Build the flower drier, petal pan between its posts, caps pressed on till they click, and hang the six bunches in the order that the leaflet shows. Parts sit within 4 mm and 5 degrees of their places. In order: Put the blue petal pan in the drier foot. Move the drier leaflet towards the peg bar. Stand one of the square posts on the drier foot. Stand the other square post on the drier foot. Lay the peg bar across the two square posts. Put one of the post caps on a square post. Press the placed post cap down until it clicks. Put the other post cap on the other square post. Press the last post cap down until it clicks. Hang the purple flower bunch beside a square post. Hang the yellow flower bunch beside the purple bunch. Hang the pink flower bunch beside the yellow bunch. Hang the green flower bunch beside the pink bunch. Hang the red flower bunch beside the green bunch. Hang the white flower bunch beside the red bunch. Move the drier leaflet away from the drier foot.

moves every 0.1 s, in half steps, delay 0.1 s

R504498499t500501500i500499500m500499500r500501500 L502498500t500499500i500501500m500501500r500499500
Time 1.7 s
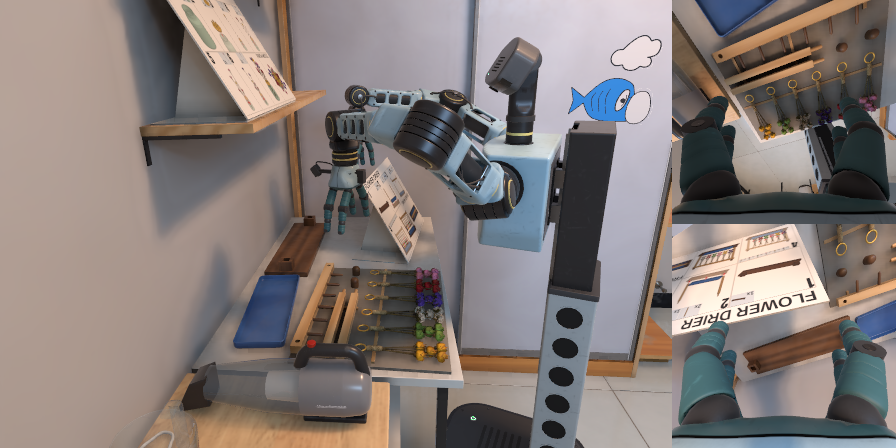C520 R517585615500600500451500413111t519434631i519566631m481566631r481434631e592543623 L504592505500600500548500587112t519566631i519434631m481434631r481566631e539533437

R504494501502494500500t500512500i500488500m500488500r500512500 L498508488500504500500t500488500i500512500m500512500r500488500
R508488501506486497500 L492522471498510502500
R512480500509474495500t500511500i500489500m500489500r500511500 L484542446497516505500t500489500i500511500m500511500r500489500
R516472500513466492500t500511499i500490499m500490499r500510499 L476558423497524505500t500489500i500511500m500511500r500489500
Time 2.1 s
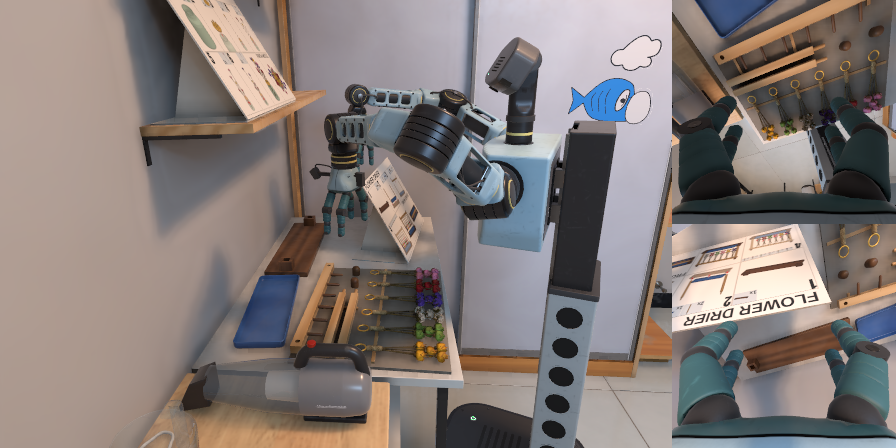C520 R518583616502600503459504409090t519447631i519553632m481553632r481447632e592542623 L502596500499600499553501585091t519553631i519446631m481446631r481554631e539537434

R518468501517460491500t500511500i500489500m500490500r500511500 L472570407495528505500t500489500i500511500m500511500r500489500
R518466501517456491500t500511500i500489500m500489500r500511500 L469576402495530507500t500489500i500511500m500511500r500489500
R519466503519454489500t500512500i500489500m500489500r500511500 L473568417495528507500t500489500i500511500m500511500r500489500
R521466503519454489500t500512500i500489500m500489500r500511500 L483550442495522505500t500489500i500511500m500511500r500489500e509578466
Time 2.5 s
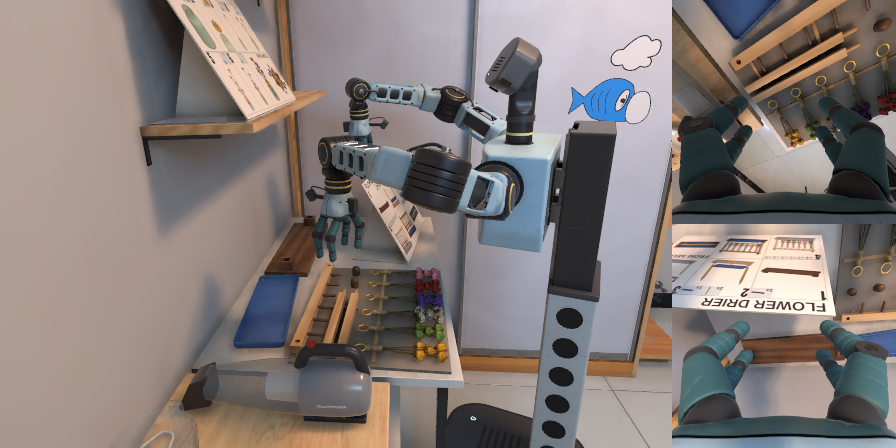C520 R520578616504599512480513403066t519460631i519542631m481543631r481458631e592539621 L497607486497600499565503576067t519541631i519457631m481457631r481543631e540555422

R521464505519456489500t500512500i500489500m500489500r500511500 L491530467t500489500i500511500m500511500r500489500e506538485
R521466505517456489500t500505500i500489500m500489500r500511500 L500514484t500488500i500511500m500511500r500489500e505506495
R519470505515462492500t500504500i500495500m500495500r500505500 Lt500488500i500512500m500512500r500488500e502502498
R514478502511472494500i500495500m500495500r500505500 Lt500488500i500512500m500512500r500488500
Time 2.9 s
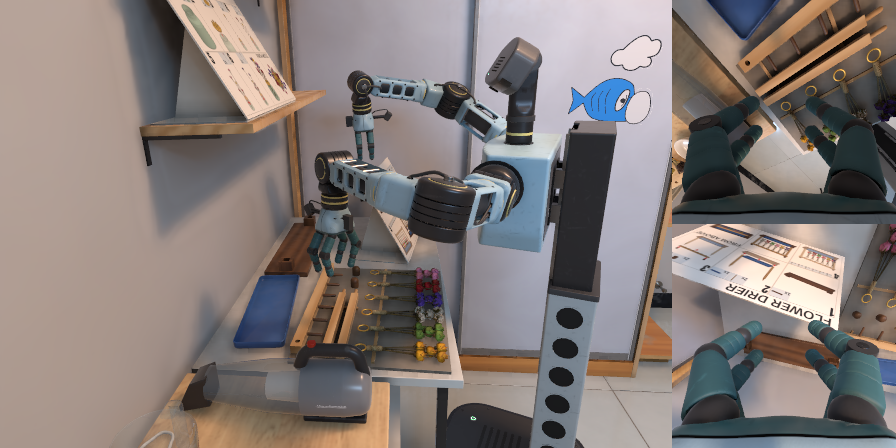C520 R523573617506597523506523403045t519470631i519531632m481531632r481469632e593536619 L496611482496600497569505572040t519526632i519470632m481470632r481530632e541560420

R508486501508484497500t500507498i500492498m500492498r500508498e505486491 Lt500494499i500512499m500512499r500488499
Rt500502499i500497499m500498499r500503499 Lt500496499i500506499m500506499r500494499
Rt500499500m500499500
Lt500493499i500508498m500508498r500492498
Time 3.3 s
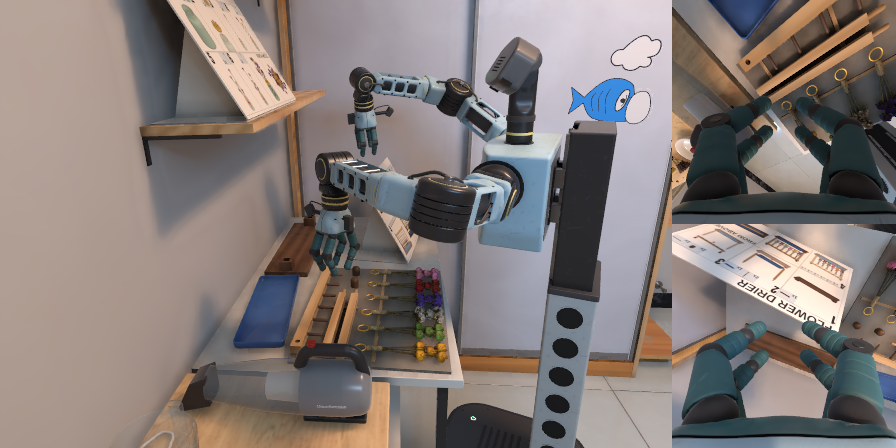C520 R523571617505596527513526404037t519473630i519527630m481527631r481473630e594534618 L496611482496600497569505572023t519519631i519480631m481480631r481520631e541560420

Lt500501500i500501500m500501500r500499500
R504500501 Lt500495498i500510497m500510497r500490497
Lt500502501i500499501m500499501r500501501
hold
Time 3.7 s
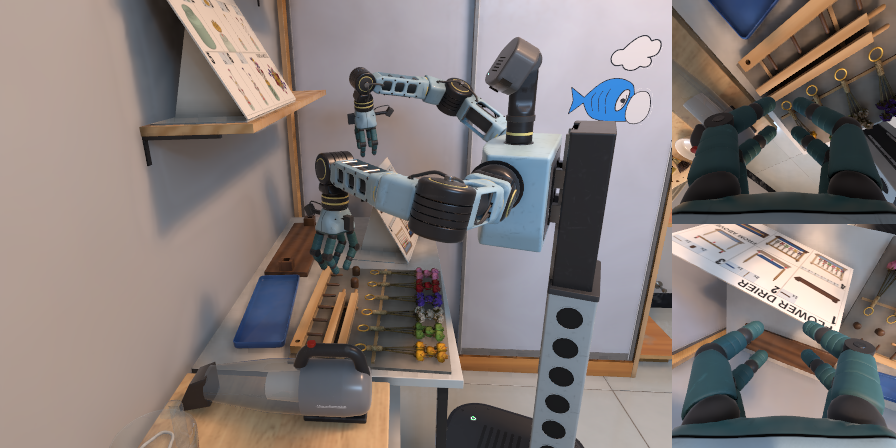C520 R523571617505596527513526404039t519472631i519527630m481528631r481473630e594534618 L496611482495600497569505572013t519515630i519486629m481486629r481514629e541560420

R506500501 L506498499
L506496499
R506498501
R506498501
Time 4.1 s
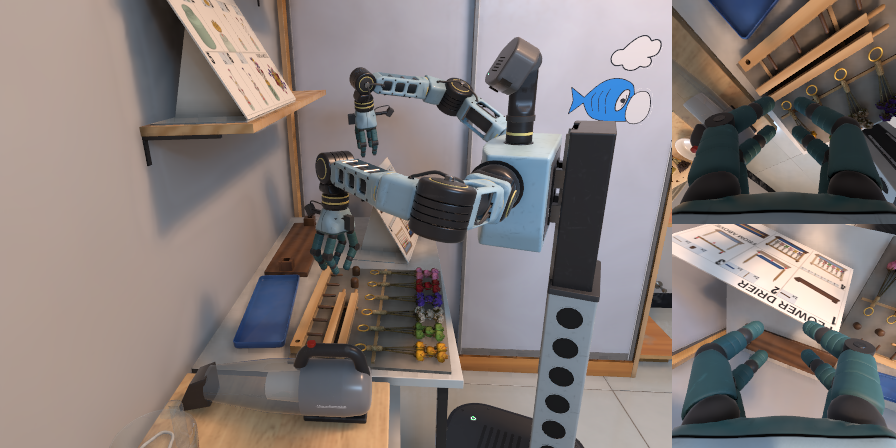C520 R524571617505596527513526404039t519472631i519527630m481528631r481473630e594534619 L496610482495600497569505572019t519518631i519483631m481483631r481517631e541560420

hold
hold
hold
B502497495
B506491482
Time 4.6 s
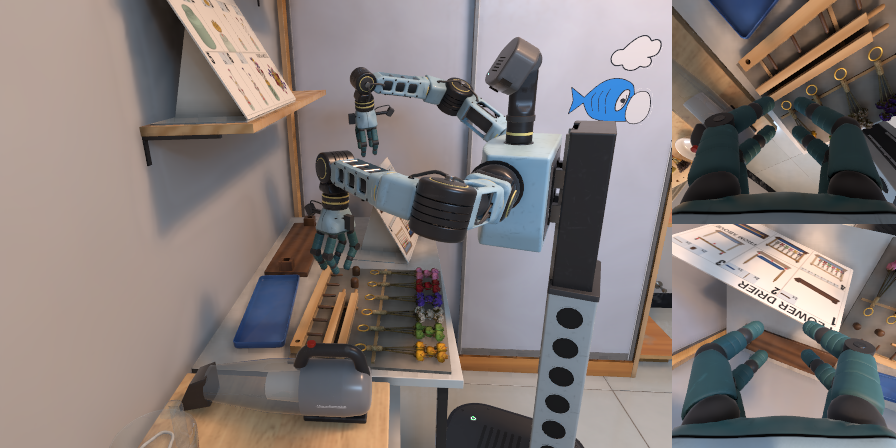C520 R524571618505596527512526404039t519472631i519527630m481528631r481473630e595534620 L496610482495600497569505572019t519518631i519482631m481483631r481517631e541560421

B512482465
B517474450
B520468440
B522465435
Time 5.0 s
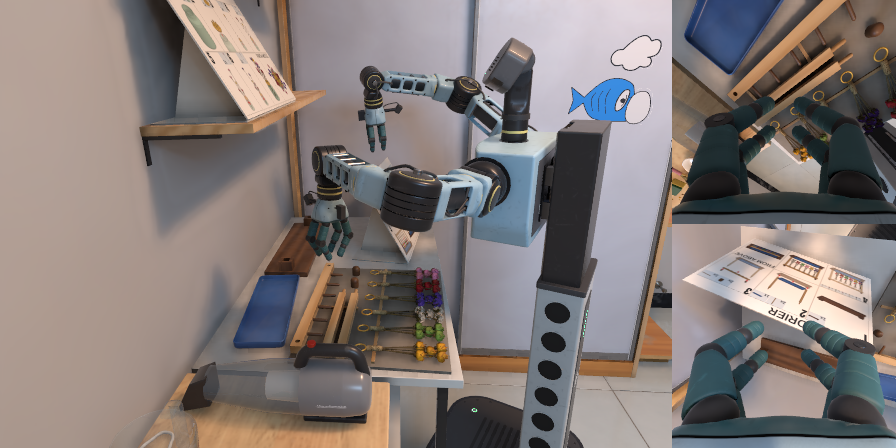C520 R538571643509596526499526403039t519472631i519527630m481528631r481473630e609534635 L491611513495600498579505562019t519518631i519482631m481482631r481517631e527560445

B521465436
L504498494 B519469442
B516475452
B511483467
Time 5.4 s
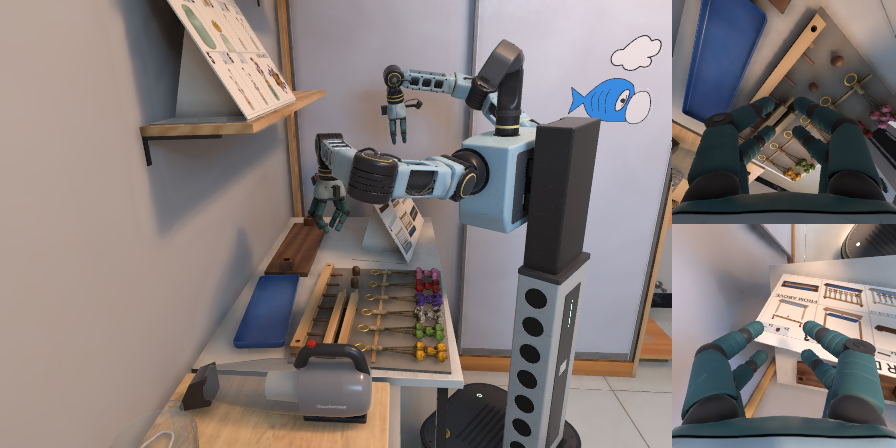C520 R561571672513596524482526405039t519472631i519527630m481528631r481473630e629534651 L492610552495600498588506547019t519518631i519482631m481482631r481517631e516560479

B505492484
hold
hold
hold
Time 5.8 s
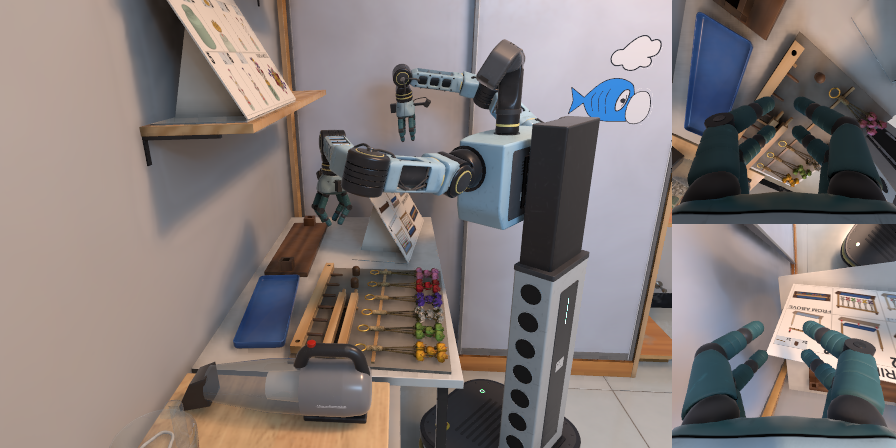C520 R565571675514596524480526406039t519472631i519527630m481528631r481473630e632534653 L493610557495600499589505544019t519518631i519482631m481482631r481517631e515560484

hold
hold
hold
hold
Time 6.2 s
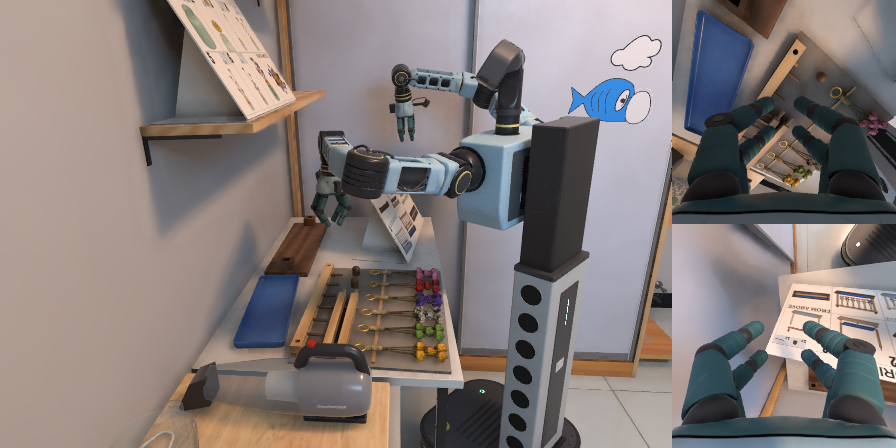C520 R565571676514596524480526406039t519472631i519527630m481528631r481473630e632534653 L493610558495600498589505544019t519518631i519482631m481482631r481517631e514560484

hold
L504500498
L512512501498504501500e493520504
L525534505496512502500e487552505
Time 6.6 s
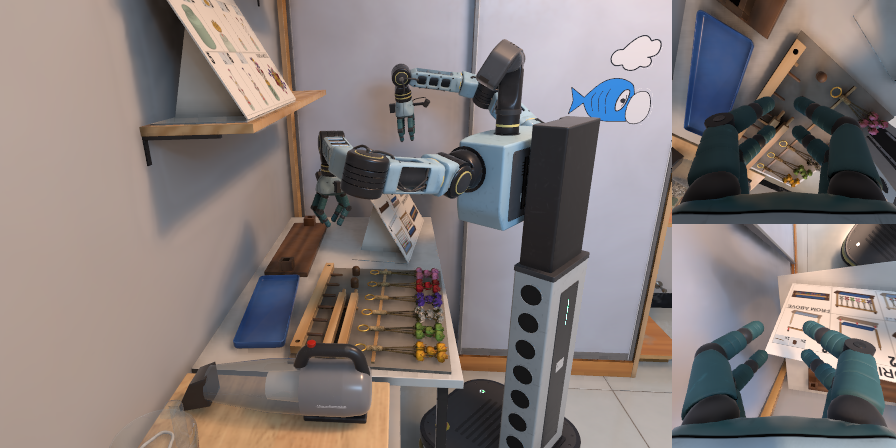C520 R565571676514596524480526406039t519472631i519527630m481528631r481473630e632534653 L493612558494600498590506543019t519518631i519482631m481482631r481517631e514560484

L540558510495520503500e481592510
L552568520496526505500e478620519
L558562528499526507500e484626525
L552546529502522508500e490606528
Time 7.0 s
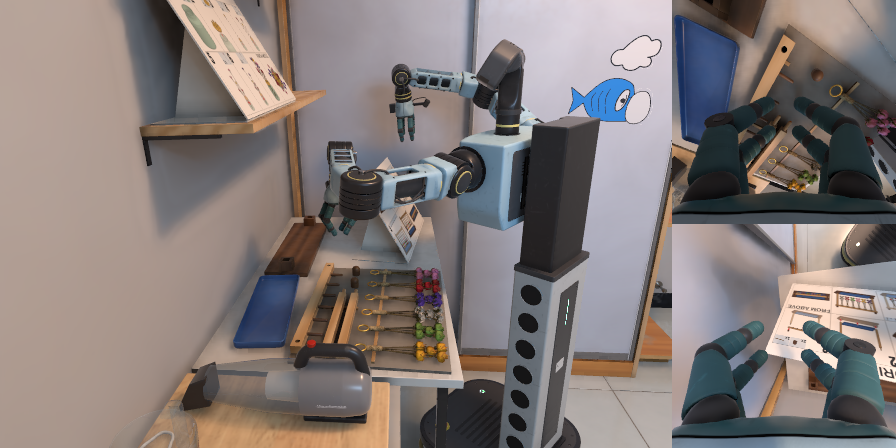C520 R565571675514596524480526406039t519472631i519527630m481528631r481473630e632534653 L500621560492600497594508532019t519518631i519482631m481482631r481518631e511576487

L537526523503514505500
hold
hold
hold
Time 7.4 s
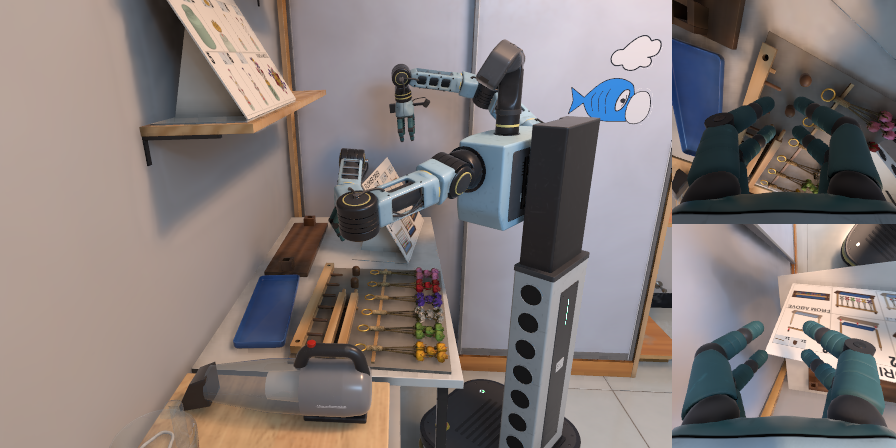C520 R565571676514596524480526406039t519472631i519527630m481528631r481473630e632534653 L504624564490599499596510526019t519518631i519482631m481482631r481518631e510585489

hold
L489506483500504500500e507424476
L475514470498508501500e519330464
L460522456499512503500e534300466
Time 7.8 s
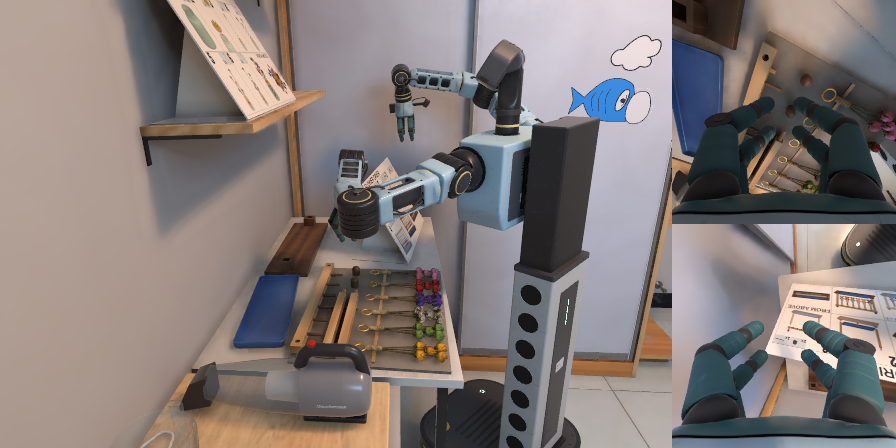C520 R565571676514596524480526406039t519472631i519527630m481528631r481473630e632534653 L502626562490599498596510525019t519518631i519482631m481482631r481518631e511575486

L441528437500514504500
L421536418500516504500
L406542403500518504500
L402546396500520504500
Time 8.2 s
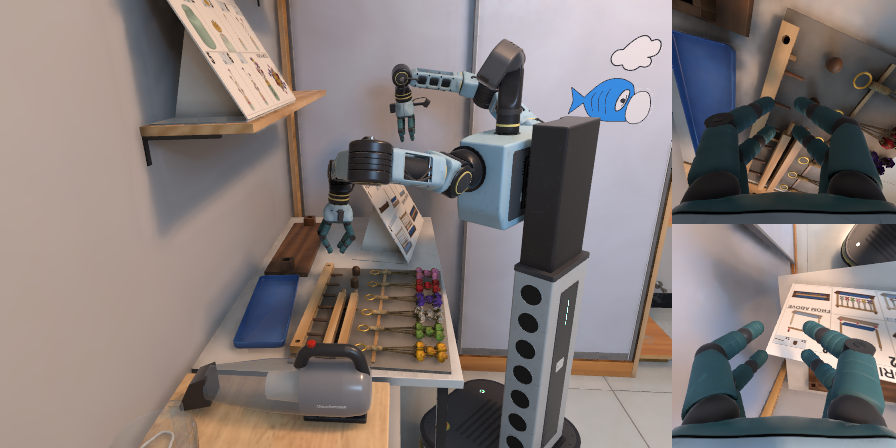C520 R565571676514596524480526406039t519472631i519527630m481528631r481473630e632534653 L489633548488599499598512514019t519518631i519482631m481482631r481518631e519551482

L402546396499520507500
L403548398499520507500
L403546398498520508500
L409546404497520506500
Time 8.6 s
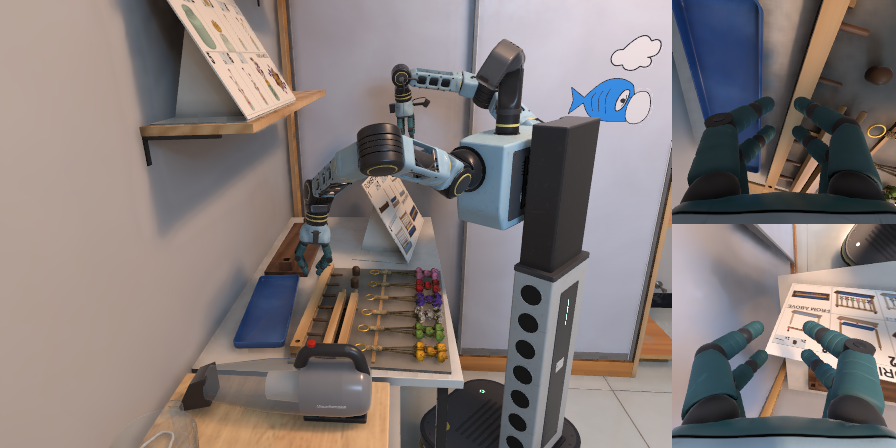C520 R565571676514596524480526406039t519472631i519527630m481528631r481473630e632534653 L473641531485599501599515503019t519518631i519482631m481482631r481518631e523547480

L429536425497516506500
L454524450
L479512473499506503500
hold
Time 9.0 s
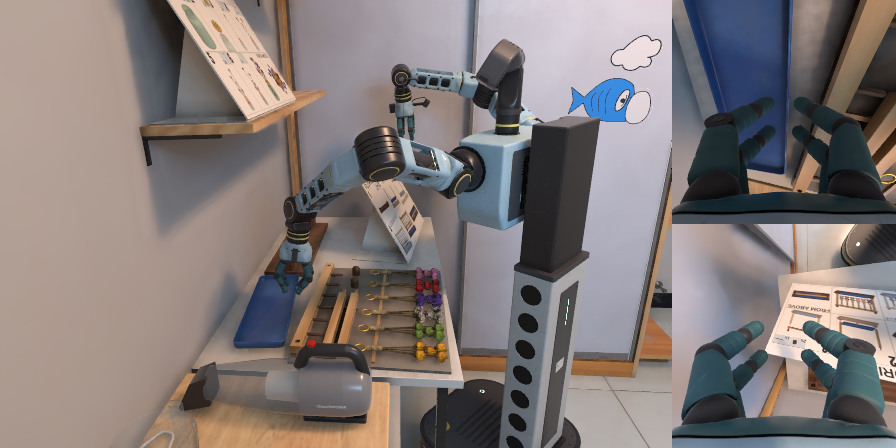C520 R565571675514596524480526406039t519472631i519527630m481528631r481473630e632534653 L465645523483599501599517497019t519518631i519482631m481482631r481518631e522549480

hold
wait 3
L503498501
hold
L502498504
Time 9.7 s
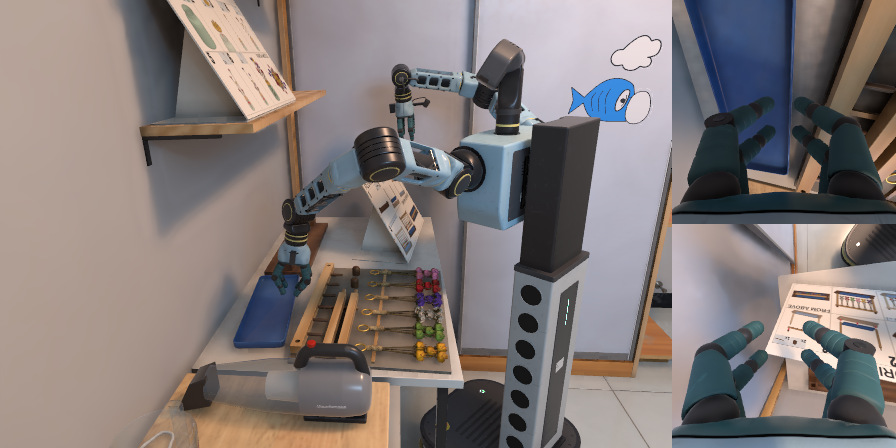C520 R565571676514596524480526406039t519472631i519527630m481528631r481473630e632534653 L464645523483599501599517497019t519518631i519482631m481482631r481518631e522549480

hold
L503498501
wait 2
L504530500
L506560499
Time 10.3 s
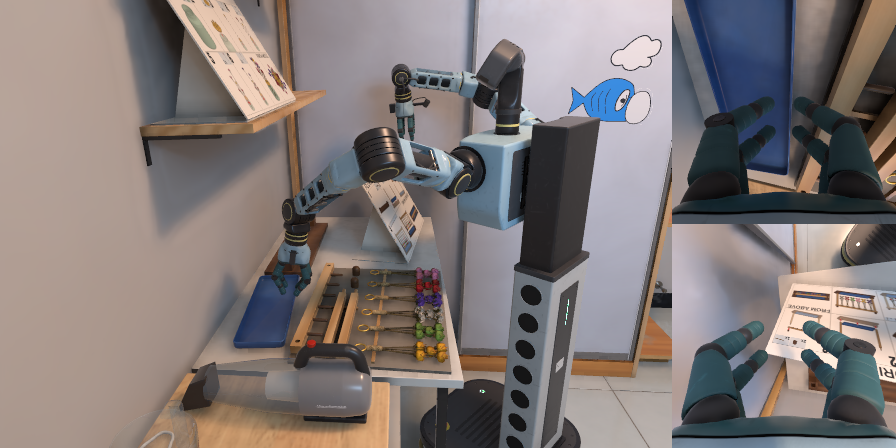C520 R565571676514596524480526406039t519472631i519527630m481528631r481473630e632534653 L464646523483599501598517497019t519518631i519482631m481482631r481518631e522550480

L506570499498500501500
L504560500499500503500t500495500i500505500m500505500r500495500
L504536498
L504518500t500494500i500505500m500505500r500495500
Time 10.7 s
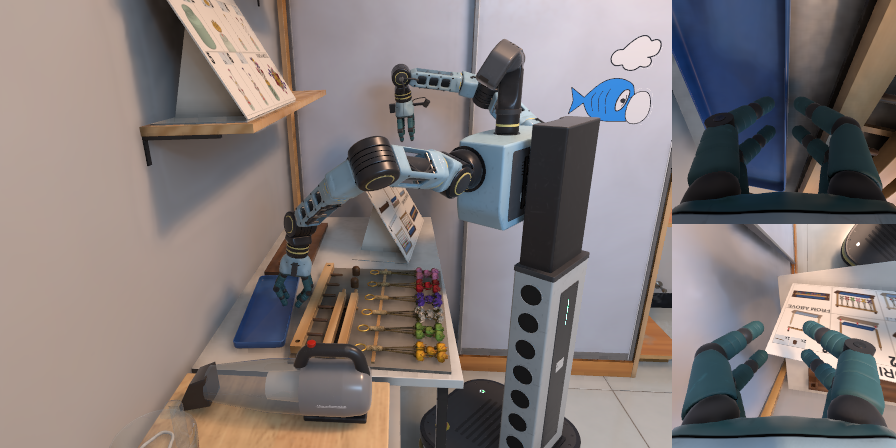C520 R565571675514596524480526406039t519472631i519527630m481528631r481473630e632534653 L465656523483599500598517497015t519515631i519484631m481484631r481516631e518555481

Lt500494500i500505500m500505500r500495500
L504502500t500495500i500505500m500505500r500495500
L502502499t500494500i500505500m500505500r500495500
L502502499t500495500i500505500m500505500r500495500
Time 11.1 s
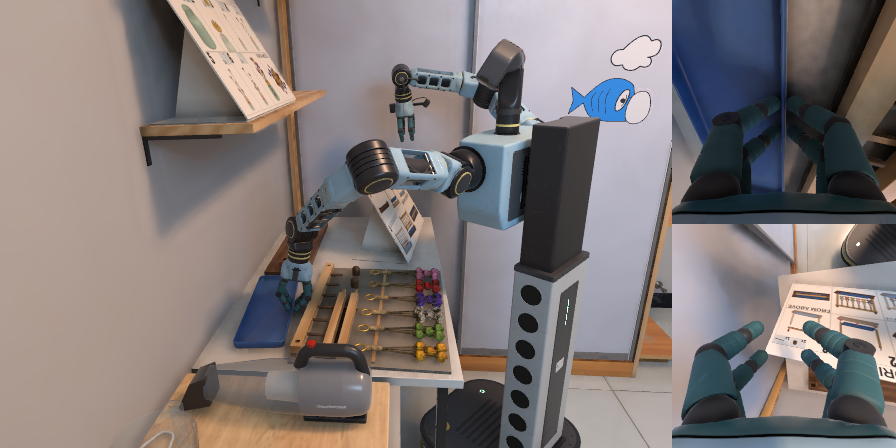C520 R565571676514596524480526406039t519472631i519527630m481528631r481473630e632534653 L465658523482598500598518497002t519509631i519490631m481490631r481510631e518556481

Lt500499500i500501500m500503500r500495500
Lt500489494i500517492m500517492r500484492
Lt500478486i500532478m500532478r500470479
Lt500471479i500541465m500541465r500461466
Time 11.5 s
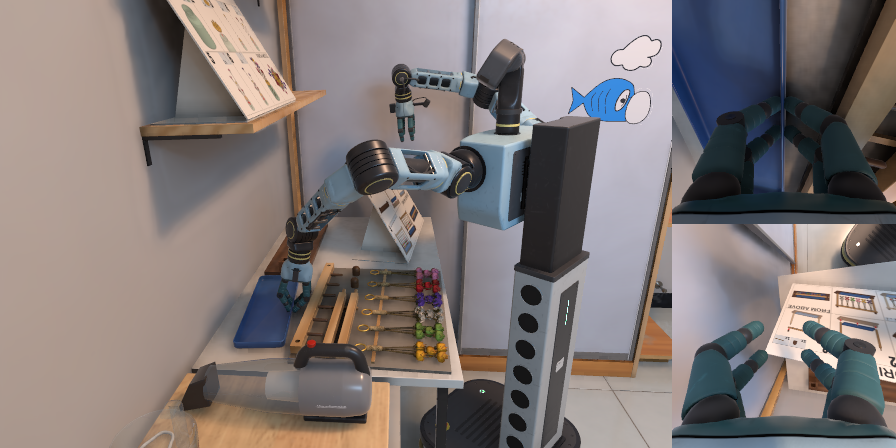C520 R565571676514596524480526406039t519472631i519527630m481528631r481473630e632534653 L465658523482598500598518497000t519505630i519492631m481493631r481505630e518556481

Lt500473481i500540466m500540466r500463468
Lr500464469
R506498499502496499500 L503484501
R509496500504486495500 L503462501
R512492498507476492500e508484489 L503434501
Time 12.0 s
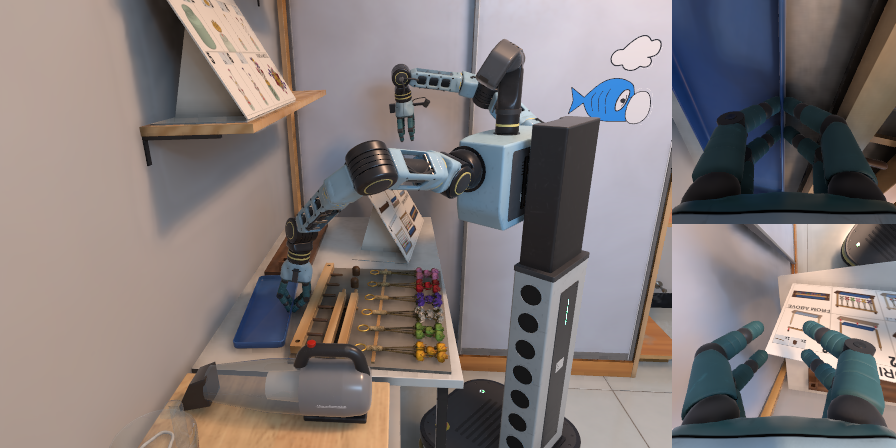C520 R565571675514596525482527405039t519472631i519527630m481528631r481473630e632534653 L465657523483598500598517497000t519505630i519492631m481493631r481505630e519555481

R519490497509466488500e514478488 L504410498
R520488496511458487500e517478489 L506400511
R522488495512454484500 L507400530
R521488497512454484500 L510422565500502500500t500475483m500540465r500464470
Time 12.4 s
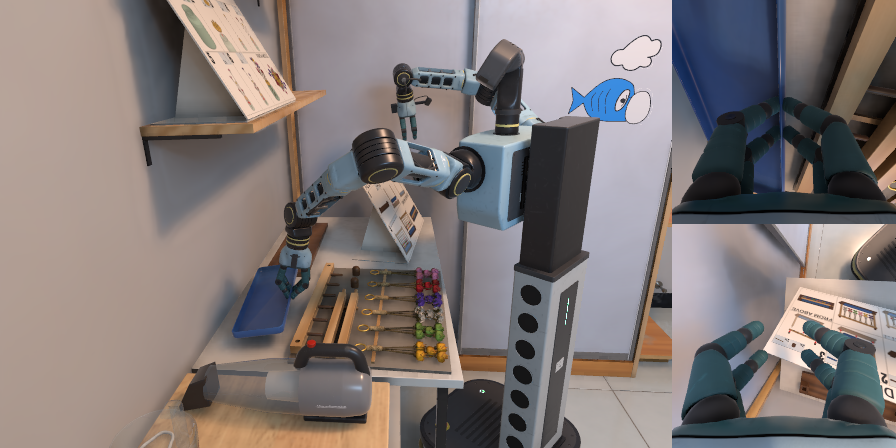C520 R567569675515593532501533405039t519472631i519527630m481528631r481473630e635530652 L465644524482598501598518497000t519504630i519492631m481493631r481505630e523547480

R521488497514454483500 L514452602
R520488498514454483500 L518480629500504500500
R520488496514454483500 L521494643501504502500
R520488496512456484500 L520498646502504504500
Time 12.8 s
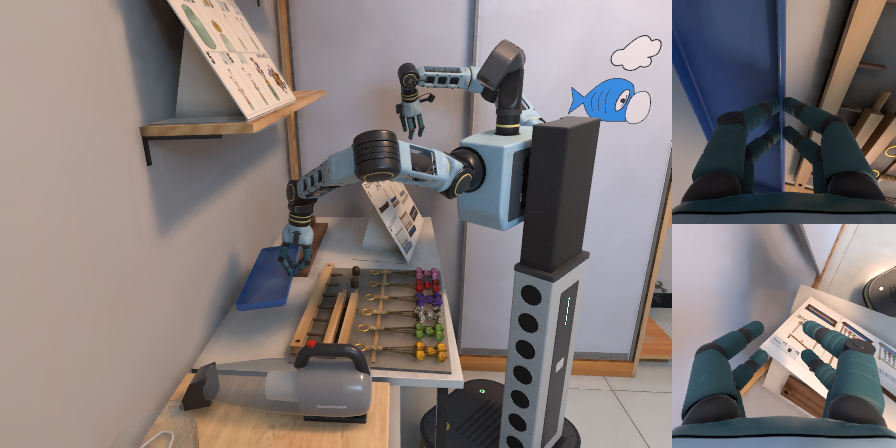C520 R570567675513589545533539414039t519472631i519527630m481528631r481473630e640529652 L467637544483599500598517494000t519504630i519492631m481493631r481505630e516557483

R522486495512454484500 L519500640e449740566
R522488495512454484500 L518498638
R522488495515454485500 L519498644502500504500
R523488497512454484500 L524496653502504504500
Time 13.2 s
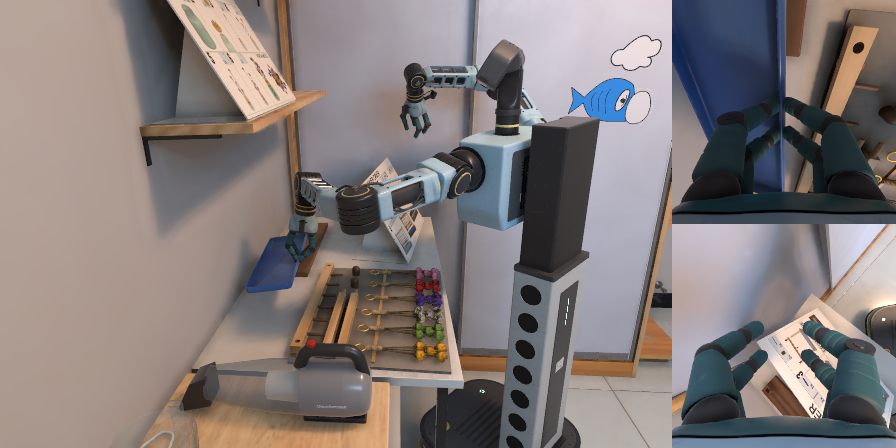C520 R573565674507584554557541429039t519472631i519527630m481528631r481473630e645527652 L470638566483599501598517494000t519504630i519492631m481493631r481505630e509593496

R524488498512456484500 L526496657500506504500
R524488498512454484500 L525496655500506504500
R522488495514454483500 L524496653500506504500
R522488495514454483500 L523496651e498500642
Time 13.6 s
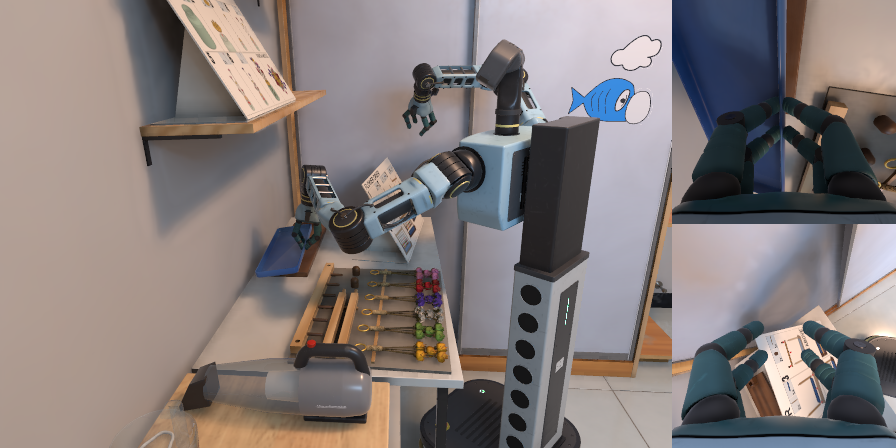C520 R576563674499579561577539450039t519472631i519527630m481528631r481473630e652527653 L473638591483599501598517492000t519504630i519492631m481493631r481505630e506603521

R522486495512456484500 L522496650502506504500
R521486497512456484500 L522496650
R523488497512454484500 L521496648503506505500t500476484i500540465m500540464r500465471
R520490498511460487500e540506503 L518496629
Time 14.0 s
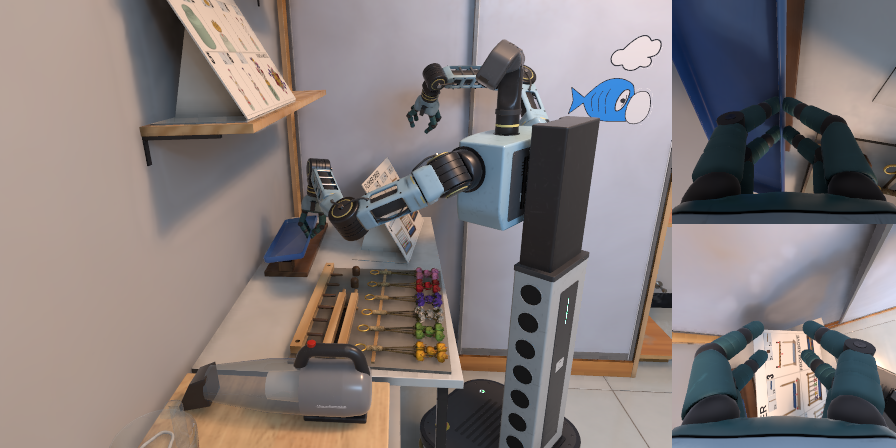C520 R579561674490575565590535474039t519472631i519527630m481528631r481473630e659528654 L476638616484599501598516489000t519504630i519492631m481493631r481505630e508601544

R517492498509470491500 L513496595
R510494497506482494500 L508496557
L504496528502502504500
hold
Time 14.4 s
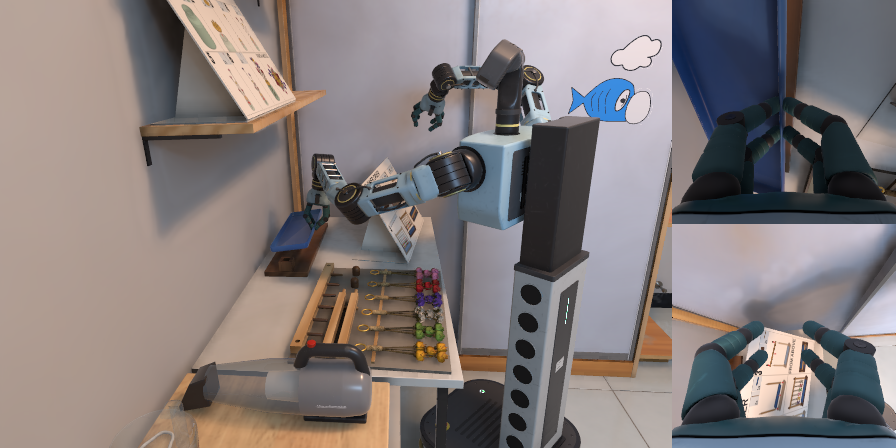C520 R581560674484573567594532489039t519472631i519527630m481528631r481473630e664529655 L478638629482598501598518488000t519504630i519492631m481493631r481505630e511597556

hold
hold
L501496497502500504500
L501496497
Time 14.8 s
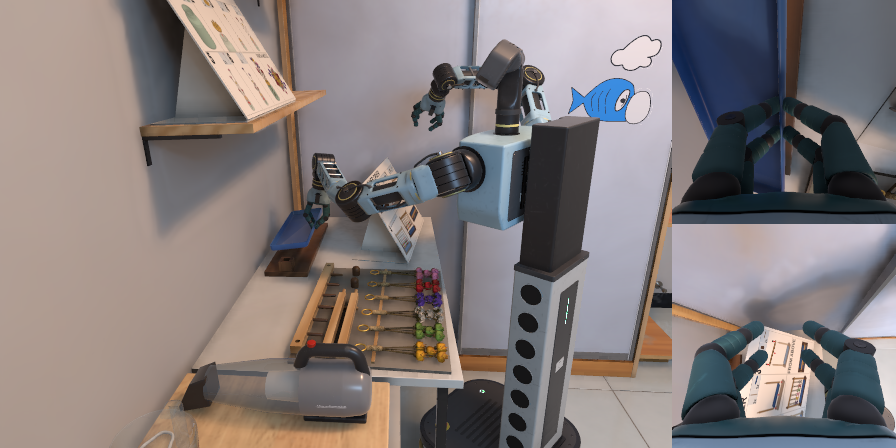C520 R581560674484573567594531489039t519472631i519527630m481528631r481473630e664529655 L477638629482598502598518488000t519504630i519492631m481493631r481505630e512597556

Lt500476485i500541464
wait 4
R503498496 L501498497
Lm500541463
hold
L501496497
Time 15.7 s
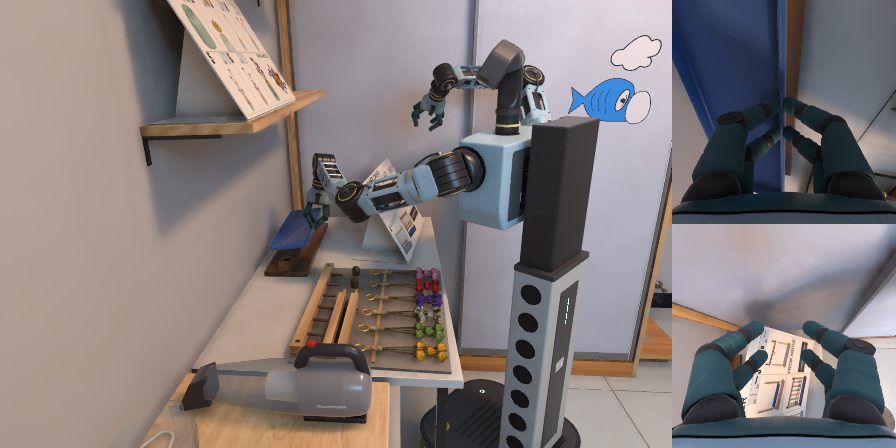C520 R581560674484573567594531489039t519472631i519527630m481528631r481473630e664529654 L477638629481598502597519488000t519505630i519492631m481493631r481505630e511597556

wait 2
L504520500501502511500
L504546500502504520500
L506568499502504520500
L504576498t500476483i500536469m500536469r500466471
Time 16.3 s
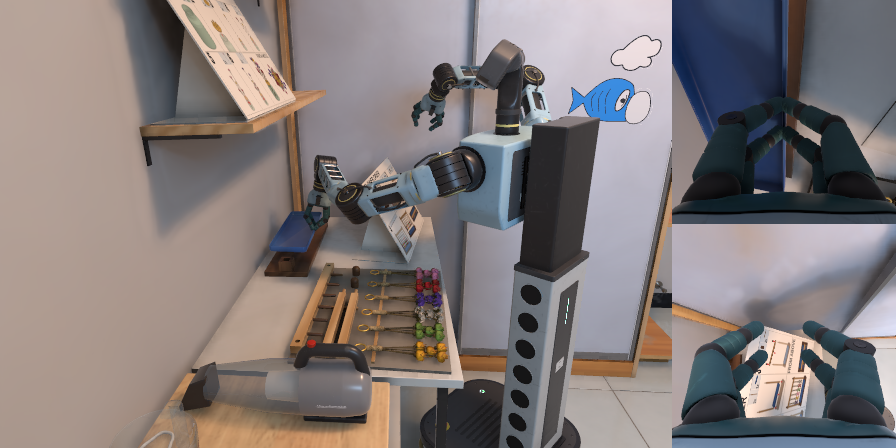C520 R581560674484573567594531489039t519472631i519527630m481528631r481473630e664529654 L477642629475597503596525487000t519503629i519496630m481496630r481503629e512600554

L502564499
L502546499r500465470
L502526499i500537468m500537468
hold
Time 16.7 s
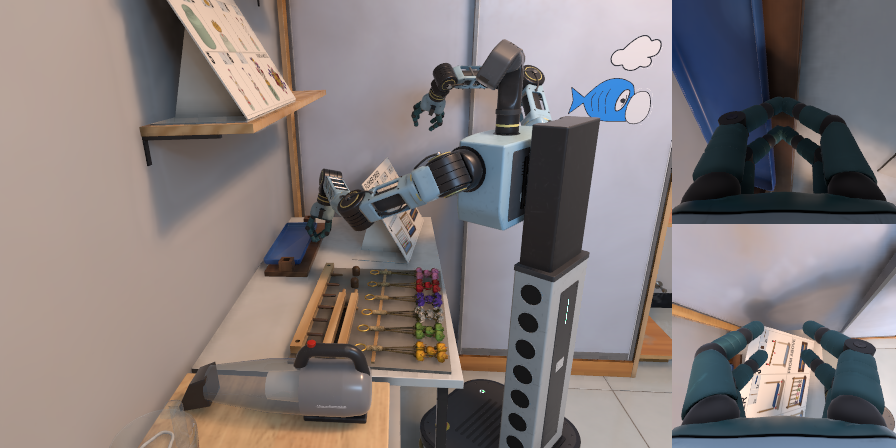C520 R581560674484573567594531489039t519472631i519527630m481528631r481473630e664529655 L477653629472596503595528486000t519503629i519494630m481494630r481503629e513603553

hold
Lt500480487i500532475m500532475r500471478
Lt500486491i500525483m500525483r500479485
L501498497t500493495i500516490m500516490r500488492
L501492497t500495496i500513491m500513491r500491493
L501482497t500504500i500502497m500502497r500501498
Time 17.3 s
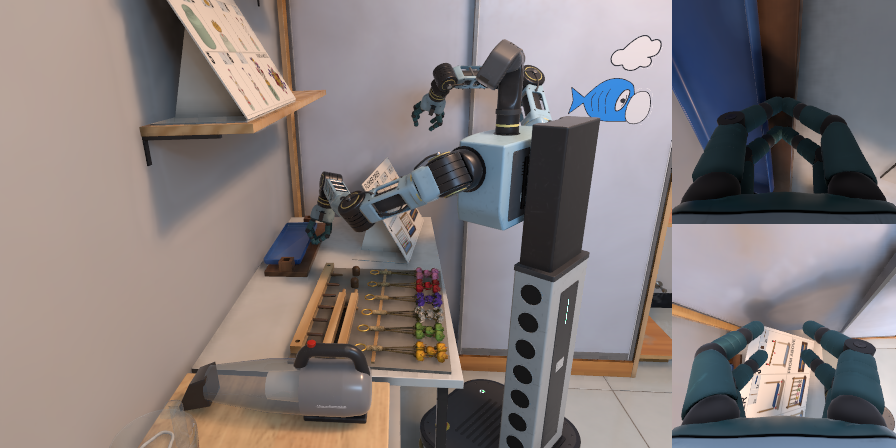C520 R581560674484573567594531489039t519472631i519527630m481528631r481473630e664529655 L477653629472596503595528486000t519504629i519494630m481494630r481504628e513603553

L499472498t500513502i500490501m500490501r500512502e501496506
L495466498501498497500t500516502i500486502m500486502r500516503
L488470499t500512502m500488502r500513503
L481480499500500496500t500505501i500493501m500493501
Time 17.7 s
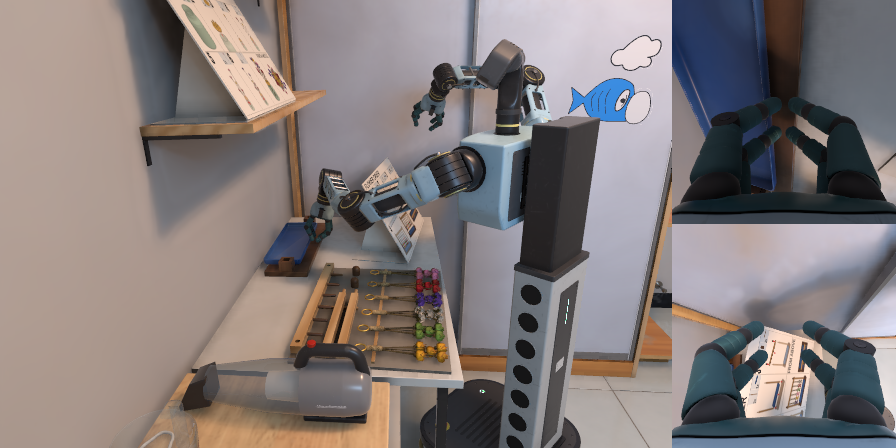C520 R581560674484573567594531489039t519472631i519527630m481528631r481473630e664529655 L476649629473596503595527487020t519519631i519483631m481483631r481517630e513602554

L477490499500500496500t500500501i500498500m500498500r500502500
L474500498500500496500t500499500
L478504498t500498500i500501500m500501500r500499500
L487504498
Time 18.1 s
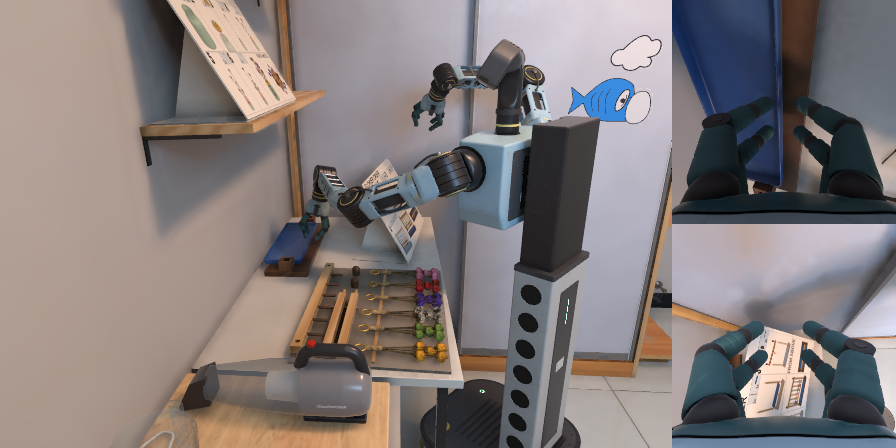C520 R581560674484573567594531489039t519472631i519527630m481528631r481473630e664529655 L472648629475597503596525487022t519519631i519481631m481481631r481519631e513600555

L496502497500500500500i500501500m500501500
Li500501500m500501500r500499500
hold
Lt500499500i500501500m500501500r500499500
Lm500501500
L501506497
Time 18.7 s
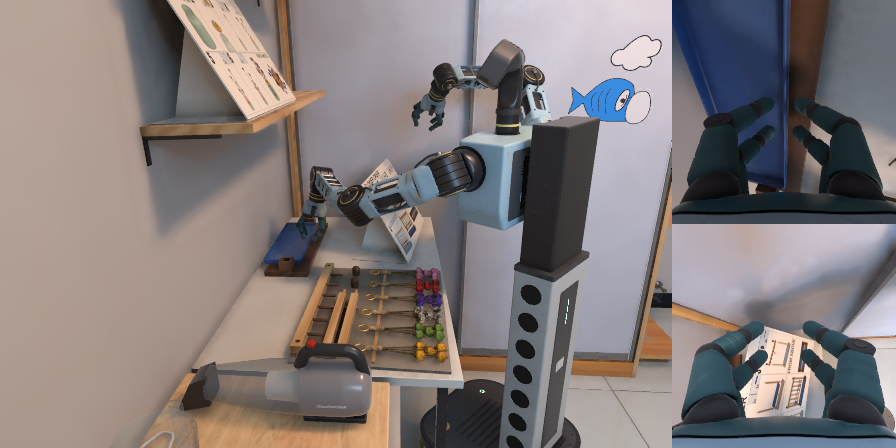C520 R581560674484573567594531489039t519472631i519527630m481528631r481473630e664529655 L472649629476597503596525487019t519517631i519482631m481483631r481518631e513600556

L499514498
L499520498
L501522497t500495500i500504500m500505500r500496500
L501516497
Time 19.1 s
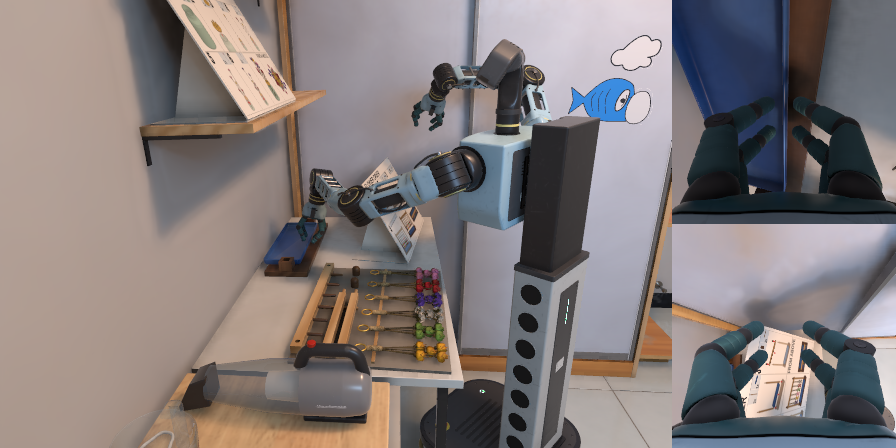C520 R581560674484573567594531489039t519472631i519527630m481528631r481473630e664529655 L471652629476597503596525487015t519515631i519484631m481485631r481516631e513601556

L501510497t500495500i500504500m500505500r500496500
L502504499502500499500t500495500i500504500m500505500r500496500
L502502499t500495500i500504500m500505500r500496500
Lt500495500i500504500m500505500r500496500
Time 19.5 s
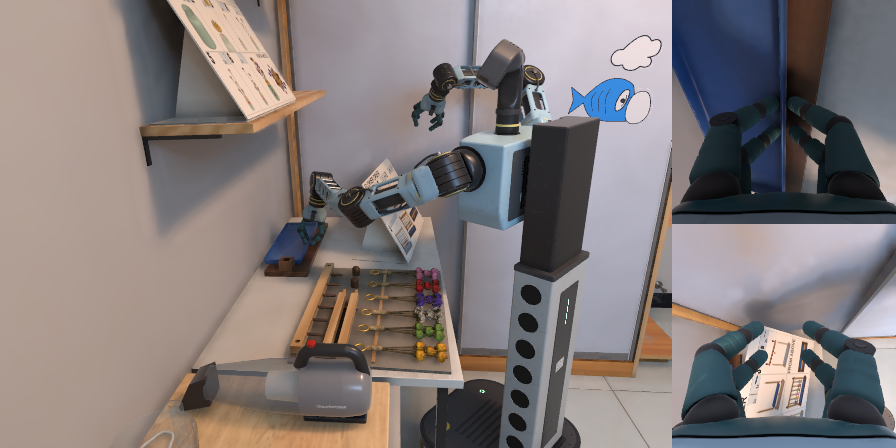C520 R581560674484573567594531489039t519472631i519527630m481528631r481473630e664529655 L471653629476597504596524487004t519509631i519489631m481490631r481511631e513601556

L501502497t500495500i500504500m500505500r500496500
Lt500499500i500504500m500500499r500496500
Li500499500m500500499r500496500
Li500499500r500496500
Lt500493497i500509496m500510496r500493497
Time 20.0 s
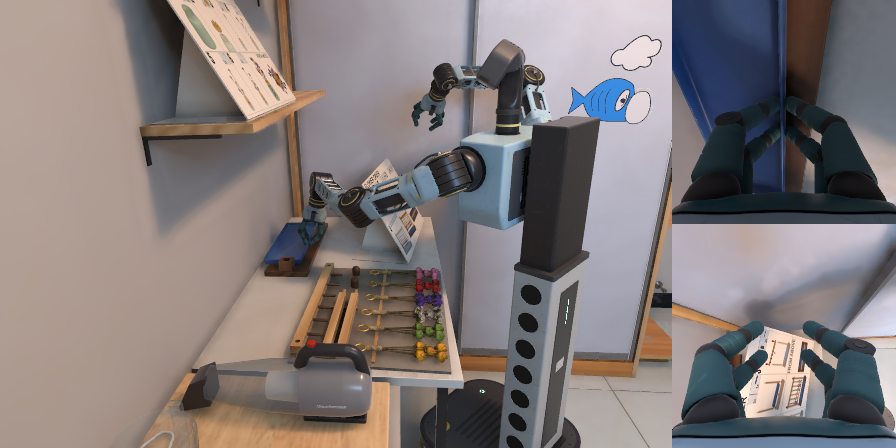C520 R581560674484573567594531489039t519472631i519527630m481528631r481473630e664529655 L471653629476597504596524487002t519507631i519489631m481490631r481507631e513601556

Lt500482490i500526485m500527485r500477486
Lt500473482i500538472m500539471r500465472
L505496497t500472480i500540468m500540467r500462468
L512494498500500500500t500473481m500540467r500463469
L521494497t500474482r500464470
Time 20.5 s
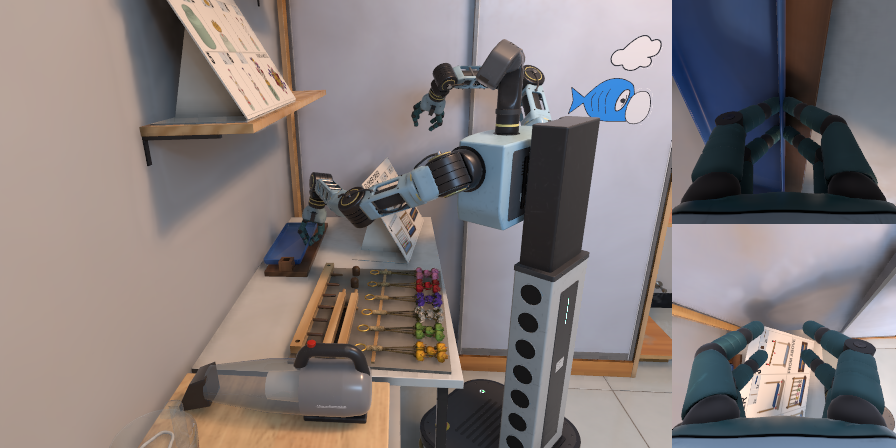C520 R580560674484573567594531489039t519472631i519527630m481528631r481473630e664529655 L472654629476597503596524487000t519504630i519492630m481492631r481505630e513601556

L530496497
L530498497
L523500497
L515498499
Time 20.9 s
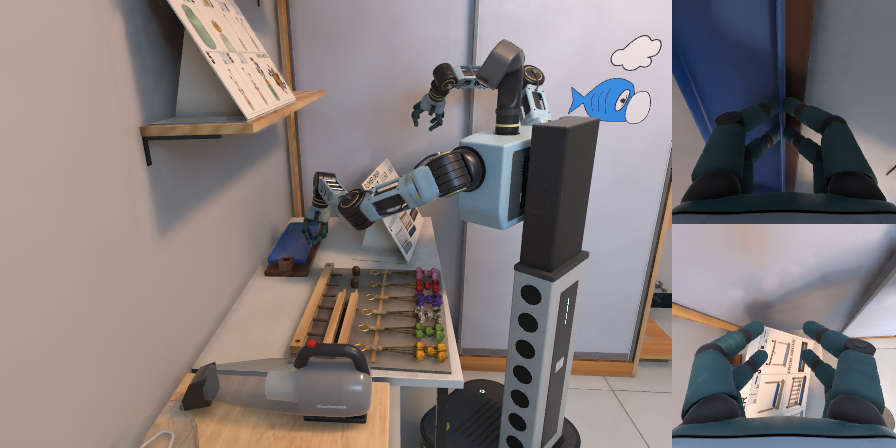C520 R581560674484573567594531489039t519472631i519527630m481528631r481473630e664529655 L476654629476597503596524487000t519504630i519492630m481493631r481505630e513603554

L508498498
hold
L504498498
hold
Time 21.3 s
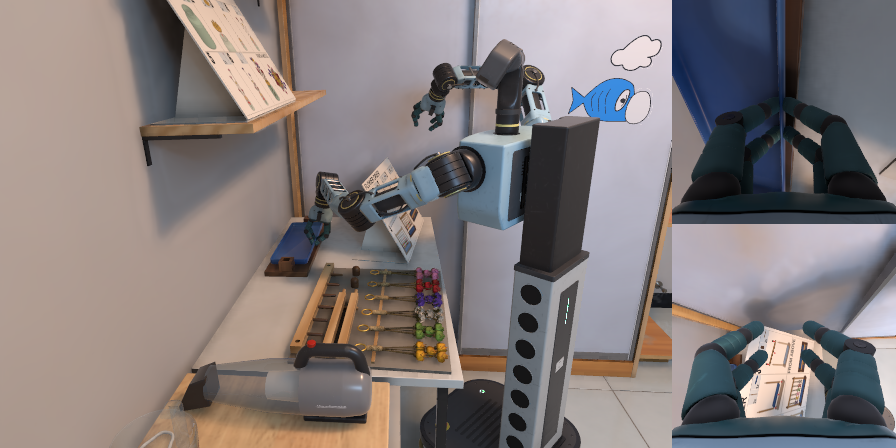C520 R581560674484573567594531489039t519472631i519527630m481528631r481473630e664529655 L477654629477597503596524487000t519505630i519492630m481492631r481505630e513603554

hold
L502496499t500486493i500523487m500523487r500479488
Lt500501500i500499500m500499500r500501500
L502494499t500502500i500498500m500498500r500502500
Lt500504500i500496500m500496500r500504500
Lt500508500i500494500m500494500r500507500
Lt500509501i500493500m500493500r500508501
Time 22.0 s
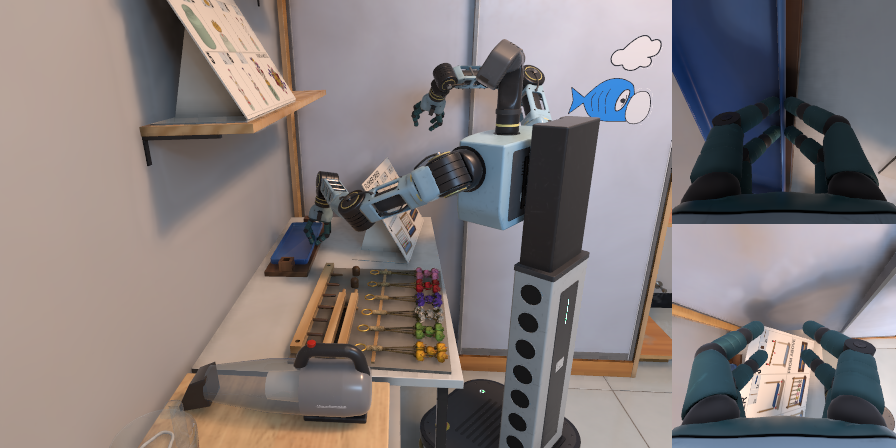C520 R581560674484573567594531489039t519472631i519527630m481528631r481473630e664529655 L477653629476597503596524487009t519511630i519486631m481487631r481511630e513603554

Lt500506501i500496500m500496500
Li500499500
R504498498501494497500 L505488497
R508496498504484495500 L512466496
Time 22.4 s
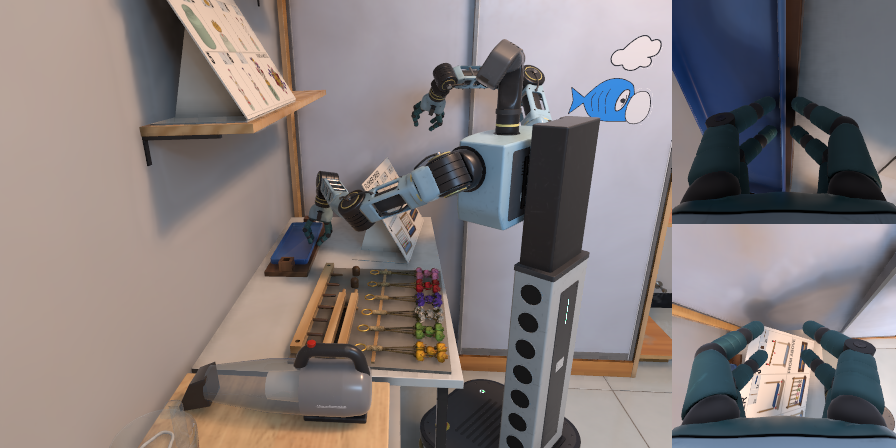C520 R581560674484573567594531489039t519472631i519527630m481528631r481473630e664529655 L477653629476597503596524487016t519515631i519484631m481484631r481516631e513603554

R512494498509474491500 L522436499504500498500t500508500i500493500m500493500r500508500
R520492498511464487500 L539408504508500493500e491486496
R521490497513458486500 L555390509514502488500t500506500r500506500e492486498
R522490499512454484500 L567382514518502483500
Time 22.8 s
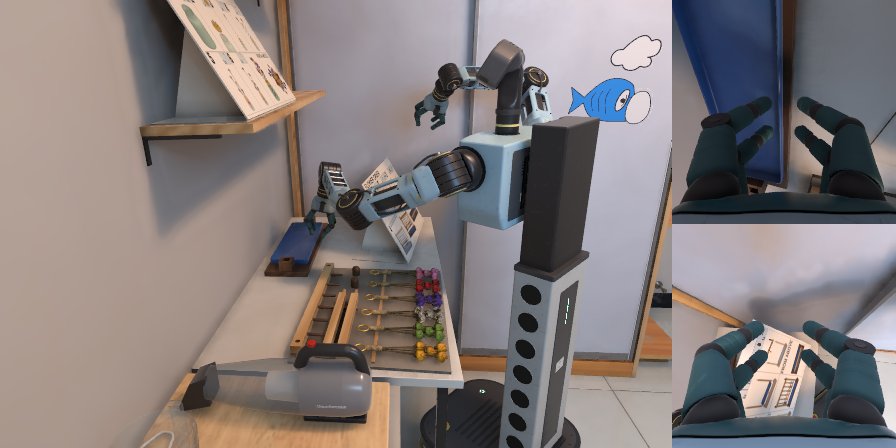C520 R583559674476570567596525508039t519472631i519527630m481528631r481473630e670531655 L482640630479597508597522488029t519523631i519478631m481478631r481522631e511601552

R522490499512454484500 L570380516521502480500
R522490499514454483500 L572380520523502479500e487466505
R521490500514454483500 L572378520524502478500e482456505
R520490498514452483500 L572378520524502478500e478442501
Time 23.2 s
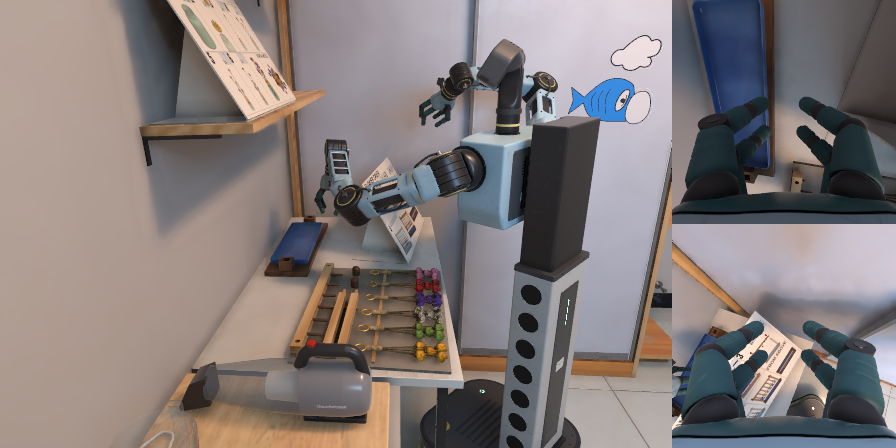C520 R586557674465568564593515535039t519472631i519527630m481528631r481473630e678536657 L494621634489597520598513489030t519523631i519477631m481477631r481523631e509597552

R521490497512452484500 L574378519524504478500e480440502
R522490499512454484500 L574380519523504476500e482436501
R520492498511460487500 L577380520523504476500
R513494500509470491500 L578382522522504474500
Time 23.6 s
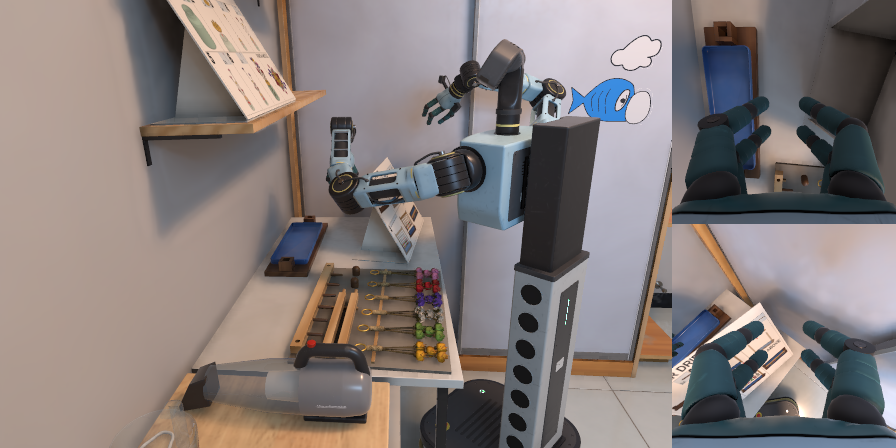C520 R589556674454567558580503561039t519472631i519527630m481528631r481473630e685542657 L507599638503594535599502488030t519523631i519477631m481477631r481523631e506587552

R508496498506480494500 L581398527516506471500e506450531
L583424535507512467500e515454544
L581454540496518463500
L577478545488524461500
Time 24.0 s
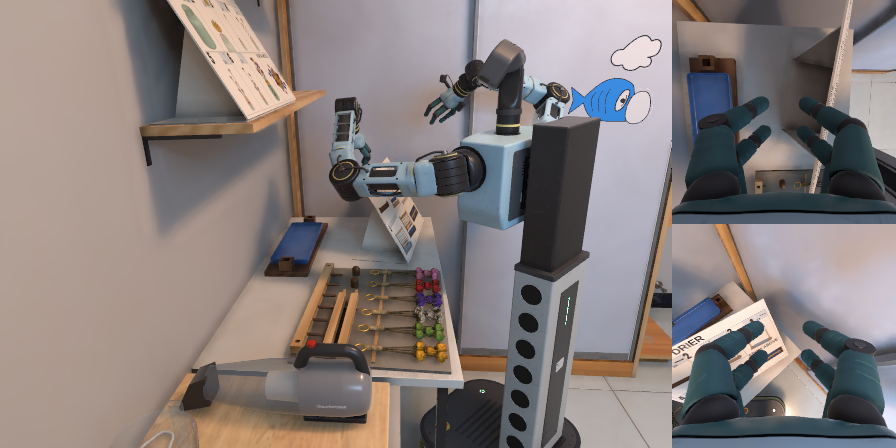C520 R590556674451567556576500565039t519472631i519527630m481528631r481473630e687544657 L521587644522590536597484481030t519523631i519477631m481477631r481523631e508580559

L565494540486522466500
L548500529489516476500
L528500514494510485500
L514498504
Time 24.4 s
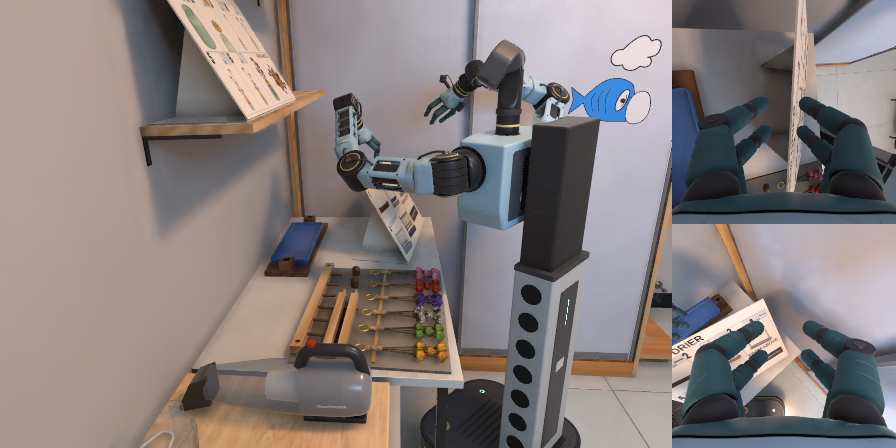C520 R590556674451567556576500565039t519472631i519527630m481528631r481473630e687544657 L529587649537588528592470474030t519523631i519477631m481477631r481523631e514577567

hold
hold
L501500497
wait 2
R501498497
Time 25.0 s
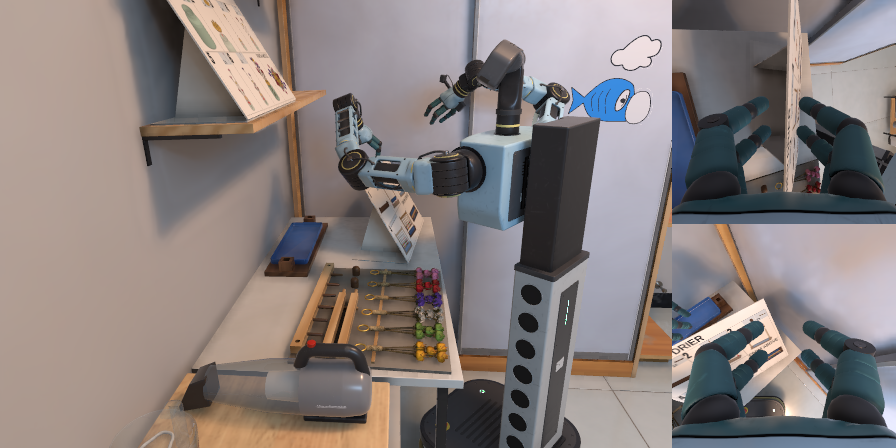C520 R590556674451567556576500565039t519472631i519527630m481528631r481473630e687544657 L529587649538588528591469474030t519523631i519477631m481477631r481523631e514577568

L500500496
R500498496
hold
L500498496
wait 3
L513528495500502500500
L526554493500504500500
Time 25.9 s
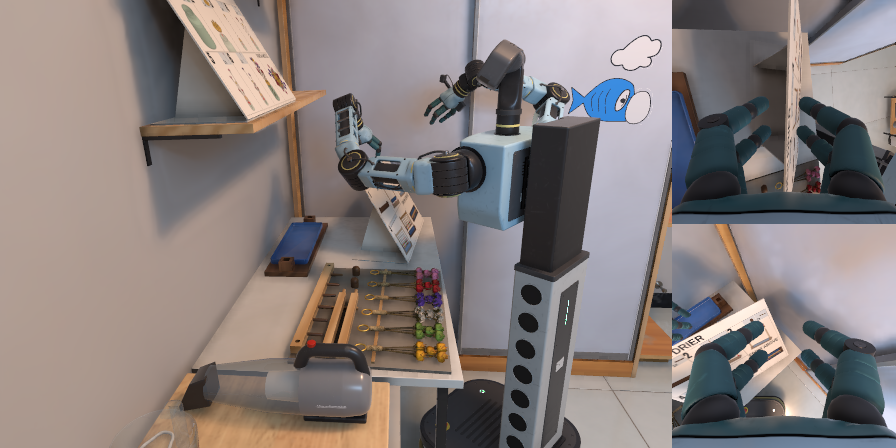C520 R590556674451567556576500565039t519472631i519527630m481528631r481473630e687544657 L529588649538588528591469473030t519523631i519477631m481477631r481523631e514578567

L532566492500504500500
L529558491
L527548490
R501498497 L522542490t500495500i500505500m500505500r500495500
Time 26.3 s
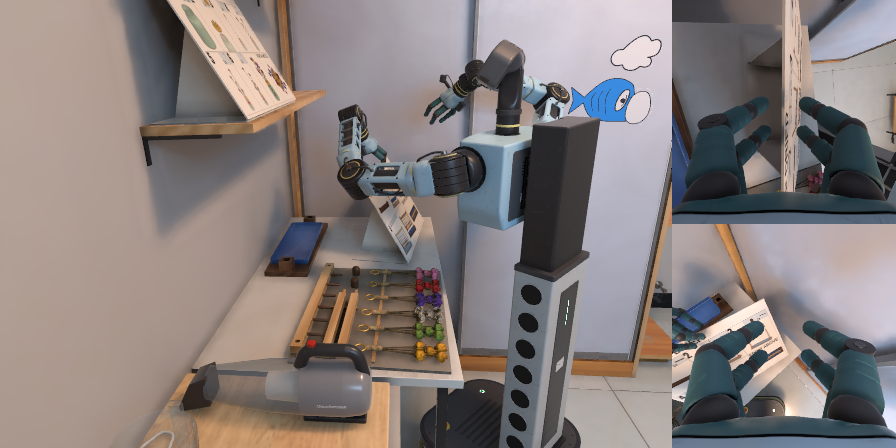C520 R590556674451567556576500565039t519472631i519527630m481528631r481473630e687544657 L535599648538588527591469472030t519523631i519477631m481477631r481523631e513585565

L516530491
Lt500495500i500505500m500505500r500495500
L504506495t500495500i500505500m500505500r500495500
L503502496t500495500i500505500m500505500r500495500
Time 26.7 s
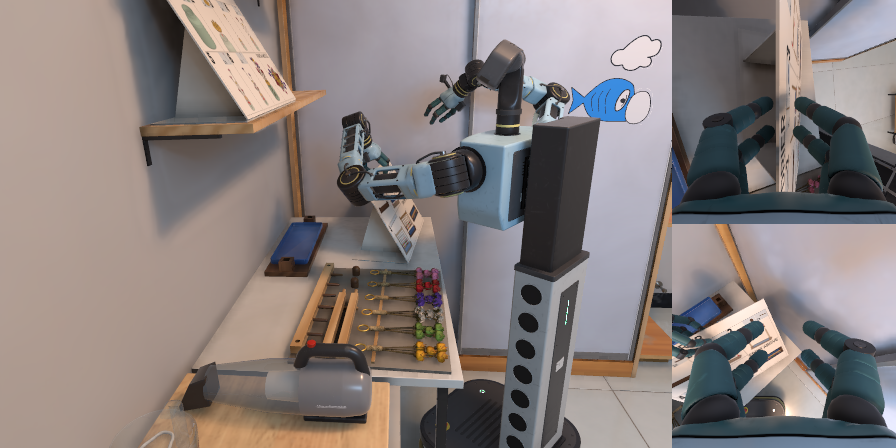C520 R590556674451567556576500565039t519472631i519527630m481528631r481473630e687544657 L536602647539588527591469472017t519516631i519483631m481483631r481517631e513588564

L503502496t500495500i500505500m500505500r500495500
Lt500495500i500505500m500505500r500495500
L501502497t500495500i500505500m500505500r500495500
L501502497t500495500i500505500m500505500r500495500
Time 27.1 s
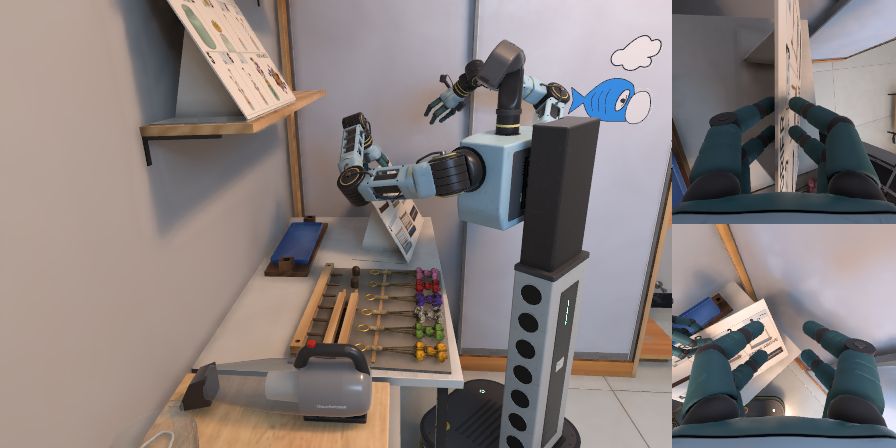C520 R590556674451567556576500565039t519472631i519527630m481528631r481473630e687544657 L536602647539588527591469472005t519510631i519489631m481489631r481511631e513588563

Lt500495500i500505500m500505500r500495500
Lt500495500i500505500m500505500r500500499
Lt500499499i500501499m500501499r500498499
Lt500489494i500518491m500516491r500481491
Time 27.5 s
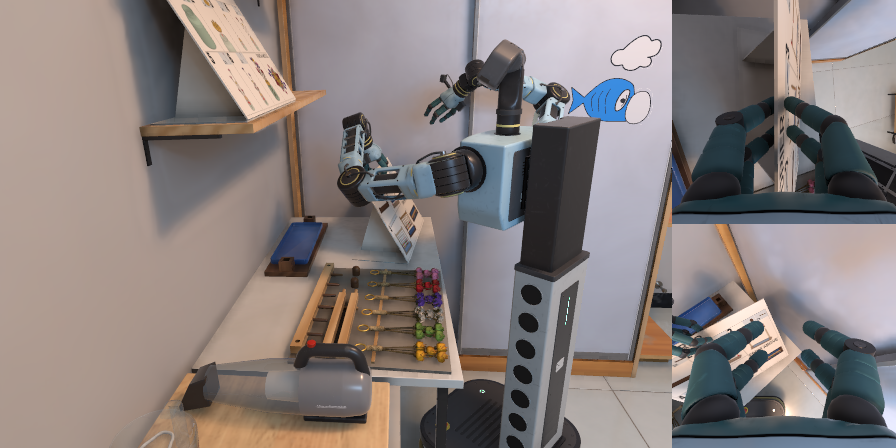C520 R590556674451567556576500565039t519472631i519527630m481528631r481473630e687544657 L537602647539588527591469472000t519507632i519491632m481493631r481511631e513588563

Lt500479486i500532478m500530479r500466478
Lt500472481i500540467m500538469r500459467
L500494496t500474482i500540467m500537469
L500484496501498502500t500475483r500461468
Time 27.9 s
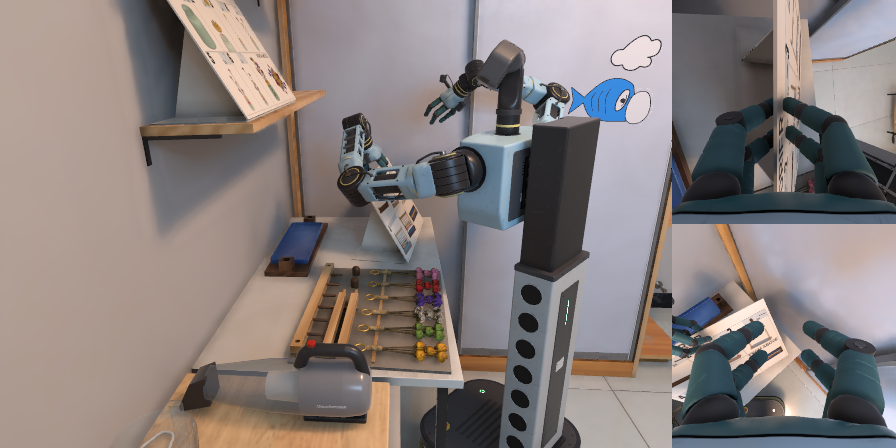C520 R590556674451567556576500565039t519472631i519527630m481528631r481473630e687544657 L537603647539588527591469472000t519504629i519492631m481495630r481507630e513588563

L502470495501496502500
L502456492500492500500
L505444488502484499500
L509434484501472497500
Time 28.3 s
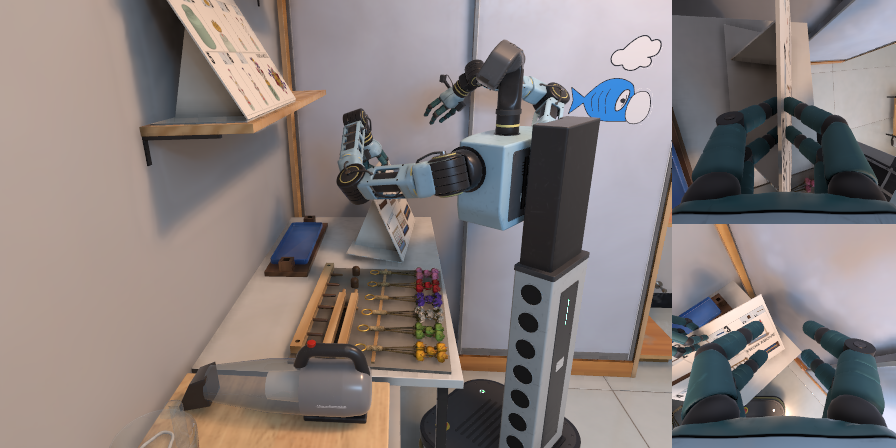C520 R590556674451567556576500565039t519472631i519527630m481528631r481473630e687544657 L537597647537588529592469476000t519505629i519493630m481495630r481507630e512586564

L513428482500462496500
L516428480499456494500
L518432479501454493500
L520438478501452493500
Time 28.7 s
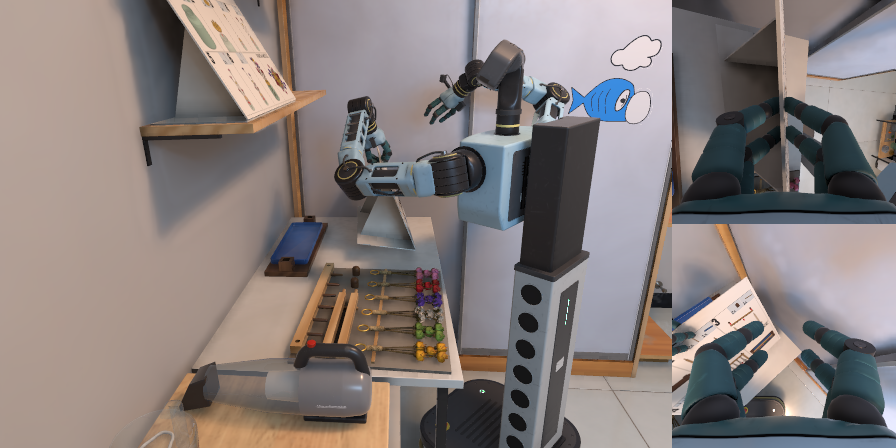C520 R590556674451567556576500565039t519472631i519527630m481528631r481473630e687544657 L539586644532587537594467497000t519505629i519493630m481495630r481507630e511582562

L518450474501452493500
L517462473501452493500
L513476470501452493500
L513486470502452492500
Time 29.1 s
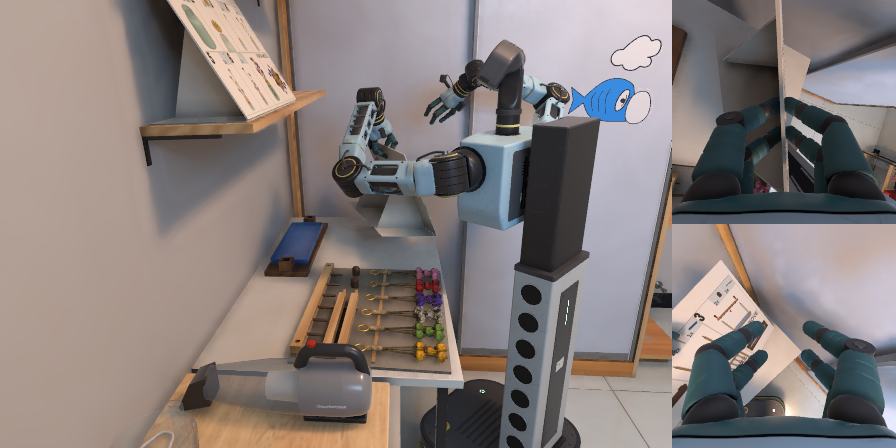C520 R590556674451567556576500565039t519472631i519527630m481528631r481473630e687544657 L542579641523586545590464523000t519505629i519493630m481495630r481507630e509580560

L512492468503452494500
L512494468503452494500
L512494468502452495500e490492481
L512494468502452495500e484480475
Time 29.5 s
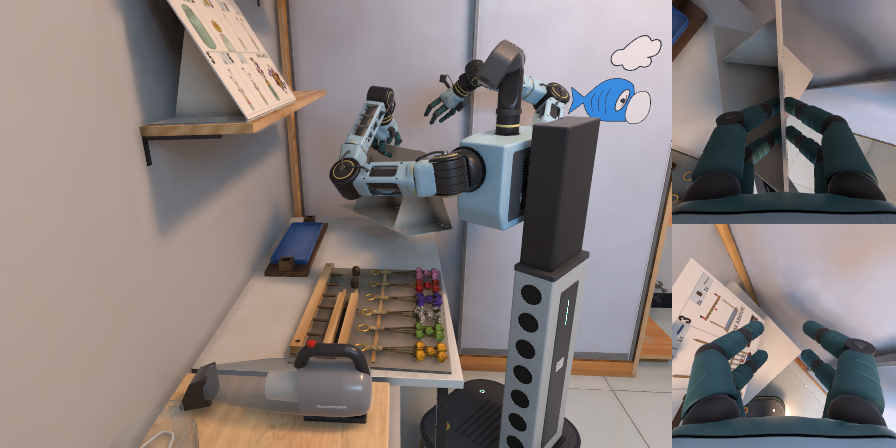C520 R590556674451567556576500565039t519472631i519527630m481528631r481473630e687544657 L543578636512585552579460546000t519505629i519493630m481495630r481507630e507580556

L512494471502458495500e486478478
L508496477502470495500e493482488
L504494486501482497500
hold
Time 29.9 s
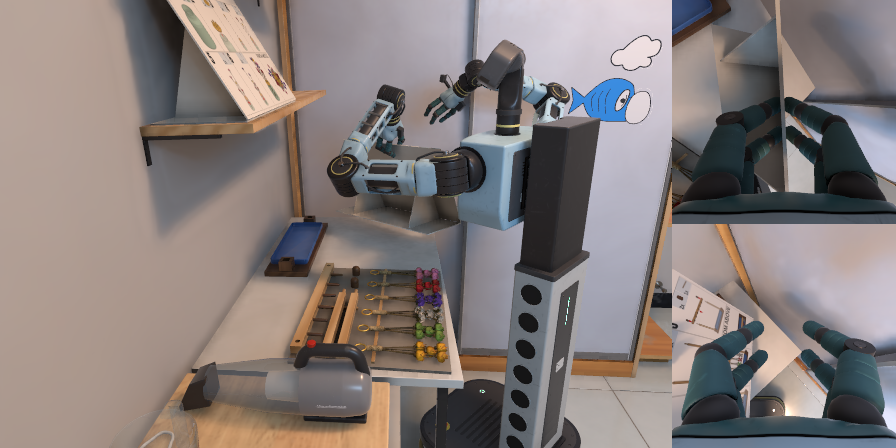C520 R590555674451567556576500565039t519472631i519527630m481528631r481473630e687543657 L544577633504584554568458561000t519505630i519493630m481495630r481507630e506577554

hold
hold
hold
B500500503
B500502511
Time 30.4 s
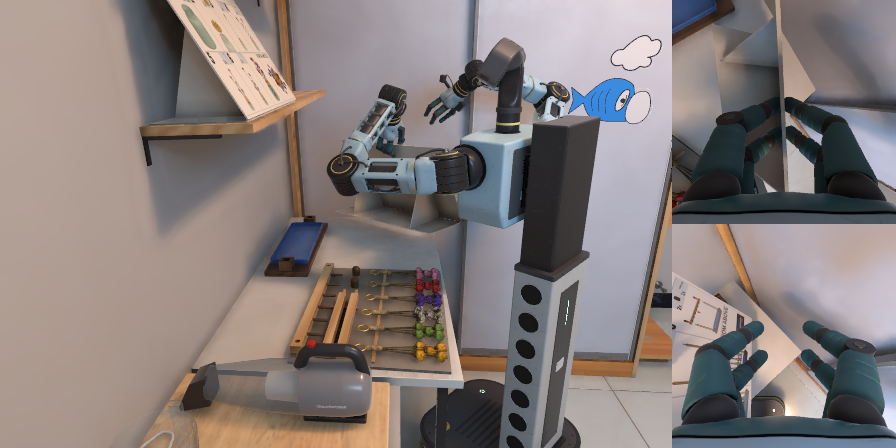C520 R590556674451567556576500565039t519472631i519527630m481528631r481473630e687543657 L544578632503584554567458562000t519505630i519493630m481495630r481507630e506577553

L502498495501500497500 B499504522
L499498494 B498505533
B498507544
B498509554
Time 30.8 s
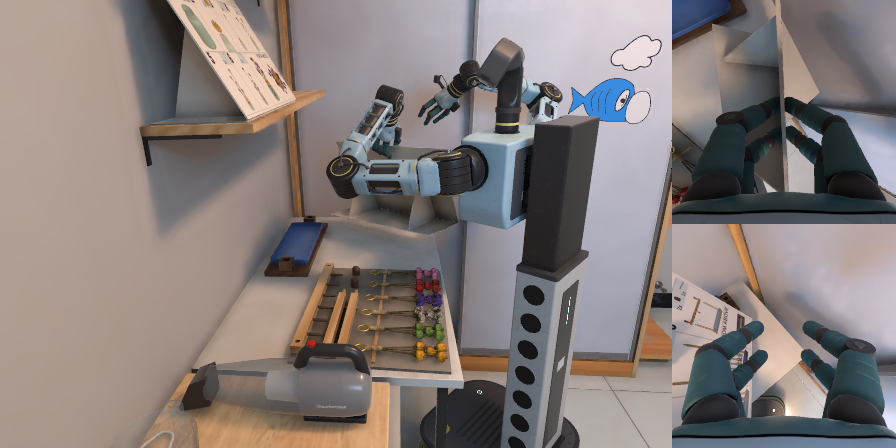C520 R579556670447567552570500571039t519472631i519527630m481528631r481473630e675543661 L538578624499584554562458567000t519505630i519493630m481495630r481507630e505577540

B498510563
B497511569
Lt500475483i500539466m500536470 B497511573
B496512576
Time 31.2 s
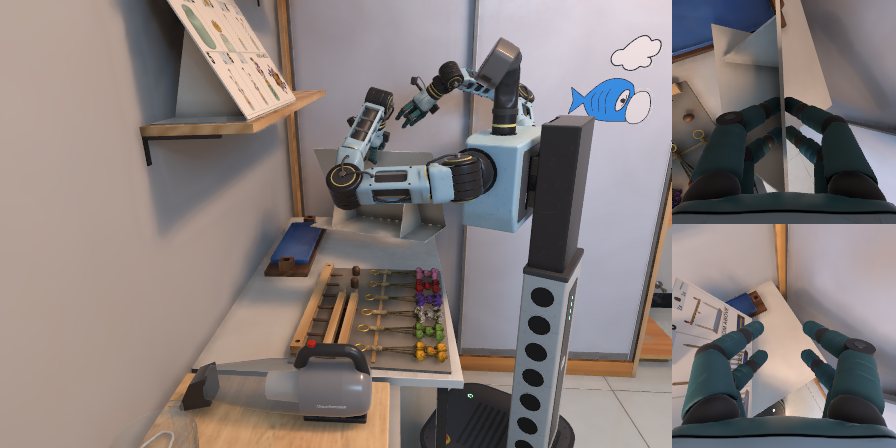C520 R551556652437567539553500585039t519472631i519527630m481528631r481473630e650543665 L520578599488584553545458579000t519505630i519493630m481495630r481507630e507577512

B496512578
B497512577
B497512574
B497511569
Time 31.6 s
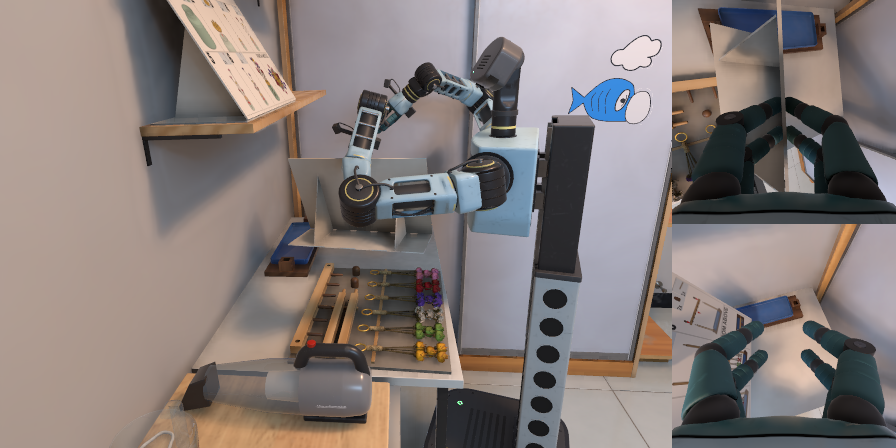C520 R529555631430567525534500594039t519472631i519527630m481528631r481473630e620543663 L510577572477584549528458586000t519505630i519493630m481495630r481507630e516577481

B497510563
B498509555
B498507545
B498505535
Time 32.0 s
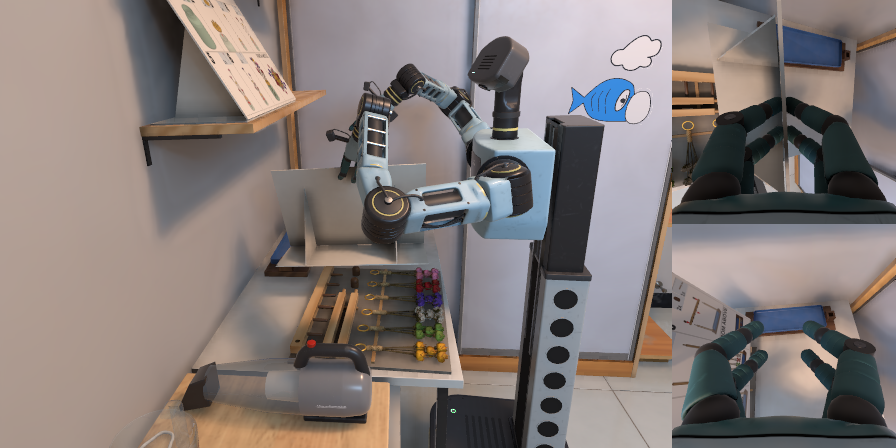C520 R514555608427567512517500599039t519472631i519527630m481528631r481473630e599543657 L506577547468584544512458590000t519505630i519493630m481495629r481507630e527577461

B499504524
B500502513
hold
hold
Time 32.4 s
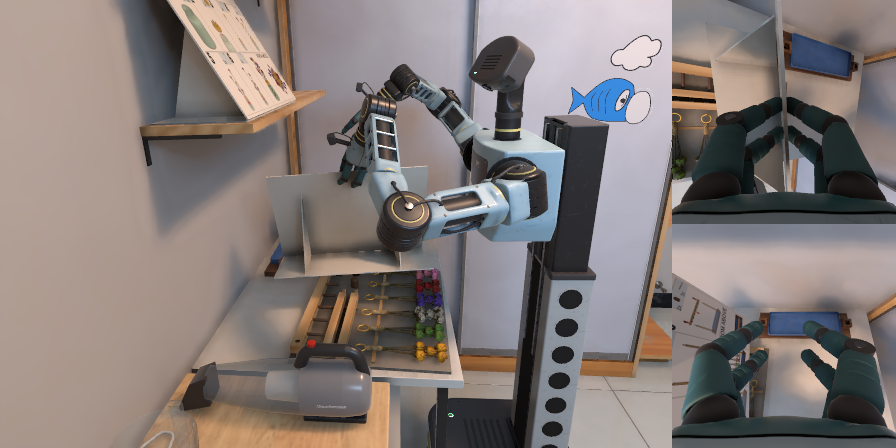C520 R510555600426567508510500599039t519472631i519527630m481528631r481473630e593543655 L505578539466584542506458590000t519505630i519493630m481495629r481507630e531577455

hold
hold
hold
hold
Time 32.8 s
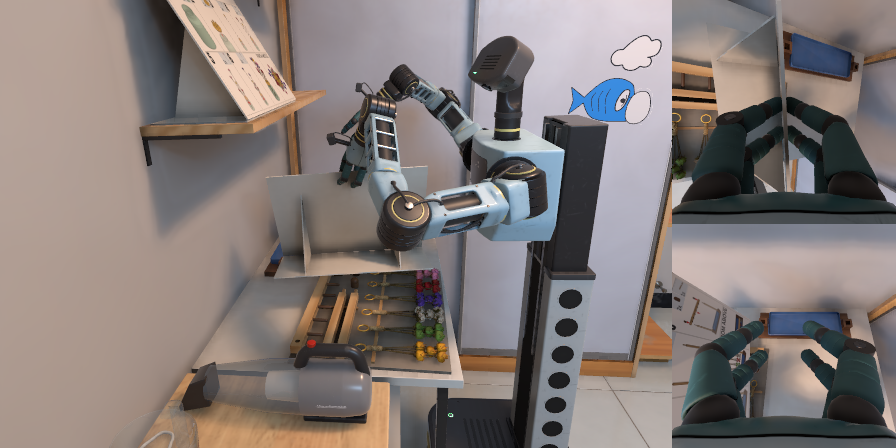C520 R510556601426567508511500599039t519472631i519527630m481528631r481473630e593543655 L505578540466584542507458590000t519505630i519493630m481495629r481507630e531577455

hold
L503498497500498500500
L499498489502486501500
L494500482504472501500
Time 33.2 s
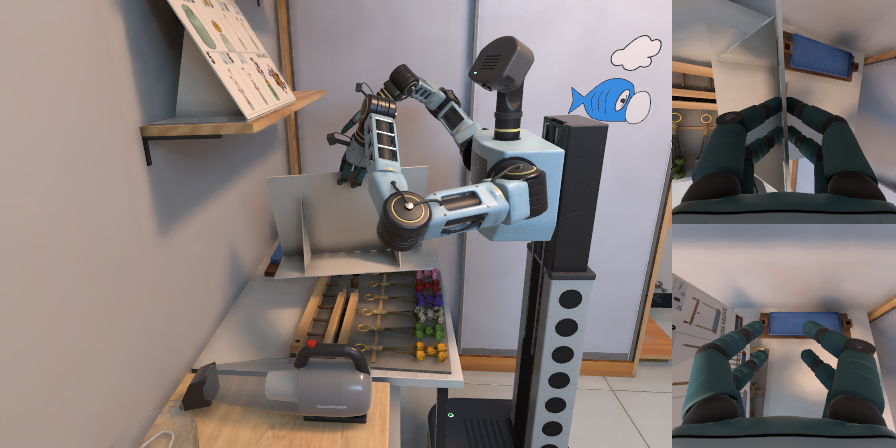C520 R510556601426567508511500599039t519472631i519527630m481528631r481473630e593543655 L505578539465584541505458590000t519505630i519493630m481495629r481507630e531577455

L490502475506458502500e506486477
L489504470506452502500e508474477
L490504468506450502500
L490502468506450502500e506474479
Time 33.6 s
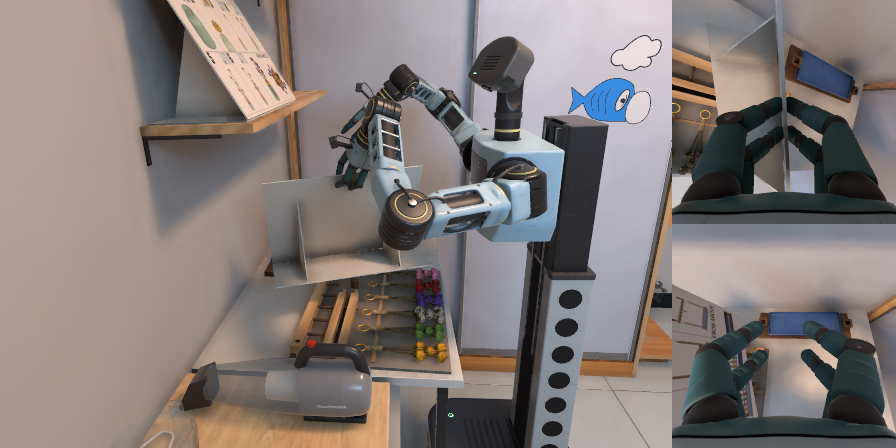C520 R510555601426567508511500599039t519472631i519527630m481528631r481473630e593543655 L503578535455583534483455588000t519505630i519493630m481495629r481507630e532574452

L490504468506450502500e506472483
L488502468506450502500e505472487
L486502467505448503500e505468487
L485504469505448503500e504468491
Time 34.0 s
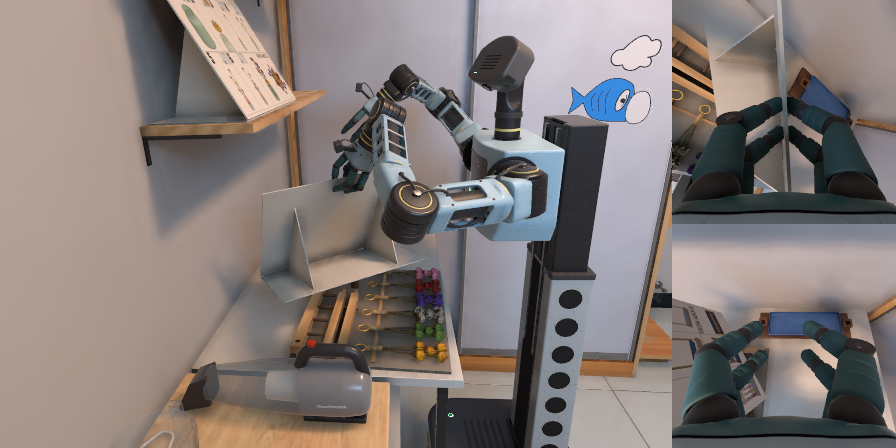C520 R510556601426567508511500599039t519472631i519527630m481528631r481473630e593543655 L500580529445581520456452576000t519505630i519493630m481495629r481507630e533570450

L481504470505450503500e506460491
L473504468505450503500e506464491
L465504466505450505500i500538467m500535471e507460496
L462504465505450505500e504468501
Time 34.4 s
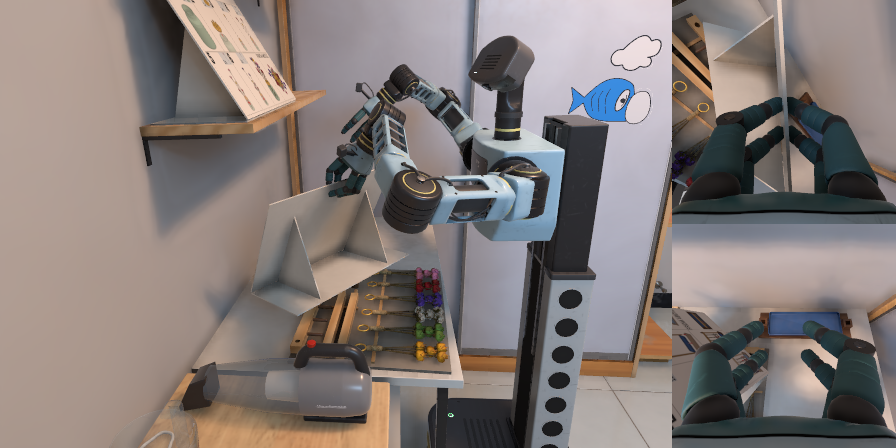C520 R510556601426567508511500599039t519472631i519527630m481528631r481473630e593543655 L495581523440580505438449559000t519505630i519493630m481495629r481507630e534564449

L457504466504448507500e502468509
L457506466504448507500e502468509
L455506466504450507500e501470513
L451506467506450508500e500470515
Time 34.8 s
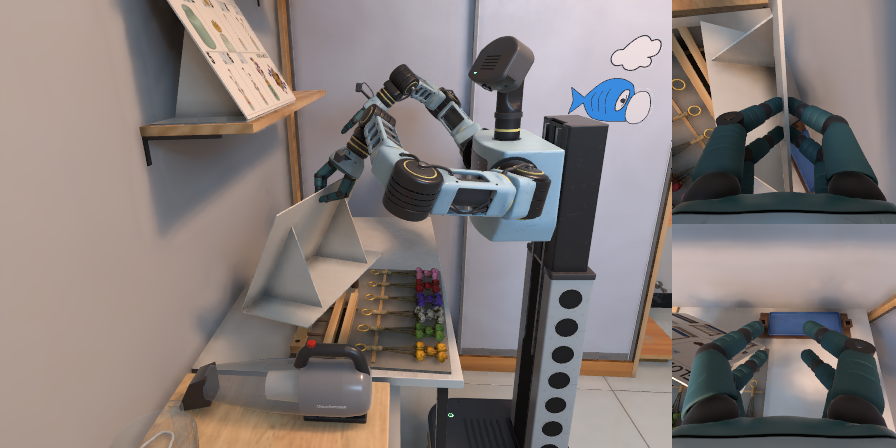C520 R510556601426567508511500599039t519472631i519527630m481528631r481473630e593543655 L488582518438578491426446541000t519506630i519494630m481495629r481507630e534558450

L433508470506456508500e496478522
L415510476504460509500
L403512485504472509500
L399514492502480509500
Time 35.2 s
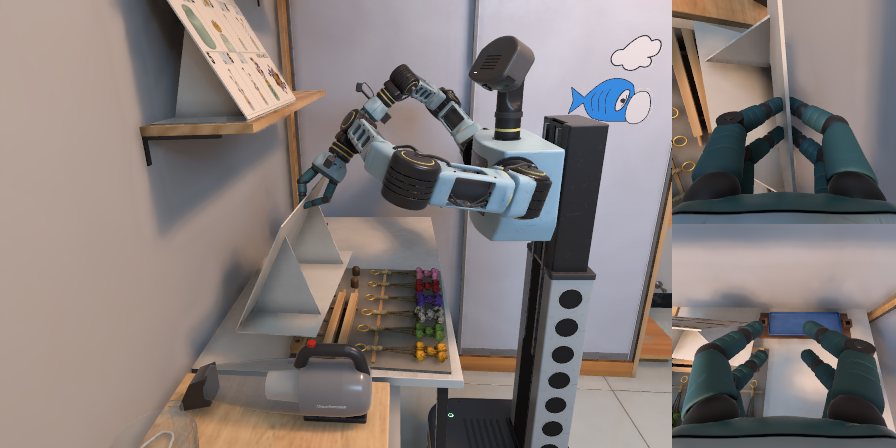C520 R510556601426567508511500599039t519472631i519527630m481528631r481473630e593543655 L475584514439576478421443521000t519506630i519494629m481495629r481507630e533556454

L405522498502488509500
L415530501500492506500i500538468m500535473r500461467
L435542502499496502500
L454550502499500496500
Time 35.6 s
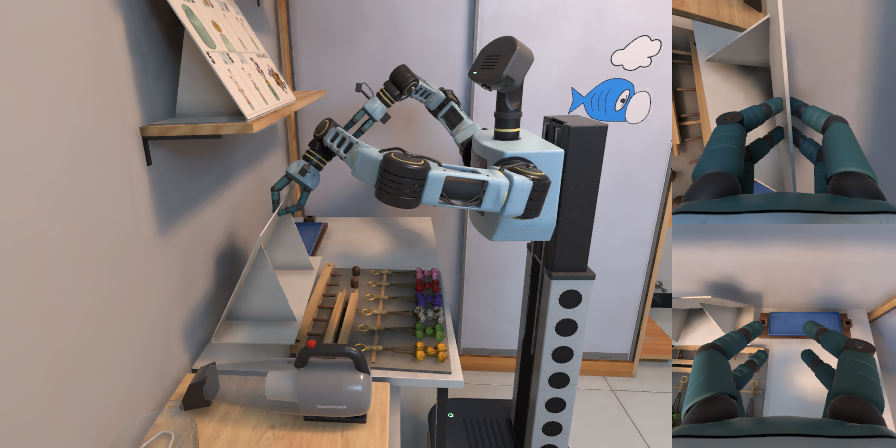C520 R510556601426567508511500599039t519472631i519527630m481528631r481473630e593543655 L460589513439575474421441516000t519506630i519494629m481495629r481507630e530558461

L466554504500502494500
L476550504500502494500
L485534502
L494520500i500536470
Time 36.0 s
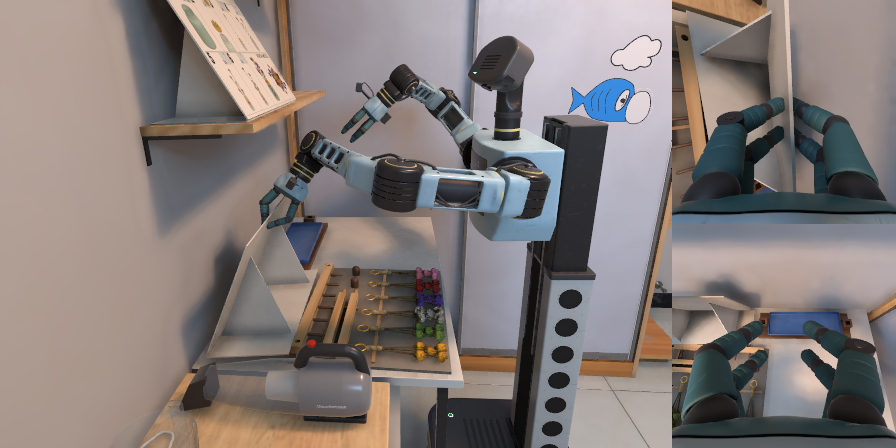C520 R510556601426567508511500599039t519472631i519527630m481528631r481473630e593543655 L455597514442577473419444517000t519508630i519496629m481495629r481507630e529561465

hold
L503506497i500534471
hold
hold
L488502499
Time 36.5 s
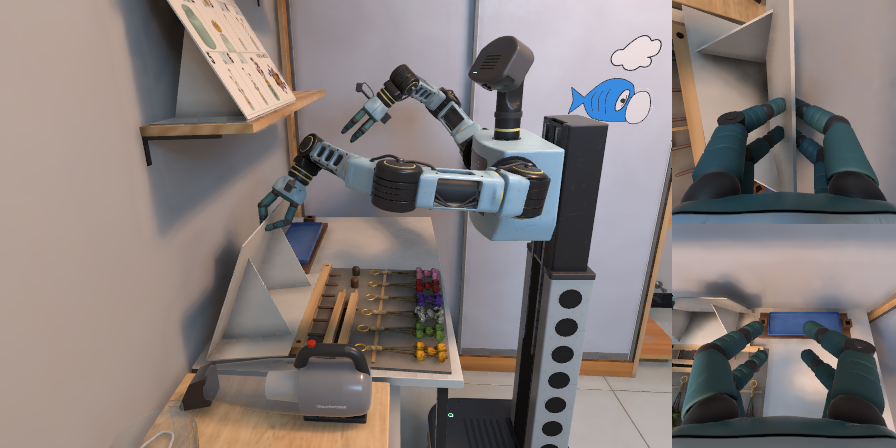C520 R510556601426567508511500599039t519472631i519527630m481528631r481473630e593543655 L454597514442577473419444517000t519508630i519496628m481495629r481507630e529562465

L473500501
L464502503i500534472
L466506504
L480516505
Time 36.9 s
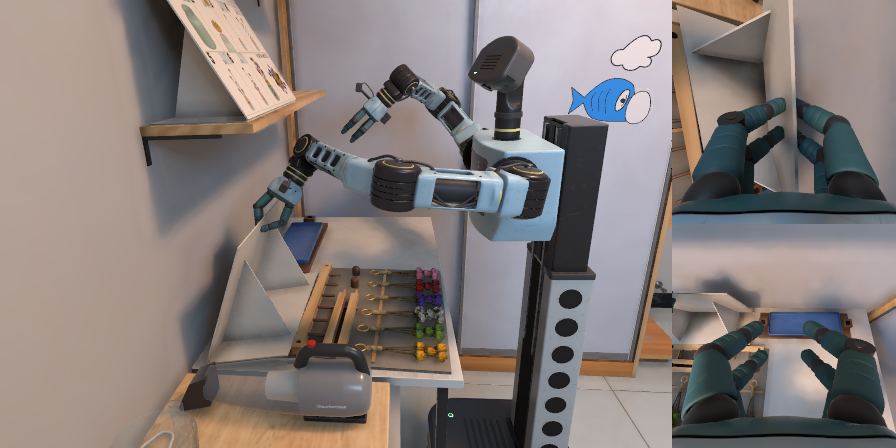C520 R510556601426567508511500599039t519472631i519527630m481528631r481473630e593543655 L449598514443577473418445517000t519508630i519496629m481495629r481507631e528562469

L495522503t500471481
L513524499
L524520496
L528520495
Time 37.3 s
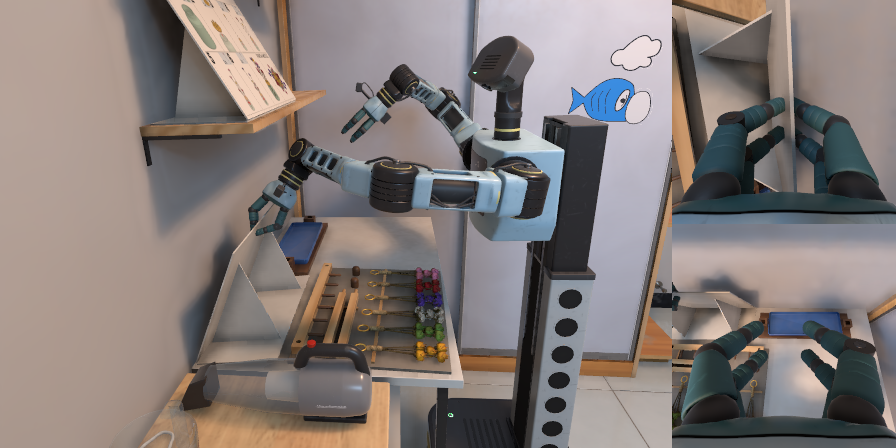C520 R510555601426567508511500599039t519472631i519527630m481528631r481473630e593543655 L450601515441576473419444516000t519507630i519495629m481495629r481507631e528564468

L526518494
L519512497
hold
hold
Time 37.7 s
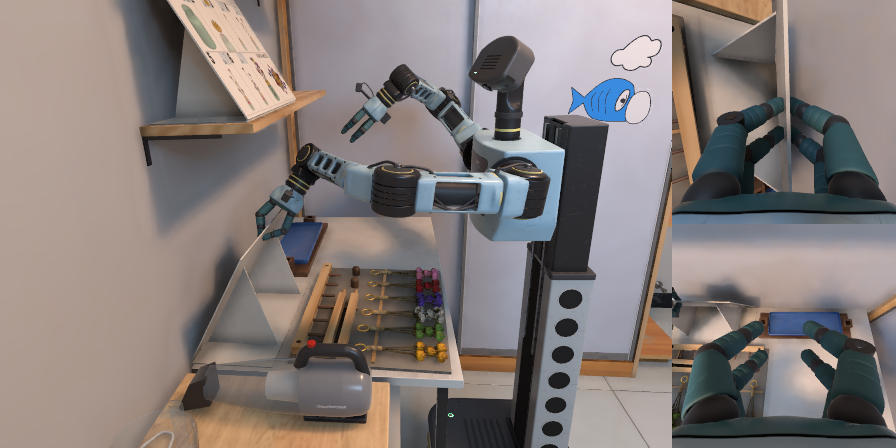C520 R510556601426567508511500599039t519472631i519527630m481528631r481473630e593543655 L453603514441576473419444516000t519507630i519495629m481495629r481507631e528564465

Lt500473482r500460466
hold
hold
L494504498501500496500
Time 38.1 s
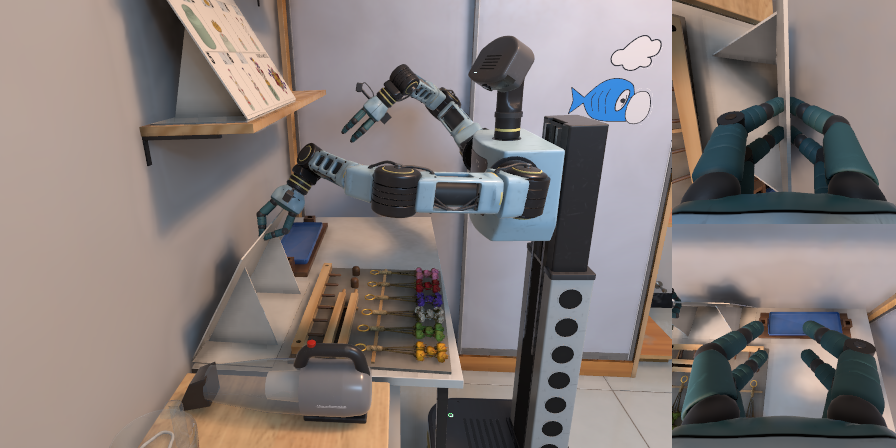C520 R510556601426567508511500599039t519472631i519527630m481528631r481473630e593543655 L453603514441577473419444516000t519507630i519495629m481495629r481507631e528565465

L485506500500500494500
L479508501501500490500
L475508502501502490500
L479510501
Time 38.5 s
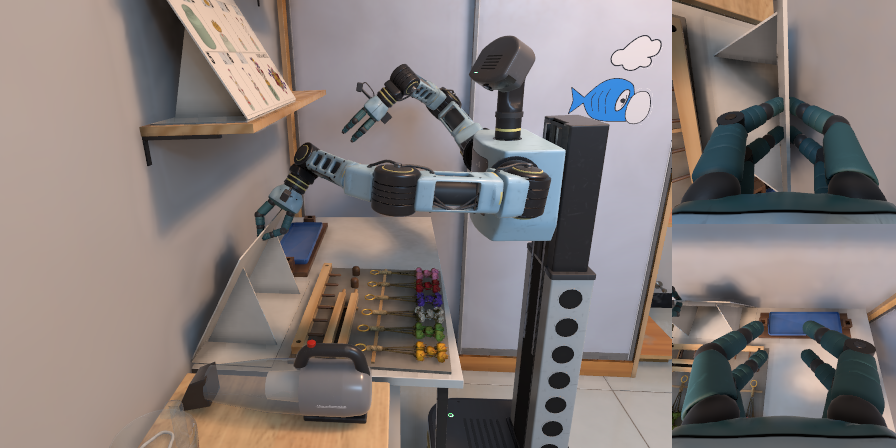C520 R511555601426567508511500599039t519472631i519527630m481528631r481473630e593543655 L451603515444579473417447516000t519507630i519495629m481495629r481507631e528565469

L485510500
hold
hold
hold
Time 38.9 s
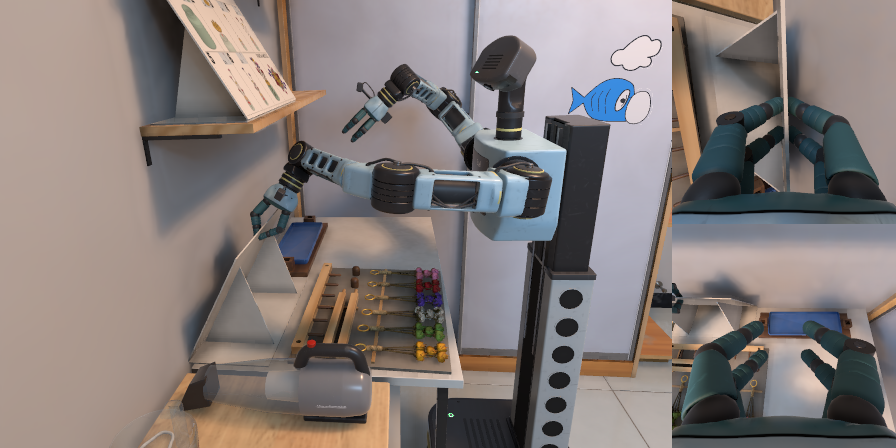C520 R511555601426567508511500599039t519472631i519527630m481528631r481473630e593543655 L450603515445579473416448517000t519506629i519494629m481495629r481507631e528565471

hold
L495512497501500498500t500486493i500520488m500520489r500476486
L497510497t500501500i500501500m500499500r500499500
Lt500502500i500498500m500498500r500502500
Lt500504500i500496500m500496500r500504500
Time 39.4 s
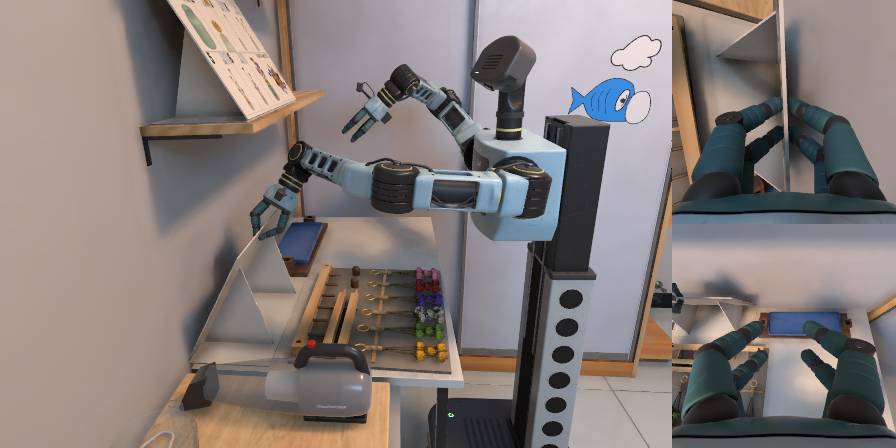C520 R510556601426567508511500599039t519472631i519527630m481528631r481473630e593543655 L449604515446579473416448517001t519509630i519492630m481493630r481510631e528565471

Lt500511500i500490500m500488500r500511499
Lt500515501i500484501m500483501r500515500
Lt500511501i500487501m500486501r500511500
Li500493501m500493501
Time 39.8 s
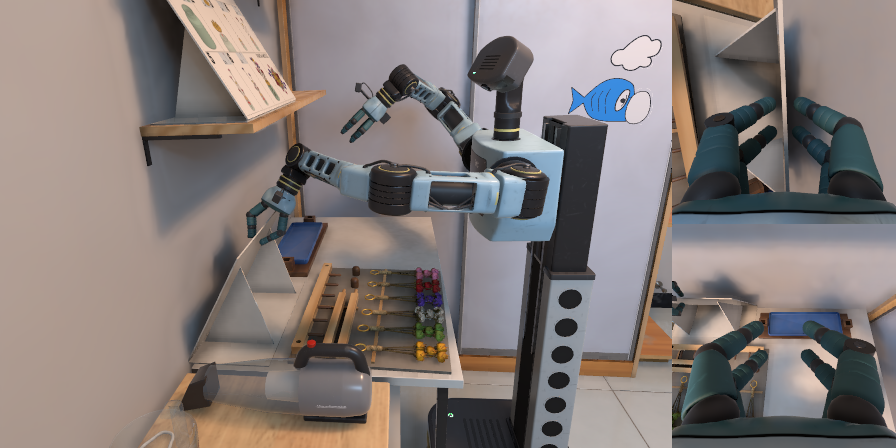C520 R510556601426567508511500599039t519472631i519527630m481528631r481473630e593543655 L449604515446580473416448517026t519522630i519479631m481479631r481522631e528565470

hold
R501502496t500505500i500496501m500495500r500504501 L503496497
R499510481495506497500 L514478495500500508500
R499520463489512493500t500505500i500496500m500495500r500504500 L529452493502500517500t500501500i500499500m500499500r500501500
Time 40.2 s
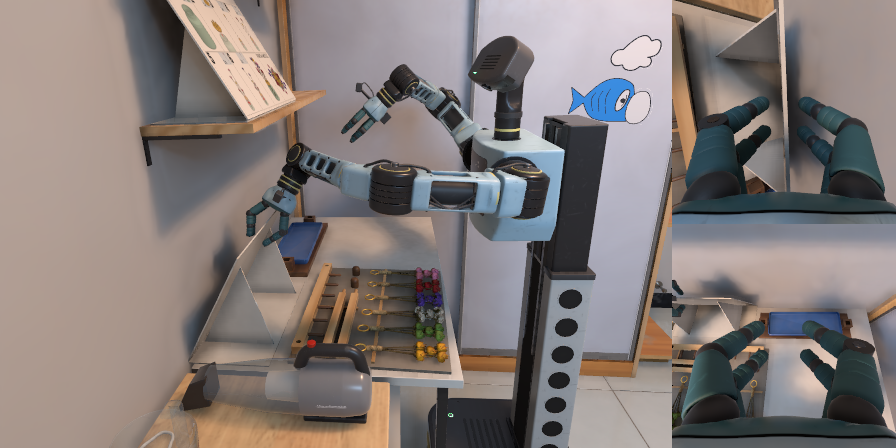C520 R510557600427568508512502599032t519476631i519524631m481524631r481476631e593543655 L450602515444578473417447517029t519523631i519477631m481477631r481523631e528565470

R497534439483522487500t500501500i500498500m500498500r500502500 L547422487501504527500
R496546418477528484500t500507498i500489497m500489497r500511497 L559406478500508531500
R493556407474532481500t500502500i500498500m500498500r500502500 L562416467492518523500
R492560403473534478500t500506498i500490497m500490497r500510497e429454432 L557436457482528512500
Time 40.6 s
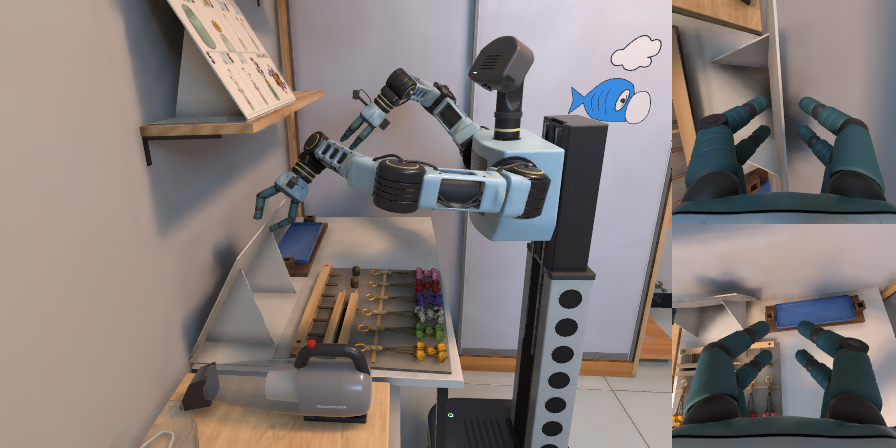C520 R509563589434574510526511596022t519480630i519518630m481518630r481482630e584536648 L457590513432570476426436521031t519523631i519476631m481476631r481524631e531560459

R492562403473534478500t500499501i500503501m500503501r500497501 L552454452474536504500
R492562403473536478500i500503501 L549462449471540499500
R494562403472536480500 L549464449470540496500
R494560403472534480500 L549464449470540496500e543482431
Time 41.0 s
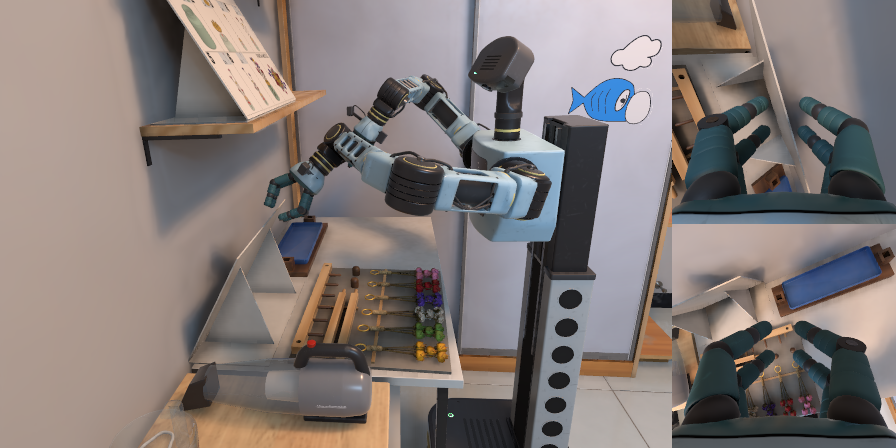C520 R507575571447584510549521585024t519480631i519520631m481520631r481480631e572531636 L466582504427565482435441548031t519523631i519476631m481476631r481524631e536557446

R494560405470534480500 L549464449470540496500
R494560405470534480500 L549464449470540496500
R494562405470534480500 L549464449470540496500
R494562405470534480500e444514430 L549464449470540496500
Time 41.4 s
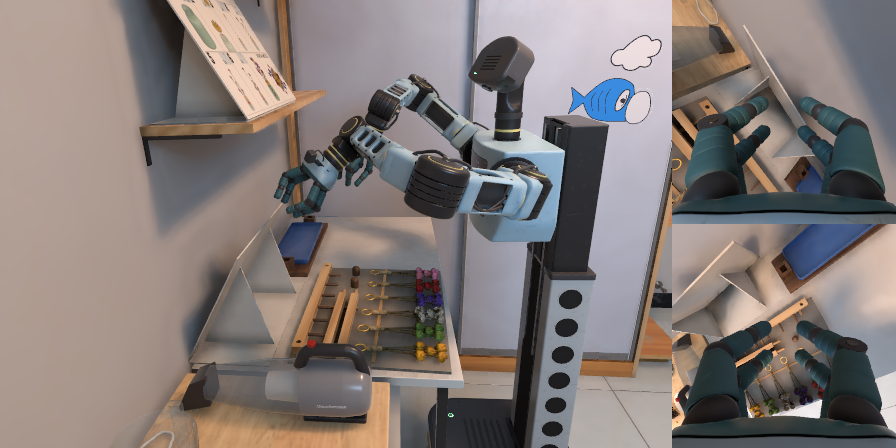C520 R507584557458591506565526571025t519480631i519521631m481521631r481479631e562531624 L473577497424564487446450568031t519523631i519476631m481476631r481524631e545555434

R492562405470534480500 L548464451470540496500
R493560407470534480500 L548462451470540496500
R493560407470534480500 L548464451468542496500
R493560409470536480500 L548462451468542496500
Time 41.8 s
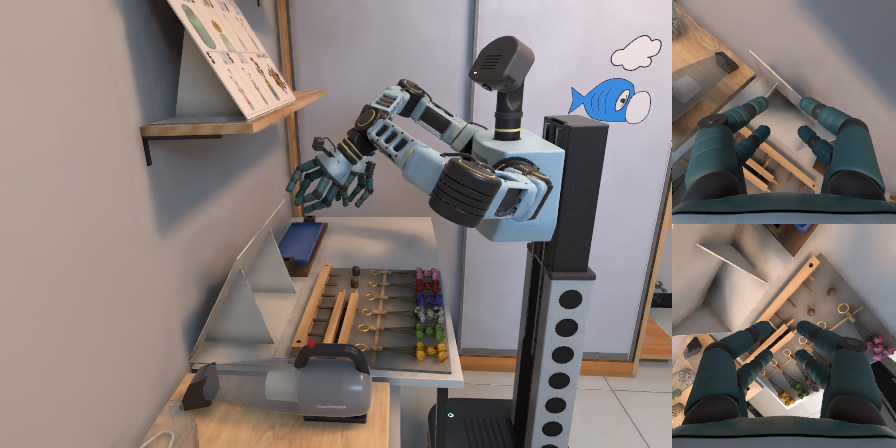C520 R505596539471596497583526550025t519480631i519521631m481521631r481479631e553534612 L481571487423564495466466588031t519524631i519476631m481476631r481524631e554556425

R493562409470536480500 L548464451469542498500
R491562409470536482500 L548462451469540498500
R491562409470534482500 L548464451470540496500
R493562409470534482500 L548462451470540496500
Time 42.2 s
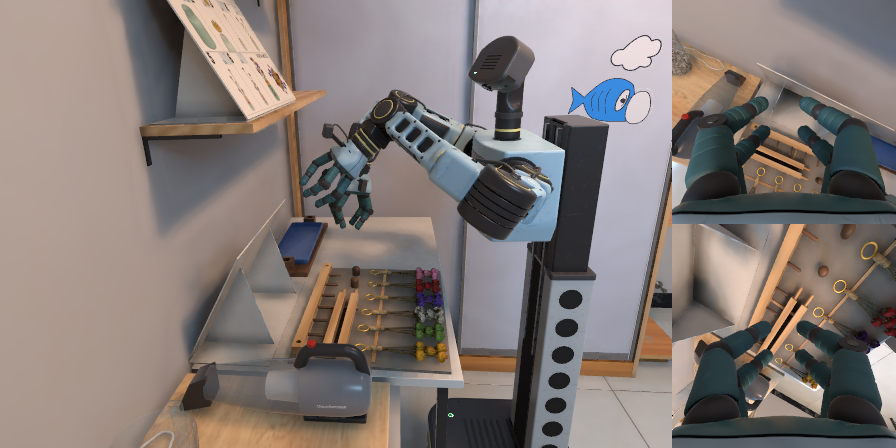C520 R504605525480597488593522530025t519480631i519521631m481521631r481479631e547542601 L488566480424565501484480597031t519524631i519476631m481476631r481524631e564558418

R493560409470534482500 L548464451470542496500
R493560409470536480500 L546464452472540497500
R493562409470536480500 L537470462478532498500
R493562409470536480500 L525480476484520498500
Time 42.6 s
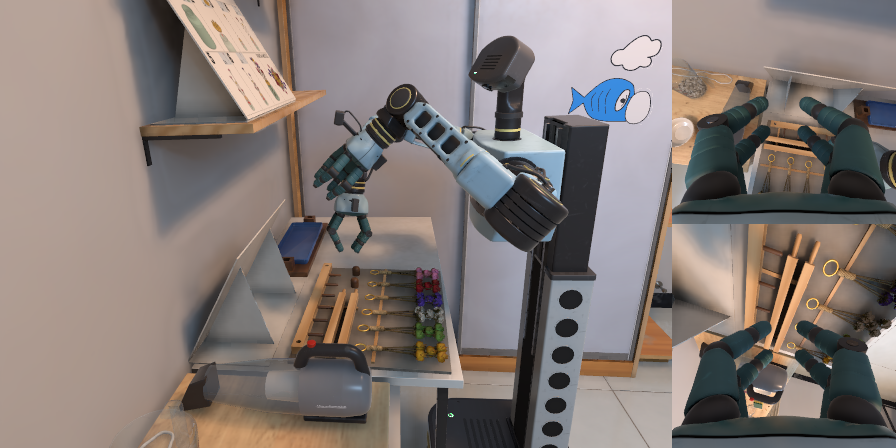C520 R503615510489596476599514508025t519480631i519521631m481521631r481479631e543551592 L495561472426567507506496600031t519524631i519476631m481476631r481524631e573561413

R490562411470536482500 L515488489490510499500
R491560415472534482500
R492546434476526488500 L504496501498502499500
R495530455484518492500
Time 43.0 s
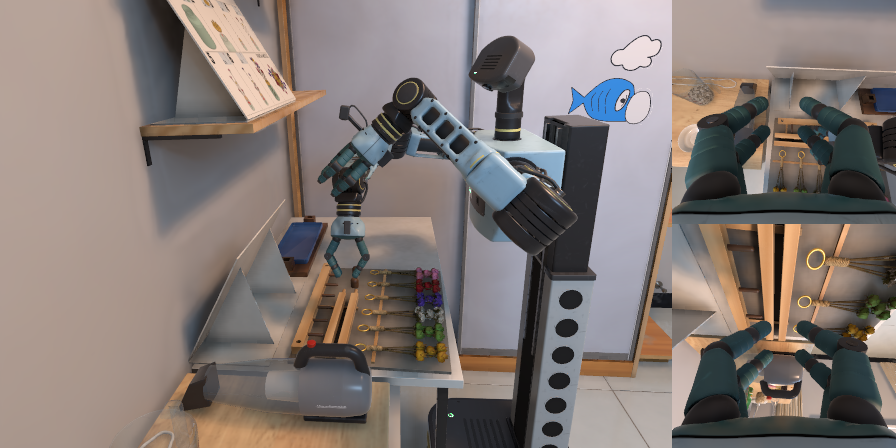C520 R502626494494593463599501486025t519480631i519521631m481521631r481479631e541561582 L496559471426567508510500599031t519524631i519476631m481476631r481524631e574561413

R498514477490510497500
hold
hold
R501500502
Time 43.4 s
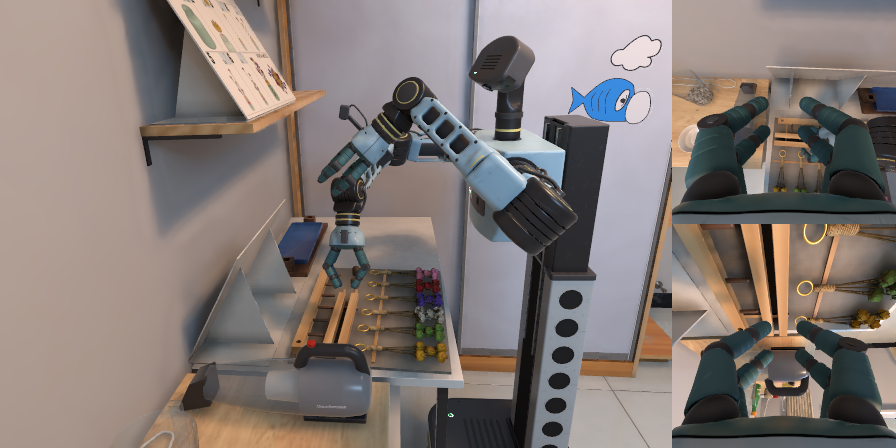C520 R502627492493591460599500483025t519480631i519521631m481521631r481479631e541564580 L496559471426567508511500599031t519524631i519476631m481476631r481524631e574561413

hold
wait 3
R502498507 L503498505
hold
L503498505
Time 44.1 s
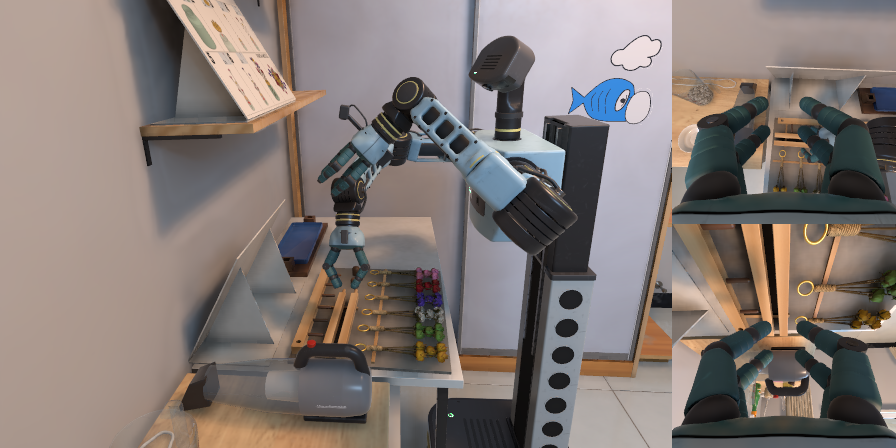C520 R502627492493591460599500483025t519480631i519521631m481521631r481479631e541563581 L496559471426567508511500599031t519524631i519476631m481476631r481524631e574561413

hold
hold
R502500501 L503500503
R502510501e501508496 L503510503e502510501
R501526502e501526496 L503526503e502526501
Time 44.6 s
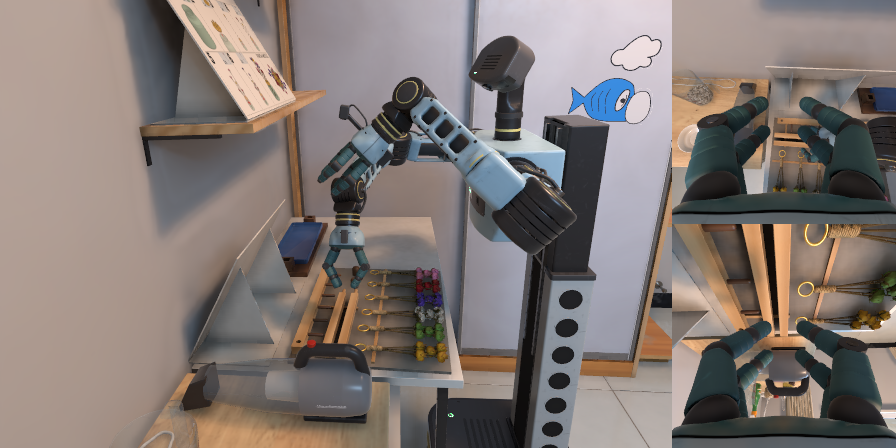C520 R501628492493591460599500483025t519480631i519521631m481521631r481479631e541564581 L497560471426567508511500599031t519524631i519476631m481476631r481524631e574561413

R501544502e501544498 L503544503e502544501
R501556502e501556498 L501554502e502556499
R501558502e501560498 L501558502e500558500
R504548501e501554498 L502548501e498554499
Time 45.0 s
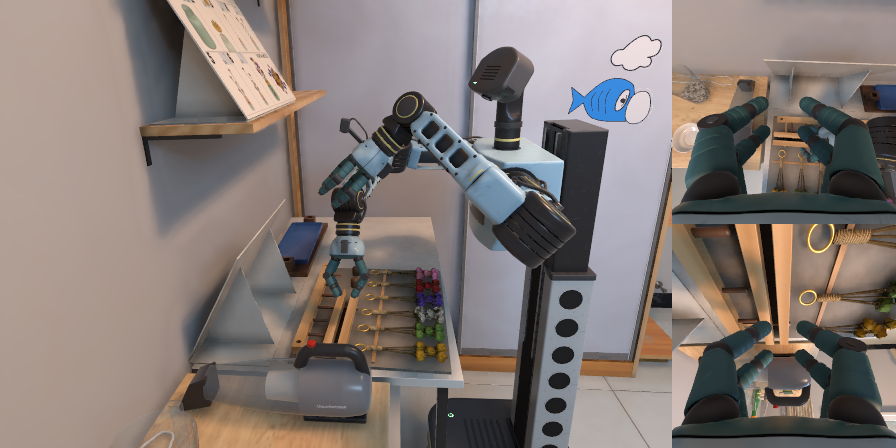C520 R501637492493591460599500483025t519480631i519521631m481521631r481479631e541571581 L496569471427567508511500599031t519524631i519476631m481476631r481524631e574569413

R504532501e501538498 L504530501e498538501
hold
L503504503
hold
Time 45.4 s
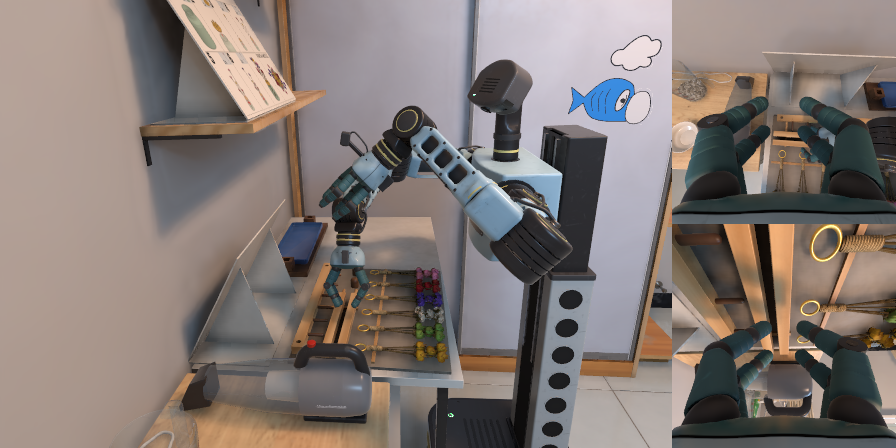C520 R501640492493591460599500483025t519480631i519521631m481521631r481479631e541576581 L497572471426567508510500599031t519524631i519476631m481476631r481524631e574574413

hold
R501498502
hold
R503508503
R507536504
R512560503
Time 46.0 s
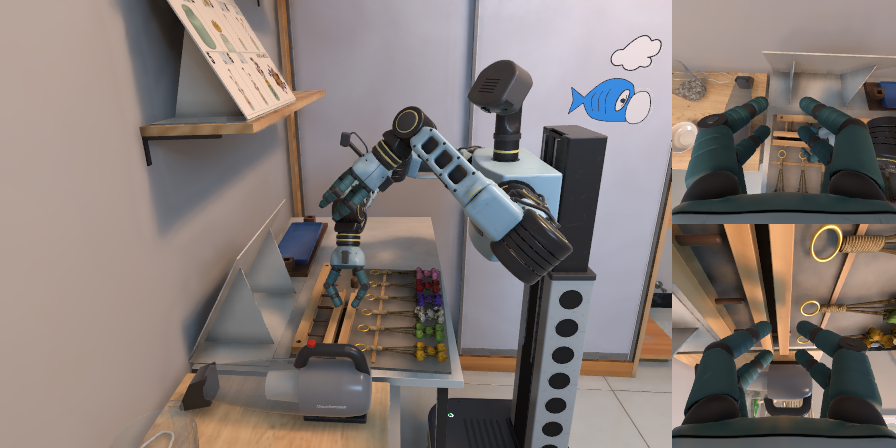C520 R502642492493591460599500483025t519480631i519521631m481521631r481479631e541577581 L497572471426567508511500599031t519524631i519476631m481476631r481524631e574574413

R512562503
R510546501
R508532500
R508522500i500495500m500495500r500504500
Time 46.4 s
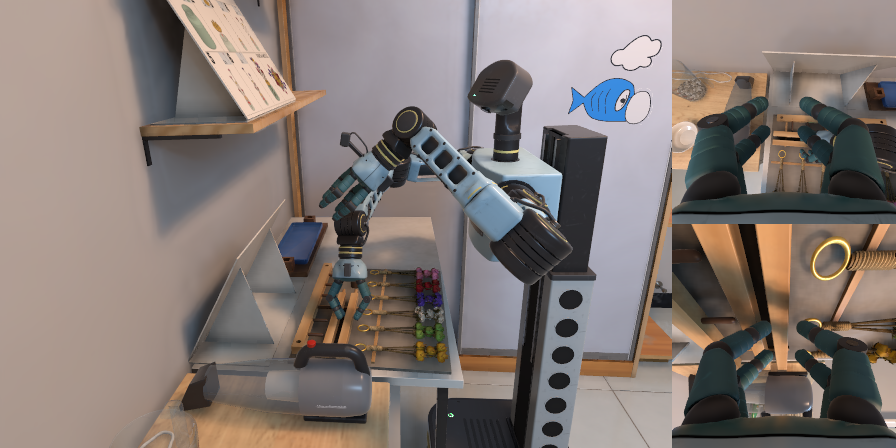C520 R503650492493591460599500483025t519479631i519521631m481521631r481479631e541581580 L496572471427567508510500599031t519524631i519476631m481476631r481524631e574574413

R506514502
R503510503r500505500
Ri500495500m500495500r500505500
R501504502i500495500m500495500r500504500
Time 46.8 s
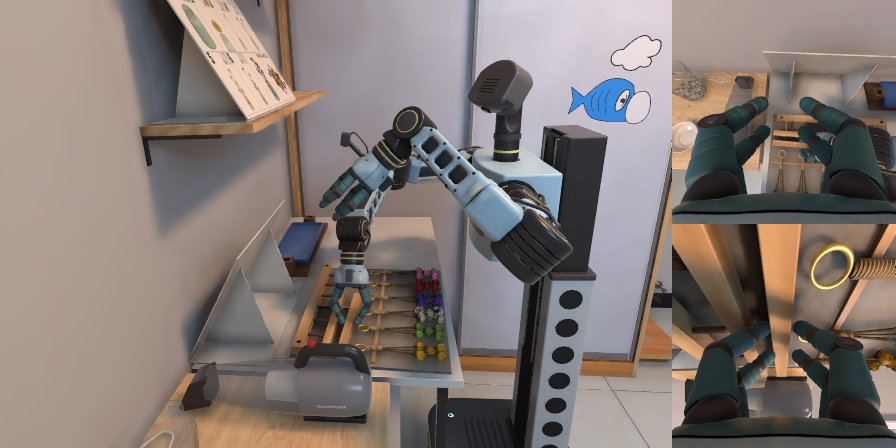C520 R503652492493591460599500483020t518480631i519516631m481516631r481483631e541581580 L497572471426567508510500599031t519524631i519476631m481476631r481524631e574574413

Rr500505500
Ri500501500m500495500r500505500
Ri500501500m500495500r500505500
Rr500505500
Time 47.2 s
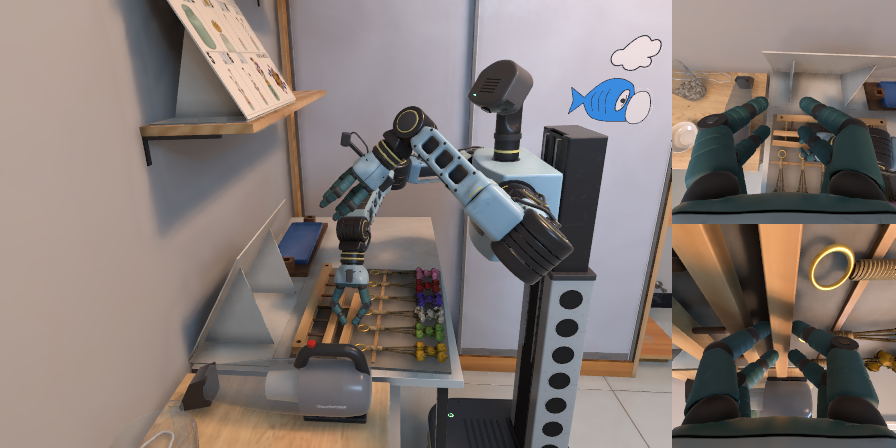C520 R503652492493591460599500483019t518480631i519515631m481511631r481487631e541581580 L497572471426567508510500599031t519524631i519476631m481476631r481524631e574574413

R504504501m500495500r500505500
Rm500495500r500506500
Rt500503499i500493498m500495498r500506498
Rt500515495i500476489m500479488r500523488
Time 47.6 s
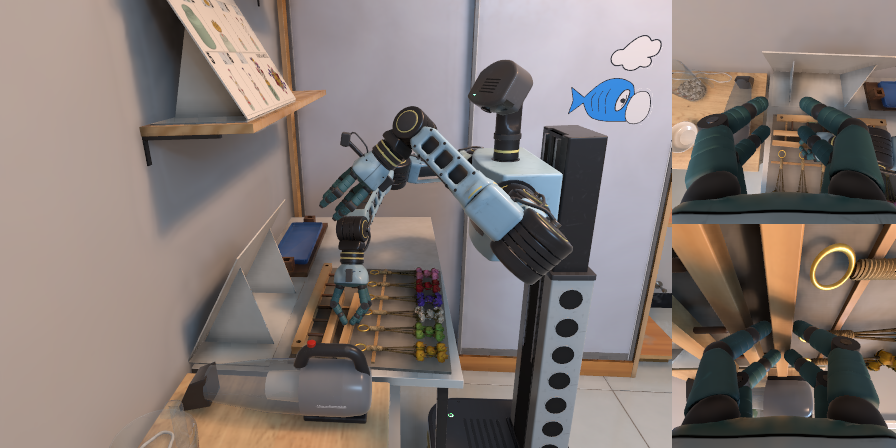C520 R503652492493591460599500483019t519480631i519515631m481507631r481488632e541581580 L497572471426567508511500599031t519524631i519476631m481476631r481524631e574574413

Rt500525488i500463476m500466474r500537474
Rt500528485i500459469m500461467r500542466
R504490501m500461466
R504468501
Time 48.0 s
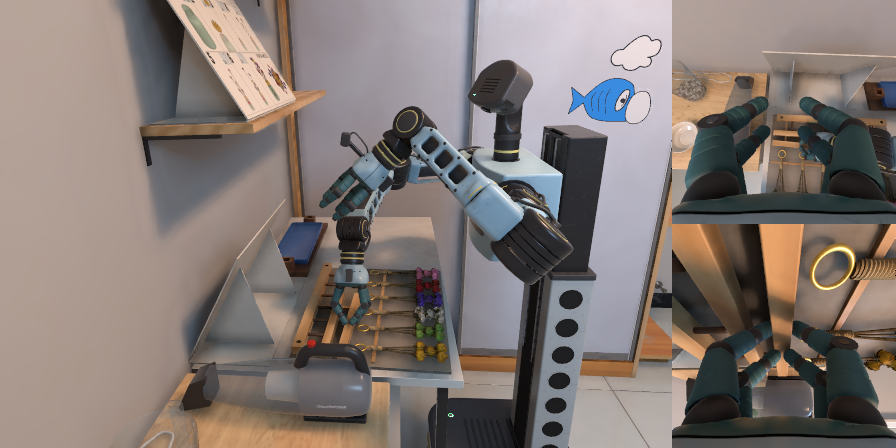C520 R503652492493591459599500483013t519484630i519513631m481507631r481489632e541581580 L497572471426567508511500599031t519524631i519476631m481476631r481524631e574574413

R500446516503496503500t500526486
R497430545509492506500t500523488i500463474m500463470r500539471
R490430580515484512500t500518492i500470482m500470479r500533479
R486440610523480516500t500521490i500466478m500466475r500536475
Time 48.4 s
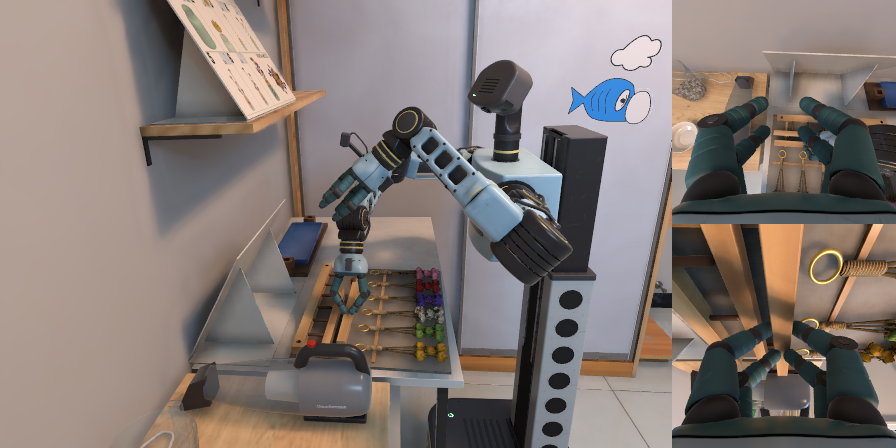C520 R502642500491593464599505489013t518483630i519513631m481507631r481489632e541575585 L497572471426567508511500599031t519524631i519476631m481476631r481524631e574574413

R483452630528476520500t500523488i500463474m500463470r500539470
R481458638530474520500t500526486i500460470m500461466r500542466
R482460642532472521500
R482458642532472521500
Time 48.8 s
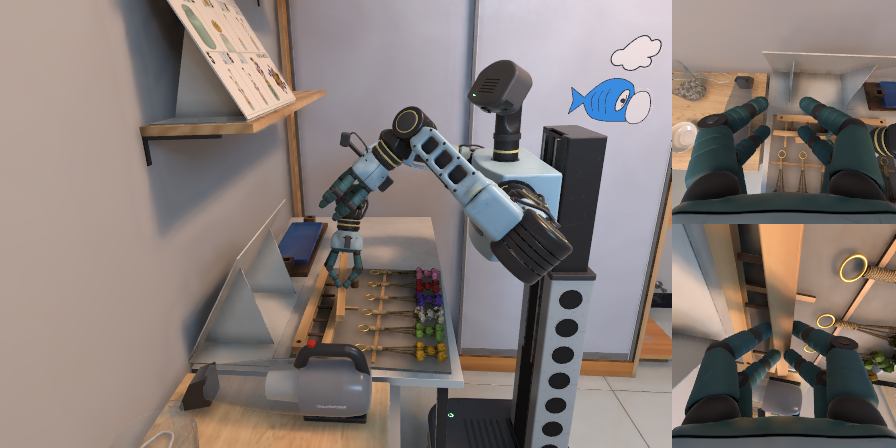C520 R499636519484596476599517502013t518484629i519513631m481507631r481489632e542566599 L496572471426567508511500599031t519524631i519476631m481476631r481524631e574574413

R481460644532472521500
R481460644532474521500
R481462644534474521500e537458574
R481462644534474521500e542460571
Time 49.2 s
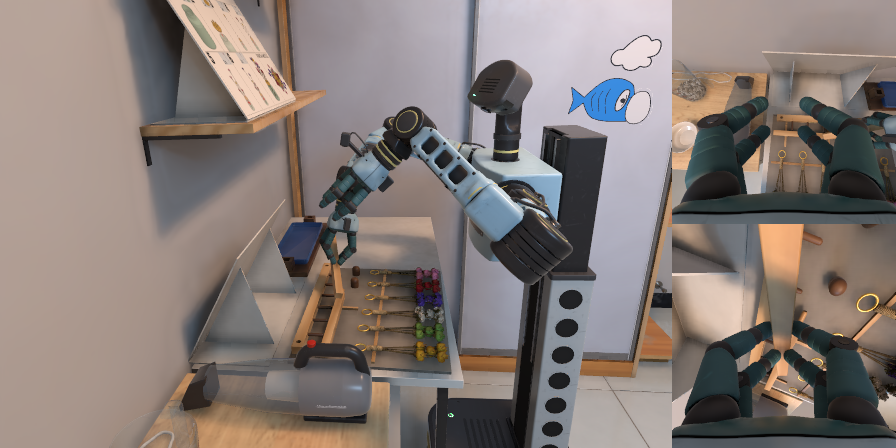C520 R494629546474596491593528523013t518484629i519513631m481507631r481489632e547559613 L496572471426567508511500599031t519524631i519476631m481476631r481524631e574574413

R481464644534472521500
R481466644532472521500
R481468646532472521500
R481470646532474521500
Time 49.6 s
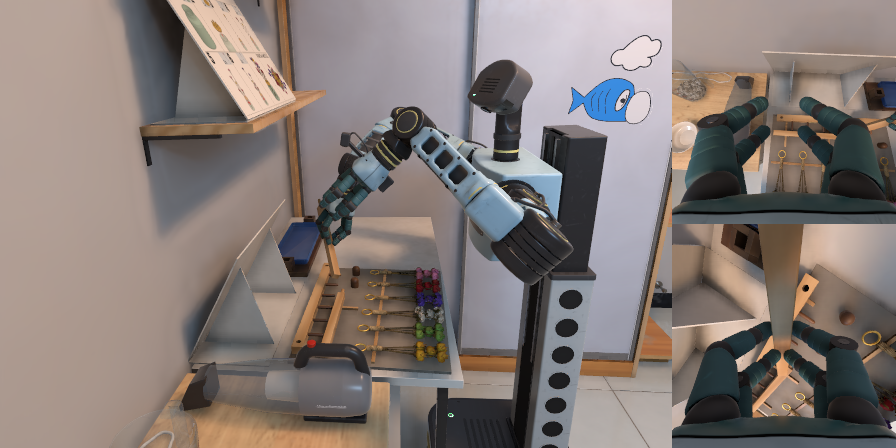C520 R490623569463593502584533543013t518484629i519513631m481507631r481489632e555554626 L497572471426567508511500599031t519524631i519476631m481476631r481524631e574574413

R480472648534474521500
R483474646533474523500e564496572
R483476646533472523500e566506573
R483478646533472523500e567528577
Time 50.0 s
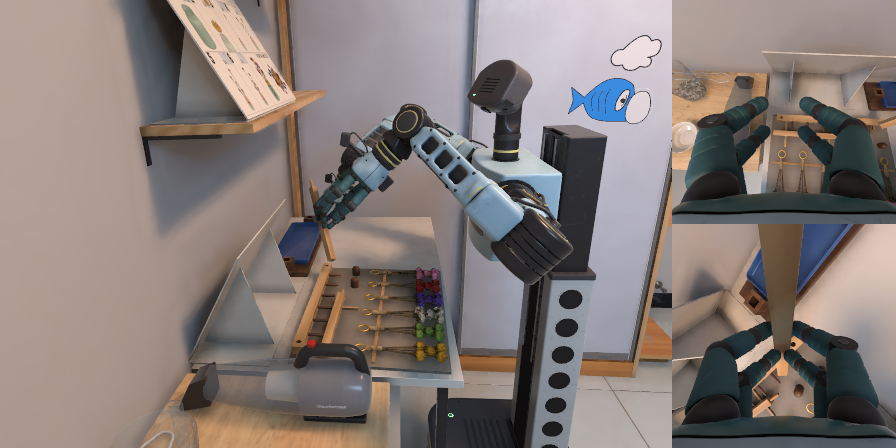C520 R486619593450586511572534561013t518484629i519513631m481507631r481489632e565554638 L497572471426567508511500599031t519524631i519476631m481476631r481524631e574574413

R480480648531472523500e566552581
R480482648533474523500e569562578
R482484650533474523500e571568570
R482486650533474523500e577568563
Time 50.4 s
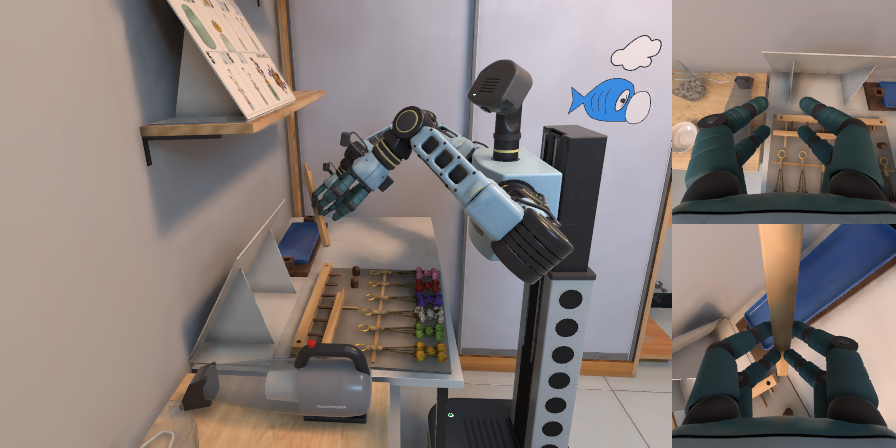C520 R483616614439578516559531575013t518484629i519513631m481507631r481489632e576563651 L496572471427567508511500599031t519524631i519476631m481476631r481524631e574574413

R482488650533474523500
R482490650533472523500
R483492651533472523500
R483492651533472523500
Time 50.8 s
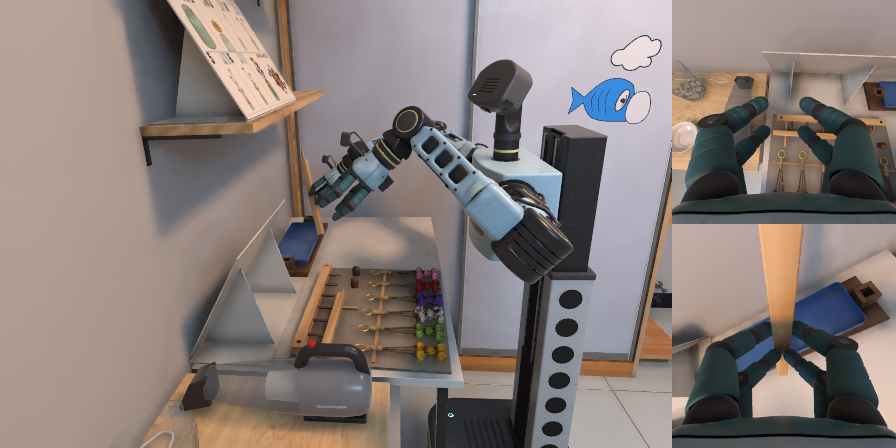C520 R478615641426565518540522589013t518484629i519513631m481507631r481489632e589572659 L497572471426567508511500599031t519524631i519476631m481476631r481524631e574574413

R483492651533474525500
R482492650533474525500
R482494650533472525500
R482492650533472523500m500460465
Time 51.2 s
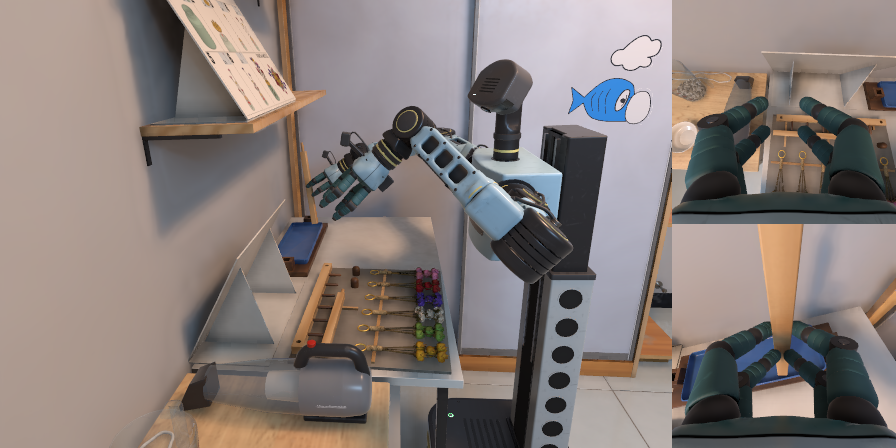C520 R474614662417553516525511596013t518484629i519513631m481507631r481489632e596578662 L497572472426567508511500599031t519524631i519476631m481476631r481524631e574574413

R486492635529476522500
R489490607524482519500
R494492571
R498492539508496508500
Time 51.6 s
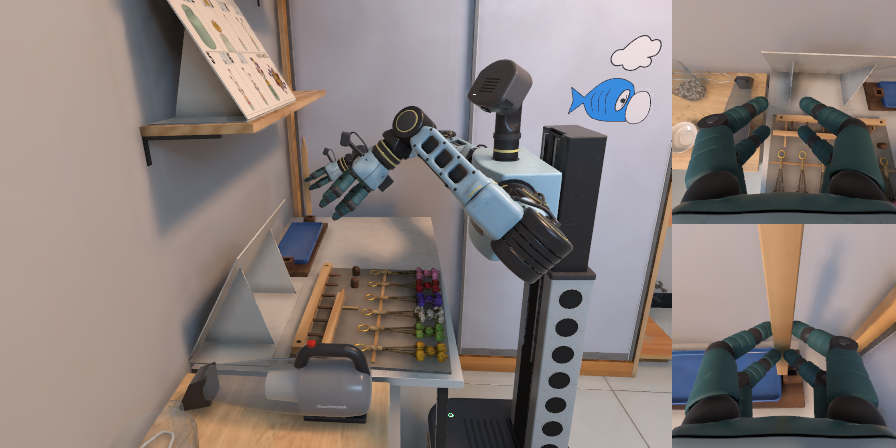C520 R471613681410542511512499599013t518484629i519513631m481507631r481489632e596580662 L497572472426567508511500599031t519524631i519476631m481476631r481524631e574574413

hold
hold
hold
hold
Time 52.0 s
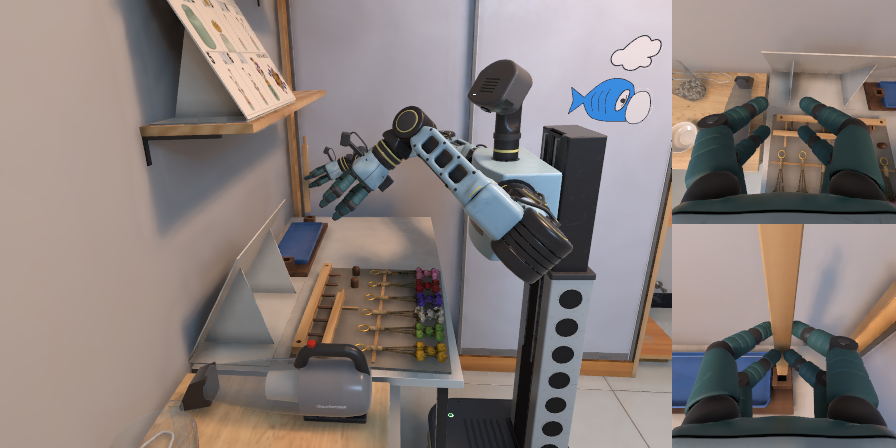C520 R471612682409541511512499599013t518484629i519513631m481507631r481489632e596580662 L497572472426567508511500599031t519524631i519476631m481476631r481524631e574574413

R505514497501504498500
R505528497501506496500
R505534497
R505530497
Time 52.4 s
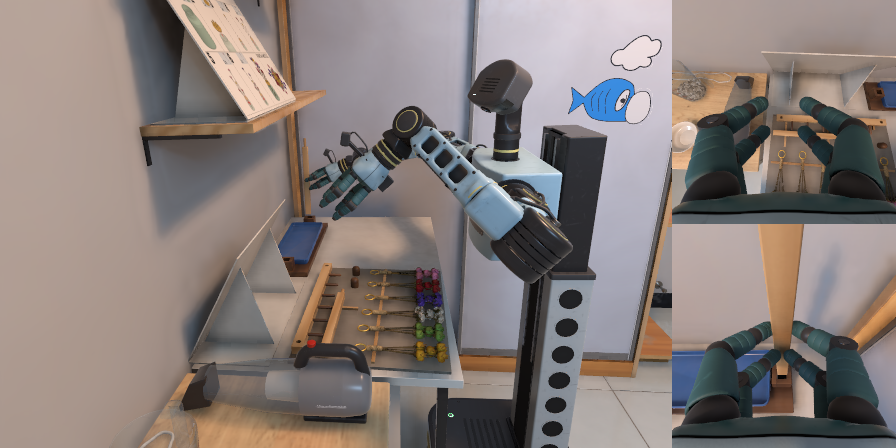C520 R472617682410542514514498599013t518484629i519513631m481507631r481489632e596580662 L497572472426567508510500599031t519524631i519476631m481476631r481524631e574574413

R505522497e498510501
R502514499e496512501
hold
hold
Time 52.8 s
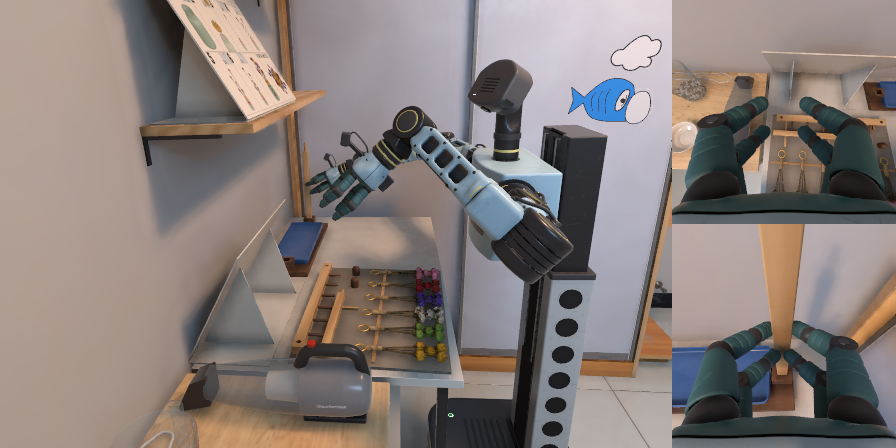C520 R472619682411543514515498599013t518484629i519513631m481507631r481489632e596582662 L497572472426567508510500599031t519524631i519476631m481476631r481524631e574574413

hold
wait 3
R502498499
Rt500525487m500460464r500542465
hold
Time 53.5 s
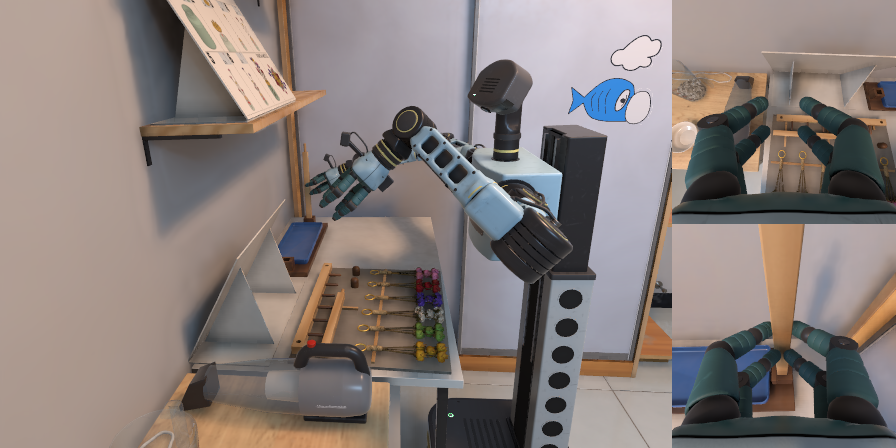C520 R472619682411543514515498599013t518484629i519513631m481507631r481489632e596582662 L497572472426567508511500599031t519524631i519476631m481476631r481524631e574574413

hold
R502510499
R502522499
R502532499
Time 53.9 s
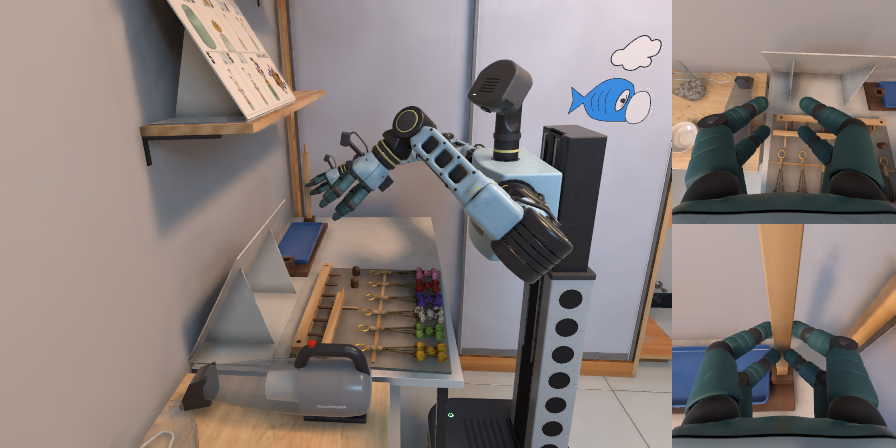C520 R472622682411542514515498599013t518484629i519513631m481507631r481489632e596582662 L497572472426567508511500599031t519524631i519476631m481476631r481524631e574574413

R502534499
R502524499
R502512499
hold
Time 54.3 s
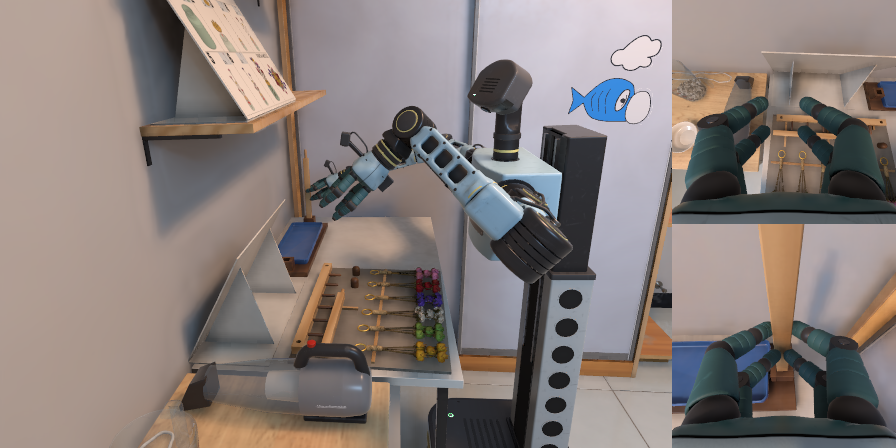C520 R472626682411542514515498599013t518484629i519513631m481507631r481489632e595583662 L497572472426567508511500599031t519524631i519476631m481476631r481524631e574574413

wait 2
R502498499t500513495i500477488m500476485r500525486
Rt501500500i500500501m500501500r500501500
Rt500498500i500502500m500502500r500498500
Rt500496500i500504500m500505500r500495500
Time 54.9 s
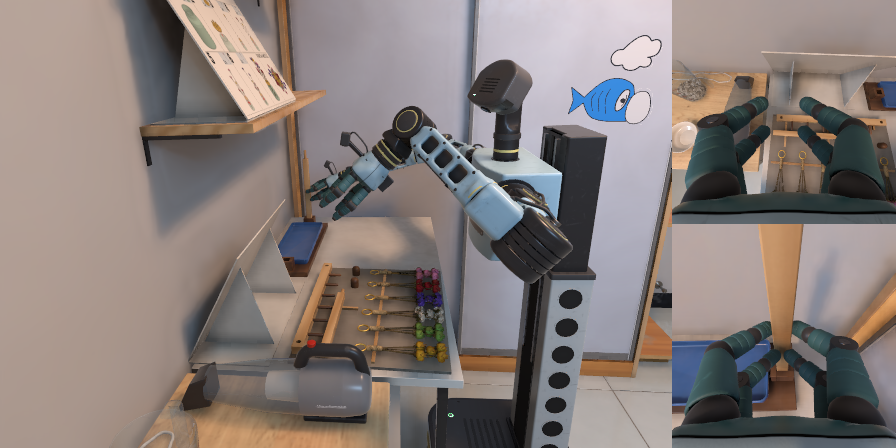C520 R472626682411542514515498599017t519482630i519515632m481508631r481489632e595583662 L497572472426567508510500599031t519524631i519476631m481476631r481524631e574574413

Rt500491500i500510499m500515500r500485500
Rt500489501i500510499m500516500r500487500
R502498499t500495501i500507500
Rt500502501r500497499
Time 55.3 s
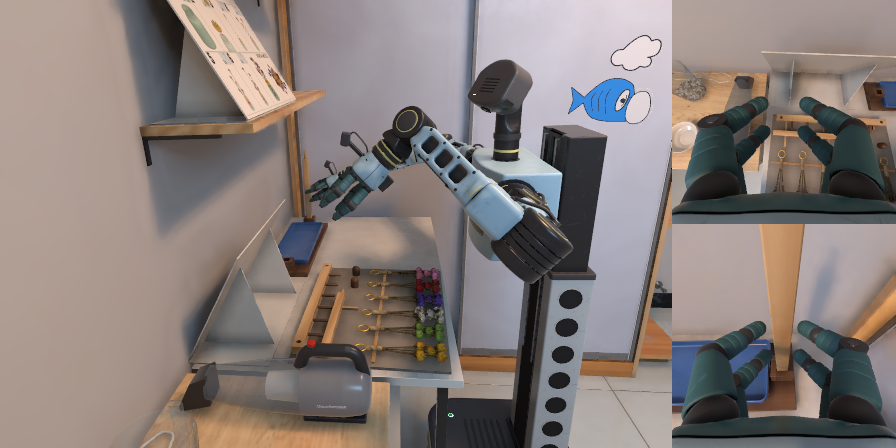C520 R472626682411542514515498599036t519472631i519524631m481523631r481475632e595583662 L497572472426567508510500599031t519524631i519476631m481476631r481524631e574574413

R517490496 L502504501498504499500t500498500i500504499m500505499r500496499
R541480492 L501514502493508496500t500491498i500515496m500516496r500485496
R559462472499500498500 L500528506486516490500t500497499i500506498m500507498r500494498
R564442444498500493500 L500540508479524484500t500489497i500516495m500516494r500484495
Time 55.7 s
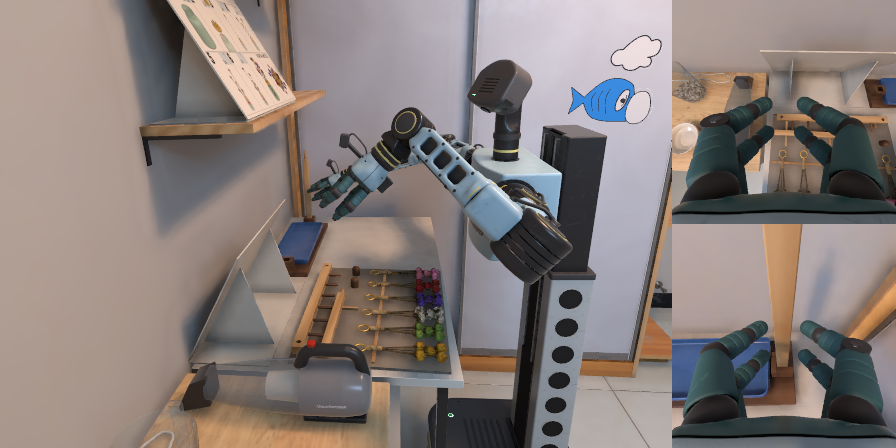C520 R477623681411543514515498599032t519476631i519525631m481525631r481475631e601584663 L496574472428569509514503599017t519518629i519485629m481486629r481515629e574574413

R558428414498498491500 L499550512476532481500t500503502i500494502m500493502r500506502
R548420395499498489500t500499500 L497556512474534481500t500504502
R540418384497498487500 L496558514472536480500
R535418381498498485500 L496558514473536478500
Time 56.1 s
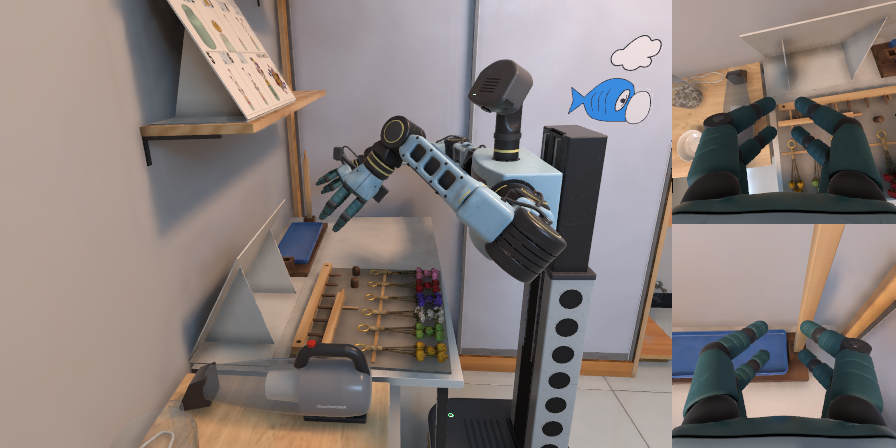C520 R486610663414549513514499599033t519475631i519525631m481525631r481475631e610585663 L496584475440579510536516592024t519521631i519480631m481480631r481520631e571574414

R536418379498496485500 L496558515473536478500
R536418379498496485500 L496558515473536478500
R536416379496496484500 L496556515472534480500
R536418379496496484500 L498558514472534480500
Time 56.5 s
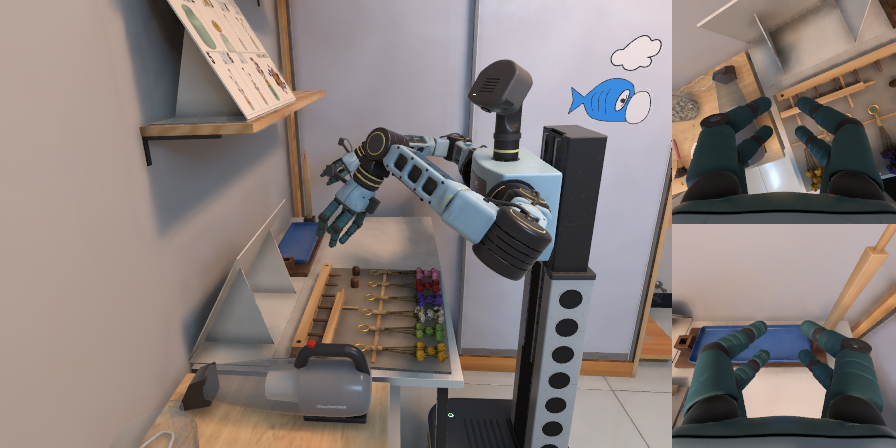C520 R491598647417555512513499599033t519475631i519525631m481525631r481475631e608583663 L495593477451587508554523581025t519521631i519479631m481479631r481521631e566574416

R536418379496496484500 L496556515472536480500
R536418379498498485500e444446492 L496558515473536478500
R536418379498498485500e438436486 L496558515473536478500
R536418379498498485500e433426478 L498558516472534480500e462492527
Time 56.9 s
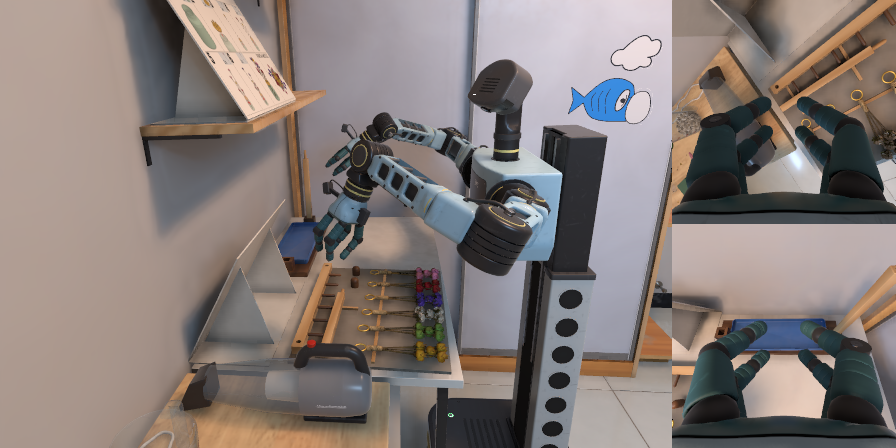C520 R497585627422561509512500599033t519475631i519525631m481525631r481475631e600576662 L494603479463593503572527565025t519521631i519479631m481479631r481521631e560573420

R532428395498498485500e440432476 L498558516472534480500e459494529
R525448420e454446478 L498558516472536480500e459494531
R517468451498498493500 L498558516472536480500e458496535
R510484476499498496500 L497558518472536480500
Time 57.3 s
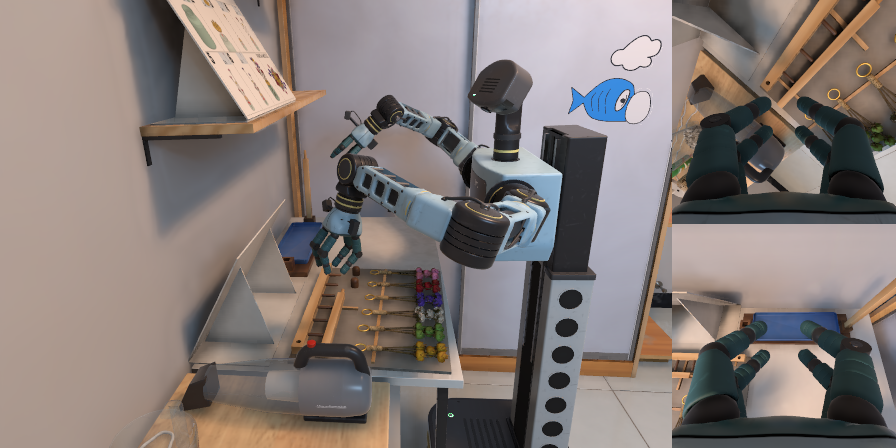C520 R501576613426566509511500599033t519475631i519525631m481525631r481475631e592567659 L494613482474596494586526544025t519521631i519479631m481479631r481521631e554572424

L497558518472534480500
L497558518473534478500
L497560518473536478500
L498558516472536480500
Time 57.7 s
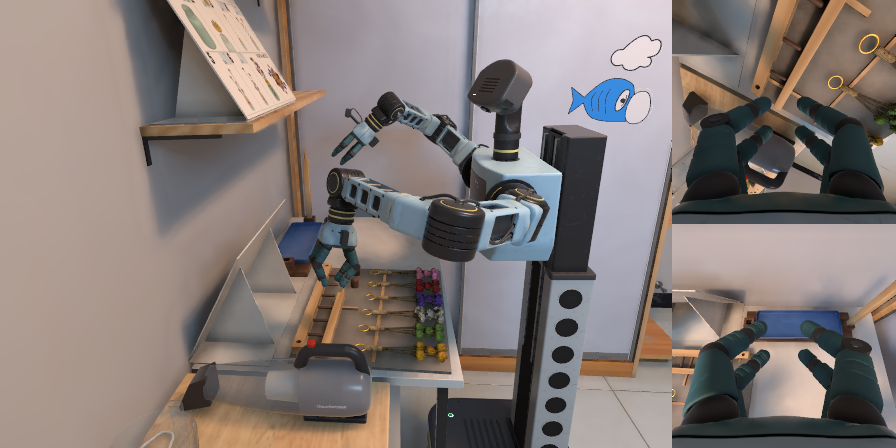C520 R502575612426567508510500599033t519475631i519525631m481525631r481475631e592566658 L493624485485597481596519519025t519521631i519479631m481479631r481521631e546573431

L498558516472536480500
L497558518472536480500
L499560518472536480500
L497560518472536480500
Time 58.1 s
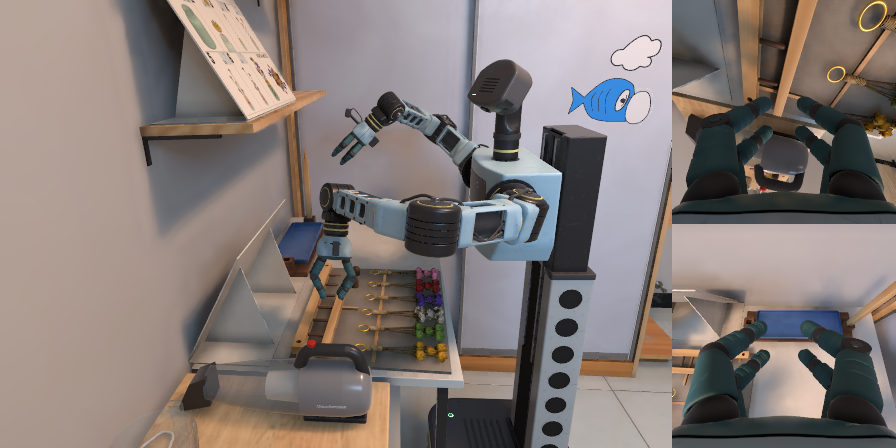C520 R502575612426567508510500599033t519475631i519525631m481525631r481475631e592566659 L493632487490595470600510500025t519521631i519479631m481479631r481521631e539574439

L498552514477530484500
L499538510483522487500
L501522504489514493500
L503510503
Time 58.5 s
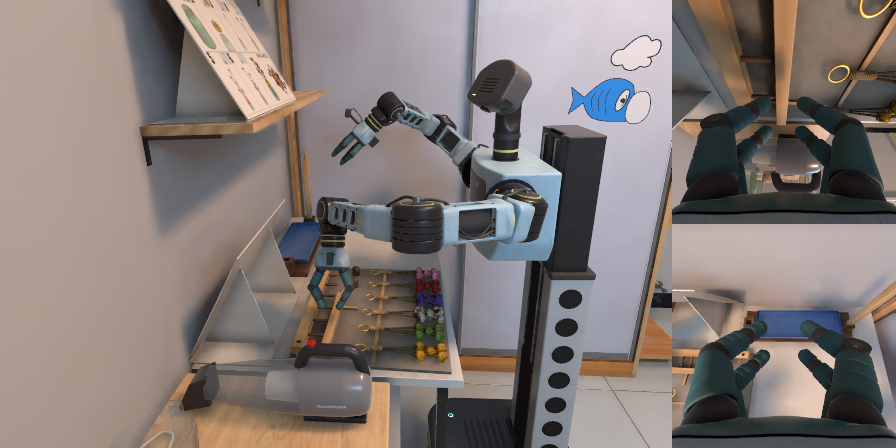C520 R501575612426567508510500599033t519475631i519525631m481525631r481475631e592566658 L492640489493591460599500484025t519521631i519479631m481479631r481521631e535577446

hold
hold
hold
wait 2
L501498496
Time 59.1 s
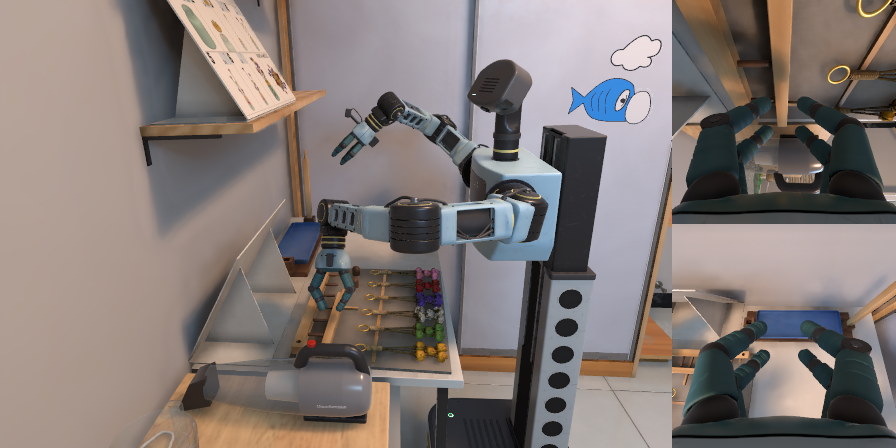C520 R502575612426567508510500599033t519475631i519525631m481525631r481475631e592566659 L492640489493591460599500483025t519521631i519479631m481479631r481521631e535577446

hold
R501500498 L501500496
hold
L501500498
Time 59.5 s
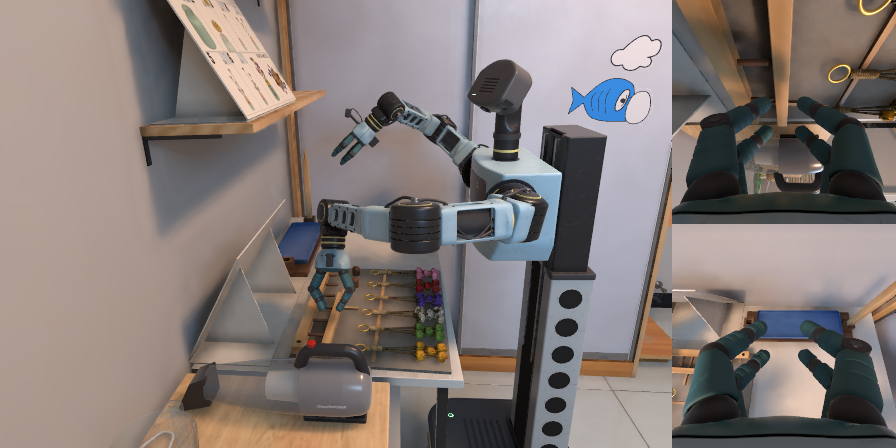C520 R501575612426567508510500599033t519475631i519525631m481525631r481475631e592566658 L492640489493591460599500483025t519521631i519479631m481479631r481521631e535577446

R502498499
hold
L502504499
L500532500
L496562499
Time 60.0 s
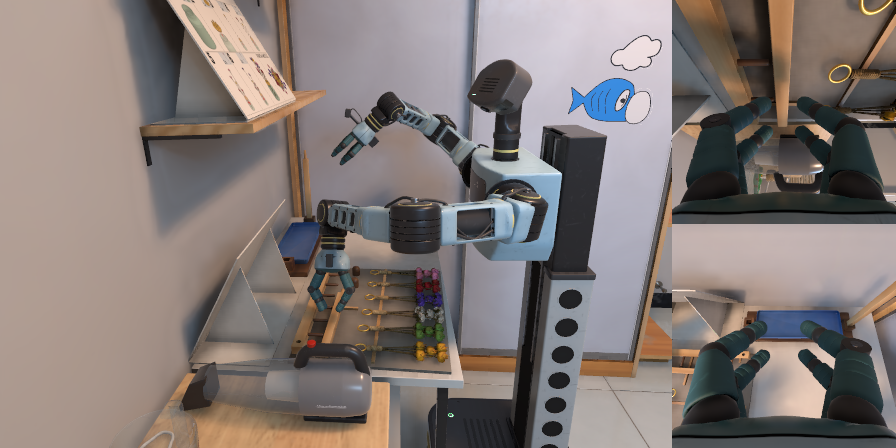C520 R501575612426567508510500599033t519475631i519525631m481525631r481475631e592566658 L492642489493591460599500483026t519521631i519479631m481479631r481521631e535577446

L496570499
L498560499t500495500i500504500m500505500r500496500
L501538498
L502520499t500495500i500504500m500505500r500496500
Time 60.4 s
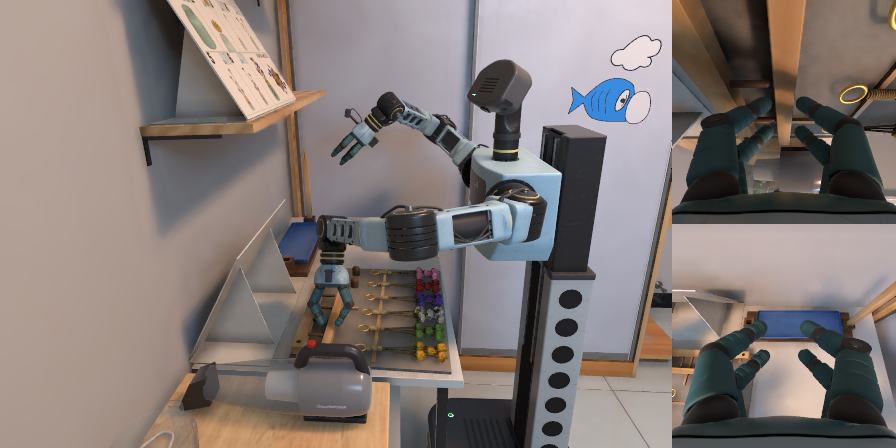C520 R501575612426567508510500599033t519475631i519525631m481525631r481475631e592566658 L491652489493591460599500484019t519517631i519482631m481483631r481518631e534582448

L502508499t500495500i500504500m500505500r500496500
L502504499t499500500i500499500m500505500r500496500
Li500499500m500505500r500496500
Lt500501499m500499500r500496500
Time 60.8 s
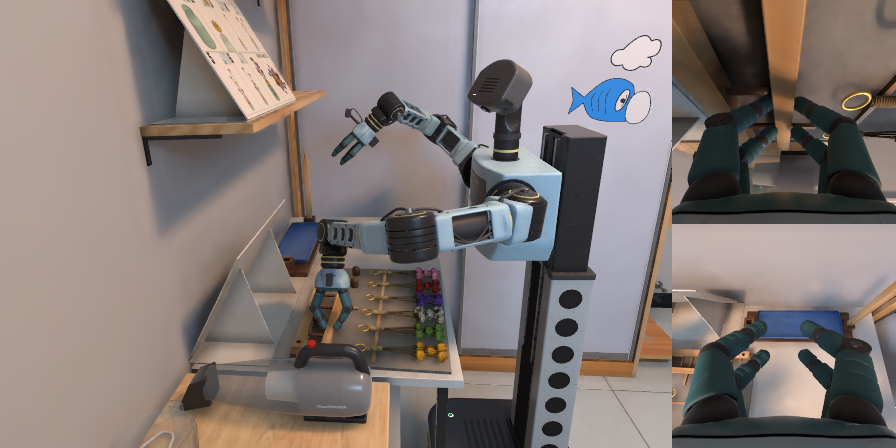C520 R501575612426567508510500599033t519475631i519525631m481525631r481475631e592566658 L491653489493591460599500483019t518517631i519482631m481486632r481514631e534582448

Lm500499500r500496500
Lt500493498i500509497m500510496r500492497
Lt500493498
hold
L501492498t500494498i500510497m500505498
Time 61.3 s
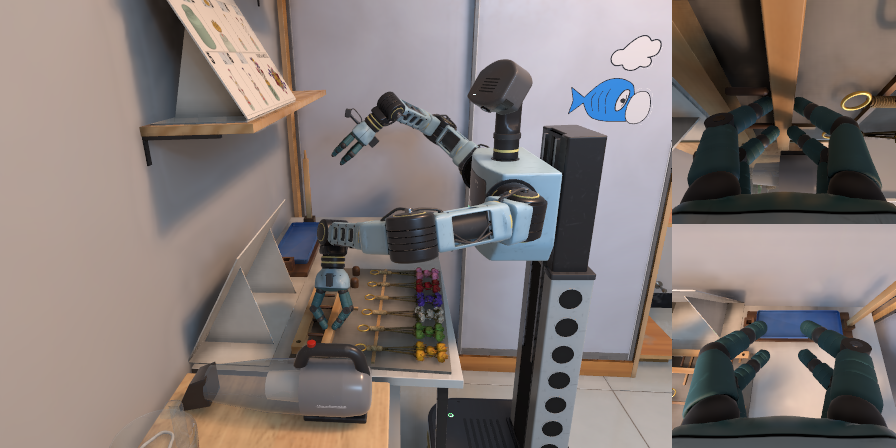C520 R501575612426567508510500599033t519475631i519525631m481525631r481475631e592566658 L491653489493591460599500483016t518515631i519483631m481490630r481509629e534582448

L502476499t500493498i500511497m500506498
L501452504504496501500t500492497i500512495m500508497r500495498
L503432513507492504500t500491497i500513495m500509497r500494498
L503424530514486510500t500490496i500514494m500510496r500493497
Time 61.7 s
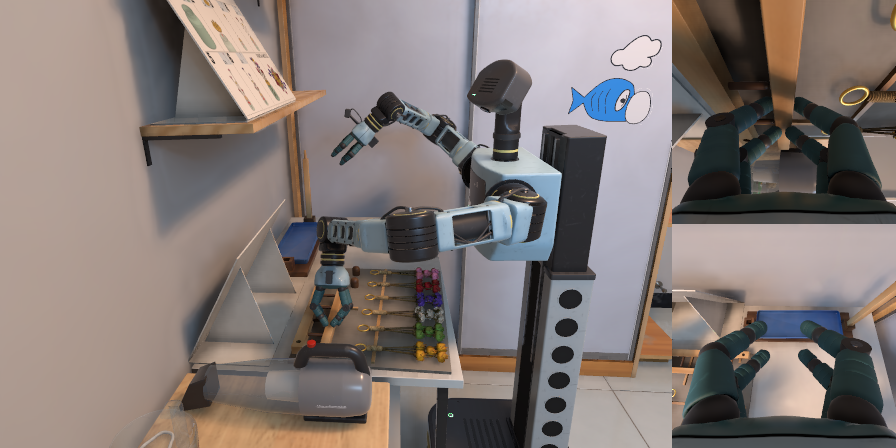C520 R501575612426567508510500599033t519475631i519525631m481525631r481475631e592566658 L491648489493592460599501484015t518515631i519484631m481490630r481509629e534580447

L502430546521480516500t500489496i500515494m500511496r500491496e504468499
L503438559528474520500t500488495i500516493m500512495r500490495
L502444565531470523500i500518493m500513494r500489495
L503448569531470523500t500487494i500519491m500515493r500487494
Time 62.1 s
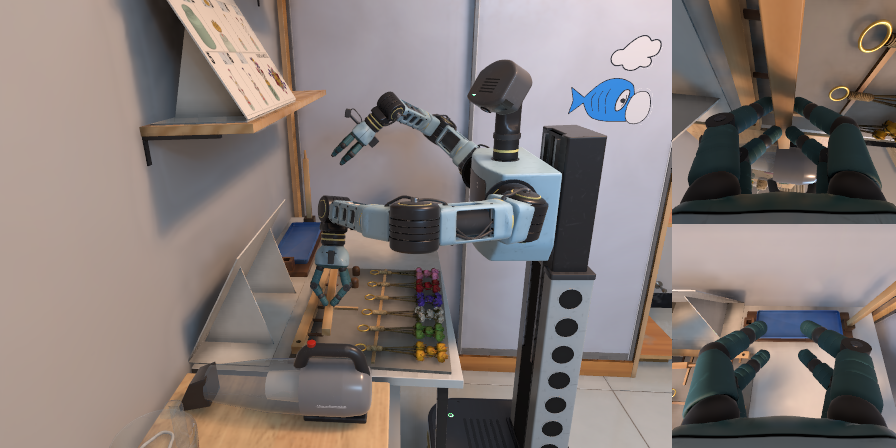C520 R501575612426567508510500599033t519475631i519525631m481525631r481475631e592566658 L491638497489595470599511497015t518515630i519484631m481490630r481509629e535575447

L502450571531470523500t500486494i500520490m500516492
L499454574533470523500i500522490m500517492r500485493
L498456578533470523500t500485493i500523489m500518490r500484492
L495460581535470526500t500484493i500524489m500519490r500483492
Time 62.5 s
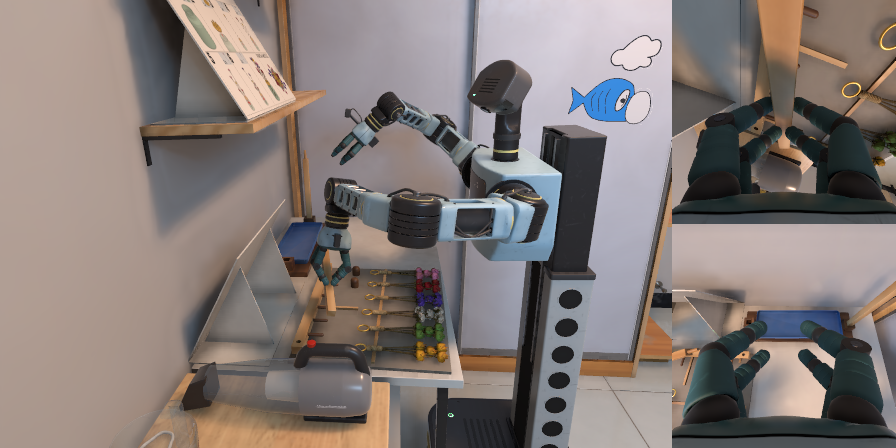C520 R501575612426567508510500599033t519475631i519525631m481525631r481475631e592566658 L491630509480597485596523517014t518514630i519484630m481490630r481509629e534573448

L494462587535470526500i500525488m500521489r500482491
L493466591535472526500t500483492i500526487m500522488r500481490
L490468593533472523500t500482491i500527486m500523487r500480489
L489470596535472526500t500481491i500528485m500524486r500479488
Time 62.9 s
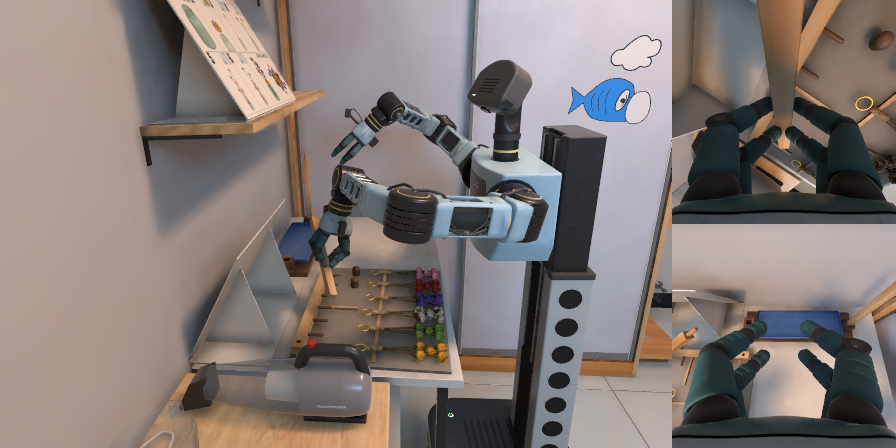C520 R501575612426567508510500599033t519475631i519525631m481525631r481475631e592566658 L489624524467595498587531538014t518514630i519484630m481490630r481509629e532573454

L489474598535472526500i500529484m500525485r500478487
L488476602535472526500t500480490i500530483m500526484r500477486
L485478606535472526500t500479490i500531482m500527484r500476486
L483480605535472526500t500478489i500532481m500528483r500475485
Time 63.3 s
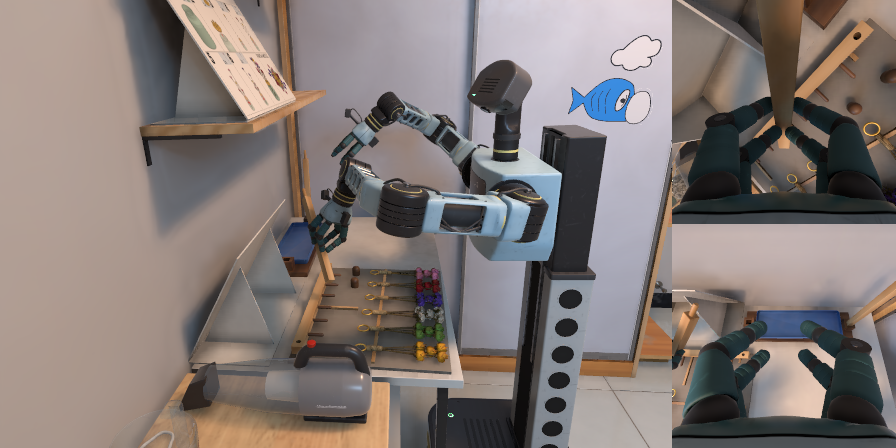C520 R501575612426567508510500599033t519475631i519525631m481525631r481475631e592566658 L486619541454588509575533557014t518514630i519484630m481490630r481509629e530572463

L481482605535472526500t500478488i500533480m500529481r500474484
L482484603535472526500t500477488i500534479m500530481r500473483
L478484600534472528500t500476487i500535478m500531479r500472482
L475486595534472527500i500536477m500532478r500471481
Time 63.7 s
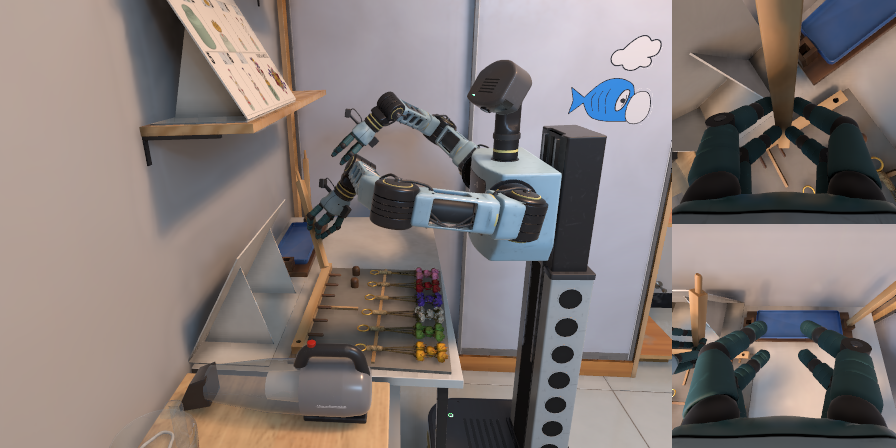C520 R501575612426567508510500599033t519475631i519525631m481525631r481475631e592566658 L482616558441579515560530574013t518514630i519484630m481490630r481509629e528573476

L471488588534472528500t500475486i500537476m500533477r500470480
L467492580534472527500i500538475
L463496571534472528500t500474485i500538473m500535475r500468478
L454500556534472527500t500473484i500539472m500536474
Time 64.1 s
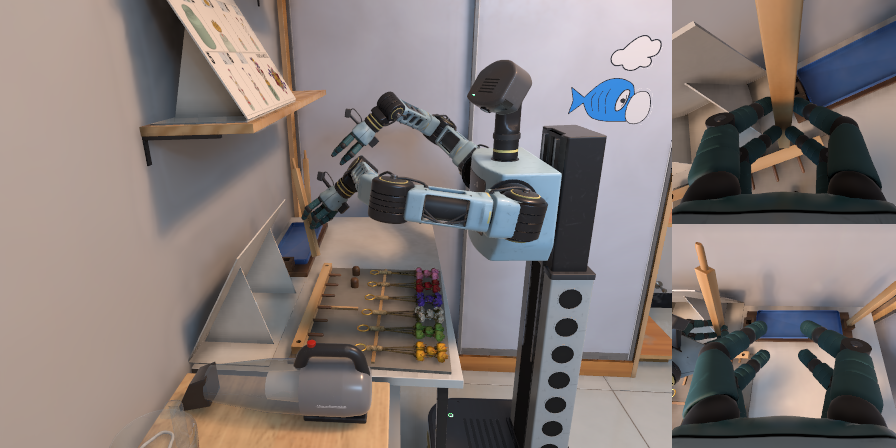C520 R501575612426567508510500599033t519475631i519525631m481525631r481475631e592566658 L476614575426564518540521589013t518514630i519484630m481490630r481509629e529576489

L444506541532470527500i500540471m500536473r500467476
L436512525532470527500t500472483i500541470m500537472r500466475
L427516510532470527500
L434518501529474524500
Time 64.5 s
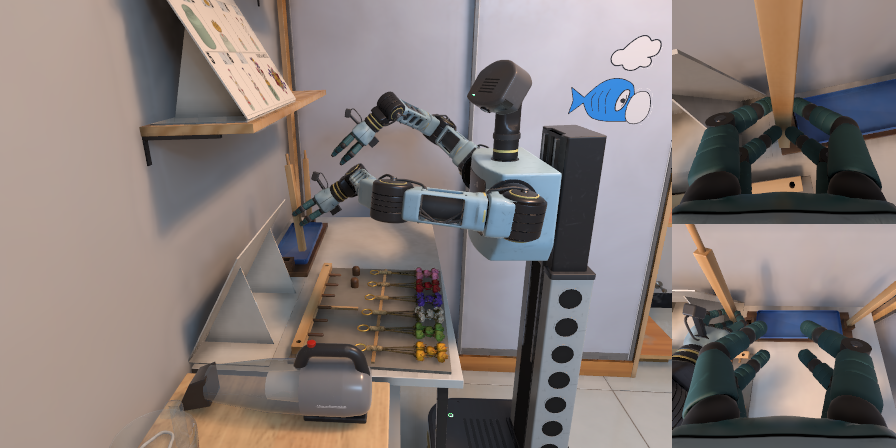C520 R501575612426567508510500599033t519475631i519525631m481525631r481475631e592566658 L467615580416552515524510597013t518513630i519484630m481490630r481509629e530581498

L451514498520482520500e511518530
L470508496513490514500e507506520
R503498497
hold
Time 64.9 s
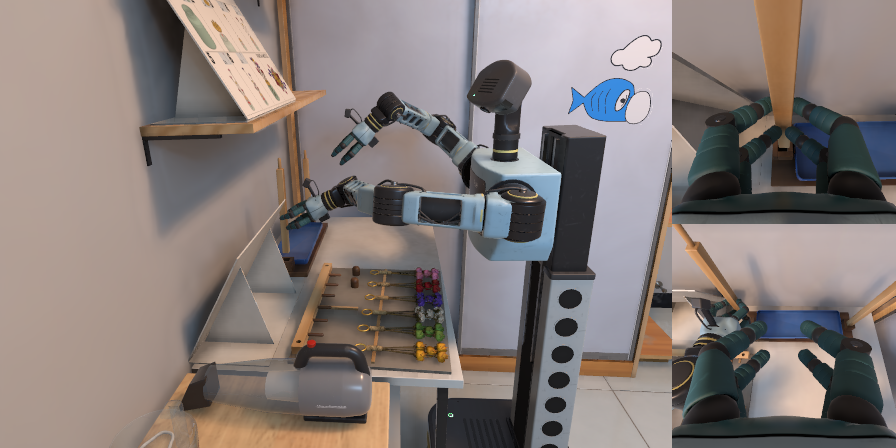C520 R501575612426567508510500599033t519475631i519525631m481525631r481475631e592566658 L458617581410542512513501599013t518513630i519484630m481490630r481509629e532583502

Lt500477487i500536477m500532478r500472482
Lt500480490i500532481m500527483r500476486
hold
Lr500476487
hold
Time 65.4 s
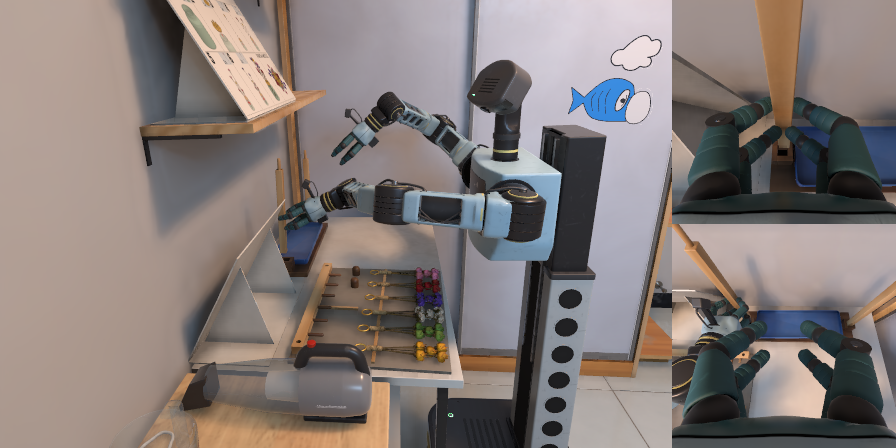C520 R501575612426567508510500599033t519475631i519525631m481525631r481475631e592566658 L458618580409541512513500599013t518514630i519484630m481490630r481509629e532583502

hold
L503498495
L503498495500498500500
hold
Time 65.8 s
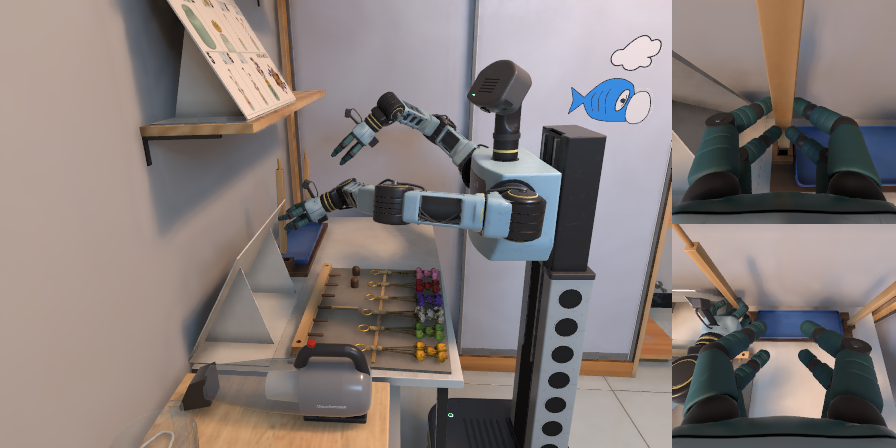C520 R501575612426567508510500599033t519475631i519525631m481525631r481475631e592566658 L458618580409541511512500599013t518514630i519484630m481490630r481509630e532583501

hold
L501496498500500500500
hold
L503500497
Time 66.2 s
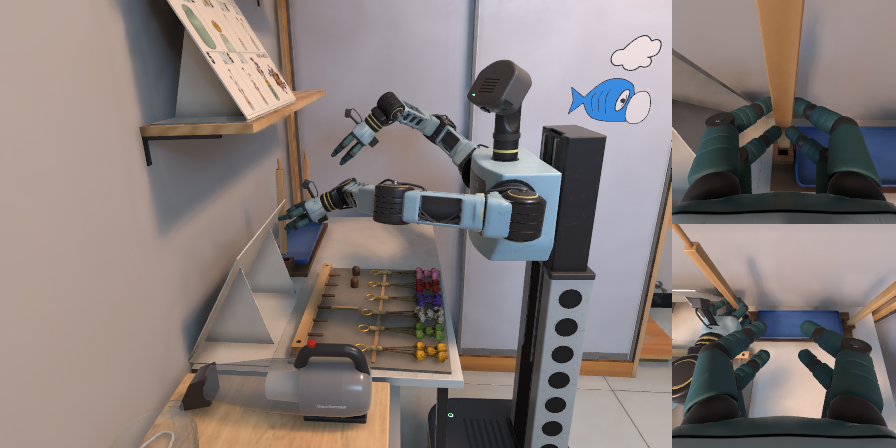C520 R501575612426567508510500599033t519475631i519525631m481525631r481475631e592566658 L458617580409541511512500599013t518514630i519484630m481490630r481509630e532583502

L505514497499500496500
L505528497496498493500
L505534497496498493500
L505532497
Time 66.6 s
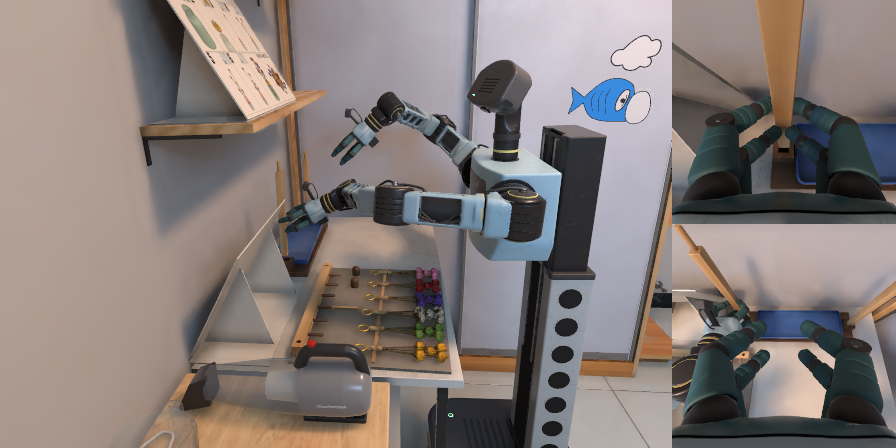C520 R501575612426567508510500599033t519475631i519525631m481525631r481475631e592566658 L458621580411544510512501599013t518514630i519484630m481490630r481509630e532584503

L505524497t500477487i500535477m500531479r500473483
L503514497t500474485i500539473m500534475r500469479
Lt500472483i500541469m500537471r500466476
hold
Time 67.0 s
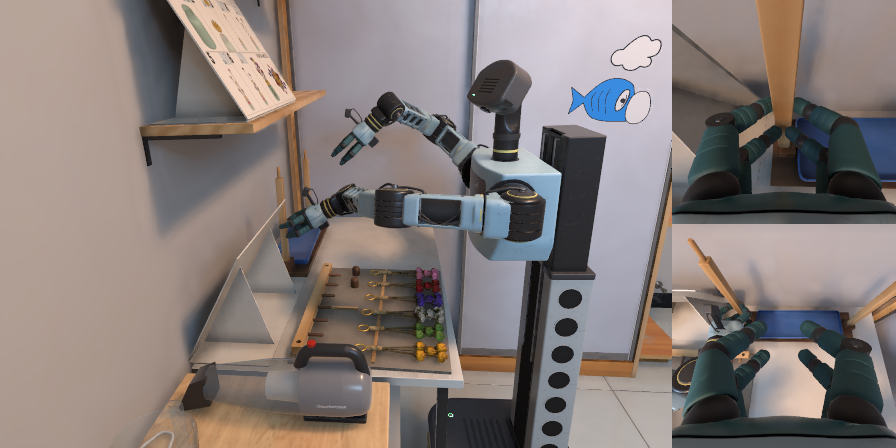C520 R501575612426567508510500599033t519475631i519525631m481525631r481475631e592566658 L458624580411544509511502599013t518514630i519484630m481490630r481509630e532586503

L502500499
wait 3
L503510497
L503522497
L502532499
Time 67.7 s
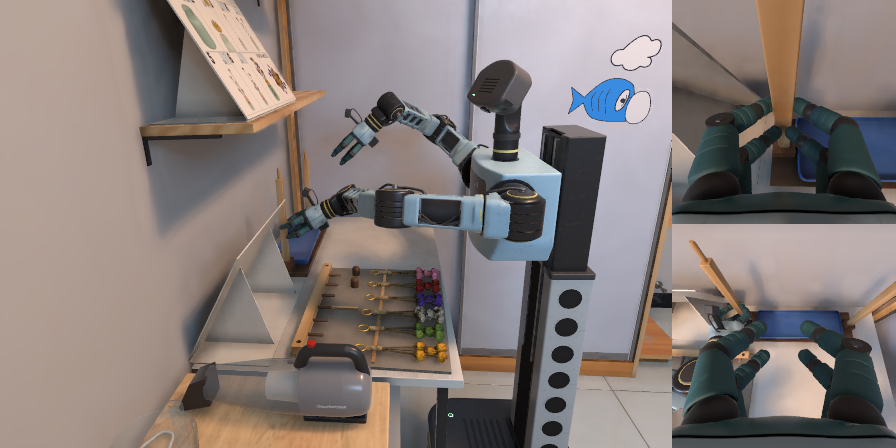C520 R501575612426567508510500599033t519475631i519525631m481525631r481475631e592566658 L458626580411544509511502599013t518514630i519485630m481490630r481509630e532587503

L502534499
L502524499
hold
hold
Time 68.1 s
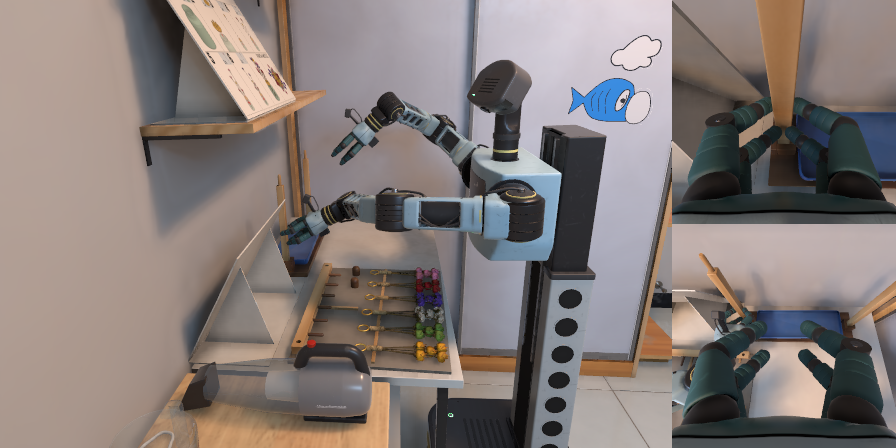C520 R501575612426567508510500599033t519475631i519525631m481525631r481475631e592566658 L458631580411544509511502599013t518514630i519485630m481490630r481509630e533589504

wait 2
Lt500485493i500524488m500521488r500481490
L503496497t500501500i500501500m500501500r500501500
Lt500502500i500498500m500498500r500502500
Lt500504500i500496500m500495500r500505500
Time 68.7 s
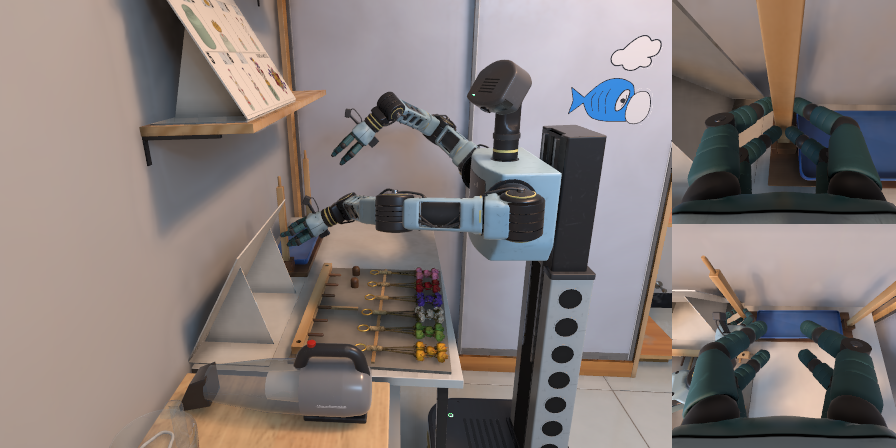C520 R501575612426567508510500599033t519475631i519525631m481525631r481475631e592566658 L458631580411544509511502599017t518516630i519483631m481490630r481510630e533589504

L503498497t500508501i500492500m500486501r500513501
Lt500510501i500491500r500513501
Lt500505501i500496501
Li500499500
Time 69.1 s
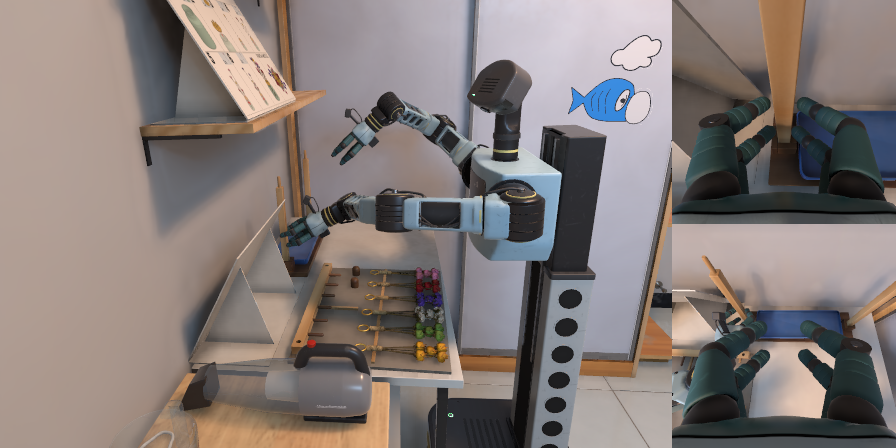C520 R501575612426567508510500599033t519475631i519525631m481525631r481475631e592566658 L459631580411544509511502599033t518524631i519475631m481479631r481521631e533589504

L514494495m500498500
L533482494r500501500
L552472489503494497500t500504500i500496500m500496500r500505500
L566462484508486492500i500496500m500496500
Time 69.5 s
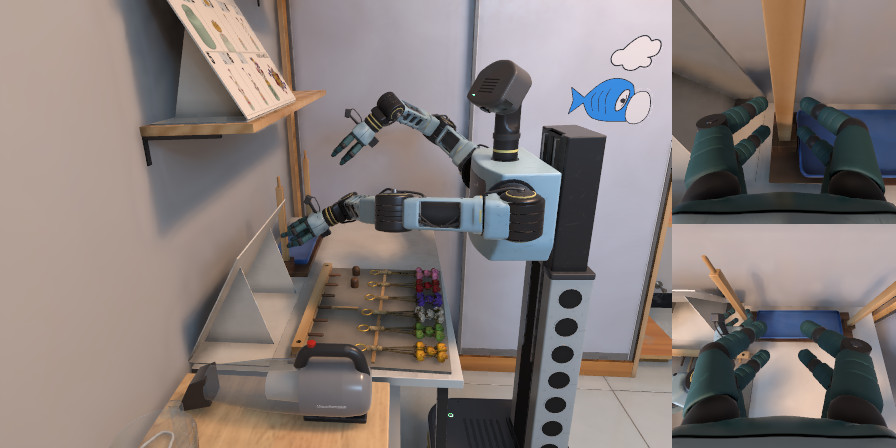C520 R501575612426567508510500599033t519475631i519525631m481525631r481475631e592566658 L461629580411544509511502599032t518524631i519476631m481476631r481524631e532587502

L563460479514476485500
L556464477518470480500
L544470474519464476500
L536476472521462474500
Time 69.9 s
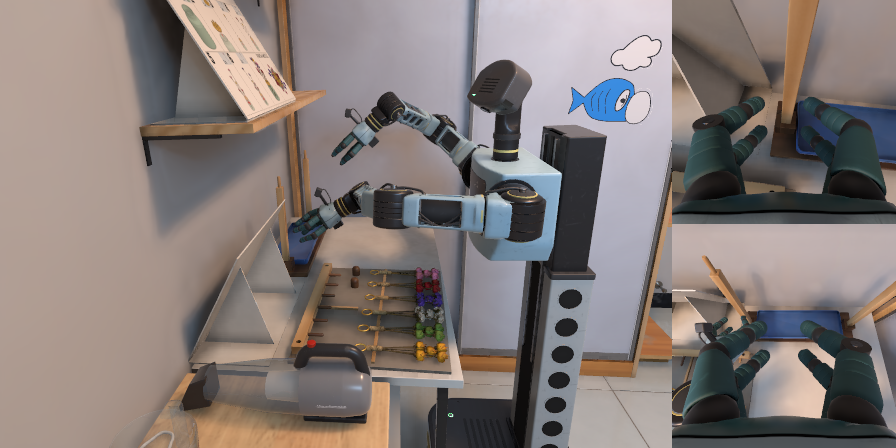C520 R501575612426567508510500599033t519475631i519525631m481525631r481475631e592566658 L471624577414551502499493600040t518528631i519472631m481472631r481528631e531584500

L531482469521462474500
L527486466521462474500
L523492460521462474500
L519498458521464474500
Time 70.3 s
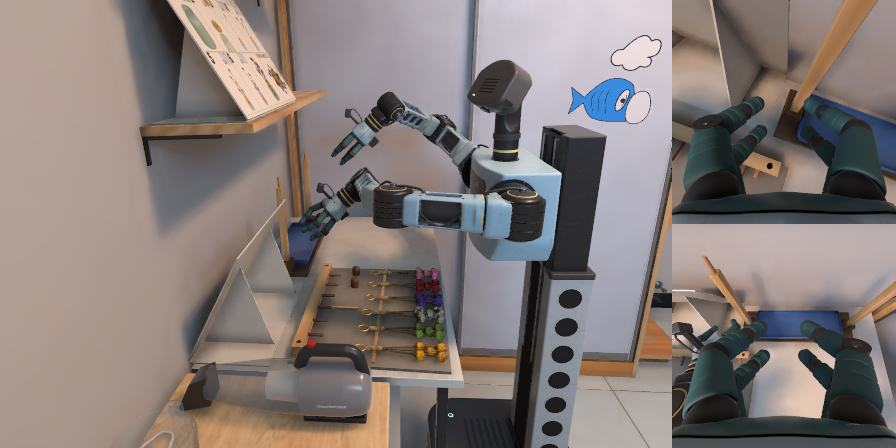C520 R501575612426567508510500599033t519475631i519525631m481525631r481475631e592566658 L476621571424565491473482595040t518528631i519472631m481472631r481528631e531584500

L516504455522464473500
L514508454520464472500
L512510447520464472500
L509514442520464472500
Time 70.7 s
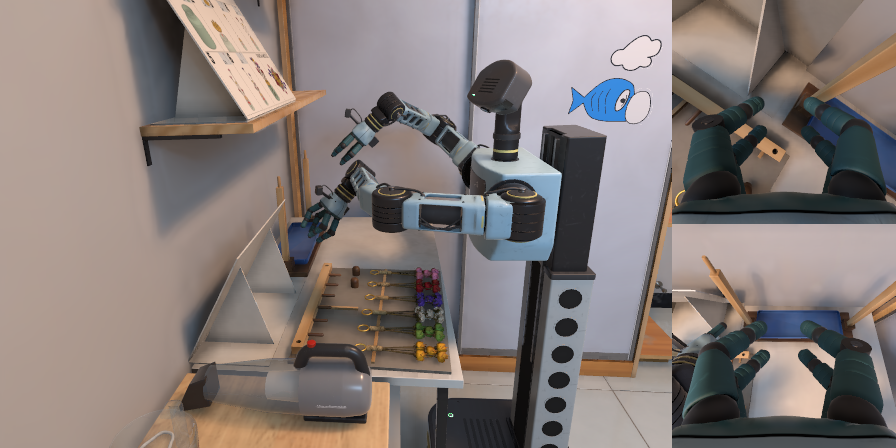C520 R501575612426567508510500599033t519475631i519525631m481525631r481475631e592566658 L479622564436575486455477586040t518528631i519472631m481472631r481528631e530585496

L505516433520464472500
L503520426520464472500
L501522416520464472500
L499524409520464472500
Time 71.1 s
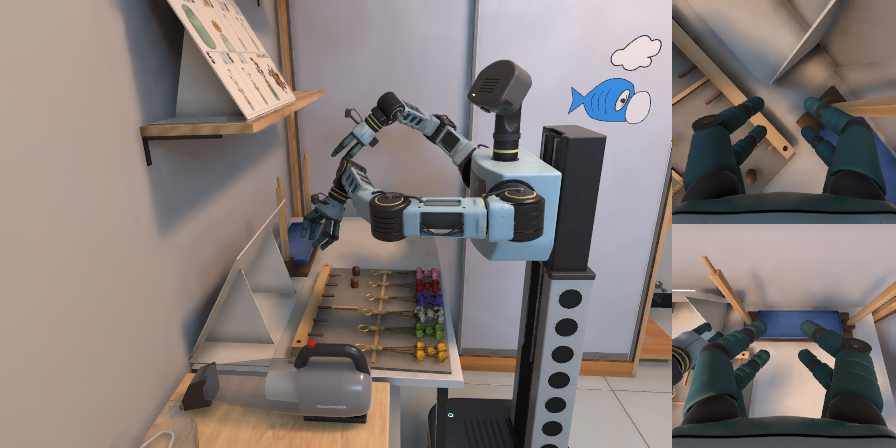C520 R501575612426567508510500599033t519475631i519525631m481525631r481475631e592566658 L480626552453587484433477570040t518528631i519472631m481472631r481528631e528588488

L495526400520462472500
L493528393519462474500
L491532384519462474500
L490534380517464473500
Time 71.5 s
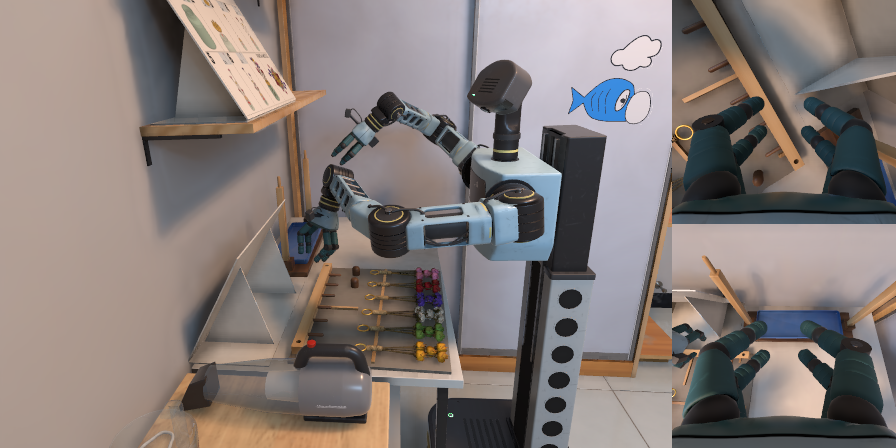C520 R501575612426567508510500599033t519475631i519525631m481525631r481475631e592566658 L479631535470595487416481551040t518528631i519472631m481472631r481528631e528593474

L489534375518464472500e516534413
L490534373518464472500
L490536371518462472500
L489536369517462473500
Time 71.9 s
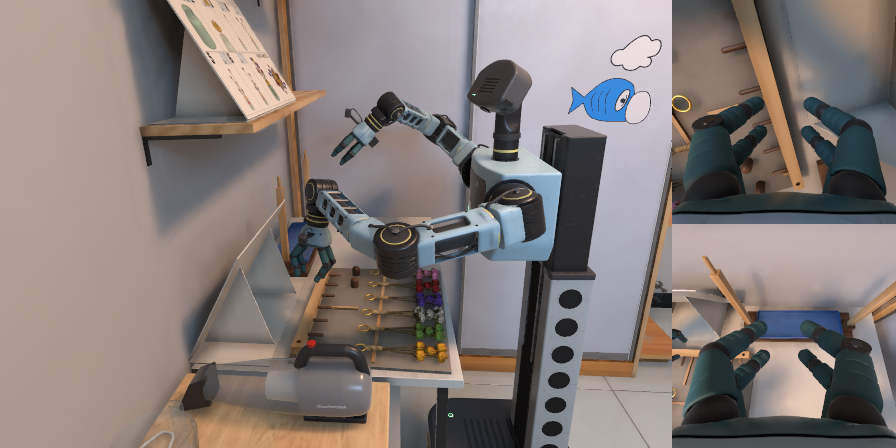C520 R501575612426567508510500599033t519475631i519525631m481525631r481475631e592566659 L478636518486599492407489534040t518528631i519472631m481472631r481528631e531598460

L490532386516468477500
L493522416510476484500
L497512450507486489500
hold
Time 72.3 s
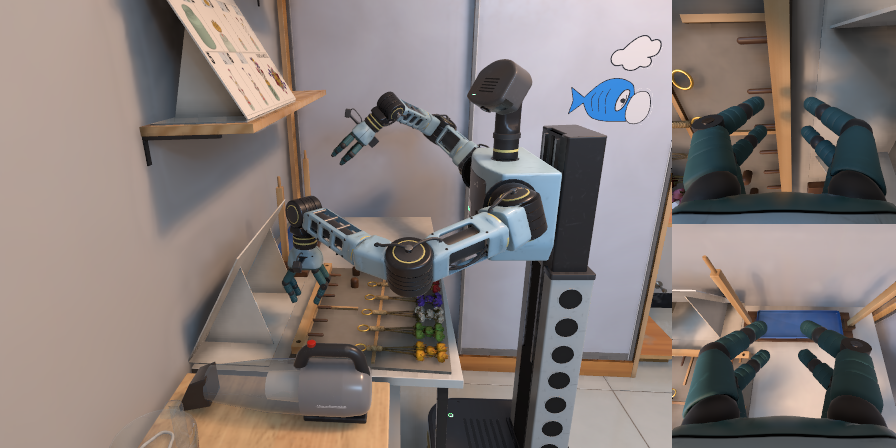C520 R501575611426567508510500599033t519475631i519525631m481525631r481475631e592566659 L477641501499600499401499517040t518528631i519472631m481472631r481528631e534600451

hold
L503500497
hold
hold
hold
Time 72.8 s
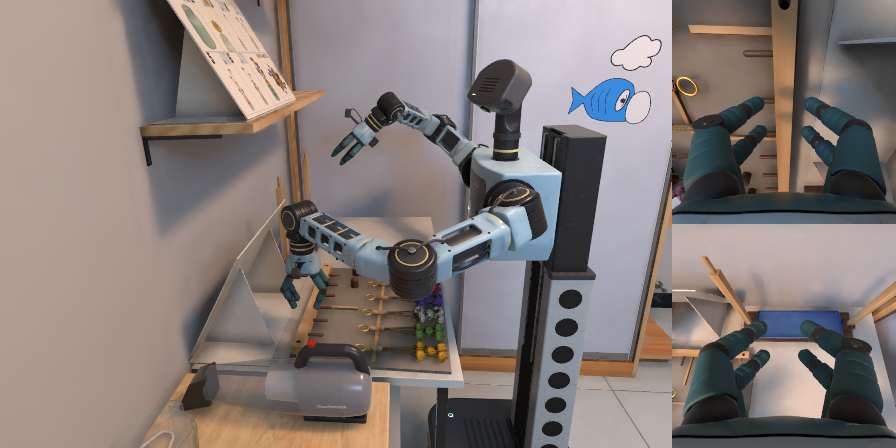C520 R501575612426567508510500599033t519475631i519525631m481525631r481475631e592566658 L477642499500600500401500515040t518528631i519472631m481472631r481528631e535600450

hold
L502500501
L501500502
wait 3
L502530499
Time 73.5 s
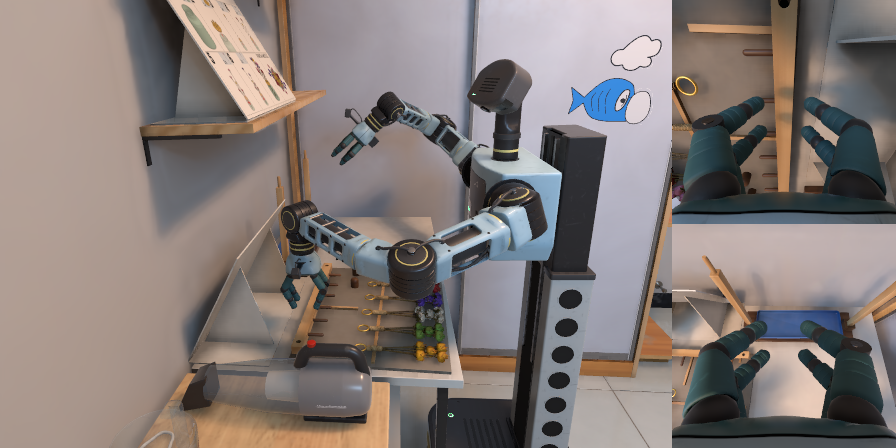C520 R501575612426567508510500599033t519475631i519525631m481525631r481475631e592566658 L476642499500600500401500515040t518528631i519472631m481472631r481528631e534600450

L502560499500498500500
L502572499
L502562499t500495500i500505500m500505500r500496500
L502538499
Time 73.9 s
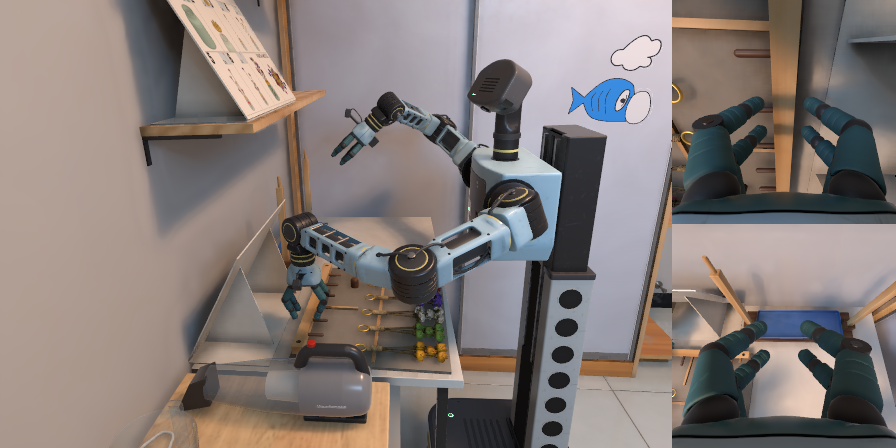C520 R501575612426567508510500599033t519475631i519525631m481525631r481475631e592566658 L476652499501600500401501514039t518527631i519473631m481473631r481528631e535604451

L502520499t500495500m500505500r500495500
Lt500495500i500504500m500505500r500496500
L502504501t500495500i500504500m500505500r500496500
Lt500495500i500504500m500505500r500496500
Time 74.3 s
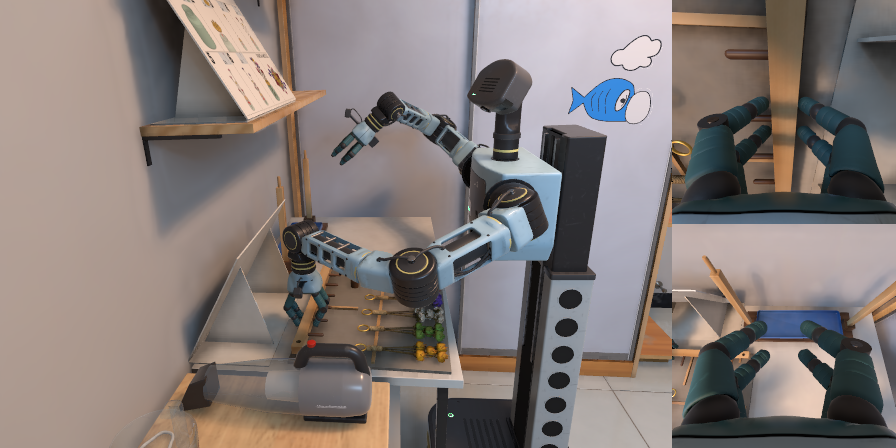C520 R501575612426567508510500599033t519475631i519525631m481525631r481475631e592566658 L477655499500600500401500514025t518520631i519479631m481480631r481522631e536605451

L502502501t500499500i500504500m500505500r500496500
Lt500501500i500504501m500501500r500496501
Li500499500r500496500
Lt500492497i500509497m500511496r500491497
Lt500480492i500526487m500529486r500474487
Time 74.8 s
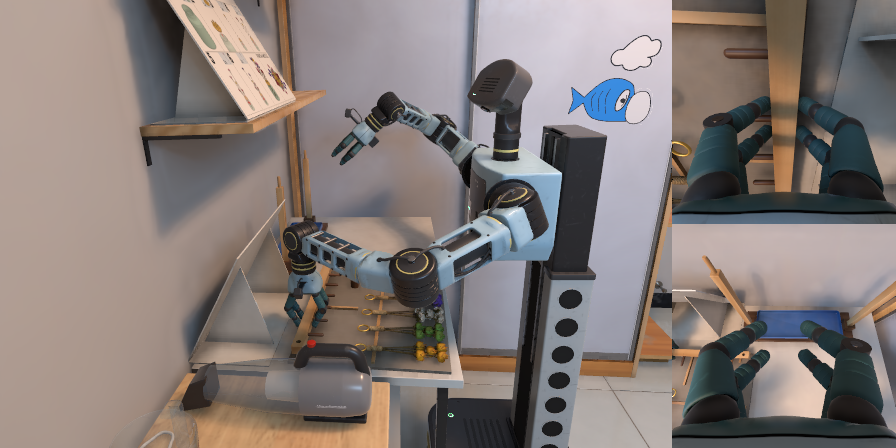C520 R501575612426567508510500599033t519475631i519525631m481525631r481475631e592566658 L477655499500600500401500514023t518520631i519480631m481481632r481519631e536605451

Lt500471485i500540475m500542473r500461475
Lt500470484i500542472m500544470r500459472
R505504487496502501500t500497500i500503500m500503500r500497500 L502488499t500471485
R510516463488506499500 L502466499t500472485r500460473
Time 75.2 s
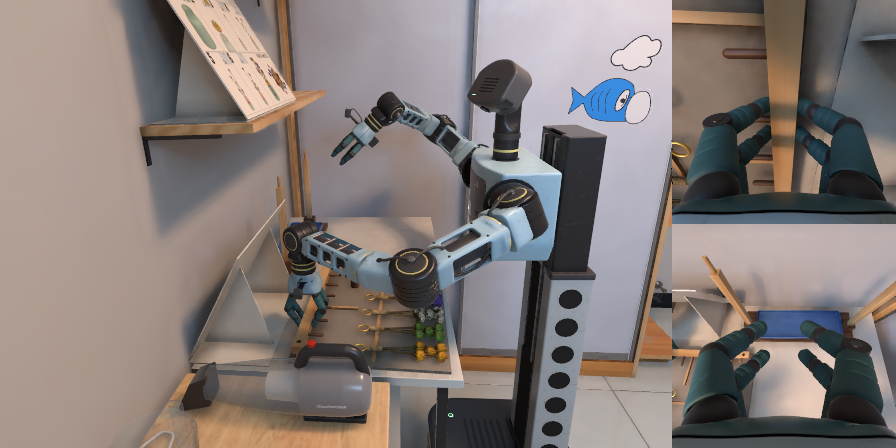C520 R501575611426567508511501599034t519475631i519525631m481525631r481475631e592566658 L477655499500600500401500514019t518517630i519482630m481482631r481517630e536605451

R515530434478512496500m500503500r500497500 L514450495500494494500
R521544404469518494500 L533442492502486484500
R525554387460522494500 L555448487505480472500
R528558377456522493500e448474470 L568456485505474464500e503480480
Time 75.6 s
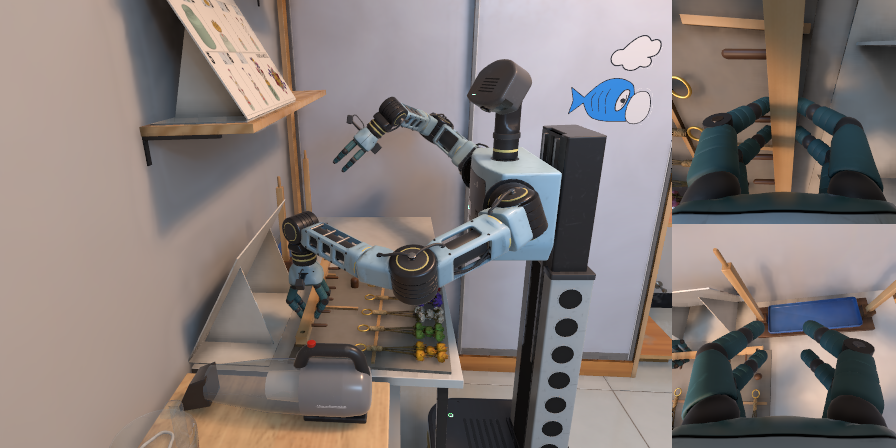C520 R504582598428570504520515597039t519472631i519528631m481528631r481472631e586563656 L481647498507600501401507508019t518517630i519482630m481482631r481517630e536603449

R529560373456522493500 L575462482506472460500e505472472
R529560373456522493500 L579466483507470458500e506466469
R529562373456522493500 L579468481507468456500e512466464
R527560373454522492500 L581468482507468456500e512464464
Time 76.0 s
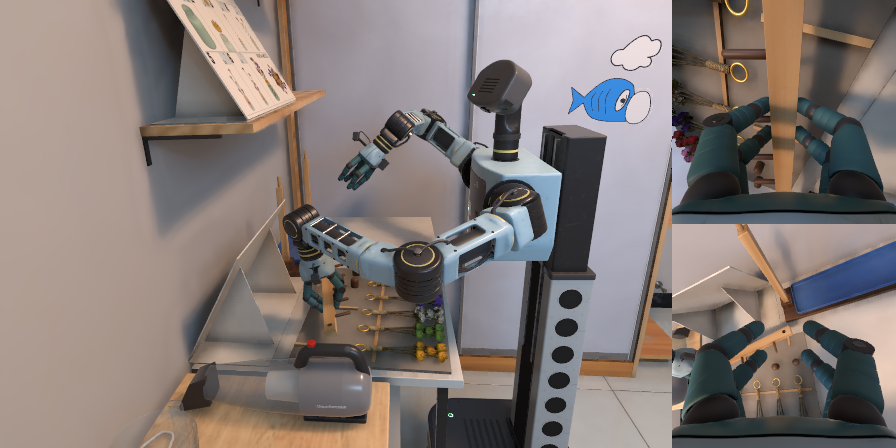C520 R508592577431572496533537587039t519472631i519528631m481528631r481472631e576559650 L493641496528596507404528493019t518517630i519482630m481482631r481517630e537598444

R527562373454522492500 L579468481507468456500e519468459
R529560373454522492500 L581468484507468456500e523476459
R529562373454522492500 L581468484507468456500
R529560373454522492500 L581468484507470456500
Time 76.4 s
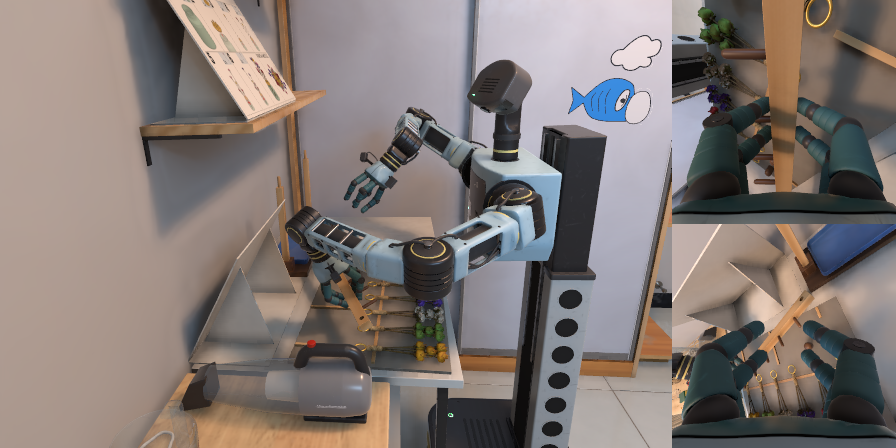C520 R513603554433573485547557568039t519472631i519528631m481528631r481472631e564557639 L508636493549585518418552476019t518517630i519482630m481482631r481517630e541594437

R529560373454522494500 L570474485506474462500
R529560373454522494500 L552480489506480470500
R529562373454522494500 L533486492503488480500
R528562375454522492500e435540392
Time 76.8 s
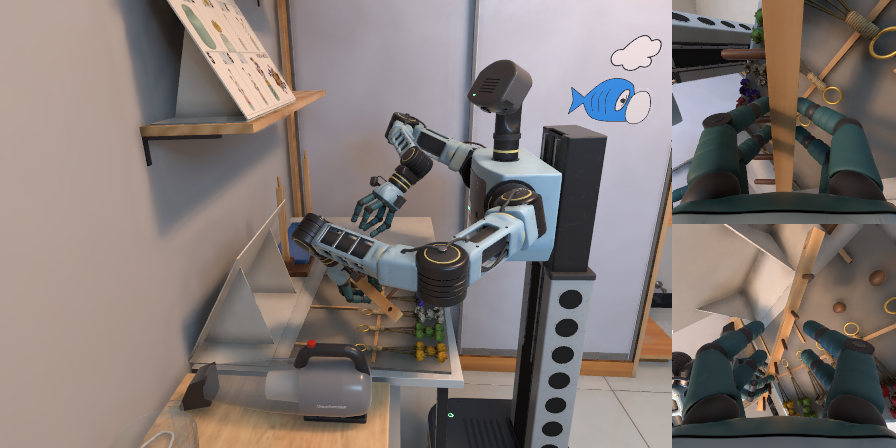C520 R518614533434571476557569545039t519472631i519528631m481528631r481472631e551560623 L516632492559577526430564469019t518517630i519482630m481482631r481517630e545594431

R524554391460520494500
R519538420470514496500 L504498501
R513522452482508499500
R508510477490504499500 L503498503502500501500
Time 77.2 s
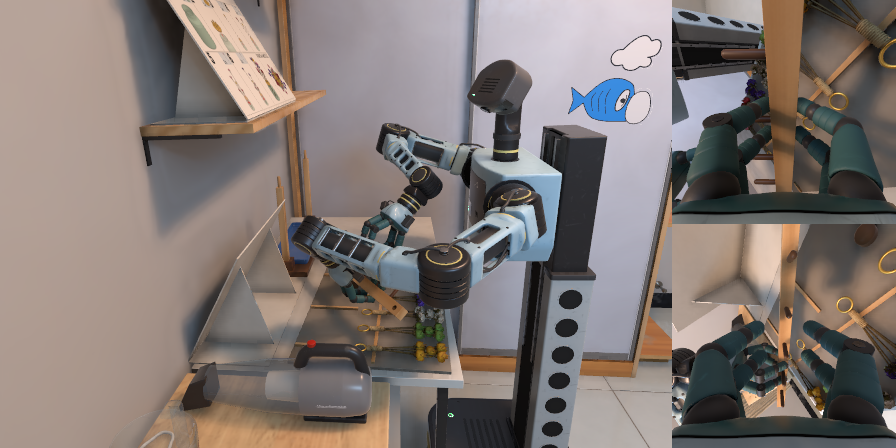C520 R520620520433569471562573529039t519472631i519528631m481528631r481472631e544565609 L517632491560576526431565469019t518517630i519482630m481482631r481517630e545594431

R504502493
hold
hold
hold
hold
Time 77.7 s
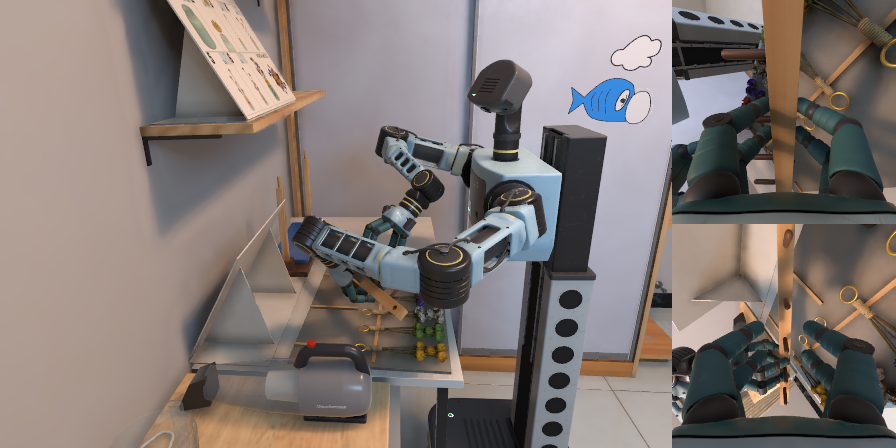C520 R521620519433568470563573528039t519472631i519528631m481528631r481472631e543566608 L517632491560576526431566469019t518517630i519482630m481482631r481517630e546594431

hold
R503500505 L503498503
L503498505
R503500505
hold
R501498502
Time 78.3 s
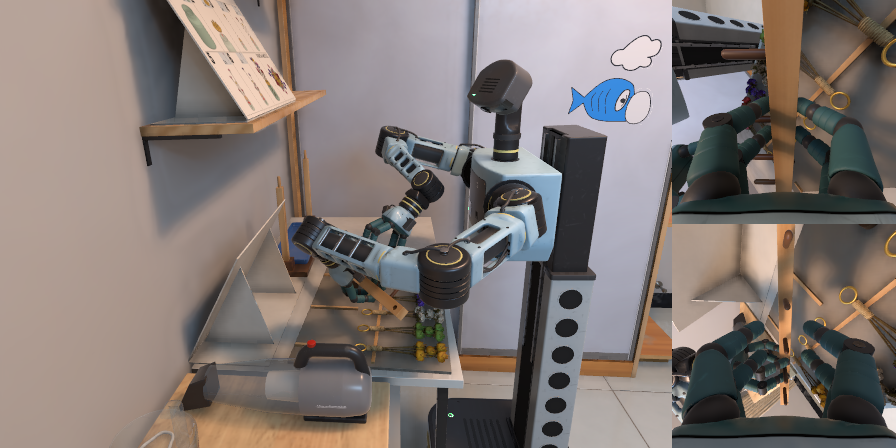C520 R521620519433568470562573528039t519472631i519528631m481528631r481472631e544566609 L517632492560576526431566469019t518517630i519482630m481482631r481517630e545594431

hold
hold
R485518496498500499500
R468538489496500499500
R458548485
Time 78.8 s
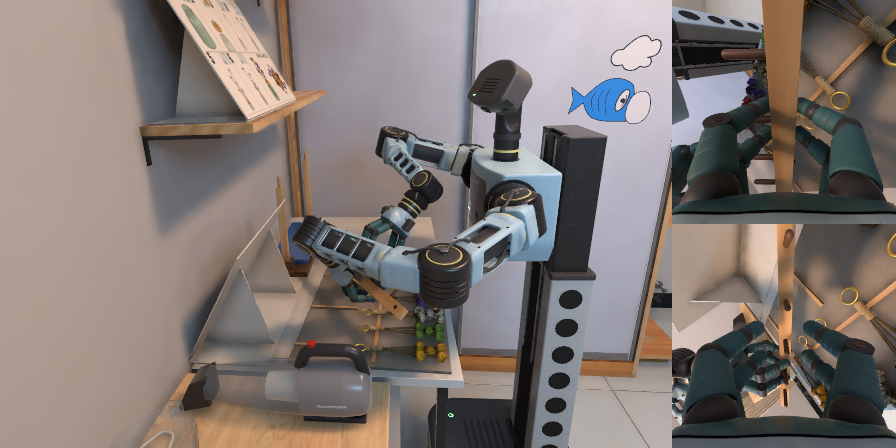C520 R517624518434568470563573527039t519472631i519528631m481528631r481472631e543568609 L517632492560576526431565469019t518517630i519482630m481482631r481517630e545594431

R460544486
R464538487 Lt500473486i500542472m500543469
R468534488
R476526490
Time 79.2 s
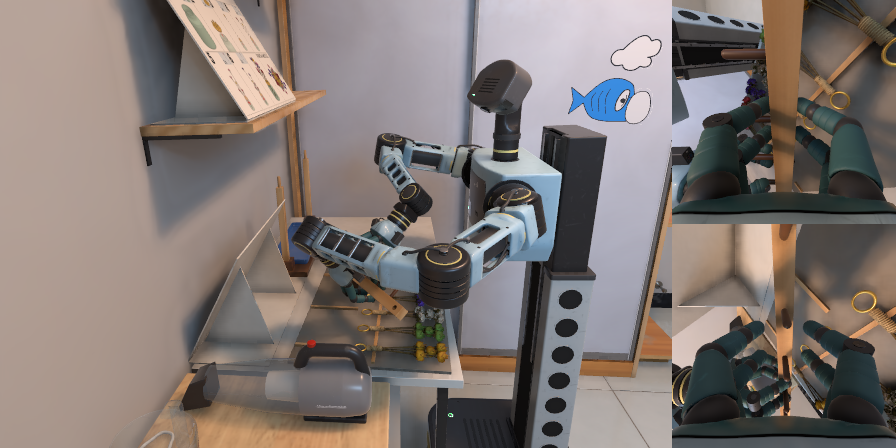C520 R512630516434568469563573527039t519472631i519528631m481528631r481472631e541573606 L517632492560576526431566469019t519517630i519482630m481482631r481517630e545594431

R483518494t500505500i500495500m500495500r500505500
R493510496
Rt500505500i500495500m500495500
R500502500t500505500i500495500m500495500r500504500
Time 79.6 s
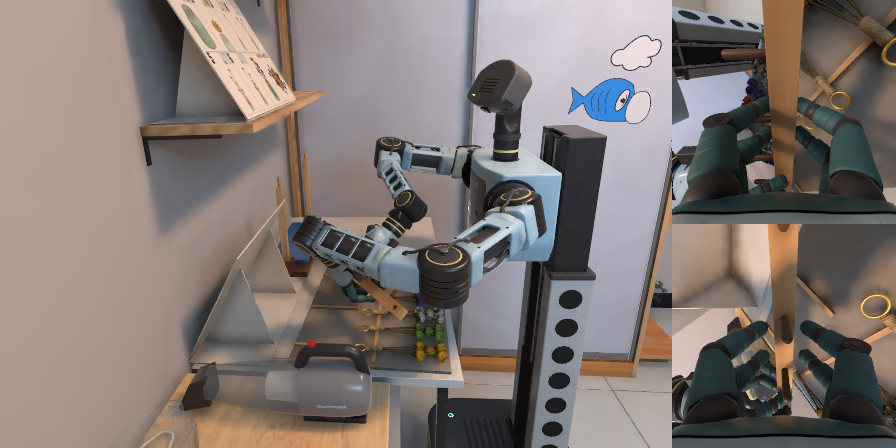C520 R509632514434568469563573527029t519477631i519523631m481523631r481477631e541574605 L517632492560576526431566469019t519517630i519482630m481482631r481517630e545594431

Rt500505500i500495500m500495500r500504500
R500502500t500505500i500495500m500495500r500504500
Rt500505500i500495500m500495500r500504500
R500500500t500505500i500495500m500495500r500504500
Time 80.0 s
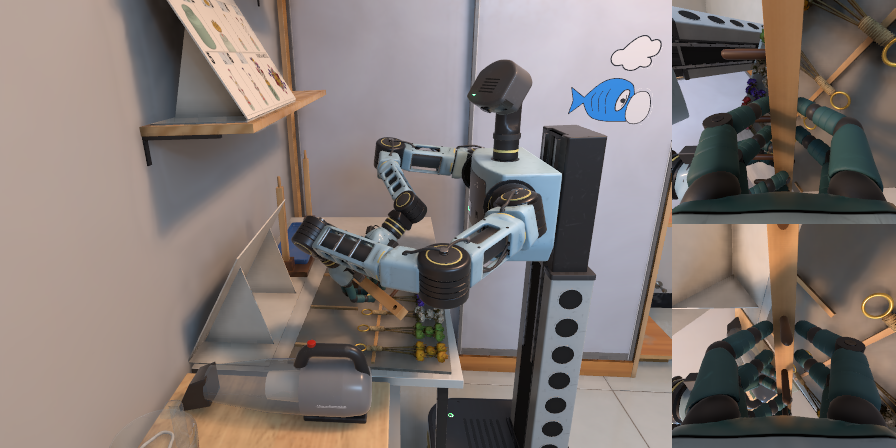C520 R509633514434568469563573526019t519483631i519518631m481518631r481481631e541575605 L517632492560576526431566469019t519517630i519482630m481482631r481517630e545594431

Rt500501500i500495500m500495500r500504500
Ri500500499m500499500r500504501
Ri500500499r500502500
Rt500513495i500482493m500482493r500516494
Rt500524488i500466481m500466480r500531481
Rt500531482i500457469m500457468r500541470 Lt500486495i500524489m500525488r500477490
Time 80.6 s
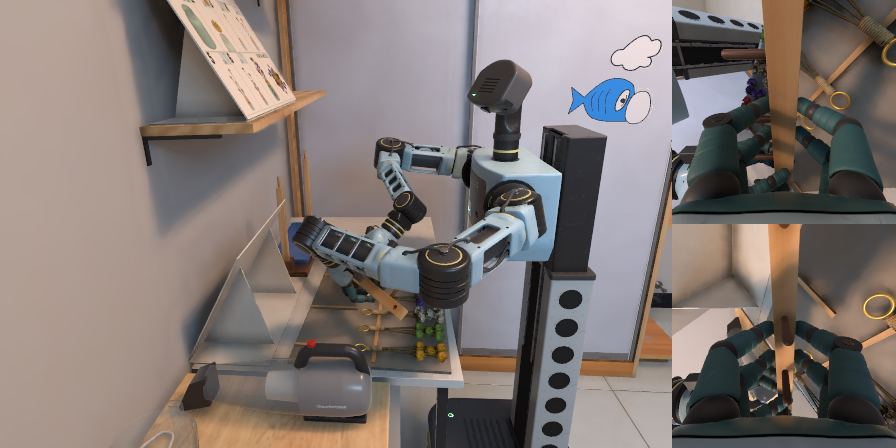C520 R509633514434568469563573527013t519486630i519515631m481515631r481486630e541575605 L517632492560576527431566469022t519518630i519480631m481481631r481519631e545594431

Ri500458470m500458469r500540471 Lt500499500i500499500m500501500r500501500
Rt500529483 Lt500502500i500498500m500498500r500502500
Lt500504500i500496500m500496500r500504500
Lt500508500i500493500m500491499r500507500
Lt500509500i500492500m500491499r500508500
Lt500506501i500495500m500494500r500506500
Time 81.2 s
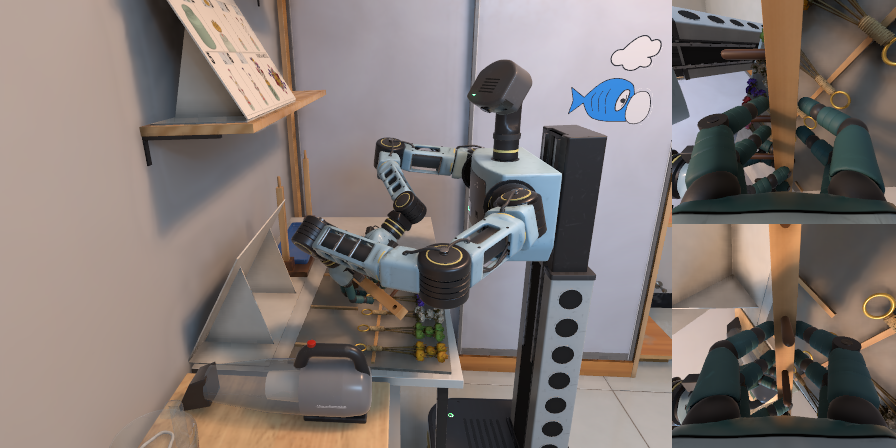C520 R509633514434568469563573526013t519486630i519515631m481515631r481486630e541575605 L517632492560576527431566469037t519527630i519473631m481473631r481526631e545594431

Lr500503500
L495488497
L480468491
L465450485e481472518
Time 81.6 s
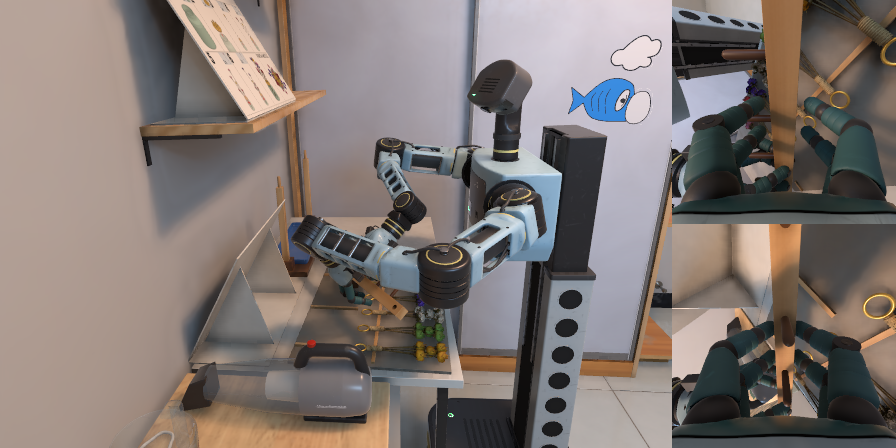C520 R509633514434568469563573526013t519486630i519515631m481515631r481486630e541575605 L516631491560575527431566469040t519528631i519472631m481471631r481528631e545594432

L457440483e478452519
Re502492501 L462448486e482452522
R503498503 L478466490
hold
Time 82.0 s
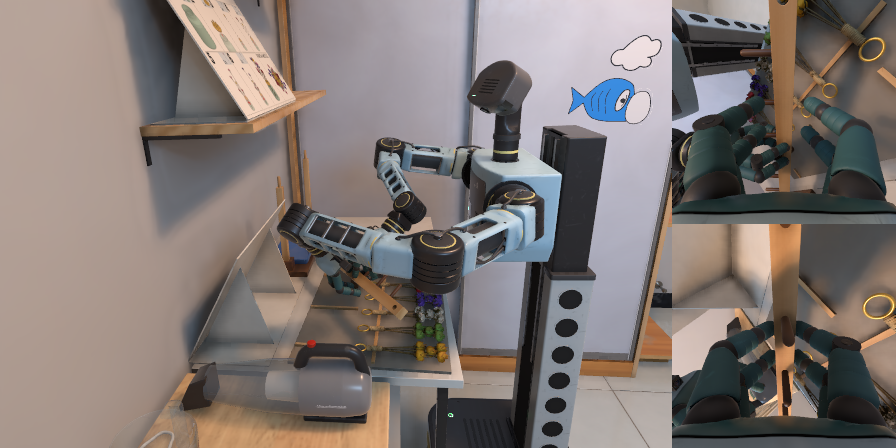C520 R509633514434568469563573526013t519486630i519515631m481515631r481486630e541574605 L509622488560575527431566469040t519528631i519472631m481471631r481528631e542587434

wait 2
L501498502
R500498506 L501496502
R495492528502500499500t500528484 L500490500498508506500e495488505
R488486553507500498500 L499482498497518512500
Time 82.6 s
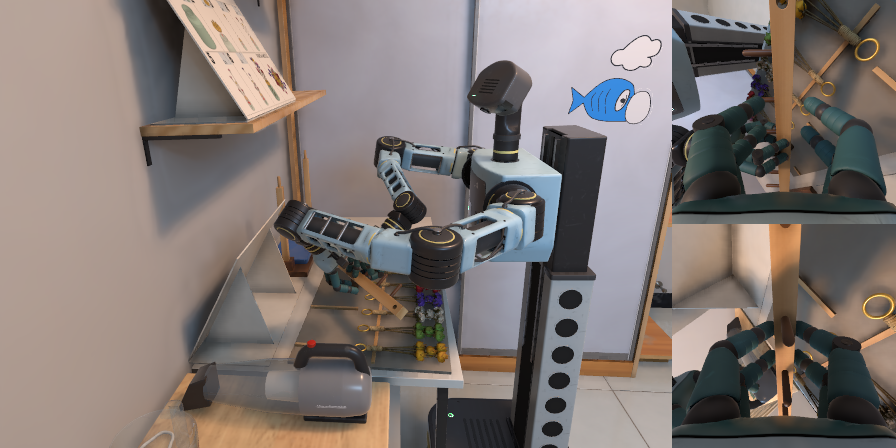C520 R509633515434568469563573527013t519486630i519515631m481515631r481486630e541574606 L509622488560576527431565469040t519528631i519472631m481471631r481528631e542586435

R478476585510502494500 L497474497495530519500e493458513
R471470612512504493500 L497468495494538523500e492444514
R467466628512504495500 L497462495493542525500e496434514
R469468635511502499500 L496462493493544525500e501438513
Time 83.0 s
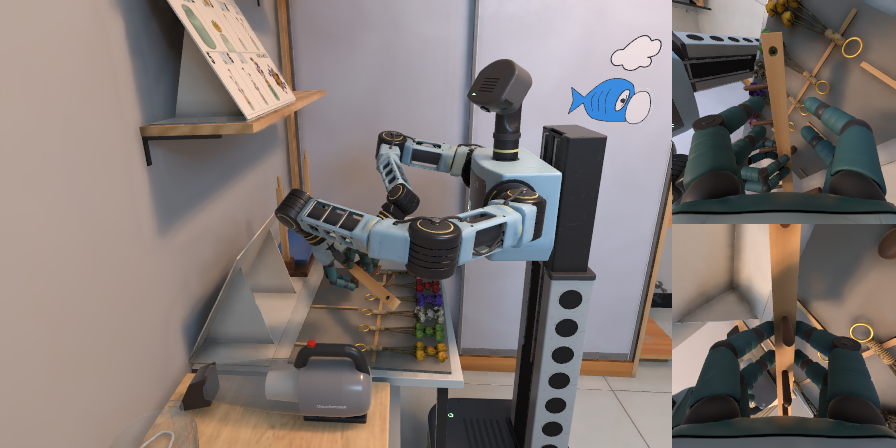C520 R504629528436572474565570530013t519486630i519515631m481515631r481486630e546569619 L508618487555582515420557480040t519528631i519472631m481471631r481528631e541578436

R468470638505500503500 L496460493493544527500e503436513
R470472639500498508500 L496462491493544527500e507434512
R470474641492496514500 L496462491493544527500e512436509
R473476642486494521500 L496462493493544525500e513436512
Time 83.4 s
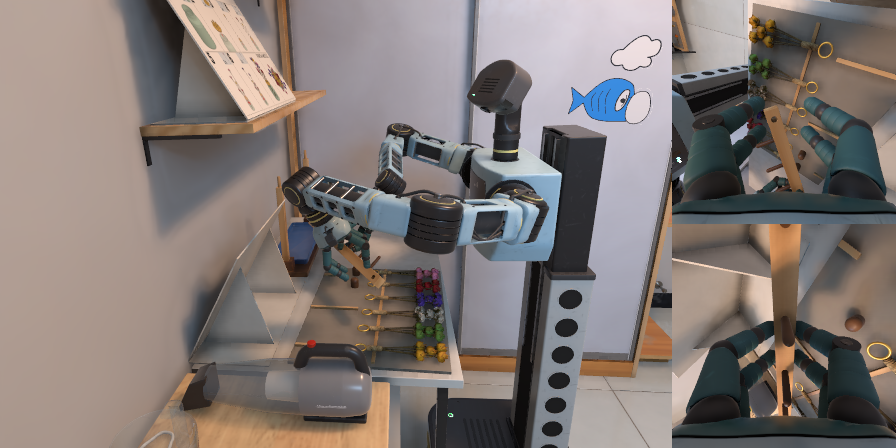C520 R499625551434571475564570532013t519486630i519515631m481515631r481486630e558569639 L506612485544590500410544500040t519528631i519472631m481471631r481528631e542568437

R475480642481492526500 L496462491493544525500e518438509
R475482642478490529500 L496462491493542527500e519446505
R477482643475490531500 L496462491493542527500e523456500
R477484637477492531500 L497462489493544527500e523458498
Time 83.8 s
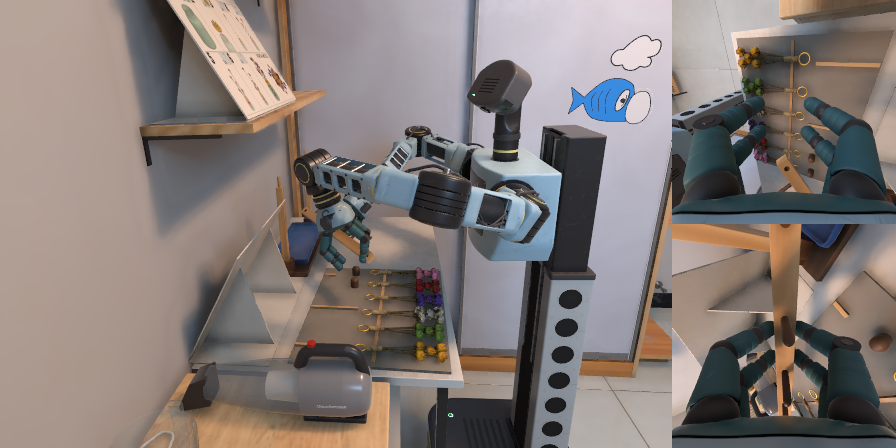C520 R493621574427558464551582526013t519486630i519515631m481515631r481486630e580576657 L505606483529595487407531521040t519528631i519472631m481471631r481528631e546559438

R484488609481494524500 L497464489493544525500e526464494
R489490574487496517500 L497464487493544525500
R494492540 L495464486493544525500
L495464486493542527500
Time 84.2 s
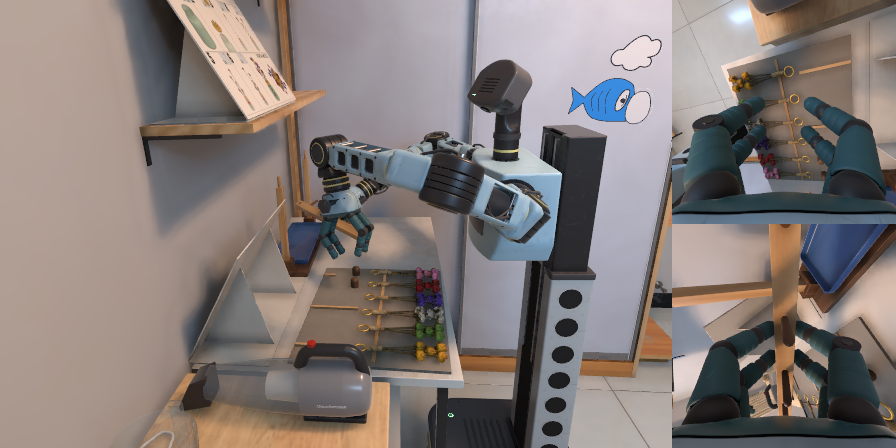C520 R490619591422544455539590519013t519486630i519515631m481515631r481486630e593581661 L504600481510597479412519543040t519528631i519472631m481471631r481528631e550554436

L497464487493542527500
L497464487493542527500
L497464489493544527500
L497464487493544525500
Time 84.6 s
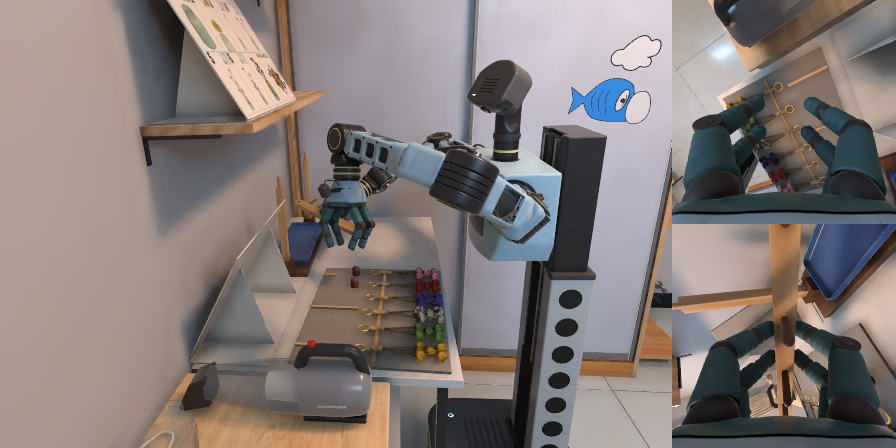C520 R490619592421543455539590518013t519486630i519515631m481515631r481486630e593581662 L502594479487596475425507566040t519528631i519472631m481471631r481528631e555553432

L497464487493544525500
L497464487493544525500
L495464486493542527500
Rt500527485m500458468r500540470 L497466487493540525500
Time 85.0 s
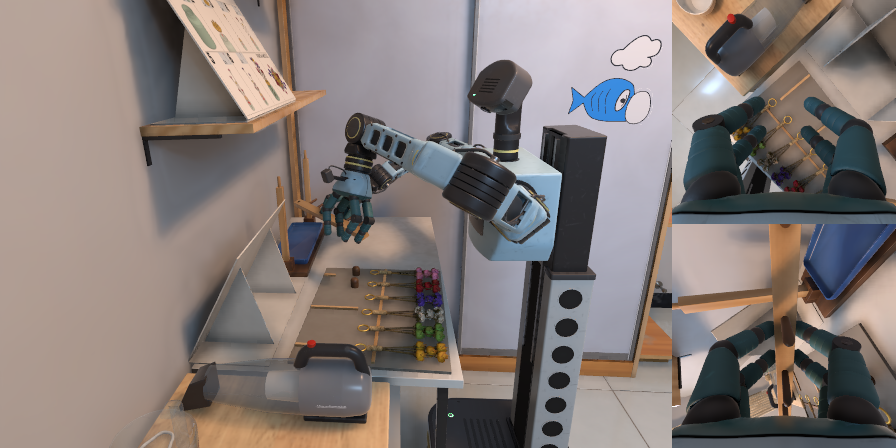C520 R490619592421543455539590518013t519486630i519515631m481515631r481486630e593581662 L501589477469592477441501580040t519528631i519472631m481471631r481528631e560555427

L499472489495532519500
L500482492496522514500
L499490496498512508500
L501496498
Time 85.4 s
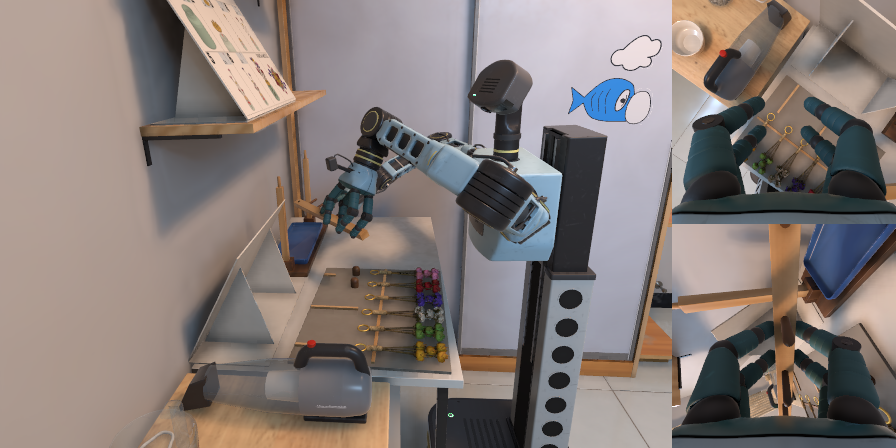C520 R490619592421543455539590518013t519486630i519515631m481515631r481486630e593581661 L500584476455587481456497590040t519528631i519472631m481471631r481528631e563557423

hold
hold
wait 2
R503498497
L503500497
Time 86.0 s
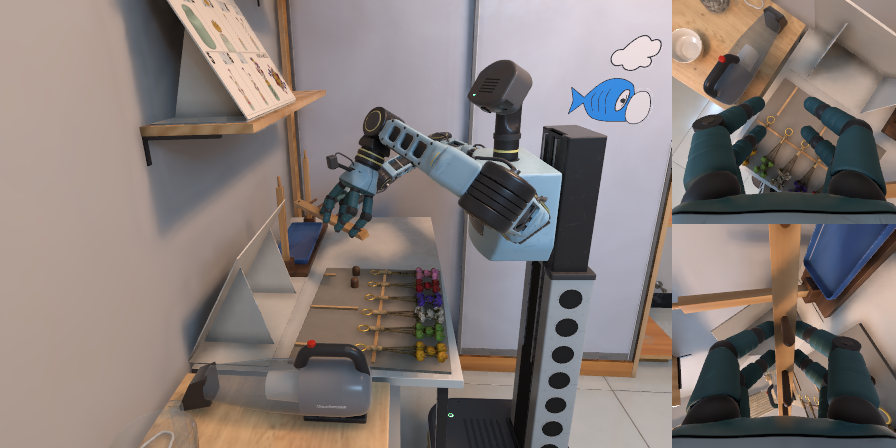C520 R490619592421543455539590518013t519486630i519515631m481515631r481486630e593581662 L500584476455587481457497590040t519528631i519472631m481471631r481528631e563557423

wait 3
L502498499
hold
hold
R502492499e500494500 L502492499e502488501
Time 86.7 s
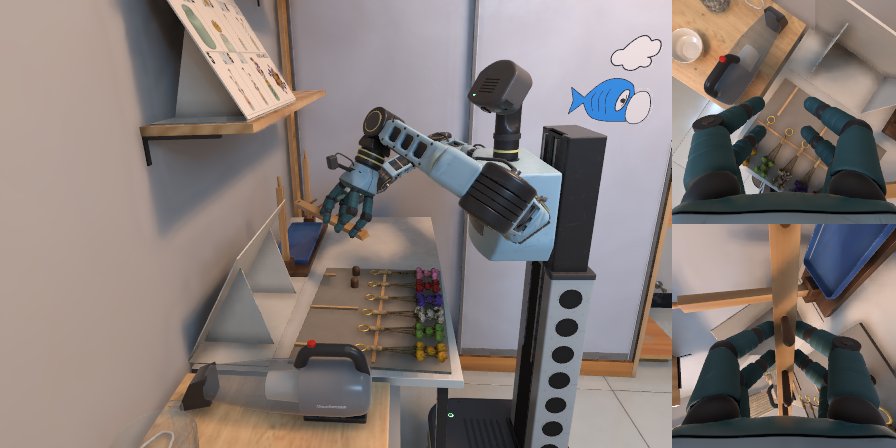C520 R490619591421543455539590518013t519486630i519515631m481515631r481486630e593581661 L500584475455587481457497590040t519528631i519472631m481471631r481528631e564557423

R502482499e500484500 L502482499e502478501
R504468499e500470500 L502470501e502466501
R504456499e500458500 L504456501e499456502
R502442501e500448500 L502444501e499448502
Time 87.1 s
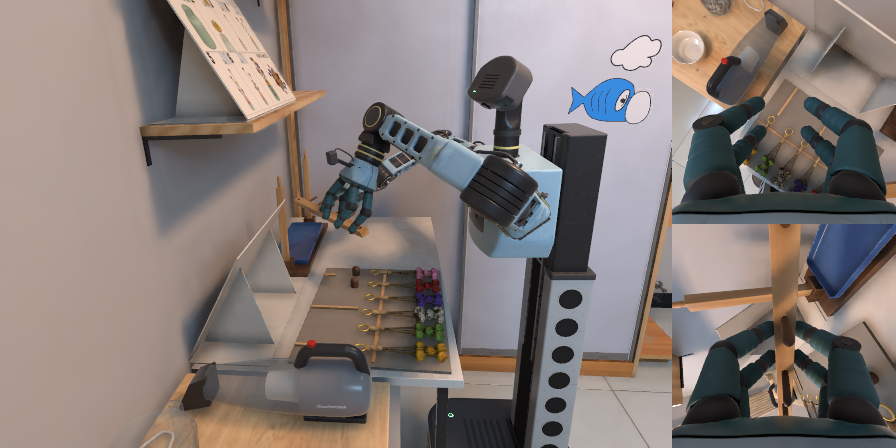C520 R490615591421543455539590518013t519486630i519515631m481515631r481486630e593577662 L500580475455587481457497590040t519528631i519472631m481471631r481528631e564553423

R502434501e500444500 L502434499e499444504
R502438501e500446500 L502440499e499446502
R502442499e500448500 L502444499e498448501
R502444499e498446499 L502446499e498448499
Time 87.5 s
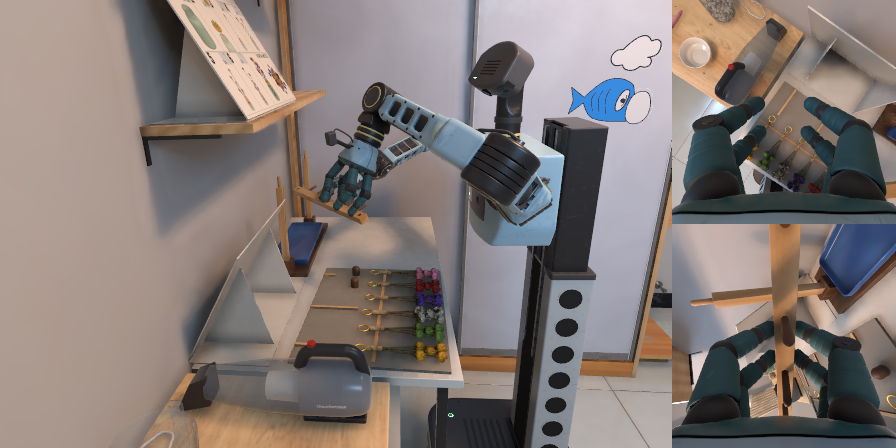C520 R490605591421543455539590518013t519486630i519515631m481515631r481486630e594569662 L500570475455587481457497590040t519528631i519472631m481471631r481528631e564544423

R502444499e498444499 L502444499e498446499
R502442499e498442499 L502444501e500444500
R502444499e498446499 L504446501e499446502
R502448501e498450499 L504448501e499448502
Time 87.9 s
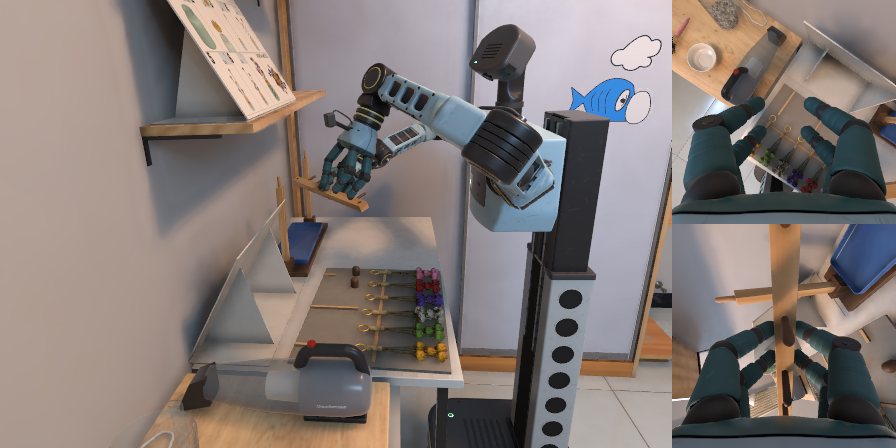C520 R490595591421543455539590518013t519486630i519515631m481515631r481486630e594559662 L500560475455587481457497590040t519528631i519472631m481471631r481528631e564535424

R502450501e498450499 L502450499e498450499
R502444501e498446499 L502446499e498446499
R502442499e498442499 L502444499e498444499
R502442499t499527486r500540469e498442499 L502442499e500442500
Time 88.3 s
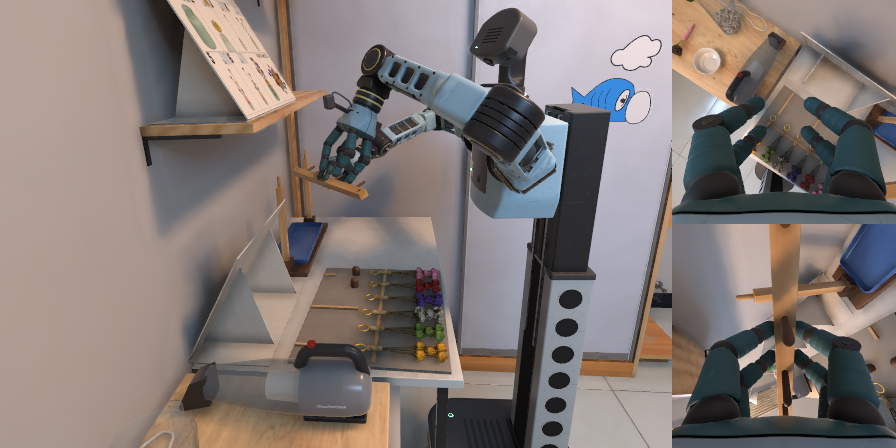C520 R490587591421543455539590518013t519486630i519515631m481515631r481486630e594551662 L500553475455587481457497590040t519528631i519472631m481471631r481528631e564526423

R504442499e498444499 L502442499e499444502
R504446499e498446499 L502448499e499448502
R502450499e498450499 L504452501e498450499
R502450499e498448499 L504450501e498448499
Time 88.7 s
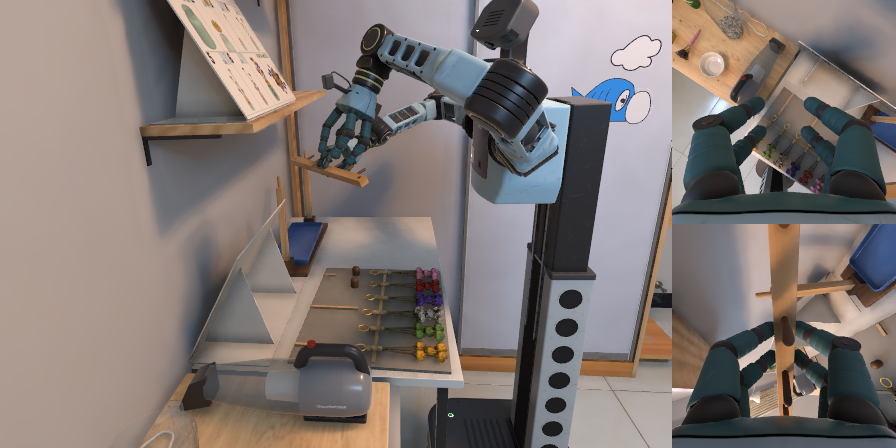C520 R490579591421543455539590518013t518486630i519515631m481515631r481486630e594542662 L500544475455587481457497590040t519528631i519472631m481471631r481528631e564517423

R502452501e496446499 L502452499e498448499
R502458501e496452499 L502460499e499452498
R502472501e496466499 L502474499e498468499
hold
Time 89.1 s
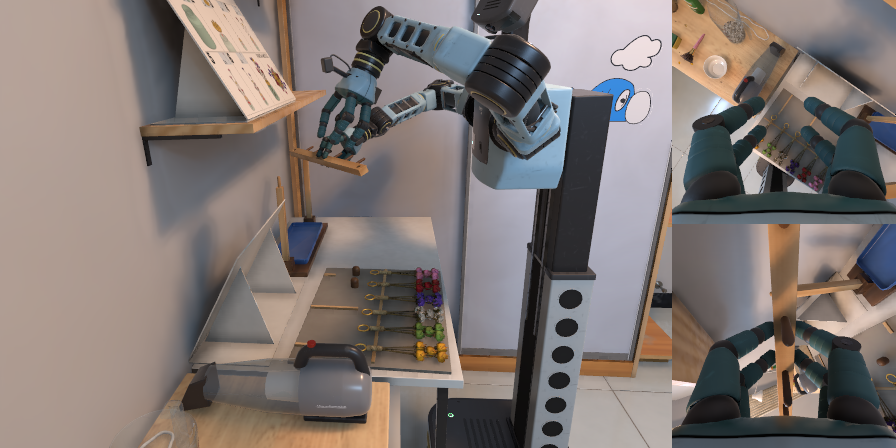C520 R490572591421543455539590518013t518486630i519515631m481515631r481486630e593534662 L500537475455587481457497590040t519528631i519472631m481471631r481528631e564510423

hold
R502496499
hold
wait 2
Re499514502
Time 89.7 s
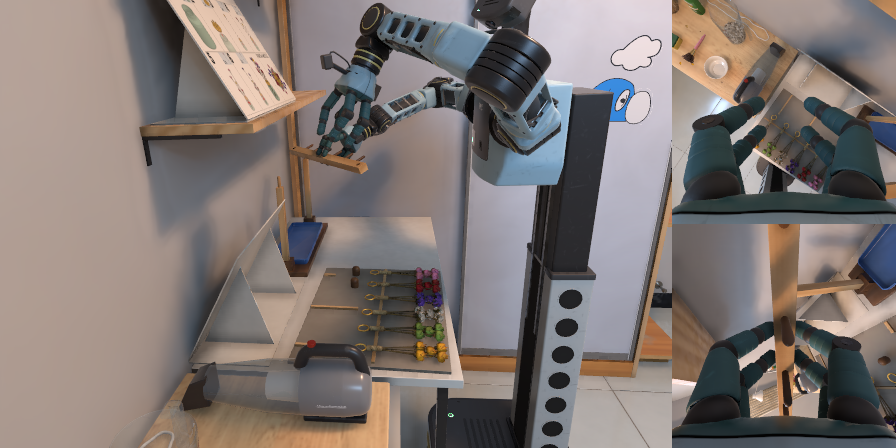C520 R490571591421543455539590518013t518486630i519515631m481515631r481486630e593534661 L499537475455587481457497590040t519528631i519472631m481471631r481528631e564509423

Re502528501 Le498500501
Re504534501 Le498500501
Re506534500
Re506532500
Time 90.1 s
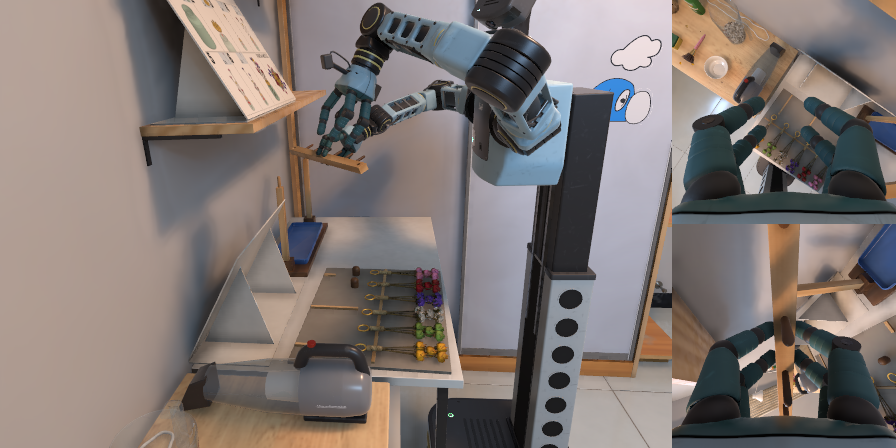C520 R490571591421543455539590518013t518486630i519515631m481515631r481486630e594538662 L499537475455587481457497590040t519528631i519472631m481471631r481528631e564509423

Re504534499
Re503536497
Re503538497
R502498501499500502500e505536497
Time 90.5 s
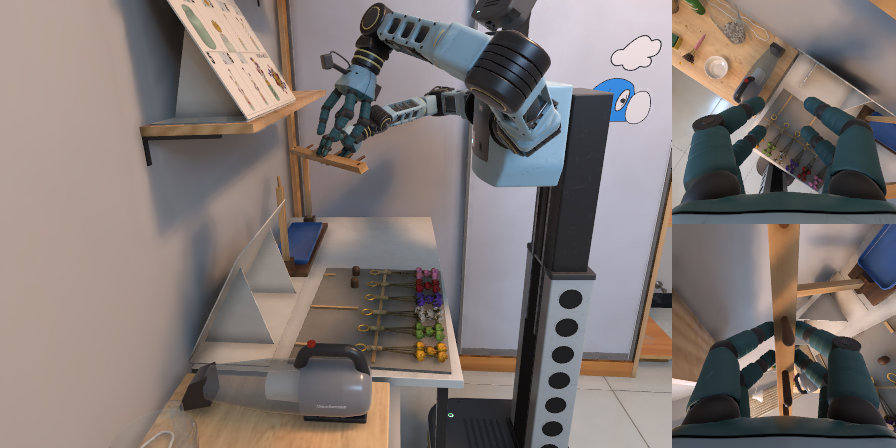C520 R490571591422543455539590519013t518486630i519515631m481515631r481486630e595544662 L499537475455587481457497590040t519528631i519472631m481471631r481528631e564509423

Re503542495
Re502546492
Rt501526487i500459471m500457467e503552490
Re504560486
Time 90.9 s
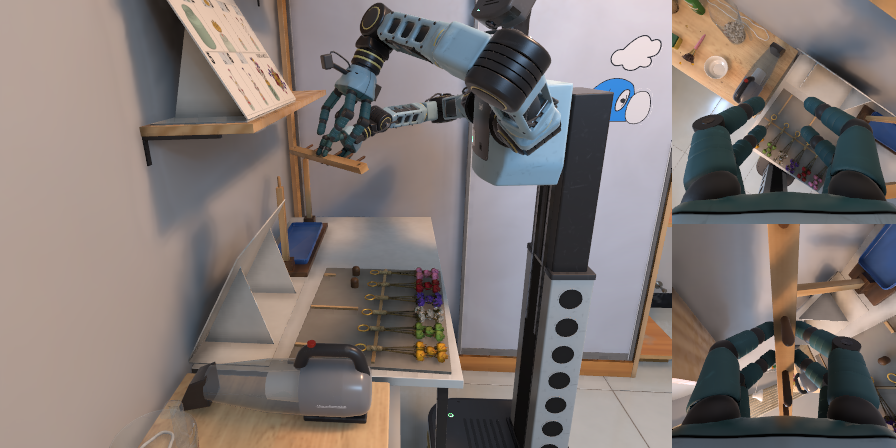C520 R490571591421542455538591519013t518486630i519515631m481515631r481486630e595551661 L499537475455587481457497590040t519528631i519472631m481471631r481528631e564509423

Re503570480
Re503582474
R504496501e501596463
Re499608448
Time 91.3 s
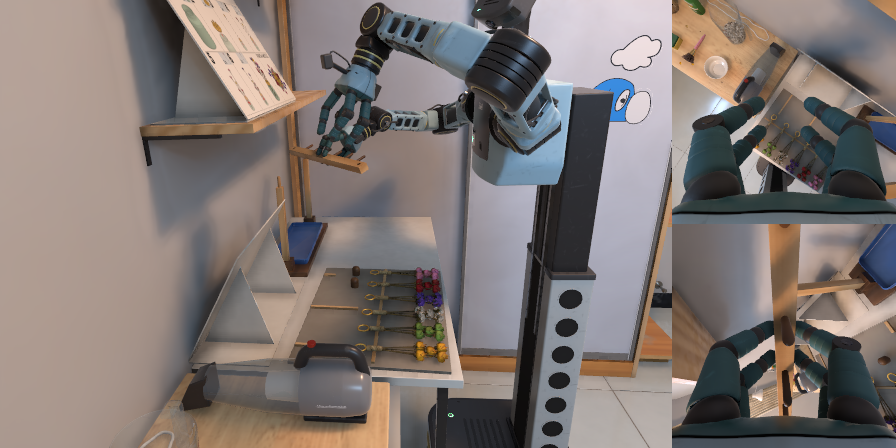C520 R490571591421542455538591519013t519486630i519515631m481515631r481486630e596563657 L500537475455587481457497590040t519528631i519472631m481471631r481528631e564509423

Re495618433
R507498514497500503500e508602436 L502496499499504502500
R514498543493500513500e541564461 L503492497498510506500
R519494577488504522500 L502484494497518512500
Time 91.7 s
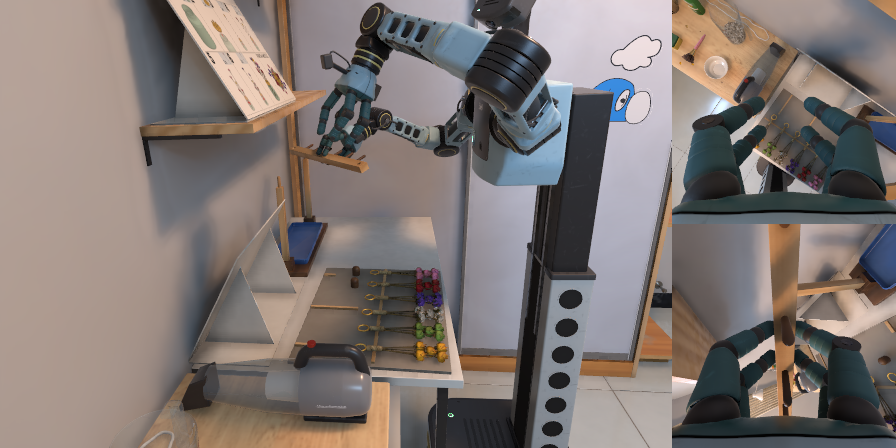C520 R490571592421541454537591518013t519486630i519515631m481515631r481486630e598579648 L499537475454587481458497591040t519528631i519472631m481471631r481528631e564510423

R519486608486510529500 L502474492495526517500
R509482624488520532500 L500468492494534521500
R487482623492532531500 L499466489494538523500
R460490605495540526500 L495468486494538523500
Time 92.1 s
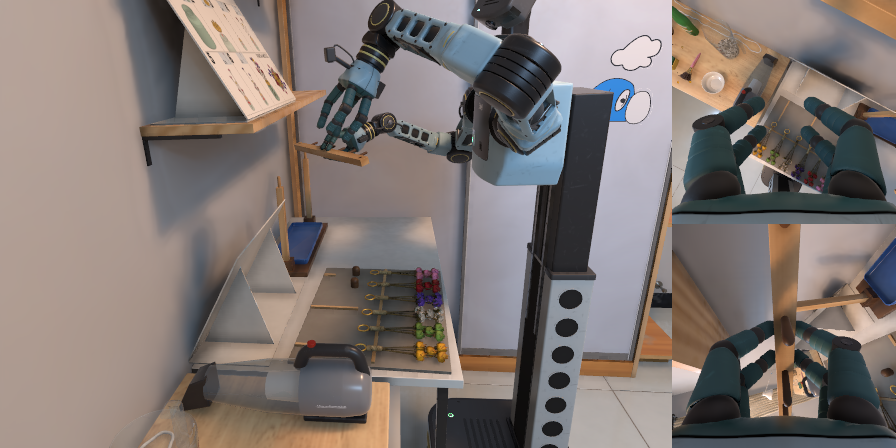C520 R492569612412524459522597508013t519486630i519515631m481515631r481486630e611581648 L499532474442581488475496597040t519528631i519472631m481471631r481528631e568513419

R438500581496546522500 L495468486494538523500
R424510561499548518500 L495468486494538523500
R414518546500550516500 L495468486494540523500
R410522536500550515500 L497470487494536521500
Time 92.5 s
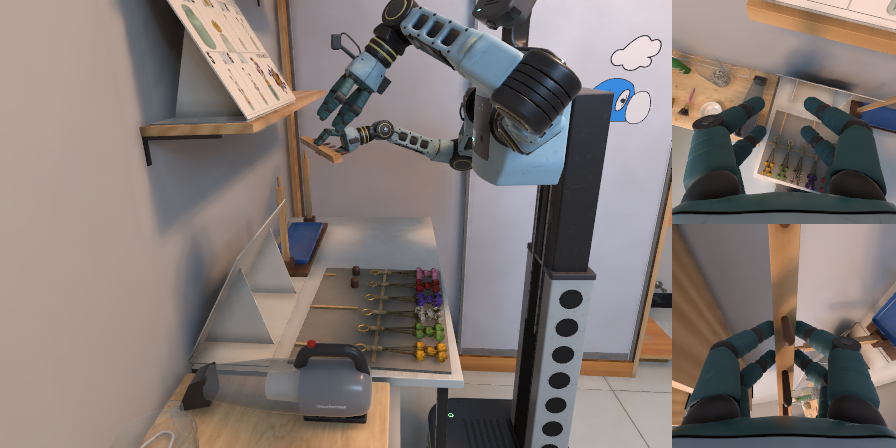C520 R480571625402513483513599502013t519486630i519515631m481515631r481486630e605590638 L497527473431572500498498600040t519528631i519472631m481471631r481528631e573519415

R406522529500552515500e395576347 L499478489498526516500
R414520519501546513500e398558337 L502486494499516510500
R435514510500534508500e413538351 L501492496500508506500
R461508500501522504500e439518387 L502496499
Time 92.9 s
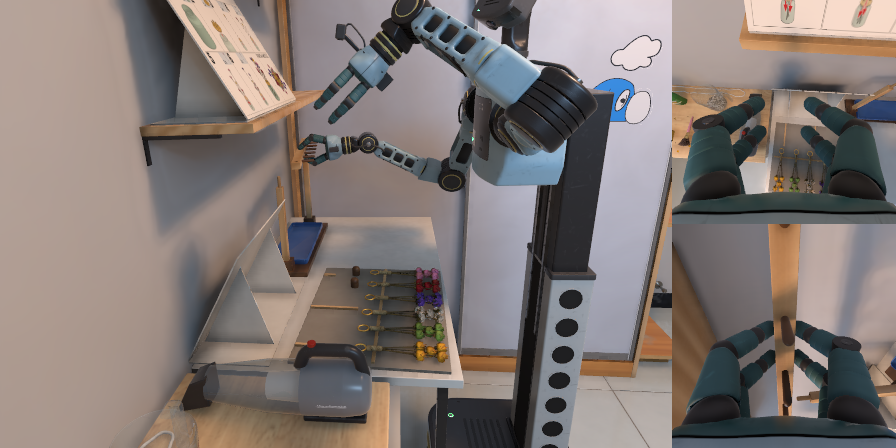C520 R467574631400507506507600500013t519486630i519515631m481515631r481486630e591600615 L497524471427568507510500600040t519528631i519472631m481471631r481528631e577523413

R482500497e464506431
R493494496
hold
hold
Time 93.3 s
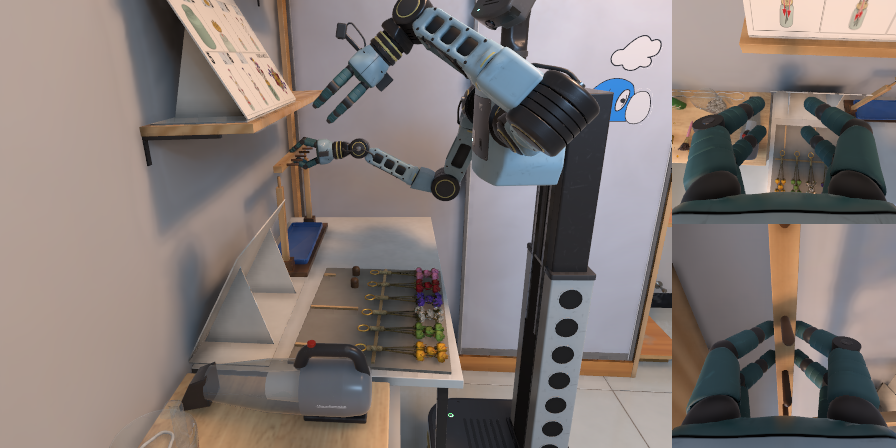C520 R463575631401506513506600500013t519486630i519515631m481515631r481486630e587601607 L497523471426567508510500599040t519528631i519472631m481471631r481528631e577524412

hold
hold
hold
hold
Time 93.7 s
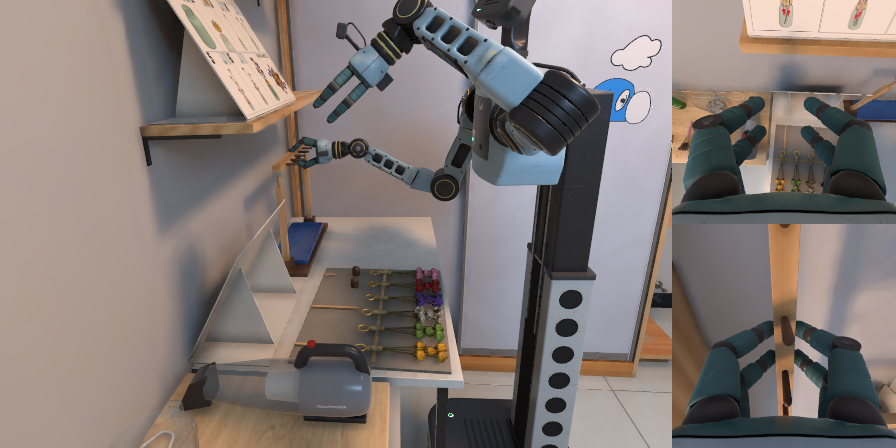C520 R463575631401506513506600500013t519486630i519515631m481515631r481486630e586601607 L497524471426567508510500599040t519528631i519472631m481471631r481528631e577524412

L505498503
R502496501
L503498503
hold
hold
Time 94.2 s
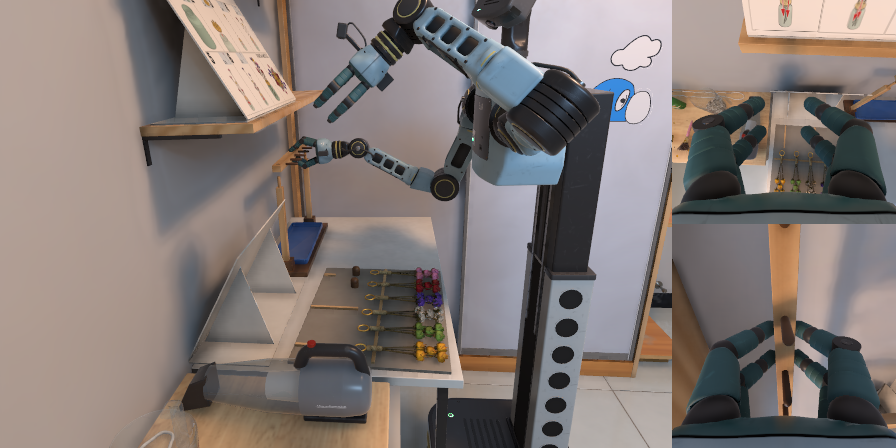C520 R463575631401506513506600500013t519486630i519515631m481515631r481486630e586601607 L497523471426567508510500599040t519528631i519472631m481471631r481528631e577523412

hold
R504512501e501504488
R504528501e502506478
R504536501e503506474
R504532501
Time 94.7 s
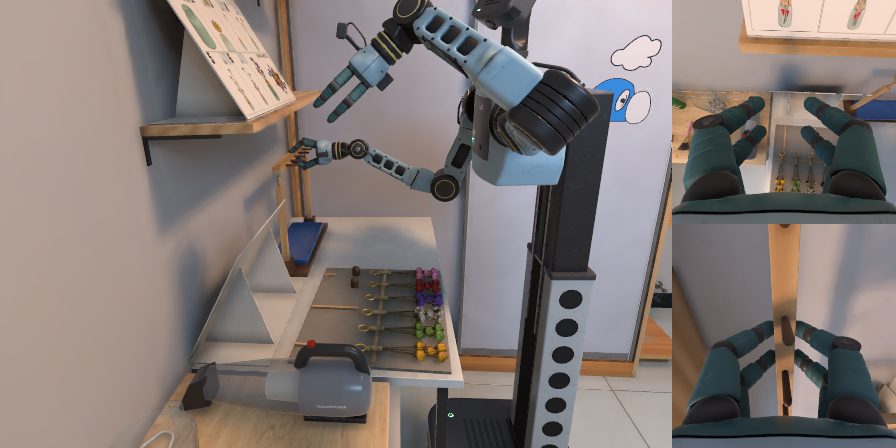C520 R463578631401506513506600500013t519486630i519515631m481515631r481486630e587602604 L497523471426567508510500599040t519528631i519472631m481471631r481528631e577523413

R504524501
R504514501m500457466e498502483
R502506501e496500484
Re495500488
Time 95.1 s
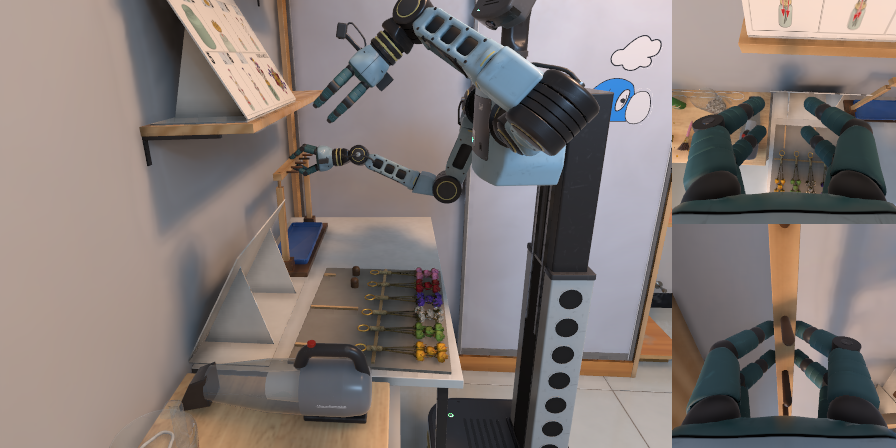C520 R463582631401506513506600500013t519486630i519515631m481515631r481486630e587602602 L497523472426567508510500599040t519528631i519472631m481471631r481528631e577523413

R502500501
hold
hold
hold
hold
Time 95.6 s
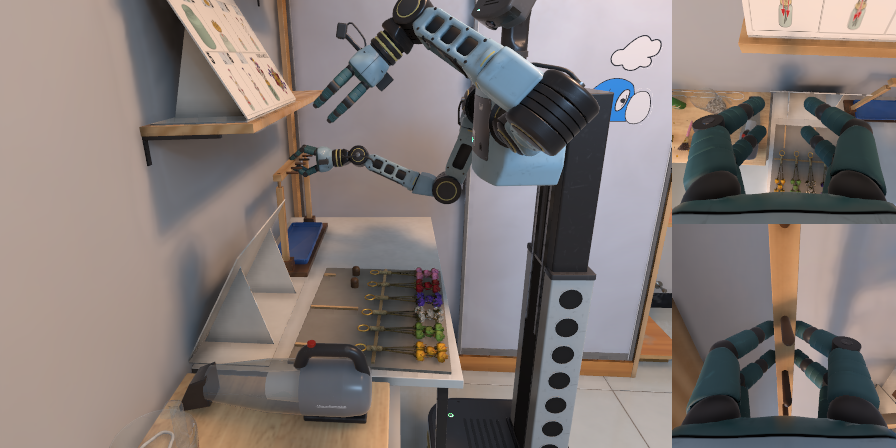C520 R463582631401506513506600500013t519486630i519515631m481515631r481486630e587602601 L497523471426567508510500599040t519528631i519472631m481471631r481528631e577523413

hold
R504500501
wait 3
R503508503
R503520503
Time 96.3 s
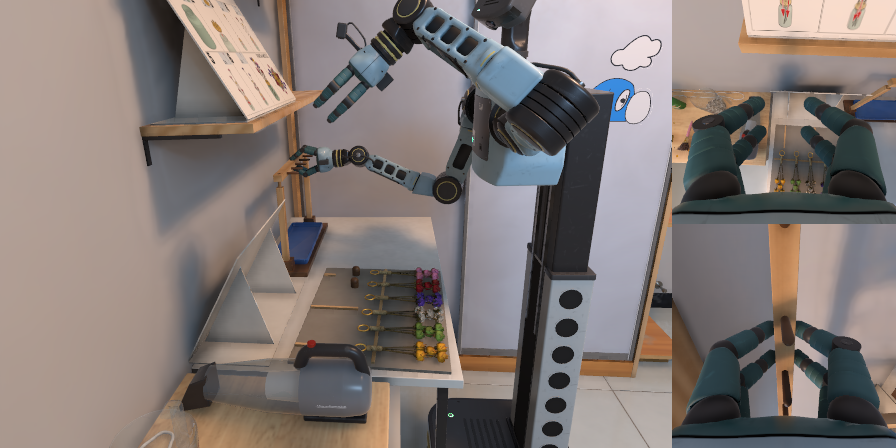C520 R463583631401506513506600500013t519486630i519515631m481515631r481486630e587602601 L497523471426567508510500599040t519528631i519472631m481471631r481528631e577523413

R504528501e503502490
R502530501
R502522501
Rt499525488r500540468
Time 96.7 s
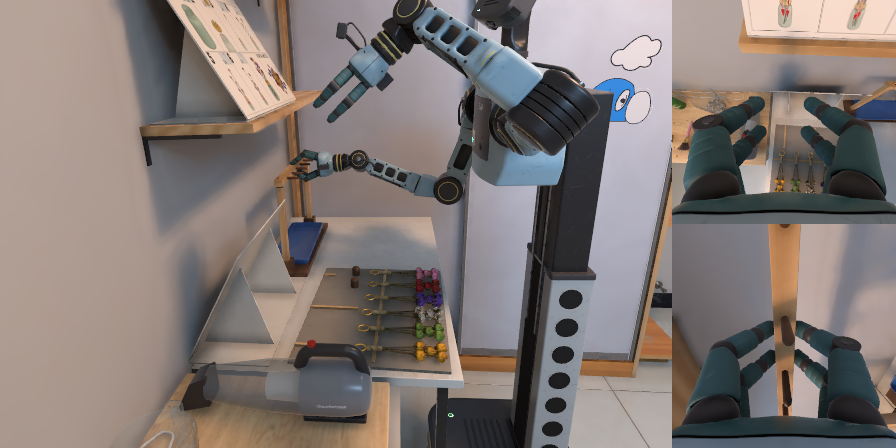C520 R463588631401506513506600500013t519486630i519515631m481515631r481486630e588603600 L497523471426567508510500599040t519528631i519472631m481471631r481528631e577523413

hold
R504500501498500499500
hold
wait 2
Rt500514495i500477489m500475487r500524488
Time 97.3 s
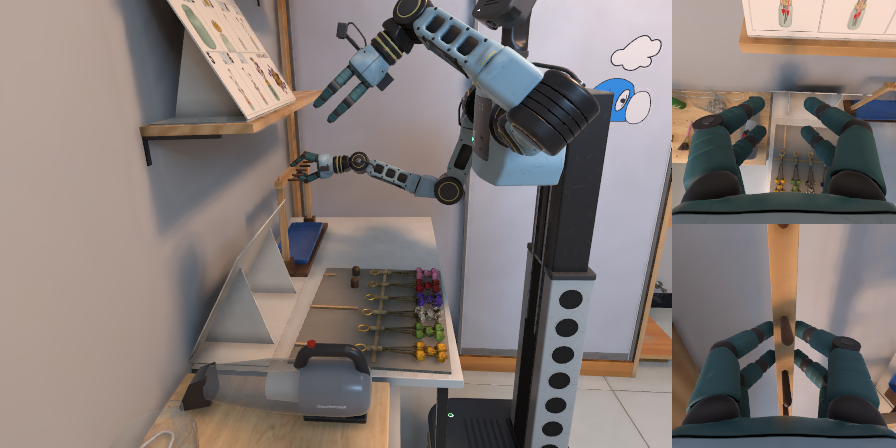C520 R463588631401506513506600499013t518485631i519515631m481515631r481485630e588603600 L497523471426567508510500599040t519528631i519472631m481471631r481528631e577523413

R504500499t500501500i500501500m500501500r500501500
Rt500498500i500502500m500502500r500498500
Rt500496500i500504500m500504500r500496500
Rt500490500i500510500m500510500r500490500
Rt500489500i500510500m500511500r500488500
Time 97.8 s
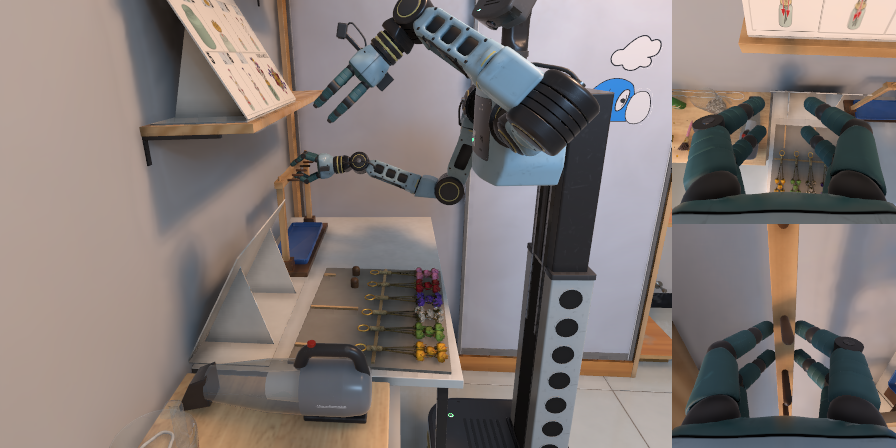C520 R463588631401506513506600499023t518480631i519520631m481520631r481480631e588603600 L497523471426567508510500599040t519528631i519472631m481471631r481528631e577523413

R501498502t500493500i500507500m500508500r500492500
Rm500503500r500497500
hold
hold
hold
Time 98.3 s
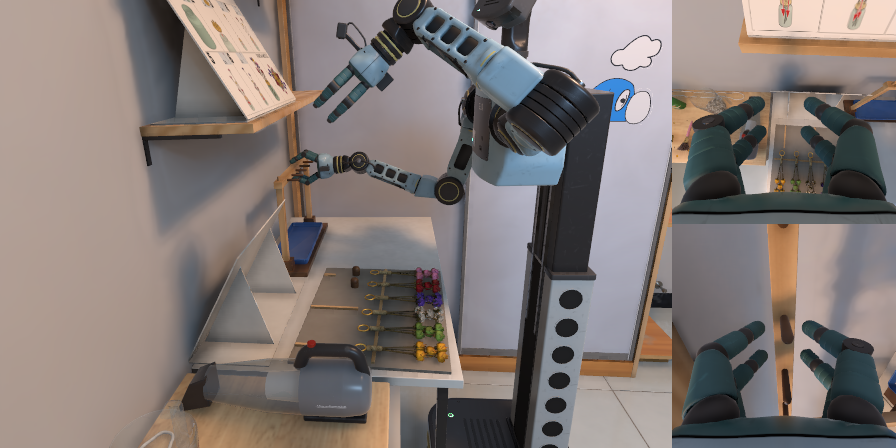C520 R463588631401506513506600499037t518473631i519527631m481527631r481473631e588603600 L497523471426567508510500599040t519528631i519472631m481471631r481528631e577523413

R536496495
R570496491m500499500
R600496489503494495500t500505499i500493499m500493499r500506499
R608496489509488488500t500502500i500498500m500498500r500502500
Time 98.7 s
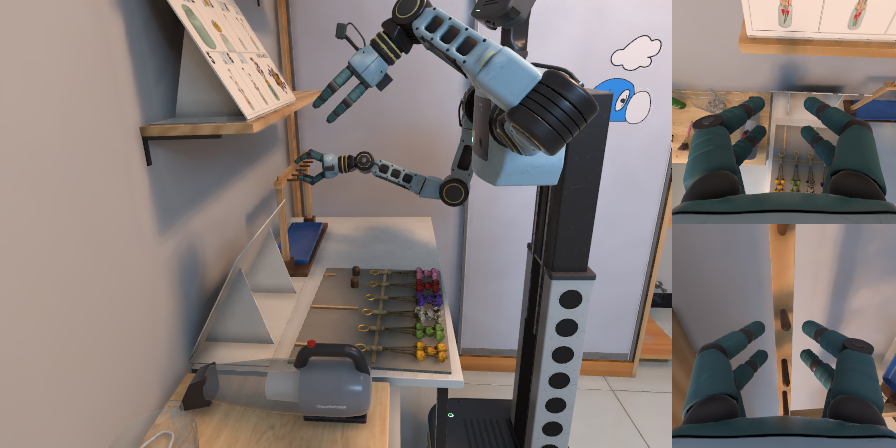C520 R472588630401507513507600499035t518474631i519526631m481526631r481474631e596605599 L497524471426567508510500599040t519528631i519472631m481471631r481528631e577523413

R597498492514478479500t500506499i500491498m500491498r500508499
R582502494518472472500t500499500i500502500m500501500r500499500
R567504495519468468500
R562506493521466466500i500504501m500504501r500497501
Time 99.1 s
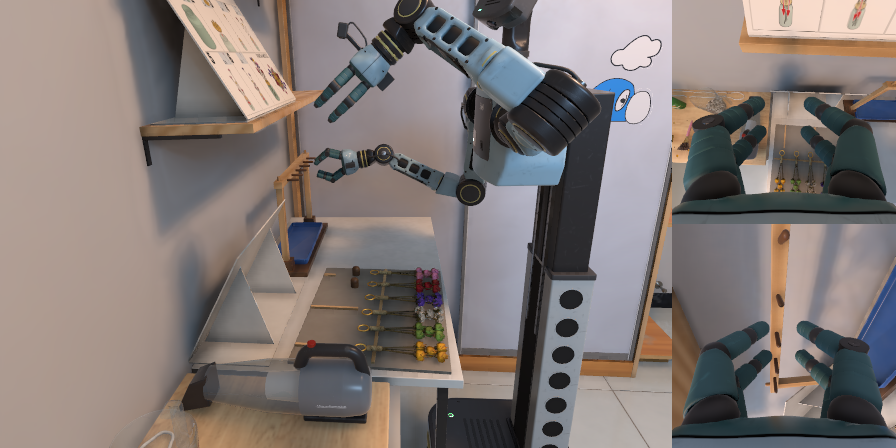C520 R487588628403522500522597512032t518475631i519524630m481523631r481476630e609605608 L497523471426567508510500599040t519528631i519472631m481471631r481528631e577523413

R557508486521466466500
R554510477524468465500
R544514458526472463500
R534518443530476462500
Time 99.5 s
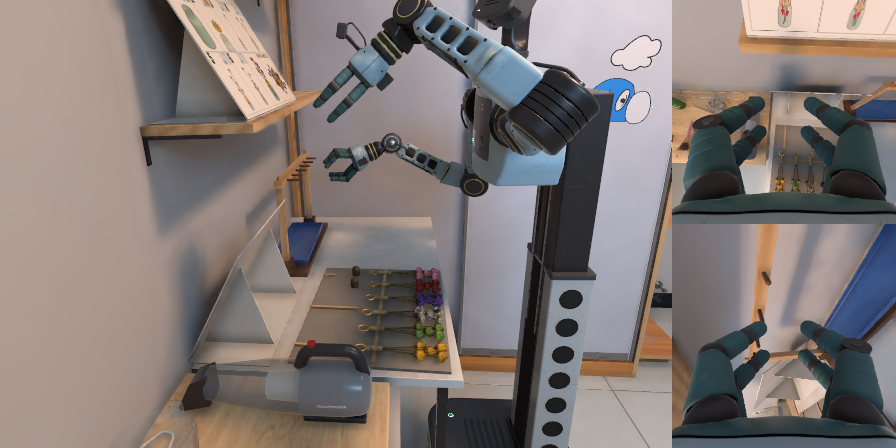C520 R495590624409539489535590527034t518475631i519525631m481525631r481475631e614601621 L497523472426567508510500599040t519528631i519472631m481471631r481528631e577523413

R520524423532482463500
R510530407534488463500
R500532399535494468500
R491528392534496474500e427488520
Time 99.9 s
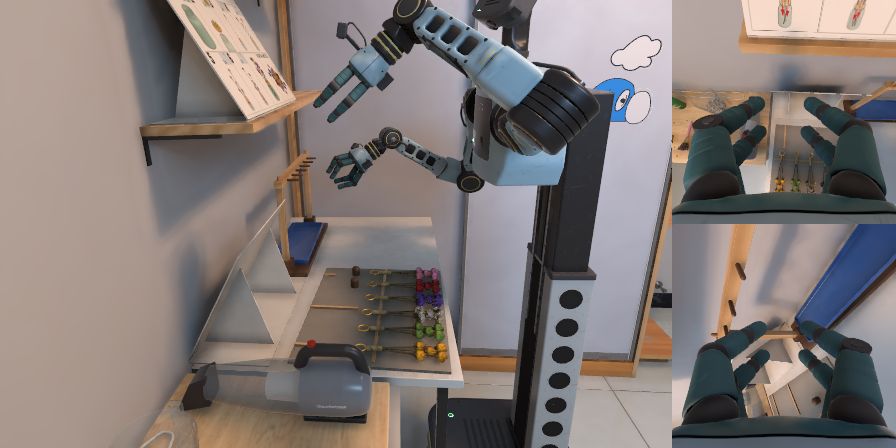C520 R497596610419559491549574546034t518475631i519525631m481525631r481475631e608599624 L497523472426567508510500599040t519528631i519472631m481471631r481528631e577523413

R488526387533498478500e403432595
R492532395532498481500e374374641
R500546411532502481500e357348630
R507560425532504481500e348352574
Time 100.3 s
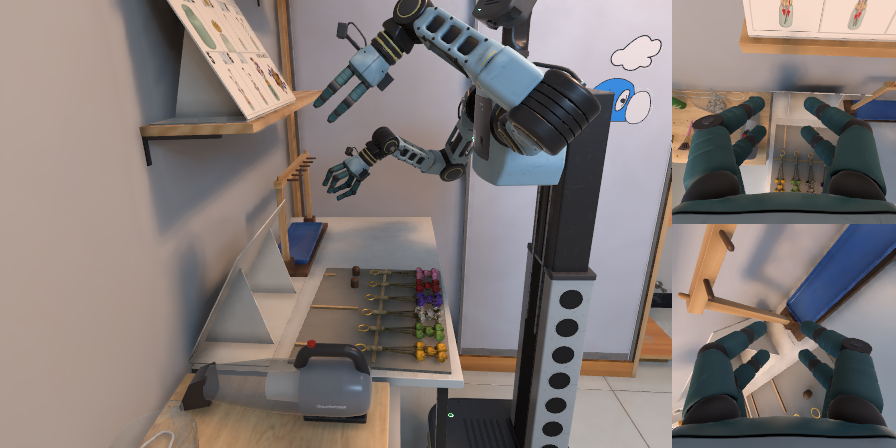C520 R495602589427568504556556560034t518475631i519525631m481525631r481475631e589585640 L497523471426567508510500599040t519528631i519472631m481471631r481528631e577523413

R511568424536504482500e346376513
R516572415539502483500e350408459
R520580406545500485500e359438416
R526588399549498488500e376468381
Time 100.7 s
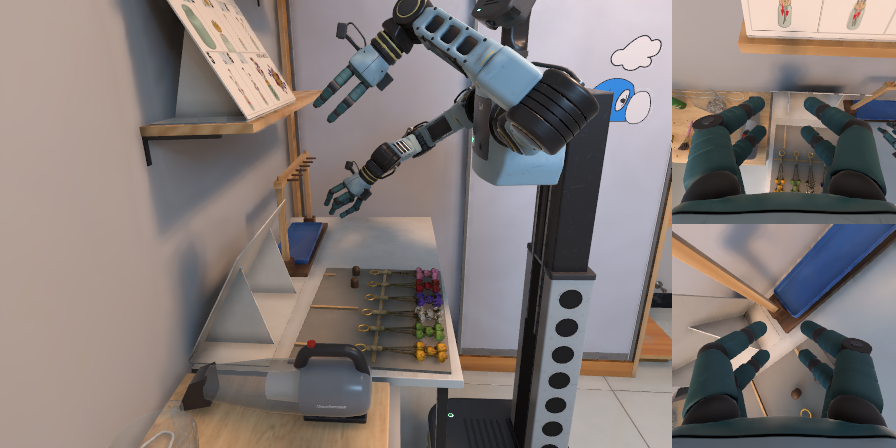C520 R497613577433571519561539568034t518475631i519525631m481525631r481475631e564569636 L497523472426567508510500599040t519528631i519472631m481471631r481528631e577523413

R532594399550498490500e397488357
R539598398550496492500e418500338
R543600400549496494500e439504323
R541594407547496496500e462506321
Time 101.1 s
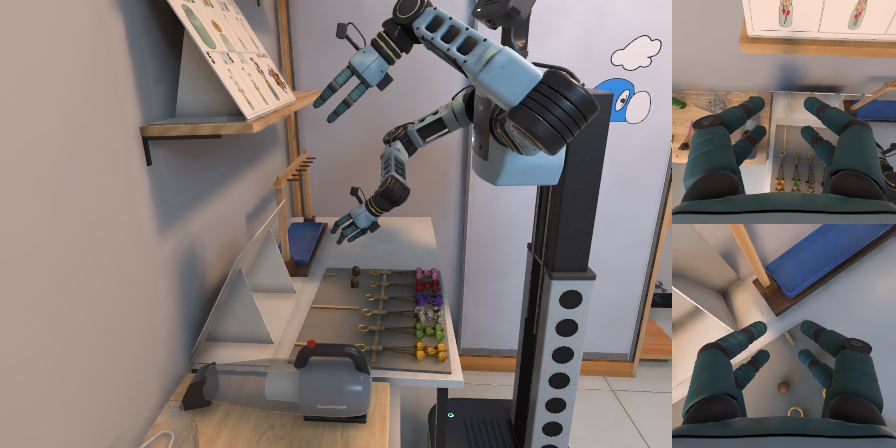C520 R503629561436566539562515577034t518475631i519525631m481525631r481475631e549569611 L497523471426567508510500599040t519528631i519472631m481471631r481528631e577523413

R534572426536496497500e483504351
R524548448523496498500e495500391
R513524472513498499500
R507510489
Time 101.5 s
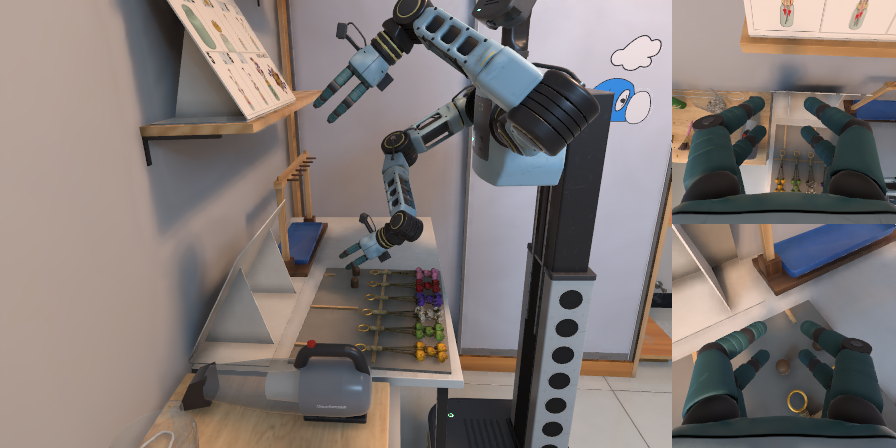C520 R507639551435558549561501580034t518475631i519525631m481525631r481475631e547569590 L497524471426567508510500599040t519528631i519472631m481471631r481528631e577523413

hold
hold
hold
R502532501e505504483
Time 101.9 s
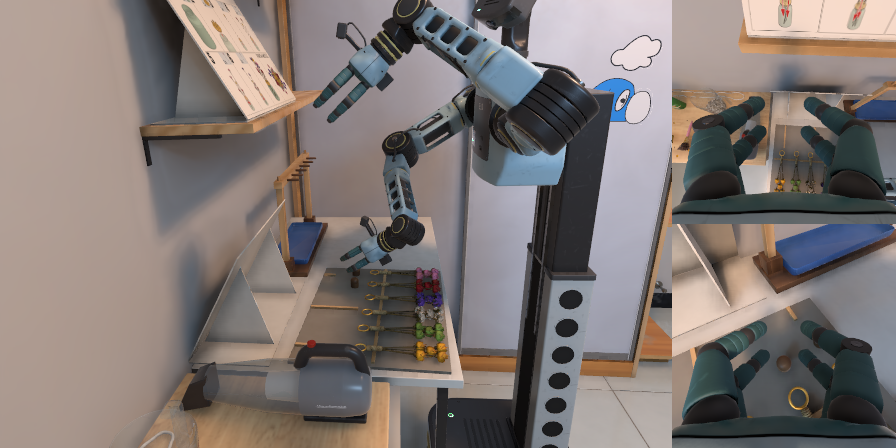C520 R507640550435558549561500580034t518475631i519525631m481525631r481475631e547569589 L497523471426567508510500599040t519528631i519472631m481471631r481528631e577523413

R502562501e512516468
R502572501
R502560501498500499500t500504501i500495500m500495500r500505500
R502538501
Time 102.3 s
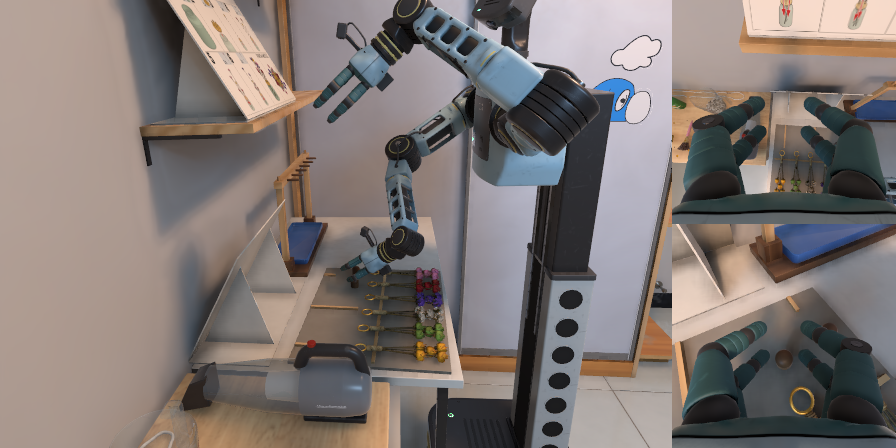C520 R507651550436558550561500579030t518477631i519523631m481523631r481477631e550572584 L497524471426567508510500599040t519528631i519472631m481471631r481528631e577523413

R502520501t500504500i500495500m500495500r500505500
Rt500506500i500495500m500495500r500505500
R501504502t500506500i500495500m500495500r500505500
Rt500505500i500495500m500495500r500505500
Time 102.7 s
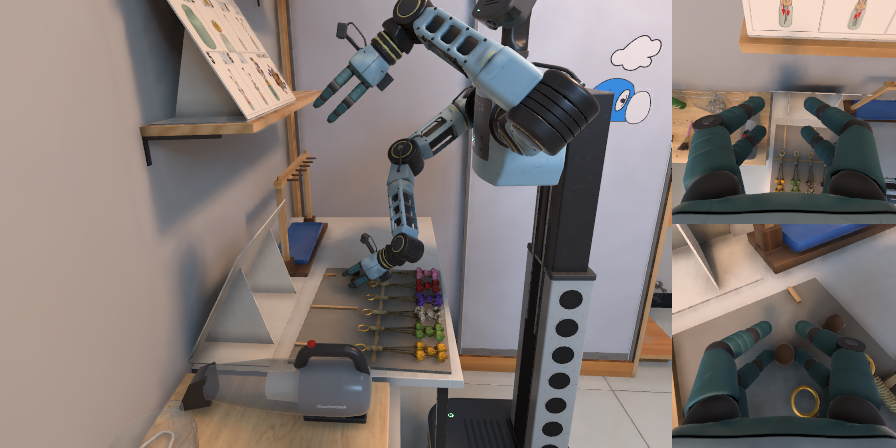C520 R507652550436559549561500579019t518482631i519518631m481519631r481481631e551574583 L497523471426567508510500599040t519528631i519472631m481471631r481528631e577523413

Rt500506500i500495500m500500499r500500499
Rt500506500i500495500r500499500
Rt500505500i500495500m500500499
Rt500506500i500495500
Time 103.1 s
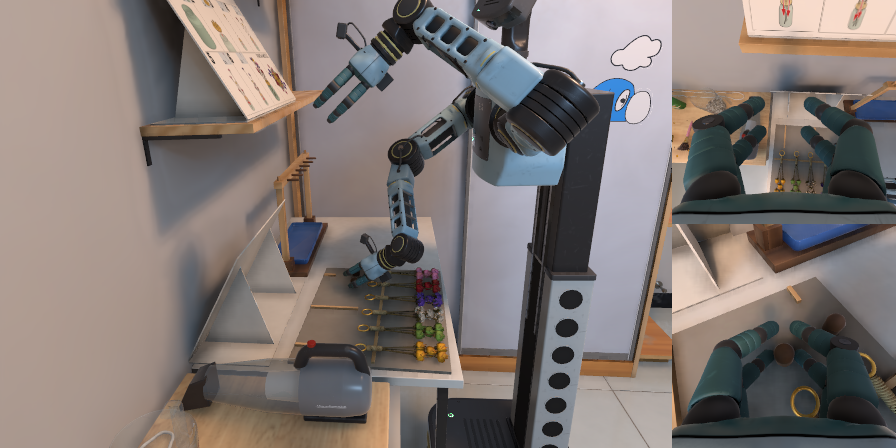C520 R507653550436559549561500579007t518489631i519512631m481519631r481481631e551574583 L497524471426567508510500599040t519528631i519472631m481471631r481528631e577523413

Rt500506500i500495500m500501500
Rt500506500i500495500
Ri500495500
Rt500504498i500494498m500494499r500508498
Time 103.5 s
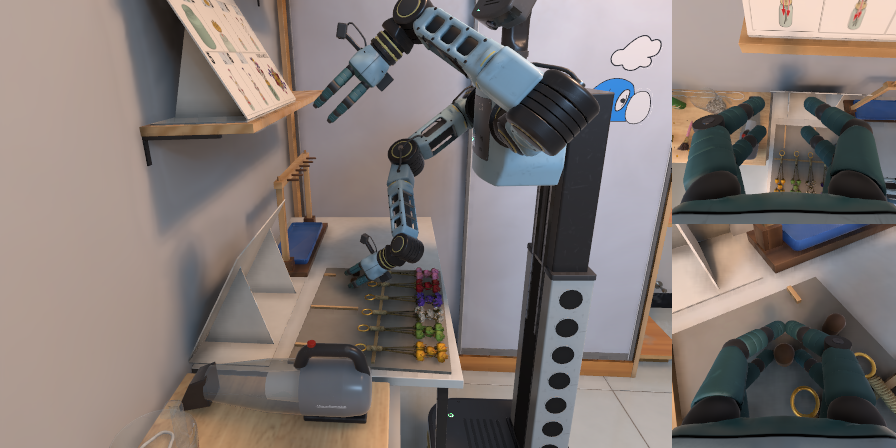C520 R507653550436559549561500579000t518495632i519508632m481520631r481481632e551574583 L497523471426567508510500599040t519528631i519472631m481471631r481528631e577523413

Rt500509495i500487494m500486496r500515495
R502492501t500502499i500498499m500501500r500501499
R502478501t500504499i500494498m500497499r500504499
R501460511
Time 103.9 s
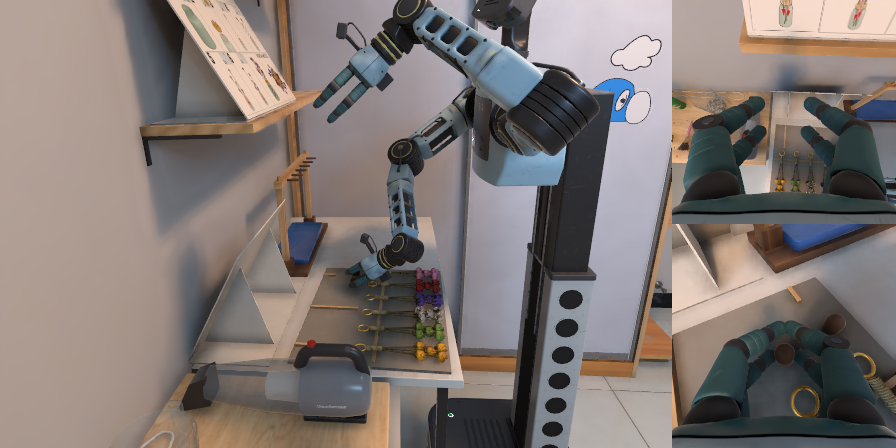C520 R507651550436559549561500580000t518495631i519508632m481519631r481483631e550573584 L497523471426567508510500599040t519528631i519472631m481471631r481528631e577523413

R498438531501498498500t500504498
R494422556499494496500i500494497
R489412584499492496500
R485410604500490494500t500503498r500504498
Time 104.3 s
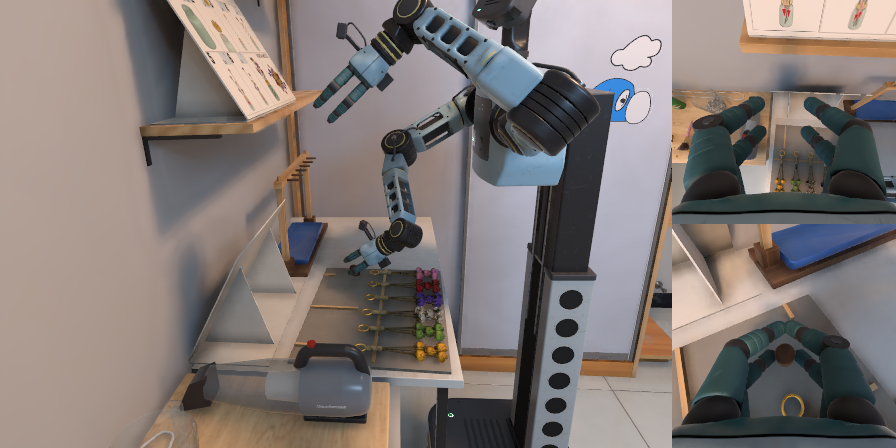C520 R506641557435560546558500581000t518495631i519508631m481519631r481483631e545565595 L497524471426567508510500599040t519528631i519472631m481471631r481528631e577523413

R484412616500490494500i500495498
R484412618500490492500
R483412620500490494500i500495498r500504499
R483414620500490494500t500503499
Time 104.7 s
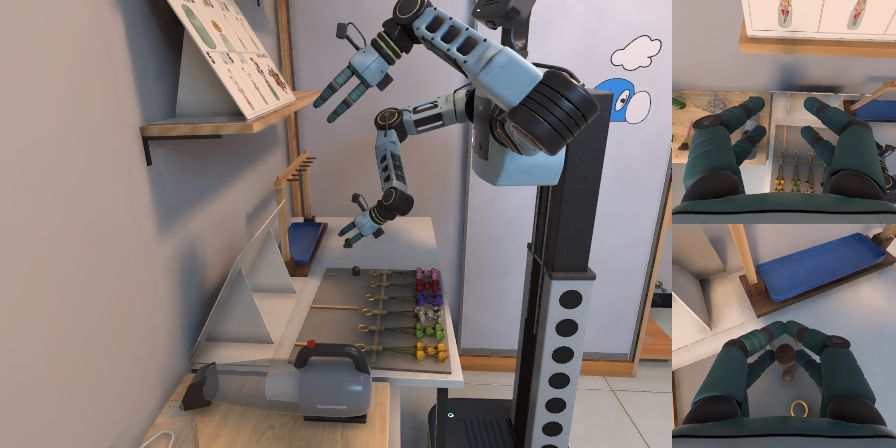C520 R502625578435564541552498585000t518495631i519507631m481519631r481484631e544550616 L497524471426567508511500599040t519528631i519472631m481471631r481528631e577523413

R483414620500492494500
R483416620500492494500i500496498
R483418622501492496500
R481418621501492496500t500503499
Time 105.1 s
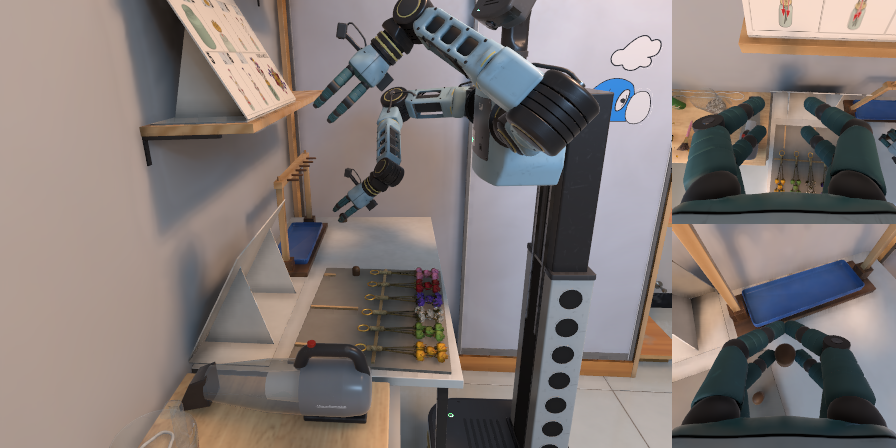C520 R499611597435566538547497588000t518495631i519508631m481519631r481484631e554537637 L497523471426567508511500599040t519528631i519472631m481471631r481528631e577524412

R481418621501492498500e598444592
R479420619501492498500e609460588
R479422619500492500500e616484580
R479422621500492500500t500502499
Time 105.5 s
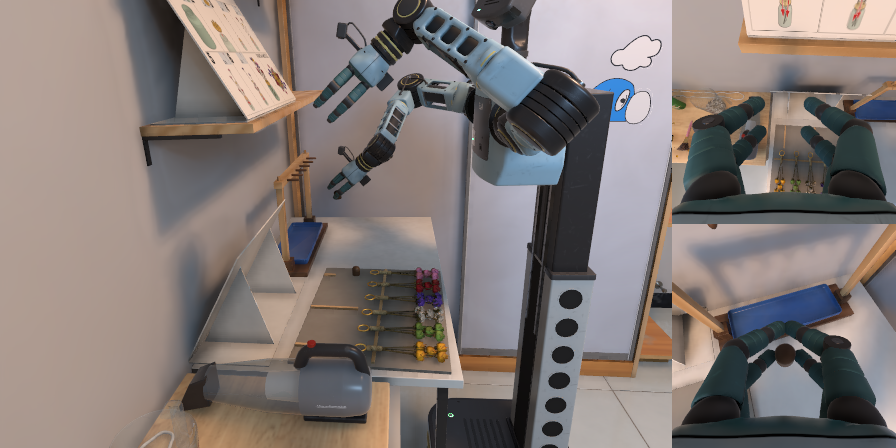C520 R495600614434567534543496590000t518495631i519508631m481519631r481484631e571530652 L497523471426567508511500599040t519528631i519472631m481471631r481528631e577523412

R478422623500492500500e608510553
R476424622500492500500e602514543
R476426624501492502500i500496498e589516531
R476428624501490502500e577512522
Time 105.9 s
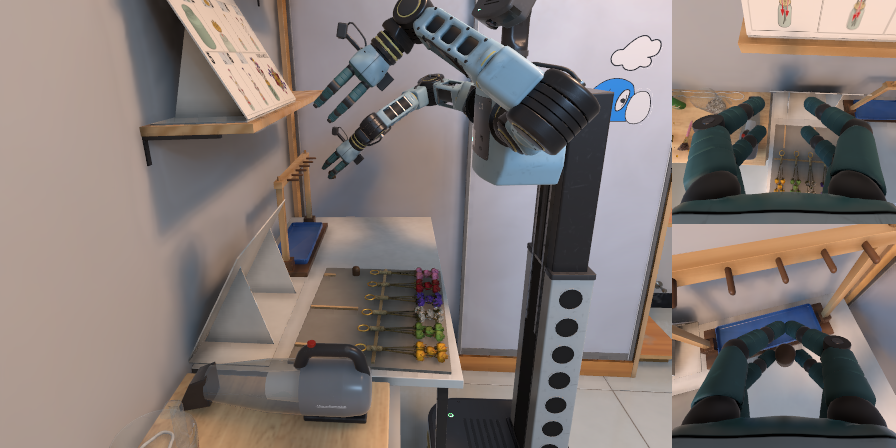C520 R491587634433567531539496592000t518495631i519508631m481519631r481484631e588532660 L497523472426567508510500599040t519528631i519472631m481471631r481528631e577523412

R474432625501488504500e562508514
R473434627500486506500
R471440629500484508500
R468448630499480510500
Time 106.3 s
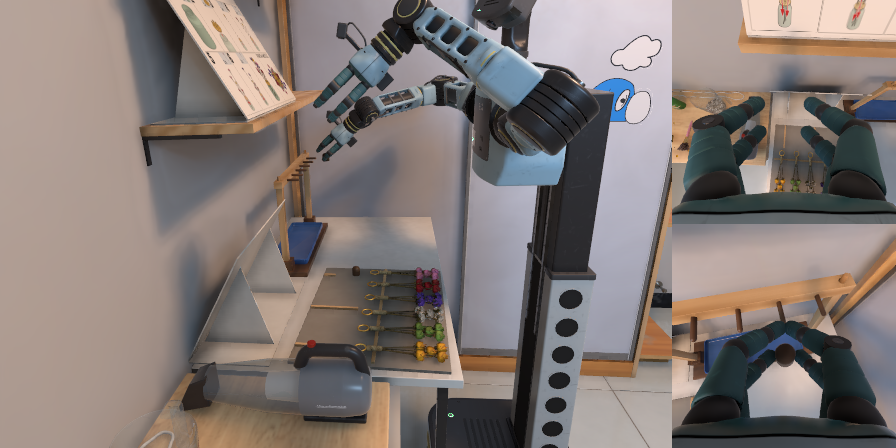C520 R485576657429566524530498595000t518495631i519508631m481519631r481484631e598533662 L497523472426567508510500599040t519528631i519472631m481471631r481528631e577524413

R463460633499474512500
R452470628500472515500
R433482615500476515500
R423488589500482515500
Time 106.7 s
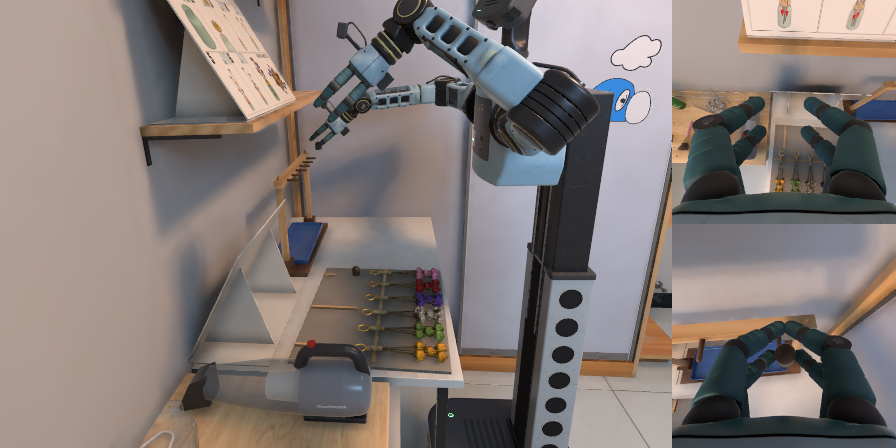C520 R477572675423562513517500599000t518495631i519508631m481519631r481484631e596533662 L497523472426567508510500599040t519528631i519472631m481471631r481528631e577524413

R430494556
R450498526t500502499i500497498
R473500508
R490500497502500501500
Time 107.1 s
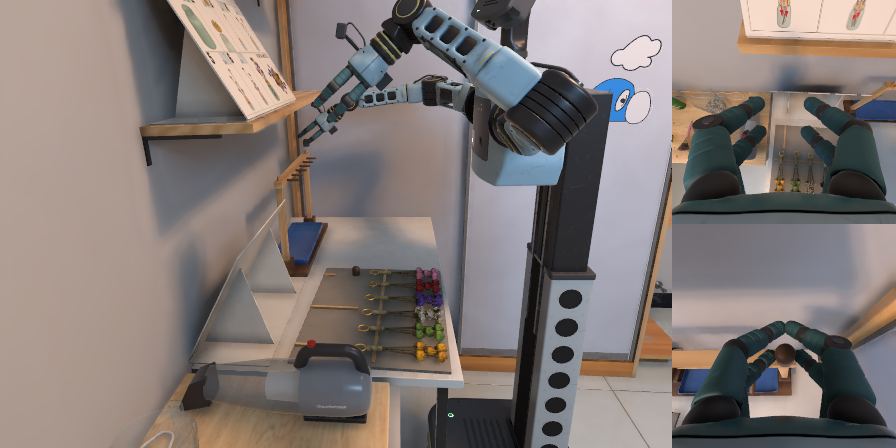C520 R467571683420558510513501599000t518495631i519508630m481519631r481484631e586532659 L497523472426567508510500599040t519528631i519472631m481471631r481528631e577524413

Rt500501499
hold
hold
hold
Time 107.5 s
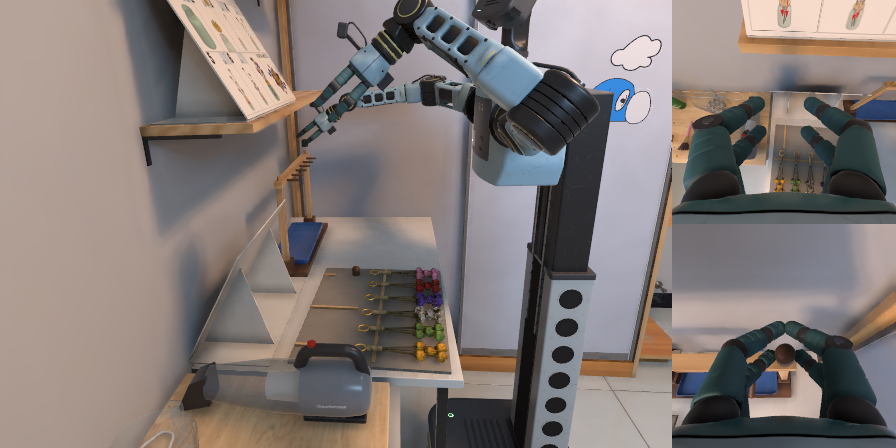C520 R467571683419558510513500599000t518495630i519508630m481519631r481484631e586532659 L497523472426567508510500599040t519528631i519472631m481471631r481528631e577524413

R502500499
Rt500502499
Ri500496499
hold
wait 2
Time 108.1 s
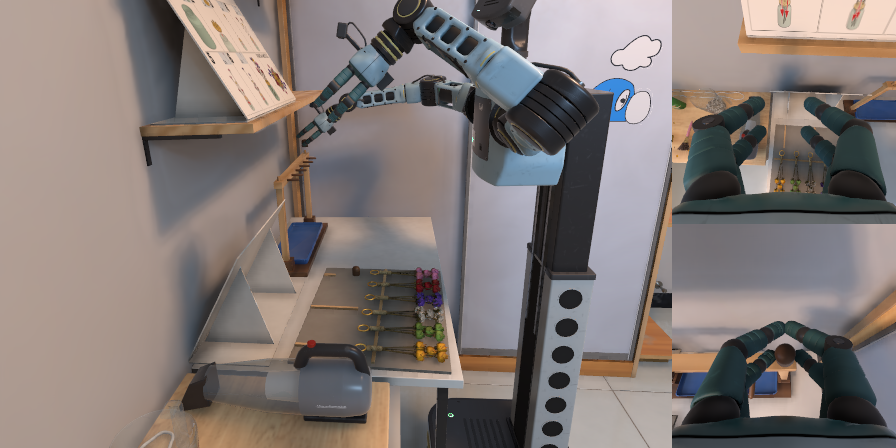C520 R467572683420559510513500599000t518495630i519508631m481519631r481484631e586532659 L497523472426567508510500599040t519528631i519472631m481471631r481528631e577524413

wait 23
R503508497502498501500
R502520492
R502528494
R503528495
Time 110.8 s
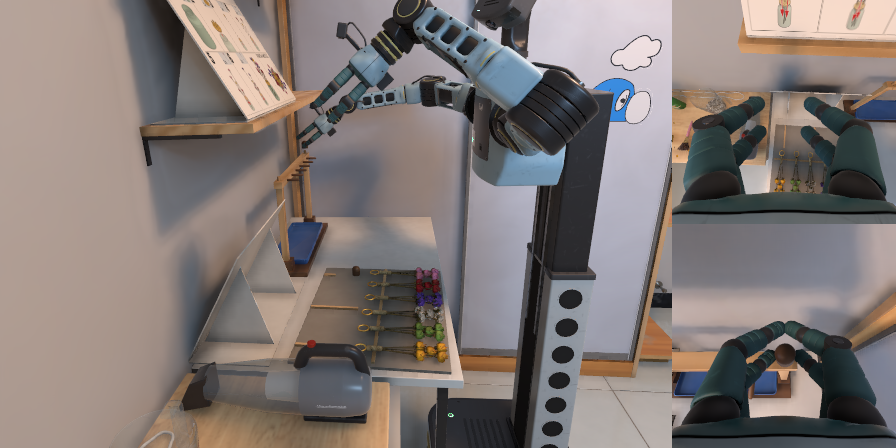C520 R467575682419558510512500599000t518495630i519508631m481519631r481484631e586532659 L497523472426567508510500599040t519528631i519472631m481471631r481528631e577524413

R503522497
R502516499
R502508499
hold
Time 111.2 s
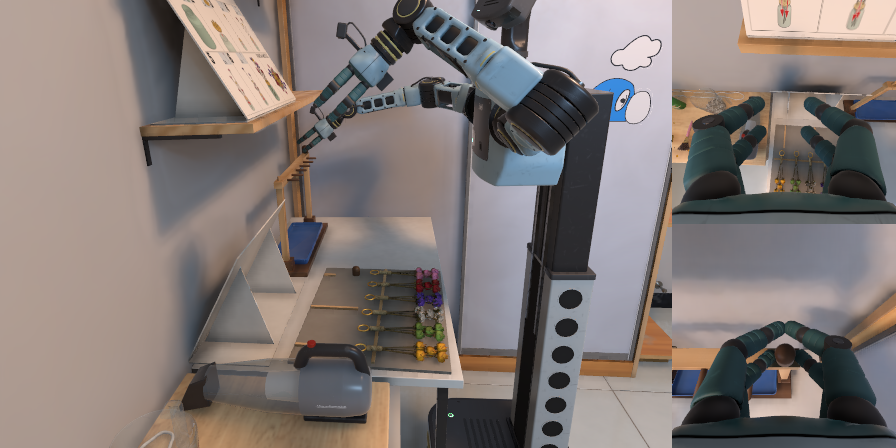C520 R467578682419558510512500599000t518495630i519508631m481519631r481484631e585533659 L497523472426567508510500599040t519528631i519472631m481471631r481528631e577524413

Ri500497498
hold
hold
Rt500501499i500497499
hold
R503498497e494492498
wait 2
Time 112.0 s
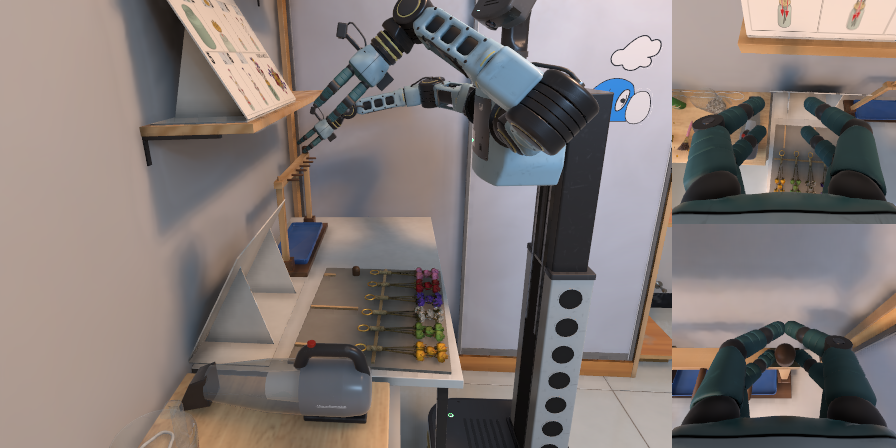C520 R467578682419558510512499599000t518494630i519508630m481519631r481484631e585532659 L497523472426567508510500599040t519528631i519472631m481471631r481528631e577523413

hold
Rt500502500i500497499
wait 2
Rt500502499
hold
R502500499t500500499i500498499r500503499
Rt500492501i500506501m500499500r500499500
Rt500483501i500515501m500502500r500495500
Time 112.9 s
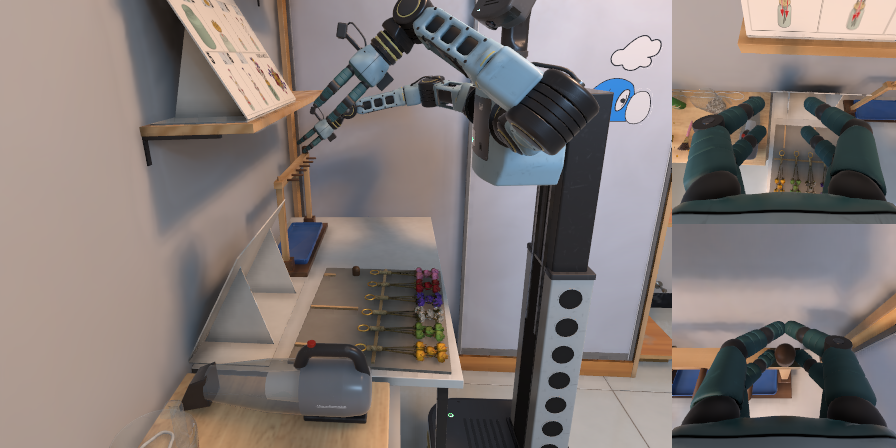C520 R467578682419558510512500599000t518494630i519508630m481519631r481483631e585532659 L497523472426567508510500599040t519528631i519472631m481471631r481528631e577523413

Rt500483501i500516501m500504500r500494500
hold
R502496499
R502486499t500499500i500502500m500501500
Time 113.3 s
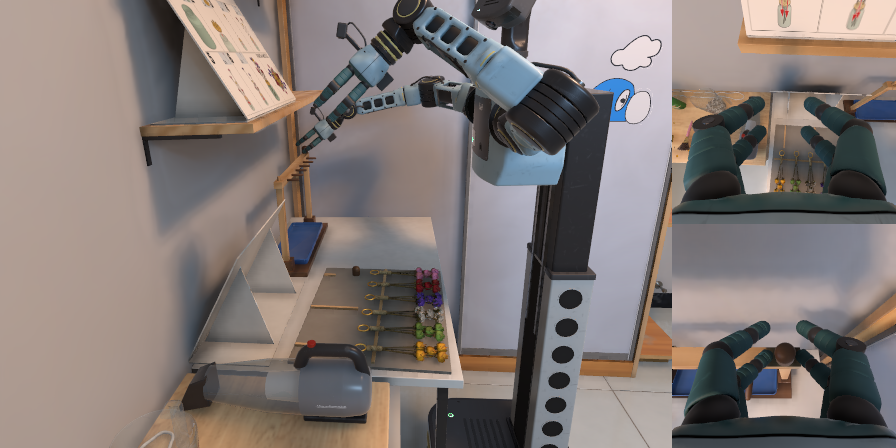C520 R467578682419558510512500599030t518476631i519523631m481522631r481478631e585532659 L497523472426567508510500599040t519528631i519472631m481471631r481528631e577523413

R502472499
R502462499t500505500i500495500m500495500r500504500
R500462500
R499470502t500506500i500494500m500495500r500504500
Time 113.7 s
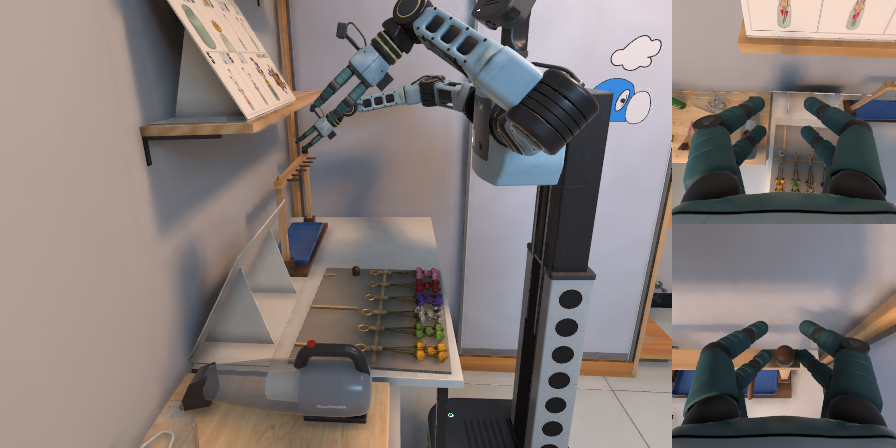C520 R467574682419558510512500599027t518478631i519522631m481521631r481479631e586531659 L497523472426567508510500599040t519528631i519472631m481471631r481528631e577523413

Rt500506500i500494500m500495500r500504500
R500492500t500506500i500494500m500495500r500504500
R501500498t500506499i500494499m500495500r500504500
R502502499t500506499i500494499m500495500r500504500
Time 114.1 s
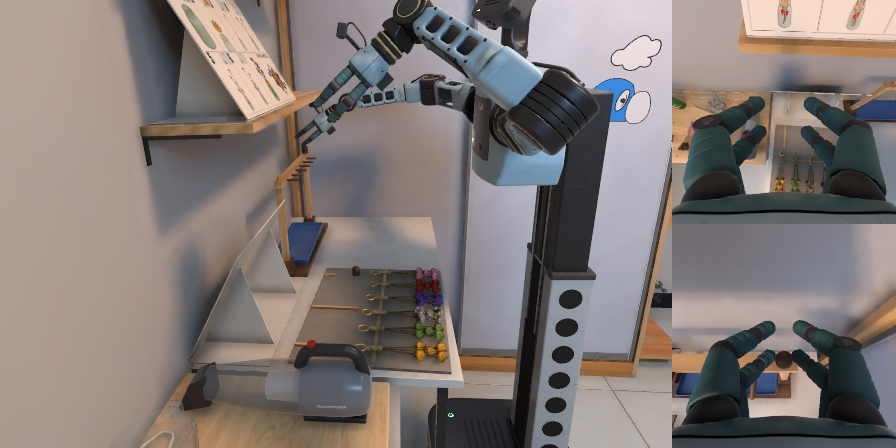C520 R466571682419558510512500599013t518485631i519515631m481515631r481484631e585531659 L497523472426567508510500599040t519528631i519472631m481471631r481528631e577523413

R502504499t500504500i500495500m500495500r500504500
R502508499r500504500
R498514499t500499500i500499500m500499500r500501500
R496516499t500504499i500494498m500494498r500506498
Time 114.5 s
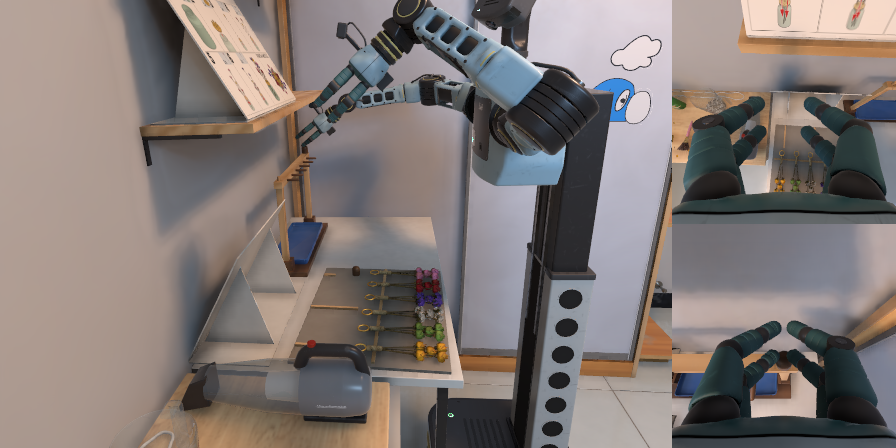C520 R466572682419558510512500599003t518490631i519510631m481510631r481488631e585531659 L497523472426567508510500599040t519528631i519472631m481471631r481528631e577523413

R494518500t500501500i500499500m500499500r500503500
R496520501501500498500
Ri500502501m500500501r500504501
Rt500499500
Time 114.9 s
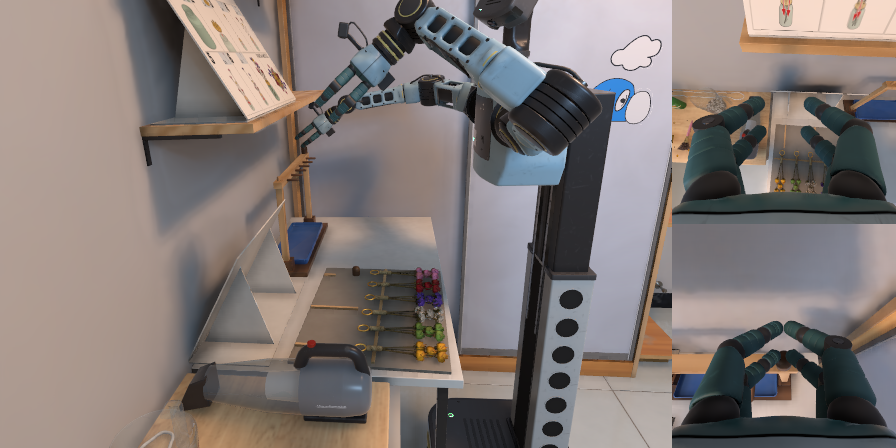C520 R466573682419558510512499599001t518491631i519508631m481510631r481489631e583531658 L497523471426567508510500599040t519528631i519472631m481471631r481528631e577523413

R499518504r500504500
R499518504
Rm500498500
R499516504
R505506503m500497499r500504499
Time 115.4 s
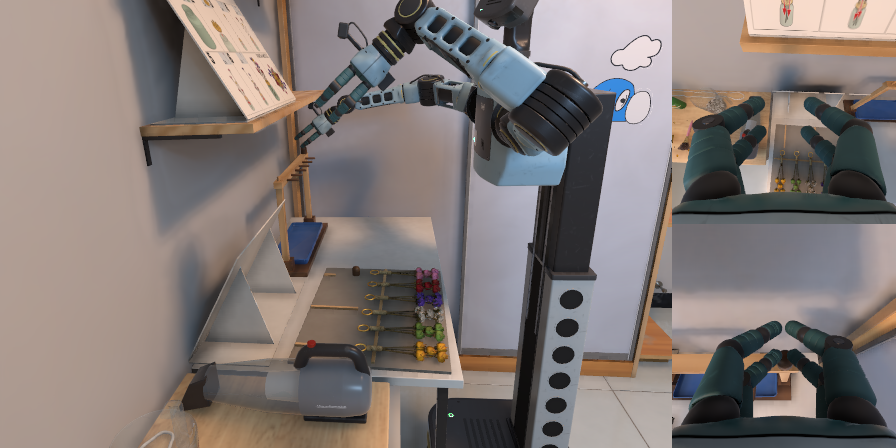C520 R465573682419558510512499599002t518491631i519509631m481511632r481490632e583531658 L497523471426567508510500599040t519528631i519472631m481471631r481528631e577523413

R510494503t500494500i500506500m500503499r500497499
R510490503t500486500i500514500m500513499r500487499
Rm500515499r500485499
Rr500487499
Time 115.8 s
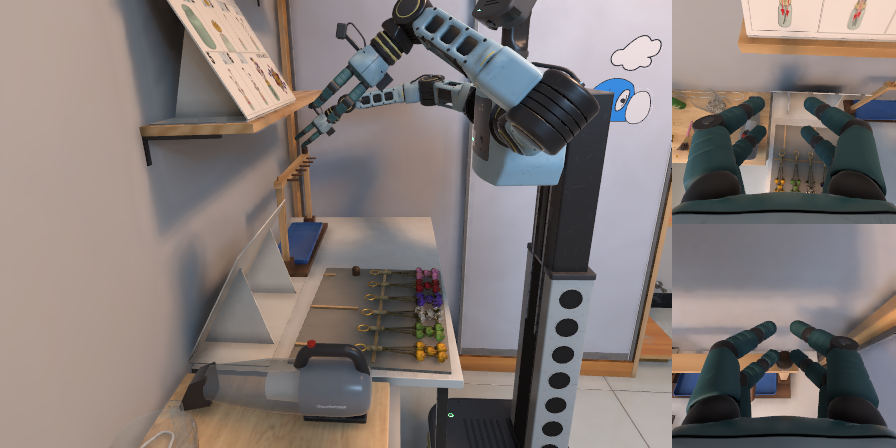C520 R466572682420559510512499599023t518479631i519519631m481520631r481481631e585531659 L496523472426567508510500599040t519528631i519472631m481471631r481528631e577523413

Rm500504500r500495500 L505498497500500500500
R505498497i500502500
R503504497 L503500497
R502510499
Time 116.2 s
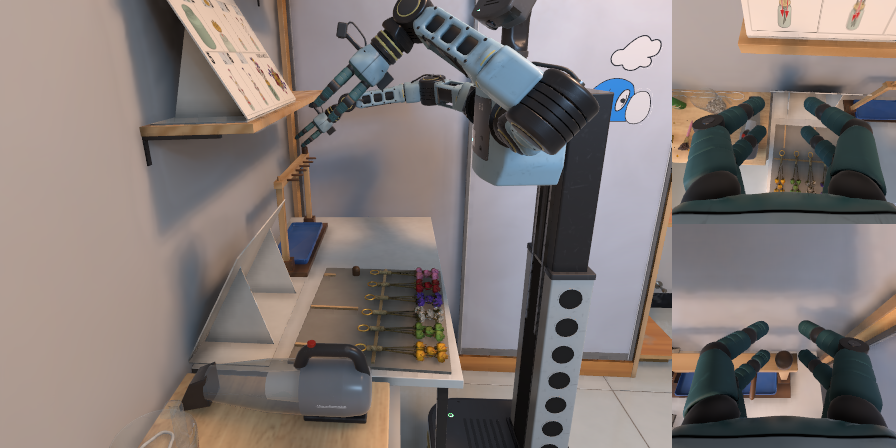C520 R466572682420559510512499599030t518477631i519523631m481524631r481476631e585531659 L497523472426567508510500599040t519528631i519472631m481471631r481528631e577523413

R502516499m500499500
R502522499
R502526499t500505500i500495500m500496500r500505500
R502522499m500496500
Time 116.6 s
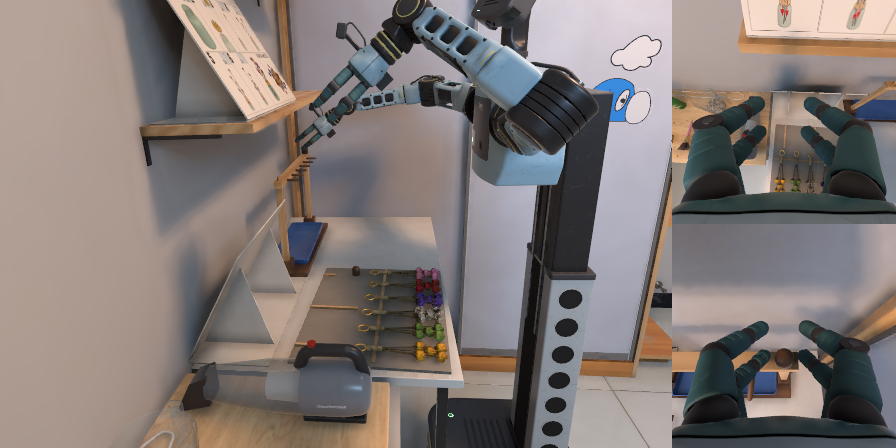C520 R466576682420559510512499599026t518479631i519521631m481522631r481478631e585532659 L497523472426567508510500599040t519528631i519472631m481471631r481528631e577523413

Ri500495500m500496500r500505500
Rt500505500i500495500m500496500r500505500
R502500499i500495500m500496500r500505500
Rt500505500i500495500m500496500r500502500
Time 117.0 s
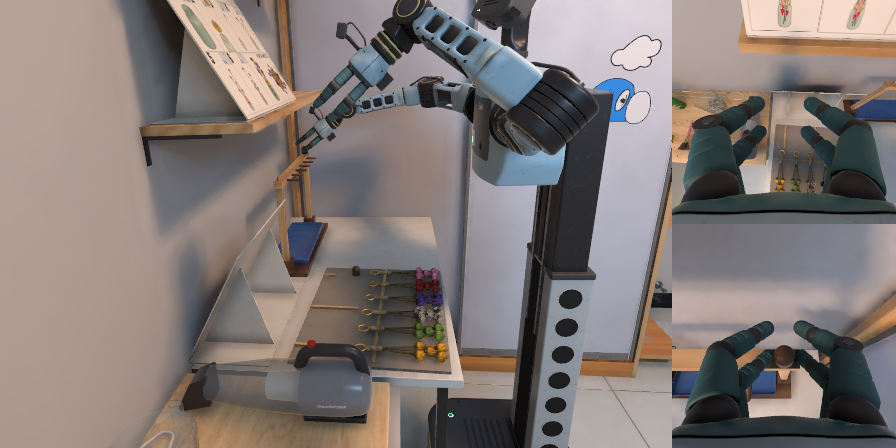C520 R466577682420559510512499599015t518484631i519516631m481519631r481482631e585533659 L497523472426567508510500599040t519528631i519472631m481471631r481528631e577523413

Rt500505500i500495500m500501500r500499500
Rt500505500i500495500
Rt500505500i500495500
Rt500505500i500495500
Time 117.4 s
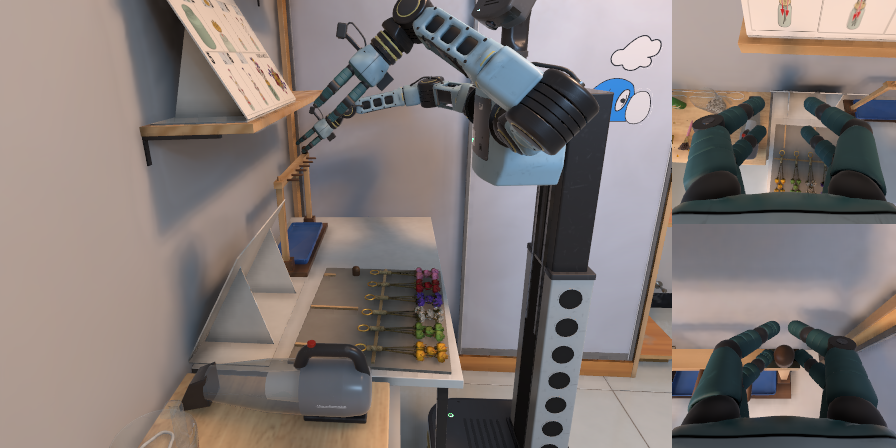C520 R466577682420559510512499599004t518490631i519511631m481520631r481481631e585533659 L497523472426567508510500599040t519528631i519472631m481471631r481528631e577523413

Rt500505500i500495500
Rt500505500i500495500
Rt500505498i500491496m500490497r500511497
Rt500501500i500497499m500499500r500502500
R502494499t500501500r500501500
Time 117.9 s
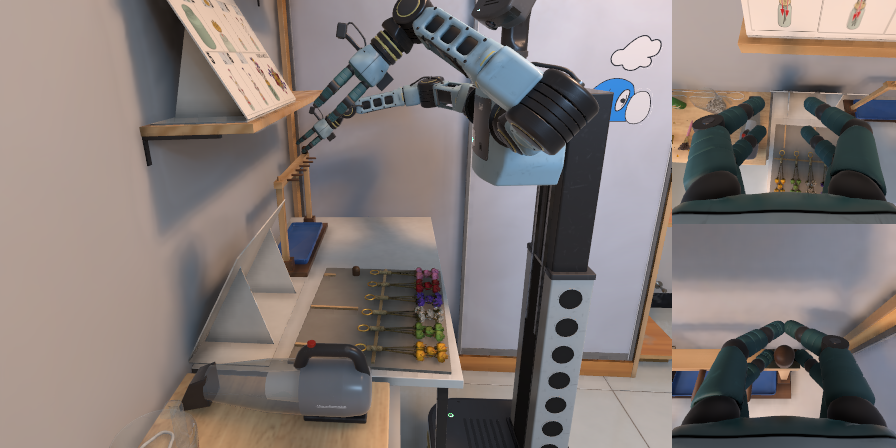C520 R466577682420559510512499599000t518494631i519507631m481519631r481483631e585533659 L497523472426567508510500599040t519528631i519472631m481471631r481528631e577523413

R502488499t500504499i500494498m500496499r500505499
R502486499t500505498r500505498
R502488499i500493497
Rr500505498
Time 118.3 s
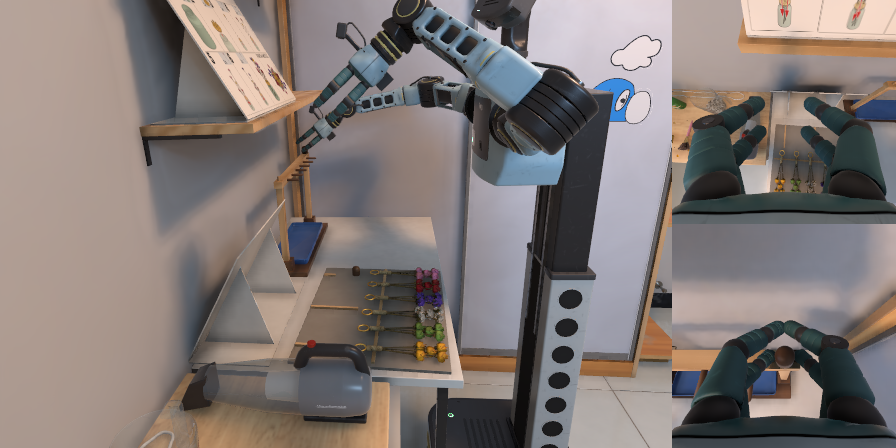C520 R466576682420559510512499599000t518494631i519507632m481519631r481483631e585532659 L497523472426567508510500599040t519528631i519472631m481471631r481528631e577523413

hold
hold
Rt500503498i500494497
R505502497
R503508497i500495497
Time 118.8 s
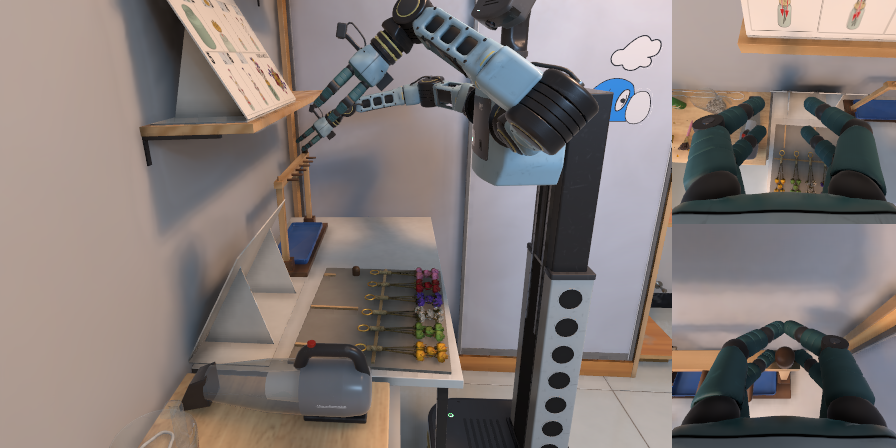C520 R466576682420559510512499599000t518494631i519506631m481519631r481483631e585532659 L497523472426567508510500599040t519528631i519472631m481471631r481528631e577523413

Rt500498500i500501499m500497499r500502499
R502504499t500488501i500511500m500502500r500497500
Rt500482500i500518500m500504500r500494500
Rt500484500m500505500r500494500
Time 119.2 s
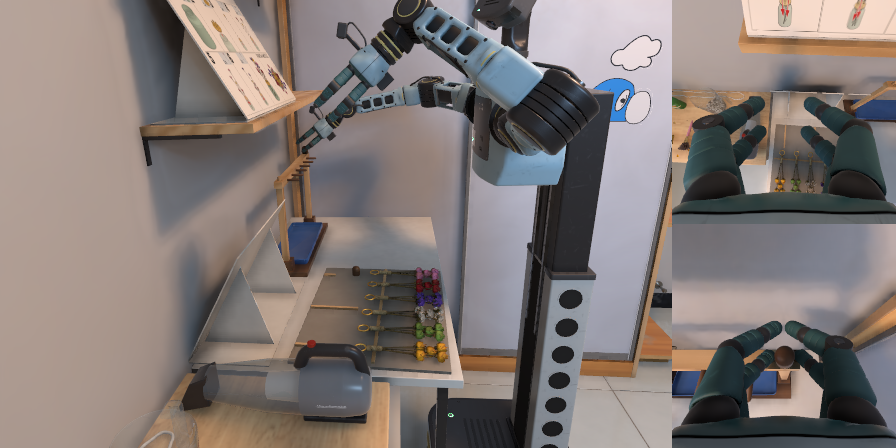C520 R466577682420559510512499599021t518481631i519518631m481522631r481479631e585533659 L497523472426567508510500599040t519528631i519472631m481471631r481528631e577523413

R502500499
Rt500497500m500502500
hold
Rt500501500i500499500
Ri500499500
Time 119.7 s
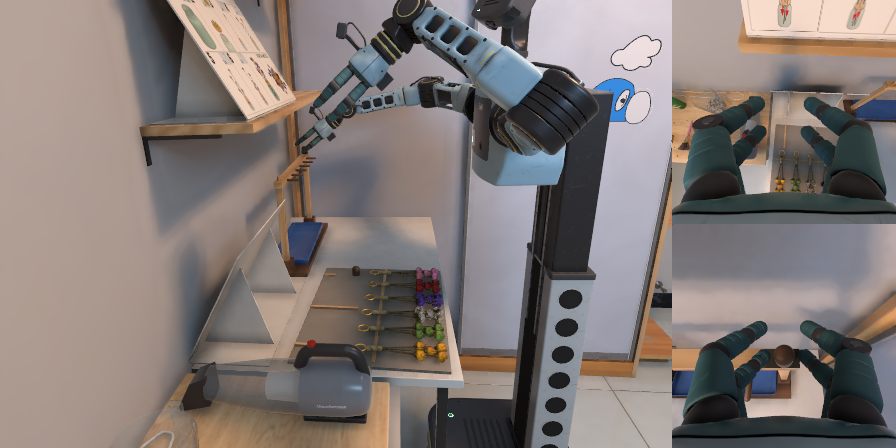C520 R466577682420559510512499599031t518476631i519524631m481524631r481476631e585533659 L497523472426567508510500599040t519528631i519472631m481471631r481528631e577523413

R502496499
hold
R507492498t500499500i500501500m500501500r500499500
R533480494
R562470483500502500500
R590474457498506501500 L504498499
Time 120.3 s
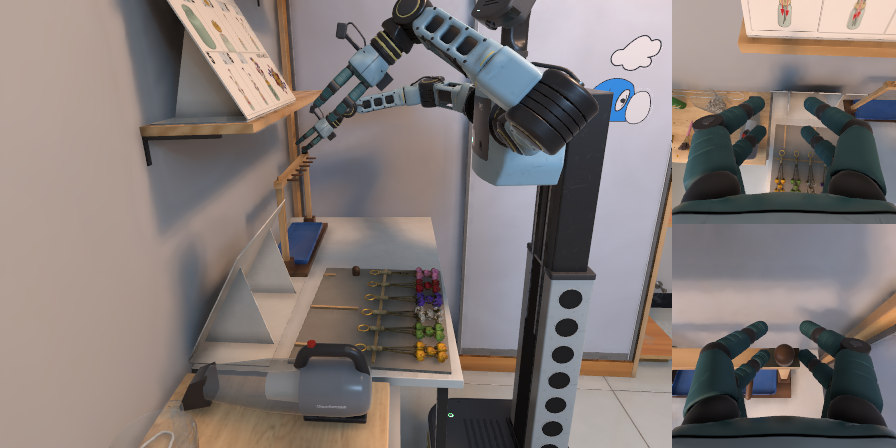C520 R469576682420559510512499599033t518475631i519524631m481525631r481475631e589532660 L496524472426567508510500599040t519528631i519472631m481471631r481528631e577523413

R601488429495510503500
R594512402494518498500
R575534385493524494500
R555554376492530490500
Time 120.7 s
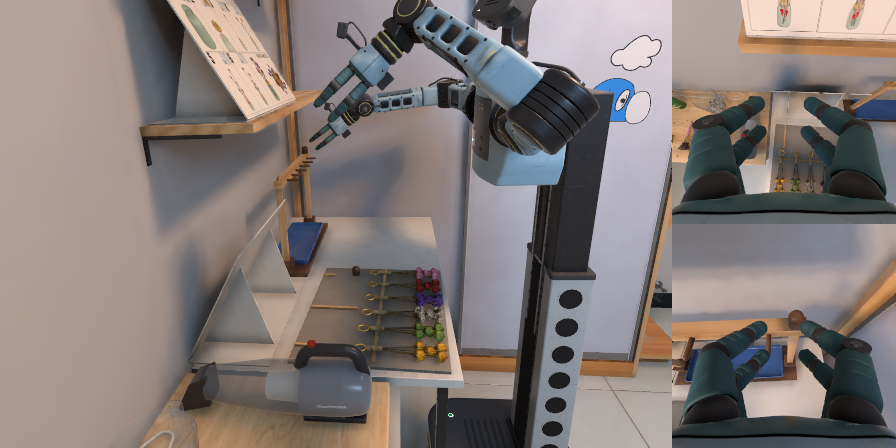C520 R484575671421559515519501598033t518475631i519525631m481525631r481475631e605537663 L497523472426567508510500599040t519528631i519472631m481471631r481528631e577523413

R541566374491534487500
R531572374489536485500e444484494
R526578375488536482500e416474488
R524580376489536480500e395468481
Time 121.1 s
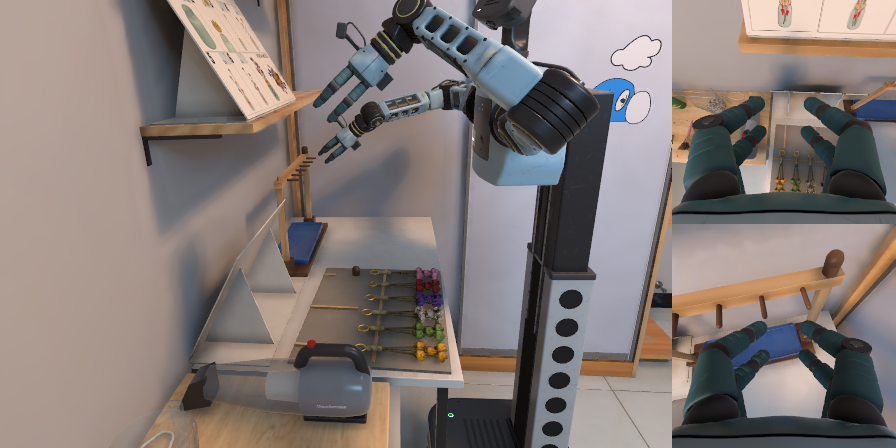C520 R491588648431567527540504592033t518475631i519525631m481525631r481475631e599535663 L497523472426567508510500599040t519528631i519472631m481471631r481528631e576523413

R524582378490536481500
R522582377492536481500
R522582377492534483500
R522582376495534486500
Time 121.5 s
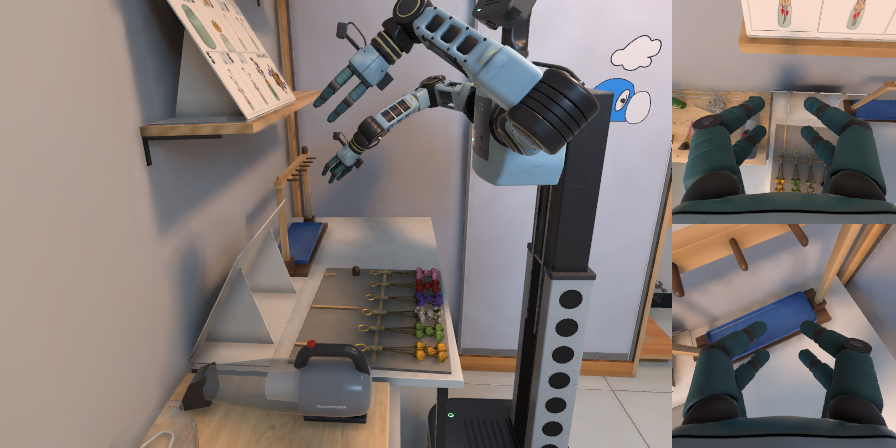C520 R495602629445575536558503581033t518475631i519525631m481525631r481475631e578532656 L497523472426567508510500599040t519528631i519472631m481471631r481528631e577523413

R524582376497532489500
R526582377500532494500e376534404
R526580375503530497500
R528580375508530502500
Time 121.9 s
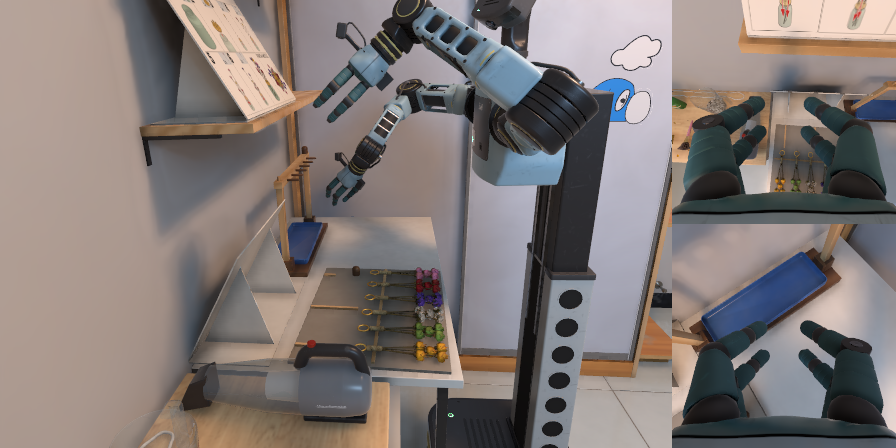C520 R499615609456577546572501569033t518475631i519525631m481525631r481475631e558537642 L497523472426567508510500599040t519528631i519472631m481471631r481528631e577523413

R531578374513528505500
R533578374518526511500
R535578373521524514500
R537578373523522516500
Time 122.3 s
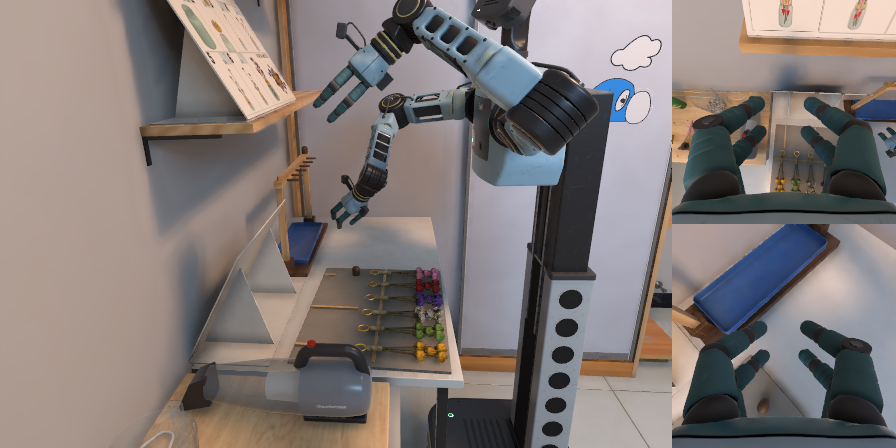C520 R504629589461570559583498556033t518475631i519525631m481525631r481475631e545550619 L497523471426567508510500599040t519528631i519472631m481471631r481528631e577523413

R536574377522520518500
R530556402517516515500
R522536433512510511500
R513518466
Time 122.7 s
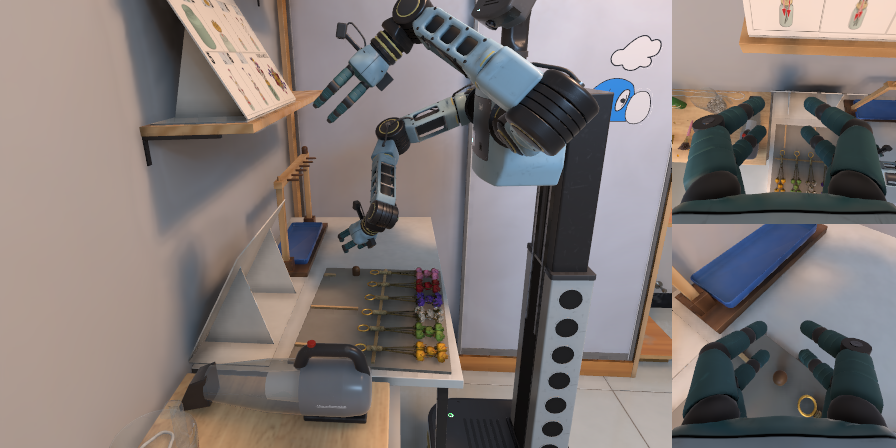C520 R508638573462561570588499548033t518475631i519525631m481525631r481475631e545563595 L497524471426567508510500599040t519528631i519472631m481471631r481528631e577523413

R507508487501502502500
hold
hold
hold
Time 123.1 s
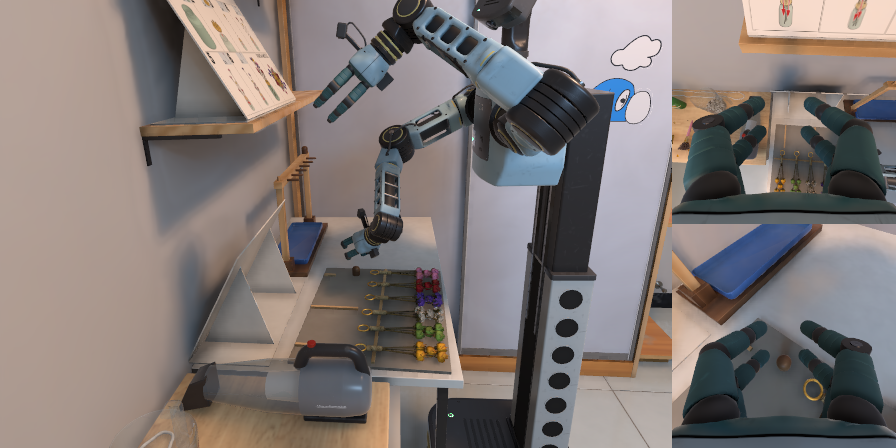C520 R509640570463559572589500546033t518475631i519525631m481525631r481475631e545565592 L497523471426567508510500599040t519528631i519472631m481471631r481528631e576523413

hold
hold
hold
R501500504
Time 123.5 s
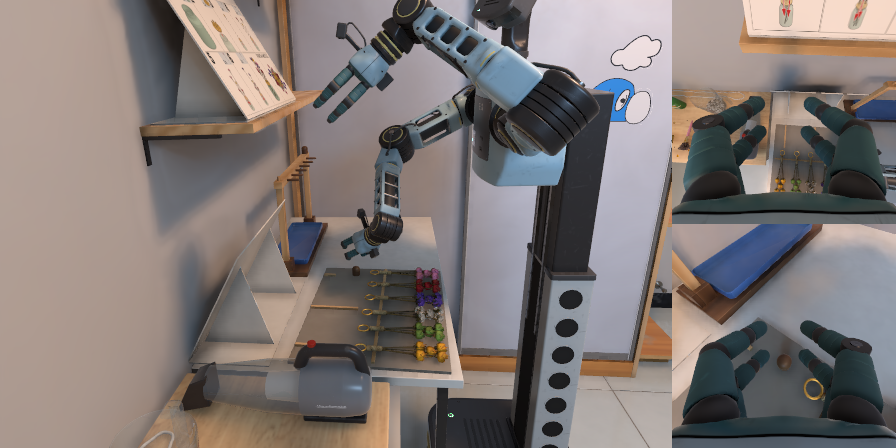C520 R509640570463559572589500546033t518475631i519525631m481525631r481475631e545565592 L497523471426567508510500599040t519528631i519472631m481471631r481528631e577523413

hold
R501498504
hold
R503498503
hold
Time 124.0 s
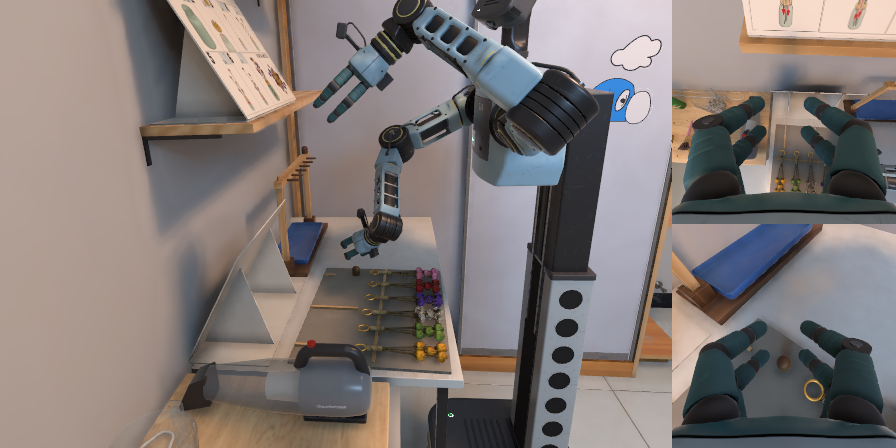C520 R509640570463559572589500546033t518475631i519525631m481525631r481475631e545565593 L497523471426567508510500599040t519528631i519472631m481471631r481528631e577523413

hold
R501534502
R501564502
R502574501
R502562501t500505500i500495500m500495500r500505500
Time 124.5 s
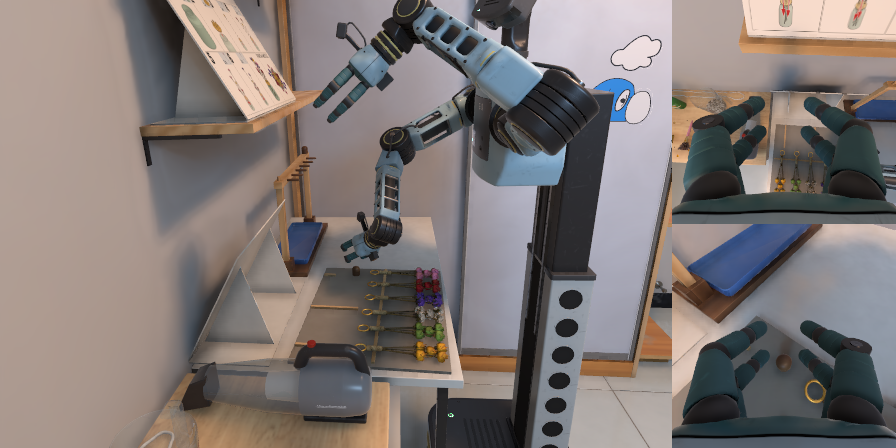C520 R509647570463559572589499546033t518475631i519525631m481525631r481475631e547569590 L497523471426567508510500599040t519528631i519472631m481471631r481528631e577523413

R502538501499498502500
R502520501t500505500i500495500m500495500r500505500
R504508501t500505500i500495500m500495500r500505500
R501504502t500505500i500495500m500495500r500505500
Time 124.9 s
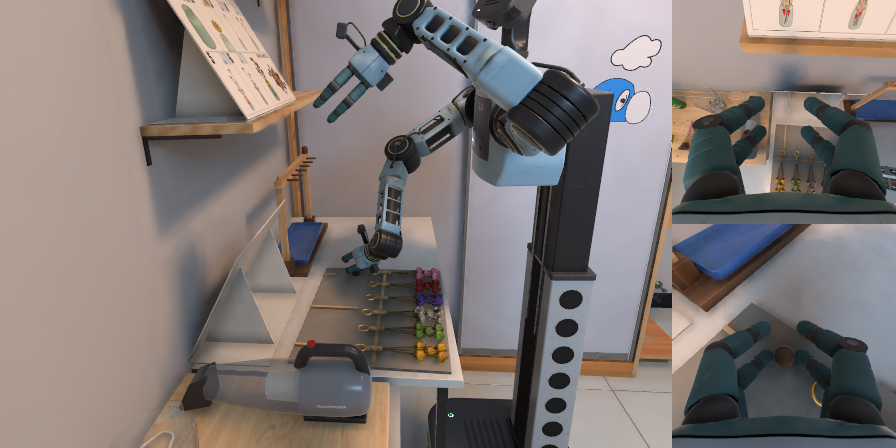C520 R509652570462558572589500547022t518481631i519519631m481520631r481480631e549572587 L497523471426567508510500599040t519528631i519472631m481471631r481528631e577523413

R501502502t500505500i500495500m500495500r500505500
Rt500505500i500495500m500500499r500499500
Rt500505500i500495500m500501500r500499500
Rt500505500i500495500
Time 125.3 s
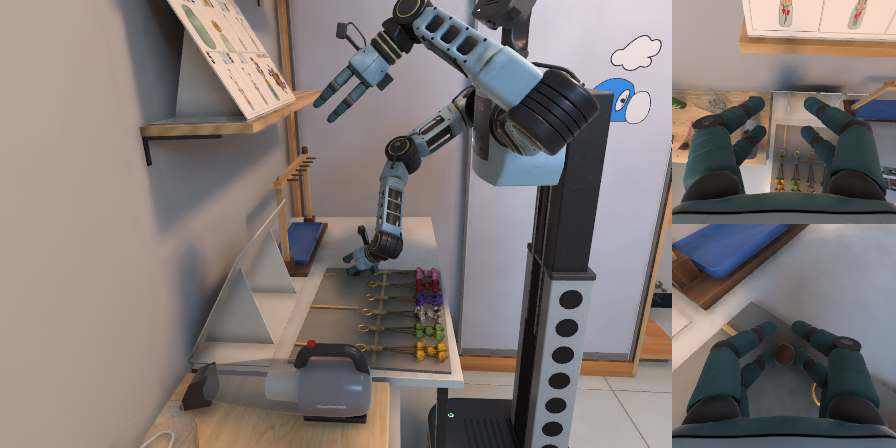C520 R509653570462559572588500547010t518487631i519514631m481519631r481481631e549572587 L497523471426567508510500599040t519528631i519472631m481471631r481528631e577523413

Rt500505500i500495500
Rt500505500i500495500
Rt500506500i500495500
Rt500504500i500495500m500499500
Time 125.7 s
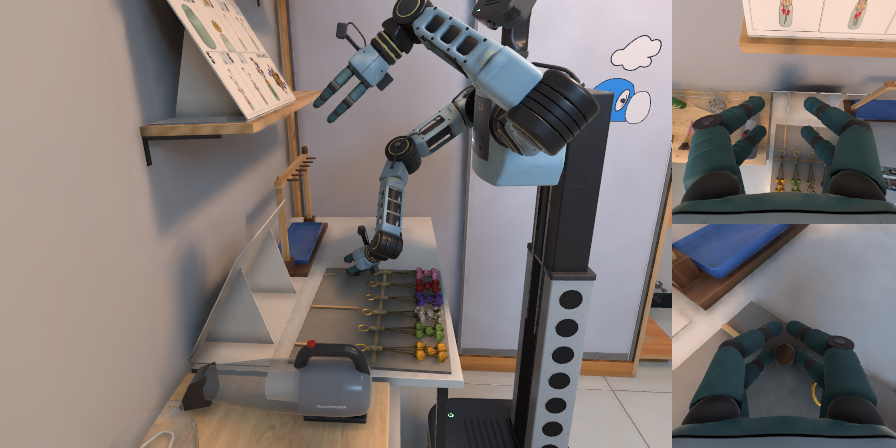C520 R509653570462559572588500547000t518493631i519509631m481519631r481481631e549572587 L497523471426567508510500599040t519528631i519472631m481471631r481528631e577523413

Rt500505498i500494498m500491498r500509498
R502484501t500502500i500498500m500498500r500502500
R501462502t500502499i500497499m500498499r500502499
R493430504500492500500t500505498i500493497m500495498r500505498
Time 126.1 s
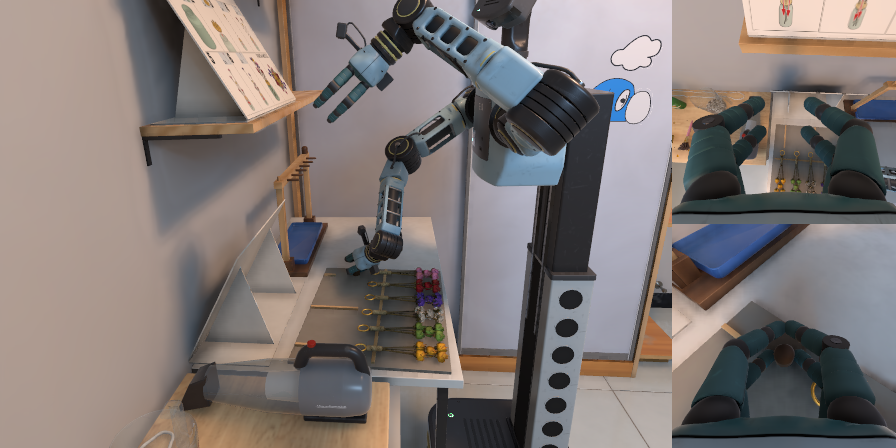C520 R509652570462559572588500547000t518494632i519508632m481518632r481482632e548571588 L497523471426567508510500599040t519528631i519472631m481471631r481528631e577523413

R480402507500480500500i500493497m500494498
R466380512500466500500
R457368516500458500500
R452364517502454501500
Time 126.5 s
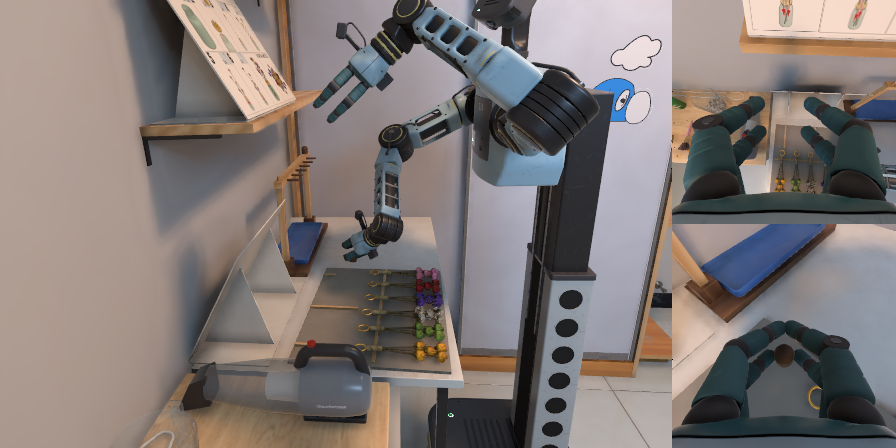C520 R504633571451559564580501560000t518495631i519507632m481518631r481482631e543558598 L497523471426567508510500599040t519528631i519472631m481471631r481528631e577523413

R448362517502452501500
R446362517502452501500t500504498i500494497
R444362518502450501500t500503498
R440364517502452501500
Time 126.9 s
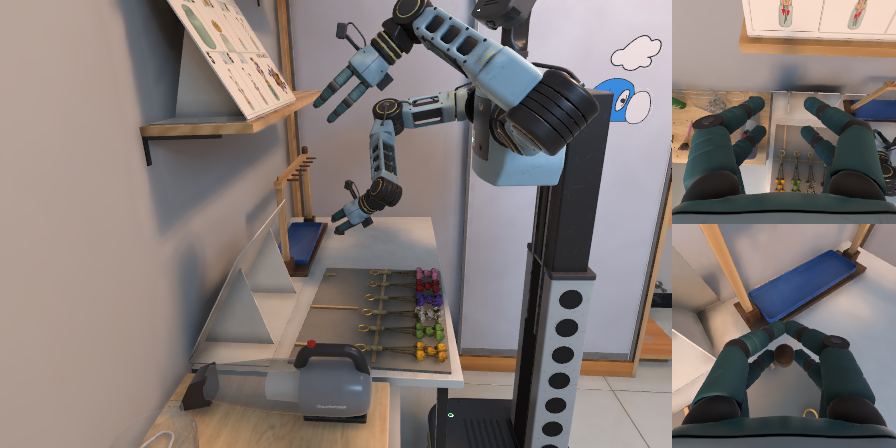C520 R496614573437559551563501578000t518495631i519507632m481518631r481482631e541539611 L497523471426567508510500599040t519528631i519472631m481471631r481528631e577523413

R435366518502452501500i500495497
R428372521502454501500i500495498
R420376521500456500500
R411382522499458502500i500495498e545438559
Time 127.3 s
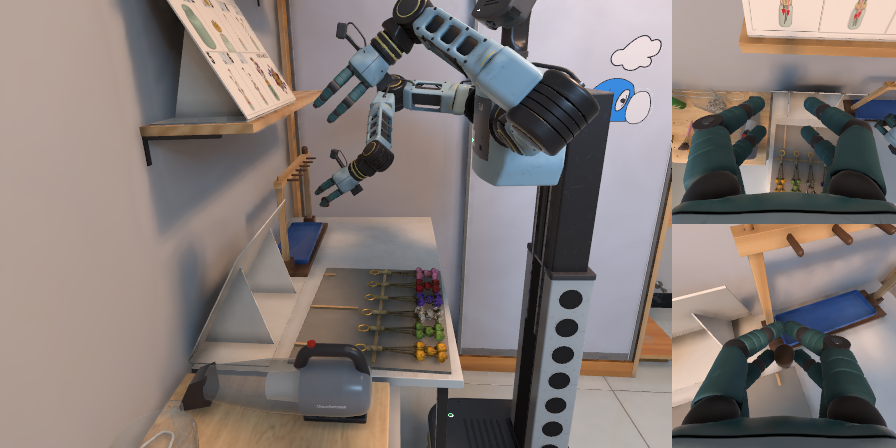C520 R482590576425559530537499593000t518495631i519507631m481518631r481482631e547525624 L497523471426567508510500599040t519528631i519472631m481471631r481528631e577523413

R405388523499460502500t500503499e540448546
R394404524499464502500
R384424524499470502500t500502499
R395452522499480502500i500496498
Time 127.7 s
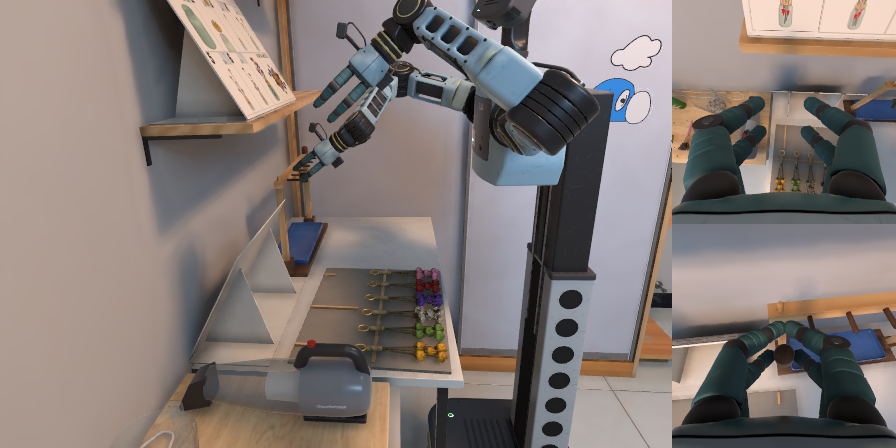C520 R468575578421559516519499598000t518495631i519507631m481518631r481482631e552518629 L497523471426567508510500599040t519528631i519472631m481471631r481528631e577523413

R419476518
R449492512
hold
hold
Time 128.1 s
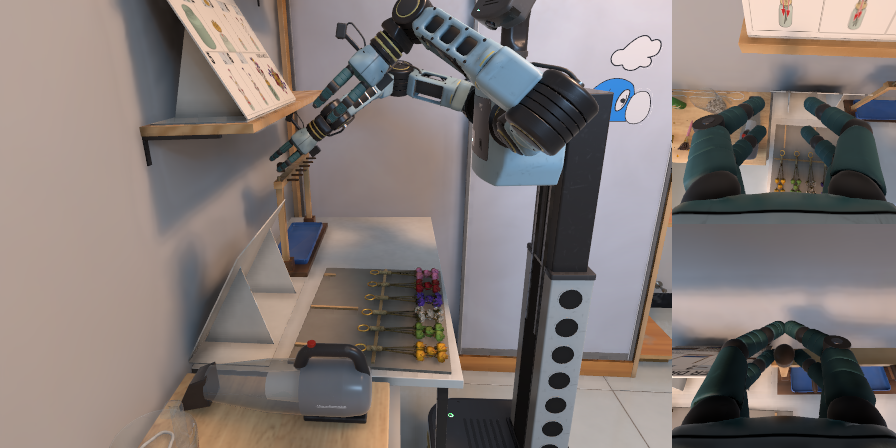C520 R454571580420559511513499599000t518495631i519507631m481518631r481482631e551519627 L496524471426567508510500599040t519528631i519472631m481471631r481528631e577523413

hold
hold
hold
hold
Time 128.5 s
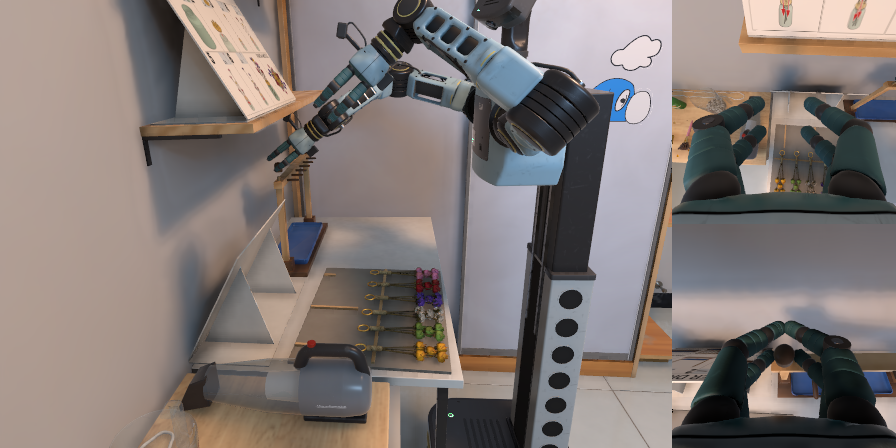C520 R454571580420559511513500599000t518495631i519507631m481518631r481482631e550519627 L497523471426567508510500599040t519528631i519472631m481471631r481528631e577523413

hold
R502512501
R502524501
R501530502
R501530502
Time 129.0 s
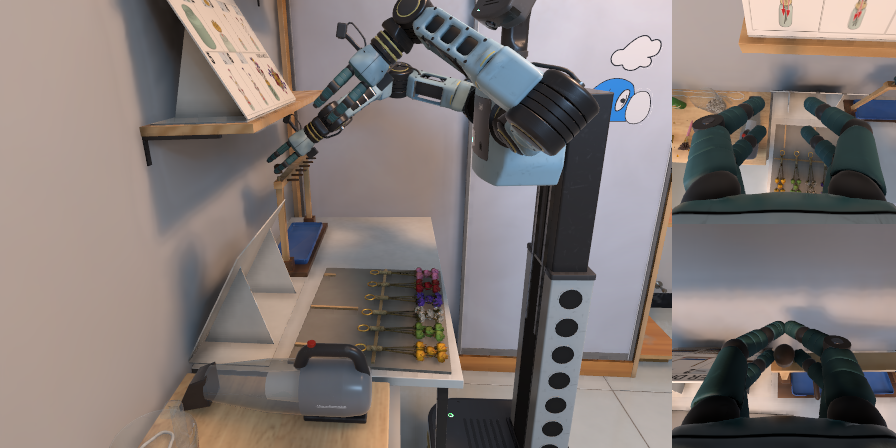C520 R453574580420558511513500599000t518495631i519507631m481518631r481482631e550521627 L497523471426567508510500599040t519528631i519472631m481471631r481528631e577523413

R503524503
R504518501
hold
Ri500497498
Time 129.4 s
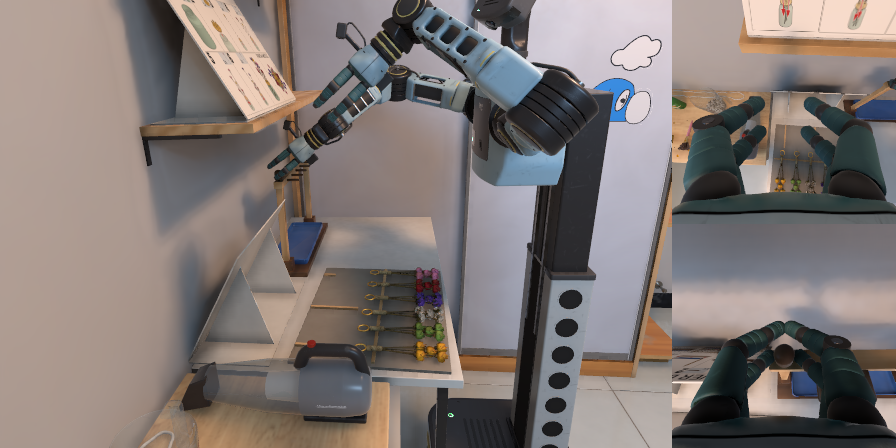C520 R453577580420559511513500599000t518495631i519507631m481518631r481482631e549522627 L497523471426567508510500599040t519528631i519472631m481471631r481528631e577523413

Rt500502498
hold
R501500502t500501499
hold
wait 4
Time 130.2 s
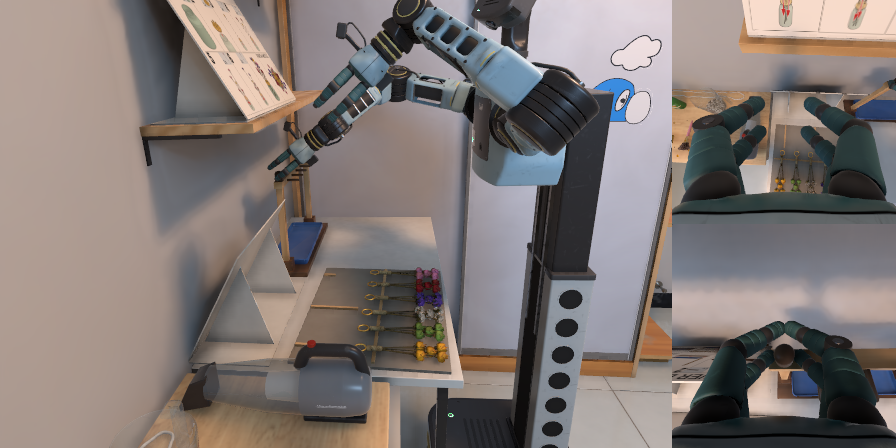C520 R453578580420559511513500599000t518494630i519507630m481518631r481483631e549522627 L497523471426567508510500599040t519528631i519472631m481471631r481528631e577523413

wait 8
Ri500496499
hold
hold
Rt500502499
hold
hold
hold
hold
hold
Rt500501500i500499499m500496499r500504499
R501502502t500492500i500507500m500499499r500500499
Rt500484501i500515501m500503500r500496500
R504500501t500483501i500516501m500505500r500495500
R504496501m500505500
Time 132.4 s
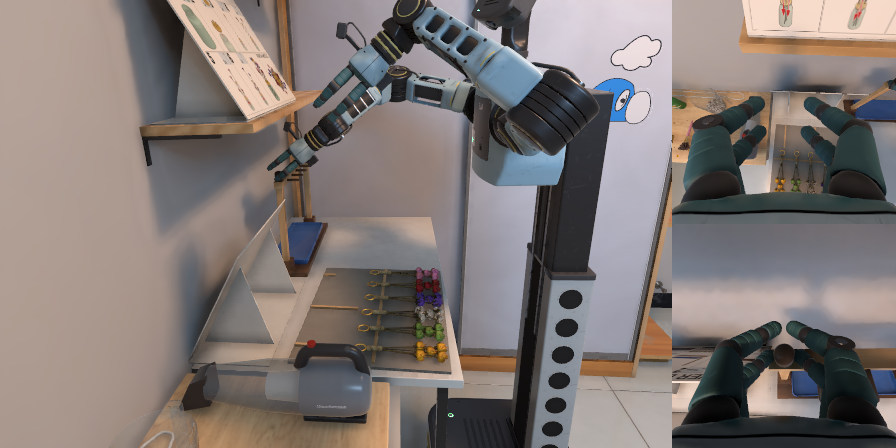C520 R453578580420559511513500599016t518483631i519516631m481519631r481480631e549523627 L497523471426567508510500599040t519528631i519472631m481471631r481528631e577523413

R504492501m500503500
R503478503t500499500i500502500m500501500
R501466502t500505500i500495500m500495500r500504500e505478497
R501460502e505478497
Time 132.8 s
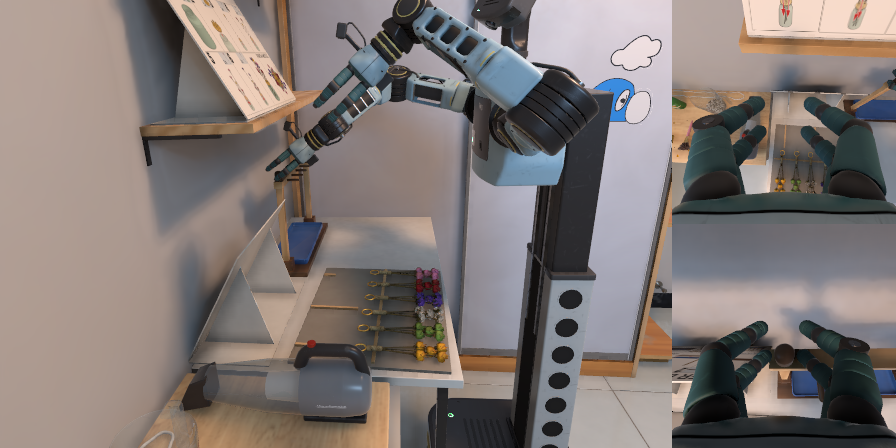C520 R453576580420559511513500599030t518477631i519523631m481522631r481478631e550521627 L497523471426567508510500599040t519528631i519472631m481471631r481528631e577523413

R501464502500498500500t500505500i500495500m500495500r500504500
Rt500506500i500494500m500495500r500504500
Rt500506500i500494500m500495500r500504500
R503498503t500506499i500494499m500495500r500504500
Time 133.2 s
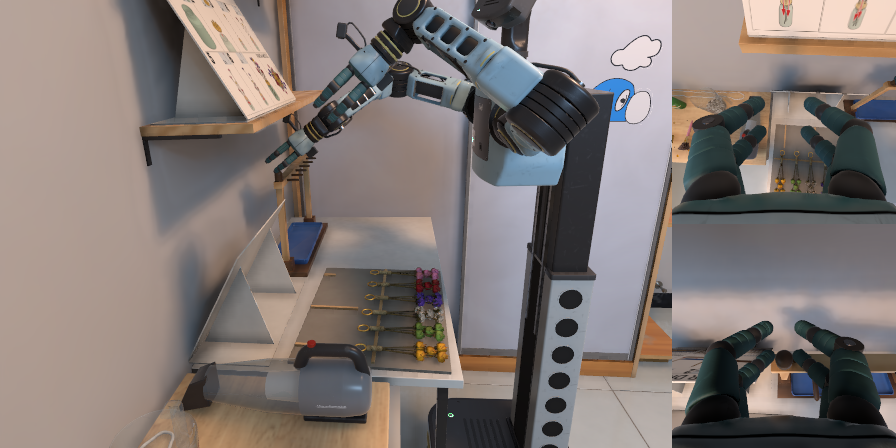C520 R453571580420559510512499599015t518485631i519516631m481516631r481483631e551519627 L497523471426567508510500599040t519528631i519472631m481471631r481528631e577523413

R504502501t500506499i500494499m500495500r500504500
R504504501t500504500i500495500m500495500r500504500
R502508501r500504500
R499512502t500501499i500498499m500497499r500502499
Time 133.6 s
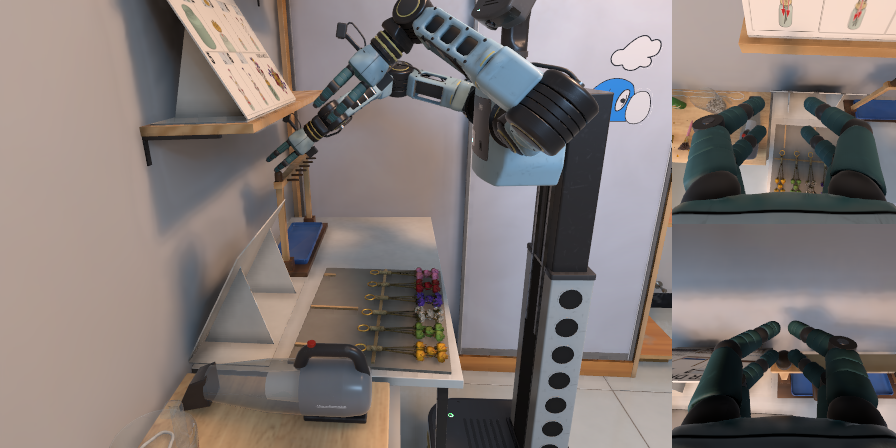C520 R453572580420559510512500599004t518490631i519511631m481511631r481487631e550519627 L497523471426567508510500599040t519528631i519472631m481471631r481528631e577523413

R497516503t500507497i500490496m500490496r500510496
R495518503t501500500i500499500m500500501r500502500
R495520503t500499501i500502501m500501501r500502501
R495520503r500502501
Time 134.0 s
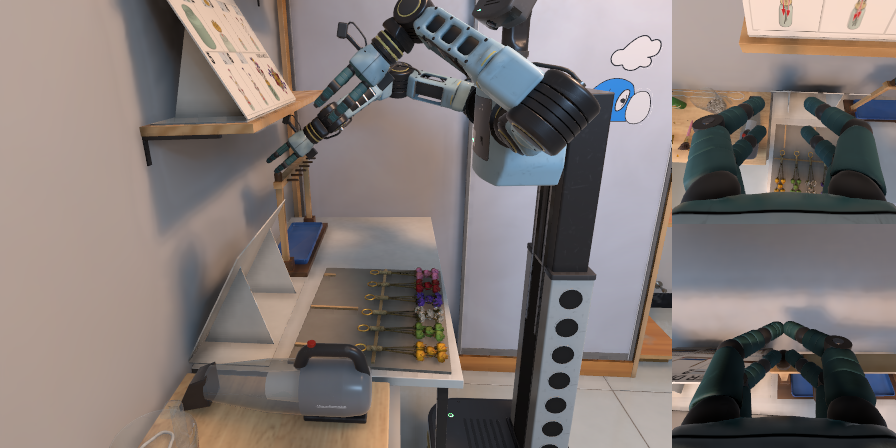C520 R453573580419558510512500599000t519492630i519507630m481509631r481489630e550520627 L497523471426567508510500599040t519528631i519472631m481471631r481528631e577523413

hold
Rr500502501
Rr500502501
hold
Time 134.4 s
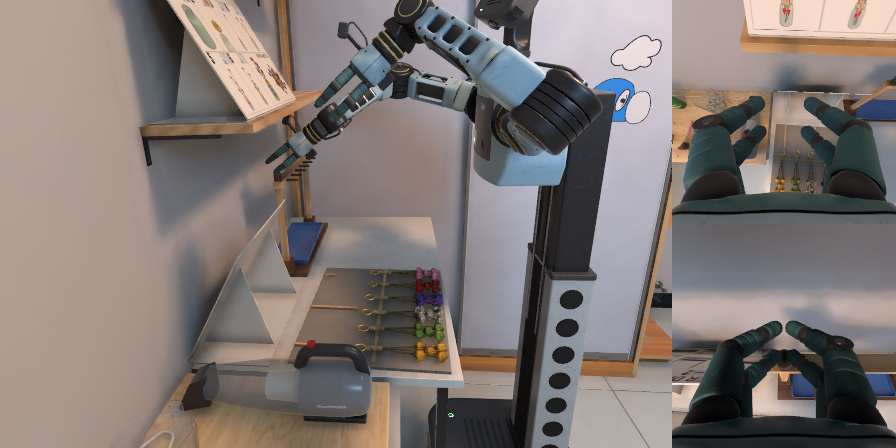C520 R453573580419558510512500599002t518491631i519510631m481511631r481491631e550520626 L497523471426567508510500599040t519528631i519472631m481471631r481528631e576523413

hold
R503506503
R508494502t500493500i500506500m500505500r500495500
R508490502t500485500i500514500m500515500r500484500
R505490503t500487500m500517500r500482500
Rm500512500r500484499
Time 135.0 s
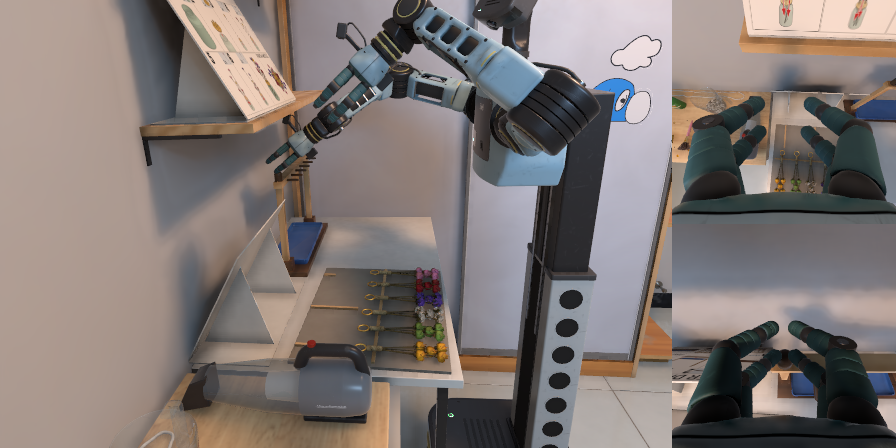C520 R453573580420559510512499599020t518481631i519517631m481519631r481483632e550520627 L496524471426567508510500599040t519528631i519472631m481471631r481528631e576523413

R506494502m500503500r500495499
R506500502m500498500r500501500
R504506501r500503500
R502512501
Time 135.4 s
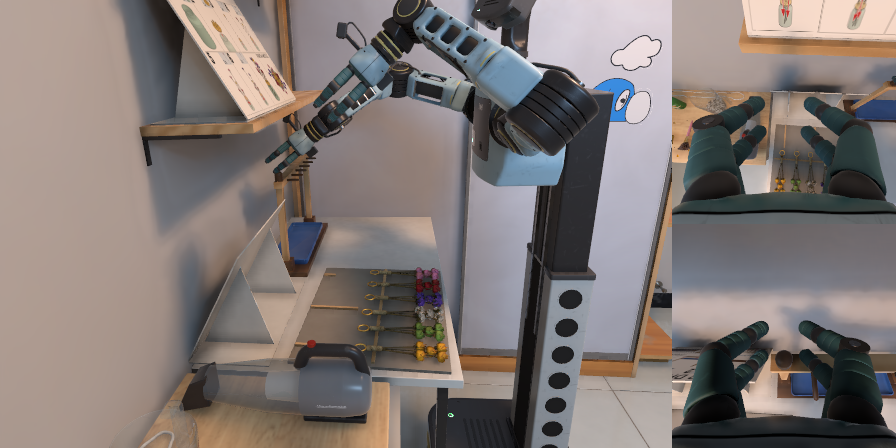C520 R454572580420559510512500599030t518477631i519523631m481525631r481475631e550520627 L497523471426567508510500599040t519528631i519472631m481471631r481528631e577523413

R501516502
R501522502
R504526501t500505500i500495500m500494500r500505500
R504522501
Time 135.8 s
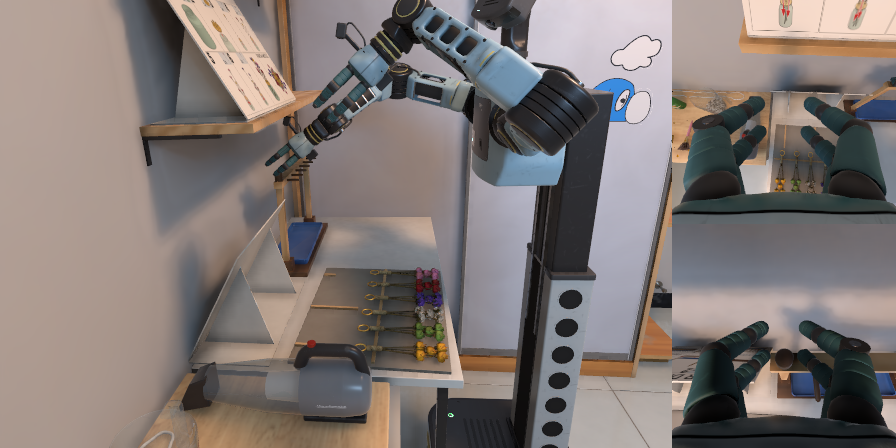C520 R453575580420559510512499599030t518477631i519523631m481523631r481476631e550521627 L497523471426567508510500599040t519528631i519472631m481471631r481528631e577523413

R504514501m500494500r500505500
Rt500505500i500495500m500494500r500505500
Ri500496500m500499500r500505500
Rt500505500i500496500r500500499
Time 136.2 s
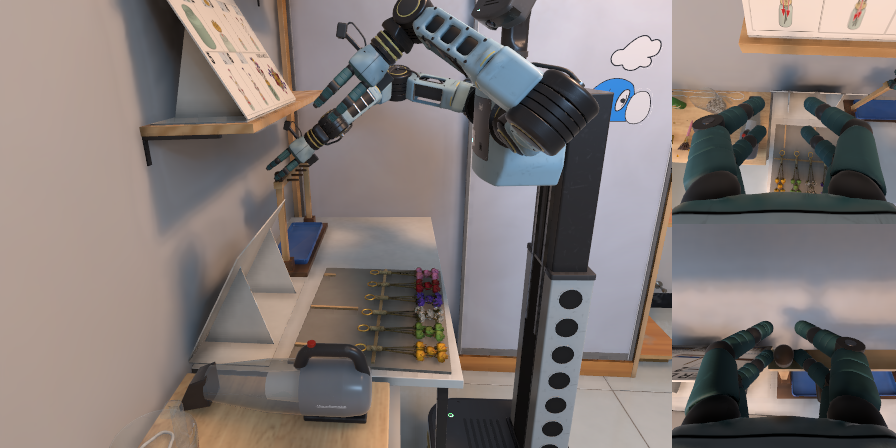C520 R453577580420559510512499599018t518483631i519517631m481518632r481481631e550522627 L497523471426567508510500599040t519528631i519472631m481471631r481528631e577523413

Rt500505500i500496500r500499499
Rt500505500i500496500
Rt500505500i500496500
Rt500505500i500496500
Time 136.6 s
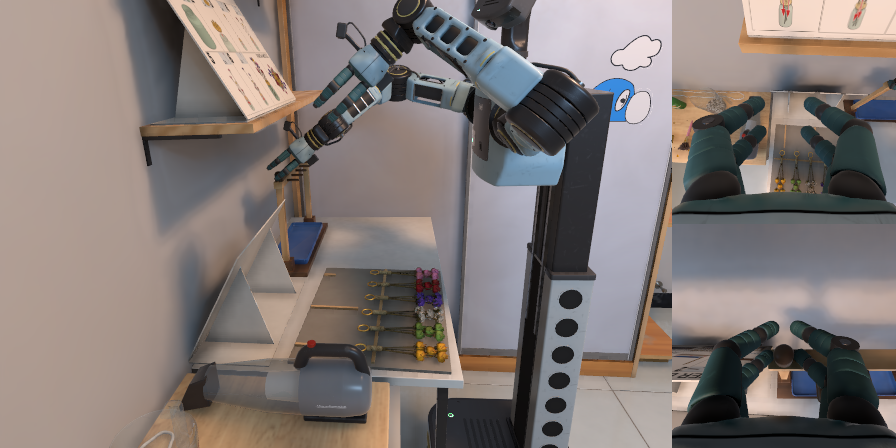C520 R453577580420559510512499599007t518489631i519513631m481518632r481480631e550522627 L497523471426567508510500599040t519528631i519472631m481471631r481528631e577523413

Rt500505500i500496500r500499500
Rt500505500i500496500
Rt500503500i500496500
Ri500495500
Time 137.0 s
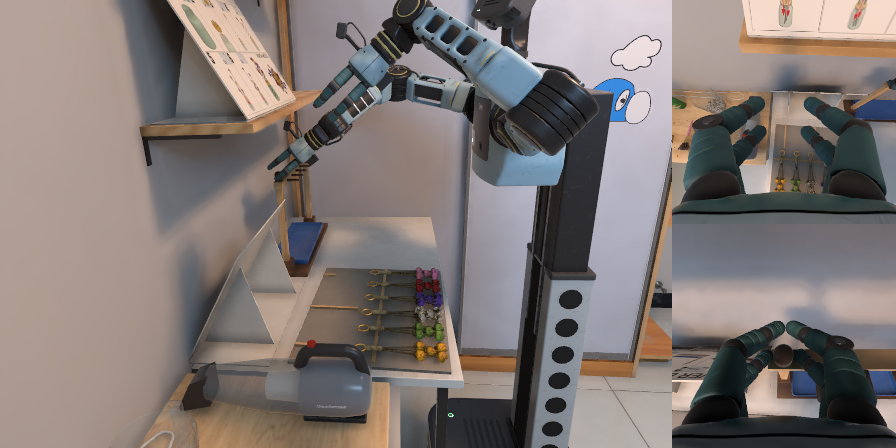C520 R453577580420559510512499599000t518495631i519509631m481518632r481479631e550522627 L497523471426567508510500599040t519528631i519472631m481471631r481528631e577523413

R501496502t500503499i500496499m500495499r500503500
R501490502t500504498i500495497m500493498r500505499
R501486502i500495497m500493498r500505499
Rt500504498r500505499
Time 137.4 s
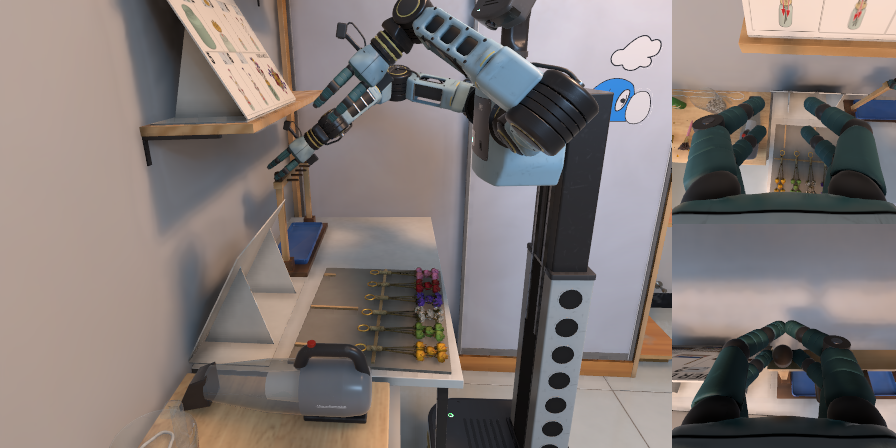C520 R453577581420559510512500599000t518495631i519508631m481516631r481480631e550522627 L497523471426567508510500599040t519528631i519472631m481471631r481528631e577523413

R504492501
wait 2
Rt500503499i500495498
hold
R504502501i500496498
R504506501
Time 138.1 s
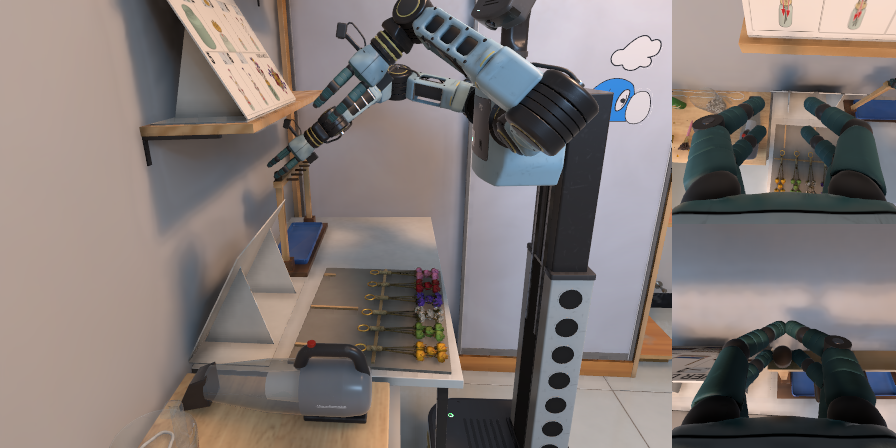C520 R453576580420559510512500599000t518495631i519508631m481516631r481480631e550521627 L497523471426567508510500599040t519528631i519472631m481471631r481528631e577523413

R504508501
hold
hold
Rt500502498
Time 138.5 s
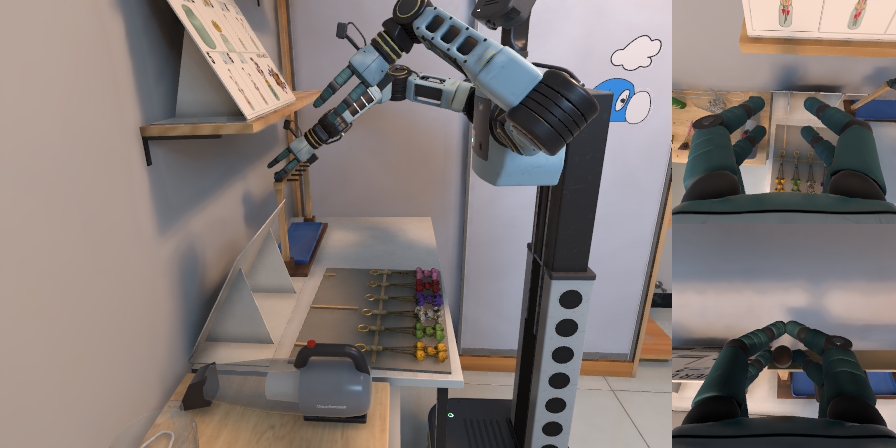C520 R453577580420559510512499599000t518496631i519508631m481516631r481480631e550522627 L497523471426567508510500599040t519528631i519472631m481471631r481528631e577523413

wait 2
Rt500501500i500497499
R501502502t500494501i500504500m500500499r500502499
Rt500484501i500513501m500505500r500498500
Rt500481500i500517500m500508500r500496500
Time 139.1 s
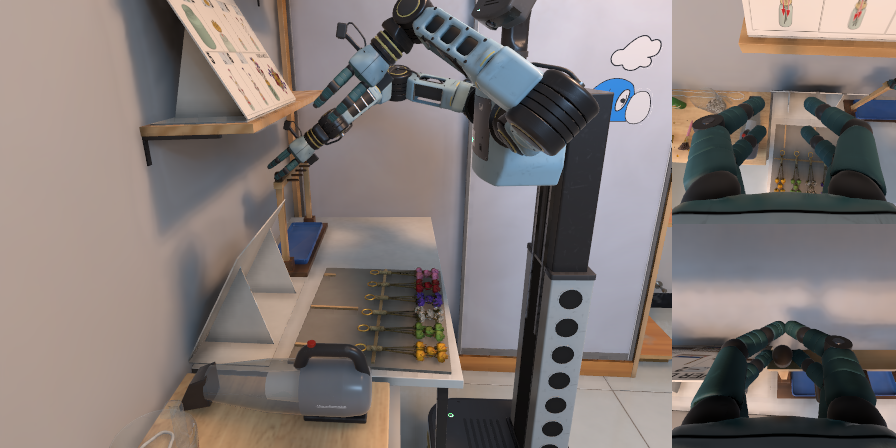C520 R453577580420559510512499599001t518492631i519510631m481517631r481480631e550522627 L497523471426567508510500599040t519528631i519472631m481471631r481528631e577523413

R504498501m500507500r500496500
R506494502i500507500
R523482500t500498500m500502500r500499500
R540474498e513476512
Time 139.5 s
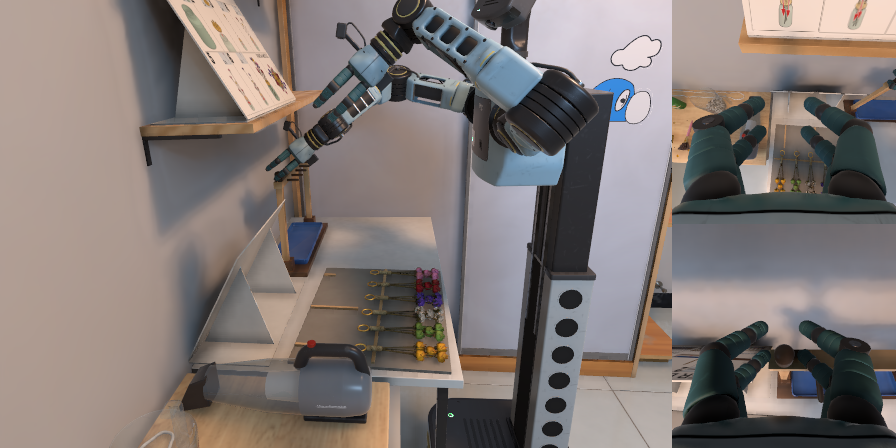C520 R454577580420559510512499599033t518475631i519524631m481524631r481476631e550522628 L497523471426567508510500599040t519528631i519472631m481471631r481528631e577523413

R545472495t500501500e515472512
R540476496i500499500e512480509
R527484499
R515492500
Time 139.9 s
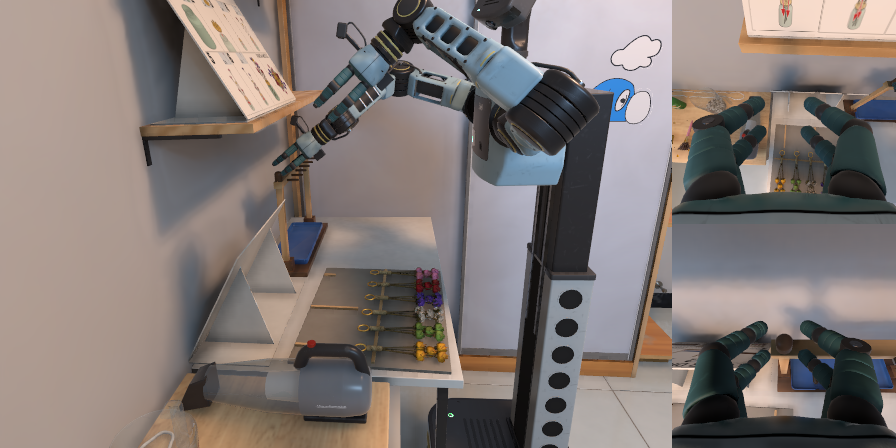C520 R460573580419558510512500599032t518476631i519524631m481524631r481476631e553518630 L497523471426567508510500599040t519528631i519472631m481471631r481528631e577523413

hold
hold
hold
hold
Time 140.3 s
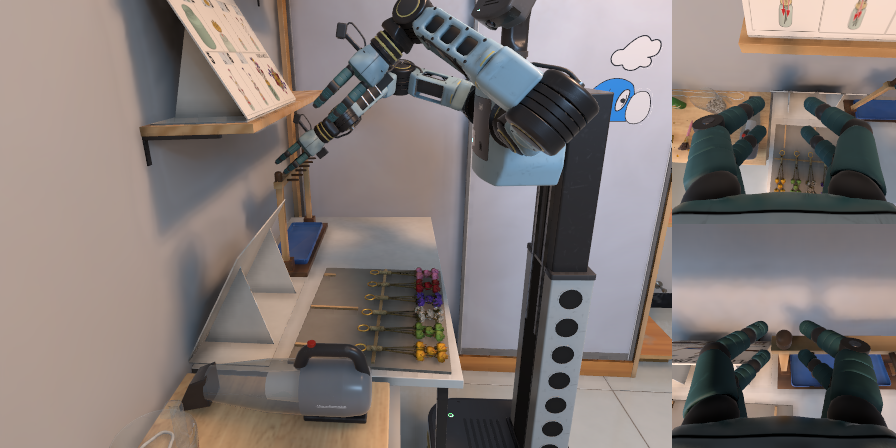C520 R461572580420559510512500599031t518476631i519524631m481524631r481476631e553518630 L497523471426567508510500599040t519528631i519472631m481471631r481528631e577523413

Rt500498501i500502501m500502501r500498501
Rt500488503i500512503m500512503r500488503
Rt500473503i500527503m500527503r500473503
Rt500467500i500536500m500536500r500464500
Rt500471497i500532497m500531497r500469497
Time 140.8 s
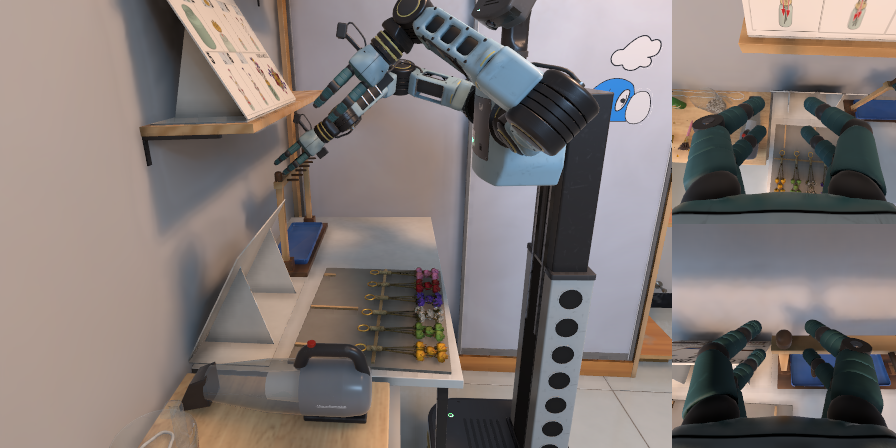C520 R461572580420559510512499599078t518452634i519546635m481547635r481454635e553518630 L497523471426567508510500599040t519528631i519472631m481471631r481528631e577523413

hold
Rt500492498
Rr500496499
hold
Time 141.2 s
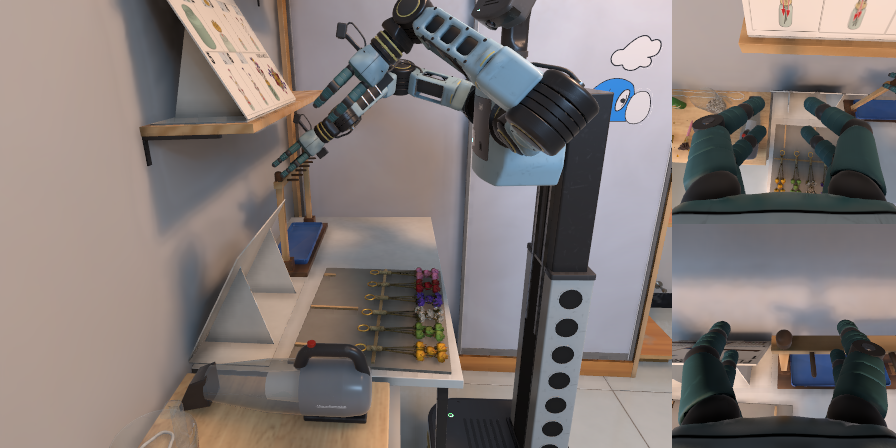C520 R461572580420559510512499599111t518435631i519566631m481565631r481435631e553518630 L497523471426567508510500599040t519528631i519472631m481471631r481528631e577523413

R509506504499502498500t500512500i500489500m500488500r500512500
R522518510498504493500i500488500m500488500r500512500
R539536516495508486500t500511500i500489500m500489500r500511500
R557554525493510480500t500511499i500490499m500490499r500510499
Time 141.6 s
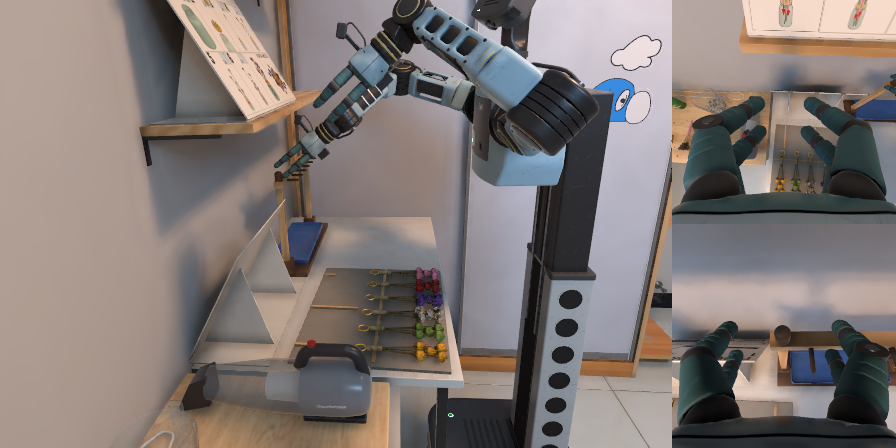C520 R463575581422561511514500599092t518446631i519555632m481554632r481445631e553518631 L497523471426567508510500599040t519528631i519472631m481471631r481528631e577523413

R573570529490514475500t500511497i500490499m500489499r500511499
R580576533489514472500t500511492i500489496m500489494r500511495
R571570529490514475500t500517483i500488488m500487487r500513487
R554552522492510481500t500515484i500483483m500484483r500517483
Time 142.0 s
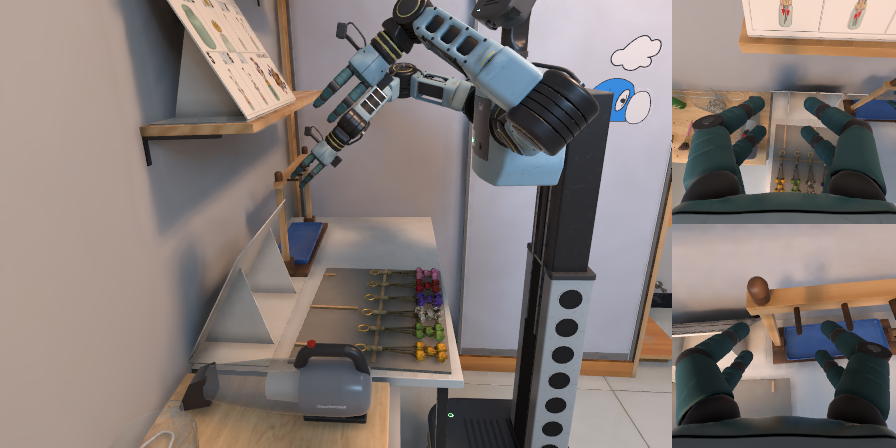C520 R476588586433573513522503597057t520466619i519540625m481538624r481461624e556522637 L497523471426567508510500599040t519528631i519472631m481471631r481528631e577523413

R533532515495506488500t499511487i500486484m500486485r500514485
Rt499508493i500489488m500490489r500510489
Rt500502497i500492492m500492493r500507493
Rt500503498i500497497m500498497r500502497
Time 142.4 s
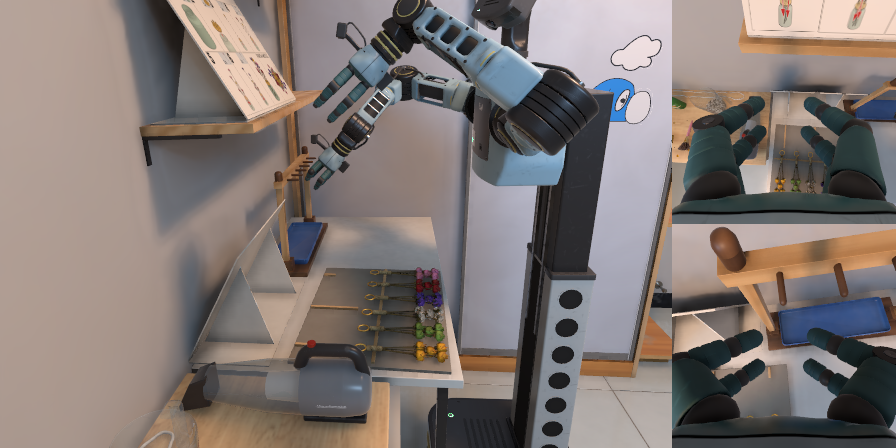C520 R479591587436576512524504597035t518475610i519527611m481526611r481474611e557523638 L497523471426567508510500599040t519528631i519472631m481471631r481528631e577523413

Ri500497498m500498498r500502498
Rt500501499i500499499
Rt500501500i500498499m500498499r500502499 B500501501
Rt500502499i500498499m500497499r500502499 B497506508
Rt501500500i500499500m500499500r500500499 B492515522
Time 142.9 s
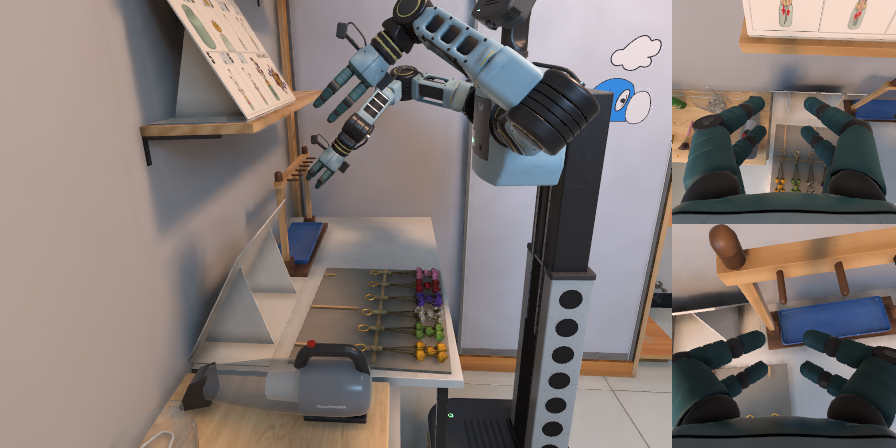C520 R478592584436576511522505597030t518477609i519523609m481523609r481477609e557523637 L498523469426567506509500600040t519528631i519472631m481471631r481528631e578523411

Rr500501500 B486525537
Rt500499501 B481534550
B476541561
B473546568
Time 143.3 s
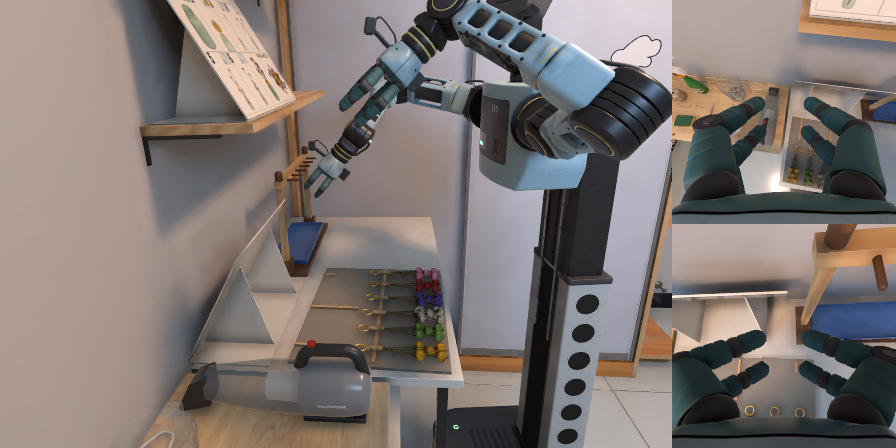C520 R480591543435576501506504600030t519476609i519523609m481523609r481477609e549523612 L518524433426567495492500600040t519528631i519472631m481471631r481528631e603524392

B472548571
B473546569
B475543564
B478538556
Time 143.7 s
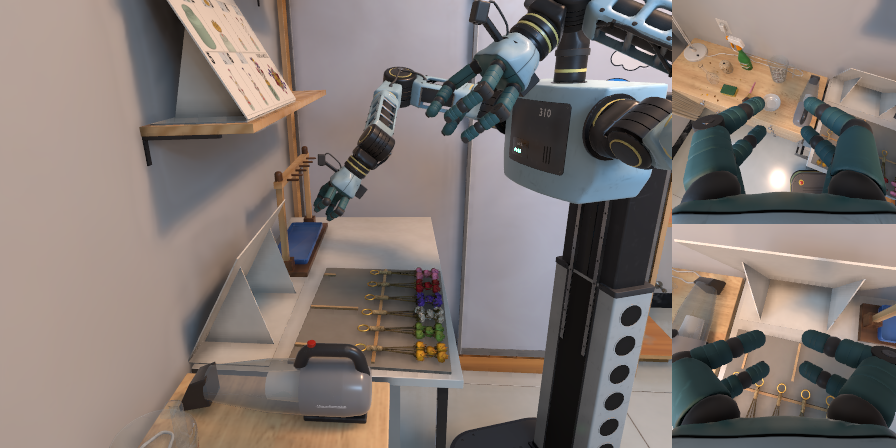C520 R490591500436576489488504599030t518476609i519523609m481523609r481477609e545523576 L548524397428567482475499597040t519528631i519472631m481471631r481528631e643523371

B483530545
B488521531
B494510516
hold
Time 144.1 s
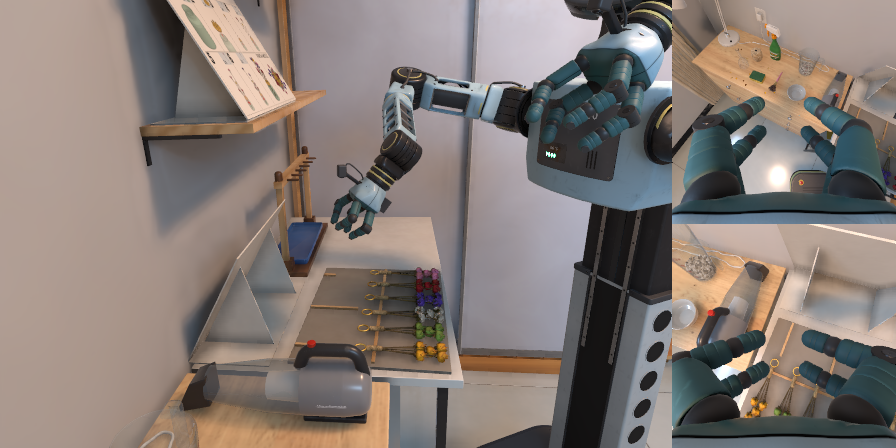C520 R499591476437576483478504598030t518476609i519523609m481523609r481477609e546523558 L567523380430567474465499594040t519528631i519472631m481471631r481528631e663523364

hold
hold
hold
hold
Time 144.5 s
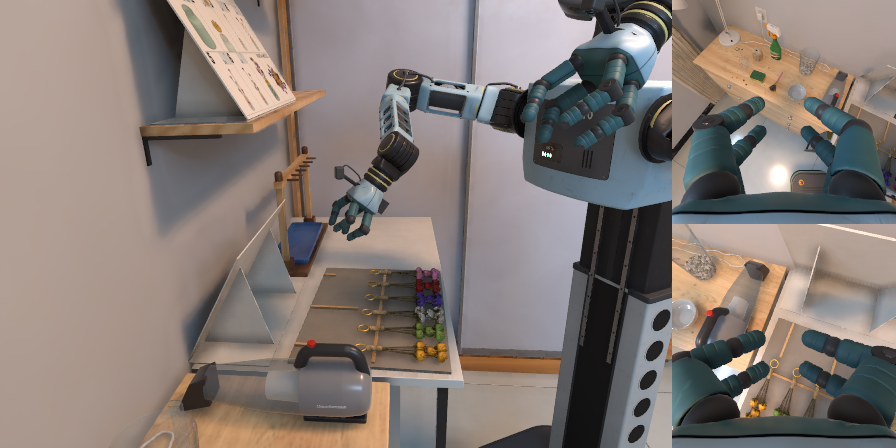C520 R498591478437576483478504598030t518476609i519523609m481523609r481477609e546523558 L565523382431567474465500594040t519528631i519472631m481471631r481528631e663523364

hold
hold
hold
R511520520501504493500
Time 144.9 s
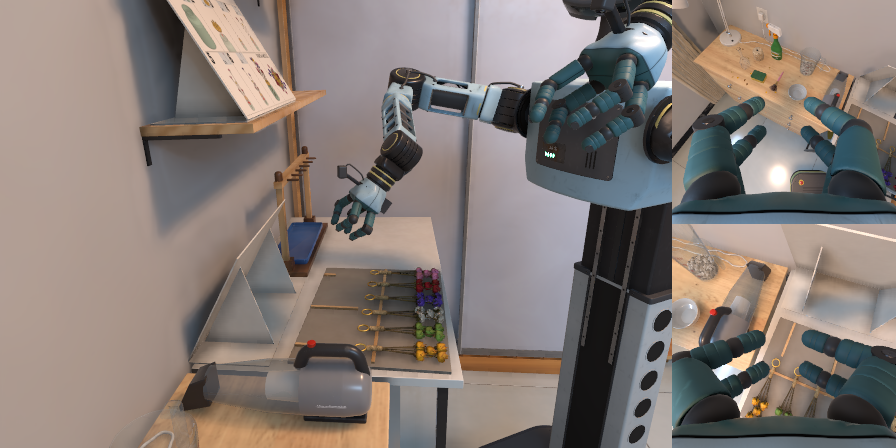C520 R498591477437576483478504598030t518476609i519523609m481523609r481477609e546523558 L566523381430567474465500594040t519528631i519472631m481471631r481528631e663523364

R529540536500508484500
R548564555501512477500
R559578570502514470500
R565590578503516466500
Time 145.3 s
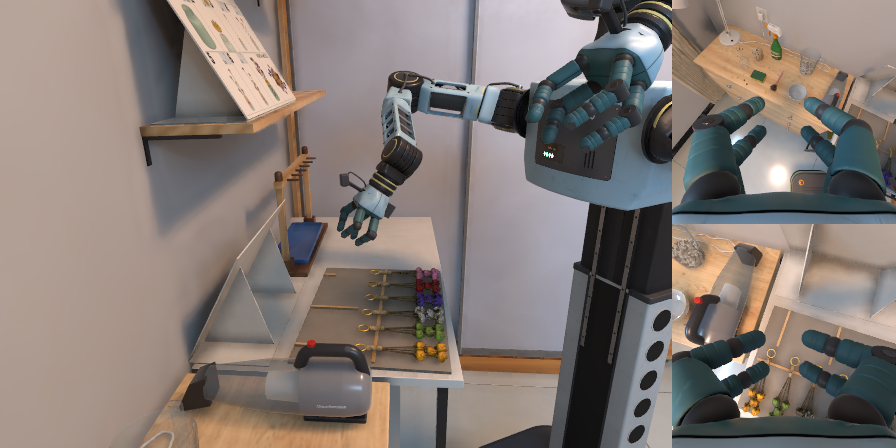C520 R505600485445582487484506599030t518476609i519523609m481523609r481477609e546526563 L566523381430567474465500594040t519528631i519472631m481471631r481528631e663523364

R567596582503518463500
R567598582503518463500e513530540
R568596580503518463500e514532539
R570596582503518463500e519546545
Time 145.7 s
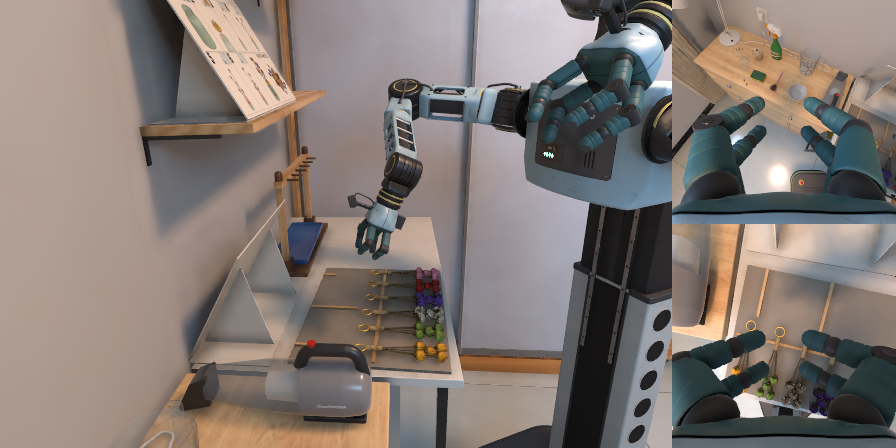C520 R515616498462592493495506600030t518476609i519523609m481523609r481477609e549532570 L566523382430567474465500594040t519528631i519472631m481471631r481528631e663523364

R568596583503518463500e523550547
R568598583503518463500
R568598583503518463500
R568598583503518463500e527550536
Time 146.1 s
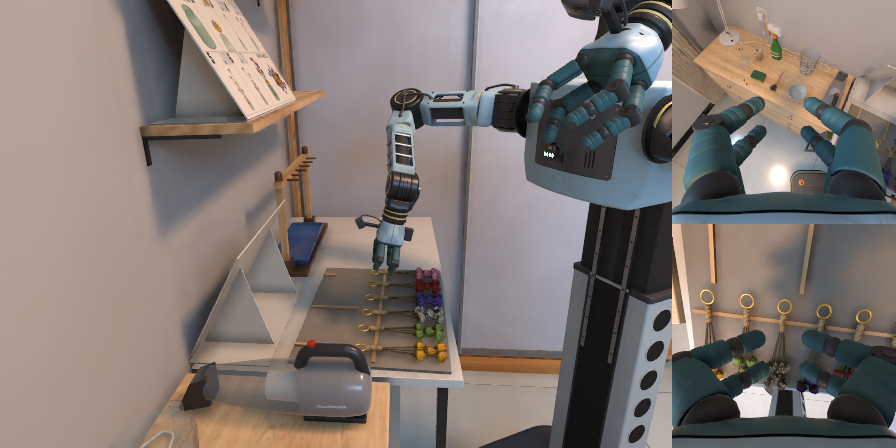C520 R528635513484599498508504600030t518476609i519523609m481523609r481477609e552539577 L566523382430567474465500594040t519528631i519472631m481471631r481528631e663523364

R565594580502518464500
R553572564501514472500
R536548544501510480500
R520524523
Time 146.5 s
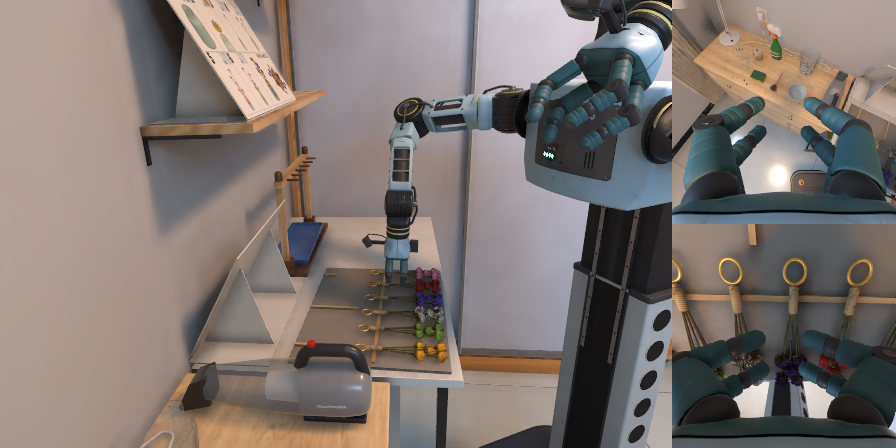C520 R536646523498600499515501599030t518476609i519523609m481523609r481477609e556545582 L566523382430567474465500594040t519528631i519472631m481471631r481528631e663523364

hold
hold
hold
hold
hold
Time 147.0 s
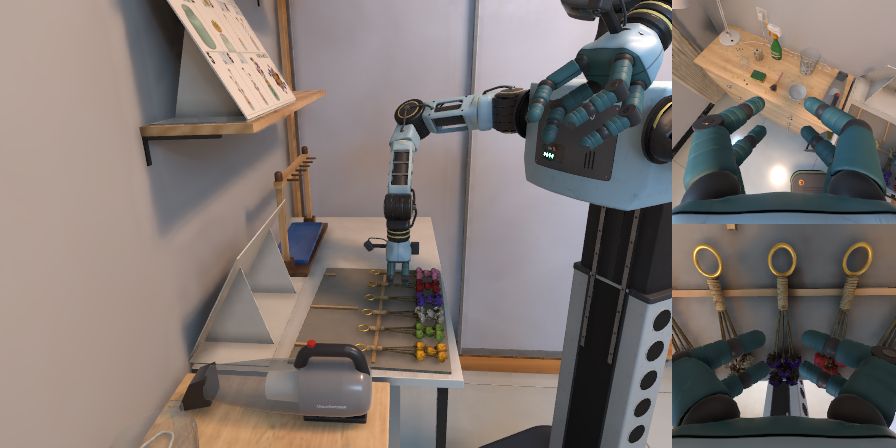C520 R537647524500600500516500599030t518476609i519523609m481523609r481477609e556546582 L566523382430567474465500594040t519528631i519472631m481471631r481528631e663523364

hold
R503500500
R501500498
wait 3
R504530501
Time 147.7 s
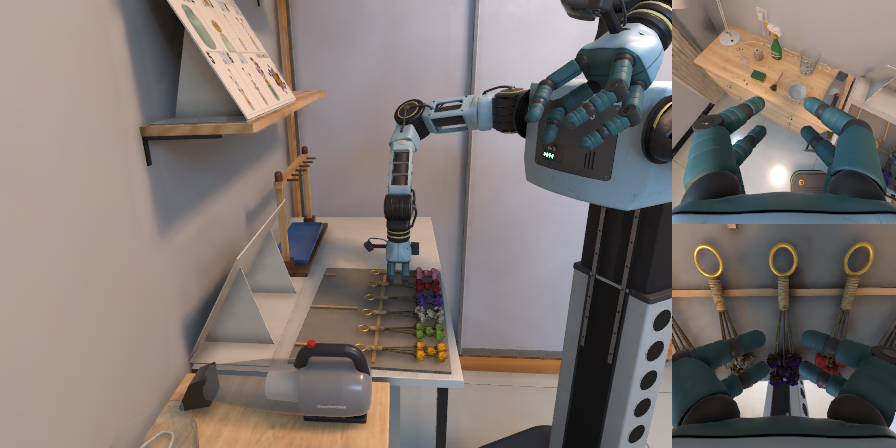C520 R537647524500600500516500599030t518476609i519523609m481523609r481477609e556546582 L566523382430567474465500594040t519528631i519472631m481471631r481528631e663523364

R506558500
R507572501
R504564501
R504546501
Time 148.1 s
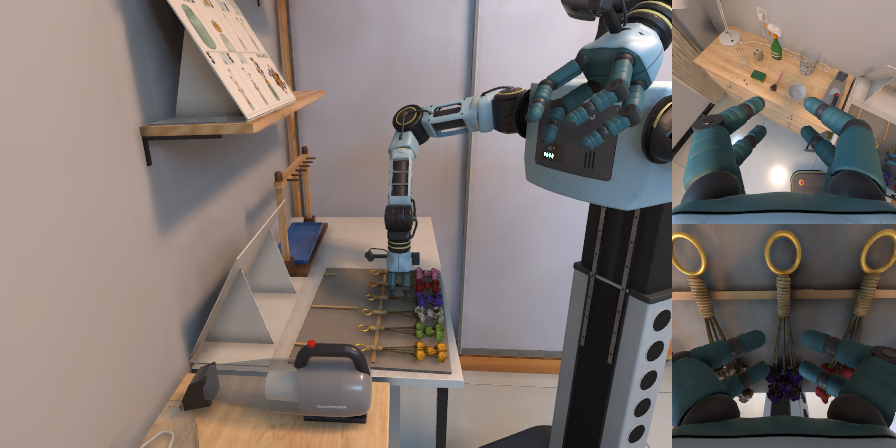C520 R537657523501600500516500599030t518476609i519523609m481523609r481477609e554551578 L565523382430567474465500594040t519528631i519472631m481471631r481528631e663523364

R502528501t500505500i500495500m500495500r500505500
R503514500
R502508501t500505500i500495500m500495500r500505500
R502502501t500505500i500495500m500495500e503508500
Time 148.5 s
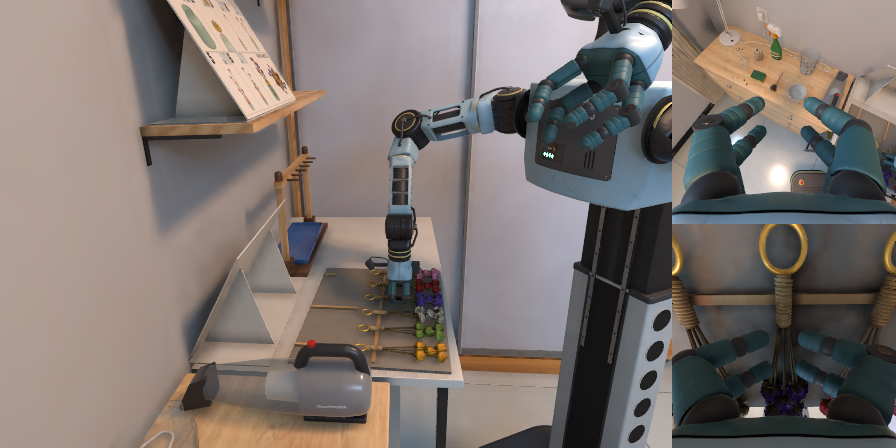C520 R538661523500600500516500599020t518482609i519518609m481519609r481481609e554552576 L566523382430567474465500594040t519528631i519472631m481471631r481528631e663523364

R502500501t500505500i500495500m500501500r500499500e506508505
R502498501t500505500i500495500m500501500e506508505
R502498501t500505500i500495500
R502496501t500501500i500495500
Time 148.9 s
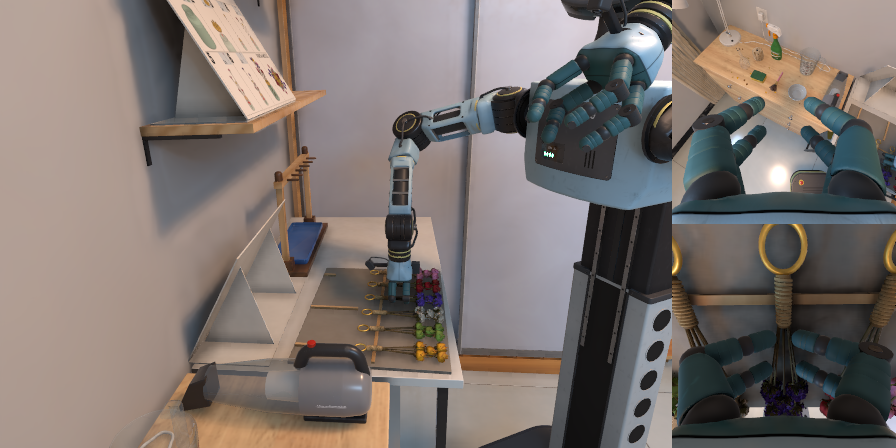C520 R538661524500600500516500599010t519487610i519514610m481520609r481480609e554554577 L566523382430567474465500594040t519528631i519472631m481471631r481528631e663523364

Rt500501499i500498499m500497499r500503499
Rt500503497i500496496m500494497r500506497
Rt500505496i500493494m500491495r500509495
Rt500502498i500497497m500496498r500504498
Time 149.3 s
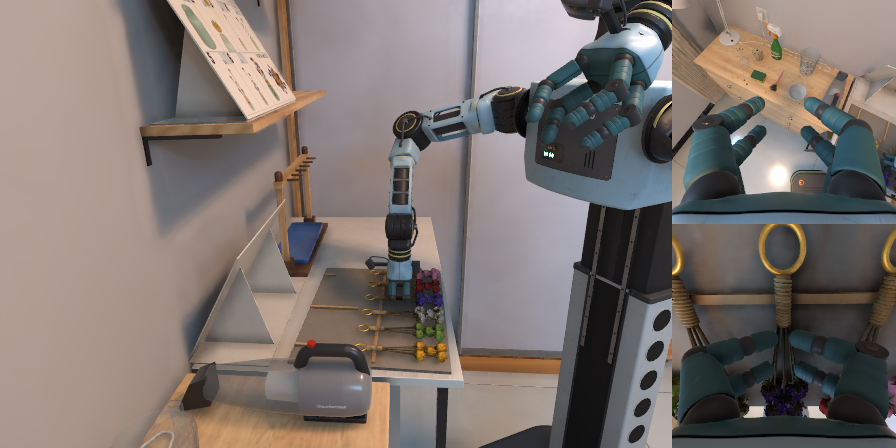C520 R538660524500600500516500599005t518489607i519511607m481516607r481484607e555553578 L566523382430567474465500594040t519528631i519472631m481471631r481528631e663523364

Ri500499500m500499500r500501500
Ri500499499
Rt500501500i500498499m500498499r500502499
Rt500503500i500496499m500496499r500504499e506510505
R503500500t500503499i500496498e519530514
Rt500503499i500495497m500495498r500505498e533544523
Rt500503498i500494496m500494497e542554525
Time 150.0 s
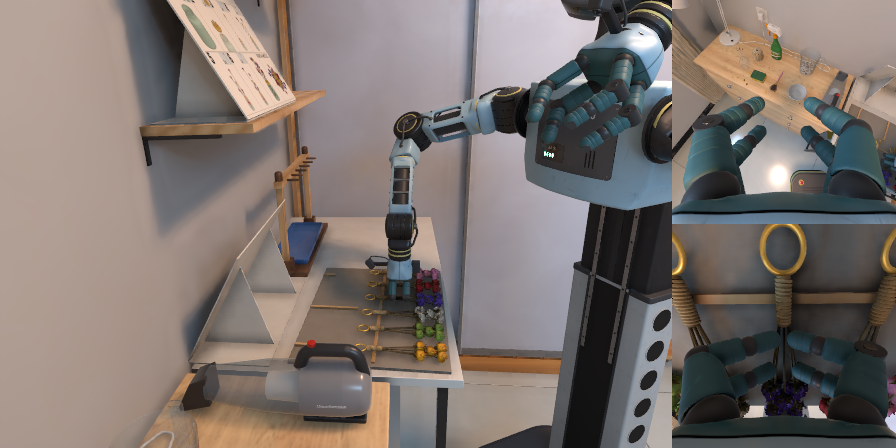C520 R538660523500600500516500599005t518489608i519511608m481516608r481484608e557557580 L566523382430567474465500594040t519528631i519472631m481471631r481528631e663523364

R500502503r500506497e543554524
Re545556521
Re547556517
Re548556512
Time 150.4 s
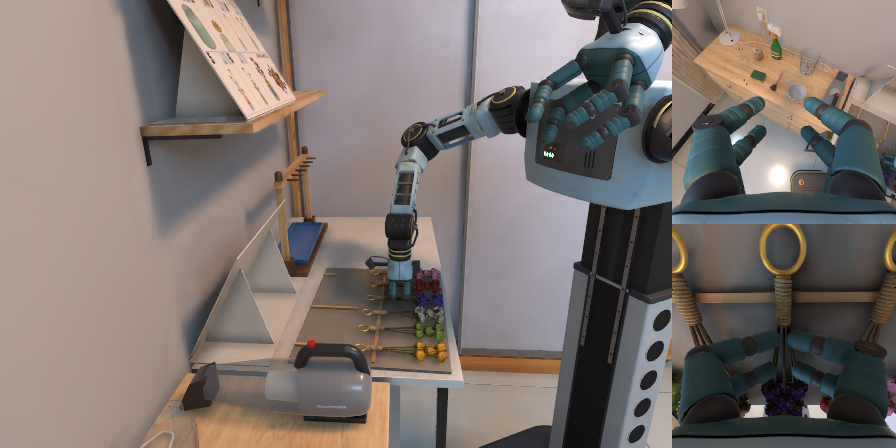C520 R538660523500600500516500599005t518489608i519511608m481516608r481484608e564565583 L566523382430567474465500594040t519528631i519472631m481471631r481528631e663523364

Re550556509
Re554560505
Re557562499
Re562566493
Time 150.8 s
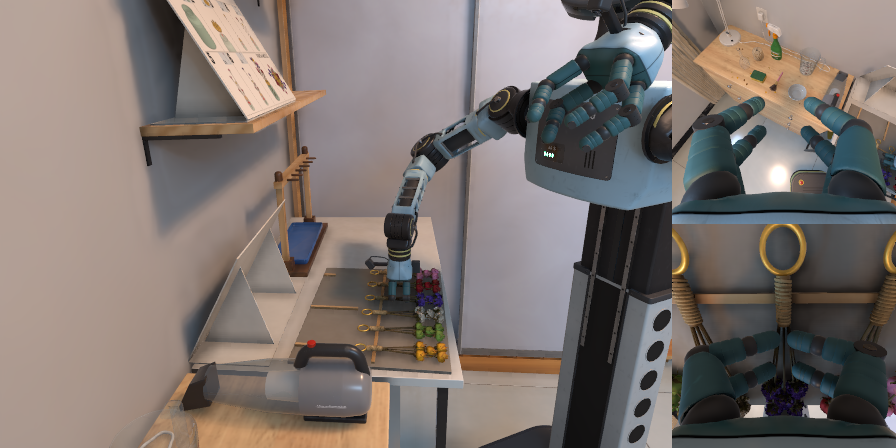C520 R538660523501600499516501599005t518489608i519511608m481516608r481484608e572575584 L566523382430567474465500594040t519528631i519472631m481471631r481528631e663523364

Re567570484
Re572572475
R502502504502500501500e577574466
R503490505e562556472
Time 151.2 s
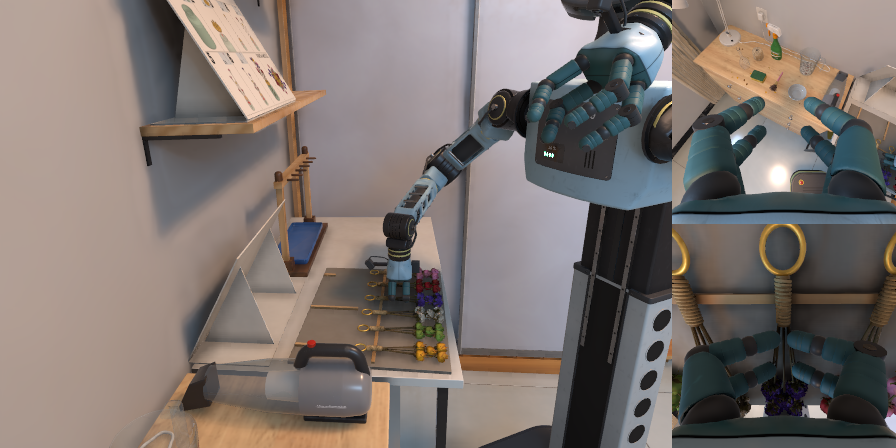C520 R537660523501600499516501599005t518489608i519511608m481516608r481484608e583586581 L566523382430567474465500594040t519528631i519472631m481471631r481528631e663523364

R503472505e533526489
R496446510502500504500
R484424518501498511500
R470410535500496521500
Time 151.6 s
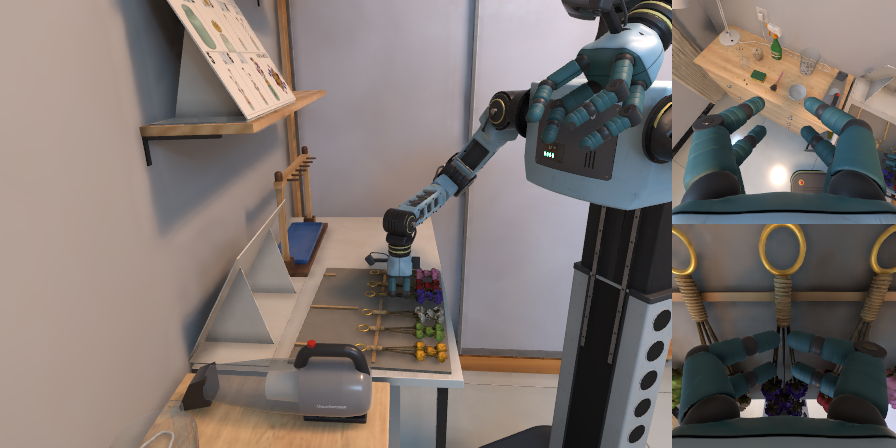C520 R537655524499600500516500599005t519489608i519511608m481516608r481484608e587588582 L566523382430567474465500594040t519528631i519472631m481471631r481528631e663523364

R453404554498494533500
R438402571499492541500e511426573
R431404580498490546500e518412577
R430410587498490548500e524400576
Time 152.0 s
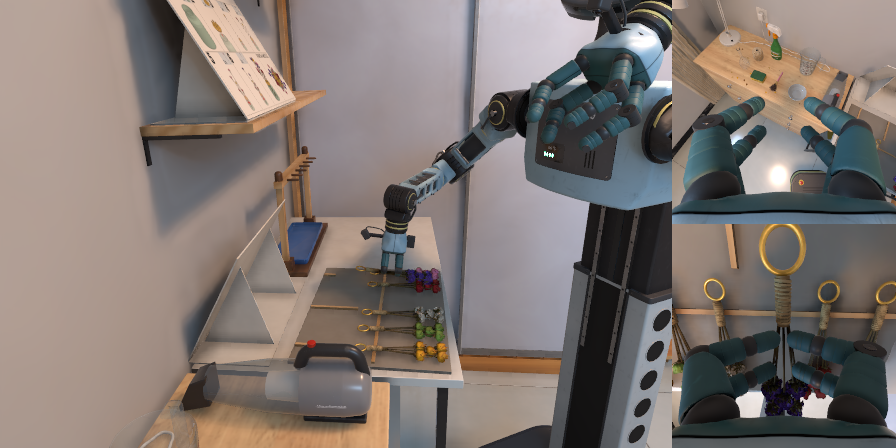C520 R529639533481598498512504599005t518489608i519511608m481516608r481484608e589576594 L566523382430567474465500594040t519528631i519472631m481471631r481528631e663523364

R432420594498488548500e533394571
R433432598496488550500e557418557
R436444604496488550500e587470533
R442458616498488551500
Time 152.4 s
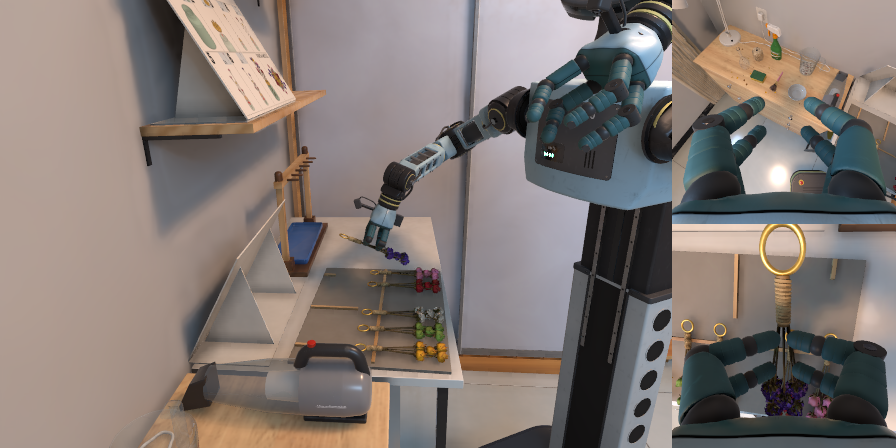C520 R515625550453588493503510599005t519489608i519511608m481516608r481484608e597563604 L565523382430567474465500594040t519528631i519472631m481471631r481528631e663523364

R444470632498490551500
R449480641497492553500e600528491
R451488645495494551500e581530486
R452494644497496553500e556520488
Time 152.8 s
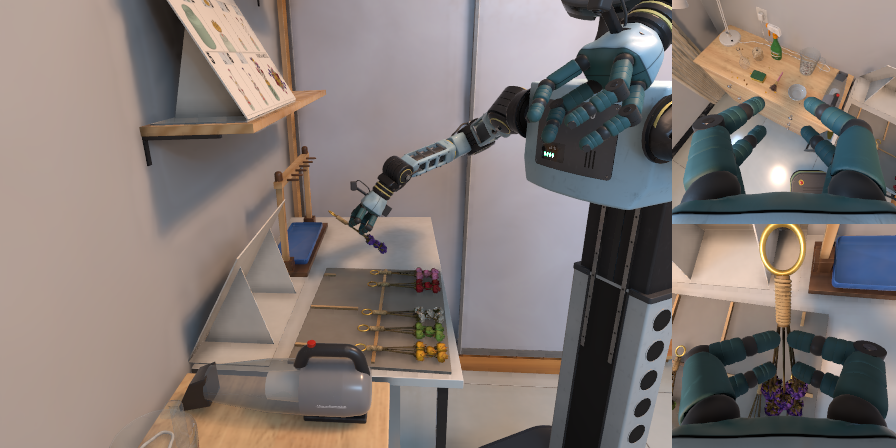C520 R505621570431571486494513599005t518489608i519510608m481516608r481484608e613566604 L566523382430567474465500594040t519528631i519472631m481471631r481528631e663523364

R450496637497498553500e517492502
R448494624498502554500e483470514
R444492607501506554500
R441484586505512552500
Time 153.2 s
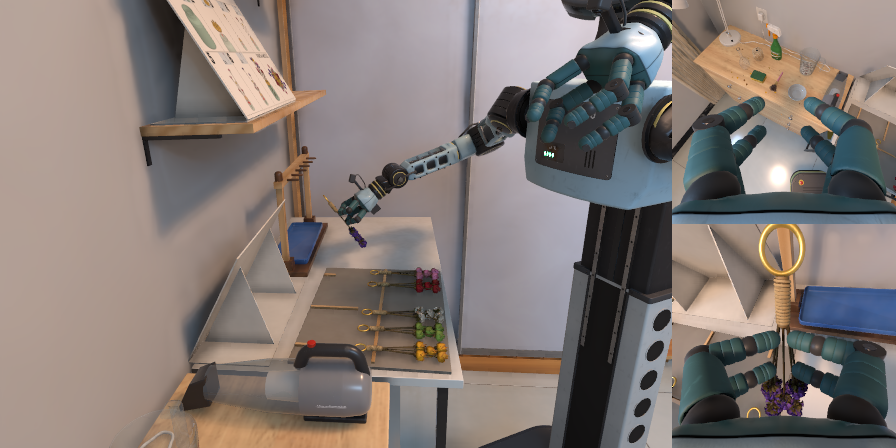C520 R495620590414548484489513598004t518489608i519510608m481515608r481484608e612562606 L566523382430567474465500594040t519528631i519472631m481471631r481528631e663523364

R438478560509516550500e473552476
R438472528511522549500e496620438
R437468496510526546500
R437468469510530543500
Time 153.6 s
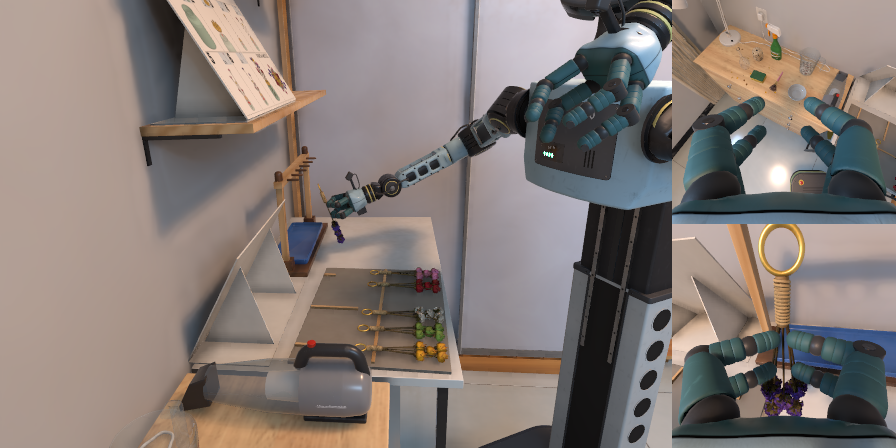C520 R484615598403523495496505600004t518490608i519510608m481515608r481485608e610575599 L565523382430567474465500594040t519528631i519472631m481471631r481528631e663523364

R434468451510530540500
R440472448508528533500
R454480455506520524500
R474486469504514514500t500505498i500494496m500493496r500507496
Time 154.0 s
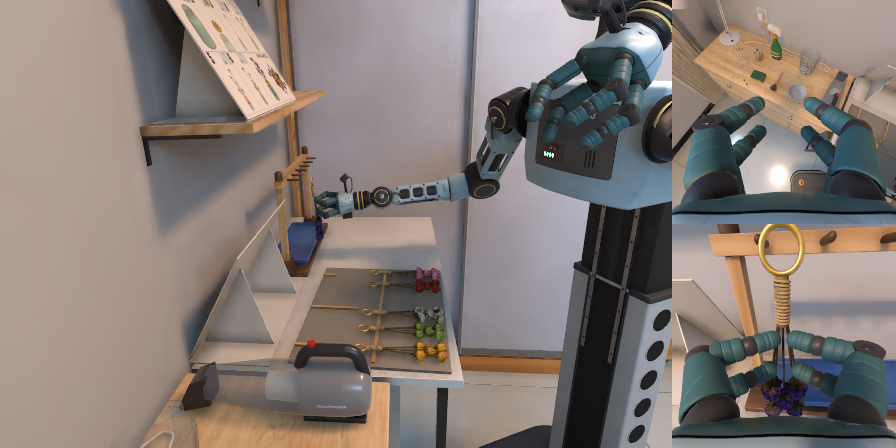C520 R474609592401503511511501599004t518490608i519510608m481515608r481485608e604597575 L565523382430567474465500594040t519528631i519472631m481471631r481528631e663523364

R488492484
hold
hold
hold
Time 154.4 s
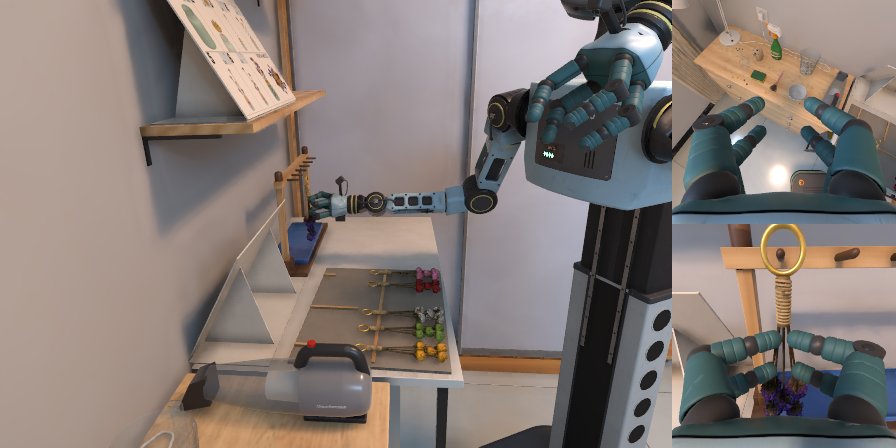C520 R473608590401500514514500599003t519490608i519510608m481515608r481485608e602600569 L566523382430567474465500594040t519528631i519472631m481471631r481528631e663523364

R501500498i500492495m500492496r500507496
hold
hold
Rt500503498i500495497m500495498r500505498
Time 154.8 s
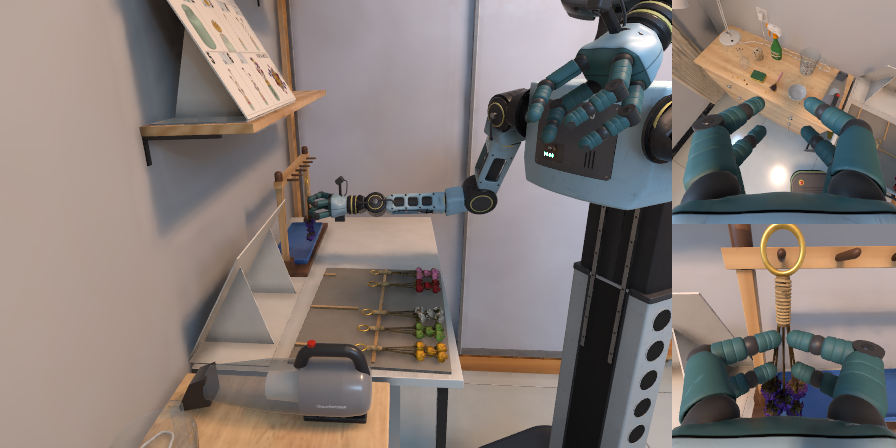C520 R473609589401500514514500599003t519490609i519510609m481515608r481485608e602600569 L565523382430567474465500594040t519528631i519472631m481471631r481528631e663523364

Ri500496498m500496499r500503499
R503498500
hold
hold
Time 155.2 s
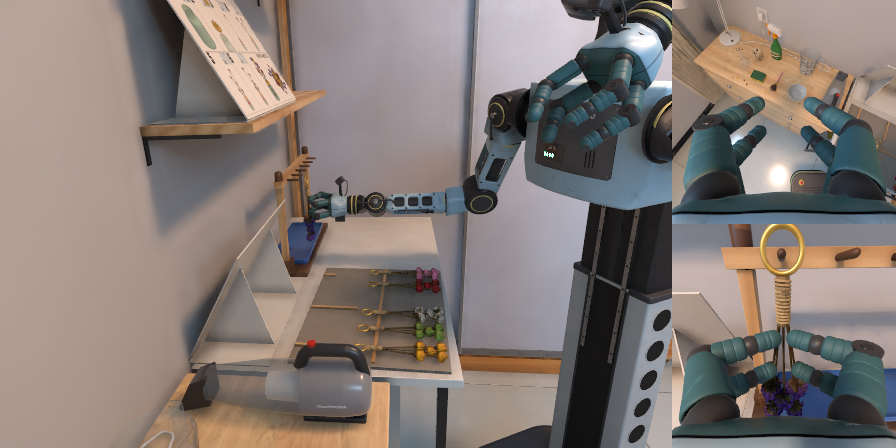C520 R473608589401500514514500599003t519490609i519510609m481515609r481485608e602600569 L566523382430567474465500594040t519528631i519472631m481471631r481528631e663523364

R485498503500498503500
R466498505
R457498507502498501500i500496497m500495497r500504498
R457500507i500495496r500505497
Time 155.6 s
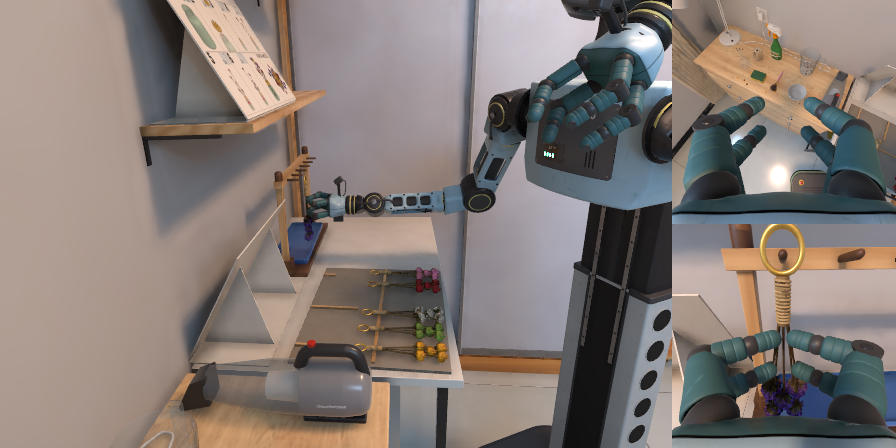C520 R468608590401499513513500599003t519490609i519510609m481515609r481485608e598597572 L566523382430567474465500594040t519528631i519472631m481471631r481528631e663523364

R462502507
R469504505t500504497i500494495m500493496r500506497
R480506504
R492508503t500505497i500492494m500492495r500508496
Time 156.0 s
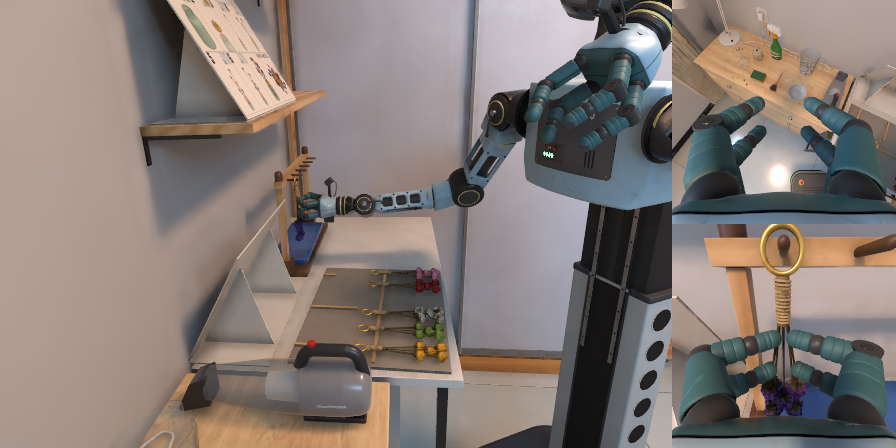C520 R463609591401499513513500599003t519490609i519510609m481515609r481485608e592594575 L565523382430567474465500594040t519528631i519472631m481471631r481528631e663523364

R499504502t500504498i500494496m500494496r500506497
Rt500503498i500496497m500496497r500504498
hold
hold
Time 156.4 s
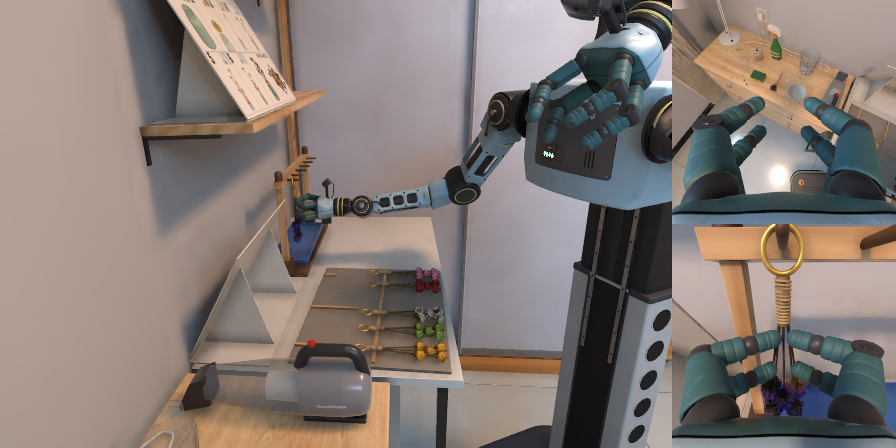C520 R462610591401499513513500599003t519490609i519510609m481515609r481485608e591594575 L566523382430567474465500594040t519528631i519472631m481471631r481528631e663523364

hold
Rt500501498i500497497m500497498r500503498
Rt500495500i500504499m500501500r500498500
Rt500488500i500511499m500507500r500493500
Rt500487501i500514501m500509501r500491501
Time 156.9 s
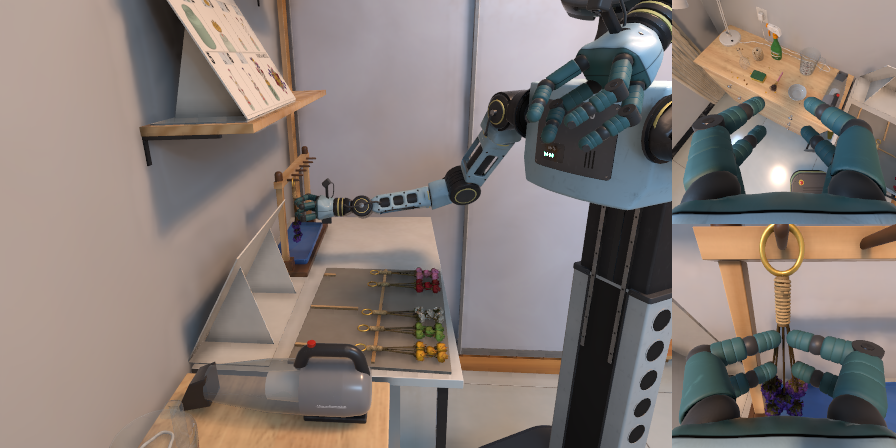C520 R462610591401499513513500599007t519488609i519511608m481516609r481484608e591594575 L566523382430567474465500594040t519528631i519472631m481471631r481528631e663523364

Rm500508500
Ri500506500m500504500
Rt500498500
hold
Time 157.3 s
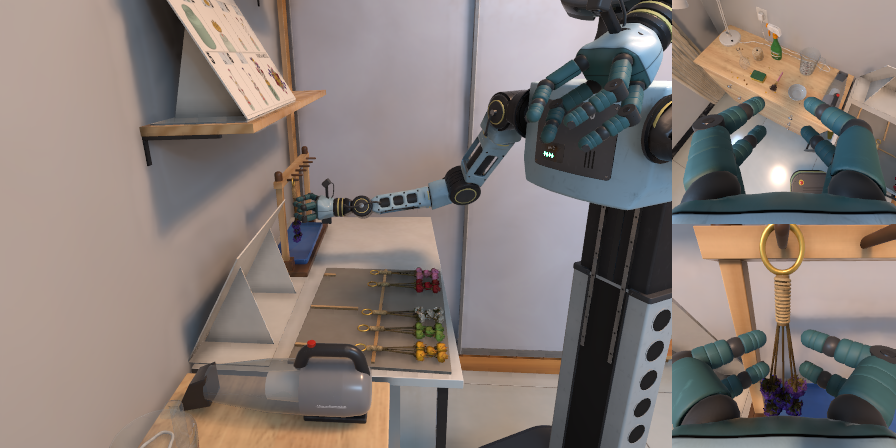C520 R462610591401499513513500599030t519477609i519524609m481524609r481476609e591594575 L565523382430567474465500594040t519528631i519472631m481471631r481528631e663523364

hold
hold
R530498496
R553498493
R553498493
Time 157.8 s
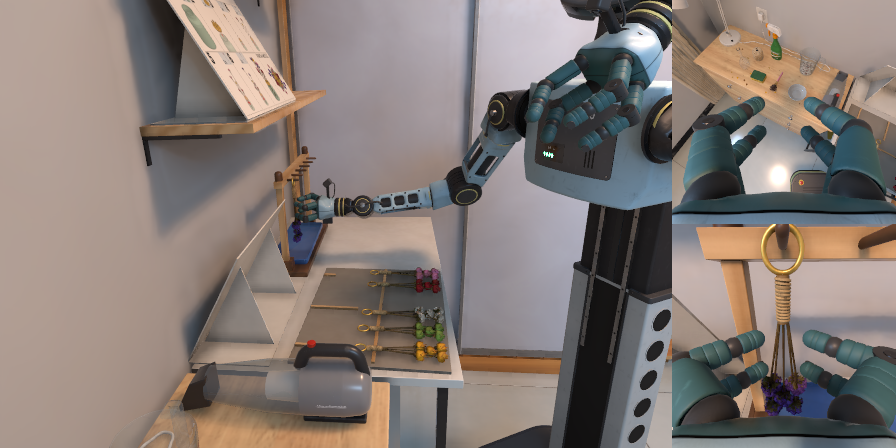C520 R465610590401500513513500599032t519476609i519524609m481524609r481476609e595596574 L565523382430567474465500594040t519528631i519472631m481471631r481528631e663523364

Re532504506
Re510486528
Re499472547
Re496458560
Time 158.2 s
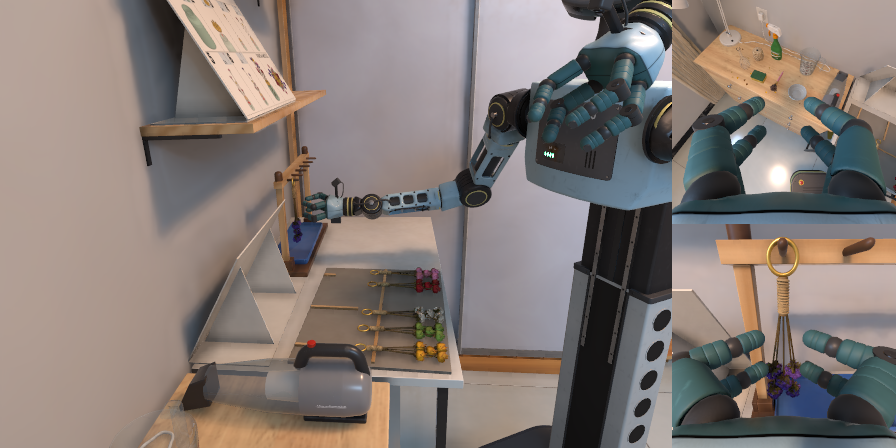C520 R469610590401499513513500599032t519476609i519524609m481524609r481476609e599595577 L566523382430567474465500594040t519528631i519472631m481471631r481528631e663523364

R503500500e488446569
Re480432575
Re471424573
Re462418565
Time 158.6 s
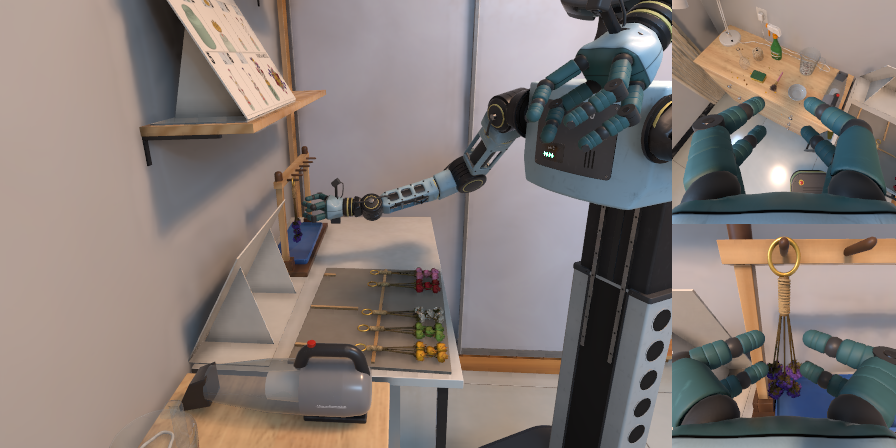C520 R469610589401499513513500599032t519476609i519524609m481524609r481476609e596585589 L566523382430567474465500594040t519528631i519472631m481471631r481528631e663523364

R502500501e456416554
Re451418545
Re450422533
Re451428523
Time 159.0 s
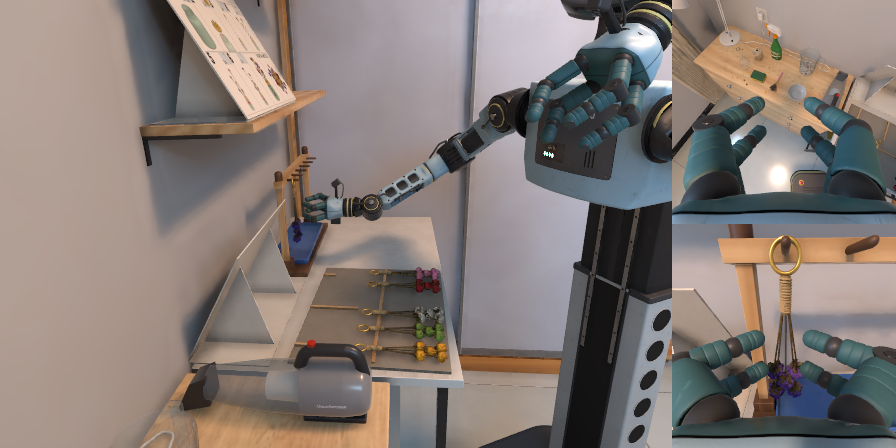C520 R469610589401499513513500599032t519476609i519524609m481524609r481476609e589572596 L565523382430567474465500594040t519528631i519472631m481471631r481528631e663523364

Re453436515
Re458444509
Re463454503
Re466460500
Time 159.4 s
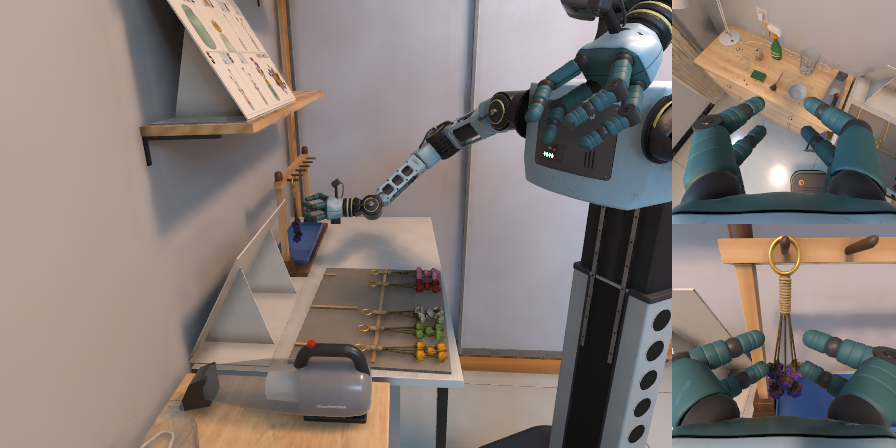C520 R469610589401499513513500599032t519476609i519524609m481524609r481476609e581562598 L565523382430567474465500594040t519528631i519472631m481471631r481528631e663523364

R503500503e470466498
Re471470496
R508500497i500499500m500499500r500501500e479472497
R532506475498500490500t500502499i500496499m500497499r500504499e492466506
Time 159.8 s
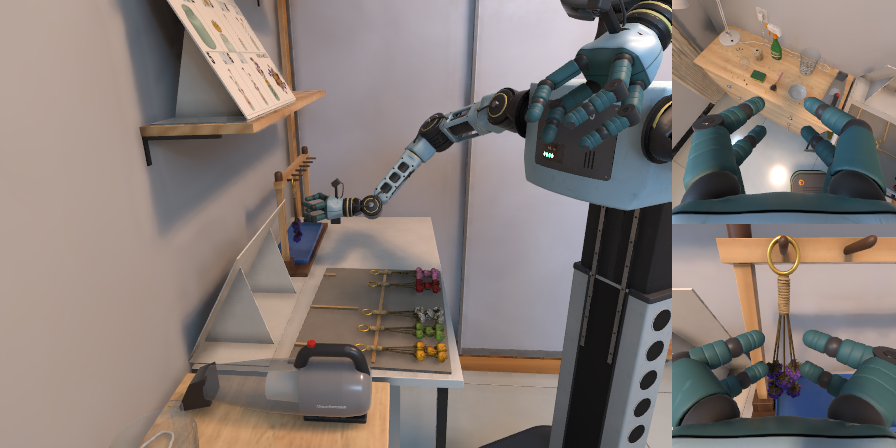C520 R470610589401499513513500599032t519476609i519524609m481524609r481476609e577557598 L565523382430567474465500594040t519528631i519472631m481471631r481528631e663523364

R560512446497500482500t500500499i500499500m500499500r500501500
R572522414495500469500t500501500
R570528389494500461500
R563532372492500454500
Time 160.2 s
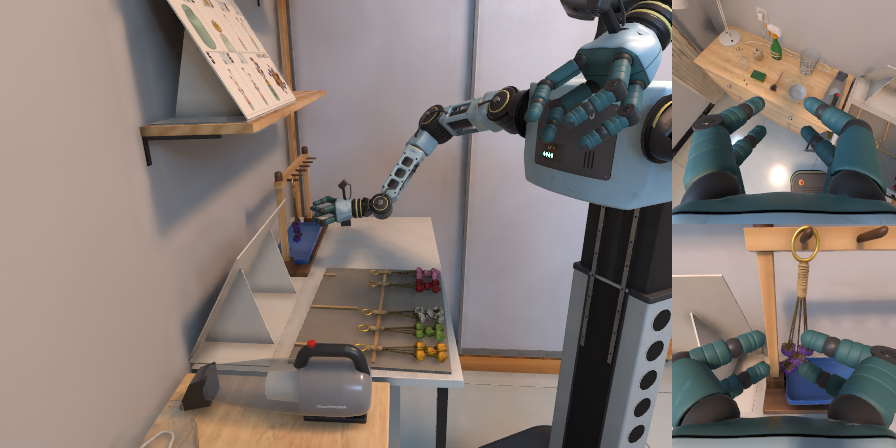C520 R480614576402516514514500599029t519477609i519523609m481523609r481478609e578551600 L566523382430567474465500594040t519528631i519472631m481471631r481528631e663523364

R558534365492500451500
R557534364492498451500
R556534368494498452500
R547528387493498459500
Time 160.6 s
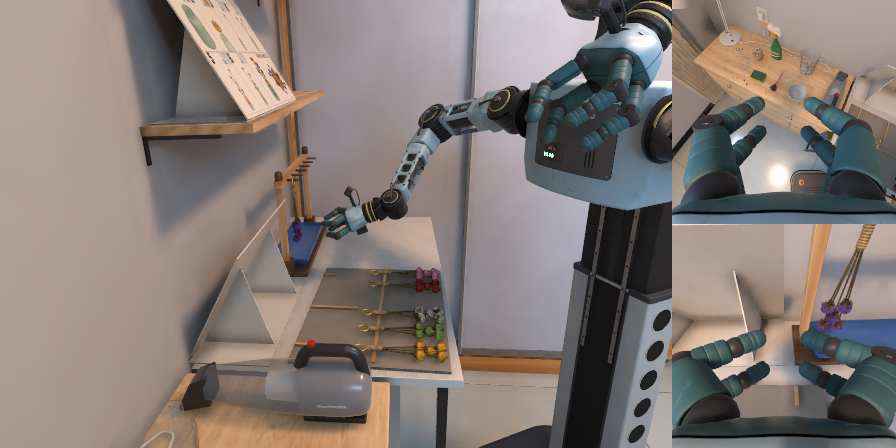C520 R488620557409539513515500599029t519477609i519523609m481523609r481477609e576553599 L565523382430567474465500594040t519528631i519472631m481471631r481528631e663523364

R537520415495498469500
R523512449
R511504475498498490500
R505502491
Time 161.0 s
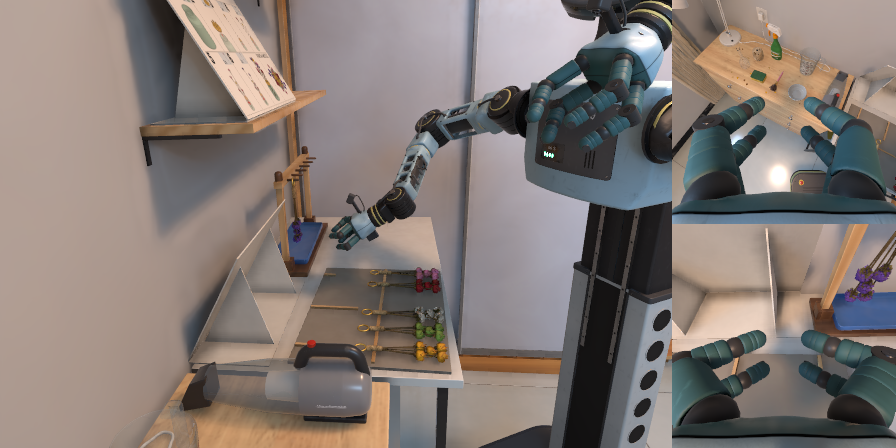C520 R493623546415551512514500599029t519477609i519523609m481523609r481477609e574556596 L566523382430567474465500594040t519528631i519472631m481471631r481528631e663523364

hold
R503500500
hold
R501498498499500502500
R496498483492496503500
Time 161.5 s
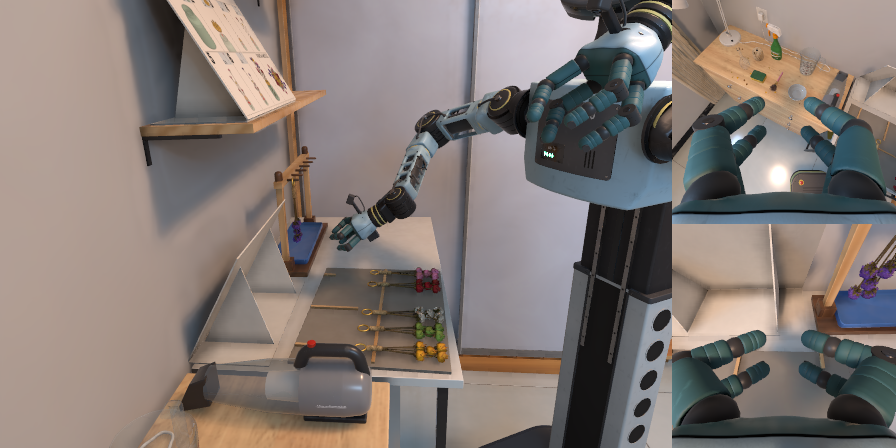C520 R493623546415552511514501599029t519477609i519523609m481523609r481477609e574556596 L566523382430567474465500594040t519528631i519472631m481471631r481528631e663523364

R487496451478490507500e486506488
R477494411461482511500e480516480
R473488366443472514500e472522471
R479484323427460511500e466528463
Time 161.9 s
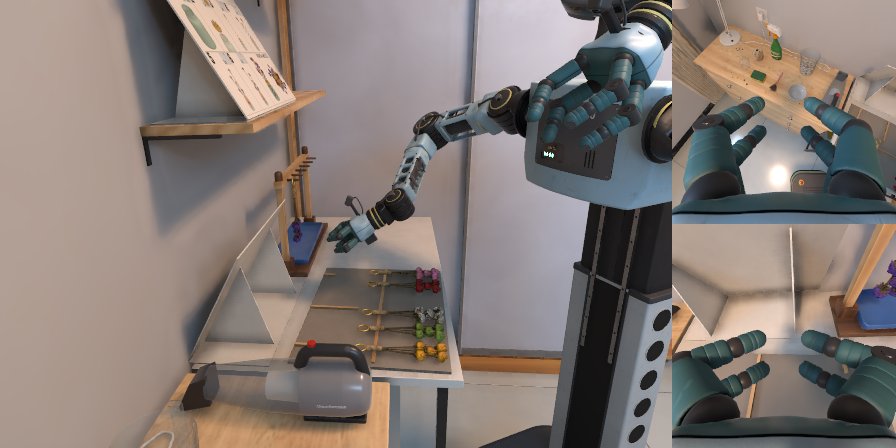C520 R490622533412548495505519598029t519477609i519523609m481523609r481477609e571558594 L566523382430567474465500594040t519528631i519472631m481471631r481528631e663523364

R496480285415446503500e461534453
R525480254409434489500e456538441
R561482238411420471500e451534431
R602494236426410451500e449534419
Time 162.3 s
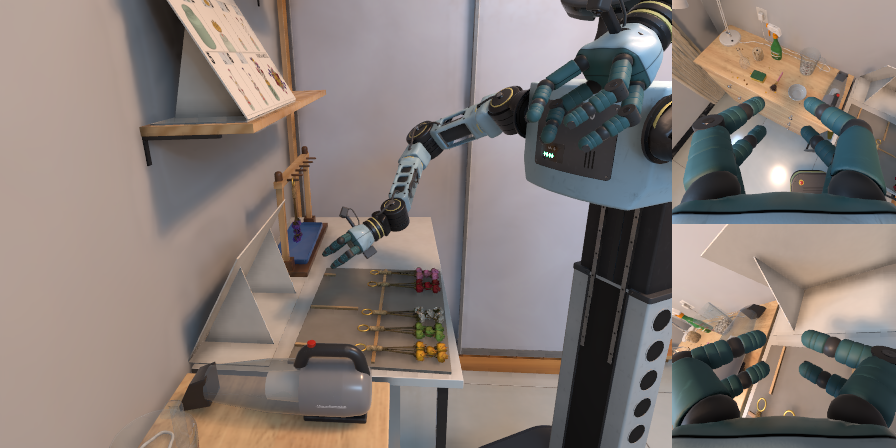C520 R492619494423536447478563574029t519477609i519523609m481523609r481477609e564564584 L565523382430567474465500594040t519528631i519472631m481471631r481528631e663523364

R640512253447404433500e447530409
R666538287477406419500e447524399
R677564336511414411500e450516393
R667586393546428413500e454508388
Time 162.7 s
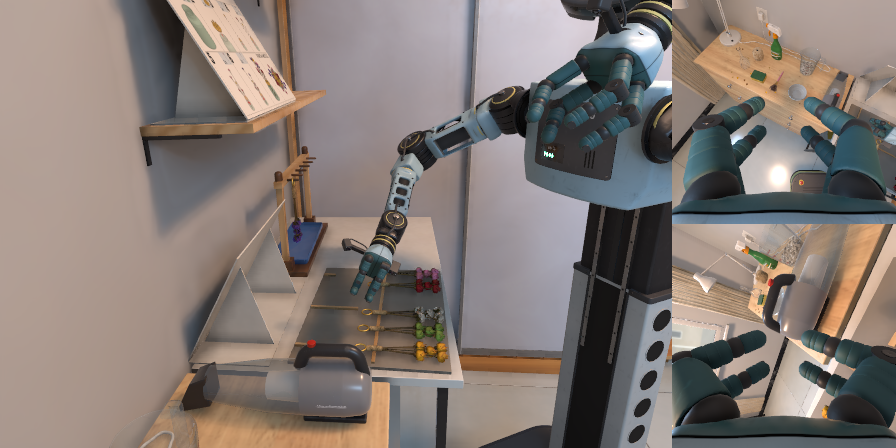C520 R517624456477541412479586546029t519477609i519523609m481523609r481477609e556568569 L566523382430567474465500594040t519528631i519472631m481471631r481528631e663523364

R640600449577448424500e458500387
R599602499599470440500e462490388
R552592535611492461500e468484390
R510572556612512484500e476480397
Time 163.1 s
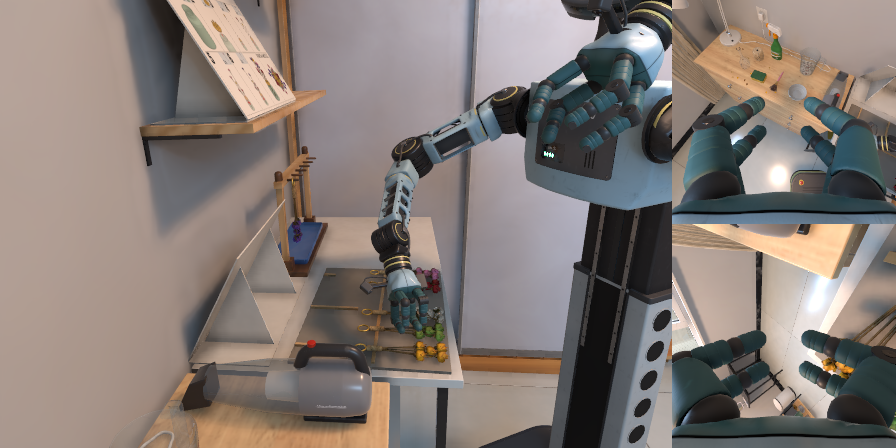C520 R538643453519582445495556583029t519477609i519523609m481523609r481477609e550567552 L566523381430567474465500594040t519528631i519472631m481471631r481528631e663523364

R479548564604526503500e481478406
R459524562592532516500e487478417
R453506554574532522500e492480432
R458494543556528524500e496484446
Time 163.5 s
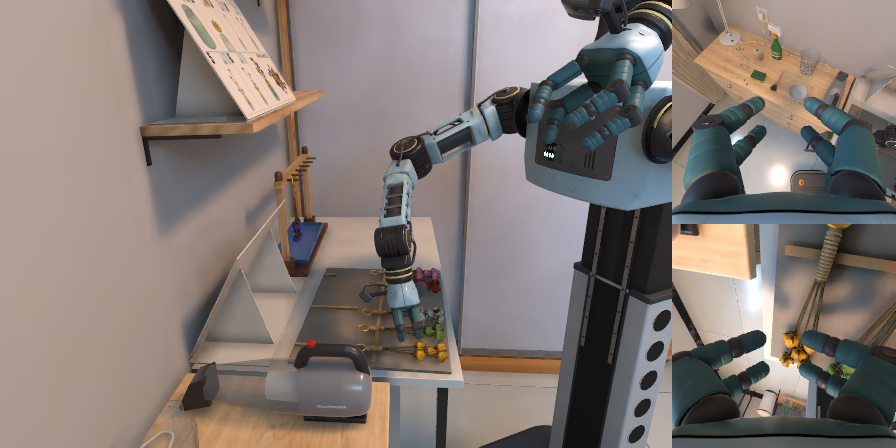C520 R531648463507599488509511599029t519477609i519523609m481523609r481477609e547564539 L566523381430567474465500594040t519528631i519472631m481471631r481528631e663523364

R471492528537520519500
R484494515
hold
hold
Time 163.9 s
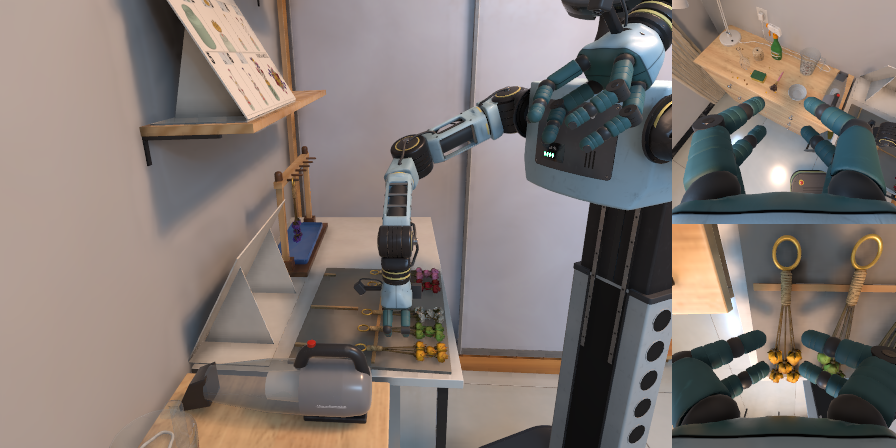C520 R528647465501600499515501599029t519477609i519523609m481523609r481477609e547563534 L566523381430567474465500594040t519528631i519472631m481471631r481528631e663523364

hold
R502498504
hold
R500512503
R500542503502502501500
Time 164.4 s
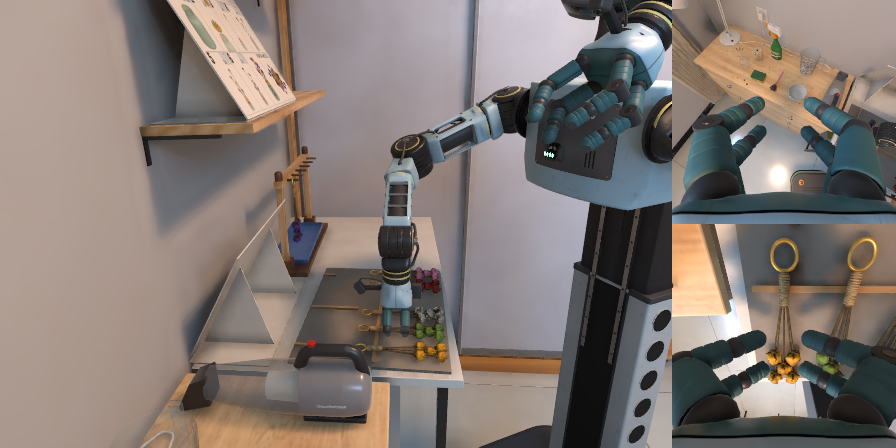C520 R528647466500600500515500599029t519477609i519523609m481523609r481477609e547563534 L566523381430567474465500594040t519528631i519472631m481471631r481528631e663523364

R500566503502504501500
R500570503
R500556503499502502500
R502538501
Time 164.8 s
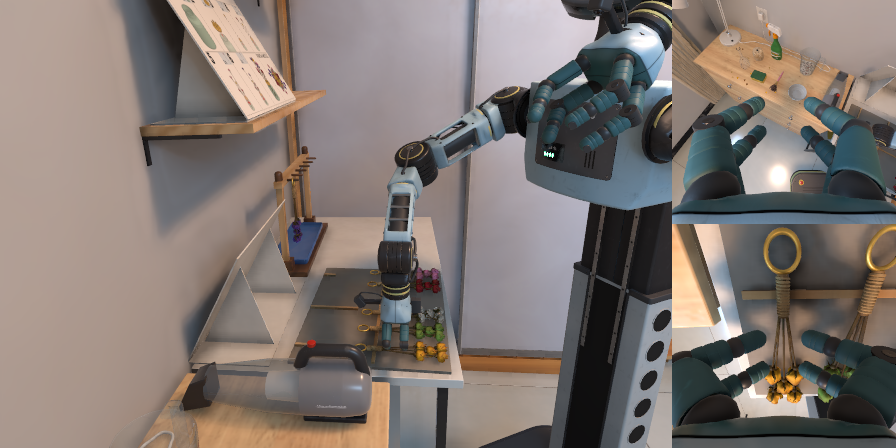C520 R528658466500600501517499599029t519477609i519523609m481523609r481477609e550568530 L566523381430567474465500594040t519528631i519472631m481471631r481528631e663523364

R500524503t500505500i500495500m500495500r500505500
hold
Rt500505500i500495500m500495500r500505500
Rt500505500i500495500m500495500
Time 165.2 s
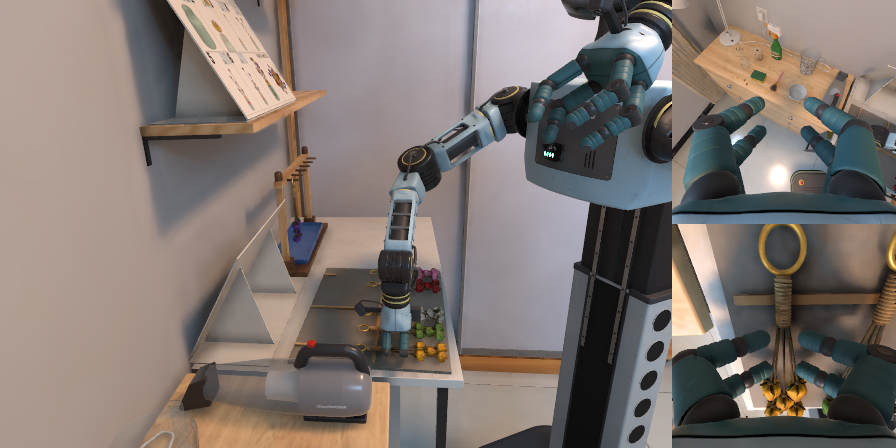C520 R528661466500600500517500599019t519482609i519518609m481519609r481481609e551569529 L566523381430567474465500594040t519528631i519472631m481471631r481528631e663523364

R503498503t500505500i500495500m500501500r500499500
Rt500505500i500495501m500501500
R502498501t500505500i500495501
R502496501t500501500i500495500
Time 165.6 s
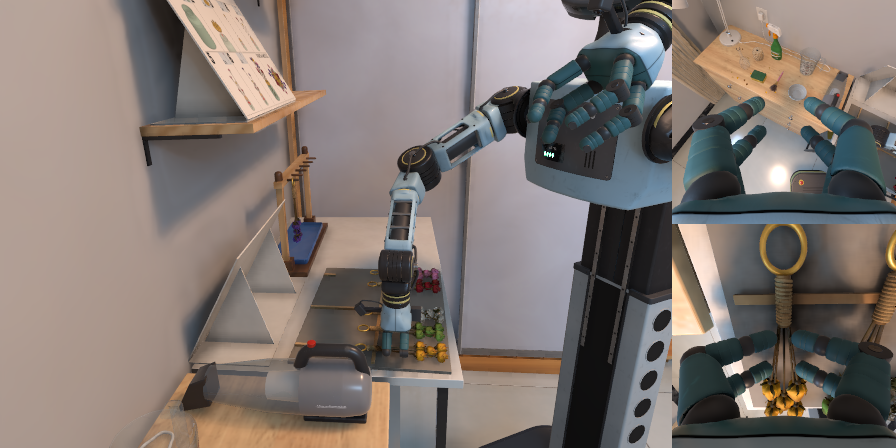C520 R528660466500600500517500599009t519488609i519513610m481520609r481480609e551569529 L566523381430567474465500594040t519528631i519472631m481471631r481528631e663523364

Rt500501499i500499499m500497499r500502499
Rt500502497i500496496m500495497r500505497
hold
Rt500502499i500497498m500496498r500504498
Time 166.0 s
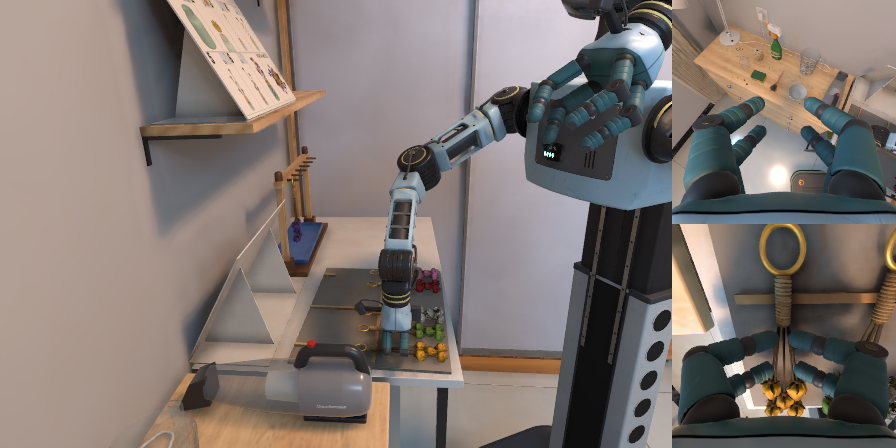C520 R528660466500600500517500599006t519489607i519511608m481516607r481484607e551569530 L566523381430567474465500594040t519528631i519472631m481471631r481528631e663523364

hold
Rt500502500
Ri500497498m500497499r500503499
Rt500502499i500496498m500496499r500504499e510522506
Rt500503498i500495497m500495498r500505498e522544511
Rt500504498e535560512
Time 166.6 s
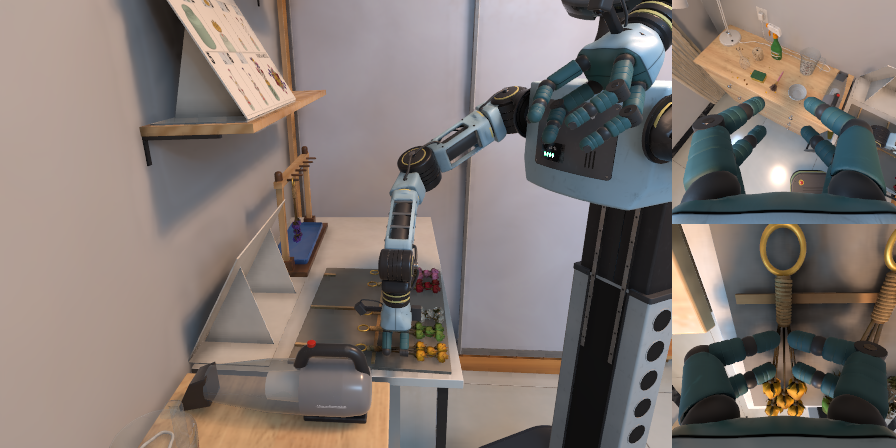C520 R528660465500600500516500599005t519489608i519511608m481516608r481484608e552572531 L566524381430567474465500594040t519528631i519472631m481471631r481528631e663523364

Ri500494496m500494497r500506497e543566508
Re550566504
Re554564496
Re557560489
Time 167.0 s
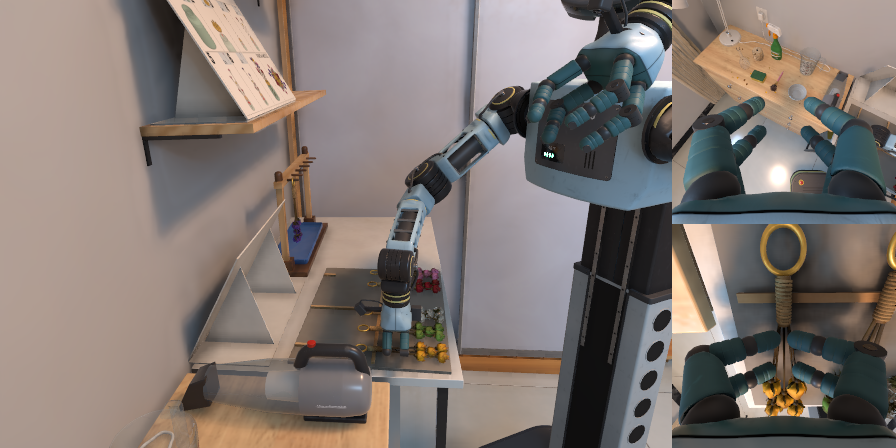C520 R528660465500600500516500599005t519490608i519511608m481516608r481484608e559582532 L566523381430567474465500594040t519528631i519472631m481471631r481528631e663523364

Re560556483
Re563550476
R500490506e550538479
R502474507e529522491
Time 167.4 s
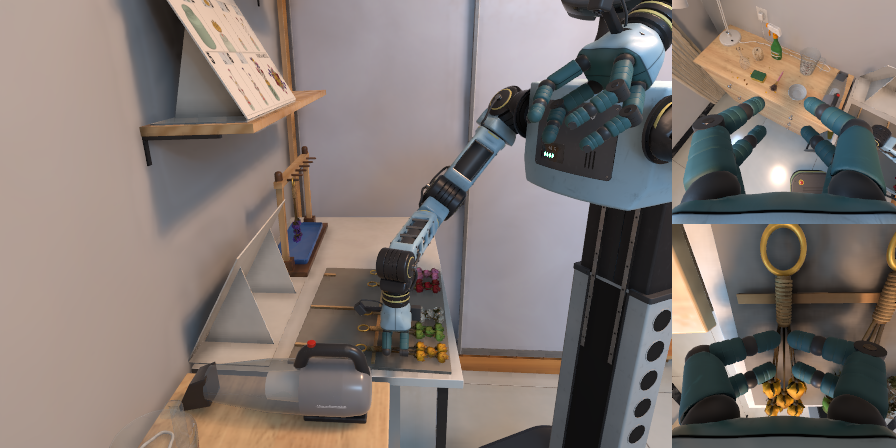C520 R528659466500600500517500599005t519490608i519511608m481516608r481484608e569590529 L566523381430567474465500594040t519528631i519472631m481471631r481528631e663523364

R499450513500500503500e511510512
R496428523499496507500
R488414545498492514500
R478408574497488521500
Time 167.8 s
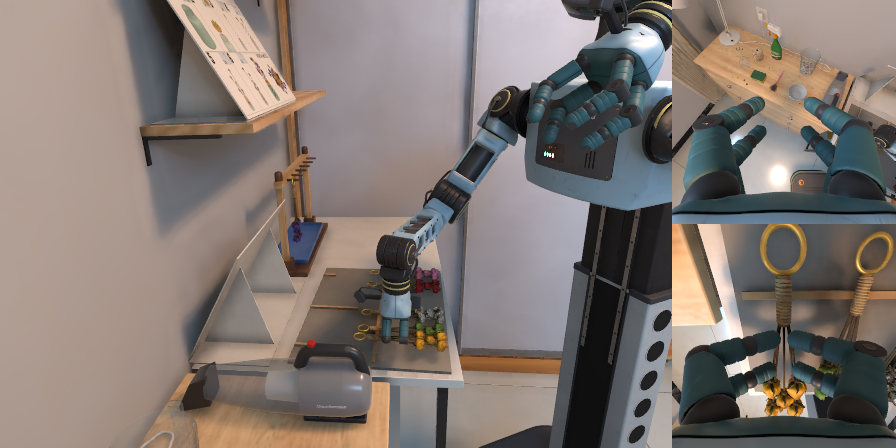C520 R526648470495600499514502599005t519490608i519511608m481516608r481484608e570592534 L566524381430567474465500594040t519528631i519472631m481471631r481528631e663523364

R471408597496484526500r500507496
R469408609496482529500e500492619
R468410613495480530500e506484622
R468410613495480530500
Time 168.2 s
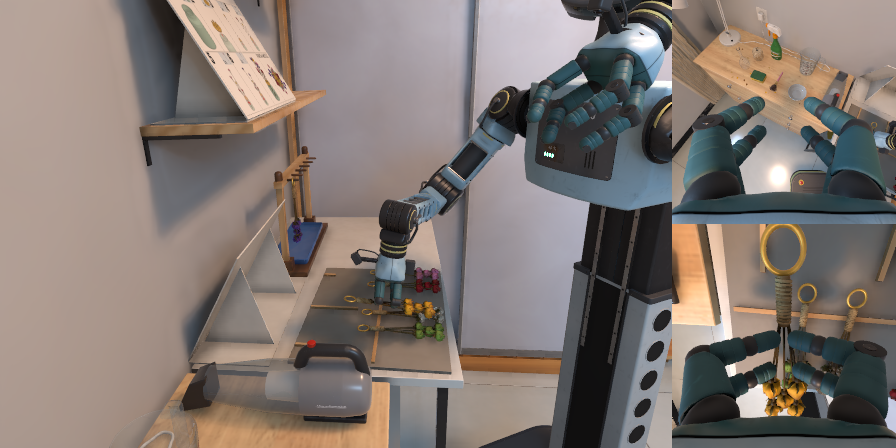C520 R521633487479598494504507600005t519490608i519511608m481516608r481484608e570591553 L566523382430567474465500594040t519528631i519472631m481471631r481528631e663523364

R467412614495480533500
R467414617495482533500
R467420620495482533500
R469426624494482534500e545426634
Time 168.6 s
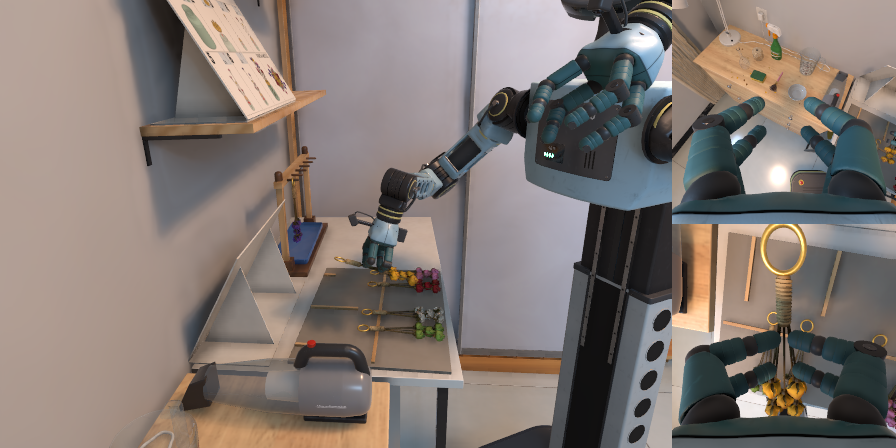C520 R515621503464592488493510599005t519490608i519511608m481516608r481484608e573584575 L566523382430567474465500594040t519528631i519472631m481471631r481528631e663523364

R470434630493482536500e559404639
R473442635492484540500
R478454624493486539500
R484468598492486533500e556360588
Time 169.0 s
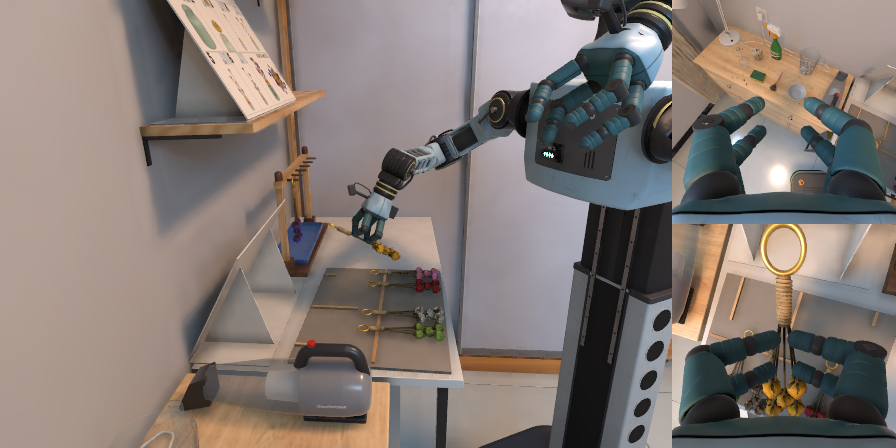C520 R509610527444580480482512598005t519490608i519511608m481516608r481484608e584565598 L566523382430567474465500594040t519528631i519472631m481471631r481528631e663523364

R489478570493486526500e563432549
R492486562493490523500e581500525
R489494583492492528500
R488504614491494535500
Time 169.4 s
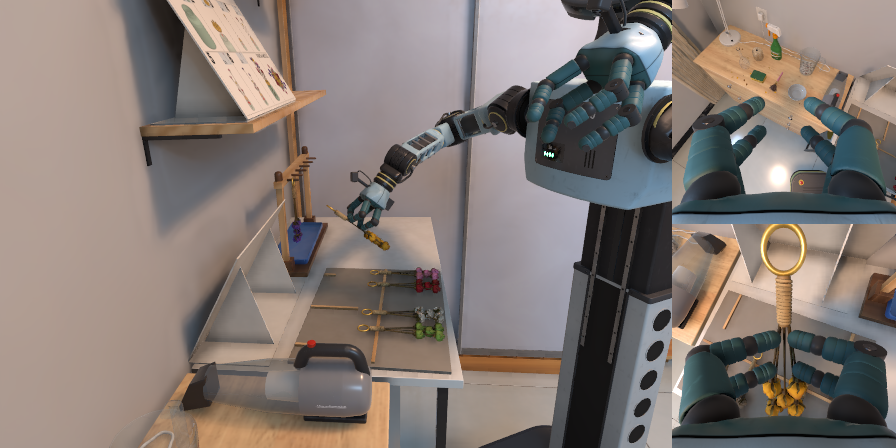C520 R507608536437572472474514595005t519490608i519511608m481516608r481484608e596559605 L565524382430567474465500594040t519528631i519472631m481471631r481528631e663523364

R486512639490496542500e637548495
R484518650489498546500e618534489
R477520652489502549500e578506496
R470520651492510549500e521454516
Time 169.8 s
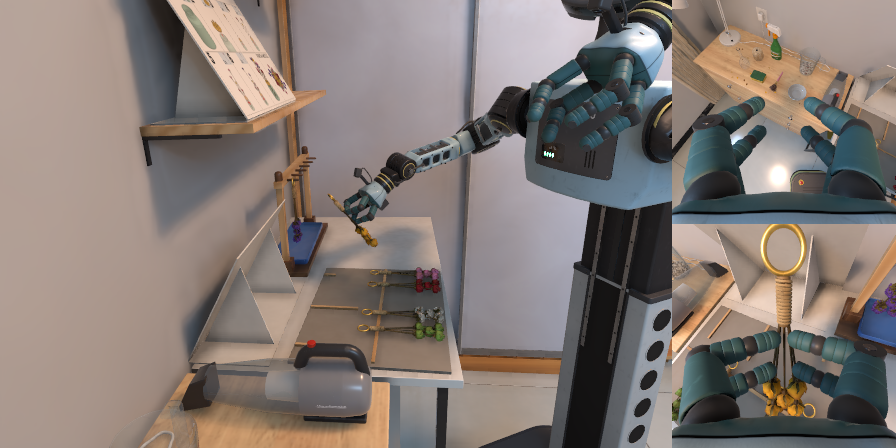C520 R503610557423553464467514593004t519490608i519511608m481516608r481485608e615563605 L566523382430567474465500594040t519528631i519472631m481471631r481528631e663523364

R459514647495518549500
R450508637499524547500
R445502624502528544500
R441496611504534541500
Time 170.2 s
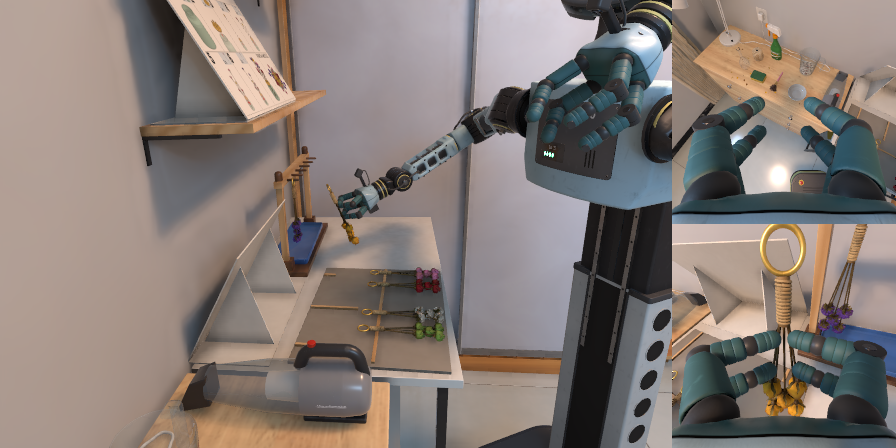C520 R495611580409530473474508596004t519490608i519511608m481516608r481485608e611557607 L565523382430567474465500594040t519528631i519472631m481471631r481528631e663523364

R437492597505538536500
R435490584507540532500
R433490577506542529500i500493495m500493496r500506496
R433492571505542528500
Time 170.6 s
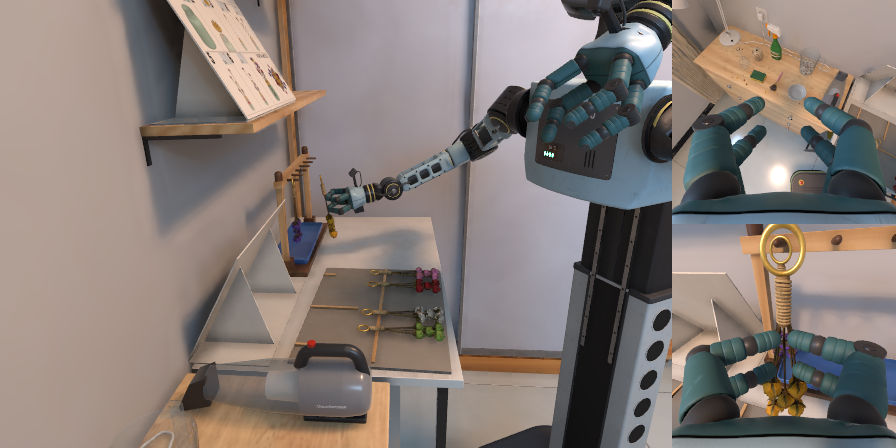C520 R484609597401512494494501600004t519490608i519511608m481516608r481485608e609573600 L566523382430567474465500594040t519528631i519472631m481471631r481528631e663523364

R440494557503536524500e453582435
R456496539501526517500
R474498520501516508500
hold
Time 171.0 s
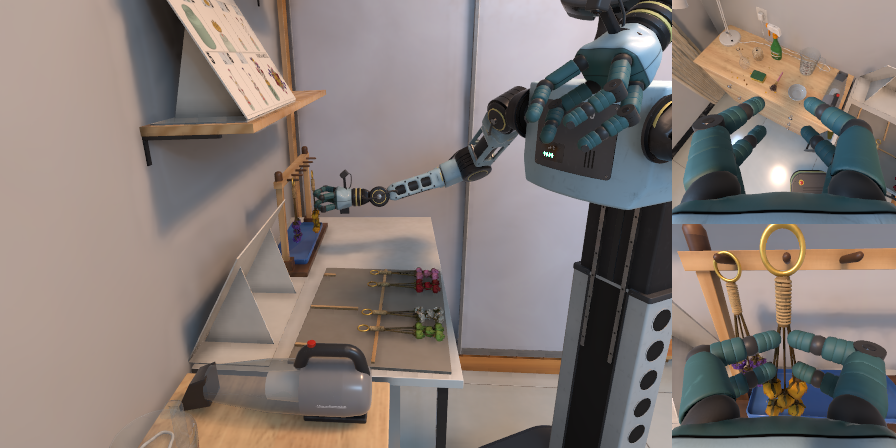C520 R475608605401500511511500599004t519490608i519511608m481516608r481485608e603583592 L565523382430567474465500594040t519528631i519472631m481471631r481528631e663523364

hold
hold
hold
hold
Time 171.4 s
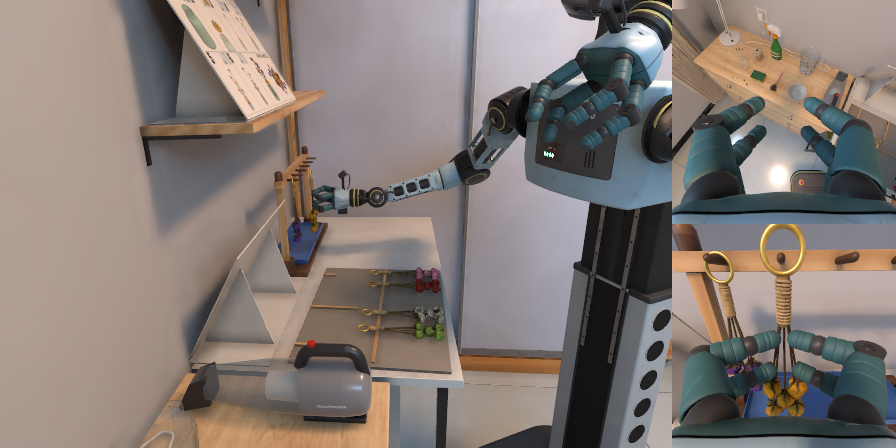C520 R475608605401500512512500599004t519490608i519511608m481516608r481485608e602584591 L566523382430567474465500594040t519528631i519472631m481471631r481528631e663523364

hold
hold
R500496500
hold
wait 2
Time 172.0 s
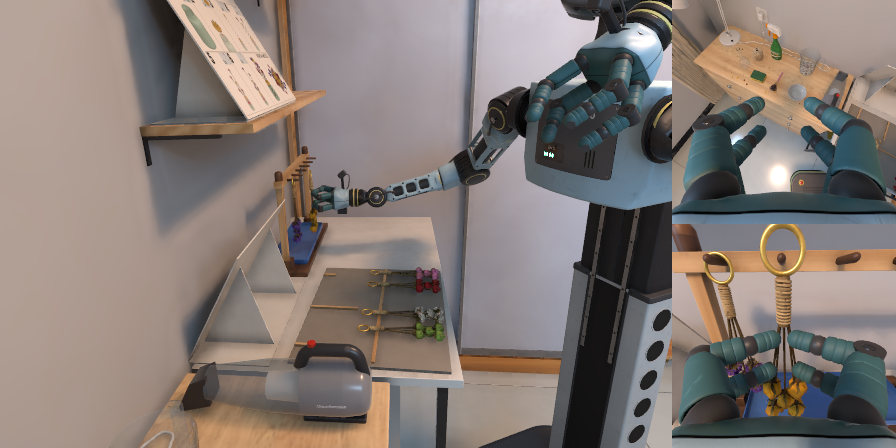C520 R474608605401500512512500599004t519490608i519511608m481516608r481485608e602584591 L565523382430567474465500594040t519528631i519472631m481471631r481528631e663523364

R483498501500502500500
R466500502
R456500505
R456502505500502500500
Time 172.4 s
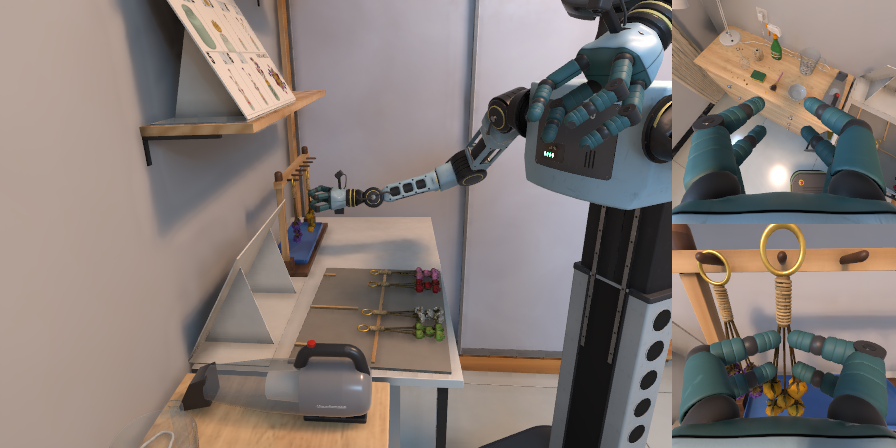C520 R470608606401500513513500599004t519490608i519511608m481516608r481485608e597584590 L566523382430567474465500594040t519528631i519472631m481471631r481528631e663523364

R462504507
R469504505
R480504504
R493506502
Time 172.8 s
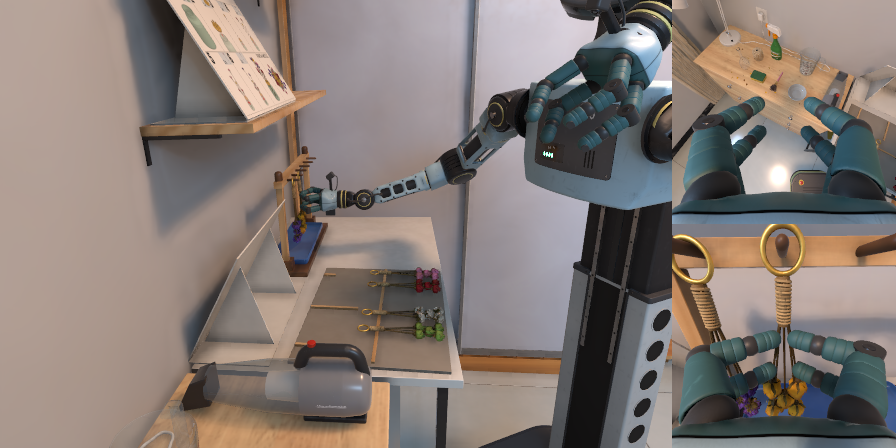C520 R464609607401500513513500599004t519490608i519511608m481516608r481485608e590582589 L565523382430567474465500594040t519528631i519472631m481471631r481528631e663523364

hold
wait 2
R501498498
hold
hold
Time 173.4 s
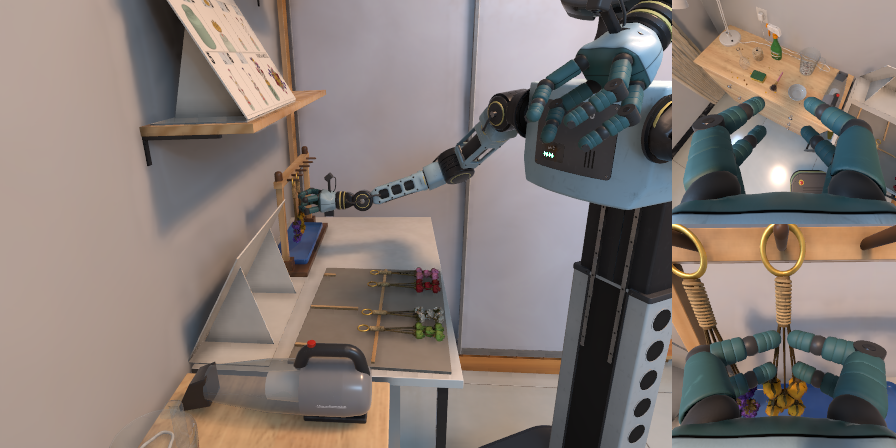C520 R464610607401500514514500599004t519490608i519511608m481516608r481485608e589582589 L565523382430567474465500594040t519528631i519472631m481471631r481528631e663523364

Rt500502498i500497497m500496498r500503498
Rt500499500i500501500m500501500r500499500
Rt500498500i500502500m500502500r500498500
Rt500495500i500505500m500505500r500496500
Rt500488500i500512500m500509502r500491502
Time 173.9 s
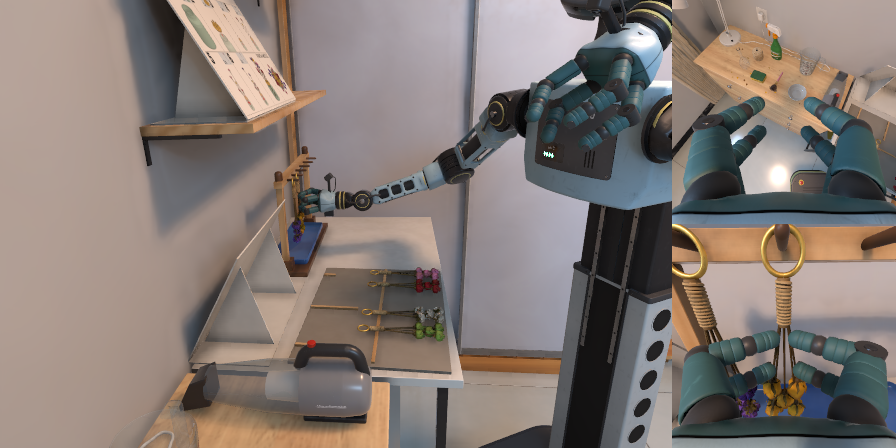C520 R464610607401500514514500599011t519486608i519514609m481519608r481482608e589582589 L565523382430567474465500594040t519528631i519472631m481471631r481528631e663523364

Rt500489500m500506501r500493501
hold
Ri500504500
hold
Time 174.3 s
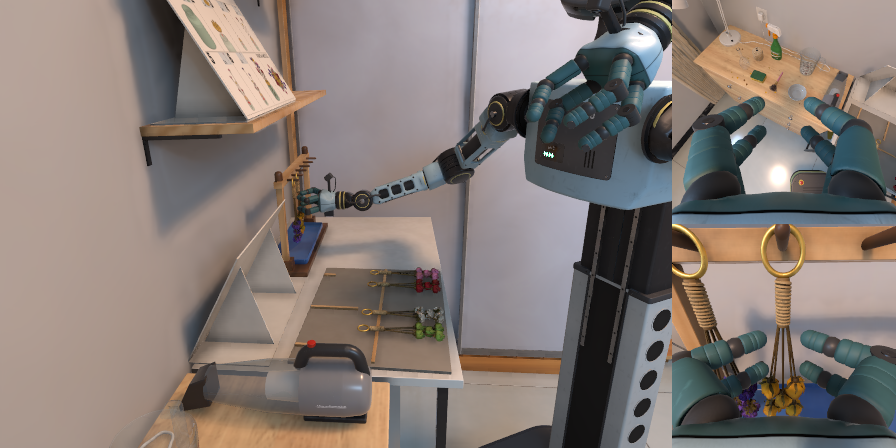C520 R464610607401500514514500599030t518477608i519523609m481524609r481476609e589582589 L565523382430567474465500594040t519528631i519472631m481471631r481528631e663523364

Rt500499500
hold
hold
R528500495
R555500495i500499500m500499499r500501500
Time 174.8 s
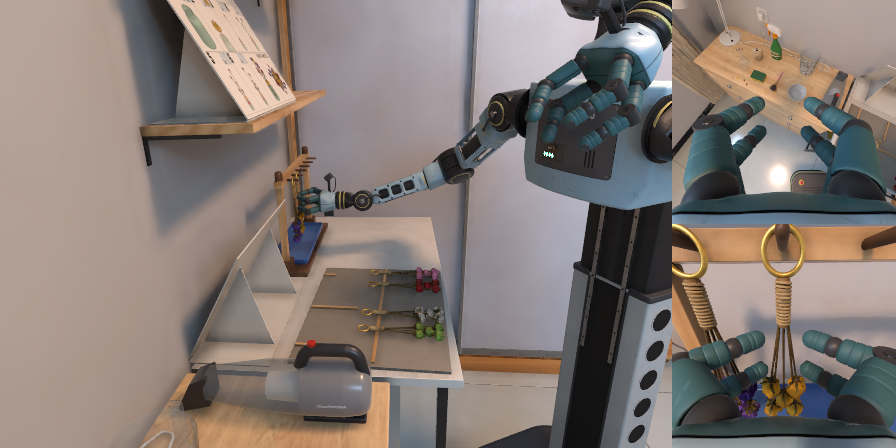C520 R464610606401500513513500599031t518476608i519524609m481524609r481476609e590582589 L565523382430567474465500594040t519528631i519472631m481471631r481528631e663523364

R584508501497498492500t500501500
R596512509494496482500t500501501m500499500
R592522522491492471500
R580530533490490462500
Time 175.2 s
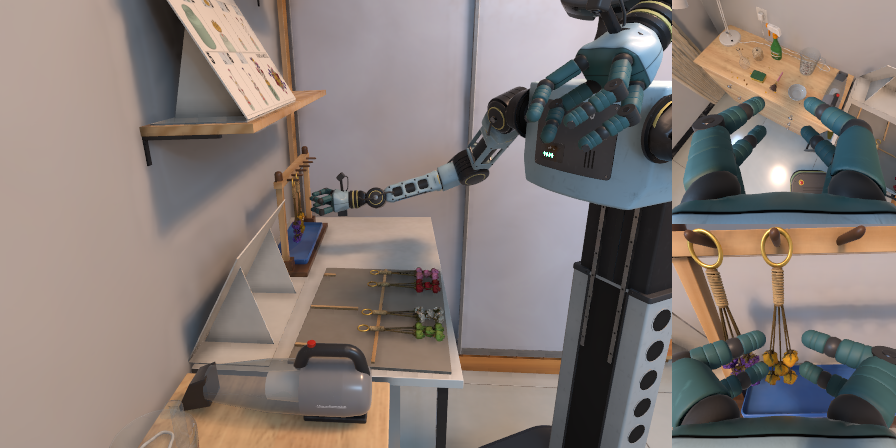C520 R478612607401509512512502599030t519477609i519523609m481523609r481477609e605584592 L566523382430567474465500594040t519528631i519472631m481471631r481528631e663523364

R569534536490488457500
R565538532488488453500
R564540521488490450500
R567542505489492448500
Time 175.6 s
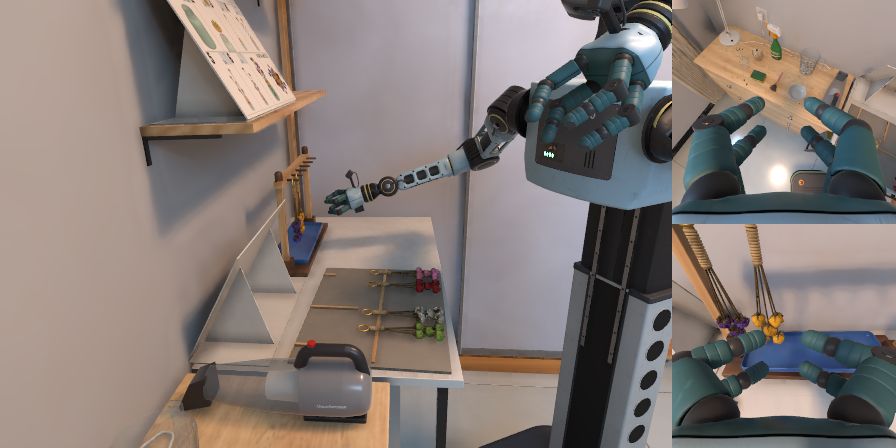C520 R491620613407538503506506600030t519477609i519523609m481523609r481477609e612572600 L565523382430567474465500594040t519528631i519472631m481471631r481528631e663523364

R572540481492496448500
R578538459495498448500
R581538438498502448500
R581538422498504448500
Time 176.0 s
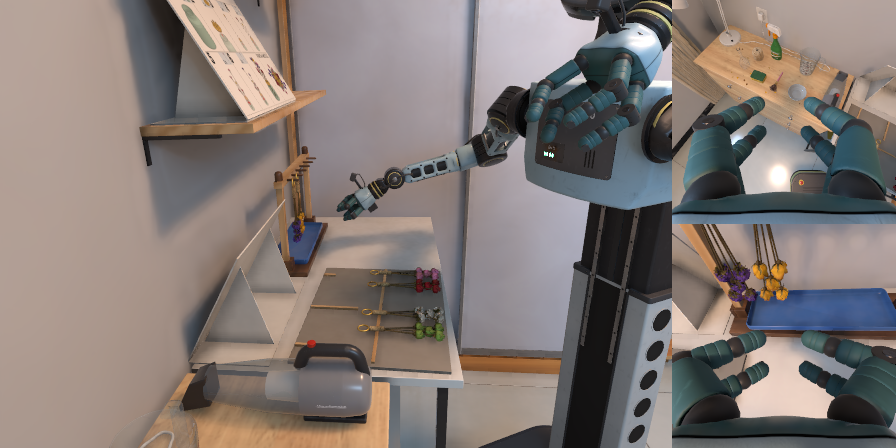C520 R501626607420560500506507600030t519477609i519523609m481523609r481477609e619574599 L566523382430567474465500594040t519528631i519472631m481471631r481528631e663523364

R580536413499506449500
R580536411499504449500
R580534411498504448500
R580536411496504446500
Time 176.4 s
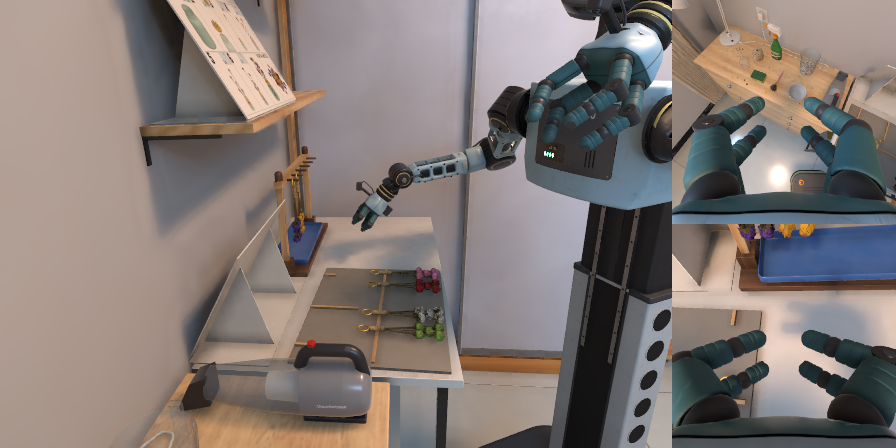C520 R515633593440580502510505599030t519477609i519523609m481523609r481477609e623575597 L566523382430567474465500594040t519528631i519472631m481471631r481528631e663523364

R580536411496504446500
R579538412496504446500
R579538412496504446500
R579538412496504446500
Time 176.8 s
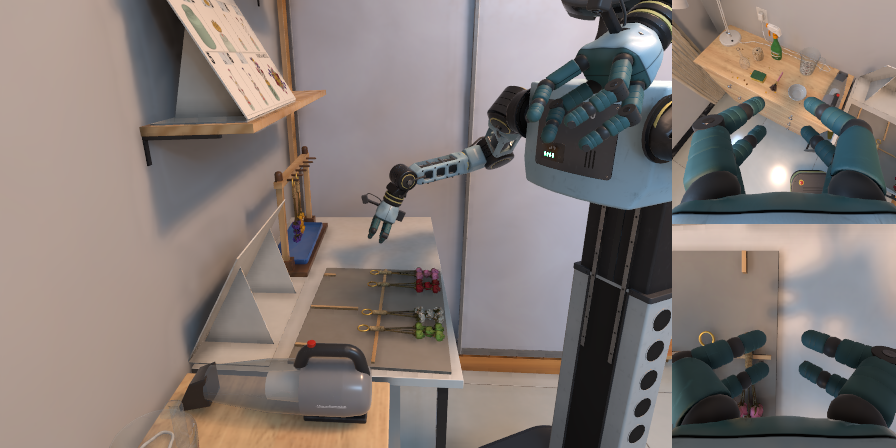C520 R530640577469595502514503599030t519477609i519523609m481523609r481477609e620574599 L566523382430567474465500594040t519528631i519472631m481471631r481528631e663523364

R579536412496504446500
R575534417496502449500
R561526436497502458500
R544518456498502469500e470514492
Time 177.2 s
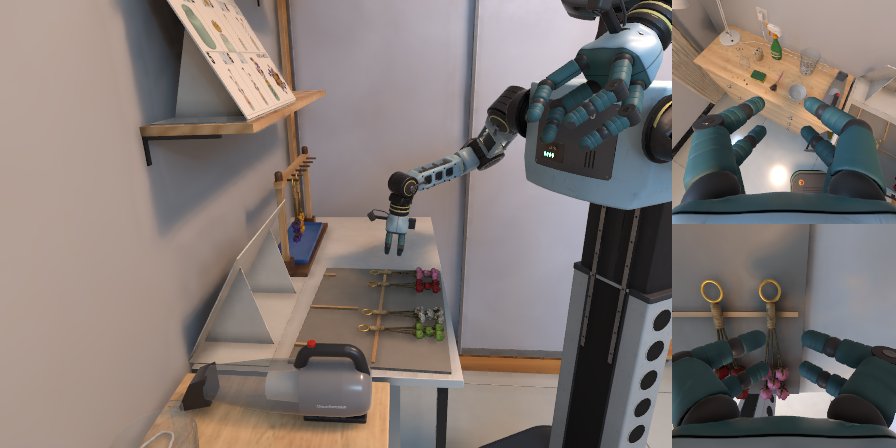C520 R541645565492600501516500599030t519477609i519523609m481523609r481477609e612575599 L565523382430567474465500594040t519528631i519472631m481471631r481528631e663523364

hold
R512504489
hold
hold
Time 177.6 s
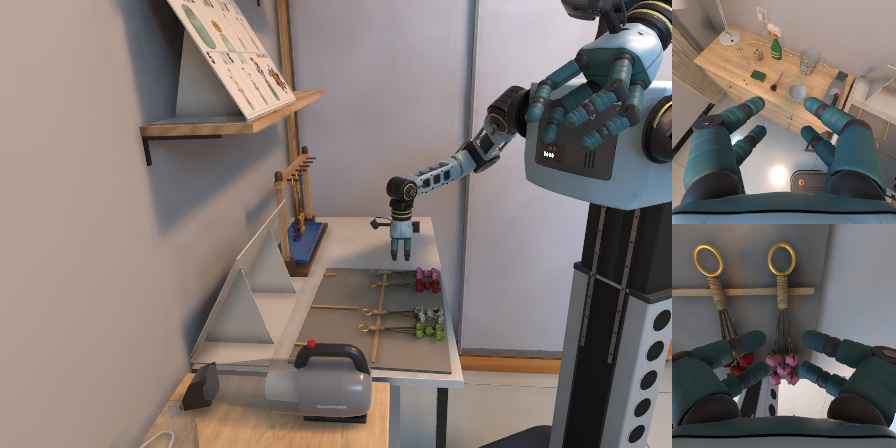C520 R544647562500600500517500599030t519477609i519523609m481523609r481477609e610577598 L566523382430567474465500594040t519528631i519472631m481471631r481528631e663523364

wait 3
R502500501
hold
hold
R502532501
R502560501
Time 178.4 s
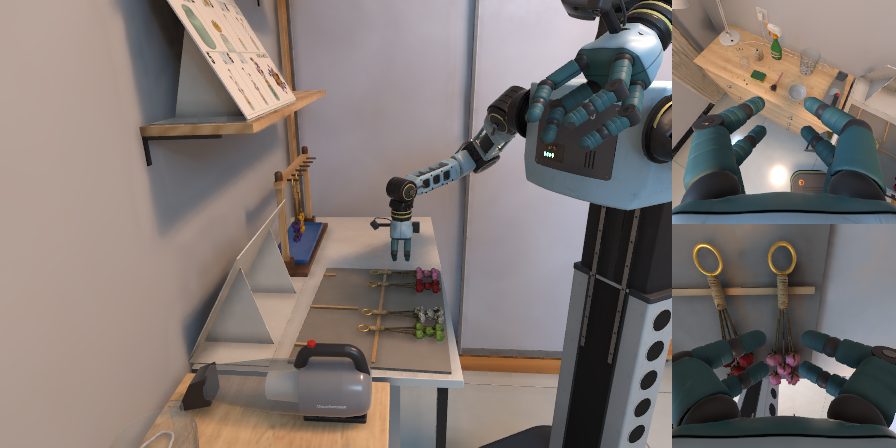C520 R544648562500600500517500599030t519477609i519523609m481523609r481477609e610577598 L566523382430567474465500594040t519528631i519472631m481471631r481528631e663523364

R502574501
R503564500
R503546500499498502500
R503528500t500505500i500495501m500495500r500505500
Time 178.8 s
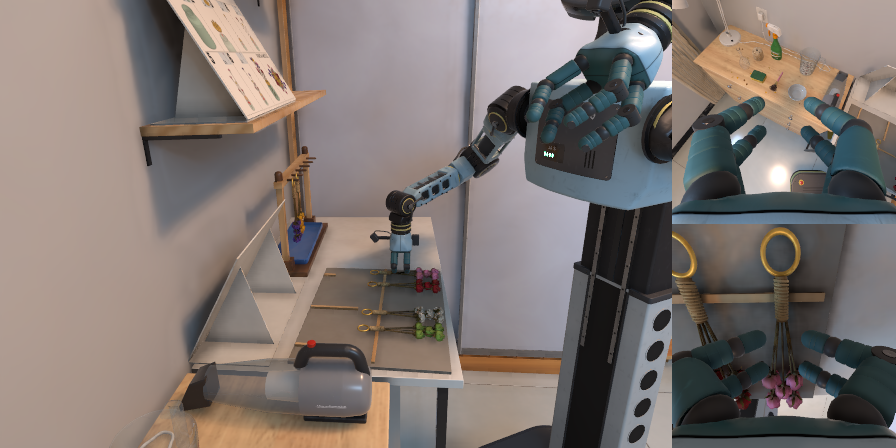C520 R544659562500600500517500599030t519477609i519523609m481523609r481477609e608580595 L565523382430567474465500594040t519528631i519472631m481471631r481528631e663523364

R503516500
Rt500505500i500495500m500495500r500505500
Rt500505500i500495500m500495500r500505500
Rt500505500i500495500m500500499r500499500
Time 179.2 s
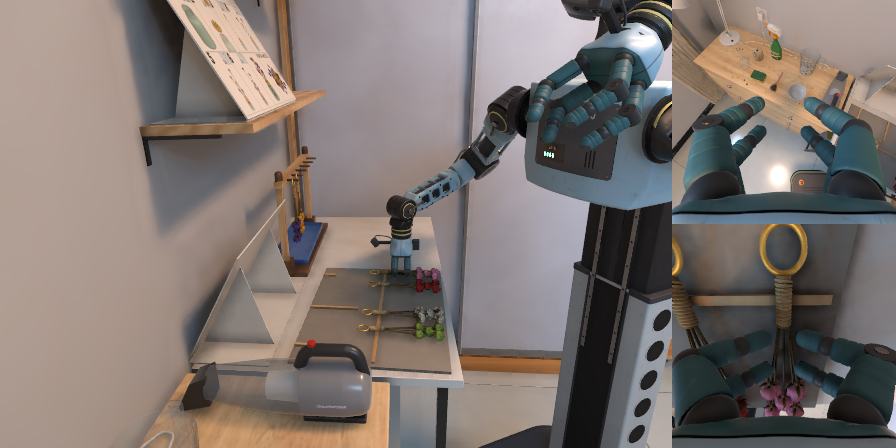C520 R544661562500600500516500599016t519484609i519517609m481518610r481481609e608581595 L566523382430567474465500594040t519528631i519472631m481471631r481528631e663523364

R502498501t500505500i500495500m500501500r500499500
Rt500505500i500495500
R502496501t500501500i500495500
Rt500501499i500498499m500497499r500502499
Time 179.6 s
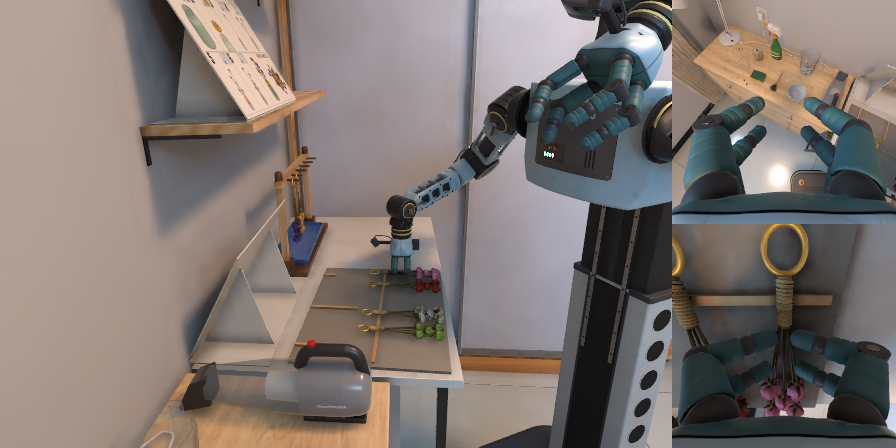C520 R544660562500600500516500599009t519488610i519513610m481520609r481480609e609580595 L565523382430567474465500594040t519528631i519472631m481471631r481528631e663523364

Rt500503497i500496496m500495497r500505497
hold
Ri500497498r500504499
Rm500498500
Rm500498500
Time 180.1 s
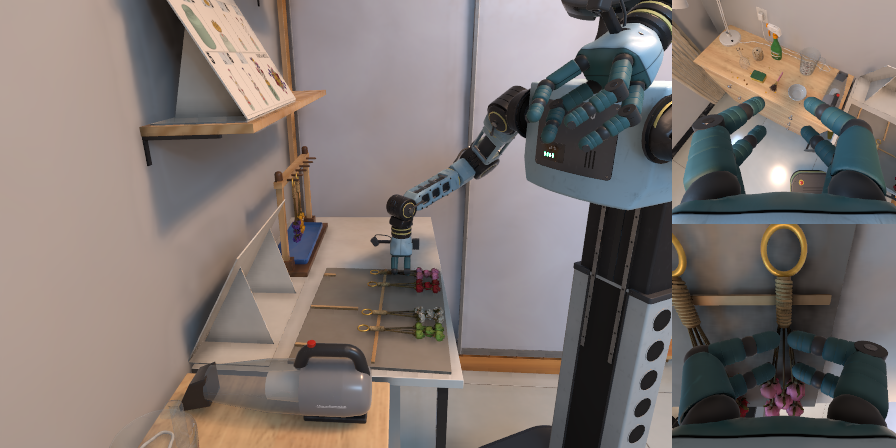C520 R544660562500600500516500599005t519489608i519511608m481516608r481484608e609580595 L566523382430567474465500594040t519528631i519472631m481471631r481528631e663523364

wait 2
Rt500502499i500497498m500497499r500503499e488486511
Rt500503499i500496498m500496499e479472519
R503490500i500495497m500496498r500505498e476464524
R503470500t500504498m500495497
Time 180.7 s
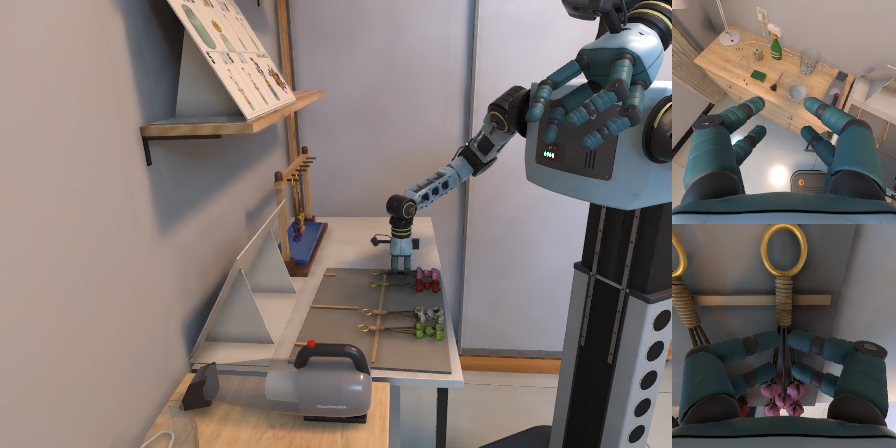C520 R544659562500600500516500599005t519490608i519511608m481516608r481484608e606577597 L565523382430567474465500594040t519528631i519472631m481471631r481528631e663523364

R496446510500500506500i500494496m500494497r500506497
R485428527502500513500
R471426549503498524500r500506496e538468520
R454432574504496535500e559480511
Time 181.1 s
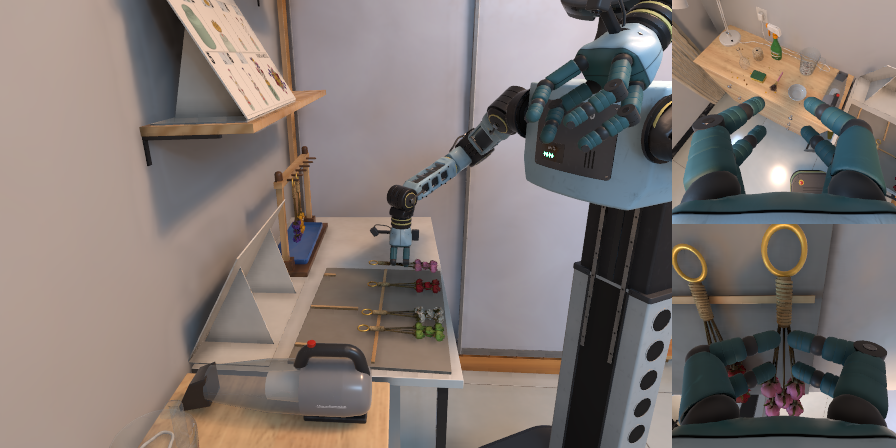C520 R541650565493600500516501599005t519490608i519511608m481516608r481484608e608570602 L565523382430567474465500594040t519528631i519472631m481471631r481528631e663523364

R444438595505496544500
R438442605508496549500
R434444610509496550500
R430446611508496552500e557518480
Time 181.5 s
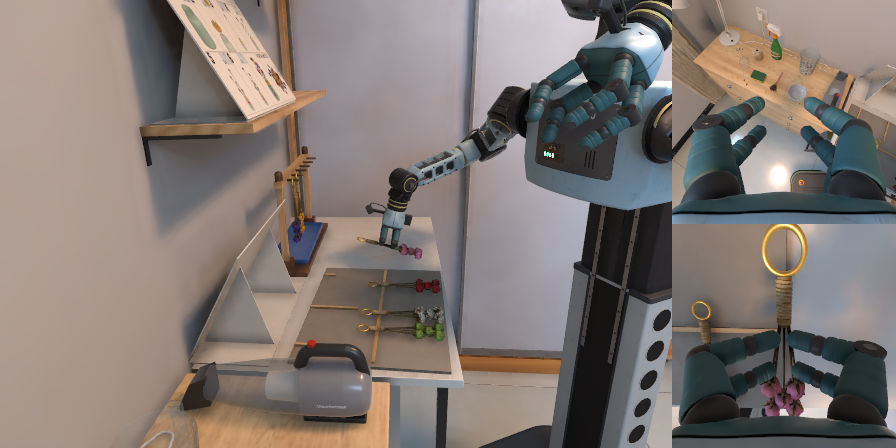C520 R531640581469595502513502599005t519490608i519511608m481516608r481484608e618568602 L566523382430567474465500594040t519528631i519472631m481471631r481528631e663523364

R428446610508498552500e547526477
R426448610508500552500e531526479
R421448609508500555500
R417448608507500553500
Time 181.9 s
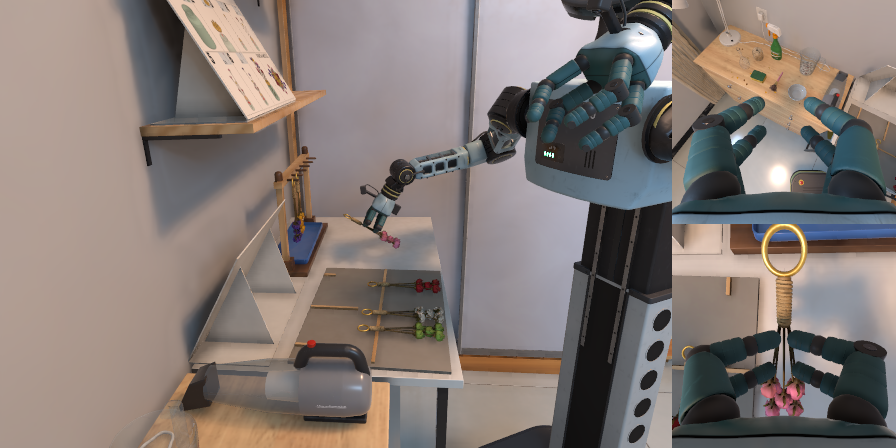C520 R517632598443582504511503599004t519490608i519511608m481516608r481484608e624572600 L566523382430567474465500594040t519528631i519472631m481471631r481528631e663523364

R415450607507500553500
R413450600507500553500
R416450591507502553500
R419452578508502555500
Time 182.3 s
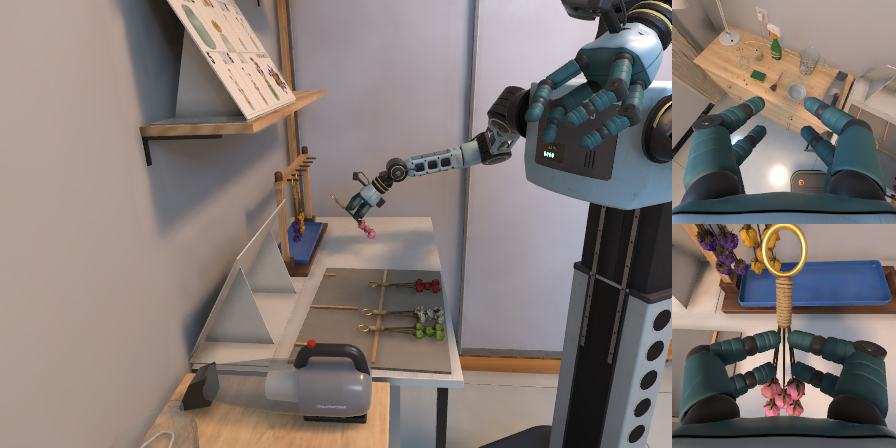C520 R500622615420560505509504600004t519490608i519511608m481516608r481484608e619572600 L566523382430567474465500594040t519528631i519472631m481471631r481528631e663523364

R422454562508504555500e447474518
R428456549508506555500e429430536
R436460534509506553500e423430531
R440462520511506552500e429466512
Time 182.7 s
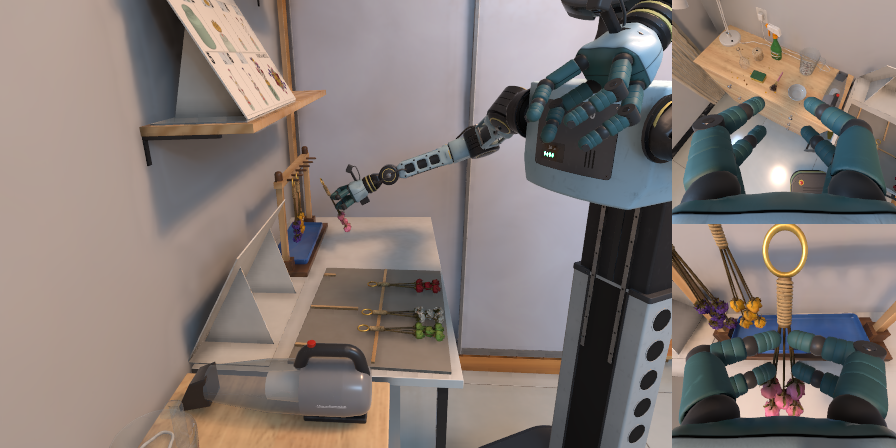C520 R488615622406534509510503599004t519490608i519511608m481516608r481484608e608563605 L566523382430567474465500594040t519528631i519472631m481471631r481528631e663523364

R444464507511506552500e443512490
R446462495511506552500e449540477
R455468490510506546500e455546472
R468476491508504533500
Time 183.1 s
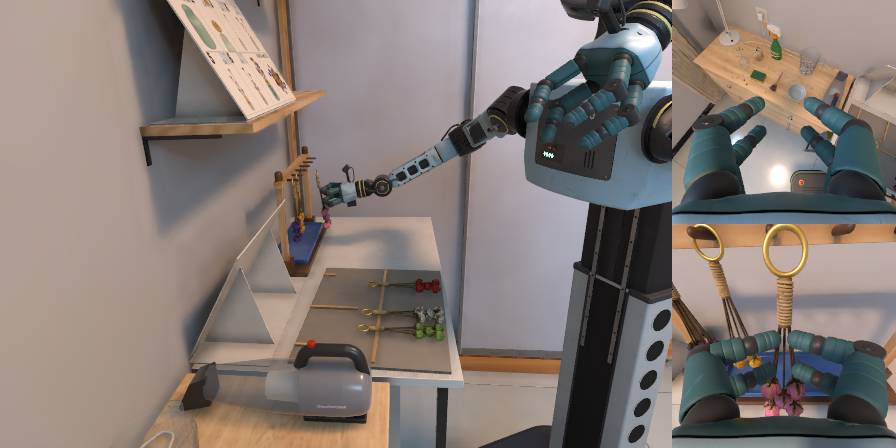C520 R480610622401509512512501599004t519490608i519511608m481515608r481484607e599567603 L565523382430567474465500594040t519528631i519472631m481471631r481528631e663523364

R482484493506502521500
hold
hold
hold
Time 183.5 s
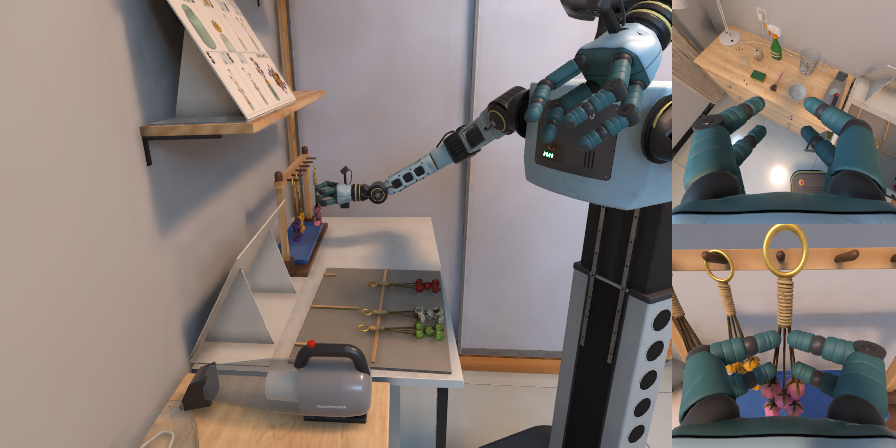C520 R477608621401500513513500599004t519490608i519511608m481516608r481484607e596569601 L565523382430567474465500594040t519528631i519472631m481471631r481528631e663523364

hold
hold
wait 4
R484498500503502500500
R465498501504502501500
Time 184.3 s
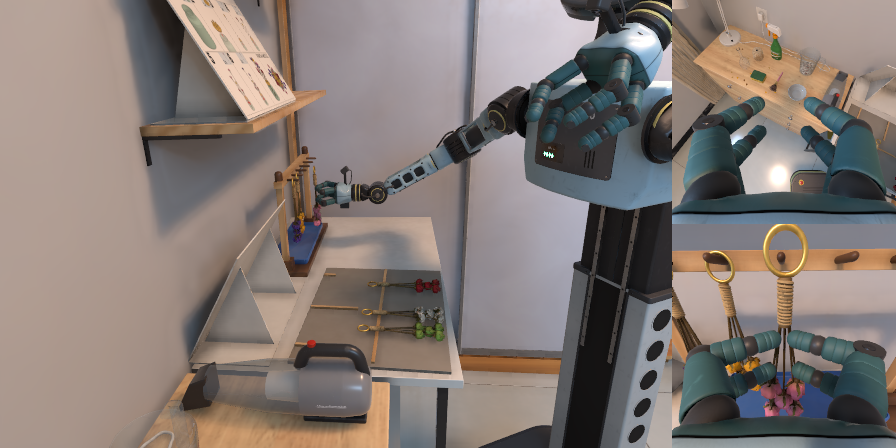C520 R476608621401500513513500599004t519490608i519511608m481516608r481484607e596570600 L566523382430567474465500594040t519528631i519472631m481471631r481528631e663523364

R455498503
R454498505503500500500
R461500506
R469502505
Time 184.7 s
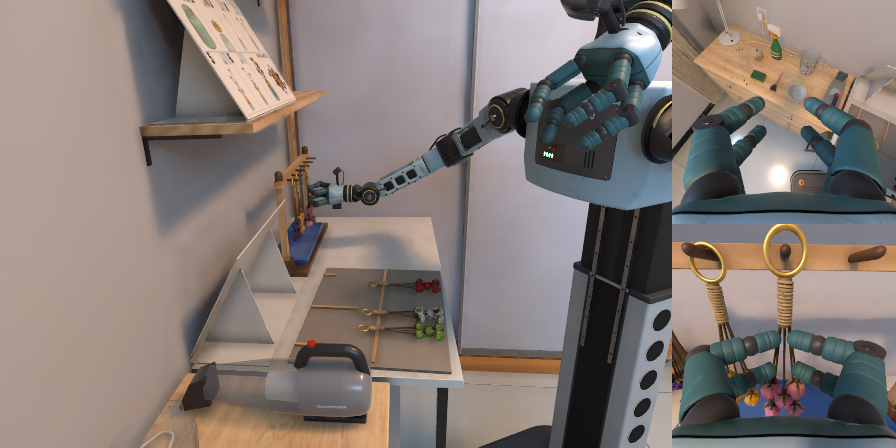C520 R468608622401499514514498599004t519490608i519511608m481516608r481484607e588571597 L565523382430567474465500594040t519528631i519472631m481471631r481528631e663523364

R482506503i500493495m500493496r500506497
R492506501
hold
hold
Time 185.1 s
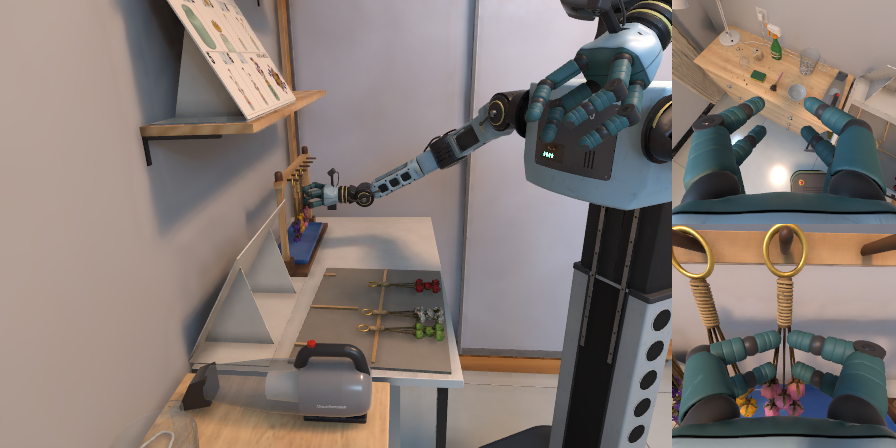C520 R466609622401500514514498599004t519490608i519510608m481516608r481484608e584572594 L565523382430567474465500594040t519528631i519472631m481471631r481528631e663523364

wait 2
Rt500502499i500495496m500495497r500504498
Rt500501499i500498499m500498499r500502499
Rt500499500i500501500m500501500r500499500
Rt500497500i500503500m500504500r500497500
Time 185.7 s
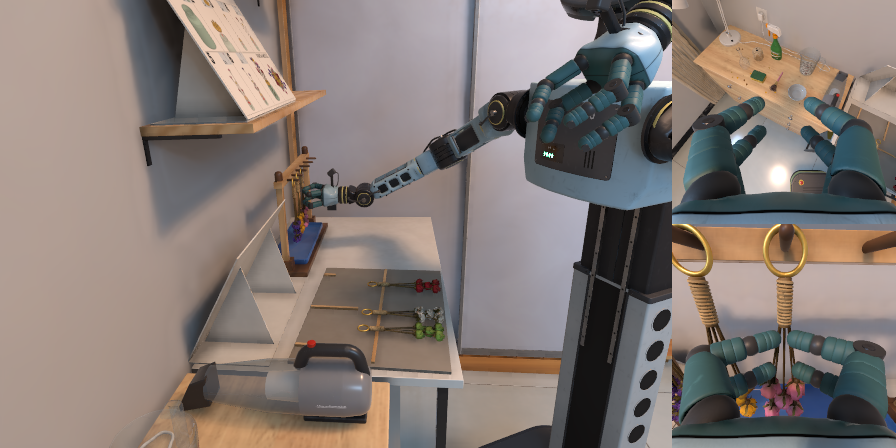C520 R466610622401500514514498599004t519490608i519511609m481516608r481484608e584572594 L565523382430567474465500594040t519528631i519472631m481471631r481528631e663523364

Rt500494500i500506500m500506500r500494500
Rt500487500i500513500m500509501r500492502
Rm500505500r500495501
Rm500503501
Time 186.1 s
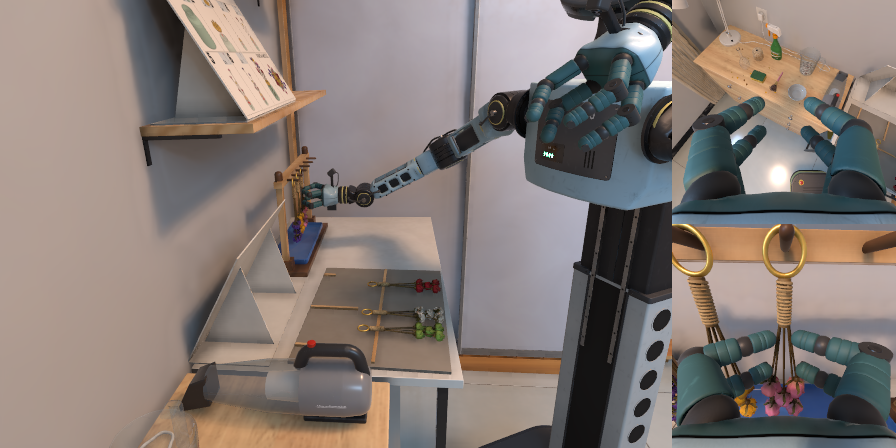C520 R466610622401500514514498599022t519481609i519519609m481522609r481478609e584572594 L565523382430567474465500594040t519528631i519472631m481471631r481528631e663523364

Ri500503500r500499500
hold
hold
Rt500500501
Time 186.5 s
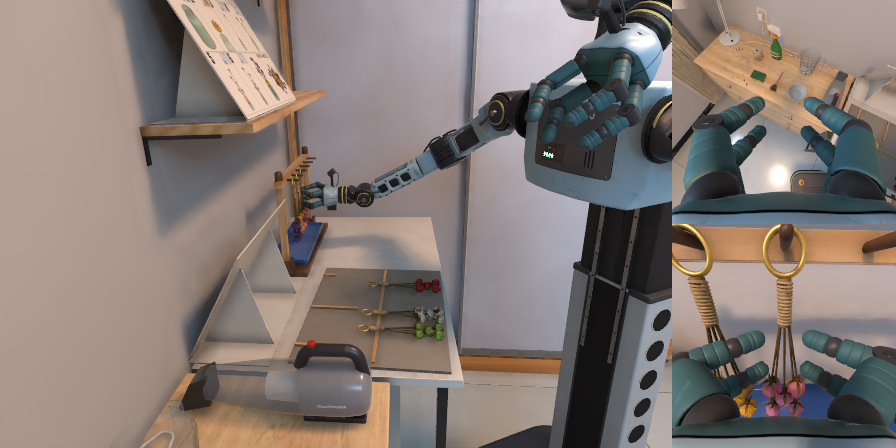C520 R466609622401500514514498599031t519476609i519524609m481524609r481476609e584572594 L565523382430567474465500594040t519528631i519472631m481471631r481528631e663523364

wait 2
R527498497
R552500492t500501499m500499499r500501500
R579506476498496496500t500501500m500499500
R593510457496490489500i500499500
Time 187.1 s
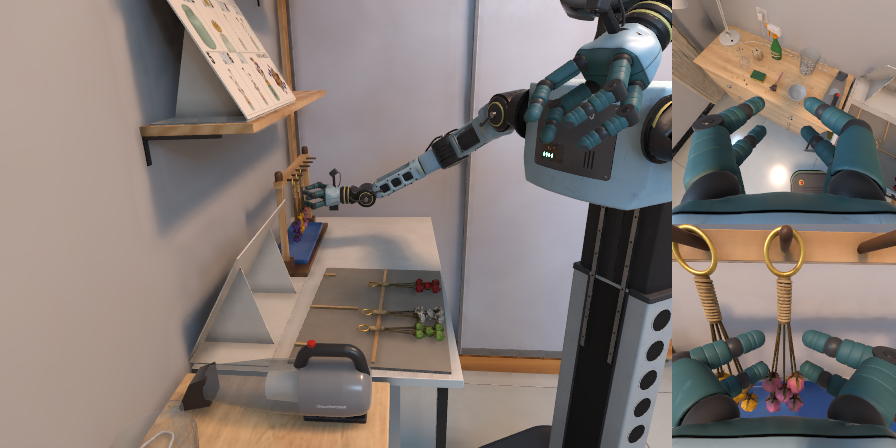C520 R472610621401501514514498599031t519477609i519524609m481524609r481477609e591571598 L565523382430567474465500594040t519528631i519472631m481471631r481528631e663523364

R592520431494480479500
R580530411491474471500e568452535
R571538397489468467500e550450528
R566542390489466464500e537456521 L501500498
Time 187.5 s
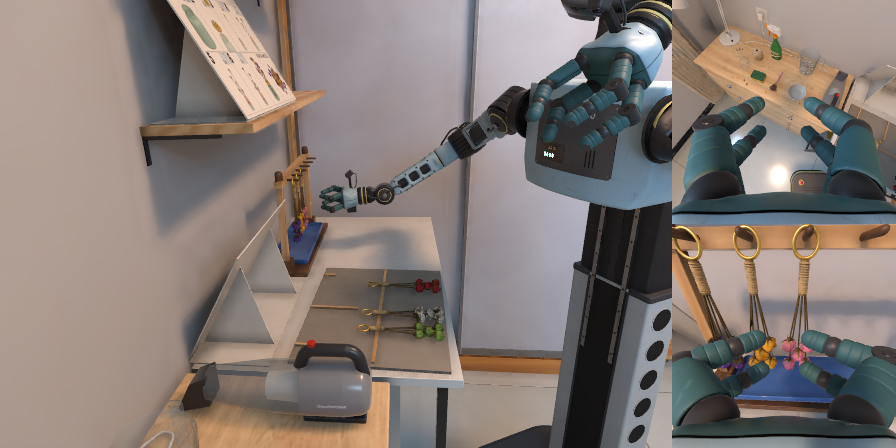C520 R485614611401513504504500600029t519477609i519523609m481523609r481477609e604564604 L566523382430567474465500594040t519528631i519472631m481471631r481528631e663523364

R566542388490466462500e534464516
R567542386490468460500e533474510
R567540383490470460500e537492503
R565538379490474457500e548522491
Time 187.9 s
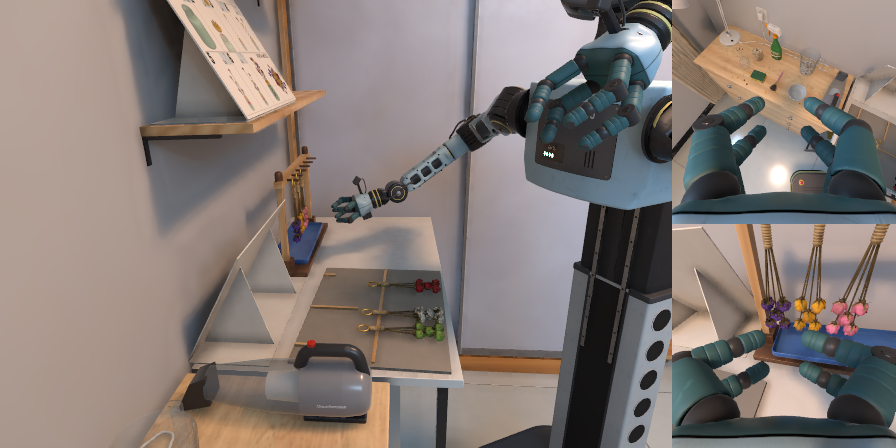C520 R495622592407533485487507599029t519477609i519523609m481523609r481477609e611561606 L565523382430567474465500594040t519528631i519472631m481471631r481528631e663523364

R560536372491478455500e563572464
R557532367494482455500e559594448
R552524360495486454500e538592441
R549520358499492452500e510578445
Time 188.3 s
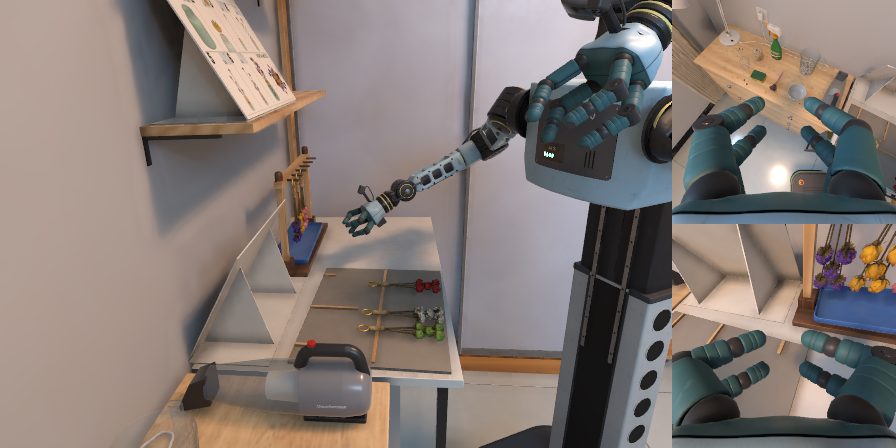C520 R505628572420554473478516596029t519477609i519523609m481523609r481477609e621574599 L566523382430567474465500594040t519528631i519472631m481471631r481528631e663523364

R544516358504500450500
R540514360506506450500
R537510360508510451500
R534510360508512451500
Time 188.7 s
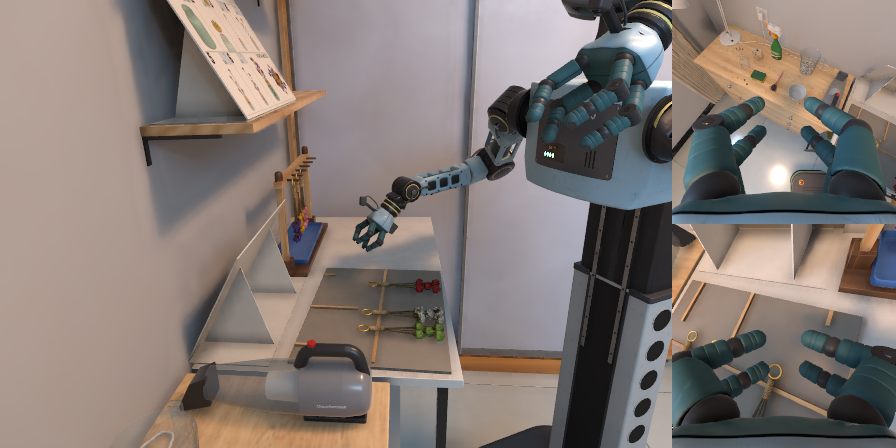C520 R514633545440576475484519597029t519477609i519523609m481523609r481477609e617585590 L566523382430567474465500594040t519528631i519472631m481471631r481528631e663523364

R534514360509512453500
R534518360509512453500e404558419
R537522360511514454500e397548411
R537524357511514454500e387532410
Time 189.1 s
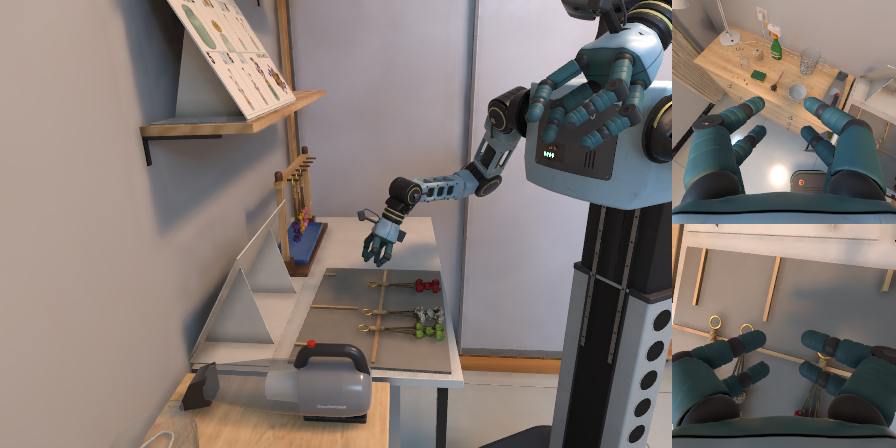C520 R520636523461591484497516599029t519477609i519523609m481523609r481477609e602595578 L566523382430567474465500594040t519528631i519472631m481471631r481528631e663523364

R537528360512514455500e380514412
R536534364514516456500e380502406
R537538366514516456500e388492397
R535538371513516458500e399484391
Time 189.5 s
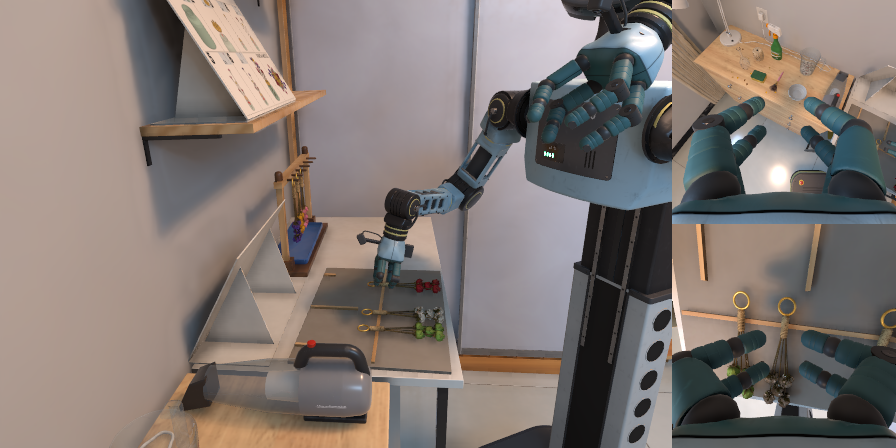C520 R526641502481598493508509599029t519477609i519523609m481523609r481477609e583596563 L566523382430567474465500594040t519528631i519472631m481471631r481528631e663523364

R527530399510512467500e425482409
R519518432507508477500e450484435
R512510465
hold
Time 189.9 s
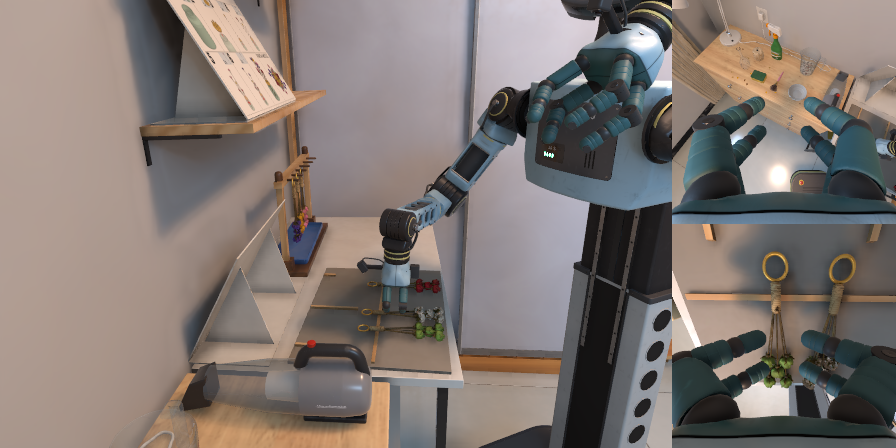C520 R530646486498600501516500599029t519477609i519523609m481523609r481477609e573594550 L566524381430567474465500594040t519528631i519472631m481471631r481528631e663523364

R504500498498502499500
hold
hold
hold
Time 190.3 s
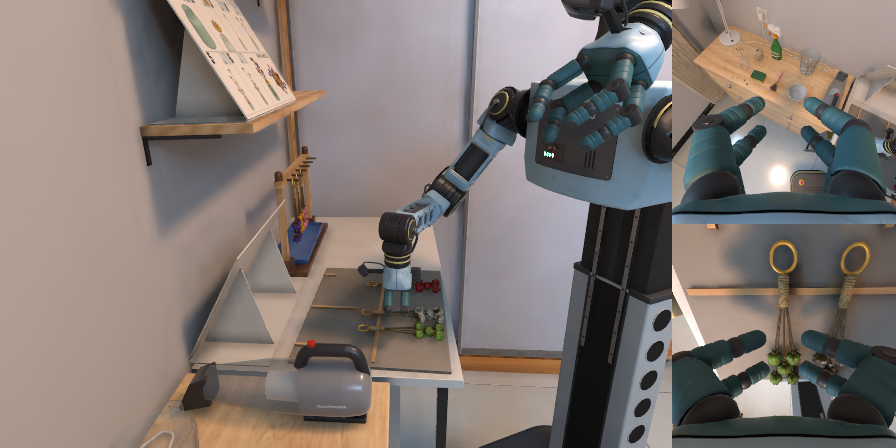C520 R531647485499600500516500599029t519477609i519523609m481523609r481477609e573594550 L566523382430567474465500594040t519528631i519472631m481471631r481528631e663523364

R502532501e492494503
R500560503e493496502
R499572504
R499564504
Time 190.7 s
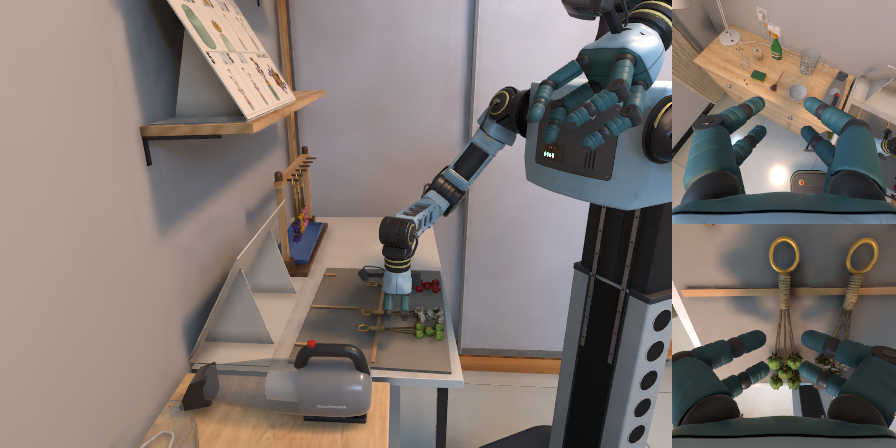C520 R531654485500600501517499599029t519477609i519523609m481523609r481477609e572593550 L566523381430567474465500594040t519528631i519472631m481471631r481528631e663523364

R502546501
R502530501t500505500i500495501m500495500r500505501
R502516501
Rt500505500i500495500m500495500r500505500
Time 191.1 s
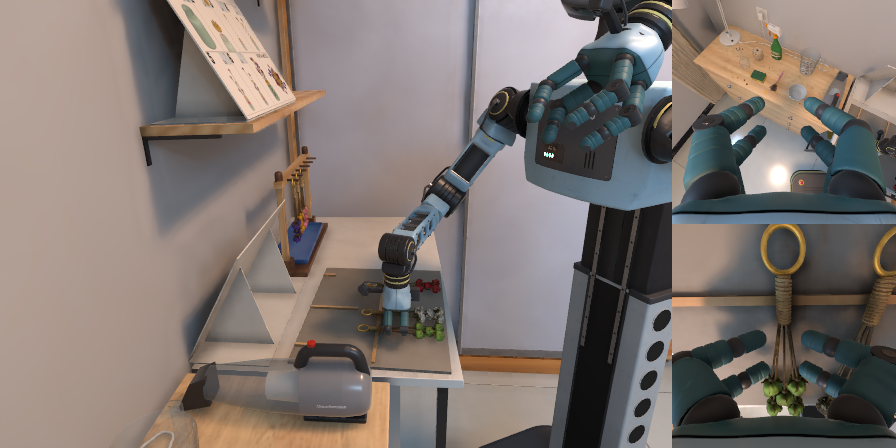C520 R531660485500600500516500599025t519479609i519521609m481521609r481479609e572594549 L566523381430567474465500594040t519528631i519472631m481471631r481528631e663523364

Rt500505500i500495500m500495500r500505500
Rt500505500i500495500m500500499r500500499
R502498501t500505500i500495500m500501500
Rt500505500i500495500
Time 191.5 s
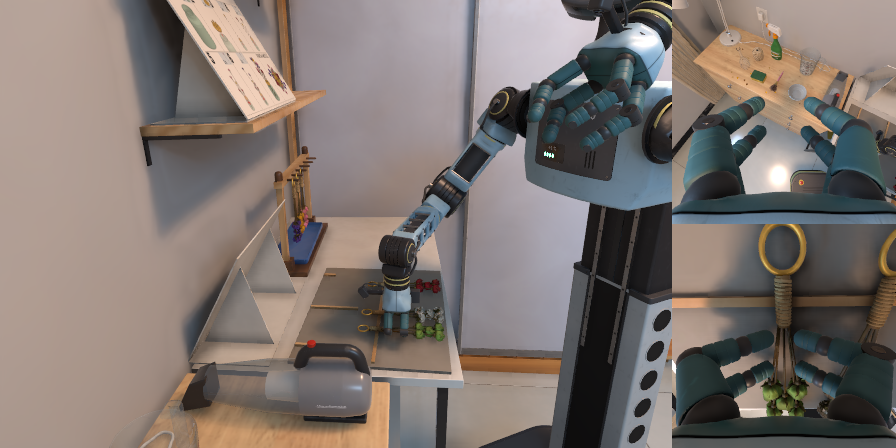C520 R531660485500600500516500599013t519486609i519515609m481519609r481481610e572594549 L566523382430567474465500594040t519528631i519472631m481471631r481528631e663523364

R502496501t500501500i500495500
R502496504t500501498i500497498m500496498r500504498
Rt500502498i500496497m500494497r500505498
hold
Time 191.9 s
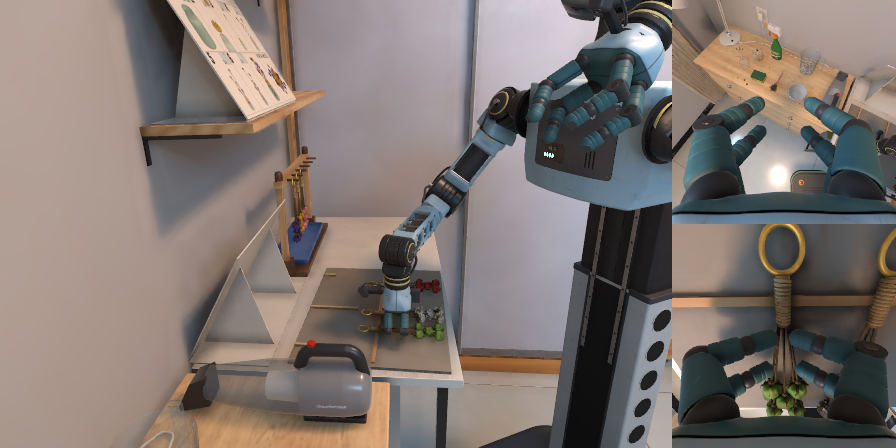C520 R531660485499600500516500599008t519488609i519512609m481518609r481482608e572594549 L566523382430567474465500594040t519528631i519472631m481471631r481528631e663523364

Rt500502499
R502500501t500502499i500498499r500503499
Ri500497498m500497499
Rt500503499m500496499r500504499
R502492501i500496498m500495498r500505498
R502478501t500504498i500495497
R499456504499500502500i500494496m500494496r500506496
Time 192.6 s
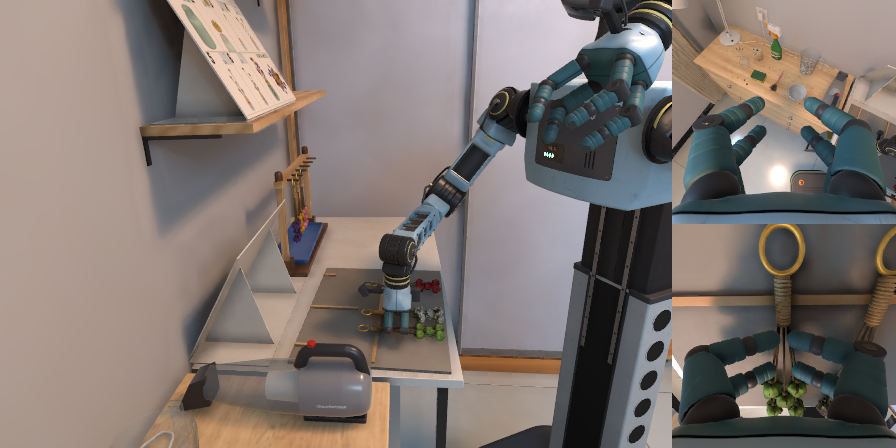C520 R531659485500600500516500599005t519489608i519511608m481516608r481484608e572594549 L566523381430567474465500594040t519528631i519472631m481471631r481528631e663523364

R496432510497498503500m500493496r500507496
R489414525495494512500
R478402544493490523500
R466396563490488533500e505474589
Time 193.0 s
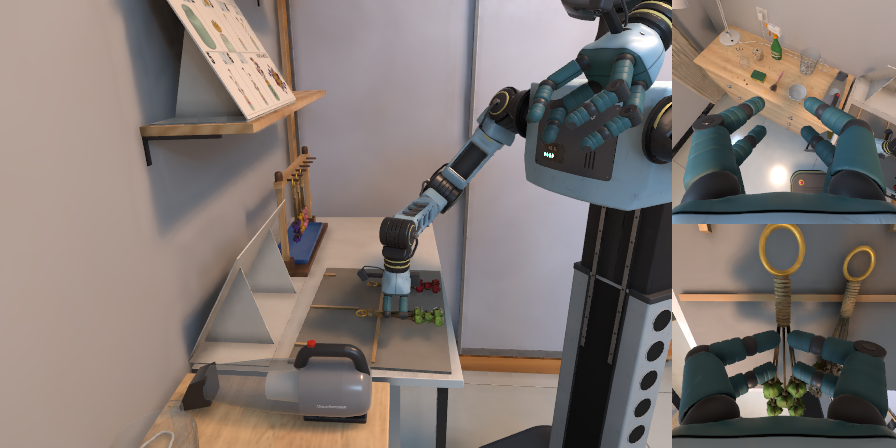C520 R529646488493600498514503599005t519489608i519511608m481516608r481484608e571591556 L566523381430567474465500594040t519528631i519472631m481471631r481528631e663523364

R460396577487486539500
R461402585487486542500
R461414591487484542500
R464430599489484543500
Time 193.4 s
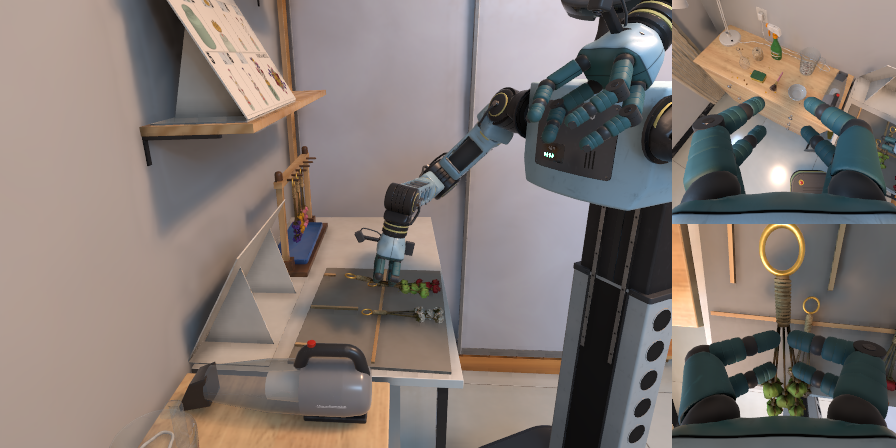C520 R522630501471595489505513599005t519489608i519511608m481516608r481484608e574585574 L566523382430567474465500594040t519528631i519472631m481471631r481528631e663523364

R469446609489484543500
R473464620489486543500
R476482628489486546500
R482492612492486540500
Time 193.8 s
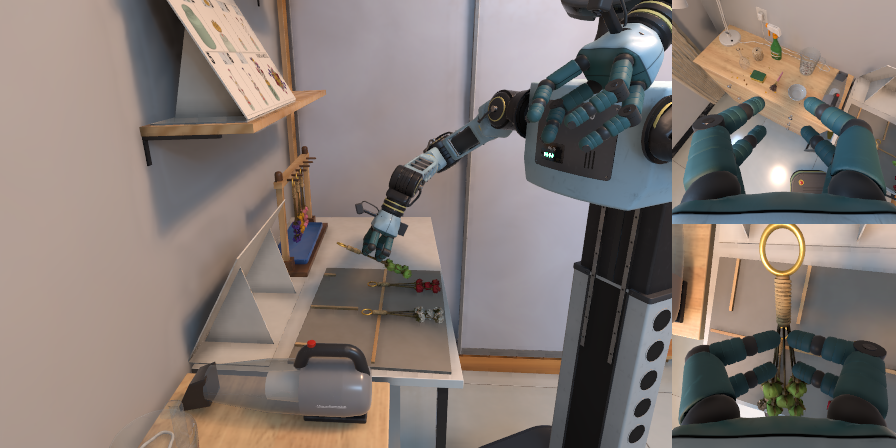C520 R515623523447582479492520598005t519490608i519511608m481516608r481485608e582567596 L566523382430567474465500594040t519528631i519472631m481471631r481528631e663523364

R492498580494486529500
R496500550496490517500
R498502536498494511500
R500502521496494510500e495454506
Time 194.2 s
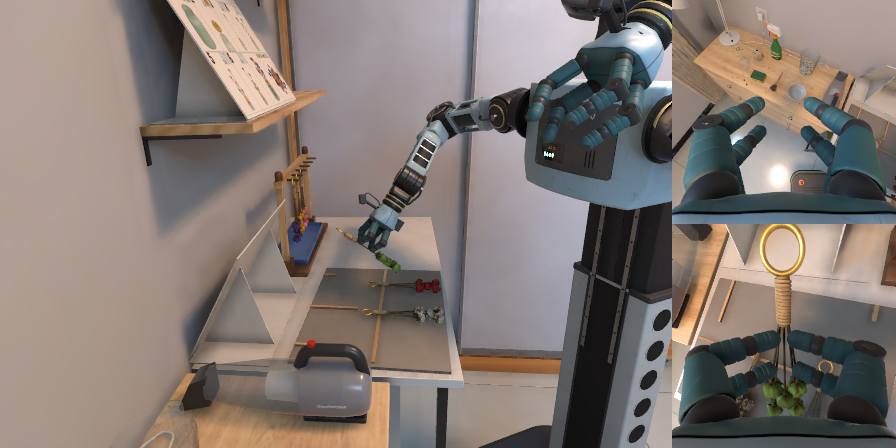C520 R513623532440575474484521597005t519490608i519511608m481516608r481485608e583547603 L565523382430567474465500594040t519528631i519472631m481471631r481528631e663523364

R501504514495492509500e519498509
R499502528496496510500e551530515
R497502543499498510500
R498502551501500511500
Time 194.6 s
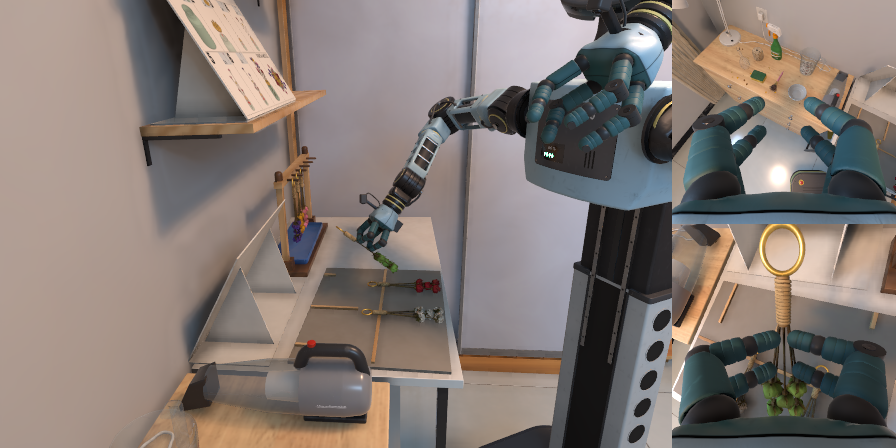C520 R513624536437572470480522596005t519490608i519511608m481516608r481484608e588549605 L566523382430567474465500594040t519528631i519472631m481471631r481528631e663523364

R498502548501498511500
R497502540498498511500e557530507
R498500527
hold
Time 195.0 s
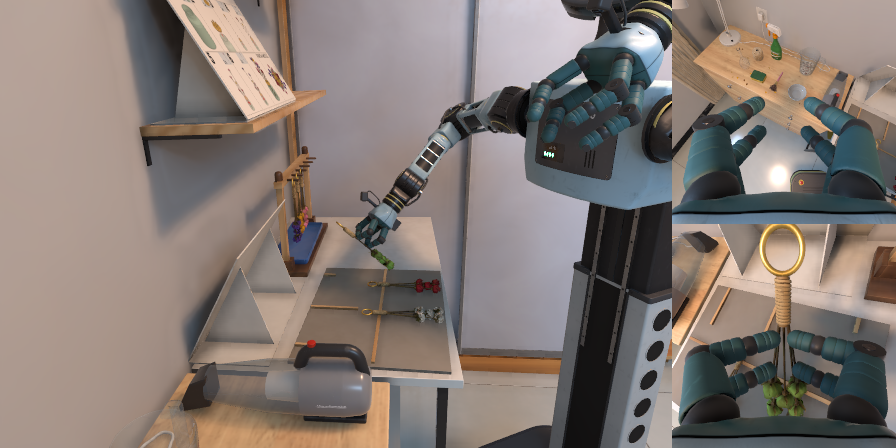C520 R512624541434568469478522595005t519490608i519511608m481516608r481484608e597553607 L566523382430567474465500594040t519528631i519472631m481471631r481528631e663523364

R502500507500500503500
Rm500492495
hold
hold
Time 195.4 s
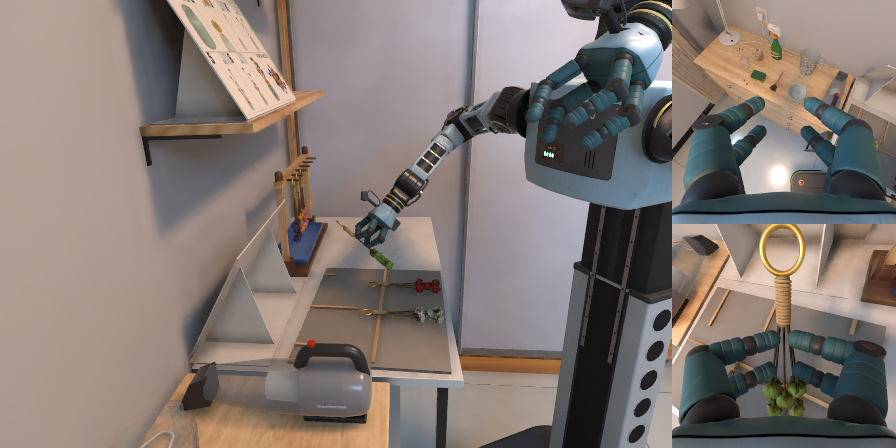C520 R512624542433567469478521595005t519490608i519511608m481516608r481484608e599554607 L566523382430567474465500594040t519528631i519472631m481471631r481528631e663523364

B499497500
B497488500
R502498501 B494476501
B492464501
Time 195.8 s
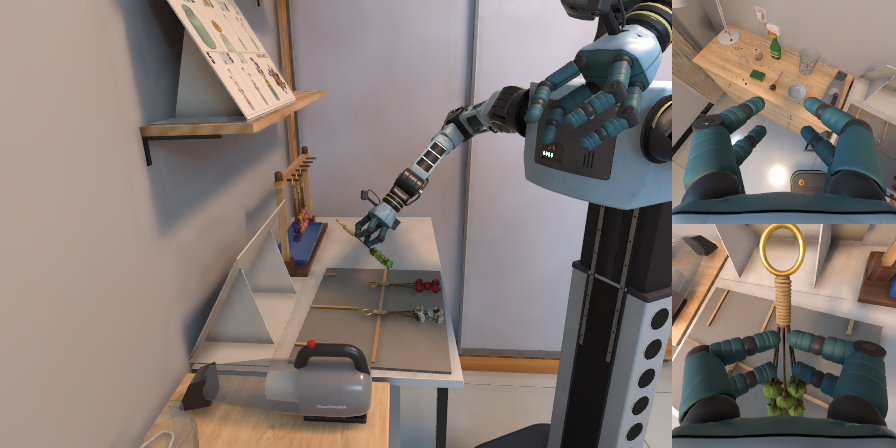C520 R512624546433567470478521595005t519490608i519511608m481516608r481484608e598554612 L566524385430567475465499594040t519528631i519472631m481471631r481528631e663523370

R499502513 B489455501
B487448501
B487444501
B487443501
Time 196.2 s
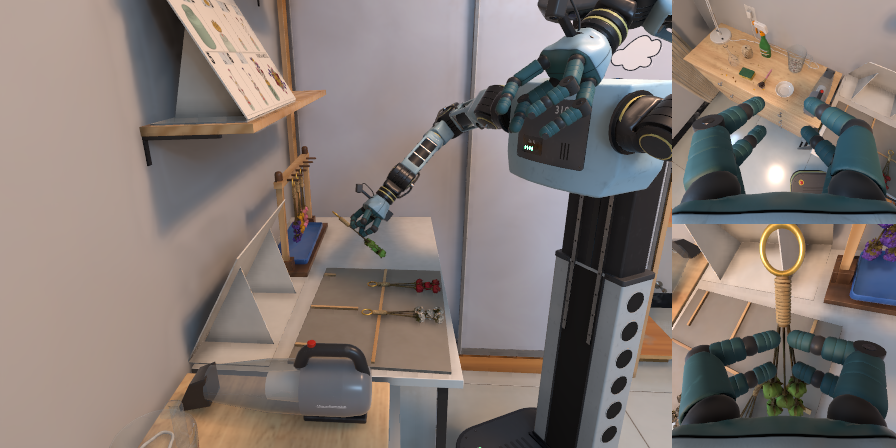C520 R508624572433567469477522595005t519490608i519511608m481516608r481484608e595554634 L562523413430567474465500594040t519528631i519472631m481471631r481528631e660523392

B487445501
B488451501
B490459501
B493470501
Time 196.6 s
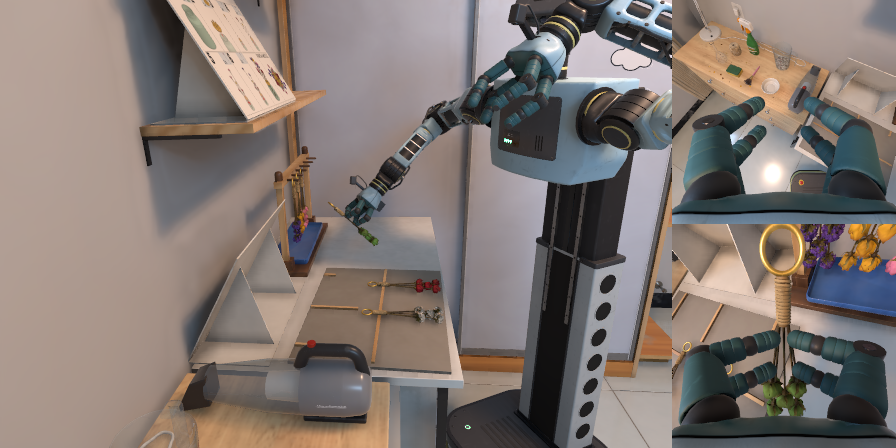C520 R505624593433567468477522595005t519490608i519511608m481516608r481484608e592554656 L560523434431567473465500593040t519528631i519472631m481471631r481528631e658523414

B496482501
B498493500
hold
hold
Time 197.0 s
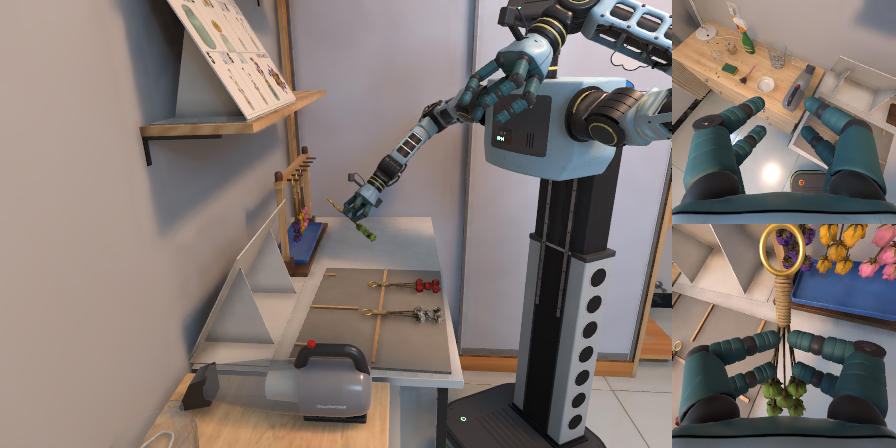C520 R505624595433567469477521595005t519490608i519511608m481516608r481484608e591554661 L560524435431567474464500593040t519528631i519472631m481471631r481528631e658524419

hold
hold
hold
hold
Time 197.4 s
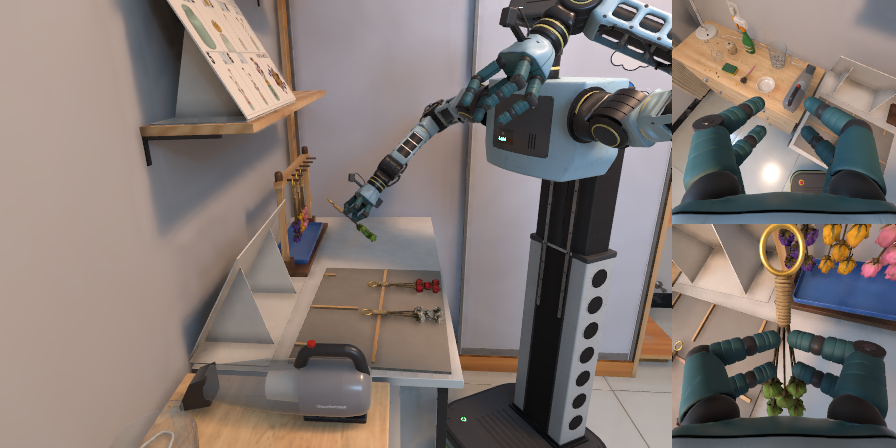C520 R505624595433567469477521595005t519490608i519511608m481516608r481484608e591554661 L560523436431567474464500593040t519528631i519472631m481471631r481528631e658523419

hold
hold
hold
hold
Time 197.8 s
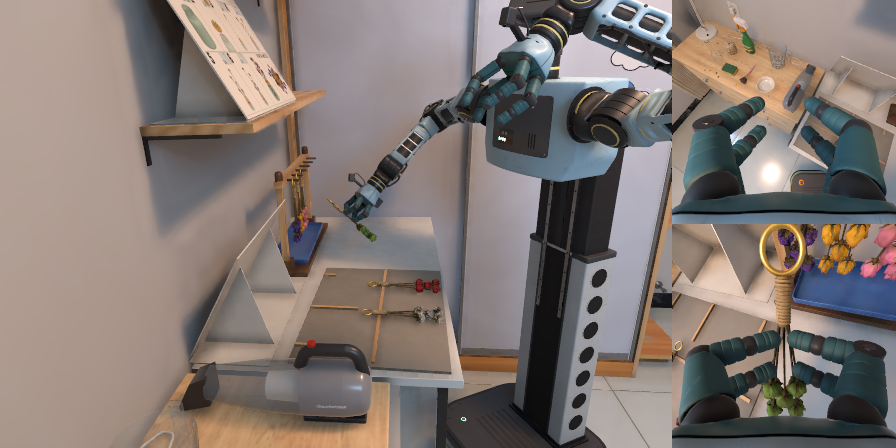C520 R505624595433567469477521595005t519490608i519511608m481516608r481484608e591554661 L560523435431567474464500593040t519528631i519472631m481471631r481528631e657523419

hold
R503498532495498509500e547518501
R505496563490496520500e587528502
R505492603487496533500e612530497
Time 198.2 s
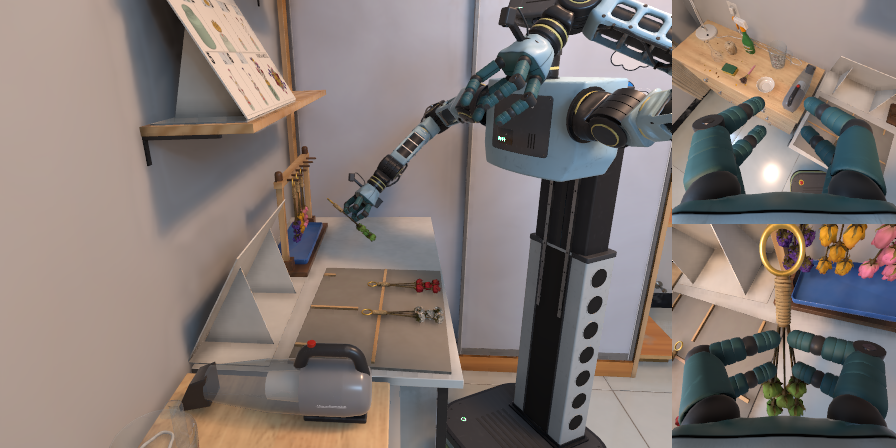C520 R505624600430562465474523594005t519490608i519511608m481516608r481484608e597556661 L560524435431567474465500593040t519528631i519472631m481471631r481528631e658523419

R502488625487498542500e607522493
R488480631493506547500
R471470624500516548500
R454462603508524545500
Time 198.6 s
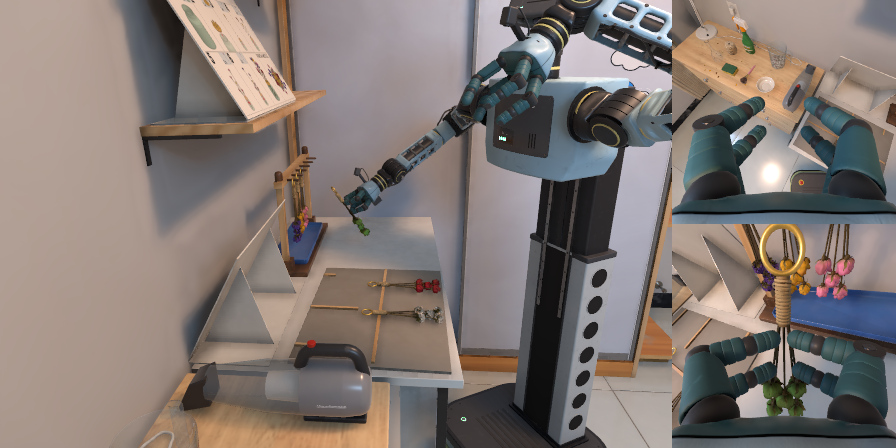C520 R503621618418544464471521593005t519490608i519511608m481516608r481484608e612560660 L560523436431567474464500593040t519528631i519472631m481471631r481528631e658523419

R444460581512530540500
R437460562516536536500e532628419
R435460549515538534500e516644394
R437464538515538534500e499648371
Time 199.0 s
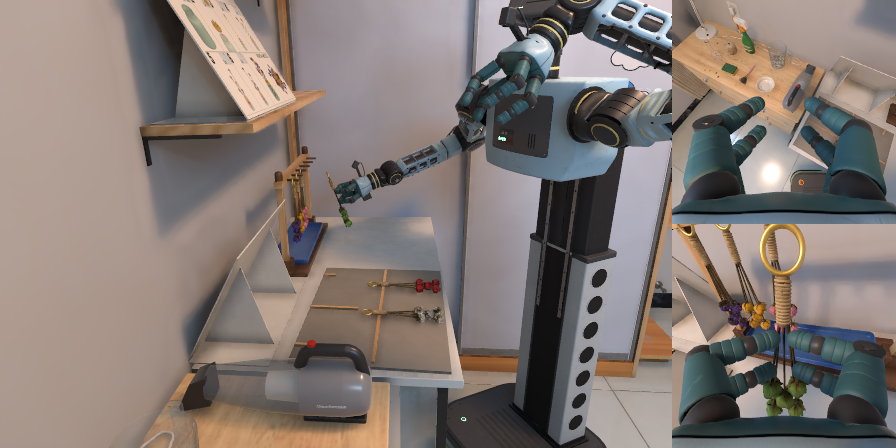C520 R492614631405527483485509599005t519490608i519511608m481516608r481484608e617578649 L560523436431567474464500593040t519528631i519472631m481471631r481528631e657523419

R441470528512538535500t500503499i500494497m500492494r500507495e480638357
R445476521512538535500e463620348
R448482513509536535500e451596353
R461488505507528528500e453566384
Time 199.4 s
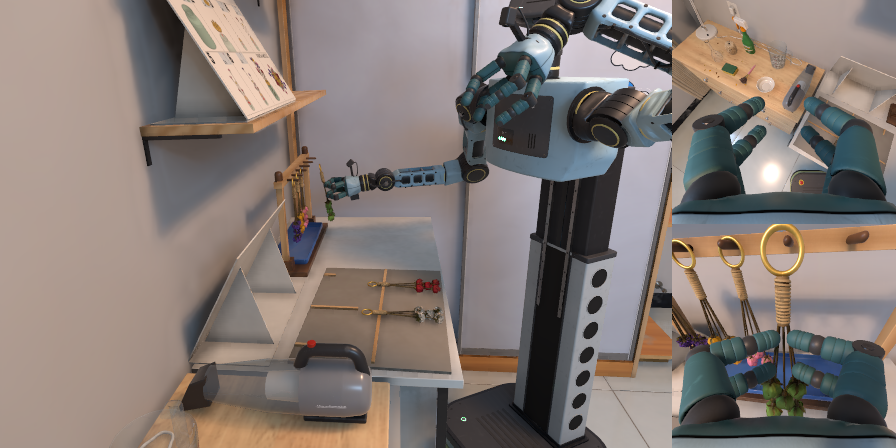C520 R483609637400508505505501600004t519489609i519510609m481516607r481484608e613598627 L560523435431567474464500593040t519528631i519472631m481471631r481528631e657523419

R473492500504518520500
R487494499502510510500
hold
hold
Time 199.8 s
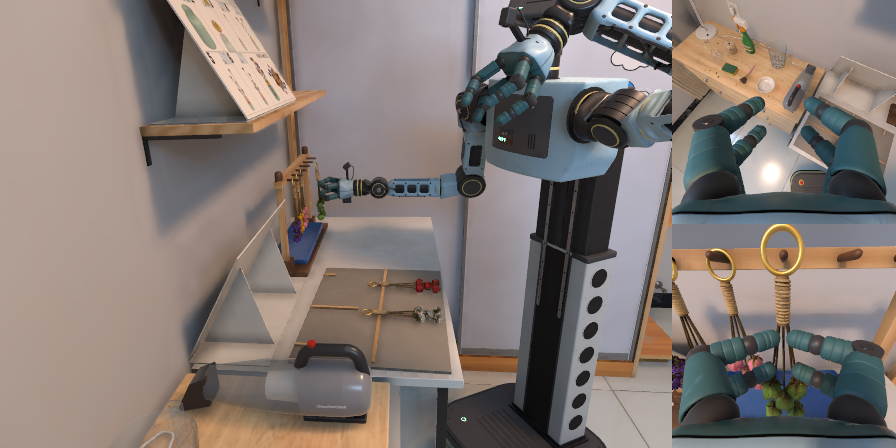C520 R479608637401500513513500599004t519489610i519510609m481515607r481484608e609602618 L560523435431567474464500593040t519528631i519472631m481471631r481528631e658523419

hold
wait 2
Rt500504497i500495496m500493496
R502500501
R500500503
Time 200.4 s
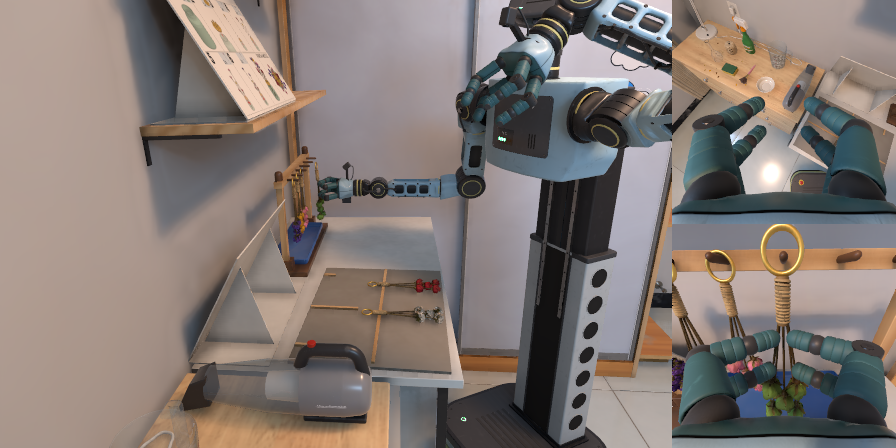C520 R479608637401500513513500599004t519489609i519510609m481515607r481484608e609602617 L560523435431567474464500593040t519528631i519472631m481471631r481528631e657523419

hold
hold
hold
R483498504502502501500
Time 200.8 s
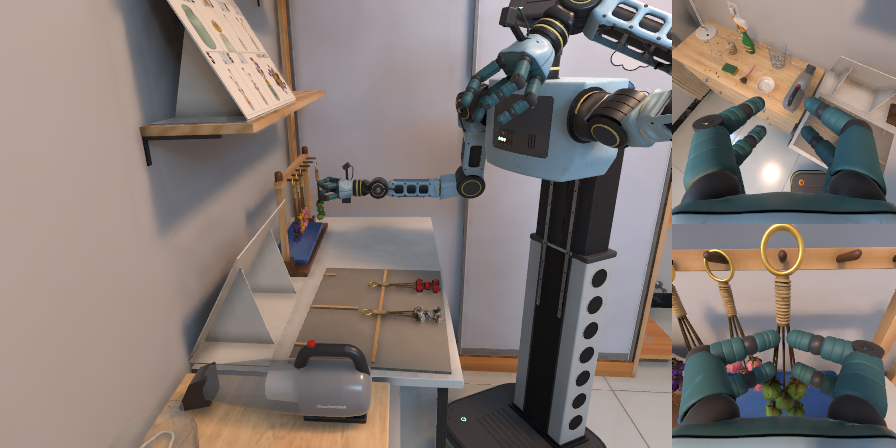C520 R479608637401500513513500599004t519489609i519510609m481515607r481484608e609602617 L560523435431567474464500593040t519528631i519472631m481471631r481528631e657523419

R466498508
R455498508
R455500508
R462504507500500500500
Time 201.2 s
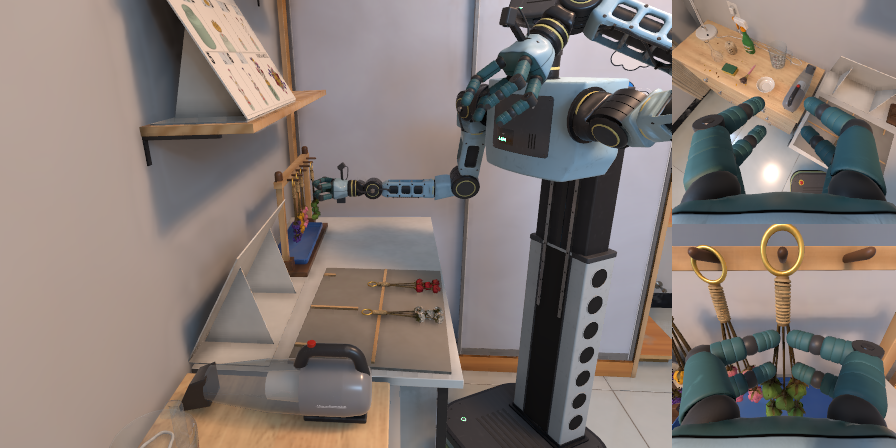C520 R471608638401499514514500599004t519489609i519510609m481515607r481484608e602602618 L560523435431567474464500593040t519528631i519472631m481471631r481528631e657523419

R471504506
R480508504m500494497
R490506502
R499504502
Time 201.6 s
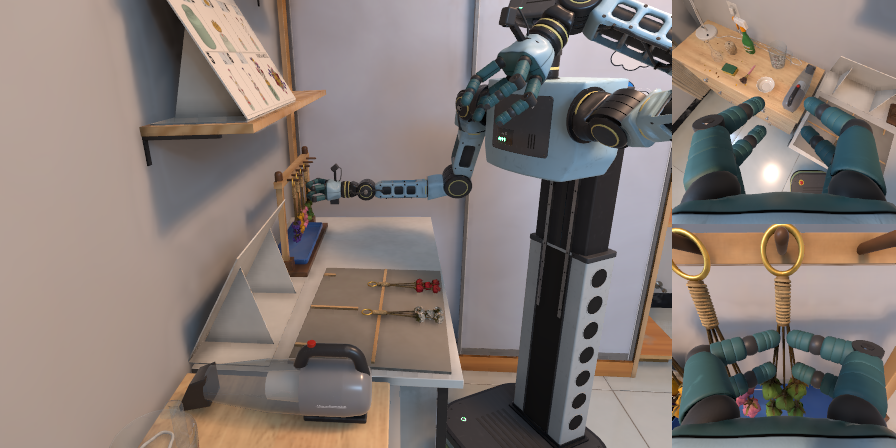C520 R468609638401499514514499599004t519489609i519510609m481516607r481484608e598602618 L560523435431567474464500593040t519528631i519472631m481471631r481528631e658523419

R502502501
hold
hold
Rt500503498i500496497m500495498r500506497
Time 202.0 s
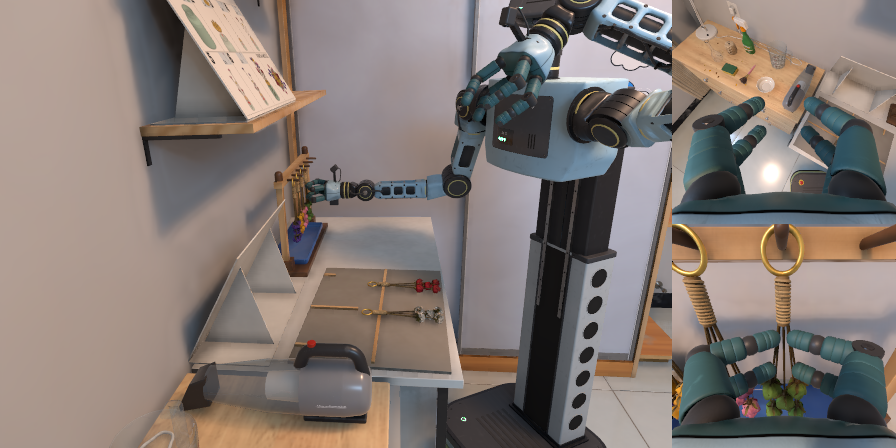C520 R468610638401499514514499599004t519489609i519510609m481516607r481484608e598602618 L560523435431567474464500593040t519528631i519472631m481471631r481528631e658523419

Rt500501499i500499499m500498499r500502499
Rt500499500i500501500m500501500r500499500
Rt500496500i500503500m500503500r500496500
Rt500494500i500506500m500506500r500494500
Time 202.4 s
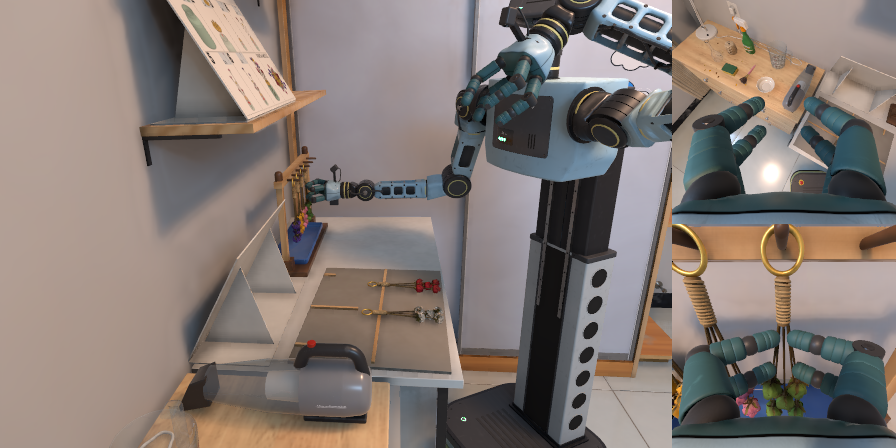C520 R468610638401499514514499599008t519487609i519512609m481517608r481482608e598602618 L560523435431567474464500593040t519528631i519472631m481471631r481528631e658523419

Rt500487500i500513500m500509502r500491502
Rt500490500m500506501r500495501
Rm500503501
hold
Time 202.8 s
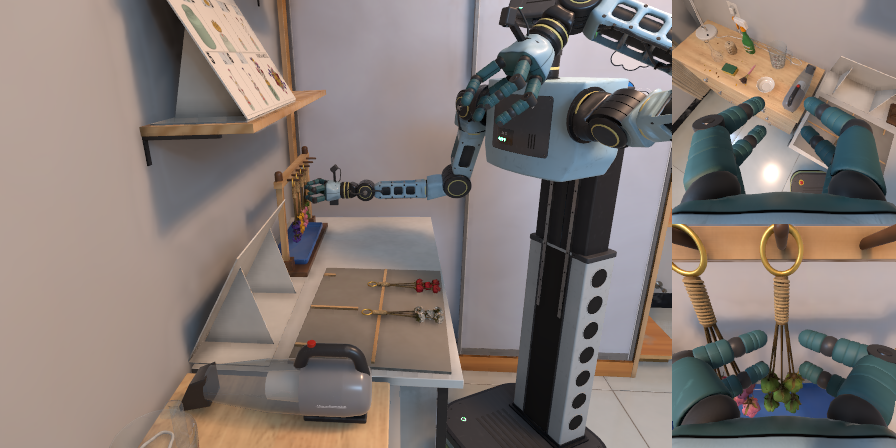C520 R468610638401499514514499599030t519476609i519523609m481524609r481476609e598602618 L560523435431567474464500593040t519528631i519472631m481471631r481528631e658523419

hold
hold
hold
hold
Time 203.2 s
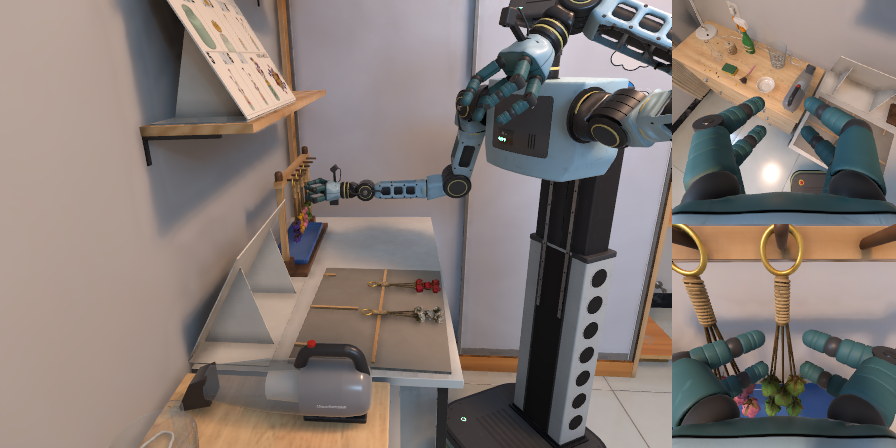C520 R468610638401499514514499599032t519476609i519524609m481524609r481476609e598602618 L560523435431567474464500593040t519528631i519472631m481471631r481528631e658523419

hold
hold
hold
hold
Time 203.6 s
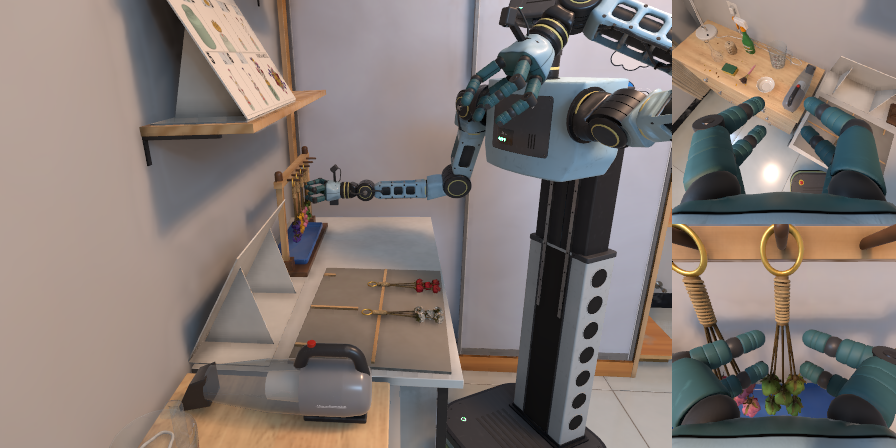C520 R468610638401499514514499599032t519476609i519524609m481524609r481476609e598602618 L560523435431567474464500593040t519528631i519472631m481471631r481528631e658523419

hold
hold
hold
R527498497
R549498493
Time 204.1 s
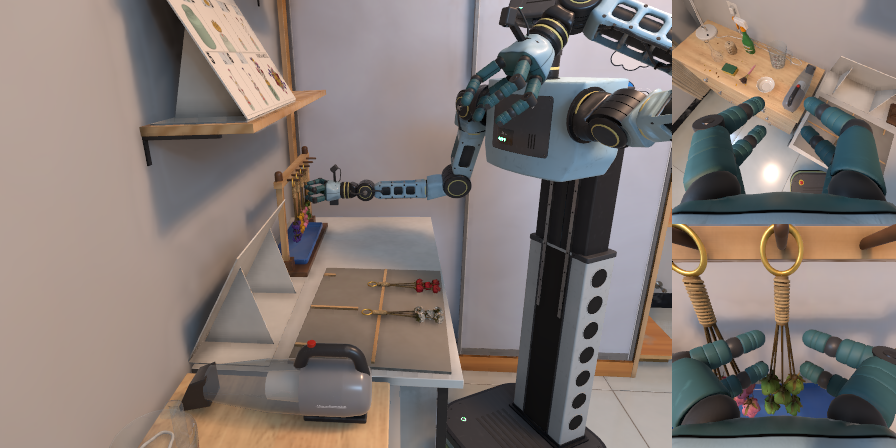C520 R470610638401499514514499599032t519476609i519524609m481524609r481476609e598602618 L560523435431567474464500593040t519528631i519472631m481471631r481528631e658523419

R548500494
hold
R511498499
R504500501e504496511
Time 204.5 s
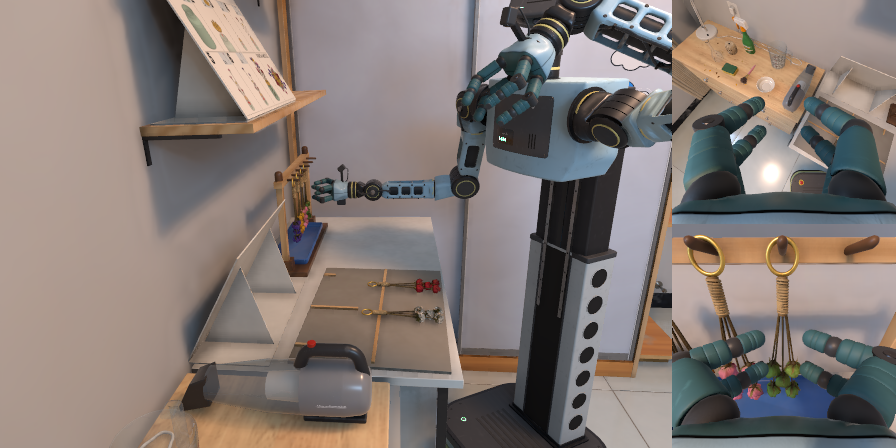C520 R475610637401499514514499599032t519476609i519524609m481524609r481476609e604603617 L560523435431567474464500593040t519528631i519472631m481471631r481528631e658523419

Re502494515
hold
Re503490527
Re503484542
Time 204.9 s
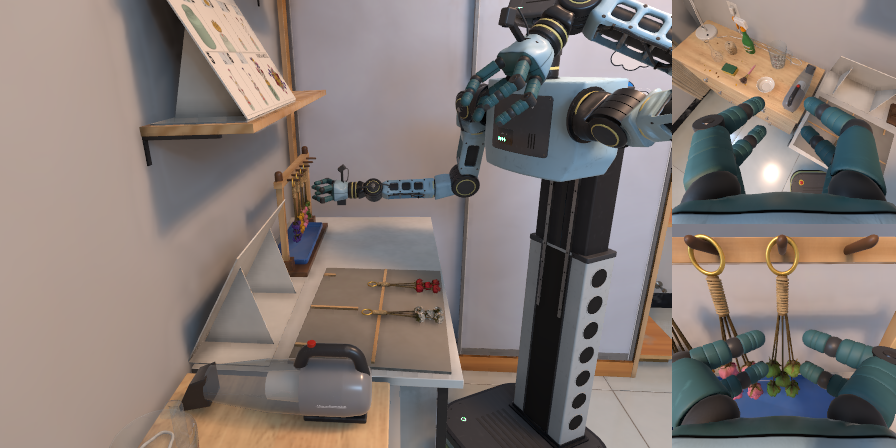C520 R475610638401499514514499599032t519476609i519524609m481524609r481476609e605602620 L560523435431567474464500593040t519528631i519472631m481471631r481528631e658523419

Re500468569
R502500501500500500500e494452591
Re486434607
R502502501e473420609
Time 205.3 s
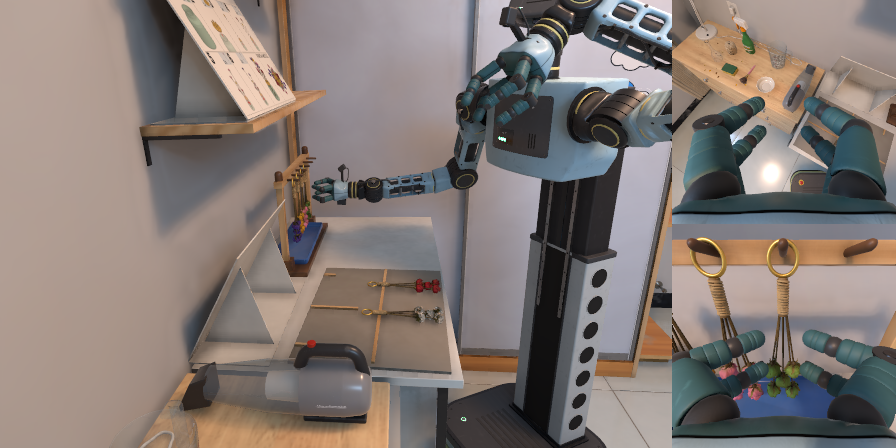C520 R475609637401499514514499599032t519476609i519524609m481524609r481476609e604595633 L560523435431567474465500593040t519528631i519472631m481471631r481528631e658523419

Re460408606
Re446400594
Re437396580
R503500500e428396564
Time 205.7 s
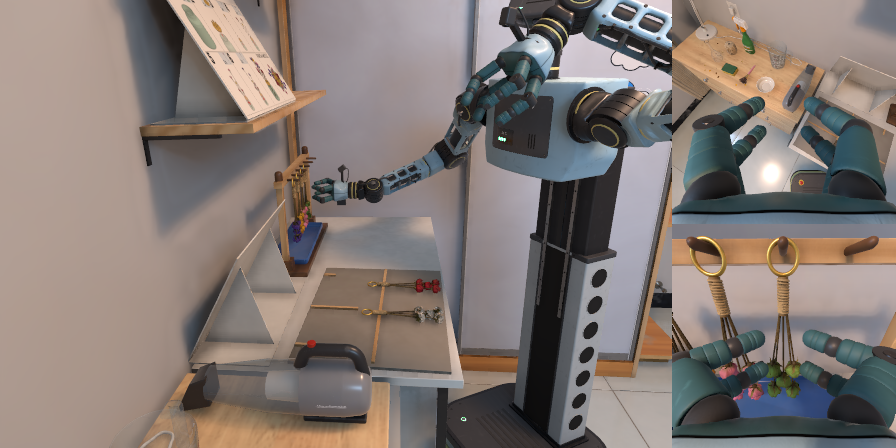C520 R475610637401498514514500599032t519476609i519524609m481524609r481476609e596580649 L560523435431567474464500593040t519528631i519472631m481471631r481528631e658523419

Re425398549
Re421406532
R511500496500500497500t500501500i500499500m500499500r500501500e435412523
R541504480499500489500e452416519
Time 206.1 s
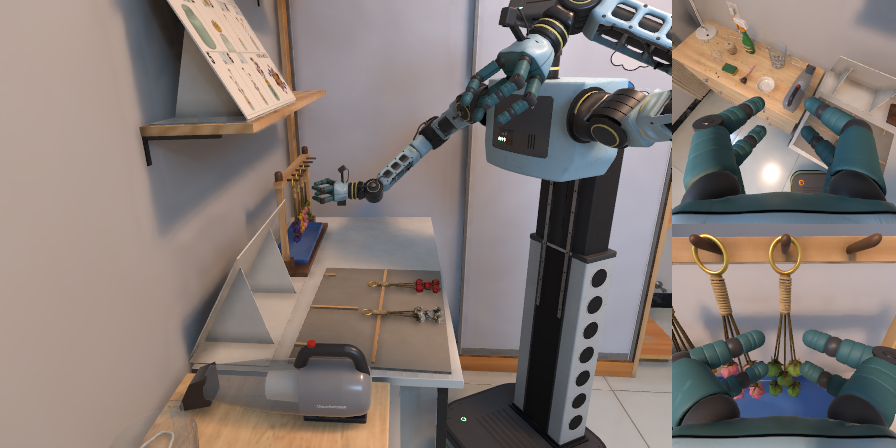C520 R475610637401499513513500599031t519476609i519524609m481524609r481476609e584564656 L560523435431567474464500593040t519528631i519472631m481471631r481528631e658523419

R570512457497502479500
R582524428495502466500
R579530407493502457500
R574536395493500451500
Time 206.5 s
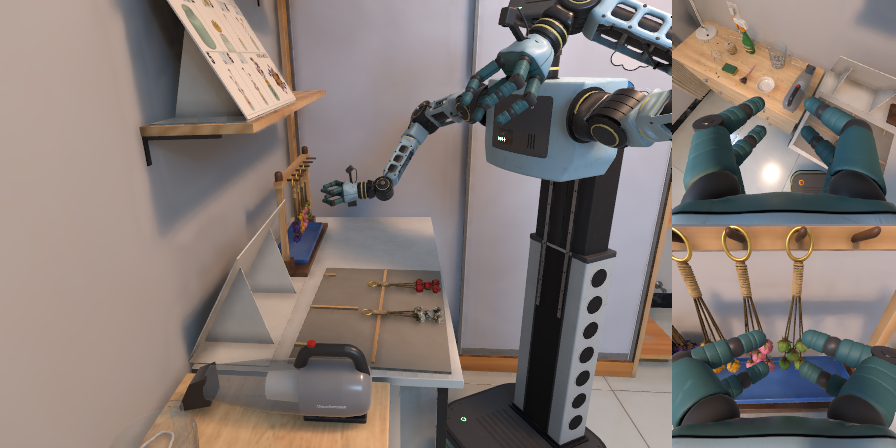C520 R486614628402514515515500599030t519477609i519523609m481523609r481477609e580553658 L560523436431567474464500593040t519528631i519472631m481471631r481528631e658523419

R570536391491500450500
R567536388490500448500
R561532394490498451500
R550526416493498462500
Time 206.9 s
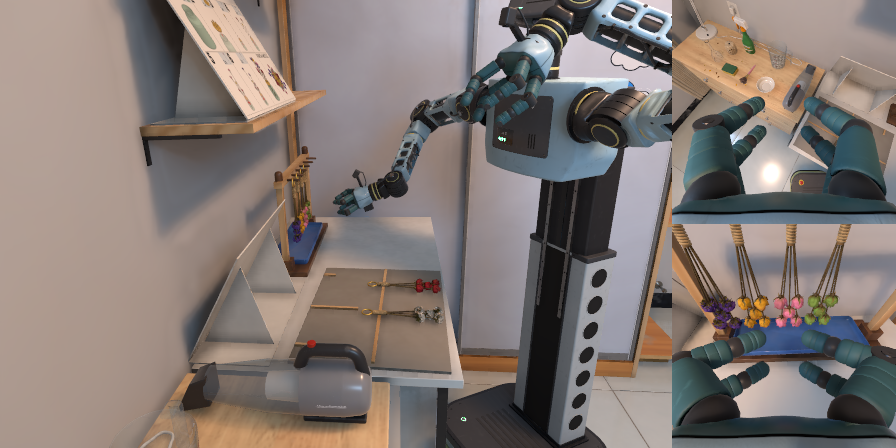C520 R498621609412544514516500599030t519477609i519523609m481523609r481477609e580555657 L560523435431567474464500593040t519528631i519472631m481471631r481528631e657523419

R533516444494496476500
R518508471495498488500
R508502485497498495500
hold
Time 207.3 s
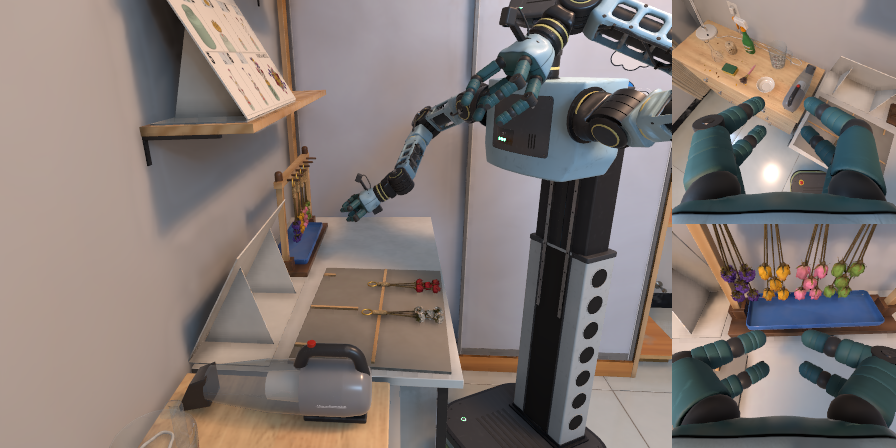C520 R502623604415551513515500599030t519477609i519523609m481523609r481477609e581559656 L560523435431567474464500593040t519528631i519472631m481471631r481528631e657523419

R501498498
hold
R502498501
R505508510494498500500
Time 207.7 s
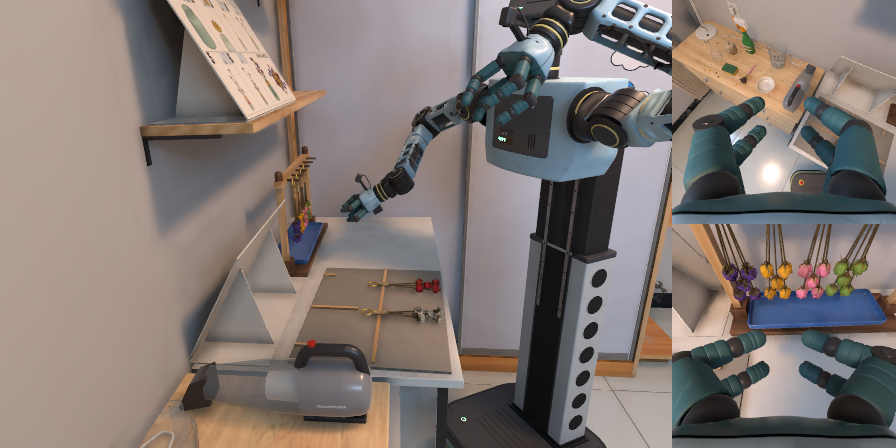C520 R502623604415552512515500599030t519477609i519523609m481523609r481477609e581559656 L560523435431567474464500593040t519528631i519472631m481471631r481528631e657523419

R513522522486492498500
R522540538476488497500
R530554551467482495500
R536566556461478493500
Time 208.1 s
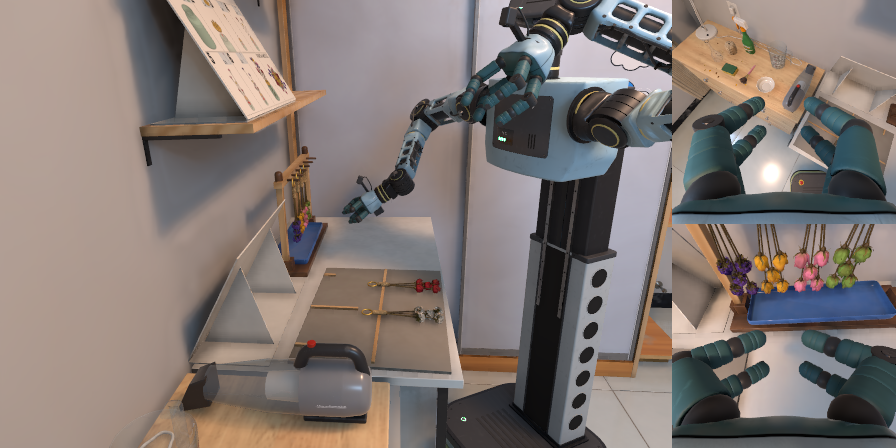C520 R504628609415553502509511599030t519477609i519523609m481523609r481477609e578549658 L560523435431567474464500593040t519528631i519472631m481471631r481528631e658523419

R539572558458476490500
R543574554457476486500
R548574545458478481500
R558566513466480472500
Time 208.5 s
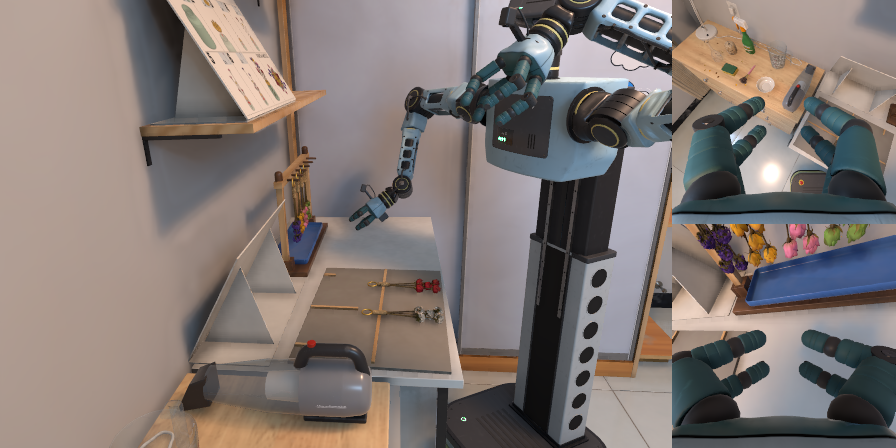C520 R510640617420555477497534594030t519477609i519523609m481523609r481477609e575542658 L560523435431567474465500593040t519528631i519472631m481471631r481528631e658523419

R567556476475484465500
R564536434489490458500
R557514399500496457500
R549496378510500458500
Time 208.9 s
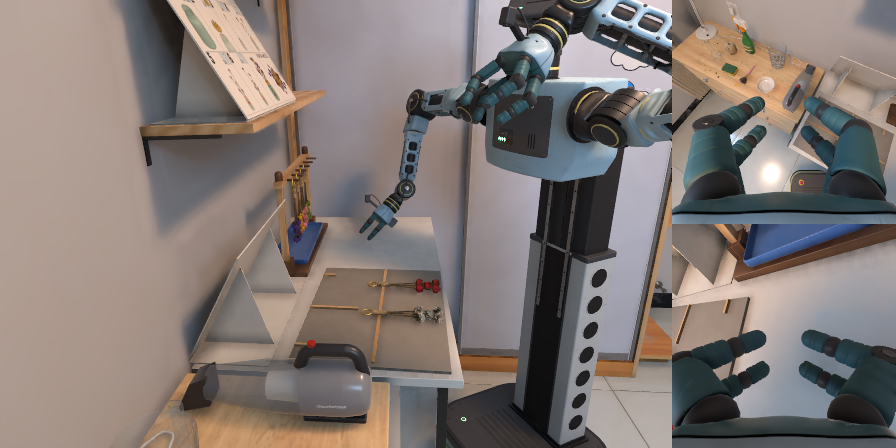C520 R520648609434568468500543590030t519477609i519523609m481523609r481477609e576544658 L560523436431567474464500593040t519528631i519472631m481471631r481528631e657523419

R546484372516500461500
R543482378517500462500
R541484387516498464500
R539486396515498465500e498586475
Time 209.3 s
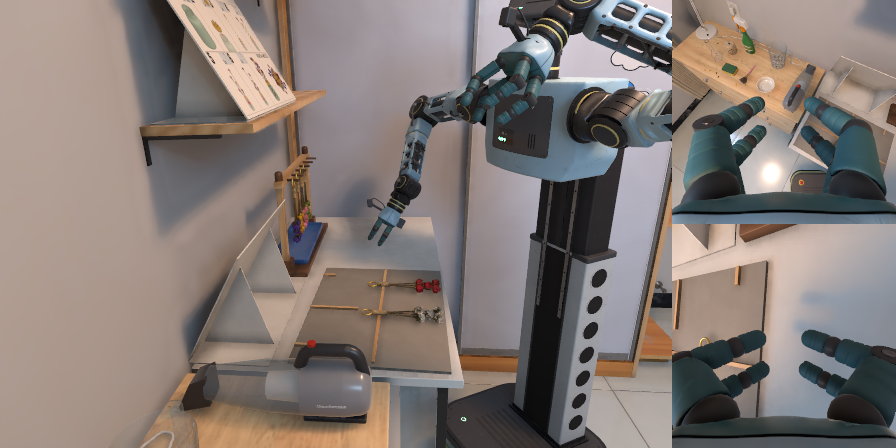C520 R526646590448582476510533594030t519477609i519523609m481523609r481477609e580553658 L560523435431567474464500593040t519528631i519472631m481471631r481528631e657523419

R536488399513496467500e462568461
R532488400515498468500e432554448
R529490400516498469500e417548434
R529492395519498466500e410552415
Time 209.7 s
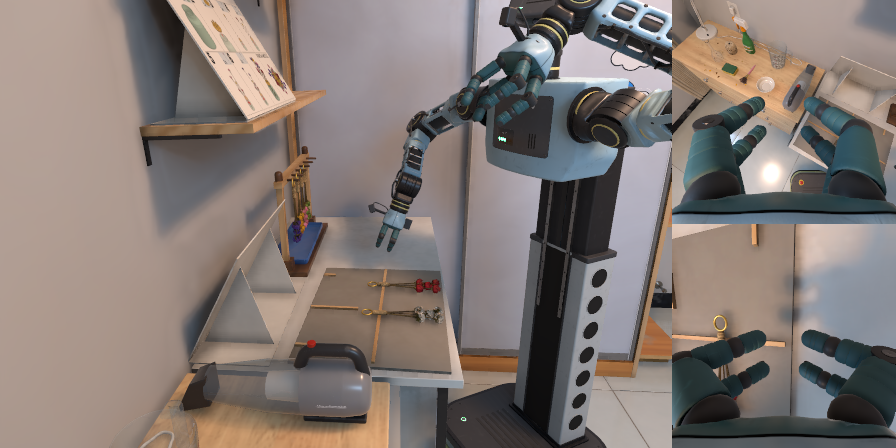C520 R532645574464592483515523596030t519477609i519523609m481523609r481477609e572564650 L560523435431567474464500593040t519528631i519472631m481471631r481528631e657523419

R531496383520498462500e404556391
R532502373521498458500e402554369
R531510368520496456500e404542352
R527512385517496462500e421524363
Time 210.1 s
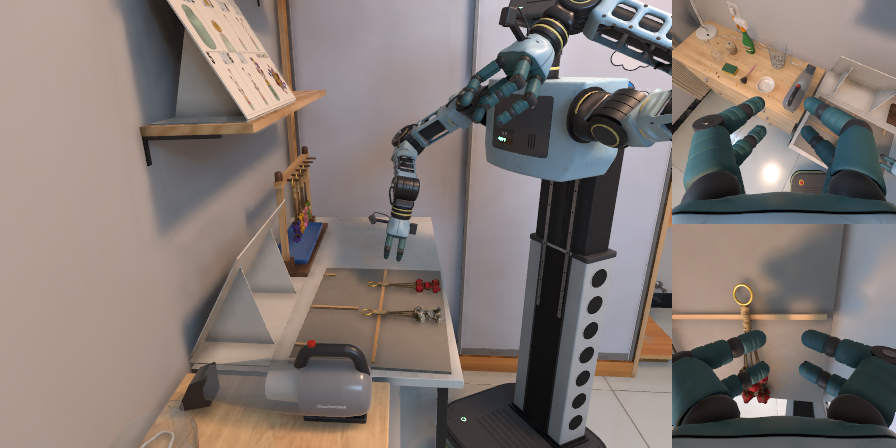C520 R539646551489599495517506598030t519477609i519523609m481523609r481477609e557573631 L560523435431567474464500593040t519528631i519472631m481471631r481528631e658523419

R520508417512498471500e444508394
R513504452507498483500e468500434
R506500478502500491500
hold
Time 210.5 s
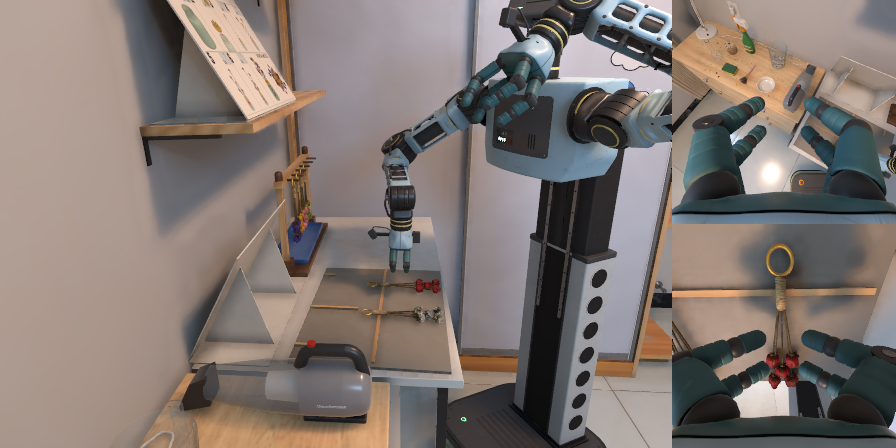C520 R541647543499600500517500599030t519477609i519523609m481523609r481477609e550574617 L560523435431567474464500593040t519528631i519472631m481471631r481528631e658523419

hold
hold
hold
R502530501e497502492
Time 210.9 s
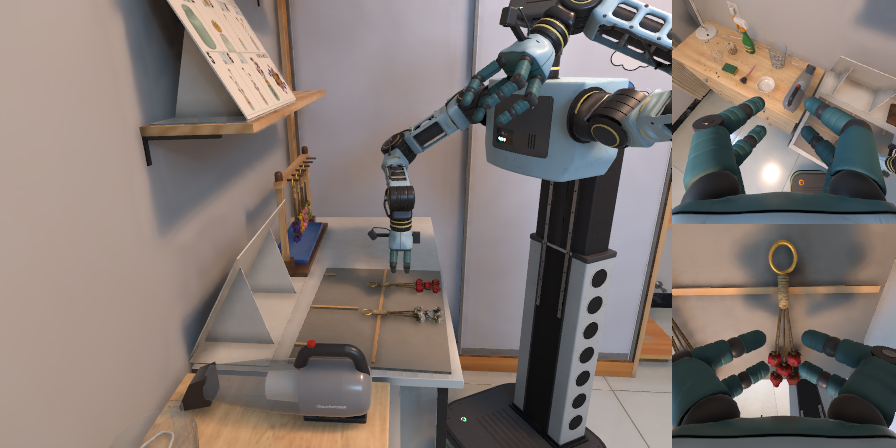C520 R541647543500600500517500599030t519477609i519523609m481523609r481477609e550574617 L560523435431567474464500593040t519528631i519472631m481471631r481528631e658523419

R502558501e496504483
R500572503e494504479
R500564503500498500500e497506479
R500546503e499504486
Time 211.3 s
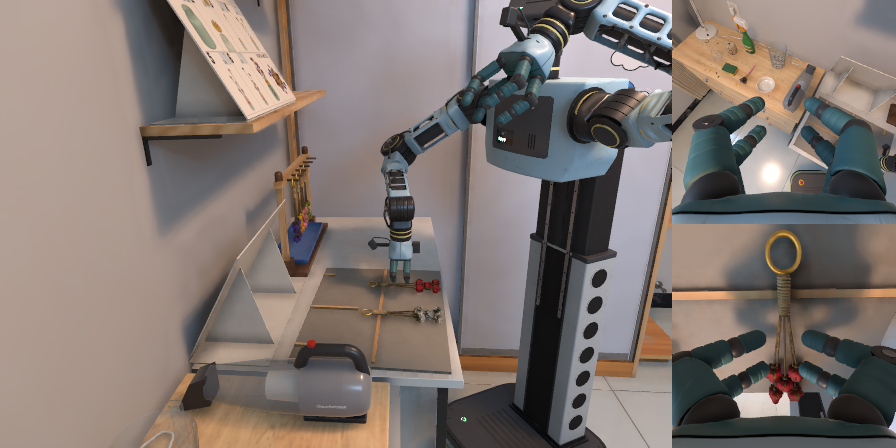C520 R541657543500600500517500599030t519477609i519523609m481523609r481477609e549575614 L560523435431567474464500593040t519528631i519472631m481471631r481528631e658523419

R502528504t500505500i500495500m500495500r500505500e499504492
R503514503e500502494
R502506501t500505500i500495500m500495500r500505500
Rt500505500i500495500m500495500r500505500
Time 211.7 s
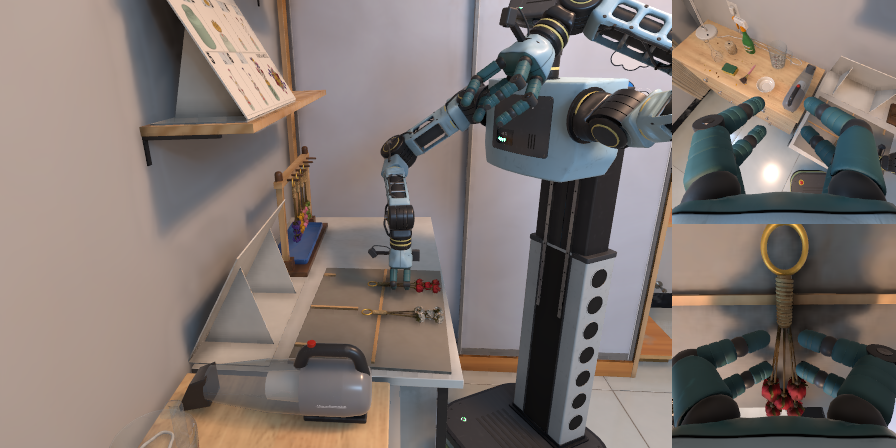C520 R541661543500600501516500599021t519482609i519519609m481519609r481481609e549575613 L560523435431567474464500593040t519528631i519472631m481471631r481528631e658523419

R502500501t500505500i500495500m500501500r500499500
R502498501t500505500i500495500m500501500r500499500
Rt500505500i500495500
R502496501t500505500i500497500
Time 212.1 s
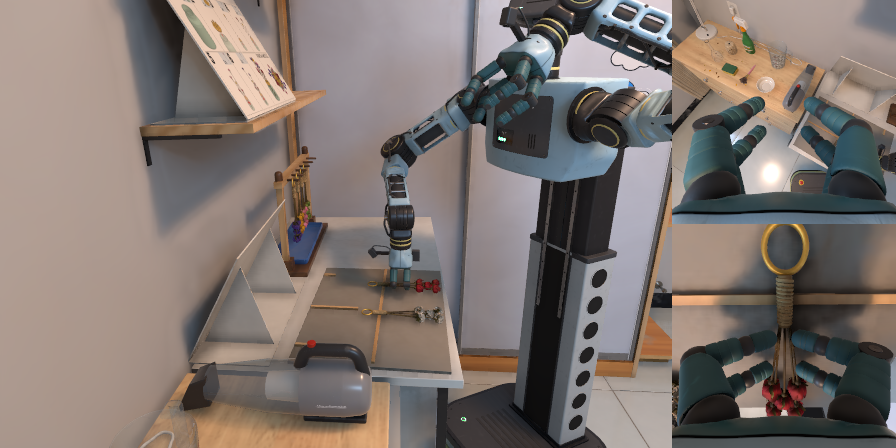C520 R541660543500600500516500599010t519487609i519514609m481520609r481480610e549575613 L560523435431567474464500593040t519528631i519472631m481471631r481528631e658523419

Rt500501499i500498499m500497499r500503499
Rt500501497i500496496m500494497r500505497
Rm500495497
Rt500502499i500495498m500496499r500505498
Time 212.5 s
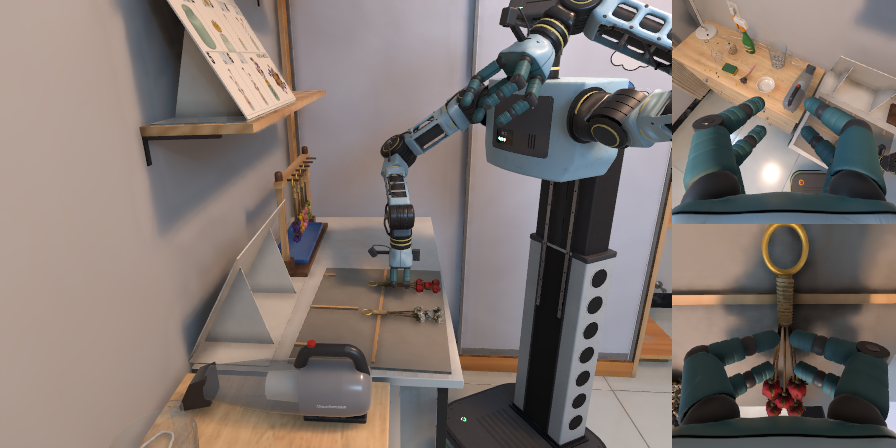C520 R541660543500600500516500599006t519489607i519511607m481516607r481484607e549575613 L560523435431567474464500593040t519528631i519472631m481471631r481528631e658523419

Ri500497499m500497499
Rt500502500
Rt500503499i500496498m500496498r500504498
R502490501t500503498i500495497m500495497r500505497
R502472501i500494496m500494497
R502454501t500504498r500506497
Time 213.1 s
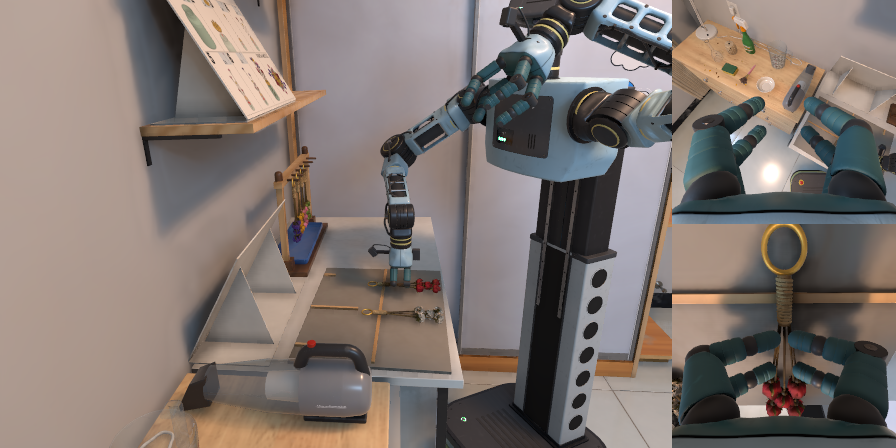C520 R541658543500600500516500599005t519490608i519511608m481516608r481484608e549575613 L560523435431567474464500593040t519528631i519472631m481471631r481528631e658523419

R502444501t500504497i500493495m500493496r500507496
R500450503
R500468503
hold
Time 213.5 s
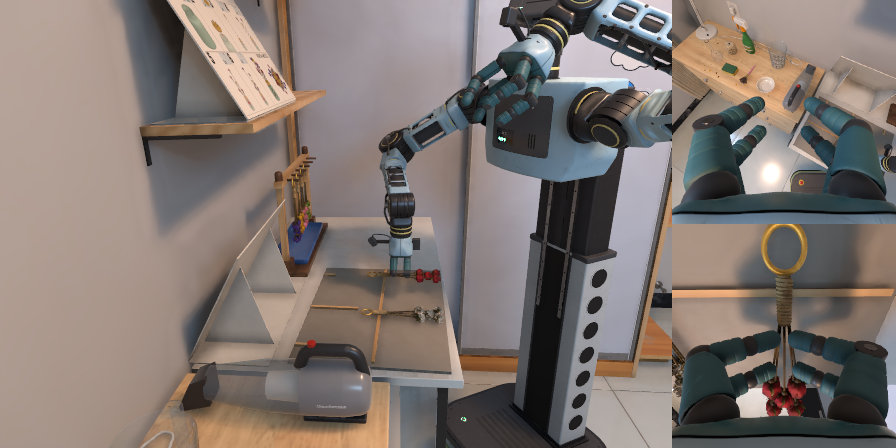C520 R541651543500600500516500599005t519490608i519511608m481516608r481484608e548572615 L560523435431567474464500593040t519528631i519472631m481471631r481528631e658523419

hold
hold
hold
R488484511502502510500
R474468520506506521500
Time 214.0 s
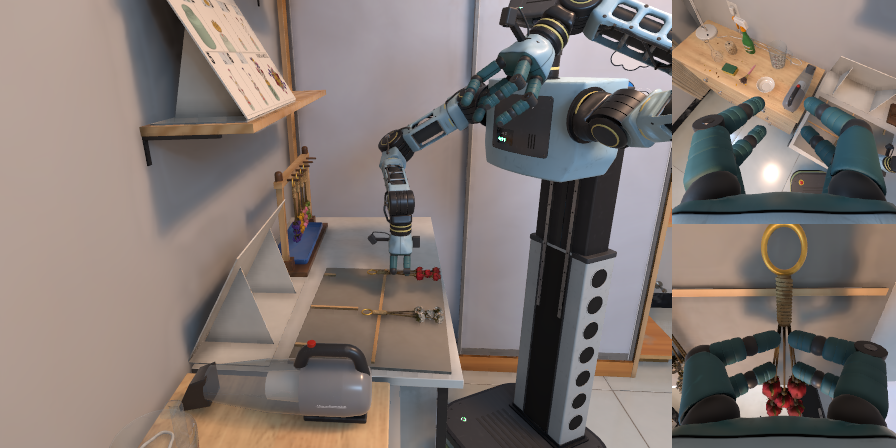C520 R540650543499600501516500599005t519490608i519511608m481516608r481484608e547571615 L560523435431567474464500593040t519528631i519472631m481471631r481528631e658523419

R458450530508508534500
R450442536511510542500
R444436539513510546500
R442434539513510549500
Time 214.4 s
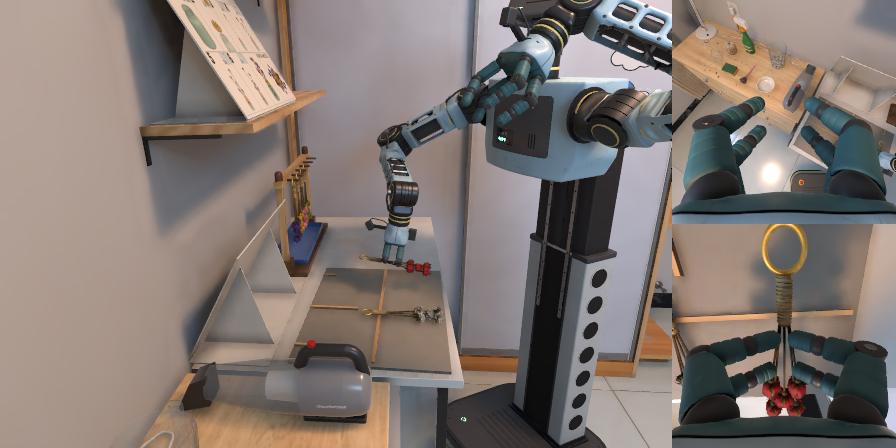C520 R531640549475597507522499598005t519490608i519511608m481516608r481484608e546567619 L560523435431567474464500593040t519528631i519472631m481471631r481528631e658523419

R440434541514510550500
R440432541514510550500
R440432541514510550500
R439434542514510550500
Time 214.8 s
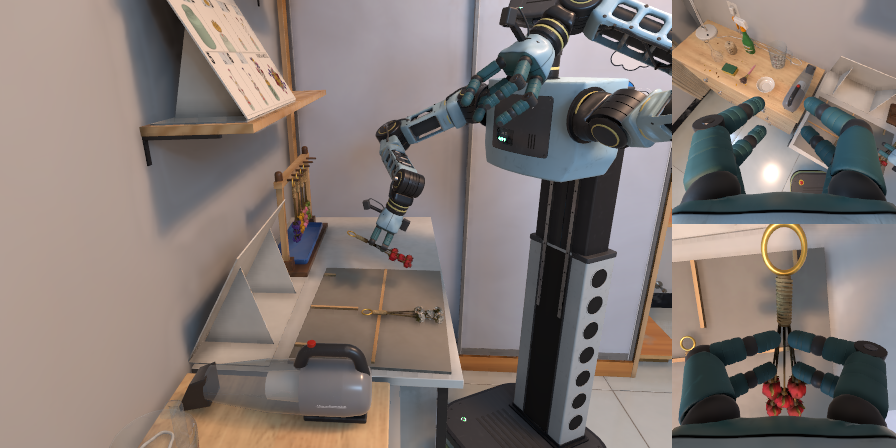C520 R520628556450585516528498596005t519490608i519511608m481516608r481484608e546564621 L560523435431567474464500593040t519528631i519472631m481471631r481528631e658523419

R439434545514510550500
R441436549514510550500
R442442569514508550500
R446450591513504549500
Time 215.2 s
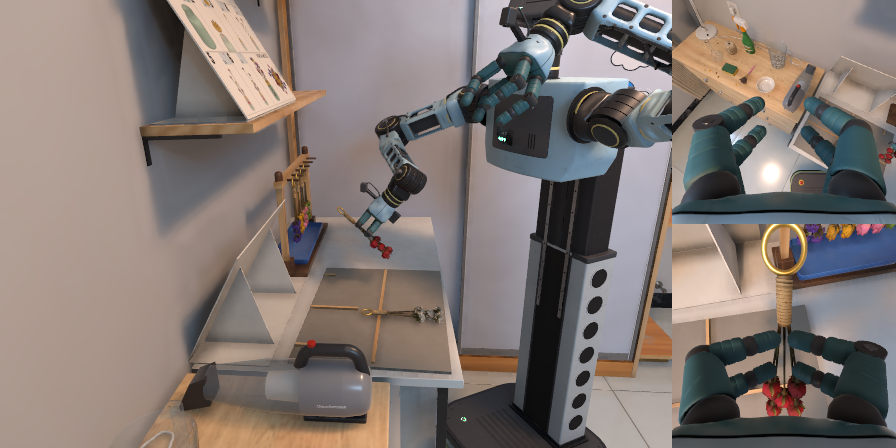C520 R509618564430567524533500594005t519490608i519511608m481516608r481484608e545560624 L560523435431567474464500593040t519528631i519472631m481471631r481528631e658523419

R453462616511498545500
R463472633510494540500
R469482644511492536500
R475488646511492533500
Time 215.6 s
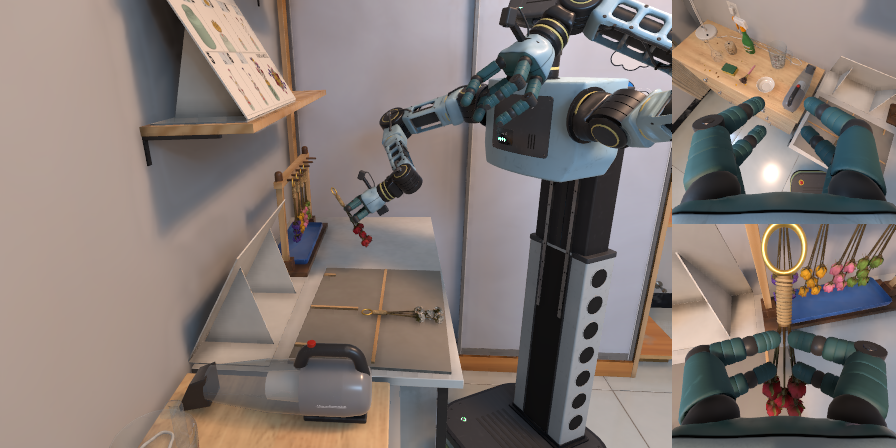C520 R503613583417550525530502595005t519490608i519511608m481516608r481484608e553555639 L560523435431567474465500594040t519528631i519472631m481471631r481528631e658523419

R475490646509492532500
R475490646509490529500
R475490646509490529500
R477490647510490531500
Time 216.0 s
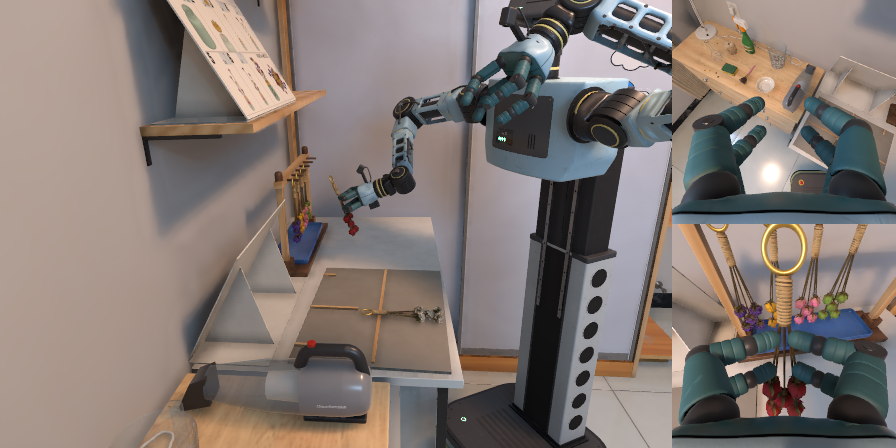C520 R497611607409534523525502597005t519490608i519511608m481516608r481484608e567548653 L560523435431567474465500594040t519528631i519472631m481471631r481528631e658523419

R477492647509490532500
R477492647508490531500
R477490647508490531500
R474492645509490529500
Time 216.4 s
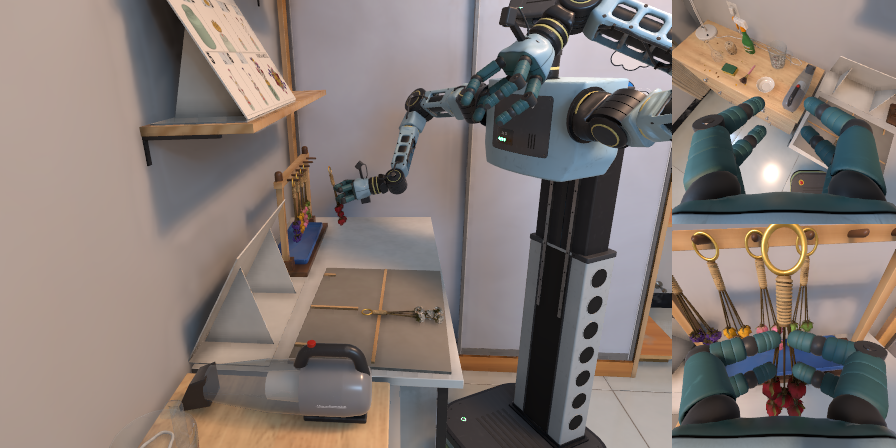C520 R493610631403516519519502598005t519490608i519511608m481516608r481484608e577542658 L560523435431567474465500593040t519528631i519472631m481471631r481528631e658523419

R462492637509490526500
R450492621509492524500
R447492584
R455494545502498510500
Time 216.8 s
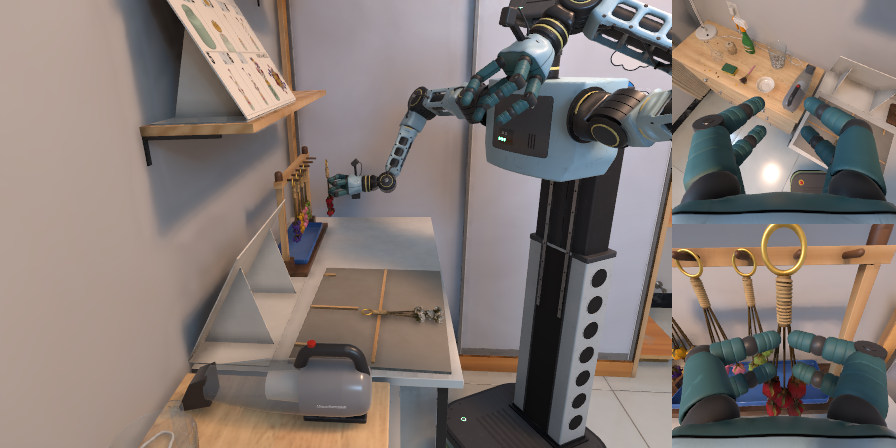C520 R484608652401501514514500599005t519490608i519511608m481516608r481484608e577543658 L560523436431567474465500593040t519528631i519472631m481471631r481528631e658523419

R471496517
hold
hold
hold
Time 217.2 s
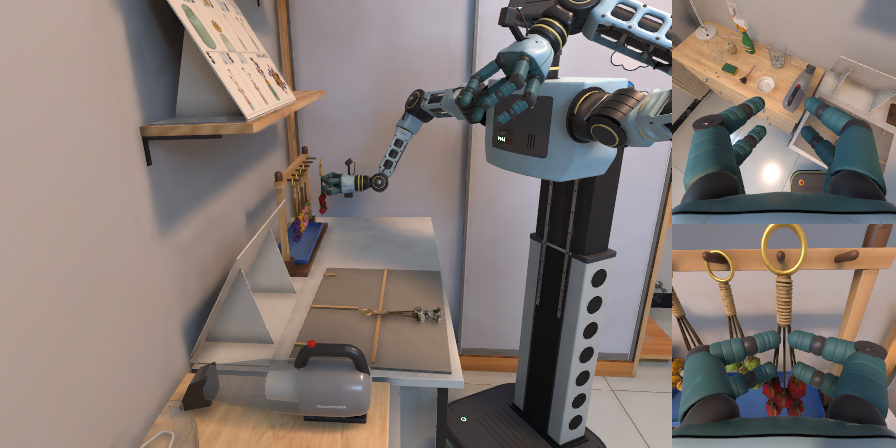C520 R481608653401500513513500599005t519490608i519511608m481516608r481484608e575544658 L560523435431567474464500593040t519528631i519472631m481471631r481528631e658523419

hold
Rr500506497
R492498501
R473498500
R460500502503500500500
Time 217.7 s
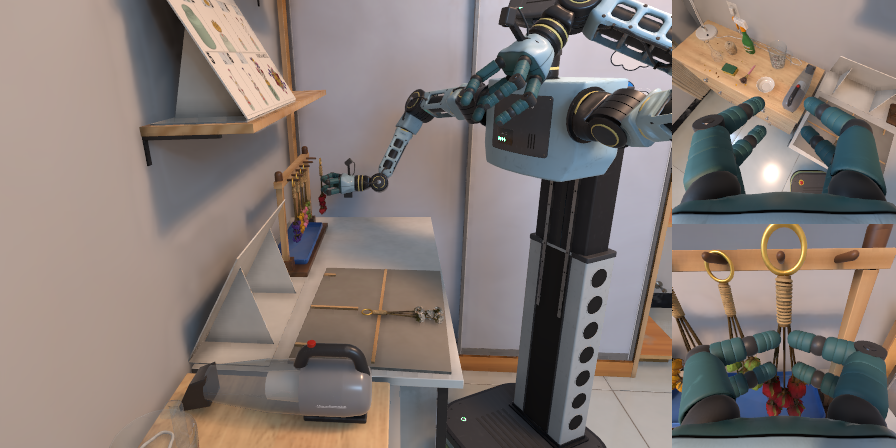C520 R480608653401500514514500599005t519490608i519511608m481516608r481484608e575544657 L560523436431567474464500593040t519528631i519472631m481471631r481528631e658523419

R456500504
R459502504
R463502505
R473504503
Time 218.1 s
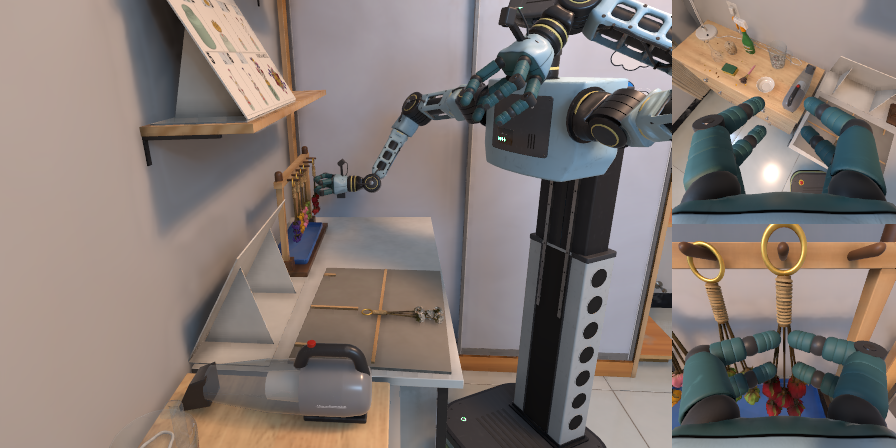C520 R473609654401500514514499599005t519490608i519511608m481516608r481484608e571547655 L560523435431567474464500593040t519528631i519472631m481471631r481528631e658523419

R485506502
R494504500
R500502500
hold
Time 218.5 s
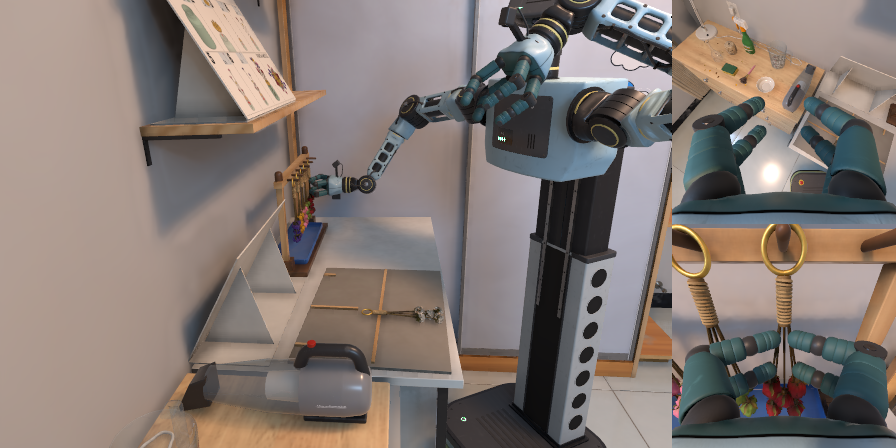C520 R470610654401500514514499599005t519490608i519511608m481516608r481484608e570548654 L560523436431567474464500593040t519528631i519472631m481471631r481528631e658523419

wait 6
Rt500502498i500496497m500497498r500503498
Rt500501500i500501500m500501500r500501500
Rt500498500i500502500m500502500r500498500
Rt500495500i500505500m500504500r500495500
Rt500487500i500512500m500509502r500490502
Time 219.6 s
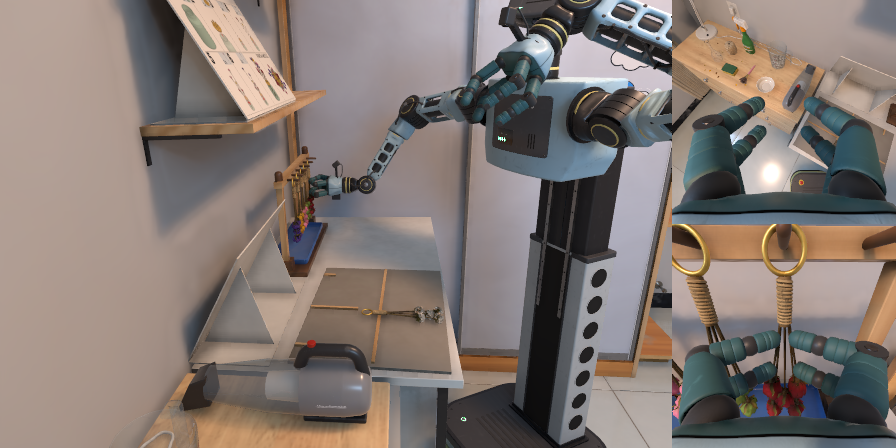C520 R470610654401500514514499599009t519488608i519513608m481518608r481483608e570548654 L560523436431567474464500593040t519528631i519472631m481471631r481528631e658523419

Rm500506501r500493501
Rt500492501i500508501
hold
hold
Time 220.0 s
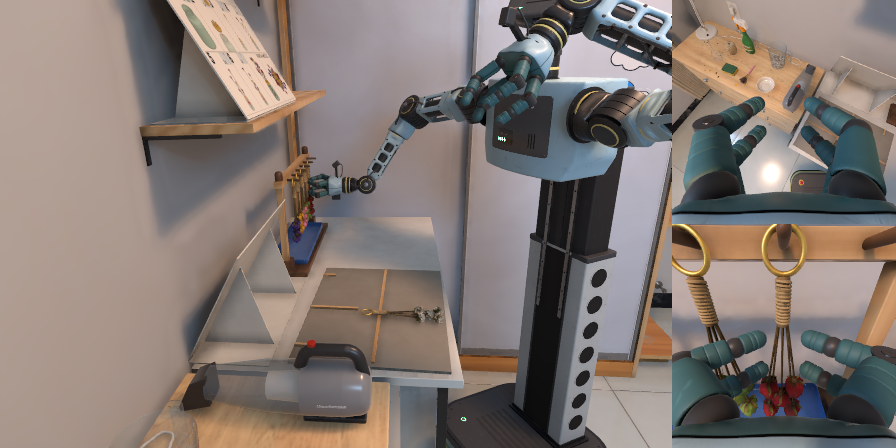C520 R470610654401500514514499599031t519476609i519523609m481524609r481476609e570548654 L560523436431567474464500593040t519528631i519472631m481471631r481528631e658523419

hold
hold
hold
R507498498
R529498494
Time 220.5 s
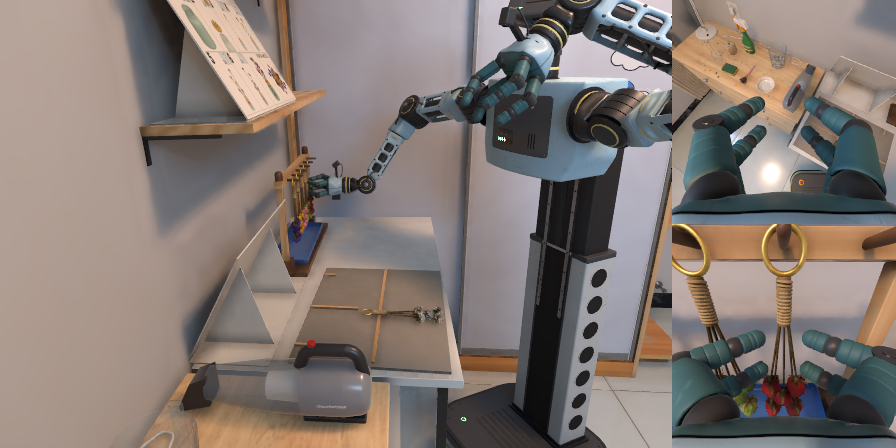C520 R470610654401500514514499599031t519476609i519524609m481524609r481476609e570548654 L560523436431567474464500593040t519528631i519472631m481471631r481528631e658523419

R556500491
R573506487499494492500
R574518485499486483500
R559528485500478473500
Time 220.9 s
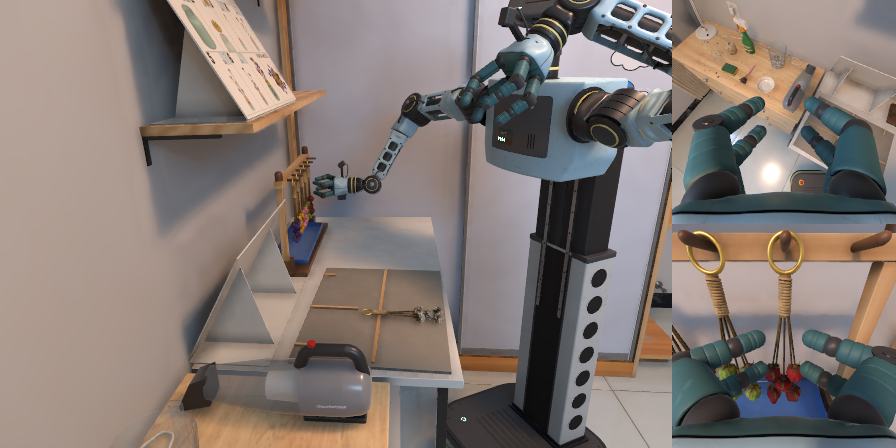C520 R479611652401504511511499599031t519476609i519524609m481524609r481476609e574545657 L560523436431567474464500593040t519528631i519472631m481471631r481528631e658523419

R539536483499472467500
R525540484499468462500
R519542485500468460500
R525536484500470457500e530480511
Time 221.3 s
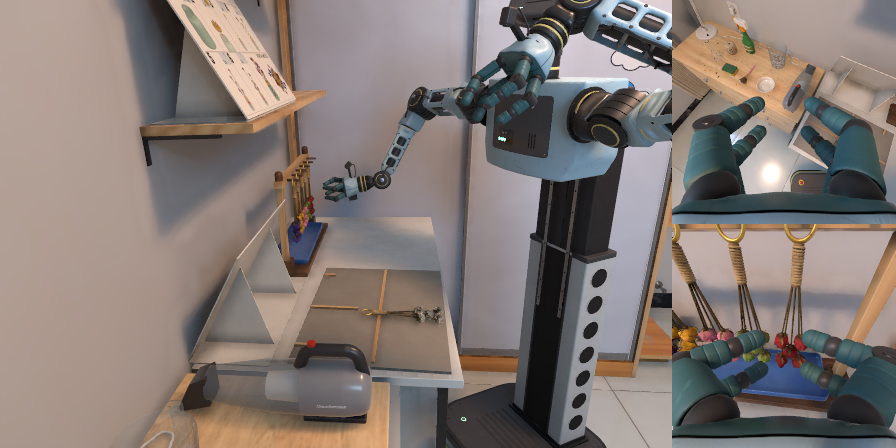C520 R484617649402520497497498600031t519476609i519524609m481524609r481476609e579541659 L560523435431567474464500593040t519528631i519472631m481471631r481528631e657523419

R533530484501474456500e536478513 Le496504499
R547514483504482453500
R558500482508490451500
R567480482511498451500
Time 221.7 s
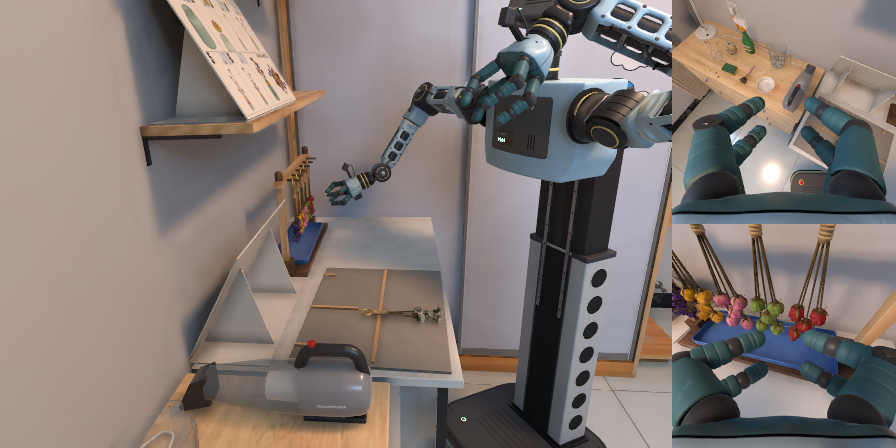C520 R491622647413547486483499599031t519476609i519524609m481524609r481476609e586536662 L560523436431567474464500593040t519528631i519472631m481471631r481528631e657524418

R568464480511502451500
R551452484513500452500
R528448490513498452500
R496446499511492454500
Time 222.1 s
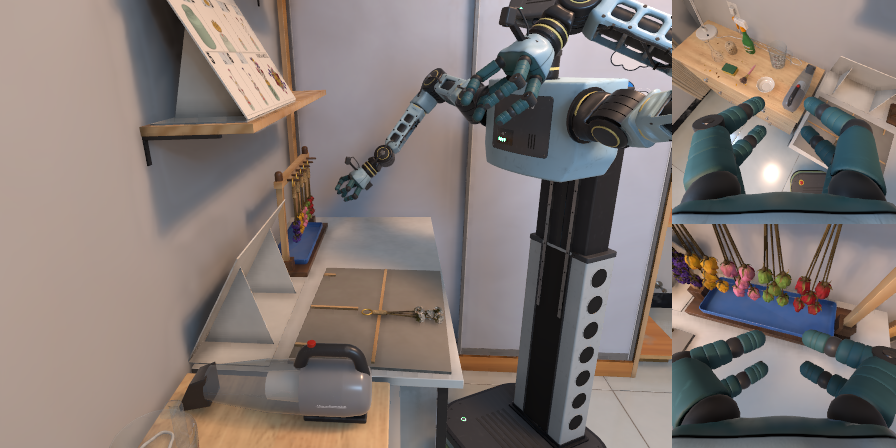C520 R501616646428569492485496599031t519476609i519524609m481524609r481476609e589520660 L560523436431567474464500593040t519528631i519472631m481471631r481528631e657524418

R469446505508488451500
R447446509508484451500
R433446513505480451500
R426446517505478451500
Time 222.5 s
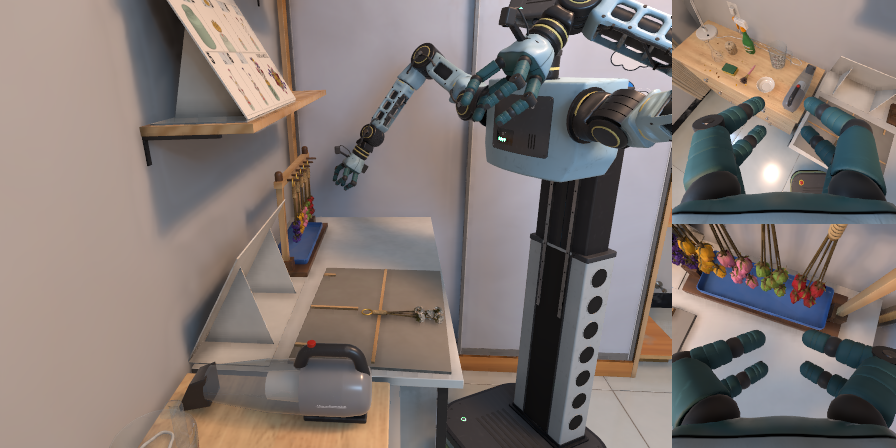C520 R495609648447584492478495597031t519476609i519524609m481524609r481476609e572503645 L560523436431567474464500593040t519528631i519472631m481471631r481528631e657524418

R426446523507480453500
R440454522506484460500
R459466517504488471500
R478480510
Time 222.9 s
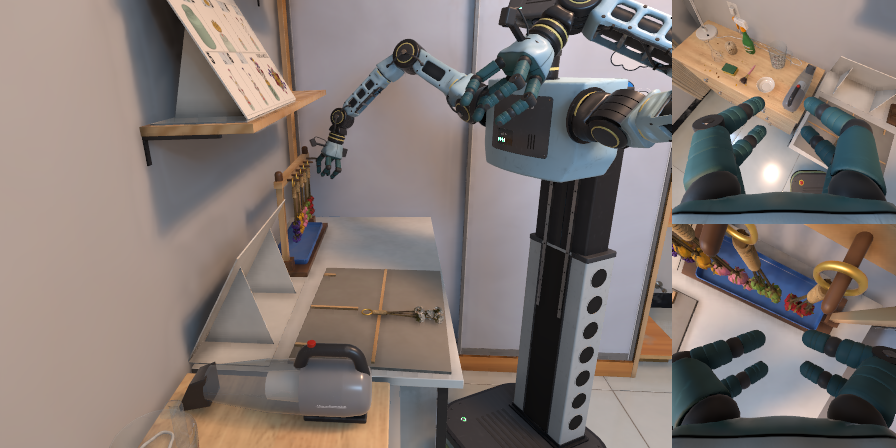C520 R483601652473596491466499594031t519476609i519524609m481524609r481476609e559505635 L560523435431567474464500593040t519528631i519472631m481471631r481528631e657524418

R492490506501498493500
hold
hold
hold
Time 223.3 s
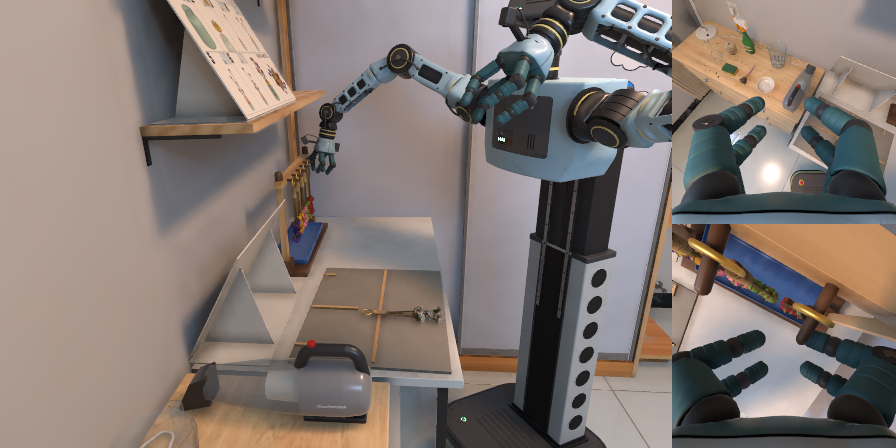C520 R482599653476597491465500594031t519476609i519524609m481524609r481476609e557506635 L560523435431567474464500593040t519528631i519472631m481471631r481528631e657524418

hold
Re505504510
Re517512529
Re528524546
R503498500e535534555
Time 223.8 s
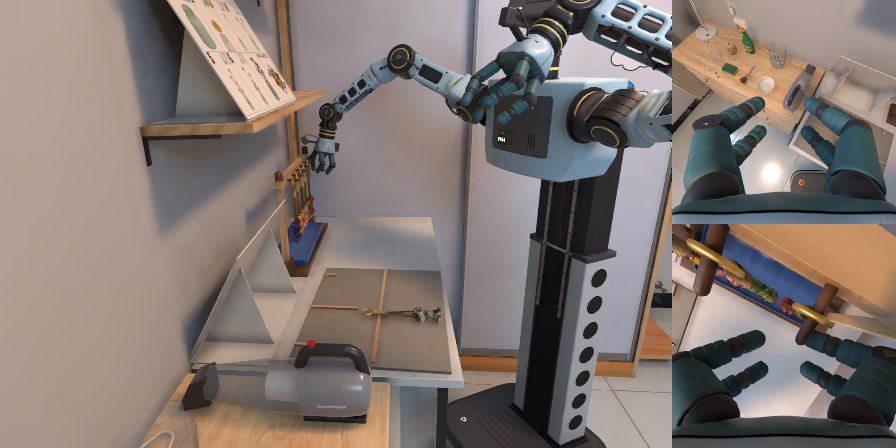C520 R482600653476597491465500594031t519476609i519524609m481524609r481476609e559508638 L560523435431567474465500593040t519528631i519472631m481471631r481528631e657524418

Re536544559
Re536552556
Re535562554
Re533572550
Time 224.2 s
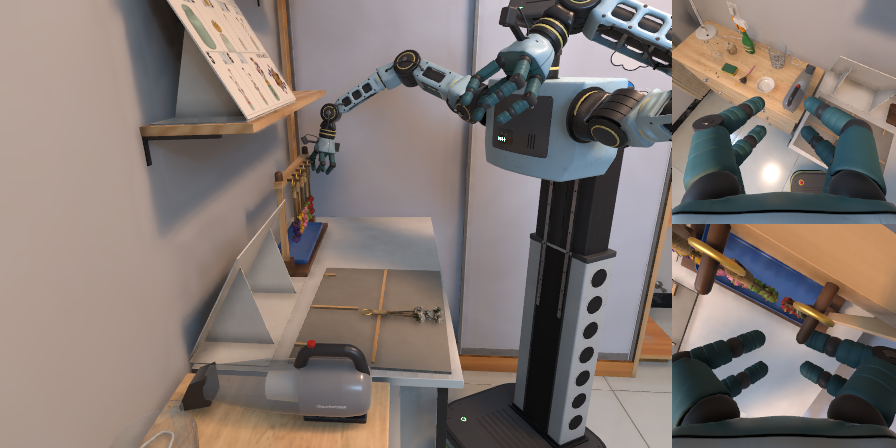C520 R482600653476597491465500594031t519476609i519524609m481524609r481476609e565516648 L560523436431567474465500594040t519528631i519472631m481471631r481528631e657524418

Re533580545
R503498500e528588538
R508502494t500501500i500499500m500499500r500501500e529584531
R520508475501502498500e534624528
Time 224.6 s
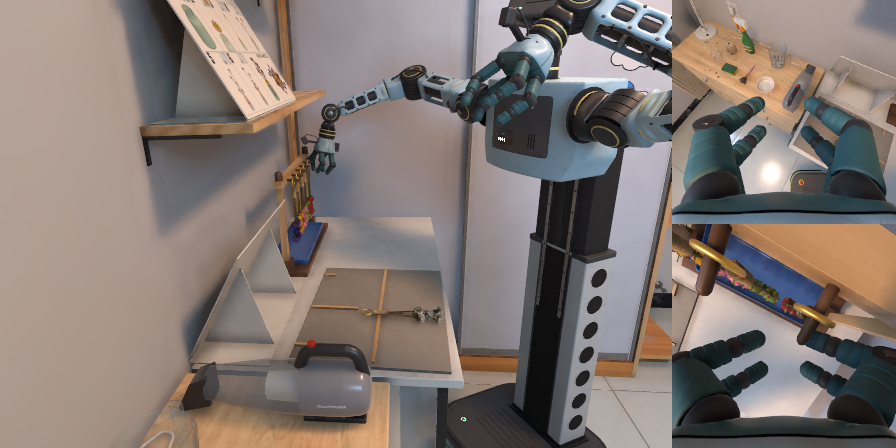C520 R482600652476597490465501593031t519476609i519524609m481524609r481476609e570529655 L560523436431567474465500593040t519528631i519472631m481471631r481528631e657524418

R529516449501504498500
R543522418503508497500
R557528399503512497500
R568530387501512496500
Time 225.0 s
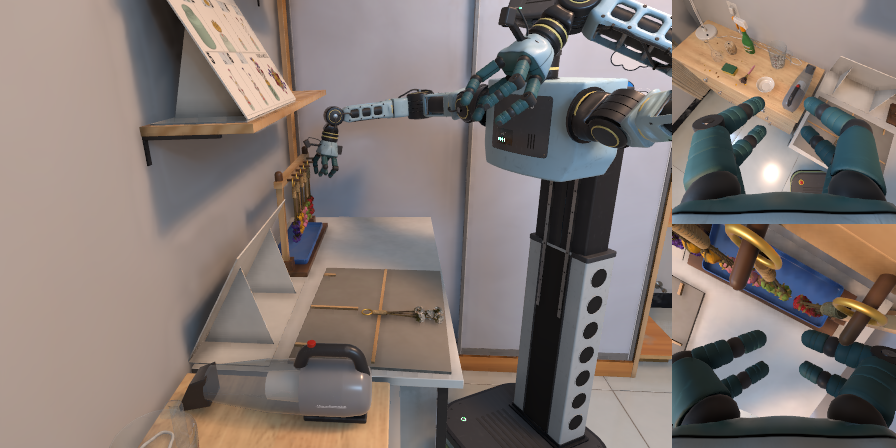C520 R488603641478597492468500595029t519477609i519523609m481523609r481477609e576549657 L560523436431567474464500593040t519528631i519472631m481471631r481528631e657524418

R570532381500512494500
R569534377500512494500
R564538373499512492500
R560540369499512492500e474474496
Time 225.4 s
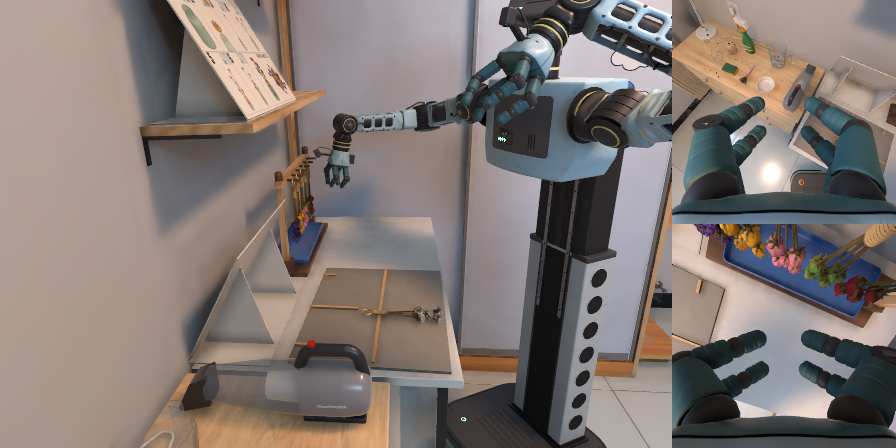C520 R497608624479598494474500597029t519477609i519523609m481523609r481477609e579554657 L560523435431567474464500593040t519528631i519472631m481471631r481528631e657524418

R558542370499512492500e464490487
R556542370498512493500
R553542371497512492500
R548542367497512492500
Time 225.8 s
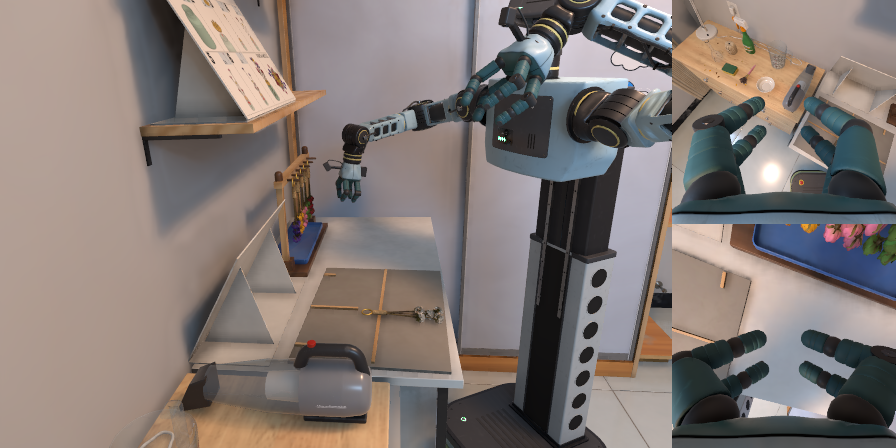C520 R508616600483599496483501599029t519477609i519523609m481523609r481477609e574558654 L560523435431567474464500593040t519528631i519472631m481471631r481528631e657524418

R545540364498512493500
R544540363500512494500
R541540363500512494500
R540540364500512494500
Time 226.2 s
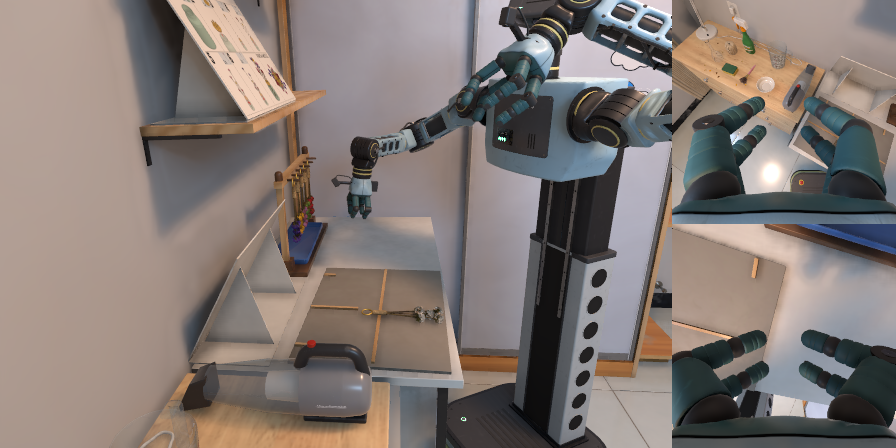C520 R515623578487599497490501599029t519477609i519523609m481523609r481477609e568574641 L560523435431567474464500593040t519528631i519472631m481471631r481528631e657524418

R538540366500514494500e472578393
R538540366500514494500e473564391
R538542366501514493500e469544393
R538540366500512494500e466528393
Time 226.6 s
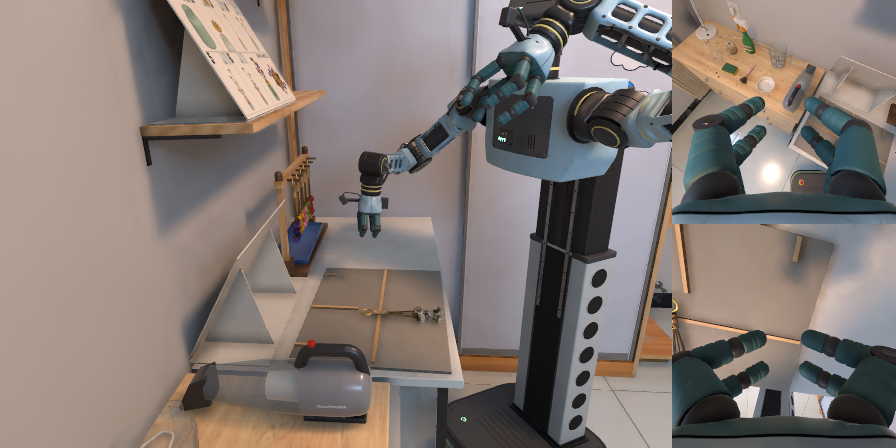C520 R521630556491600499498501600029t519477609i519523609m481523609r481477609e563585623 L560523435431567474464500593040t519528631i519472631m481471631r481528631e657524418

R537542367500512494500e465516395
R537542367498512493500e470512391
R537542367498514493500e472504390
R536540369498514493500e483502383
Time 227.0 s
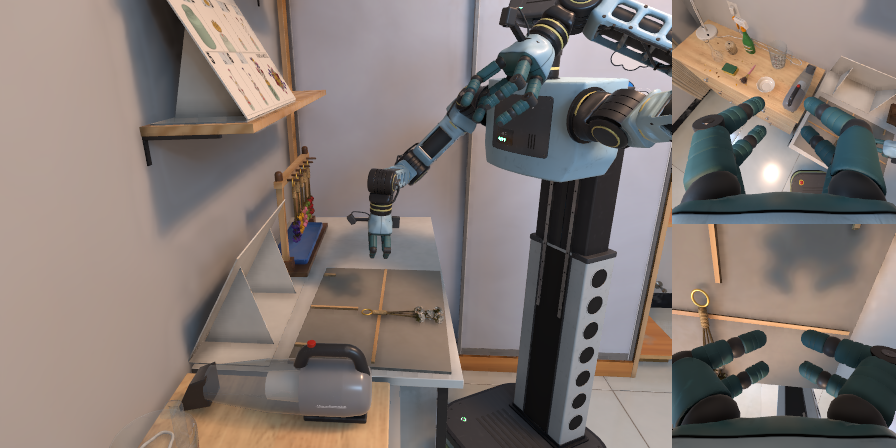C520 R526636537495600500505500600029t519477609i519523609m481523609r481477609e558588605 L560523435431567474464500593040t519528631i519472631m481471631r481528631e657524418

R536540369500514494500e497502377
R536542369500514494500
R533538377498512496500
R527530406497510497500
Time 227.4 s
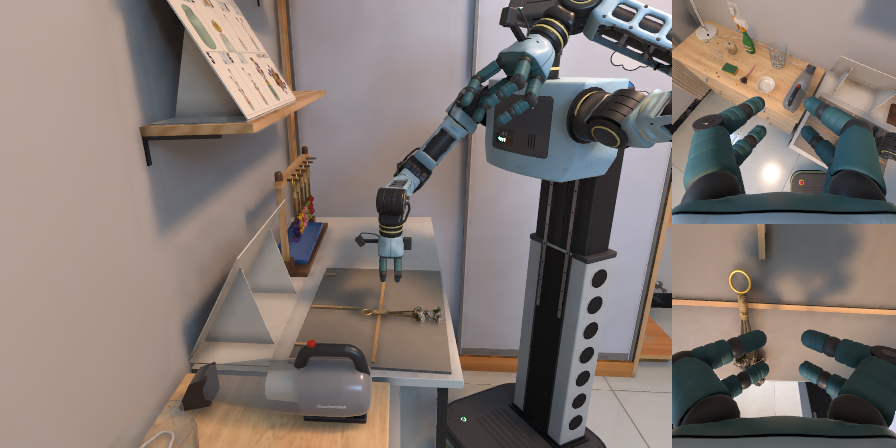C520 R532644515499600501513499599029t519477609i519523609m481523609r481477609e558588584 L560523435431567474464500593040t519528631i519472631m481471631r481528631e657524418

R519518442497506497500
R510510474
R504504493
hold
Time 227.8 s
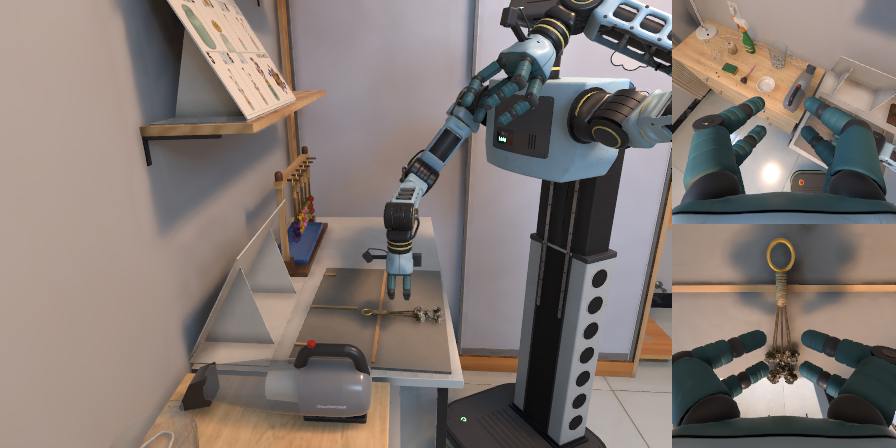C520 R535647504500600501516499599029t519477609i519523609m481523609r481477609e560587576 L560523435431567474464500593040t519528631i519472631m481471631r481528631e657524418

R502500501
hold
hold
hold
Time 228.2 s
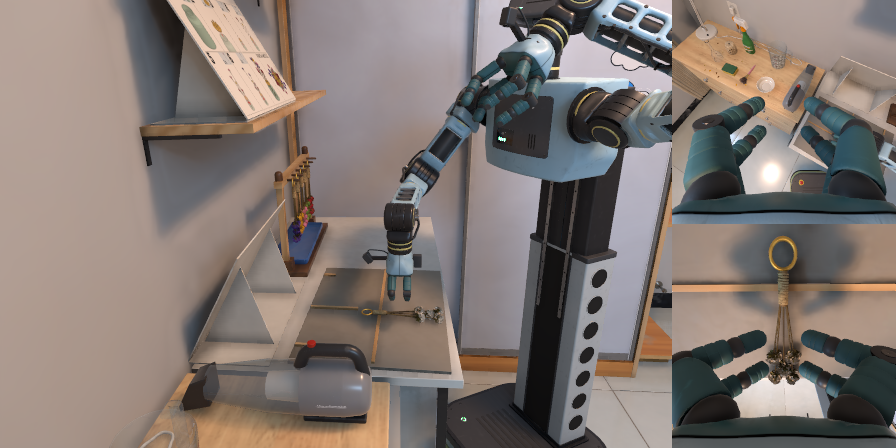C520 R535647504500600501516499599029t519477609i519523609m481523609r481477609e560587576 L560523435431567474464500593040t519528631i519472631m481471631r481528631e657524418

hold
R499500504
hold
R499500504
hold
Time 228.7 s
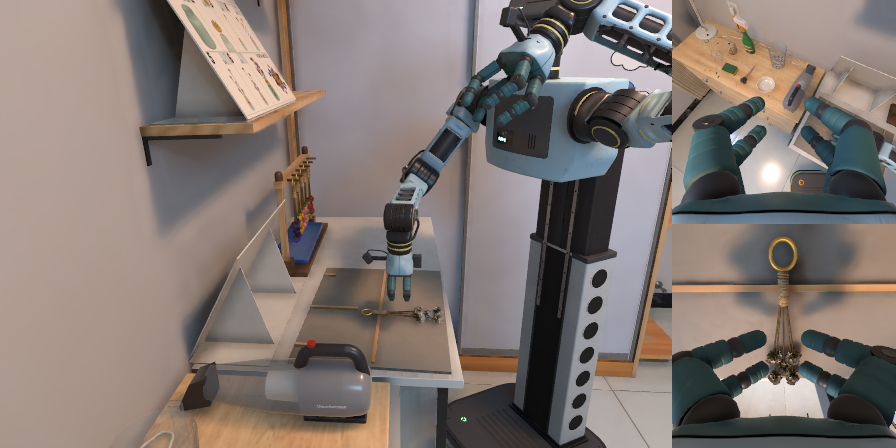C520 R535647504500600500516500599029t519477609i519523609m481523609r481477609e560587577 L560523435431567474464500593040t519528631i519472631m481471631r481528631e657524418

hold
R500530503
R497558503
R499570502
R499562502
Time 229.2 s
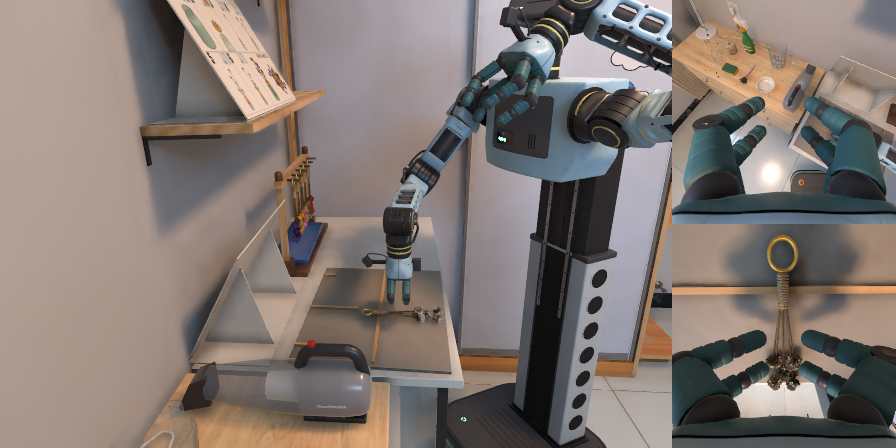C520 R534654504501600501516499599029t519477609i519523609m481523609r481477609e561587575 L560523435431567474464500593040t519528631i519472631m481471631r481528631e657524418

R500544503499502502500
R500528503t500505500i500495500m500495500r500505500e500496494
R500516503e494494498
Rt500505500i500495500m500495500r500505500e496494499
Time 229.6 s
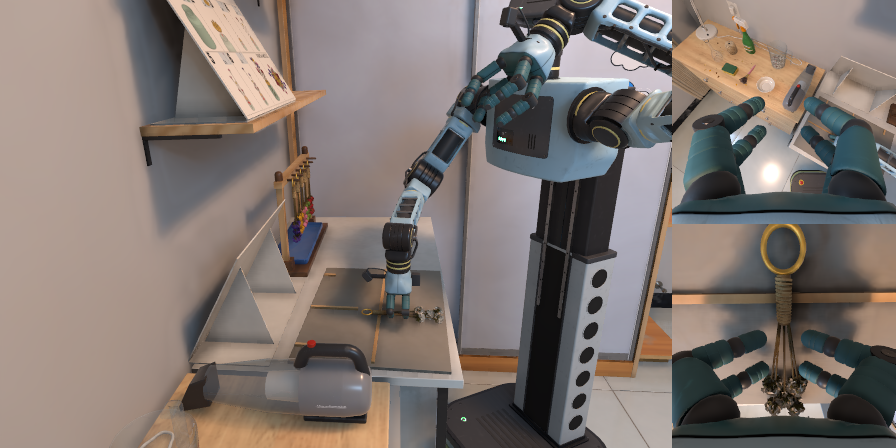C520 R534660504500600500517500599023t519481609i519520609m481520609r481480609e561587574 L560523435431567474464500593040t519528631i519472631m481471631r481528631e657524418

Rt500505500i500495500m500495500r500505500
Rt500505500i500495500m500501500r500500499
R502498504t500505500i500495500m500501500r500499500
Rt500505500i500495500
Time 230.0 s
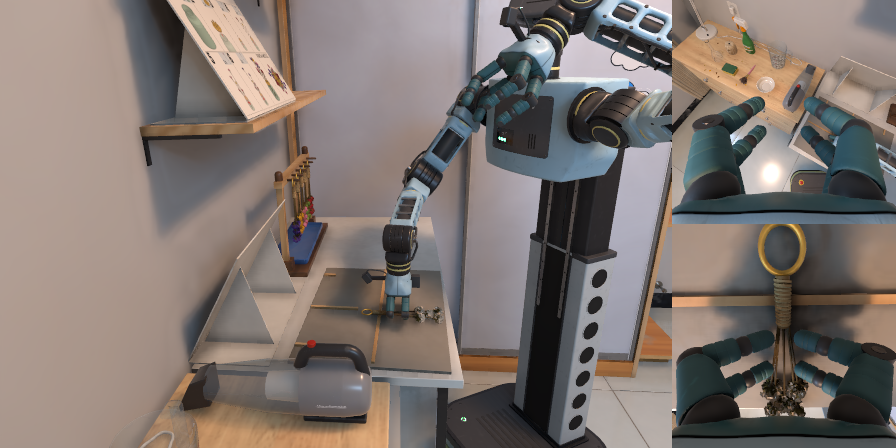C520 R534661504500600500517500599011t519486609i519514609m481520609r481481609e561587574 L560523435431567474464500593040t519528631i519472631m481471631r481528631e657524418

R500496503t500500499i500495500
R502496501t500501498i500498498m500497498r500503498
Rt500502497i500496496m500495497r500505497
Ri500497497
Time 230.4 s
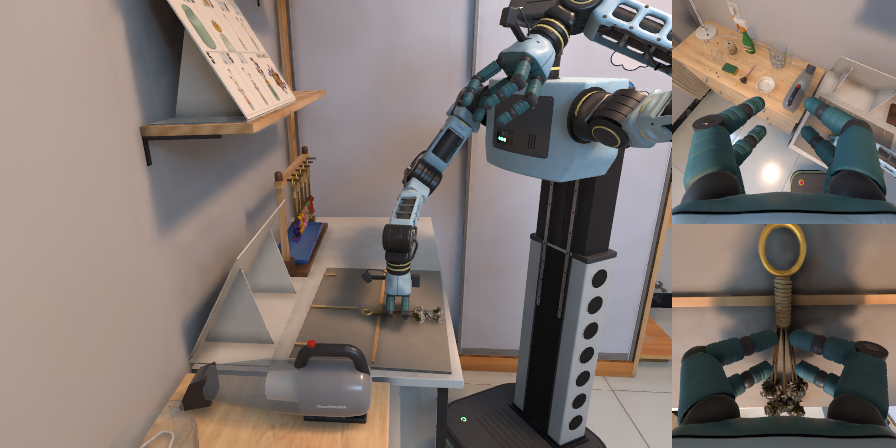C520 R534660504500600500517500599008t519487608i519512609m481519609r481481609e561587574 L560523435431567474464500593040t519528631i519472631m481471631r481528631e657524418

Rt500502500m500497499r500503499
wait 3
Rr500501500
Re511508496
Rm500498499e521514494
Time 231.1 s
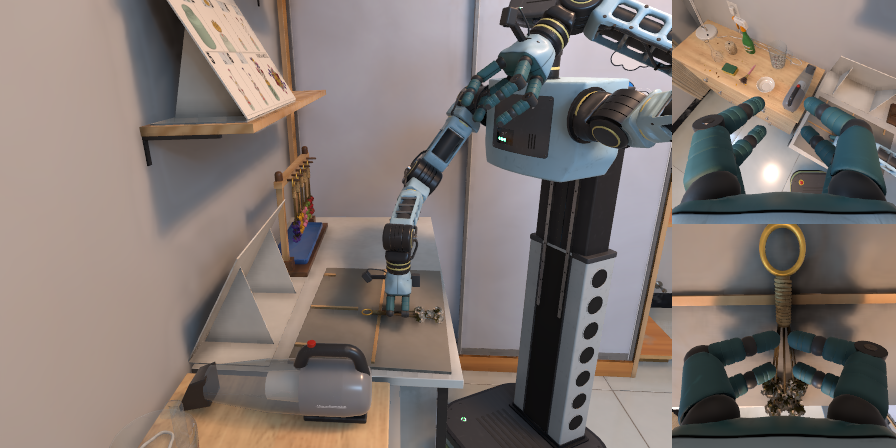C520 R534660504500600500517500599005t519489608i519511608m481516608r481484608e561587574 L560523435431567474464500593040t519528631i519472631m481471631r481528631e657524418

R502486504
R502466504
R497446519499498504500
R488434540495494509500t500503499i500497499m500496499r500503499e488510562
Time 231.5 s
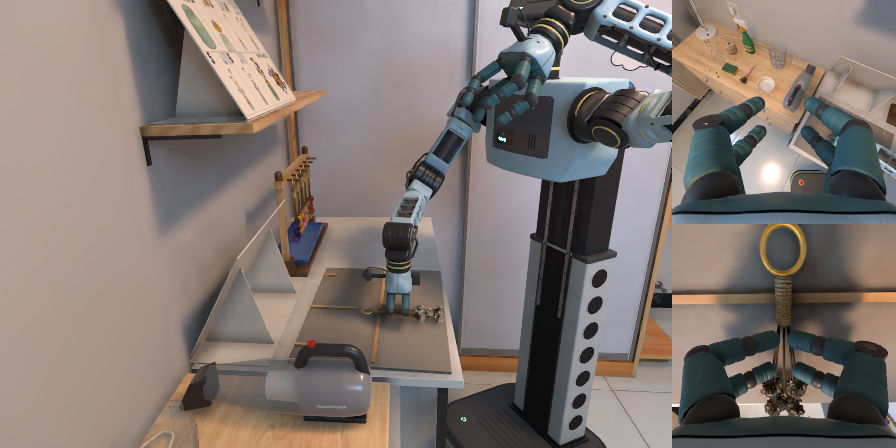C520 R534657504500600500517500599005t519489608i519511608m481516607r481484608e562589575 L560523435431567474464500593040t519528631i519472631m481471631r481528631e657524418

R479436575490490518500i500496498m500496498r500504498e489516603
R471446608487486523500t500504498i500495498m500495498r500505498e493516638
R464454631485484529500i500494497m500494497e499506662
R464460641484482531500t500504497i500494496m500493496r500506497e508492670
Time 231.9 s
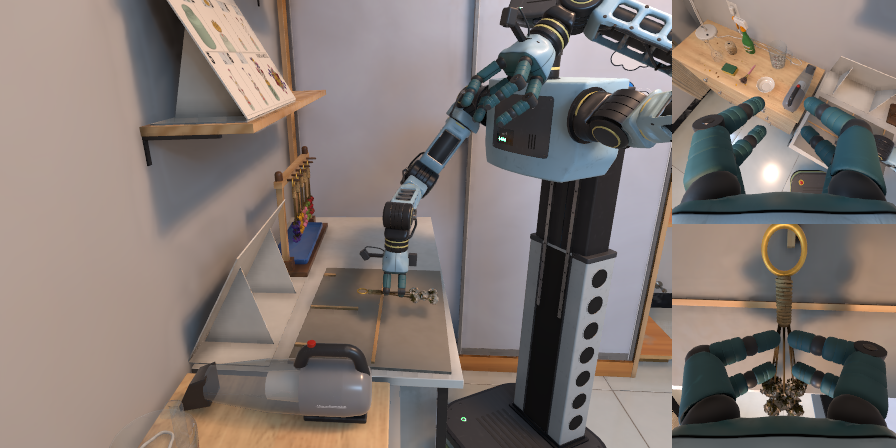C520 R530647516490599494511507599005t519490609i519511608m481516608r481484608e561591596 L560523435430567474465500594040t519528631i519472631m481471631r481528631e657524418

R462464643484480531500
R462464643485480532500i500494495r500507496
R464466644485480532500
R465466645485482535500
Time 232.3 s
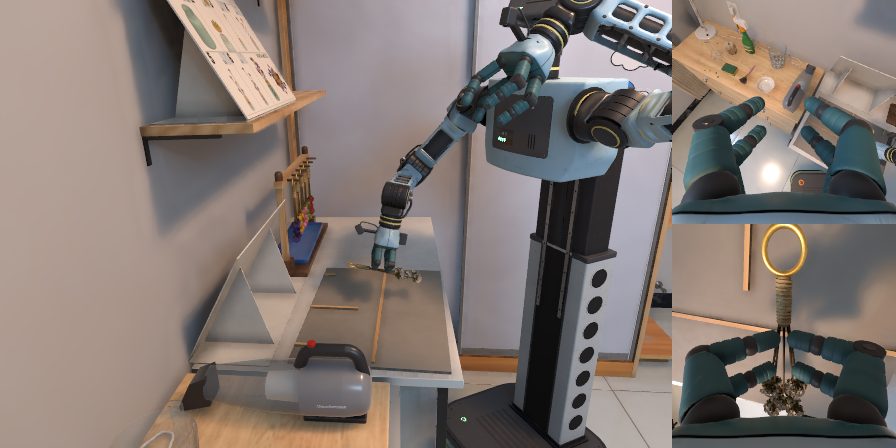C520 R522640542471594481497519598005t519489609i519511608m481516608r481484609e564586624 L560523435430567474465500594040t519528631i519472631m481471631r481528631e657524418

R467466647485482535500
R468468645487484536500
R472470646488484538500
R475472646490486539500
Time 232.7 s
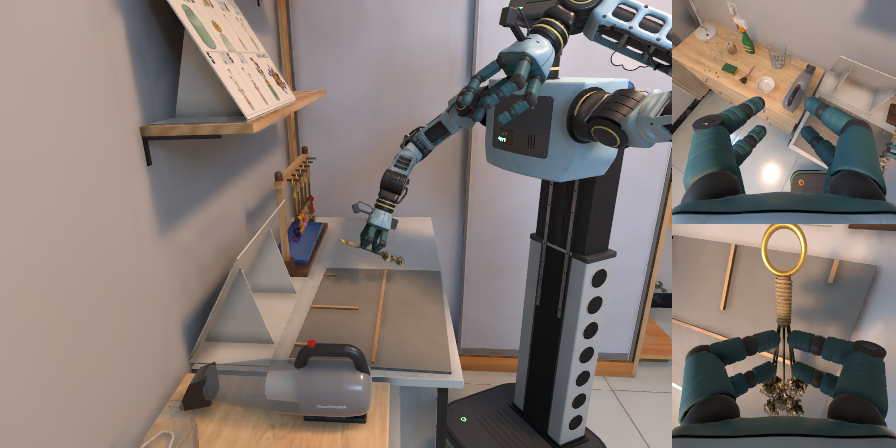C520 R516635565455584470484525596005t519489609i519511608m481515608r481484609e571567648 L560523435430567474465500594040t519528631i519472631m481471631r481528631e657524418

R486476613489486533500e535374566
R496484574491488522500e539432540
R500490548495492514500e548484524
R500494540499496510500e552506519
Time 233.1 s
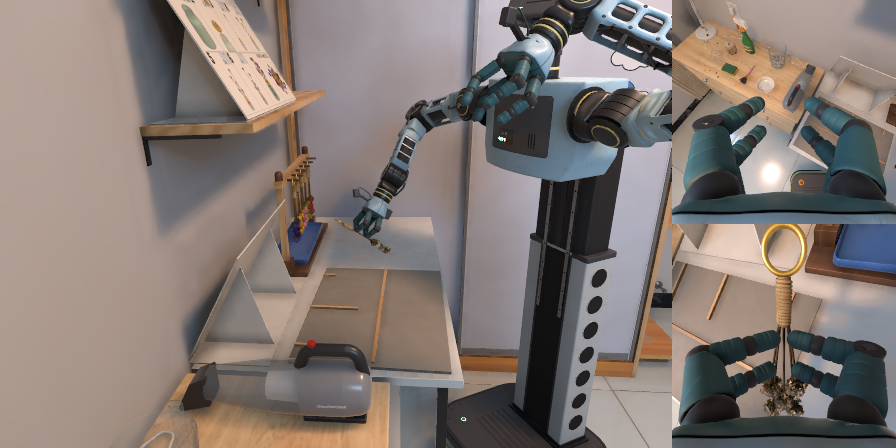C520 R513632579446576463474527593005t519490609i519511608m481515608r481484609e578552657 L560523435431567474465500594040t519528631i519472631m481471631r481528631e657524418

R498496541501500511500e551510515
R498496538501500511500e548512513
R499496537499500510500e547514510
R498496536499500510500e546512508
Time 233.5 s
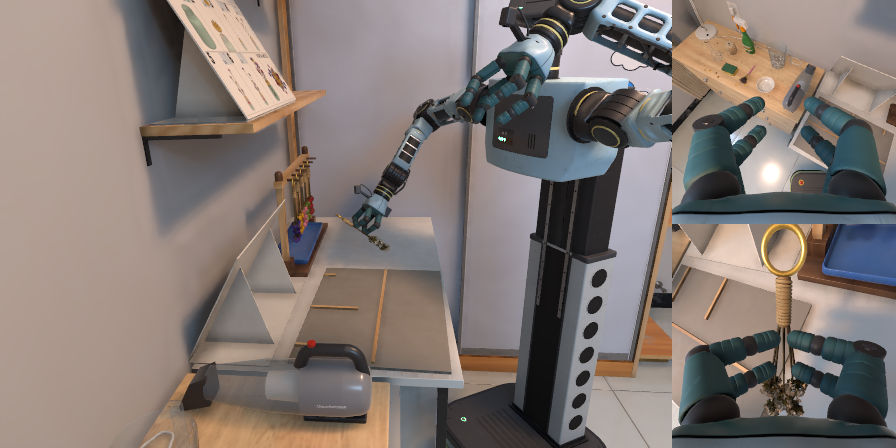C520 R513631585442572462471526592005t519489609i519511608m481515608r481484609e586554660 L560523435431567474465500593040t519528631i519472631m481471631r481528631e657524418

R499496534499500510500e543512506
R498496536499500510500e543510506
R500494561500500518500e578522505
R499492598498500530500e613526501
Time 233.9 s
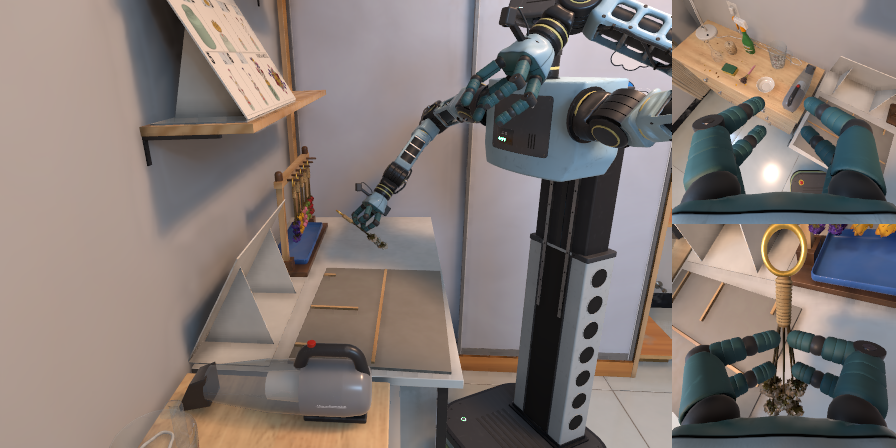C520 R512631592438568461469525592005t519489609i519511608m481515608r481484609e594556661 L560523435431567474464500593040t519528631i519472631m481471631r481528631e657524418

R498488629498502541500e631530493
R495484648502506547500
R488480650503512548500
R478476646504518546500e574534477
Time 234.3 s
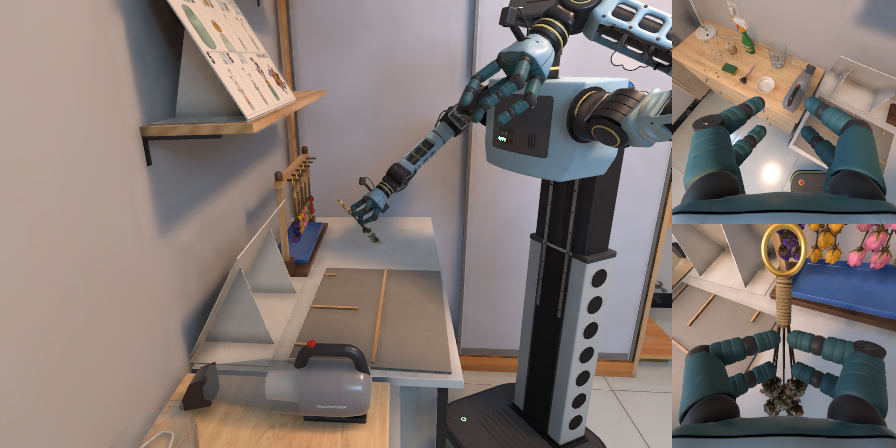C520 R510628614423551462466517592004t519490609i519510608m481515608r481484609e613559660 L560523436430567474465500593040t519528631i519472631m481471631r481528631e657524418

R466472638504524544500e551540476
R456464635505528542500e530544475
R447460629507534541500e517552472
R441456624507538538500
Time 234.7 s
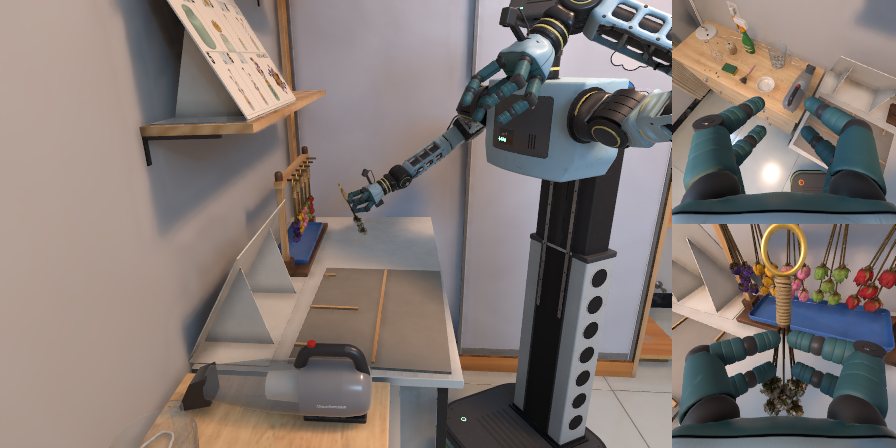C520 R504623634410535472474509596004t519490609i519510608m481515608r481484609e618565657 L560523435431567474465500593040t519528631i519472631m481471631r481528631e657524418

R435454616507540538500
R432452611506540535500
R430452606505542534500
R432452605506542532500
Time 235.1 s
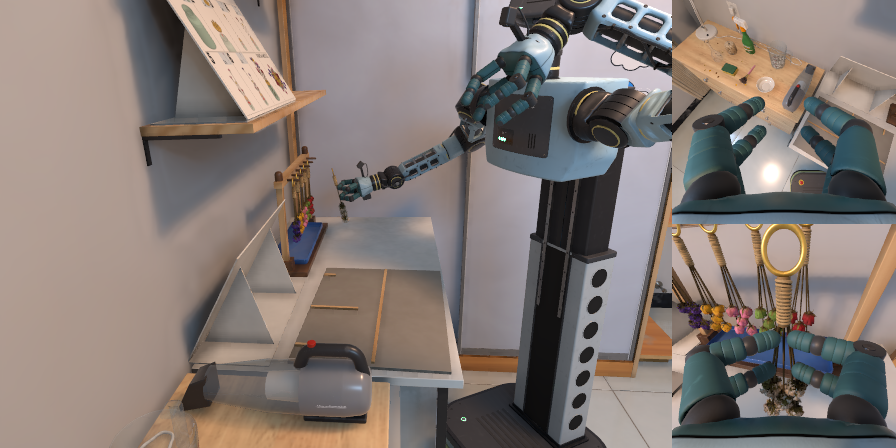C520 R493615654401516493494502600004t519490609i519510608m481515608r481484609e616577650 L560523436431567474465500593040t519528631i519472631m481471631r481528631e657524418

R443460586504536525500
R459472562503526518500
R475482534501516511500
hold
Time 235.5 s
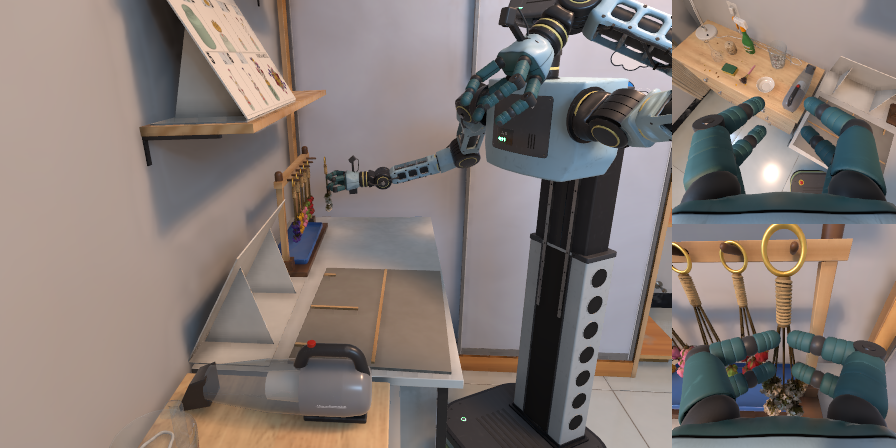C520 R484609668401502512512500599005t519489609i519510608m481515608r481484609e609585644 L560523435431567474464500593040t519528631i519472631m481471631r481528631e657524418

hold
hold
hold
hold
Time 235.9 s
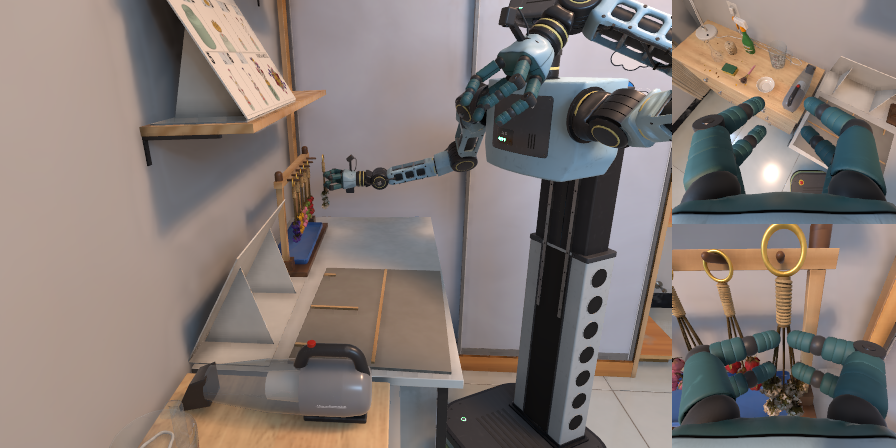C520 R483608669401500514514500599005t519489609i519510608m481515608r481484609e609586643 L560523435431567474464500593040t519528631i519472631m481471631r481528631e657524418

hold
hold
R503498497
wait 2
R503498500
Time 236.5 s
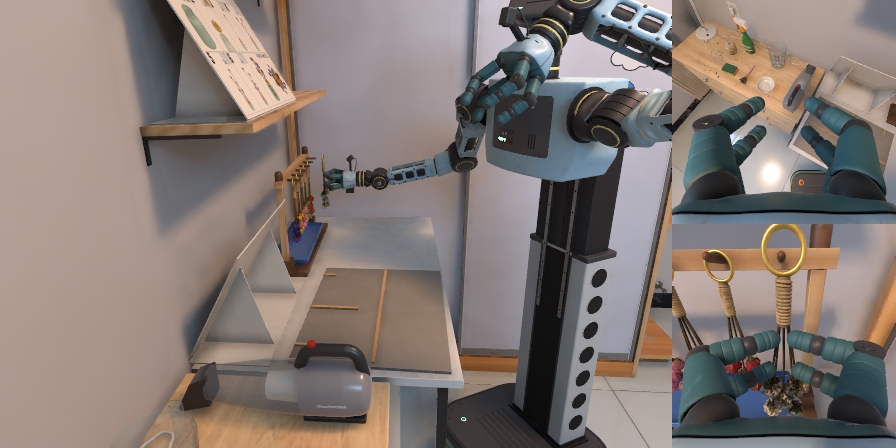C520 R483608669401500514514500599005t519489609i519510608m481515608r481484609e609587643 L560523435431567474464500593040t519528631i519472631m481471631r481528631e657524418

hold
Ri500494497
hold
R487498502503500500500e484492510
R469498505e464488514
R457498507503500500500
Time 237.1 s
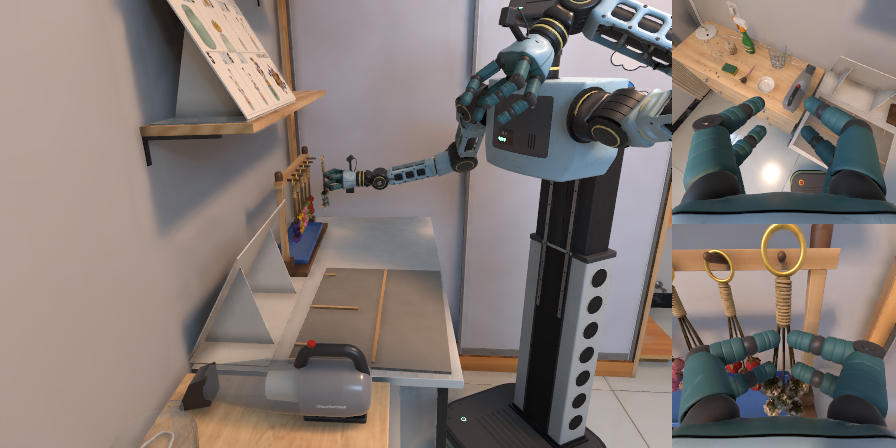C520 R481608669401500514514499599004t519489609i519510608m481515608r481484609e607586644 L560523435431567474464500593040t519528631i519472631m481471631r481528631e657524418

R454498507
R458502505
R466504505
R478506504
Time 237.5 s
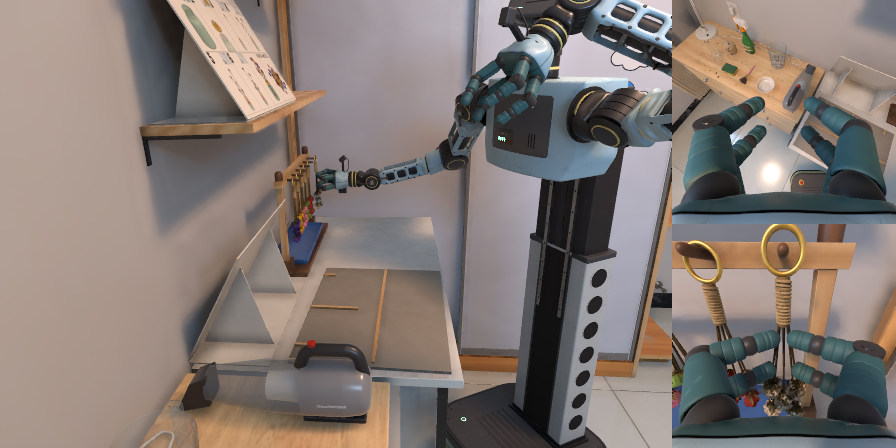C520 R473609670401500514514499599004t519489609i519510608m481515608r481484609e599585645 L560523436431567474465500593040t519528631i519472631m481471631r481528631e657524418

R490506502
hold
hold
hold
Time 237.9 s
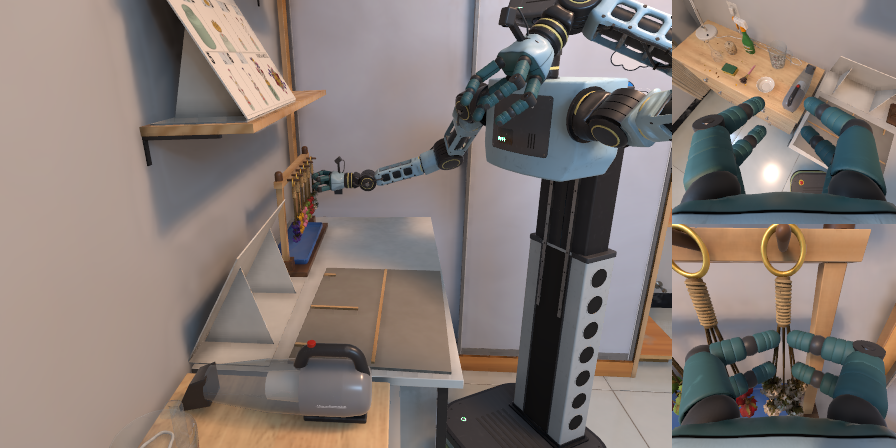C520 R472610670401500514514499599004t519489609i519510608m481515608r481484609e597584645 L560523435431567474464500593040t519528631i519472631m481471631r481528631e657524418

Ri500495497m500494497r500506497
Rt500502499i500498499m500498499r500502499
Rt500499500i500501500m500501500r500499500
Rt500497500i500503500m500503500r500497500
Rt500495500i500505500m500505500r500495500
Rt500488500i500513500m500509502r500491501
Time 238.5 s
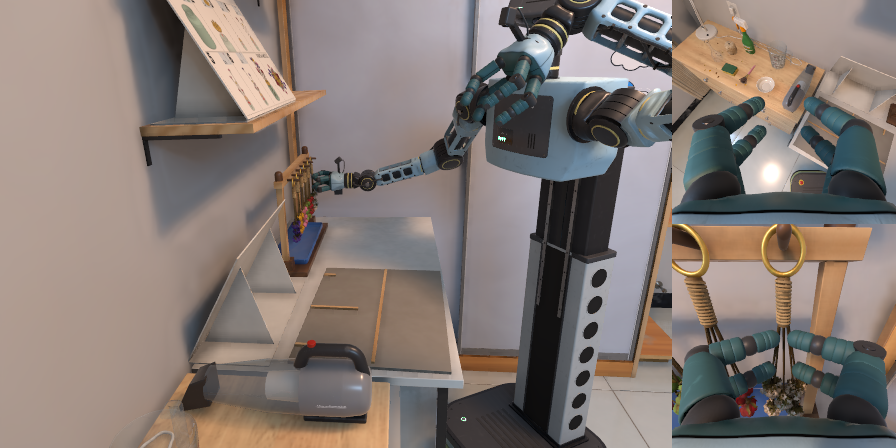C520 R472610670401500514514499599008t519488609i519512609m481517608r481482609e597584645 L560523435431567474464500593040t519528631i519472631m481471631r481528631e657524418

Rm500506501r500495500
Ri500508500r500497500
Rt500497500
hold
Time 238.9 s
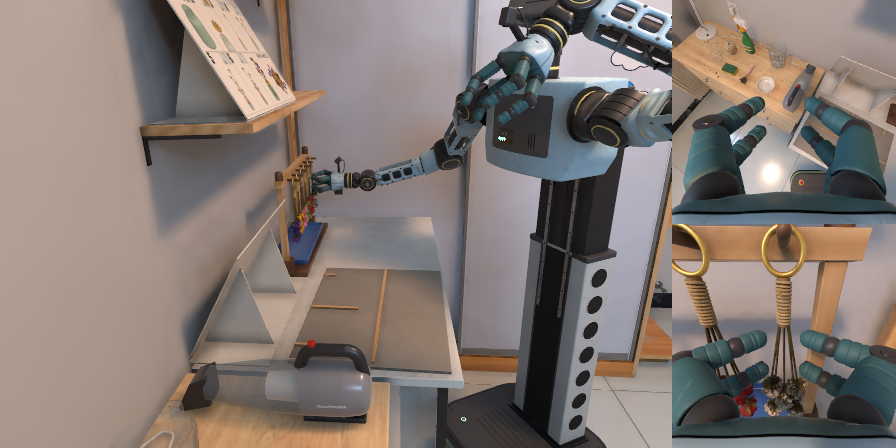C520 R472610670401500514514499599030t519477609i519523609m481524609r481476609e597584645 L560523435431567474464500593040t519528631i519472631m481471631r481528631e657524418

hold
hold
R528498495 L493510505503494503500t500495500i500504500m500505500r500495500
R555498492 L482524508509486505500
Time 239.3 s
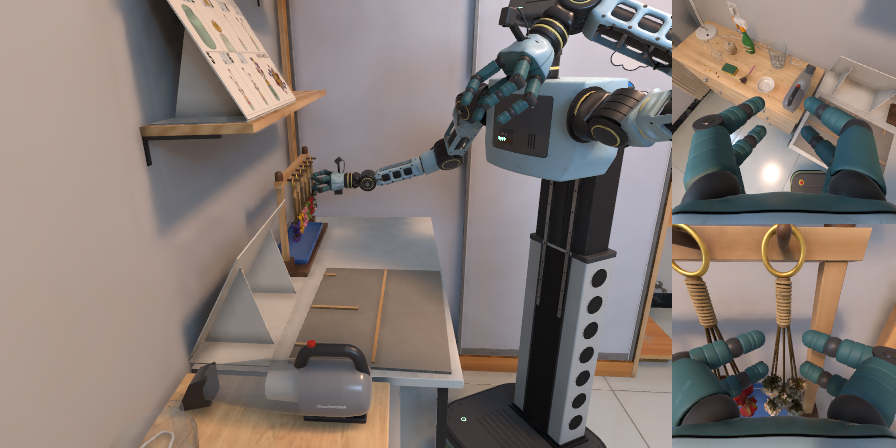C520 R474610670401500514514499599031t519476609i519524609m481524609r481476609e597585645 L559524436431567473463499593036t519526631i519474631m481473631r481526631e657524418

R587498486 L466542515515476508500t500499500i500501500m500501500r500499500
R601496477500498500500 L456556520519468512500t500493499i500510498m500511498r500490498e466478502
R589486445501494498500 L446566525522462511500t500499500i500500501m500501500r500499500
R565476411501488496500 L443570525523460513500t500493498i500509498m500509498r500491498
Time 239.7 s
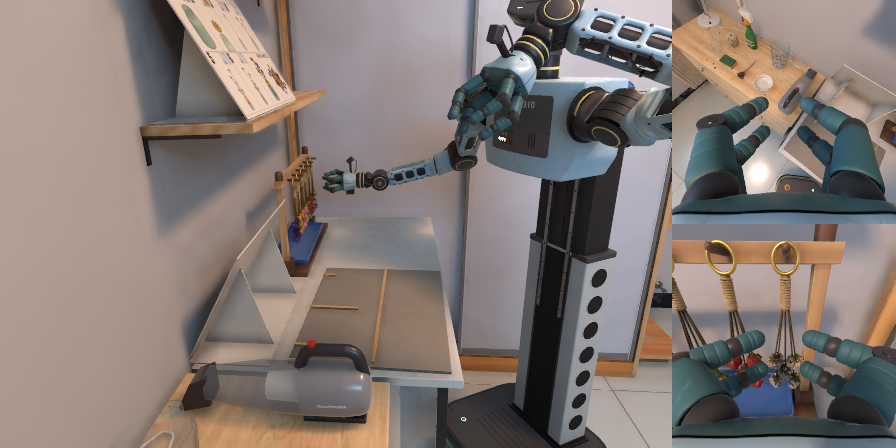C520 R488609664401502513513498599031t519476609i519524609m481524609r481476609e613586643 L551533439433566467447487584027t519521631i519479631m481479630r481521630e652521418

R539466383501482493500 L441572525523460513500t500502501i500498501m500497501r500503501
R524462367501480490500 L441572525524460516500t500502501
R515460359499478489500 L439574526524458516500m500496501
R512460356499478489500 L441572528524458516500
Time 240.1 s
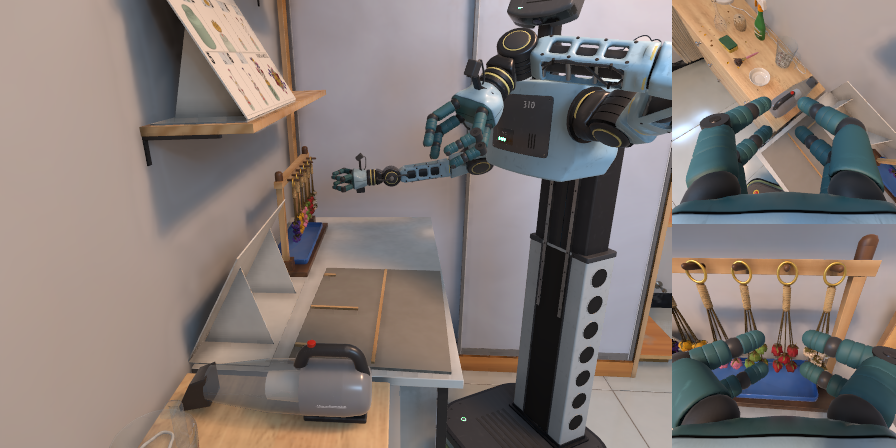C520 R492604646400507504504498600031t519476609i519524609m481524609r481476609e623589636 L542544442435566462432474569028t519522631i519478631m481478631r481522631e640516420

R512458356499476489500 L441572528523458513500
R512458356501476490500 L441570528523460513500e411488525
R512458356499476489500 L442572526525460514500
R512458356499478489500 L442572526524460516500
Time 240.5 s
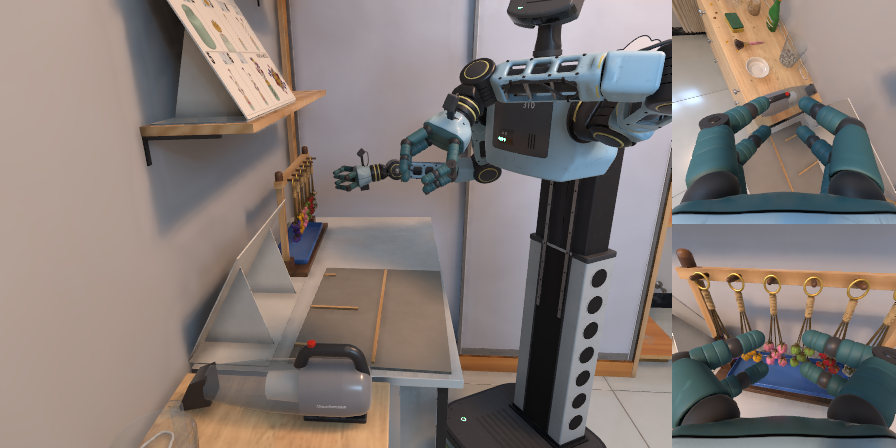C520 R494597619401514491490498600031t519476609i519524609m481524609r481476609e625595627 L531557446441567455420460544029t519523631i519478631m481477631r481523631e625514423

R511458355499478489500e486528456 L442572526524458516500
R512458353499476489500e479526457 L442572526523458513500
R511458355499476489500e470526458 L441572528523458513500
R513460362499478489500 L441570528523460513500
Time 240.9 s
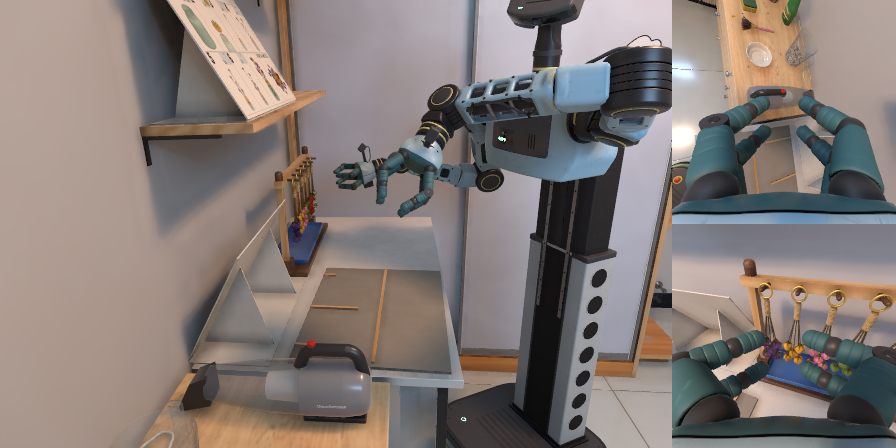C520 R496592598404520481480499598031t519476609i519524609m481524609r481476609e623600618 L522568450447569451416451522029t519523631i519478631m481477631r481523631e611517429

R510468392499482492500 L439570527524460516500
R508478424500486494500 L441570525524460516500
R506486457 L442570526524460516500
L445568526522460514500
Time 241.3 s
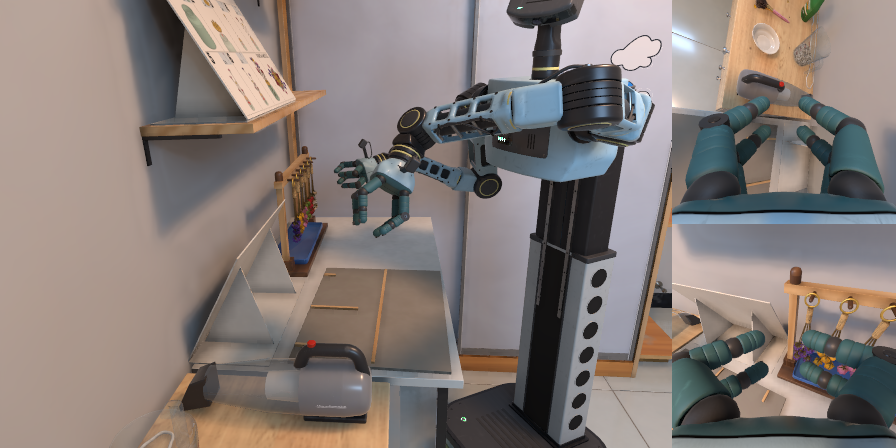C520 R497588584407524473472499596031t519476609i519524609m481524609r481476609e619602613 L512579453453572449418443495029t519523631i519478631m481477631r481523631e598523437

R502496494498498499500 L456554523518468510500
L471536515512478508500
L485518508
L496506502505496504500
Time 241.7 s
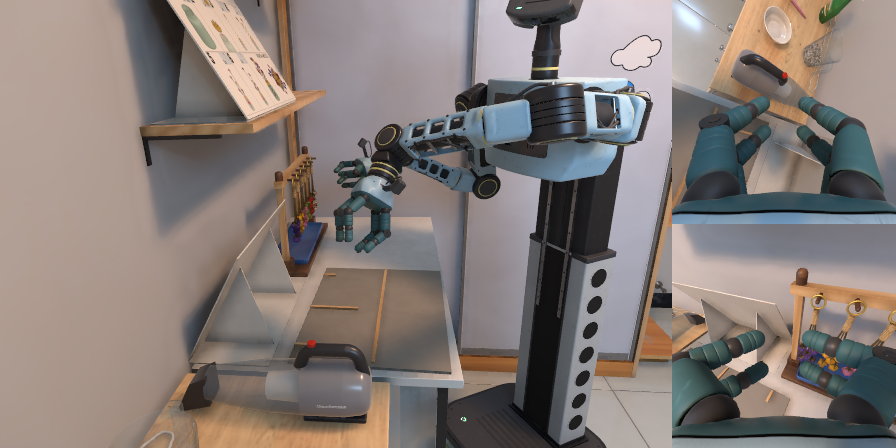C520 R497587583407524473472500596031t519476609i519524609m481524609r481476609e618602613 L506587456458574448423440478029t519523631i519478631m481477631r481523631e592529443

hold
hold
hold
hold
hold
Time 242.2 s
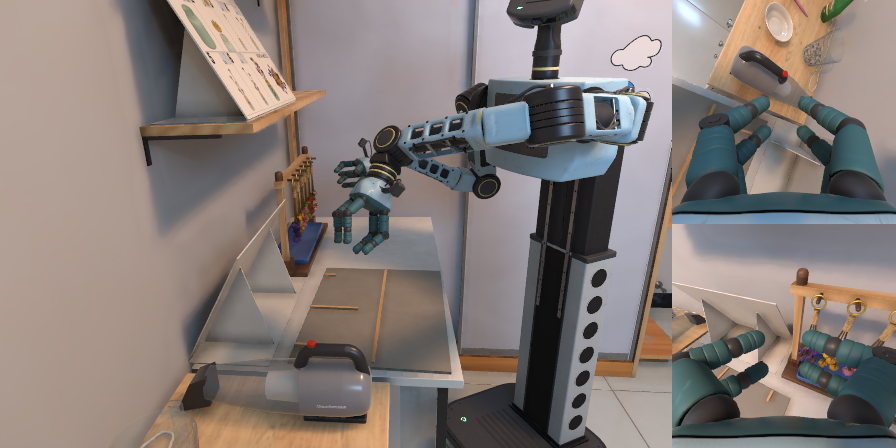C520 R497587583407524472472500596031t519476609i519524609m481524609r481476609e618602613 L506587456457574448423440477029t519523631i519478631m481477631r481523631e592529443

hold
L501498498
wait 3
B501500496
B504502485
L503500500 B508503469
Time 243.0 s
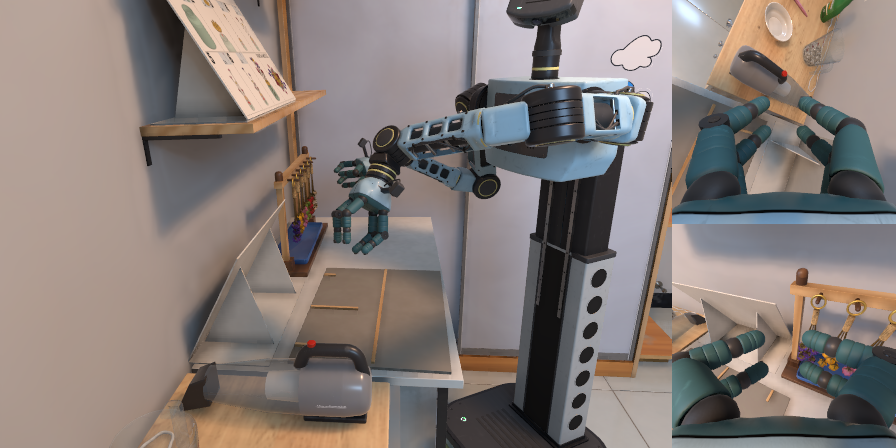C520 R498587585406524474473500596031t519476609i519524609m481524609r481476609e619602613 L504587458456574449423440479029t519523631i519478631m481477631r481523631e589529444

B512505454
B515506442
B517506434
B519506431
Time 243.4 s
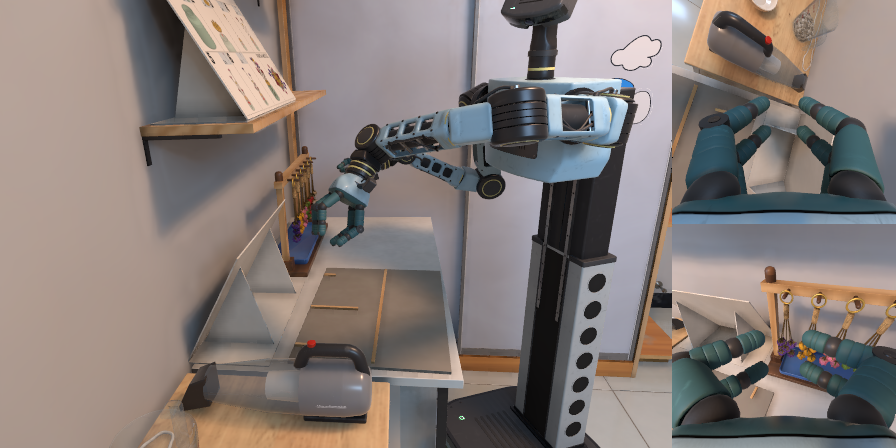C520 R500587604404524490490500599031t519476609i519524609m481524609r481476609e625602611 L486587478448574457420440492029t519523631i519478631m481477631r481523631e568529449

B518506432
B516506438
B514505447
B511504460
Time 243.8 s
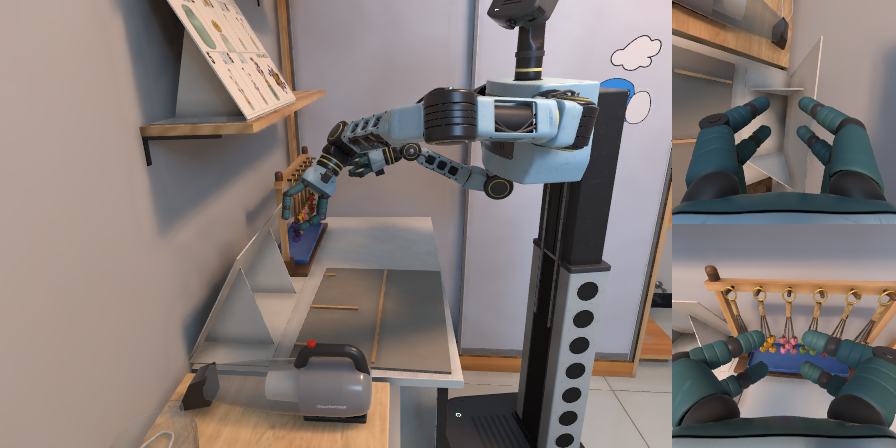C520 R507587623403524506507500600031t519476609i519524609m481524609r481476609e632602609 L471587501442574466420440506029t519523631i519478631m481477631r481523631e545529460

B506503475
hold
hold
hold
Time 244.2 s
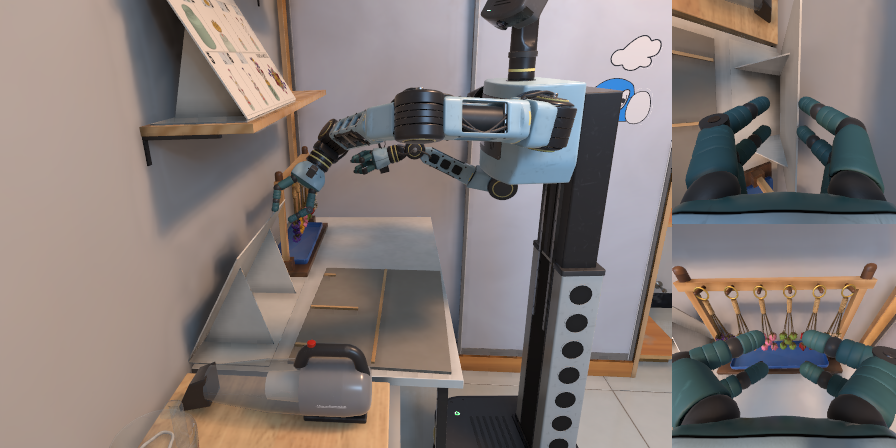C520 R510587629404524512513500599031t519476609i519524609m481524609r481476609e633602608 L467587510440574470421440511029t519523631i519478631m481477631r481523631e540529463

hold
hold
hold
hold
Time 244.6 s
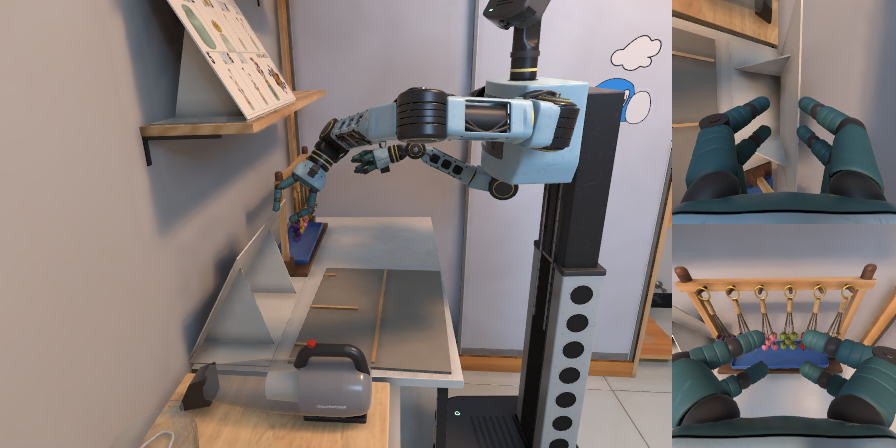C520 R510587629404524512513500599031t519476609i519524609m481524609r481476609e633602608 L467587510440574470421440510029t519523631i519478631m481477631r481523631e540529463

hold
L471496518
L442496536
L444498537
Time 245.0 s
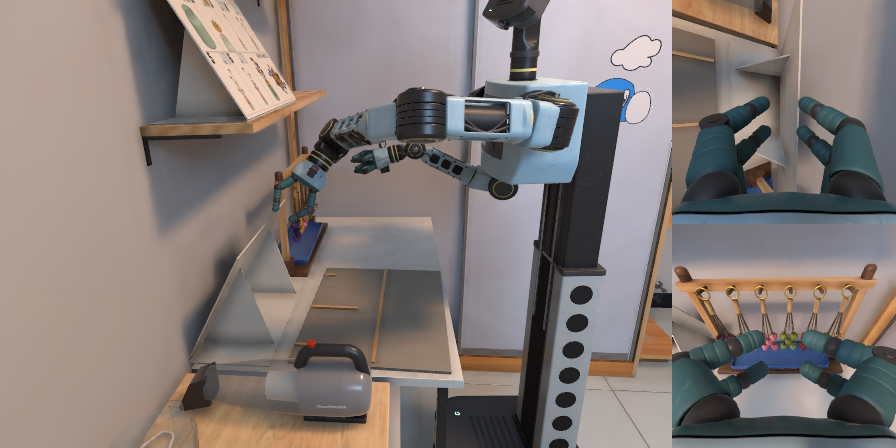C520 R511587629404524512513500599031t519476609i519524609m481524609r481476609e633602608 L464587511440574470421440510029t519523631i519478631m481477631r481523631e539530467

hold
L489498509
L500496500
hold
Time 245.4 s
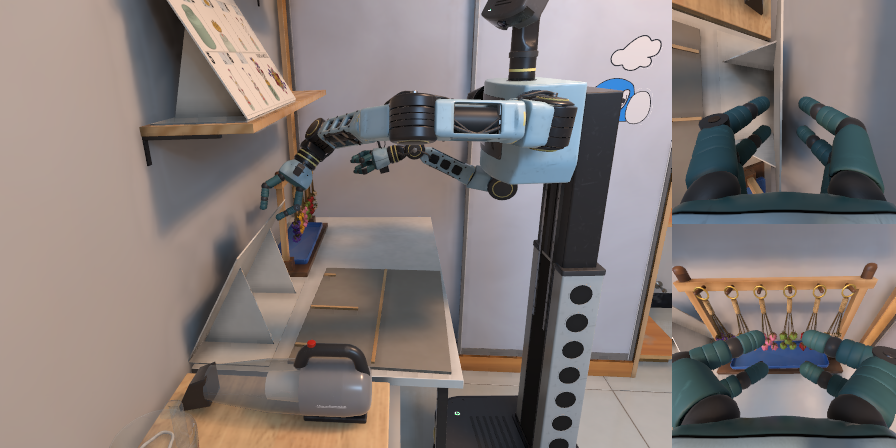C520 R510588629404524512513500599031t519476609i519524609m481524609r481476609e633602608 L458587515440574470421440510029t519523631i519477631m481477631r481523631e538531472

hold
L483530501497500489500
L465560504496500478500
L461572504496500478500
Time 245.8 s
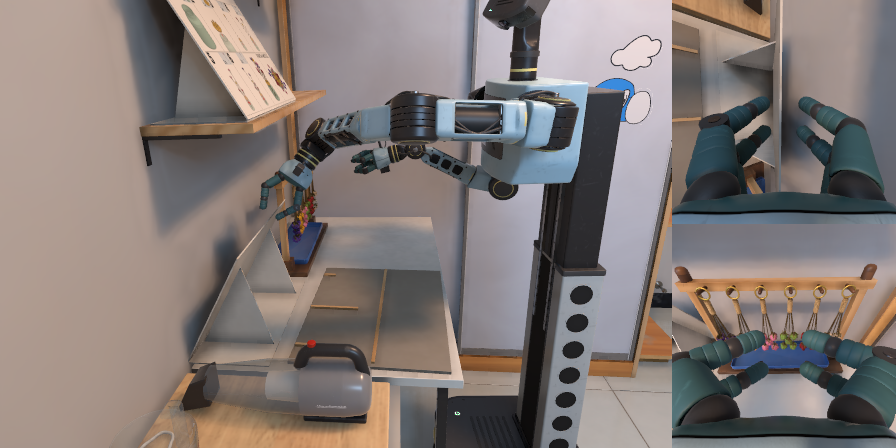C520 R510587629404524512513500599031t519476609i519524609m481524609r481476609e633602608 L456591515444577469418444511029t519523631i519477631m481477631r481523631e538534476

L467566504498500485500
L479548502
L485532500t500494500i500505500m500505500r500495500
L492520498
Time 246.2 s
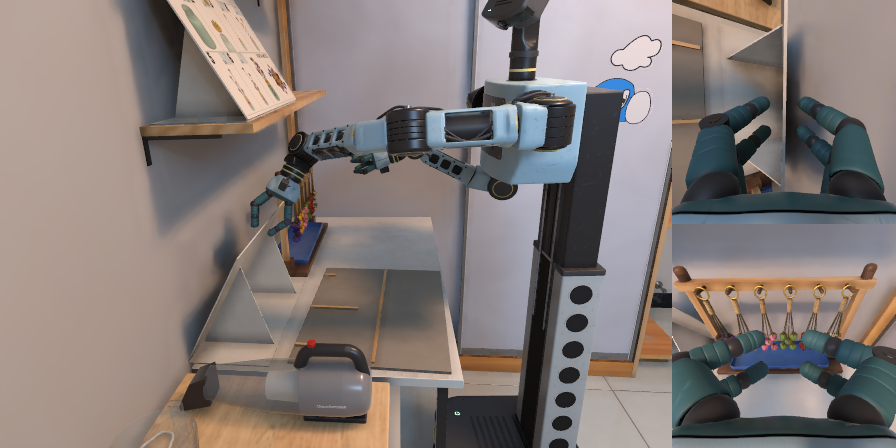C520 R510587629404524512513500599031t519476609i519524609m481524609r481476609e633602608 L451600516450580469414450511027t519522632i519478631m481478631r481522631e538541486

Lt500494500i500505500m500505500r500495500
L498506499t500494500i500505500m500505500r500495500
Lt500494500i500505500m500505500r500495500
L501502498t500494500i500505500m500505500r500495500
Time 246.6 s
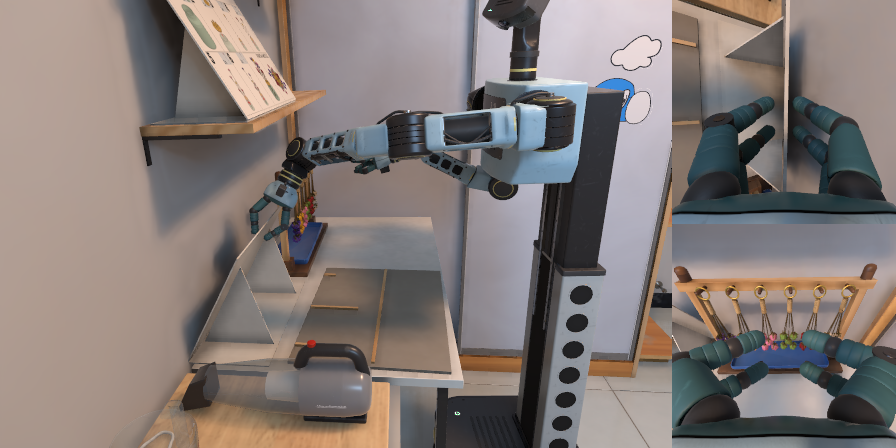C520 R510587629404524512513500599031t519476609i519524609m481524609r481476609e633602608 L450602516449580469414450511013t519513632i519484631m481484631r481516631e538542488

L503502499t500494499i500505500m500505500r500495500
Lt500494500i500505500m500505500r500495500
L503502499t500498500i500505500m500505500r500495500
Lt500500499i500505500m500505500r500495500
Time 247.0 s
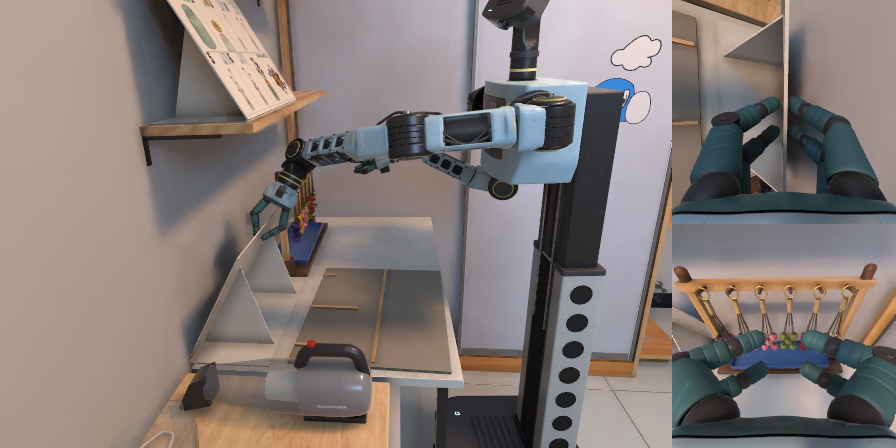C520 R510587629404524512513500599031t519476609i519524609m481524609r481476609e633602608 L450602516449580469414450511003t519509632i519489631m481489631r481511631e538542488

Lt500500499i500505500m500505500r500495500
Lt500497499i500501500m500501500r500499500
Lt500486494i500516491m500516491r500483491
Lt500476487i500530479m500530479r500468478
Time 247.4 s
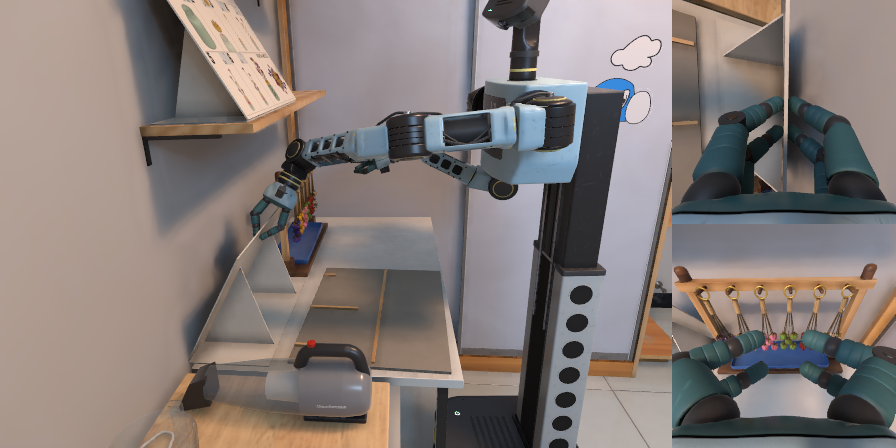C520 R510587629404524512513500599031t519476609i519524609m481524609r481476609e633602608 L450602516449580469414450511000t519508631i519493631m481493631r481508631e538542488

Lt500470480i500539467m500538467r500460466
R503496497499500491500 L505492497i500538468r500461468
R505490497496500478500 L510480495501502503500t500472481
R508484496494500465500 L513466492501502504500m500537469r500462469
R511480497495500455500 L521454488501502504500
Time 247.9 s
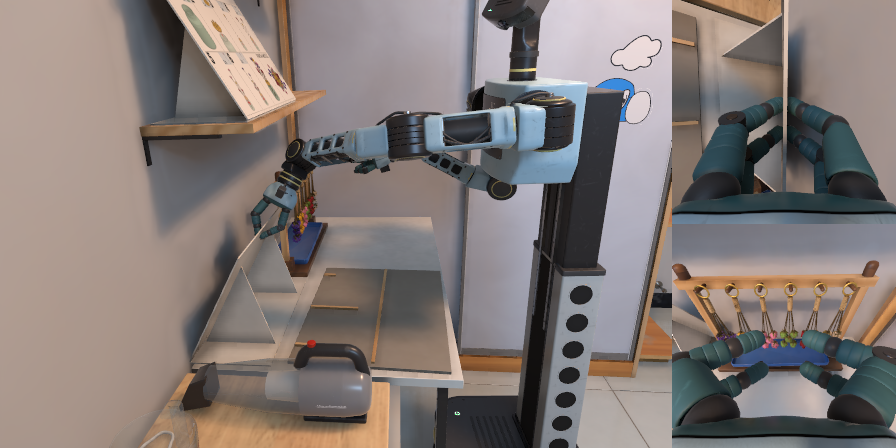C520 R510587629407534512513501599031t519476609i519524609m481524609r481476609e629603610 L451600516448580469415449512000t519507630i519494630m481494630r481507630e538541485

R511480497495500450500 L540450485501502504500
R511478497493500448500 L571450481501504503500
R512478495493500448500e396474589 L602456476502506501500
R513476493493500448500e401454607 L627462471501506498500
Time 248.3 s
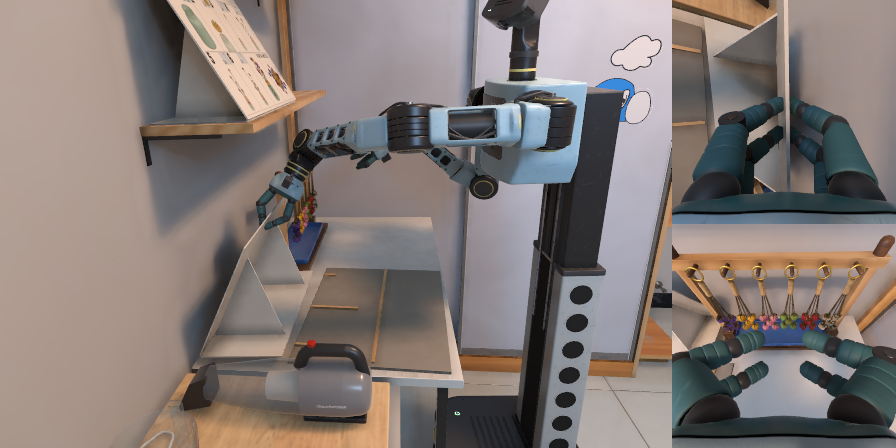C520 R512584628420559510512500599031t519476609i519524609m481524609r481476609e614602620 L460593513446579471416447514000t519507630i519495630m481495630r481507630e538534472

R512468487494500452500e404436617 L641468473499510496500
R510454476494500458500e403424608 L646472477497516495500
R510440463497498470500e410418593 L631478485497526495500
R509430452498496480500e421418578 L603484493497536495500
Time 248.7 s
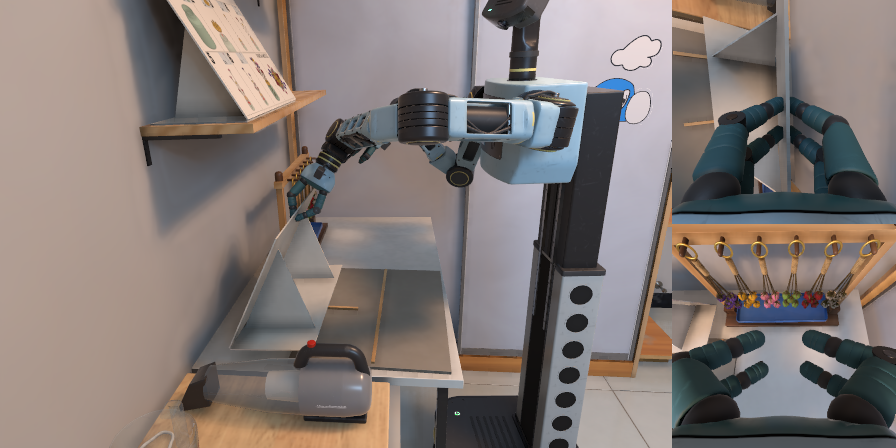C520 R513580626434575508512500599031t519476609i519524609m481524609r481476609e599592637 L479589510445579474417448520000t519507630i519495630m481495630r481507630e543528455

R507428445e431418564 L575490501499544496500
R504428442499496496500e435418553 L555496505499548496500
R504428442499496497500e438418543 L545496510499550497500
R504428442498494499500e437418533 L541498511499550497500
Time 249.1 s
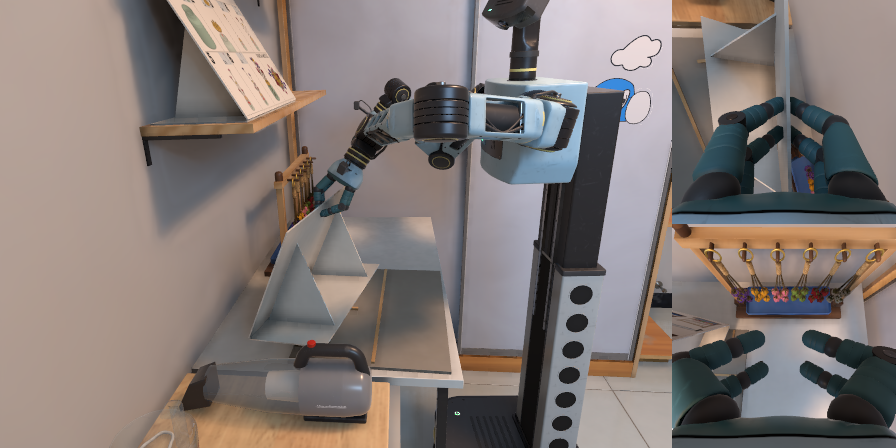C520 R514568617439579508511499599031t519476609i519524609m481524609r481476609e588578647 L492588511442580487423451540000t519507630i519495630m481495630r481507630e548526446

R504428442e438418522 L540498513498552499500
R504428442497494501500e438420512 L540498513498552499500
R502428440497494501500e439420506 L540496513500552500500
R502428440498494499500e438420497 L538496512501550498500
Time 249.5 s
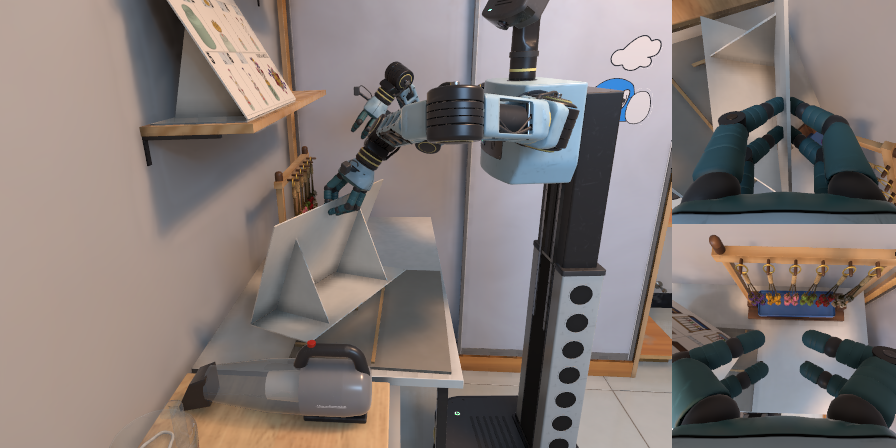C520 R514557608439579506509499600031t519476609i519524609m481524609r481476609e578565650 L498588513441581503437452561000t519507630i519495630m481495630r481507630e552526439

R502430440498494499500e443418495 L539496510501550498500
R503432444e450416493 L536498511501550498500
R504444455e463432492 L534498513500552500500
R503464471497496501500e480458496 L531496514500552500500
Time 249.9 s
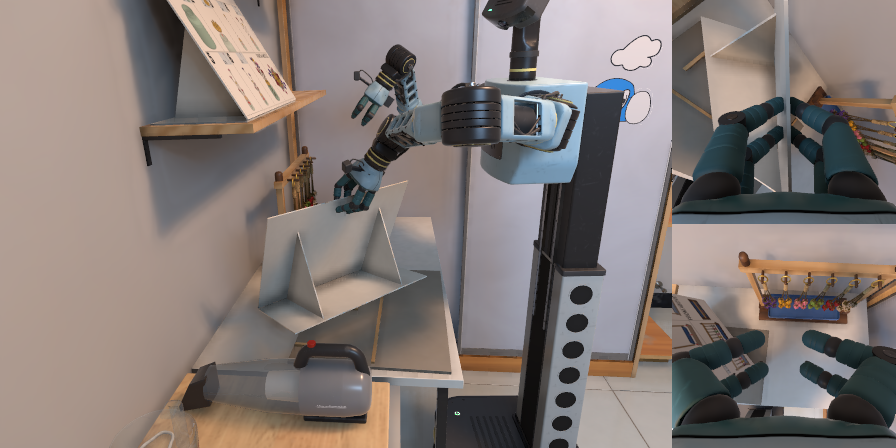C520 R515545598439579505507499600031t519476609i519524609m481524609r481476609e569552648 L504588516447582521459453578000t519507630i519495630m481495630r481507630e557527433

Re492482498 L527496515500552500500t500473482r500462467
L522496517500550500500
L519496519502550501500
L517498520502550501500e509498492
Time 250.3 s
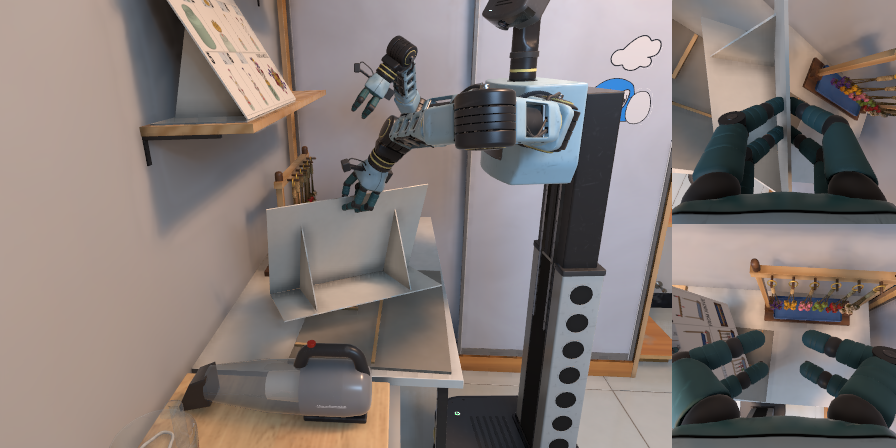C520 R515542596438579503505500600031t519476609i519524609m481524609r481476609e568549648 L508588519455582535484454587000t519507630i519495630m481495630r481507630e560527430

R503498499500500500500 L517498518502550501500
L515498517502550501500
L515498517500552500500
L517496520500552500500
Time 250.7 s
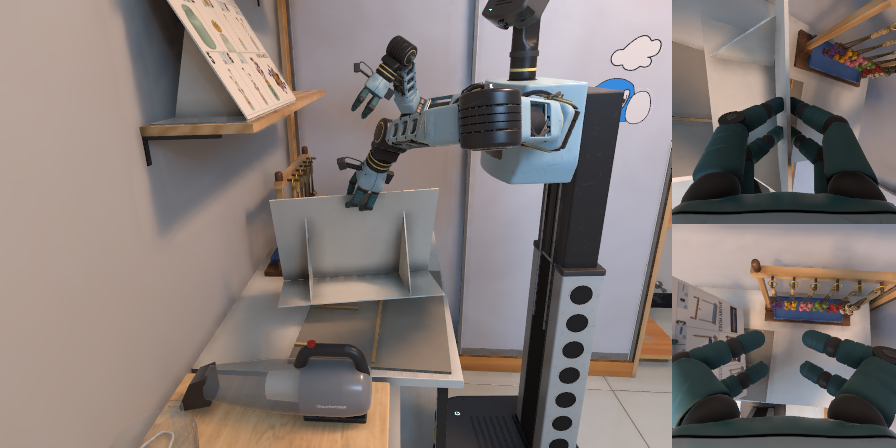C520 R515542596439579503505500600031t519476609i519524609m481524609r481476609e568549648 L510588522466582546506453588000t519507630i519495630m481495630r481507630e561527429

L517496520502552501500
L516496522502550501500
L515496519502550501500
L515498519502550501500
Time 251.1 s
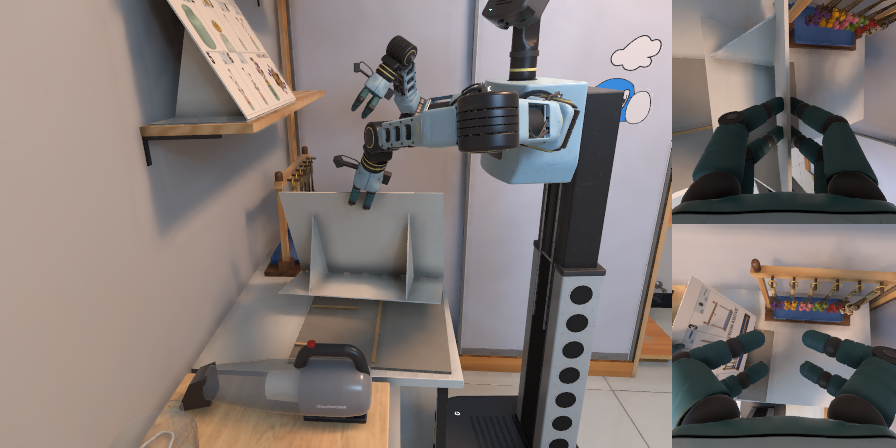C520 R515542596439579503505500600031t519476609i519524609m481524609r481476609e568549648 L513588526482582554534453582000t519507630i519495630m481495630r481507630e559529430

L515498519502552501500
L516498522502552501500
L517498520500552500500
L516496522500552500500
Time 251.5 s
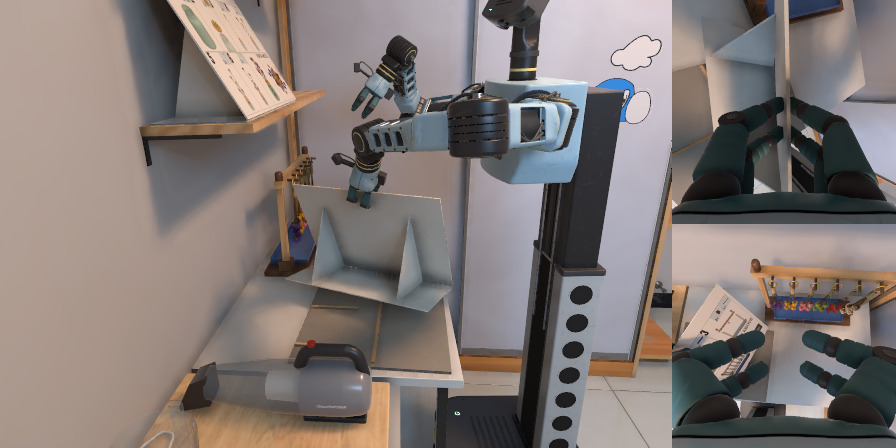C520 R515542596439579503505500600031t519476609i519524609m481524609r481476609e568549648 L515588529497582557553453570000t519507630i519495630m481495630r481507630e556531433

L515498517500544500500
L512498514502532501500
L508498509502520501500
hold
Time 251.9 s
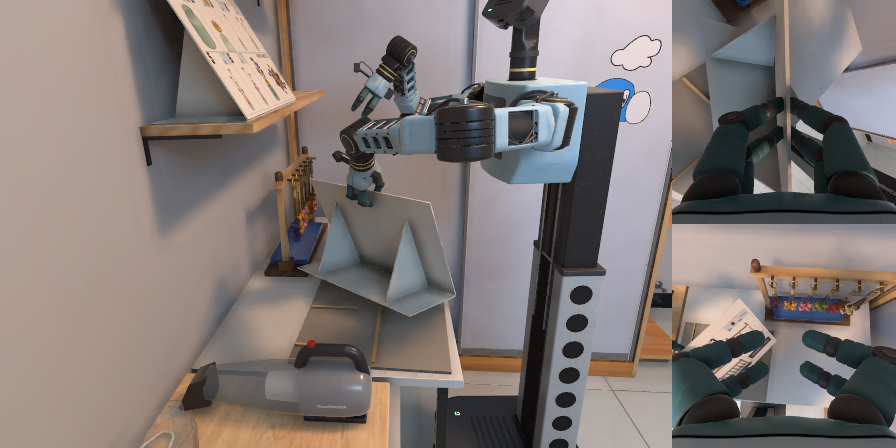C520 R514542596439579503505500600031t519476609i519524609m481524609r481476609e568549648 L517588532510582556568453556000t519507630i519495630m481495630r481507630e553533437

hold
hold
hold
hold
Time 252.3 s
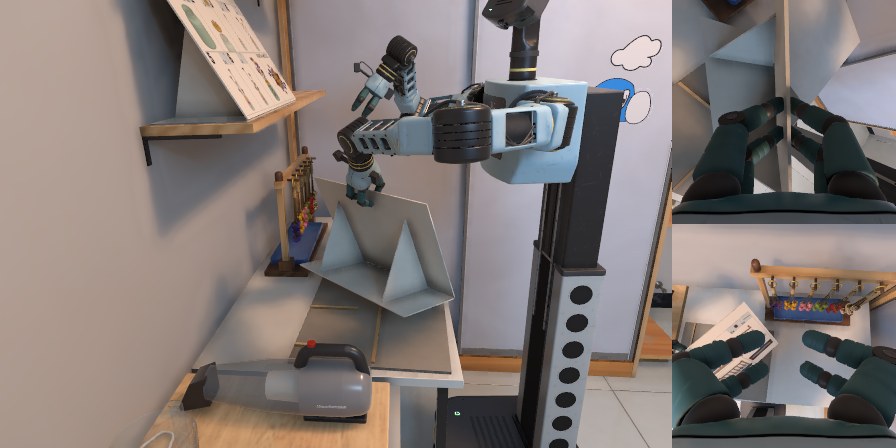C520 R515542596439579503505500600031t519476609i519524609m481524609r481476609e568549648 L517588532512582556570453554000t519507630i519495630m481495630r481507630e552533437

B500499494
B500498484
R504500501 B500498472
B500497461
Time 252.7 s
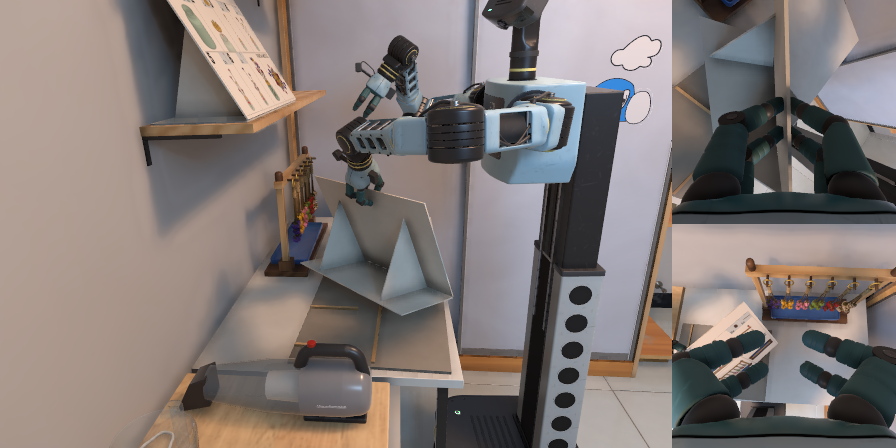C520 R517542601439579506510500599031t519476609i519524609m481524609r481476609e573549651 L517588538514582556572453550000t519507630i519495630m481495630r481507630e548533441

B501495450
B501494442
B500494435
B500494429
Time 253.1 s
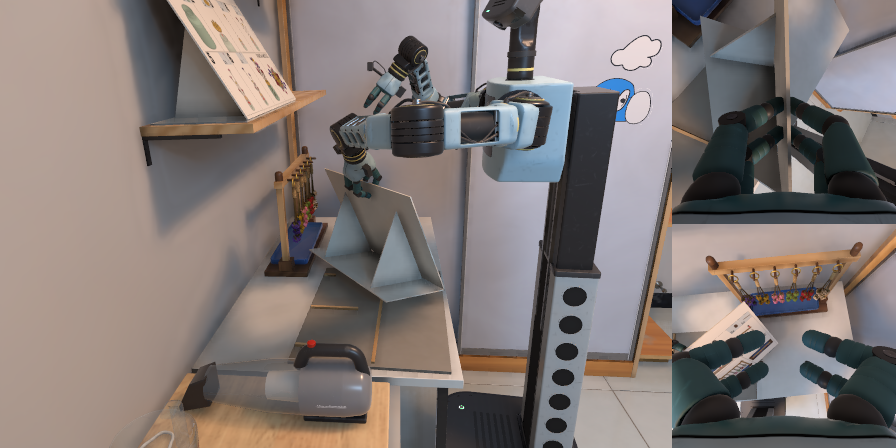C520 R530543622441579516527500596031t519476609i519524609m481524609r481476609e594549661 L519588559523582552580453537000t519507630i519495630m481495630r481507630e533533458

B500493424
B500493422
B501493422
B501493424
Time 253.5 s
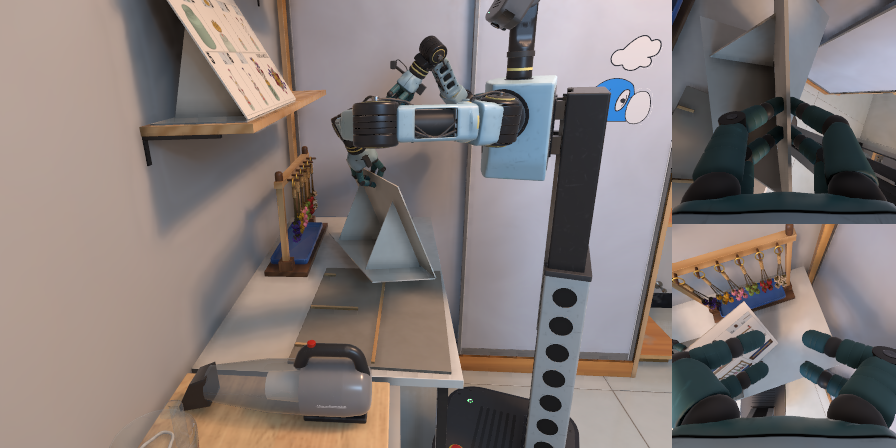C520 R556542648447579531551500586031t519476609i519524609m481524609r481476609e623549669 L529588590536582544587453515000t519507630i519495630m481495630r481507630e517533486

B500493427
B500494432
B500495439
B500495447
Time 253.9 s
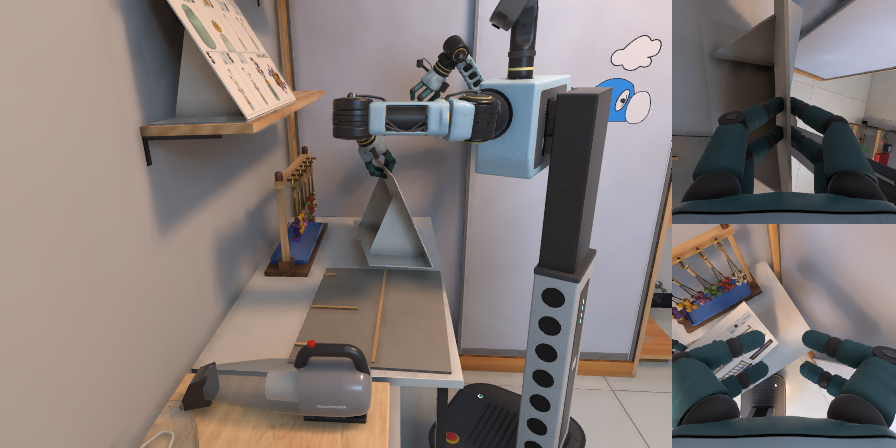C520 R577543661453579540565500576031t519476609i519524609m481524609r481476609e651549669 L540588609544582537588453500000t519507630i519495630m481495630r481507630e509533512

B500496457
B501497467
B501498478
B500499490
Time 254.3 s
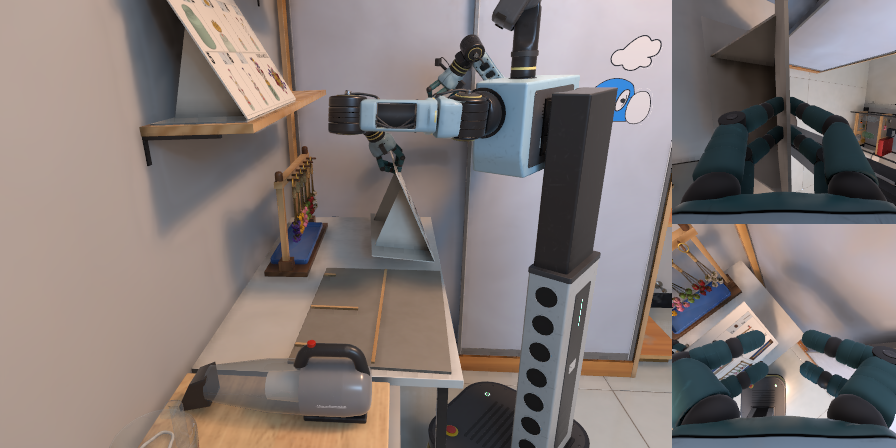C520 R590543668458579545573500568031t519476609i519524609m481524609r481476609e664549668 L548588620547582532588453490000t519507630i519495630m481495630r481507630e507533526

hold
hold
hold
hold
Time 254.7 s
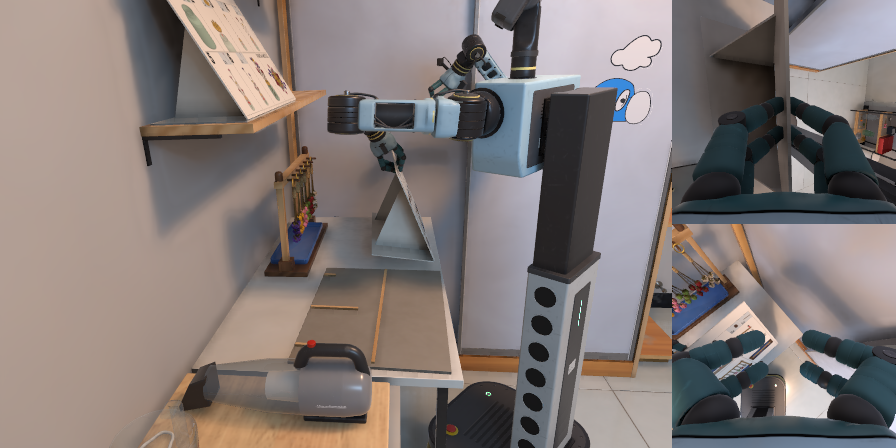C520 R590542667458579545573500568031t519476609i519524609m481524609r481476609e665549667 L548588619547582532588453490000t519507630i519495630m481495630r481507630e507533526

Lt500473483i500537468r500461466
hold
hold
hold
L492506533499508498500
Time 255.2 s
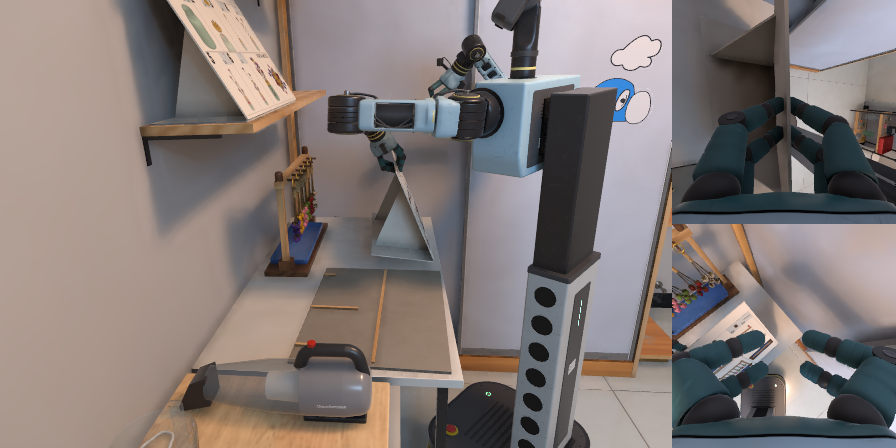C520 R590543667458579545573500568031t519476609i519524609m481524609r481476609e665549667 L548588619547582532588453490000t519507630i519495630m481495630r481507630e507533526

L483514569499516498500
L477522598500524496500
L475526611500526496500
L477528607500526496500
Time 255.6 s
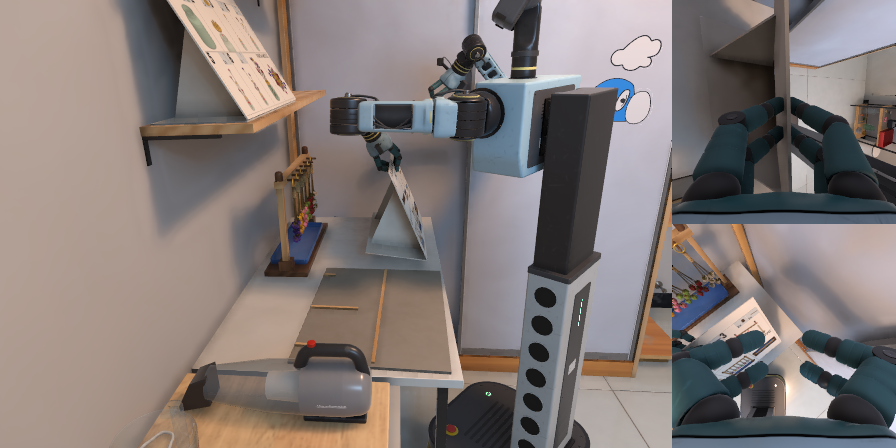C520 R590543667458579545573500568031t519476609i519524609m481524609r481476609e665549667 L544591633552581526585451481000t519507630i519495630m481495630r481507630e510538542

L480530595501522497500
L488534562502514499500
L494536532502508499500
L488534512
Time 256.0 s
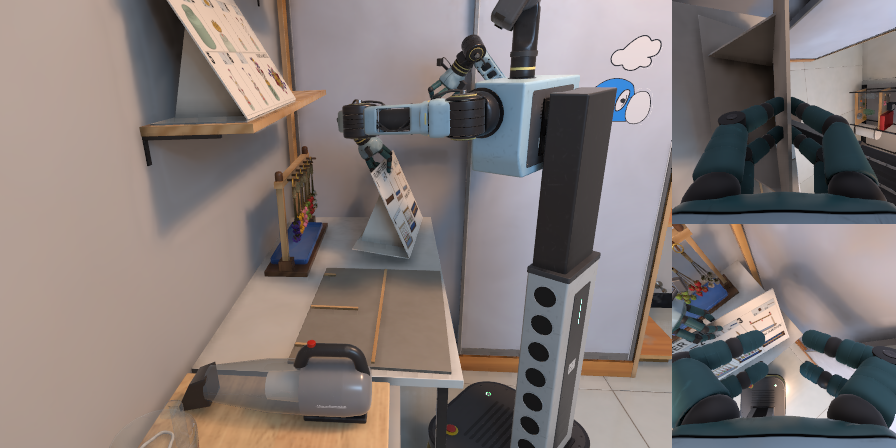C520 R590543668458579545573500568031t519476609i519524609m481524609r481476609e665549667 L542596645556580520582450472000t519507630i519495630m481495630r481507630e518543558

L479528506
L474522506
L471516505
L479510504
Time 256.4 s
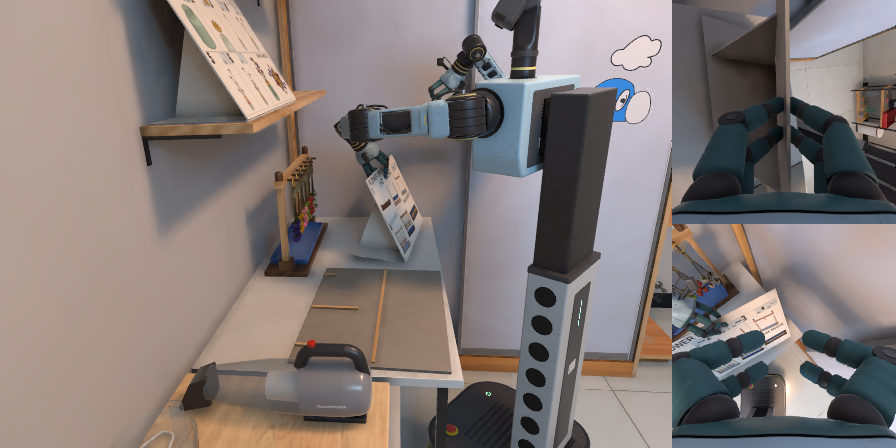C520 R590542667458579545573500568031t519476609i519524609m481524609r481476609e665549667 L538601647557580520581450471000t519507630i519495630m481495630r481507630e521545561

hold
hold
hold
hold
Lt500480488i500530478m500529479r500468476
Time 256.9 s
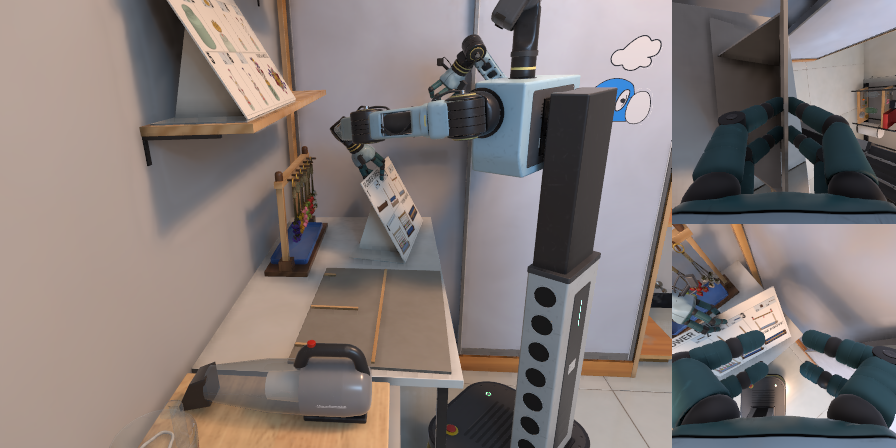C520 R590543667458579545573500568031t519476609i519524609m481524609r481476609e665549667 L536602647556580520582450472000t519508631i519493630m481493630r481508631e522546562

Lt500493497i500511495m500511495r500488494
Lt500501500i500499500m500499500r500501500
Lt500503500i500497500m500497500r500503500
Lt500505500i500496500m500495500r500505500
Lt500515500i500485500m500484500r500515500
Li500482500m500482500
Lt500509500i500483499m500488500r500510500
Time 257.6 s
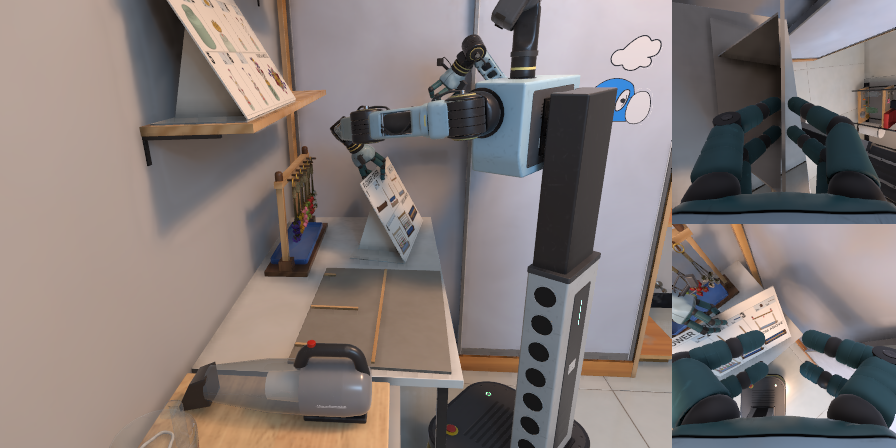C520 R590543667458579545573500568031t519476609i519524609m481524609r481476609e665549667 L536602647556580520582450472023t519520631i519481631m481481631r481519631e522546562

L501498497i500493500m500496500
Li500500501r500501500
L496488500502500504500i500503500
L491478500501500506500i500503500
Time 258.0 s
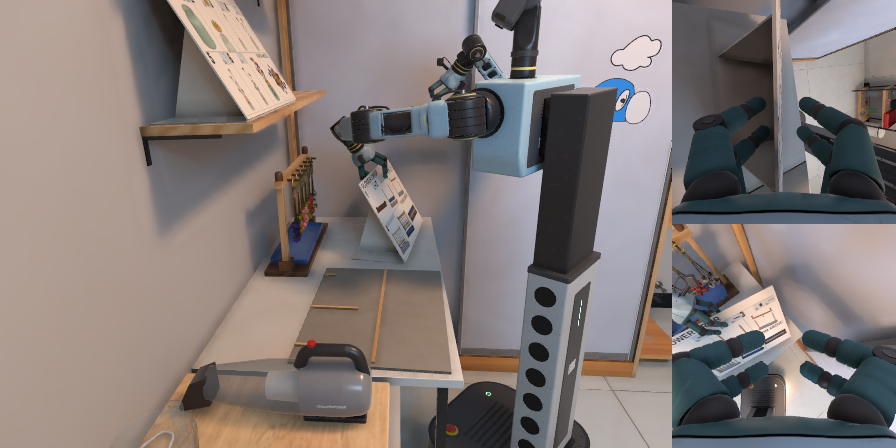C520 R590543667458579545573500568031t519476609i519524609m481524609r481476609e665549667 L536602647556580520582450472033t519523631i519474631m481476631r481523631e522546562

L483462502501500511500i500502500
L478448504501500515500
L474436506503500523500
L479428506506500530500
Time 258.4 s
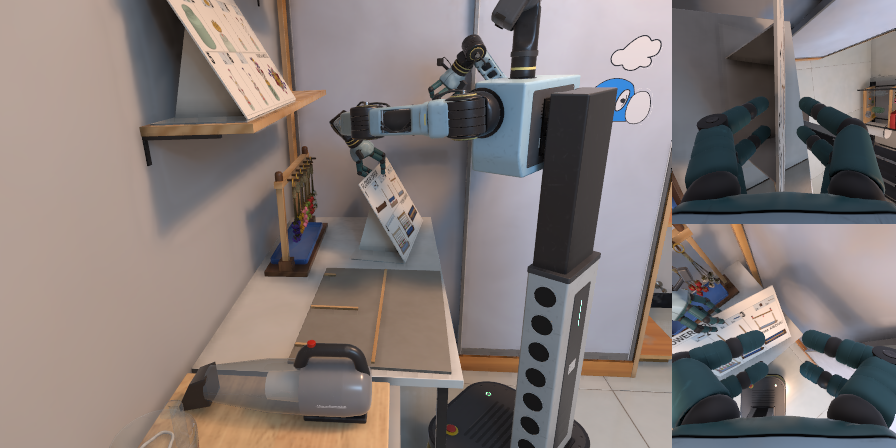C520 R590543667458579545573500568031t519476609i519524609m481524609r481476609e665549667 L532594649549584521586457471030t519523631i519477631m481477631r481523631e521541562

L507426501505500533500
L542428495504500531500e491434482
L572434489504500527500e495434485
L586440484504500522500e500434487
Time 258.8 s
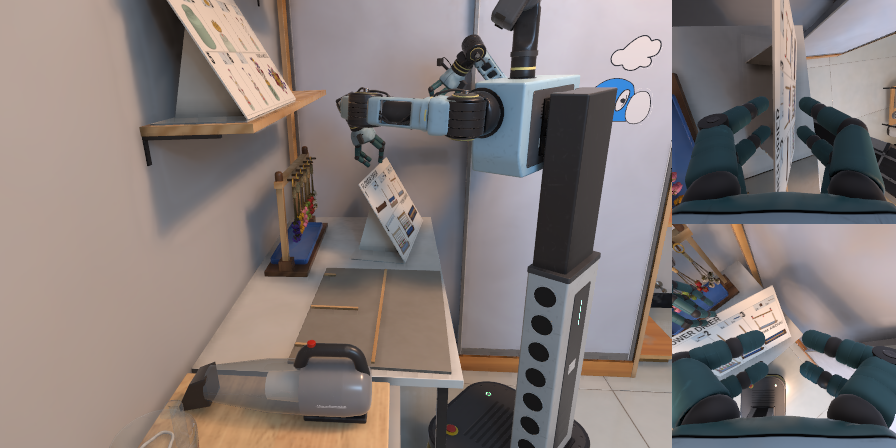C520 R590543667458579545573500568031t519476609i519524609m481524609r481476609e665549667 L536583649533591523592474470030t519523631i519477631m481477631r481523631e519530559

L573456486502500517500e505452493
L552470488501500511500
L528484493
hold
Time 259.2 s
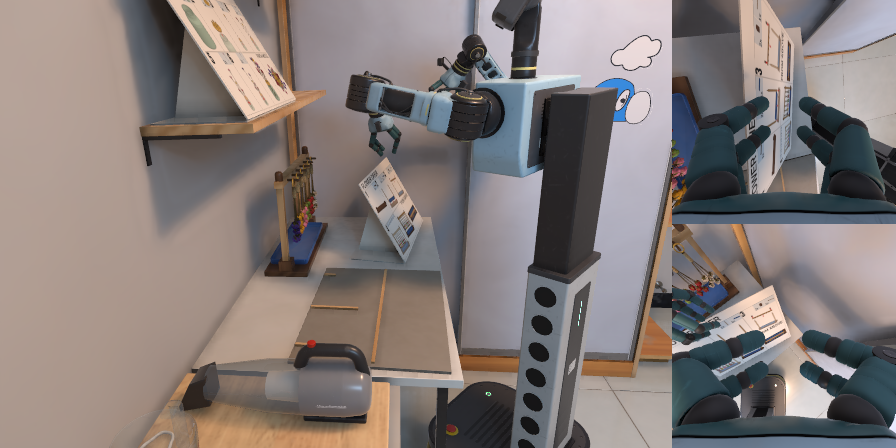C520 R590543667458579545573500568031t519476609i519524609m481524609r481476609e665549667 L545577648526594524594482470030t519523631i519477631m481477631r481523631e520523558

hold
hold
hold
hold
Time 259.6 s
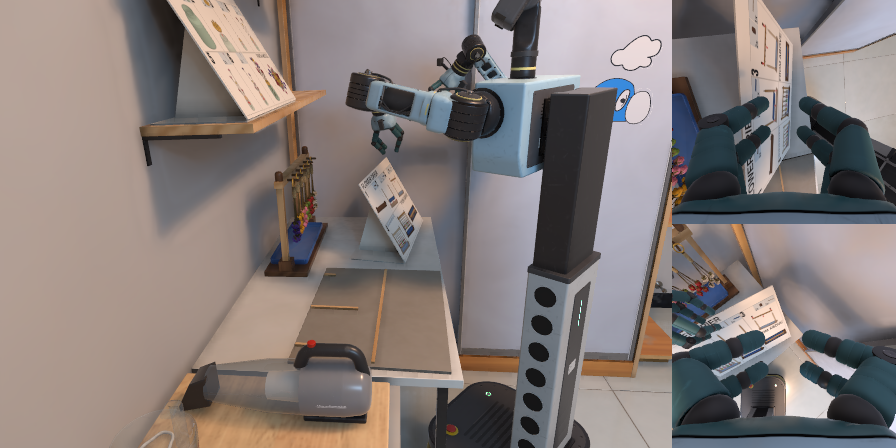C520 R590543667458579545573500568031t519476609i519524609m481524609r481476609e665549667 L546577648526594524594482470030t519523631i519477631m481477631r481523631e520523558

hold
hold
hold
hold
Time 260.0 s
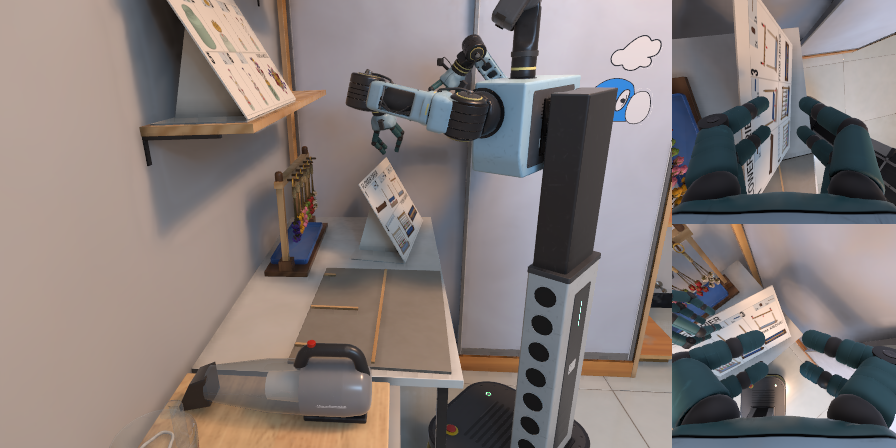C520 R590543667458579545573500568031t519476609i519524609m481524609r481476609e665549667 L546577648526594524594482470030t519523631i519477631m481477631r481523631e520523558

hold
hold
hold
hold
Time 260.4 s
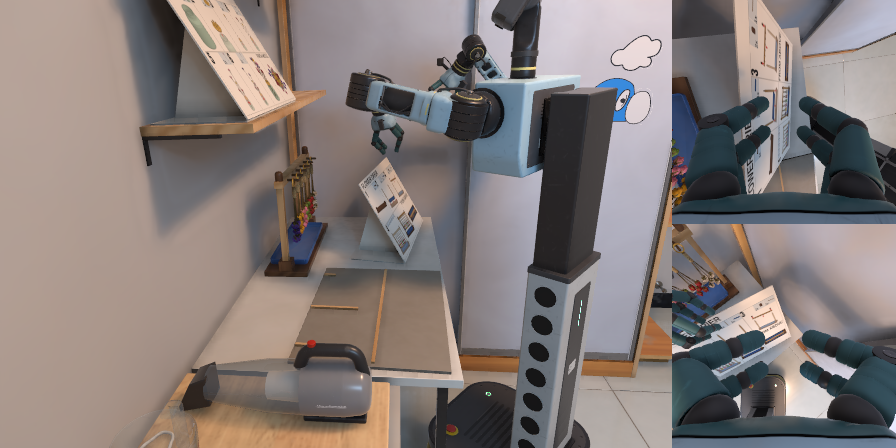C520 R590543667458579545573500568031t519476609i519524609m481524609r481476609e665549667 L546577648526594524594482470030t519523631i519477631m481477631r481523631e520523558

done
